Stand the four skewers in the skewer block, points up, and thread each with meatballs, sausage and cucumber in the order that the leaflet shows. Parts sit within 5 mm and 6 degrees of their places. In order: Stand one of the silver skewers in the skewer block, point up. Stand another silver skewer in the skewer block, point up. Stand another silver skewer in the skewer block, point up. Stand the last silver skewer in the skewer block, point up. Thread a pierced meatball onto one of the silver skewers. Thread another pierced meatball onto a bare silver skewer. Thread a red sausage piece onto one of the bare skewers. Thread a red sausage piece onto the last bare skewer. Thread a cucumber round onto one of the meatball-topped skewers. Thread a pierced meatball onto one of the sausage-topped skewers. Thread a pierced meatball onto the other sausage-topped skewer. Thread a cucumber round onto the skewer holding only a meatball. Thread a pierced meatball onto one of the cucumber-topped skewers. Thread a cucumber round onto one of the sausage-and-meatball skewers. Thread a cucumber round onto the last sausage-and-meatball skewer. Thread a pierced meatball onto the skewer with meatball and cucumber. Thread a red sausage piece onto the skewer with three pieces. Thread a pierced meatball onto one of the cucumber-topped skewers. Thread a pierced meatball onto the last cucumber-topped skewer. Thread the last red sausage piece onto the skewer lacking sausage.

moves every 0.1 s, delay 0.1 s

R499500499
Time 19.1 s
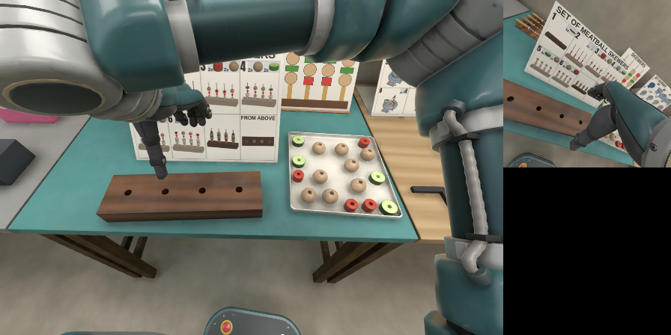C552 R470560309499600500514500599096t515488623i521606624m504606625r487607622l472604602e548514302 E508552

R502495502500499501500e507496497
R505488508501498503500e516493495
R513483515501496507500e530500496
R519483521501494511500e544510497
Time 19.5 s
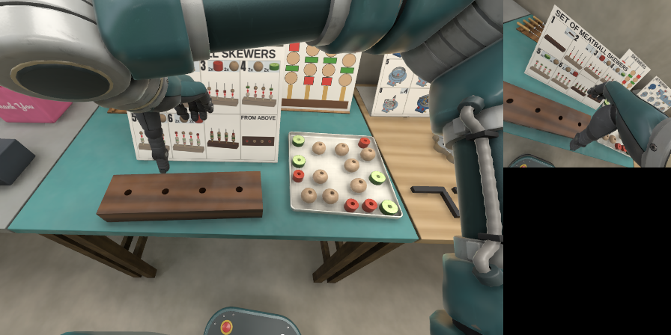C552 R471557312497600500512500599096t515488623i521606624m504606625r487607622l472604602e551512301 E508552

R526485522501492514500
R531485520501491517500
R534484514501490518500
R535484509500490519500
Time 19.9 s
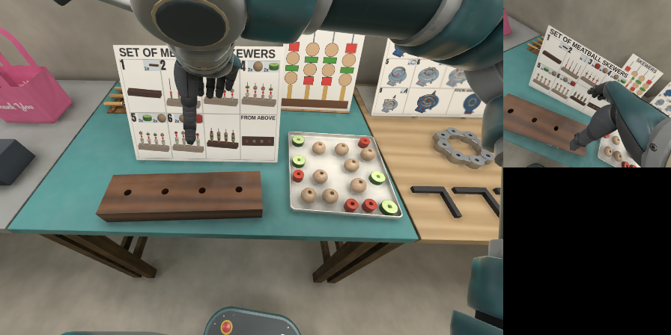C552 R481550320476597500501500600096t515488623i521606624m504606625r487607622l472604602e571519299 E508552

R534485503499491518500
R534486499498491518500
R535486495498491519500
R537486492497492519500
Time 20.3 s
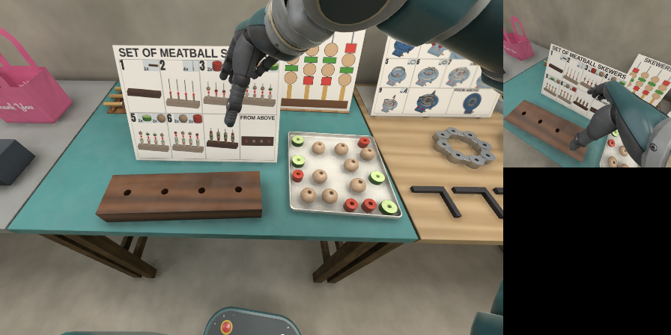C552 R494544321453588494487500599096t515488623i521606624m504606625r487607622l472604602e594533291 E508552

R539485489496493519500
R541485487496493519500
R546484485496494519500e538528447
R550484483495495519500e535525441
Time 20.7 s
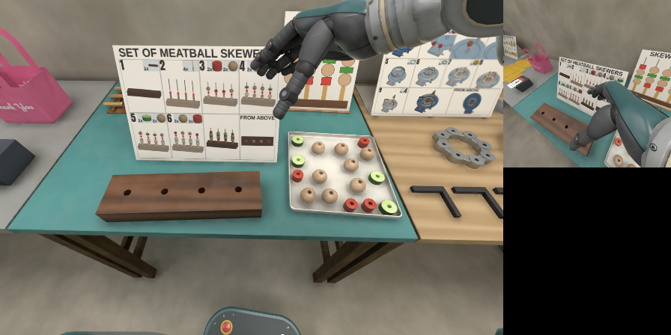C552 R510537317432572485478500597096t515488623i521606624m504606625r487607622l472604602e611546275 E508552

R553484481495496517500e530520438
R554486481495497514500e524515439
R555487482497498509500e518506442
R556489483e512500449
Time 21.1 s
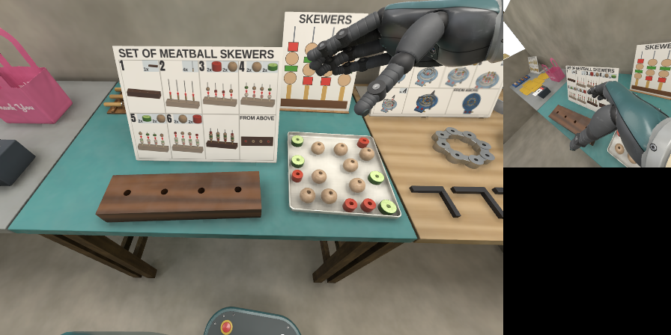C552 R534530309418553478473500596096t515488623i521606624m504606625r487607622l472604602e625555247 E508552

R553491485499499501500e508495455
R548493488
R539496490
R532497492
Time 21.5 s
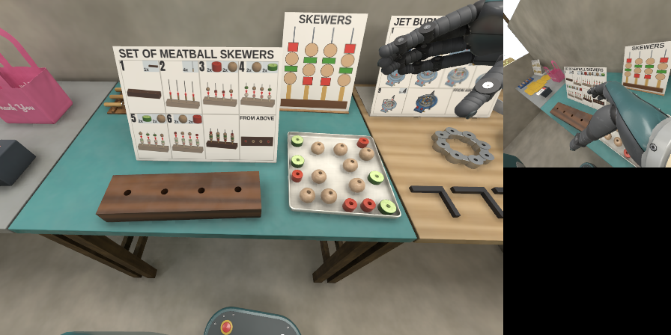C552 R552527305418552477473499596096t515488623i521606624m504606625r487607622l472604602e627553234 E508552

R523498494
R516498496
R509499498
R505500498
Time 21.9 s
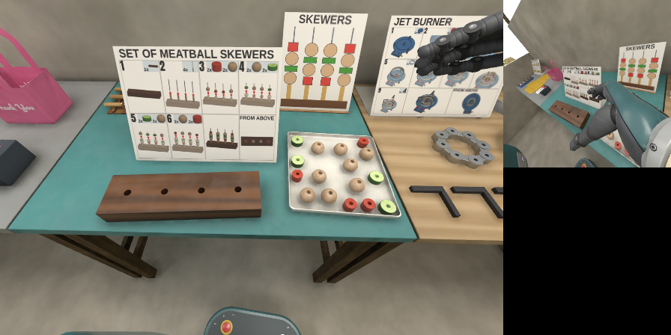C552 R562527303418552477473500596096t515488623i521606624m504606625r487607622l472604602e627552227 E508552

hold
R500499499
hold
hold
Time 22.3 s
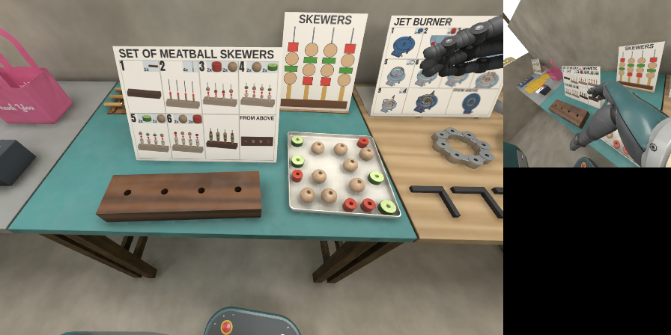C552 R563527303418552477473500596096t515488623i521606624m504606625r487607622l472604602e627551227 E508552

hold
hold
hold
R498499499
R497499498
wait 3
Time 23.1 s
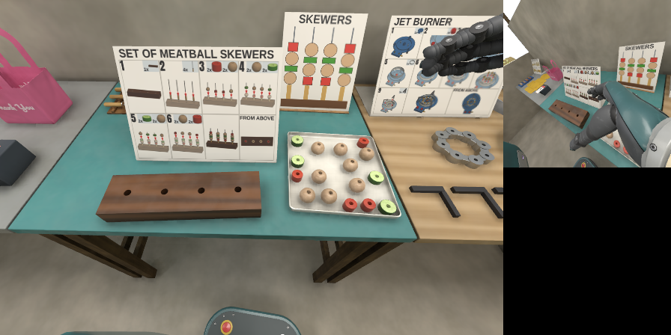C552 R563526302418552477473500596096t515488623i521606624m504606625r487607622l472604602e627551227 E508552

R499498500
R499493499e500494499
R499485499e500485498
R498477499e500478498
R498473499e500476500
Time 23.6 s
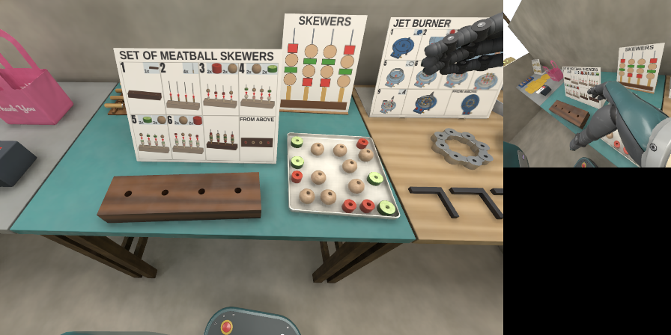C552 R563526302418552477473500596096t515488623i521606624m504606625r487607622l472604602e627551227 E508552

R498473499e500476501
R499476499e500476498
R499483499e500477494
hold
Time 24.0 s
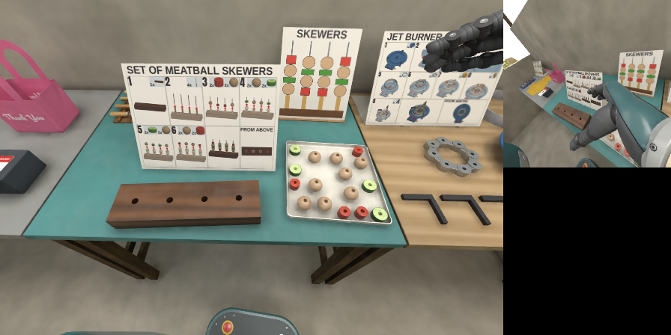C552 R563525302418552477473500596096t515488623i521606624m504606625r487607622l472604602e627552228 E508552

R498498499
hold
hold
hold
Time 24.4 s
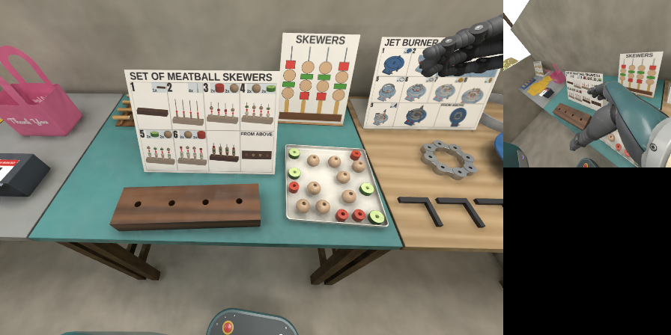C552 R563527302418552477473500596096t515488623i521606624m504606625r487607622l472604602e627551227 E508552

hold
B500502501
B499509504
B497518509
B495529514
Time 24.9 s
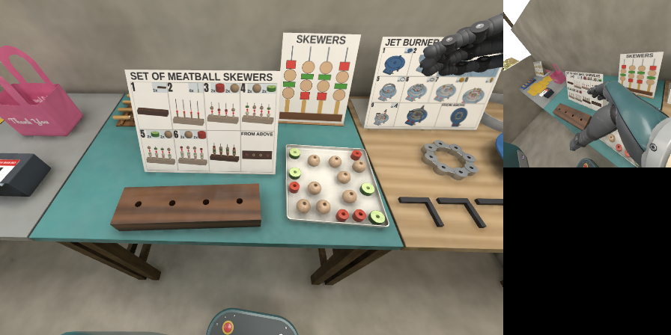C552 R562526302418552477473500596096t515488623i521606624m504606625r487607622l472604602e625551227 E508552

B493538518
B492546522
B490553525
B489560529
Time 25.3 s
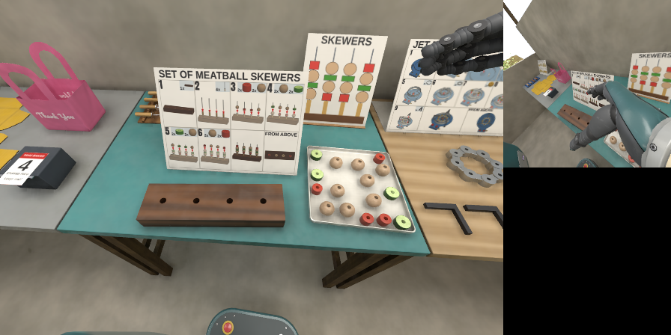C552 R562526302418552477472500596096t515488623i521606624m504606625r487607622l472604602e624551228 E508552

B488565531
B487569534
B486572535
B486575536
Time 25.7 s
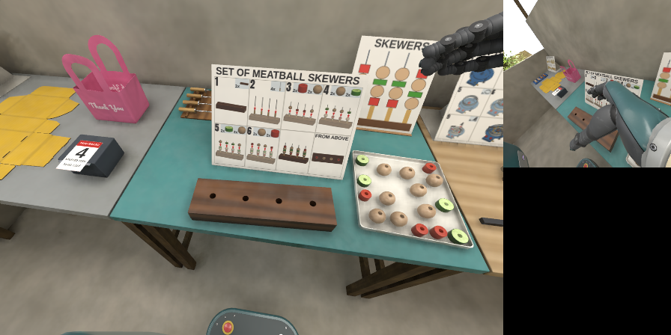C552 R562526302418552477472500596096t515488623i521606624m504606625r487607622l472604602e627551227 E508552

B486575536
B486574536
B486572535
B487569533
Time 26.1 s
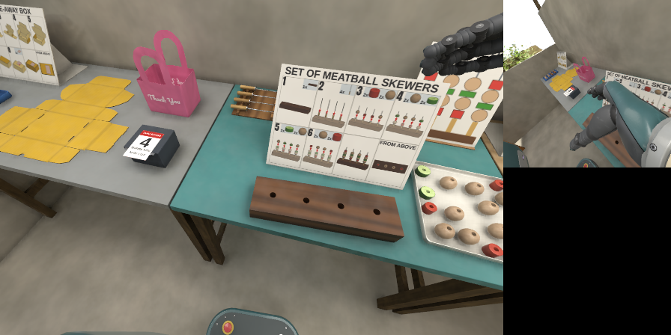C552 R562526302418552477472500596096t515488623i521606624m504606625r487607622l472604602e628551226 E508552

B488565531
B489559529
B491553526
B492545522
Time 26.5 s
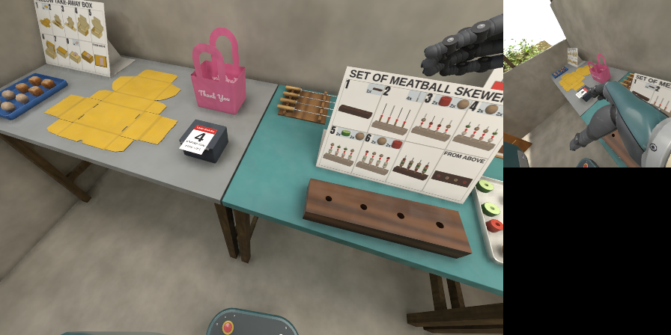C552 R563526302418552477472500596096t515488623i521606624m504606625r487607622l472604602e625551227 E508552

B494537517
B495528513
B497519509
hold
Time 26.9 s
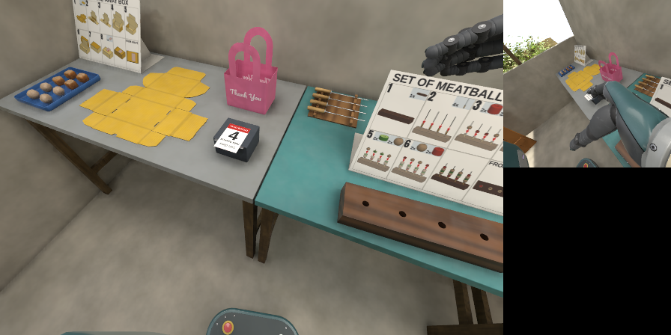C552 R563526302418552477473500596096t515488623i521606624m504606625r487607622l472604602e627551226 E508552

B502504503
B508505504
B516511508
B524516512
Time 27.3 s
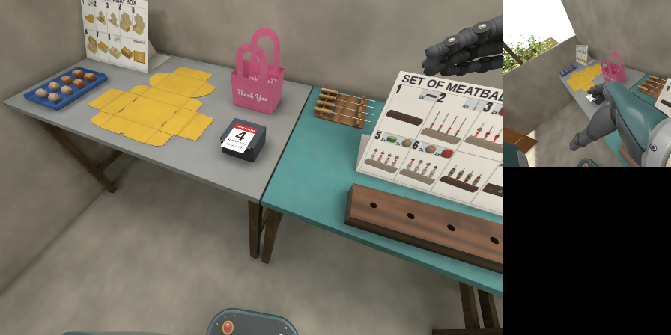C552 R563526303418552477473500596096t515488623i521606624m504606625r487607622l472604602e626551229 E508552

B531522516
B538527519
B543531522
B548534525
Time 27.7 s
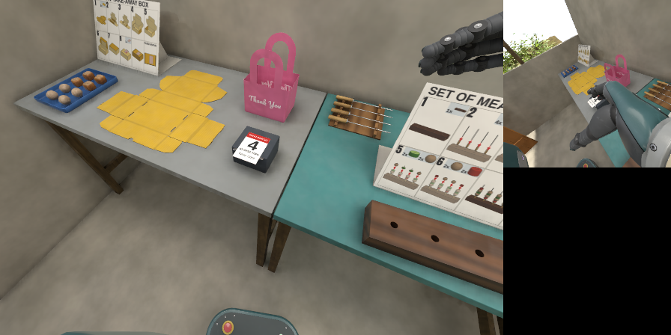C552 R562526303418552477473500596096t515488623i521606624m504606625r487607622l472604602e627552228 E508552

B552537528
B557540529
B560542531
B561544532
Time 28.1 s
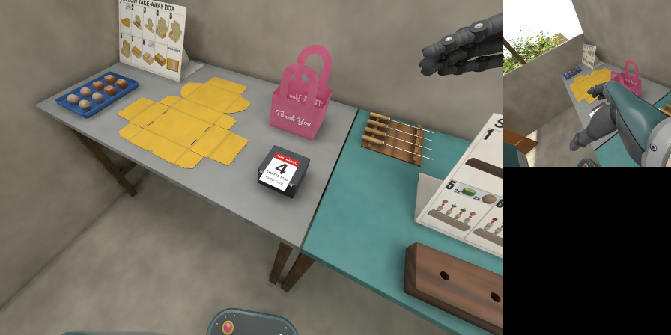C552 R562526303418552477473500596096t515488623i521606624m504606625r487607622l472604602e627552227 E508552

B562545533
B562545532
B562544532
B561543532
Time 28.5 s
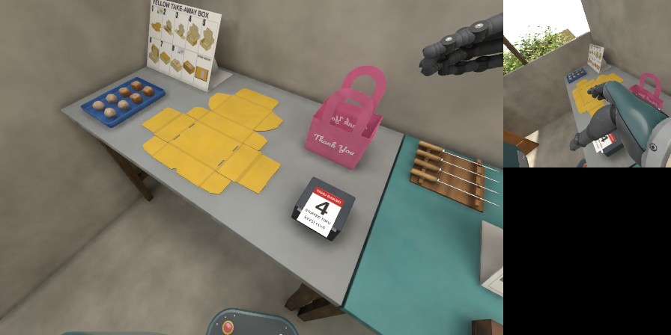C552 R562526302418552477473500596096t515488623i521606624m504606625r487607622l472604602e626551231 E508552

B559542531
B555540529
B551536526
B546532524
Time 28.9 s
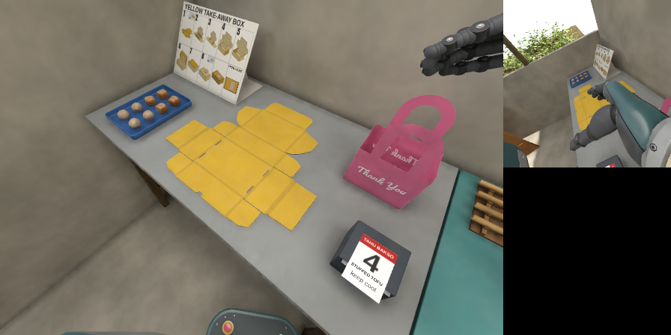C552 R563526302418552477472500596096t515488623i521606624m504606625r487607622l472604602e626551230 E508552

B541528521
B535525518
B528520514
B521515511
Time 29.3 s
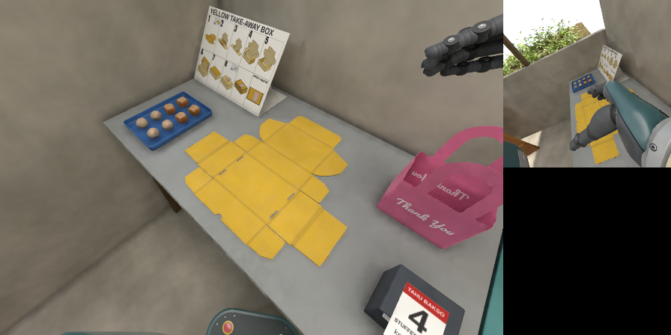C552 R563526302418552477472500596096t515488623i521606624m504606625r487607622l472604602e627551227 E508552

B513509507
B506504503
hold
hold
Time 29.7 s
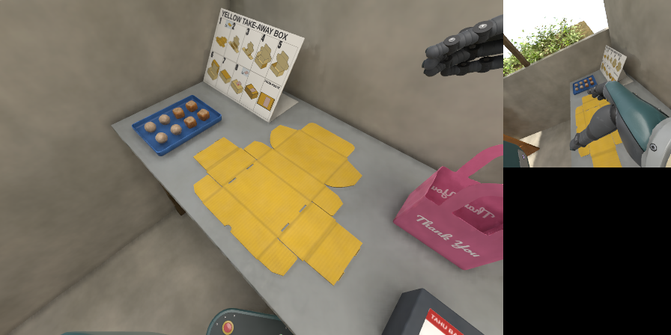C552 R563526302418552477472500596096t515488623i521606624m504606625r487607622l472604602e628551225 E508552

hold
hold
hold
hold
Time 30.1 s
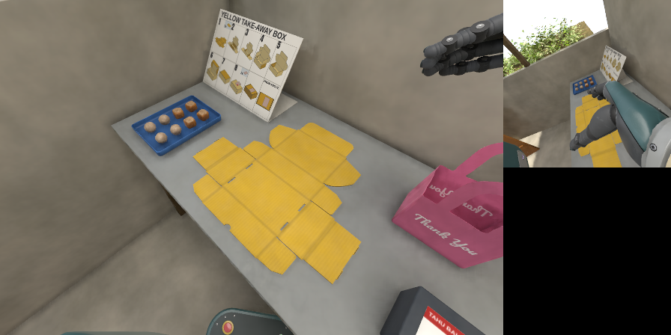C552 R563526302418552477473500596096t515488623i521606624m504606625r487607622l472604602e627551227 E508552

hold
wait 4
Re499513511
R498499500
hold
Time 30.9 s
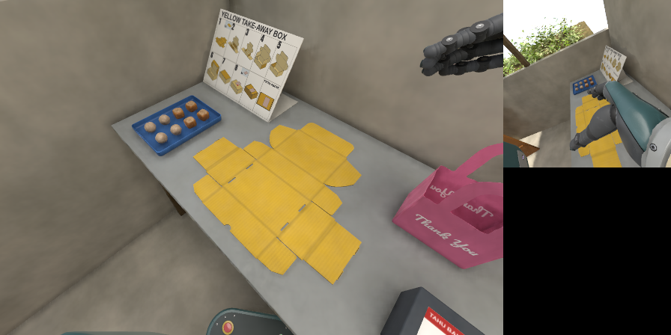C552 R563526303418552477473500596096t515488623i521606624m504606625r487607622l472604602e627551227 E508552

hold
Re496537530
Re485570567
Re480571571
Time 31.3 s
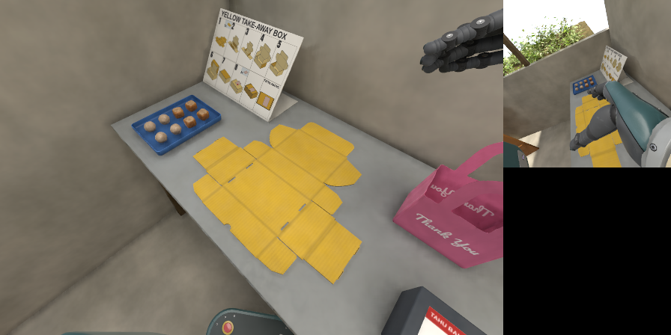C552 R562525303419553476472500596096t515488623i521606624m504606625r487607622l472604602e627552230 E508552

Re480549550
hold
hold
hold
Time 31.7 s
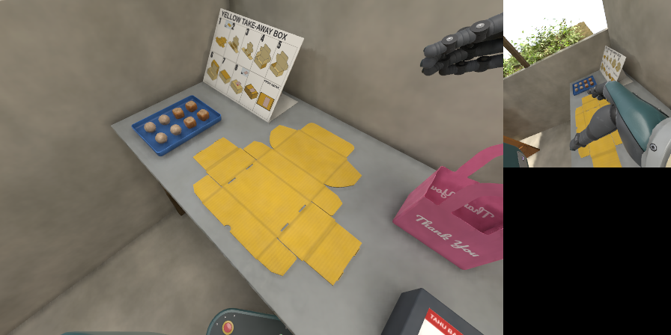C552 R563526302418552477473500596096t515488623i521606624m504606625r488607622l472604602e621573248 E508552

hold
hold
E498499
E485496
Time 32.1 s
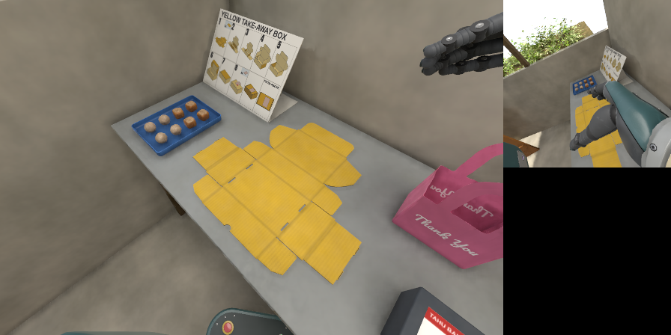C552 R563526302418552476472500596096t515488623i521606624m504606625r488607622l472604602e621573249 E508552

E461490
E429482
E396473
E368466
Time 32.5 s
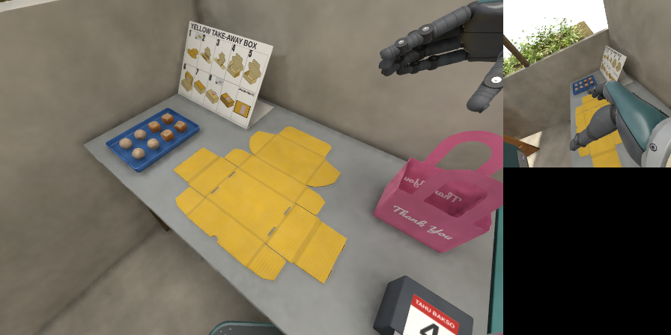C549 R545528313425552459452500588096t515488623i521606624m504606625r488607622l472604602e614574274 E496549

R499499499 E346460
E332457
E327455
E330456
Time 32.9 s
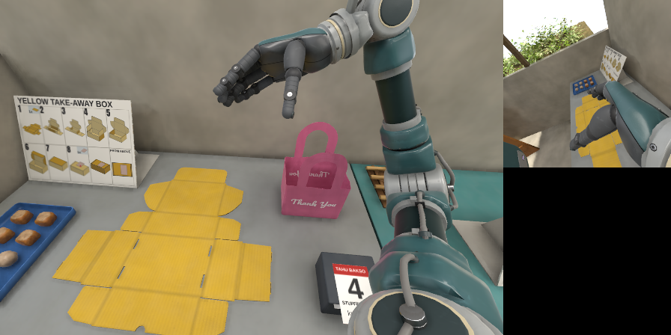C540 R486531319465552422409500541096t515488623i521606624m504606625r488607622l472604602e564577330 E458539

E342459
E362465
E389472
E423480
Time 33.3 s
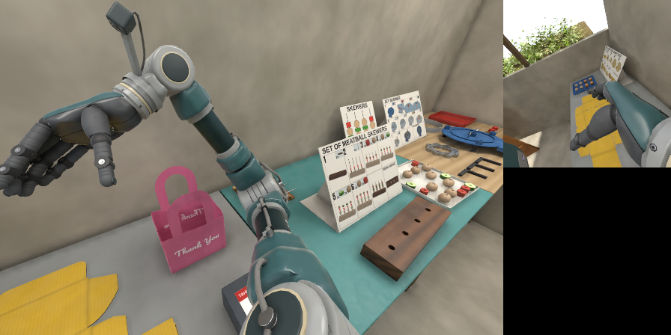C532 R439535296511552415401500487096t515488623i521606624m504606625r488607622l472604602e501581346 E427531

hold
hold
hold
hold
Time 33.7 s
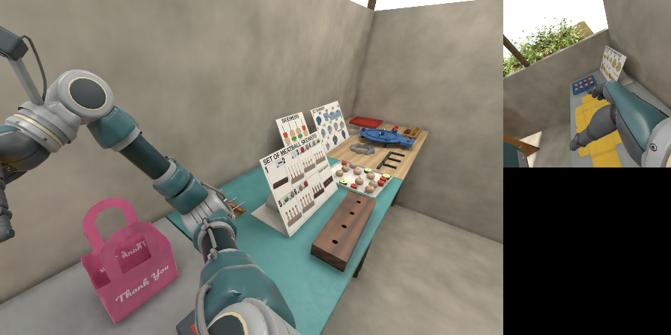C528 R426536281528552419406500467096t515488623i521606624m504606625r488607622l472604602e477582342 E415528

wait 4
Ri501500500r500495501
Rm501500500r500472499l501485506
Ri502500500m502500500r501440477l505454502
Rr502441452l507436478
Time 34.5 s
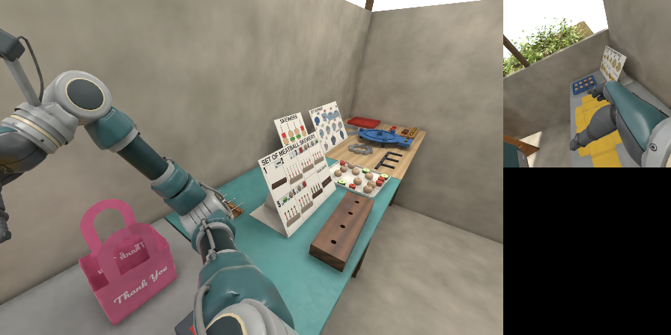C528 R426536281528552419406500467096t515488623i522606624m504606625r487589622l472596606e477582342 E415528

Rr504464447l506452454
Rr503491466l504479458
Ri501500500r500500488l500500478
Rr500501497l500501493
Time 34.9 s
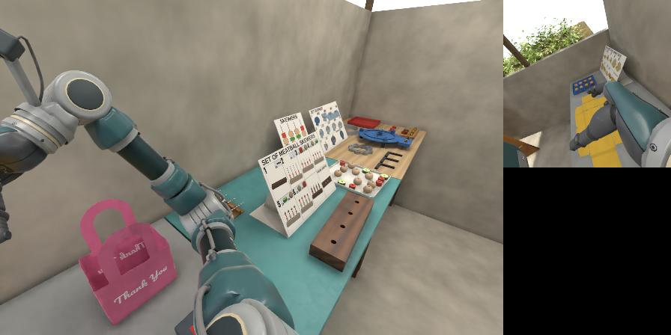C528 R426536281528552419406500467096t515488623i523606624m506606625r490540569l479538567e477582342 E415528

R501499502t500504501i500493501m500496500l501501496
R502499511500501500500t500510501i500487501m500490500r500500499
R503501523501502501500t500511501i500486501m500488500
R504506535502504501500t500512500i500488500m500488500e517504504
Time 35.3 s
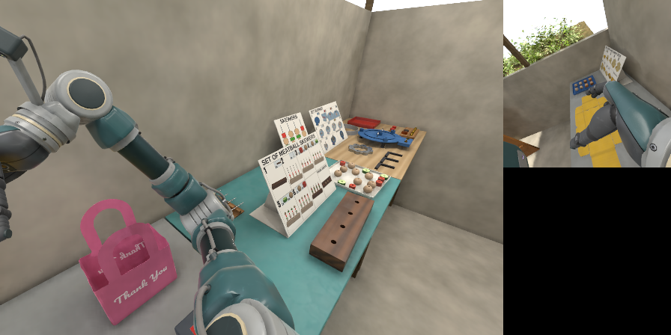C528 R426536283528552419405500467093t515492624i523598625m506602625r490541566l479539560e477582343 E415528

R505511544504507502500t500512500i500489500m500488500e521507504
R506515550505509502500t500513500i500489500m500488500
R507518553506510502500t500514500i500489500m500488500e527508504
R506520554506511502500t500512500i500488500m500488500e530505504
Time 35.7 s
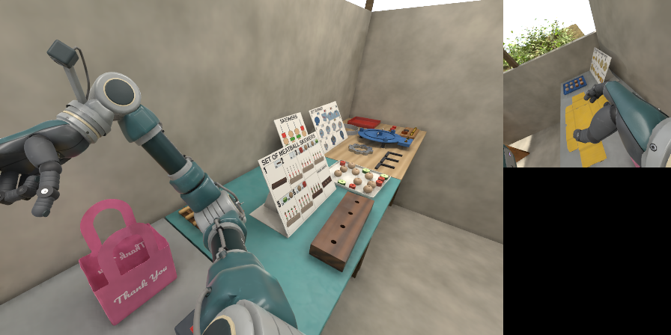C528 R427540300519556419403499476063t515507624i524583626m506587625r490540566l479539559e485584344 E415528

R507521554507512502500t500510500i500489500m500488500e532502504
R508521554508513502500t500509500i500494500m500490500e528503502
R508522554509513502500t500502500i500496500m500495500e524505500
R508523553509514501500t500503500m500497500e520507499
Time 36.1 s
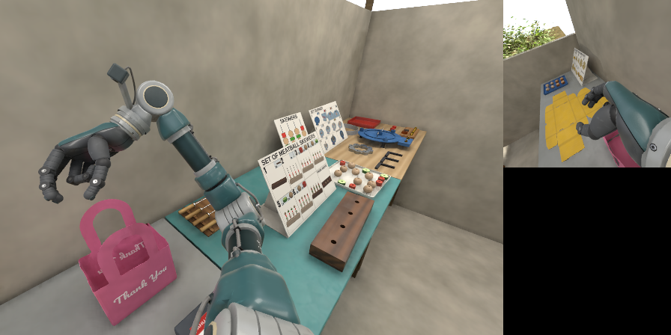C528 R429549322504563422400497492036t515520624i524570626m506572625r490540566l479539559e497586345 E415528

R508524552509514501500t500501500i500498500e519508498
R509524552508515501500t501510498i499495498m500494498r500500498l500500499e518507498
R510525551509515500500t500502500i500501500m500499500r499500500l500500501e519506497
R512527550509515500500i500501500r500500501e515509496
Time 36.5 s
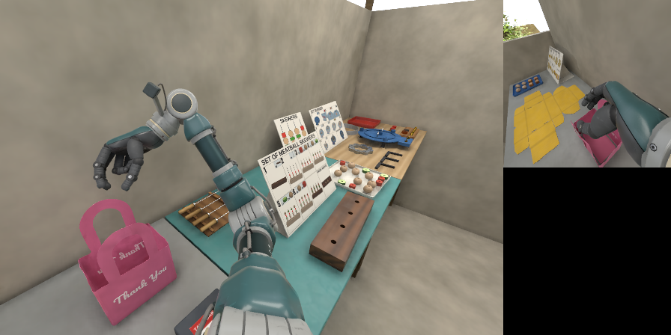C528 R431559344488570430401495512029t515524624i523567625m506568625r490540566l479539559e504589345 E415528

R512529549509515500500r500500501l500500501e511512495
R512532548509515499500
R512534546509515499500
R512536544508514498500
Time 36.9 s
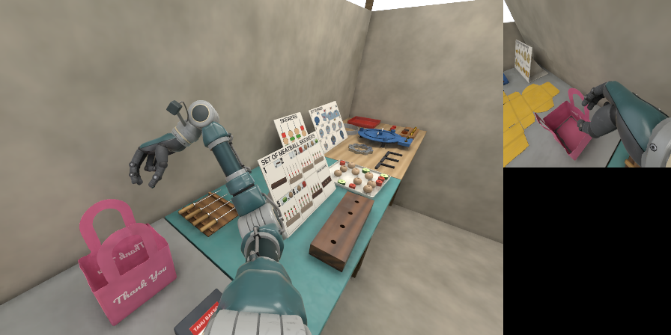C528 R435572367474579444406493534029t515525624i523568625m506568625r490540566l479539560e510595342 E415528

R510538543508514498500
R508540542508514498500
R506541541508513498500
R505542541507512498500
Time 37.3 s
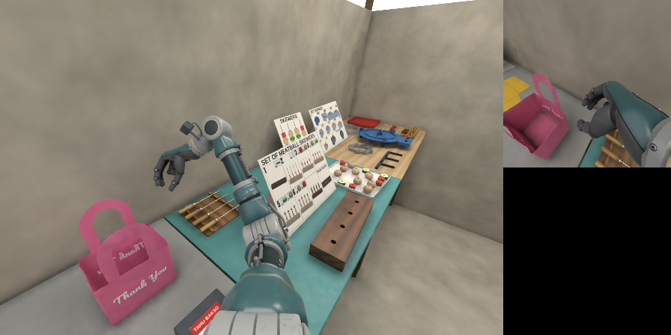C528 R439588385467584457414492550029t515525624i523568625m506568625r490540566l479539560e512600339 E415528

R504542541506512498500
R503543540506511498500
R501543540505510498500
R500544540504507498500
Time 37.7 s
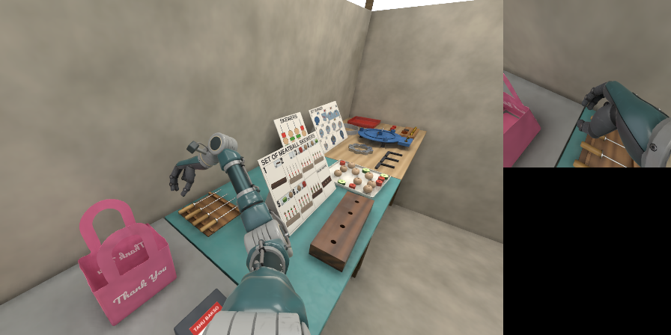C528 R440605402464588469422490562029t515524624i523568625m506568625r490540566l479539560e512602338 E415528

R500542538503505499500
R500537532
R500531524
R499524517
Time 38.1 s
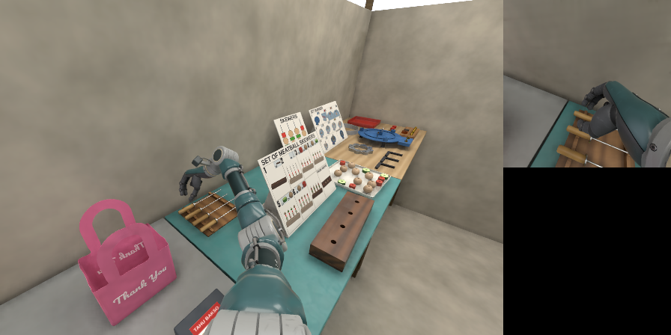C528 R440620415463589473426490566029t515524624i523568625m506568625r490540566l479539560e508599340 E415528

R499518511
R500511506501500500500
R500508503
R500505500
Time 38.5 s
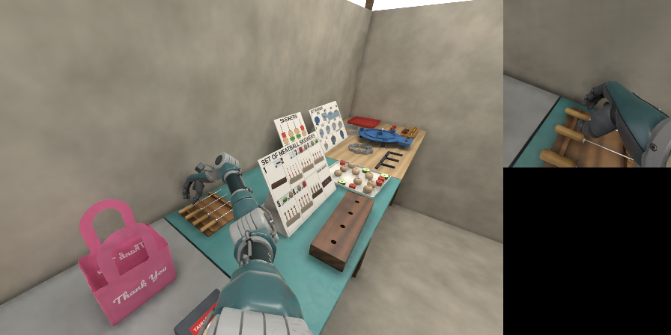C528 R440628421463589473426489566029t515524624i523568625m506568625r490540566l479539560e503595342 E415528

R500502499
R501500498
R501500498
hold
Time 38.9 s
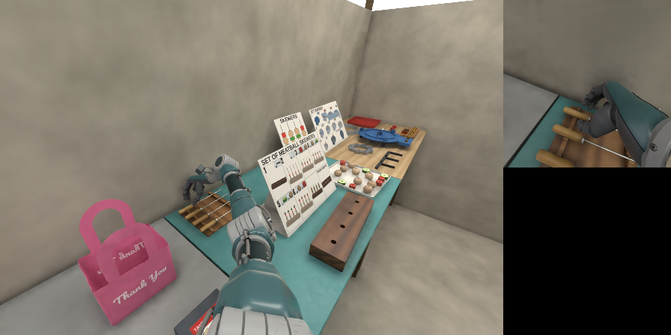C528 R439630422463589474426489566029t515524624i523568625m506568625r490540566l479539560e502595342 E415528

hold
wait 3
R501498497
R501498496
hold
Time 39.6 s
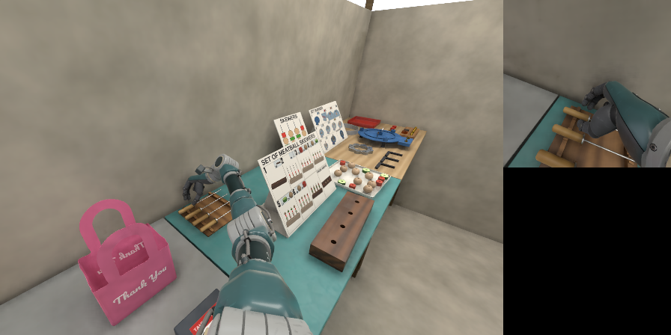C528 R439630422463589474426489566029t515524624i523568625m506568625r490540566l479539560e502595342 E415528

hold
R501499498
hold
R500501498
R499507499500501499500
R497513500
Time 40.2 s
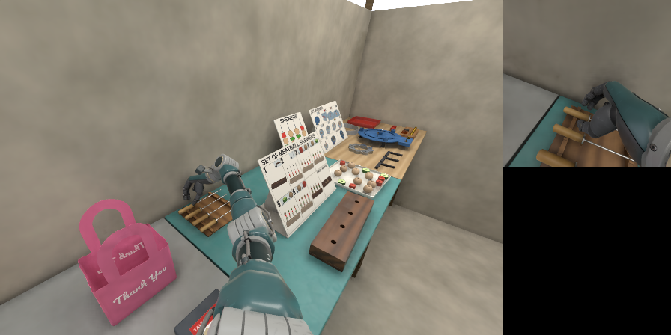C528 R439630422463589474426489566029t515524624i523568625m506568625r490540566l479539560e502595342 E415528

R496516500
R496515500
R498512499
R500508498
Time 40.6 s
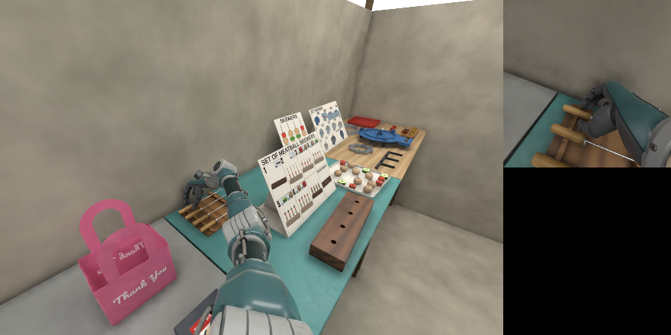C528 R437637423464589474426490567029t515524624i523568625m506568625r490540566l479539560e498594342 E415528

R502505497
hold
hold
hold
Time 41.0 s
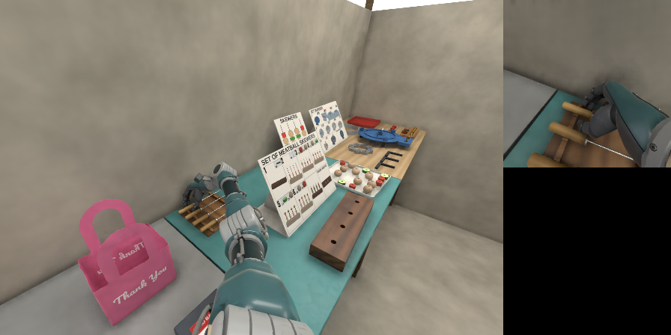C528 R437639423464590474426490567029t515524624i523568625m506568625r490540566l479539560e498594342 E415528

Rt500505500i500496500m500496500
Rt500506500m500495500
R501499497i500495500
Rt500505500i500495500m500495500
Rt500504500i500495500m500495500
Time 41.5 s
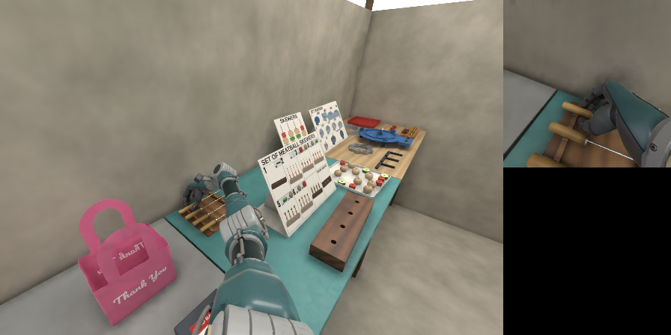C528 R437639423464590474426490567020t515530624i523564625m506564625r490540566l479539560e498594342 E415528

Rt500504500i500495500m500495500
Rt500505500i500495500m500495500
Rt500501500i500499500m500499500
Rt500506498i500497499m500498499r500500499l500500499
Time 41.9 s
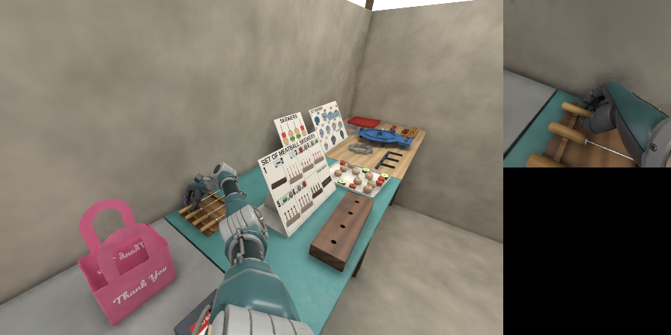C528 R437639423464590474426490567012t515532625i524560626m506559626r490540566l479539560e497594342 E415528

Rt501512496i499495498m500496497r500500497l500500497
Rt501516494i499493497m500493496l501500497
Rt501514495r500500497
R501497497t501514495i498492497m500493497r500500497l501501497
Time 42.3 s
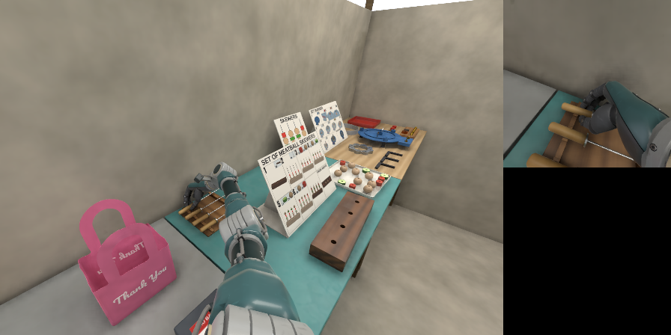C528 R437639423464590474426490567010t515534624i524560625m506559625r490540564l479539557e497594342 E415528

R501495497t501513496
R501491496r500500497
R502486496r500500497l500500498
R503483495
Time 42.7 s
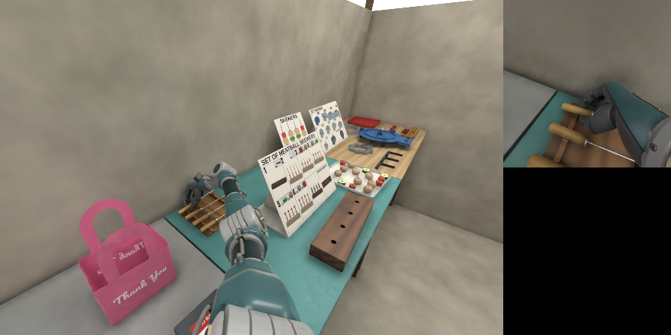C528 R437638423464590474426490567010t515534624i523560625m506558625r490540561l479540555e498594342 E415528

R504480495r500501497l500500498
R504482494
R503484495
R502489496r499501499l500501499
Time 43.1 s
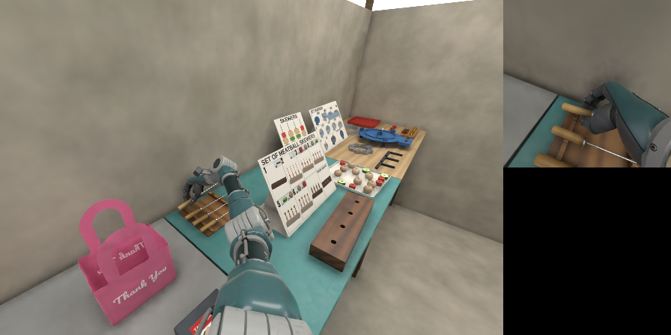C528 R438631422464590474426490567010t515534624i523560625m506558625r490541558l479540553e501595342 E415528

hold
hold
Rr500501499l500501499
hold
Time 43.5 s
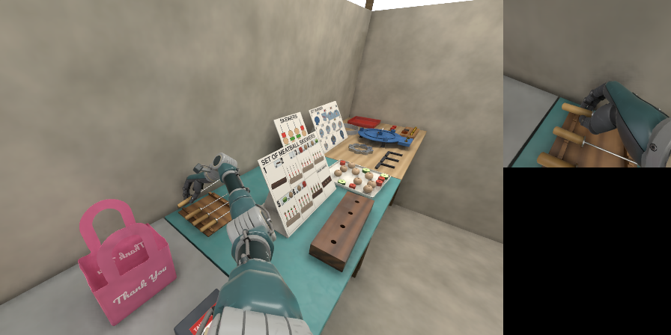C528 R438629422464590474426490567010t515534624i523560625m506558625r490542556l478542551e502595342 E415528

R501498497
R503492494
R505485491e512501499
R508479487502500499500
R511477483503500497500
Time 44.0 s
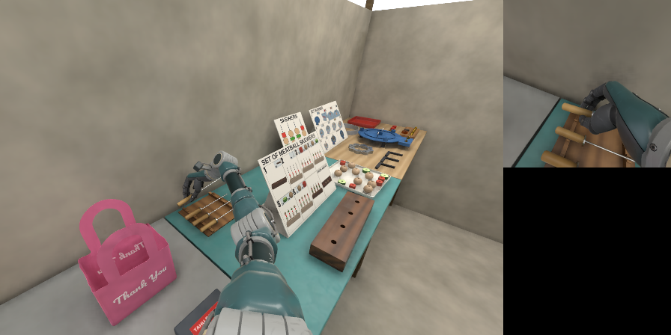C528 R439625420464590474426490567010t515534624i523560625m506558625r490542556l478542551e505596342 E415528

R515473477505501495500
R518469473507501493500
R523465469509501491500
R527463467510500490500
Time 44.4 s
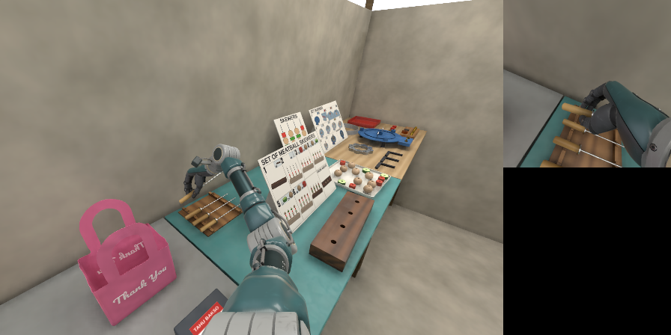C528 R447612410472595484426490567010t515534624i523560625m506558625r490542556l478542551e517602338 E415528

R531463467511500489500
R534465468511500488500
R538467470512501487500
R541469472513501487500
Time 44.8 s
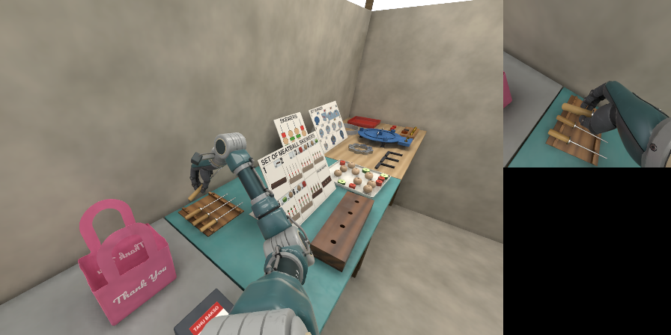C528 R461599399487599500426490566010t515534624i523560625m506558625r490542556l478542551e526604334 E415528

R544472476513500486500
R547475479513500486500
R550479484513500486500
R552483488513500486500e524500488
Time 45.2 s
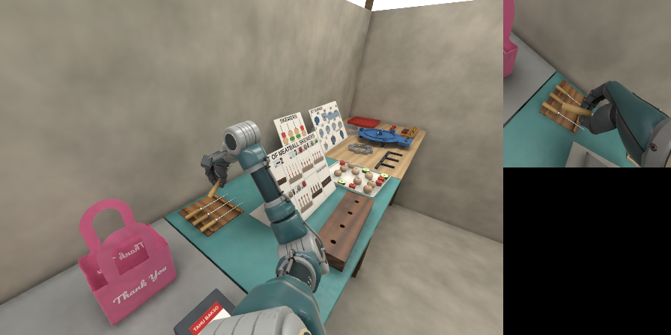C528 R478590392503598517425491566010t515534624i523560625m506558625r490542556l478542551e532605332 E415528

R554487493513500486500
R555490497513500486500
R556493500513500487500
R555496502513499487500
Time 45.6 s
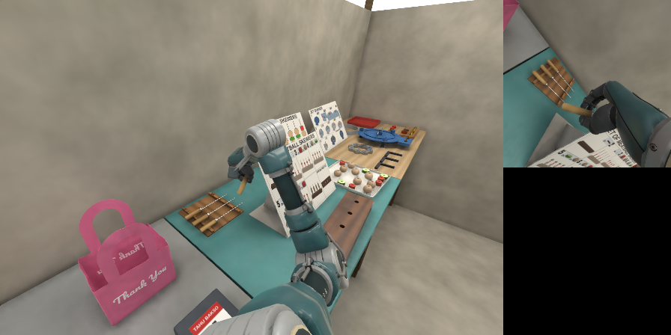C528 R500585391521591535424493564010t515534624i523560625m506558625r490542556l478542551e541606326 E415528

R555499504513499488500
R555501506512499488500
R555503508511500489500
R555505510511500489500
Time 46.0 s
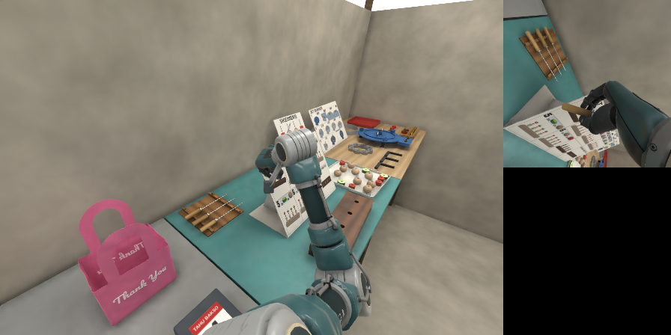C528 R523584394534579550422494562010t515534624i523560625m506558625r490542556l478542551e550610316 E415528

R554507511511499490500
R553508512511499490500
R552510513510499491500
R552511514509499492500t502514496m499494498r500501500
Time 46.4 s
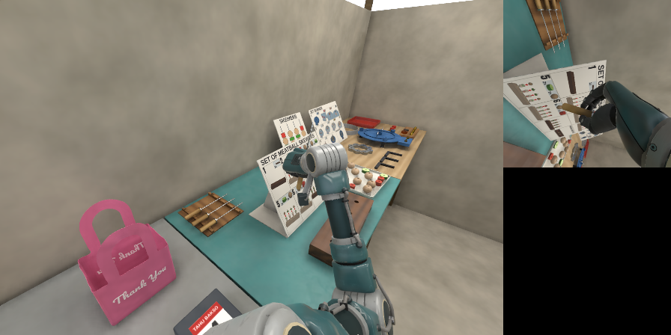C528 R545587399543566562421495561010t515534624i523560625m506558625r490542556l478542551e556614305 E415528

R552513515509499492500
R552514515508499493500
R551516516508499493500
R550517516507499494500e502500495
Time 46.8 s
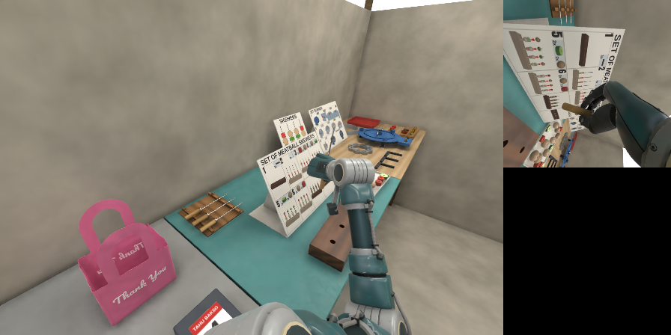C528 R567592406549554569420496560010t515535624i523560625m506558625r490543556l478542551e560615297 E415528

R549519517506499495500e502498501
R549520517e503493506
R549521518502500498500
R548521517
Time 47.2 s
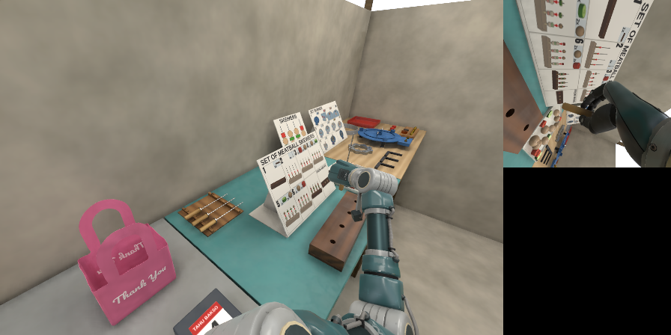C528 R587600413551547572419497559010t515535624i523560625m506558625r490543556l478542551e561614297 E415528

R542522516
R535521514
R526519511
R520515507500500500500
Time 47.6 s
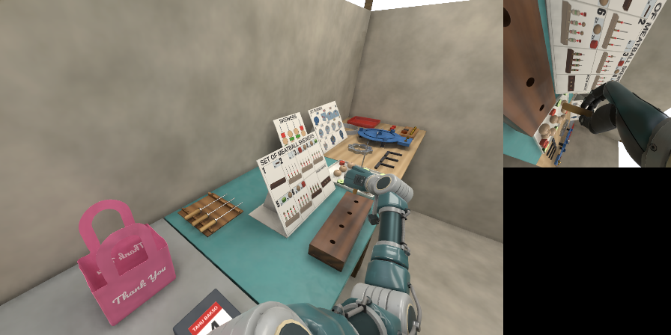C528 R604610419551546573419497559010t515535624i523560625m506558625r490543556l478542551e563608302 E415528

R512512504
R507510502
R502506501
R500503500
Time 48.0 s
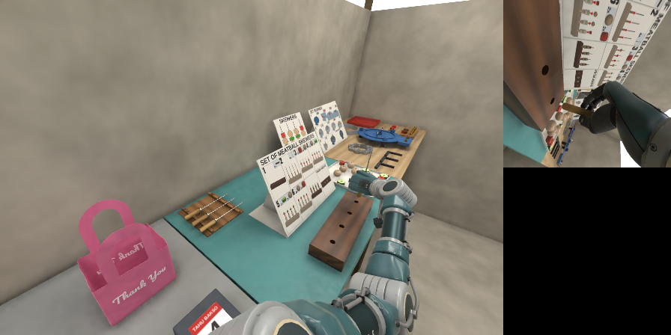C528 R609615422551546573419497559010t515535624i523560625m506558625r490543556l478542551e563605306 E415528

R499501499
R499500499
R499500499
hold
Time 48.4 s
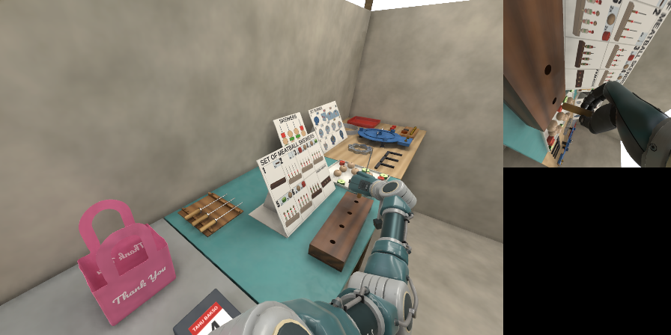C528 R610616422551546573419497559010t515535624i523560625m506558625r490543556l478542551e563605306 E415528

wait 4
R497499499
R496499500
hold
hold
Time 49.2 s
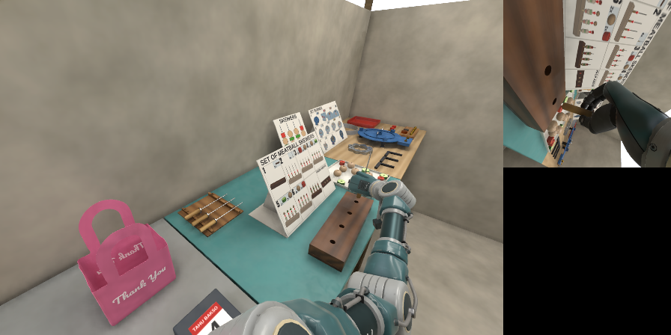C528 R609616422551546573419497559010t515535624i523560625m506558625r490543556l478542551e563605306 E415528

hold
R499501500499500501500
R499504501497500502500
R498506502496500502500
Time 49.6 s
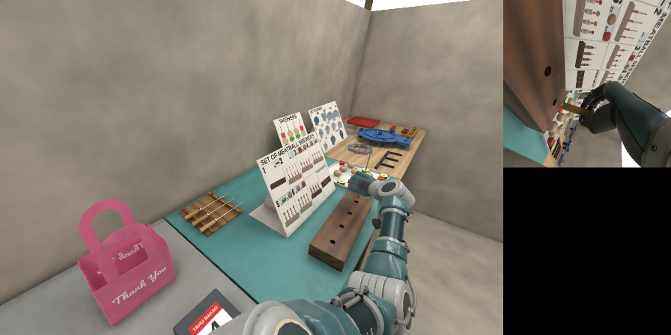C528 R609617422551548572419497559010t515535624i523560625m506558625r490543556l478542551e563604307 E415528

R498506501497500502500
R498507501
R499507500
R499507499
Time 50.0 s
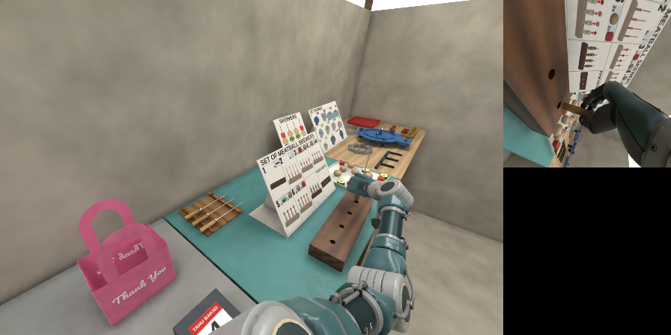C528 R609620423550551570419497559010t515535624i523560625m506558625r490543556l478542551e562603308 E415528

R499505499
R499505498
R498504499t501513496
hold
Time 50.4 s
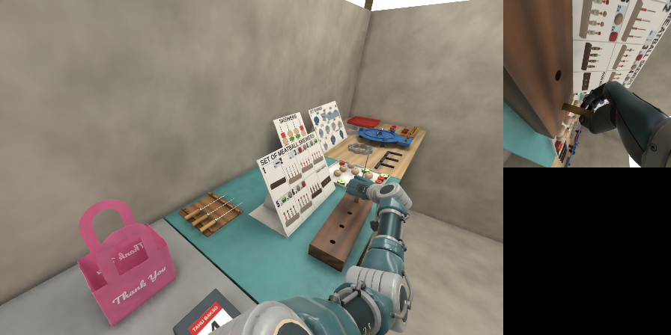C528 R609623423550551570419497559010t515535624i523560625m506558625r490543556l478542551e562603308 E415528

R498500499
hold
hold
R499503498
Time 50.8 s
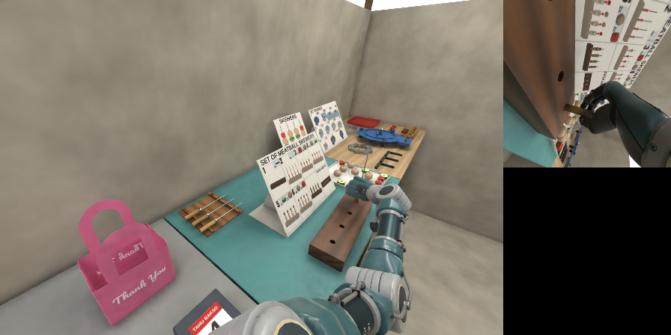C528 R609623423550551570419497559010t515535624i523560625m506558625r490543556l478542551e562604308 E415528

R500507498
R500511499
R499512499
R498511499
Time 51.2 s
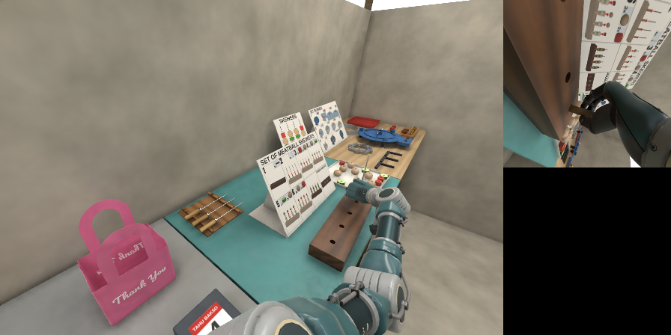C528 R609627423550551570419497559010t515535624i523560625m506558625r490543556l478542551e561604309 E415528

R499510498
R499506499
R499503499
R498500499
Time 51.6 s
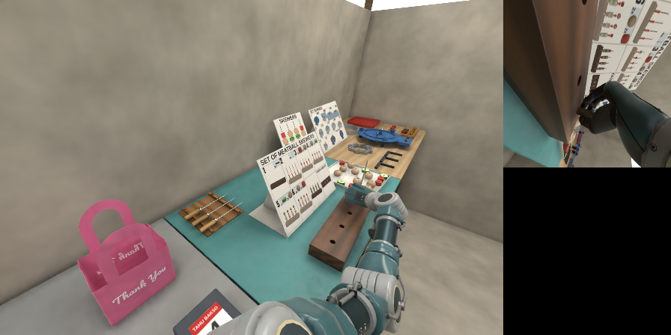C528 R609631423550551570419497559010t515535624i523560625m506558625r490543556l478542551e560605309 E415528

hold
hold
Rt501510497i500494498m500495498
Rt500503499i500498499m500498499
R498498498t500499500i500501500m500501500
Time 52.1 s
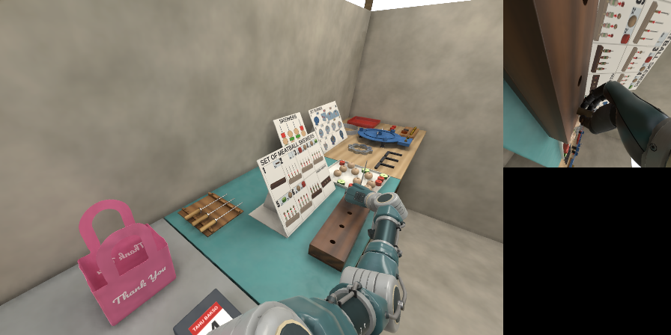C528 R609631423550551570419497559010t515534624i523560625m506558625r490543556l478542551e560605309 E415528

Rt500499500i499502500m500502500
Rt500498500i499502500m500502500
Rt500498500i500502500m500503500
Rt500495500i500505500m500507500r500499501l500499501
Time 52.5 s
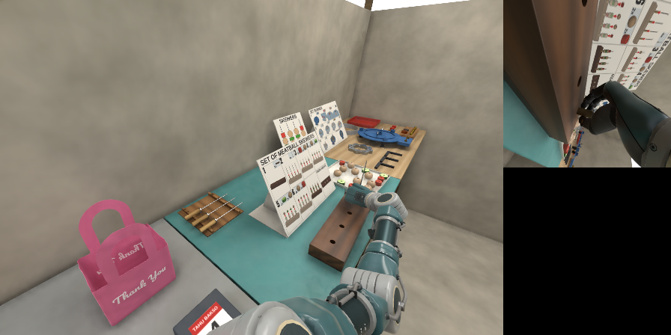C528 R609631423550551570419497559014t514532624i523562625m506560625r490543556l478542551e560605309 E415528

Rt500493500i501506500m500508500r500500503l500500503
Rr500499504l500499504
Rr500497504l501498506
Rt501499500m501501500r500498506
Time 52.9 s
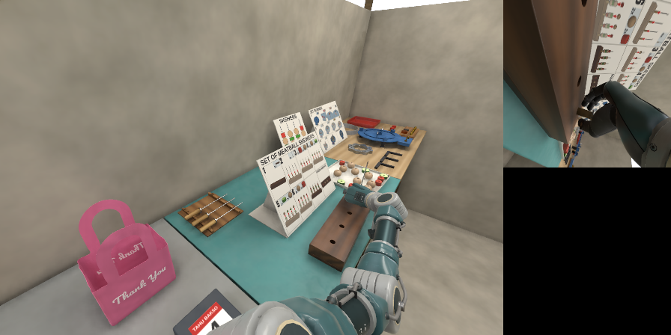C528 R609631423550551570419497559028t514526624i524568625m506568625r490542559l478541554e560605309 E415528

R497498496l500499502
R494497492l500500502
R489493486r500500502e497514489
R483489482
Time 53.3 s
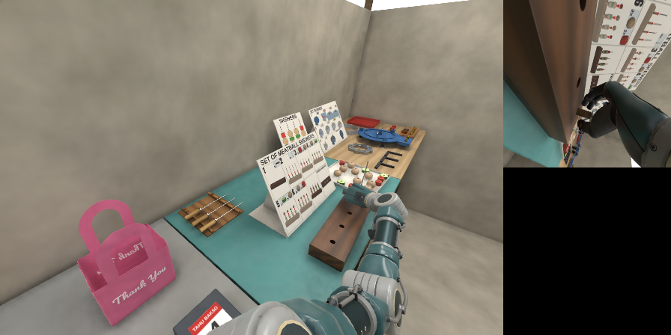C528 R608630421550551570419497559029t515525624i524568625m507569625r490540564l478540558e560609306 E415528

R474481480
R464474482r500500501l501499501
R456468485
R453467487
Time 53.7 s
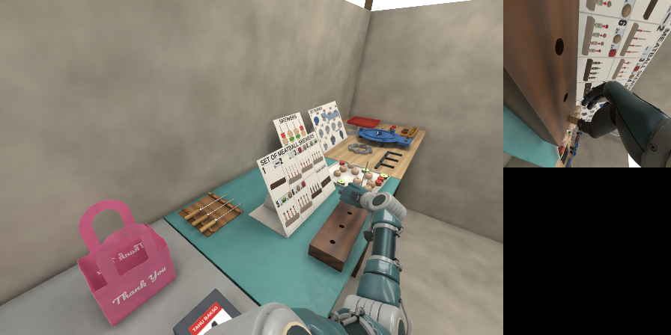C528 R599624415550551570419497559029t515525624i524568625m507569625r490540566l478539559e559615298 E415528

R452467487499500501500e495509494
R452467488498500502500e495506500
R451467489497501503500e496502506
R451468489495501504500e497498510
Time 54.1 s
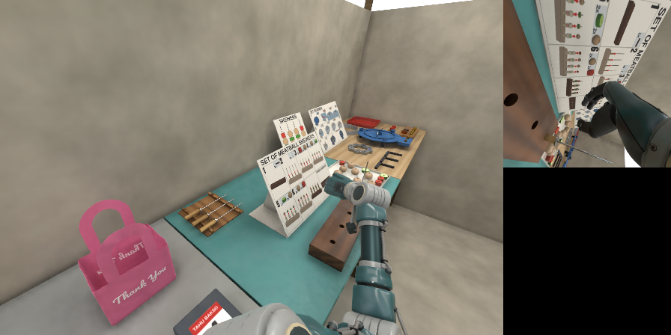C528 R581610410549552570419497559029t515525624i524568625m507569625r490540566l479539560e557619294 E415528

R451468489495501504500e497494514
R451468489494501505500e497492518
R450469489494501505500
R450471489493502506500
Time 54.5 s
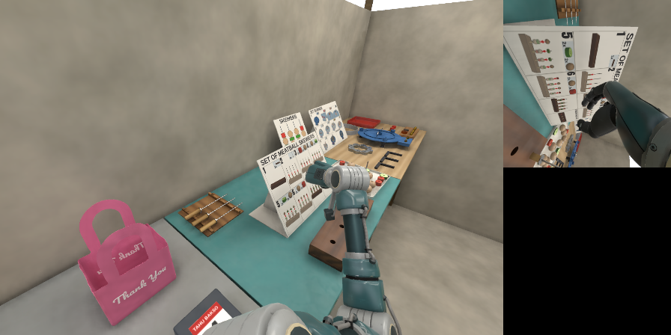C528 R561598406547559565420497560029t515525624i524568625m507569625r490540566l479539560e556618298 E415528

R449472489492502506500
R448473488492501507500
R448474487492501507500
R448477487491501508500
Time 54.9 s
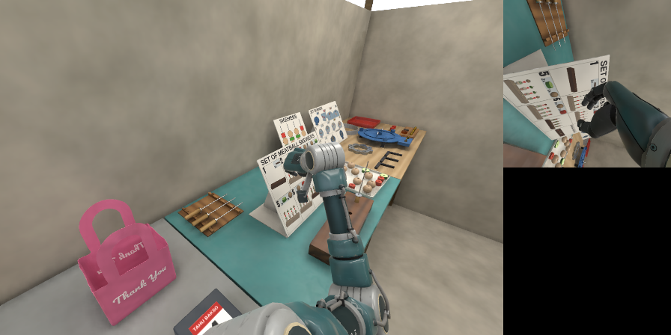C528 R541587402543570558422496562029t515525624i524568625m507569625r490540566l479539560e555612309 E415528

R447480488490501508500
R446483488490501509500
R444487489489501509500
R444491490489501510500
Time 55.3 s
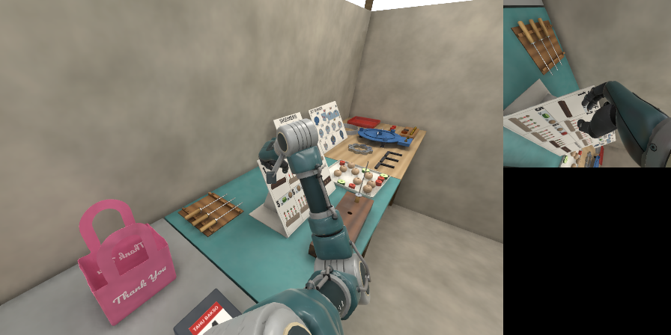C528 R520579396535581548423496564029t515525624i524568625m507569625r490540566l479539560e549605321 E415528

R443497492488500510500e485481522
R444503494488500511500e487483518
R445510498487500511500e486488515
R447516503487500512500
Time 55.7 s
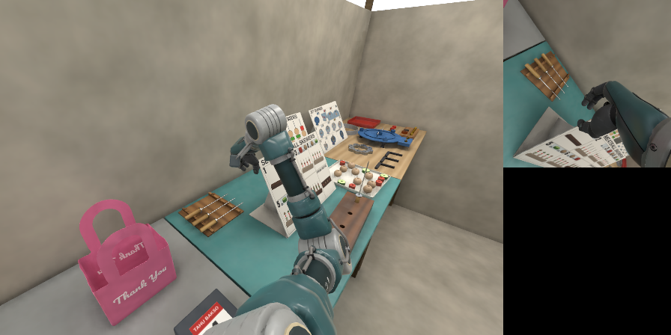C528 R498578393524591533424496565029t515525624i524568625m507569625r490540566l479539560e542598330 E415528

R449522508487500513500
R452527511487500513500
R455531515487500513500
R458534517487499513500
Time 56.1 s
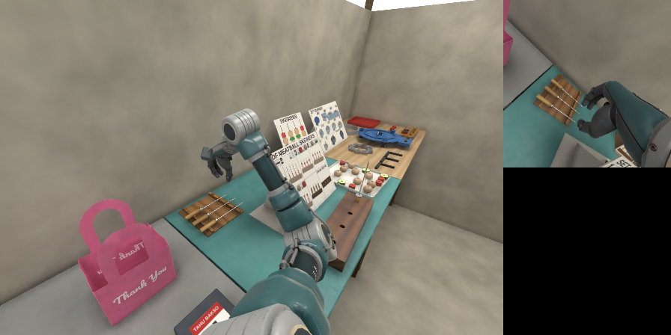C528 R477586395508599515425496566029t515525624i524568625m507569625r490540566l479539560e535597335 E415528

R461537520487499513500
R464539521488499512500
R467541522488499512500
R469543522489499512500
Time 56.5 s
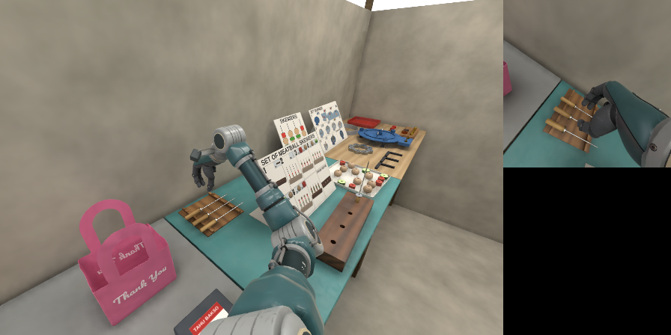C528 R460601402492600496425496566029t515525624i524568625m507569625r490540566l479539560e528598337 E415528

R473543521490500511500
R478541518492500509500
R485536515494500507500
R491530511495500506500
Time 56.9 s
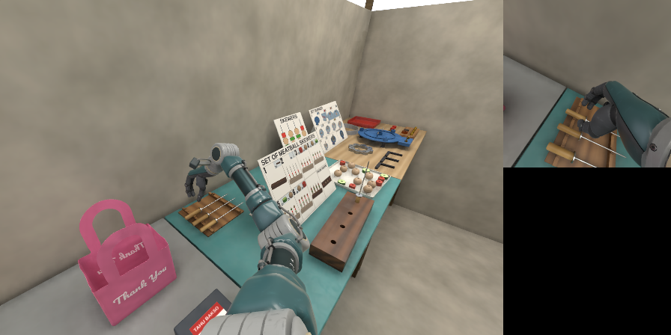C528 R448617409478596481425496566029t515525624i524568625m507569625r490540566l479539560e520599339 E415528

R495523507497500504500
R498517503498500503500
R500510501
R501506499500500501500
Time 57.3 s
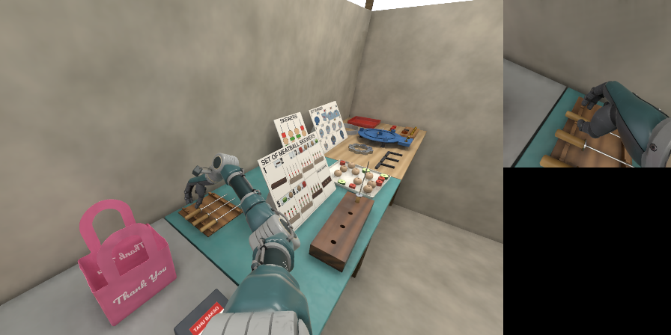C528 R445627413473593475425496566029t515525624i524568625m507569625r490540566l479539560e516599339 E415528

R501503499500500501500
hold
hold
hold
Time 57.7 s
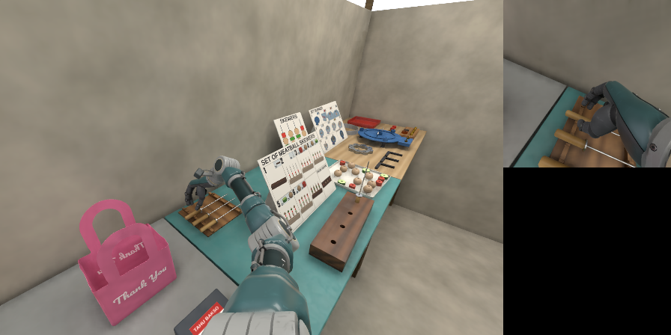C528 R445629413471592475425495566029t515525624i524568625m507569625r490540566l479539560e515600339 E415528

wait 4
R502500498
hold
hold
R501499498
hold
hold
R502506500500501500500
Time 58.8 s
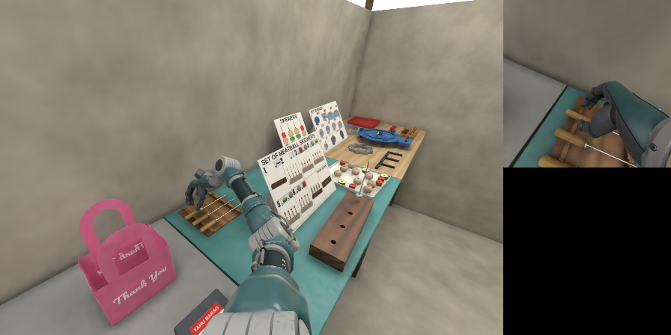C528 R445629413471593475425495566029t515525624i524568625m507569625r490540566l479539560e516600339 E415528

R502512502
R503517503500501500500
R502516503
R502514501
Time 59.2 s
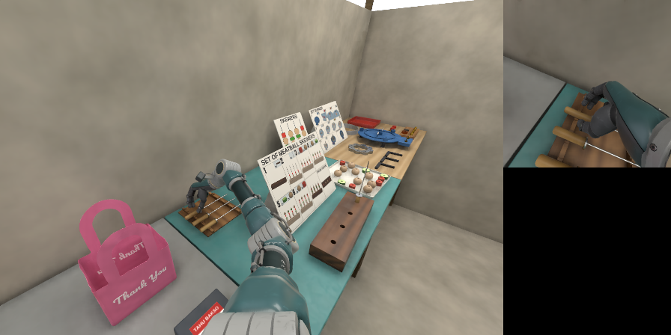C528 R446633414471592475426495567029t515525624i524568625m507569625r490540566l479539560e515601338 E415528

R501510500
R501506499
hold
hold
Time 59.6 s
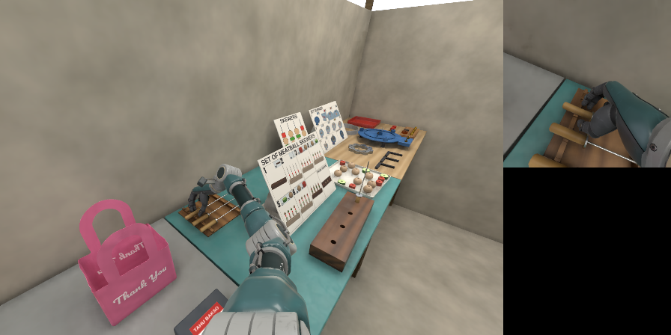C528 R446638415471593475426495567029t515525624i524568625m507569625r490540566l479539560e514602338 E415528

hold
Rt500503500i500498500m500497500
Rt500505500i500496500m500495500
Ri500496500m500495500
Rt500504500i500495500m500494500
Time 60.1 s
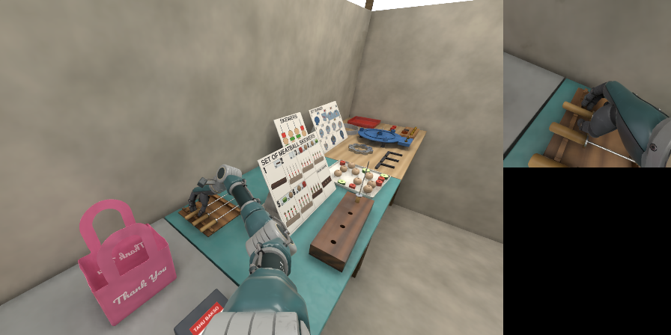C528 R446639415471593475426495567022t515528624i524566625m507565626r490540566l479539560e514602338 E415528

Rt500504500i500495500m500494500
Ri500495500m500494500
Rt500504500i500495500m500494500
Rt500499500i500495500m500499499
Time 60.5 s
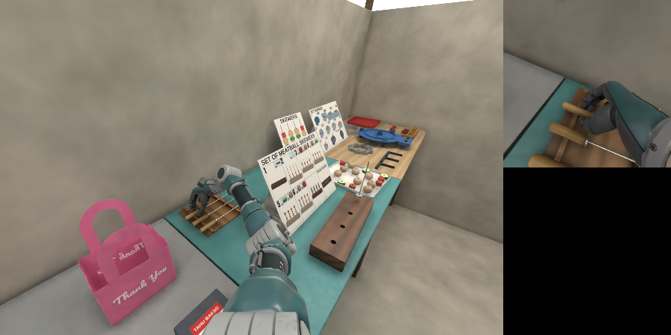C528 R446639415471593475426495567014t515532624i524561625m507560626r490540566l479539560e514602338 E415528

Rt500503499i500499499m499497498
R501500498t500509497i499498498m499495497r500500498l500501498
Rt501515495i499496498m499493497r500500497l501500497
Rt501515495i499494498m500492497
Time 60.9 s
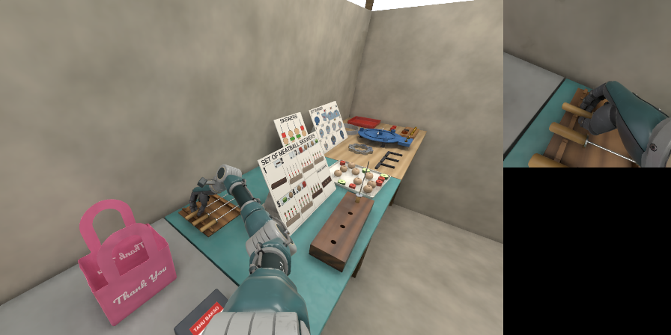C528 R446639415471593475426495567012t515532624i524559625m506559625r490540566l479539559e514602338 E415528

Rr500500497l501500497
R500496498t501513496r500500497
R500493498l500500497
R500488498r500500497l500500498
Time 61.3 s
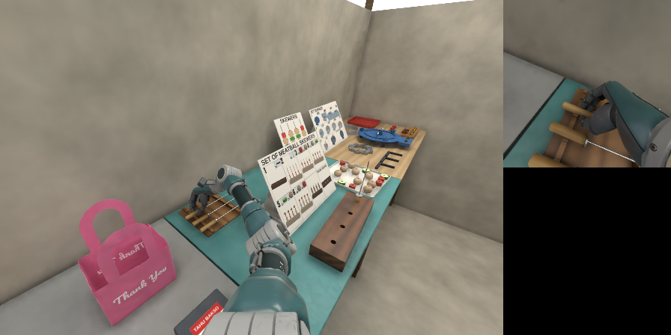C528 R446639415471592475426495567011t515533624i524559625m507559626r490540562l479539556e514602338 E415528

R500484498
R499481497r500501497l500501498
R499481497
R499484497
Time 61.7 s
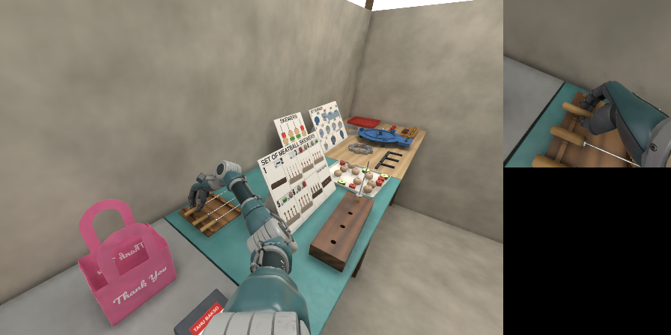C528 R446633415471593475426495567011t515533624i524559625m507559626r490540559l479539553e515601338 E415528

R499487497r499501498l500501499
hold
hold
Rr500502499l500501499
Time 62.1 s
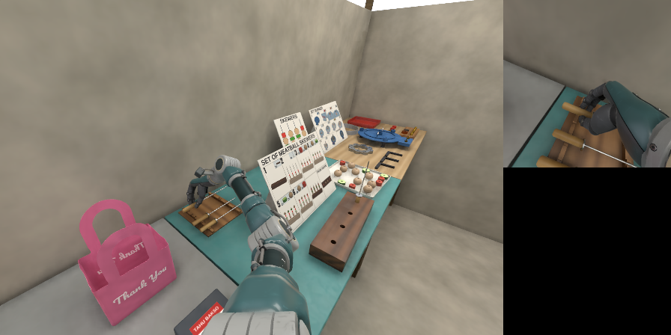C528 R445628414471593475426495567011t515533624i524559625m507559626r490541557l478541552e515600339 E415528

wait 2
R501489494501500499500
R501478489
R503467482504500497500
R506462477506499494500
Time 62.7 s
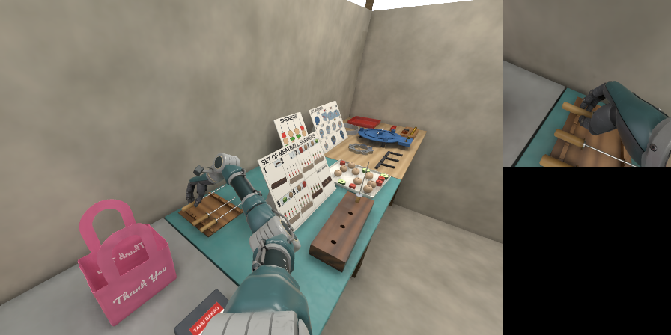C528 R446625412472593476426495567011t515533624i524559625m507559626r490543556l478542551e517600339 E415528

R511455471509499491500
R516452469510499490500
R523453468512498489500
R529456470512498488500
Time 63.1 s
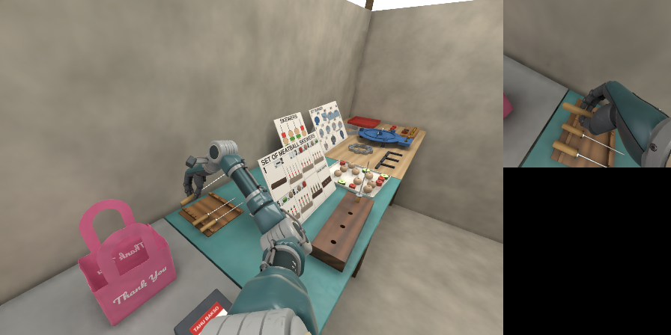C528 R450608403482597487425495566011t516533624i524559625m507559626r490543556l478542551e524600337 E415528

R537461474513497487500
R543466479514497487500e519496495
R550473484514497487500e522499492
R554479487515497487500
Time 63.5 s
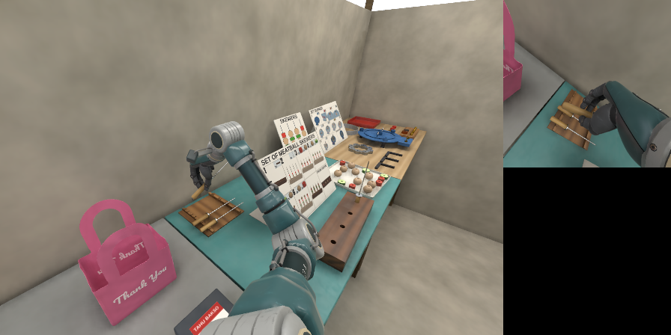C528 R467592393500600508422495562011t516533624i524559625m507559626r490543556l478542551e533599335 E415528

R556486491515497486500
R557490495515496486500
R558495498515496486500
R559498499516496487500
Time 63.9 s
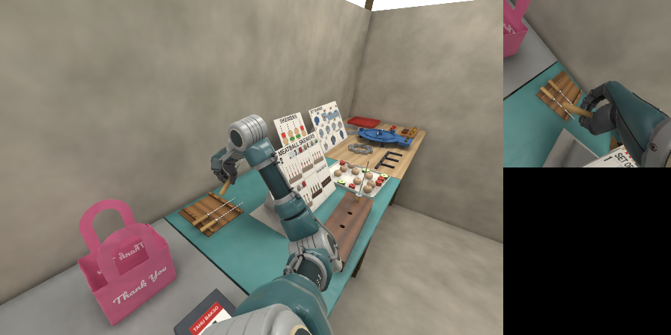C528 R487586391515595526419496559011t516533624i524559625m507559626r490543556l478542551e540601330 E415528

R558501501516495488500e530514469
R558503502516495488500
R558506503515495488500
R558508503515495489500
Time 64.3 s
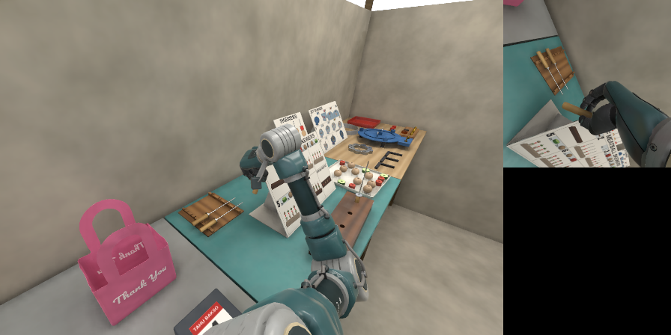C528 R514586393529581550415498552011t516533624i524559625m507559626r490543556l478542551e553608315 E415528

R557510504515495490500
R557512505515495491500
R556514506514495491500
R556515506514495492500
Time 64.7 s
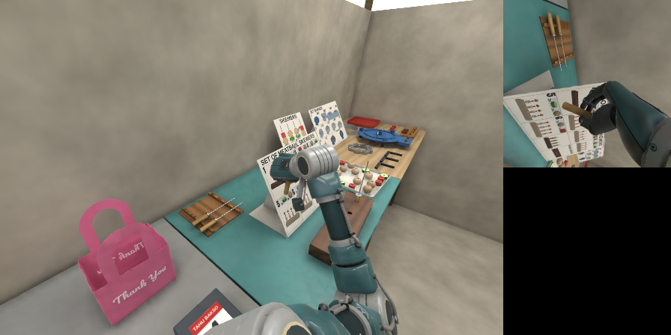C528 R534590395534567566412499547011t516533624i524559625m507559626r490543556l478542551e558614302 E415528

R555517506513495493500e502514470
R555519506513495493500e499512476
R555521507512495493500e499509482
R554522507511496494500e500505487
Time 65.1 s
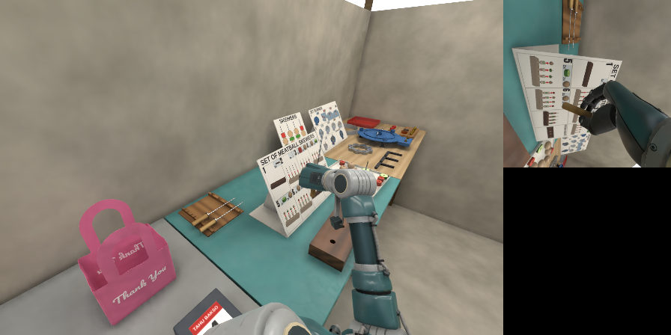C528 R557596399535550579409500541011t516533624i524559625m507559626r490543556l478542551e560619290 E415528

R553523507508497496500e501501495
R551524507506497497500e502497501
R546524507e503494506
R539522506
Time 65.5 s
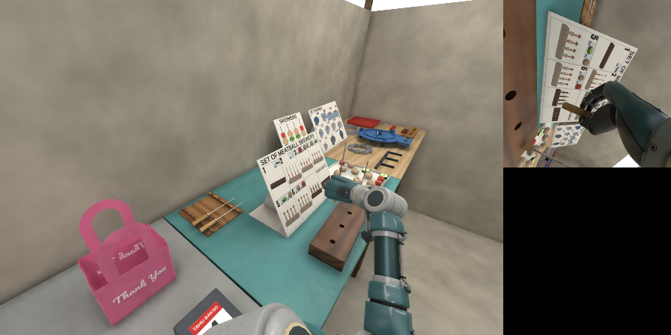C528 R579605402534538586407500537011t516533624i524559625m507559626r490543556l478542551e560620286 E415528

R530519504
R522518502
R514514501
R507510501
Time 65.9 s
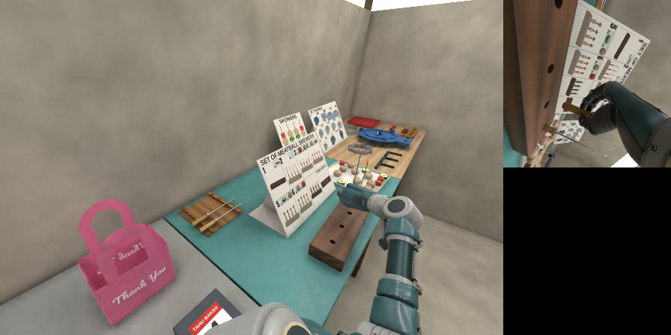C528 R592614404534537587407500536011t516533624i524559625m507559626r490543556l478542551e561618289 E415528

R503506500
R501503500
R500501499
R499500499
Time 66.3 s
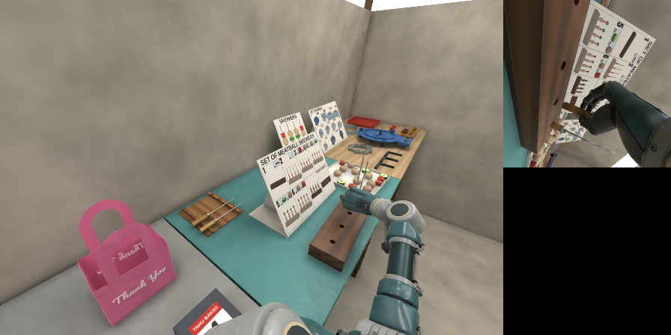C528 R595618405534537586407501536011t516533624i524559625m507559626r490543556l478542551e561618289 E415528

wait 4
R498499499
R497499500
hold
hold
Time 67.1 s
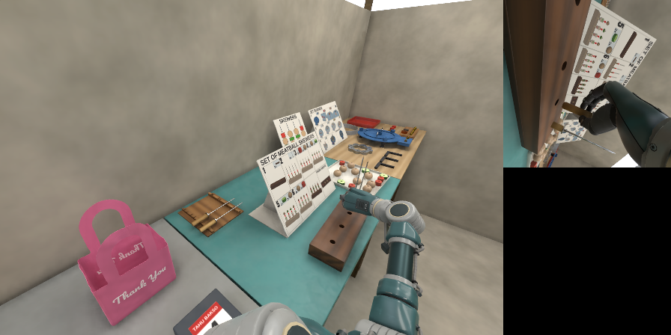C528 R594618405534537586407501536011t516533624i524559625m507559626r490543556l478542551e561618290 E415528

hold
R499503499500500501500
R500506499500500502500
R500507499500500502500
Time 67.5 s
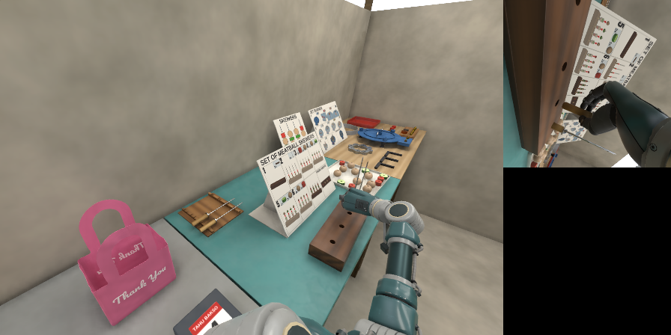C528 R594619405533538586407500536011t516533624i524559625m507559626r490543556l478542551e561618290 E415528

R499505499
R499505499
R499505499
R499505499
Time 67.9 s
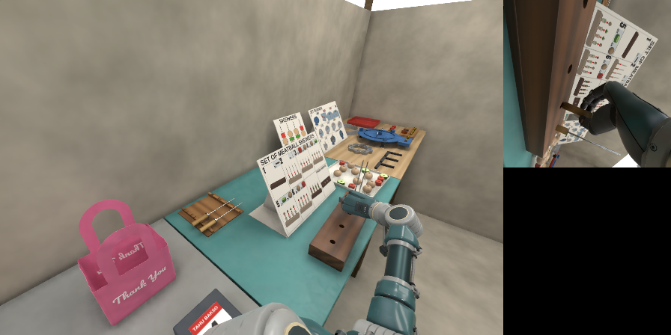C528 R595622405533538586407499536011t516533624i524559625m507559626r490543556l478542551e560619290 E415528

R499505499
hold
R499501499
hold
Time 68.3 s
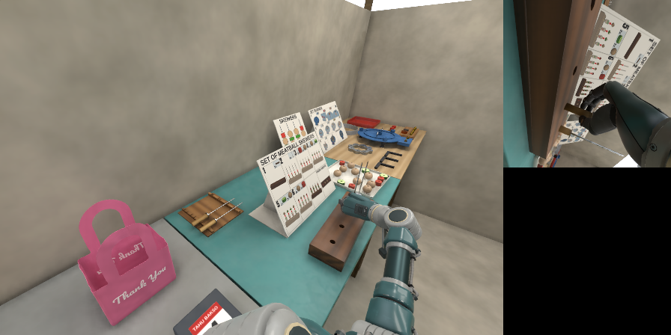C528 R595623405533538586407499536011t516533624i524559625m507559626r490543556l478542551e559619290 E415528

hold
R499503499
R500506499
R500510499
R499512499
R498512499
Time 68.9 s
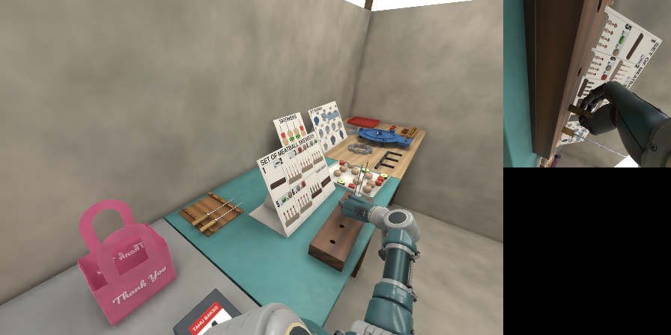C528 R595626405533538586407499536011t516533624i524559625m507559626r490543556l478542551e559620290 E415528

R499510499
R499506499
R499503500
hold
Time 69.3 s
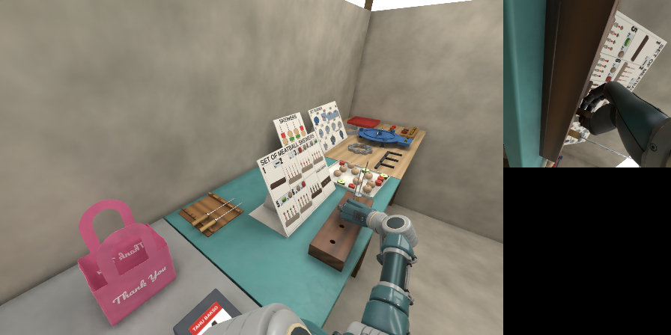C528 R595630405533538586407499536011t516533624i524559625m507559626r490543556l478542551e558621290 E415528

hold
R499499499t501510497i499496498m499494497
R499498499t500503499i500498499m500498499
R499498498t500499500i500501500m500501500
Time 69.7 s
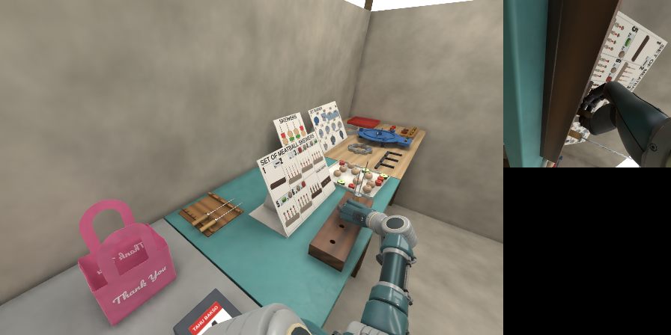C528 R595631405533538586407499536011t516533624i524559625m507559626r490543556l478542551e558621290 E415528

Rt500499500i500501500m500502500
Rt500499500i500502500m500502500
Rt500498500i500503500m500502500
Rt500494500i500506500m500507500r500499501l500499501
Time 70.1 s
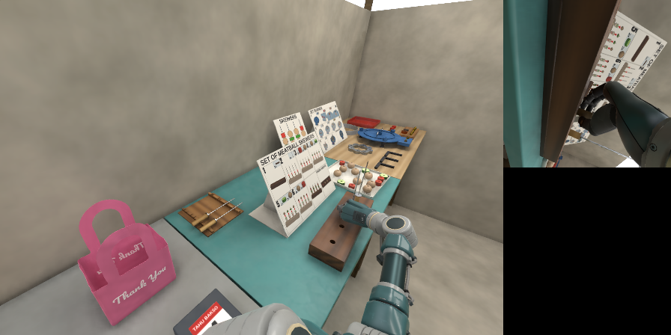C528 R595631405533538586407499536014t516531624i524560625m507561626r490543556l478542551e558621290 E415528

Rt500493500i500507501m500508500r500499502
Rt500496501r500498506l501498505
Rt500498500r500499504l501499503
R498498496r500498504l500500504
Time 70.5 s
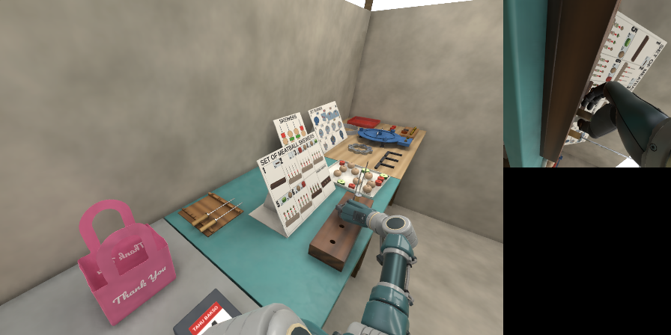C528 R595631405533538586407499536028t515525624i524568625m507569626r490541560l478540554e558621290 E415528

R496497492r500498503l500499504
R491494484r500499503
R486488477l501499503
R476482472499500501500r500500502e494513476
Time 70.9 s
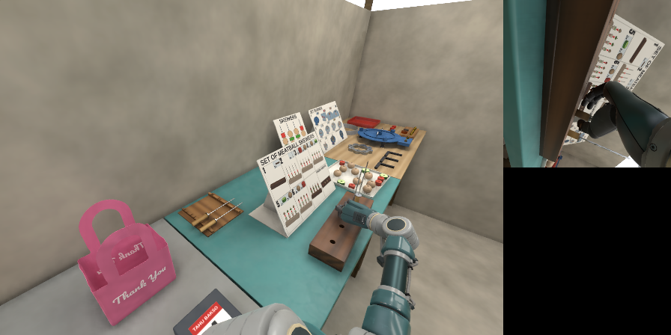C528 R593629401533538586407499536029t515525624i524568626m507569626r490539564l478539558e557624284 E415528

R464477474497501501500r500500502e493512477
R454476478493501503500e495508480
R449476482491502504500r500501501e499503486
R447478484489503505500e501501494
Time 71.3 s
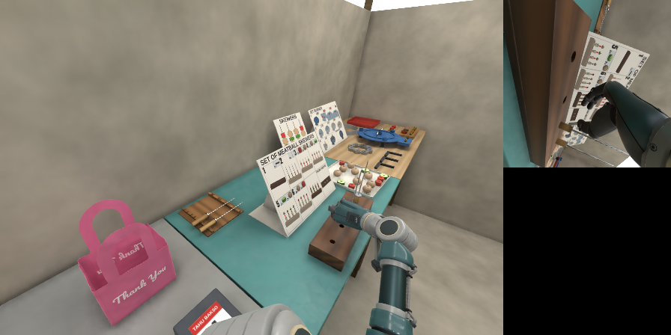C528 R579620391533544583407499538029t515525624i524568626m507569626r490539566l479539559e555627275 E415528

R446479486488503505500e502499501
R445481488487503506500e502496509
R445482489486503507500e502494516
R444484490485503508500e502493523
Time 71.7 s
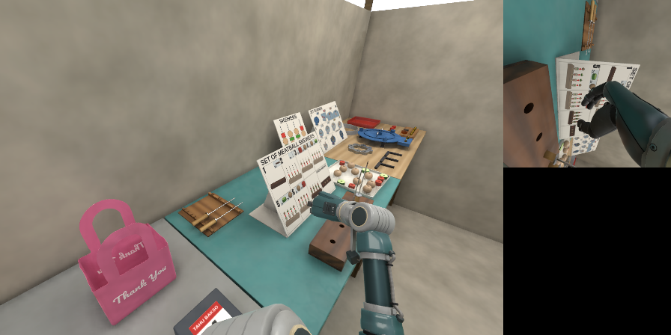C528 R560614387533558575409499541029t515525624i524568626m507569626r490540566l479539559e556627276 E415528

R444484491485503508500e501492529
R443486493485504509500e499491535
R443488495484504509500e496490539
R442491497484504509500e492489543
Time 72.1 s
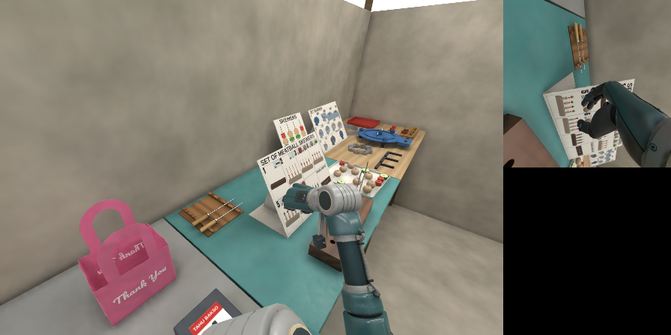C528 R538608383529575560411498545029t515525624i524568626m507569626r490540566l479539559e556624286 E415528

R442493500484504510500e487489544
R442495502484504510500e482490544
R442497505483505511500
R443500508484505511500
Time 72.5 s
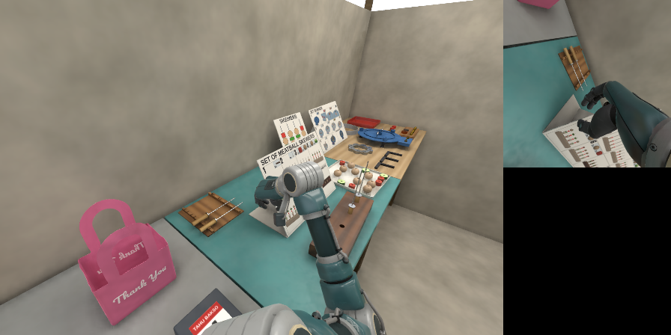C528 R512605382520591537414498551029t515525624i524568626m507569626r490540566l479539559e549619307 E415528

R443503512484504511500
R444506514485504511500
R445508517486504511500
R447511519487504511500
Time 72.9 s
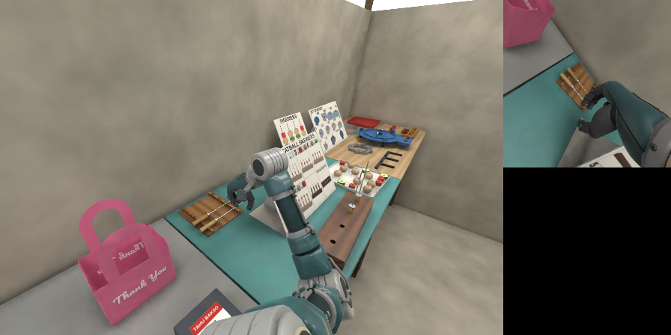C528 R489607386507599515418497557029t515525624i524568626m507569626r490540566l479539559e538615320 E415528

R449513520487504511500
R450517522487504511500
R452520523488504510500
R457523523490503509500
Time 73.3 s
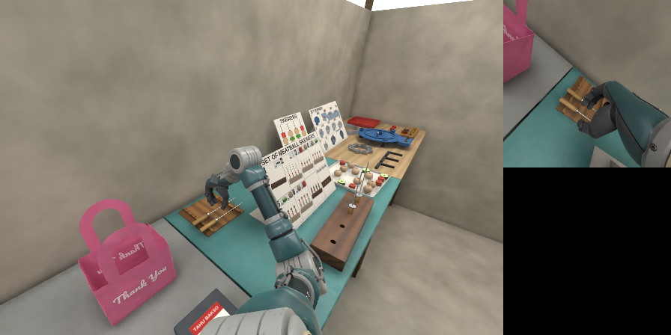C528 R468613394493600495421498562029t515525624i524568626m507569626r490540566l479539559e526613328 E415528

R464524522492503508500
R473524519494503507500
R482523514496502506500
R491520509498501504500
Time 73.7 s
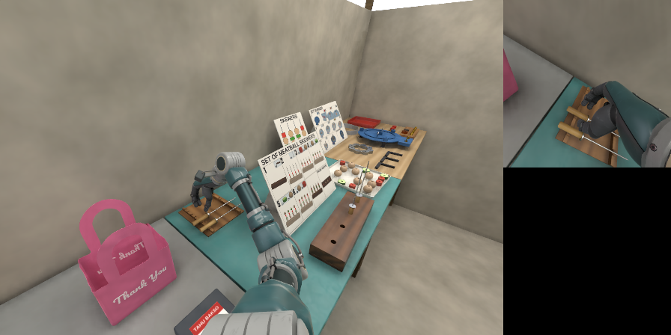C528 R454622402483597484424498565029t515525624i524568626m507569626r490540566l479539559e518611331 E415528

R497516506499501503500
R500510503
R501505501
R501502500500500501500
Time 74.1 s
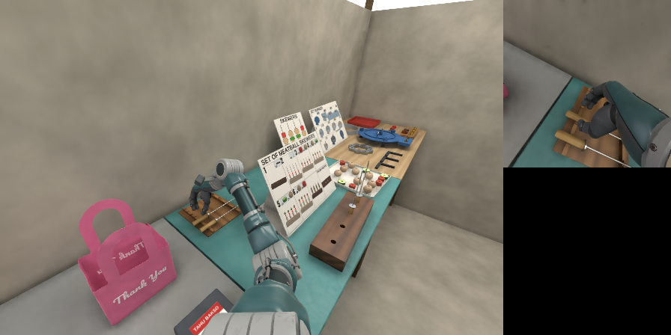C528 R452628404480596482425497566029t515525624i524568626m507569626r490540566l479539559e517612331 E415528

R501501499
R500500499
hold
hold
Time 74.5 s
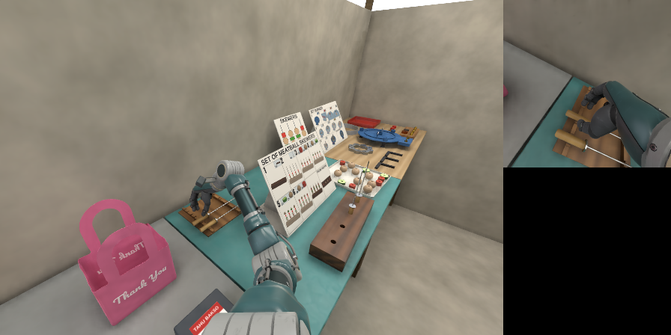C528 R452629405479596482425496566029t515525624i524568626m507569626r490540566l479539559e517613331 E415528

hold
hold
hold
R502500499
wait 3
R503506501
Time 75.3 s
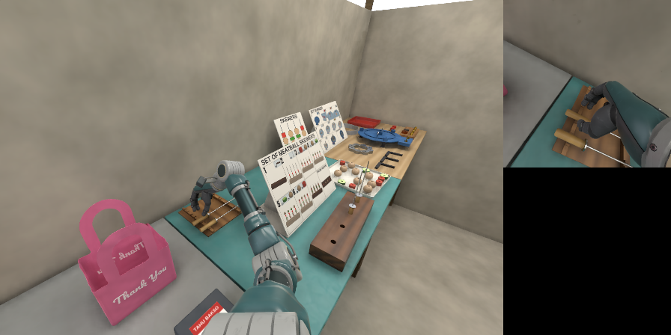C528 R453629405479596482425496566029t515525624i524568626m507569626r490540566l479539559e517613331 E415528

R505512503500501500500
R506518505
R506518504
R504515502
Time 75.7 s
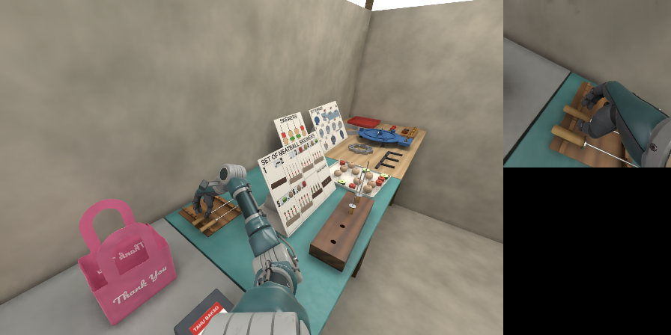C528 R454634406479596482425496566029t515525624i524568626m507569626r490540566l479539559e517614330 E415528

R502511500
R500506499
R500503499
hold
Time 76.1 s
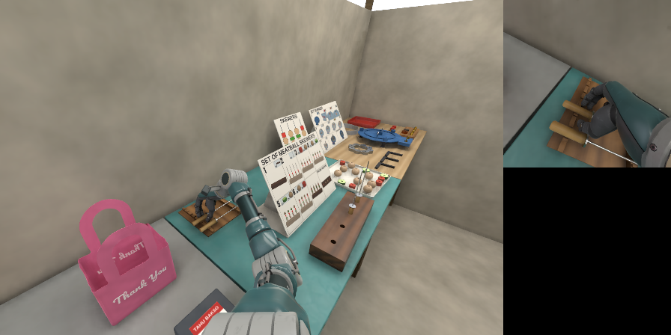C528 R455638407479596482425496567029t515525624i524568626m507569626r490540566l479539559e517615329 E415528

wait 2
Rt500504501i500494500m500494500
hold
Rt500504500i499494500m500494500
Rt500506500i499494500m500494500
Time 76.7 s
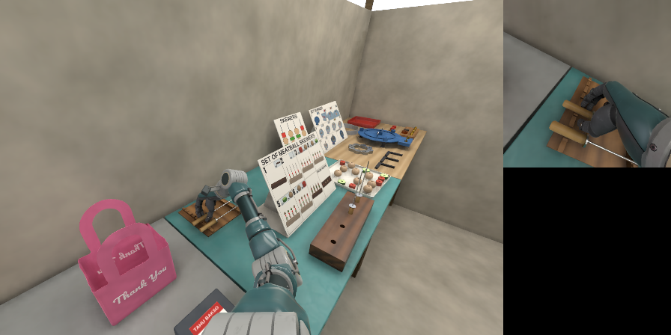C528 R455639407479596482425496567022t515527625i524564626m507565626r490540566l479539559e517615329 E415528

Rt499506500i500499500m500494500
Rm500494500
Rt500501499i500499499m500498499
Rt501506498i499494499m499496498r500500499
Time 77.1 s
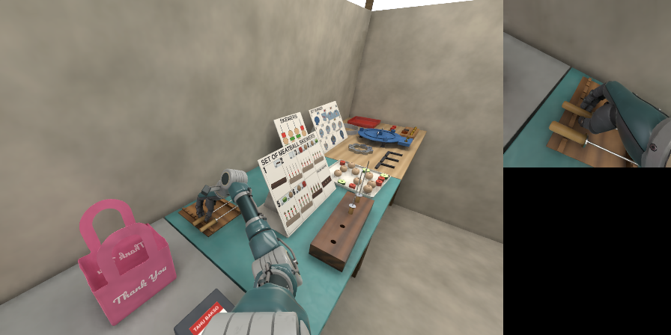C528 R455638407479596482425496567014t515532625i524561626m507560626r490540566l479539559e517615329 E415528

Rt501512496i499492498m499494496r500500497l500500498
Rt501515495i499491497m499492496l501500497
R501499498i499492497r500500497
R501496499t501512496i499493498m500494497r500500497l501501497
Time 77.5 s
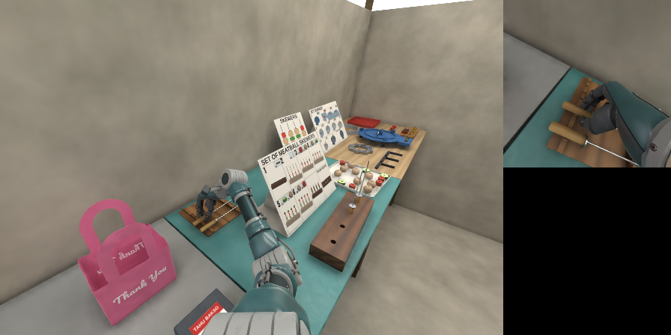C528 R455639407479596482425496567011t515533624i524559625m506559625r490540563l479539557e517615329 E415528

R500491498t501510498i499495499m500495498r500500497
R498485497500500500500r500500497l500500498
R496482495t501510497r500500497l500500498
R495480494l500500498
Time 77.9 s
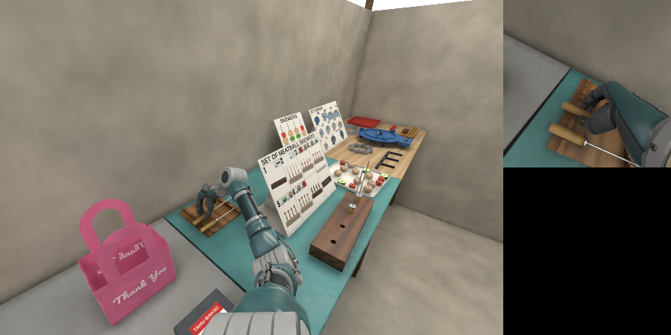C528 R455636407479596482425496567011t515533625i524559626m507559625r490540560l479540555e517614329 E415528

R496482494
R497486495r500501498l500501498
R498491496
hold
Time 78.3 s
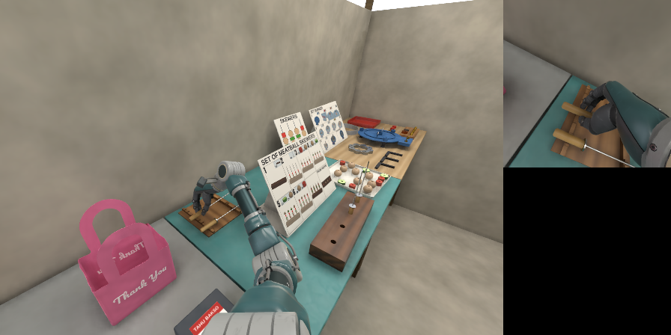C528 R453629405479596482425497567011t515533624i524559626m507559625r491540558l479540553e517613330 E415528

Rr499501499l500501499
hold
hold
R502490494r500502499
R503480488501500498500
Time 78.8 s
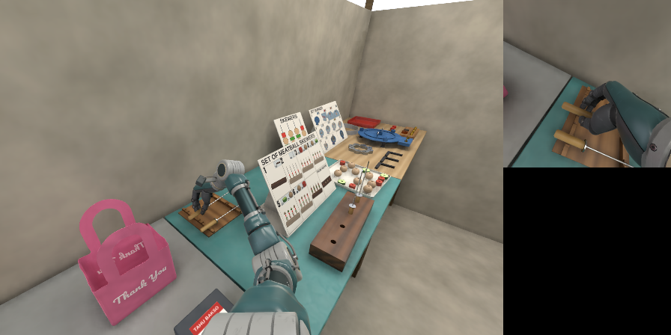C528 R453627404479596482425497566011t515533624i524559626m507559625r490542556l478541551e518613330 E415528

R507470480504499496500
R511465473507497494500
R517461467509496492500t502513496i499493497m499494497
R522459463511496491500t502514496m499493497
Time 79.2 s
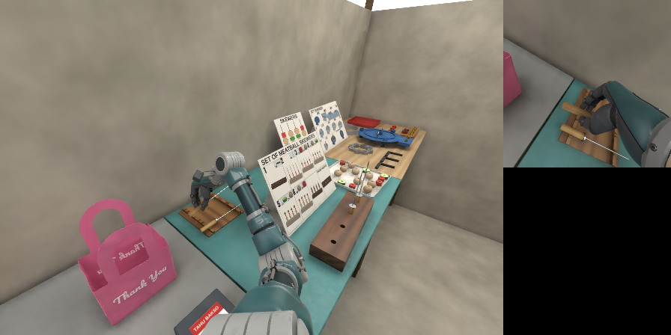C528 R458614395487599490423496564011t515533624i524559626m507559625r490543556l478541551e522613329 E415528

R526459462512495490500t502515495
R529461462513494489500
R535465465514494488500i498493498e528489496
R540470468515494488500e543483492
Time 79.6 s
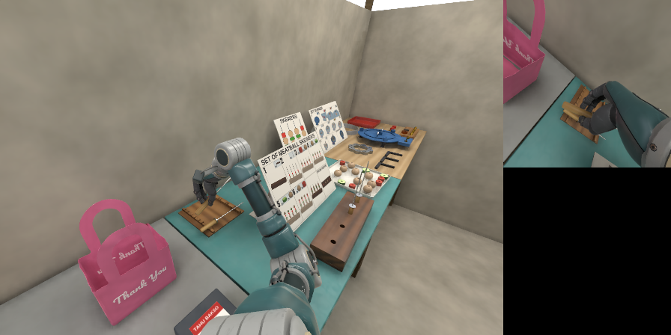C528 R470599381501600508419496558011t515533624i524559625m506559625r490543556l478541551e531611328 E415528

R546477473515494488500e554480485
R551484478515493489500e552486477
R554492485515493489500e543498469
R555498491516493490500
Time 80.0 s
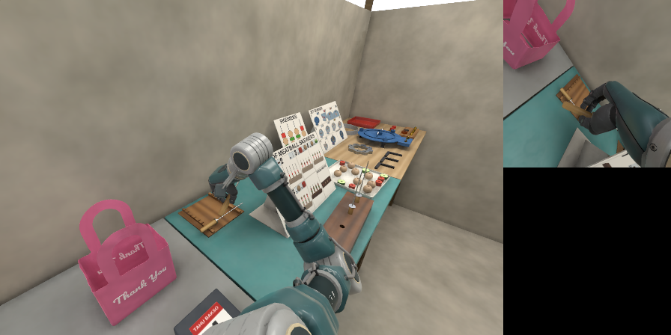C528 R487593374513595528414497551011t516533624i523559626m506559625r490543556l478541551e546606323 E415528

R555503496517493490500
R556506499517493490500
R556510502517493490500t501512497m500494498e512525451
R556512504517493491500t501509497i499494498m500495498e506526450
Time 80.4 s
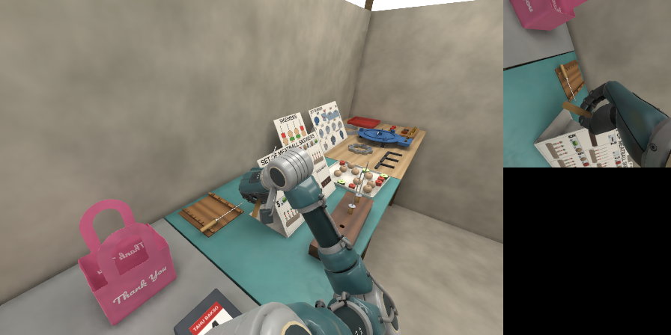C528 R512594374522582553409497541011t516533624i523559626m506559625r490543556l478541551e559614301 E415528

R556514505517492492500e502524449
R556514506517492492500t501510497
R556515507517492493500
R556516508516493494500
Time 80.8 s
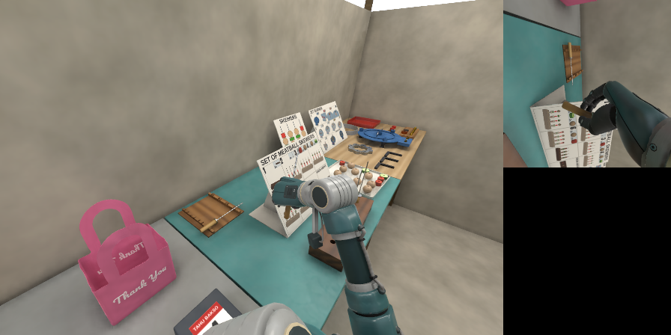C528 R532599377523567571405498532011t515532624i523559625m506559625r490543556l478541551e560621285 E415528

R556518509516493495500e493512473
R556518510515493495500e492510483
R555519510514493496500e494507491
R554519510514494496500e497502499
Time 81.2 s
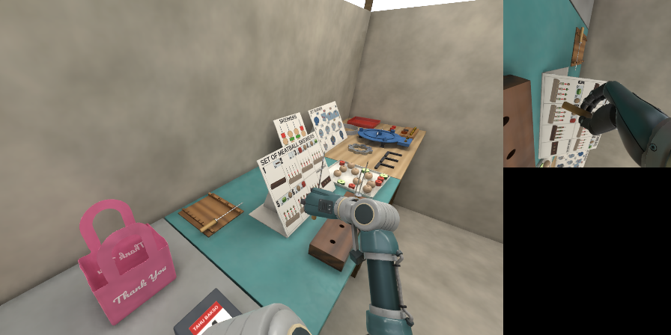C528 R558606383518547587402498522011t515532624i523559625m506559625r490543556l478541551e558626273 E415528

R549519509512495497500e499501504
R542517508510496497500e500499509
R532515506507496497500t500513497i499493498
R525514505506497498500t500511497i499495498
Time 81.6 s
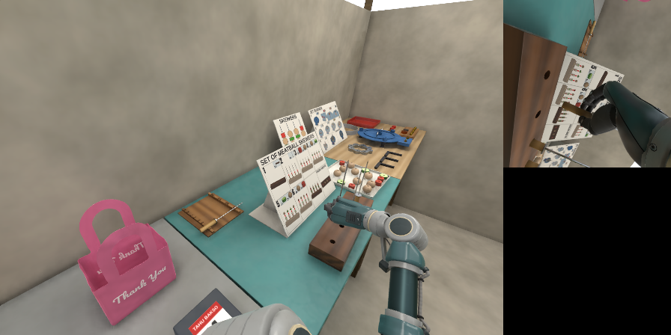C528 R574613386514534593401498516011t515532624i523559625m506559625r490543556l478541551e557626274 E415528

R516511503
R510509502502500499500
R504505501501500499500
R501503500
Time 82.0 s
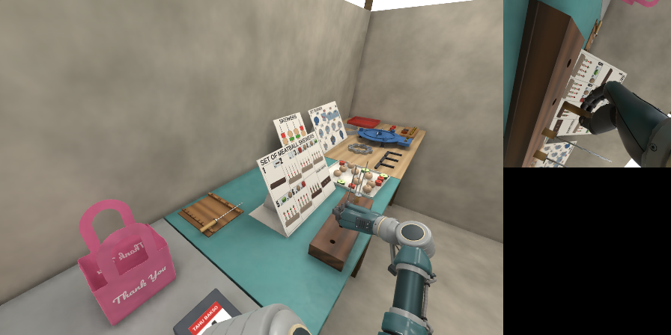C528 R581618388513529595401499514011t515533624i523559625m506559625r490543556l478541551e557625276 E415528

R500501499
hold
R499500499
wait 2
R499499499501500500500
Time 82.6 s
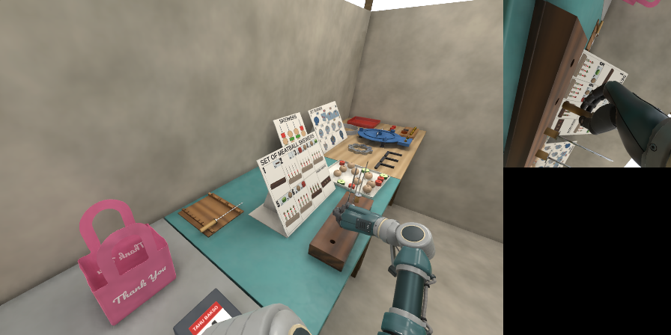C528 R581618388513529595401499514011t515533624i523559625m506559625r490543556l478541551e557625276 E415528

R499500499
R499503498500500500500
R499506498499500501500
R499507498
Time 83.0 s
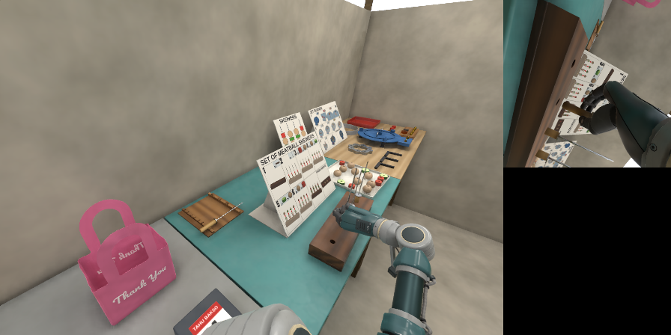C528 R581619387513529595401499514011t515533624i523559625m506559625r490543556l478541551e557626276 E415528

R499505499
R499504499
R499504499
R499505499
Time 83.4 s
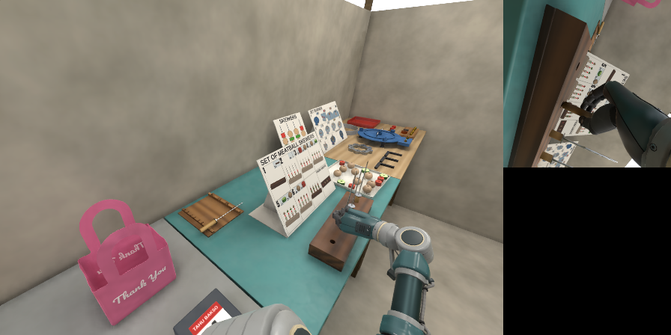C528 R581621387513530595401498514011t515533624i523559625m506559625r490543556l478541551e556626276 E415528

R499505499
R499504499
hold
hold
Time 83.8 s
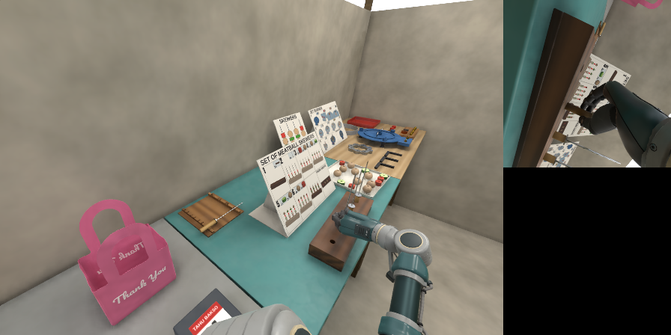C528 R581623387513530595401498514011t515533624i523559625m506559625r490543556l478541551e555627276 E415528

hold
hold
hold
R498499500
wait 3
R498502499
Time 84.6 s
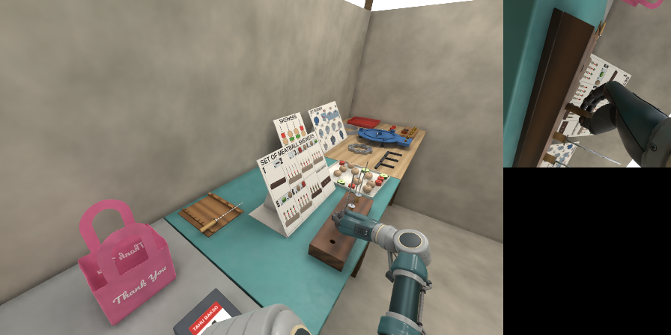C528 R581624387513530595401498514011t515533624i523559625m506559625r490543556l478541551e555627276 E415528

R498506499
R499511500
R499512500
R499511500
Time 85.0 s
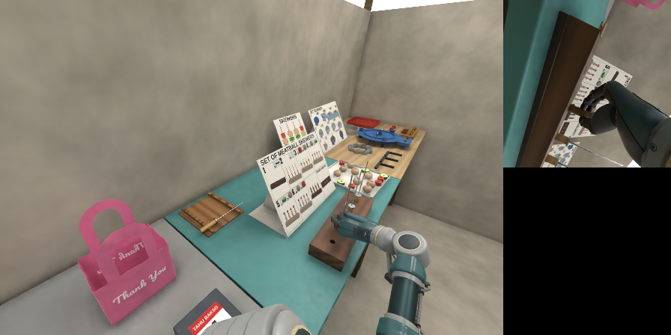C528 R581626388513530595401498514011t515533624i523559625m506559625r490543556l478541551e555628276 E415528

R498509499
R498507499
R498504499
Rt502512497
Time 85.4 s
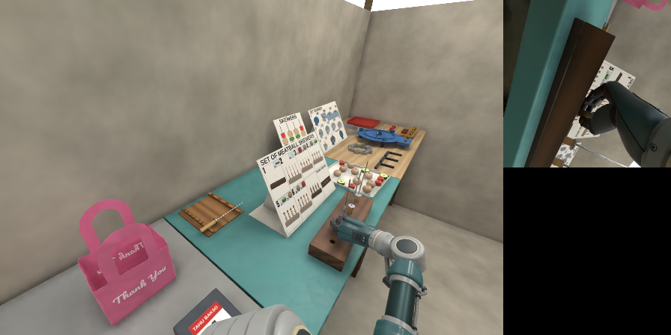C528 R581630388513530595401498514011t514532624i523558625m506559625r490543556l478541551e553629276 E415528

Rt503513496i500495499m500494498
Rt503515495i500494498m500493497
hold
Ri499494498m499493497
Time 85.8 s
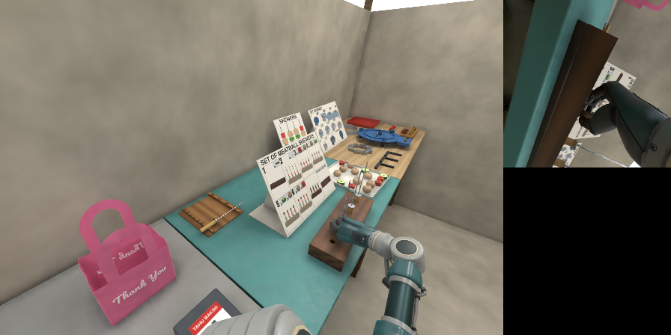C528 R581630388513530595401498514011t515533624i524558625m507559626r490543556l478541551e553629276 E415528

Rt501508498i499497499m499497498
Rt500500501i499500500m500500501
R499498499t500499500i500501500m500501500
Rt500499500i500502500m500502500
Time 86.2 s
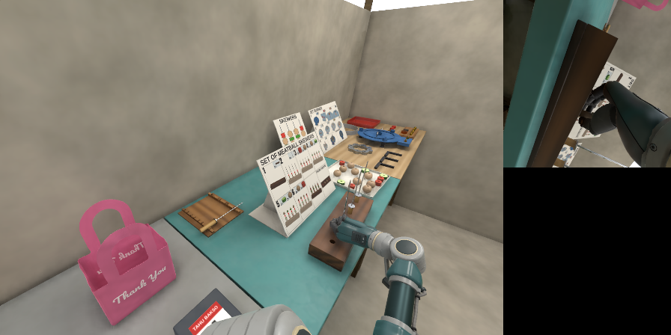C528 R580630388513530595401498514013t515531625i523558625m507559626r490543556l478541551e553629276 E415528

R499498498t500499499i500503500m500503499
Rt500498499i500503500m500503500
Rt500493499i500509500m500509500r500499504l500500502
Rt500494500l500499503
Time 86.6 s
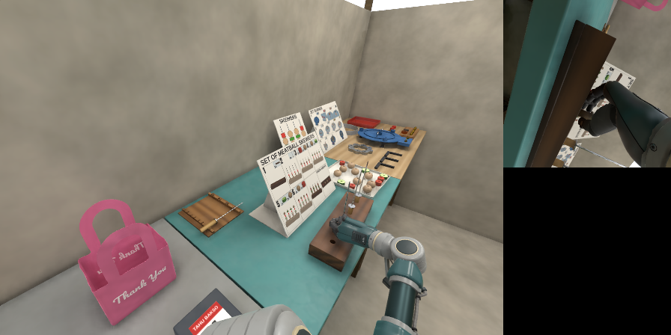C528 R580630387513530595401498514018t515529624i524562625m507562625r490543556l478541551e553629276 E415528

Rt500497500r500498507l501498506
Rm500502500r500500504
Rr500501503l500500503
Rr500500502l500500502
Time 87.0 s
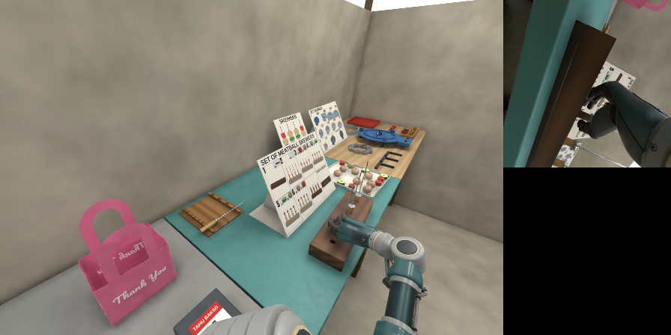C528 R581630387513530595401498514030t515525624i524569625m507569625r490541562l479539557e553629276 E415528

Rl500500502
R499498495l501499502
R498497490r500499501l500500501
R493492483r500499501l500500501
R485486478499500500500r500499501
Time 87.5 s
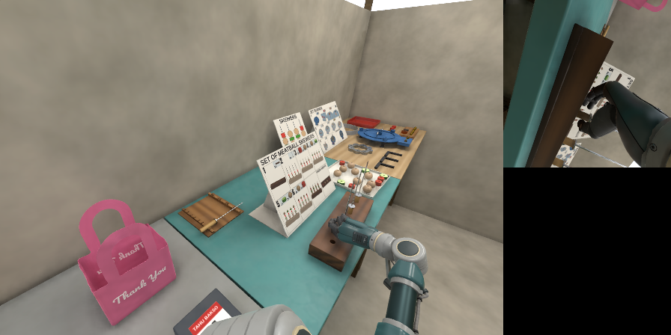C528 R580630386513530595401498514029t515525624i524569625m507569625r490541564l479539559e553629274 E415528

R471479481495502501500r500500501
R457474490490504501500e497503487
R447472499486505502500e501499498
R444472503485506503500
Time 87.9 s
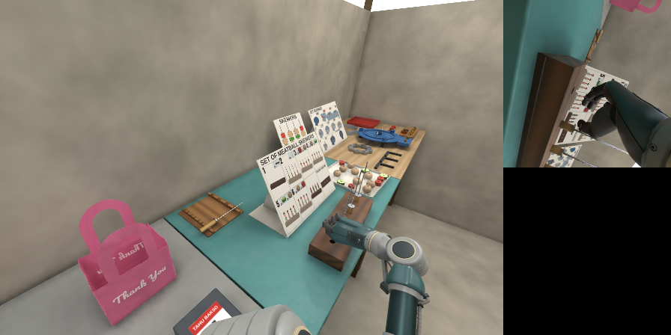C528 R570623379515536592401498517029t515525624i524569625m507569625r490540566l478539560e552631267 E415528

R444473505484507504500
R445473505483508505500
R446474506482508506500e512486538
R448476506481508507500e509484546
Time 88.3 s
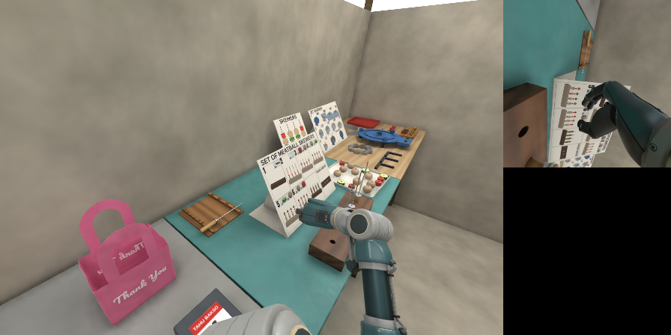C528 R549613381520557580403499526029t515525624i524569625m507569625r490540566l479539560e555628272 E415528

R449479507482508507500e505482551
R449482507482508507500e501481551
R449488507482507508500e495482551
R449493508483507509500e488484548
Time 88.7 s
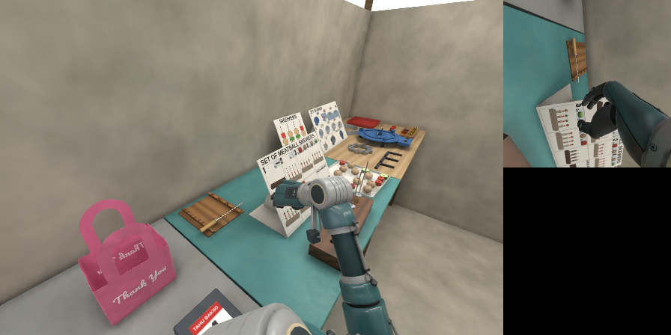C528 R526604383522579558407498537029t515525624i524569625m507569625r490540566l479539560e557619295 E415528

R450500509483508509500e483488543
R451506510483508509500
R451511511483508509500
R451514511484507510500
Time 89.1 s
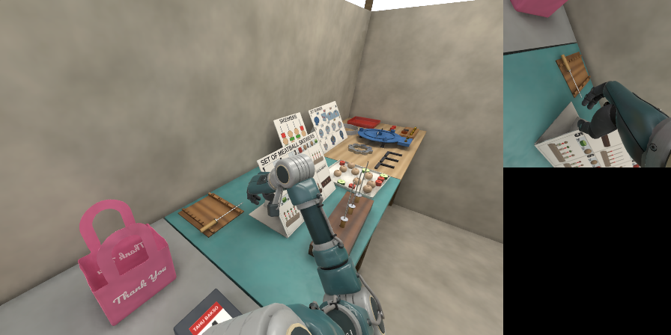C528 R507606386516592535412497547029t515525624i524569625m507569625r490540566l479539560e550615311 E415528

R451516511484507510500
R451519511485507511500
R450522512485508511500
R449525512486507511500
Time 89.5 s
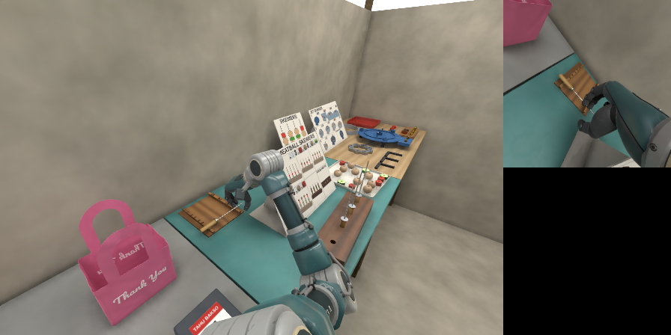C528 R487613390505599512417497556029t515525624i524569625m507569625r490540566l479539560e539615320 E415528

R453525511488506510500
R459524510490505509500
R468522509493504508500
R475519507495503506500
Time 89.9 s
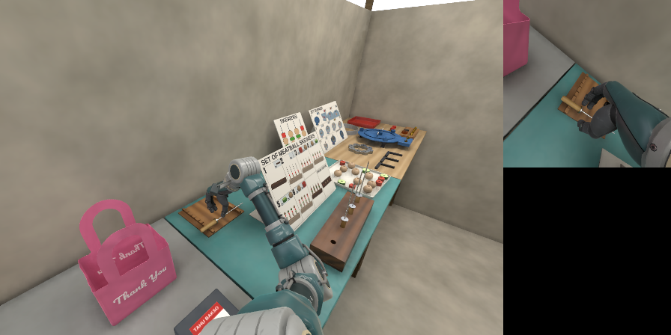C528 R470622394494600496422498563029t515525624i524569625m507569625r490541566l479539560e532616323 E415528

R484515504496503504500
R491512503498502503500
R496508502499501502500
R499505500
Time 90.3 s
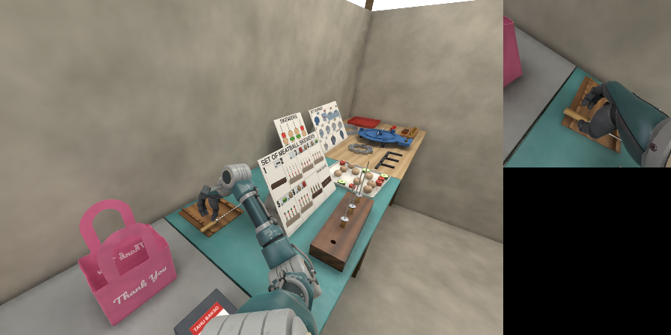C528 R462628396487599490425497566029t515525624i524569625m507569625r490541566l479539560e527617324 E415528

R500501499
R500501499
hold
hold
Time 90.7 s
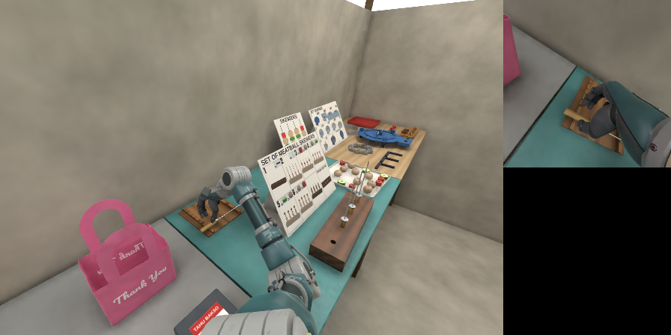C528 R462630396487599489425497566029t515525624i524569625m507569625r490541566l479539560e526618324 E415528

hold
hold
hold
R501499499
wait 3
R502506501500500501500
R504513503500501501500
R506517504
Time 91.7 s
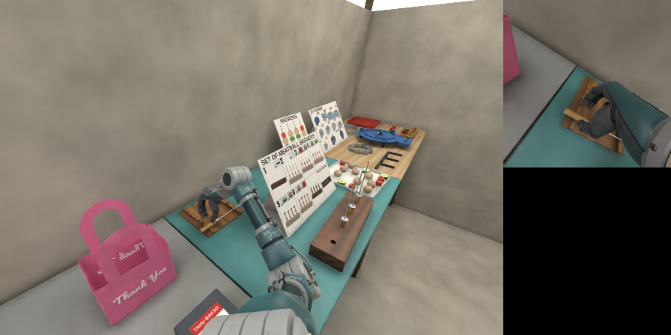C528 R462631397486598489425496566029t515525624i524569625m507569625r490541566l479539560e527618323 E415528

R505516504
R503514502
R501511500
R500506499
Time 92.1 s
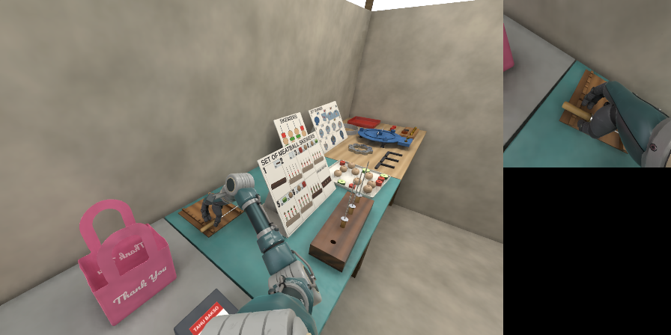C528 R464638399486598489425496567029t515525624i524569625m507569625r490541566l479539560e527620321 E415528

hold
hold
hold
Rt500504500i500496500m500495500
R500500499
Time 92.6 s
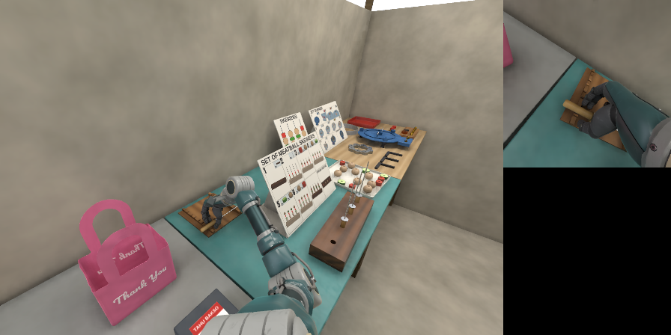C528 R464639399486598489425496567028t515525624i524568625m507569625r490541566l479539560e527620321 E415528

Ri500496500m500495500
Rt500503500i500496500m500495500
Rt500503500i500496500m500495500
Rt500503500i500496500m500495500
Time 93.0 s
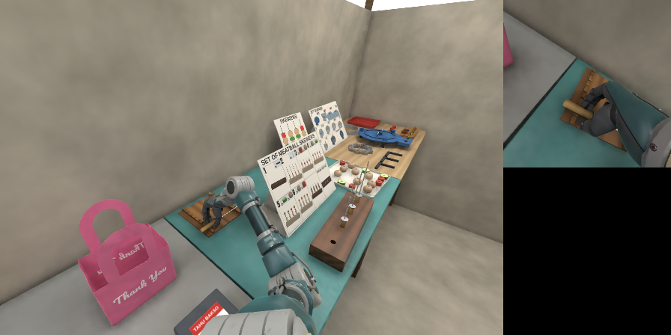C528 R464639399486598489425496567019t515529624i524564625m507563626r490541566l479539560e527620321 E415528

Rt500503500i500501500m500494500
R501499499t500503500m500494500
R501498499t500502500i500498500m500498499
R500495499t501507498i499494499m499497497r500500499l500500498
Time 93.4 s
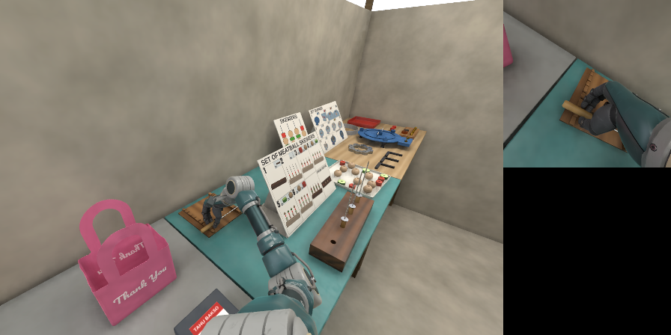C528 R464639399486598489425496567015t515531625i524564625m507558627r490541566l479539560e527620321 E415528

R499491498t501510497m499496497r500500497l501500497
R498486497t501505498i500497499m500497498
R497483495t500506498i500497499m500495498r500500497l501501497
R495481494t500507498i500496499r500500497
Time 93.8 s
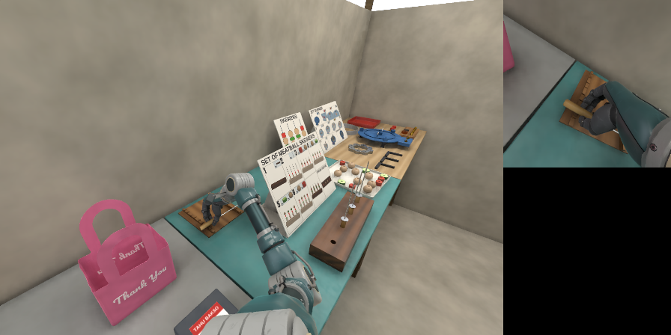C528 R463634398486598490425496567012t515532624i524560625m507559625r490540563l479540556e527619322 E415528

R496483494t500509498m499494498l500500498
R496486495r500500497l500500498
R498491496l500500498
Ri499496499m500495498r500501497l500501498
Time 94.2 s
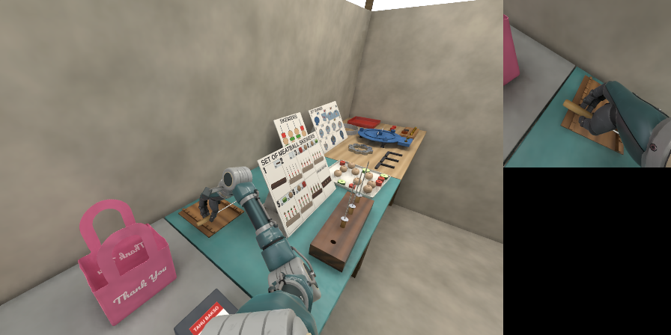C528 R462629396486598489425496567012t515532624i524560625m506558625r490540560l479540554e527618323 E415528

R500498499
R500499499
Rr499501498l500501498
R500497498
R501489497
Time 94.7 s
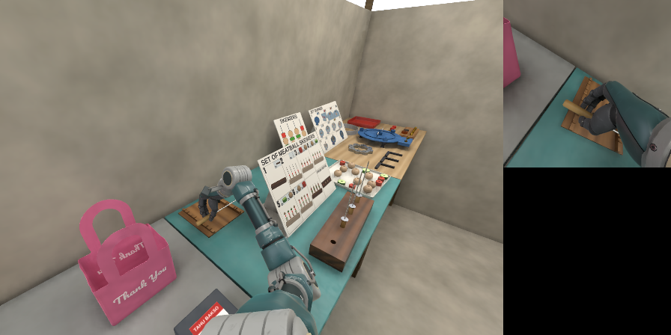C528 R462629396486598489425496566011t515532624i523559625m506558625r490542557l478541552e527618324 E415528

R502479494501499499500
R505467491504497496500
R509459488507495493500
R514452485510494491500
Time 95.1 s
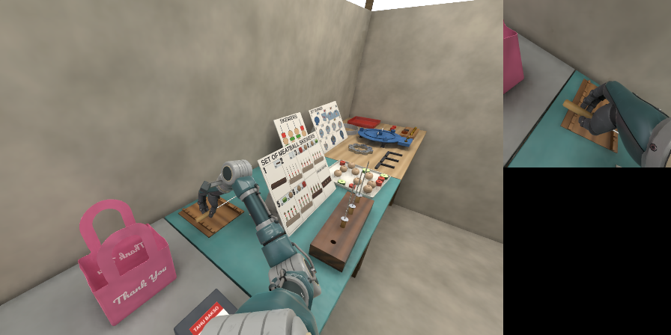C528 R463622394488599491424497565011t515532624i523559625m506558625r490542556l478542551e527616325 E415528

R518450483512493490500t500511497i499495499m500494498r500501500
R521450482513492489500t500513496i499495498m500493497
R524454481514491489500i499494498
R528460479514491489500t500513496e516487502
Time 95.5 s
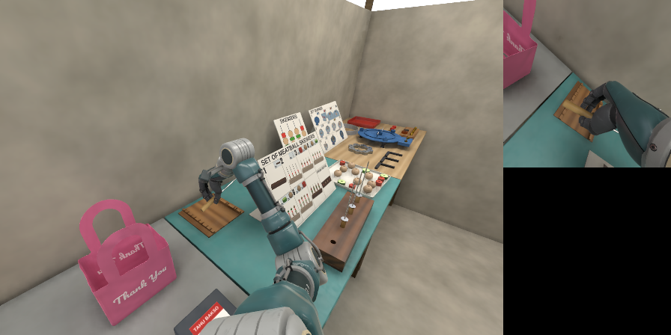C528 R470602389501600507418497557011t515533624i523559625m507558626r490542556l478542551e531609329 E415528

R532467478515491489500e529485496
R536477478515491490500e541485487
R539485478515491491500e540494479
R542494480515491491500
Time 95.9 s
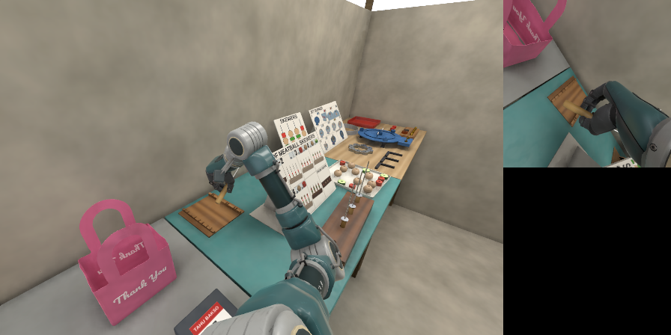C528 R483589382513595529411498546011t515533624i523559625m507558625r490543556l478542551e542603327 E415528

R542501482516491491500
R542508484516491492500
R542511486516491493500t500511497i500496499m499494498
R543513488516490493500t500509498i500497499m499495498
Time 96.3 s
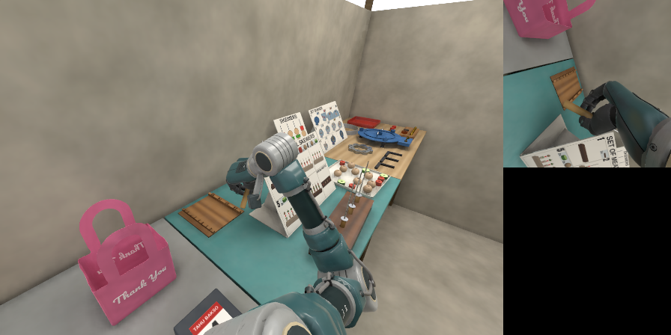C528 R502589375518582554406499534011t515533624i523559625m507558625r490543556l478542551e555612309 E415528

R543515489516490493500
R543516491516490494500
R543517492516490495500e492530446
R545518494517490496500e484529450
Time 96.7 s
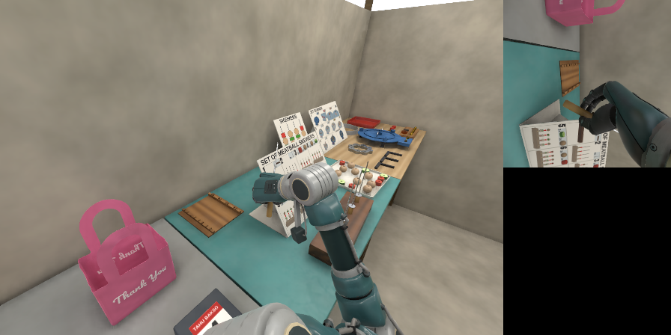C528 R520594373516566573402501521011t515533624i524559625m506558626r490543556l478542551e557623286 E415528

R545520494517490496500e483524454
R547520495517490496500e487517459
R548521495517489497500e488512468
R551523496517489498500e490509477
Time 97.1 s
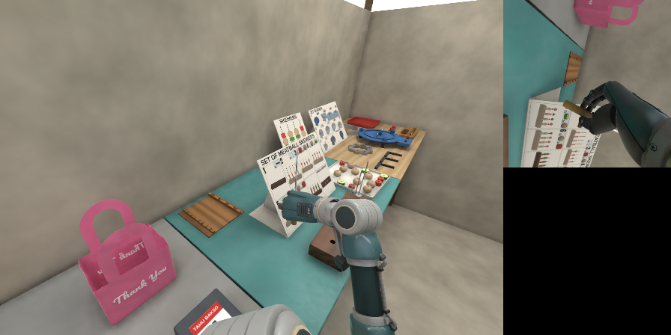C528 R538601371508546588400502508011t515533624i524559625m506558626r490543556l478542551e551631269 E415528

R551525497517490498500e492506487
R547524498515491498500e496503495
R540522498512493499500t501510496i499496498m500494497e500500502
R532519499509494499500t501512496i499495498m500493497
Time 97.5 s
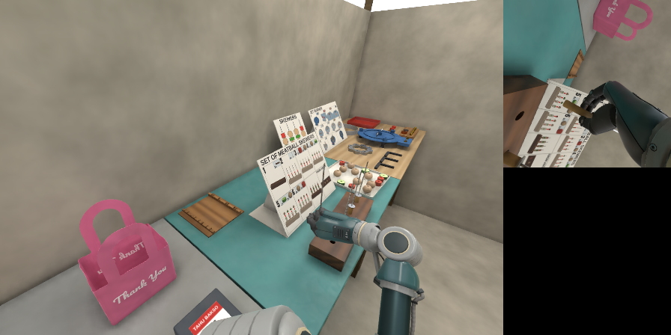C528 R556609371497528596400502496011t515533624i524559625m506558626r490543556l478542551e549633266 E415528

R524517499507496500500t501513495i499494498
R515513499505497500500
R508510499t500509498i500497499m499495498
R504506499501499499500t500508498
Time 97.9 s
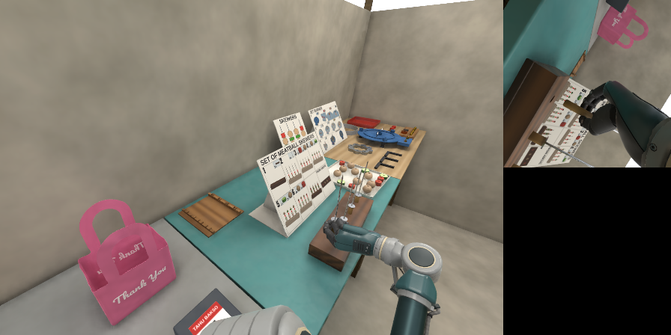C528 R566616370491517598401503490011t515533624i524559625m507558626r490543556l478542551e550632267 E415528

R501504499
hold
hold
R499500499
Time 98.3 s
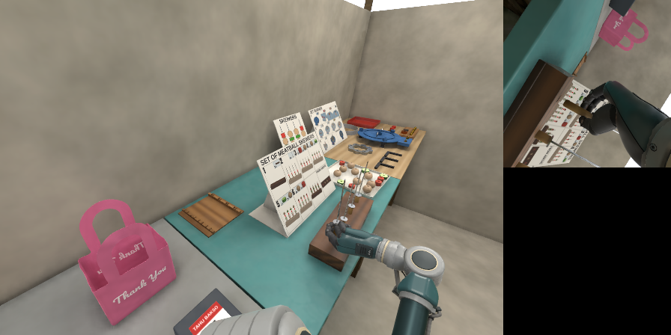C528 R567618370490516598401504490011t515532624i524560625m506558626r490543556l478542551e550632267 E415528

hold
hold
R499499499501500500500
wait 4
R498500500
hold
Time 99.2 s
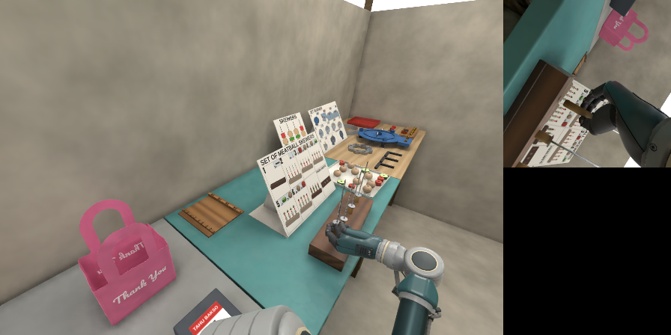C528 R567618370490516598401504490011t515533624i524560625m506558626r490543556l478542551e550632267 E415528

hold
hold
R499502499500500502500
R499505499500500503500
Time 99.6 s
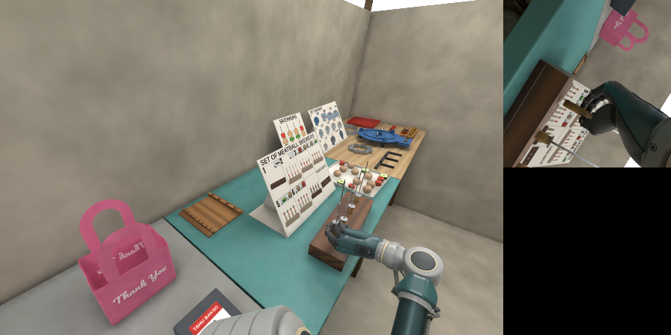C528 R567619370490516598401504490011t515533624i524560625m506558626r490543556l478542551e549632267 E415528

R499506499
R499505499
R499504499
R499505499
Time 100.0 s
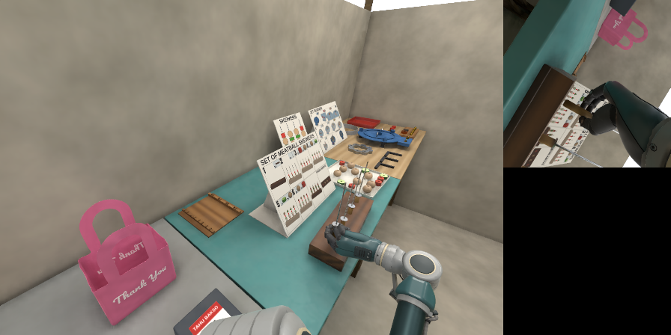C528 R567621370490515598401501490011t515533624i524560625m506558626r490543556l478542551e548633267 E415528

R499505499
R499505499
R499503499
hold
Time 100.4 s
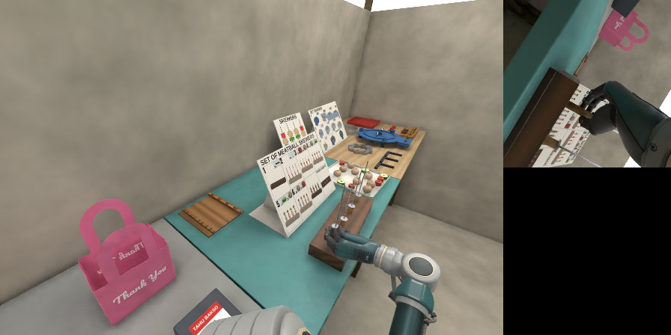C528 R567623370490515598401501490011t515532624i524559625m506558626r490543556l478542551e548633267 E415528

R499500499
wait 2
R500503499
R500506499
R499510499
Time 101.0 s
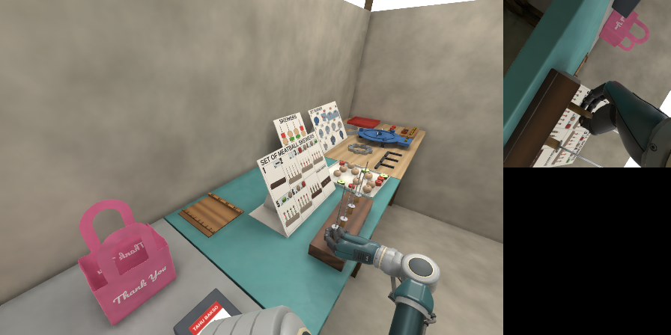C528 R567624370490515598401501490011t515532624i524560625m506558626r490543556l478542551e547634267 E415528

R499511499
R499511499
R499509499
R499506499
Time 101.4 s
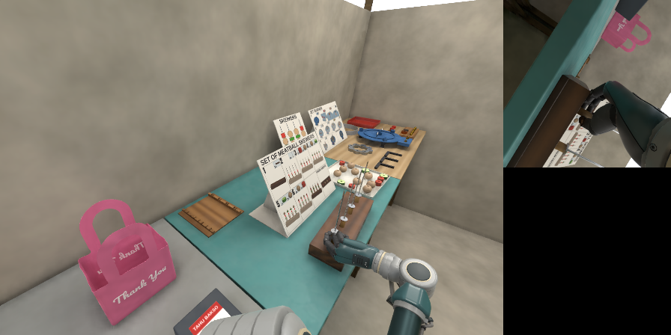C528 R567629370490515598401501490011t515532624i524560625m506558626r490543556l478542551e546634267 E415528

R499503499
hold
hold
hold
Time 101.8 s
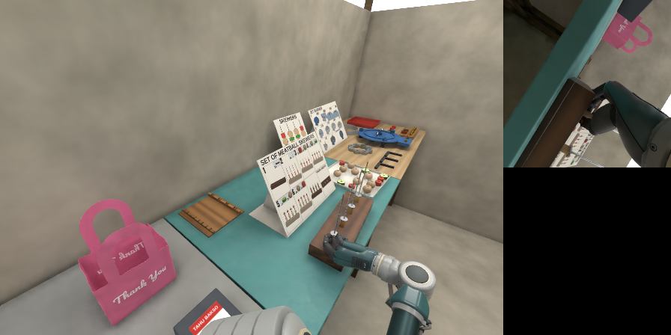C528 R567630370490515598401501490011t515532624i524559625m506558626r490543556l478542551e546634267 E415528

Rt500505499i499498500m500497499
R499498499t500499500i500499500m500499500
Ri500501500m500501500
R499498498t500499500i500502500m500502500
Rt500499500i500503500m500503500
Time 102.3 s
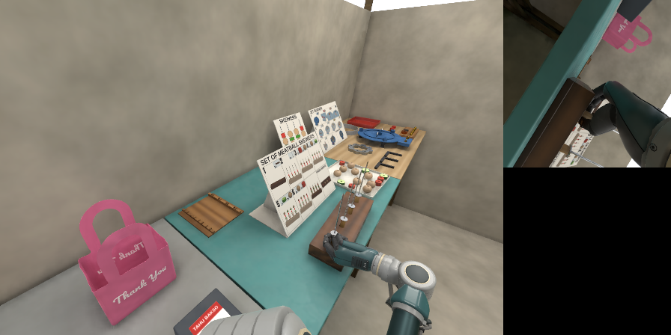C528 R567630370490516598401501490015t515531624i524561625m506559626r490543556l478542551e546634267 E415528

Rt500497500i500503500m500503500
Rt500494500i500506500m500509500r500500503l500499503
Rt500495500i500506500r500499504
Rm500506499r500498507l501498506
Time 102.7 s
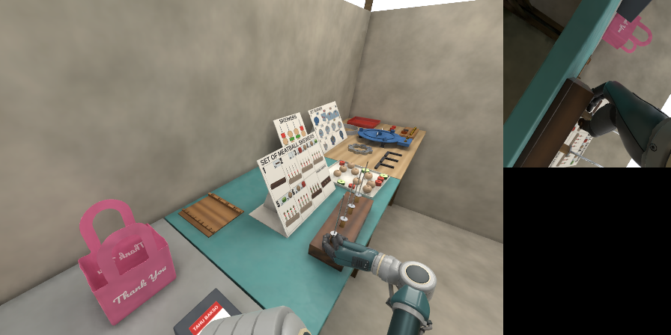C528 R567630370490515598401501490023t515527624i524565625m506565626r490542558l478541552e546634266 E415528

Rl500499504
R500499496r500501503l500500503
R500497491r500500502l500500502
R500493484r500500502
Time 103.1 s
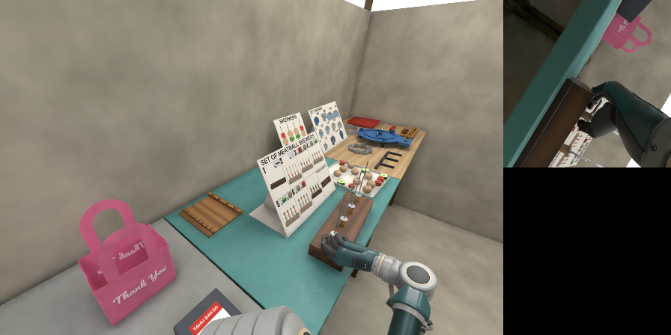C528 R568630369490515598401501490029t515525624i524568625m506569625r490542563l478540557e546634265 E415528

R498486476r500499503e491505492
R490476474496502500500r500499501l500500501e485508497
R478462480490504499500r500499501e486508502
R468454487485505499500e498501502
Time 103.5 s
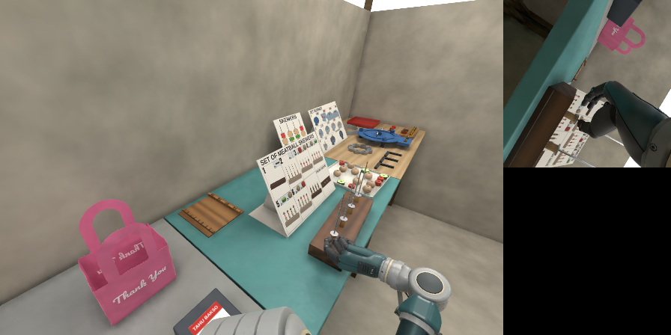C528 R565623361491519598400501491029t515525624i524568625m506569625r490540566l478540558e543636263 E415528

R464452492483506499500e511494503
R463456494481507500500l501499501e520489505
R462460497481507500500
R461464498481507501500
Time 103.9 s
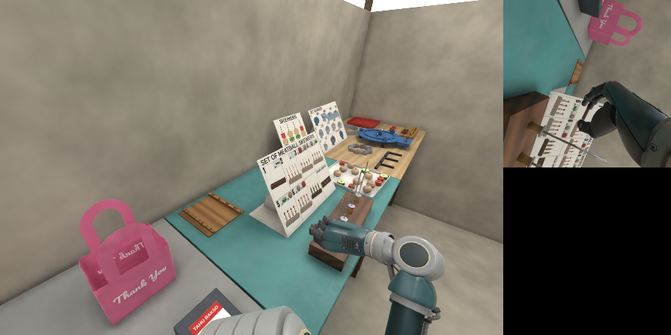C528 R552606358500542591400501499029t515525624i524568625m506569625r490540566l478539559e545635264 E415528

R461468499481506501500
R461472498481506502500
R460477499481507502500e526473536
R459481498481507502500e525469535
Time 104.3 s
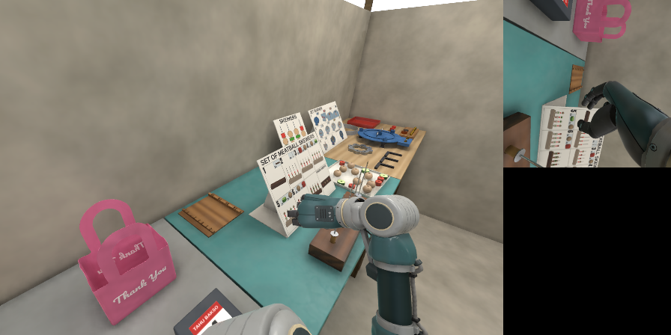C528 R537594357506565576400501507029t515525624i524568625m506569625r490540566l479539560e558626272 E415528

R458484498481506503500e524466535
R458486496481506504500e519466537
R457488494481507504500e510469541
R457488493481507504500
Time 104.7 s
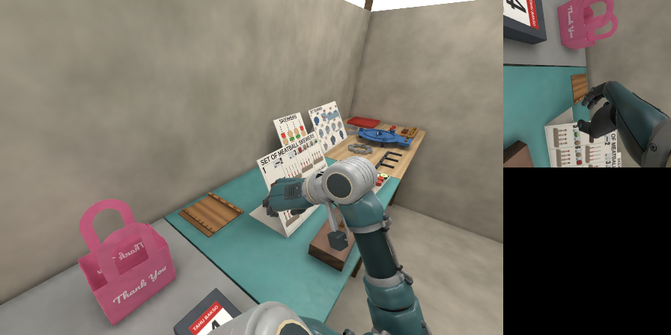C528 R521589355509583555401500516029t515525624i524568625m506569625r490540566l479539560e567613287 E415528

R458488491481506504500
R458487490481506505500e493474544
R457485488481507506500e485479545
R456483486482507506500e481479544
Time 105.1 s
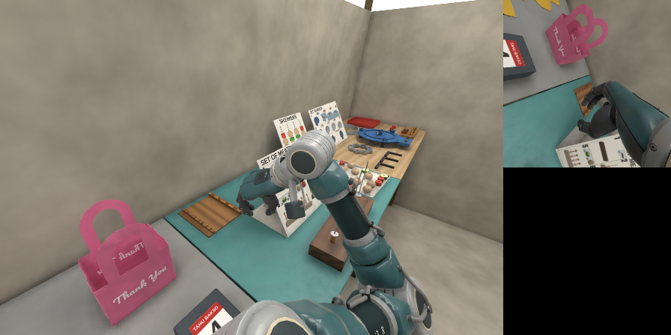C528 R504584351508595530403500524029t515525624i524568625m506569625r490540566l479539560e567601304 E415528

R456482485482506506500
R457482484483506506500
R459482484484506506500
R464484485487505505500
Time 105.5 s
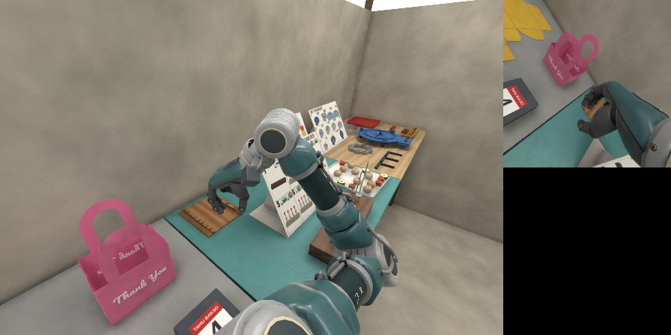C528 R487577344502600506405500532029t515525624i524568625m506569625r490540566l479539560e560592320 E415528

R471487487490503504500
R478491490493502503500
R484493493496501502500
R490495495498501501500e489501508
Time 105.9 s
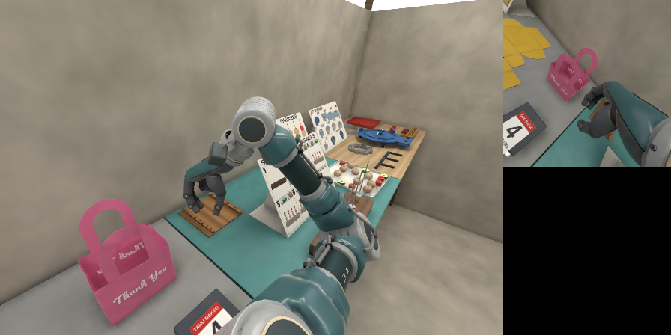C528 R477572339497600492407500536029t515525624i524568625m506569625r490540566l479539560e554586328 E415528

R494497496499501501500e489505506
Re493506503
R498499499
hold
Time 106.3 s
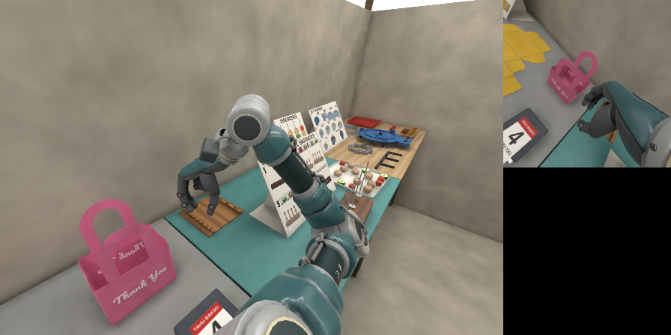C528 R474571338496599491407500537029t515525624i524568625m506569625r490540566l479539560e550587331 E415528

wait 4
B499499500
B496497498
B489492495
B481487490
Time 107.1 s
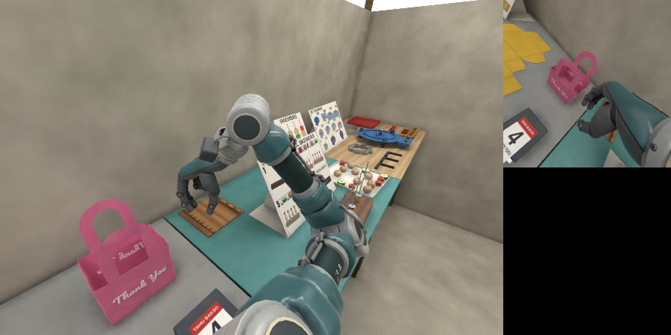C528 R474571338496600491407500537029t515525624i524568625m506569625r490540566l479539560e551586332 E415528

B472481487
B464475483
R502499498 B457470480
B452466476
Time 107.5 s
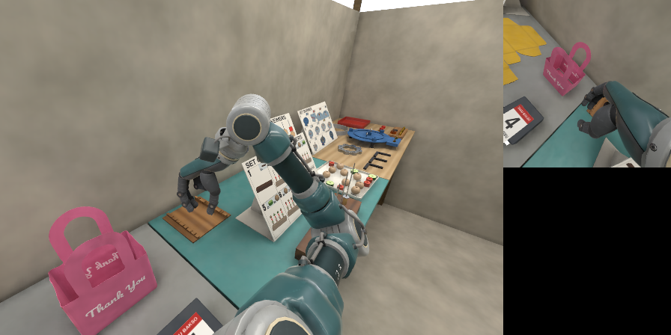C528 R475571339496600491407500537029t515525624i524568625m506569625r490540566l479539560e550587332 E415528

B447464474
B443461472
B440459471
B438458470
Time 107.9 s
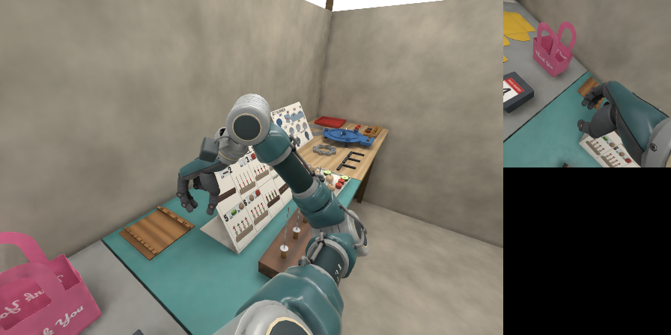C528 R474571338496600491407500537029t515525624i524568625m506569625r490540566l479539560e550586331 E415528

B438458470
B439458471
B441459472
B443461473
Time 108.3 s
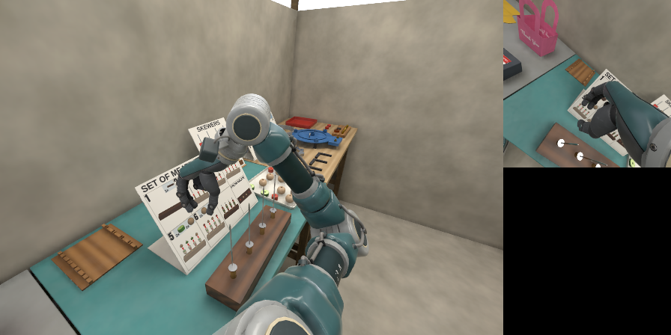C528 R474571338496599491407500537029t515525624i524568625m506569625r490540566l479539560e549586331 E415528

B447465474
B453468477
B459472480
B466476484
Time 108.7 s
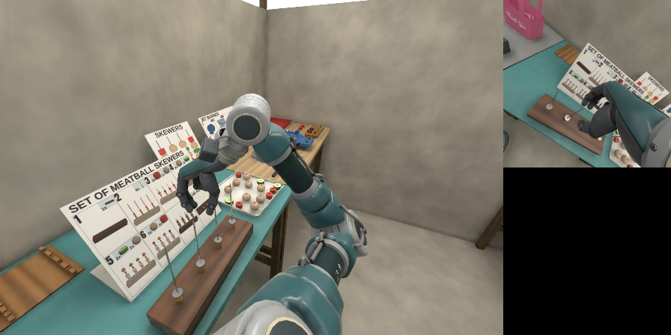C528 R474571338496599491407499537029t515525624i524568625m506569625r490540566l479539560e549586331 E415528

B473481487
B482487491
B490493495
B496497498
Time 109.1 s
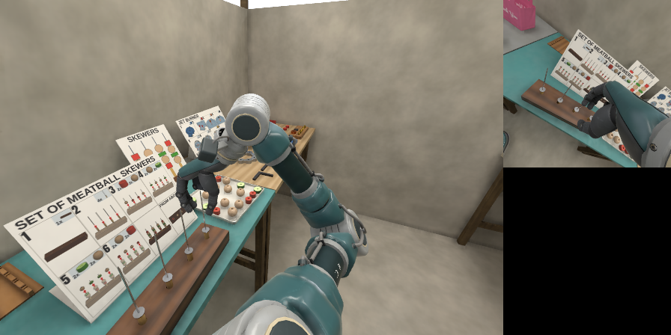C528 R474571338496599491407499537029t515525624i524568625m506569625r490540566l479539560e549586331 E415528

B497495498
B495489495
B491481491
B487475488
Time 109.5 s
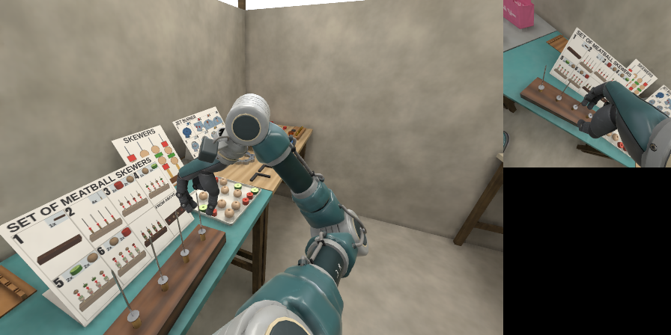C528 R474571338496600491407500536029t515525624i524568625m506569625r490540566l479539560e550586332 E415528

B483470486
B480465484
B478460482
B476456479
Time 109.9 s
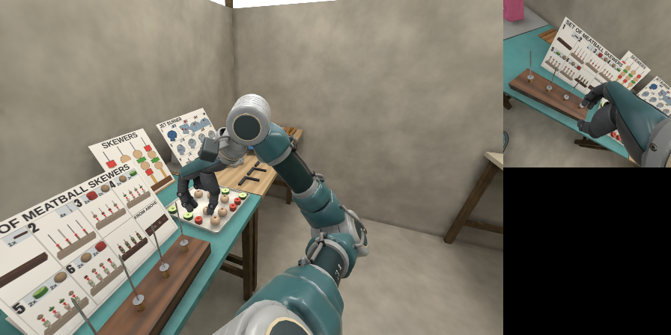C528 R474571338496600491407500537029t515525624i524568625m506569625r490540566l479539560e552587333 E415528

B474453478
B472451476
B471449476
B470448475
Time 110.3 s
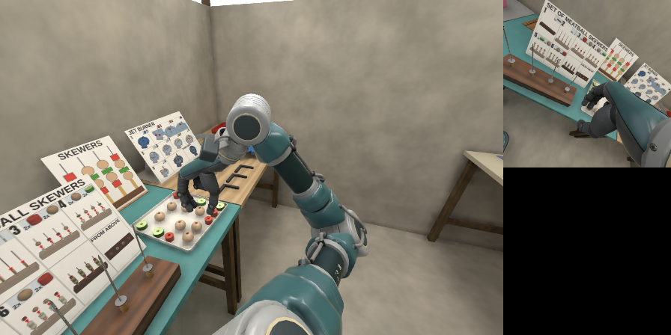C528 R474571338496600491407500537029t515525624i524568625m506569625r490540566l479539560e552586333 E415528

B470447475
B471448475
B472449476
B472450477
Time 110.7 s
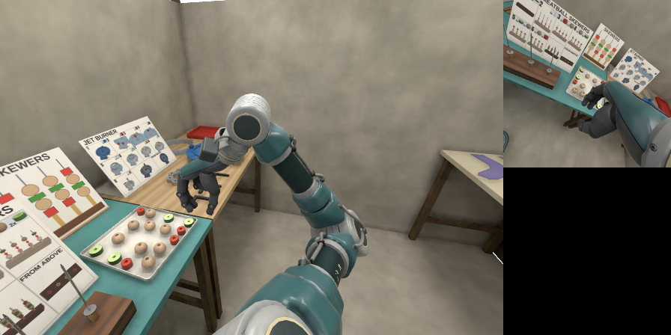C528 R474571338496600491407500537029t515525624i524568625m506569625r490540566l479539560e549586331 E415528

B473452478
B475456479
B478460481
B481465483
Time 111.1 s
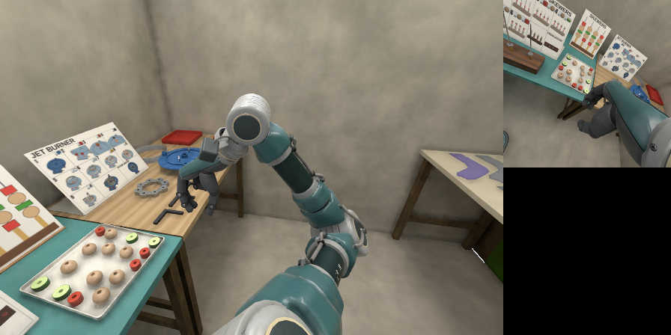C528 R474571338496599491407500537029t515525624i524568625m506569625r490540566l479539560e551586332 E415528

B484470486
B487476488
B490481491
B493487494
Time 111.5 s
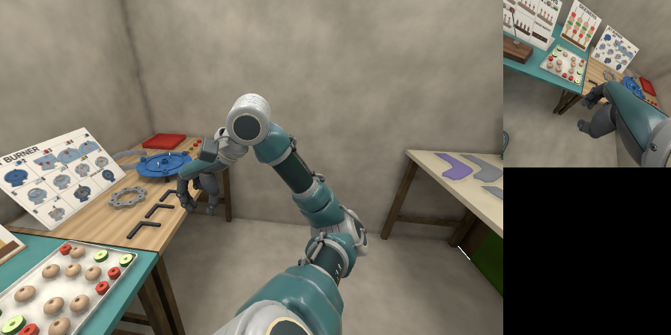C528 R474571338496599491407499537029t515525624i524568625m506569625r490540566l479539560e550586332 E415528

B496493497
hold
hold
hold
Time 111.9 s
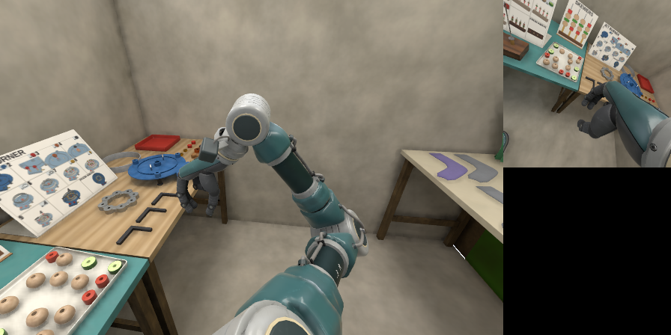C528 R474571338496599491407499537029t515525624i524568625m506569625r490540566l479539560e549586331 E415528

hold
hold
hold
hold
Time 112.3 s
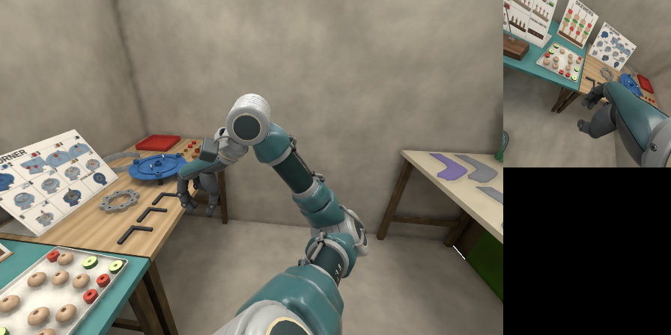C528 R474571338496600491407500537029t515525624i524568625m506569625r490540566l479539560e550586331 E415528

hold
E509502
E531506
E562512
E597518
E627524
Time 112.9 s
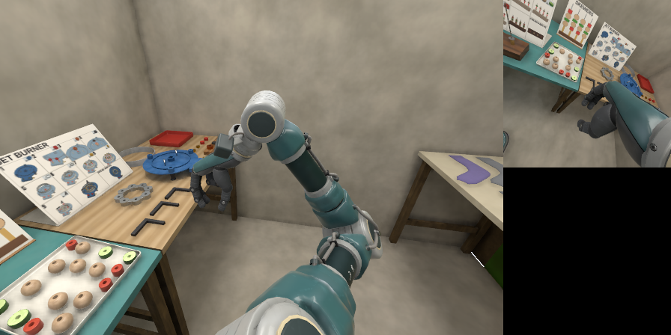C529 R485571340495600491411500545029t515525624i524568625m506569625r490540566l479539560e559586327 E420529

E649528
E661530
E661531
E651529
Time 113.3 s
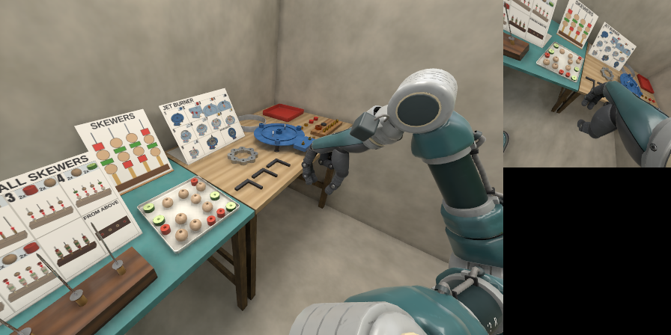C535 R548568333491600495447500585029t515525624i524568625m506569625r490540566l479539560e604583283 E452535

E630525
E600519
E564512
hold
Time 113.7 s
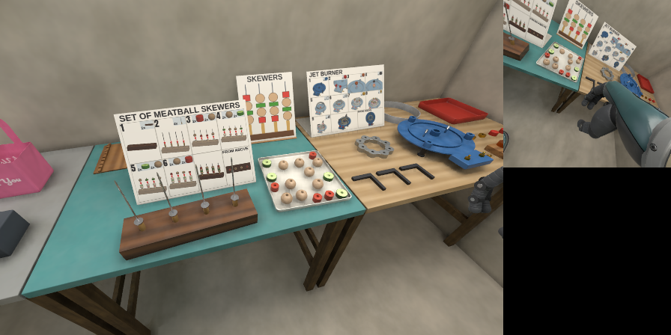C541 R599565293490600501501500600029t515525624i524568625m506569625r490540566l479539560e619581220 E485541

hold
hold
hold
hold
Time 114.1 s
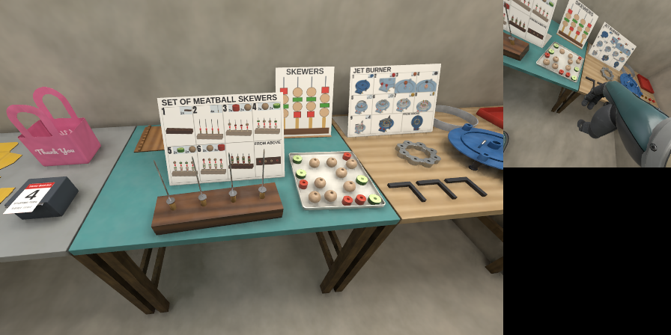C543 R606565282490600502513500599029t515525624i524568625m506569625r490540566l479539560e617580207 E491543

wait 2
Rt500498501i499504502m500498499
Rt500488502i498515503m499486490
Rt500475501i497525501m499478474
Rt501470499i496531497m500477457
Rt500474497i494523496m501488462
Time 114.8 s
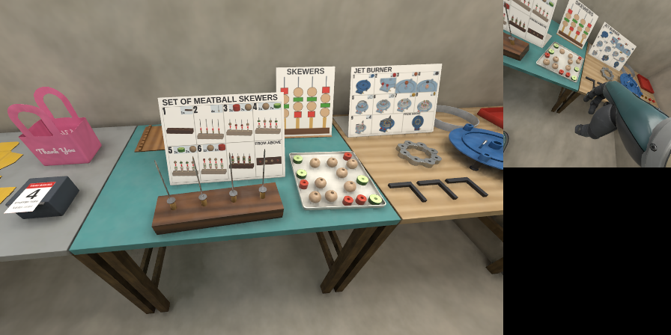C543 R606565282490600502513500599046t515508626i522587628m505551607r490540566l479539560e617580207 E491543

Ri494513497m501499479
Rt500493498m500500492
Rm500500496
Rt500505501i499499500m500499497
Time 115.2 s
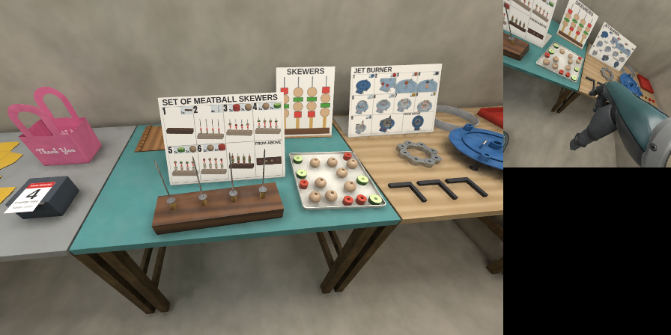C543 R606565282490600502513500599071t515488623i515604624m506544576r490540566l479539560e617580207 E491543

R499506504t500511501i500494501
R499514508500501501500t500516501i500489501
R499525512500503502500t500513500i500490500
R498534515501506504500t500512500e489519490
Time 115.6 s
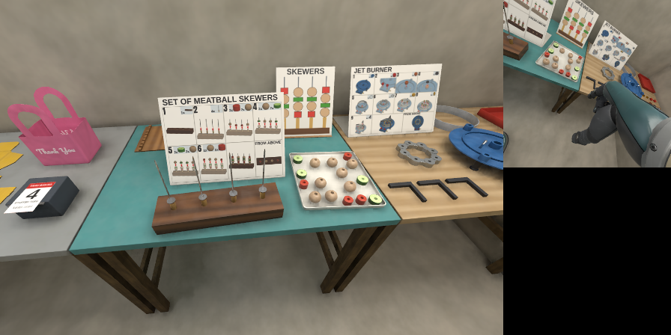C543 R606569284489599502514500599053t515501624i515594627m506544574r490540566l479539560e617581206 E491543

R497542518502508505500t500506500i500493499e485528494
R496547520502509506500t500507500i500489500e483529493
R495549523502510507500t500504500i500498500e484523491
R493549525503512507500t500509500i500496500m500500499r500501499l500500499e483529498
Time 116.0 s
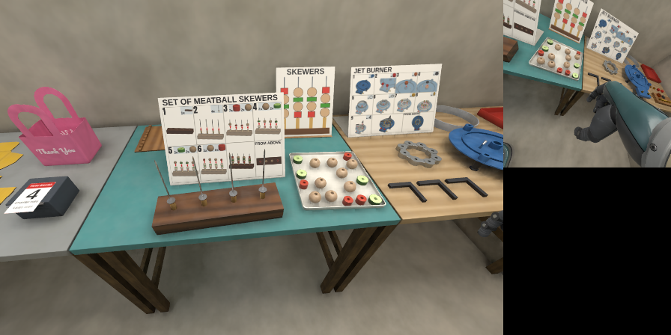C543 R605586291482598504525500597038t515511624i515583625m506544574r490540566l479539560e612590203 E491543

R490546528503513507500t500502500i500497500m501500500r500501500l500501500e484531505
R486542532504513507500m501500500l500501500
R482537536504513507500t500498500i500499500m500500501l500500501
R479532539504514506500t500502500i500498500m499500500l500499500
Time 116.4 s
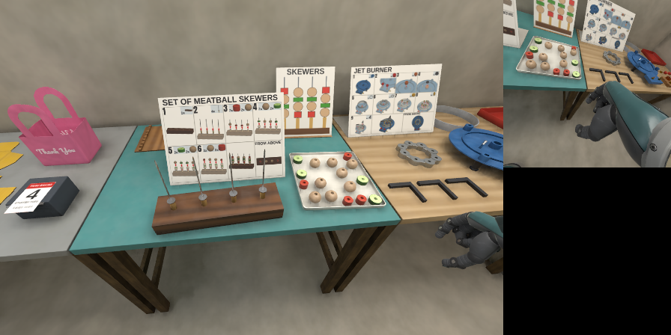C543 R600606305472595513543500590033t515514624i515580626m507544574r490541566l479540560e606602205 E491543

R477525542504513505500t501508499i501492499m499500498r500500498l500500499
R475520544504513505500t500501500i500498500m499500500r500499500l501500500
R474515546504512504500t500498500i500501500m500500501
R473511547504511504500r500500501l500500501
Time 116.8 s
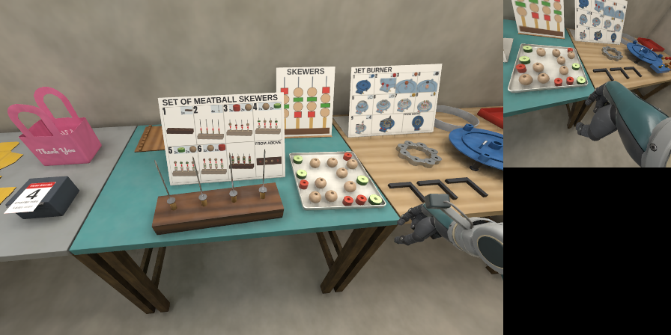C543 R590615323468592522558501582029t515517624i515578625m506543574r490540566l479539560e608604217 E491543

R473507548503508502500
R474505547502505502500e512491551
R477504544
R479504540501501500500
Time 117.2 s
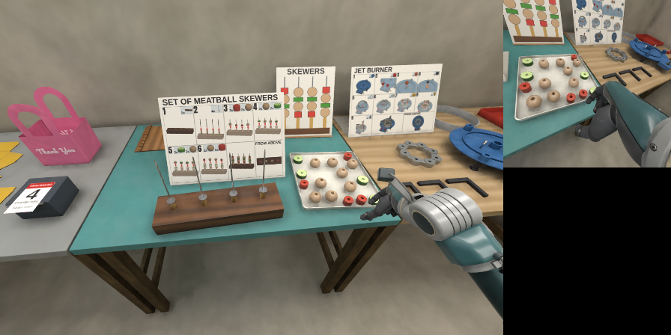C543 R581617339467591526564501577032t515514624i515579625m506544575r490540566l478539560e612603232 E491543

R482504535
R484504529
R486506523
R488508519
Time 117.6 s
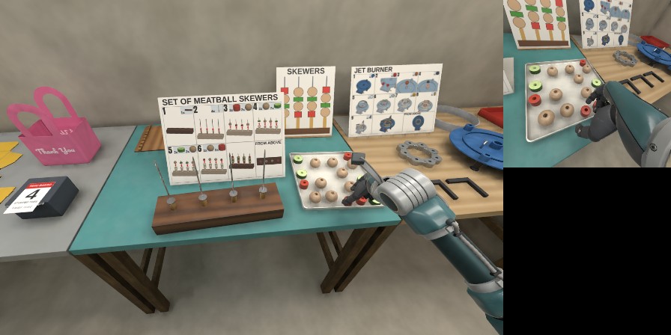C543 R574619353468591526564500577032t515514624i515579625m506544575r490540566l478539560e612601249 E491543

R491509514
R493508508
R496506503
R498504501
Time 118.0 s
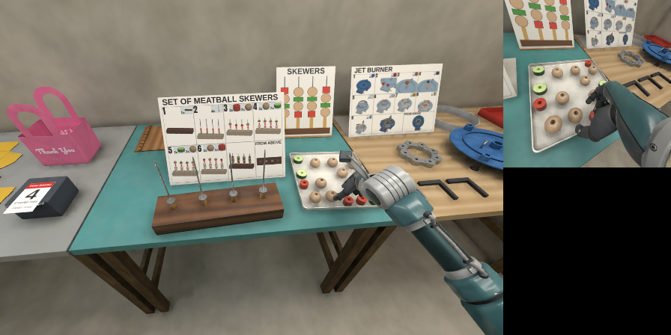C543 R571623358468591527564500577032t515514624i515579625m506544575r490540566l478539560e609604255 E491543

hold
hold
R499499499
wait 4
R499499498
hold
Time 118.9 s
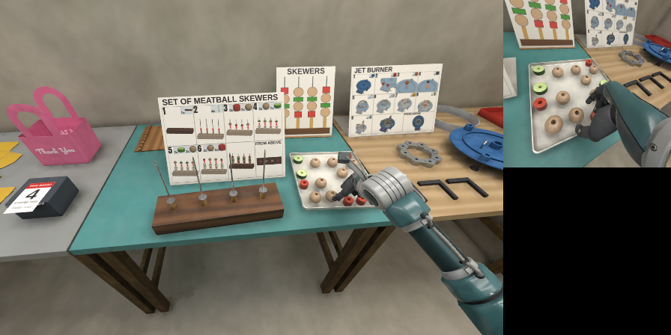C543 R570624358468591527564500577032t515514624i515579625m506544575r490540566l478539560e608605255 E491543

R499499498
hold
hold
R496506502
R494512505
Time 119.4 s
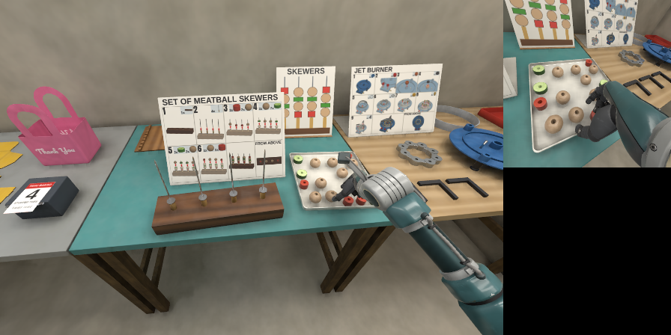C543 R570624358468591527564500577032t515514624i515579625m506544575r490540566l478539560e608605255 E491543

R492516508
R492515507e494507504
R494514504e496505501
R498510501
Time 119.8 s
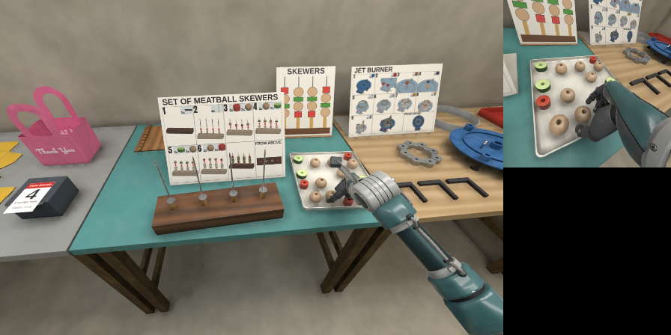C543 R568630361468591526564500577032t515514624i515579625m506544575r490540566l478539560e605607256 E491543

R499506499
hold
R499501499
hold
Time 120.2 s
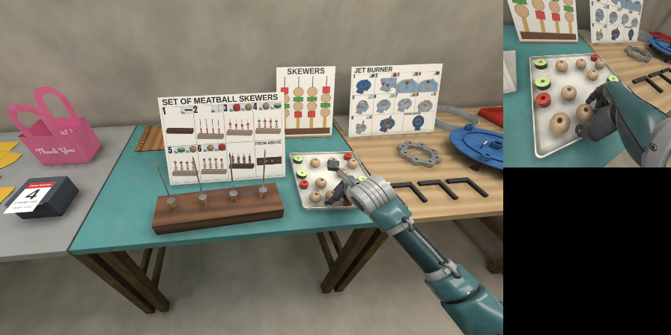C543 R567633361468591527564500577032t515514624i515579625m506544575r490540566l478539560e605608256 E491543

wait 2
Rt500506500i500495500
hold
Ri500495500
Rt500504500i500495500
Rt500504500i500495500
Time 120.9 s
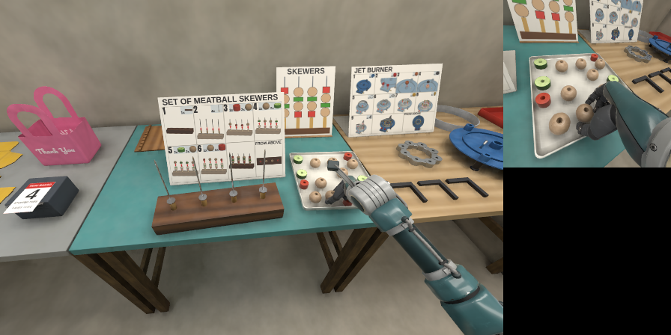C543 R567633361468591527564500577024t515520624i515574625m506544575r490540566l478539560e604609256 E491543

Ri500495500
Rt500501500i500498500
Rt500505499i500494499m500500498r500500498l501500498
Rt501510498i501490498m500500497r500500497
Rt501511498i501489498m500500497l501500497
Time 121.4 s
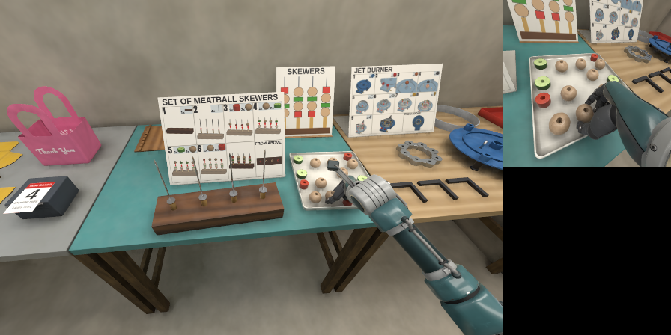C543 R567633361468591527564500577021t515521624i515572626m506544574r490540565l479539559e604609256 E491543

R499497499t500512498i501488498m500500497r500500497l501500497
R499495499m500500497r500500497
R499490499m500500497r500500497l500500498
R500484499i502488497m500500497r500500497l500500498
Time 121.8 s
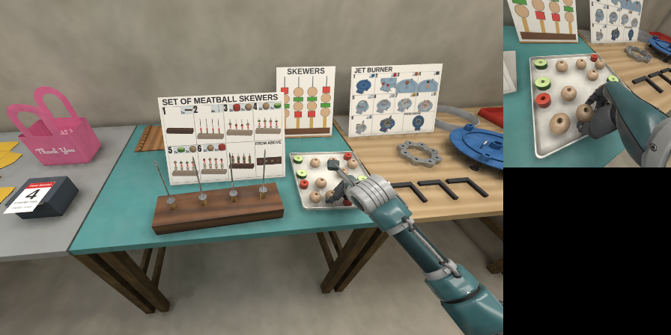C543 R567632361468591527564500577020t515522624i515571626m506544570r490540562l479539556e605608256 E491543

R500479499
R499477499m500500497r500501497l500501498
R499480499
R499484499m500500497l500501498
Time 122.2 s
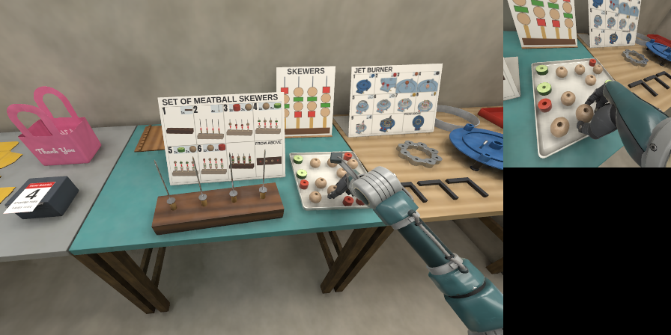C543 R568625361468591527564500577020t515522624i516570625m506544567r490540559l479540554e606606258 E491543

R499490499i501489498m500500497r499501498l500501498
R499495499
hold
Rt501512497m500501499r500502499l500501499
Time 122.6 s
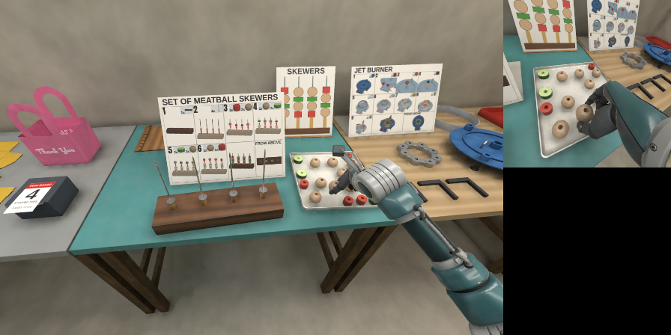C543 R567621361468591527564500577020t515522624i515571625m506544563r490541557l478541552e606605260 E491543

hold
R499497499
R497489497
R495479494501498500500
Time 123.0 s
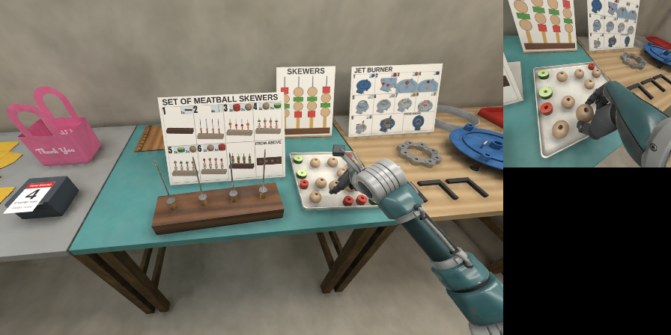C543 R567621361468591527564500577020t515522624i515571626m506545562r490543556l478542551e606605260 E491543

R491468489501494500500
R488461484500490500500e513480503
R484454481499486500500
R481451479499483500500
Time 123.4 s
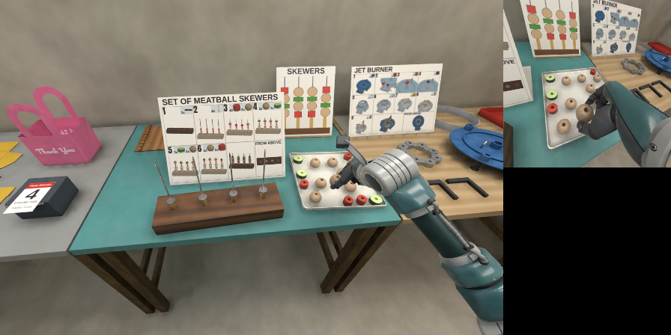C543 R564610357466591525558500581020t515522624i515571626m506545562r490543556l478542551e609601261 E491543

R478449478500481500500
R476450477500480500500
R475450478500480500500
R474451478499481501500
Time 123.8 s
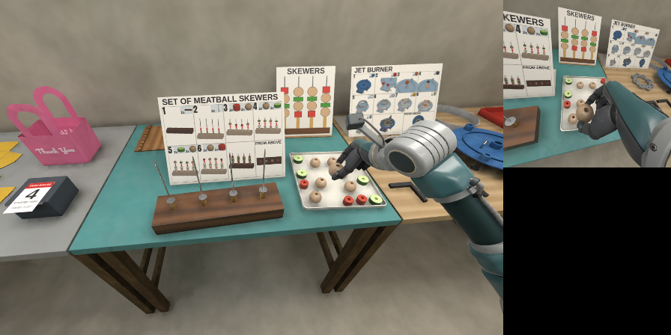C543 R556590349461591516537499593020t515522624i515571626m506545562r490543556l478542551e613591265 E491543

R472452479499482501500
R471455481500483501500
R470457483500485500500
R469460485500487500500e489478531
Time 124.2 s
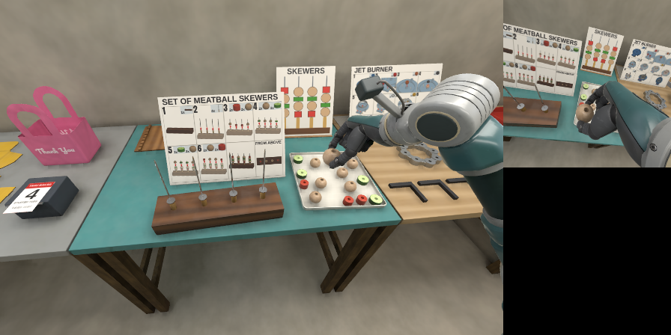C543 R546571340458591506513499599020t515522624i515571626m506545562r490543556l478542551e612583274 E491543

R466462487500490500500e488473531
R462465488500492501500e489468528
R456467491500494501500e484465531
R451471495e478464533
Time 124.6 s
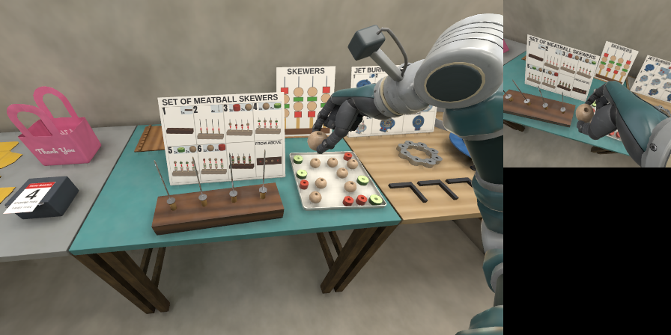C543 R533556334458591500498499600020t515522624i515571626m506545562r490543556l478542551e606573287 E491543

R446477500e470467535
R443485504500502501500e468470532
R442494507500505501500e464475530
R442502509501508501500
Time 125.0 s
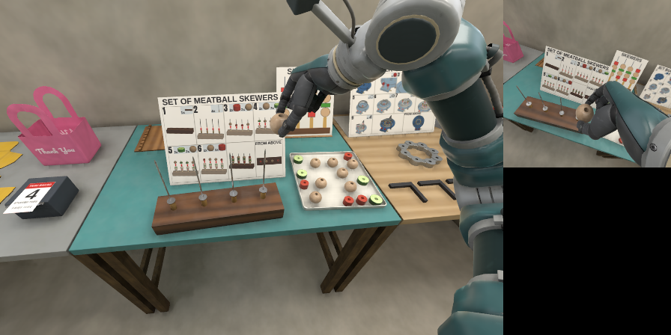C543 R510547334458591499496500600020t515522624i515571626m506545562r490543556l478542551e591556304 E491543

R443509509501510501500
R444516508501511501500e458486521
R445520506500513500500e463480517
R447524505501514500500e460482515
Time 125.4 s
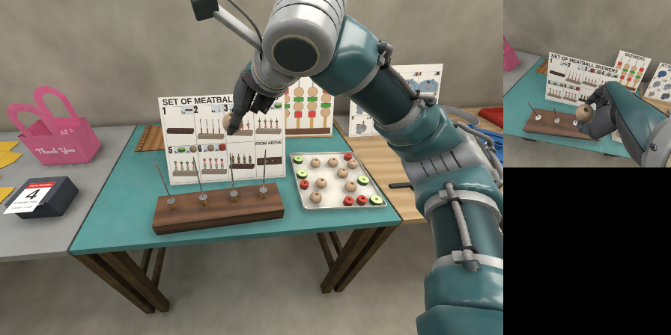C543 R487551338458591505510500599020t515522624i515571626m506545562r490543556l478542551e574550314 E491543

R448527503501514500500e457482513
R449530502501514501500e454488511
R454527500501512501500e457488508
R460525499500510500500e458491505
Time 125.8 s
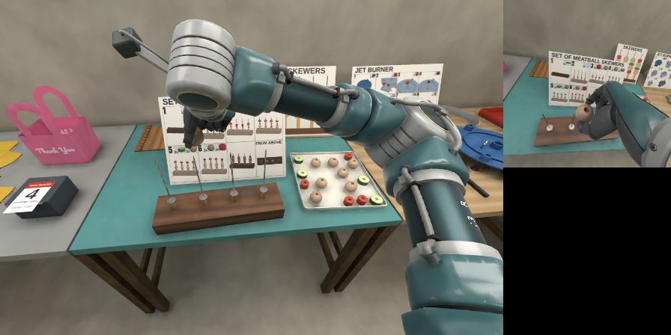C543 R469561340459591512527500596020t515522624i515571626m506545562r490543556l478542551e560545318 E491543

R468519500500508500500
R474513500500507500500
R481509500e479499501
R486506499500503500500e487495500
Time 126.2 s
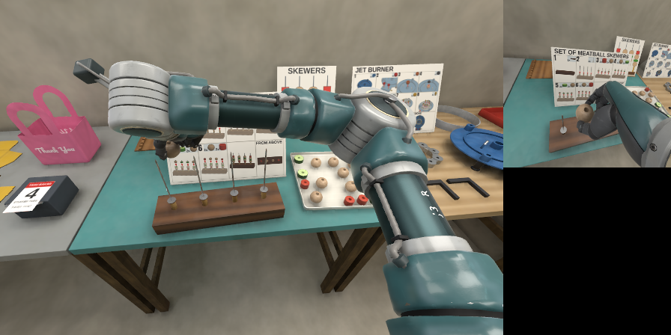C543 R456569341461591517539500592020t515522624i515571626m506545562r490543556l478542551e546543319 E491543

R491503499e493492499
R494501499e497493499
Re499494499
hold
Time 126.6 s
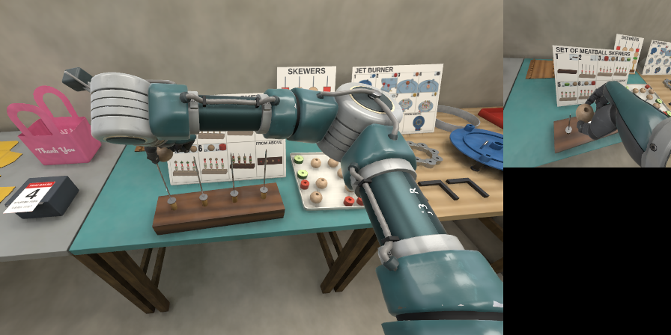C543 R452571341462591518541500591020t515522624i515571626m506545562r490543556l478542551e541541319 E491543

hold
R499500498
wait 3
R493500501
R487500502
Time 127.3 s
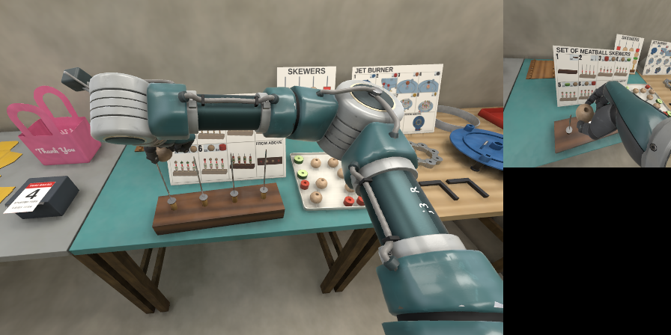C543 R452571341461591518541500591020t515522624i515571626m506545562r490543556l478542551e541540319 E491543

R483501503t502511498i501488497
R483501503
R487503502
R492504501
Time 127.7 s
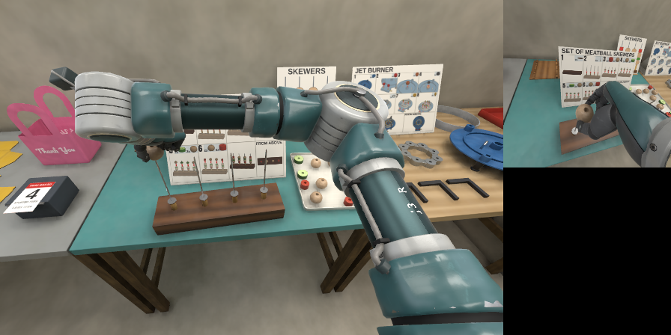C543 R445572343462591517541500591020t516522624i515570625m506545562r490543556l478542551e535541319 E491543

R497507499
R499509499
R499512499
R499514499t499512498
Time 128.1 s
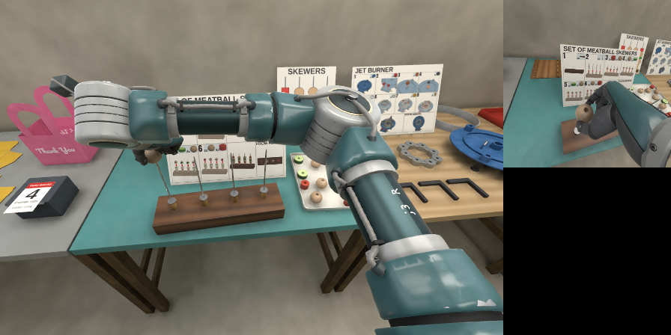C543 R444575343462591517541500591020t517522624i515570625m506545562r490543556l478542551e534542319 E491543

R499524498e500510501
R500533498
R500539499
R499539499
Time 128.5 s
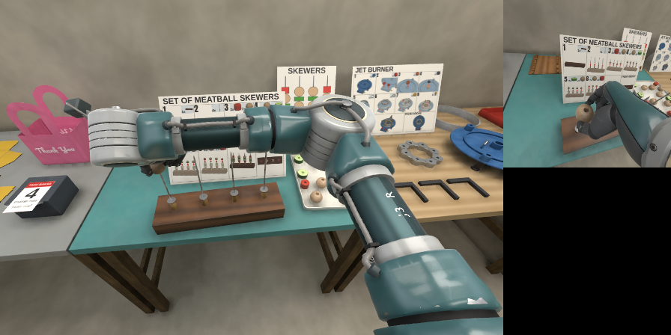C543 R444585343462591518541500591021t515522624i515570625m506545562r490543556l478542551e535546319 E491543

R499540499
R499539498
R500539498e500518500
R499537498e498518499
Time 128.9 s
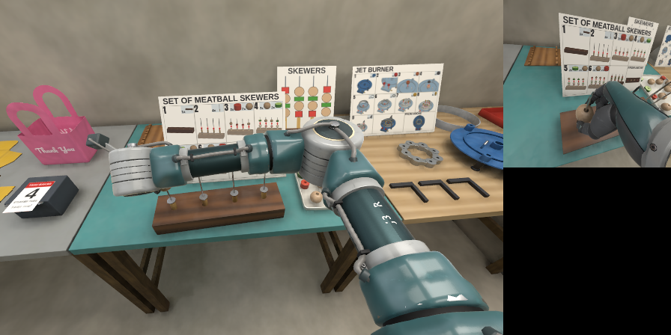C543 R444601343462591518542500591021t515522624i515570625m506545562r490543556l478542551e535555320 E491543

R499529499e498514499
R499519499e498511499
R500509499e501504500
R500504499
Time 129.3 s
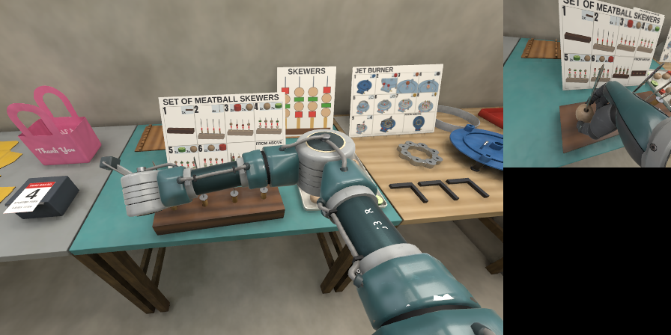C543 R444612344462591518542500591021t515522624i515570625m506545562r490543556l478542551e534561319 E491543

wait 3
R499499499t500506499i501494499
Rt500501500i500499500
R499498499t500499500i500501500
R500498499t500498500i500502500
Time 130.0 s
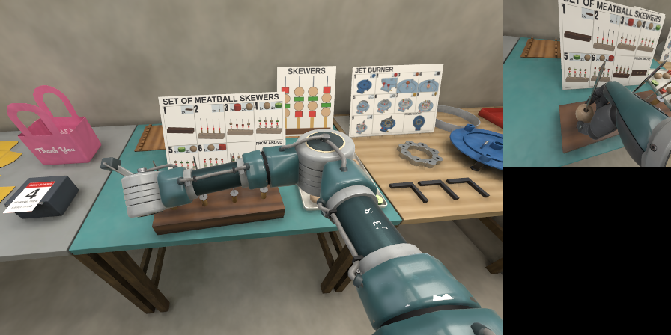C543 R444612344462591518542500591022t515521624i515571625m506545562r490543556l478542551e534561319 E491543

Rt500498500i500502500
R500499499t500497500i500502500
Rt500494500i500506500m500499504r500498504l500498503
Rt500495500i500506500m500499506l500499503
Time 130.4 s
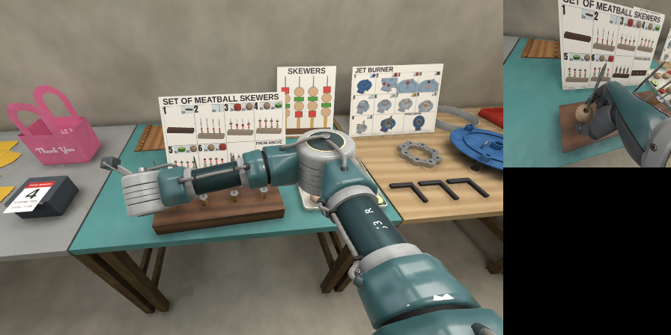C543 R444612344462591518542500591025t515519624i515573625m506545562r490543556l478542551e534561319 E491543

Rm500501507r500498507l501498506
Rm500500506l501499504
R500497498m500500506l500500503
R500492496r500500502l500500502
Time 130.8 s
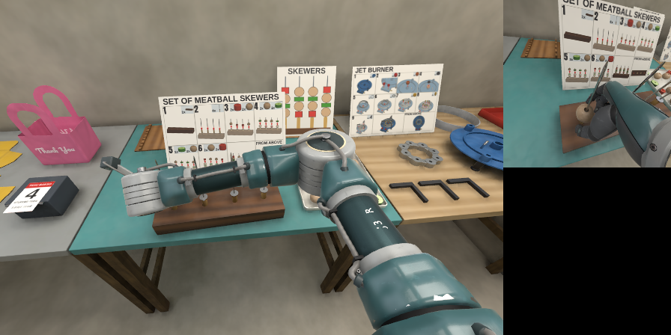C543 R444612344462591518542500591033t515514624i515579625m506544570r490541562l478540556e534561319 E491543

R500485495r500500502
R500478493r500500502
R507474486r500500502l500500501
R519473475500502499500e511484502
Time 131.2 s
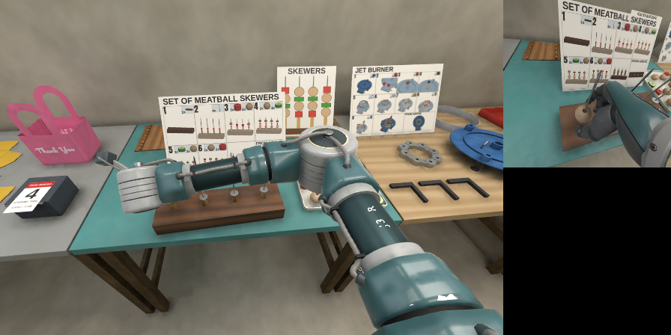C543 R444605342461591518542500591033t515514624i515579625m506544574r490541565l478540558e535558320 E491543

R531479467499503497500e518487502
R539488465498504496500l501499501e520492501
R545498468497505496500
R550504474497506496500
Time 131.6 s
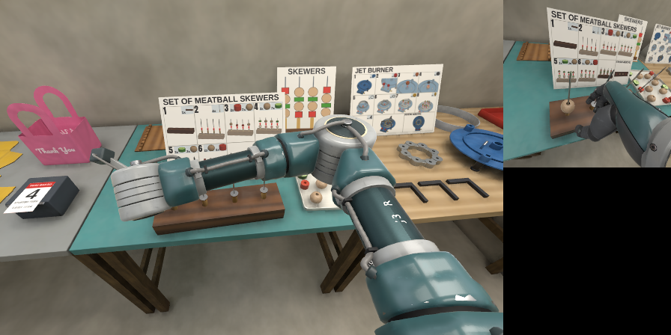C543 R455599331465592518545500590033t515514624i515579625m506544574r490541566l478540559e541555320 E491543

R552507483497507495500
R554510493498508495500
R554513502498508496500
R553514510498509497500
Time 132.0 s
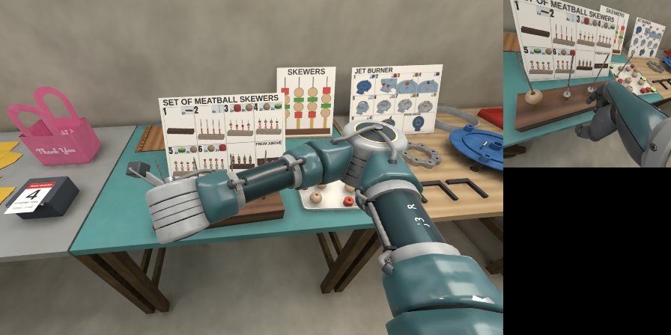C543 R479602324472594518554500584033t515514624i515579625m506544574r490541566l479539560e559558319 E491543

R551514516499509498500
R550514520500509499500
R549514521501510501500
R549512522501510501500
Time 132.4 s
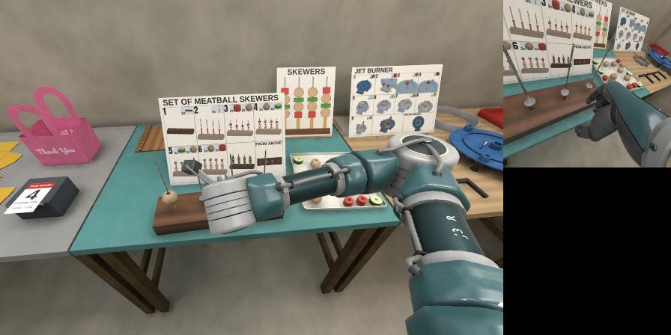C543 R499608332476595520564500577033t515514624i515579625m506544574r490541566l479539560e578561312 E491543

R549511522502510502500e544477477
R550510522503510502500
R551508521504510503500
R552509519503509503500
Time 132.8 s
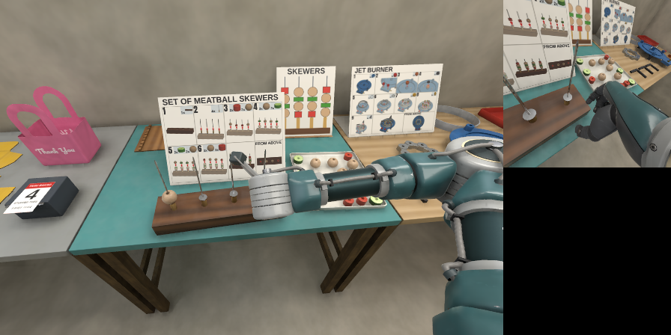C543 R517611340476593526572500569033t515514624i515579625m506544574r490541566l479539560e591555305 E491543

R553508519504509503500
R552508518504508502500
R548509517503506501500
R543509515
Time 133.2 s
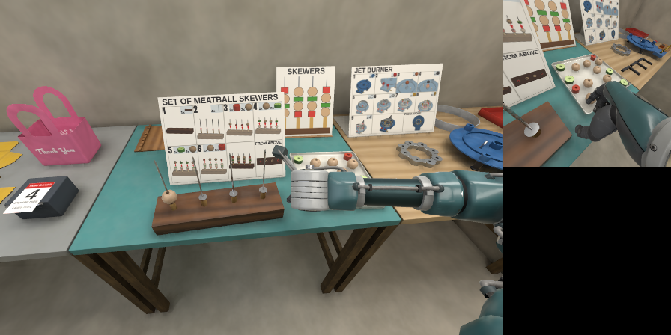C543 R538615349475591533580500560033t515514624i515579625m506544574r490541566l479539560e606558291 E491543

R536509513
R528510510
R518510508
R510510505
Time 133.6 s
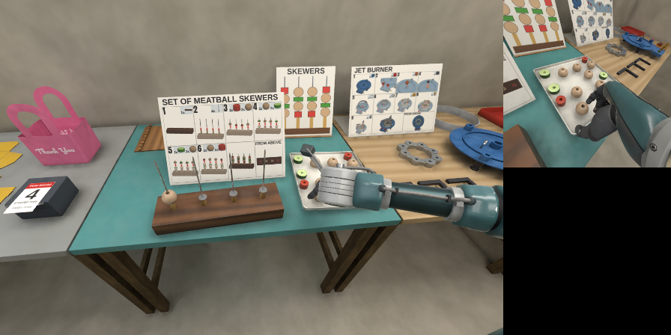C543 R554620355476591535582500558033t515514624i515579625m506544574r490541566l479539560e614559281 E491543

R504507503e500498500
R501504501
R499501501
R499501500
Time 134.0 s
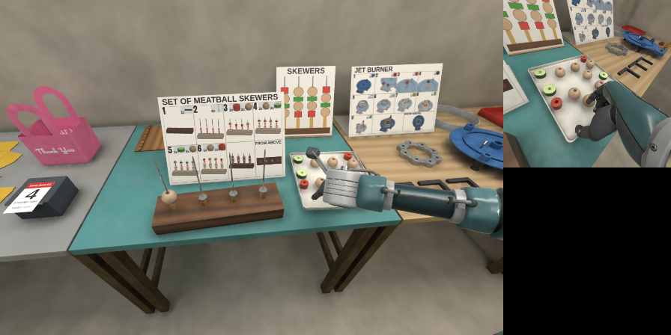C543 R556622357476591535582500558033t515514624i515579625m506544574r490541566l479539560e614559281 E491543

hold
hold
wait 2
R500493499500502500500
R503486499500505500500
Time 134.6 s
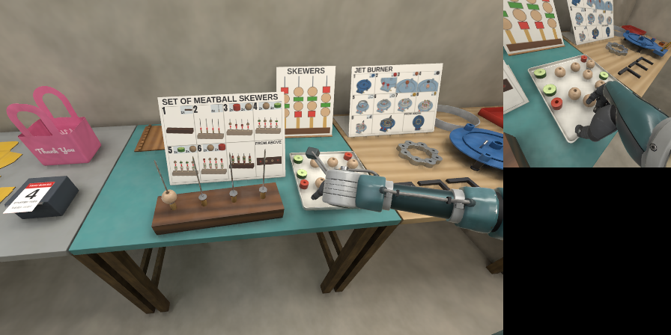C543 R556622357476591535582500557033t515514624i515579625m506544574r490541566l479539560e613559281 E491543

R508482500500508500500
R514484500500511500500
R519489502500514500500
R521494503501515500500
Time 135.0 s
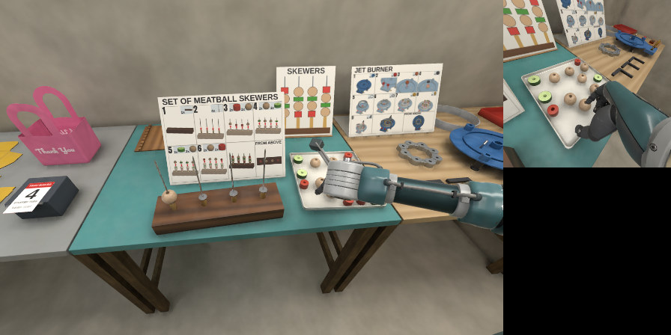C543 R559617357479591537587500549033t515514624i515579625m506544574r490541566l479539560e614557280 E491543

R518502504500514500500
R515508504500512500500
R509511504500510499500
R504512504500508499500
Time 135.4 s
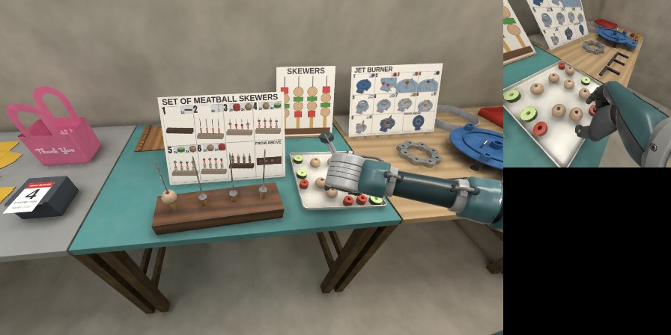C543 R567617359486590540595501532033t515514624i515579625m506544574r490541566l479539560e613558281 E491543

R500510503500506499500
R499508502500504500500
R500505501
R499503500500501500500
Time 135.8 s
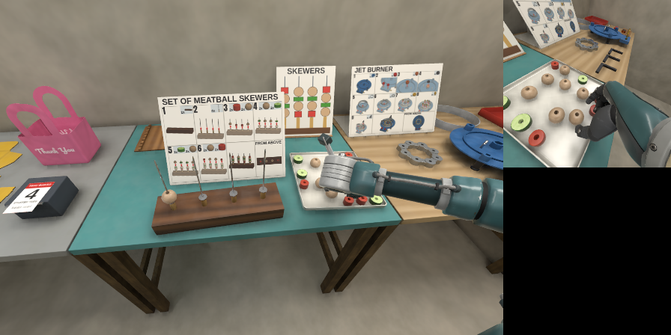C543 R569622361490591541597500522033t515514624i515579625m506544574r490541566l479539560e611560285 E491543

hold
hold
hold
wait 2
R499506502
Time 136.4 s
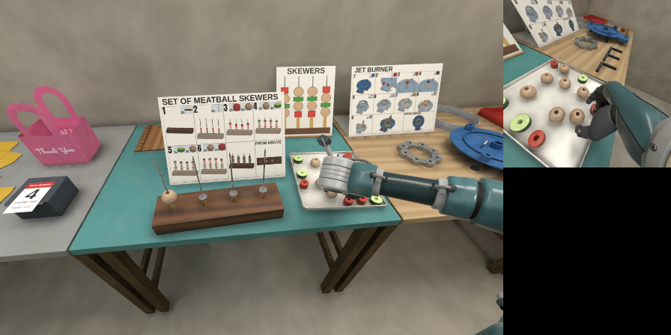C543 R569622361491591541598500522033t515514624i515579625m506544574r490541566l479539560e610560285 E491543

R499513506
R498518508e493502509
R498518508e493502509
R498514505e496504505
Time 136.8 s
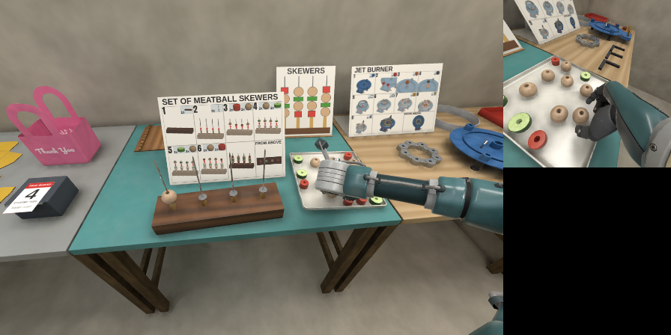C543 R568628364491591541598500522033t515514624i515579625m506544574r490541566l479539560e609561287 E491543

R499511501
R499506498
R499503498
R499501499
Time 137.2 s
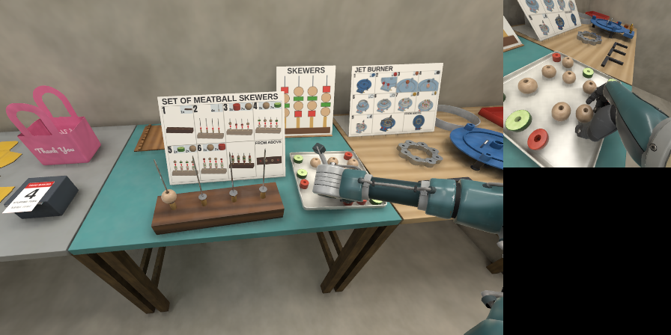C543 R568632365491591541598500522033t515514624i515579625m506544574r490541566l479539560e607562289 E491543

hold
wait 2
Rt500505500i500495500
hold
Rt500505500i500495500
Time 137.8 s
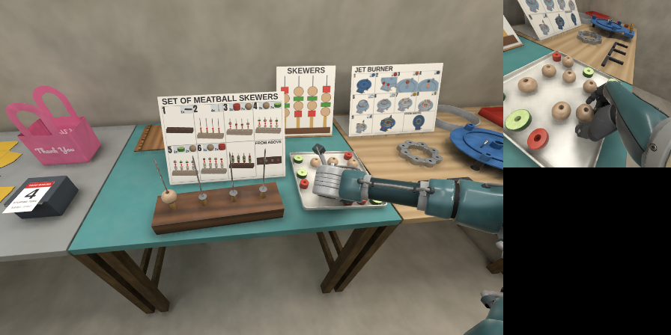C543 R568632365491591541598500522032t515514625i515578625m506544574r490541566l479539560e607562289 E491543

Rt500504500i500495500
Rt500504500i500495500
Rt500504500i500495500
Rt500505500i500495500
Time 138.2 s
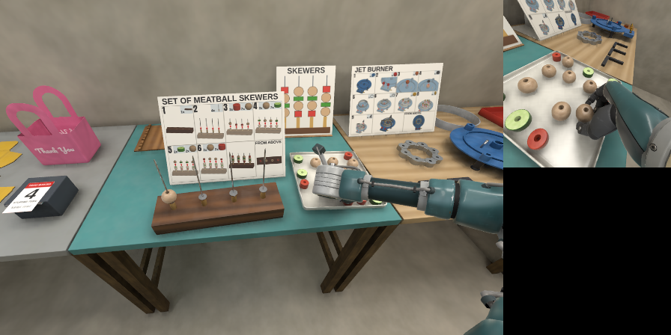C543 R568632365491591541598500522022t515521625i515572626m506544574r490541566l479539560e607562289 E491543

Rt500502499i501497499
Rt500506499i501493499m500500499r500500498l500500499
Rt500511498i501489498m500500497r500500497l500500497
R499497499t501512498i501489498l501500497
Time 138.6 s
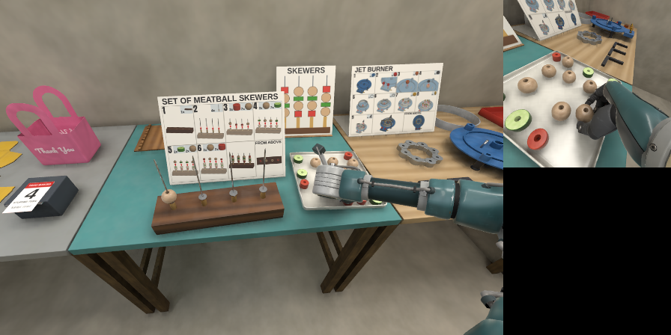C543 R568632365491591541598500522020t515522624i515570625m506544573r490541565l479539558e607562289 E491543

R499495499t501513497i501488497m500500497r500500497
R500490499m500500497r500500497l501501497
R500484499m500500497
R499479499t501512498m500500497r500500497
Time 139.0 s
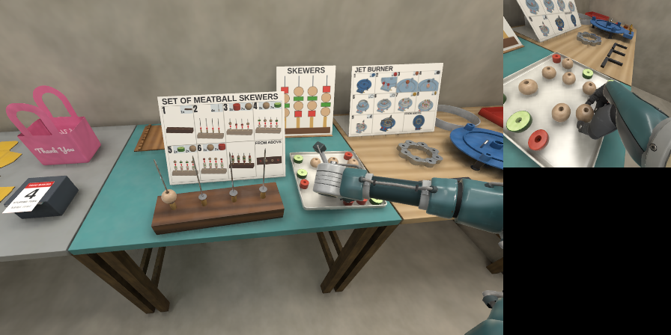C543 R568629365491591541598500522019t515522624i515570625m506544569r490540561l479540555e608561288 E491543

R498477499m500500497r500500497l500500498
R499480499
R499484500m500500497r500501497l500500498
R499490499
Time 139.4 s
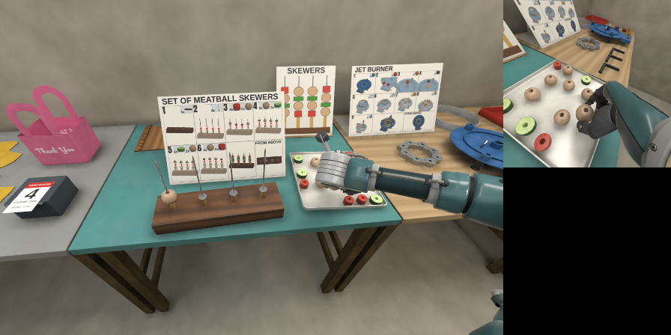C543 R568621365491591541598500522020t515522624i515570625m506544566r490540559l479540553e609560287 E491543

hold
Rm500501498r499501499l500501499
hold
hold
R497490498500499500500r500501499l500501499
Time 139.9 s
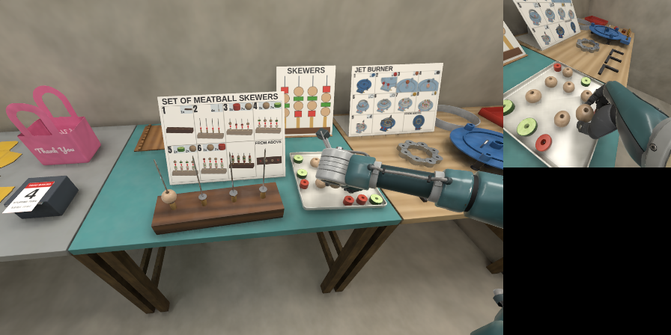C543 R568620365491591541598500522020t515522624i515570625m506545563r490542557l478541551e609559287 E491543

R493480497500498500500e501492499
R485469494500495500500e501489499
R477466491500492500500e501488500
R469462489500488500500e501488499
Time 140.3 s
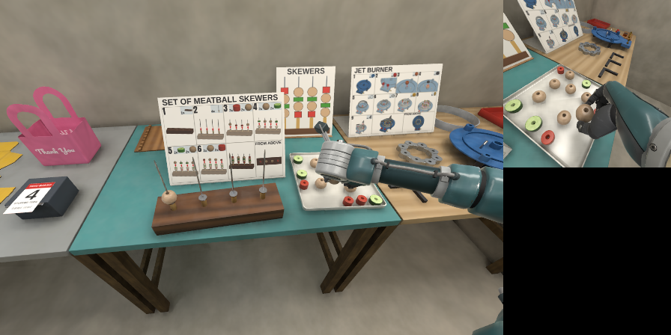C543 R564612364489591541596500527020t515522624i515570625m506545563r490543556l478542550e609557287 E491543

R465461488500485500500
R462459488500482500500
R461460488500481500500
R461460489499481500500
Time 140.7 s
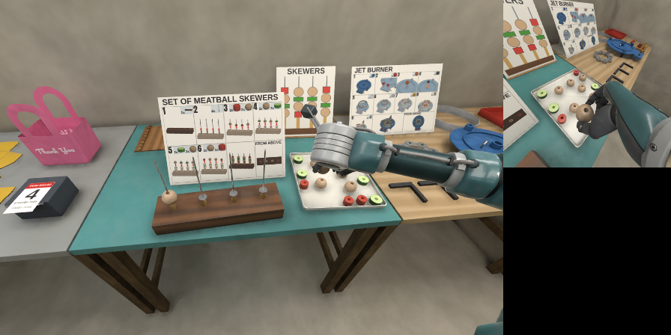C543 R550597359480591537588500547020t515522624i515570625m506545563r490543556l478542550e609552287 E491543

R461461489500481500500
R460461488500481500500e493482506
R459463487500482500500
R461467487500484500500
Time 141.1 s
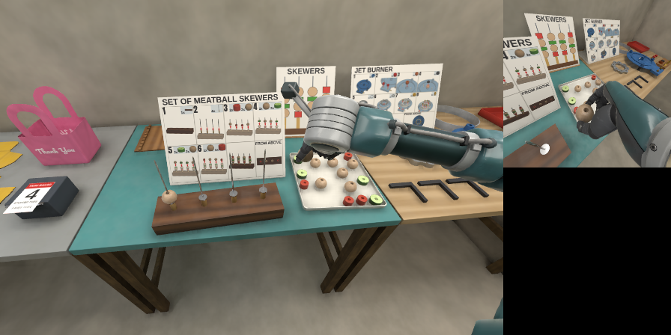C543 R532579354471591530571500570020t515522624i515570625m506545563r490543556l478542550e605545291 E491543

R465473489500487500500
R471480492500490500500
R476485495500493501500
R481492497500496501500
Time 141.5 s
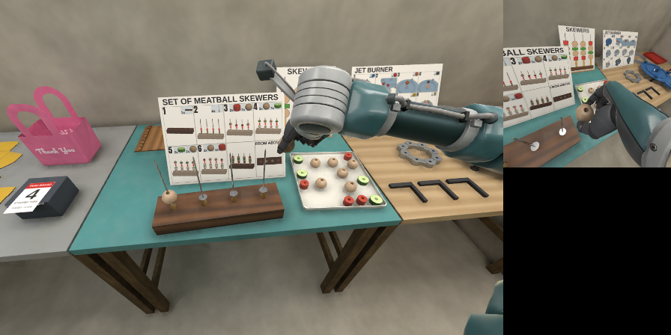C543 R520571350467591525560500580020t515522624i515570625m506545563r490543556l478542550e600541296 E491543

R486496498500497500500
R491499498
R495500499
R497500499
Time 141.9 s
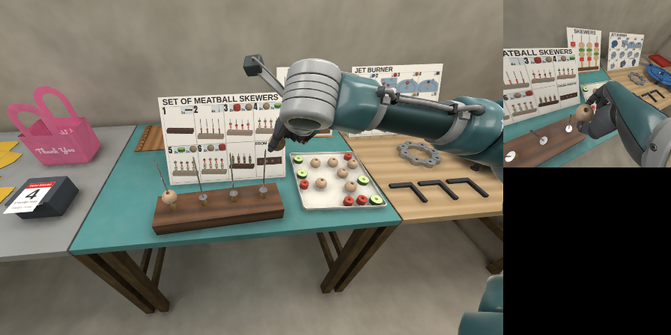C543 R516570350466591524558500582020t515522624i515570625m506545563r490543556l478542550e598540298 E491543

hold
hold
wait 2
R494500503
R489500507
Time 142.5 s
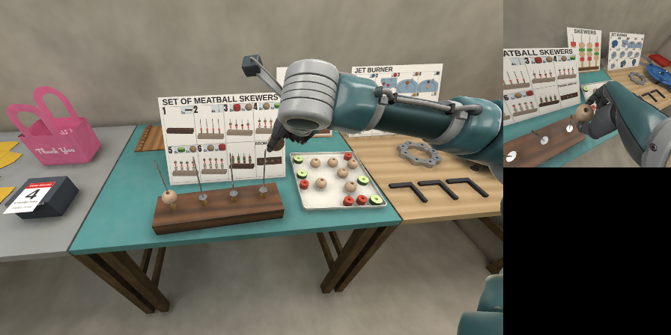C543 R516570350466591524558500582020t515522624i515570625m506545563r490543556l478542550e597540298 E491543

R486502509e489496508
R487503509
R490504506
R494506503
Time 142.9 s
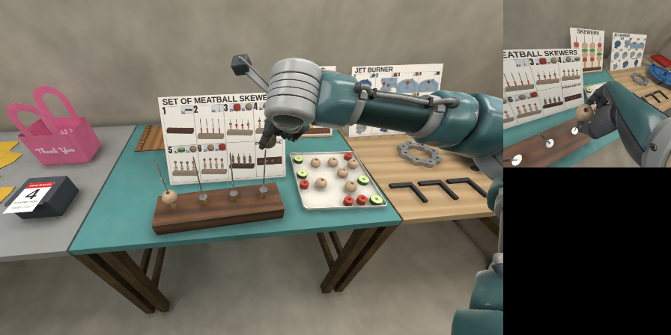C543 R511571354466591524558500581020t515522624i515570625m506545563r490543556l478542550e593539301 E491543

R497508500
R498510499
R499512499
R499515499
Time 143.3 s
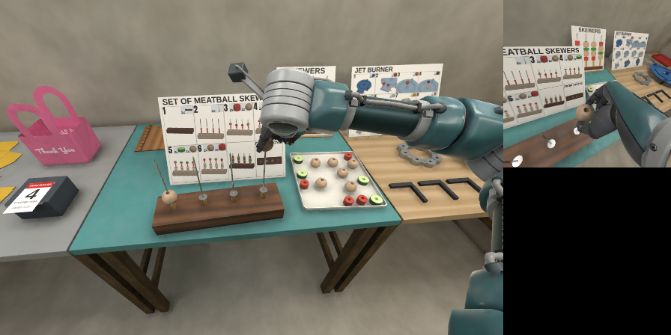C543 R510575355466591524558500581020t515522624i515570625m506545563r490543556l478542550e592541302 E491543

R499523499
R498533498
R498539498
R499539498e501516501
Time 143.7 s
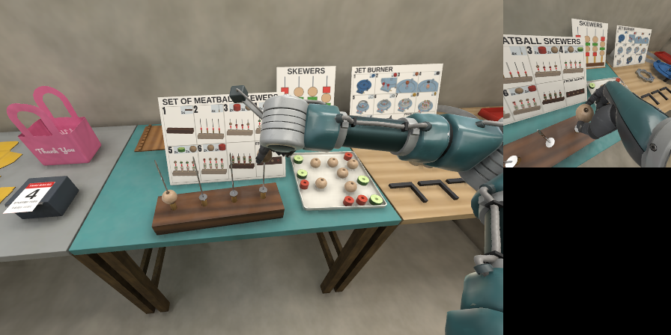C543 R510585355466591524558500581020t515522624i515570625m506545563r490543556l478542550e592545303 E491543

R499539499e500515501
R499538499e500516501
R498539499e499519502
R498537499
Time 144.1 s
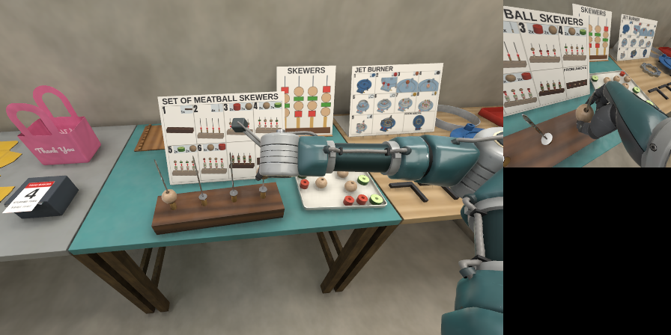C543 R510603355466591524558500581020t515522624i515570625m506545563r490543556l478542550e592553304 E491543

R499529498
R499519498
R499508499
R499504499
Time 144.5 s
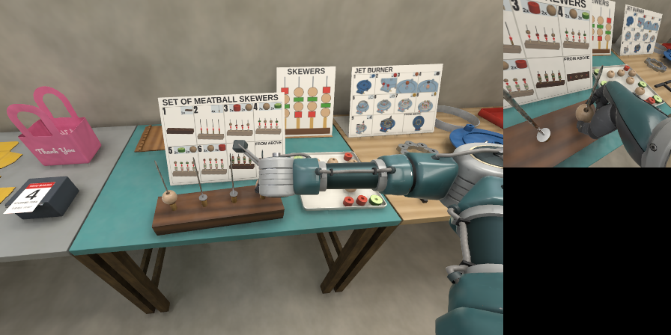C543 R510612355466591524558500581020t515522624i515570625m506545563r490543556l478542550e591558304 E491543

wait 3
Rt500506499i501494499
R499498499t501500500i500499500
R500497499t500499500i500501500
Rt500498500i500501500
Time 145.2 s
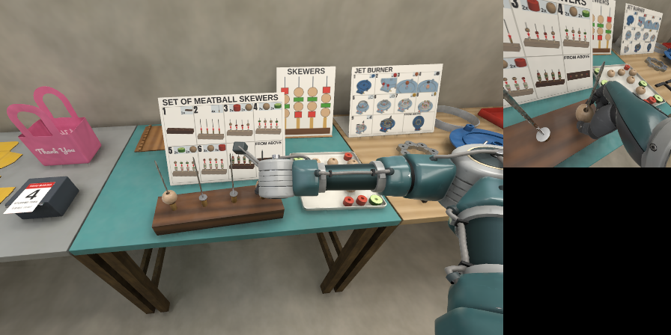C543 R510613355466591524558500581021t515522624i515570625m506545563r490543556l478542550e591558304 E491543

Rt500498500i500502500
R499499498t500497500i500503500
Rt500493500i500508500m500499504r500500503l500499503
Rt500495500m500499506r500499504
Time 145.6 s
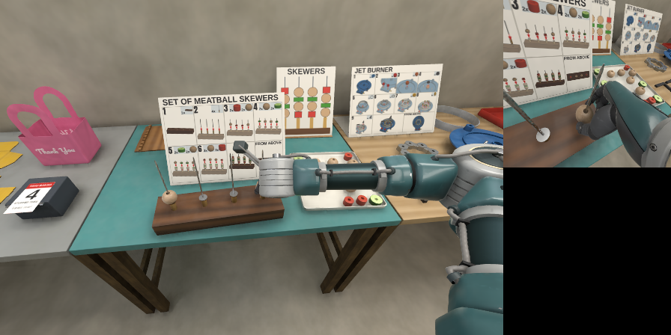C543 R510612355466591524558500581026t515519625i514574625m506545563r490543556l478542550e591558304 E491543

Rm500500507r500498507l501498506
Rm500500506l500499503
R499497499m500500505r500500504
R499492497m500499504r500500502l500500502
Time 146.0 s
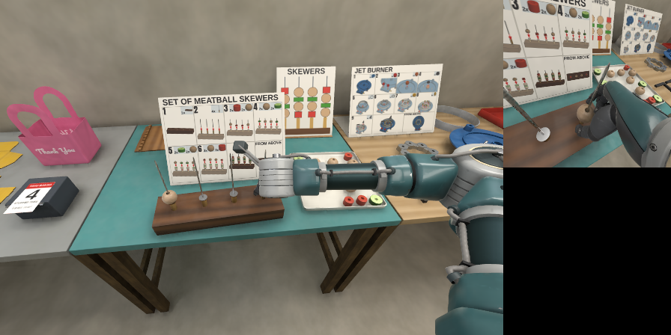C543 R510612355466591524558500581033t515514625i514580625m506544570r490541562l478540556e591558304 E491543

R500484495r500500502
R501475492r500500502
R513474492r500500502l500500502
R533481494500501500500e531488474
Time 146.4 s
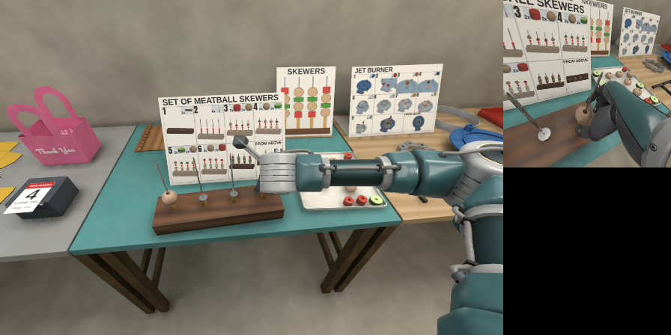C543 R510605353466591524558500581032t515514625i514580625m506543574r490541565l478540558e594555302 E491543

R551492496500503500500l501500501e540493463
R558500498500505500500e541498458
R558506499500506500500l501499501
R558508500500507500500
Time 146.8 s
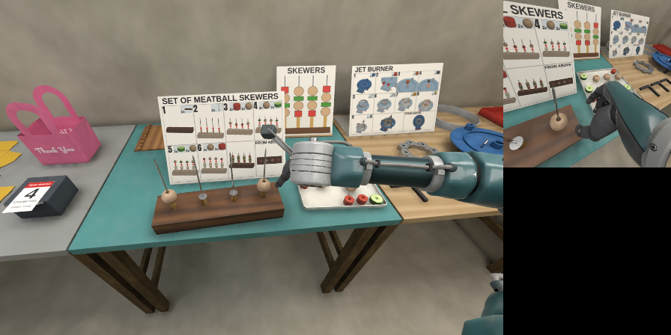C543 R527601352467591526561500579032t515514625i514580625m506543574r490541566l479540559e606552291 E491543

R558510500500509500500
R558509500500510500500
R558511500500510500500
R558511501500509500500
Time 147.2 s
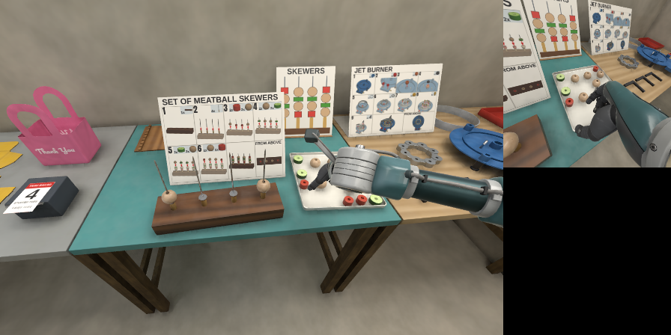C543 R554606353470591530571500571032t515514625i514580625m506543574r490541566l479539560e619556271 E491543

R557514501500509500500
R556516500500509500500
R552519500500508499500
R546519500501506499500
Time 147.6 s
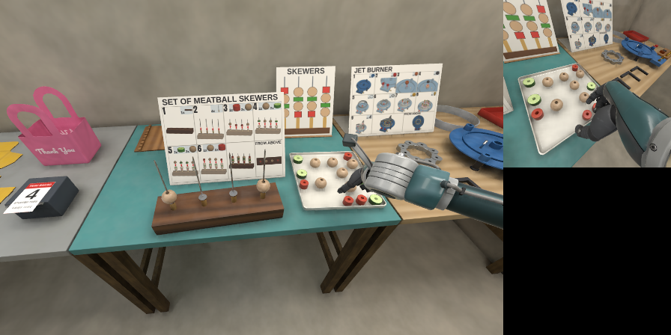C543 R577612354473591533579501561032t515514625i514580625m506543574r490541566l479539560e623556258 E491543

R537519501501504500500
R528518501500502500500
R518515502
R509513502
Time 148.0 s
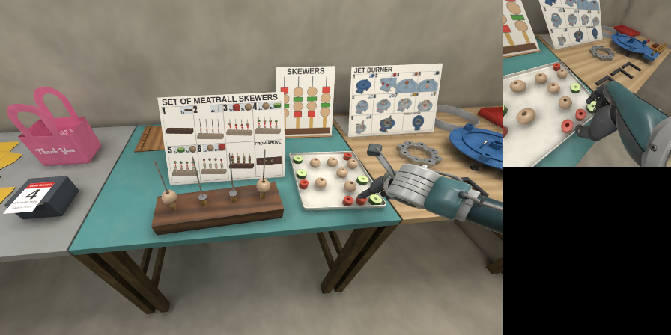C543 R590619355475590535582501558032t515514625i514580625m506543574r490541566l479539560e624556254 E491543

R503509501
R500505500
R499502500
hold
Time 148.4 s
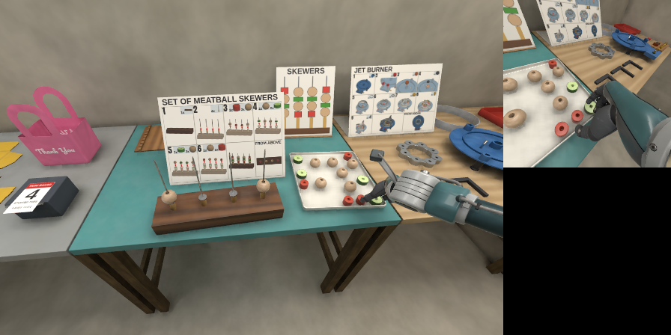C543 R593624356475591534582501558032t515514625i514580625m506543574r490541566l479539560e624557255 E491543

hold
R499500499
hold
hold
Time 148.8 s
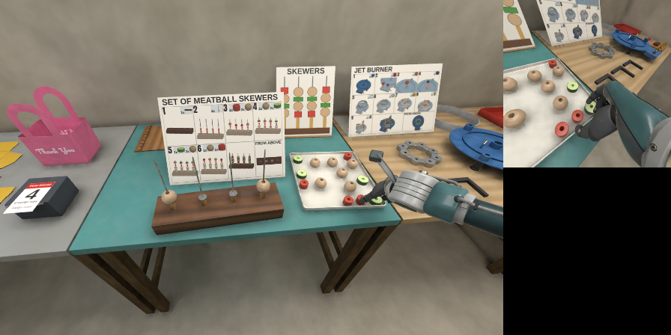C543 R593624356475591534582500558032t515514625i514580625m506543574r490541566l479539560e624557255 E491543

hold
R497505502t500503500i501497500
R496512504
R494517506t500507499i501493499m500500499r500500498l500501498
R495517505t500503500i500497500m500500501r500499500l500501500
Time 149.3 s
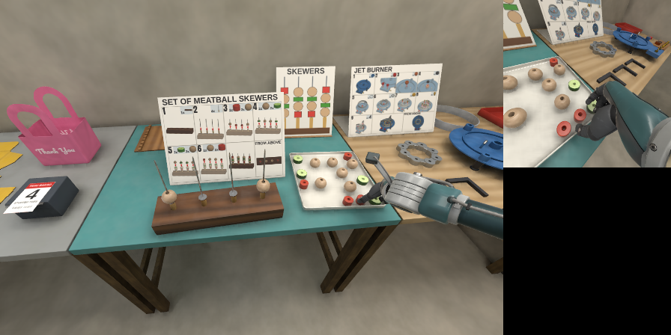C543 R592628358475591534582500558028t515517624i515576625m506543574r490541566l479539560e623558258 E491543

R496514503t500504500i500496500m500501500
R499511500t500500501i500501500m500500501r500500501l500500501
R499506499
R499503499t500499500
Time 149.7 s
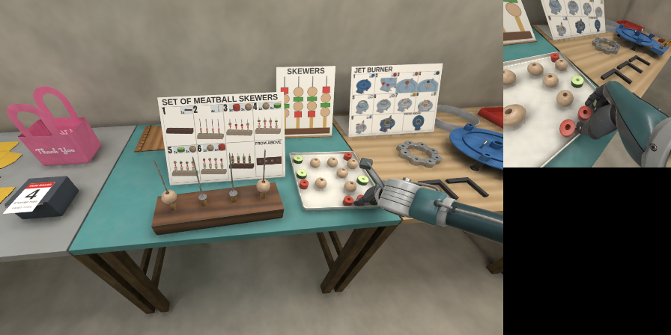C543 R591633359475591534582501558024t516520625i515574625m506543574r490540566l479539560e623559261 E491543

hold
Rt499498499
hold
Rt498498500
hold
Rt499504500i500496500
Rt499504500
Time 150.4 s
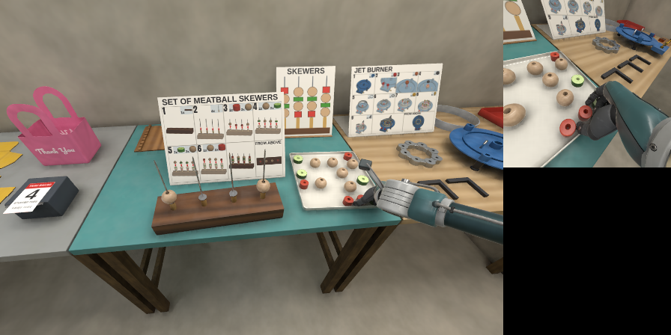C543 R591633359475591534582501558024t516520624i515574625m506543574r490540566l479539560e622559261 E491543

Rt499504500
Rt500504500i500497500
Ri500497500
Rt500504500
Ri500497500
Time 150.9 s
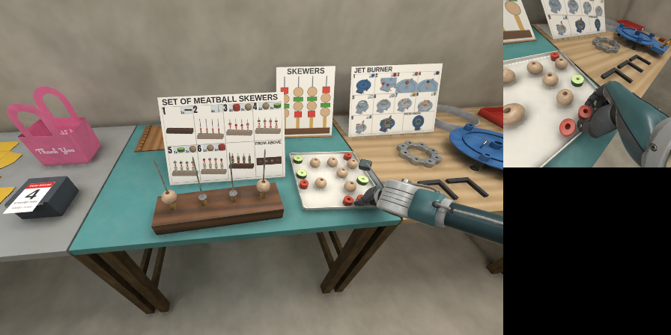C543 R591633359475591534582500558015t515526624i516569625m506543574r490540566l479539560e622559261 E491543

Rt499504500i499497500
Rt500499500i500501500
Rt500504499i500497499m500500499r500500499l500500499
Rt501508498i501493498m500500497r500500497l500500498
Rt501511497i501490498l501500497
R499498499m500500497r500500497
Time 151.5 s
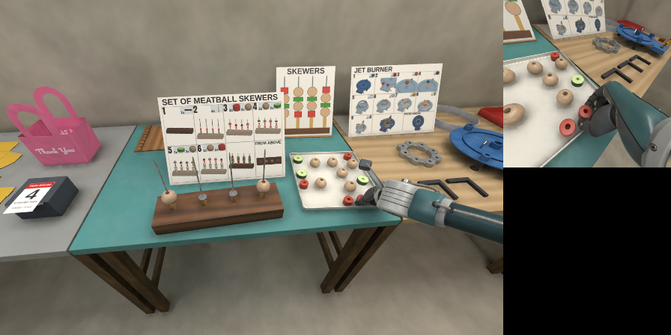C543 R591633359475591534582500558012t515528624i515568625m506543573r490540564l478540558e622559261 E491543

R499495499i501490498m500500497r500500497l501501497
R499489499m500500497r500500497
R499484499m500500497r500500497l500500498
R499480499m500500497r500500497l500500498
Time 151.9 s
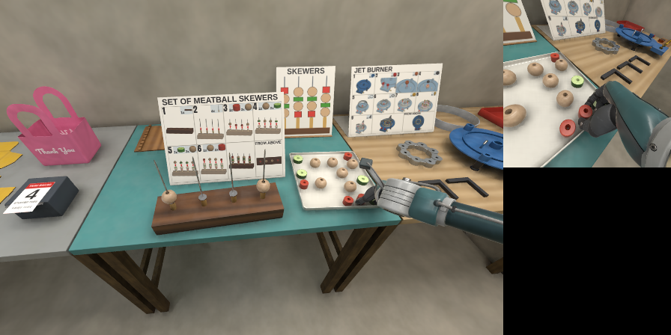C543 R591631359475591535582500557012t515529624i515568625m507543569r490540561l479540555e623558260 E491543

R499478499
R500479499m500500497r500501497l500501498
R499484499
R499490499
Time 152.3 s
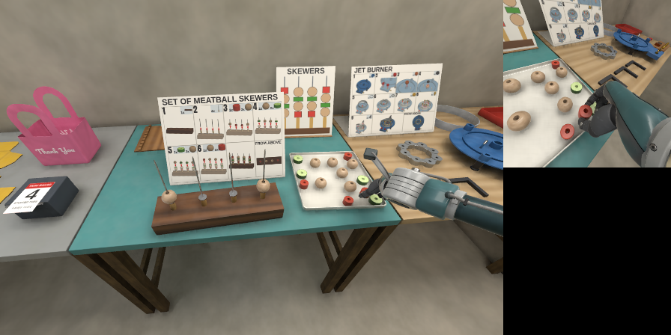C543 R591624359475591535582500558012t515529624i515568625m507543566r490540558l479540553e623557258 E491543

Rm500501498r499501499l500501498
hold
hold
R494491498t500509498m500501499r500502499
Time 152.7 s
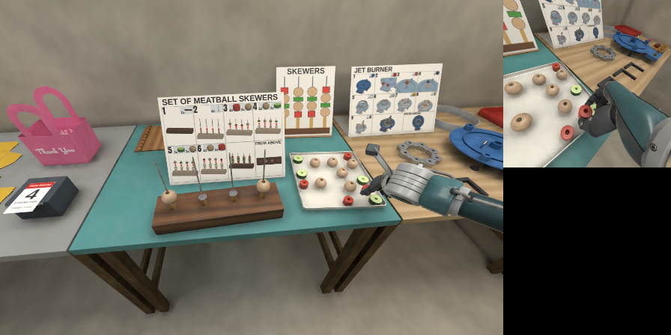C543 R591621359475591534582500558012t515529624i515568625m507544563r490542557l478542551e624557258 E491543

R486483497
R475476496
R465475494500499499500
R456475493500498499500
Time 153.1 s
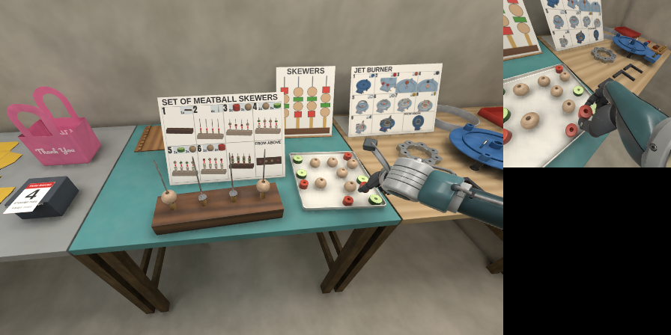C543 R585615358475591535582500558013t515528624i515567625m507545563r490543556l478542551e623557260 E491543

R450474492500497500500
R447475491500496500500
R447476490500496500500
R447476489500496500500e487496530
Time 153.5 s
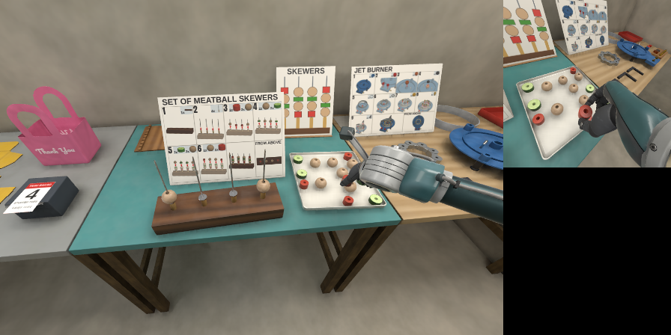C543 R565605354474591533579500561013t515528624i515567625m507545563r490543556l478542551e620557269 E491543

R447476489500495500500e485494532
R447476488500495500500e483494533
R448477488500495500500e478495534
R448475487500494500500e476491534
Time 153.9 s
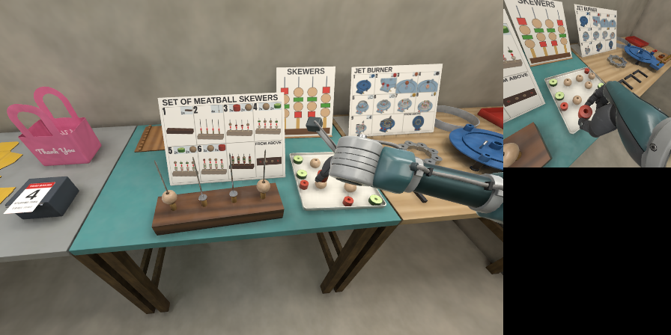C543 R547597350473591532576500565013t515528624i515567625m507545563r490543556l478542551e614555280 E491543

R449475486500494500500e473489534
R449474485500494500500e469487534
R449475486500495500500e467487534
R448476487500495500500e463485533
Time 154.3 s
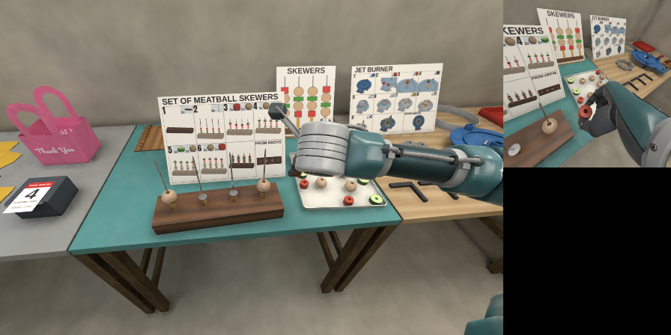C543 R524586344470591530570499572013t515528624i515567625m507545563r490543556l478542551e600550297 E491543

R447477490500495500500e459482531
R446478492500495500500e457474527
R445481495500495500500e454467522
R444483498500496500500e452466518
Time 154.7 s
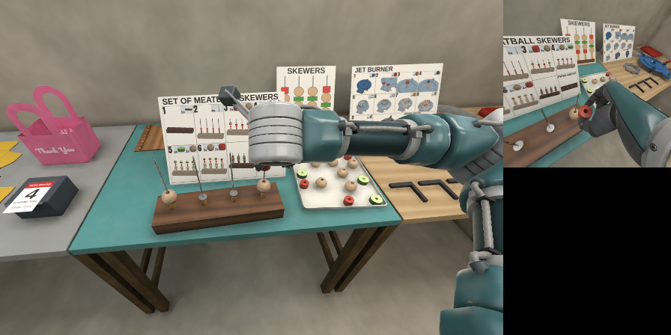C543 R504577340469591528565499576013t515528624i515567625m507545563r490543556l478542551e581539309 E491543

R444486501500496500500e451477516
R448488503e454487514
R455492503500498501500e459494511
R464495503
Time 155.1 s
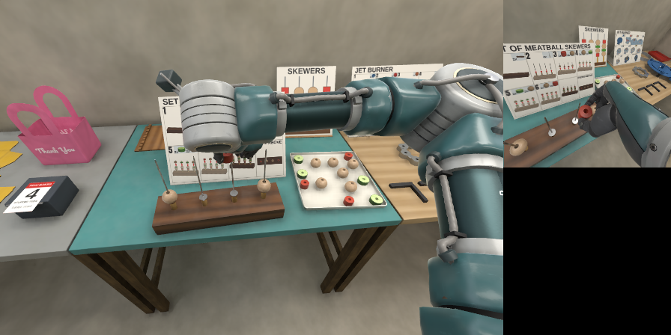C543 R485572341468591526562499579013t515528624i515567625m507545563r490543556l478542551e567533314 E491543

R471498503
R479500503
R485501502
R492501501
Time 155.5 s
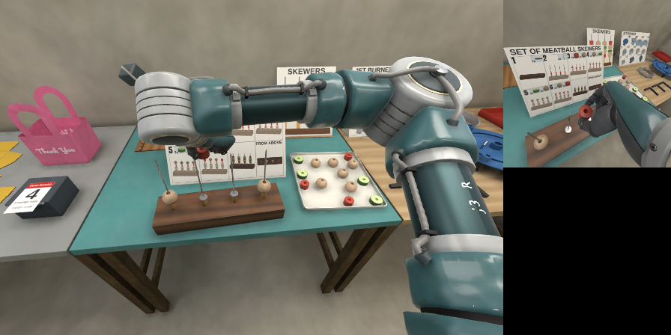C543 R472571343467591526561500579013t515528624i515567625m507545563r490543556l478542551e554532316 E491543

R495500500
R497500500
hold
hold
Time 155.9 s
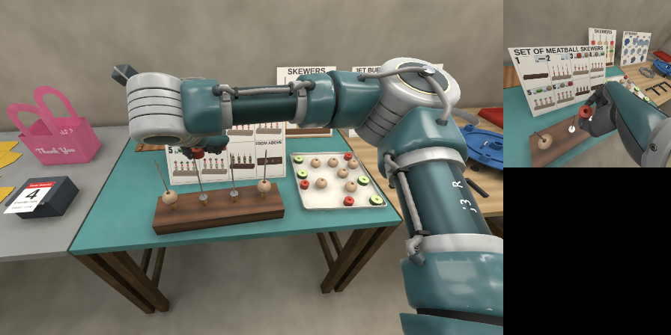C543 R470572343467591526561500579013t515528624i515567625m507545563r490543556l478542551e553532316 E491543

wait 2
R496500502
R492501505
R490502507
R490502506
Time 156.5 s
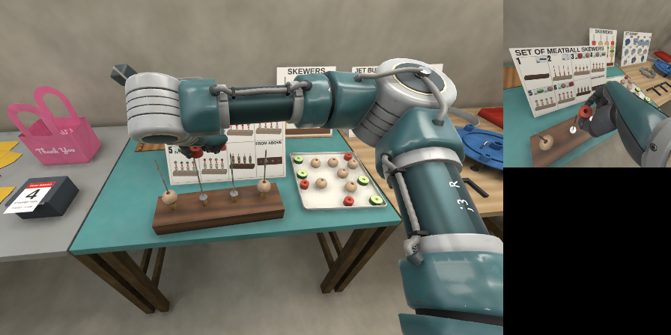C543 R469572345467591526561500579013t515528624i515567625m507545563r490543556l478542551e552533317 E491543

R492503504
R495505502
R498507501
R499509500
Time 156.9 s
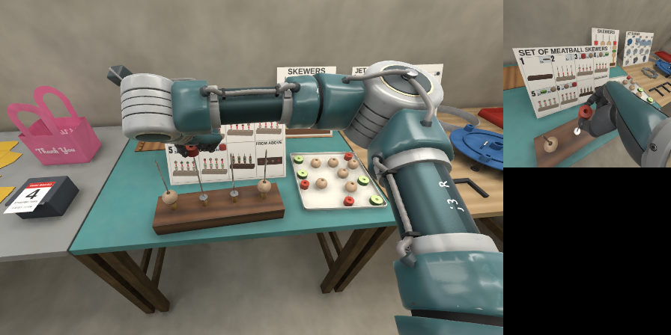C543 R466573347467591526561500579013t515528624i515567625m507545563r490543556l478542551e549534317 E491543

R499511499
R499515498e500505501
R499524498e499509502
R499533498e499515503
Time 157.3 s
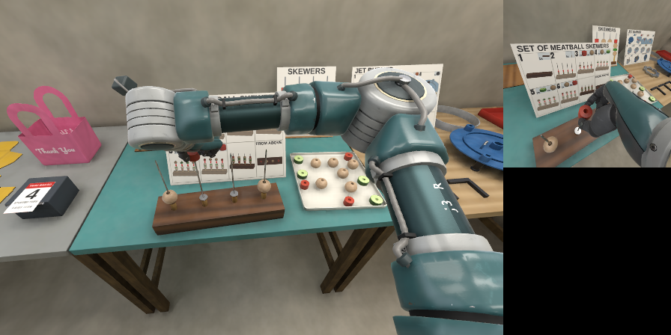C543 R466579347467591526561500579013t515528624i515567625m507545563r490543556l478542551e549536318 E491543

R499539498
R499540498
R499540498
R499540498e498521503
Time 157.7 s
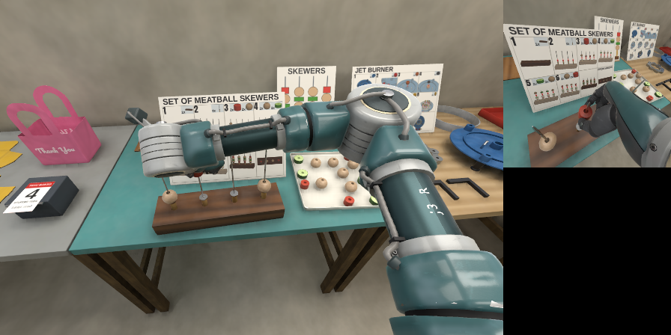C543 R466592347467591526561500579013t515528624i515567625m507545563r490543556l478542551e548543319 E491543

R499539498e498519502
R499537499e496518501
R499529499
R499518499
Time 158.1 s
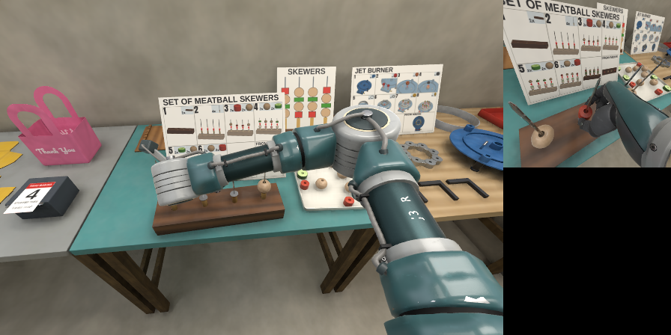C543 R466608347467591526561500579013t515528624i515567625m507545563r490543556l478542551e547551320 E491543

R500508498
R500504499
hold
hold
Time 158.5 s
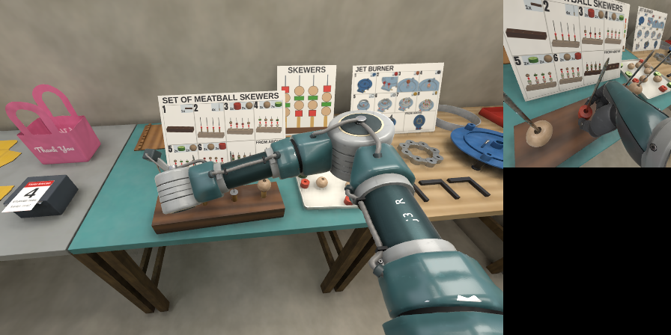C543 R466612347467591526561500579013t515528624i515567625m507545563r490543556l478542551e547553320 E491543

R499500498
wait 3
R499499499t501507498i501493498
Rt500502500i500498500
R499498499t500499500i500501500
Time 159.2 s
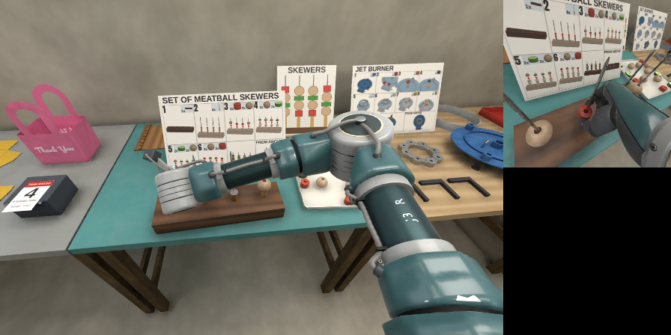C543 R466612347467591526561500579013t515528624i515568625m507545563r490543556l478542551e547553320 E491543

R500498499t500499500i500501500
R500498499t500498500i500502500
Rt500498500i500502500
Rt500494500i500505500m500499502r500499501l500499501
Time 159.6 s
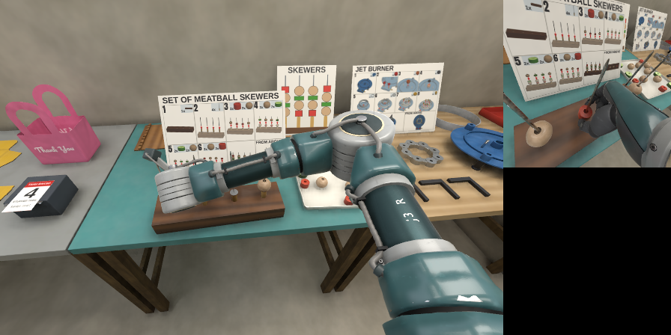C543 R466612347467591526561500579016t514526624i515570625m507545563r490543556l478542551e547553320 E491543

Rt500494500m500499505r500499502
Rt501495500m500499506r500498506l500499504
Rt501497500m500500506r500499504l501497505
R499497498m500500506r500499507l501498506
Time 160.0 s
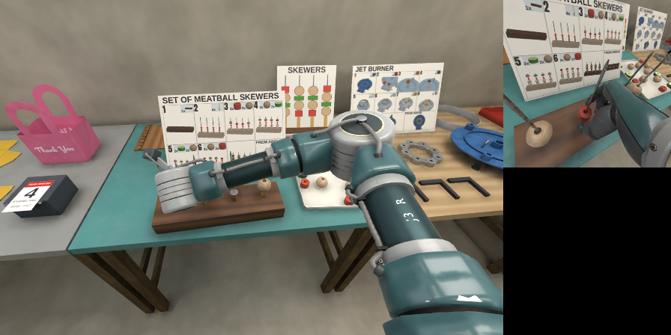C543 R466612347467591526561500579024t515520624i515574625m507544568r490541560l478541553e547553320 E491543

R499492497m500500505r500499505l500500503
R500483494l500501503
R501475492l500500502
R509474485m500500501r500500501
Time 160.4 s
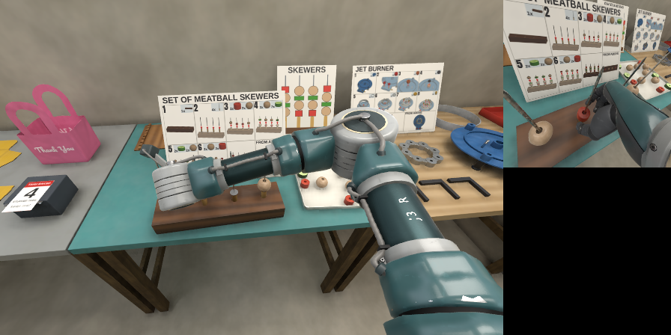C543 R466607346467591526561500579025t515519624i515574625m507544573r490540565l478540558e547551320 E491543

R524480474500501499500e520486497
R539490468500503499500e531491496
R549500469499505499500e537499494
R554507476498507499500e539504491
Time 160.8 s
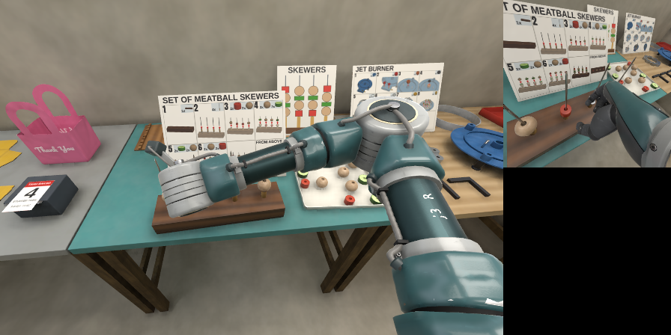C543 R477601336468591527563499578025t515519624i515574625m507544574r490540566l478539559e554547319 E491543

R557510486498509498500e543504488
R558507497499510498500e547503484
R558506506498511498500e551502480
R557505513498511498500e551502477
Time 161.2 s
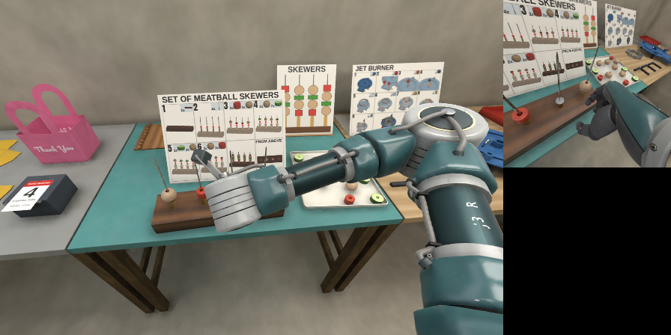C543 R500603332473592529572499570025t515519624i515574625m507544574r490540566l478539559e572547315 E491543

R556504516499511499500e547502474
R556504518500512499500e544503472
R556505517500512499500e541504470
R556505516500512499500e540504468
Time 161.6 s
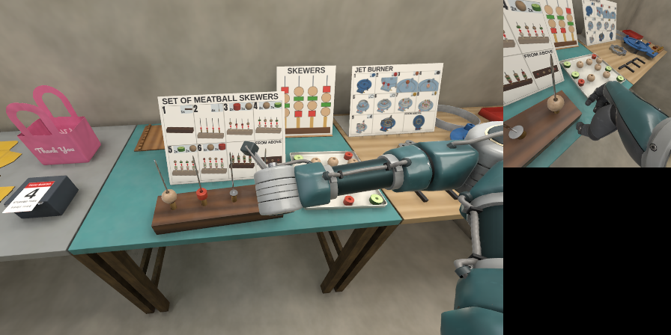C543 R526606341479592532583500556025t515519624i515574625m507544574r490540566l478539559e595549302 E491543

R557505514500512500500e537504466
R557507513501512500500
R558509511502512500500
R557510510502512500500
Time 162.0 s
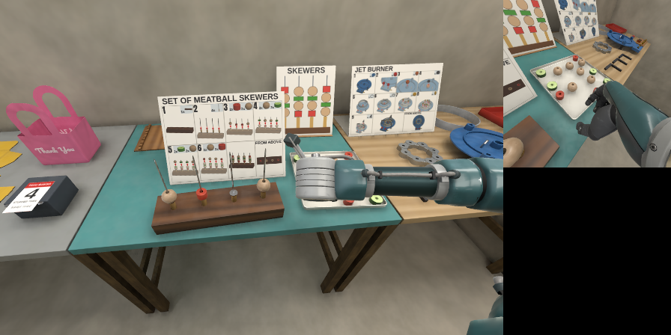C543 R546609346483592535590500543025t515519624i515574625m507544574r490540566l478539559e605551292 E491543

R557511509502511500500
R553513509502510500500
R547514508502508500500
R538515507502507500500
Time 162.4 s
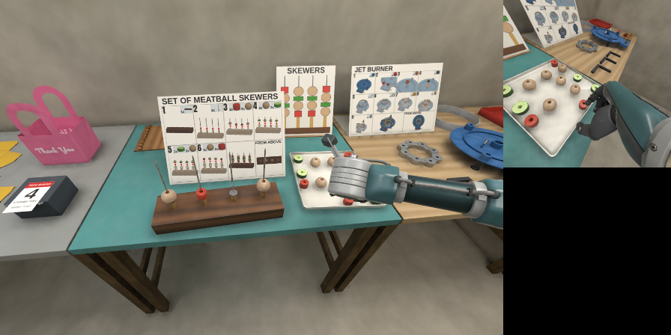C543 R569614351488591539596500530025t515519624i515574625m507544574r490540566l478539559e615554278 E491543

R529515506501505500500
R519514505501503500500
R510511504501502500500e501500500
R504508502e500498502
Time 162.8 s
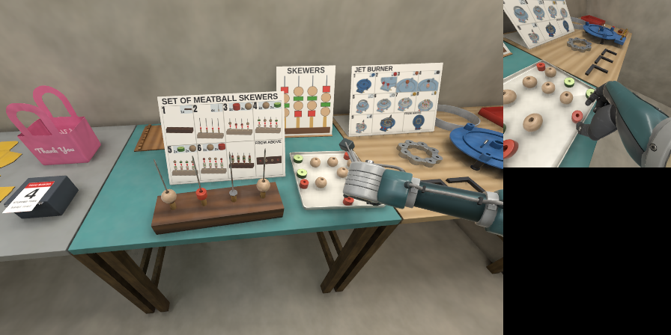C543 R580620354490591541597500524025t515519624i515574625m507544574r490540566l478539559e618556273 E491543

R500505501500501500500
hold
R499501499
hold
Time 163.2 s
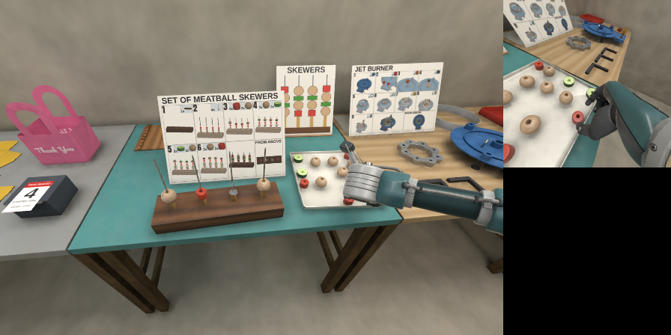C543 R581622354490591541597500523025t515519624i515574625m507544574r490540566l478539559e617555274 E491543

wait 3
R499507502
R498514505
R498519506
R498519506
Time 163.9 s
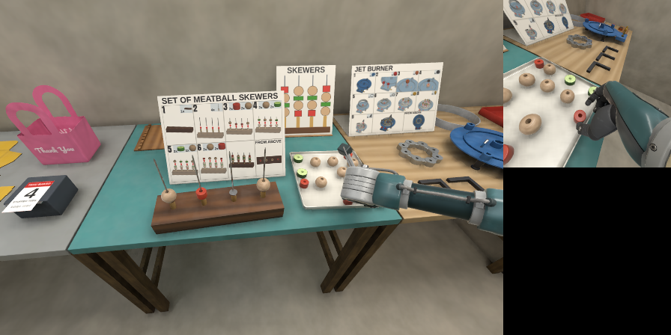C543 R580626356490591541597500523025t515519624i515574625m507544574r490540566l478539559e617556275 E491543

R498516503
R499512500
R499506499
R499503499
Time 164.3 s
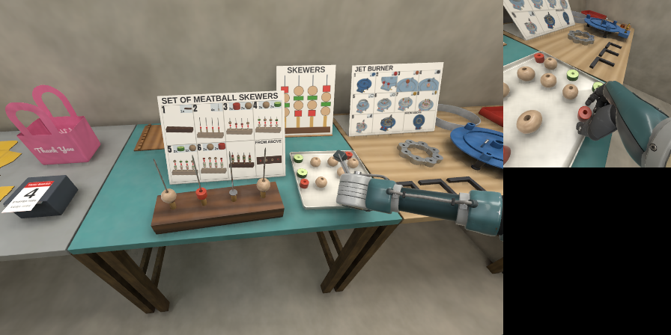C543 R580632357491591541597500523025t515519624i515574625m507544574r490540566l478539559e615558279 E491543

hold
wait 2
Rt500504500i500496500
hold
Rt500504500i500496500
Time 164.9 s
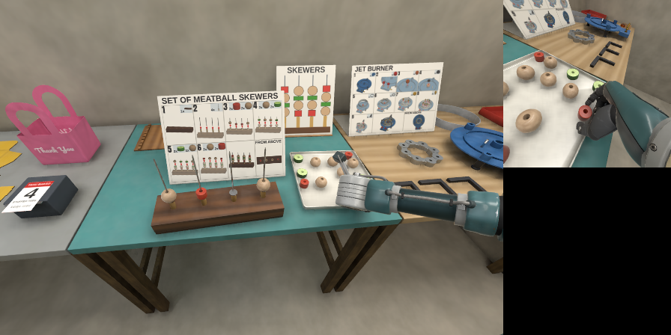C543 R580632357490591541597500523022t515521624i515573625m507544574r490540566l478539559e615558279 E491543

Rt500504500i500496500
Ri500496500
Rt500503500i500496500
Rt500499500i500501500
Rt500503499i500497499r500500499
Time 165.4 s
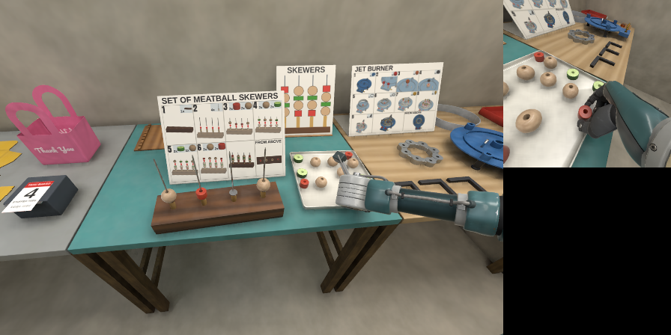C543 R580632357491591541597500523016t515525624i515569625m507544574r490540566l478539559e615558279 E491543

Rt500507498i501493498m500500497r500500497l501501498
Rt500506499i501494499
R499498499t500503500i501496500m500500497r500500497l501501497
R499495499t500503500m500500497r500500497
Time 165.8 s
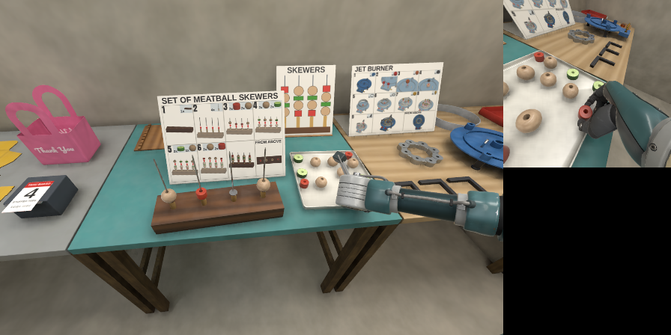C543 R580632357491591541597500523015t515526624i516568625m507544572r490540563l479540557e615558279 E491543

R499490499t500505499i500495499m500500497l500500498
R500484499t500506499m500500497r500501497l500500498
R499480499i500494499m500500497l500500498
R499478499t501507499l500501498
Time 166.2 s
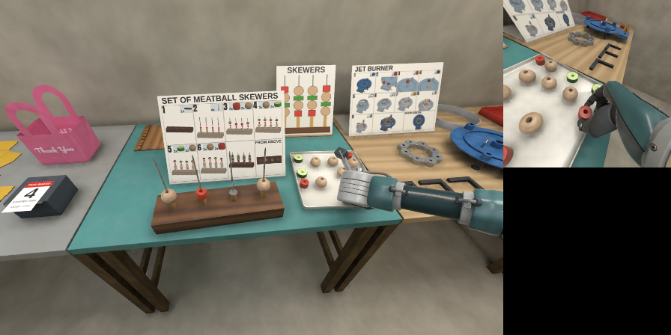C543 R580628357490591541597500523015t515526624i515567625m507544568r490541560l479540555e615557278 E491543

R499480499m500500498r500501498
R500484499
R499490499i501493498m500500499l500500499
Rm500501499
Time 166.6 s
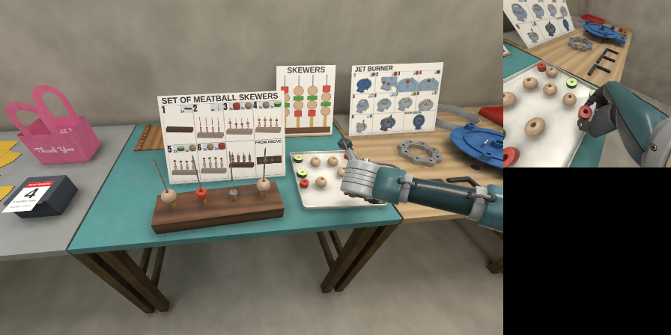C543 R580621357490591541597500523015t516526624i515568626m507544566r490542558l478541553e616556276 E491543

Ri501492498r499501499
R499499499t500507498m500500499
Rt500508498m500500499l500501499
R499497498r500500499
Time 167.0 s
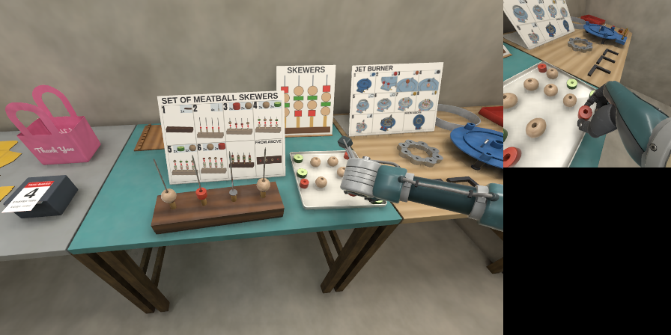C543 R580620357490591541597500523015t516526624i515567625m507545565r490543557l478541552e616556276 E491543

R495490498m500500499
R489481497m500500499
R478473495501498499500r500501499
R468469493501496499500l500500499e494488509
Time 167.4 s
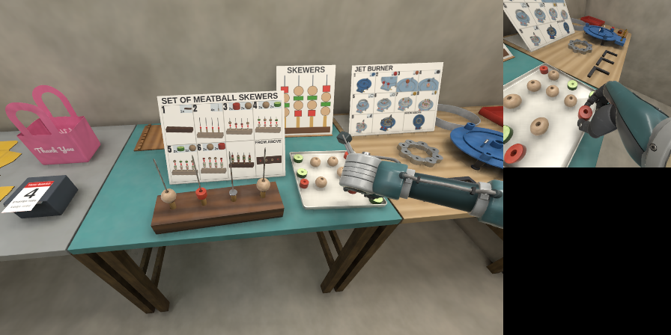C543 R576614356490591541597500523015t515526624i515567625m507545563r490543557l478542552e616555277 E491543

R459466491500492500500
R455465490500489500500
R452466489500486500500t500509498i501491498
R450467489500484500500t500511498i501490498
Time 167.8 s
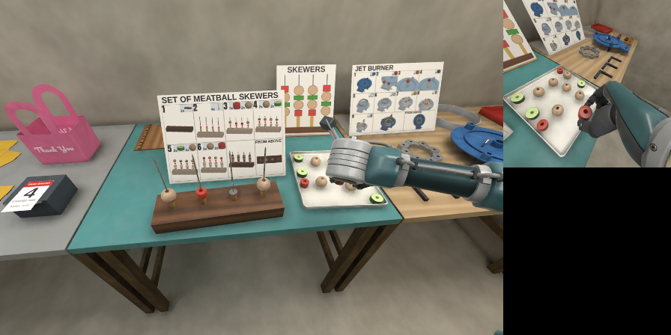C543 R561602353486590540594499534015t515526624i515567625m507545563r490543556l478542551e614550280 E491543

R450467489499483500500i502489497
R450467489499483500500e486482516
R449468489500483500500
R449469490500483500500
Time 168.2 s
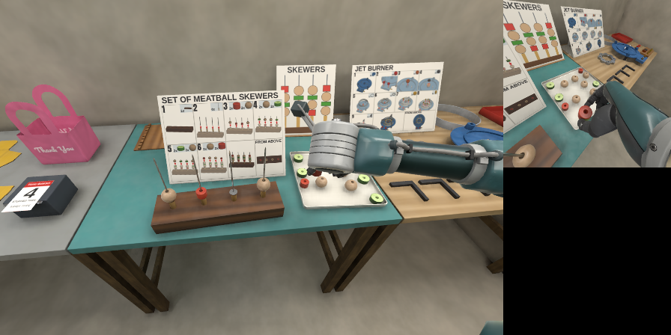C543 R539588348477591535582499557015t515526624i516567625m507545563r490543556l478542551e606543289 E491543

R448470490500484500500
R448470492500485501500e475481520
R446472494500488501500e469480523
R446475496500491500500t502512497i501490498e463479524
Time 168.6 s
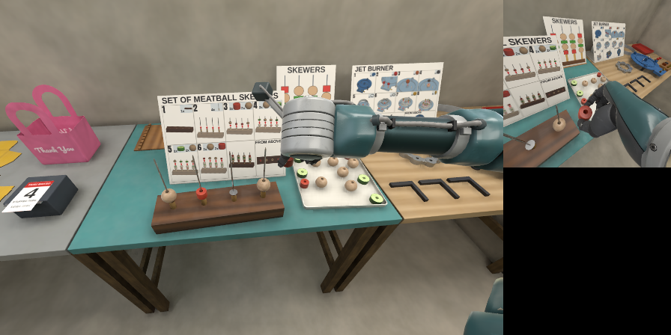C543 R520578345470591530570499571015t515526624i516567625m507545563r490543556l478542551e599538296 E491543

R448480499e458482525
R454484501e460485521
R462490502e466491517
R470496503e473496513
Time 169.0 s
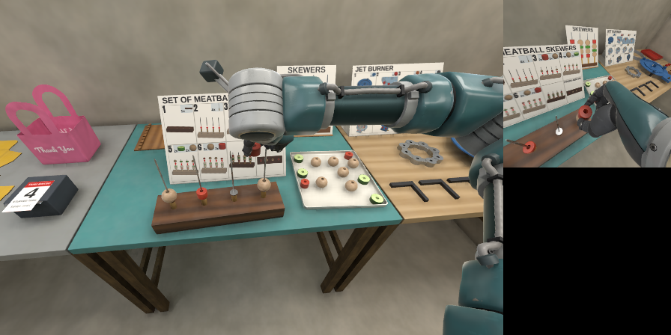C543 R501570345469591528566499575014t516527624i516567625m507545563r490543556l478542551e583530305 E491543

R479499503e481498509
R485501503e488500506
R491501502e494500503
R495501500
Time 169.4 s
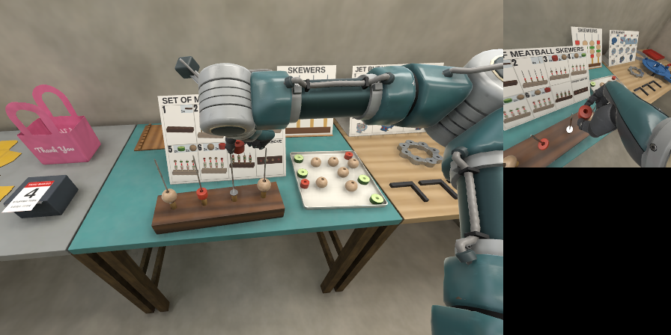C543 R493570346469591528566499575014t516527624i516567625m507545563r490543556l478542551e574528309 E491543

hold
R498500499
hold
Rt500510497i501489497
hold
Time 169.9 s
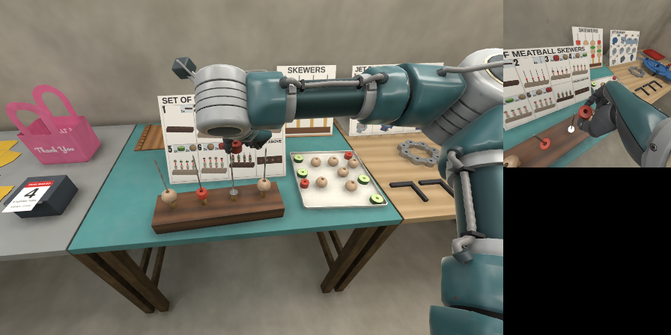C543 R492570347469591528566499575014t516527624i515567625m507545563r490543556l478542551e573528310 E491543

hold
R496500502
R492500506
R489501508
R490502508
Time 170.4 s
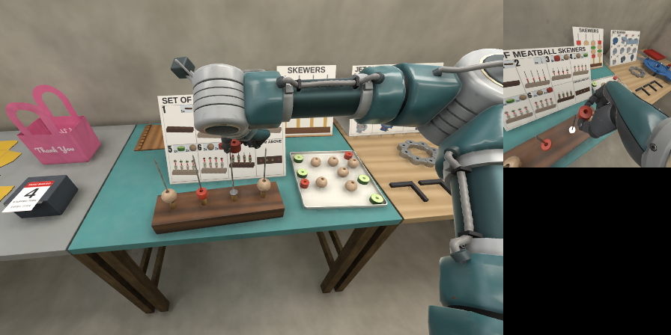C543 R491570348469591528566499575014t516526624i515567625m507545563r490543556l478542551e571529311 E491543

R493503506
R495504503
R497506500
R498509499
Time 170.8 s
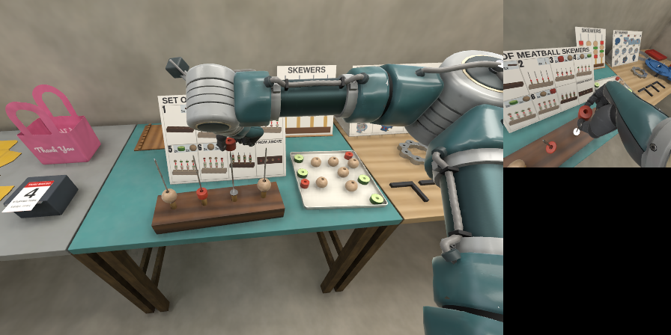C543 R488572351469591528566499575014t516526624i515567625m507545563r490543556l478542551e569529312 E491543

R499512499
R499515499
R499524498
R499533498e501515504
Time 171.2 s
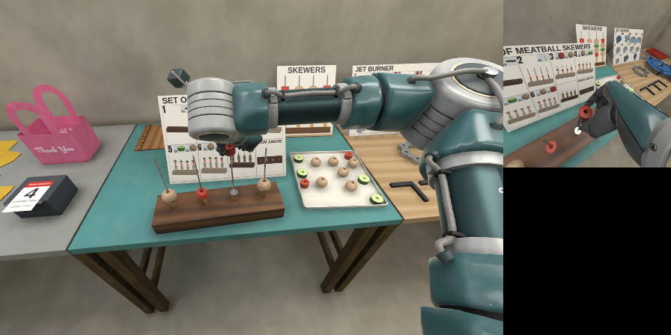C543 R488576351469591528566499575014t516526624i515567625m507545563r490543556l478542551e568532313 E491543

R499539499e501516504
R499539499
R499539498
R499539498
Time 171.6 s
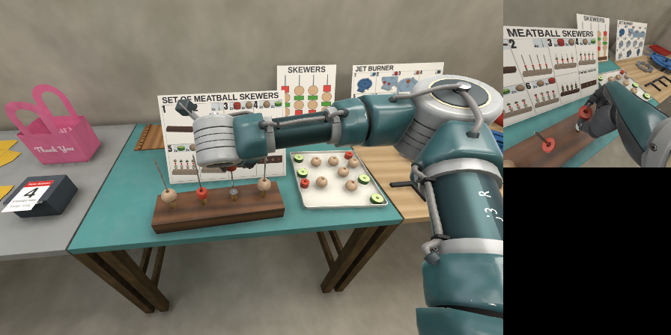C543 R488590351469591528566499575014t516526624i515567625m507545563r490543556l478542551e568538314 E491543

R499540498e498520504
R498538498e496519504
R498528498e497515503
R499518498e498510502
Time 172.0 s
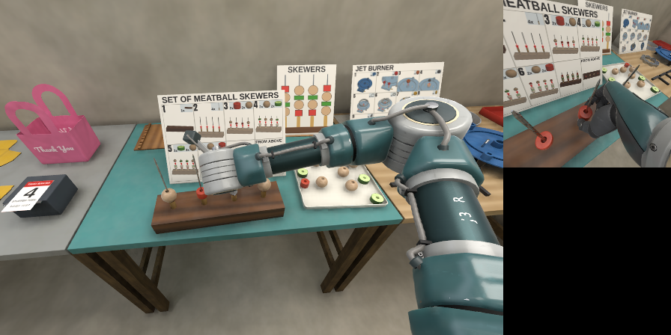C543 R488608351469591528566499575014t516526624i515567625m507545563r490543556l478542551e566548317 E491543

R500509499
R500504499
hold
R499500499
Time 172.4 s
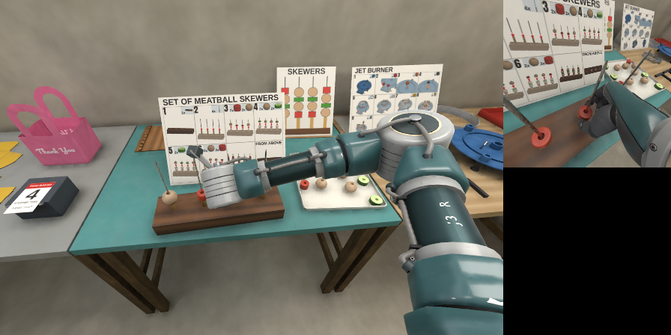C543 R488613351469591528566499575014t516526624i515567625m507545563r490543556l478542551e565551317 E491543

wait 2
R499498499t500505499i501495499
Rt500501500i500499500
R499498499t500499500i500501500
R500498499t500498500i500502500
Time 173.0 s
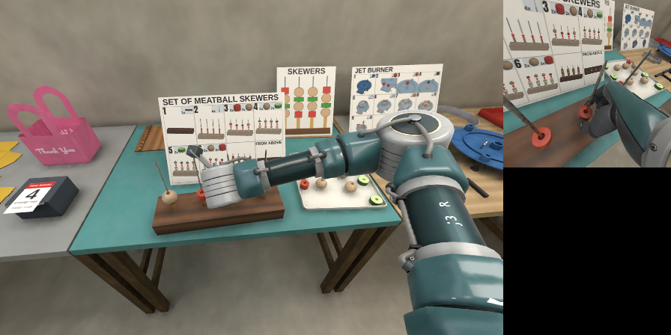C543 R488613351469591528566499575015t516526624i515567625m507545563r490543556l478542551e565551317 E491543

Rt500498500i500502500
Rt500497500i500503500
Rt500496500i500505500m500499504r500498503l501499503
Rt500496500m500500506r500499503
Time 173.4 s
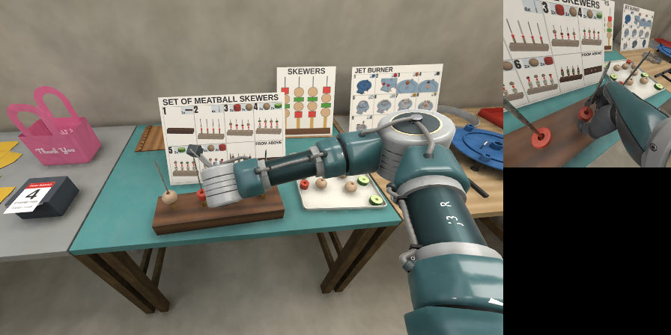C543 R488613351469591528566499575019t515523624i515570625m507545563r490543556l478542551e566550317 E491543

Rr500498506l501498506
R499497498t500496500i500504500m499500506r500499504l500499504
R499492496t500495500i500505500m499499505
R500483494i500504500r500500502l500500502
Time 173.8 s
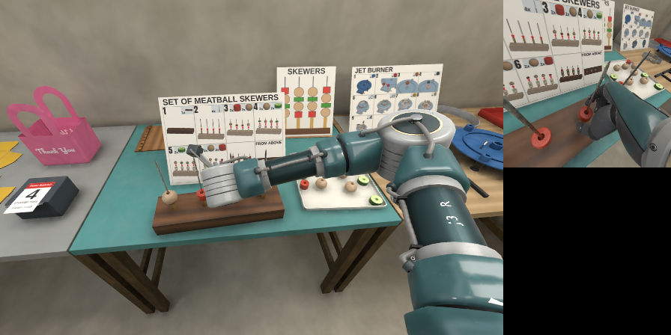C543 R488612351469591528566499575025t515519624i515575625m507544570r490541562l478540556e566550317 E491543

R501475492m500500502r500500502
R509473485500501500500r500500502l501500502
R523478474500503500500r500500502e522485491
R539488469500506500500
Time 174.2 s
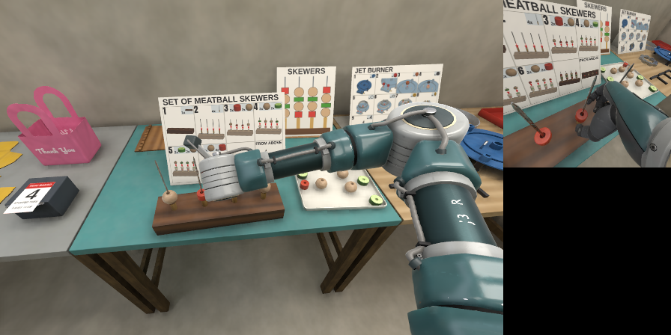C543 R489604348469591528566499575031t515515624i515578625m506544574r490541564l478540558e568547316 E491543

R549499470499509499500l500499501
R553510479498510499500r500499501
R554516489498511499500e542509478
R555519499498512499500e541508475
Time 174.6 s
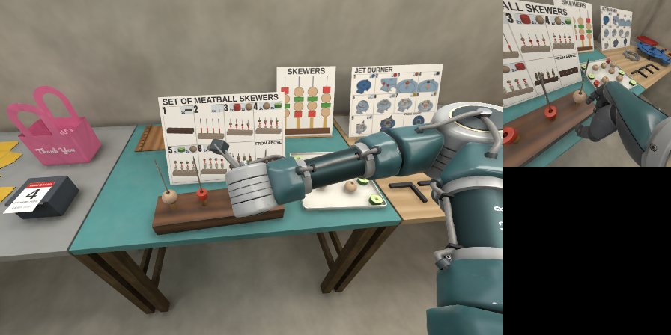C543 R510603337473591531575500566031t515515624i515578625m506544574r490540566l478539560e586547308 E491543

R555518506499513498500e538508474
R555518512499513498500e537510472
R554517515499513499500e534510471
R554516517499513500500e532507470
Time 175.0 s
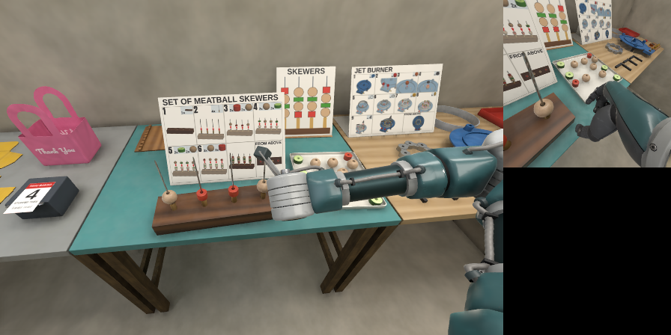C543 R532611341480592533585500553031t515515624i515578625m506544574r490540566l478539560e600550297 E491543

R554514517500513500500e527508471
R555511516501513499500e526505471
R556509514501512500500e523505470
R557506512501512500500e521504470
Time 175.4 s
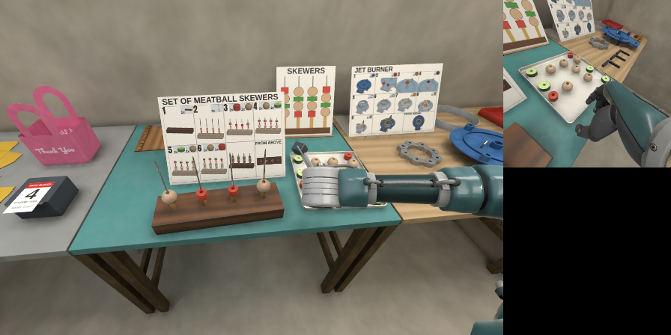C543 R552616347485592536592500539031t515515624i515578625m506544574r490540566l478539560e608552288 E491543

R558505509501511500500e521505468
R558503507501511500500e519504468
R559503506502510500500e516503469
R555503505502509500500
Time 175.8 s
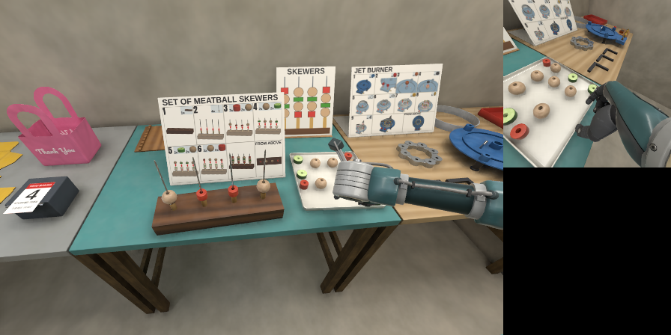C543 R575619352490592538597501524031t515515624i515578625m506544574r490540566l478539560e616554276 E491543

R550503503502508500500
R541504502501506500500
R532506503501505499500
R522508503501503499500
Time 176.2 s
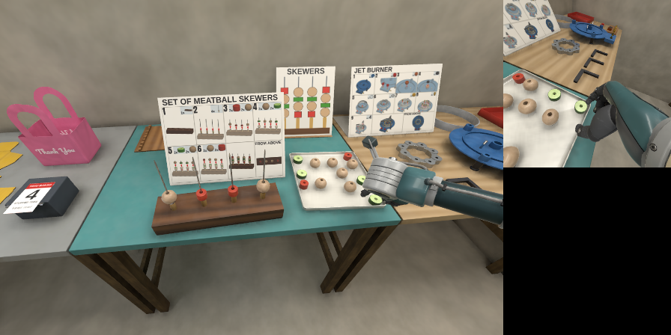C543 R596620354494591541599501513031t515515624i515578625m506544574r490540566l478539560e621555266 E491543

R513509503
R506508501500501500500
R502505501
hold
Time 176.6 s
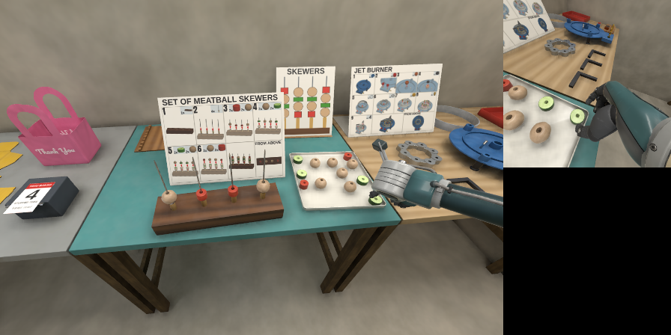C543 R603624356495591542599501510031t515515624i515578625m506544574r490540566l478539560e621556265 E491543

hold
R499500499
hold
hold
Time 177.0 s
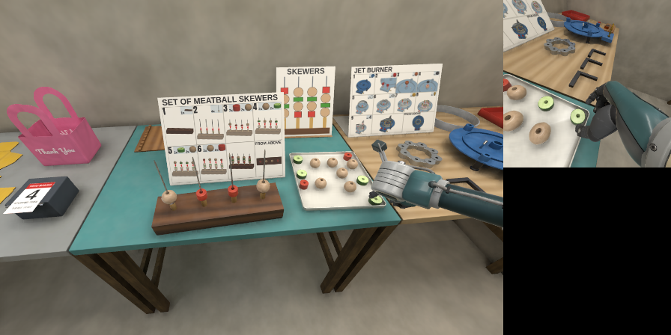C543 R603625356495591542600501510031t515515624i515578625m506544574r490540566l478539560e621556266 E491543

hold
R491501501501501499500
R484504503
R480508505
R483510504
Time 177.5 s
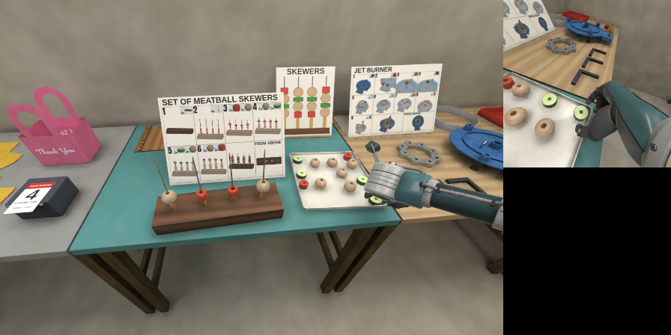C543 R598627357496590542600500509031t515515624i515578625m506544574r490540566l478539560e619556270 E491543

R488511502
R493510500
R497507499
R499505499
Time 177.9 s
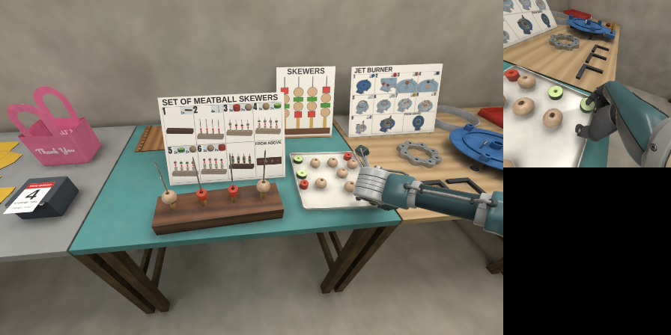C543 R595631358497590542600500509031t515515624i515578625m506544574r490540566l478539560e617557274 E491543

R497502499
R495501499e499498503
R491501499e498496505
R488501500
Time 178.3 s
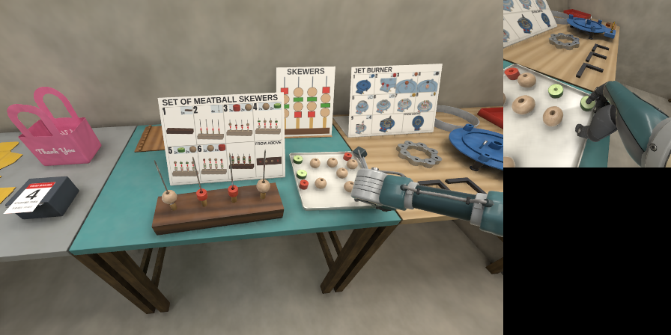C543 R594631358497590543600499509032t515515624i515580625m506544574r490540566l478539560e617557275 E491543

R485501500i500498500
R485501499i500497500
R487501499500499501500
R491500499i500496500
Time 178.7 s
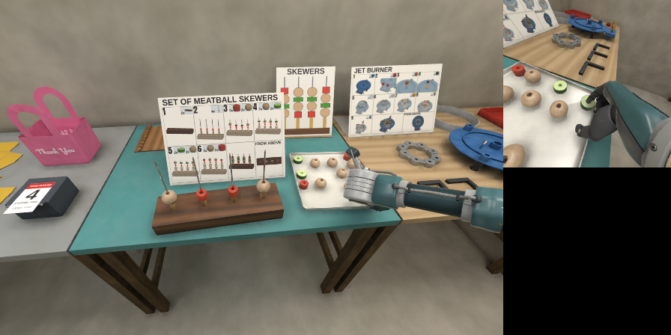C543 R589631358497590543600499509032t515515624i515581625m506544574r490540566l478539560e615556278 E491543

R495498499i500495500
R497495499
R498491499
R499487499i499500500
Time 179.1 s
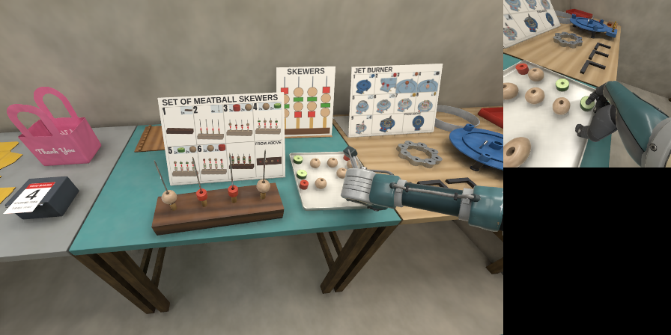C543 R588630358496590543600500509030t515515624i515577625m506544574r490540566l478539560e615556278 E491543

R499488499i500502500
R499490499
hold
hold
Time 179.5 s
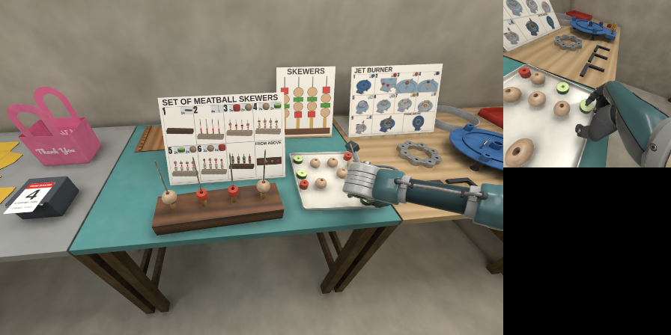C543 R588626358496590543600500510031t515515624i515578625m506544574r490540566l478539560e616555277 E491543

hold
R502489497500501500500
R506480494501501500500
R516481491501501500500
R523492488
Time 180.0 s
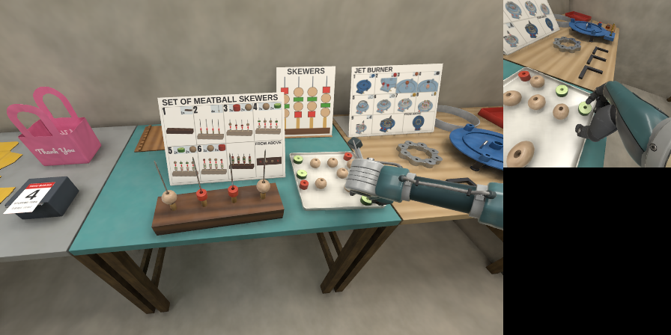C543 R589621357496590543600500509031t515515624i515578625m506544574r490540566l478539560e618555273 E491543

R519503493499500500500
R509510499
R501510502
R499506501
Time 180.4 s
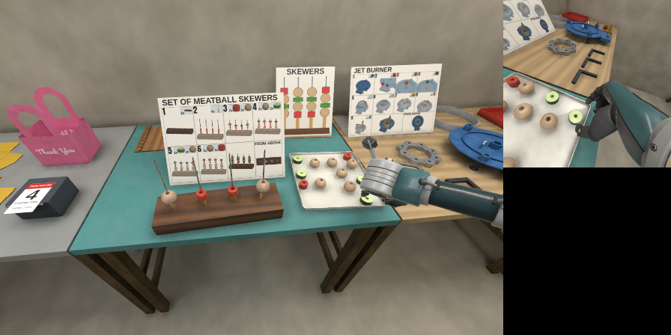C543 R596622355496591542600500509031t515515624i515578625m506544574r490540566l478539560e619555269 E491543

hold
R499500499
hold
hold
hold
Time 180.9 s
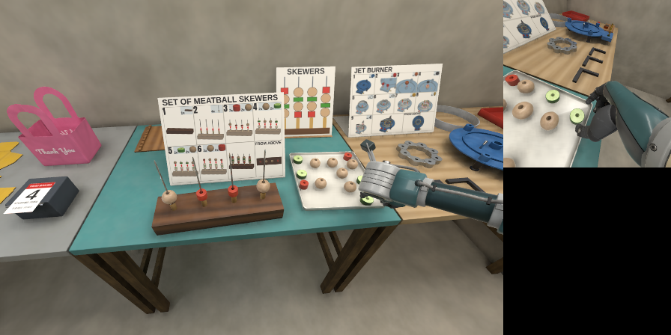C543 R596624356496591542600500509031t515515624i515578625m506544574r490540566l478539560e619556270 E491543

R500507503500500499500
R500515506
R500521509e494501514
R500520508
R500516505
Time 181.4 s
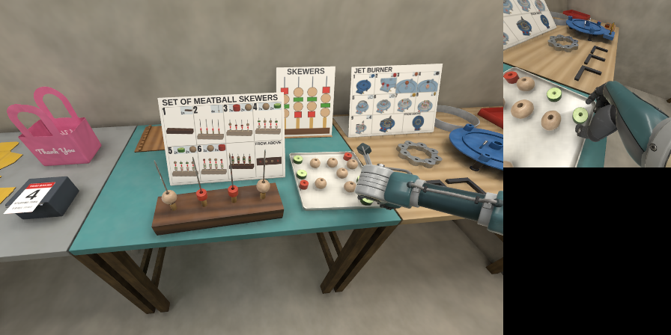C543 R596631359497591542600499509031t515515624i515578625m506544574r490540566l478539560e617556275 E491543

R500513500
R500507499
R499504498
R500504499
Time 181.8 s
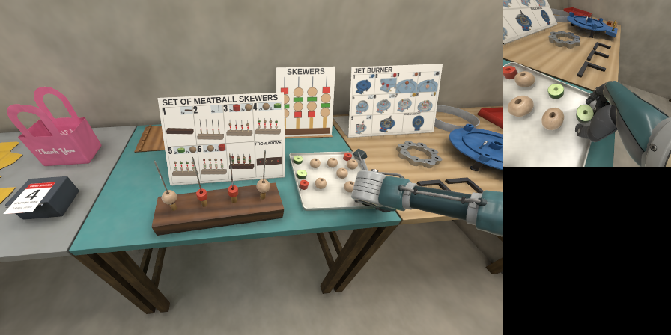C543 R596634360497590543600500509031t516515624i515578625m506544574r490540566l478539560e616557276 E491543

hold
Rt498499501
hold
hold
R499501499t499505500i500495500
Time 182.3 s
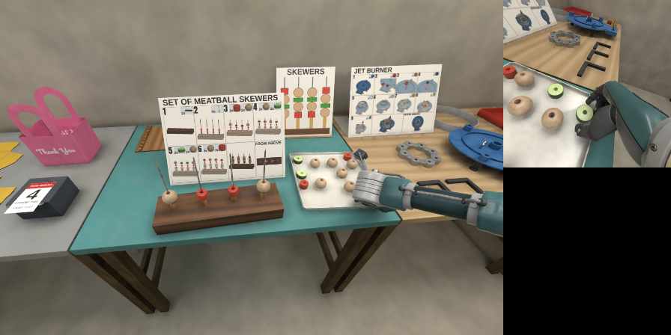C543 R597634360496590543600500509031t516515625i515578625m506544574r490540566l478539560e617557276 E491543

R499500499
R499499499i500495500
Rt499505500i500495500
Rt499505500i500495500
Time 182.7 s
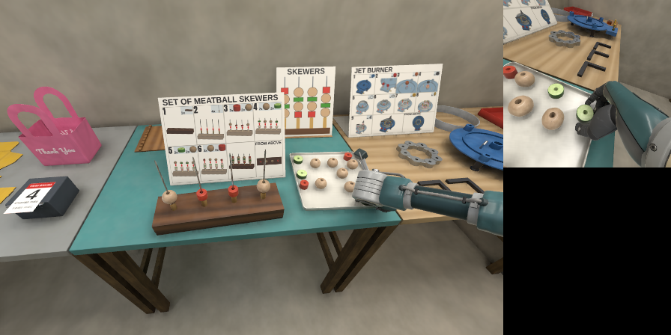C543 R596634360496591542600500509026t516518625i515573625m506544574r490540566l478539560e616557276 E491543

R499499499t499505500i500495500
R499497499t499505500i500498500
R499493499t499504499i500496499
R500487499500500500500t500508498i501491498m500500498r500501498l501501498
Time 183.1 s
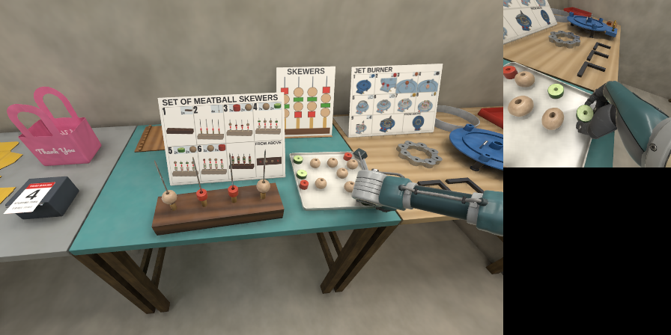C543 R596633359497591542600499509021t515521625i515571626m506544574r490540566l478539560e616557275 E491543

R499481499t500505498i500492498m500500497r500500497
R499478499t500504499i500495499m500500497l501500497
R499478500m500500497r500500497l500500497
R500482499m500500497r500500497
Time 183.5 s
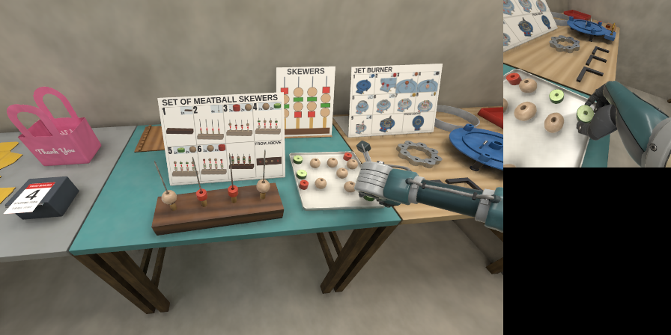C543 R596626360497591542600500509021t515521624i515570625m506544570r490540563l479539557e618556273 E491543

R499487499m500500497l500501498
R499492499
Rt501505499r500501499l500501499
hold
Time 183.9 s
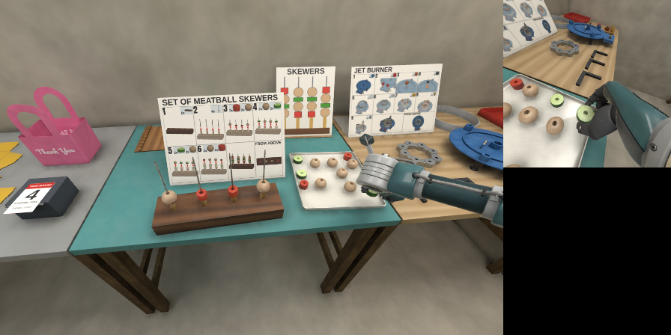C543 R596622360497591542600500509021t515521624i515570625m506544568r490540560l479540555e618555272 E491543

hold
R493492498
R485484497500499500500
R473478496500496500500e497493504
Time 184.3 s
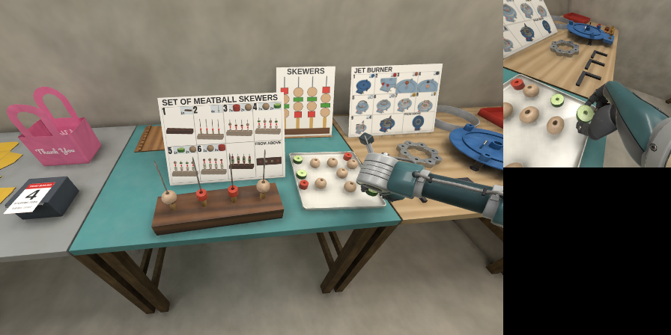C543 R595621359497591542600500509021t516521624i515570625m506544568r490541560l478541554e618555272 E491543

R463477494500494500500e496493508
R454477493500491500500e493493512
R449478491500490500500e492493514
R446479491500488500500t500506499i501494499m500500499r500501499e491492516
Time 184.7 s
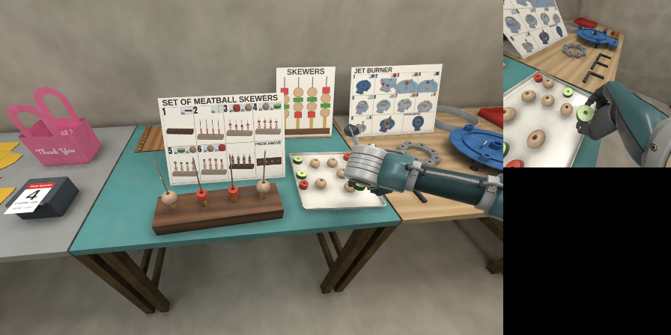C543 R580612357493591541598500518021t516521624i515570625m506544568r490541560l478541554e617553275 E491543

R445480490500487500500i501495499e487492519
R445481490500487500500t500505500i501496499l500500499e488492519
R445481489500487500500e485490521
R445481489500486501500
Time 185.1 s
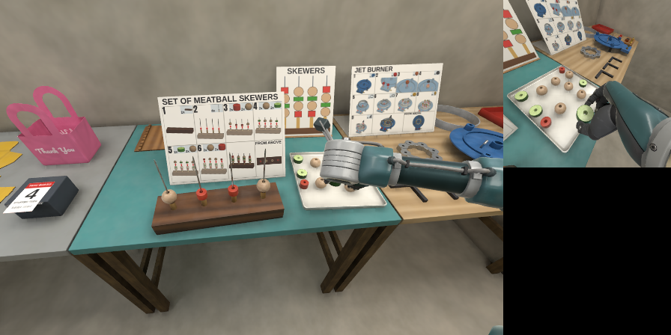C543 R555603353485591539593499537021t516521624i515570625m506544567r490542559l478541554e610548285 E491543

R445482488500485501500
R445482487500486500500
R446481487500486500500e476486523
R446481486500487500500
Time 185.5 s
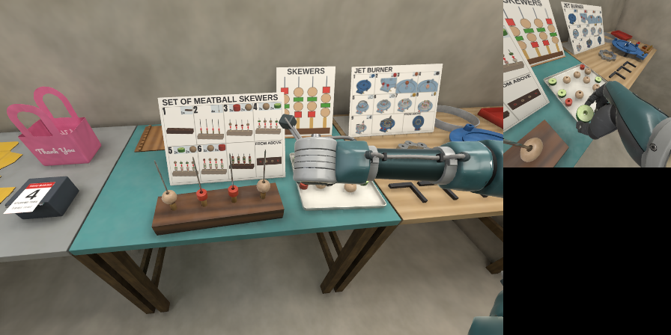C543 R533596348478591536584499554021t516521625i515570625m506544567r490542559l478541553e601543295 E491543

R446480485500487501500
R446480484500488501500
R446480485500489500500e465483522
R446480486500491500500e458483522
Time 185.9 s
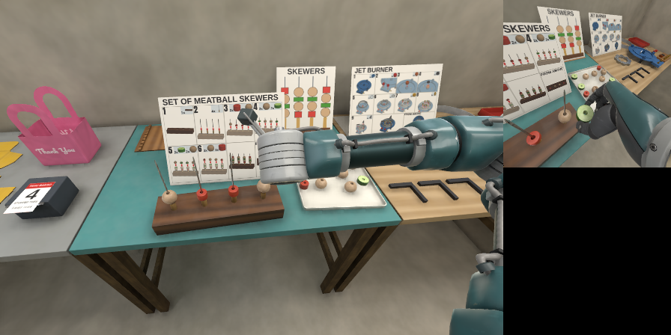C543 R512588342472591531574500567021t516521625i515570625m506544567r490542559l478541553e588538304 E491543

R445480486500493500500e456483521
R445480487e451484519
R445480488e447485517
R444481491e446484513
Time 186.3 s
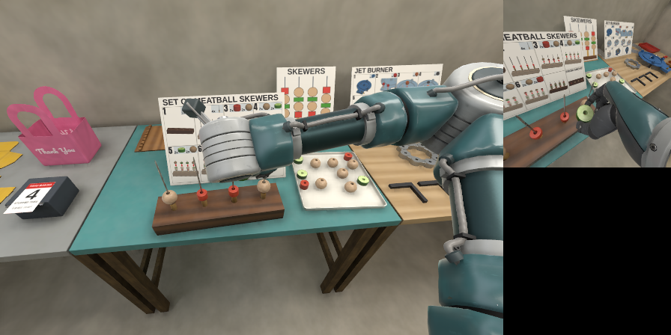C543 R493581337470591530570499572021t516521625i515570625m506544567r490542559l478541553e574532311 E491543

R444481493t500506499i500494499e445475505
R443482497t500508499i500492499m500501499r500500499e445475500
R444483499t500509498i501491498m500501498r499501498l500501498e447483499
R448487502t500510498i501490498m500501497e452494499
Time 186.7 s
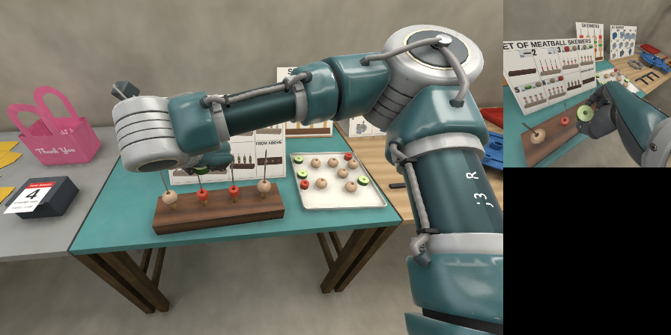C543 R471574335470591529570500572021t516521625i515570625m506544566r490542559l478541553e551523314 E491543

R455491504t501511498i502489498r500501498e459498498
R463496506m500500498e467501498
R471498506
R480501505t500511498
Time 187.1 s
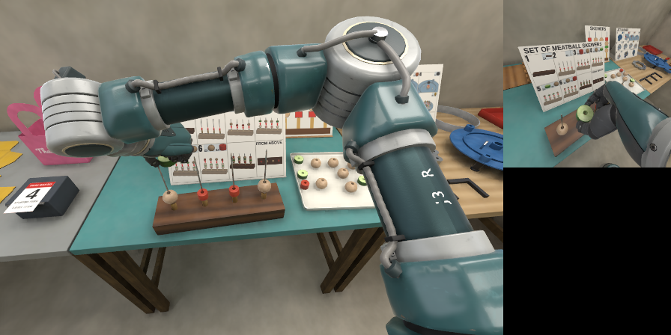C543 R454571337470591529570500572020t516522624i515569625m506545563r490543557l478542551e534521313 E491543

R486502503t500509498i501492498
R492501502t499506499i500495499
R496500501t499504499i500496499m500500502r500499501l501500501
R498500500t500504499m500500503r500499502
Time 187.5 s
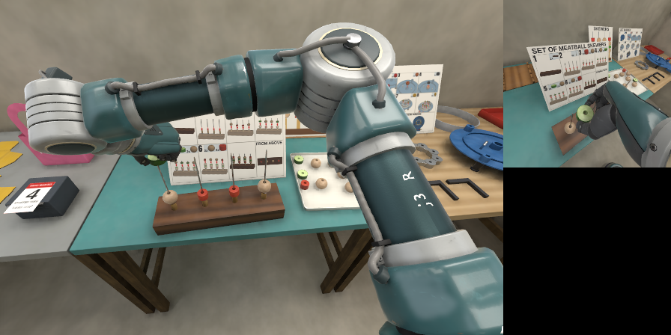C543 R449572339470591529570500572021t516521624i515570625m506545563r490543557l478542551e528523312 E491543

Rl501499502
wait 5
R500500499
hold
Rm500499501r500500501
R500500498
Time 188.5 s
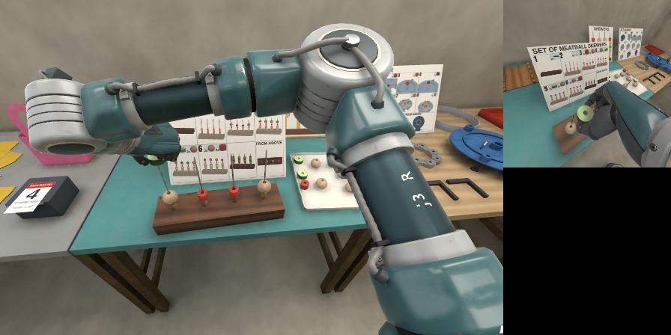C543 R449572339470591529569500572021t516521624i515570625m506544566r490542559l479541553e527523312 E491543

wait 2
R496499503
R492499507
R489500509
R489502509
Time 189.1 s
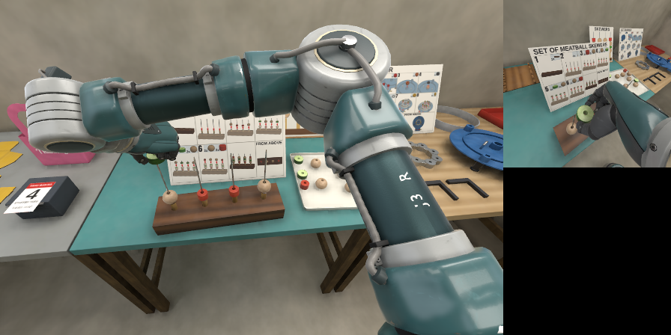C543 R447572341470591529569500572021t516521624i515570625m506544566r490542559l479540554e525524312 E491543

R492503506
R495504504
R498506501
R499508499
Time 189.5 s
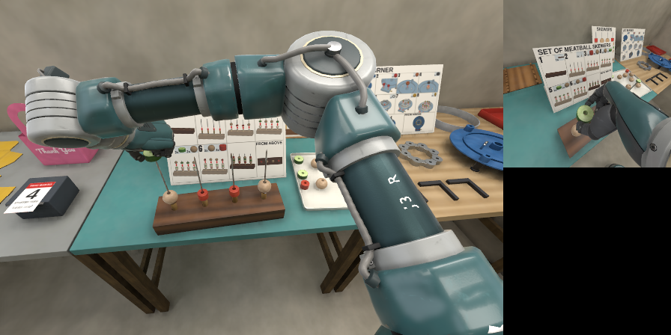C543 R444573343470591529569500572021t516521624i515570625m506544566r490542559l479540554e523525312 E491543

R499511498
R499515498
R500525499e499519506
R500533499e499528508
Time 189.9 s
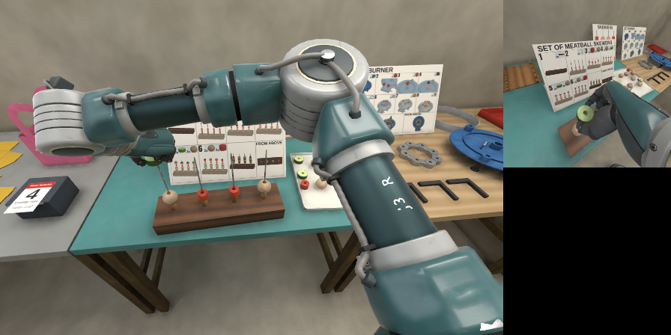C543 R444578343470591529569500572021t516521624i515570625m506544566r490542559l479540554e523529314 E491543

R500539499e500534509
R499539498e499537508
R499539497e500539507
R499537497e500539505
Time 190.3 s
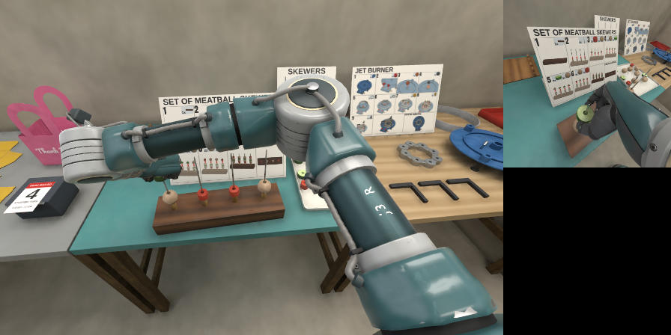C543 R444594343470591529570500572021t516521624i515570625m506544566r490542559l479540554e522543317 E491543

R500529498e501531503
R500518499e500516501
R500508499e499505500
R500504499e500501500
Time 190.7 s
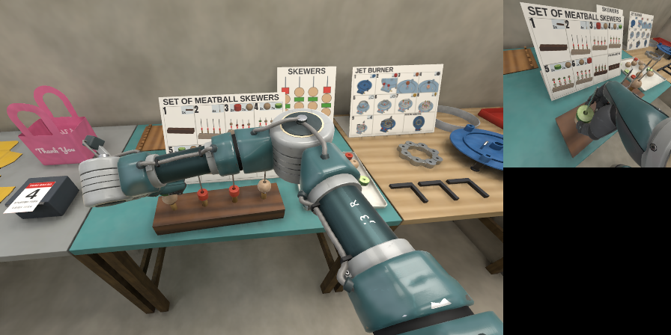C543 R444604343470591529570500572021t516521624i515570625m506544566r490542559l479540554e522551317 E491543

Re500502500
hold
hold
hold
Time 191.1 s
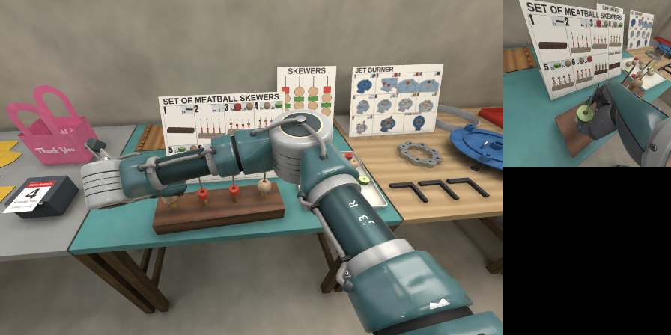C543 R444604343470591529570500572021t516521624i515570625m506544566r490542559l479540554e522551317 E491543

hold
Rt500502500i501498500
R500499499t501500500i500499500
R500498499t500499500i500501500
Rt500498500i500502500
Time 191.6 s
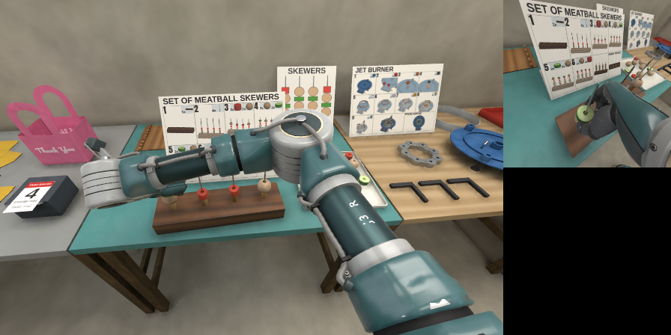C543 R444604343470591529570500572022t516520624i515570625m506544567r490542559l479540554e522551317 E491543

R499498498t500498500i500503500
Rt500497500i500503500
Rt500496500i500506500m500500503r500500502l500500502
Rt499497500m500500505r500500503l500498503
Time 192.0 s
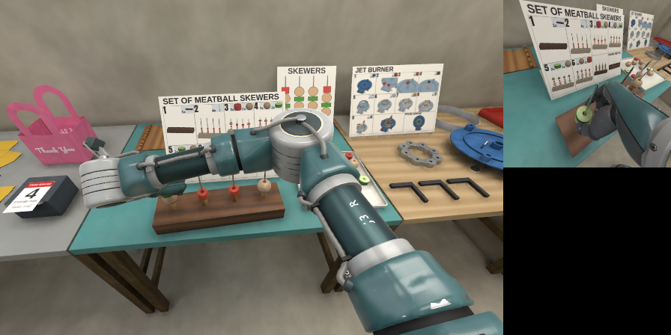C543 R444604343470591529570500572025t516518624i515573625m506544567r490542559l479540554e522551317 E491543

Ri500504500m500500506
Rl501499503
R500500499m500500503r499500502l500500502
R500497499t500499500i500501500
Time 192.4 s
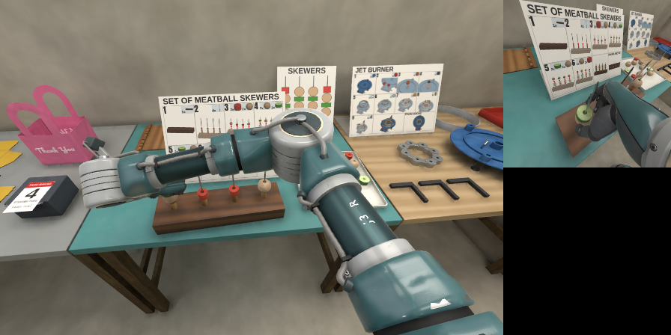C543 R444604343470591529570500572031t515515624i515578625m506544573r490542562l479539557e522551317 E491543

R501492497l500500502
R501484495i500501500r500499501
R501477493
R503466493r500499501
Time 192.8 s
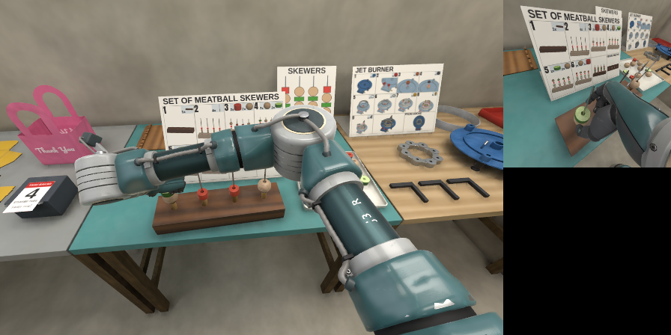C543 R444600342470591529570500572032t515515624i515579625m506543574r490541564l479539559e522549317 E491543

R507454494r500499501e508474499
R514447498e515463498
R521447501e522449494
R529452504500501500500r500500501e530450492
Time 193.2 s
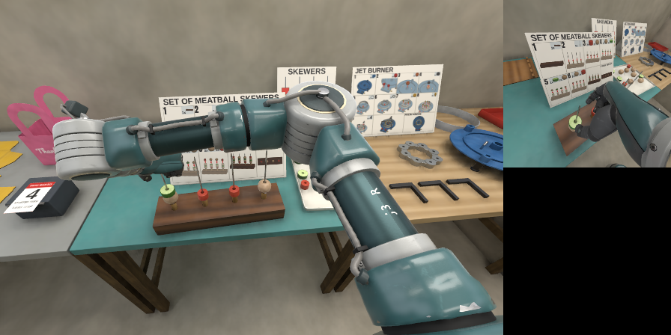C543 R449580341470591530569500572032t515514624i515579625m506543574r490540565l479539560e528535316 E491543

R537456506500502500500e535455490
R544464506499504500500e541465490
R550473505500504499500e545469488
R554483504500505499500e548476487
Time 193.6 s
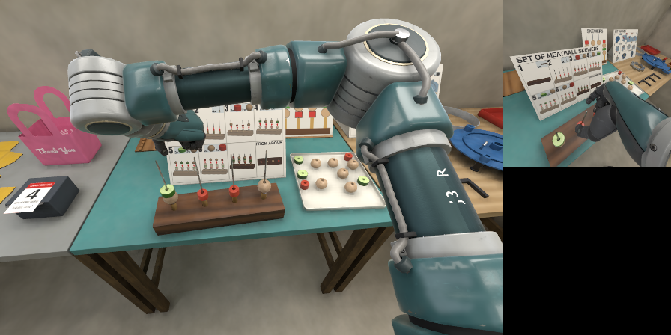C543 R463566343470591530572500569032t515514624i515579625m506543574r490540566l479539560e539522313 E491543

R556492503500505499500e550487488
R556501502499505500500e550500491
R556508501499505500500e550508492
R555511502500506500500e548511491
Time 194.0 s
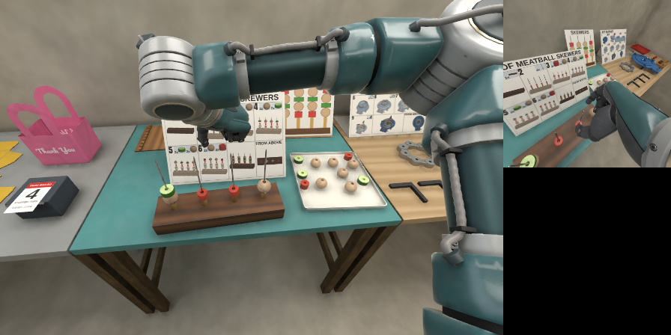C543 R486564345472591532576500565032t515514624i515579625m506543574r490540566l479539560e559516309 E491543

R554515502500506499500e546514489
R553519503500506499500e544516487
R552522504500506499500e543518486
R551524505500507499500e541520485
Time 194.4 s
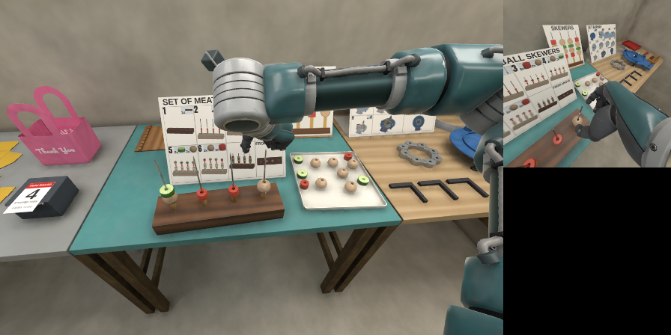C543 R511571347476591535582500558032t515514624i515579625m506543574r490540566l479539560e582523303 E491543

R549526506500507500500e539523484
R548528509500506500500e536523482
R547529511500506500500e533521481
R545531513500506499500e529524483
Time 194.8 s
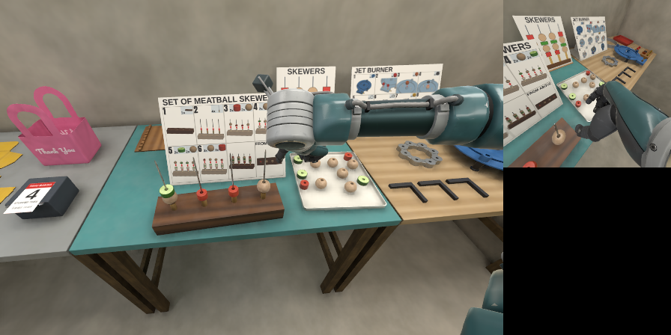C543 R528581351478591536586500551032t515514624i515579625m506543574r490540566l479539560e593529298 E491543

R542533515500506499500e526528485
R541535517500506499500e522527486
R539536519500506500500e518522487
R536537520501505500500e513519490
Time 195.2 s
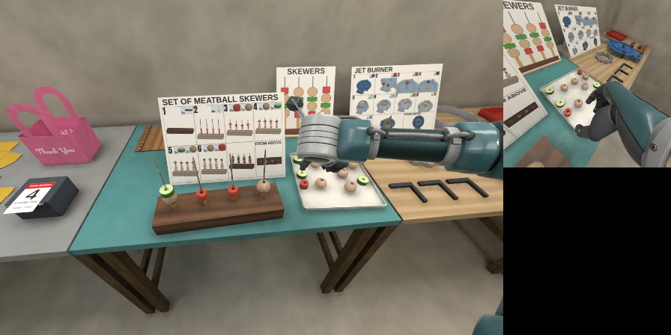C543 R545595358482591537590500544032t515514624i515579625m506543574r490540566l479539560e603539292 E491543

R534539522501505500500e507516495
R530539522501504500500
R524536520500504500500
R517531517500503500500
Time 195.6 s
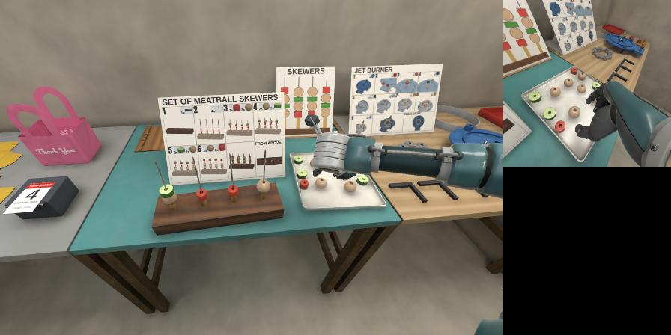C543 R560612368484591539593500538032t515514624i515579625m506543574r490540566l479539560e606547290 E491543

R510526513
R505520510501502500500
R502514506
R501509503
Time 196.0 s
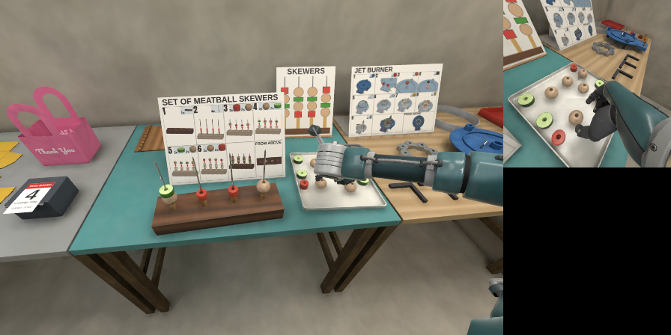C543 R563621373485591539594501535032t515514624i515579625m506543574r490540566l479539560e605551292 E491543

R500505501
hold
hold
R498500499
hold
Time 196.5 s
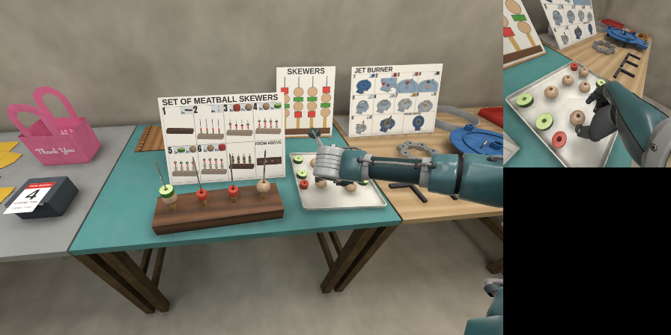C543 R564623373485591540594500535032t515514624i515579625m506543574r490540566l479539560e604551293 E491543

hold
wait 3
R499498499
hold
hold
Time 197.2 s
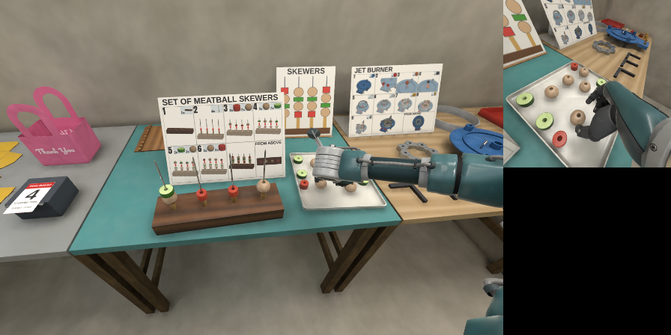C543 R563623373485591540594500535032t515514624i515579625m506543574r490540566l479539560e604551293 E491543

hold
R498506501500500499500
R497514504e494502507
R496519506e490504510
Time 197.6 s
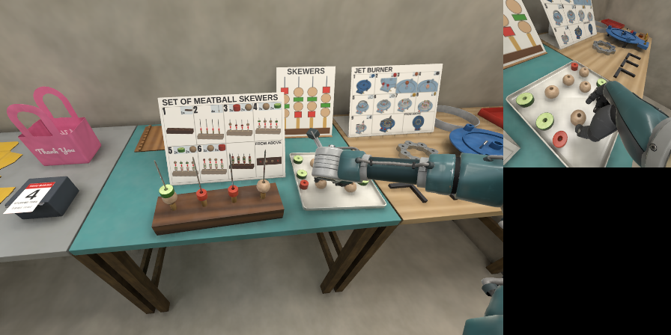C543 R563626374485591539594500535032t515514624i515579625m506543574r490540566l479539560e603553294 E491543

R497518505
R498515503
R499510500
R499507499
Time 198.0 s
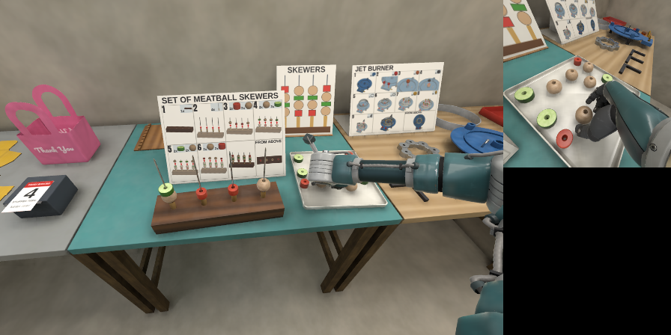C543 R562630376486591539594500535032t515514624i515579625m506543574r490540566l479539560e601552296 E491543

hold
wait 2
Rt500505500i500495500
hold
Ri500495500
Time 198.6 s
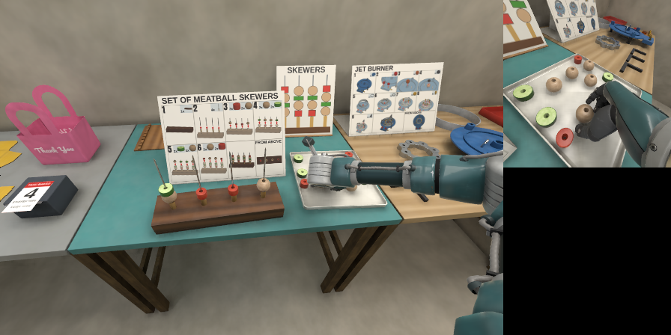C543 R562631376486591539594500535029t515516624i515577625m506543574r490540566l479539560e600553297 E491543

Rt500504500i500495500
Rt500504500i500495500
Ri500495500
Rt500501500i501497500
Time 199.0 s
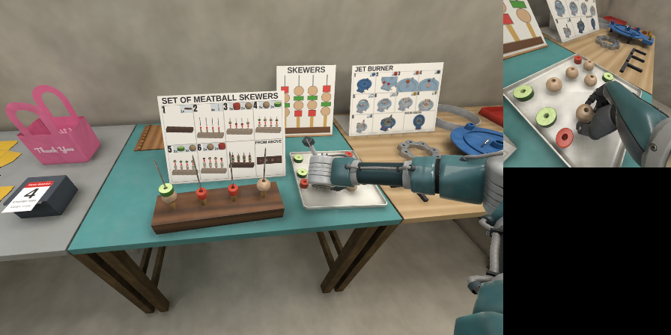C543 R562631376486591539594500535023t515520624i515573626m506543574r490540566l479539560e600553297 E491543

Rt500506499i501493499m500500499r500500498l500501499
Rt500510498i501489498m500500497r500500497l501500497
Rt501511498i501489497
R499498499t501513498i501487497m500500497r500500497l501501497
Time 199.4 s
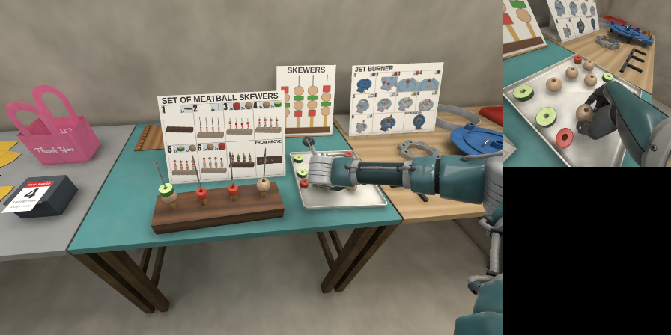C543 R562631376486591539594500535021t515521624i515571626m506544572r490540564l479539558e600553297 E491543

R499495499m500500497r500500497l501501497
R499490499m500500497
R499484499m500500497r500500497l500500498
R499480499
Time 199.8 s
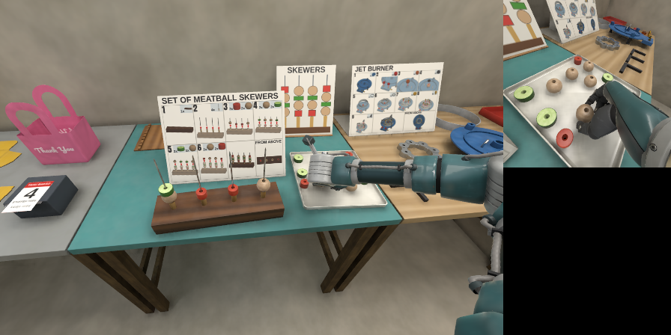C543 R562630376486591539594500535021t516521624i515570625m507544569r490540561l479540555e600553297 E491543

R499478499m500500497r500501497l500500498
R499480499
R500484499
R499490499m500501498r500501498l500501499
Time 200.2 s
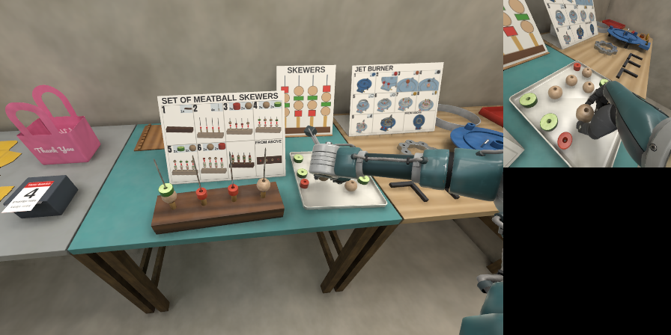C543 R562622376486591540594500535021t516521625i515570625m507544566r490541558l479540553e602550295 E491543

R499495499
hold
Rt500513497m500501499r500501499l500501499
hold
R499497498
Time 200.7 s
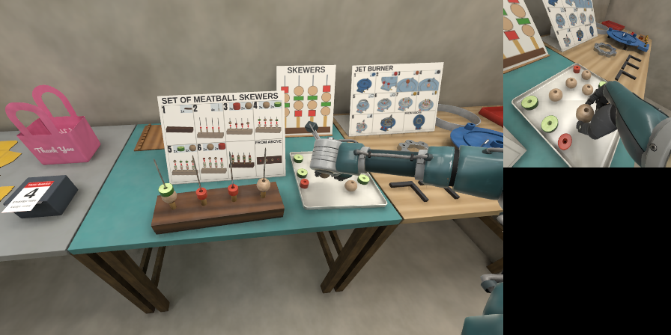C543 R562619376486591539594500535021t516521624i515570625m507545564r490542556l478541552e602550294 E491543

R496490498e499494500
R493480497e500490499
R486470494500499500500e500489499
R479464491500497500500e498487500
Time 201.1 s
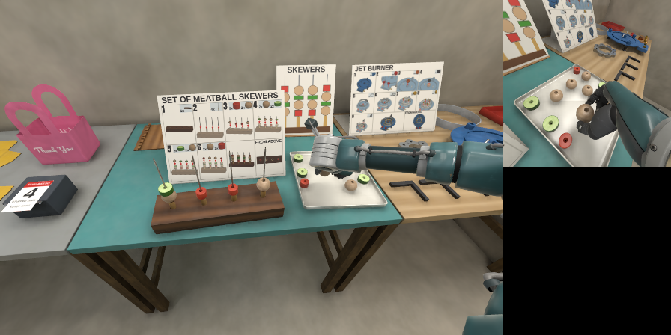C543 R561616376486591540594500535021t515522624i515570625m507545563r490543556l478542551e602547294 E491543

R471461489500495500500e498485500
R466459487500493500500e496484501
R464458486500492500500e494482502
R463460485500491500500
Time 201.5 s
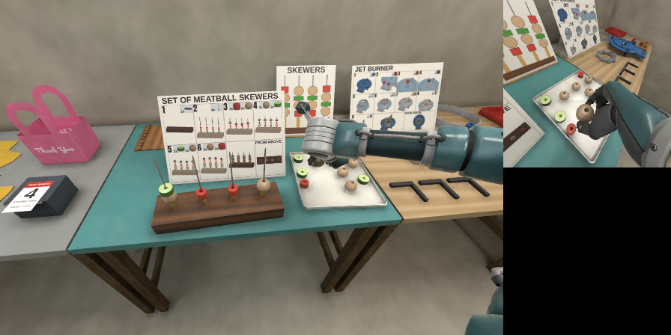C543 R551601372483591539591500541021t515522624i515570625m507545563r490543556l478542551e601542295 E491543

R462460485500491500500
R462461484500490500500
R461461484500489500500
R461462484500489500500e487480504
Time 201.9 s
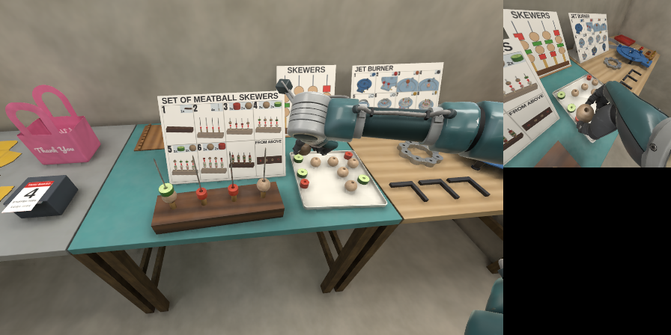C543 R534583365477591536584500554021t515522624i515570625m507545563r490543556l478542551e596533297 E491543

R460464484500489500500e484479505
R458466483500489500500e482480506
R455472482500489500500e479482508
R452477480500489500500
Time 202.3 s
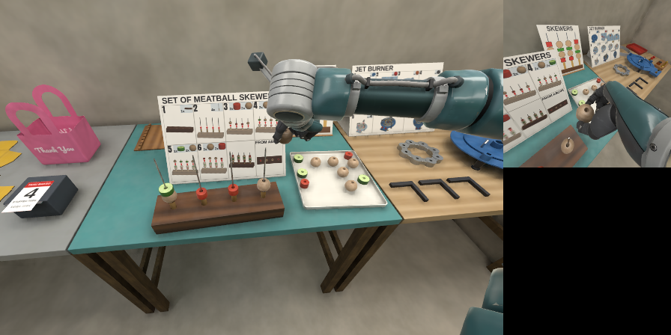C543 R520571359473591533576500564021t515522624i515570625m507545563r490543556l478542551e591527299 E491543

R450485479500489500500
R449491479500490500500
R448498479500491501500e466490513
R448501480500491501500e464491513
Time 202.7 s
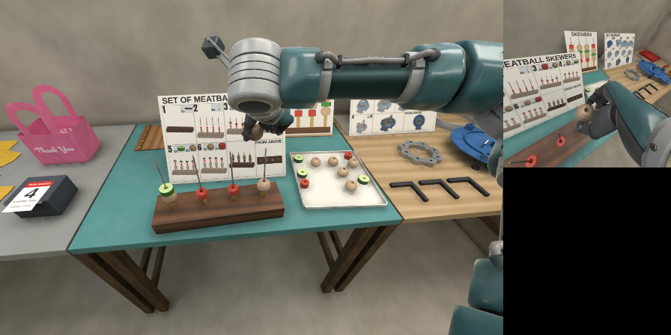C543 R501564351469591528566499575021t515522624i515570625m507545563r490543556l478542551e580521303 E491543

R452504482500492500500e465494512
R457505486500494500500e467498511
R465507490e471500509
R473506493500498501500e476501507
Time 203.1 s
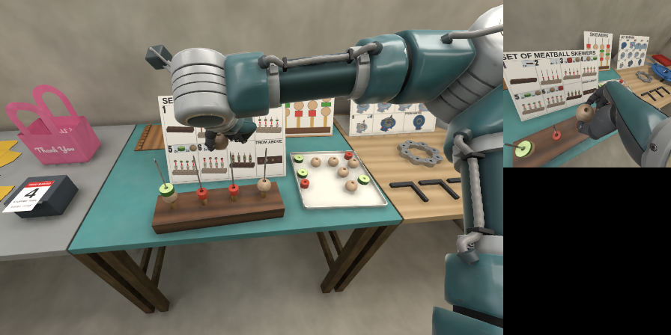C543 R482566344466591525558499581021t515522624i515570625m507545563r490543556l478542551e566518308 E491543

R481504495
R486503497
R491502499
R495501499
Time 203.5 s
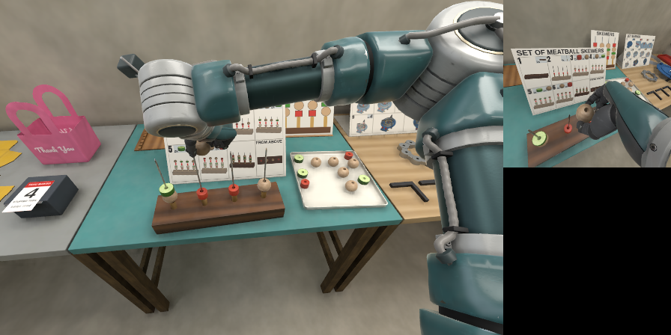C543 R473568342465591524557500582021t515522624i515570625m507545563r490543556l478542551e558518310 E491543

R498500499
hold
R498500499
hold
hold
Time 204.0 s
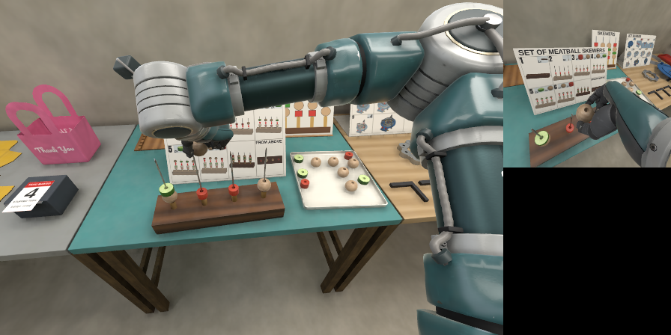C543 R472568342465591524557500582021t515522624i515570625m507545563r490543556l478542551e556518311 E491543

hold
R495500502
R490500506
R486502509
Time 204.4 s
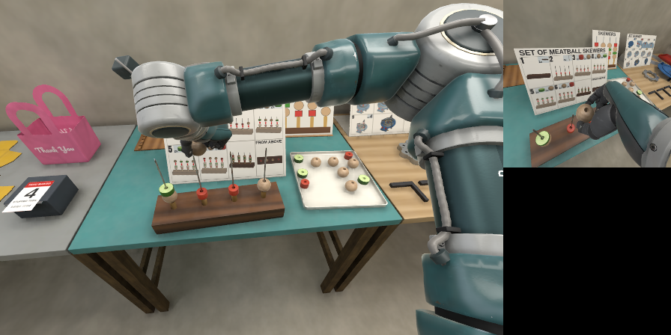C543 R471569343465591524557500582021t515522624i515570625m507545563r490543556l478542551e556518311 E491543

R487504509
R490507507
R494508504
R497510500
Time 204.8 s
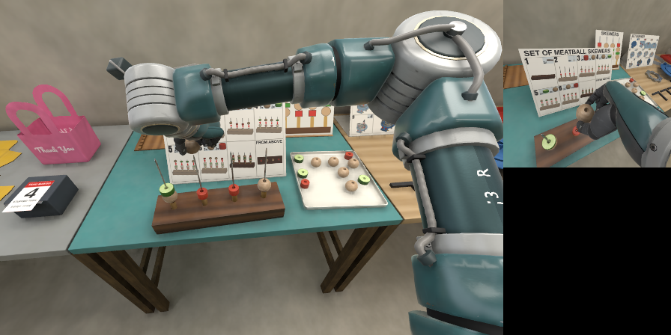C543 R467571347465591524557500582021t515522624i515570625m507545563r490543556l478542551e552520312 E491543

R499510499
R499511498
R499514499e498504502
R499522498
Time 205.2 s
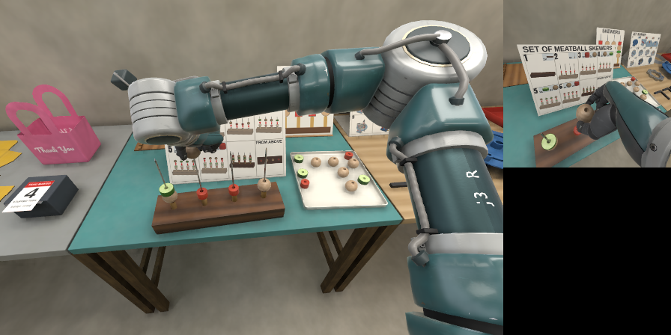C543 R466576347465591524557500582021t515522624i515570625m507545563r490543556l478542551e550523313 E491543

R499528499
R499532499
R499532499
R499533498e495515505
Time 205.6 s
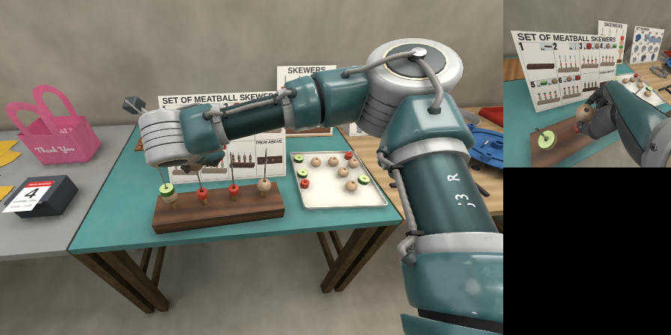C543 R466588347465591524557500582021t515522624i515570625m507545563r490543556l478542551e549529316 E491543

R499533498
R499532498
R499531498
R499524499
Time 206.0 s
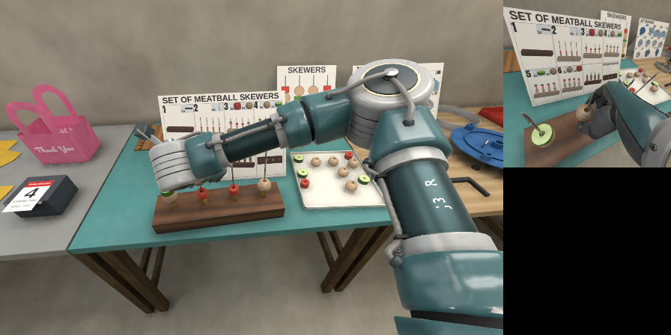C543 R466599347465591524557500582021t515522624i515570625m507545563r490543556l478542551e548533317 E491543

R499517499
R499508499
R500504498
hold
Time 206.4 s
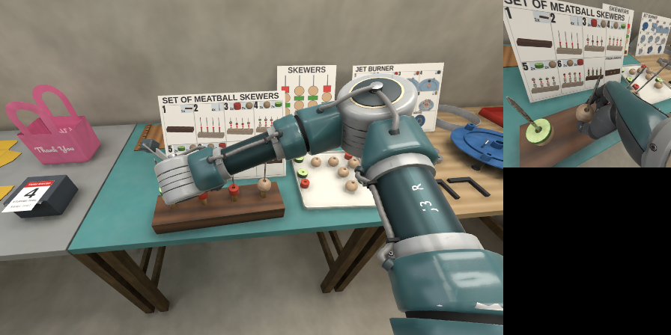C543 R466606347465591524557500582021t515522624i515570625m507545563r490543556l478542551e547538318 E491543

hold
hold
R499499499t499509498i501491498
Rt500503500i501497500
R499498499t500499500i500501500e498495499
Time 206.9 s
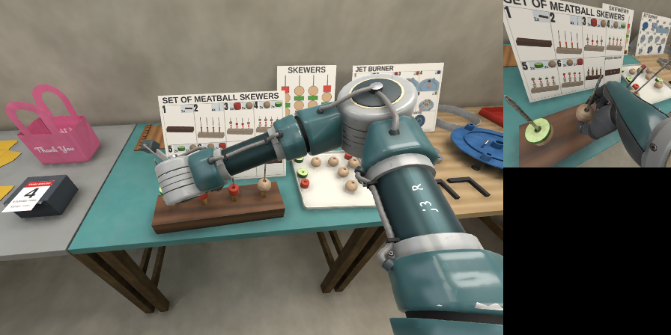C543 R466606347465591524557500582022t515521624i515570625m507545563r490543556l478542551e547538318 E491543

R499498499i500501500e498495499
Rt501499500i500502500e501499500
Rt500498500i500502500
Rt500494500i500506500m500499502r500499501l500499501
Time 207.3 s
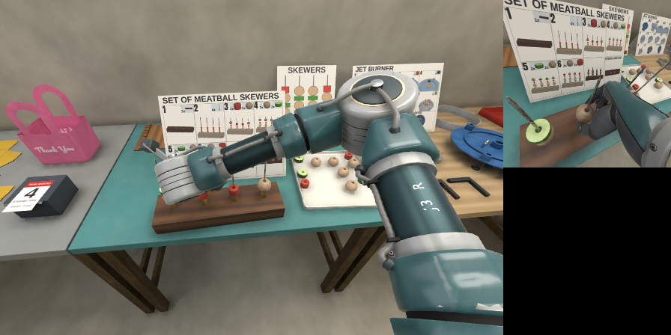C543 R466606347465591524557500582025t515519624i515573626m507545563r490543556l478542551e546537318 E491543

Ri500507500m500499505r500497503
Ri500505500m500498507r500498506l501498505
Rm500499507l501499503
R499496498m500500506l501499503
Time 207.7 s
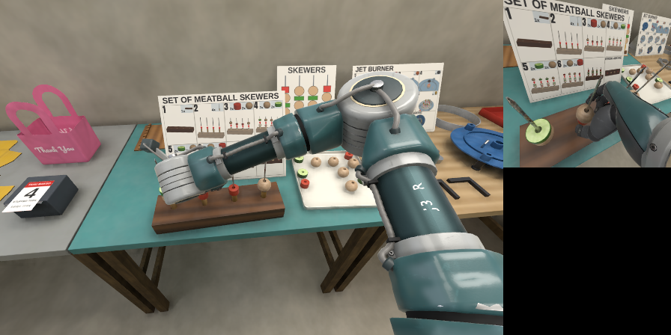C543 R466606347465591524557500582032t515514624i515579626m507544569r490540560l478540554e546537318 E491543

R500492496r500500502l500499504
R500484494r500500502
R500476493m500500501r500500502l500500504
R502464493500501500500r500500502e506479494
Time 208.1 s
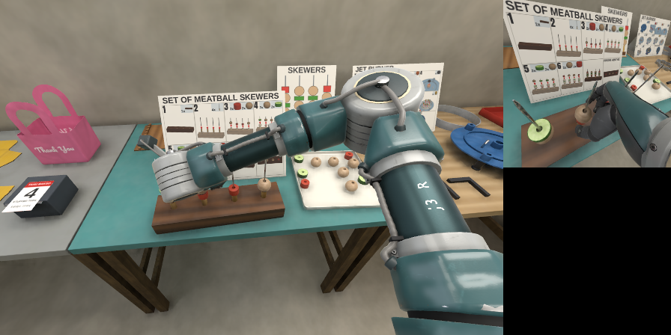C543 R466600346465590524557500582033t515514624i515579626m507544574r490540564l478539559e547535317 E491543

R507452494500503500500r500500502e510472491
R514445498500506500500e514470489
R521445503500510500500e516474488
R529451510501514500500e518477488
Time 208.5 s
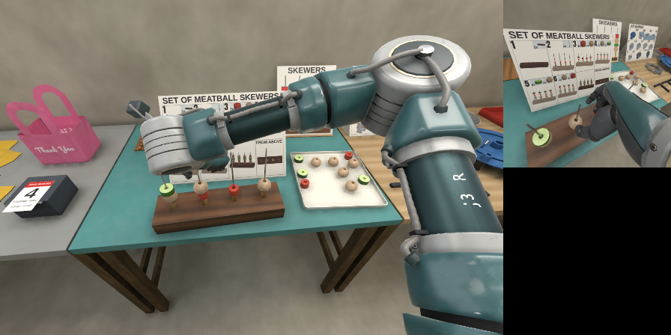C543 R471583345466590526561500579033t515514624i515579626m507544574r490540565l478539560e551526315 E491543

R535458515501517500500
R541469520501519500500
R546482524500519500500
R549495527500520500500e523502495
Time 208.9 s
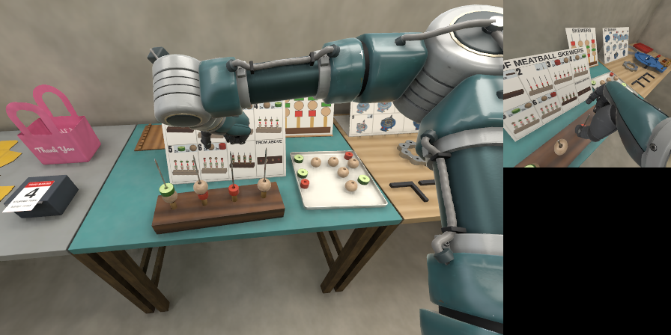C543 R486567352473590534578500563033t515514624i515579626m507544574r490540566l478539560e559519310 E491543

R550504528501520500500e521505496
R548510527501521499500
R547516527501521499500
R546520527500521499500
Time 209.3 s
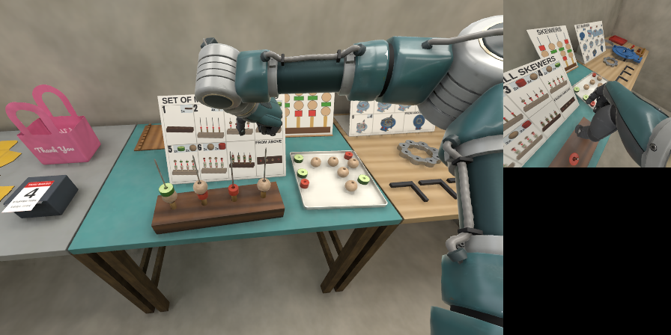C543 R506569363483590541592500538033t515514624i515579626m507544574r490540566l478539560e567520309 E491543

R545523526500520499500e509515503
R545525525500519499500e508515503
R543527525500518500500e506517504
R543530524500517500500e505520505
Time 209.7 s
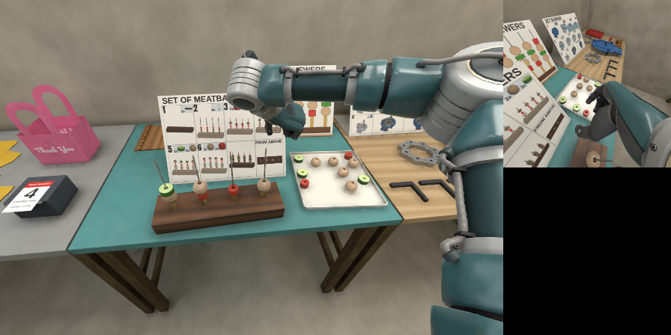C543 R527580376496590543600500509033t515514624i515579626m507544574r490540566l478539560e572528310 E491543

R542532524500516499500e503520505
R541533523500515499500
R540535522499513500500
R539537521500510500500
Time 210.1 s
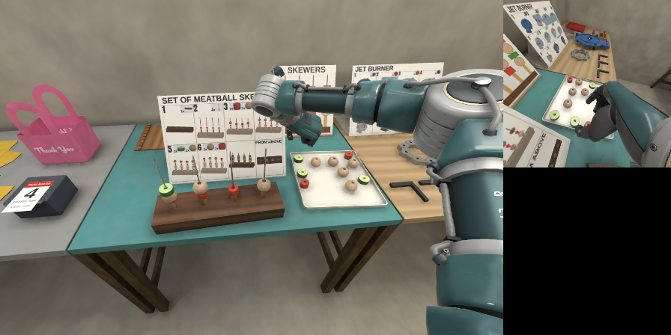C543 R542592385505591542600500490033t515514624i515579626m507544574r490540566l478539560e573534311 E491543

R538539520500506500500
R533539519e501521503
R527537517
R519532514
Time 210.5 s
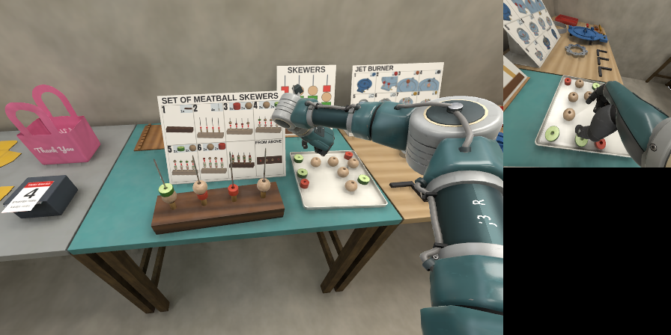C543 R558610394507591541598500482033t515514624i515579626m507544574r490540566l478539560e574545313 E491543

R513527510
R507521507
R503515504
R501510502
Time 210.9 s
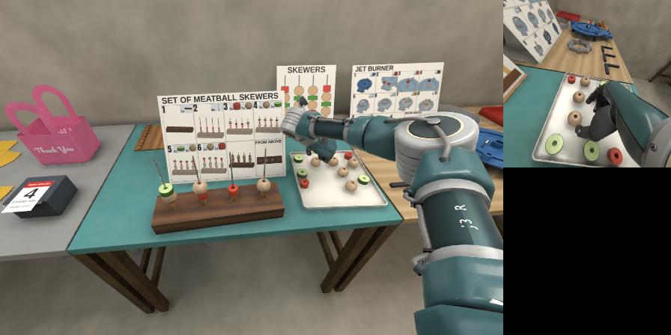C543 R562618398507591541599500483033t515514624i515579626m507544574r490540566l478539560e573550314 E491543

R500505501
R500502500
R499501500
R499500499
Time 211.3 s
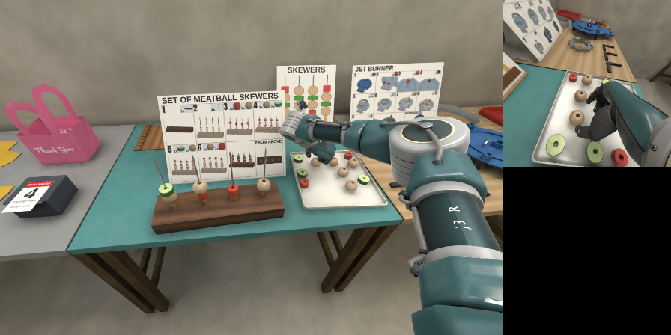C543 R562621399507591541599500483033t515514624i515579626m507544574r490540566l478539560e572553314 E491543

hold
hold
hold
R500506502
R500513505
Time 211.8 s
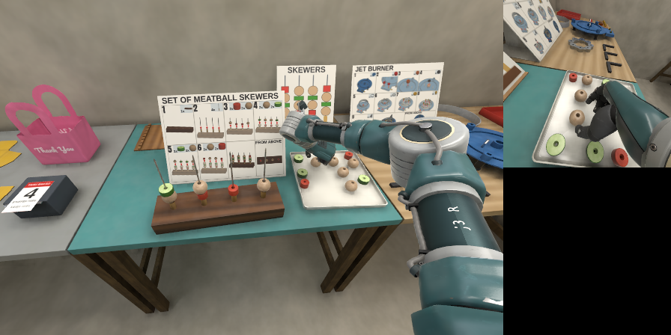C543 R562622399507591542599500483033t515514624i515579626m507544574r490540566l478539560e572553315 E491543

R499519507
R499518506
R499515503
R500511500e493507502
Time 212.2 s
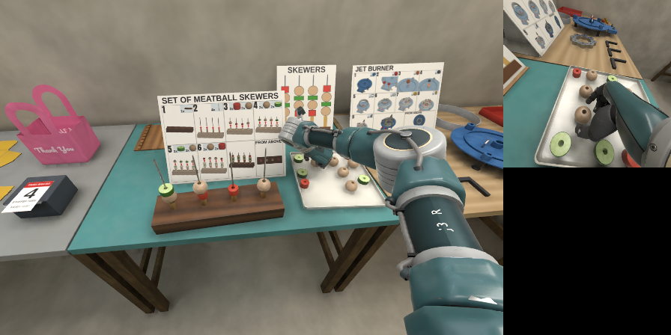C543 R562628402507591541598500483033t515514624i515579626m507544574r490540566l478539560e568557316 E491543

R500506499e494502502
Re496501501
R499500499
hold
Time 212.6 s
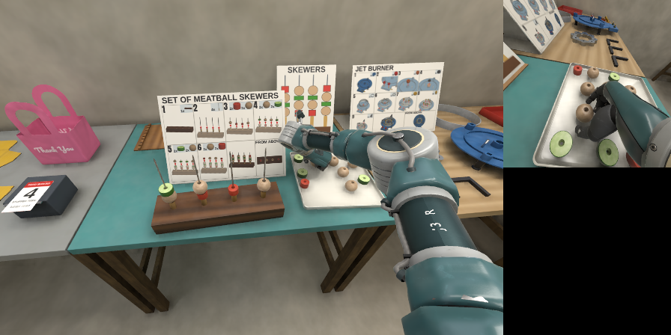C543 R563631402507591542598500483033t515514624i515579626m507544574r490540566l478539560e567559316 E491543

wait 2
Rt500503500i500497500
Rt500505500i500495500
Rt500505500i500495500
Rt500505500i500494500
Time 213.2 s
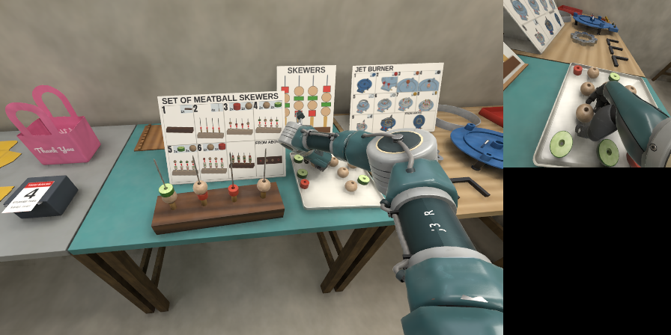C543 R563631402507591542599500483030t515516624i515577626m507544574r490540566l478539560e566559316 E491543

Rt500504500i500494500
Rt500504500i500494500
Rt500504500i500497500
Rt500503499i501495499
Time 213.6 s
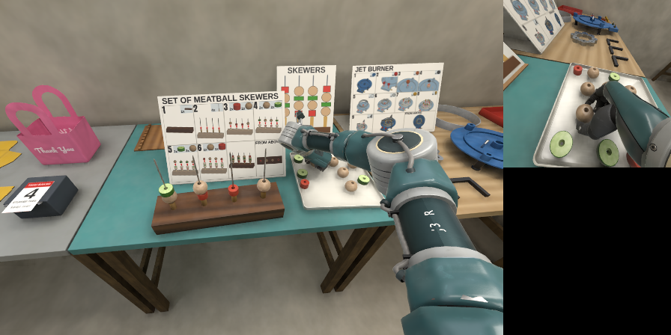C543 R563631402507591542599500483022t515520625i515571626m507544574r490540566l478539560e566559316 E491543

Rt500508498i501491498m500500498r500500498l501500498
Rt501511498i502488497m500500497r500500497l501500497
Rm500500497
R499496498t501512498i502488497m500500497r500500497l501500497
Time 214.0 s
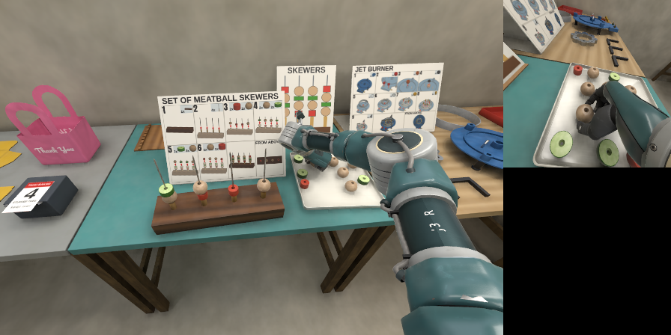C543 R563631402507591542599500483021t515521624i515569625m507544572r490540563l479539558e566559316 E491543

R499492498i501489498m500500497r500500497
R499486499m500500497l500500498
R499482499m500500497r500500497l500500498
R499478499
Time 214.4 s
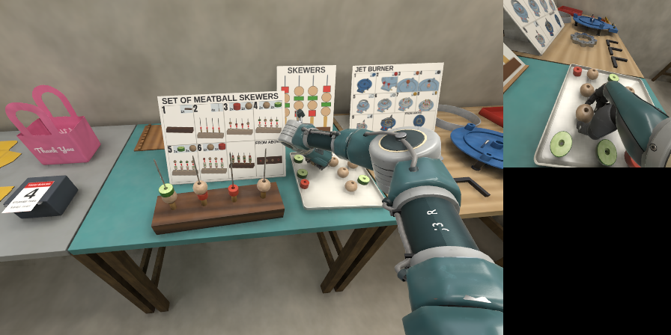C543 R562628402507591542599500483020t515521624i515569625m507544568r490540560l479539555e568557316 E491543

R500478499m500500497r500501497l500501498
R500481499
R499486499m500500497l500501498
hold
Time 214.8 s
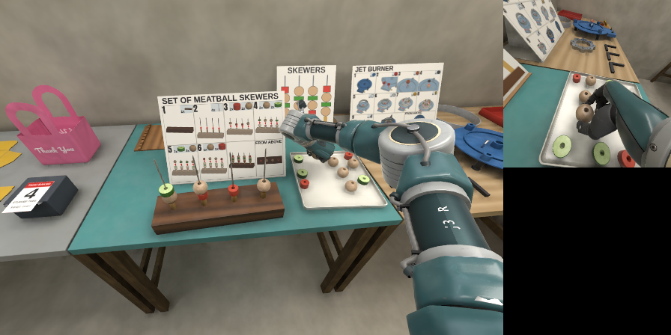C543 R563621402507591542599500483020t515521624i515569625m507544565r491541557l479540553e569553315 E491543

R499496498m500501498r499501499
hold
Rr499501499l500501499
hold
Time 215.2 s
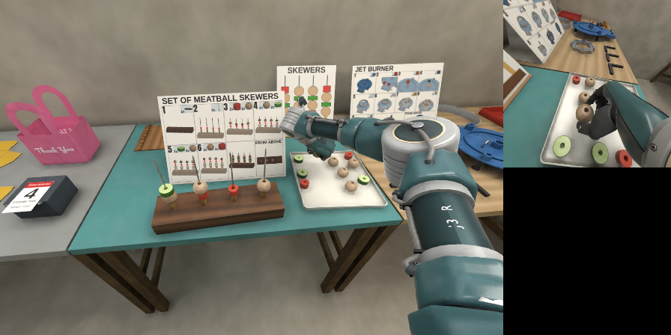C543 R562619402507591541599500483021t515521624i515569625m507545563r490541557l479541552e570553315 E491543

R498495498
R495486496500498500500r500502500
R489476490500496500500
R482470484500493500500e512480494
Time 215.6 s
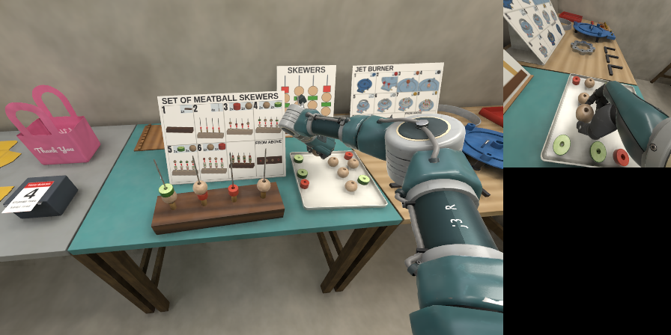C543 R561615401506591542599500485021t515521624i515569625m507545563r490543556l478542551e572550314 E491543

R475467478500490500500e513474492
R470465474500487500500
R467464471500486500500
R467465470500484500500
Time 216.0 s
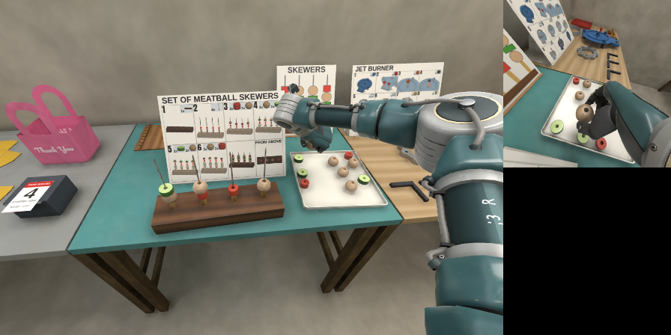C543 R550601391500591542600500502021t515521624i515569625m507545563r490543556l478542551e578539310 E491543

R466466469500483500500
R466466469500482500500
R466465469499481500500e509480489
R467465470499481500500e509480488
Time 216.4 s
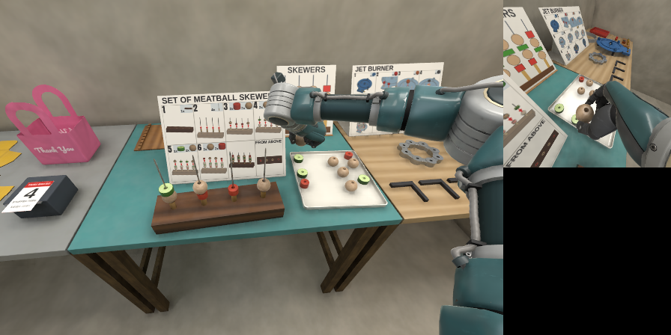C543 R538589381491590542597499523021t515521624i515569625m507545563r490543556l478542551e582534307 E491543

R468465469499481500500e508482489
R468465469500481500500e507484489
R466466468500482501500e505484490
R465470467500482501500e502486492
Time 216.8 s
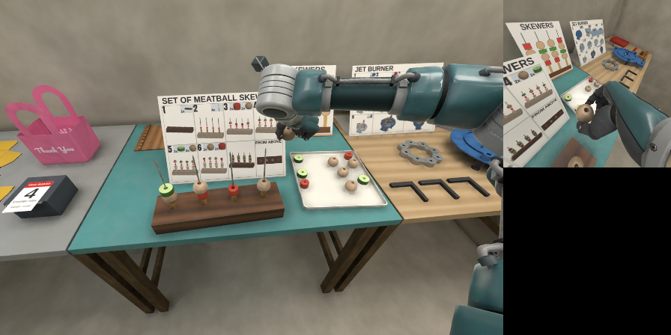C543 R523574367479590537587499550021t515521624i515569625m507545563r490543556l478542551e585524302 E491543

R463475466499483500500e498486495
R461482465499484500500
R460490466499485500500
R462496471500487500500
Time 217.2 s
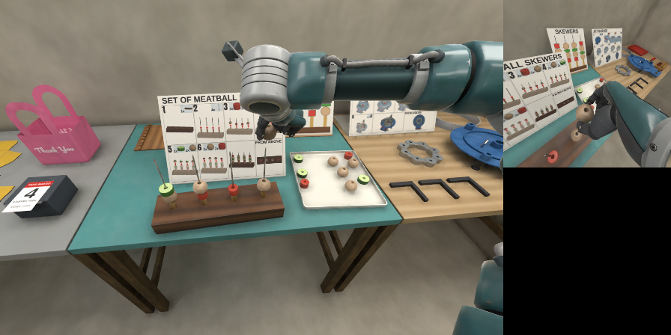C543 R508567353472591531573500568021t515521624i515569625m507545563r490543556l478542551e583520301 E491543

R466501478500490500500
R471504484500493500500e484496507
R478505490500495501500e487497505
R484504494
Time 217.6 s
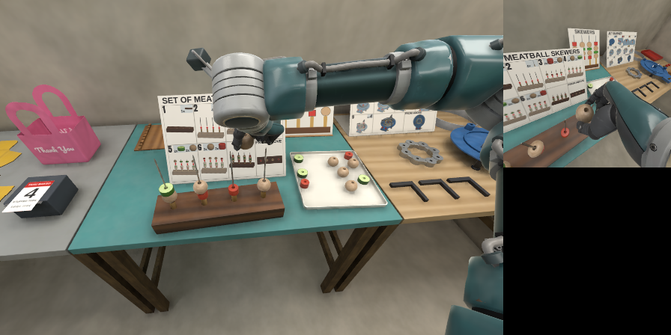C543 R496568346469591528565499576021t515521624i515569625m507545563r490543556l478542551e576518304 E491543

R490503497500498500500
R493502499
R496501499500499500500
hold
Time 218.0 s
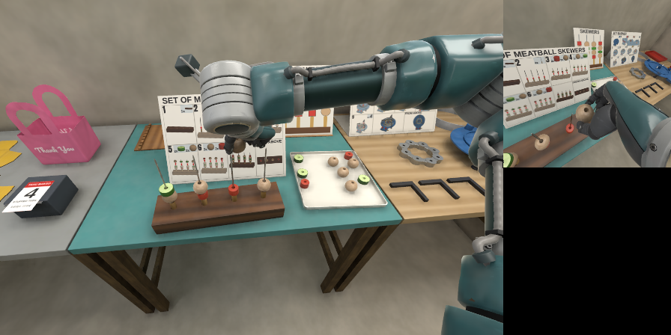C543 R493569346468591527564499577021t515521624i515569625m507545563r490543556l478542551e574518305 E491543

hold
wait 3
R495500503
R491501506
R488502509
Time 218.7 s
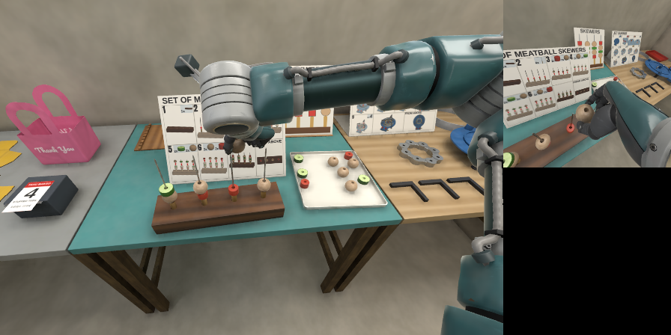C543 R492569347468591527564500577021t515521624i515569625m507545563r490543556l478542551e572518306 E491543

R488503509
R491504506
R494506502
R497507500
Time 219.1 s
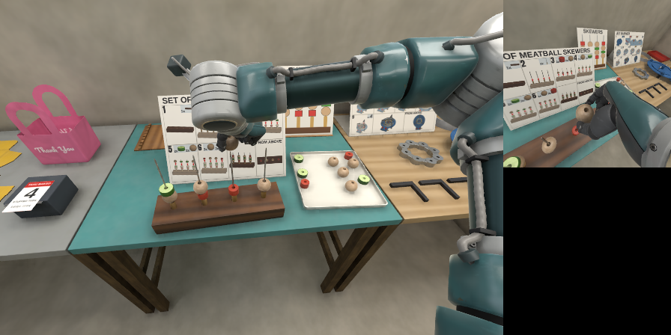C543 R489570350468591527564499577021t515521624i515569625m507545563r490543556l478542551e570519307 E491543

R499509500
R499511499
R499514499
R499521498e499508504
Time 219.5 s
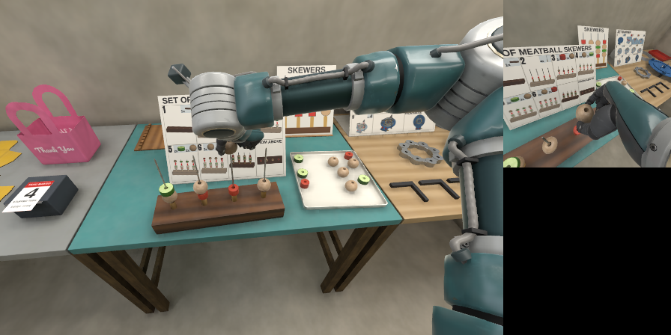C543 R488575350468591527564499577021t515521624i515569625m507545563r490543556l478542551e569522309 E491543

R499529498e498511506
R499532498e497514507
R499533499e497516507
R499532499e497517507
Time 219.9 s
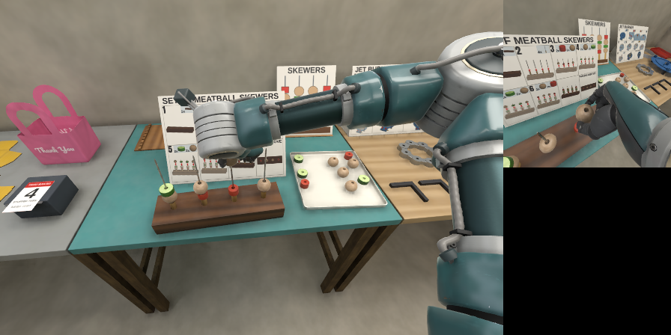C543 R488585350468591527564499577021t515521624i515569625m507545563r490543556l478542551e568525311 E491543

R499532498e496517507
R499532498e496517507
R499531499e496516506
R499525499
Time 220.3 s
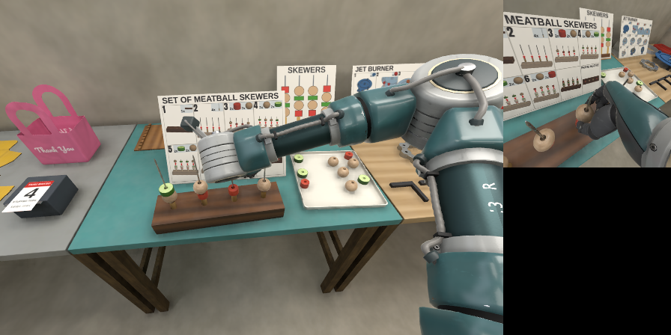C543 R488598350468591527564499577021t515521624i515569625m507545563r490543556l478542551e566531313 E491543

R499516499
R499508499
R499504498
hold
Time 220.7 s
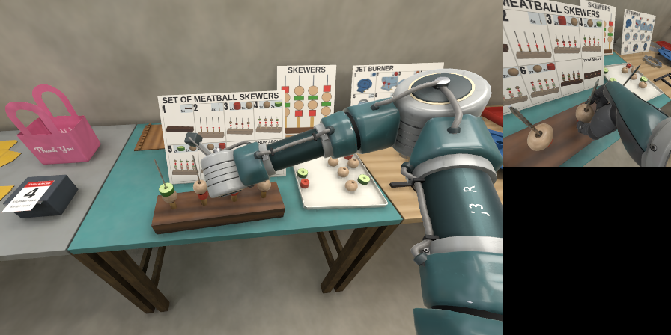C543 R488606351468591527564499577021t515521624i515569625m507545563r490543556l478542551e564536315 E491543

R499500499
hold
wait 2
Rt501506499i501494499
R499498499t500501500i500499500
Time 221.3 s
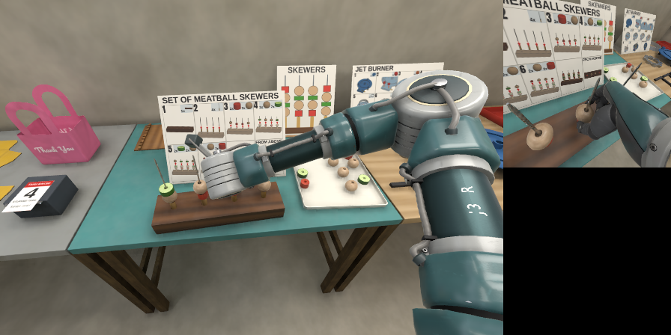C543 R488606351468591527564499577021t515521624i515569625m507545563r490543556l478542551e564536315 E491543

R499497499t500499500i500501500
Rt500498500i500502500
R500498498t500498500i500502500
Rt500497500i500503500
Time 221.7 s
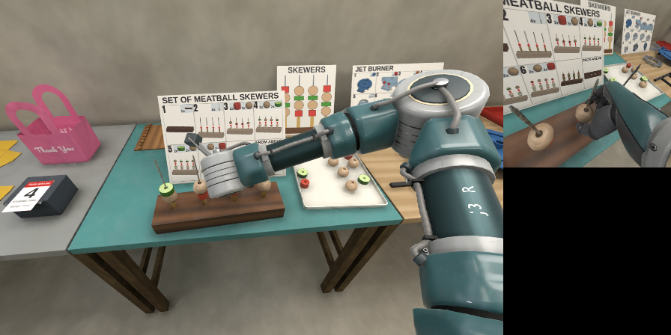C543 R488605351468591527564499577024t516520624i515571626m507545563r490543556l478542551e564536315 E491543

Rt500494500i500508500m500499504r500498503l500500502
R499500499t500496500m500499506r500499503l500499503
Rr500498506l501497504
Rm500500506l501498505
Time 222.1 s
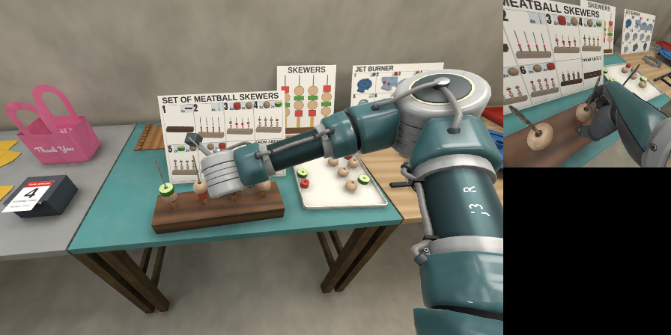C543 R488605350468591527564499577032t515515624i515579626m507544567r490542559l478541553e565535315 E491543

Rm500500506r500500504l500500503
R499500499r500500502l500500503
Rr500500502
Rl501499502
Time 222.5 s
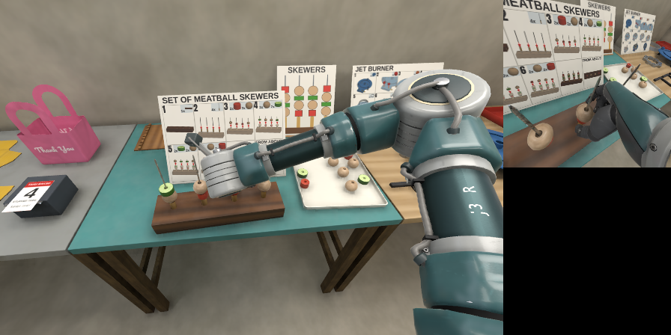C543 R488605351468591527564499577032t516514624i515580626m507544574r490541563l478539558e565536315 E491543

R499500498r500500502
Rr500499501
Rr500499501
R499497499r500499501
R500492497
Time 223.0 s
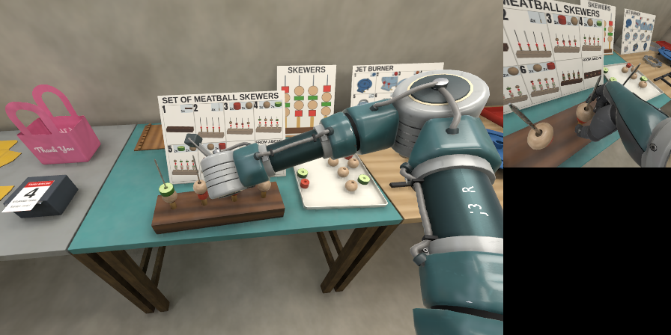C543 R488605350468591527564499577032t516514624i515580626m507544574r490540566l479539559e564536315 E491543

R500484495
R501476492
R503465492e509479491
R508454494e516474487
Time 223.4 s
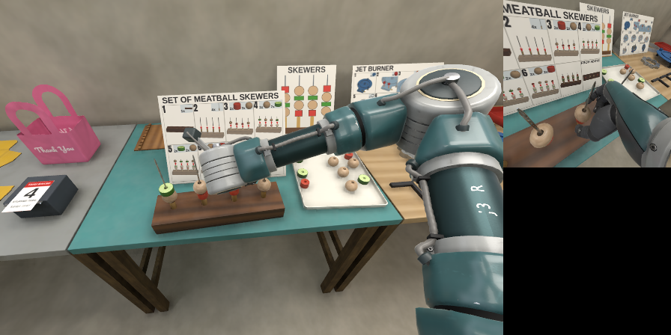C543 R488600349468591527564499577032t516514624i515580626m507544574r490540566l479539559e566533314 E491543

R515446498500498500500e526474481
R522446503499494500500e537481477
R529452510499489500500e545489473
R536460517499486499500
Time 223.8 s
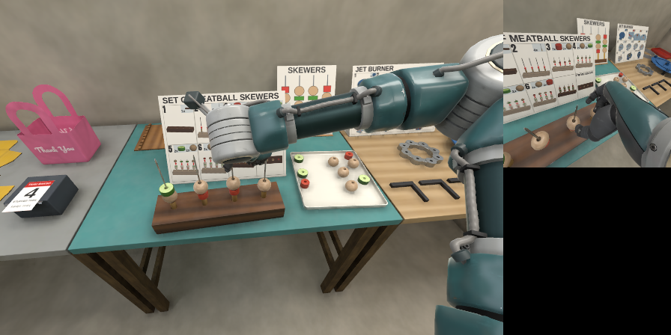C543 R494580348467591526561500579032t516514624i515580626m507544574r490540566l479539559e575523307 E491543

R541473524500485499500
R545488529500484499500
R545503532500483500500
R544514534500481500500e535527477
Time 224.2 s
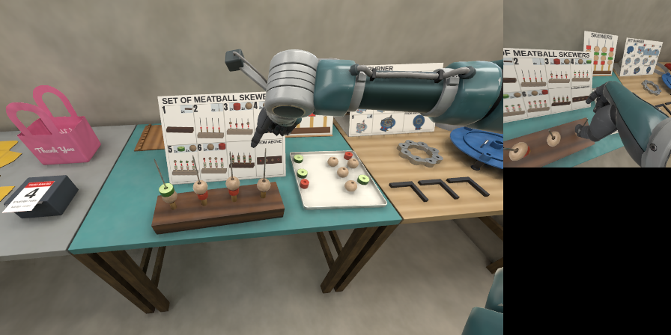C543 R509569357463591518544500590032t516514624i515580626m507544574r490540566l479539559e594527296 E491543

R541523533500481499500e527525481
R539529532500481499500e520524486
R536535530500481500500e514523491
R535538528500481501500e509523496
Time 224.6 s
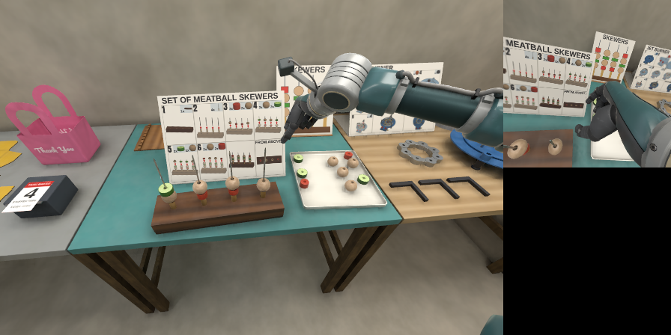C543 R528578372460591506516500599032t516514624i515580626m507544574r490540566l479539559e606538288 E491543

R532541526500481501500
R530543524500482500500
R527545522500483500500
R525547520500484501500
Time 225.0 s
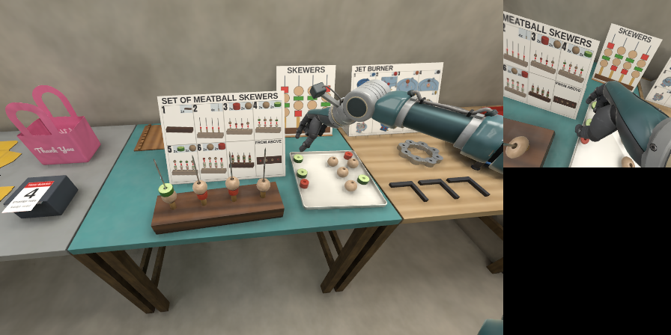C543 R541595383459591496491501600032t516514624i515580626m507544574r490540566l479539559e606548290 E491543

R522546517500485501500
R518544514501487500500
R512537510501490500500
R507531506501493500500
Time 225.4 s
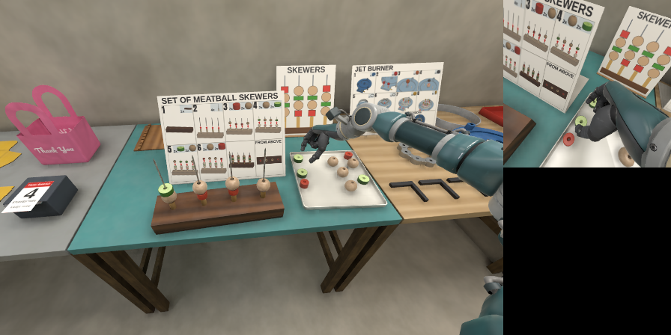C543 R550613390459591488472501596032t516514624i515580626m507544574r490540566l479539559e602559295 E491543

R503523503501495500500
R500517500500497500500e492509507
R498510499500498500500
R498505499
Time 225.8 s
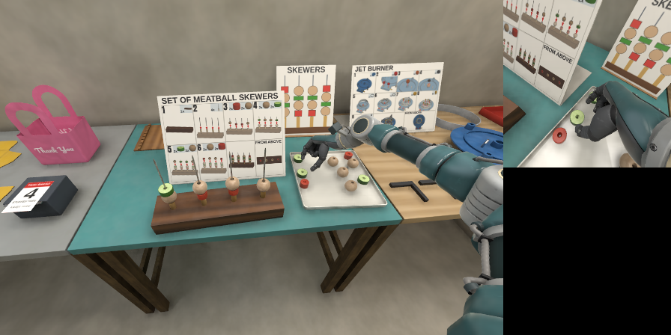C543 R551622391460590485466500594032t516514624i515580626m507544574r490540566l479539559e599563297 E491543

R499502499
hold
hold
R499500498
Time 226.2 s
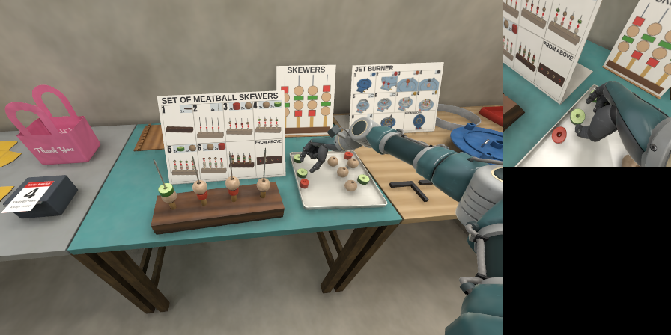C543 R551623391460590485466500594032t516514624i515580626m507544574r490540566l479539559e599563298 E491543

hold
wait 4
R499498499
hold
hold
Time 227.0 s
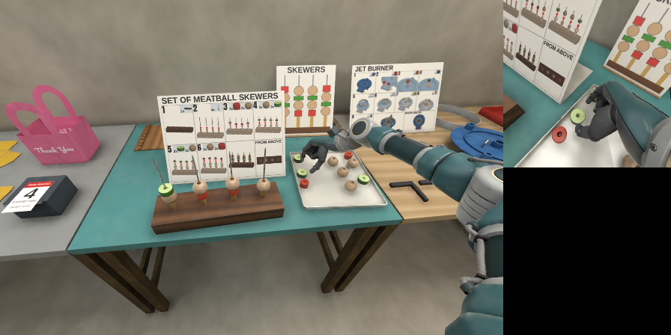C543 R551623391460591485466500594032t516514624i515580626m507544574r490540566l479539559e599563297 E491543

hold
R496506498
R492514497
R490519496
R491519497
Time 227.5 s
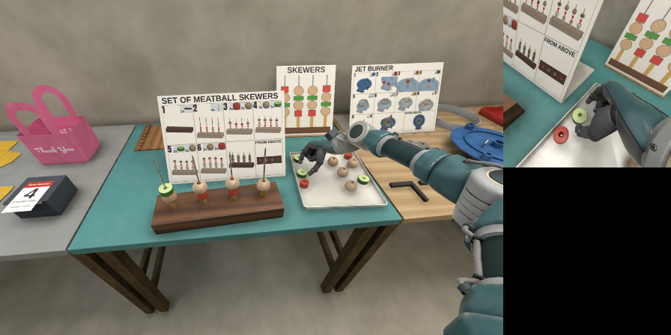C543 R550627391460590485466500594032t516514624i515580626m507544574r490540566l479539559e598564298 E491543

R494516497
R497512498
R499506499
R500505498
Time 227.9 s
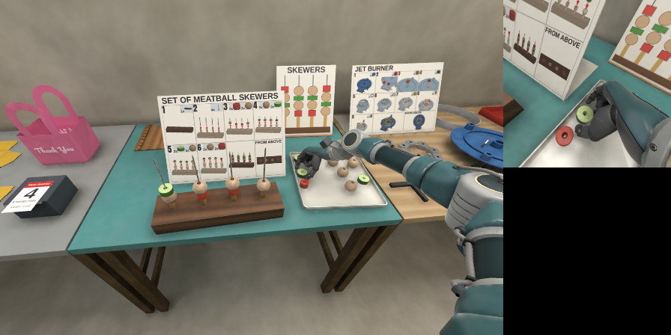C543 R548632391460590486466499594032t516514624i515579626m507544574r490540566l479539559e597568299 E491543

hold
Rt499500500
R499505498
Ri499501500
hold
R499503498t499505500i499495500
R500500498
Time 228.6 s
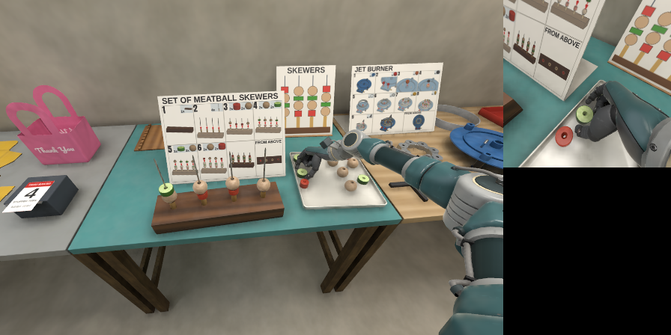C543 R548632392459590486466499594032t516514624i516579625m507544574r490540566l479539559e597568299 E491543

R500499497
R500499497t500504500i500495500
Rt500504500i500494500
Rt500504500i500494500
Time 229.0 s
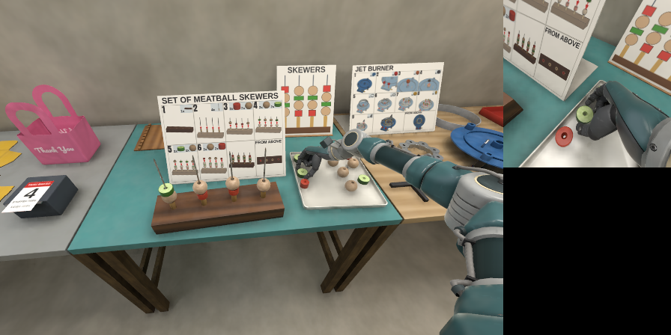C543 R548632391460590486466500594026t515519624i515575626m507544574r490540566l479539559e597568298 E491543

R499497498t500504500i500494500
R499495498t500504500i500493500
R499490499t500503499i500496499
R499484499t501508499i501492498m500500498r500500498l500501499
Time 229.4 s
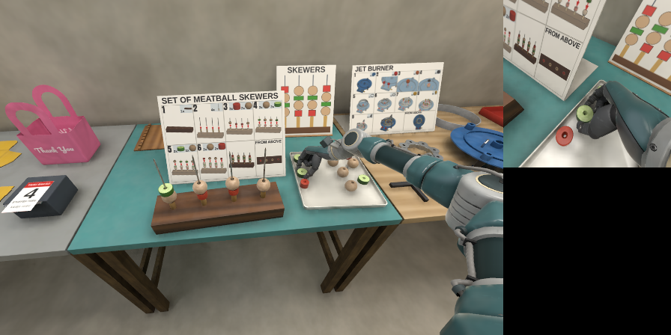C543 R548631391460590485466500594020t515521625i515570626m507544574r490540566l479539559e597567298 E491543

R499479499t501512497i502489496m500500497r500500497l501500497e502490500
R499477499e502487500
R499479499t501513497i501488497m500500497r500500497l501500497
R499483499m500500497r500500497l501500497
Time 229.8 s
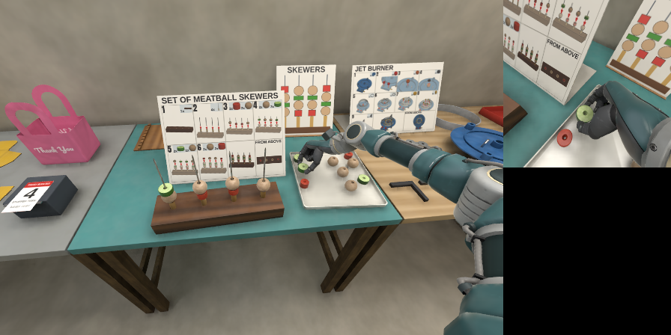C543 R548624391460591485466500594019t515522624i516569625m507544571r490540564l479539557e598563298 E491543

R499490498m500500497
Rm500500497r500500497l500500498
R499498499
Rm500500497r500501497l500501498
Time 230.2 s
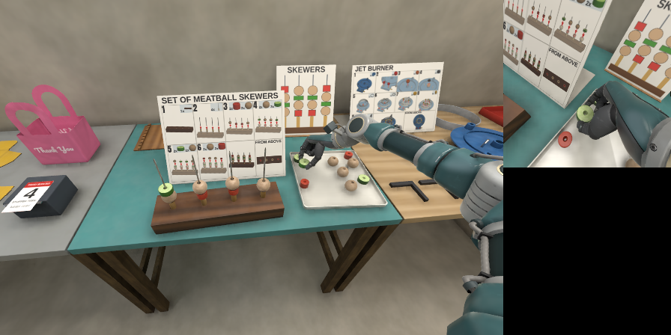C543 R548620391460591485466500594019t515523624i515569625m507544567r490540560l479539554e599561297 E491543

hold
R499498498m500500497
R498490497m500501498r500501498l500501499
R496481494500502499500
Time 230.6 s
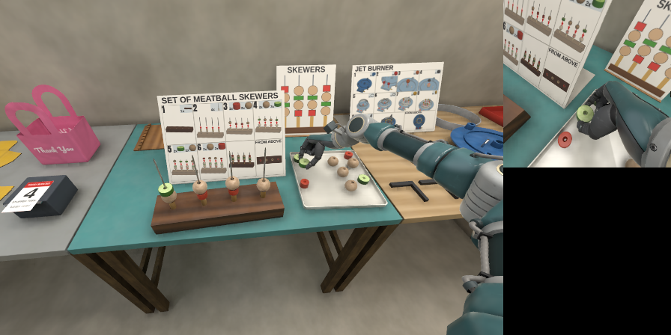C543 R548620391460590485466500594019t515523624i515569625m507544565r490541558l479540552e599561297 E491543

R491471489501505499500
R486466483501507500500t500512498m500500499r499501499l500501499
R480461477500509500500
R477460473500511500500e513472484
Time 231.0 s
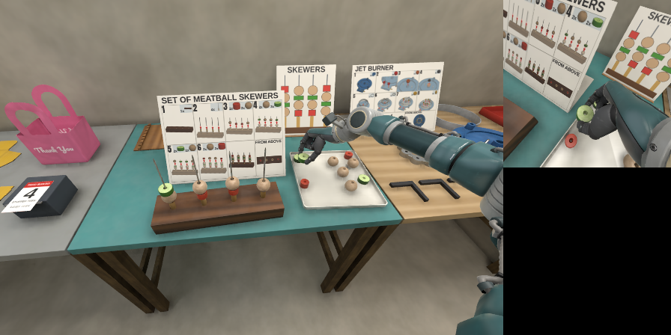C543 R544608386459591489472500596019t515522624i515569625m507545563r490542556l478541551e605553292 E491543

R476459471500513500500e513473482
R478459470500514500500
R480459470500514500500
R480459469500514500500
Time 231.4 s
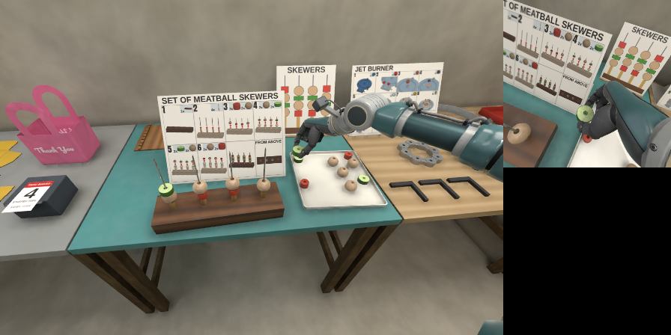C543 R536594377458591495487499599019t514522624i515569625m507545563r490542556l478542551e608545287 E491543

R478460468500514500500
R475463468500513500500
R475469470500511500500e496484500
R476474473499509500500e494483502
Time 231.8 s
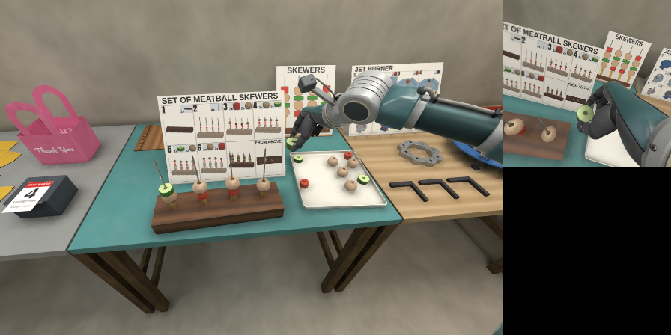C543 R527577363458591504508499600019t514522624i515569625m507545563r490542556l478542551e610538283 E491543

R479481477499507500500
R482487482500505500500
R486493487500503500500
R489497491
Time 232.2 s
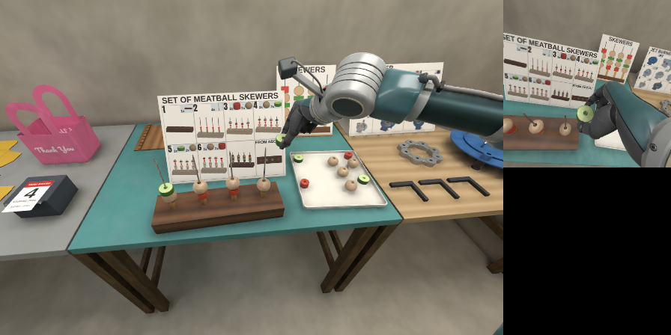C543 R520570355459591508517499598019t514522624i515569625m507545563r490542556l478542551e607533285 E491543

R492499494
R495500496
hold
hold
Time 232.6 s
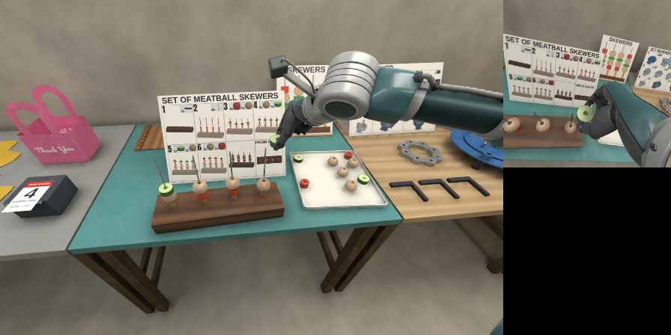C543 R517570353458591508518500598019t514522624i515569625m507545563r490542556l478542551e606533286 E491543

hold
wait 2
R493499500
R487498501
R483499503
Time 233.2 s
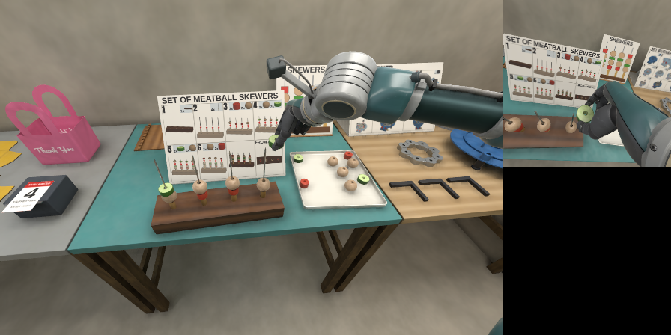C543 R515570353458591508518500598019t514522624i515569625m507545563r490542556l478542551e605532288 E491543

R484501503
R488503502
R492504501
R496506499
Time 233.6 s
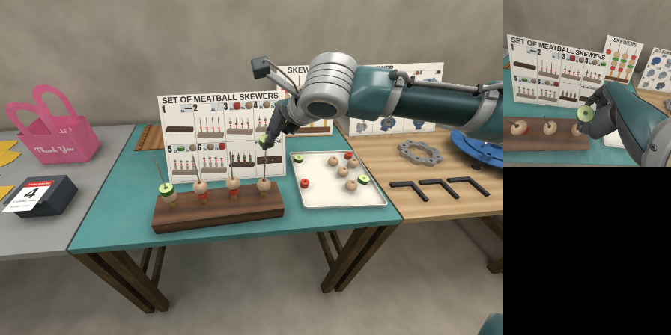C543 R511571355459591508518500598019t514522624i515569625m507545563r490542556l478542551e602531290 E491543

R498508499
R499511498e501502500
R499515499
R499524498
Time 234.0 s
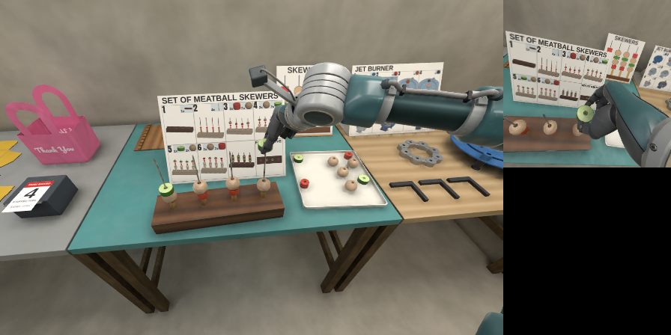C543 R510575355459591508518500598019t514522624i515569625m507545563r490542556l478542551e601532291 E491543

R499533499
R499539499
R499539499e499514505
R499539498e498512505
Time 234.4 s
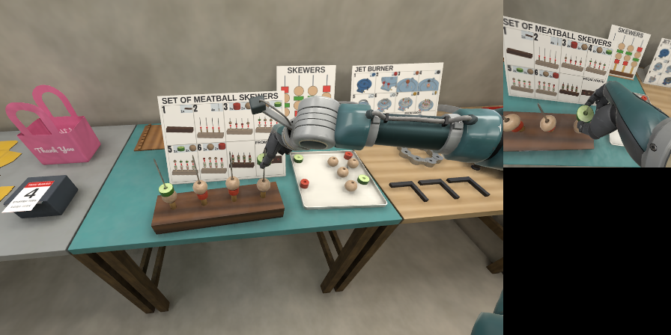C543 R510588355459591507518500598019t514522624i515569625m507545563r490542556l478542551e601536293 E491543

R498537498e499513505
R498528498
R499518499
R500508499
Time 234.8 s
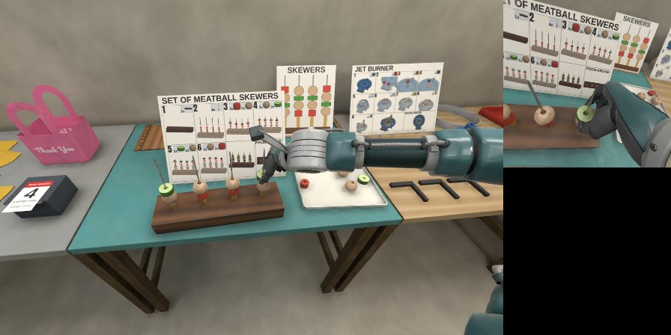C543 R510601355459591507518500598019t514522624i515569625m507545563r490542556l478542551e601541295 E491543

R500504499
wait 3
Rt501506499i501494499
R499498498t500501500i500499500
Rt500499500i500501500
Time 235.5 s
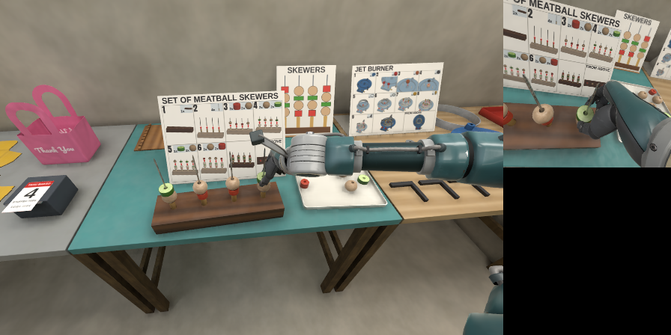C543 R510603355459591508518500598020t514522624i515569625m507545563r490542556l478542551e601543295 E491543

R499497498t500498500i500502500
Rt500498500i500502500
Rt500497500i500502500
R499500499t500494500i500507500m500499504r500500503l500499503
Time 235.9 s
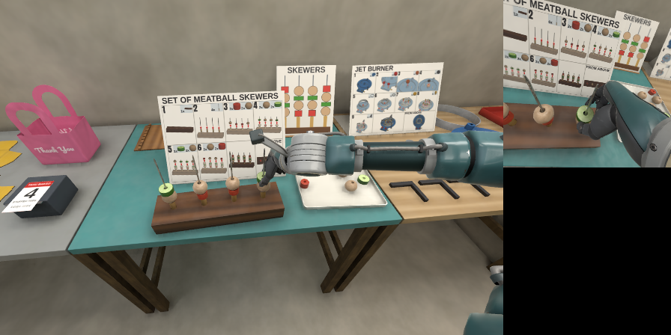C543 R510603355459591508518500598023t514520624i514572625m507545563r490542556l478542551e601542295 E491543

Rm500498507r500499503
Rt501497500m499499509r500498507l501498506
Rr500499505l500499503
R499499499t501499500i501502500m500501505
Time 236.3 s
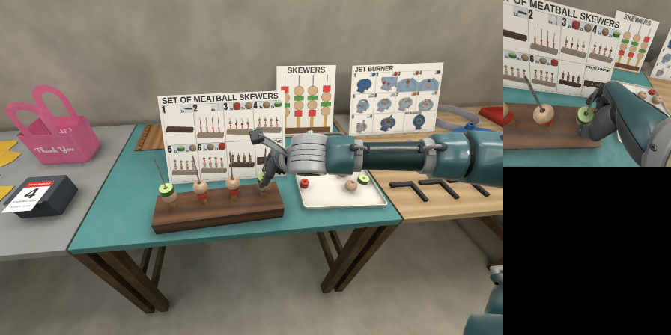C543 R510603355459591508518500598031t515515624i514578625m506543570r490540561l478540555e601542295 E491543

R499495497r500500502l500500502
R500489496m500500502r500500502
R500481494r500500502
R503475494500501500500r500500502l501500502
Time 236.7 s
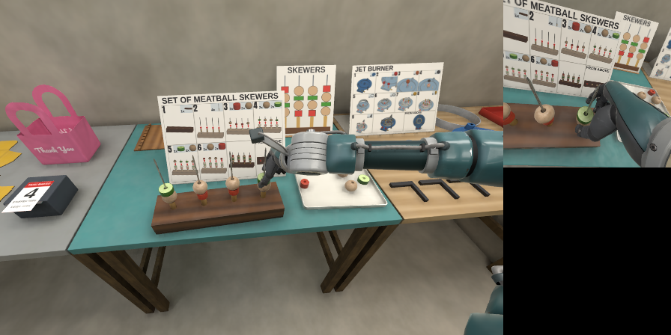C543 R510601354459591508518500598032t515514624i515580625m507544574r490540564l478539557e601542295 E491543

R518478498500505500500
R536487505500509499500e520499478
R549498511500513499500e521505476
R551505514500516499500e519508478
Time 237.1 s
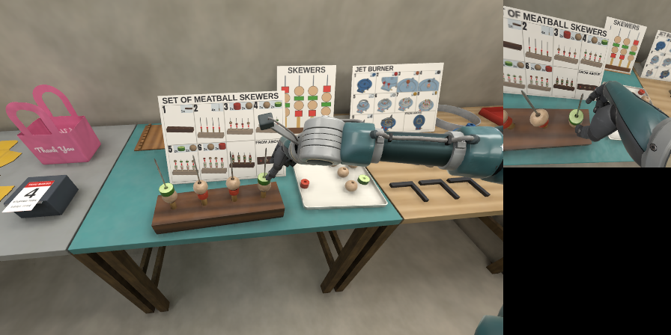C543 R520593355460591511526500597032t515514624i515580625m506543574r490540566l479539559e608541287 E491543

R550510513500518500500e515510481
R548511513500519500500
R547511512500520499500
R545511511500520499500
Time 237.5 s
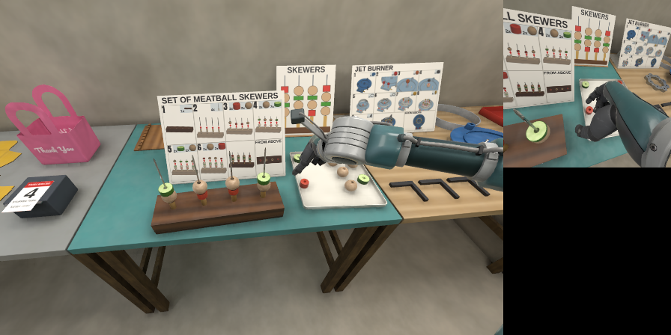C543 R540597361463591520549500587032t515514624i515580625m506543574r490540566l479539559e613544281 E491543

R544510509501520499500
R544509507501520499500
R545510503500520499500e507503489
R545511499500519500500
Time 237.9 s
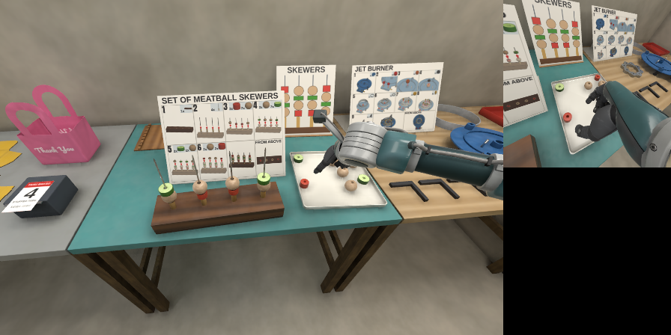C543 R558601366471591530571500571032t515514624i515580625m506543574r490540566l479539559e616547277 E491543

R545516498501519500500
R545522499501519500500
R540525501500518499500
R534525503500515499500
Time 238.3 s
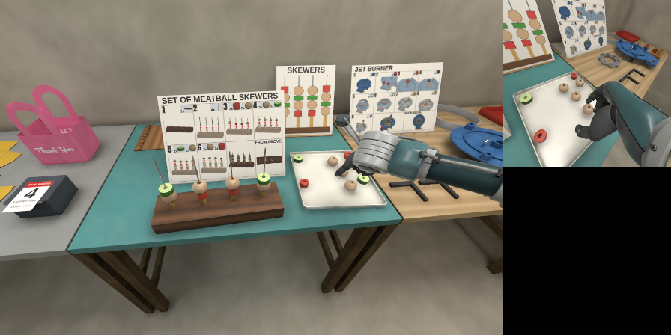C543 R575607366478591536585500553032t515514624i515580625m506543574r490540566l479539559e618549273 E491543

R524523504500511499500
R517520504501508500500
R508515503501505500500
R503511502500503500500e496499507
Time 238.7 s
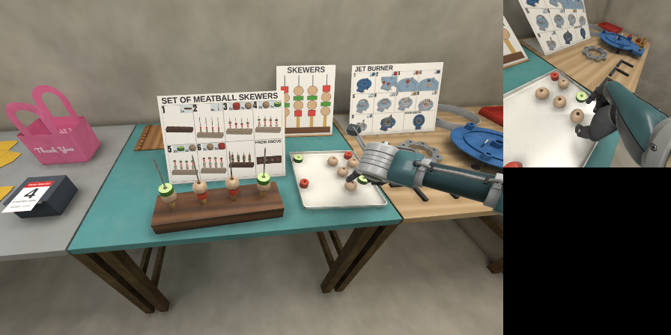C543 R586617368484591539593500537033t515514624i515580625m506543574r490540566l479539559e617552274 E491543

R500507501
R499503500500501500500
R500501499
R500500499
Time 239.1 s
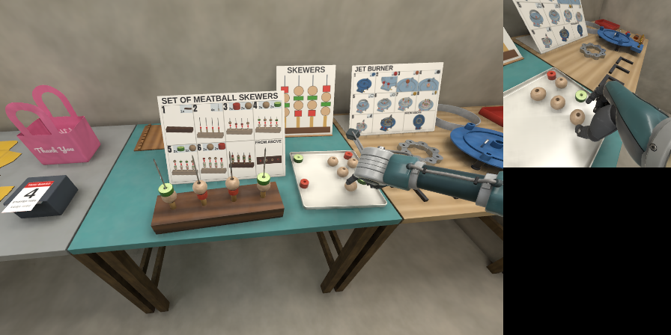C543 R587621369485591540594500535033t515514624i515580625m506543574r490540566l479539559e616551276 E491543

hold
hold
hold
R498506502
R497514505
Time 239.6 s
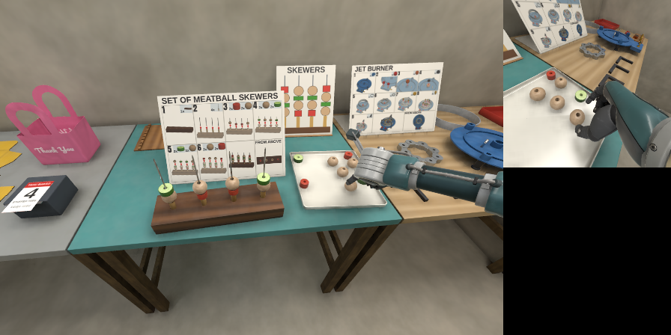C543 R587622369485591540594500534033t515514624i515580625m506543574r490540566l479539559e616552277 E491543

R497519507
R497518507
R498515503
R498512500
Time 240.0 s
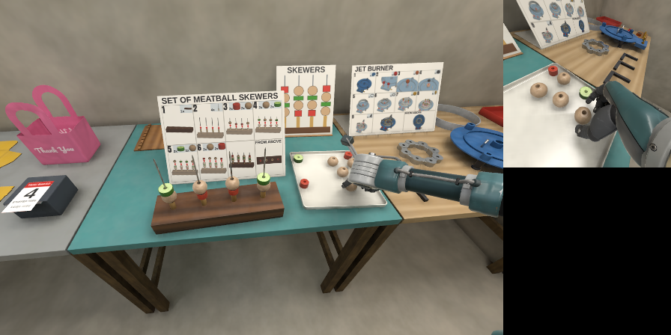C543 R586629372485591540594500534033t515514624i515580625m506543574r490540566l479539559e613553281 E491543

R499507498
R499503499
hold
hold
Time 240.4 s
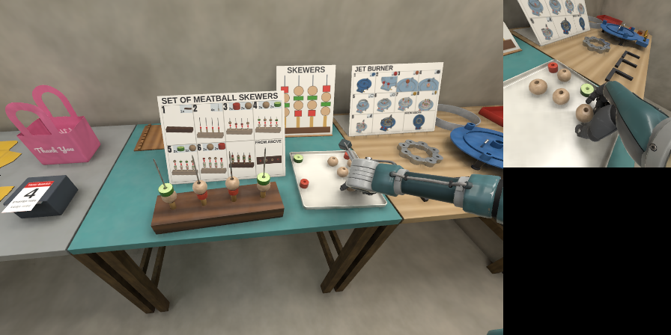C543 R586631372485591540594500534033t515514624i515580625m506543574r490540566l479539559e613554282 E491543

hold
Rt500505500i500495500
hold
Rt500505500i500495500
Rt500504500i500495500
Rt500504500i500495500
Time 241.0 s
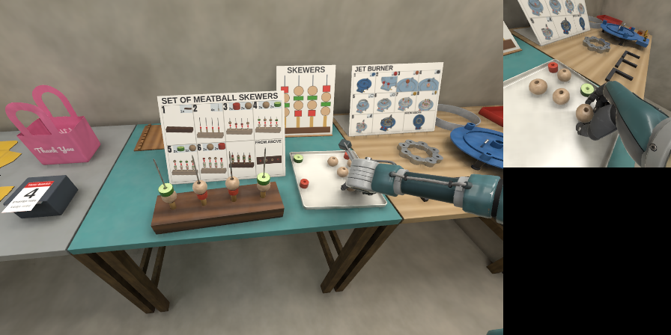C543 R586631372485591540594500534026t515518624i515575626m506543574r490540566l479539559e613554282 E491543

Rt500504500i500495500
Rt500504500i500495500
Rt500502499i500497499
Rt500506499i500493499m500500499r500500499l500500499
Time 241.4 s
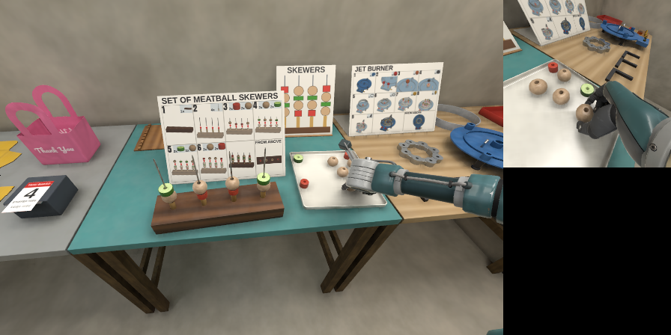C543 R586631372485591540594500534021t515522625i515571626m506543574r490540566l479539559e613554282 E491543

Rt500510498i501490498m500500497r500500497l500500497
R499498499t501512498i501489498
R499495499t501513497i501488497m500500497r500500497
R499489499m500500497r500500497l501501498
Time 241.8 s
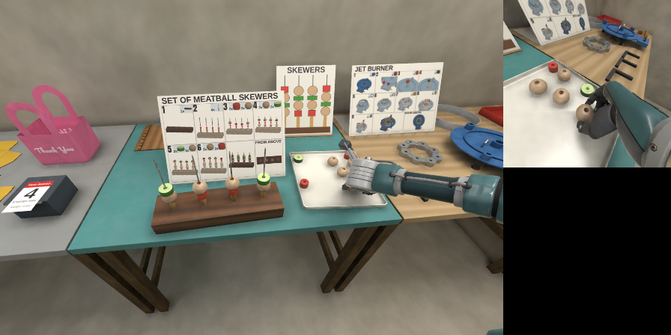C543 R586631372485591540594500534019t515522624i515570626m506543571r490540563l479539557e613554282 E491543

R500484499t501512498m500500497l501501498
R500480499m500500497r500500497l501501498
R499477499m500500497r500501497l500500498e502493496
R499479499e502492496
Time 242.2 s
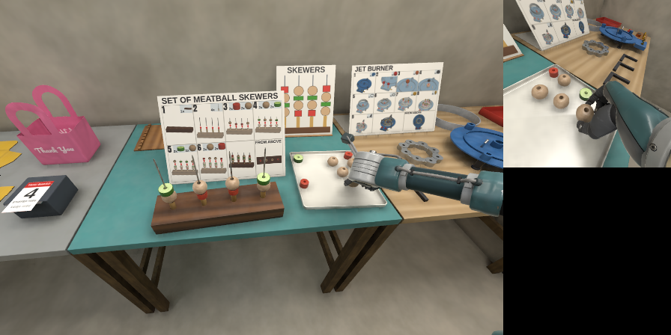C543 R586624372485591540594500534019t515523624i515570625m506543567r490540560l479541554e614552280 E491543

R499484499m500500497r500501497l500500498
R499490499
hold
Rt500512497m500501498r500501499l500501499
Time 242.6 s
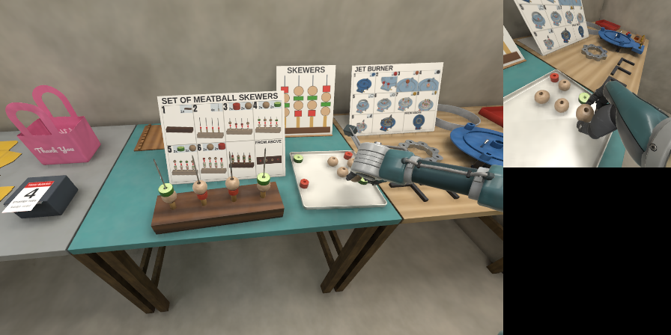C543 R586619372485591540594500534019t515523624i515570625m506543564r490541557l479540552e614551279 E491543

hold
hold
R494492496m500501499r499501499
R487484493
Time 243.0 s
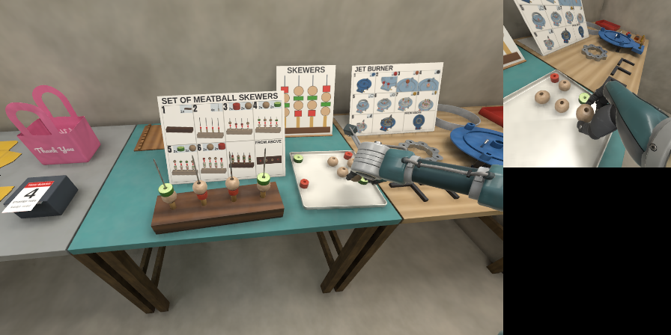C543 R586619372485591540594500534019t515523624i515570625m506544563r490542557l478541551e614551279 E491543

R476479489
R466479485500499499500
R458479481500496499500
R453479479500494500500e494491508
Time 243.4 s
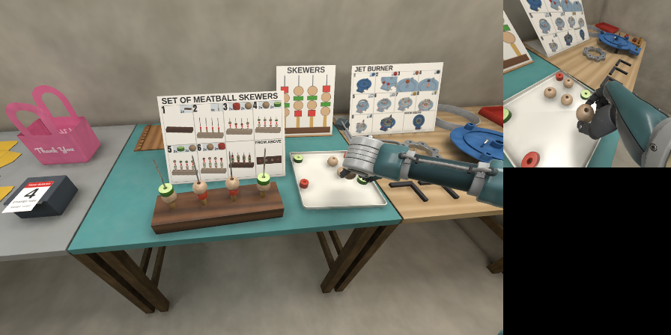C543 R574611366485591540593499536020t515523624i515570625m506545562r489543556l478542551e614549280 E491543

R451480478500493500500e493490510
R450481478500492500500e491488512
R450482478500491500500
R451482478500490500500
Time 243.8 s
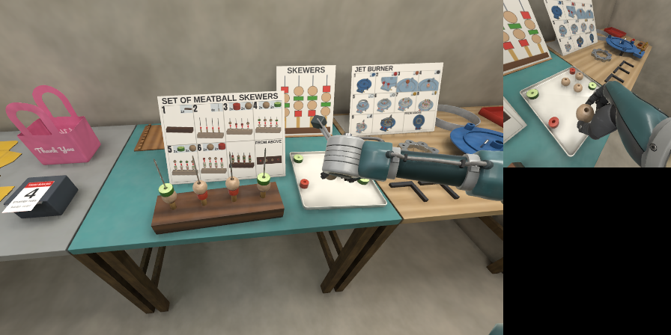C543 R557604359482591538589499545020t515523624i515570625m506545562r489543556l478542551e611545284 E491543

R451481478500490500500
R450481479499490501500e483487518
R450480479499490501500e479484519
R450480480500489500500e478483519
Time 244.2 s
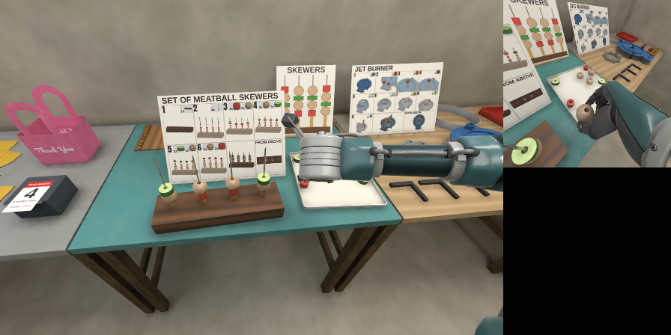C543 R535596349476591535582500558020t515523624i515570625m506545562r489543556l478542551e602539293 E491543

R450479480500489500500e476484519
R450478481500490500500e472483520
R450478483500491500500e469483520
R450478484500491500500e466482519
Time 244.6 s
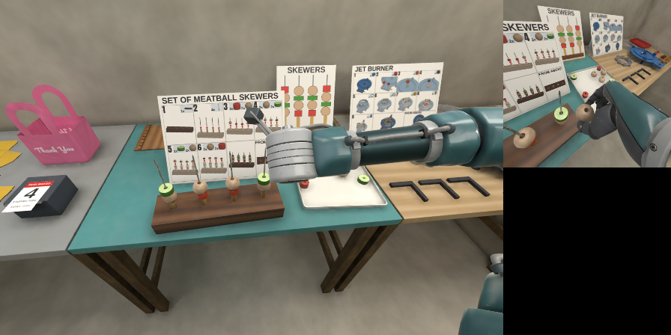C543 R518588342472591532574499567020t515523624i515570625m506545562r489543556l478542551e594534299 E491543

R450477485500491500500e464482517
R449477486500492500500e462483516
R449477489500494500500e458483514
R448478492500496500500e454484513
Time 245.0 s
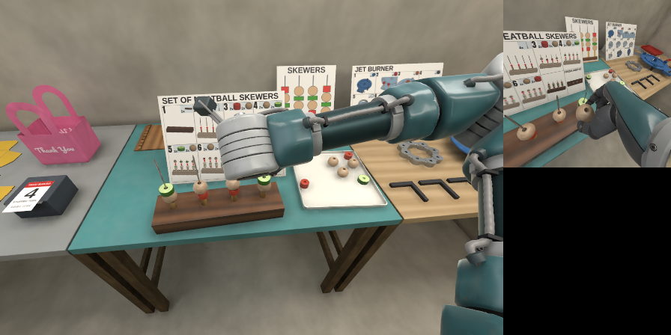C543 R498580337469591528566499575020t515523624i515570625m506545562r489543556l478542551e579527306 E491543

R446479495e451484511
R445482497e448487509
R445484500e448490506
R446486503e449493504
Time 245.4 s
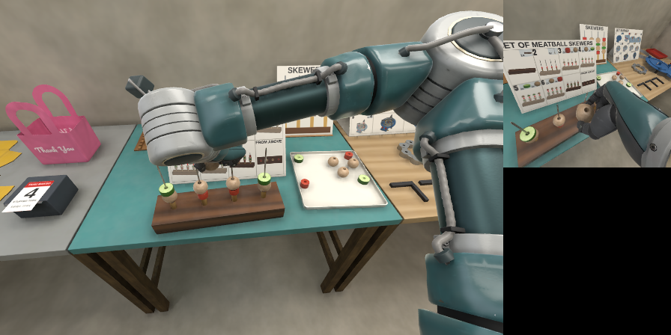C543 R477572335469591527564499577020t515523624i515570625m506545562r489543556l478542551e559520311 E491543

R450490505e454497502
R455493506e459500501
R464497506e468502500
R472498505e475502499
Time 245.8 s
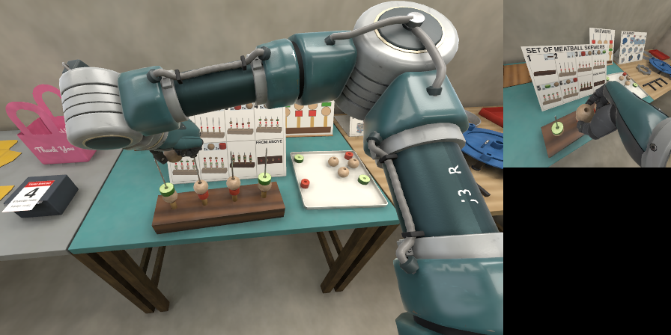C543 R456568338469591527564499577020t515523624i515570625m506545562r489543556l478542551e537518312 E491543

R481501504e482502499
R486501503
R492501502
R496501500
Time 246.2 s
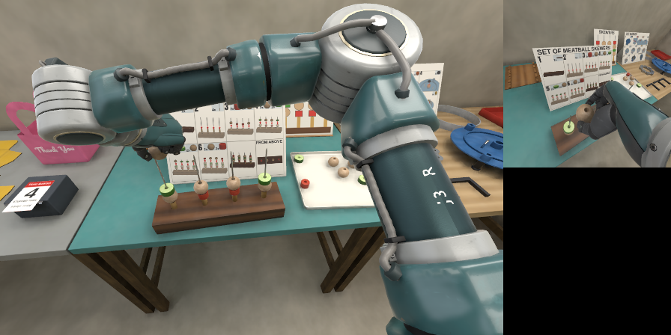C543 R450569339468591527564499577020t515523624i515570625m506545562r489543556l478542551e531519311 E491543

R498500499
hold
hold
hold
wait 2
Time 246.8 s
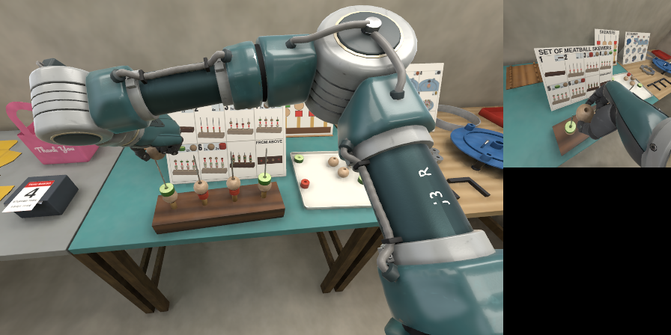C543 R450569339468591527564499577020t515523624i515570625m506545562r489543556l478542551e530519311 E491543

hold
R500500499
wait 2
R495500502
R490501505t499512498
R487502506
R487503506
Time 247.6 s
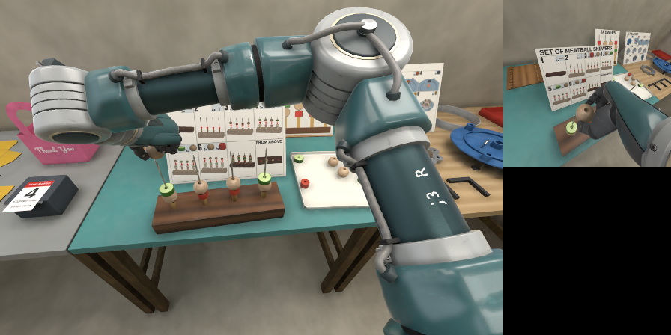C543 R447569341468591527564499577020t514523624i515570625m506545562r489543556l478542551e528520311 E491543

R490504504
R494506503
R497508500
R499510499
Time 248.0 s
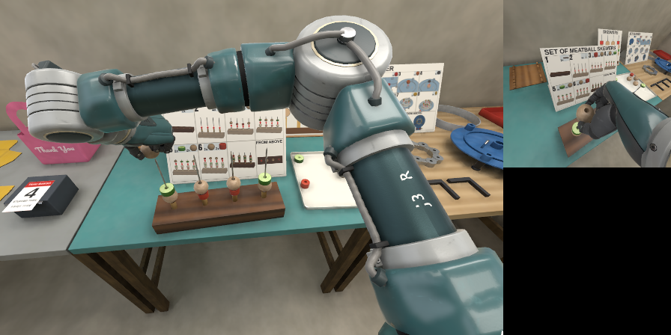C543 R444571343468591527564499577020t513523624i515570625m506545562r489543556l478542551e525521311 E491543

R500512498
R500514499t502512498
R500521499
R500528499e498512504
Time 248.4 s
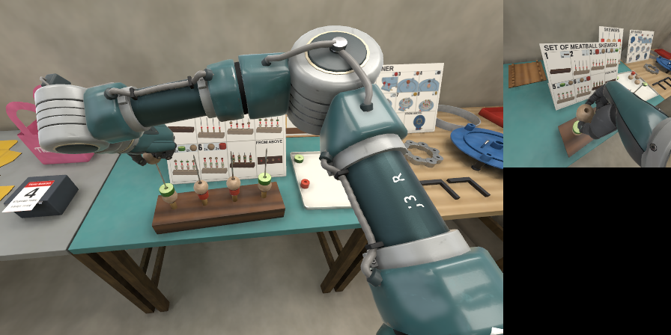C543 R444576343468591527564499577020t513523624i515570625m506545562r489543556l478542551e525524312 E491543

R500532498
R499531498
R499532498
R500530499
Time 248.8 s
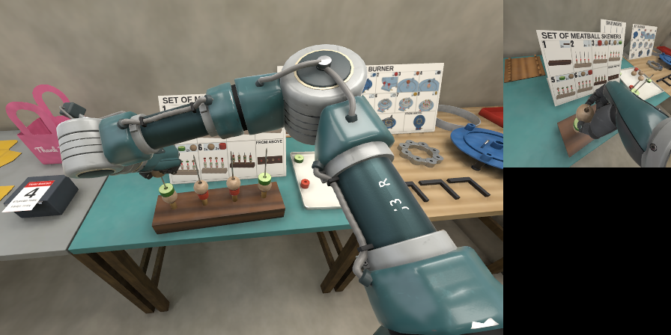C543 R444589343468591527564499577020t514523624i515570625m506545562r489543556l478542551e523531314 E491543

R500524499
R500516499
R499508499e500513503
R500504499e503515504
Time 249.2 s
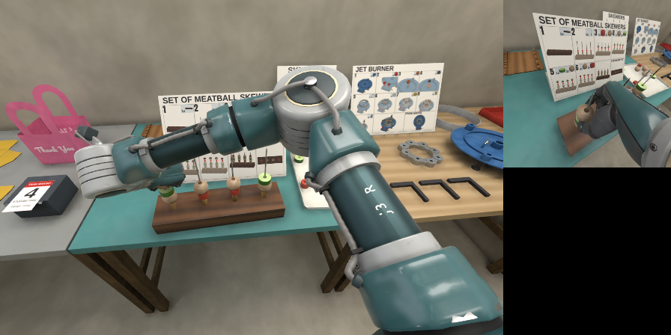C543 R444598343468591527564499577020t514523624i515570625m506545562r489543556l478542551e522536316 E491543

R500501499e503511503
Re501503501
hold
hold
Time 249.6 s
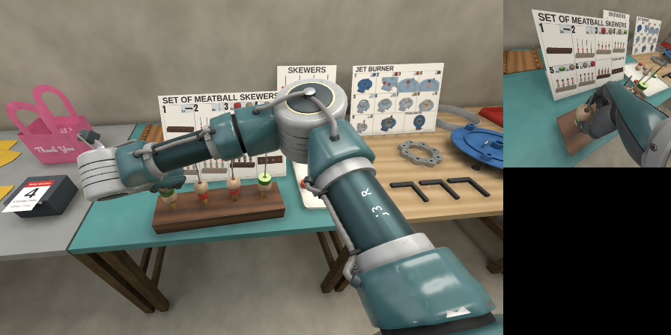C543 R444599343468591527564499577020t514522624i515570625m506545562r489543556l478542551e523539316 E491543

R500500499
Rt501506499i501494499
R500499499t499500500i500499500
R500498499t500499500i500501500
R500497498t500498500i500502500
Rt500498500i500502500
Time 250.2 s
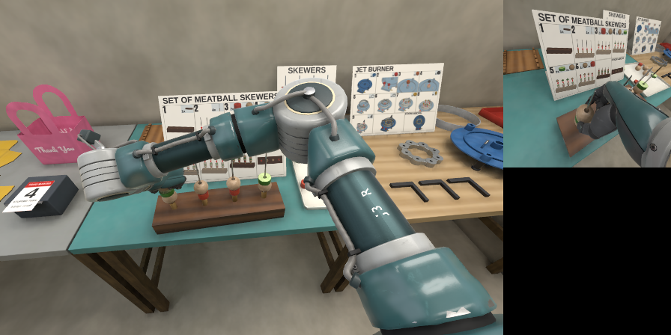C543 R444598343468591527564499577023t514521625i514571625m506545562r489543556l478542551e523539316 E491543

Rt500498500i500503500
Rt500493500i500507500m500499504r500500503l500499502
Rt501494500m500498507r500499504l501498505
Rt501496500m500499508r500498507l500499504
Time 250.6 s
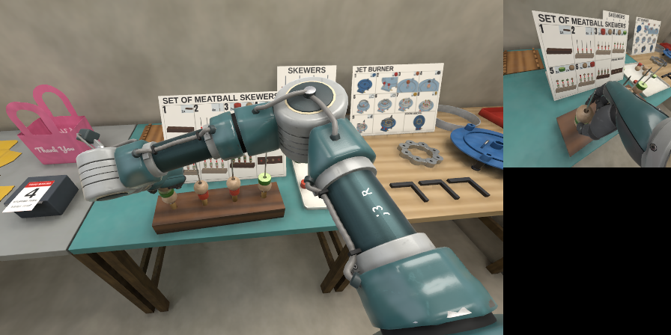C543 R444598343468591527564499577027t514518625i514575625m506545563r489542556l478541551e523539316 E491543

Rm500499507
Rm500500505r500501503l500500502
Rr500500502
R500498499r500500502
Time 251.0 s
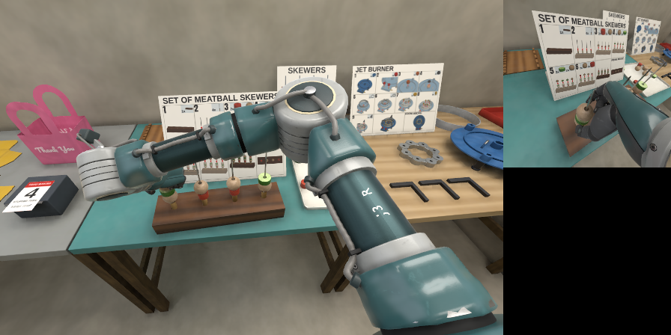C543 R444598343468591527564499577032t515514625i514579625m506543572r490541563l478540556e523539316 E491543

R500494498m500500501r500499503l501500502
R500488496r500500502
R500480493r500500501
R503471492l500500501
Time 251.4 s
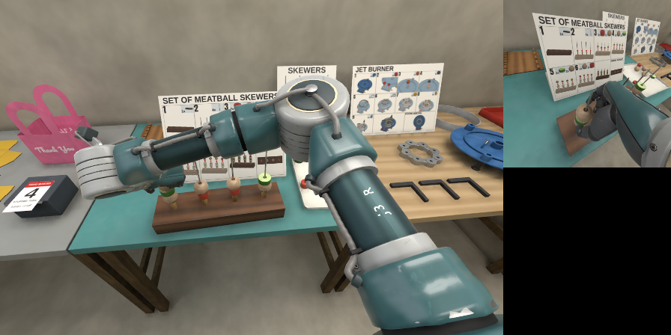C543 R444596342468591527564499577032t515514625i514579625m506543574r490541566l478540558e523537316 E491543

R513460496500499501500l500499501e518478498
R524454501500498501500e532474498
R534454505501497501500e542476498
R541459508501496501500e549481497
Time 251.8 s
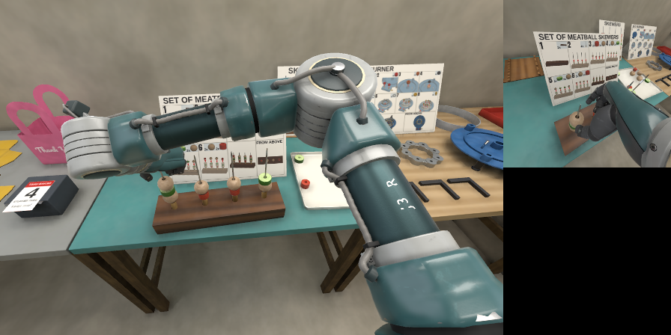C543 R449582341467591527563500578032t515514625i514579625m506543574r490541566l478539559e530529315 E491543

R546466510500495501500e556487496
R550472512500495500500e560491493
R553480512501495500500e562498491
R555486513501495501500e563503487
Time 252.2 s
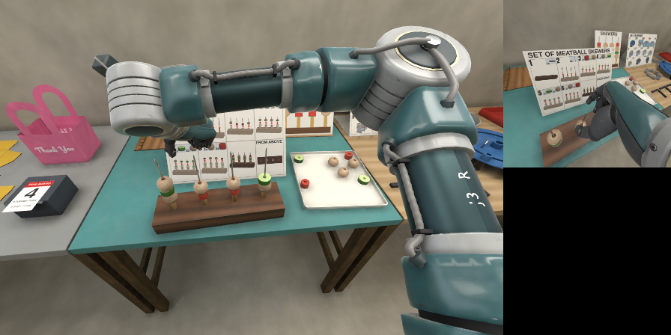C543 R469566346464590525557500582032t515514625i514579625m506543574r490541566l478539559e557523312 E491543

R556494513500494501500e564510484
R556499513500494501500e563515481
R556505513501494500500e560519478
R555508513501494500500e557522474
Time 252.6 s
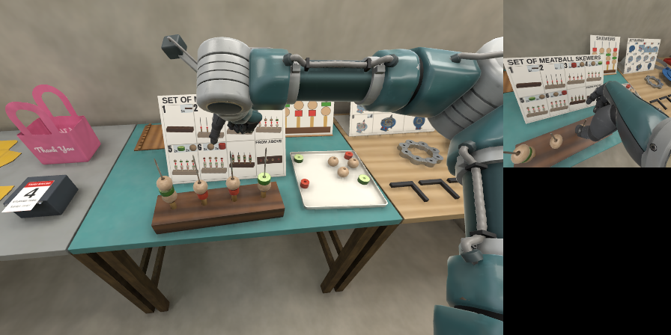C543 R488564351461589523551500586032t515514625i514579625m506543574r490541566l478539559e576526307 E491543

R555512513500494500500e554524470
R555514512500494501500e550525467
R554516512500494501500e545524465
R554518512500495500500
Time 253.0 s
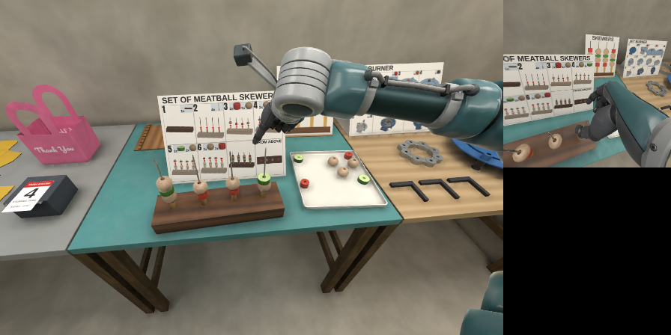C543 R511568357458589520544500590032t515514625i514579625m506543574r490541566l478539559e598535296 E491543

R553519513500495500500
R552521512500494500500
R552522512500494500500
R552523512500495499500
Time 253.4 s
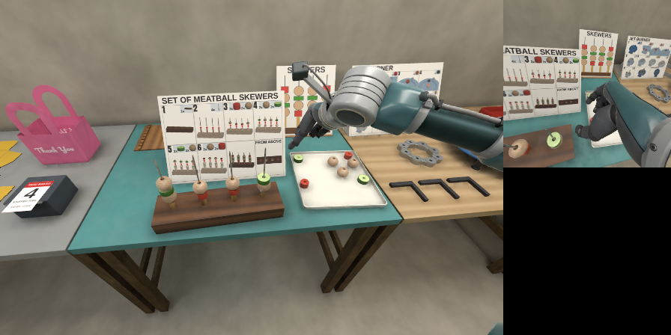C543 R532576362456588517536500593032t515514625i514579625m506543574r490541566l478539559e612544282 E491543

R551524512500495499500
R550525512499495499500
R550525512499495499500
R550526512500496499500
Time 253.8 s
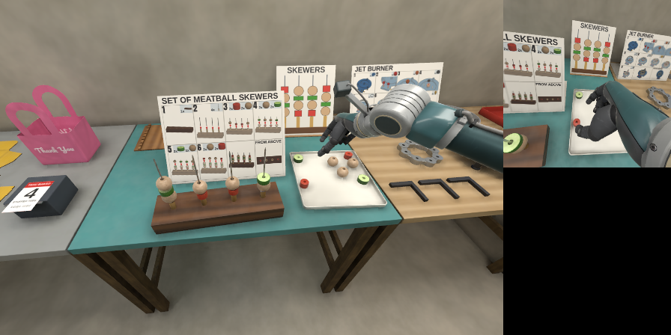C543 R553585368456589513529500596032t515514625i514579625m506543574r490541566l478539559e618550272 E491543

R550527511500496499500e505505487
R549528511500496499500e503504492
R549528511500496499500e501504497
R548530511500496498500e499505501
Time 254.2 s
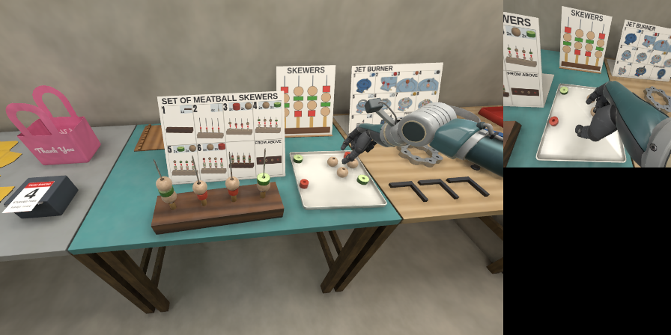C543 R573597373456589510523500597032t515514625i514579625m506543574r490541566l478539559e621553267 E491543

R547531511500497498500e498504506
R544532511500497498500
R539530509500497499500
R533528508
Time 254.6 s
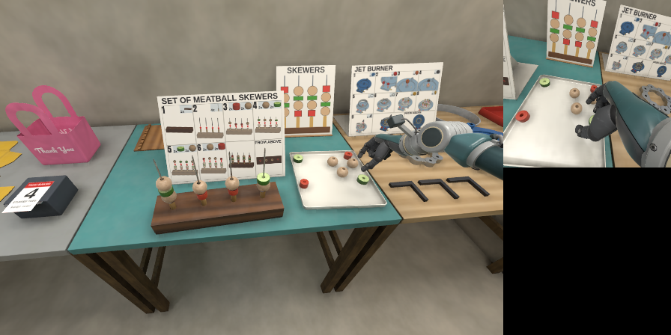C543 R592609378457590508519500598032t515514625i514579625m506543574r490541566l478539559e620555268 E491543

R525523506
R517520504
R509515502
R504511501
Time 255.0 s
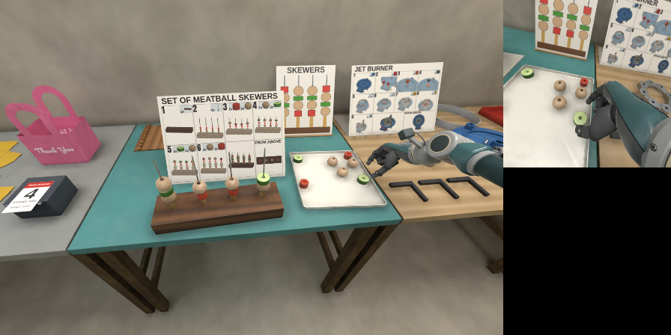C543 R604620381458590507517500599032t515514625i514579625m506543574r490541566l478539559e617559273 E491543

R500506500
R499503499
R499501499
R499500499
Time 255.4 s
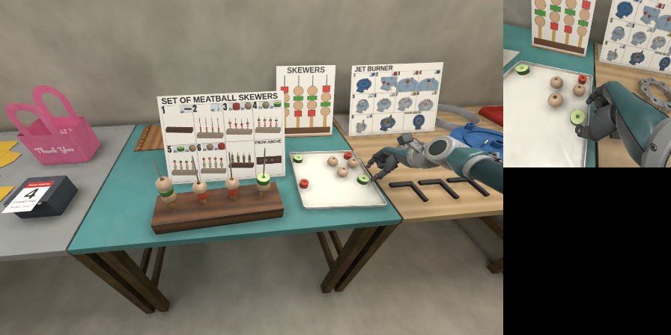C543 R605623382458590507517500598032t515514625i514579625m506543574r490541566l478539559e617559274 E491543

hold
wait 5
R498498498
hold
hold
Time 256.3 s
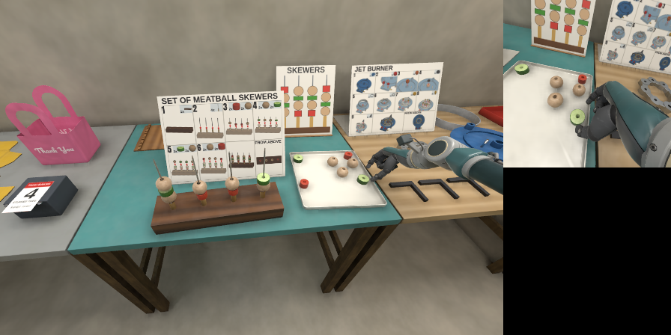C543 R605623382458590507517500598032t515514625i514579625m506543574r490541566l478539559e617559274 E491543

hold
R496506499
R492513500500499499500
R490518500
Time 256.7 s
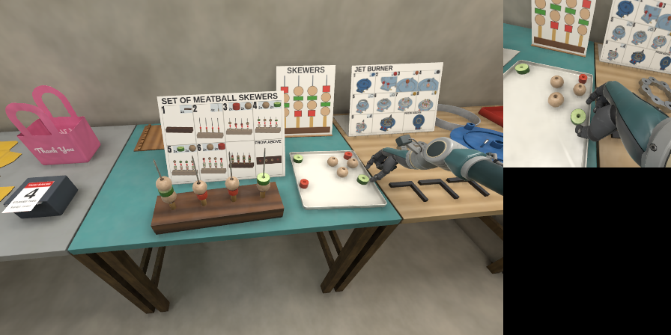C543 R604626382458591507517500599032t515514625i514579625m506543574r490541566l478539559e616560275 E491543

R490517500
R493515499
R496511499
R499506499
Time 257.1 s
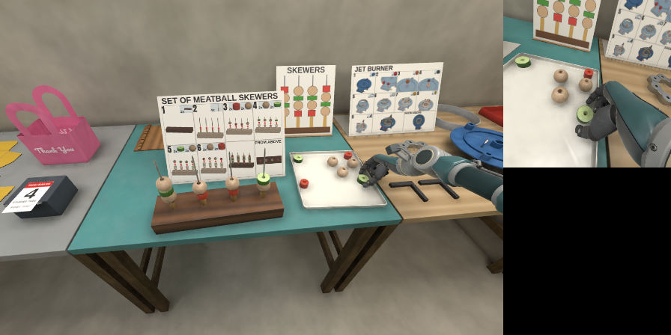C543 R601632382459591507517500599032t515514625i514579625m506543574r490541566l478539559e616562276 E491543

R499503498
R499503498i500502500
hold
Ri500502500
hold
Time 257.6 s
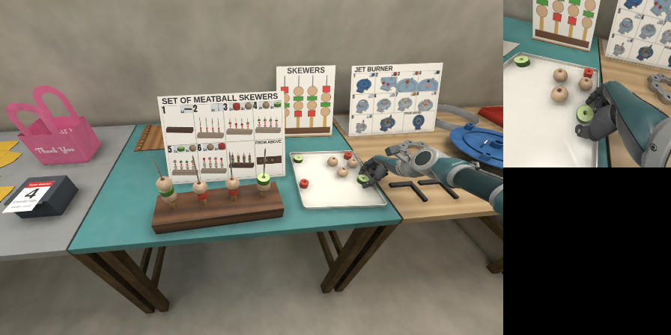C543 R602632383458591507517500599032t515514625i515578625m506543574r490541566l478539559e615563277 E491543

hold
R498500498t500505500i500496500
R498499498
R498498499i500495500
Rt500505500i500495500
Ri500496500
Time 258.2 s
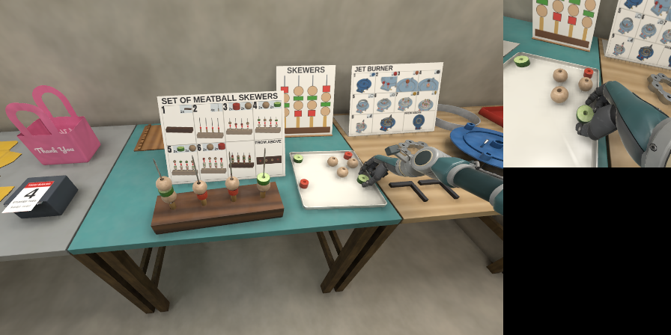C543 R601632383458591507517500599026t516518625i515576625m506543574r490541566l478539559e615562277 E491543

R499498498t500504500i500496500
R499496498t499505500i499496500
R499492498i499496500
R499486499t500502499i500498499
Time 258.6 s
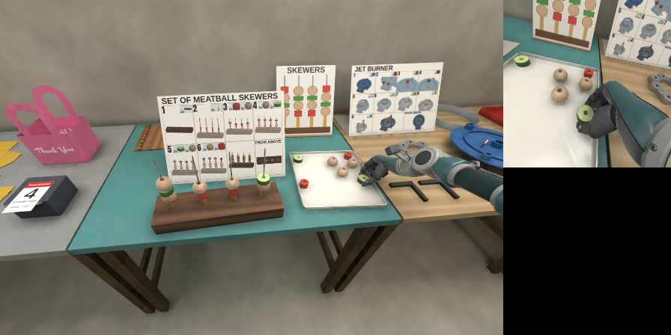C543 R601632382459591507517500599020t515522625i515572625m506543574r490541566l478539559e615562276 E491543

R499481499t501506498i501493498m500500498r500500498l501500499
R499477499t501510497i502489497m500500497r500500497l501500497e502492497
R499477499t501511498m500500497e502491497
R498481499m500500497r500500497l501501497e500493500
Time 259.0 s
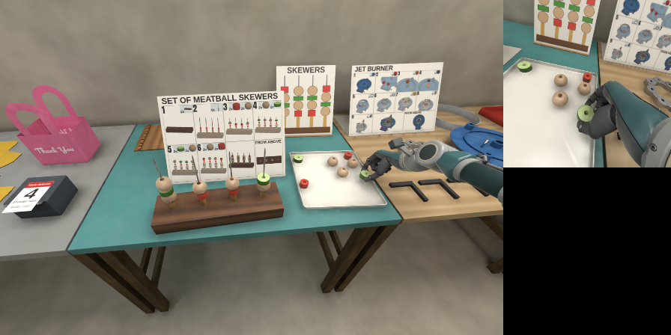C543 R601626382459591507517500599019t515523624i515570625m506543572r490541565l479539558e616560275 E491543

R499487499m500500497r500500497l501501497
R499493498m500500497
Rm500500497r500500497l500500498
Rm500500497l500500498
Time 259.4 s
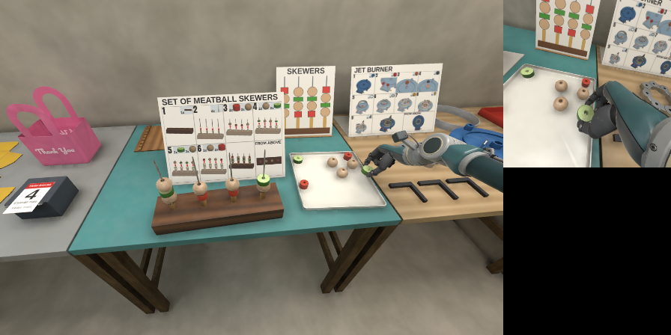C543 R601621382459591507517500599018t515524624i515570625m506543569r490540561l479540555e617558274 E491543

hold
Rm500500497r500501497l500501498
R496494498
R490487496
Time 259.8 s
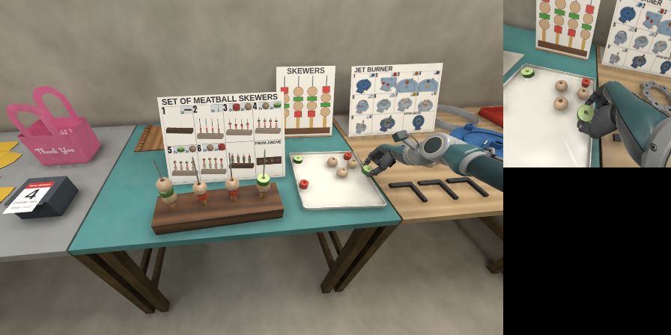C543 R601621382458591507517500599018t515524624i515570625m506543565r490541558l479540552e617558274 E491543

R480480493500501500500m500501498r500501499l500501499
R469476489500502500500
R459475485500504499500
R452475481500506499500m500501500r500501499
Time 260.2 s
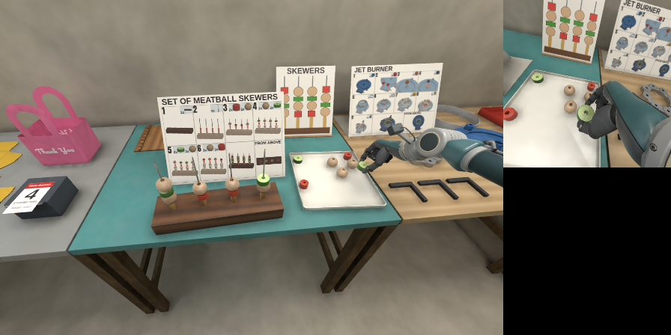C543 R590612379459591508519500598019t515524624i515570625m506544563r490542557l478542551e619555269 E491543

R448476479501508500500
R447477479501509501500
R447478479500509500500
R447478479500510500500
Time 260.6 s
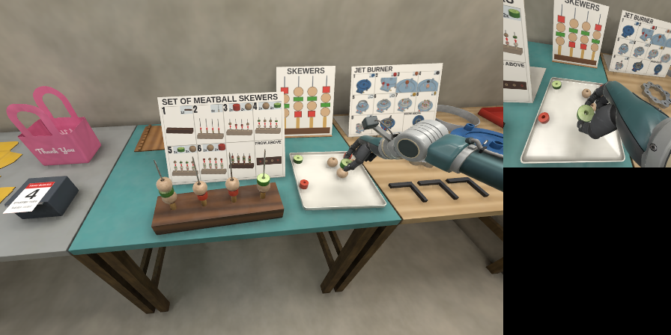C543 R573604372460591513529499596019t515524624i515570625m506545563r490543556l478542551e621554266 E491543

R447479477500510500500
R447479476500511501500e492491515
R447478476500511501500e490488521
R448477475500511500500e485486527
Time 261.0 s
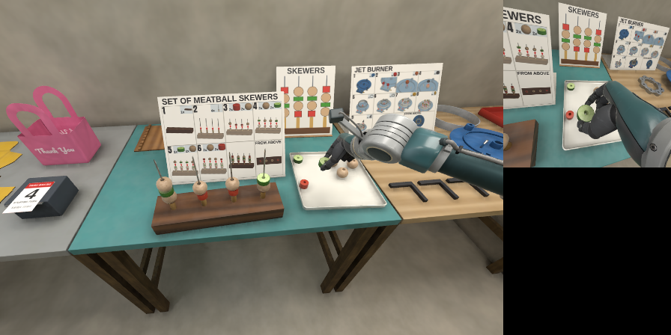C543 R550594362462591519544500590019t515524624i515570625m506545563r490543556l478542551e618550273 E491543

R449477474500511500500
R449477474500511500500
R449477474500510500500
R449477474499510500500e465478540
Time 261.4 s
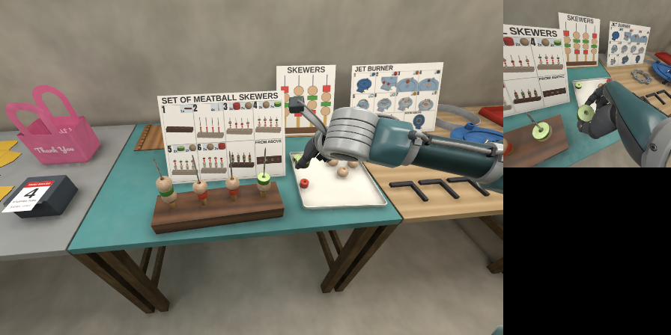C543 R532586353465590524556499583019t515524624i515570625m506545563r490543556l478542551e612546283 E491543

R449477475499509500500e457475540
R448477477500509500500e453472538
R446478479500508500500e446474536
R445478483500507500500e441475532
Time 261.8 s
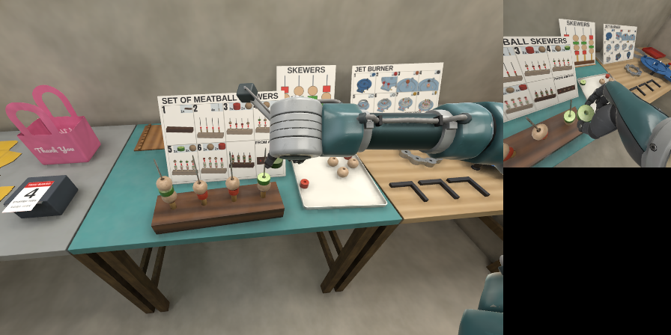C543 R510576343469590529567499574019t515524624i515570625m506545563r490543556l478542551e590533302 E491543

R443480488499505500500e440480528
R442483492e441474519
R444487497t502510498e445473511
R450491501e451480507
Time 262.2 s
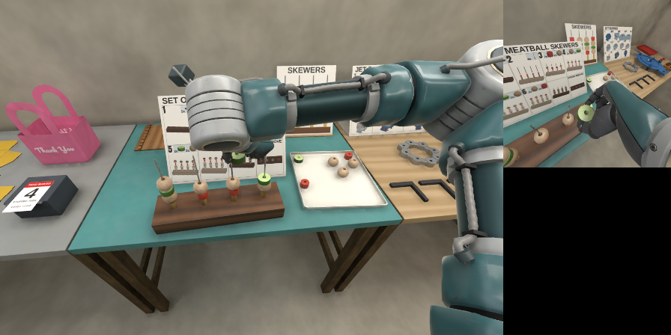C543 R491570339470591530570500571019t515524624i515570625m506545563r490543556l478542551e572526309 E491543

R458496503e460494507
R466500505e468500506
R475502505e477501504
R483502504
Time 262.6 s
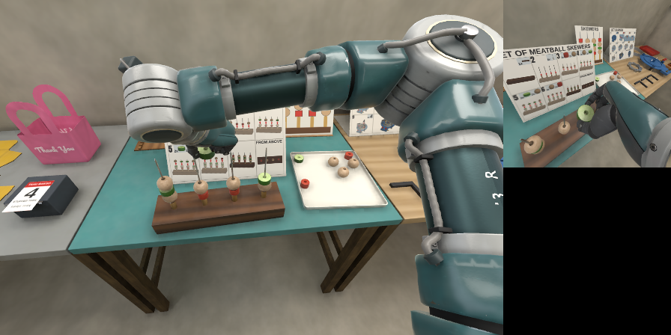C543 R475569341470591529570500571019t516524624i515570625m506545563r490543556l478542551e554521312 E491543

R489502502
R493501501
R496501500
hold
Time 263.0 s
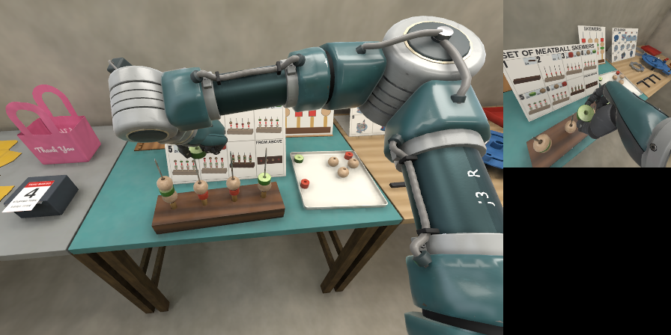C543 R471570342470591529570500571019t516524624i515570625m506545563r490543556l478542551e549521313 E491543

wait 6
R499500499
hold
hold
R495500503
R491501506
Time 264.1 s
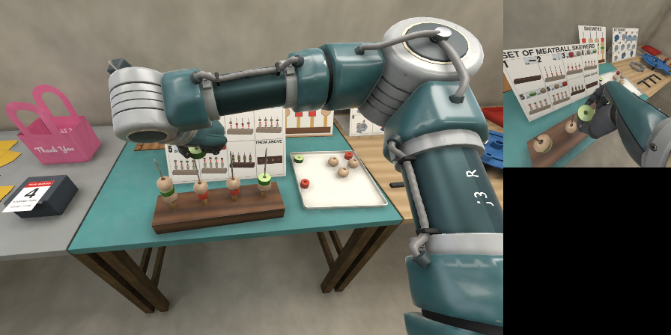C543 R470570343470591529570500571019t516524624i515570625m506545563r490543556l478542551e549522313 E491543

R488502509
R489503509
R492503507
R495504504
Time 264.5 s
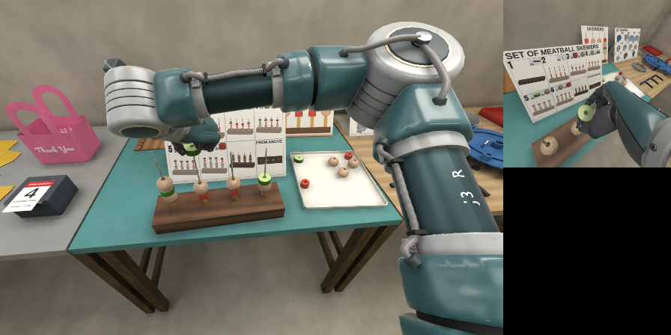C543 R467571347470591529570500571019t516524624i515570625m506545563r490543556l478542551e545523314 E491543

R497506500
R498509499
R499512498
R499515499t500511498
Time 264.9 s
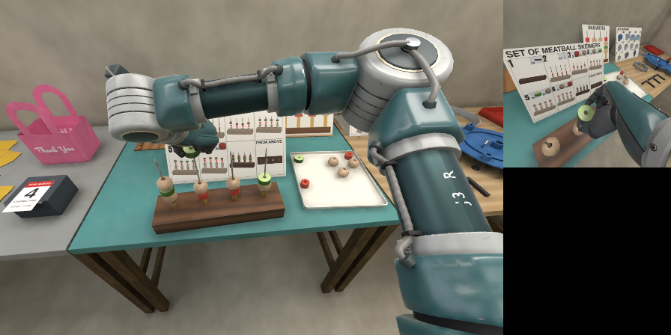C543 R466574347470591529570500571019t516524624i515570625m506545563r490543556l478542551e544524314 E491543

R499520499
R499526498e497511504
R499530498e497512504
R499530498
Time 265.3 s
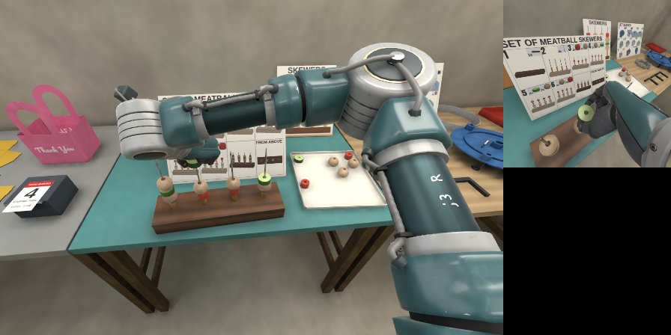C543 R466583347470591529570500571019t515524624i515570625m506545563r490543556l478542551e544528316 E491543

R499530498
R499528498
R500523499
R499516499
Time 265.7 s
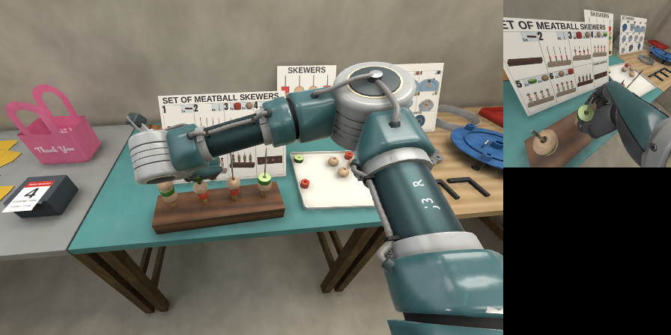C543 R466595347470591529570500571019t515524624i515570625m506545563r490543556l478542551e542534317 E491543

R499509499
hold
R500501499
hold
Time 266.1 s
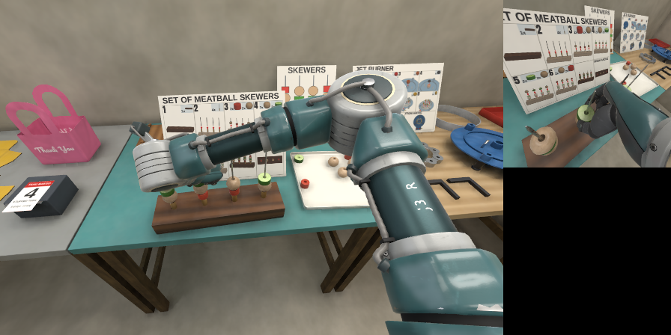C543 R466598347470591529570500571019t515524624i515570625m506545563r490543556l478542551e542537318 E491543

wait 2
R499499499t501508498i501492499
R499498499t500503500i500497500
Rt500499500i500501500
R499498498t500498500
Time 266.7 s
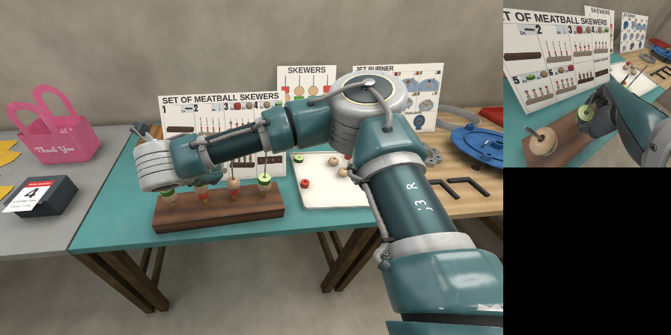C543 R466598347470591529570500571020t515523624i515571625m506545563r490543556l478542551e542537318 E491543

R499498498t500498500i500502500
Rt500498500i500502500
Rt500493500i500506500m500499502r500499501l500499501
Rt500494500m500499505r500497503
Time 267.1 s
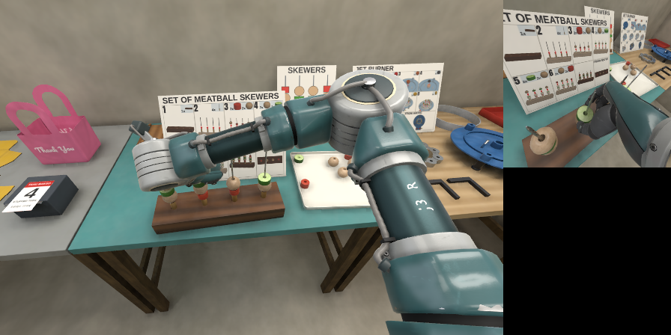C543 R466598347470591529570500571023t515521624i515573625m506545563r490543556l478542551e542537318 E491543

Rm500498507r500498506l501498505
Rm500499507r500499504
R500497498m500500506r500500503
R500493497r500500502l500500502e499493498
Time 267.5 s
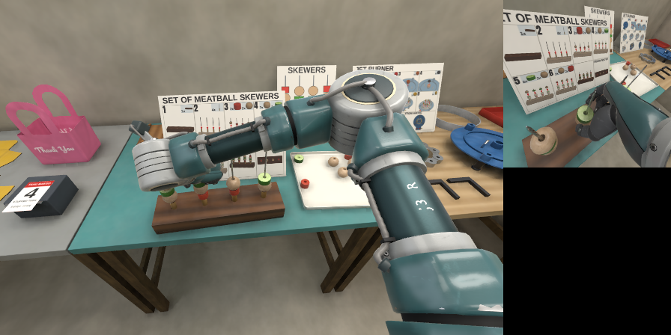C543 R466597347470591529570500571030t515516624i515578625m506543571r490540561l479539555e542537318 E491543

R500485495m500500503r500500502l500500502
R500477493r500500502
R504468493r500500502l500500502
R511458494r500500502
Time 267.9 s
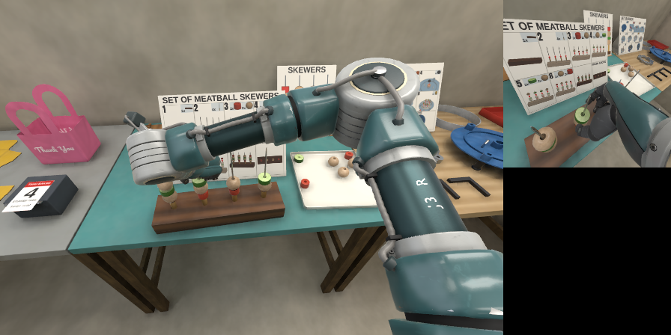C543 R467589345470591530570500571030t515515624i515578625m506543574r490540564l478539558e544531317 E491543

R520453498r500500502l500500502e525476491
R530454503e534477489
R537462511e541484488
R542472518500499500500e546494488
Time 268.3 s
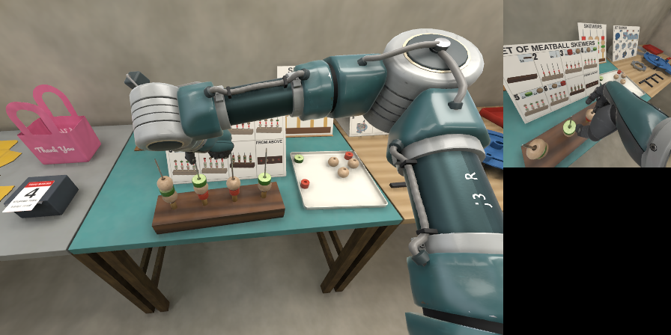C543 R476573345470591529570500572030t515515624i515578625m506543574r490540566l478539559e552524314 E491543

R544484525500498499500e546502489
R544495530500497499500e544507489
R542506533500497499500
R540513535500497500500
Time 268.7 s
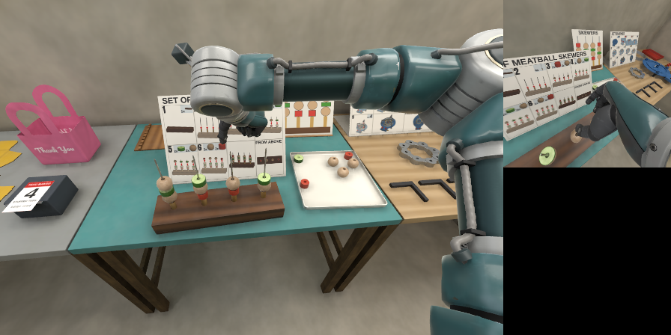C543 R493568356469591528568500574030t515515624i515578625m506543574r490540566l478539559e570523309 E491543

R538518535500497500500
R538522535500497500500
R536524533500497500500e526518491
R536526532500497500500e521517492
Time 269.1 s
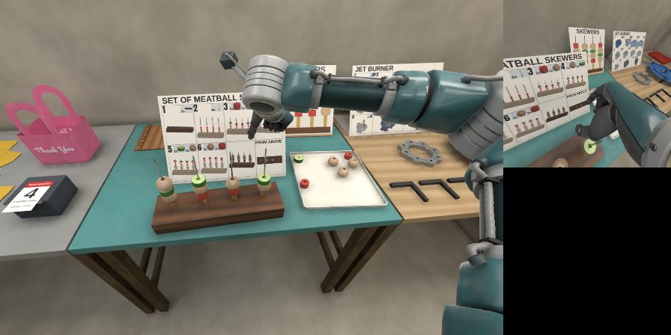C543 R508575371468591526564500577030t515515624i515578625m506543574r490540566l478539559e583531306 E491543

R535527531501496500500e520518492
R536529531501496500500e518521493
R536529530501497500500e515520494
R536531529500497500500e512519495
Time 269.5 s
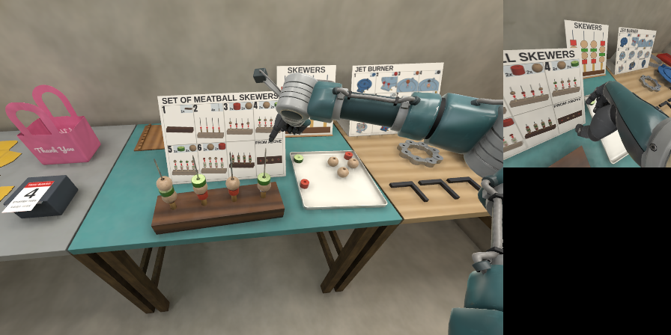C543 R523586384467591525560500580030t515515624i515578625m506543574r490540566l478539559e591538303 E491543

R535532528500497500500e509516496
R535533527501497500500
R534534526501498500500
R533535525501498500500
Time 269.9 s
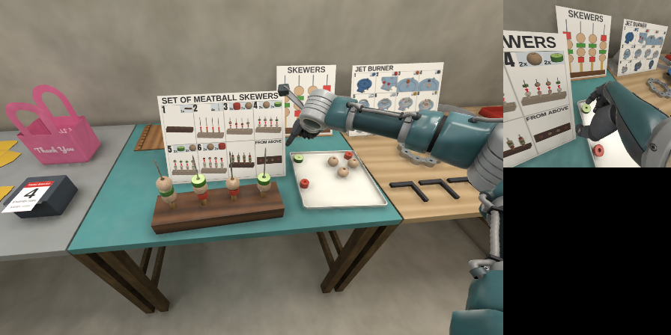C543 R539601397466591523556500583030t515515624i515578625m506543574r490540566l478539559e595547301 E491543

R529535523501498500500
R524534520501498500500
R517530516
R511525512500499501500e492510507
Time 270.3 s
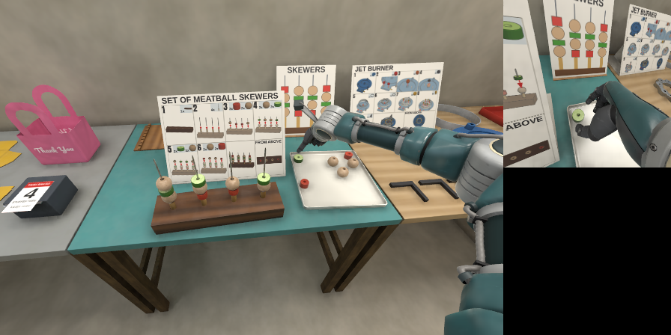C543 R549614405465591523554500584030t515515624i515578625m506543574r490540566l478539559e594552302 E491543

R506519508
R502514504
R498510501
R498505500
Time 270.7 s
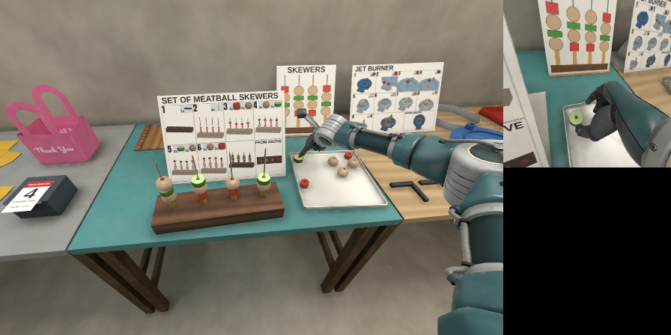C543 R551621409464591522554500584030t515515624i515578625m506543574r490540566l478539559e592556304 E491543

R499502500
hold
R499500499
hold
hold
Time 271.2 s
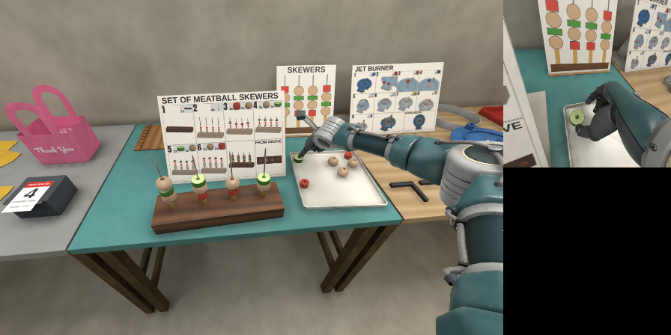C543 R551623409464591523554500584030t515515624i515578625m506543574r490540566l478539559e591557304 E491543

hold
R496506500
R493513501
R491519503500499499500
R491519503
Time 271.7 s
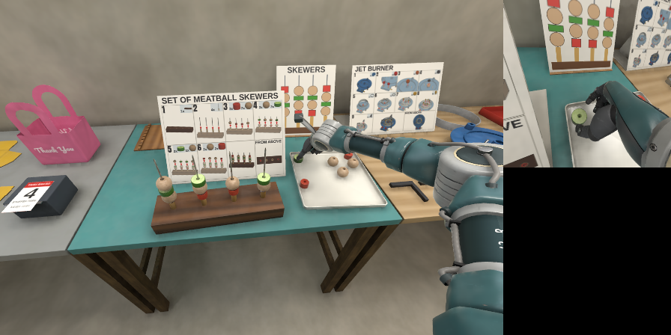C543 R549627410464591522553500585030t515515624i515578625m506543574r490540566l478539559e588559306 E491543

R494516501
R497512499
R500506499
R500503499i500502501
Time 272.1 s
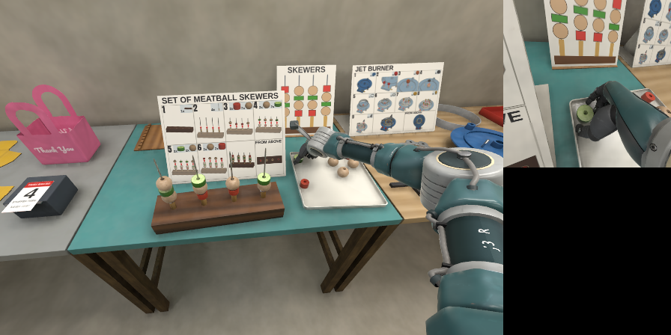C543 R548632411465591523553500585030t515515624i515577625m506543574r490540566l478539559e586562307 E491543

R499503499
hold
Rt499500500
Ri500503500
hold
R499502498t499505500i500495500
R499499498
hold
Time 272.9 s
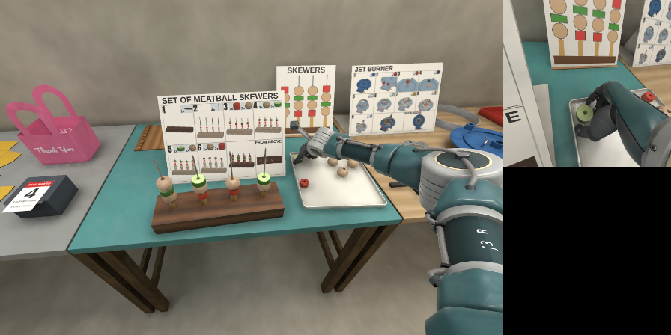C543 R548632411464591523553500585030t516515624i515577626m506543574r490540566l478539559e586562308 E491543

R499498499t500505500i500494500
Rt500504500i500494500
Rt500504500i500494500
R499497498t500501499i500497499
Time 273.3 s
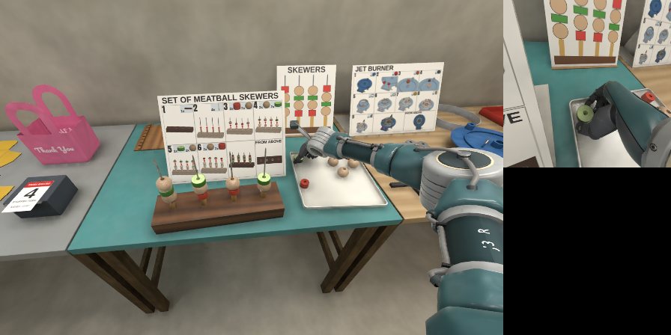C543 R548632411465591522553500585022t515520625i515570626m506543574r490540566l478539559e586562307 E491543

R499495498t500506499i501494498m500500499r500500499l501500499
R499490498t500511498i501490497m500500497r500500497l501500497
R499484499t500513498i501489498
R499479499m500500497r500500497e502489499
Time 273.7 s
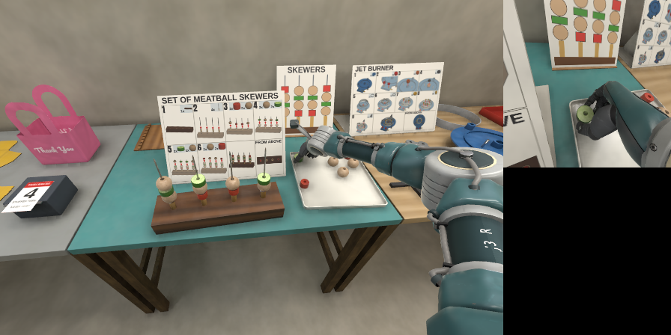C543 R548630411465591522553500585021t515520624i515568625m507543573r490540565l479539558e587561307 E491543

R500477499t501512498m500500497r500500497l501500498
R499479499i502489497m500500497l501500498
R499484499m500500497r500500497l500500498
R499490499m500500497r500500497l500500498
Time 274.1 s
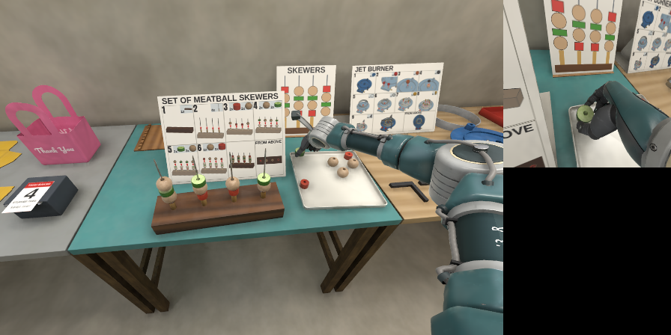C543 R548622411465591522553500585020t515521624i515568625m507543569r491540561l480539555e588557306 E491543

hold
R499498498m500500497r500501498l500501498
hold
hold
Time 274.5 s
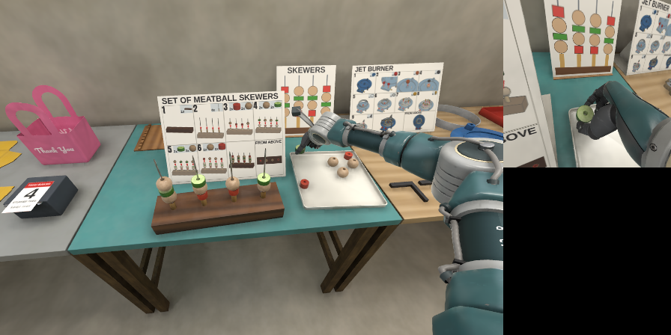C543 R548620411465591522553500585020t515521624i516568625m507543566r491540558l479540553e589556306 E491543

R498490496m500501498r499501499l500501499
R496479492
R493468485501501500500
R490464477m500501499r500501499l500501499e513481490
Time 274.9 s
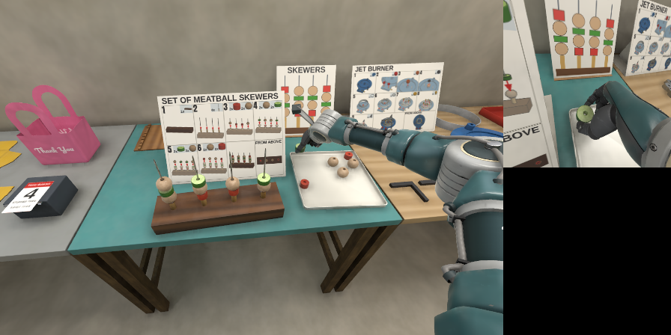C543 R547617409465591522553500585020t515521624i516568625m507544564r490541557l478541552e590555305 E491543

R487461470500502500500
R484459465499503500500
R481459462500504500500
R478460461500504500500
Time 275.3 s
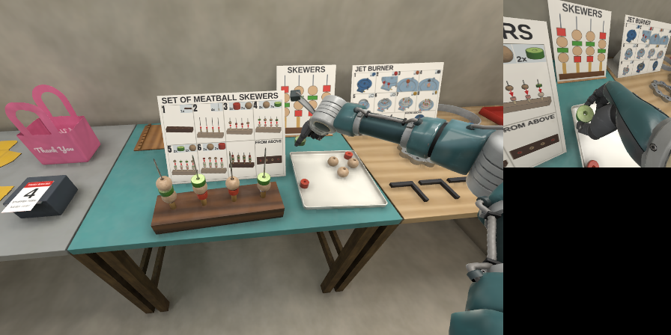C543 R542599397465591524556499583021t515521624i516568625m507545563r490542556l478542551e597546299 E491543

R476462461500505500500
R475463461499505500500e502483495
R473464461499505500500e497480498
R471465461499505500500
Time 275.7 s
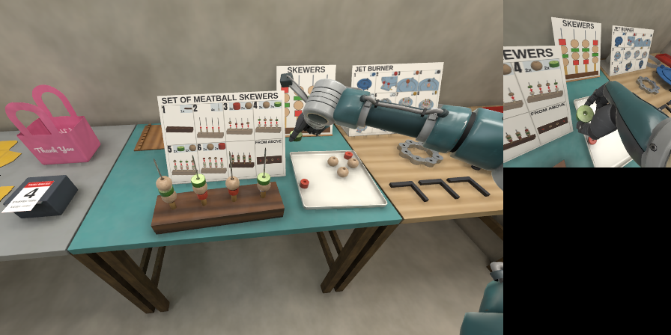C543 R533585382467590527562499579021t515521624i516568625m507545563r490542556l478542551e599539296 E491543

R469467461500505500500
R468468461500505500500
R466470461500505500500
R464474461499505500500e477477510
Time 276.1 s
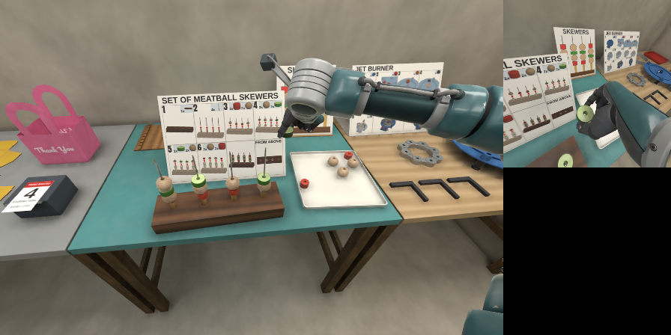C543 R522572367469590529567499574021t515521624i516568625m507545563r490542556l478542551e594532298 E491543

R460480460499505500500e472476512
R458486461499504500500e468479513
R459496465499503500500e467485514
R463504472499502500500
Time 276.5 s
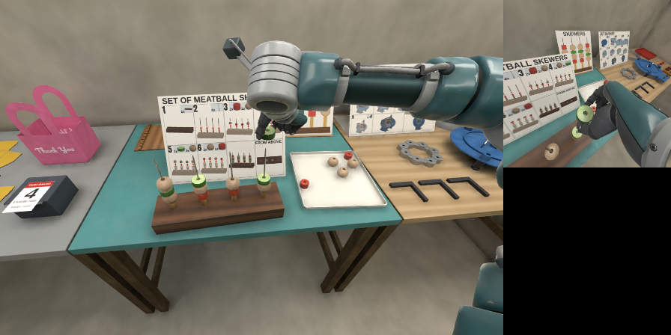C543 R509565354470590531571499570021t515521624i516568625m507545563r490542556l478542551e586525302 E491543

R469509482500501500500
R474510489
R481509494
R486506497
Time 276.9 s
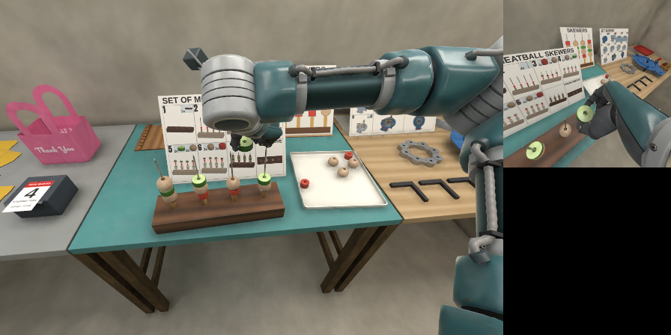C543 R497568346471590531573500569021t515521624i516568625m507545563r490542556l478542551e574522307 E491543

R492503499
R495501499
hold
R498500499
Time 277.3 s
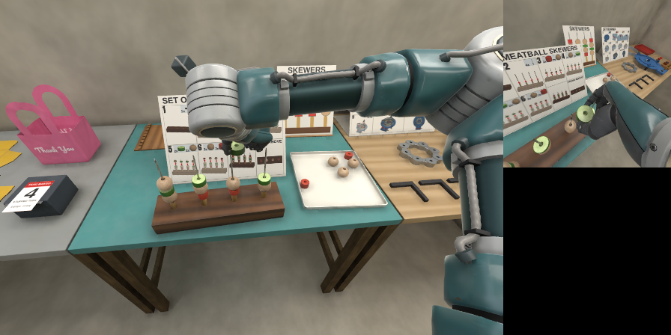C543 R493570345471591531573500569021t515521624i516568625m507545563r490542556l478542551e570523309 E491543

R498500499t502512498i501490498r500501499
hold
hold
hold
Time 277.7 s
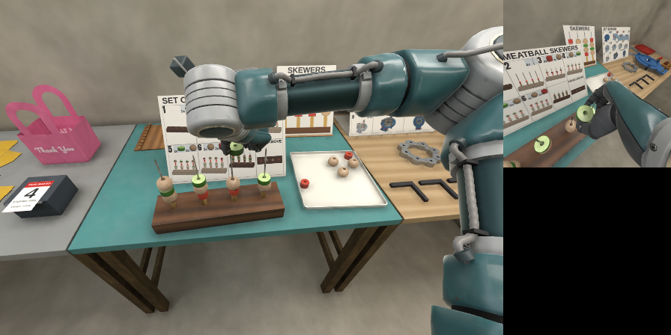C543 R493570345471591531573500569020t517521624i516569625m507545563r490543556l478542551e570523309 E491543

R496500503
R492500508
R489502512
R489503512
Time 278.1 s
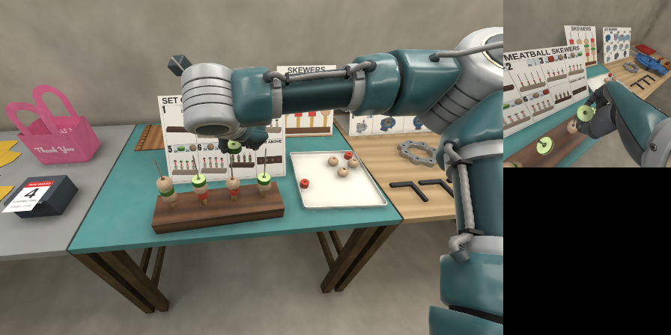C543 R490570348471591531573500569020t517522624i515569625m507545563r490543555l478542551e568523310 E491543

R492504509
R495504505e495500501
R498506501
R498508499
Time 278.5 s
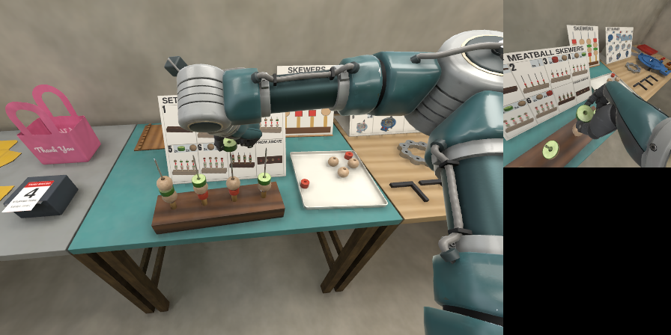C543 R488572351471591531573500569020t517522624i515569625m507545563r490543555l478542551e566524311 E491543

R499511498t499511497i501489497
R499514499
R499521499
R499526499
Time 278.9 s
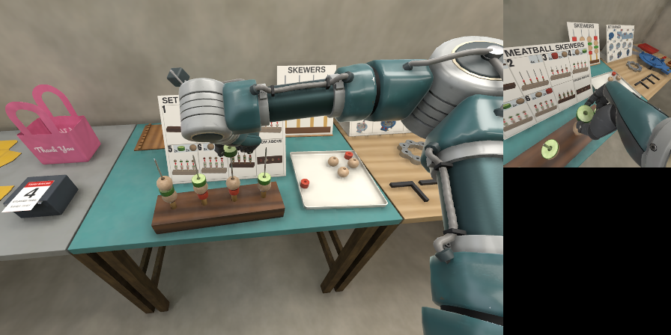C543 R488577351471591531573500569020t516521624i515568625m507545563r490543555l478542551e565526312 E491543

R499530498
R499530498e498513505
R499530498e497513505
R499528498e497514505
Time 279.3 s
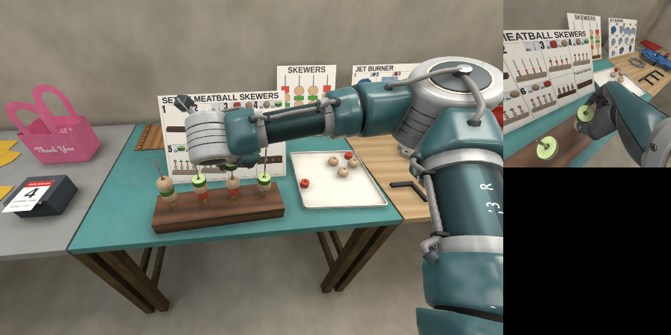C543 R488589351471591531573500569021t516521624i515568625m507545563r490543555l478542551e564531314 E491543

R499523498e498512504
R499516498
R499508499
R500504499
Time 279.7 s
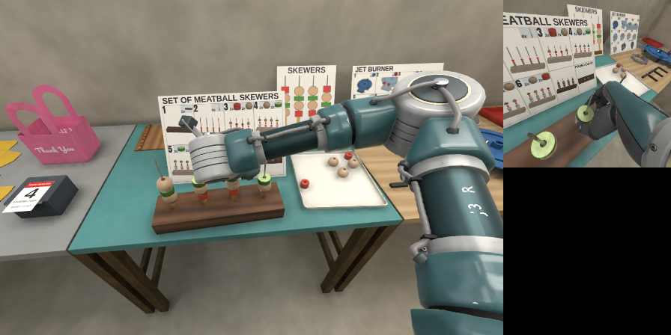C543 R488598351471591531573500569021t516521624i515568625m507545563r490543555l478542551e563536315 E491543

hold
hold
hold
R499499499t500509499i501492499
R499498499t500503500i500497500
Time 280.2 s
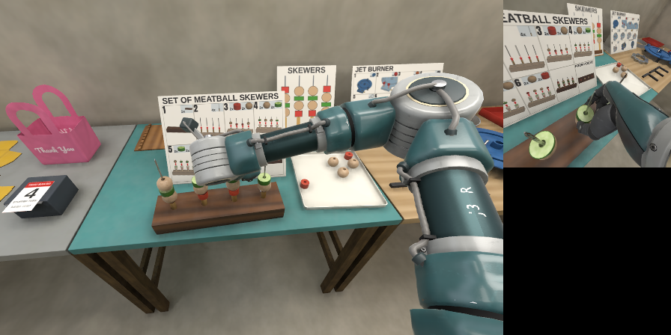C543 R488598351471591531573500569021t516521624i515568625m507545563r490543555l478542551e563537315 E491543

Rt500499500i500501500
R499498498t500498500
R499498498t500498500i500502500
Rt500498500i500502500
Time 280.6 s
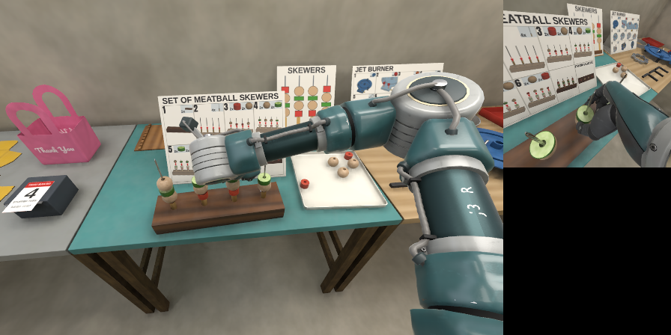C543 R488598351471591531573500569024t516519624i515570625m507545563r490543555l478542551e563536315 E491543

Rt500495500i500507500m500499502r500499501l500499501
Rt500496500i500507500m500499505r500499502l500500503
Rm500498507r500499505l500499503
Rm500499507r500499504l501498506
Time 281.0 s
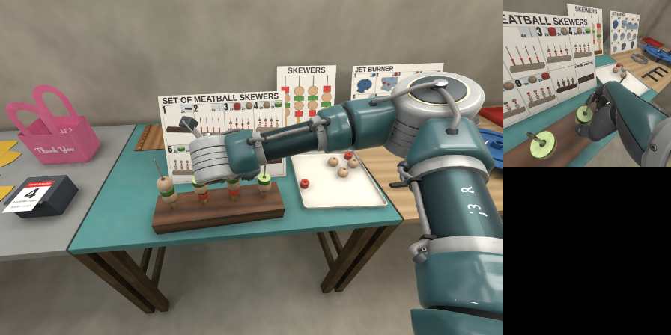C543 R488598351471591531573500569030t515515624i515577625m507544566r490542557l478542553e563536315 E491543

Rm500500506r500499506l501498504
R499497498i500502500m500500504r500499505l500500503
R500492497r500499505l500500502
R500484495m500500502r500500502
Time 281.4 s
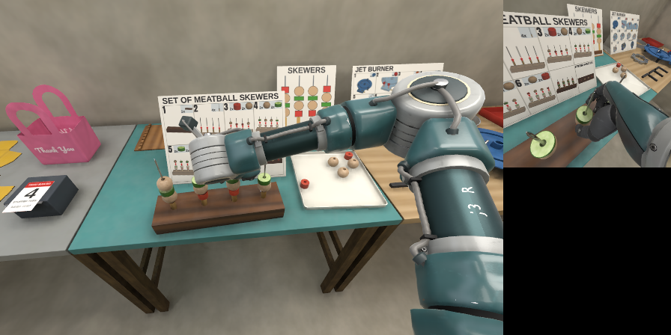C543 R488597351471591531573500569031t515515624i515579625m507543573r490540564l478540557e563536315 E491543

R501476493r500500502l501499502
R507471486500501500500e509485493
R519469477500504500500t499499500e518482489
R534475475500506500500e529486485
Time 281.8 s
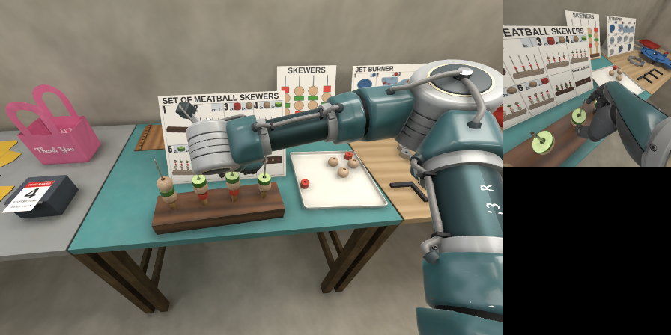C543 R490588347471591531573500568032t515515624i515580625m507543575r490540566l479539559e565532314 E491543

R546487480500508500500e538496483
R552502492499509499500e543504482
R552513506499511499500e540513484
R549518517500511499500e534516485
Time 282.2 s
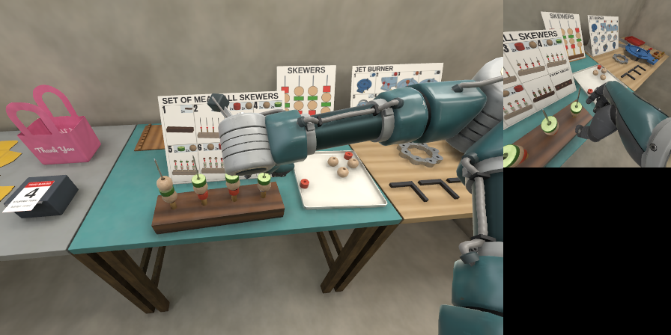C543 R511585342475591534582500558033t515514624i515580625m507543575r490540566l479539559e583530306 E491543

R546521524500512499500e531516486
R545521527500513500500e525515487
R544521528500514500500e521515489
R544521528500514499500e518516491
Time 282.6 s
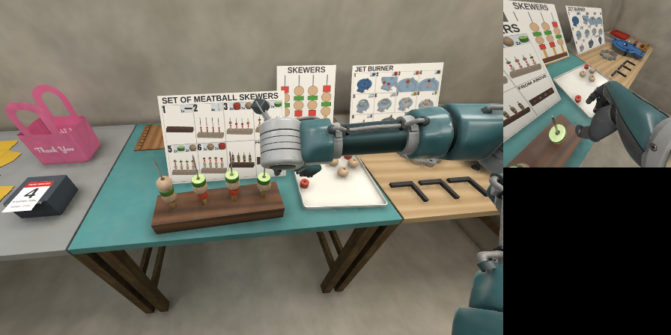C543 R528592352481591537589500545033t515514624i515580625m507543575r490540566l479539559e591535302 E491543

R544521528500514499500e515514492
R545520528500514499500e512512493
R546518528501514500500e511511493
R547518526501514500500e509510494
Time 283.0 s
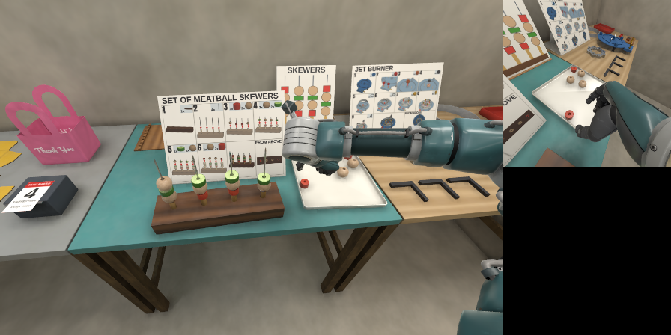C543 R546601364489591540596500527033t515514624i515580625m507543575r490540566l479539559e597540299 E491543

R547518525501513500500
R548518524500513499500
R548518524500512499500
R545518522501511500500
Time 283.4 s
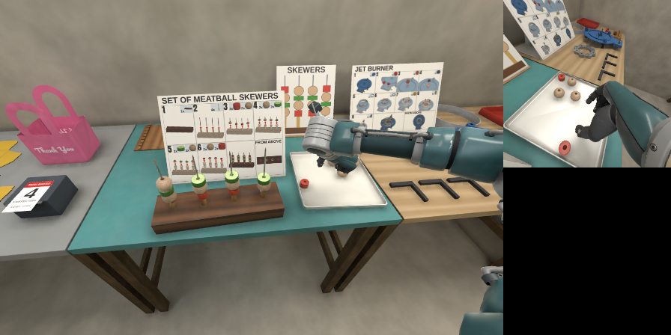C543 R568609376497591541600500507033t515514624i515580625m507543575r490540566l479539559e600546297 E491543

R539519519501509500500e499508502
R531518516501507500500
R522517513501504499500
R514515509500503499500
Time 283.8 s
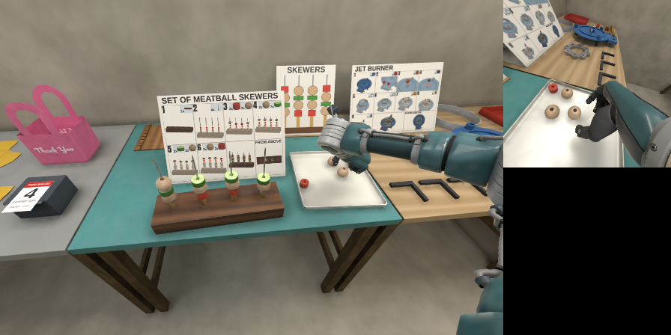C543 R581616383501591542600501497033t515514624i515580625m507543575r490540566l479539559e599548297 E491543

R507512506
R502508503
R500505501
R500502500
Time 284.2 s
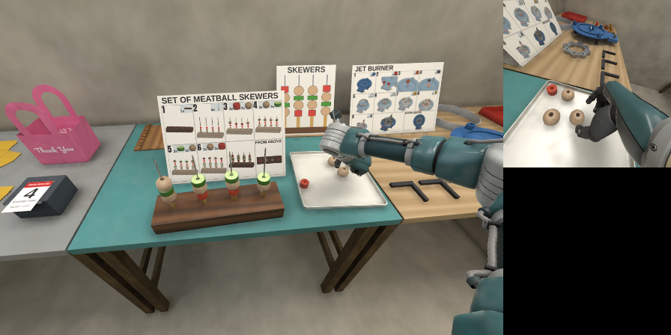C543 R584621385502591542600500495033t515514624i515580625m507543575r490540566l479539559e598551299 E491543

hold
R499500499
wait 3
R499506501501500500500
R499513504
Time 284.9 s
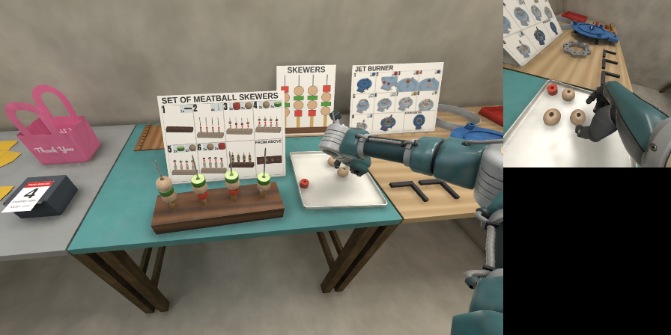C543 R584621386502591542600500495033t515514624i515580625m507543575r490540566l479539559e598551299 E491543

R500518506
R499517507
R499514503
R499510500
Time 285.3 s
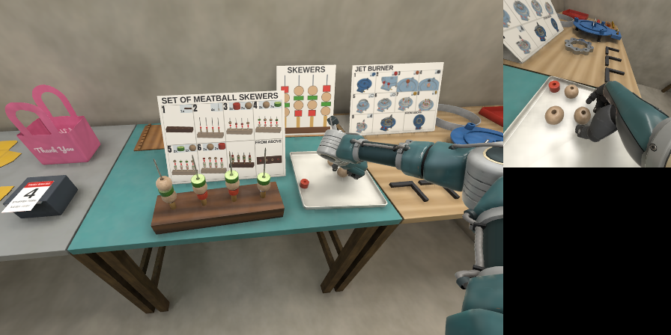C543 R584628389502591542600500495033t515514624i515580625m507543575r490540566l479539559e595555301 E491543

R500506499
Re497499503
R499500499
hold
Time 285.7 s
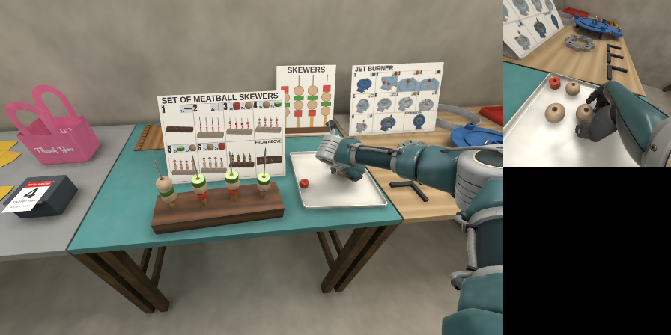C543 R584631389502591542600500495033t515514624i515580625m507543575r490540566l479539559e594556302 E491543

hold
hold
Rt500505500i500495500
hold
Ri500495500
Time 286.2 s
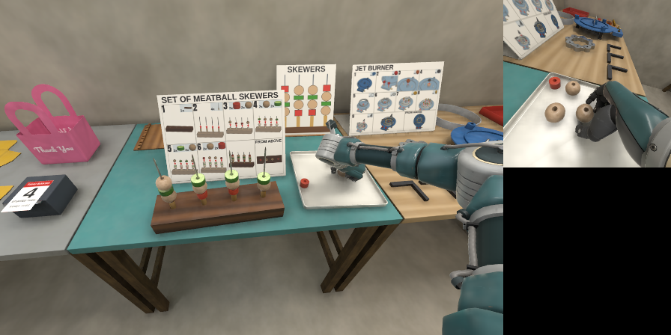C543 R584630389502590543600500495030t515516624i515577626m507543575r490540566l479539559e594555302 E491543

Rt500504500i500494500
Rt500504500i500494500
Ri500494500
Rt500504500i500497500
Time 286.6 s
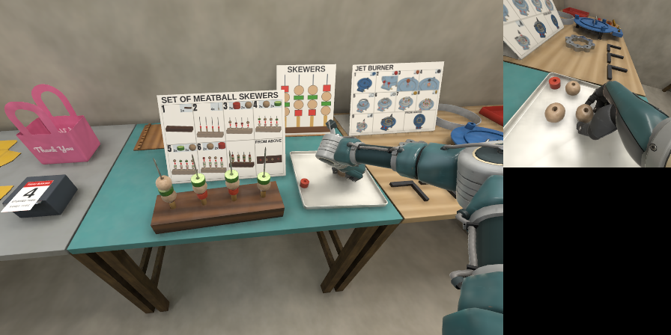C543 R584630389502590543600500495022t515520624i515571626m507543575r490540566l479539559e594555302 E491543

Ri501495499m500500499r500500499
Rt501508499i501492498m500500497r500500497l500500498
Rt501511498i502488497
R499498499m500500497r500500497l501500497
R499495499t501513497i501488497m500500497r500500497
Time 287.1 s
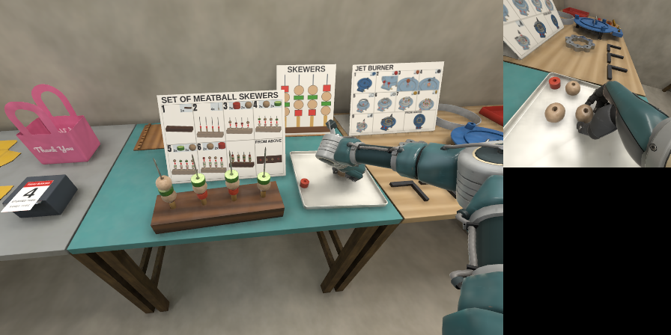C543 R584630389502590543600500495020t515521625i515569625m507543572r490540564l479539558e594555302 E491543

R499489499m500500497l501501497
R499483499m500500497r500500497
R499479499m500500497r500500497l500500498
R499478499t501512498m500500497l500500498
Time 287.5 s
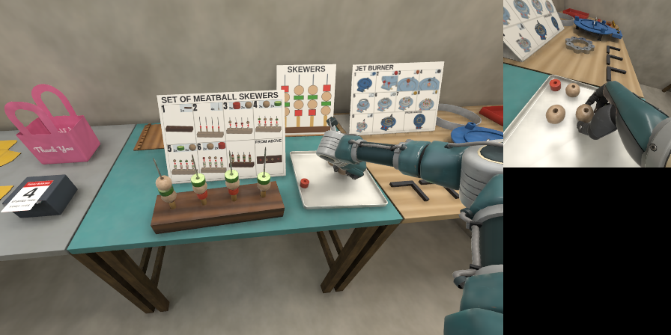C543 R584627389502590543600500495020t515522624i515569625m507543569r491540561l479540555e595554301 E491543

R500480499m500500497r499500497l500500498
R500483499
R500490499m500501497r499501498l500501498
R499495499
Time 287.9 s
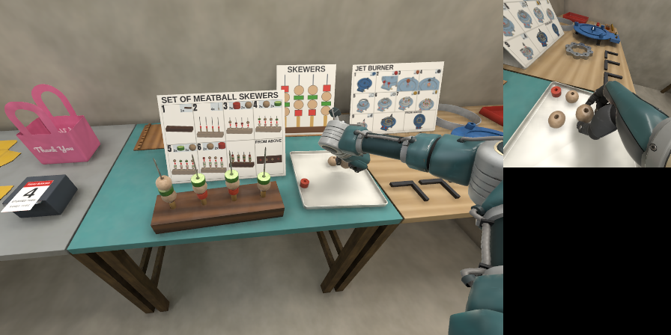C543 R584619389502590543600500496020t515522624i515569625m507544565r490540558l479540552e596551300 E491543

hold
Rm500501499r500502499l500501499
hold
R498497498
R496490497500499500500
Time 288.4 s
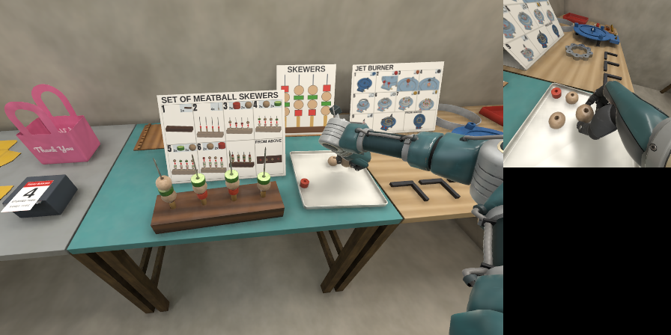C543 R584618389502590543600500495021t515522624i514569625m507545562r490542556l478542551e596551300 E491543

R492481495500497500500e504492496
R484473490500494500500e507488493
R477469485500491500500e508484491
R470468480500488500500
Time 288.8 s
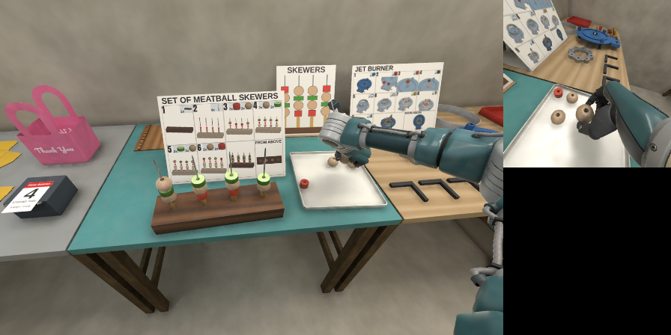C543 R579610385499590543600500503021t515522624i514569625m507545562r490542556l478542551e599547297 E491543

R465467478500486500500
R461467477500484500500
R460467477500483500500
R460468477500481501500
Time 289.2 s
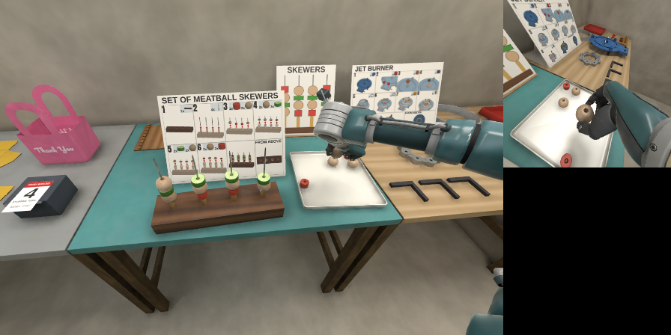C543 R564597377490590542597500524021t515522624i514569625m507545562r490542556l478542551e603542293 E491543

R461469476499481501500e506489491
R461470476499481500500e505488492
R461470476500481500500e502488494
R461472476500481500500e502489494
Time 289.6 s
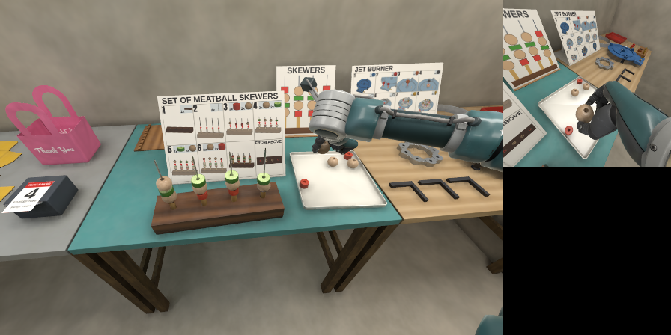C543 R548585367480591537587500548021t515522624i514569625m507545562r490542556l478542551e604537290 E491543

R460471475500481500500e500489496
R459472475499481500500e499489498
R459473475499482500500e495488501
R461477477500485500500e493488503
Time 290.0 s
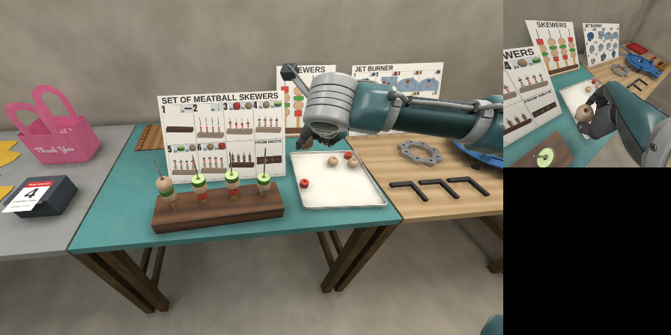C543 R534575358472591531574500567021t515522624i514569625m507545562r490542556l478542551e604534290 E491543

R464481480500488500500e491489505
R470486485500491501500e491491505
R476490489500493501500
R482495492500495500500
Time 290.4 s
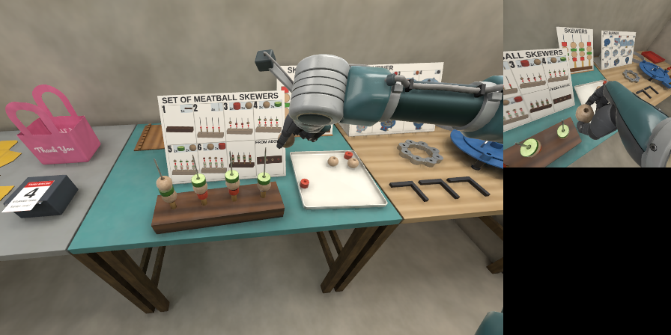C543 R520568351467590527562500578021t515522624i514569625m507545562r490542556l478542551e599528292 E491543

R487498495500497500500
R491499497
R495500499
R497500499
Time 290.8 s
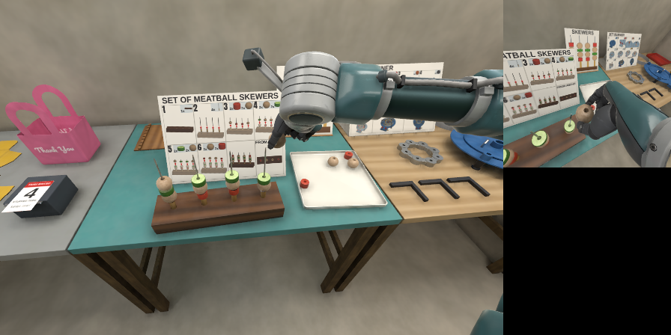C543 R516568350466591526560500580021t515522624i514569625m507545562r490542556l478542551e597527294 E491543

hold
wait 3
R495500503
R490500507
R486502510
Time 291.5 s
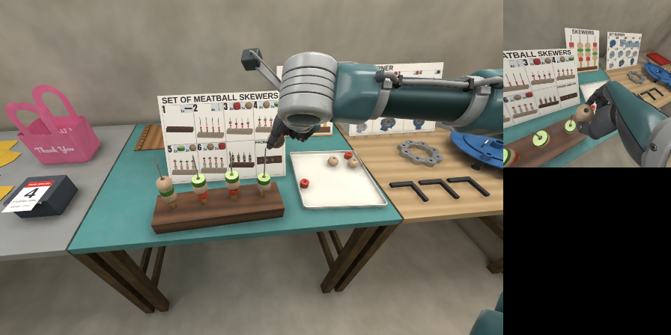C543 R516568350466590526560500580021t515522624i514569625m507545562r490542556l478542551e596527294 E491543

R486504509
R490506507
R494508503500499500500
R497509501
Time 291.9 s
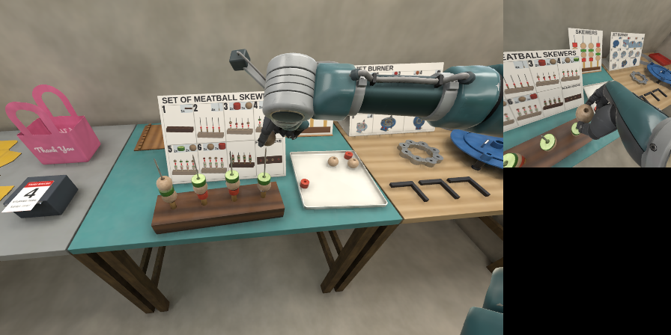C543 R511570354466591525560500580021t515522624i514569625m507545562r490542556l478542551e592527298 E491543

R498510499
R499512499
R499514498e501504501
R499521498e500506502
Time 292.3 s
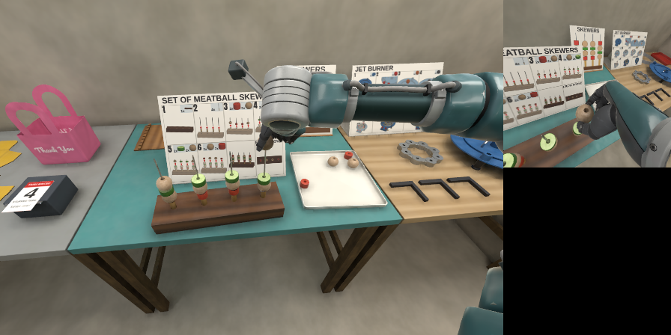C543 R510575355466591525559500580021t515522624i514569625m507545562r490542556l478542551e591529299 E491543

R499526498e500510504
R499532499e500514505
R499532499e500514505
R498532498e500514505
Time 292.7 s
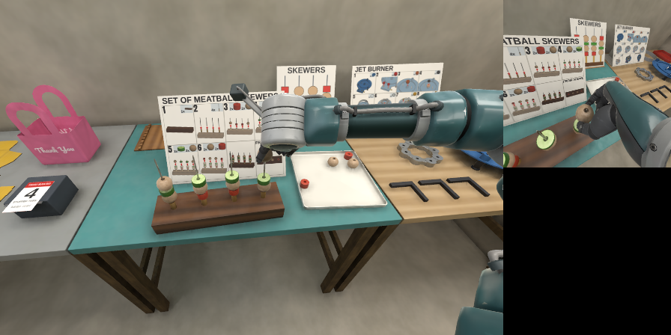C543 R510584355466591525559500580021t515522624i514569625m507545562r490542556l478542551e591532301 E491543

R499529498
R499524499
R499517499
R499509499
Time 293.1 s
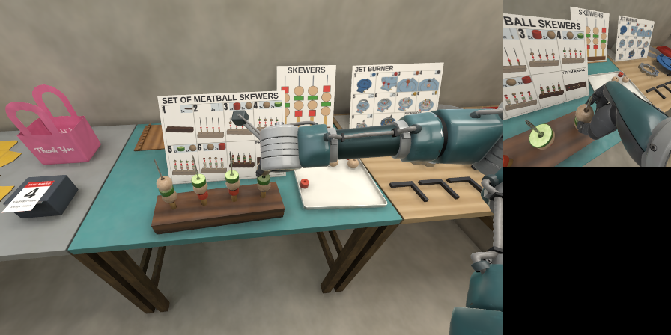C543 R510597355466591525559500580021t515522624i514569625m507545562r490542556l478542551e590538303 E491543

hold
R499500498
hold
R499500499
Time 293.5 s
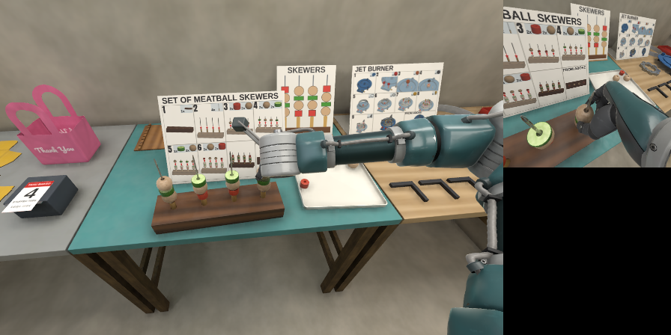C543 R510599355466591525559500580021t515522624i514569625m507545562r490542556l478542551e590539303 E491543

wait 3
Rt500506499i501494499
R499498499t500501500i500499500
R499497498t500499500i500501500
Rt500498500i500502500
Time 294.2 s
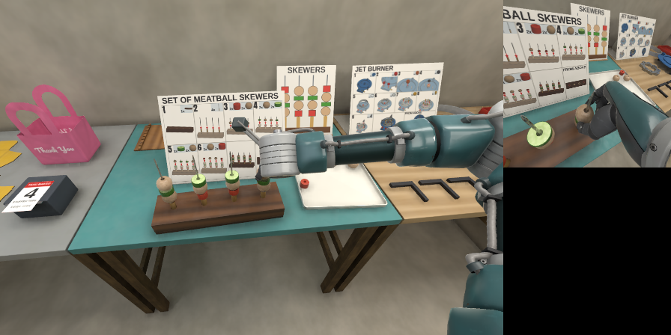C543 R510598355466591525560500580022t514521624i514570625m507545562r490542556l478542551e590539303 E491543

Rt500498500i500502500
R500499499t500497500i500502500
Rt500494500i500507500m500499504r500500503l500499503
Rt501495500m500498507r500499504
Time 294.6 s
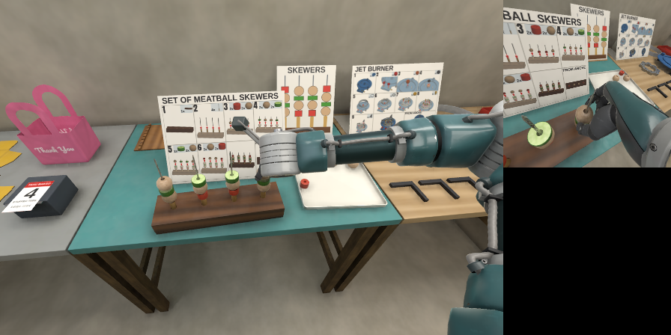C543 R510598355466591525560500580027t514517624i514574625m507545563r490542557l478542551e590539303 E491543

Ri501506500m500499508r500497504l501498506
Rm499499507r500499505l500499504
Rm499500505l500500503
Rr500500504l500500502
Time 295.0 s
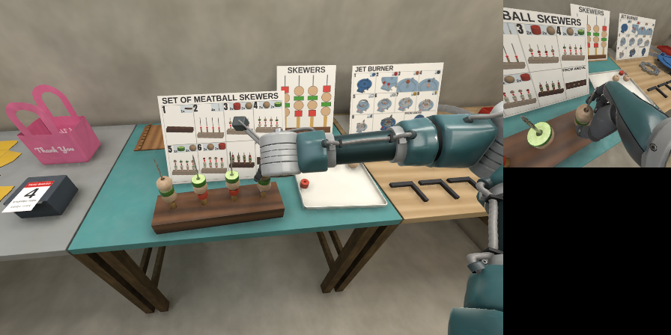C543 R510598355466591525560500580033t515514624i515580625m506543572r490540562l478540556e590539303 E491543

R499496498r500500502
R499491496m500500501r500500502
R500482494r500500502l501500501
R501475492e505487493
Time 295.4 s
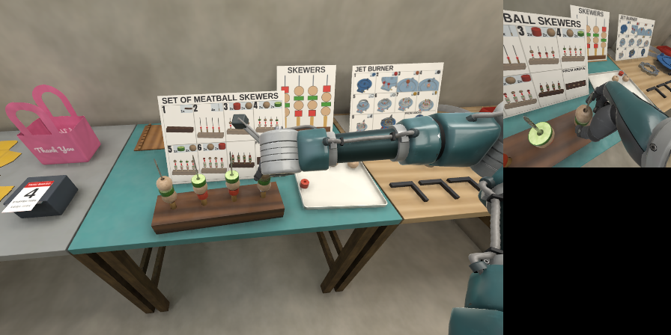C543 R510596354466591525559500580033t515514624i515580625m506543574r490541565l478540558e591538303 E491543

R514477497500498500500
R533487504500494500500l500499501
R549503511500489500500
R553515515500486500500
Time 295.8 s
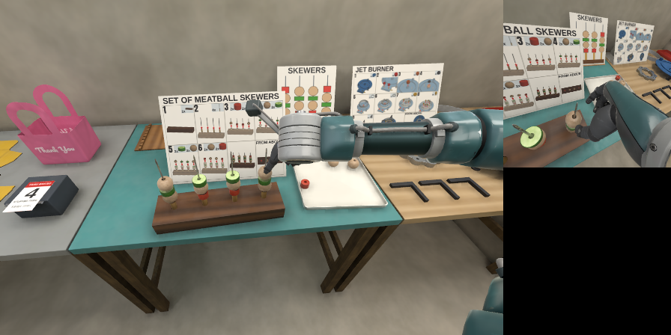C543 R522590355464591522553500585033t515514624i515580625m506543574r490540566l479539559e603538292 E491543

R549525520500483500500e535522461
R543530524500481500500
R538533527500481500500
R535537529500481500500
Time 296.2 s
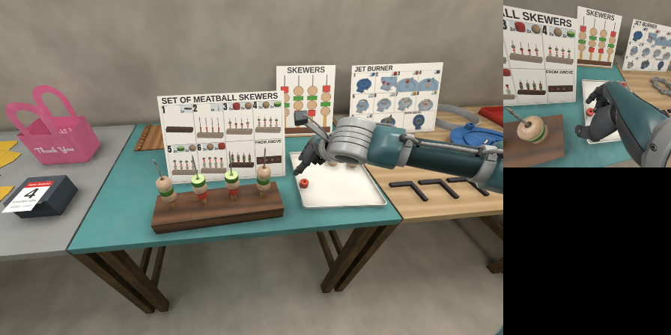C543 R537599363460591514534500594033t515514624i515580625m506543574r490540566l479539560e612544282 E491543

R530537527500483500500
R525535524500485500500
R518530517500489500500
R511526512501492500500
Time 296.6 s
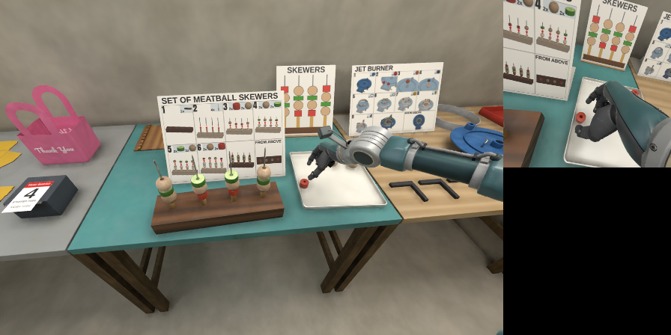C543 R549613373458591504512501599033t515514624i515580625m506543574r490540566l479539560e614549280 E491543

R504521506501495500500
R500515503501497500500e494501509
R498509501500498500500e496499506
R498504500
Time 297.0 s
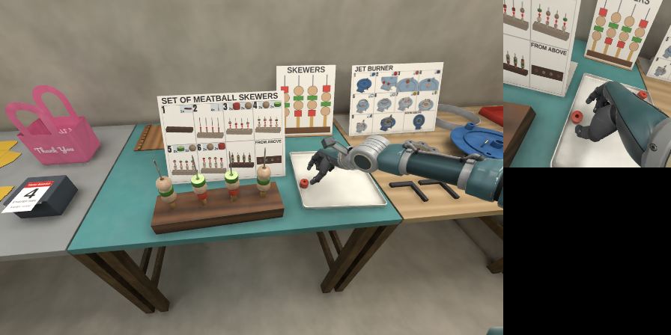C543 R551621376457590502505500600033t515514624i515580625m506543574r490540566l479539560e611551283 E491543

R498502499
R498501498
hold
hold
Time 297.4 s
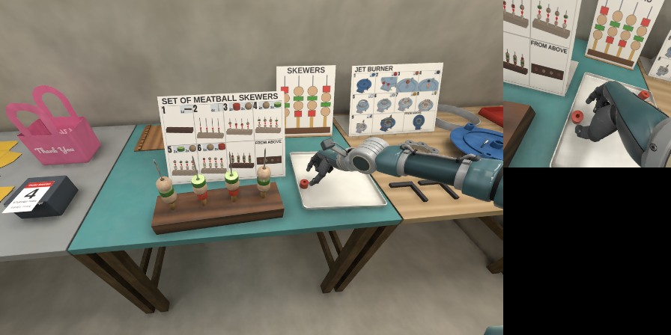C543 R551622376457590502505500600033t515514624i515580625m506543574r490540566l479539560e611551284 E491543

hold
R496506499t500504500i500496500
R492514499t500505500i500495500
R490519498500499499500t500501500i500499500
R491518498t500505499i500495499m500500499r500500499l500500499
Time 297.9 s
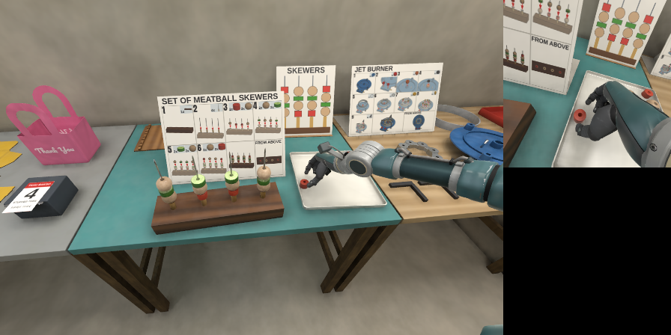C543 R549627376458591502504500600028t515517624i515576625m506543574r490540566l479539560e610553286 E491543

R494515498t500501500i500498500m501500500l501500500
R497511499t500503500i500497500
R499506499t500506499i500494499m500500498r500500498l500501499
R500503499t499500500i500501500m499500500r500500501l500500501
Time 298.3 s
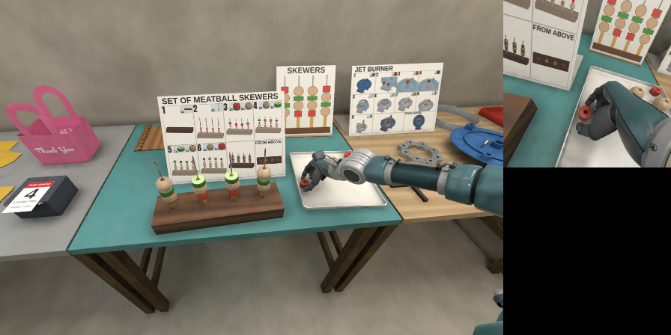C543 R548632376458591501504500600023t515520624i515573625m507543574r490540565l479539559e609555288 E491543

Rt500499500r500500501l500500501
Rl500500501
Rm500500501
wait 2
Rt500505500i500496500
hold
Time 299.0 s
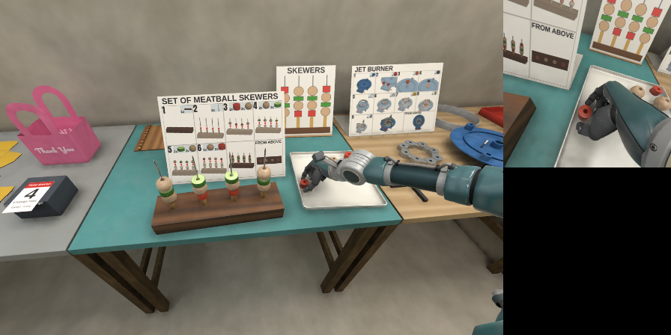C543 R548633376458591502504500600024t515519624i515575625m506543574r490540566l479539560e609555288 E491543

hold
Rt500504500i500496500
Ri499496500
Rt499503500i499496500
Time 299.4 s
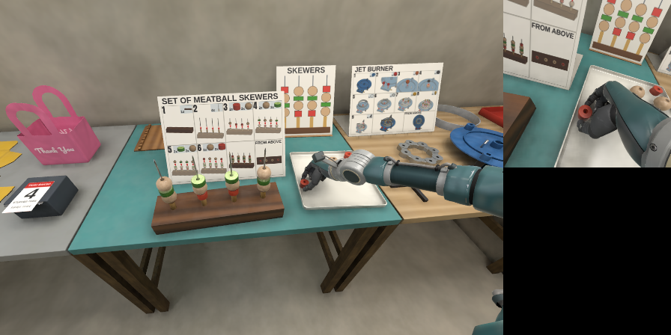C543 R548633376458591502504500600018t515524624i516571625m506543574r490540566l479539560e609555288 E491543

Rt499503500i499496500
Rt500501500i500498500
Rt501505499i501494499m500500498r500500498l500500499
Rt502509497i502490497m500500497r500500497l501500497
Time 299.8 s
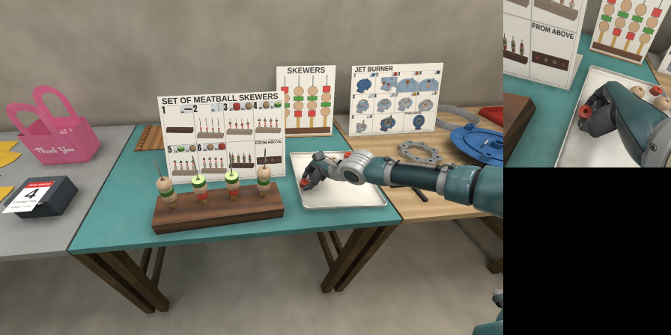C543 R548632377458591502504500600015t515526624i515569626m506543574r490540566l479539560e609555288 E491543

R498499498m500500497
R498496498t501508498i501491498m500500497r500500497
R498490499t500505499i500495499m500500497r500500497l501500498
R499484499t500505500m500500497l500500498
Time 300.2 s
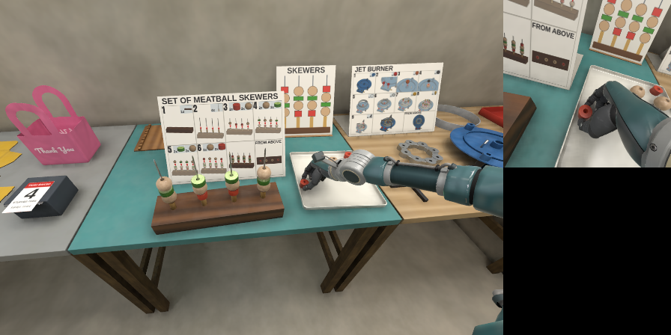C543 R548632376458591502504500600013t515527624i516567625m506543570r490540563l479539557e609554287 E491543

R499480499i500495499m500500497r500501497l500500498
R499477499m500501498l500501498
R498479499e501492498
R498483499
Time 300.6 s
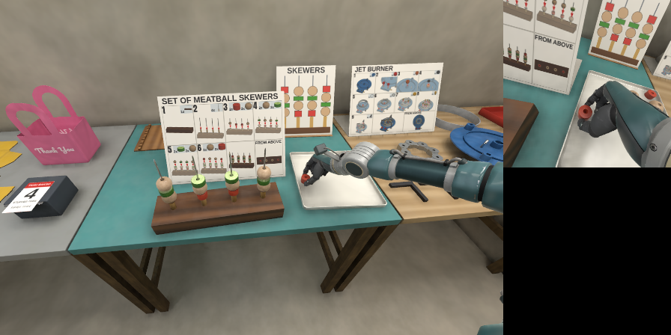C543 R548625376458591502504500600014t515527624i515567625m506543567r490541560l479540554e610553286 E491543

R499490499
hold
hold
hold
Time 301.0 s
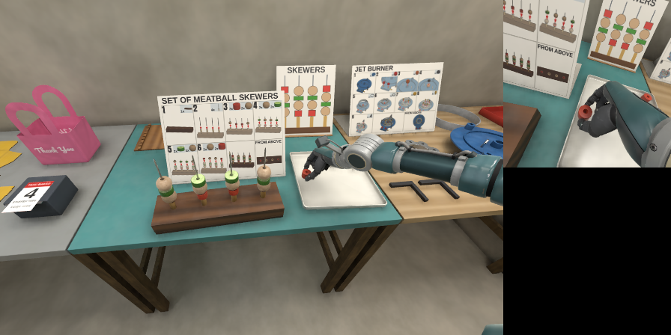C543 R548620376458591501504500600014t515527624i515568625m506544567r490541559l479540554e610550285 E491543

R495490499
R489480499500501500500
R478470499501503500500
R469468498500504500500
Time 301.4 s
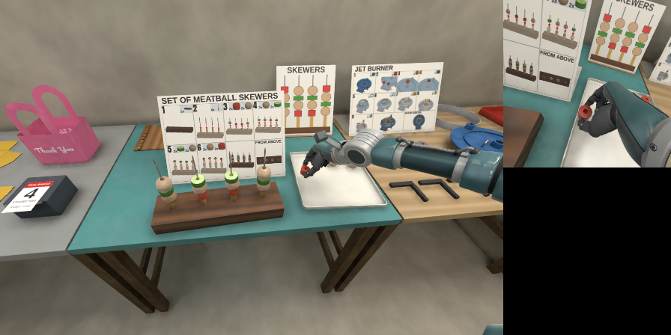C543 R545616376458591502505500600014t515527624i515568625m506544567r490541559l479540554e610550285 E491543

R460464498501507500500
R455464498500509500500e483483518
R451463496501511500500e477479522
R451464495500512499500t502507498i501494499
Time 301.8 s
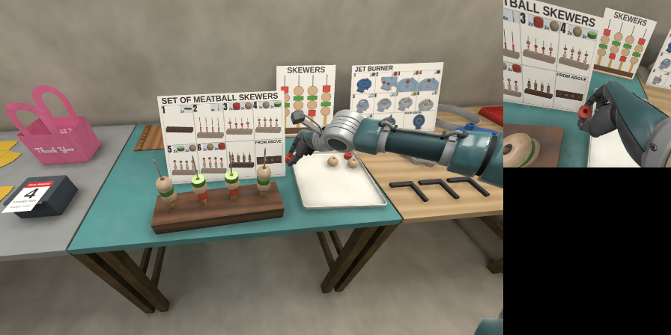C543 R527600376458591507517500599014t515527624i515568625m506544567r490541559l479540554e604542292 E491543

R450465492500513499500t502508498i501493499m500500499r499501499
R450466491500514500500t502509498i501492498m500500498r499501498l500501499
R451466488501514500500t501509498i501490498m500500497l500501498e463478523
R451467485501514500500t500510497i501488497r500501498e459474521
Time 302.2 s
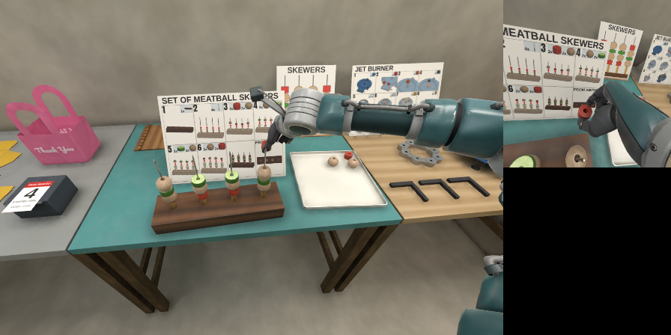C543 R508587373461591515535500594013t516528624i515568625m506544565r490542558l478541553e591534301 E491543

R452467481500514500500t500511497m500501498r500501498e456472518
R452469477500513500500l500500499e454474515
R453471473500513500500r500501499e454476512
R454474470500512500500e452477509
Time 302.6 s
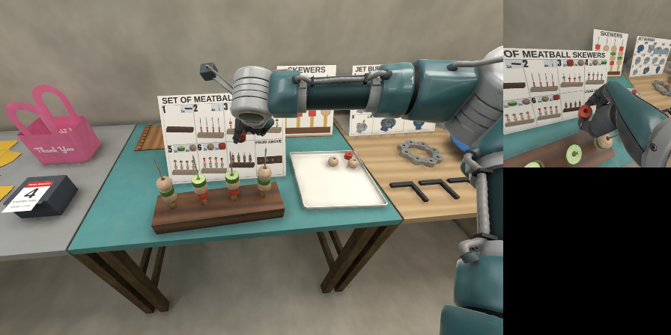C543 R489574364464591522552500586013t515528624i515567625m506545563r490543556l478541551e573523308 E491543

R454478467500511500500e451479507
R453483465500509500500e450481504
R452488464500506500500t502509498i502490498e450485503
R452493465500503500500t502510498e451490501
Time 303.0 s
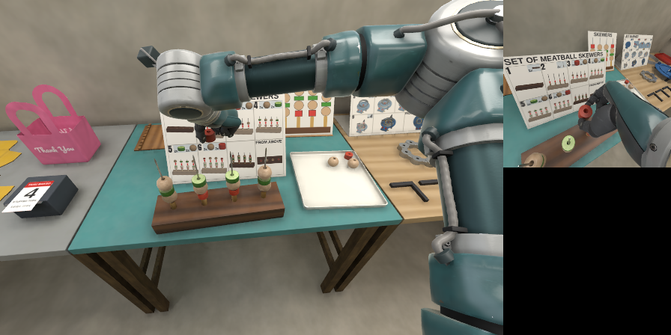C543 R474568353467591526562500579013t515528624i515567625m506545563r490543556l478541551e558516309 E491543

R455498469i502489497e454494500
R459501475t501507499i501492498
R466504483500500500500t500504499i500495499m500500501r500500501
R472505489m500499502r500499502l501500501
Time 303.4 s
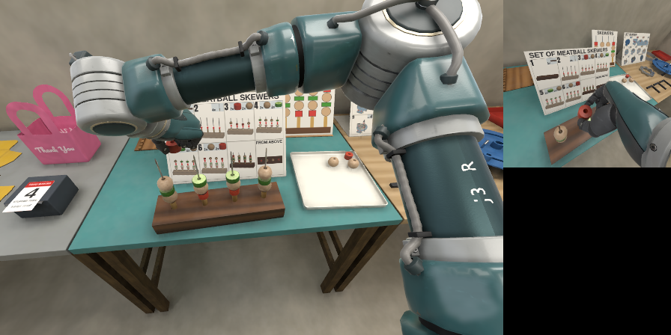C543 R457567341467591527563500578014t516527624i515567625m506545563r490543556l478541551e540513309 E491543

R479505495m500499503l501499502
R485503498r500499502
R492502499
R496501499
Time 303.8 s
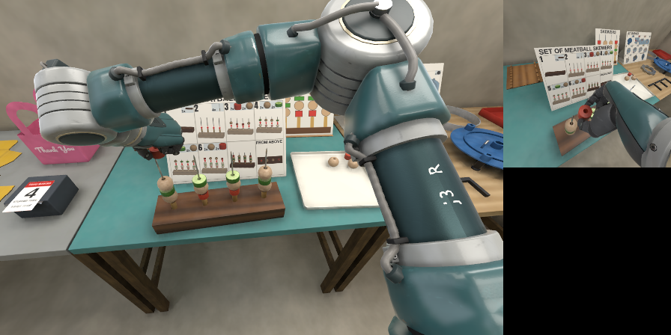C543 R449569340468591527563500577014t515527624i515568626m506544566r490542558l479540553e531515309 E491543

R498500499
hold
R499500499
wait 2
R496500501
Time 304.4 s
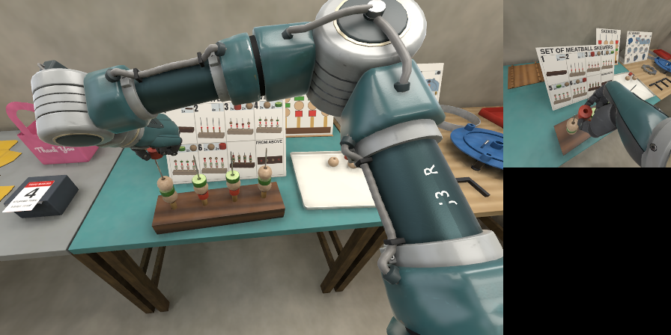C543 R448570340467591527563500577014t515527624i515568626m506544566r490542559l479540553e530515309 E491543

R492501504
R489502505
R489503505
R492505503
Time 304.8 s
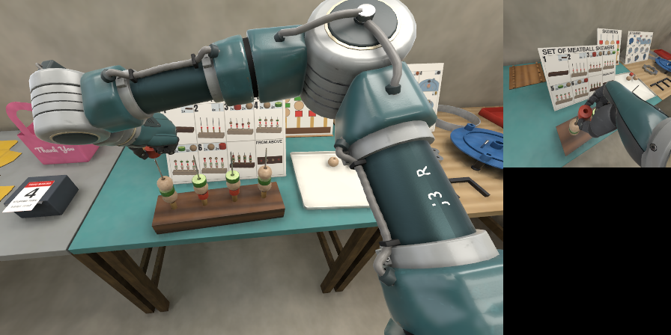C543 R446570341467591527563500577014t515527624i515568626m506544566r490542559l479540553e527516309 E491543

R495507501
R498509500
R499509500e497502500
R500511499
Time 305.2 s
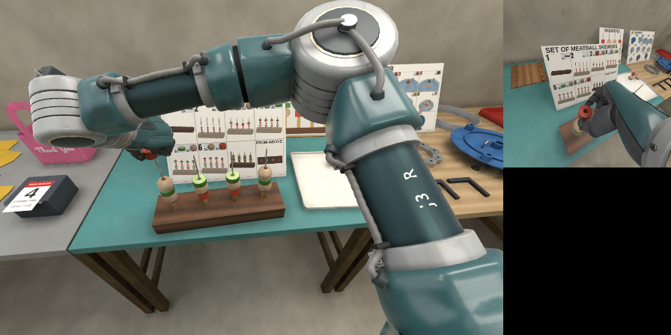C543 R444573343467591527563500577014t515527624i515568626m506544566r490542559l479540553e525518310 E491543

R499513498
R500520498
R500525499
R500527499e498520508
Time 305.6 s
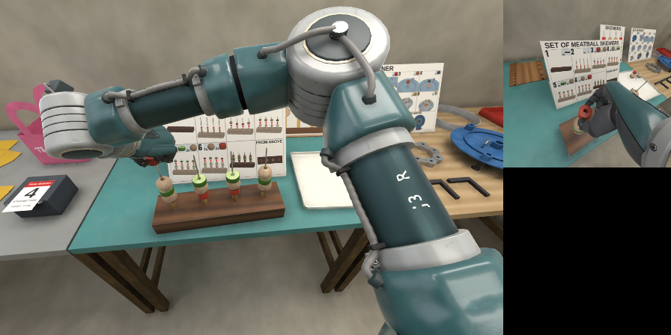C543 R443578343467591527563500577014t515527624i515568626m506544566r490542559l479540553e524520310 E491543

R499525499e499525510
R500521499
R500516499
R500509498
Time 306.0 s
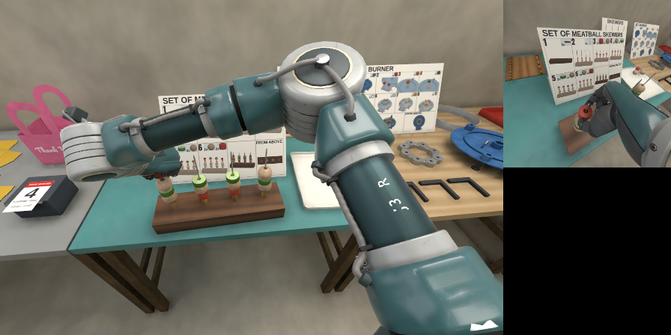C543 R444589343468591527563500577014t515527624i515568626m506544566r490542559l479540553e523529314 E491543

R499504498
hold
hold
R500500499
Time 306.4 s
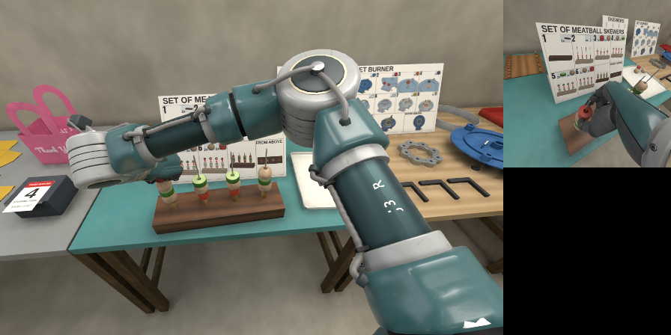C543 R443591343467591527563500577014t515527624i515568626m506544566r490542559l479540553e523530314 E491543

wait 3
R500499499t500504499i501496499m500500501l500500501
Rt500501500i500499500l500500501
R500498499t500499500i500501500m500500499l500500499
R500498498t500498500i500501500m500500499l500500499
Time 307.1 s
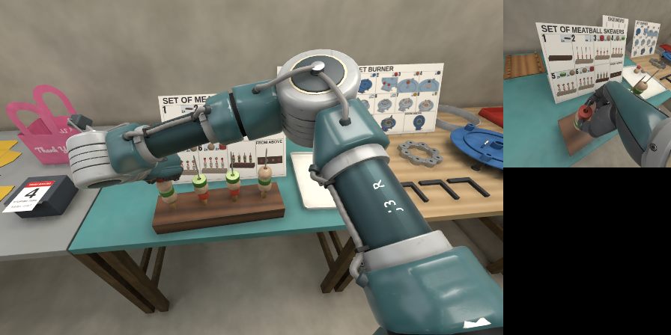C543 R444591343467591527563500577015t515526624i515568626m506544566r490542559l478540554e523530314 E491543

Rt500498500i500502500
Rt500497500i500502500
Rt500494500i500506500m500500502r500500502l501500502
Rt500495500m500500506r500498503l500500502
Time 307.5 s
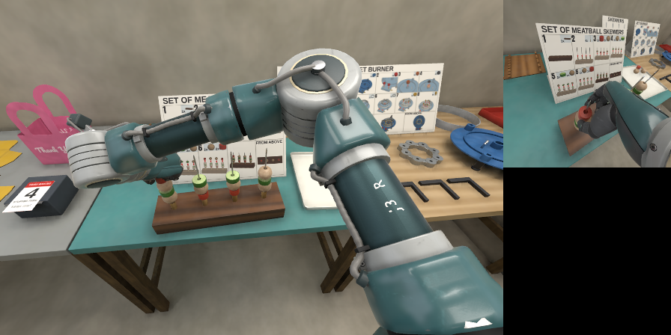C543 R444591343467591527563500577020t515523624i515571626m506544566r490542559l478540553e523529314 E491543

Ri500503500m500500506r500498504l501498503
Rm500500506r500498503l501498503
Rr500500502l501499503
R500497498t500495500i500504500r500500502
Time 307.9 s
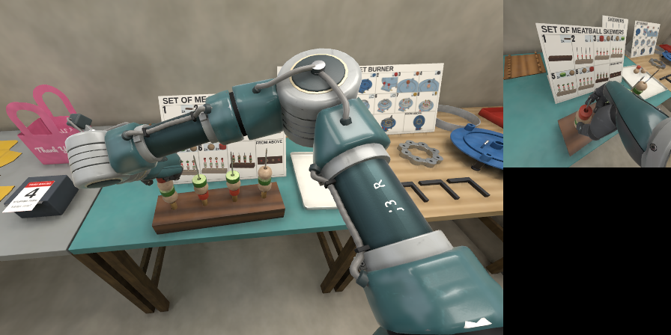C543 R444591343467591527563500577025t515520624i515575626m506544572r490539563l479538557e523529314 E491543

R500492497i500505500m500500501r500500502
R500484495t500495500m500500501r500500502l500500501
R501476493l500500501
R509469495l500500501
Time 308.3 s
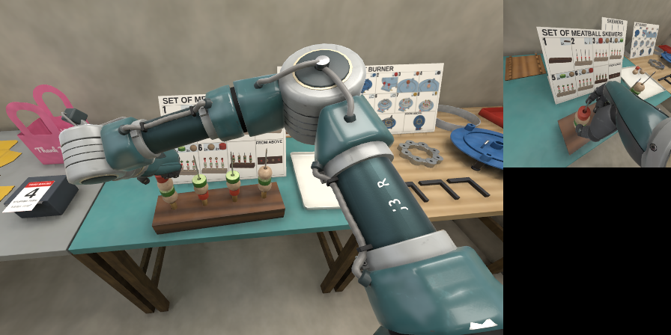C543 R444587342467591527563500577032t515515624i515579626m506544574r490540565l479539558e524528313 E491543

R522464502e525480497
R536465510e538481498
R545472516e547485498
R550480519500502500500
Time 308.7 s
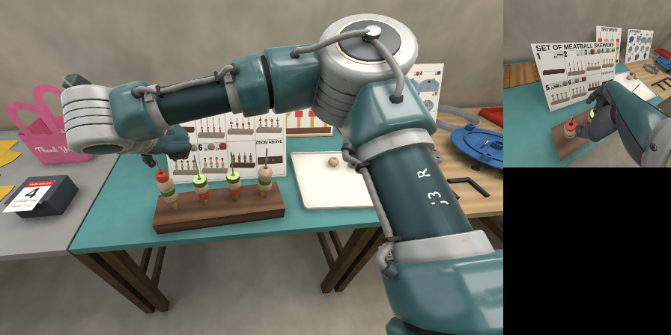C543 R454573343467591527563500577033t515514624i515580626m506544574r490540566l479539559e533521312 E491543

R551486521500504500500
R551491521500506499500
R551496521500509499500e539502496
R551501521500511499500e535503495
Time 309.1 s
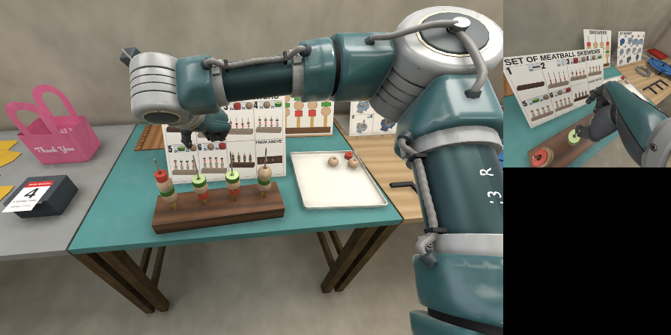C543 R474568352469591529568500574033t515514624i515580626m506544574r490540566l479539559e552519312 E491543

R551505521500512500500e533505495
R550510521500513499500e530509496
R549514521500514499500e526511497
R548517521500515499500e523513497
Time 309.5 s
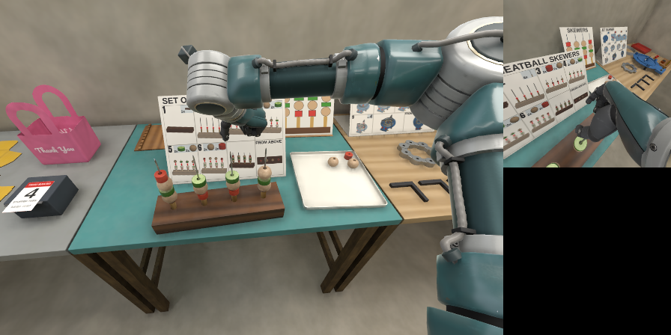C543 R497572363475591534581500559033t515514624i515580626m506544574r490540566l479539559e568522309 E491543

R548519521500515500500e522513497
R547522520500515500500e520515498
R546524519500516500500e516515499
R546525519500516499500e514516499
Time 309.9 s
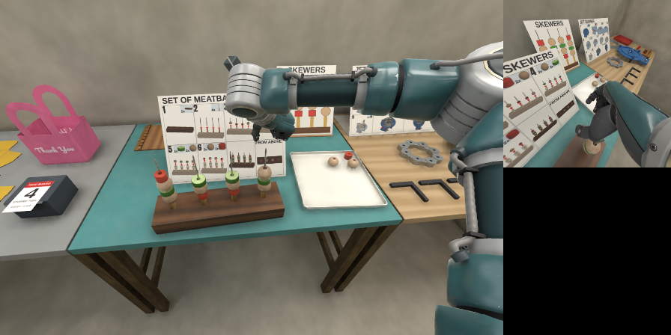C543 R514579371481591537590500544033t515514624i515580626m506544574r490540566l479539559e574526308 E491543

R545525519500516499500e513516499
R546525519500516500500e512515499
R545525518501516500500
R546525518501515499500
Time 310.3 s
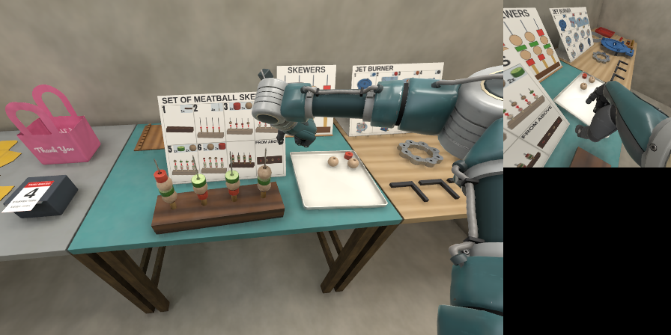C543 R533589379490591540597501523033t515514624i515580626m506544574r490540566l479539559e579532308 E491543

R546526518501515499500
R546525518500514500500
R545525518501514500500e503516502
R546525518501513500500e501513502
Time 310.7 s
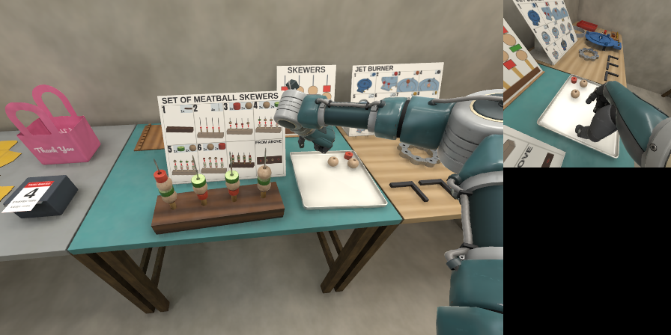C543 R552600387498591541600501503033t515514624i515580626m506544574r490540566l479539559e583539308 E491543

R545526518501512499500
R542526517500510499500
R537526515500508499500
R529523513501506500500
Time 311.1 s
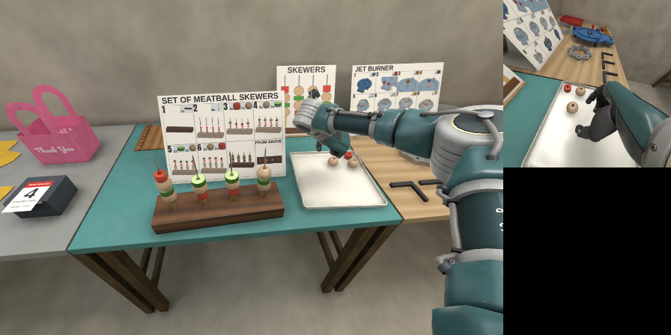C543 R572612396506591541599500486033t515514624i515580626m506544574r490540566l479539559e582547309 E491543

R521520510
R512517508
R506513505
R502508503
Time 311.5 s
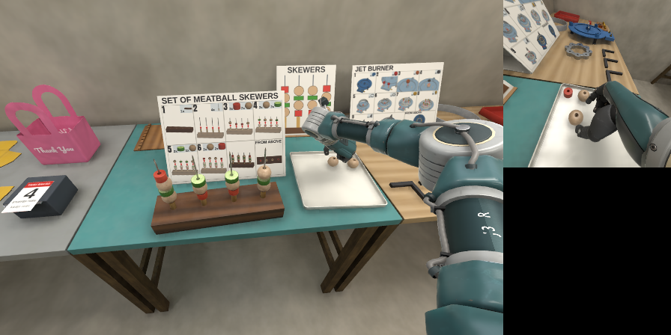C543 R579620400507591542599500483033t515514624i515580626m506544574r490540566l479539559e581552310 E491543

R501504501
R500502499
hold
R499500499
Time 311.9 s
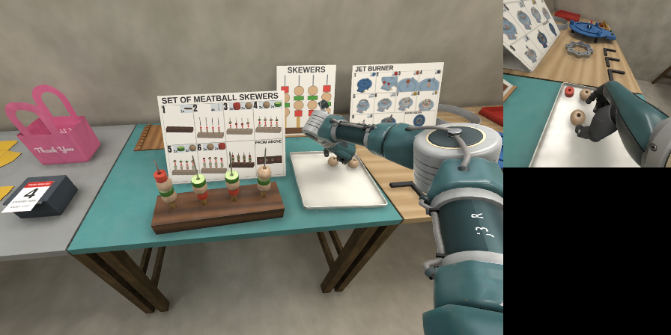C543 R579621400507590542599500483033t515514624i515580626m506544574r490540566l479539559e580553311 E491543

hold
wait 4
R499498499
hold
hold
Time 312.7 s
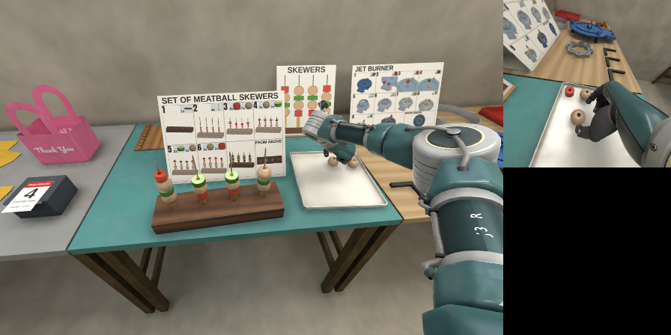C543 R579621400507590542599500483033t515514624i515580626m506544574r490540566l479539559e580553311 E491543

R500498498
hold
hold
R500507501
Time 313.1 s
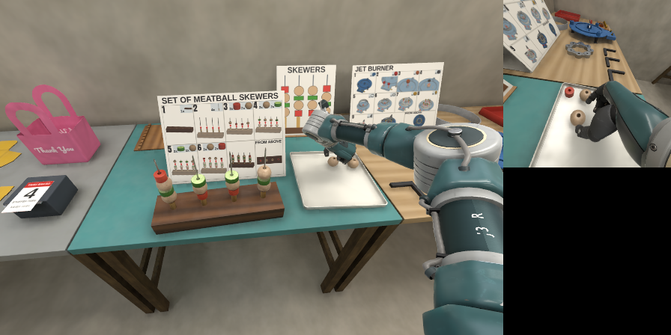C543 R579621400507590542599500483033t515514624i515580626m506544574r490540566l479539559e580553311 E491543

R500514504499500499500
R500519506e485511506
R500518505
R501515502
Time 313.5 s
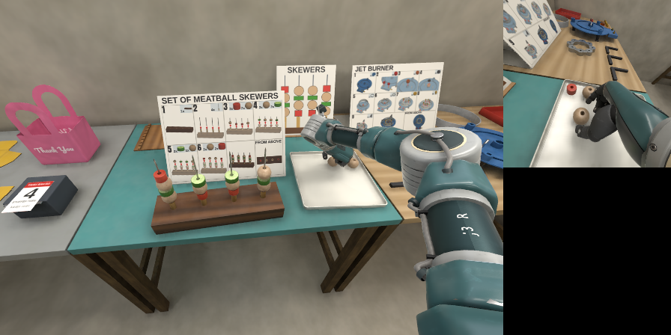C543 R580627403508591541599500483033t515514624i515580626m506544574r490540566l479539559e576557312 E491543

R500511500
R499506499
R499503499
hold
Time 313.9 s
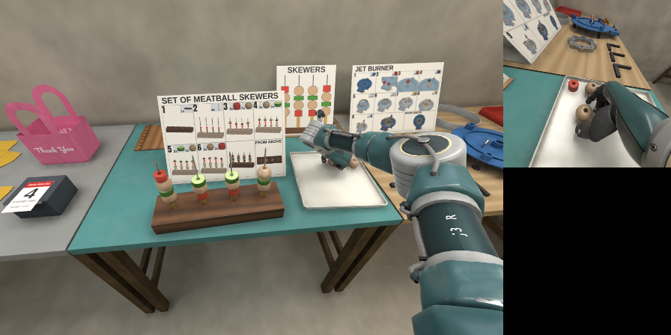C543 R580631403508591541599500483033t515514624i515580626m506544574r490540566l479539559e575559313 E491543

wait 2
Rt500505500i500495500
hold
Rt500505500i500495500
Rt500504500i500494500
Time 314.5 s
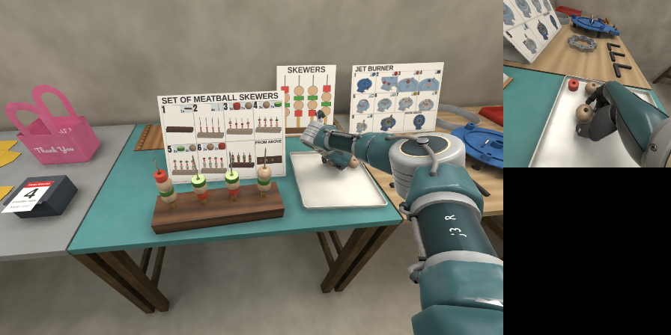C543 R580631403508591541599500483027t515518624i515576626m506544574r490540566l479539559e575559313 E491543

Rt500504500i500494500
Ri500494500
Rt500504500i500493500
Rt500502500i500496499
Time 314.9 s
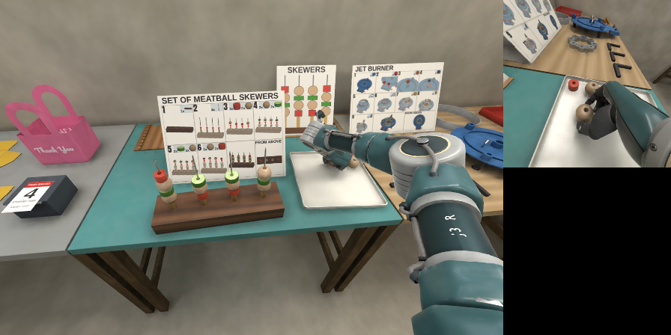C543 R580631403508591541599500483021t515521624i515571626m506544574r490540566l479539559e575559313 E491543

Rt501507499i501492498m500500498r500501498l500501499
Rt501511498i502489497m500500497r500500497l501500497
R499497498t501512497m500500497
R499494498t501513497i501488497m500500497r500500497l501501497
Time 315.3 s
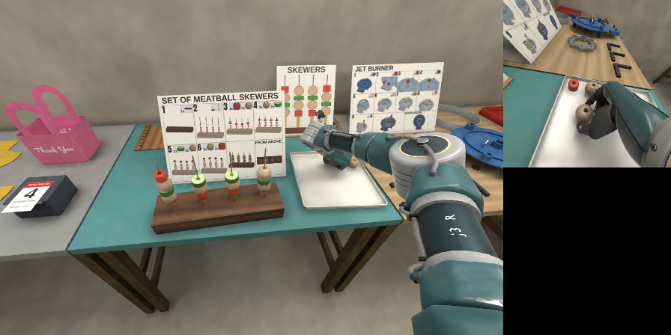C543 R580631403508591541599500483019t515522624i516568625m506544571r490540563l479539557e575559313 E491543

R499489499m500500497r500500497l501501497
R499484499m500500497
R499479499m500500497r500500497l500500498
R500477499
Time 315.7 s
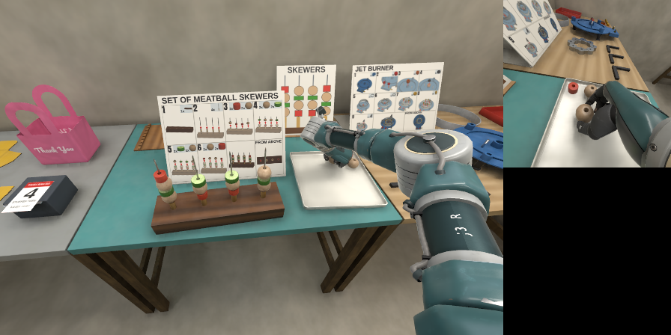C543 R580627403508591541599500483019t515522624i515568625m506544568r490540561l480540554e576557313 E491543

R499479499m500500497r500501497l500500498
R499484499
R499490498t500512498m500500497l500501499
Rm500501498r499501499l500501499
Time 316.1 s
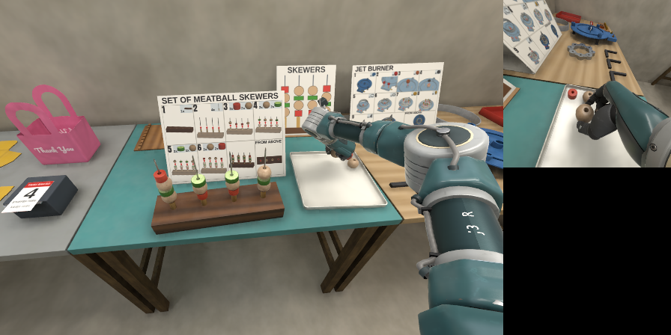C543 R580620403508591541599500483019t515522624i515568625m507544565r491541557l479540552e578553312 E491543

hold
hold
R495490497m500501499r500501499l500501499
R488481494e500489499
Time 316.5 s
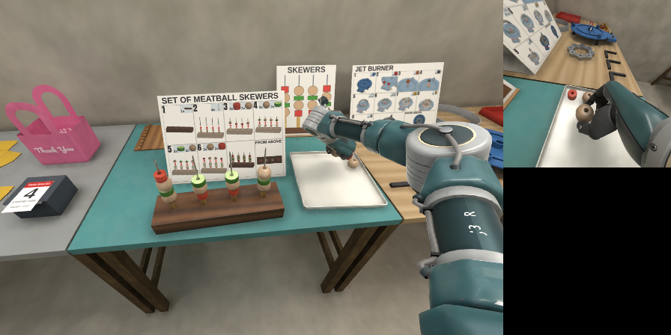C543 R579619403508591541599500483020t515522624i515568625m506545563r490542557l479541551e578553312 E491543

R478472488501499500500e502483499
R469472483500497500500e503481497
R461471479500493500500e506482495
R456471477500490500500e505481495
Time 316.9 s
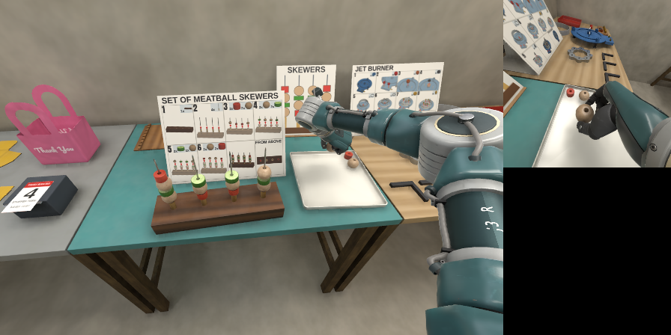C543 R570609398506591542599500486020t515522624i515568625m506545563r490542556l478542551e580547311 E491543

R454471475500487500500e505480494
R453471475500486500500
R452472475499485500500
R452471476499484501500
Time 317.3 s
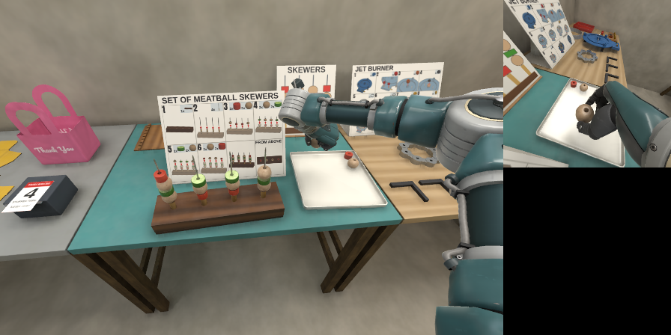C543 R552598389499590543600499503020t515522624i515568625m506545563r490542556l478542551e582539308 E491543

R453470475500483501500e501483495
R455469475500482501500e498482496
R455469475500481500500e497482496
R455469475499481500500e496485497
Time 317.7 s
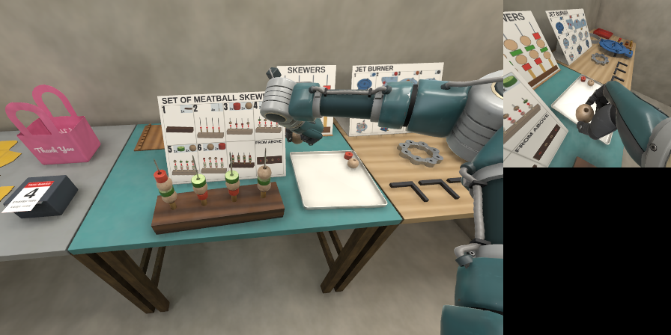C543 R531585378488591541595500530020t515522624i515568625m506545563r490542556l478542551e582530306 E491543

R455469474500482500500e494486498
R456470473500482500500e493485498
R455472472500482500500e491484498
R454475471499482501500e489485499
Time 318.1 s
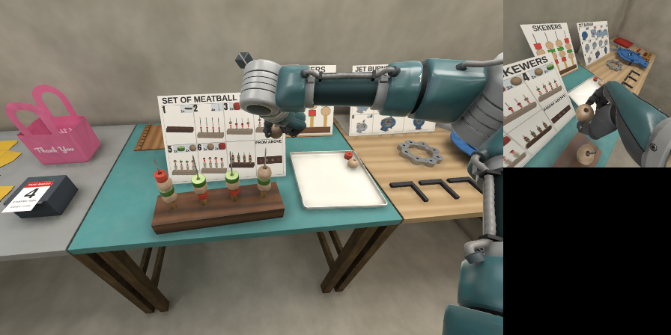C543 R513573367478591536585499553020t515522624i515568625m506545563r490542556l478542551e579524305 E491543

R453480470500483501500e486487501
R452484468500484500500e483489503
R451489467500485500500e479491505
R451494467499486500500e477491505
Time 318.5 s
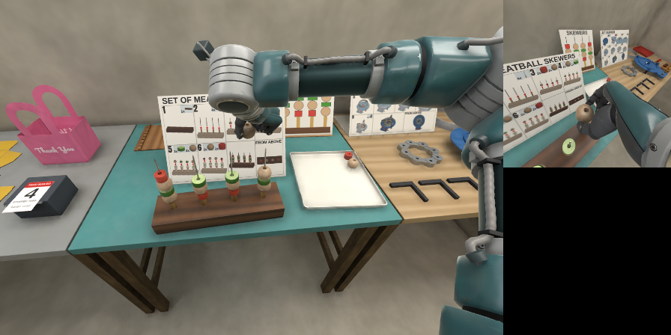C543 R497567356472591531573499569020t515522624i515568625m506545563r490542556l478542551e574520306 E491543

R455498471500488501500
R460501474500490500500
R467503481500493500500
R472503487500496500500
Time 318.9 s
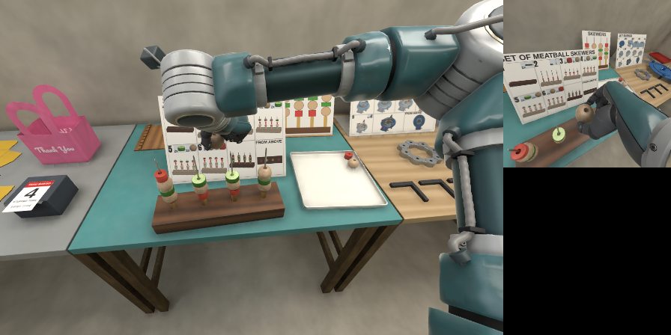C543 R480566345467591526561499579020t515522624i515568625m506545563r490542556l478542551e564517308 E491543

R479503492
R485503495
R491503498
R495501499
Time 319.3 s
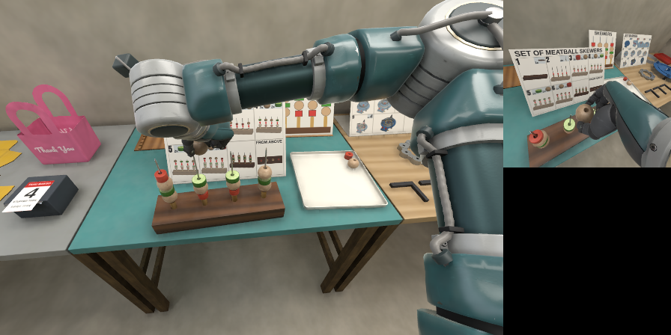C543 R472568342466591525559499581020t515522624i515568625m506545563r490542556l478542551e555517310 E491543

hold
hold
R499500499
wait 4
R499500498
hold
hold
R499500499
hold
hold
R495500502e497498500
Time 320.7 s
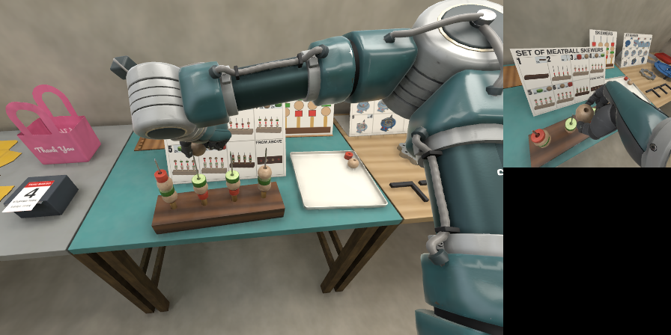C543 R472568342466591525559500581020t515522624i515568625m506545563r490542556l478542551e555517310 E491543

R490501506
R487502509t499512497r500501499
R488503509
R491505506
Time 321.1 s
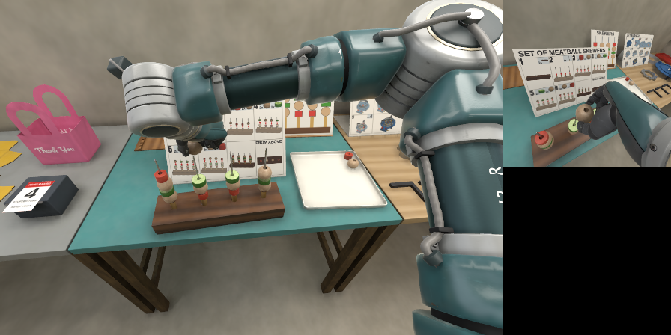C543 R468569345466591525559499581020t514522624i515568625m506545563r490543556l478542551e551518311 E491543

R495508503
R497509500
R498510499
R499511498
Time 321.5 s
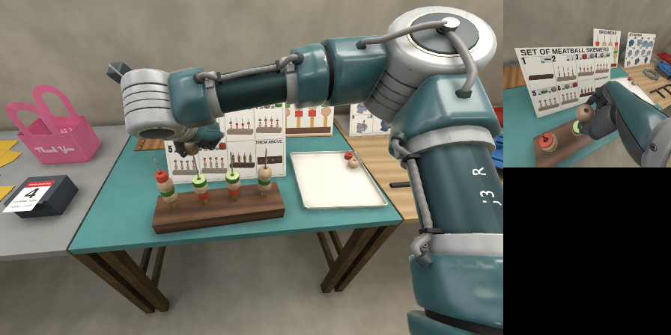C543 R466572347466591525559500581020t513522624i515568625m506545563r490543555l478542550e550519312 E491543

R499515498t502512498
R499522499e499509504
R499529499e497512505
R499534498500499500500e497516506
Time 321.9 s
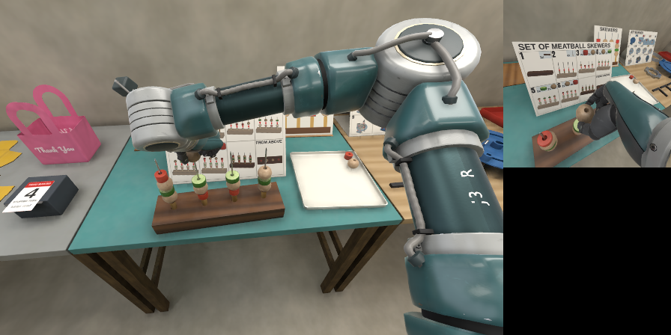C543 R466580347466591525559500581020t514522624i515568625m506545563r490543555l478542550e548523314 E491543

R499533498e498518507
R499526499e497513505
R499517499
R499509498
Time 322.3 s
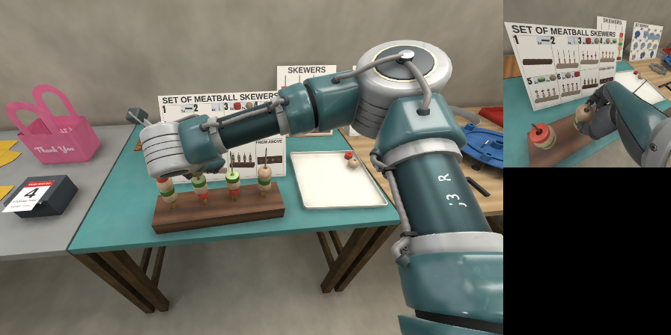C543 R466591347466591525559500581020t514522624i515568625m506545563r490543555l478542550e547528315 E491543

R499504498
hold
hold
hold
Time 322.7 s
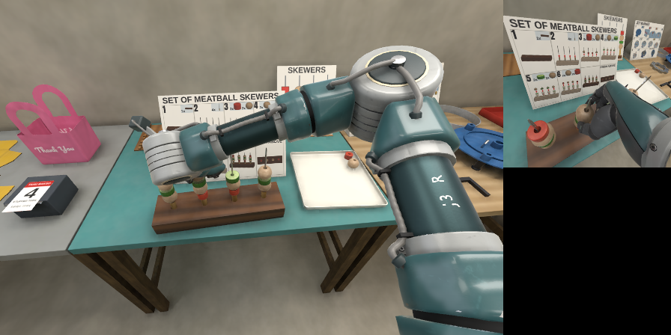C543 R466593347466591525559500581020t514522624i515568625m506545563r490543555l478542550e547529316 E491543

Rt501506499i501494499
R499498499t500501500i500499500
Rt500499500i500501500
R499497499t500498500i500502500
Rt500498500i500502500
Rt500497500i500502500
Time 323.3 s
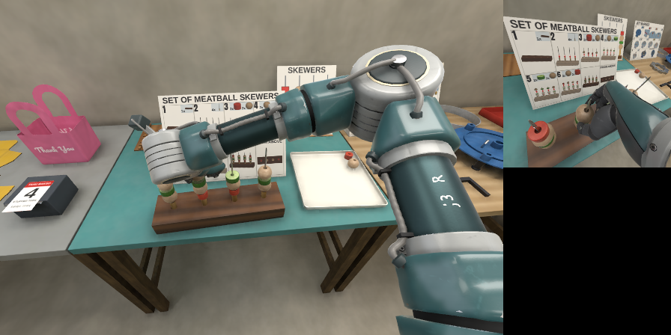C543 R466593347466591525559500581024t514519624i515571626m506545563r490543555l478542550e547529316 E491543

Rt500493500i500509500m500499504r500499504l501498502
Rt501494500m500498507l500498505
Rt501497500m500498507r500498507l500499504
Rm500499507r500499504l500499506
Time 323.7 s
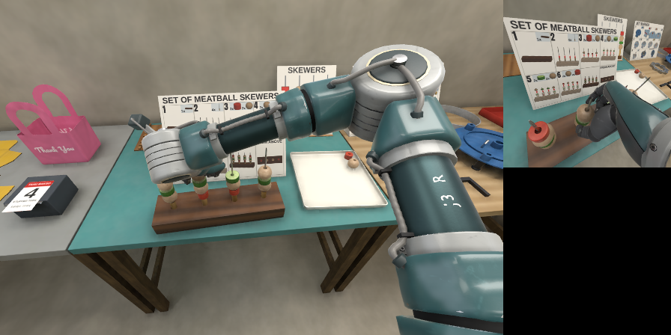C543 R466593347466591525559500581033t514514624i514579626m506544568r490542559l478540554e547529316 E491543

Rm500500505
R500497498r500500502l501499504
R500493496r500500502
R500485494
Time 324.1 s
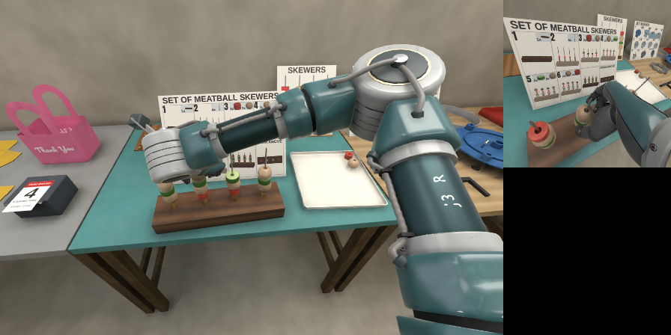C543 R466592347466591525559500581033t515514624i515580626m506543574r490541563l479539559e547529316 E491543

R500477493m500500501r500500502
R508469495
R521463501e526482490
R535463507e539483487
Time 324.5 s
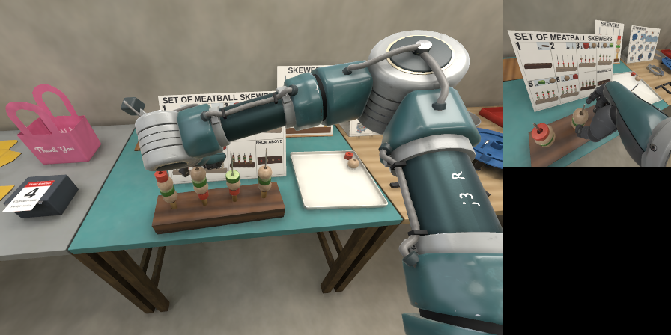C543 R470580345466591525559499581033t515514624i515580626m506543574r490541565l479539559e553523313 E491543

R543468512e546489485
R548476516e549497485
R549481519500501500500e549502484
R550486520e547506483
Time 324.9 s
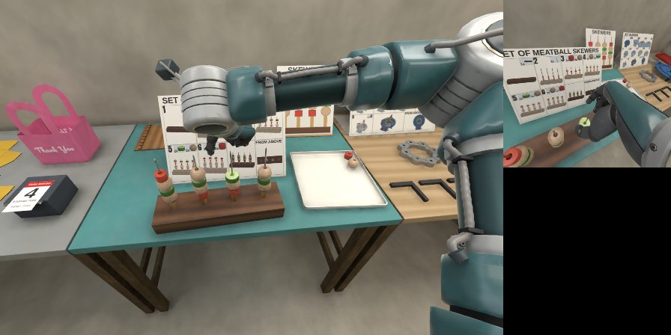C543 R486571351466590525559500581033t515514624i515580626m506543574r490541565l479539559e567520309 E491543

R551492520500501499500e544509482
R552498521500502499500e542513482
R551503522e538515482
R550509523500502500500e535518483
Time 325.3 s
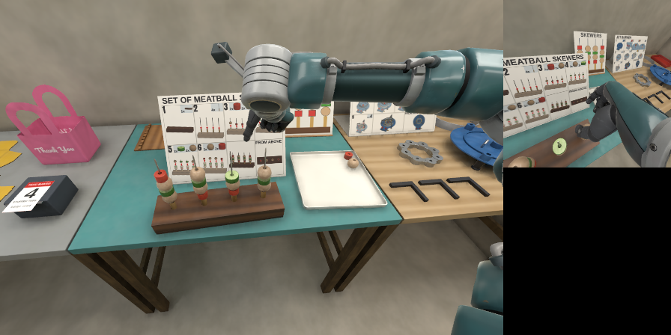C543 R507568360466591526560500580033t515514624i515580626m506543574r490541565l479539559e584523302 E491543

R549513523e532519483
R548517522500502500500e528520484
R548519522e525520484
R547521521500502500500e522519485
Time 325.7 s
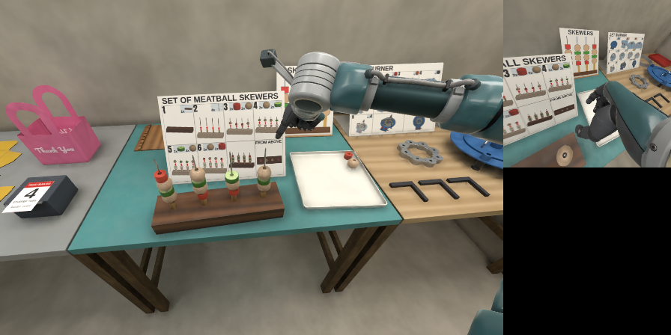C543 R526574369467591526562500579033t515514624i515580626m506543574r490541565l479539559e597530295 E491543

R547523521e520518485
R546524520
R546526520500501500500
R546526519
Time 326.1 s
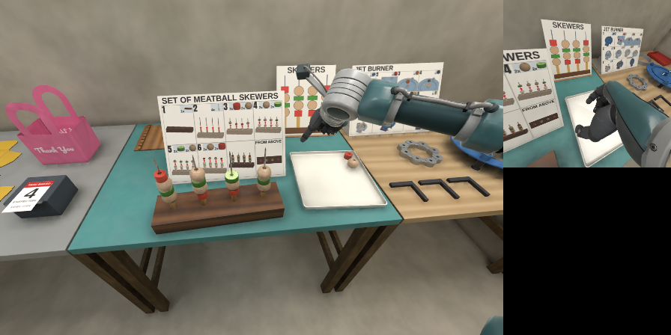C543 R545583378467591526563500578033t515514624i515580626m506543574r490541565l479539559e605537289 E491543

R546526518
R546526516e509512491
R547527515e508509491
R547527514500501500500
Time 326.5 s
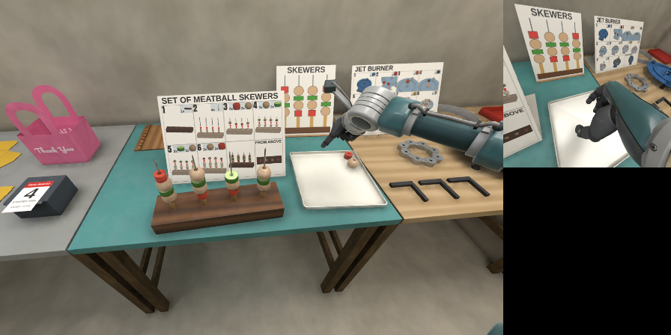C543 R564594386467591526563501577033t515514624i515580626m506543574r490541565l479539559e610544285 E491543

R548527514
R547527513
R547528512
R543528511
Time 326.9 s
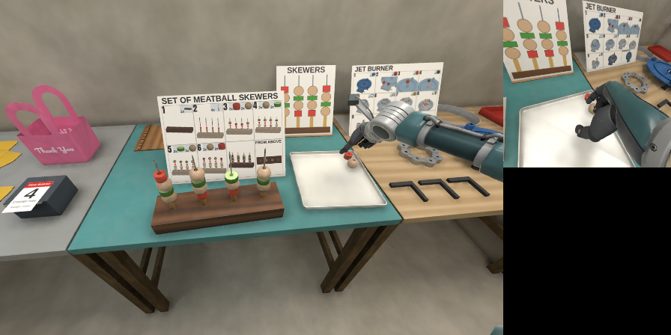C543 R586607393467591526564501577033t515514624i515580626m506543574r490541565l479539559e612549282 E491543

R538527510
R530524508
R522521506e494506508
R513517504
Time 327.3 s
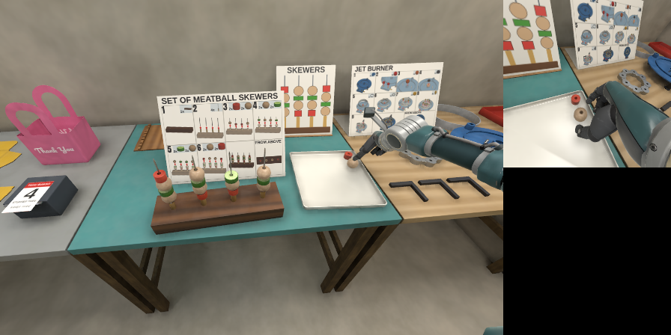C543 R599617397467591526564501577033t515514624i515580626m506543574r490541565l479539559e611553284 E491543

R506512503
R502509501
R500505500
R499502499
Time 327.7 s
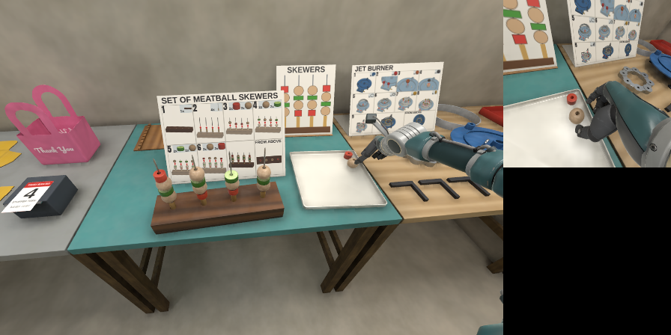C543 R601621398467590527564501577033t515514624i515580626m506543574r490541565l479539559e609554286 E491543

R498500499
hold
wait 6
R499498498
hold
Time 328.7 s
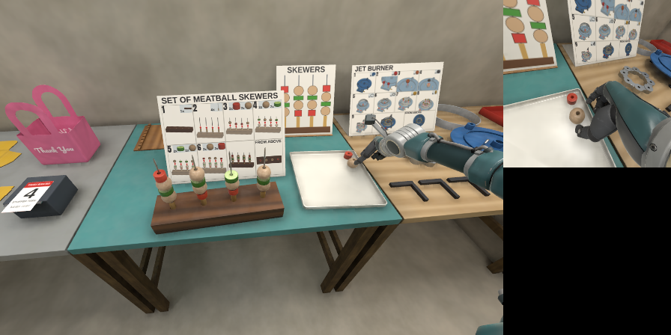C543 R601621399467591527564500577033t515514624i515580626m506543574r490541565l479539559e609554286 E491543

hold
hold
R496506501
R494513504500500499500
R492518506
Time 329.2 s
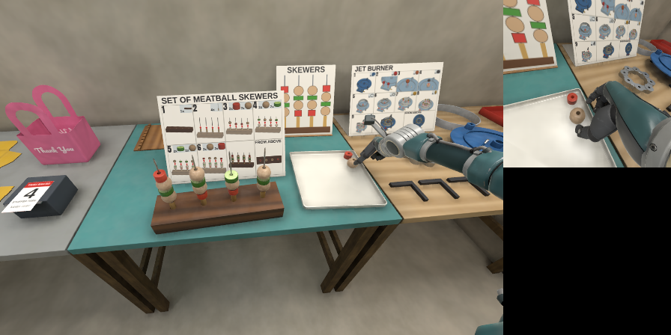C543 R600623399467590527564500577033t515514624i515580626m506543574r490541565l479539559e609554287 E491543

R493517506
R495514503
R498510500
R499506498
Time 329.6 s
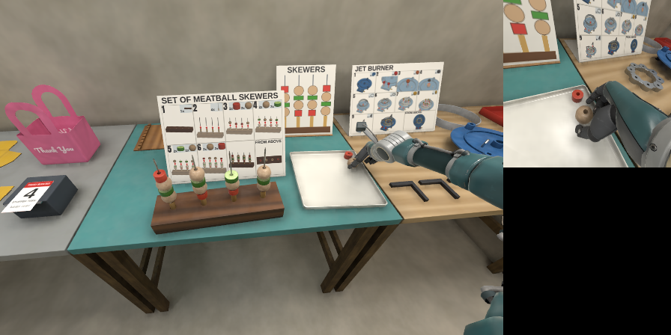C543 R598630402468591527564500577033t515514624i515580626m506543574r490541565l479539559e605557291 E491543

R499503498
hold
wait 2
Rt500505500i500495500
hold
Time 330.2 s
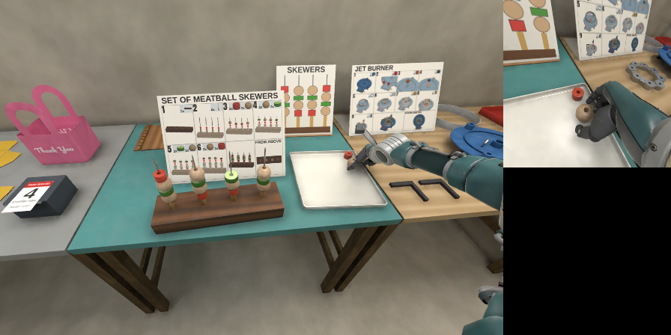C543 R598631402468591527564500577033t515514624i515580626m506543574r490541565l479539559e605558291 E491543

Rt500505500i500495500
Rt500504500i500494500
Rt500504500i500494500
Ri500494500
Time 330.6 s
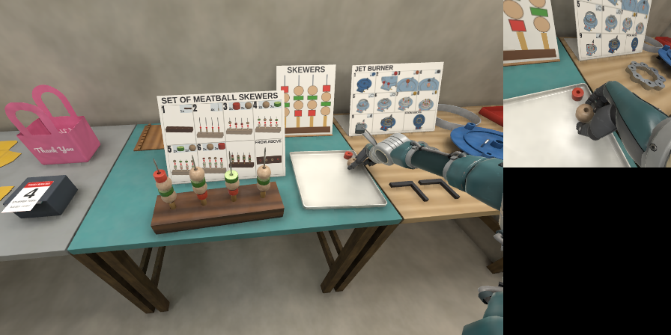C543 R598631402468591527564500577023t515520624i515573626m506543574r490541565l479539559e605558291 E491543

Rt500504500i500493500
Rt500501500i501497499
Rt500505499i501493498m500500499r500500499l500500499
Rt501510498i502490497m500500497r500500497l500500498
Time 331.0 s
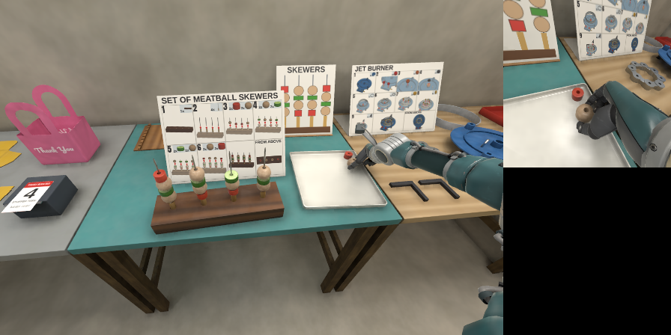C543 R598631402468591527564500577021t515521625i515569626m507543574r490541565l479539559e605558291 E491543

R499497498t501512498i501489498l501500497
R499494498t501512498i501489498m500500497r500500497
R499489499m500500497r500500497l501501497
R498484499m500500497
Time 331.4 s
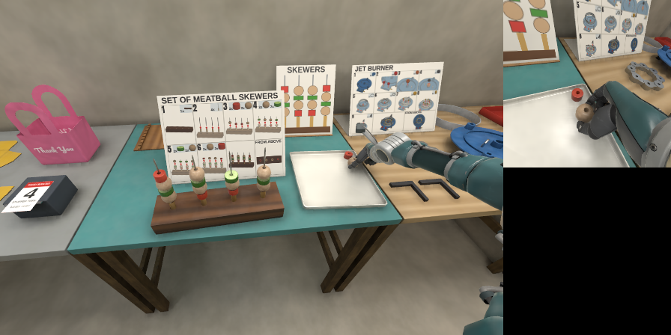C543 R599629401468591527564500577019t515522624i515568625m507544571r490541562l479539556e606557291 E491543

R498480499m500500497r500500497l500500498e502491498
R498478498m500500497r500500497l500500498
R499479499
R499483498m500500497r499501498l500501498
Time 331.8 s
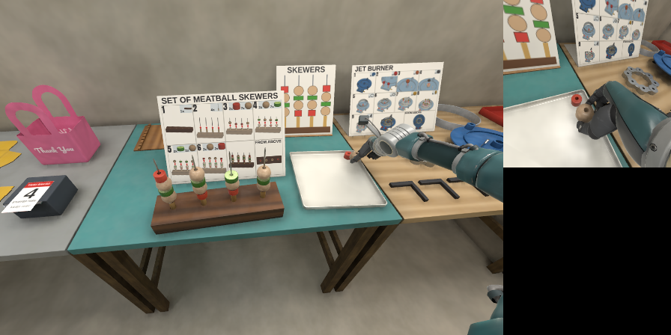C543 R598622402468591527564500577019t515522624i515568625m507544567r491541559l479539554e607554290 E491543

R499489498
Rm500500497r499501498
Rm500501498r500501499l500501499
hold
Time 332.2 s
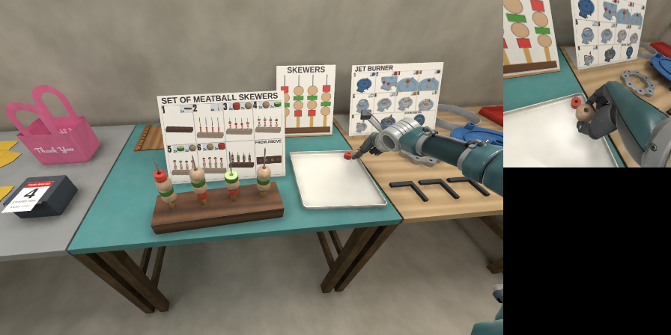C543 R598619401468591527564500577019t515522624i515568625m507544563r490542557l478541552e607553289 E491543

hold
R494491496m500501499r500501499l500501499
R489482492
R480474487
R472472481
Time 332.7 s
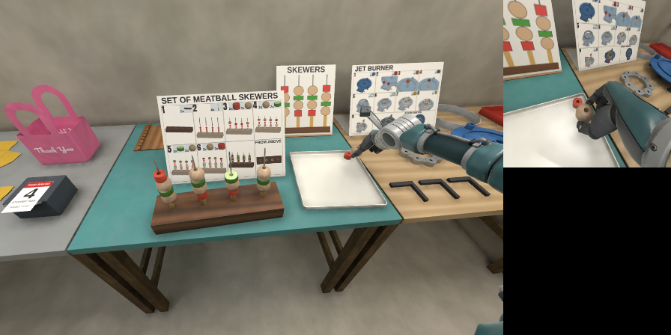C543 R595614399468591527564500577020t515522624i515568625m507545562r490543556l478542551e609551286 E491543

R463471476
R459470473e508489487
R457471472500501500500e505489491
R456472472e504490492
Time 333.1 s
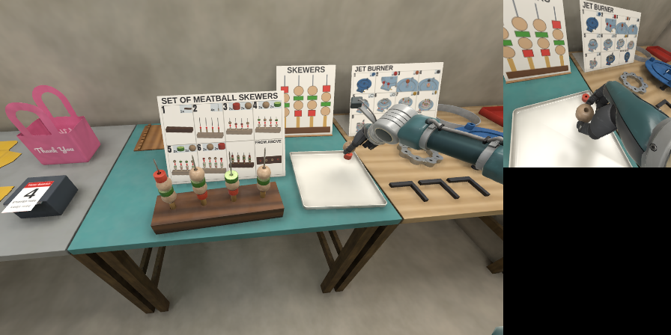C543 R580602389468591527565500576020t515522624i515568625m507545562r490543556l478542551e613547281 E491543

R455474471
R455473472500500500500
R456473472
R455472472
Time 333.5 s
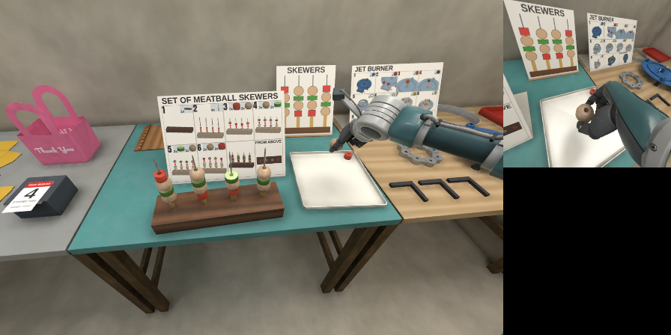C543 R565593380469591528565499576020t515522624i515568625m507545562r490543556l478542551e613545280 E491543

R455472472500500501500e494487506
R455472472e491485509
R455472472e489484511
R455473472e485482514
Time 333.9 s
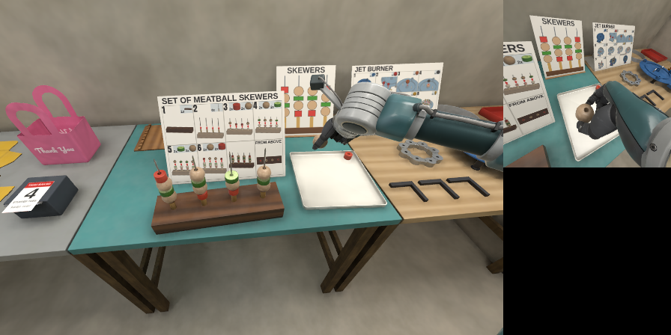C543 R545581367468590528565499576020t515522624i515568625m507545562r490543556l478542551e610539283 E491543

R454474473
R453475474500500500500
R451478475
R450481475e470476521
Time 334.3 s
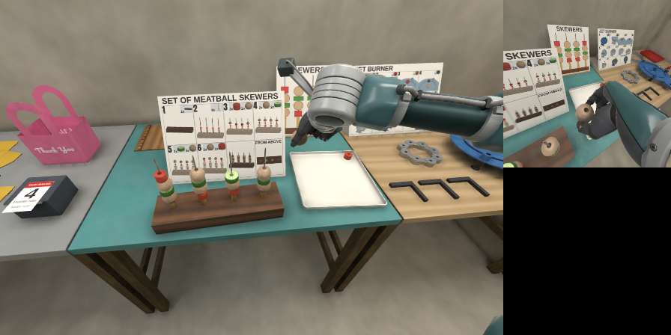C543 R530573358468590528566499576020t515522624i515568625m507545562r490543556l478542551e605533288 E491543

R449485476e465476522
R448488477e463477521
R451494481
R456498485
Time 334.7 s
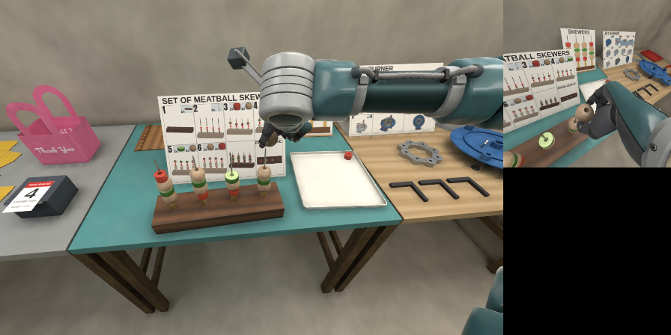C543 R510567349468591528565500576020t515522624i515568625m507545562r490543556l478542551e591523297 E491543

R464501490
R471503493
R480503496
R486502498
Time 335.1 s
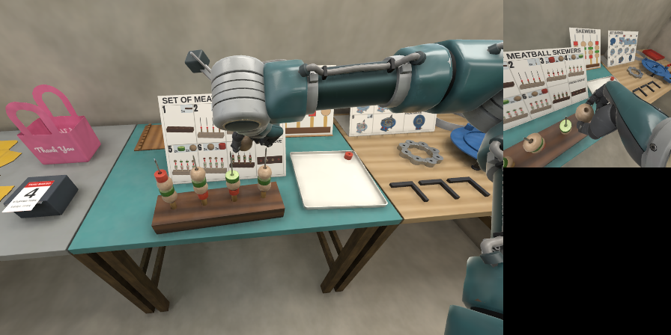C543 R496568345468591528565500576020t515522624i515568625m507545562r490543556l478542551e578520304 E491543

R491501500e492497502
R494501500
hold
hold
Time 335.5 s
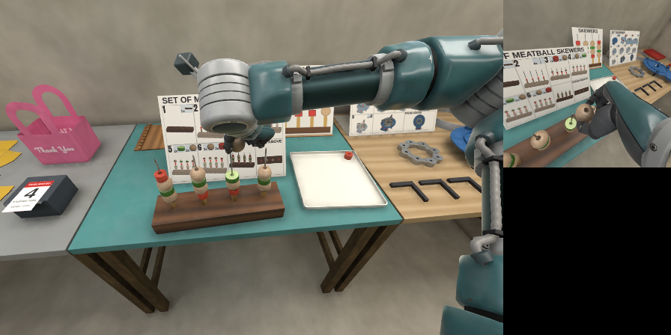C543 R493569346468591528565500576020t515522624i515568625m507545562r490543556l478542551e574518305 E491543

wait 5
R499500499
hold
hold
R499500498
hold
hold
R495500503
R492500508t500512497
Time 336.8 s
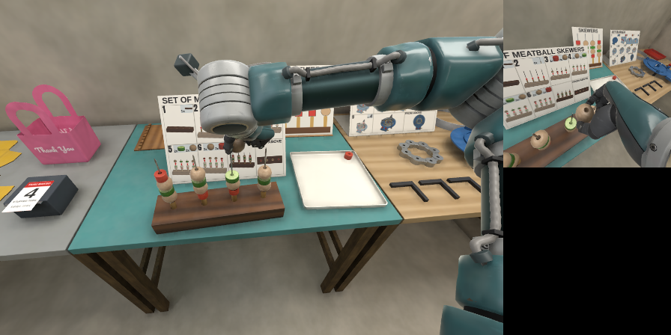C543 R493569346468591528565500576020t515522624i515568625m507545562r490543556l478542551e574519305 E491543

R489502511
R489503510
R491505507
R494506504
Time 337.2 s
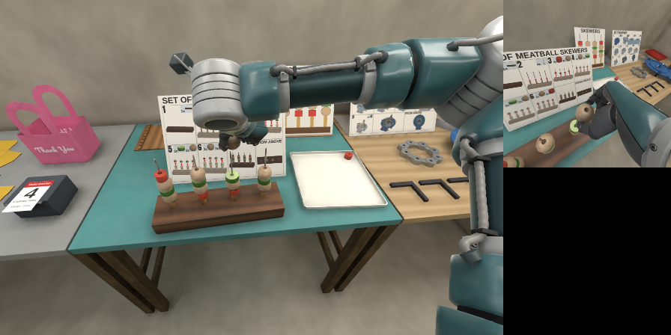C543 R490570349468591528565500576019t515522624i515569626m507545562r490543556l478542551e570519307 E491543

R498507501
R499509499
R499511498
R499515498
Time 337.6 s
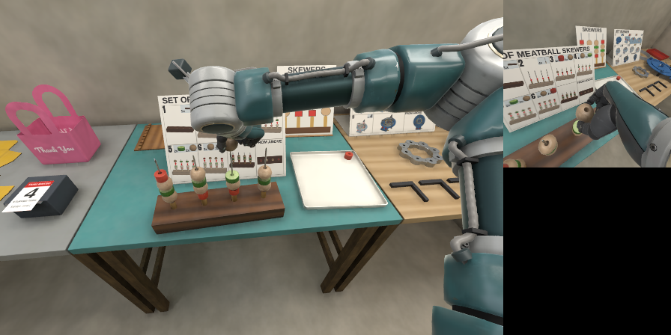C543 R489573351468591528565500576019t515522624i515569626m507545562r490543556l478542551e569521308 E491543

R499522499e498508504
R499529499
R499533498
R499533498
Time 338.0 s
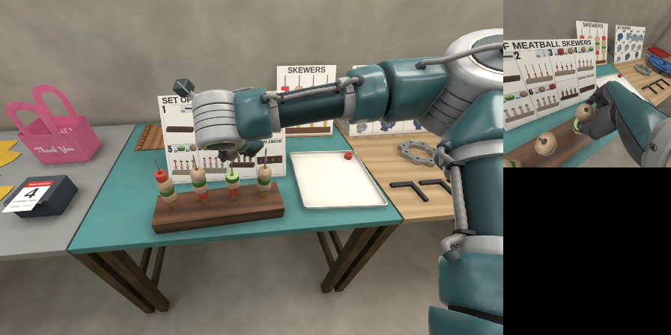C543 R489583351468591528565500576019t515523624i515569626m507545562r490543556l478542551e568526311 E491543

R499526498
R499517498
R499508498
R499504499
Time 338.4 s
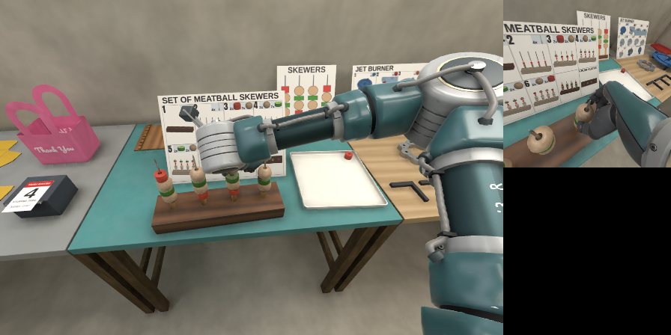C543 R489592351468591528566500576019t515523624i515569626m507545562r490543556l478542551e567531313 E491543

hold
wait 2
Rt500505499i501494499
R499498499t500501500i500499500
Rt500499500i500501500
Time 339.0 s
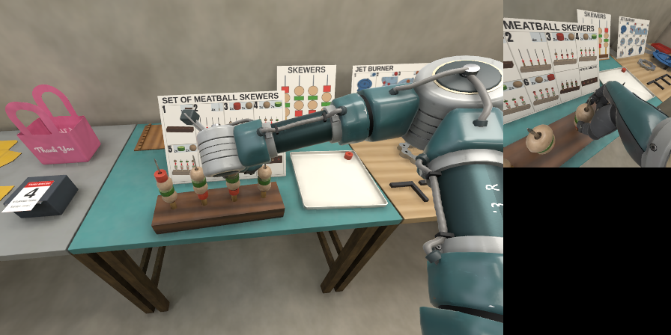C543 R489593351468591528565500576020t515522624i515569626m507545562r490543556l478542551e567531313 E491543

R499497498t500499500i500502500
Rt500498500i500502500
Rt500497500i500503500
R500500499t500492500i500509500m500499504r500500503l500499503
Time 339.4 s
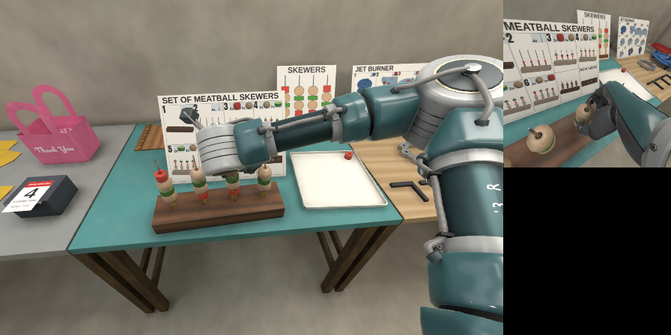C543 R488592351468591528565500576023t515520624i515571626m507545562r490543556l478542551e567531313 E491543

Rm500498507r500499504
Rt500496500m500499508r500498507l501498506
Rm500499507l500499503
Rt500501500m499500505r500500504l500500503
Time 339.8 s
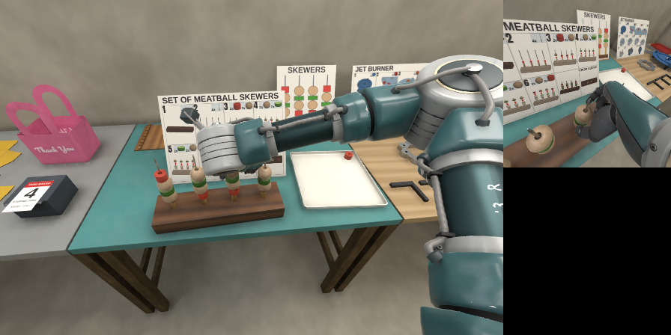C543 R489592351468591528566500576033t515513624i515580626m507543569r490542560l478541554e567531313 E491543

R499497498r500500502l500500502e499495499
R499492497r500500502
R499483494m500500501
R500475492r500500502l501500501
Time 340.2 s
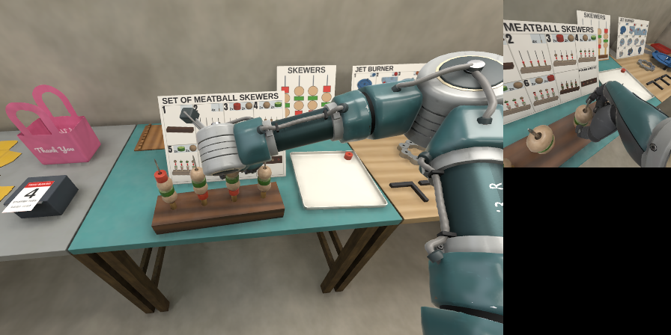C543 R489591350468591528566500576033t515514624i515580626m506543574r490541564l478540558e567529312 E491543

R508466494r500499501
R520459498
R534459506l500499501e536486478
R544466512e542493475
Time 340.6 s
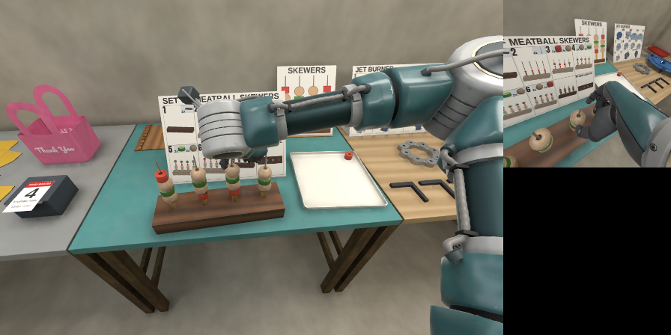C543 R494577349468591528565500576033t515514624i515580626m506543574r490540566l479540559e576523306 E491543

R549478519500501500500e543503476
R551489523500502500500e540511478
R551500527500503499500e535514481
R549508529500504499500e530517484
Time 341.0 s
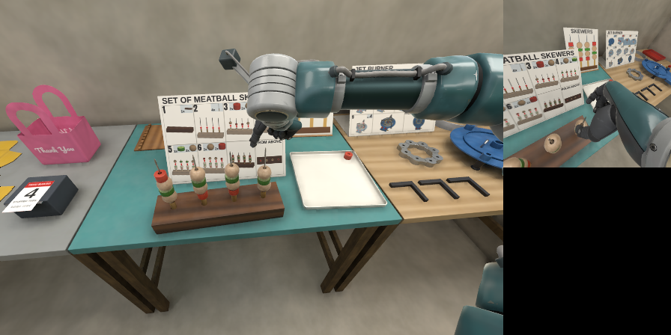C543 R511569356468590528566500575033t515514624i515580626m506543574r490540566l478539559e588524299 E491543

R547515530500504500500e524519487
R546520530500504500500e521519488
R545523530501504500500
R544525530501505499500
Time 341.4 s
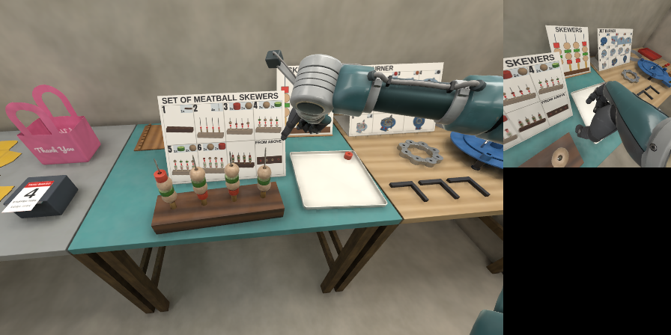C543 R533575370470591529570500571033t515514624i515580626m506543574r490540566l478539559e600532292 E491543

R543526529500505499500
R543527529500505500500
R543527528501505500500e507512496
R543528527501505500500
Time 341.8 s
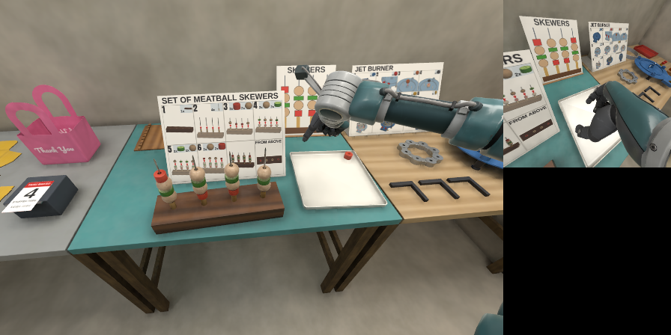C543 R548585381472591531574500567033t515514624i515580626m506543574r490540566l478539559e603538291 E491543

R543527526501505500500
R544528526500505500500
R545527525500504500500
R546527524501504499500e498511504
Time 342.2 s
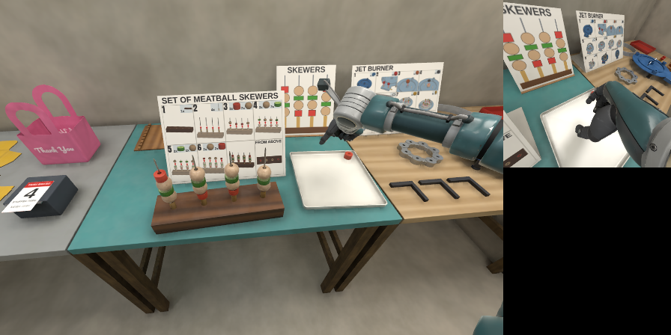C543 R566596393474591533578501562033t515514624i515580626m506543574r490540566l478539559e604543291 E491543

R547527522501504499500e496510506
R546527522501503500500
R543526520500502500500
R539525517
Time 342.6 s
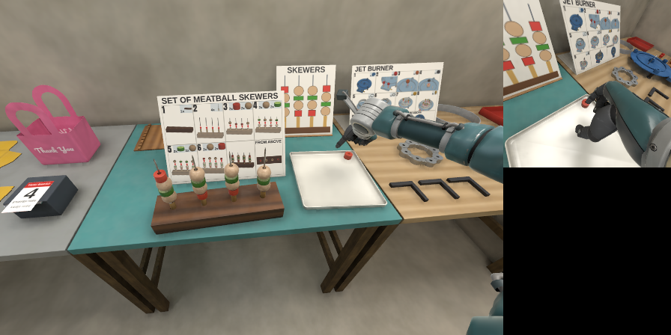C543 R588609404475591534581500558033t515514624i515580626m506543574r490540566l478539559e603549294 E491543

R530522514
R522520511
R512517509
R505514505
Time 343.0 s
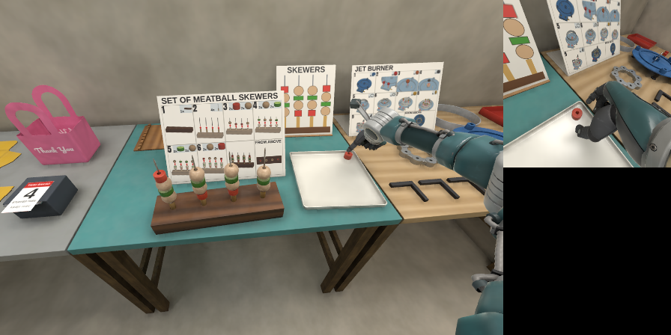C543 R599617409476591534582500558033t515514624i515580626m506543574r490540566l478539559e600553297 E491543

R501509503
R499505500
R499501500
R499500499
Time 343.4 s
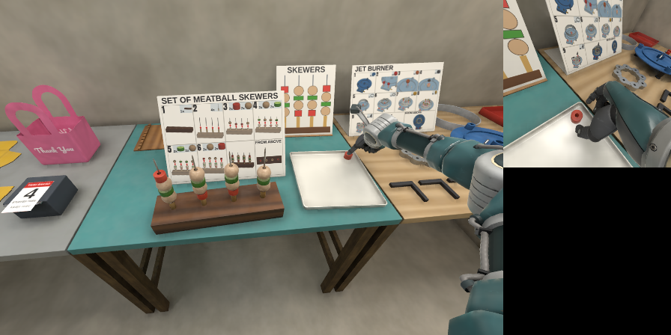C543 R601622411476591534582500558033t515514624i515580626m506543574r490540566l478539559e598556299 E491543

hold
hold
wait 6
R496505500t500505500i500494499
R494513503i501495499m500500499e489507509
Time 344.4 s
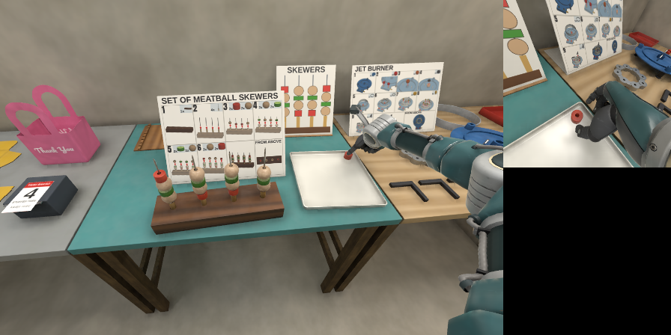C543 R601622411476591535582500557032t515514624i515580626m506543574r490540566l478539559e597557299 E491543

R492518505t500502500i500498500m500501500e485510513
R493518506t500501500i500499500m500501500
R495514503t500504500i500494500m500500499r500501499l500500499
R498511500t500501500i500498500m500500501r500501500l501500500
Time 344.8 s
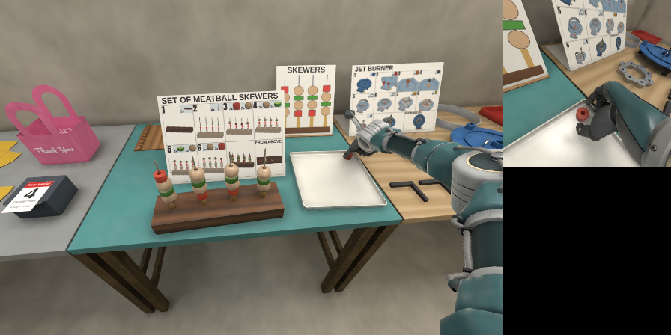C543 R598630414476591534582500558027t515518624i515576625m506544574r490540566l478539559e592560303 E491543

R499505498t501505500i501495500m500500499r500500499l501500499
R499503498t500499500i500502500m500500501r500500501l500500501
R499500498
Rl500500501
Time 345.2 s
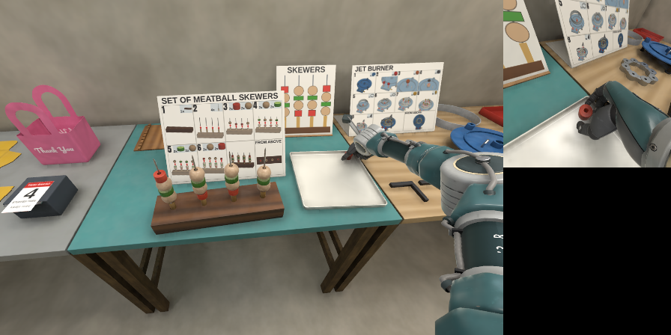C543 R598632414476591535582500557022t515521624i516572625m506544573r490540565l479539559e592561303 E491543

Rt500498500
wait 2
Rt500504500i500496500
R499498498
Ri500496500
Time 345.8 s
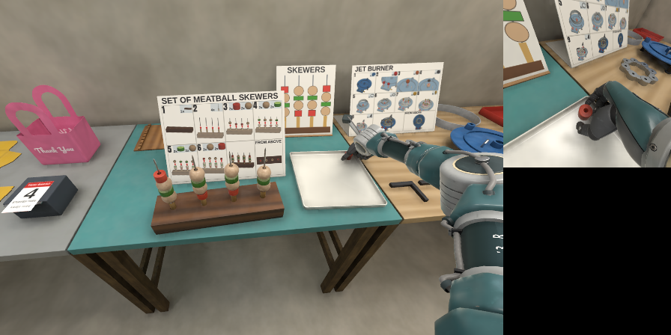C543 R598632414476591535582500557023t516521624i515573625m506544574r490540566l479539560e592561303 E491543

Rt499503500i499496500
Rt499503500i499496500
R498497498i500496500
R498495498t500503500i500495500
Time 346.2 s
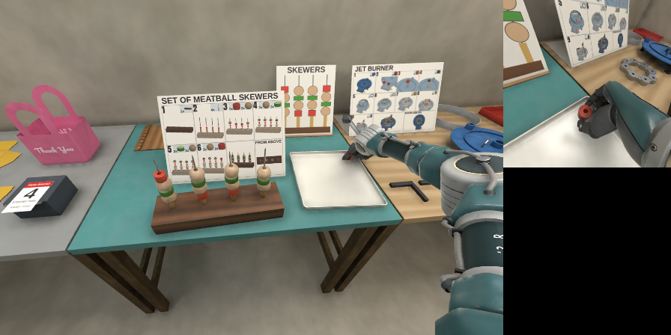C543 R598632414476591535582500557016t515525624i515569625m506544574r490540566l479539560e592561303 E491543

R499492498t500503500i500495500
R499486499t500501500i500498500
R499481499t501506499i501494498m500500499r500500498l500500499
R499478498t501510498i502490497m500500497r500500497l501500497
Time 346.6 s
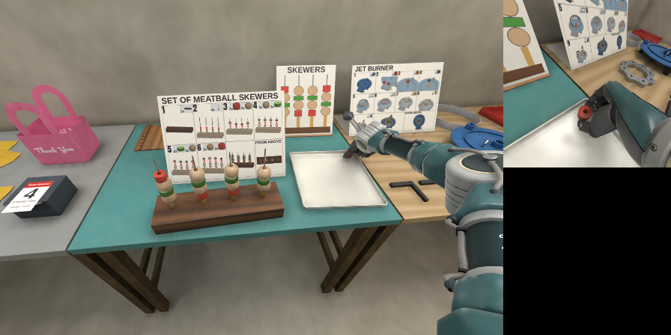C543 R598628414476591535582500557015t515525624i515567626m506544574r490540566l479539560e593560303 E491543

R499478498t501511497i502490497
R499482498t501512497i501489497m500500497r500500497
R498486499m500500497r500500497l501500497
Rm500500497
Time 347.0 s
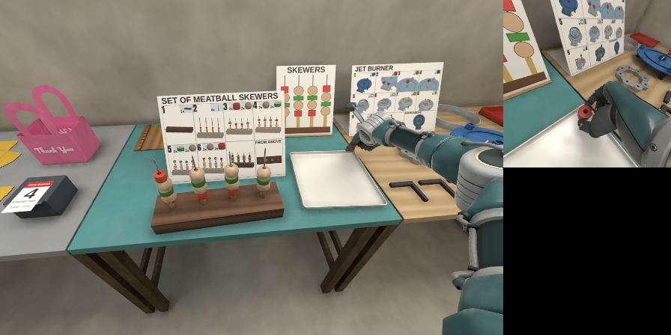C543 R598621414476591535582500557013t515527624i515566625m506544571r490540563l479539557e595557301 E491543

R499496498m500500497r500500497
Rm500500497r500500497l500500498
hold
Rm500500497r499501497l500501498
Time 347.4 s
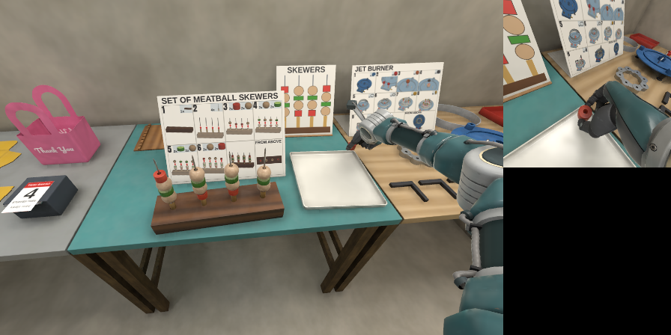C543 R598620414476591535582500557013t515527624i515566625m506544567r491540559l479539553e595556301 E491543

R497494497
R493486494
R485477488m500501498r500501499l500501499e508485493
R476473480500499500500e513481488
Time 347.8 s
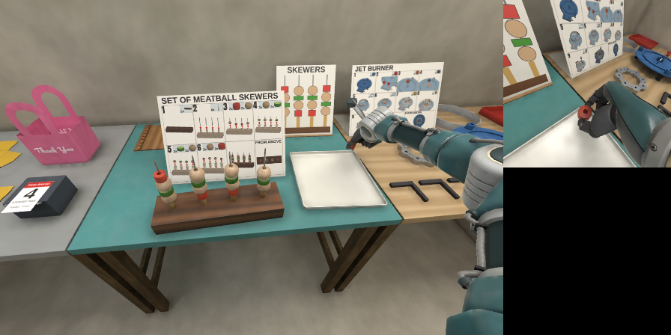C543 R597616413476591535582500557013t515527624i515566625m506544564r490541557l479540552e596555300 E491543

R466471474500498500500e516482483
R461471470500496501500r500501499l500501499e517485481
R457472468500494500500e515487482
R456473466500493500500e513489484
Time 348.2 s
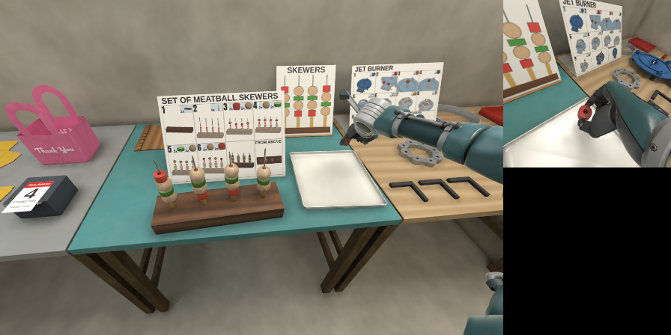C543 R583605403474590534580500560014t515527624i515566625m506545563r490542556l478541551e602547294 E491543

R455474465500492500500e511492486
R455474465499492501500e508492489
R455475465499491501500e507494490
R455475465499490500500e505493492
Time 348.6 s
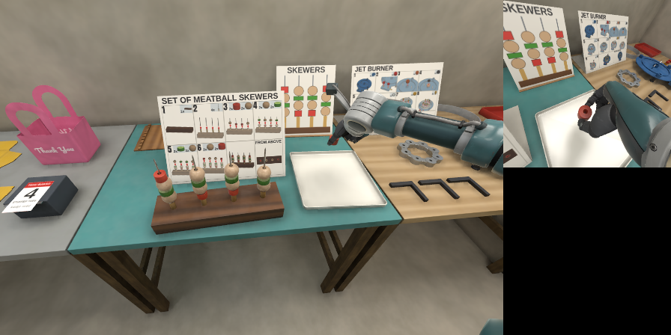C543 R566595389471590531573500568014t515527624i515566625m506545563r490542556l478542551e607543288 E491543

R455475465500490500500e503493494
R456474465500491500500e502492495
R456474465499491501500e500490497
R456474465499491500500e499490499
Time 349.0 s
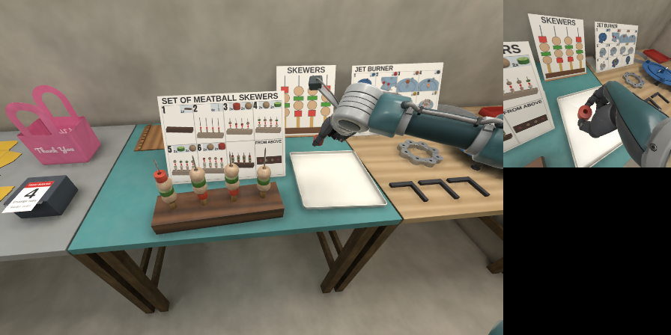C543 R549585375468590528564499577014t515527624i515566625m506545563r490542556l478542551e609540285 E491543

R456473465500491500500e495487502
R456474465500492500500e493486504
R457475467500493500500e491485506
R461479470499494500500e488486508
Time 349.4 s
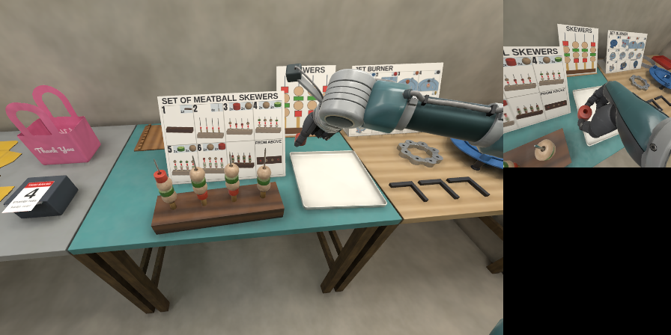C543 R532575361465590524555499583014t515527624i515566625m506545563r490542556l478542551e607535286 E491543

R466483476499496500500e489486508
R472488481e488488509
R478492486500499501500e490491507
R483496491
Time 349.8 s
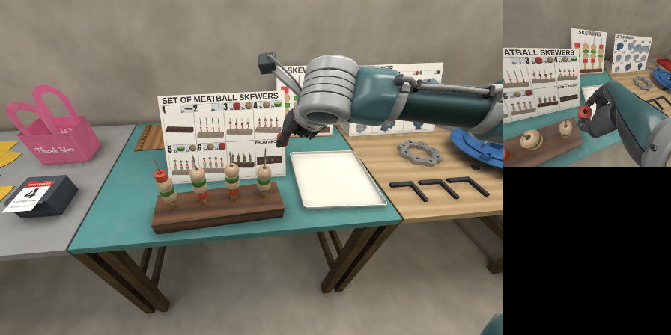C543 R519569352464591522551500586014t515527624i515566625m506545563r490542556l478542551e602529289 E491543

R489499494
R493500497
R496500498
R497499499
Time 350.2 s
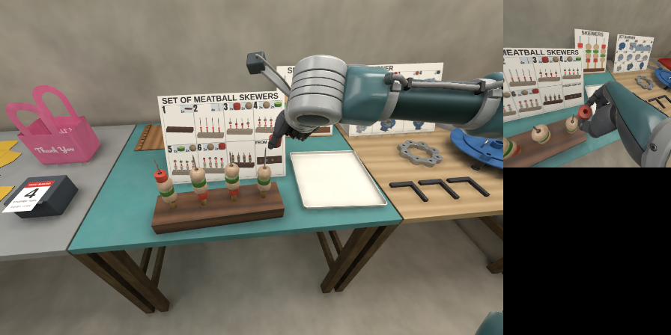C543 R515569351463590522551500586014t515527624i515566625m506545563r490542556l478542551e599527291 E491543

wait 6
R499500499
hold
hold
R500500499
hold
hold
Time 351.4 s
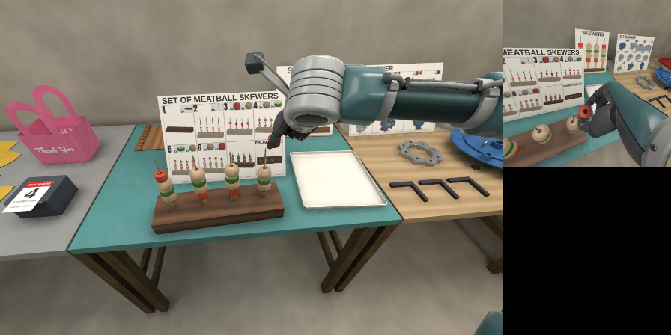C543 R515569351463590522551500586014t515527624i515566625m506545563r490542556l478542551e599527292 E491543

R495500501
R491501504
R488502507
R488503507
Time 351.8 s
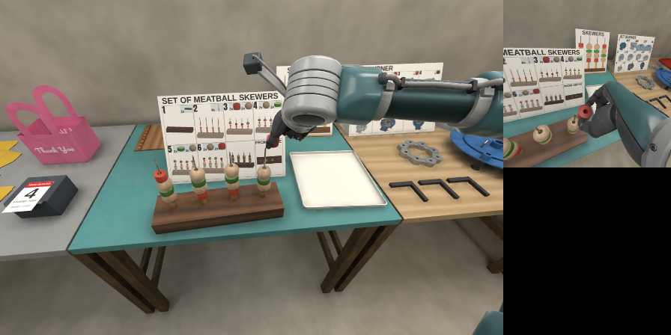C543 R514569352463590522551500586014t515527624i515566625m506545563r490542556l478542551e597527293 E491543

R491506505
R495508502
R498509500
R499509499
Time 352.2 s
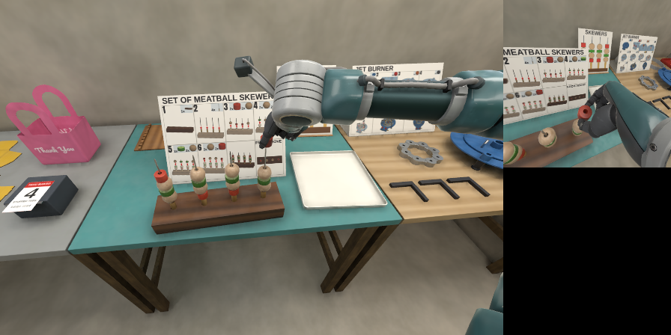C543 R511572354463590522551500586014t515527624i515566625m506545563r490542556l478542551e595527296 E491543

R499512499
R499514499
R499519498e500506502
R499523498e499507503
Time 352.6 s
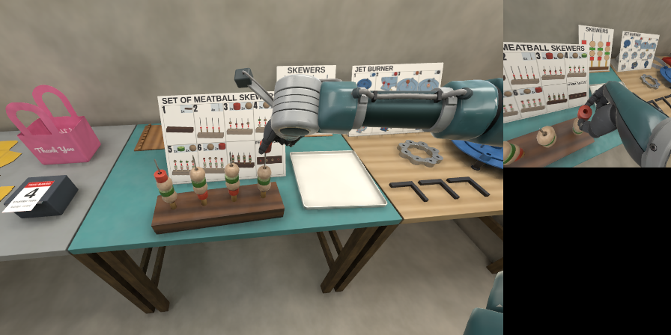C543 R511577355463590522551500586014t515527624i515566625m506545563r490542556l478542551e594530297 E491543

R499527498e500510504
R499526499e499513505
R499521499e499510504
R499515499
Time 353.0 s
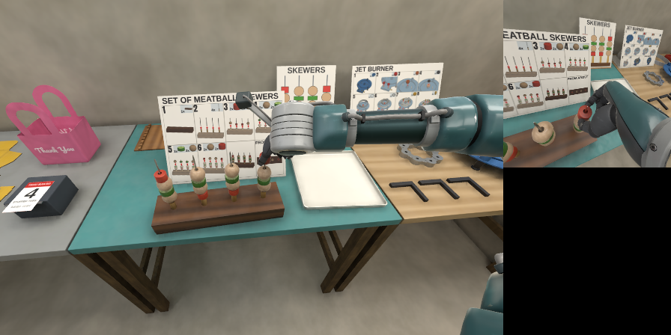C543 R511588355463590522551500586014t515527624i515566625m506545563r490542556l478542551e594533299 E491543

R499508498
R499504498
R499501499
hold
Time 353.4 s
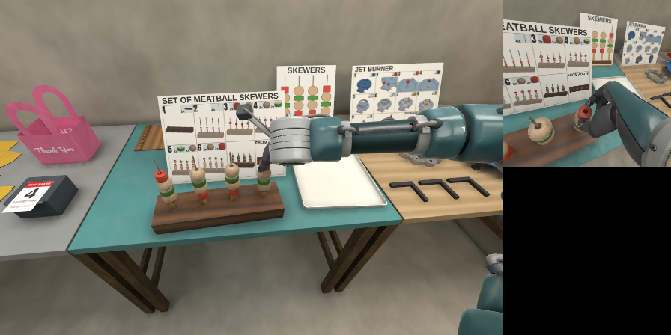C543 R510591354463590522551500586014t515527624i515566625m506545563r490542556l478542551e594534299 E491543

hold
hold
Rt500506499i501495499
R499498499t501500500i500499500
R499497499t500499500i500501500
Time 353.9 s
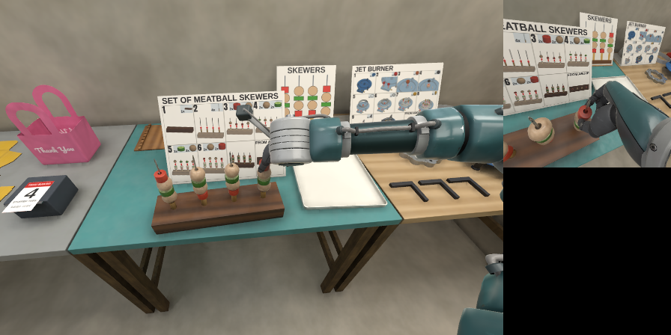C543 R510591355463590522551500586014t515526624i515566625m506545563r490542556l478542551e594534299 E491543

Rt500498500i500501500
Rt500498500i500502500
Rt500497500i500503500
Rt500495500i500506500m500499504r500500503l500499503
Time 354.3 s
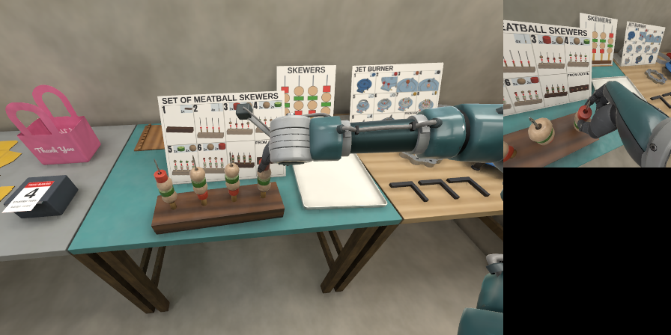C543 R510591355463590522551500586017t515524624i515568625m506545563r490542556l478542551e594534299 E491543

Rm500498507r500499503
R499499498i500504500m500498508r500498507l501498506
Rm500500506l500499504
Rm500501504l500500503
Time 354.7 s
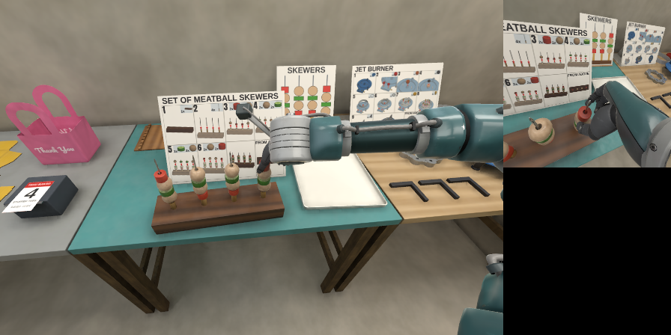C543 R510591355463590522551500586023t515520624i515574625m506543569r490541560l478540554e594534299 E491543

R500497498m500501503r500500502l500500502
R500492497r500500502
R500484495r500500502
R500476493r500500502l500500501
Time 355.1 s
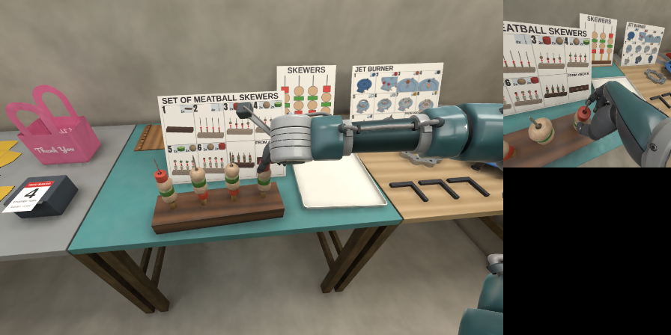C543 R511590354463590522551500586025t515519624i515575625m506543574r490540564l478540558e594534299 E491543

R506468491500502500500e507488489
R518461490501507500500e513485482
R522456483501512500500l501499501e512483481
R517456472501515500500e505480485
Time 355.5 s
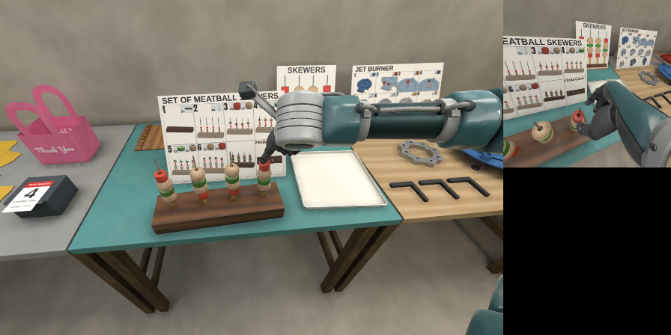C543 R514578351464590524554500584025t515519624i515575625m506544574r490540566l478540559e597529295 E491543

R504461464500515500500e495477493
R494467464499514499500e486474499
R489474468499510499500e483476501
R488480474499506499500
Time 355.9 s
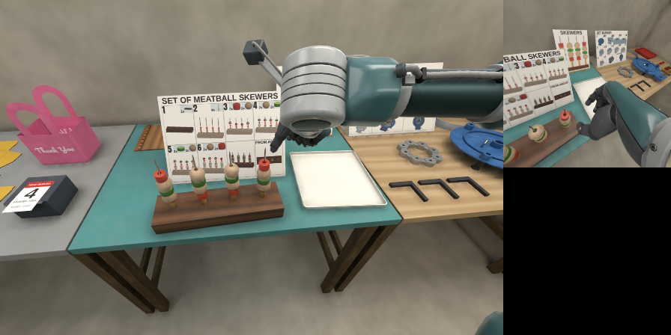C543 R518562340468590531570500572025t515519624i515575625m506544574r490540566l479539560e596520291 E491543

R489487479
R491491485
R493495490
R495497494
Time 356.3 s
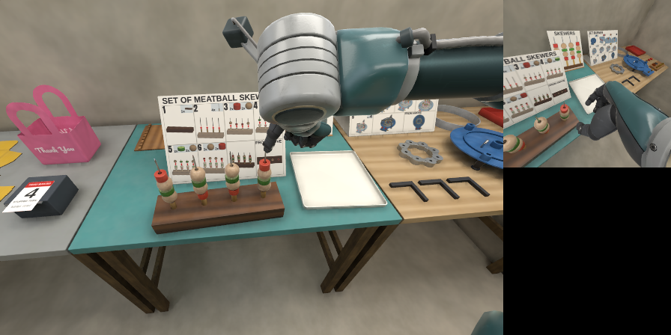C543 R514556331471590532573500568025t515519624i515575625m506544574r490540566l479539560e591514291 E491543

hold
R498499498
hold
hold
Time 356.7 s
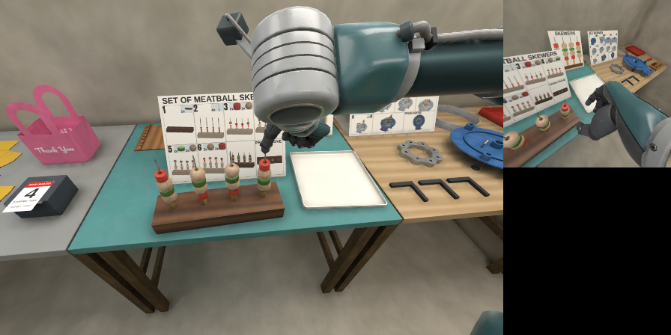C543 R513556330471590531573500568025t515519624i515575625m506544574r490540566l479539560e590513291 E491543

hold
hold
hold
hold
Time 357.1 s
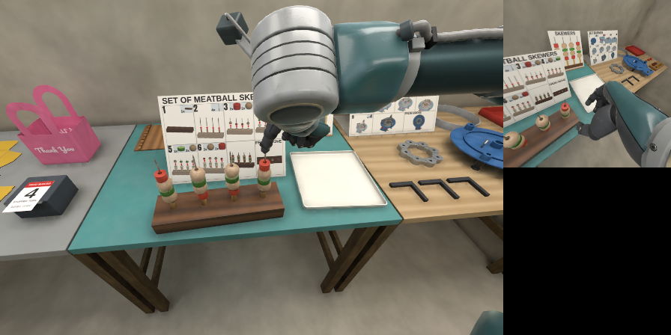C543 R513555330471590531573500568025t515519624i515575625m506544574r490540566l479539560e590513291 E491543

hold
hold
hold
hold
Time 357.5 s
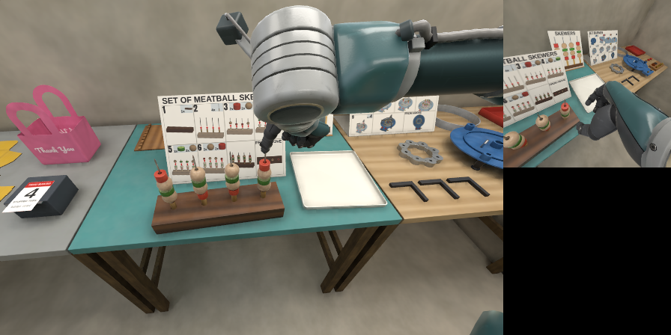C543 R513555330471590531573500568025t515519624i515575625m506544574r490540566l479539560e590513291 E491543

done
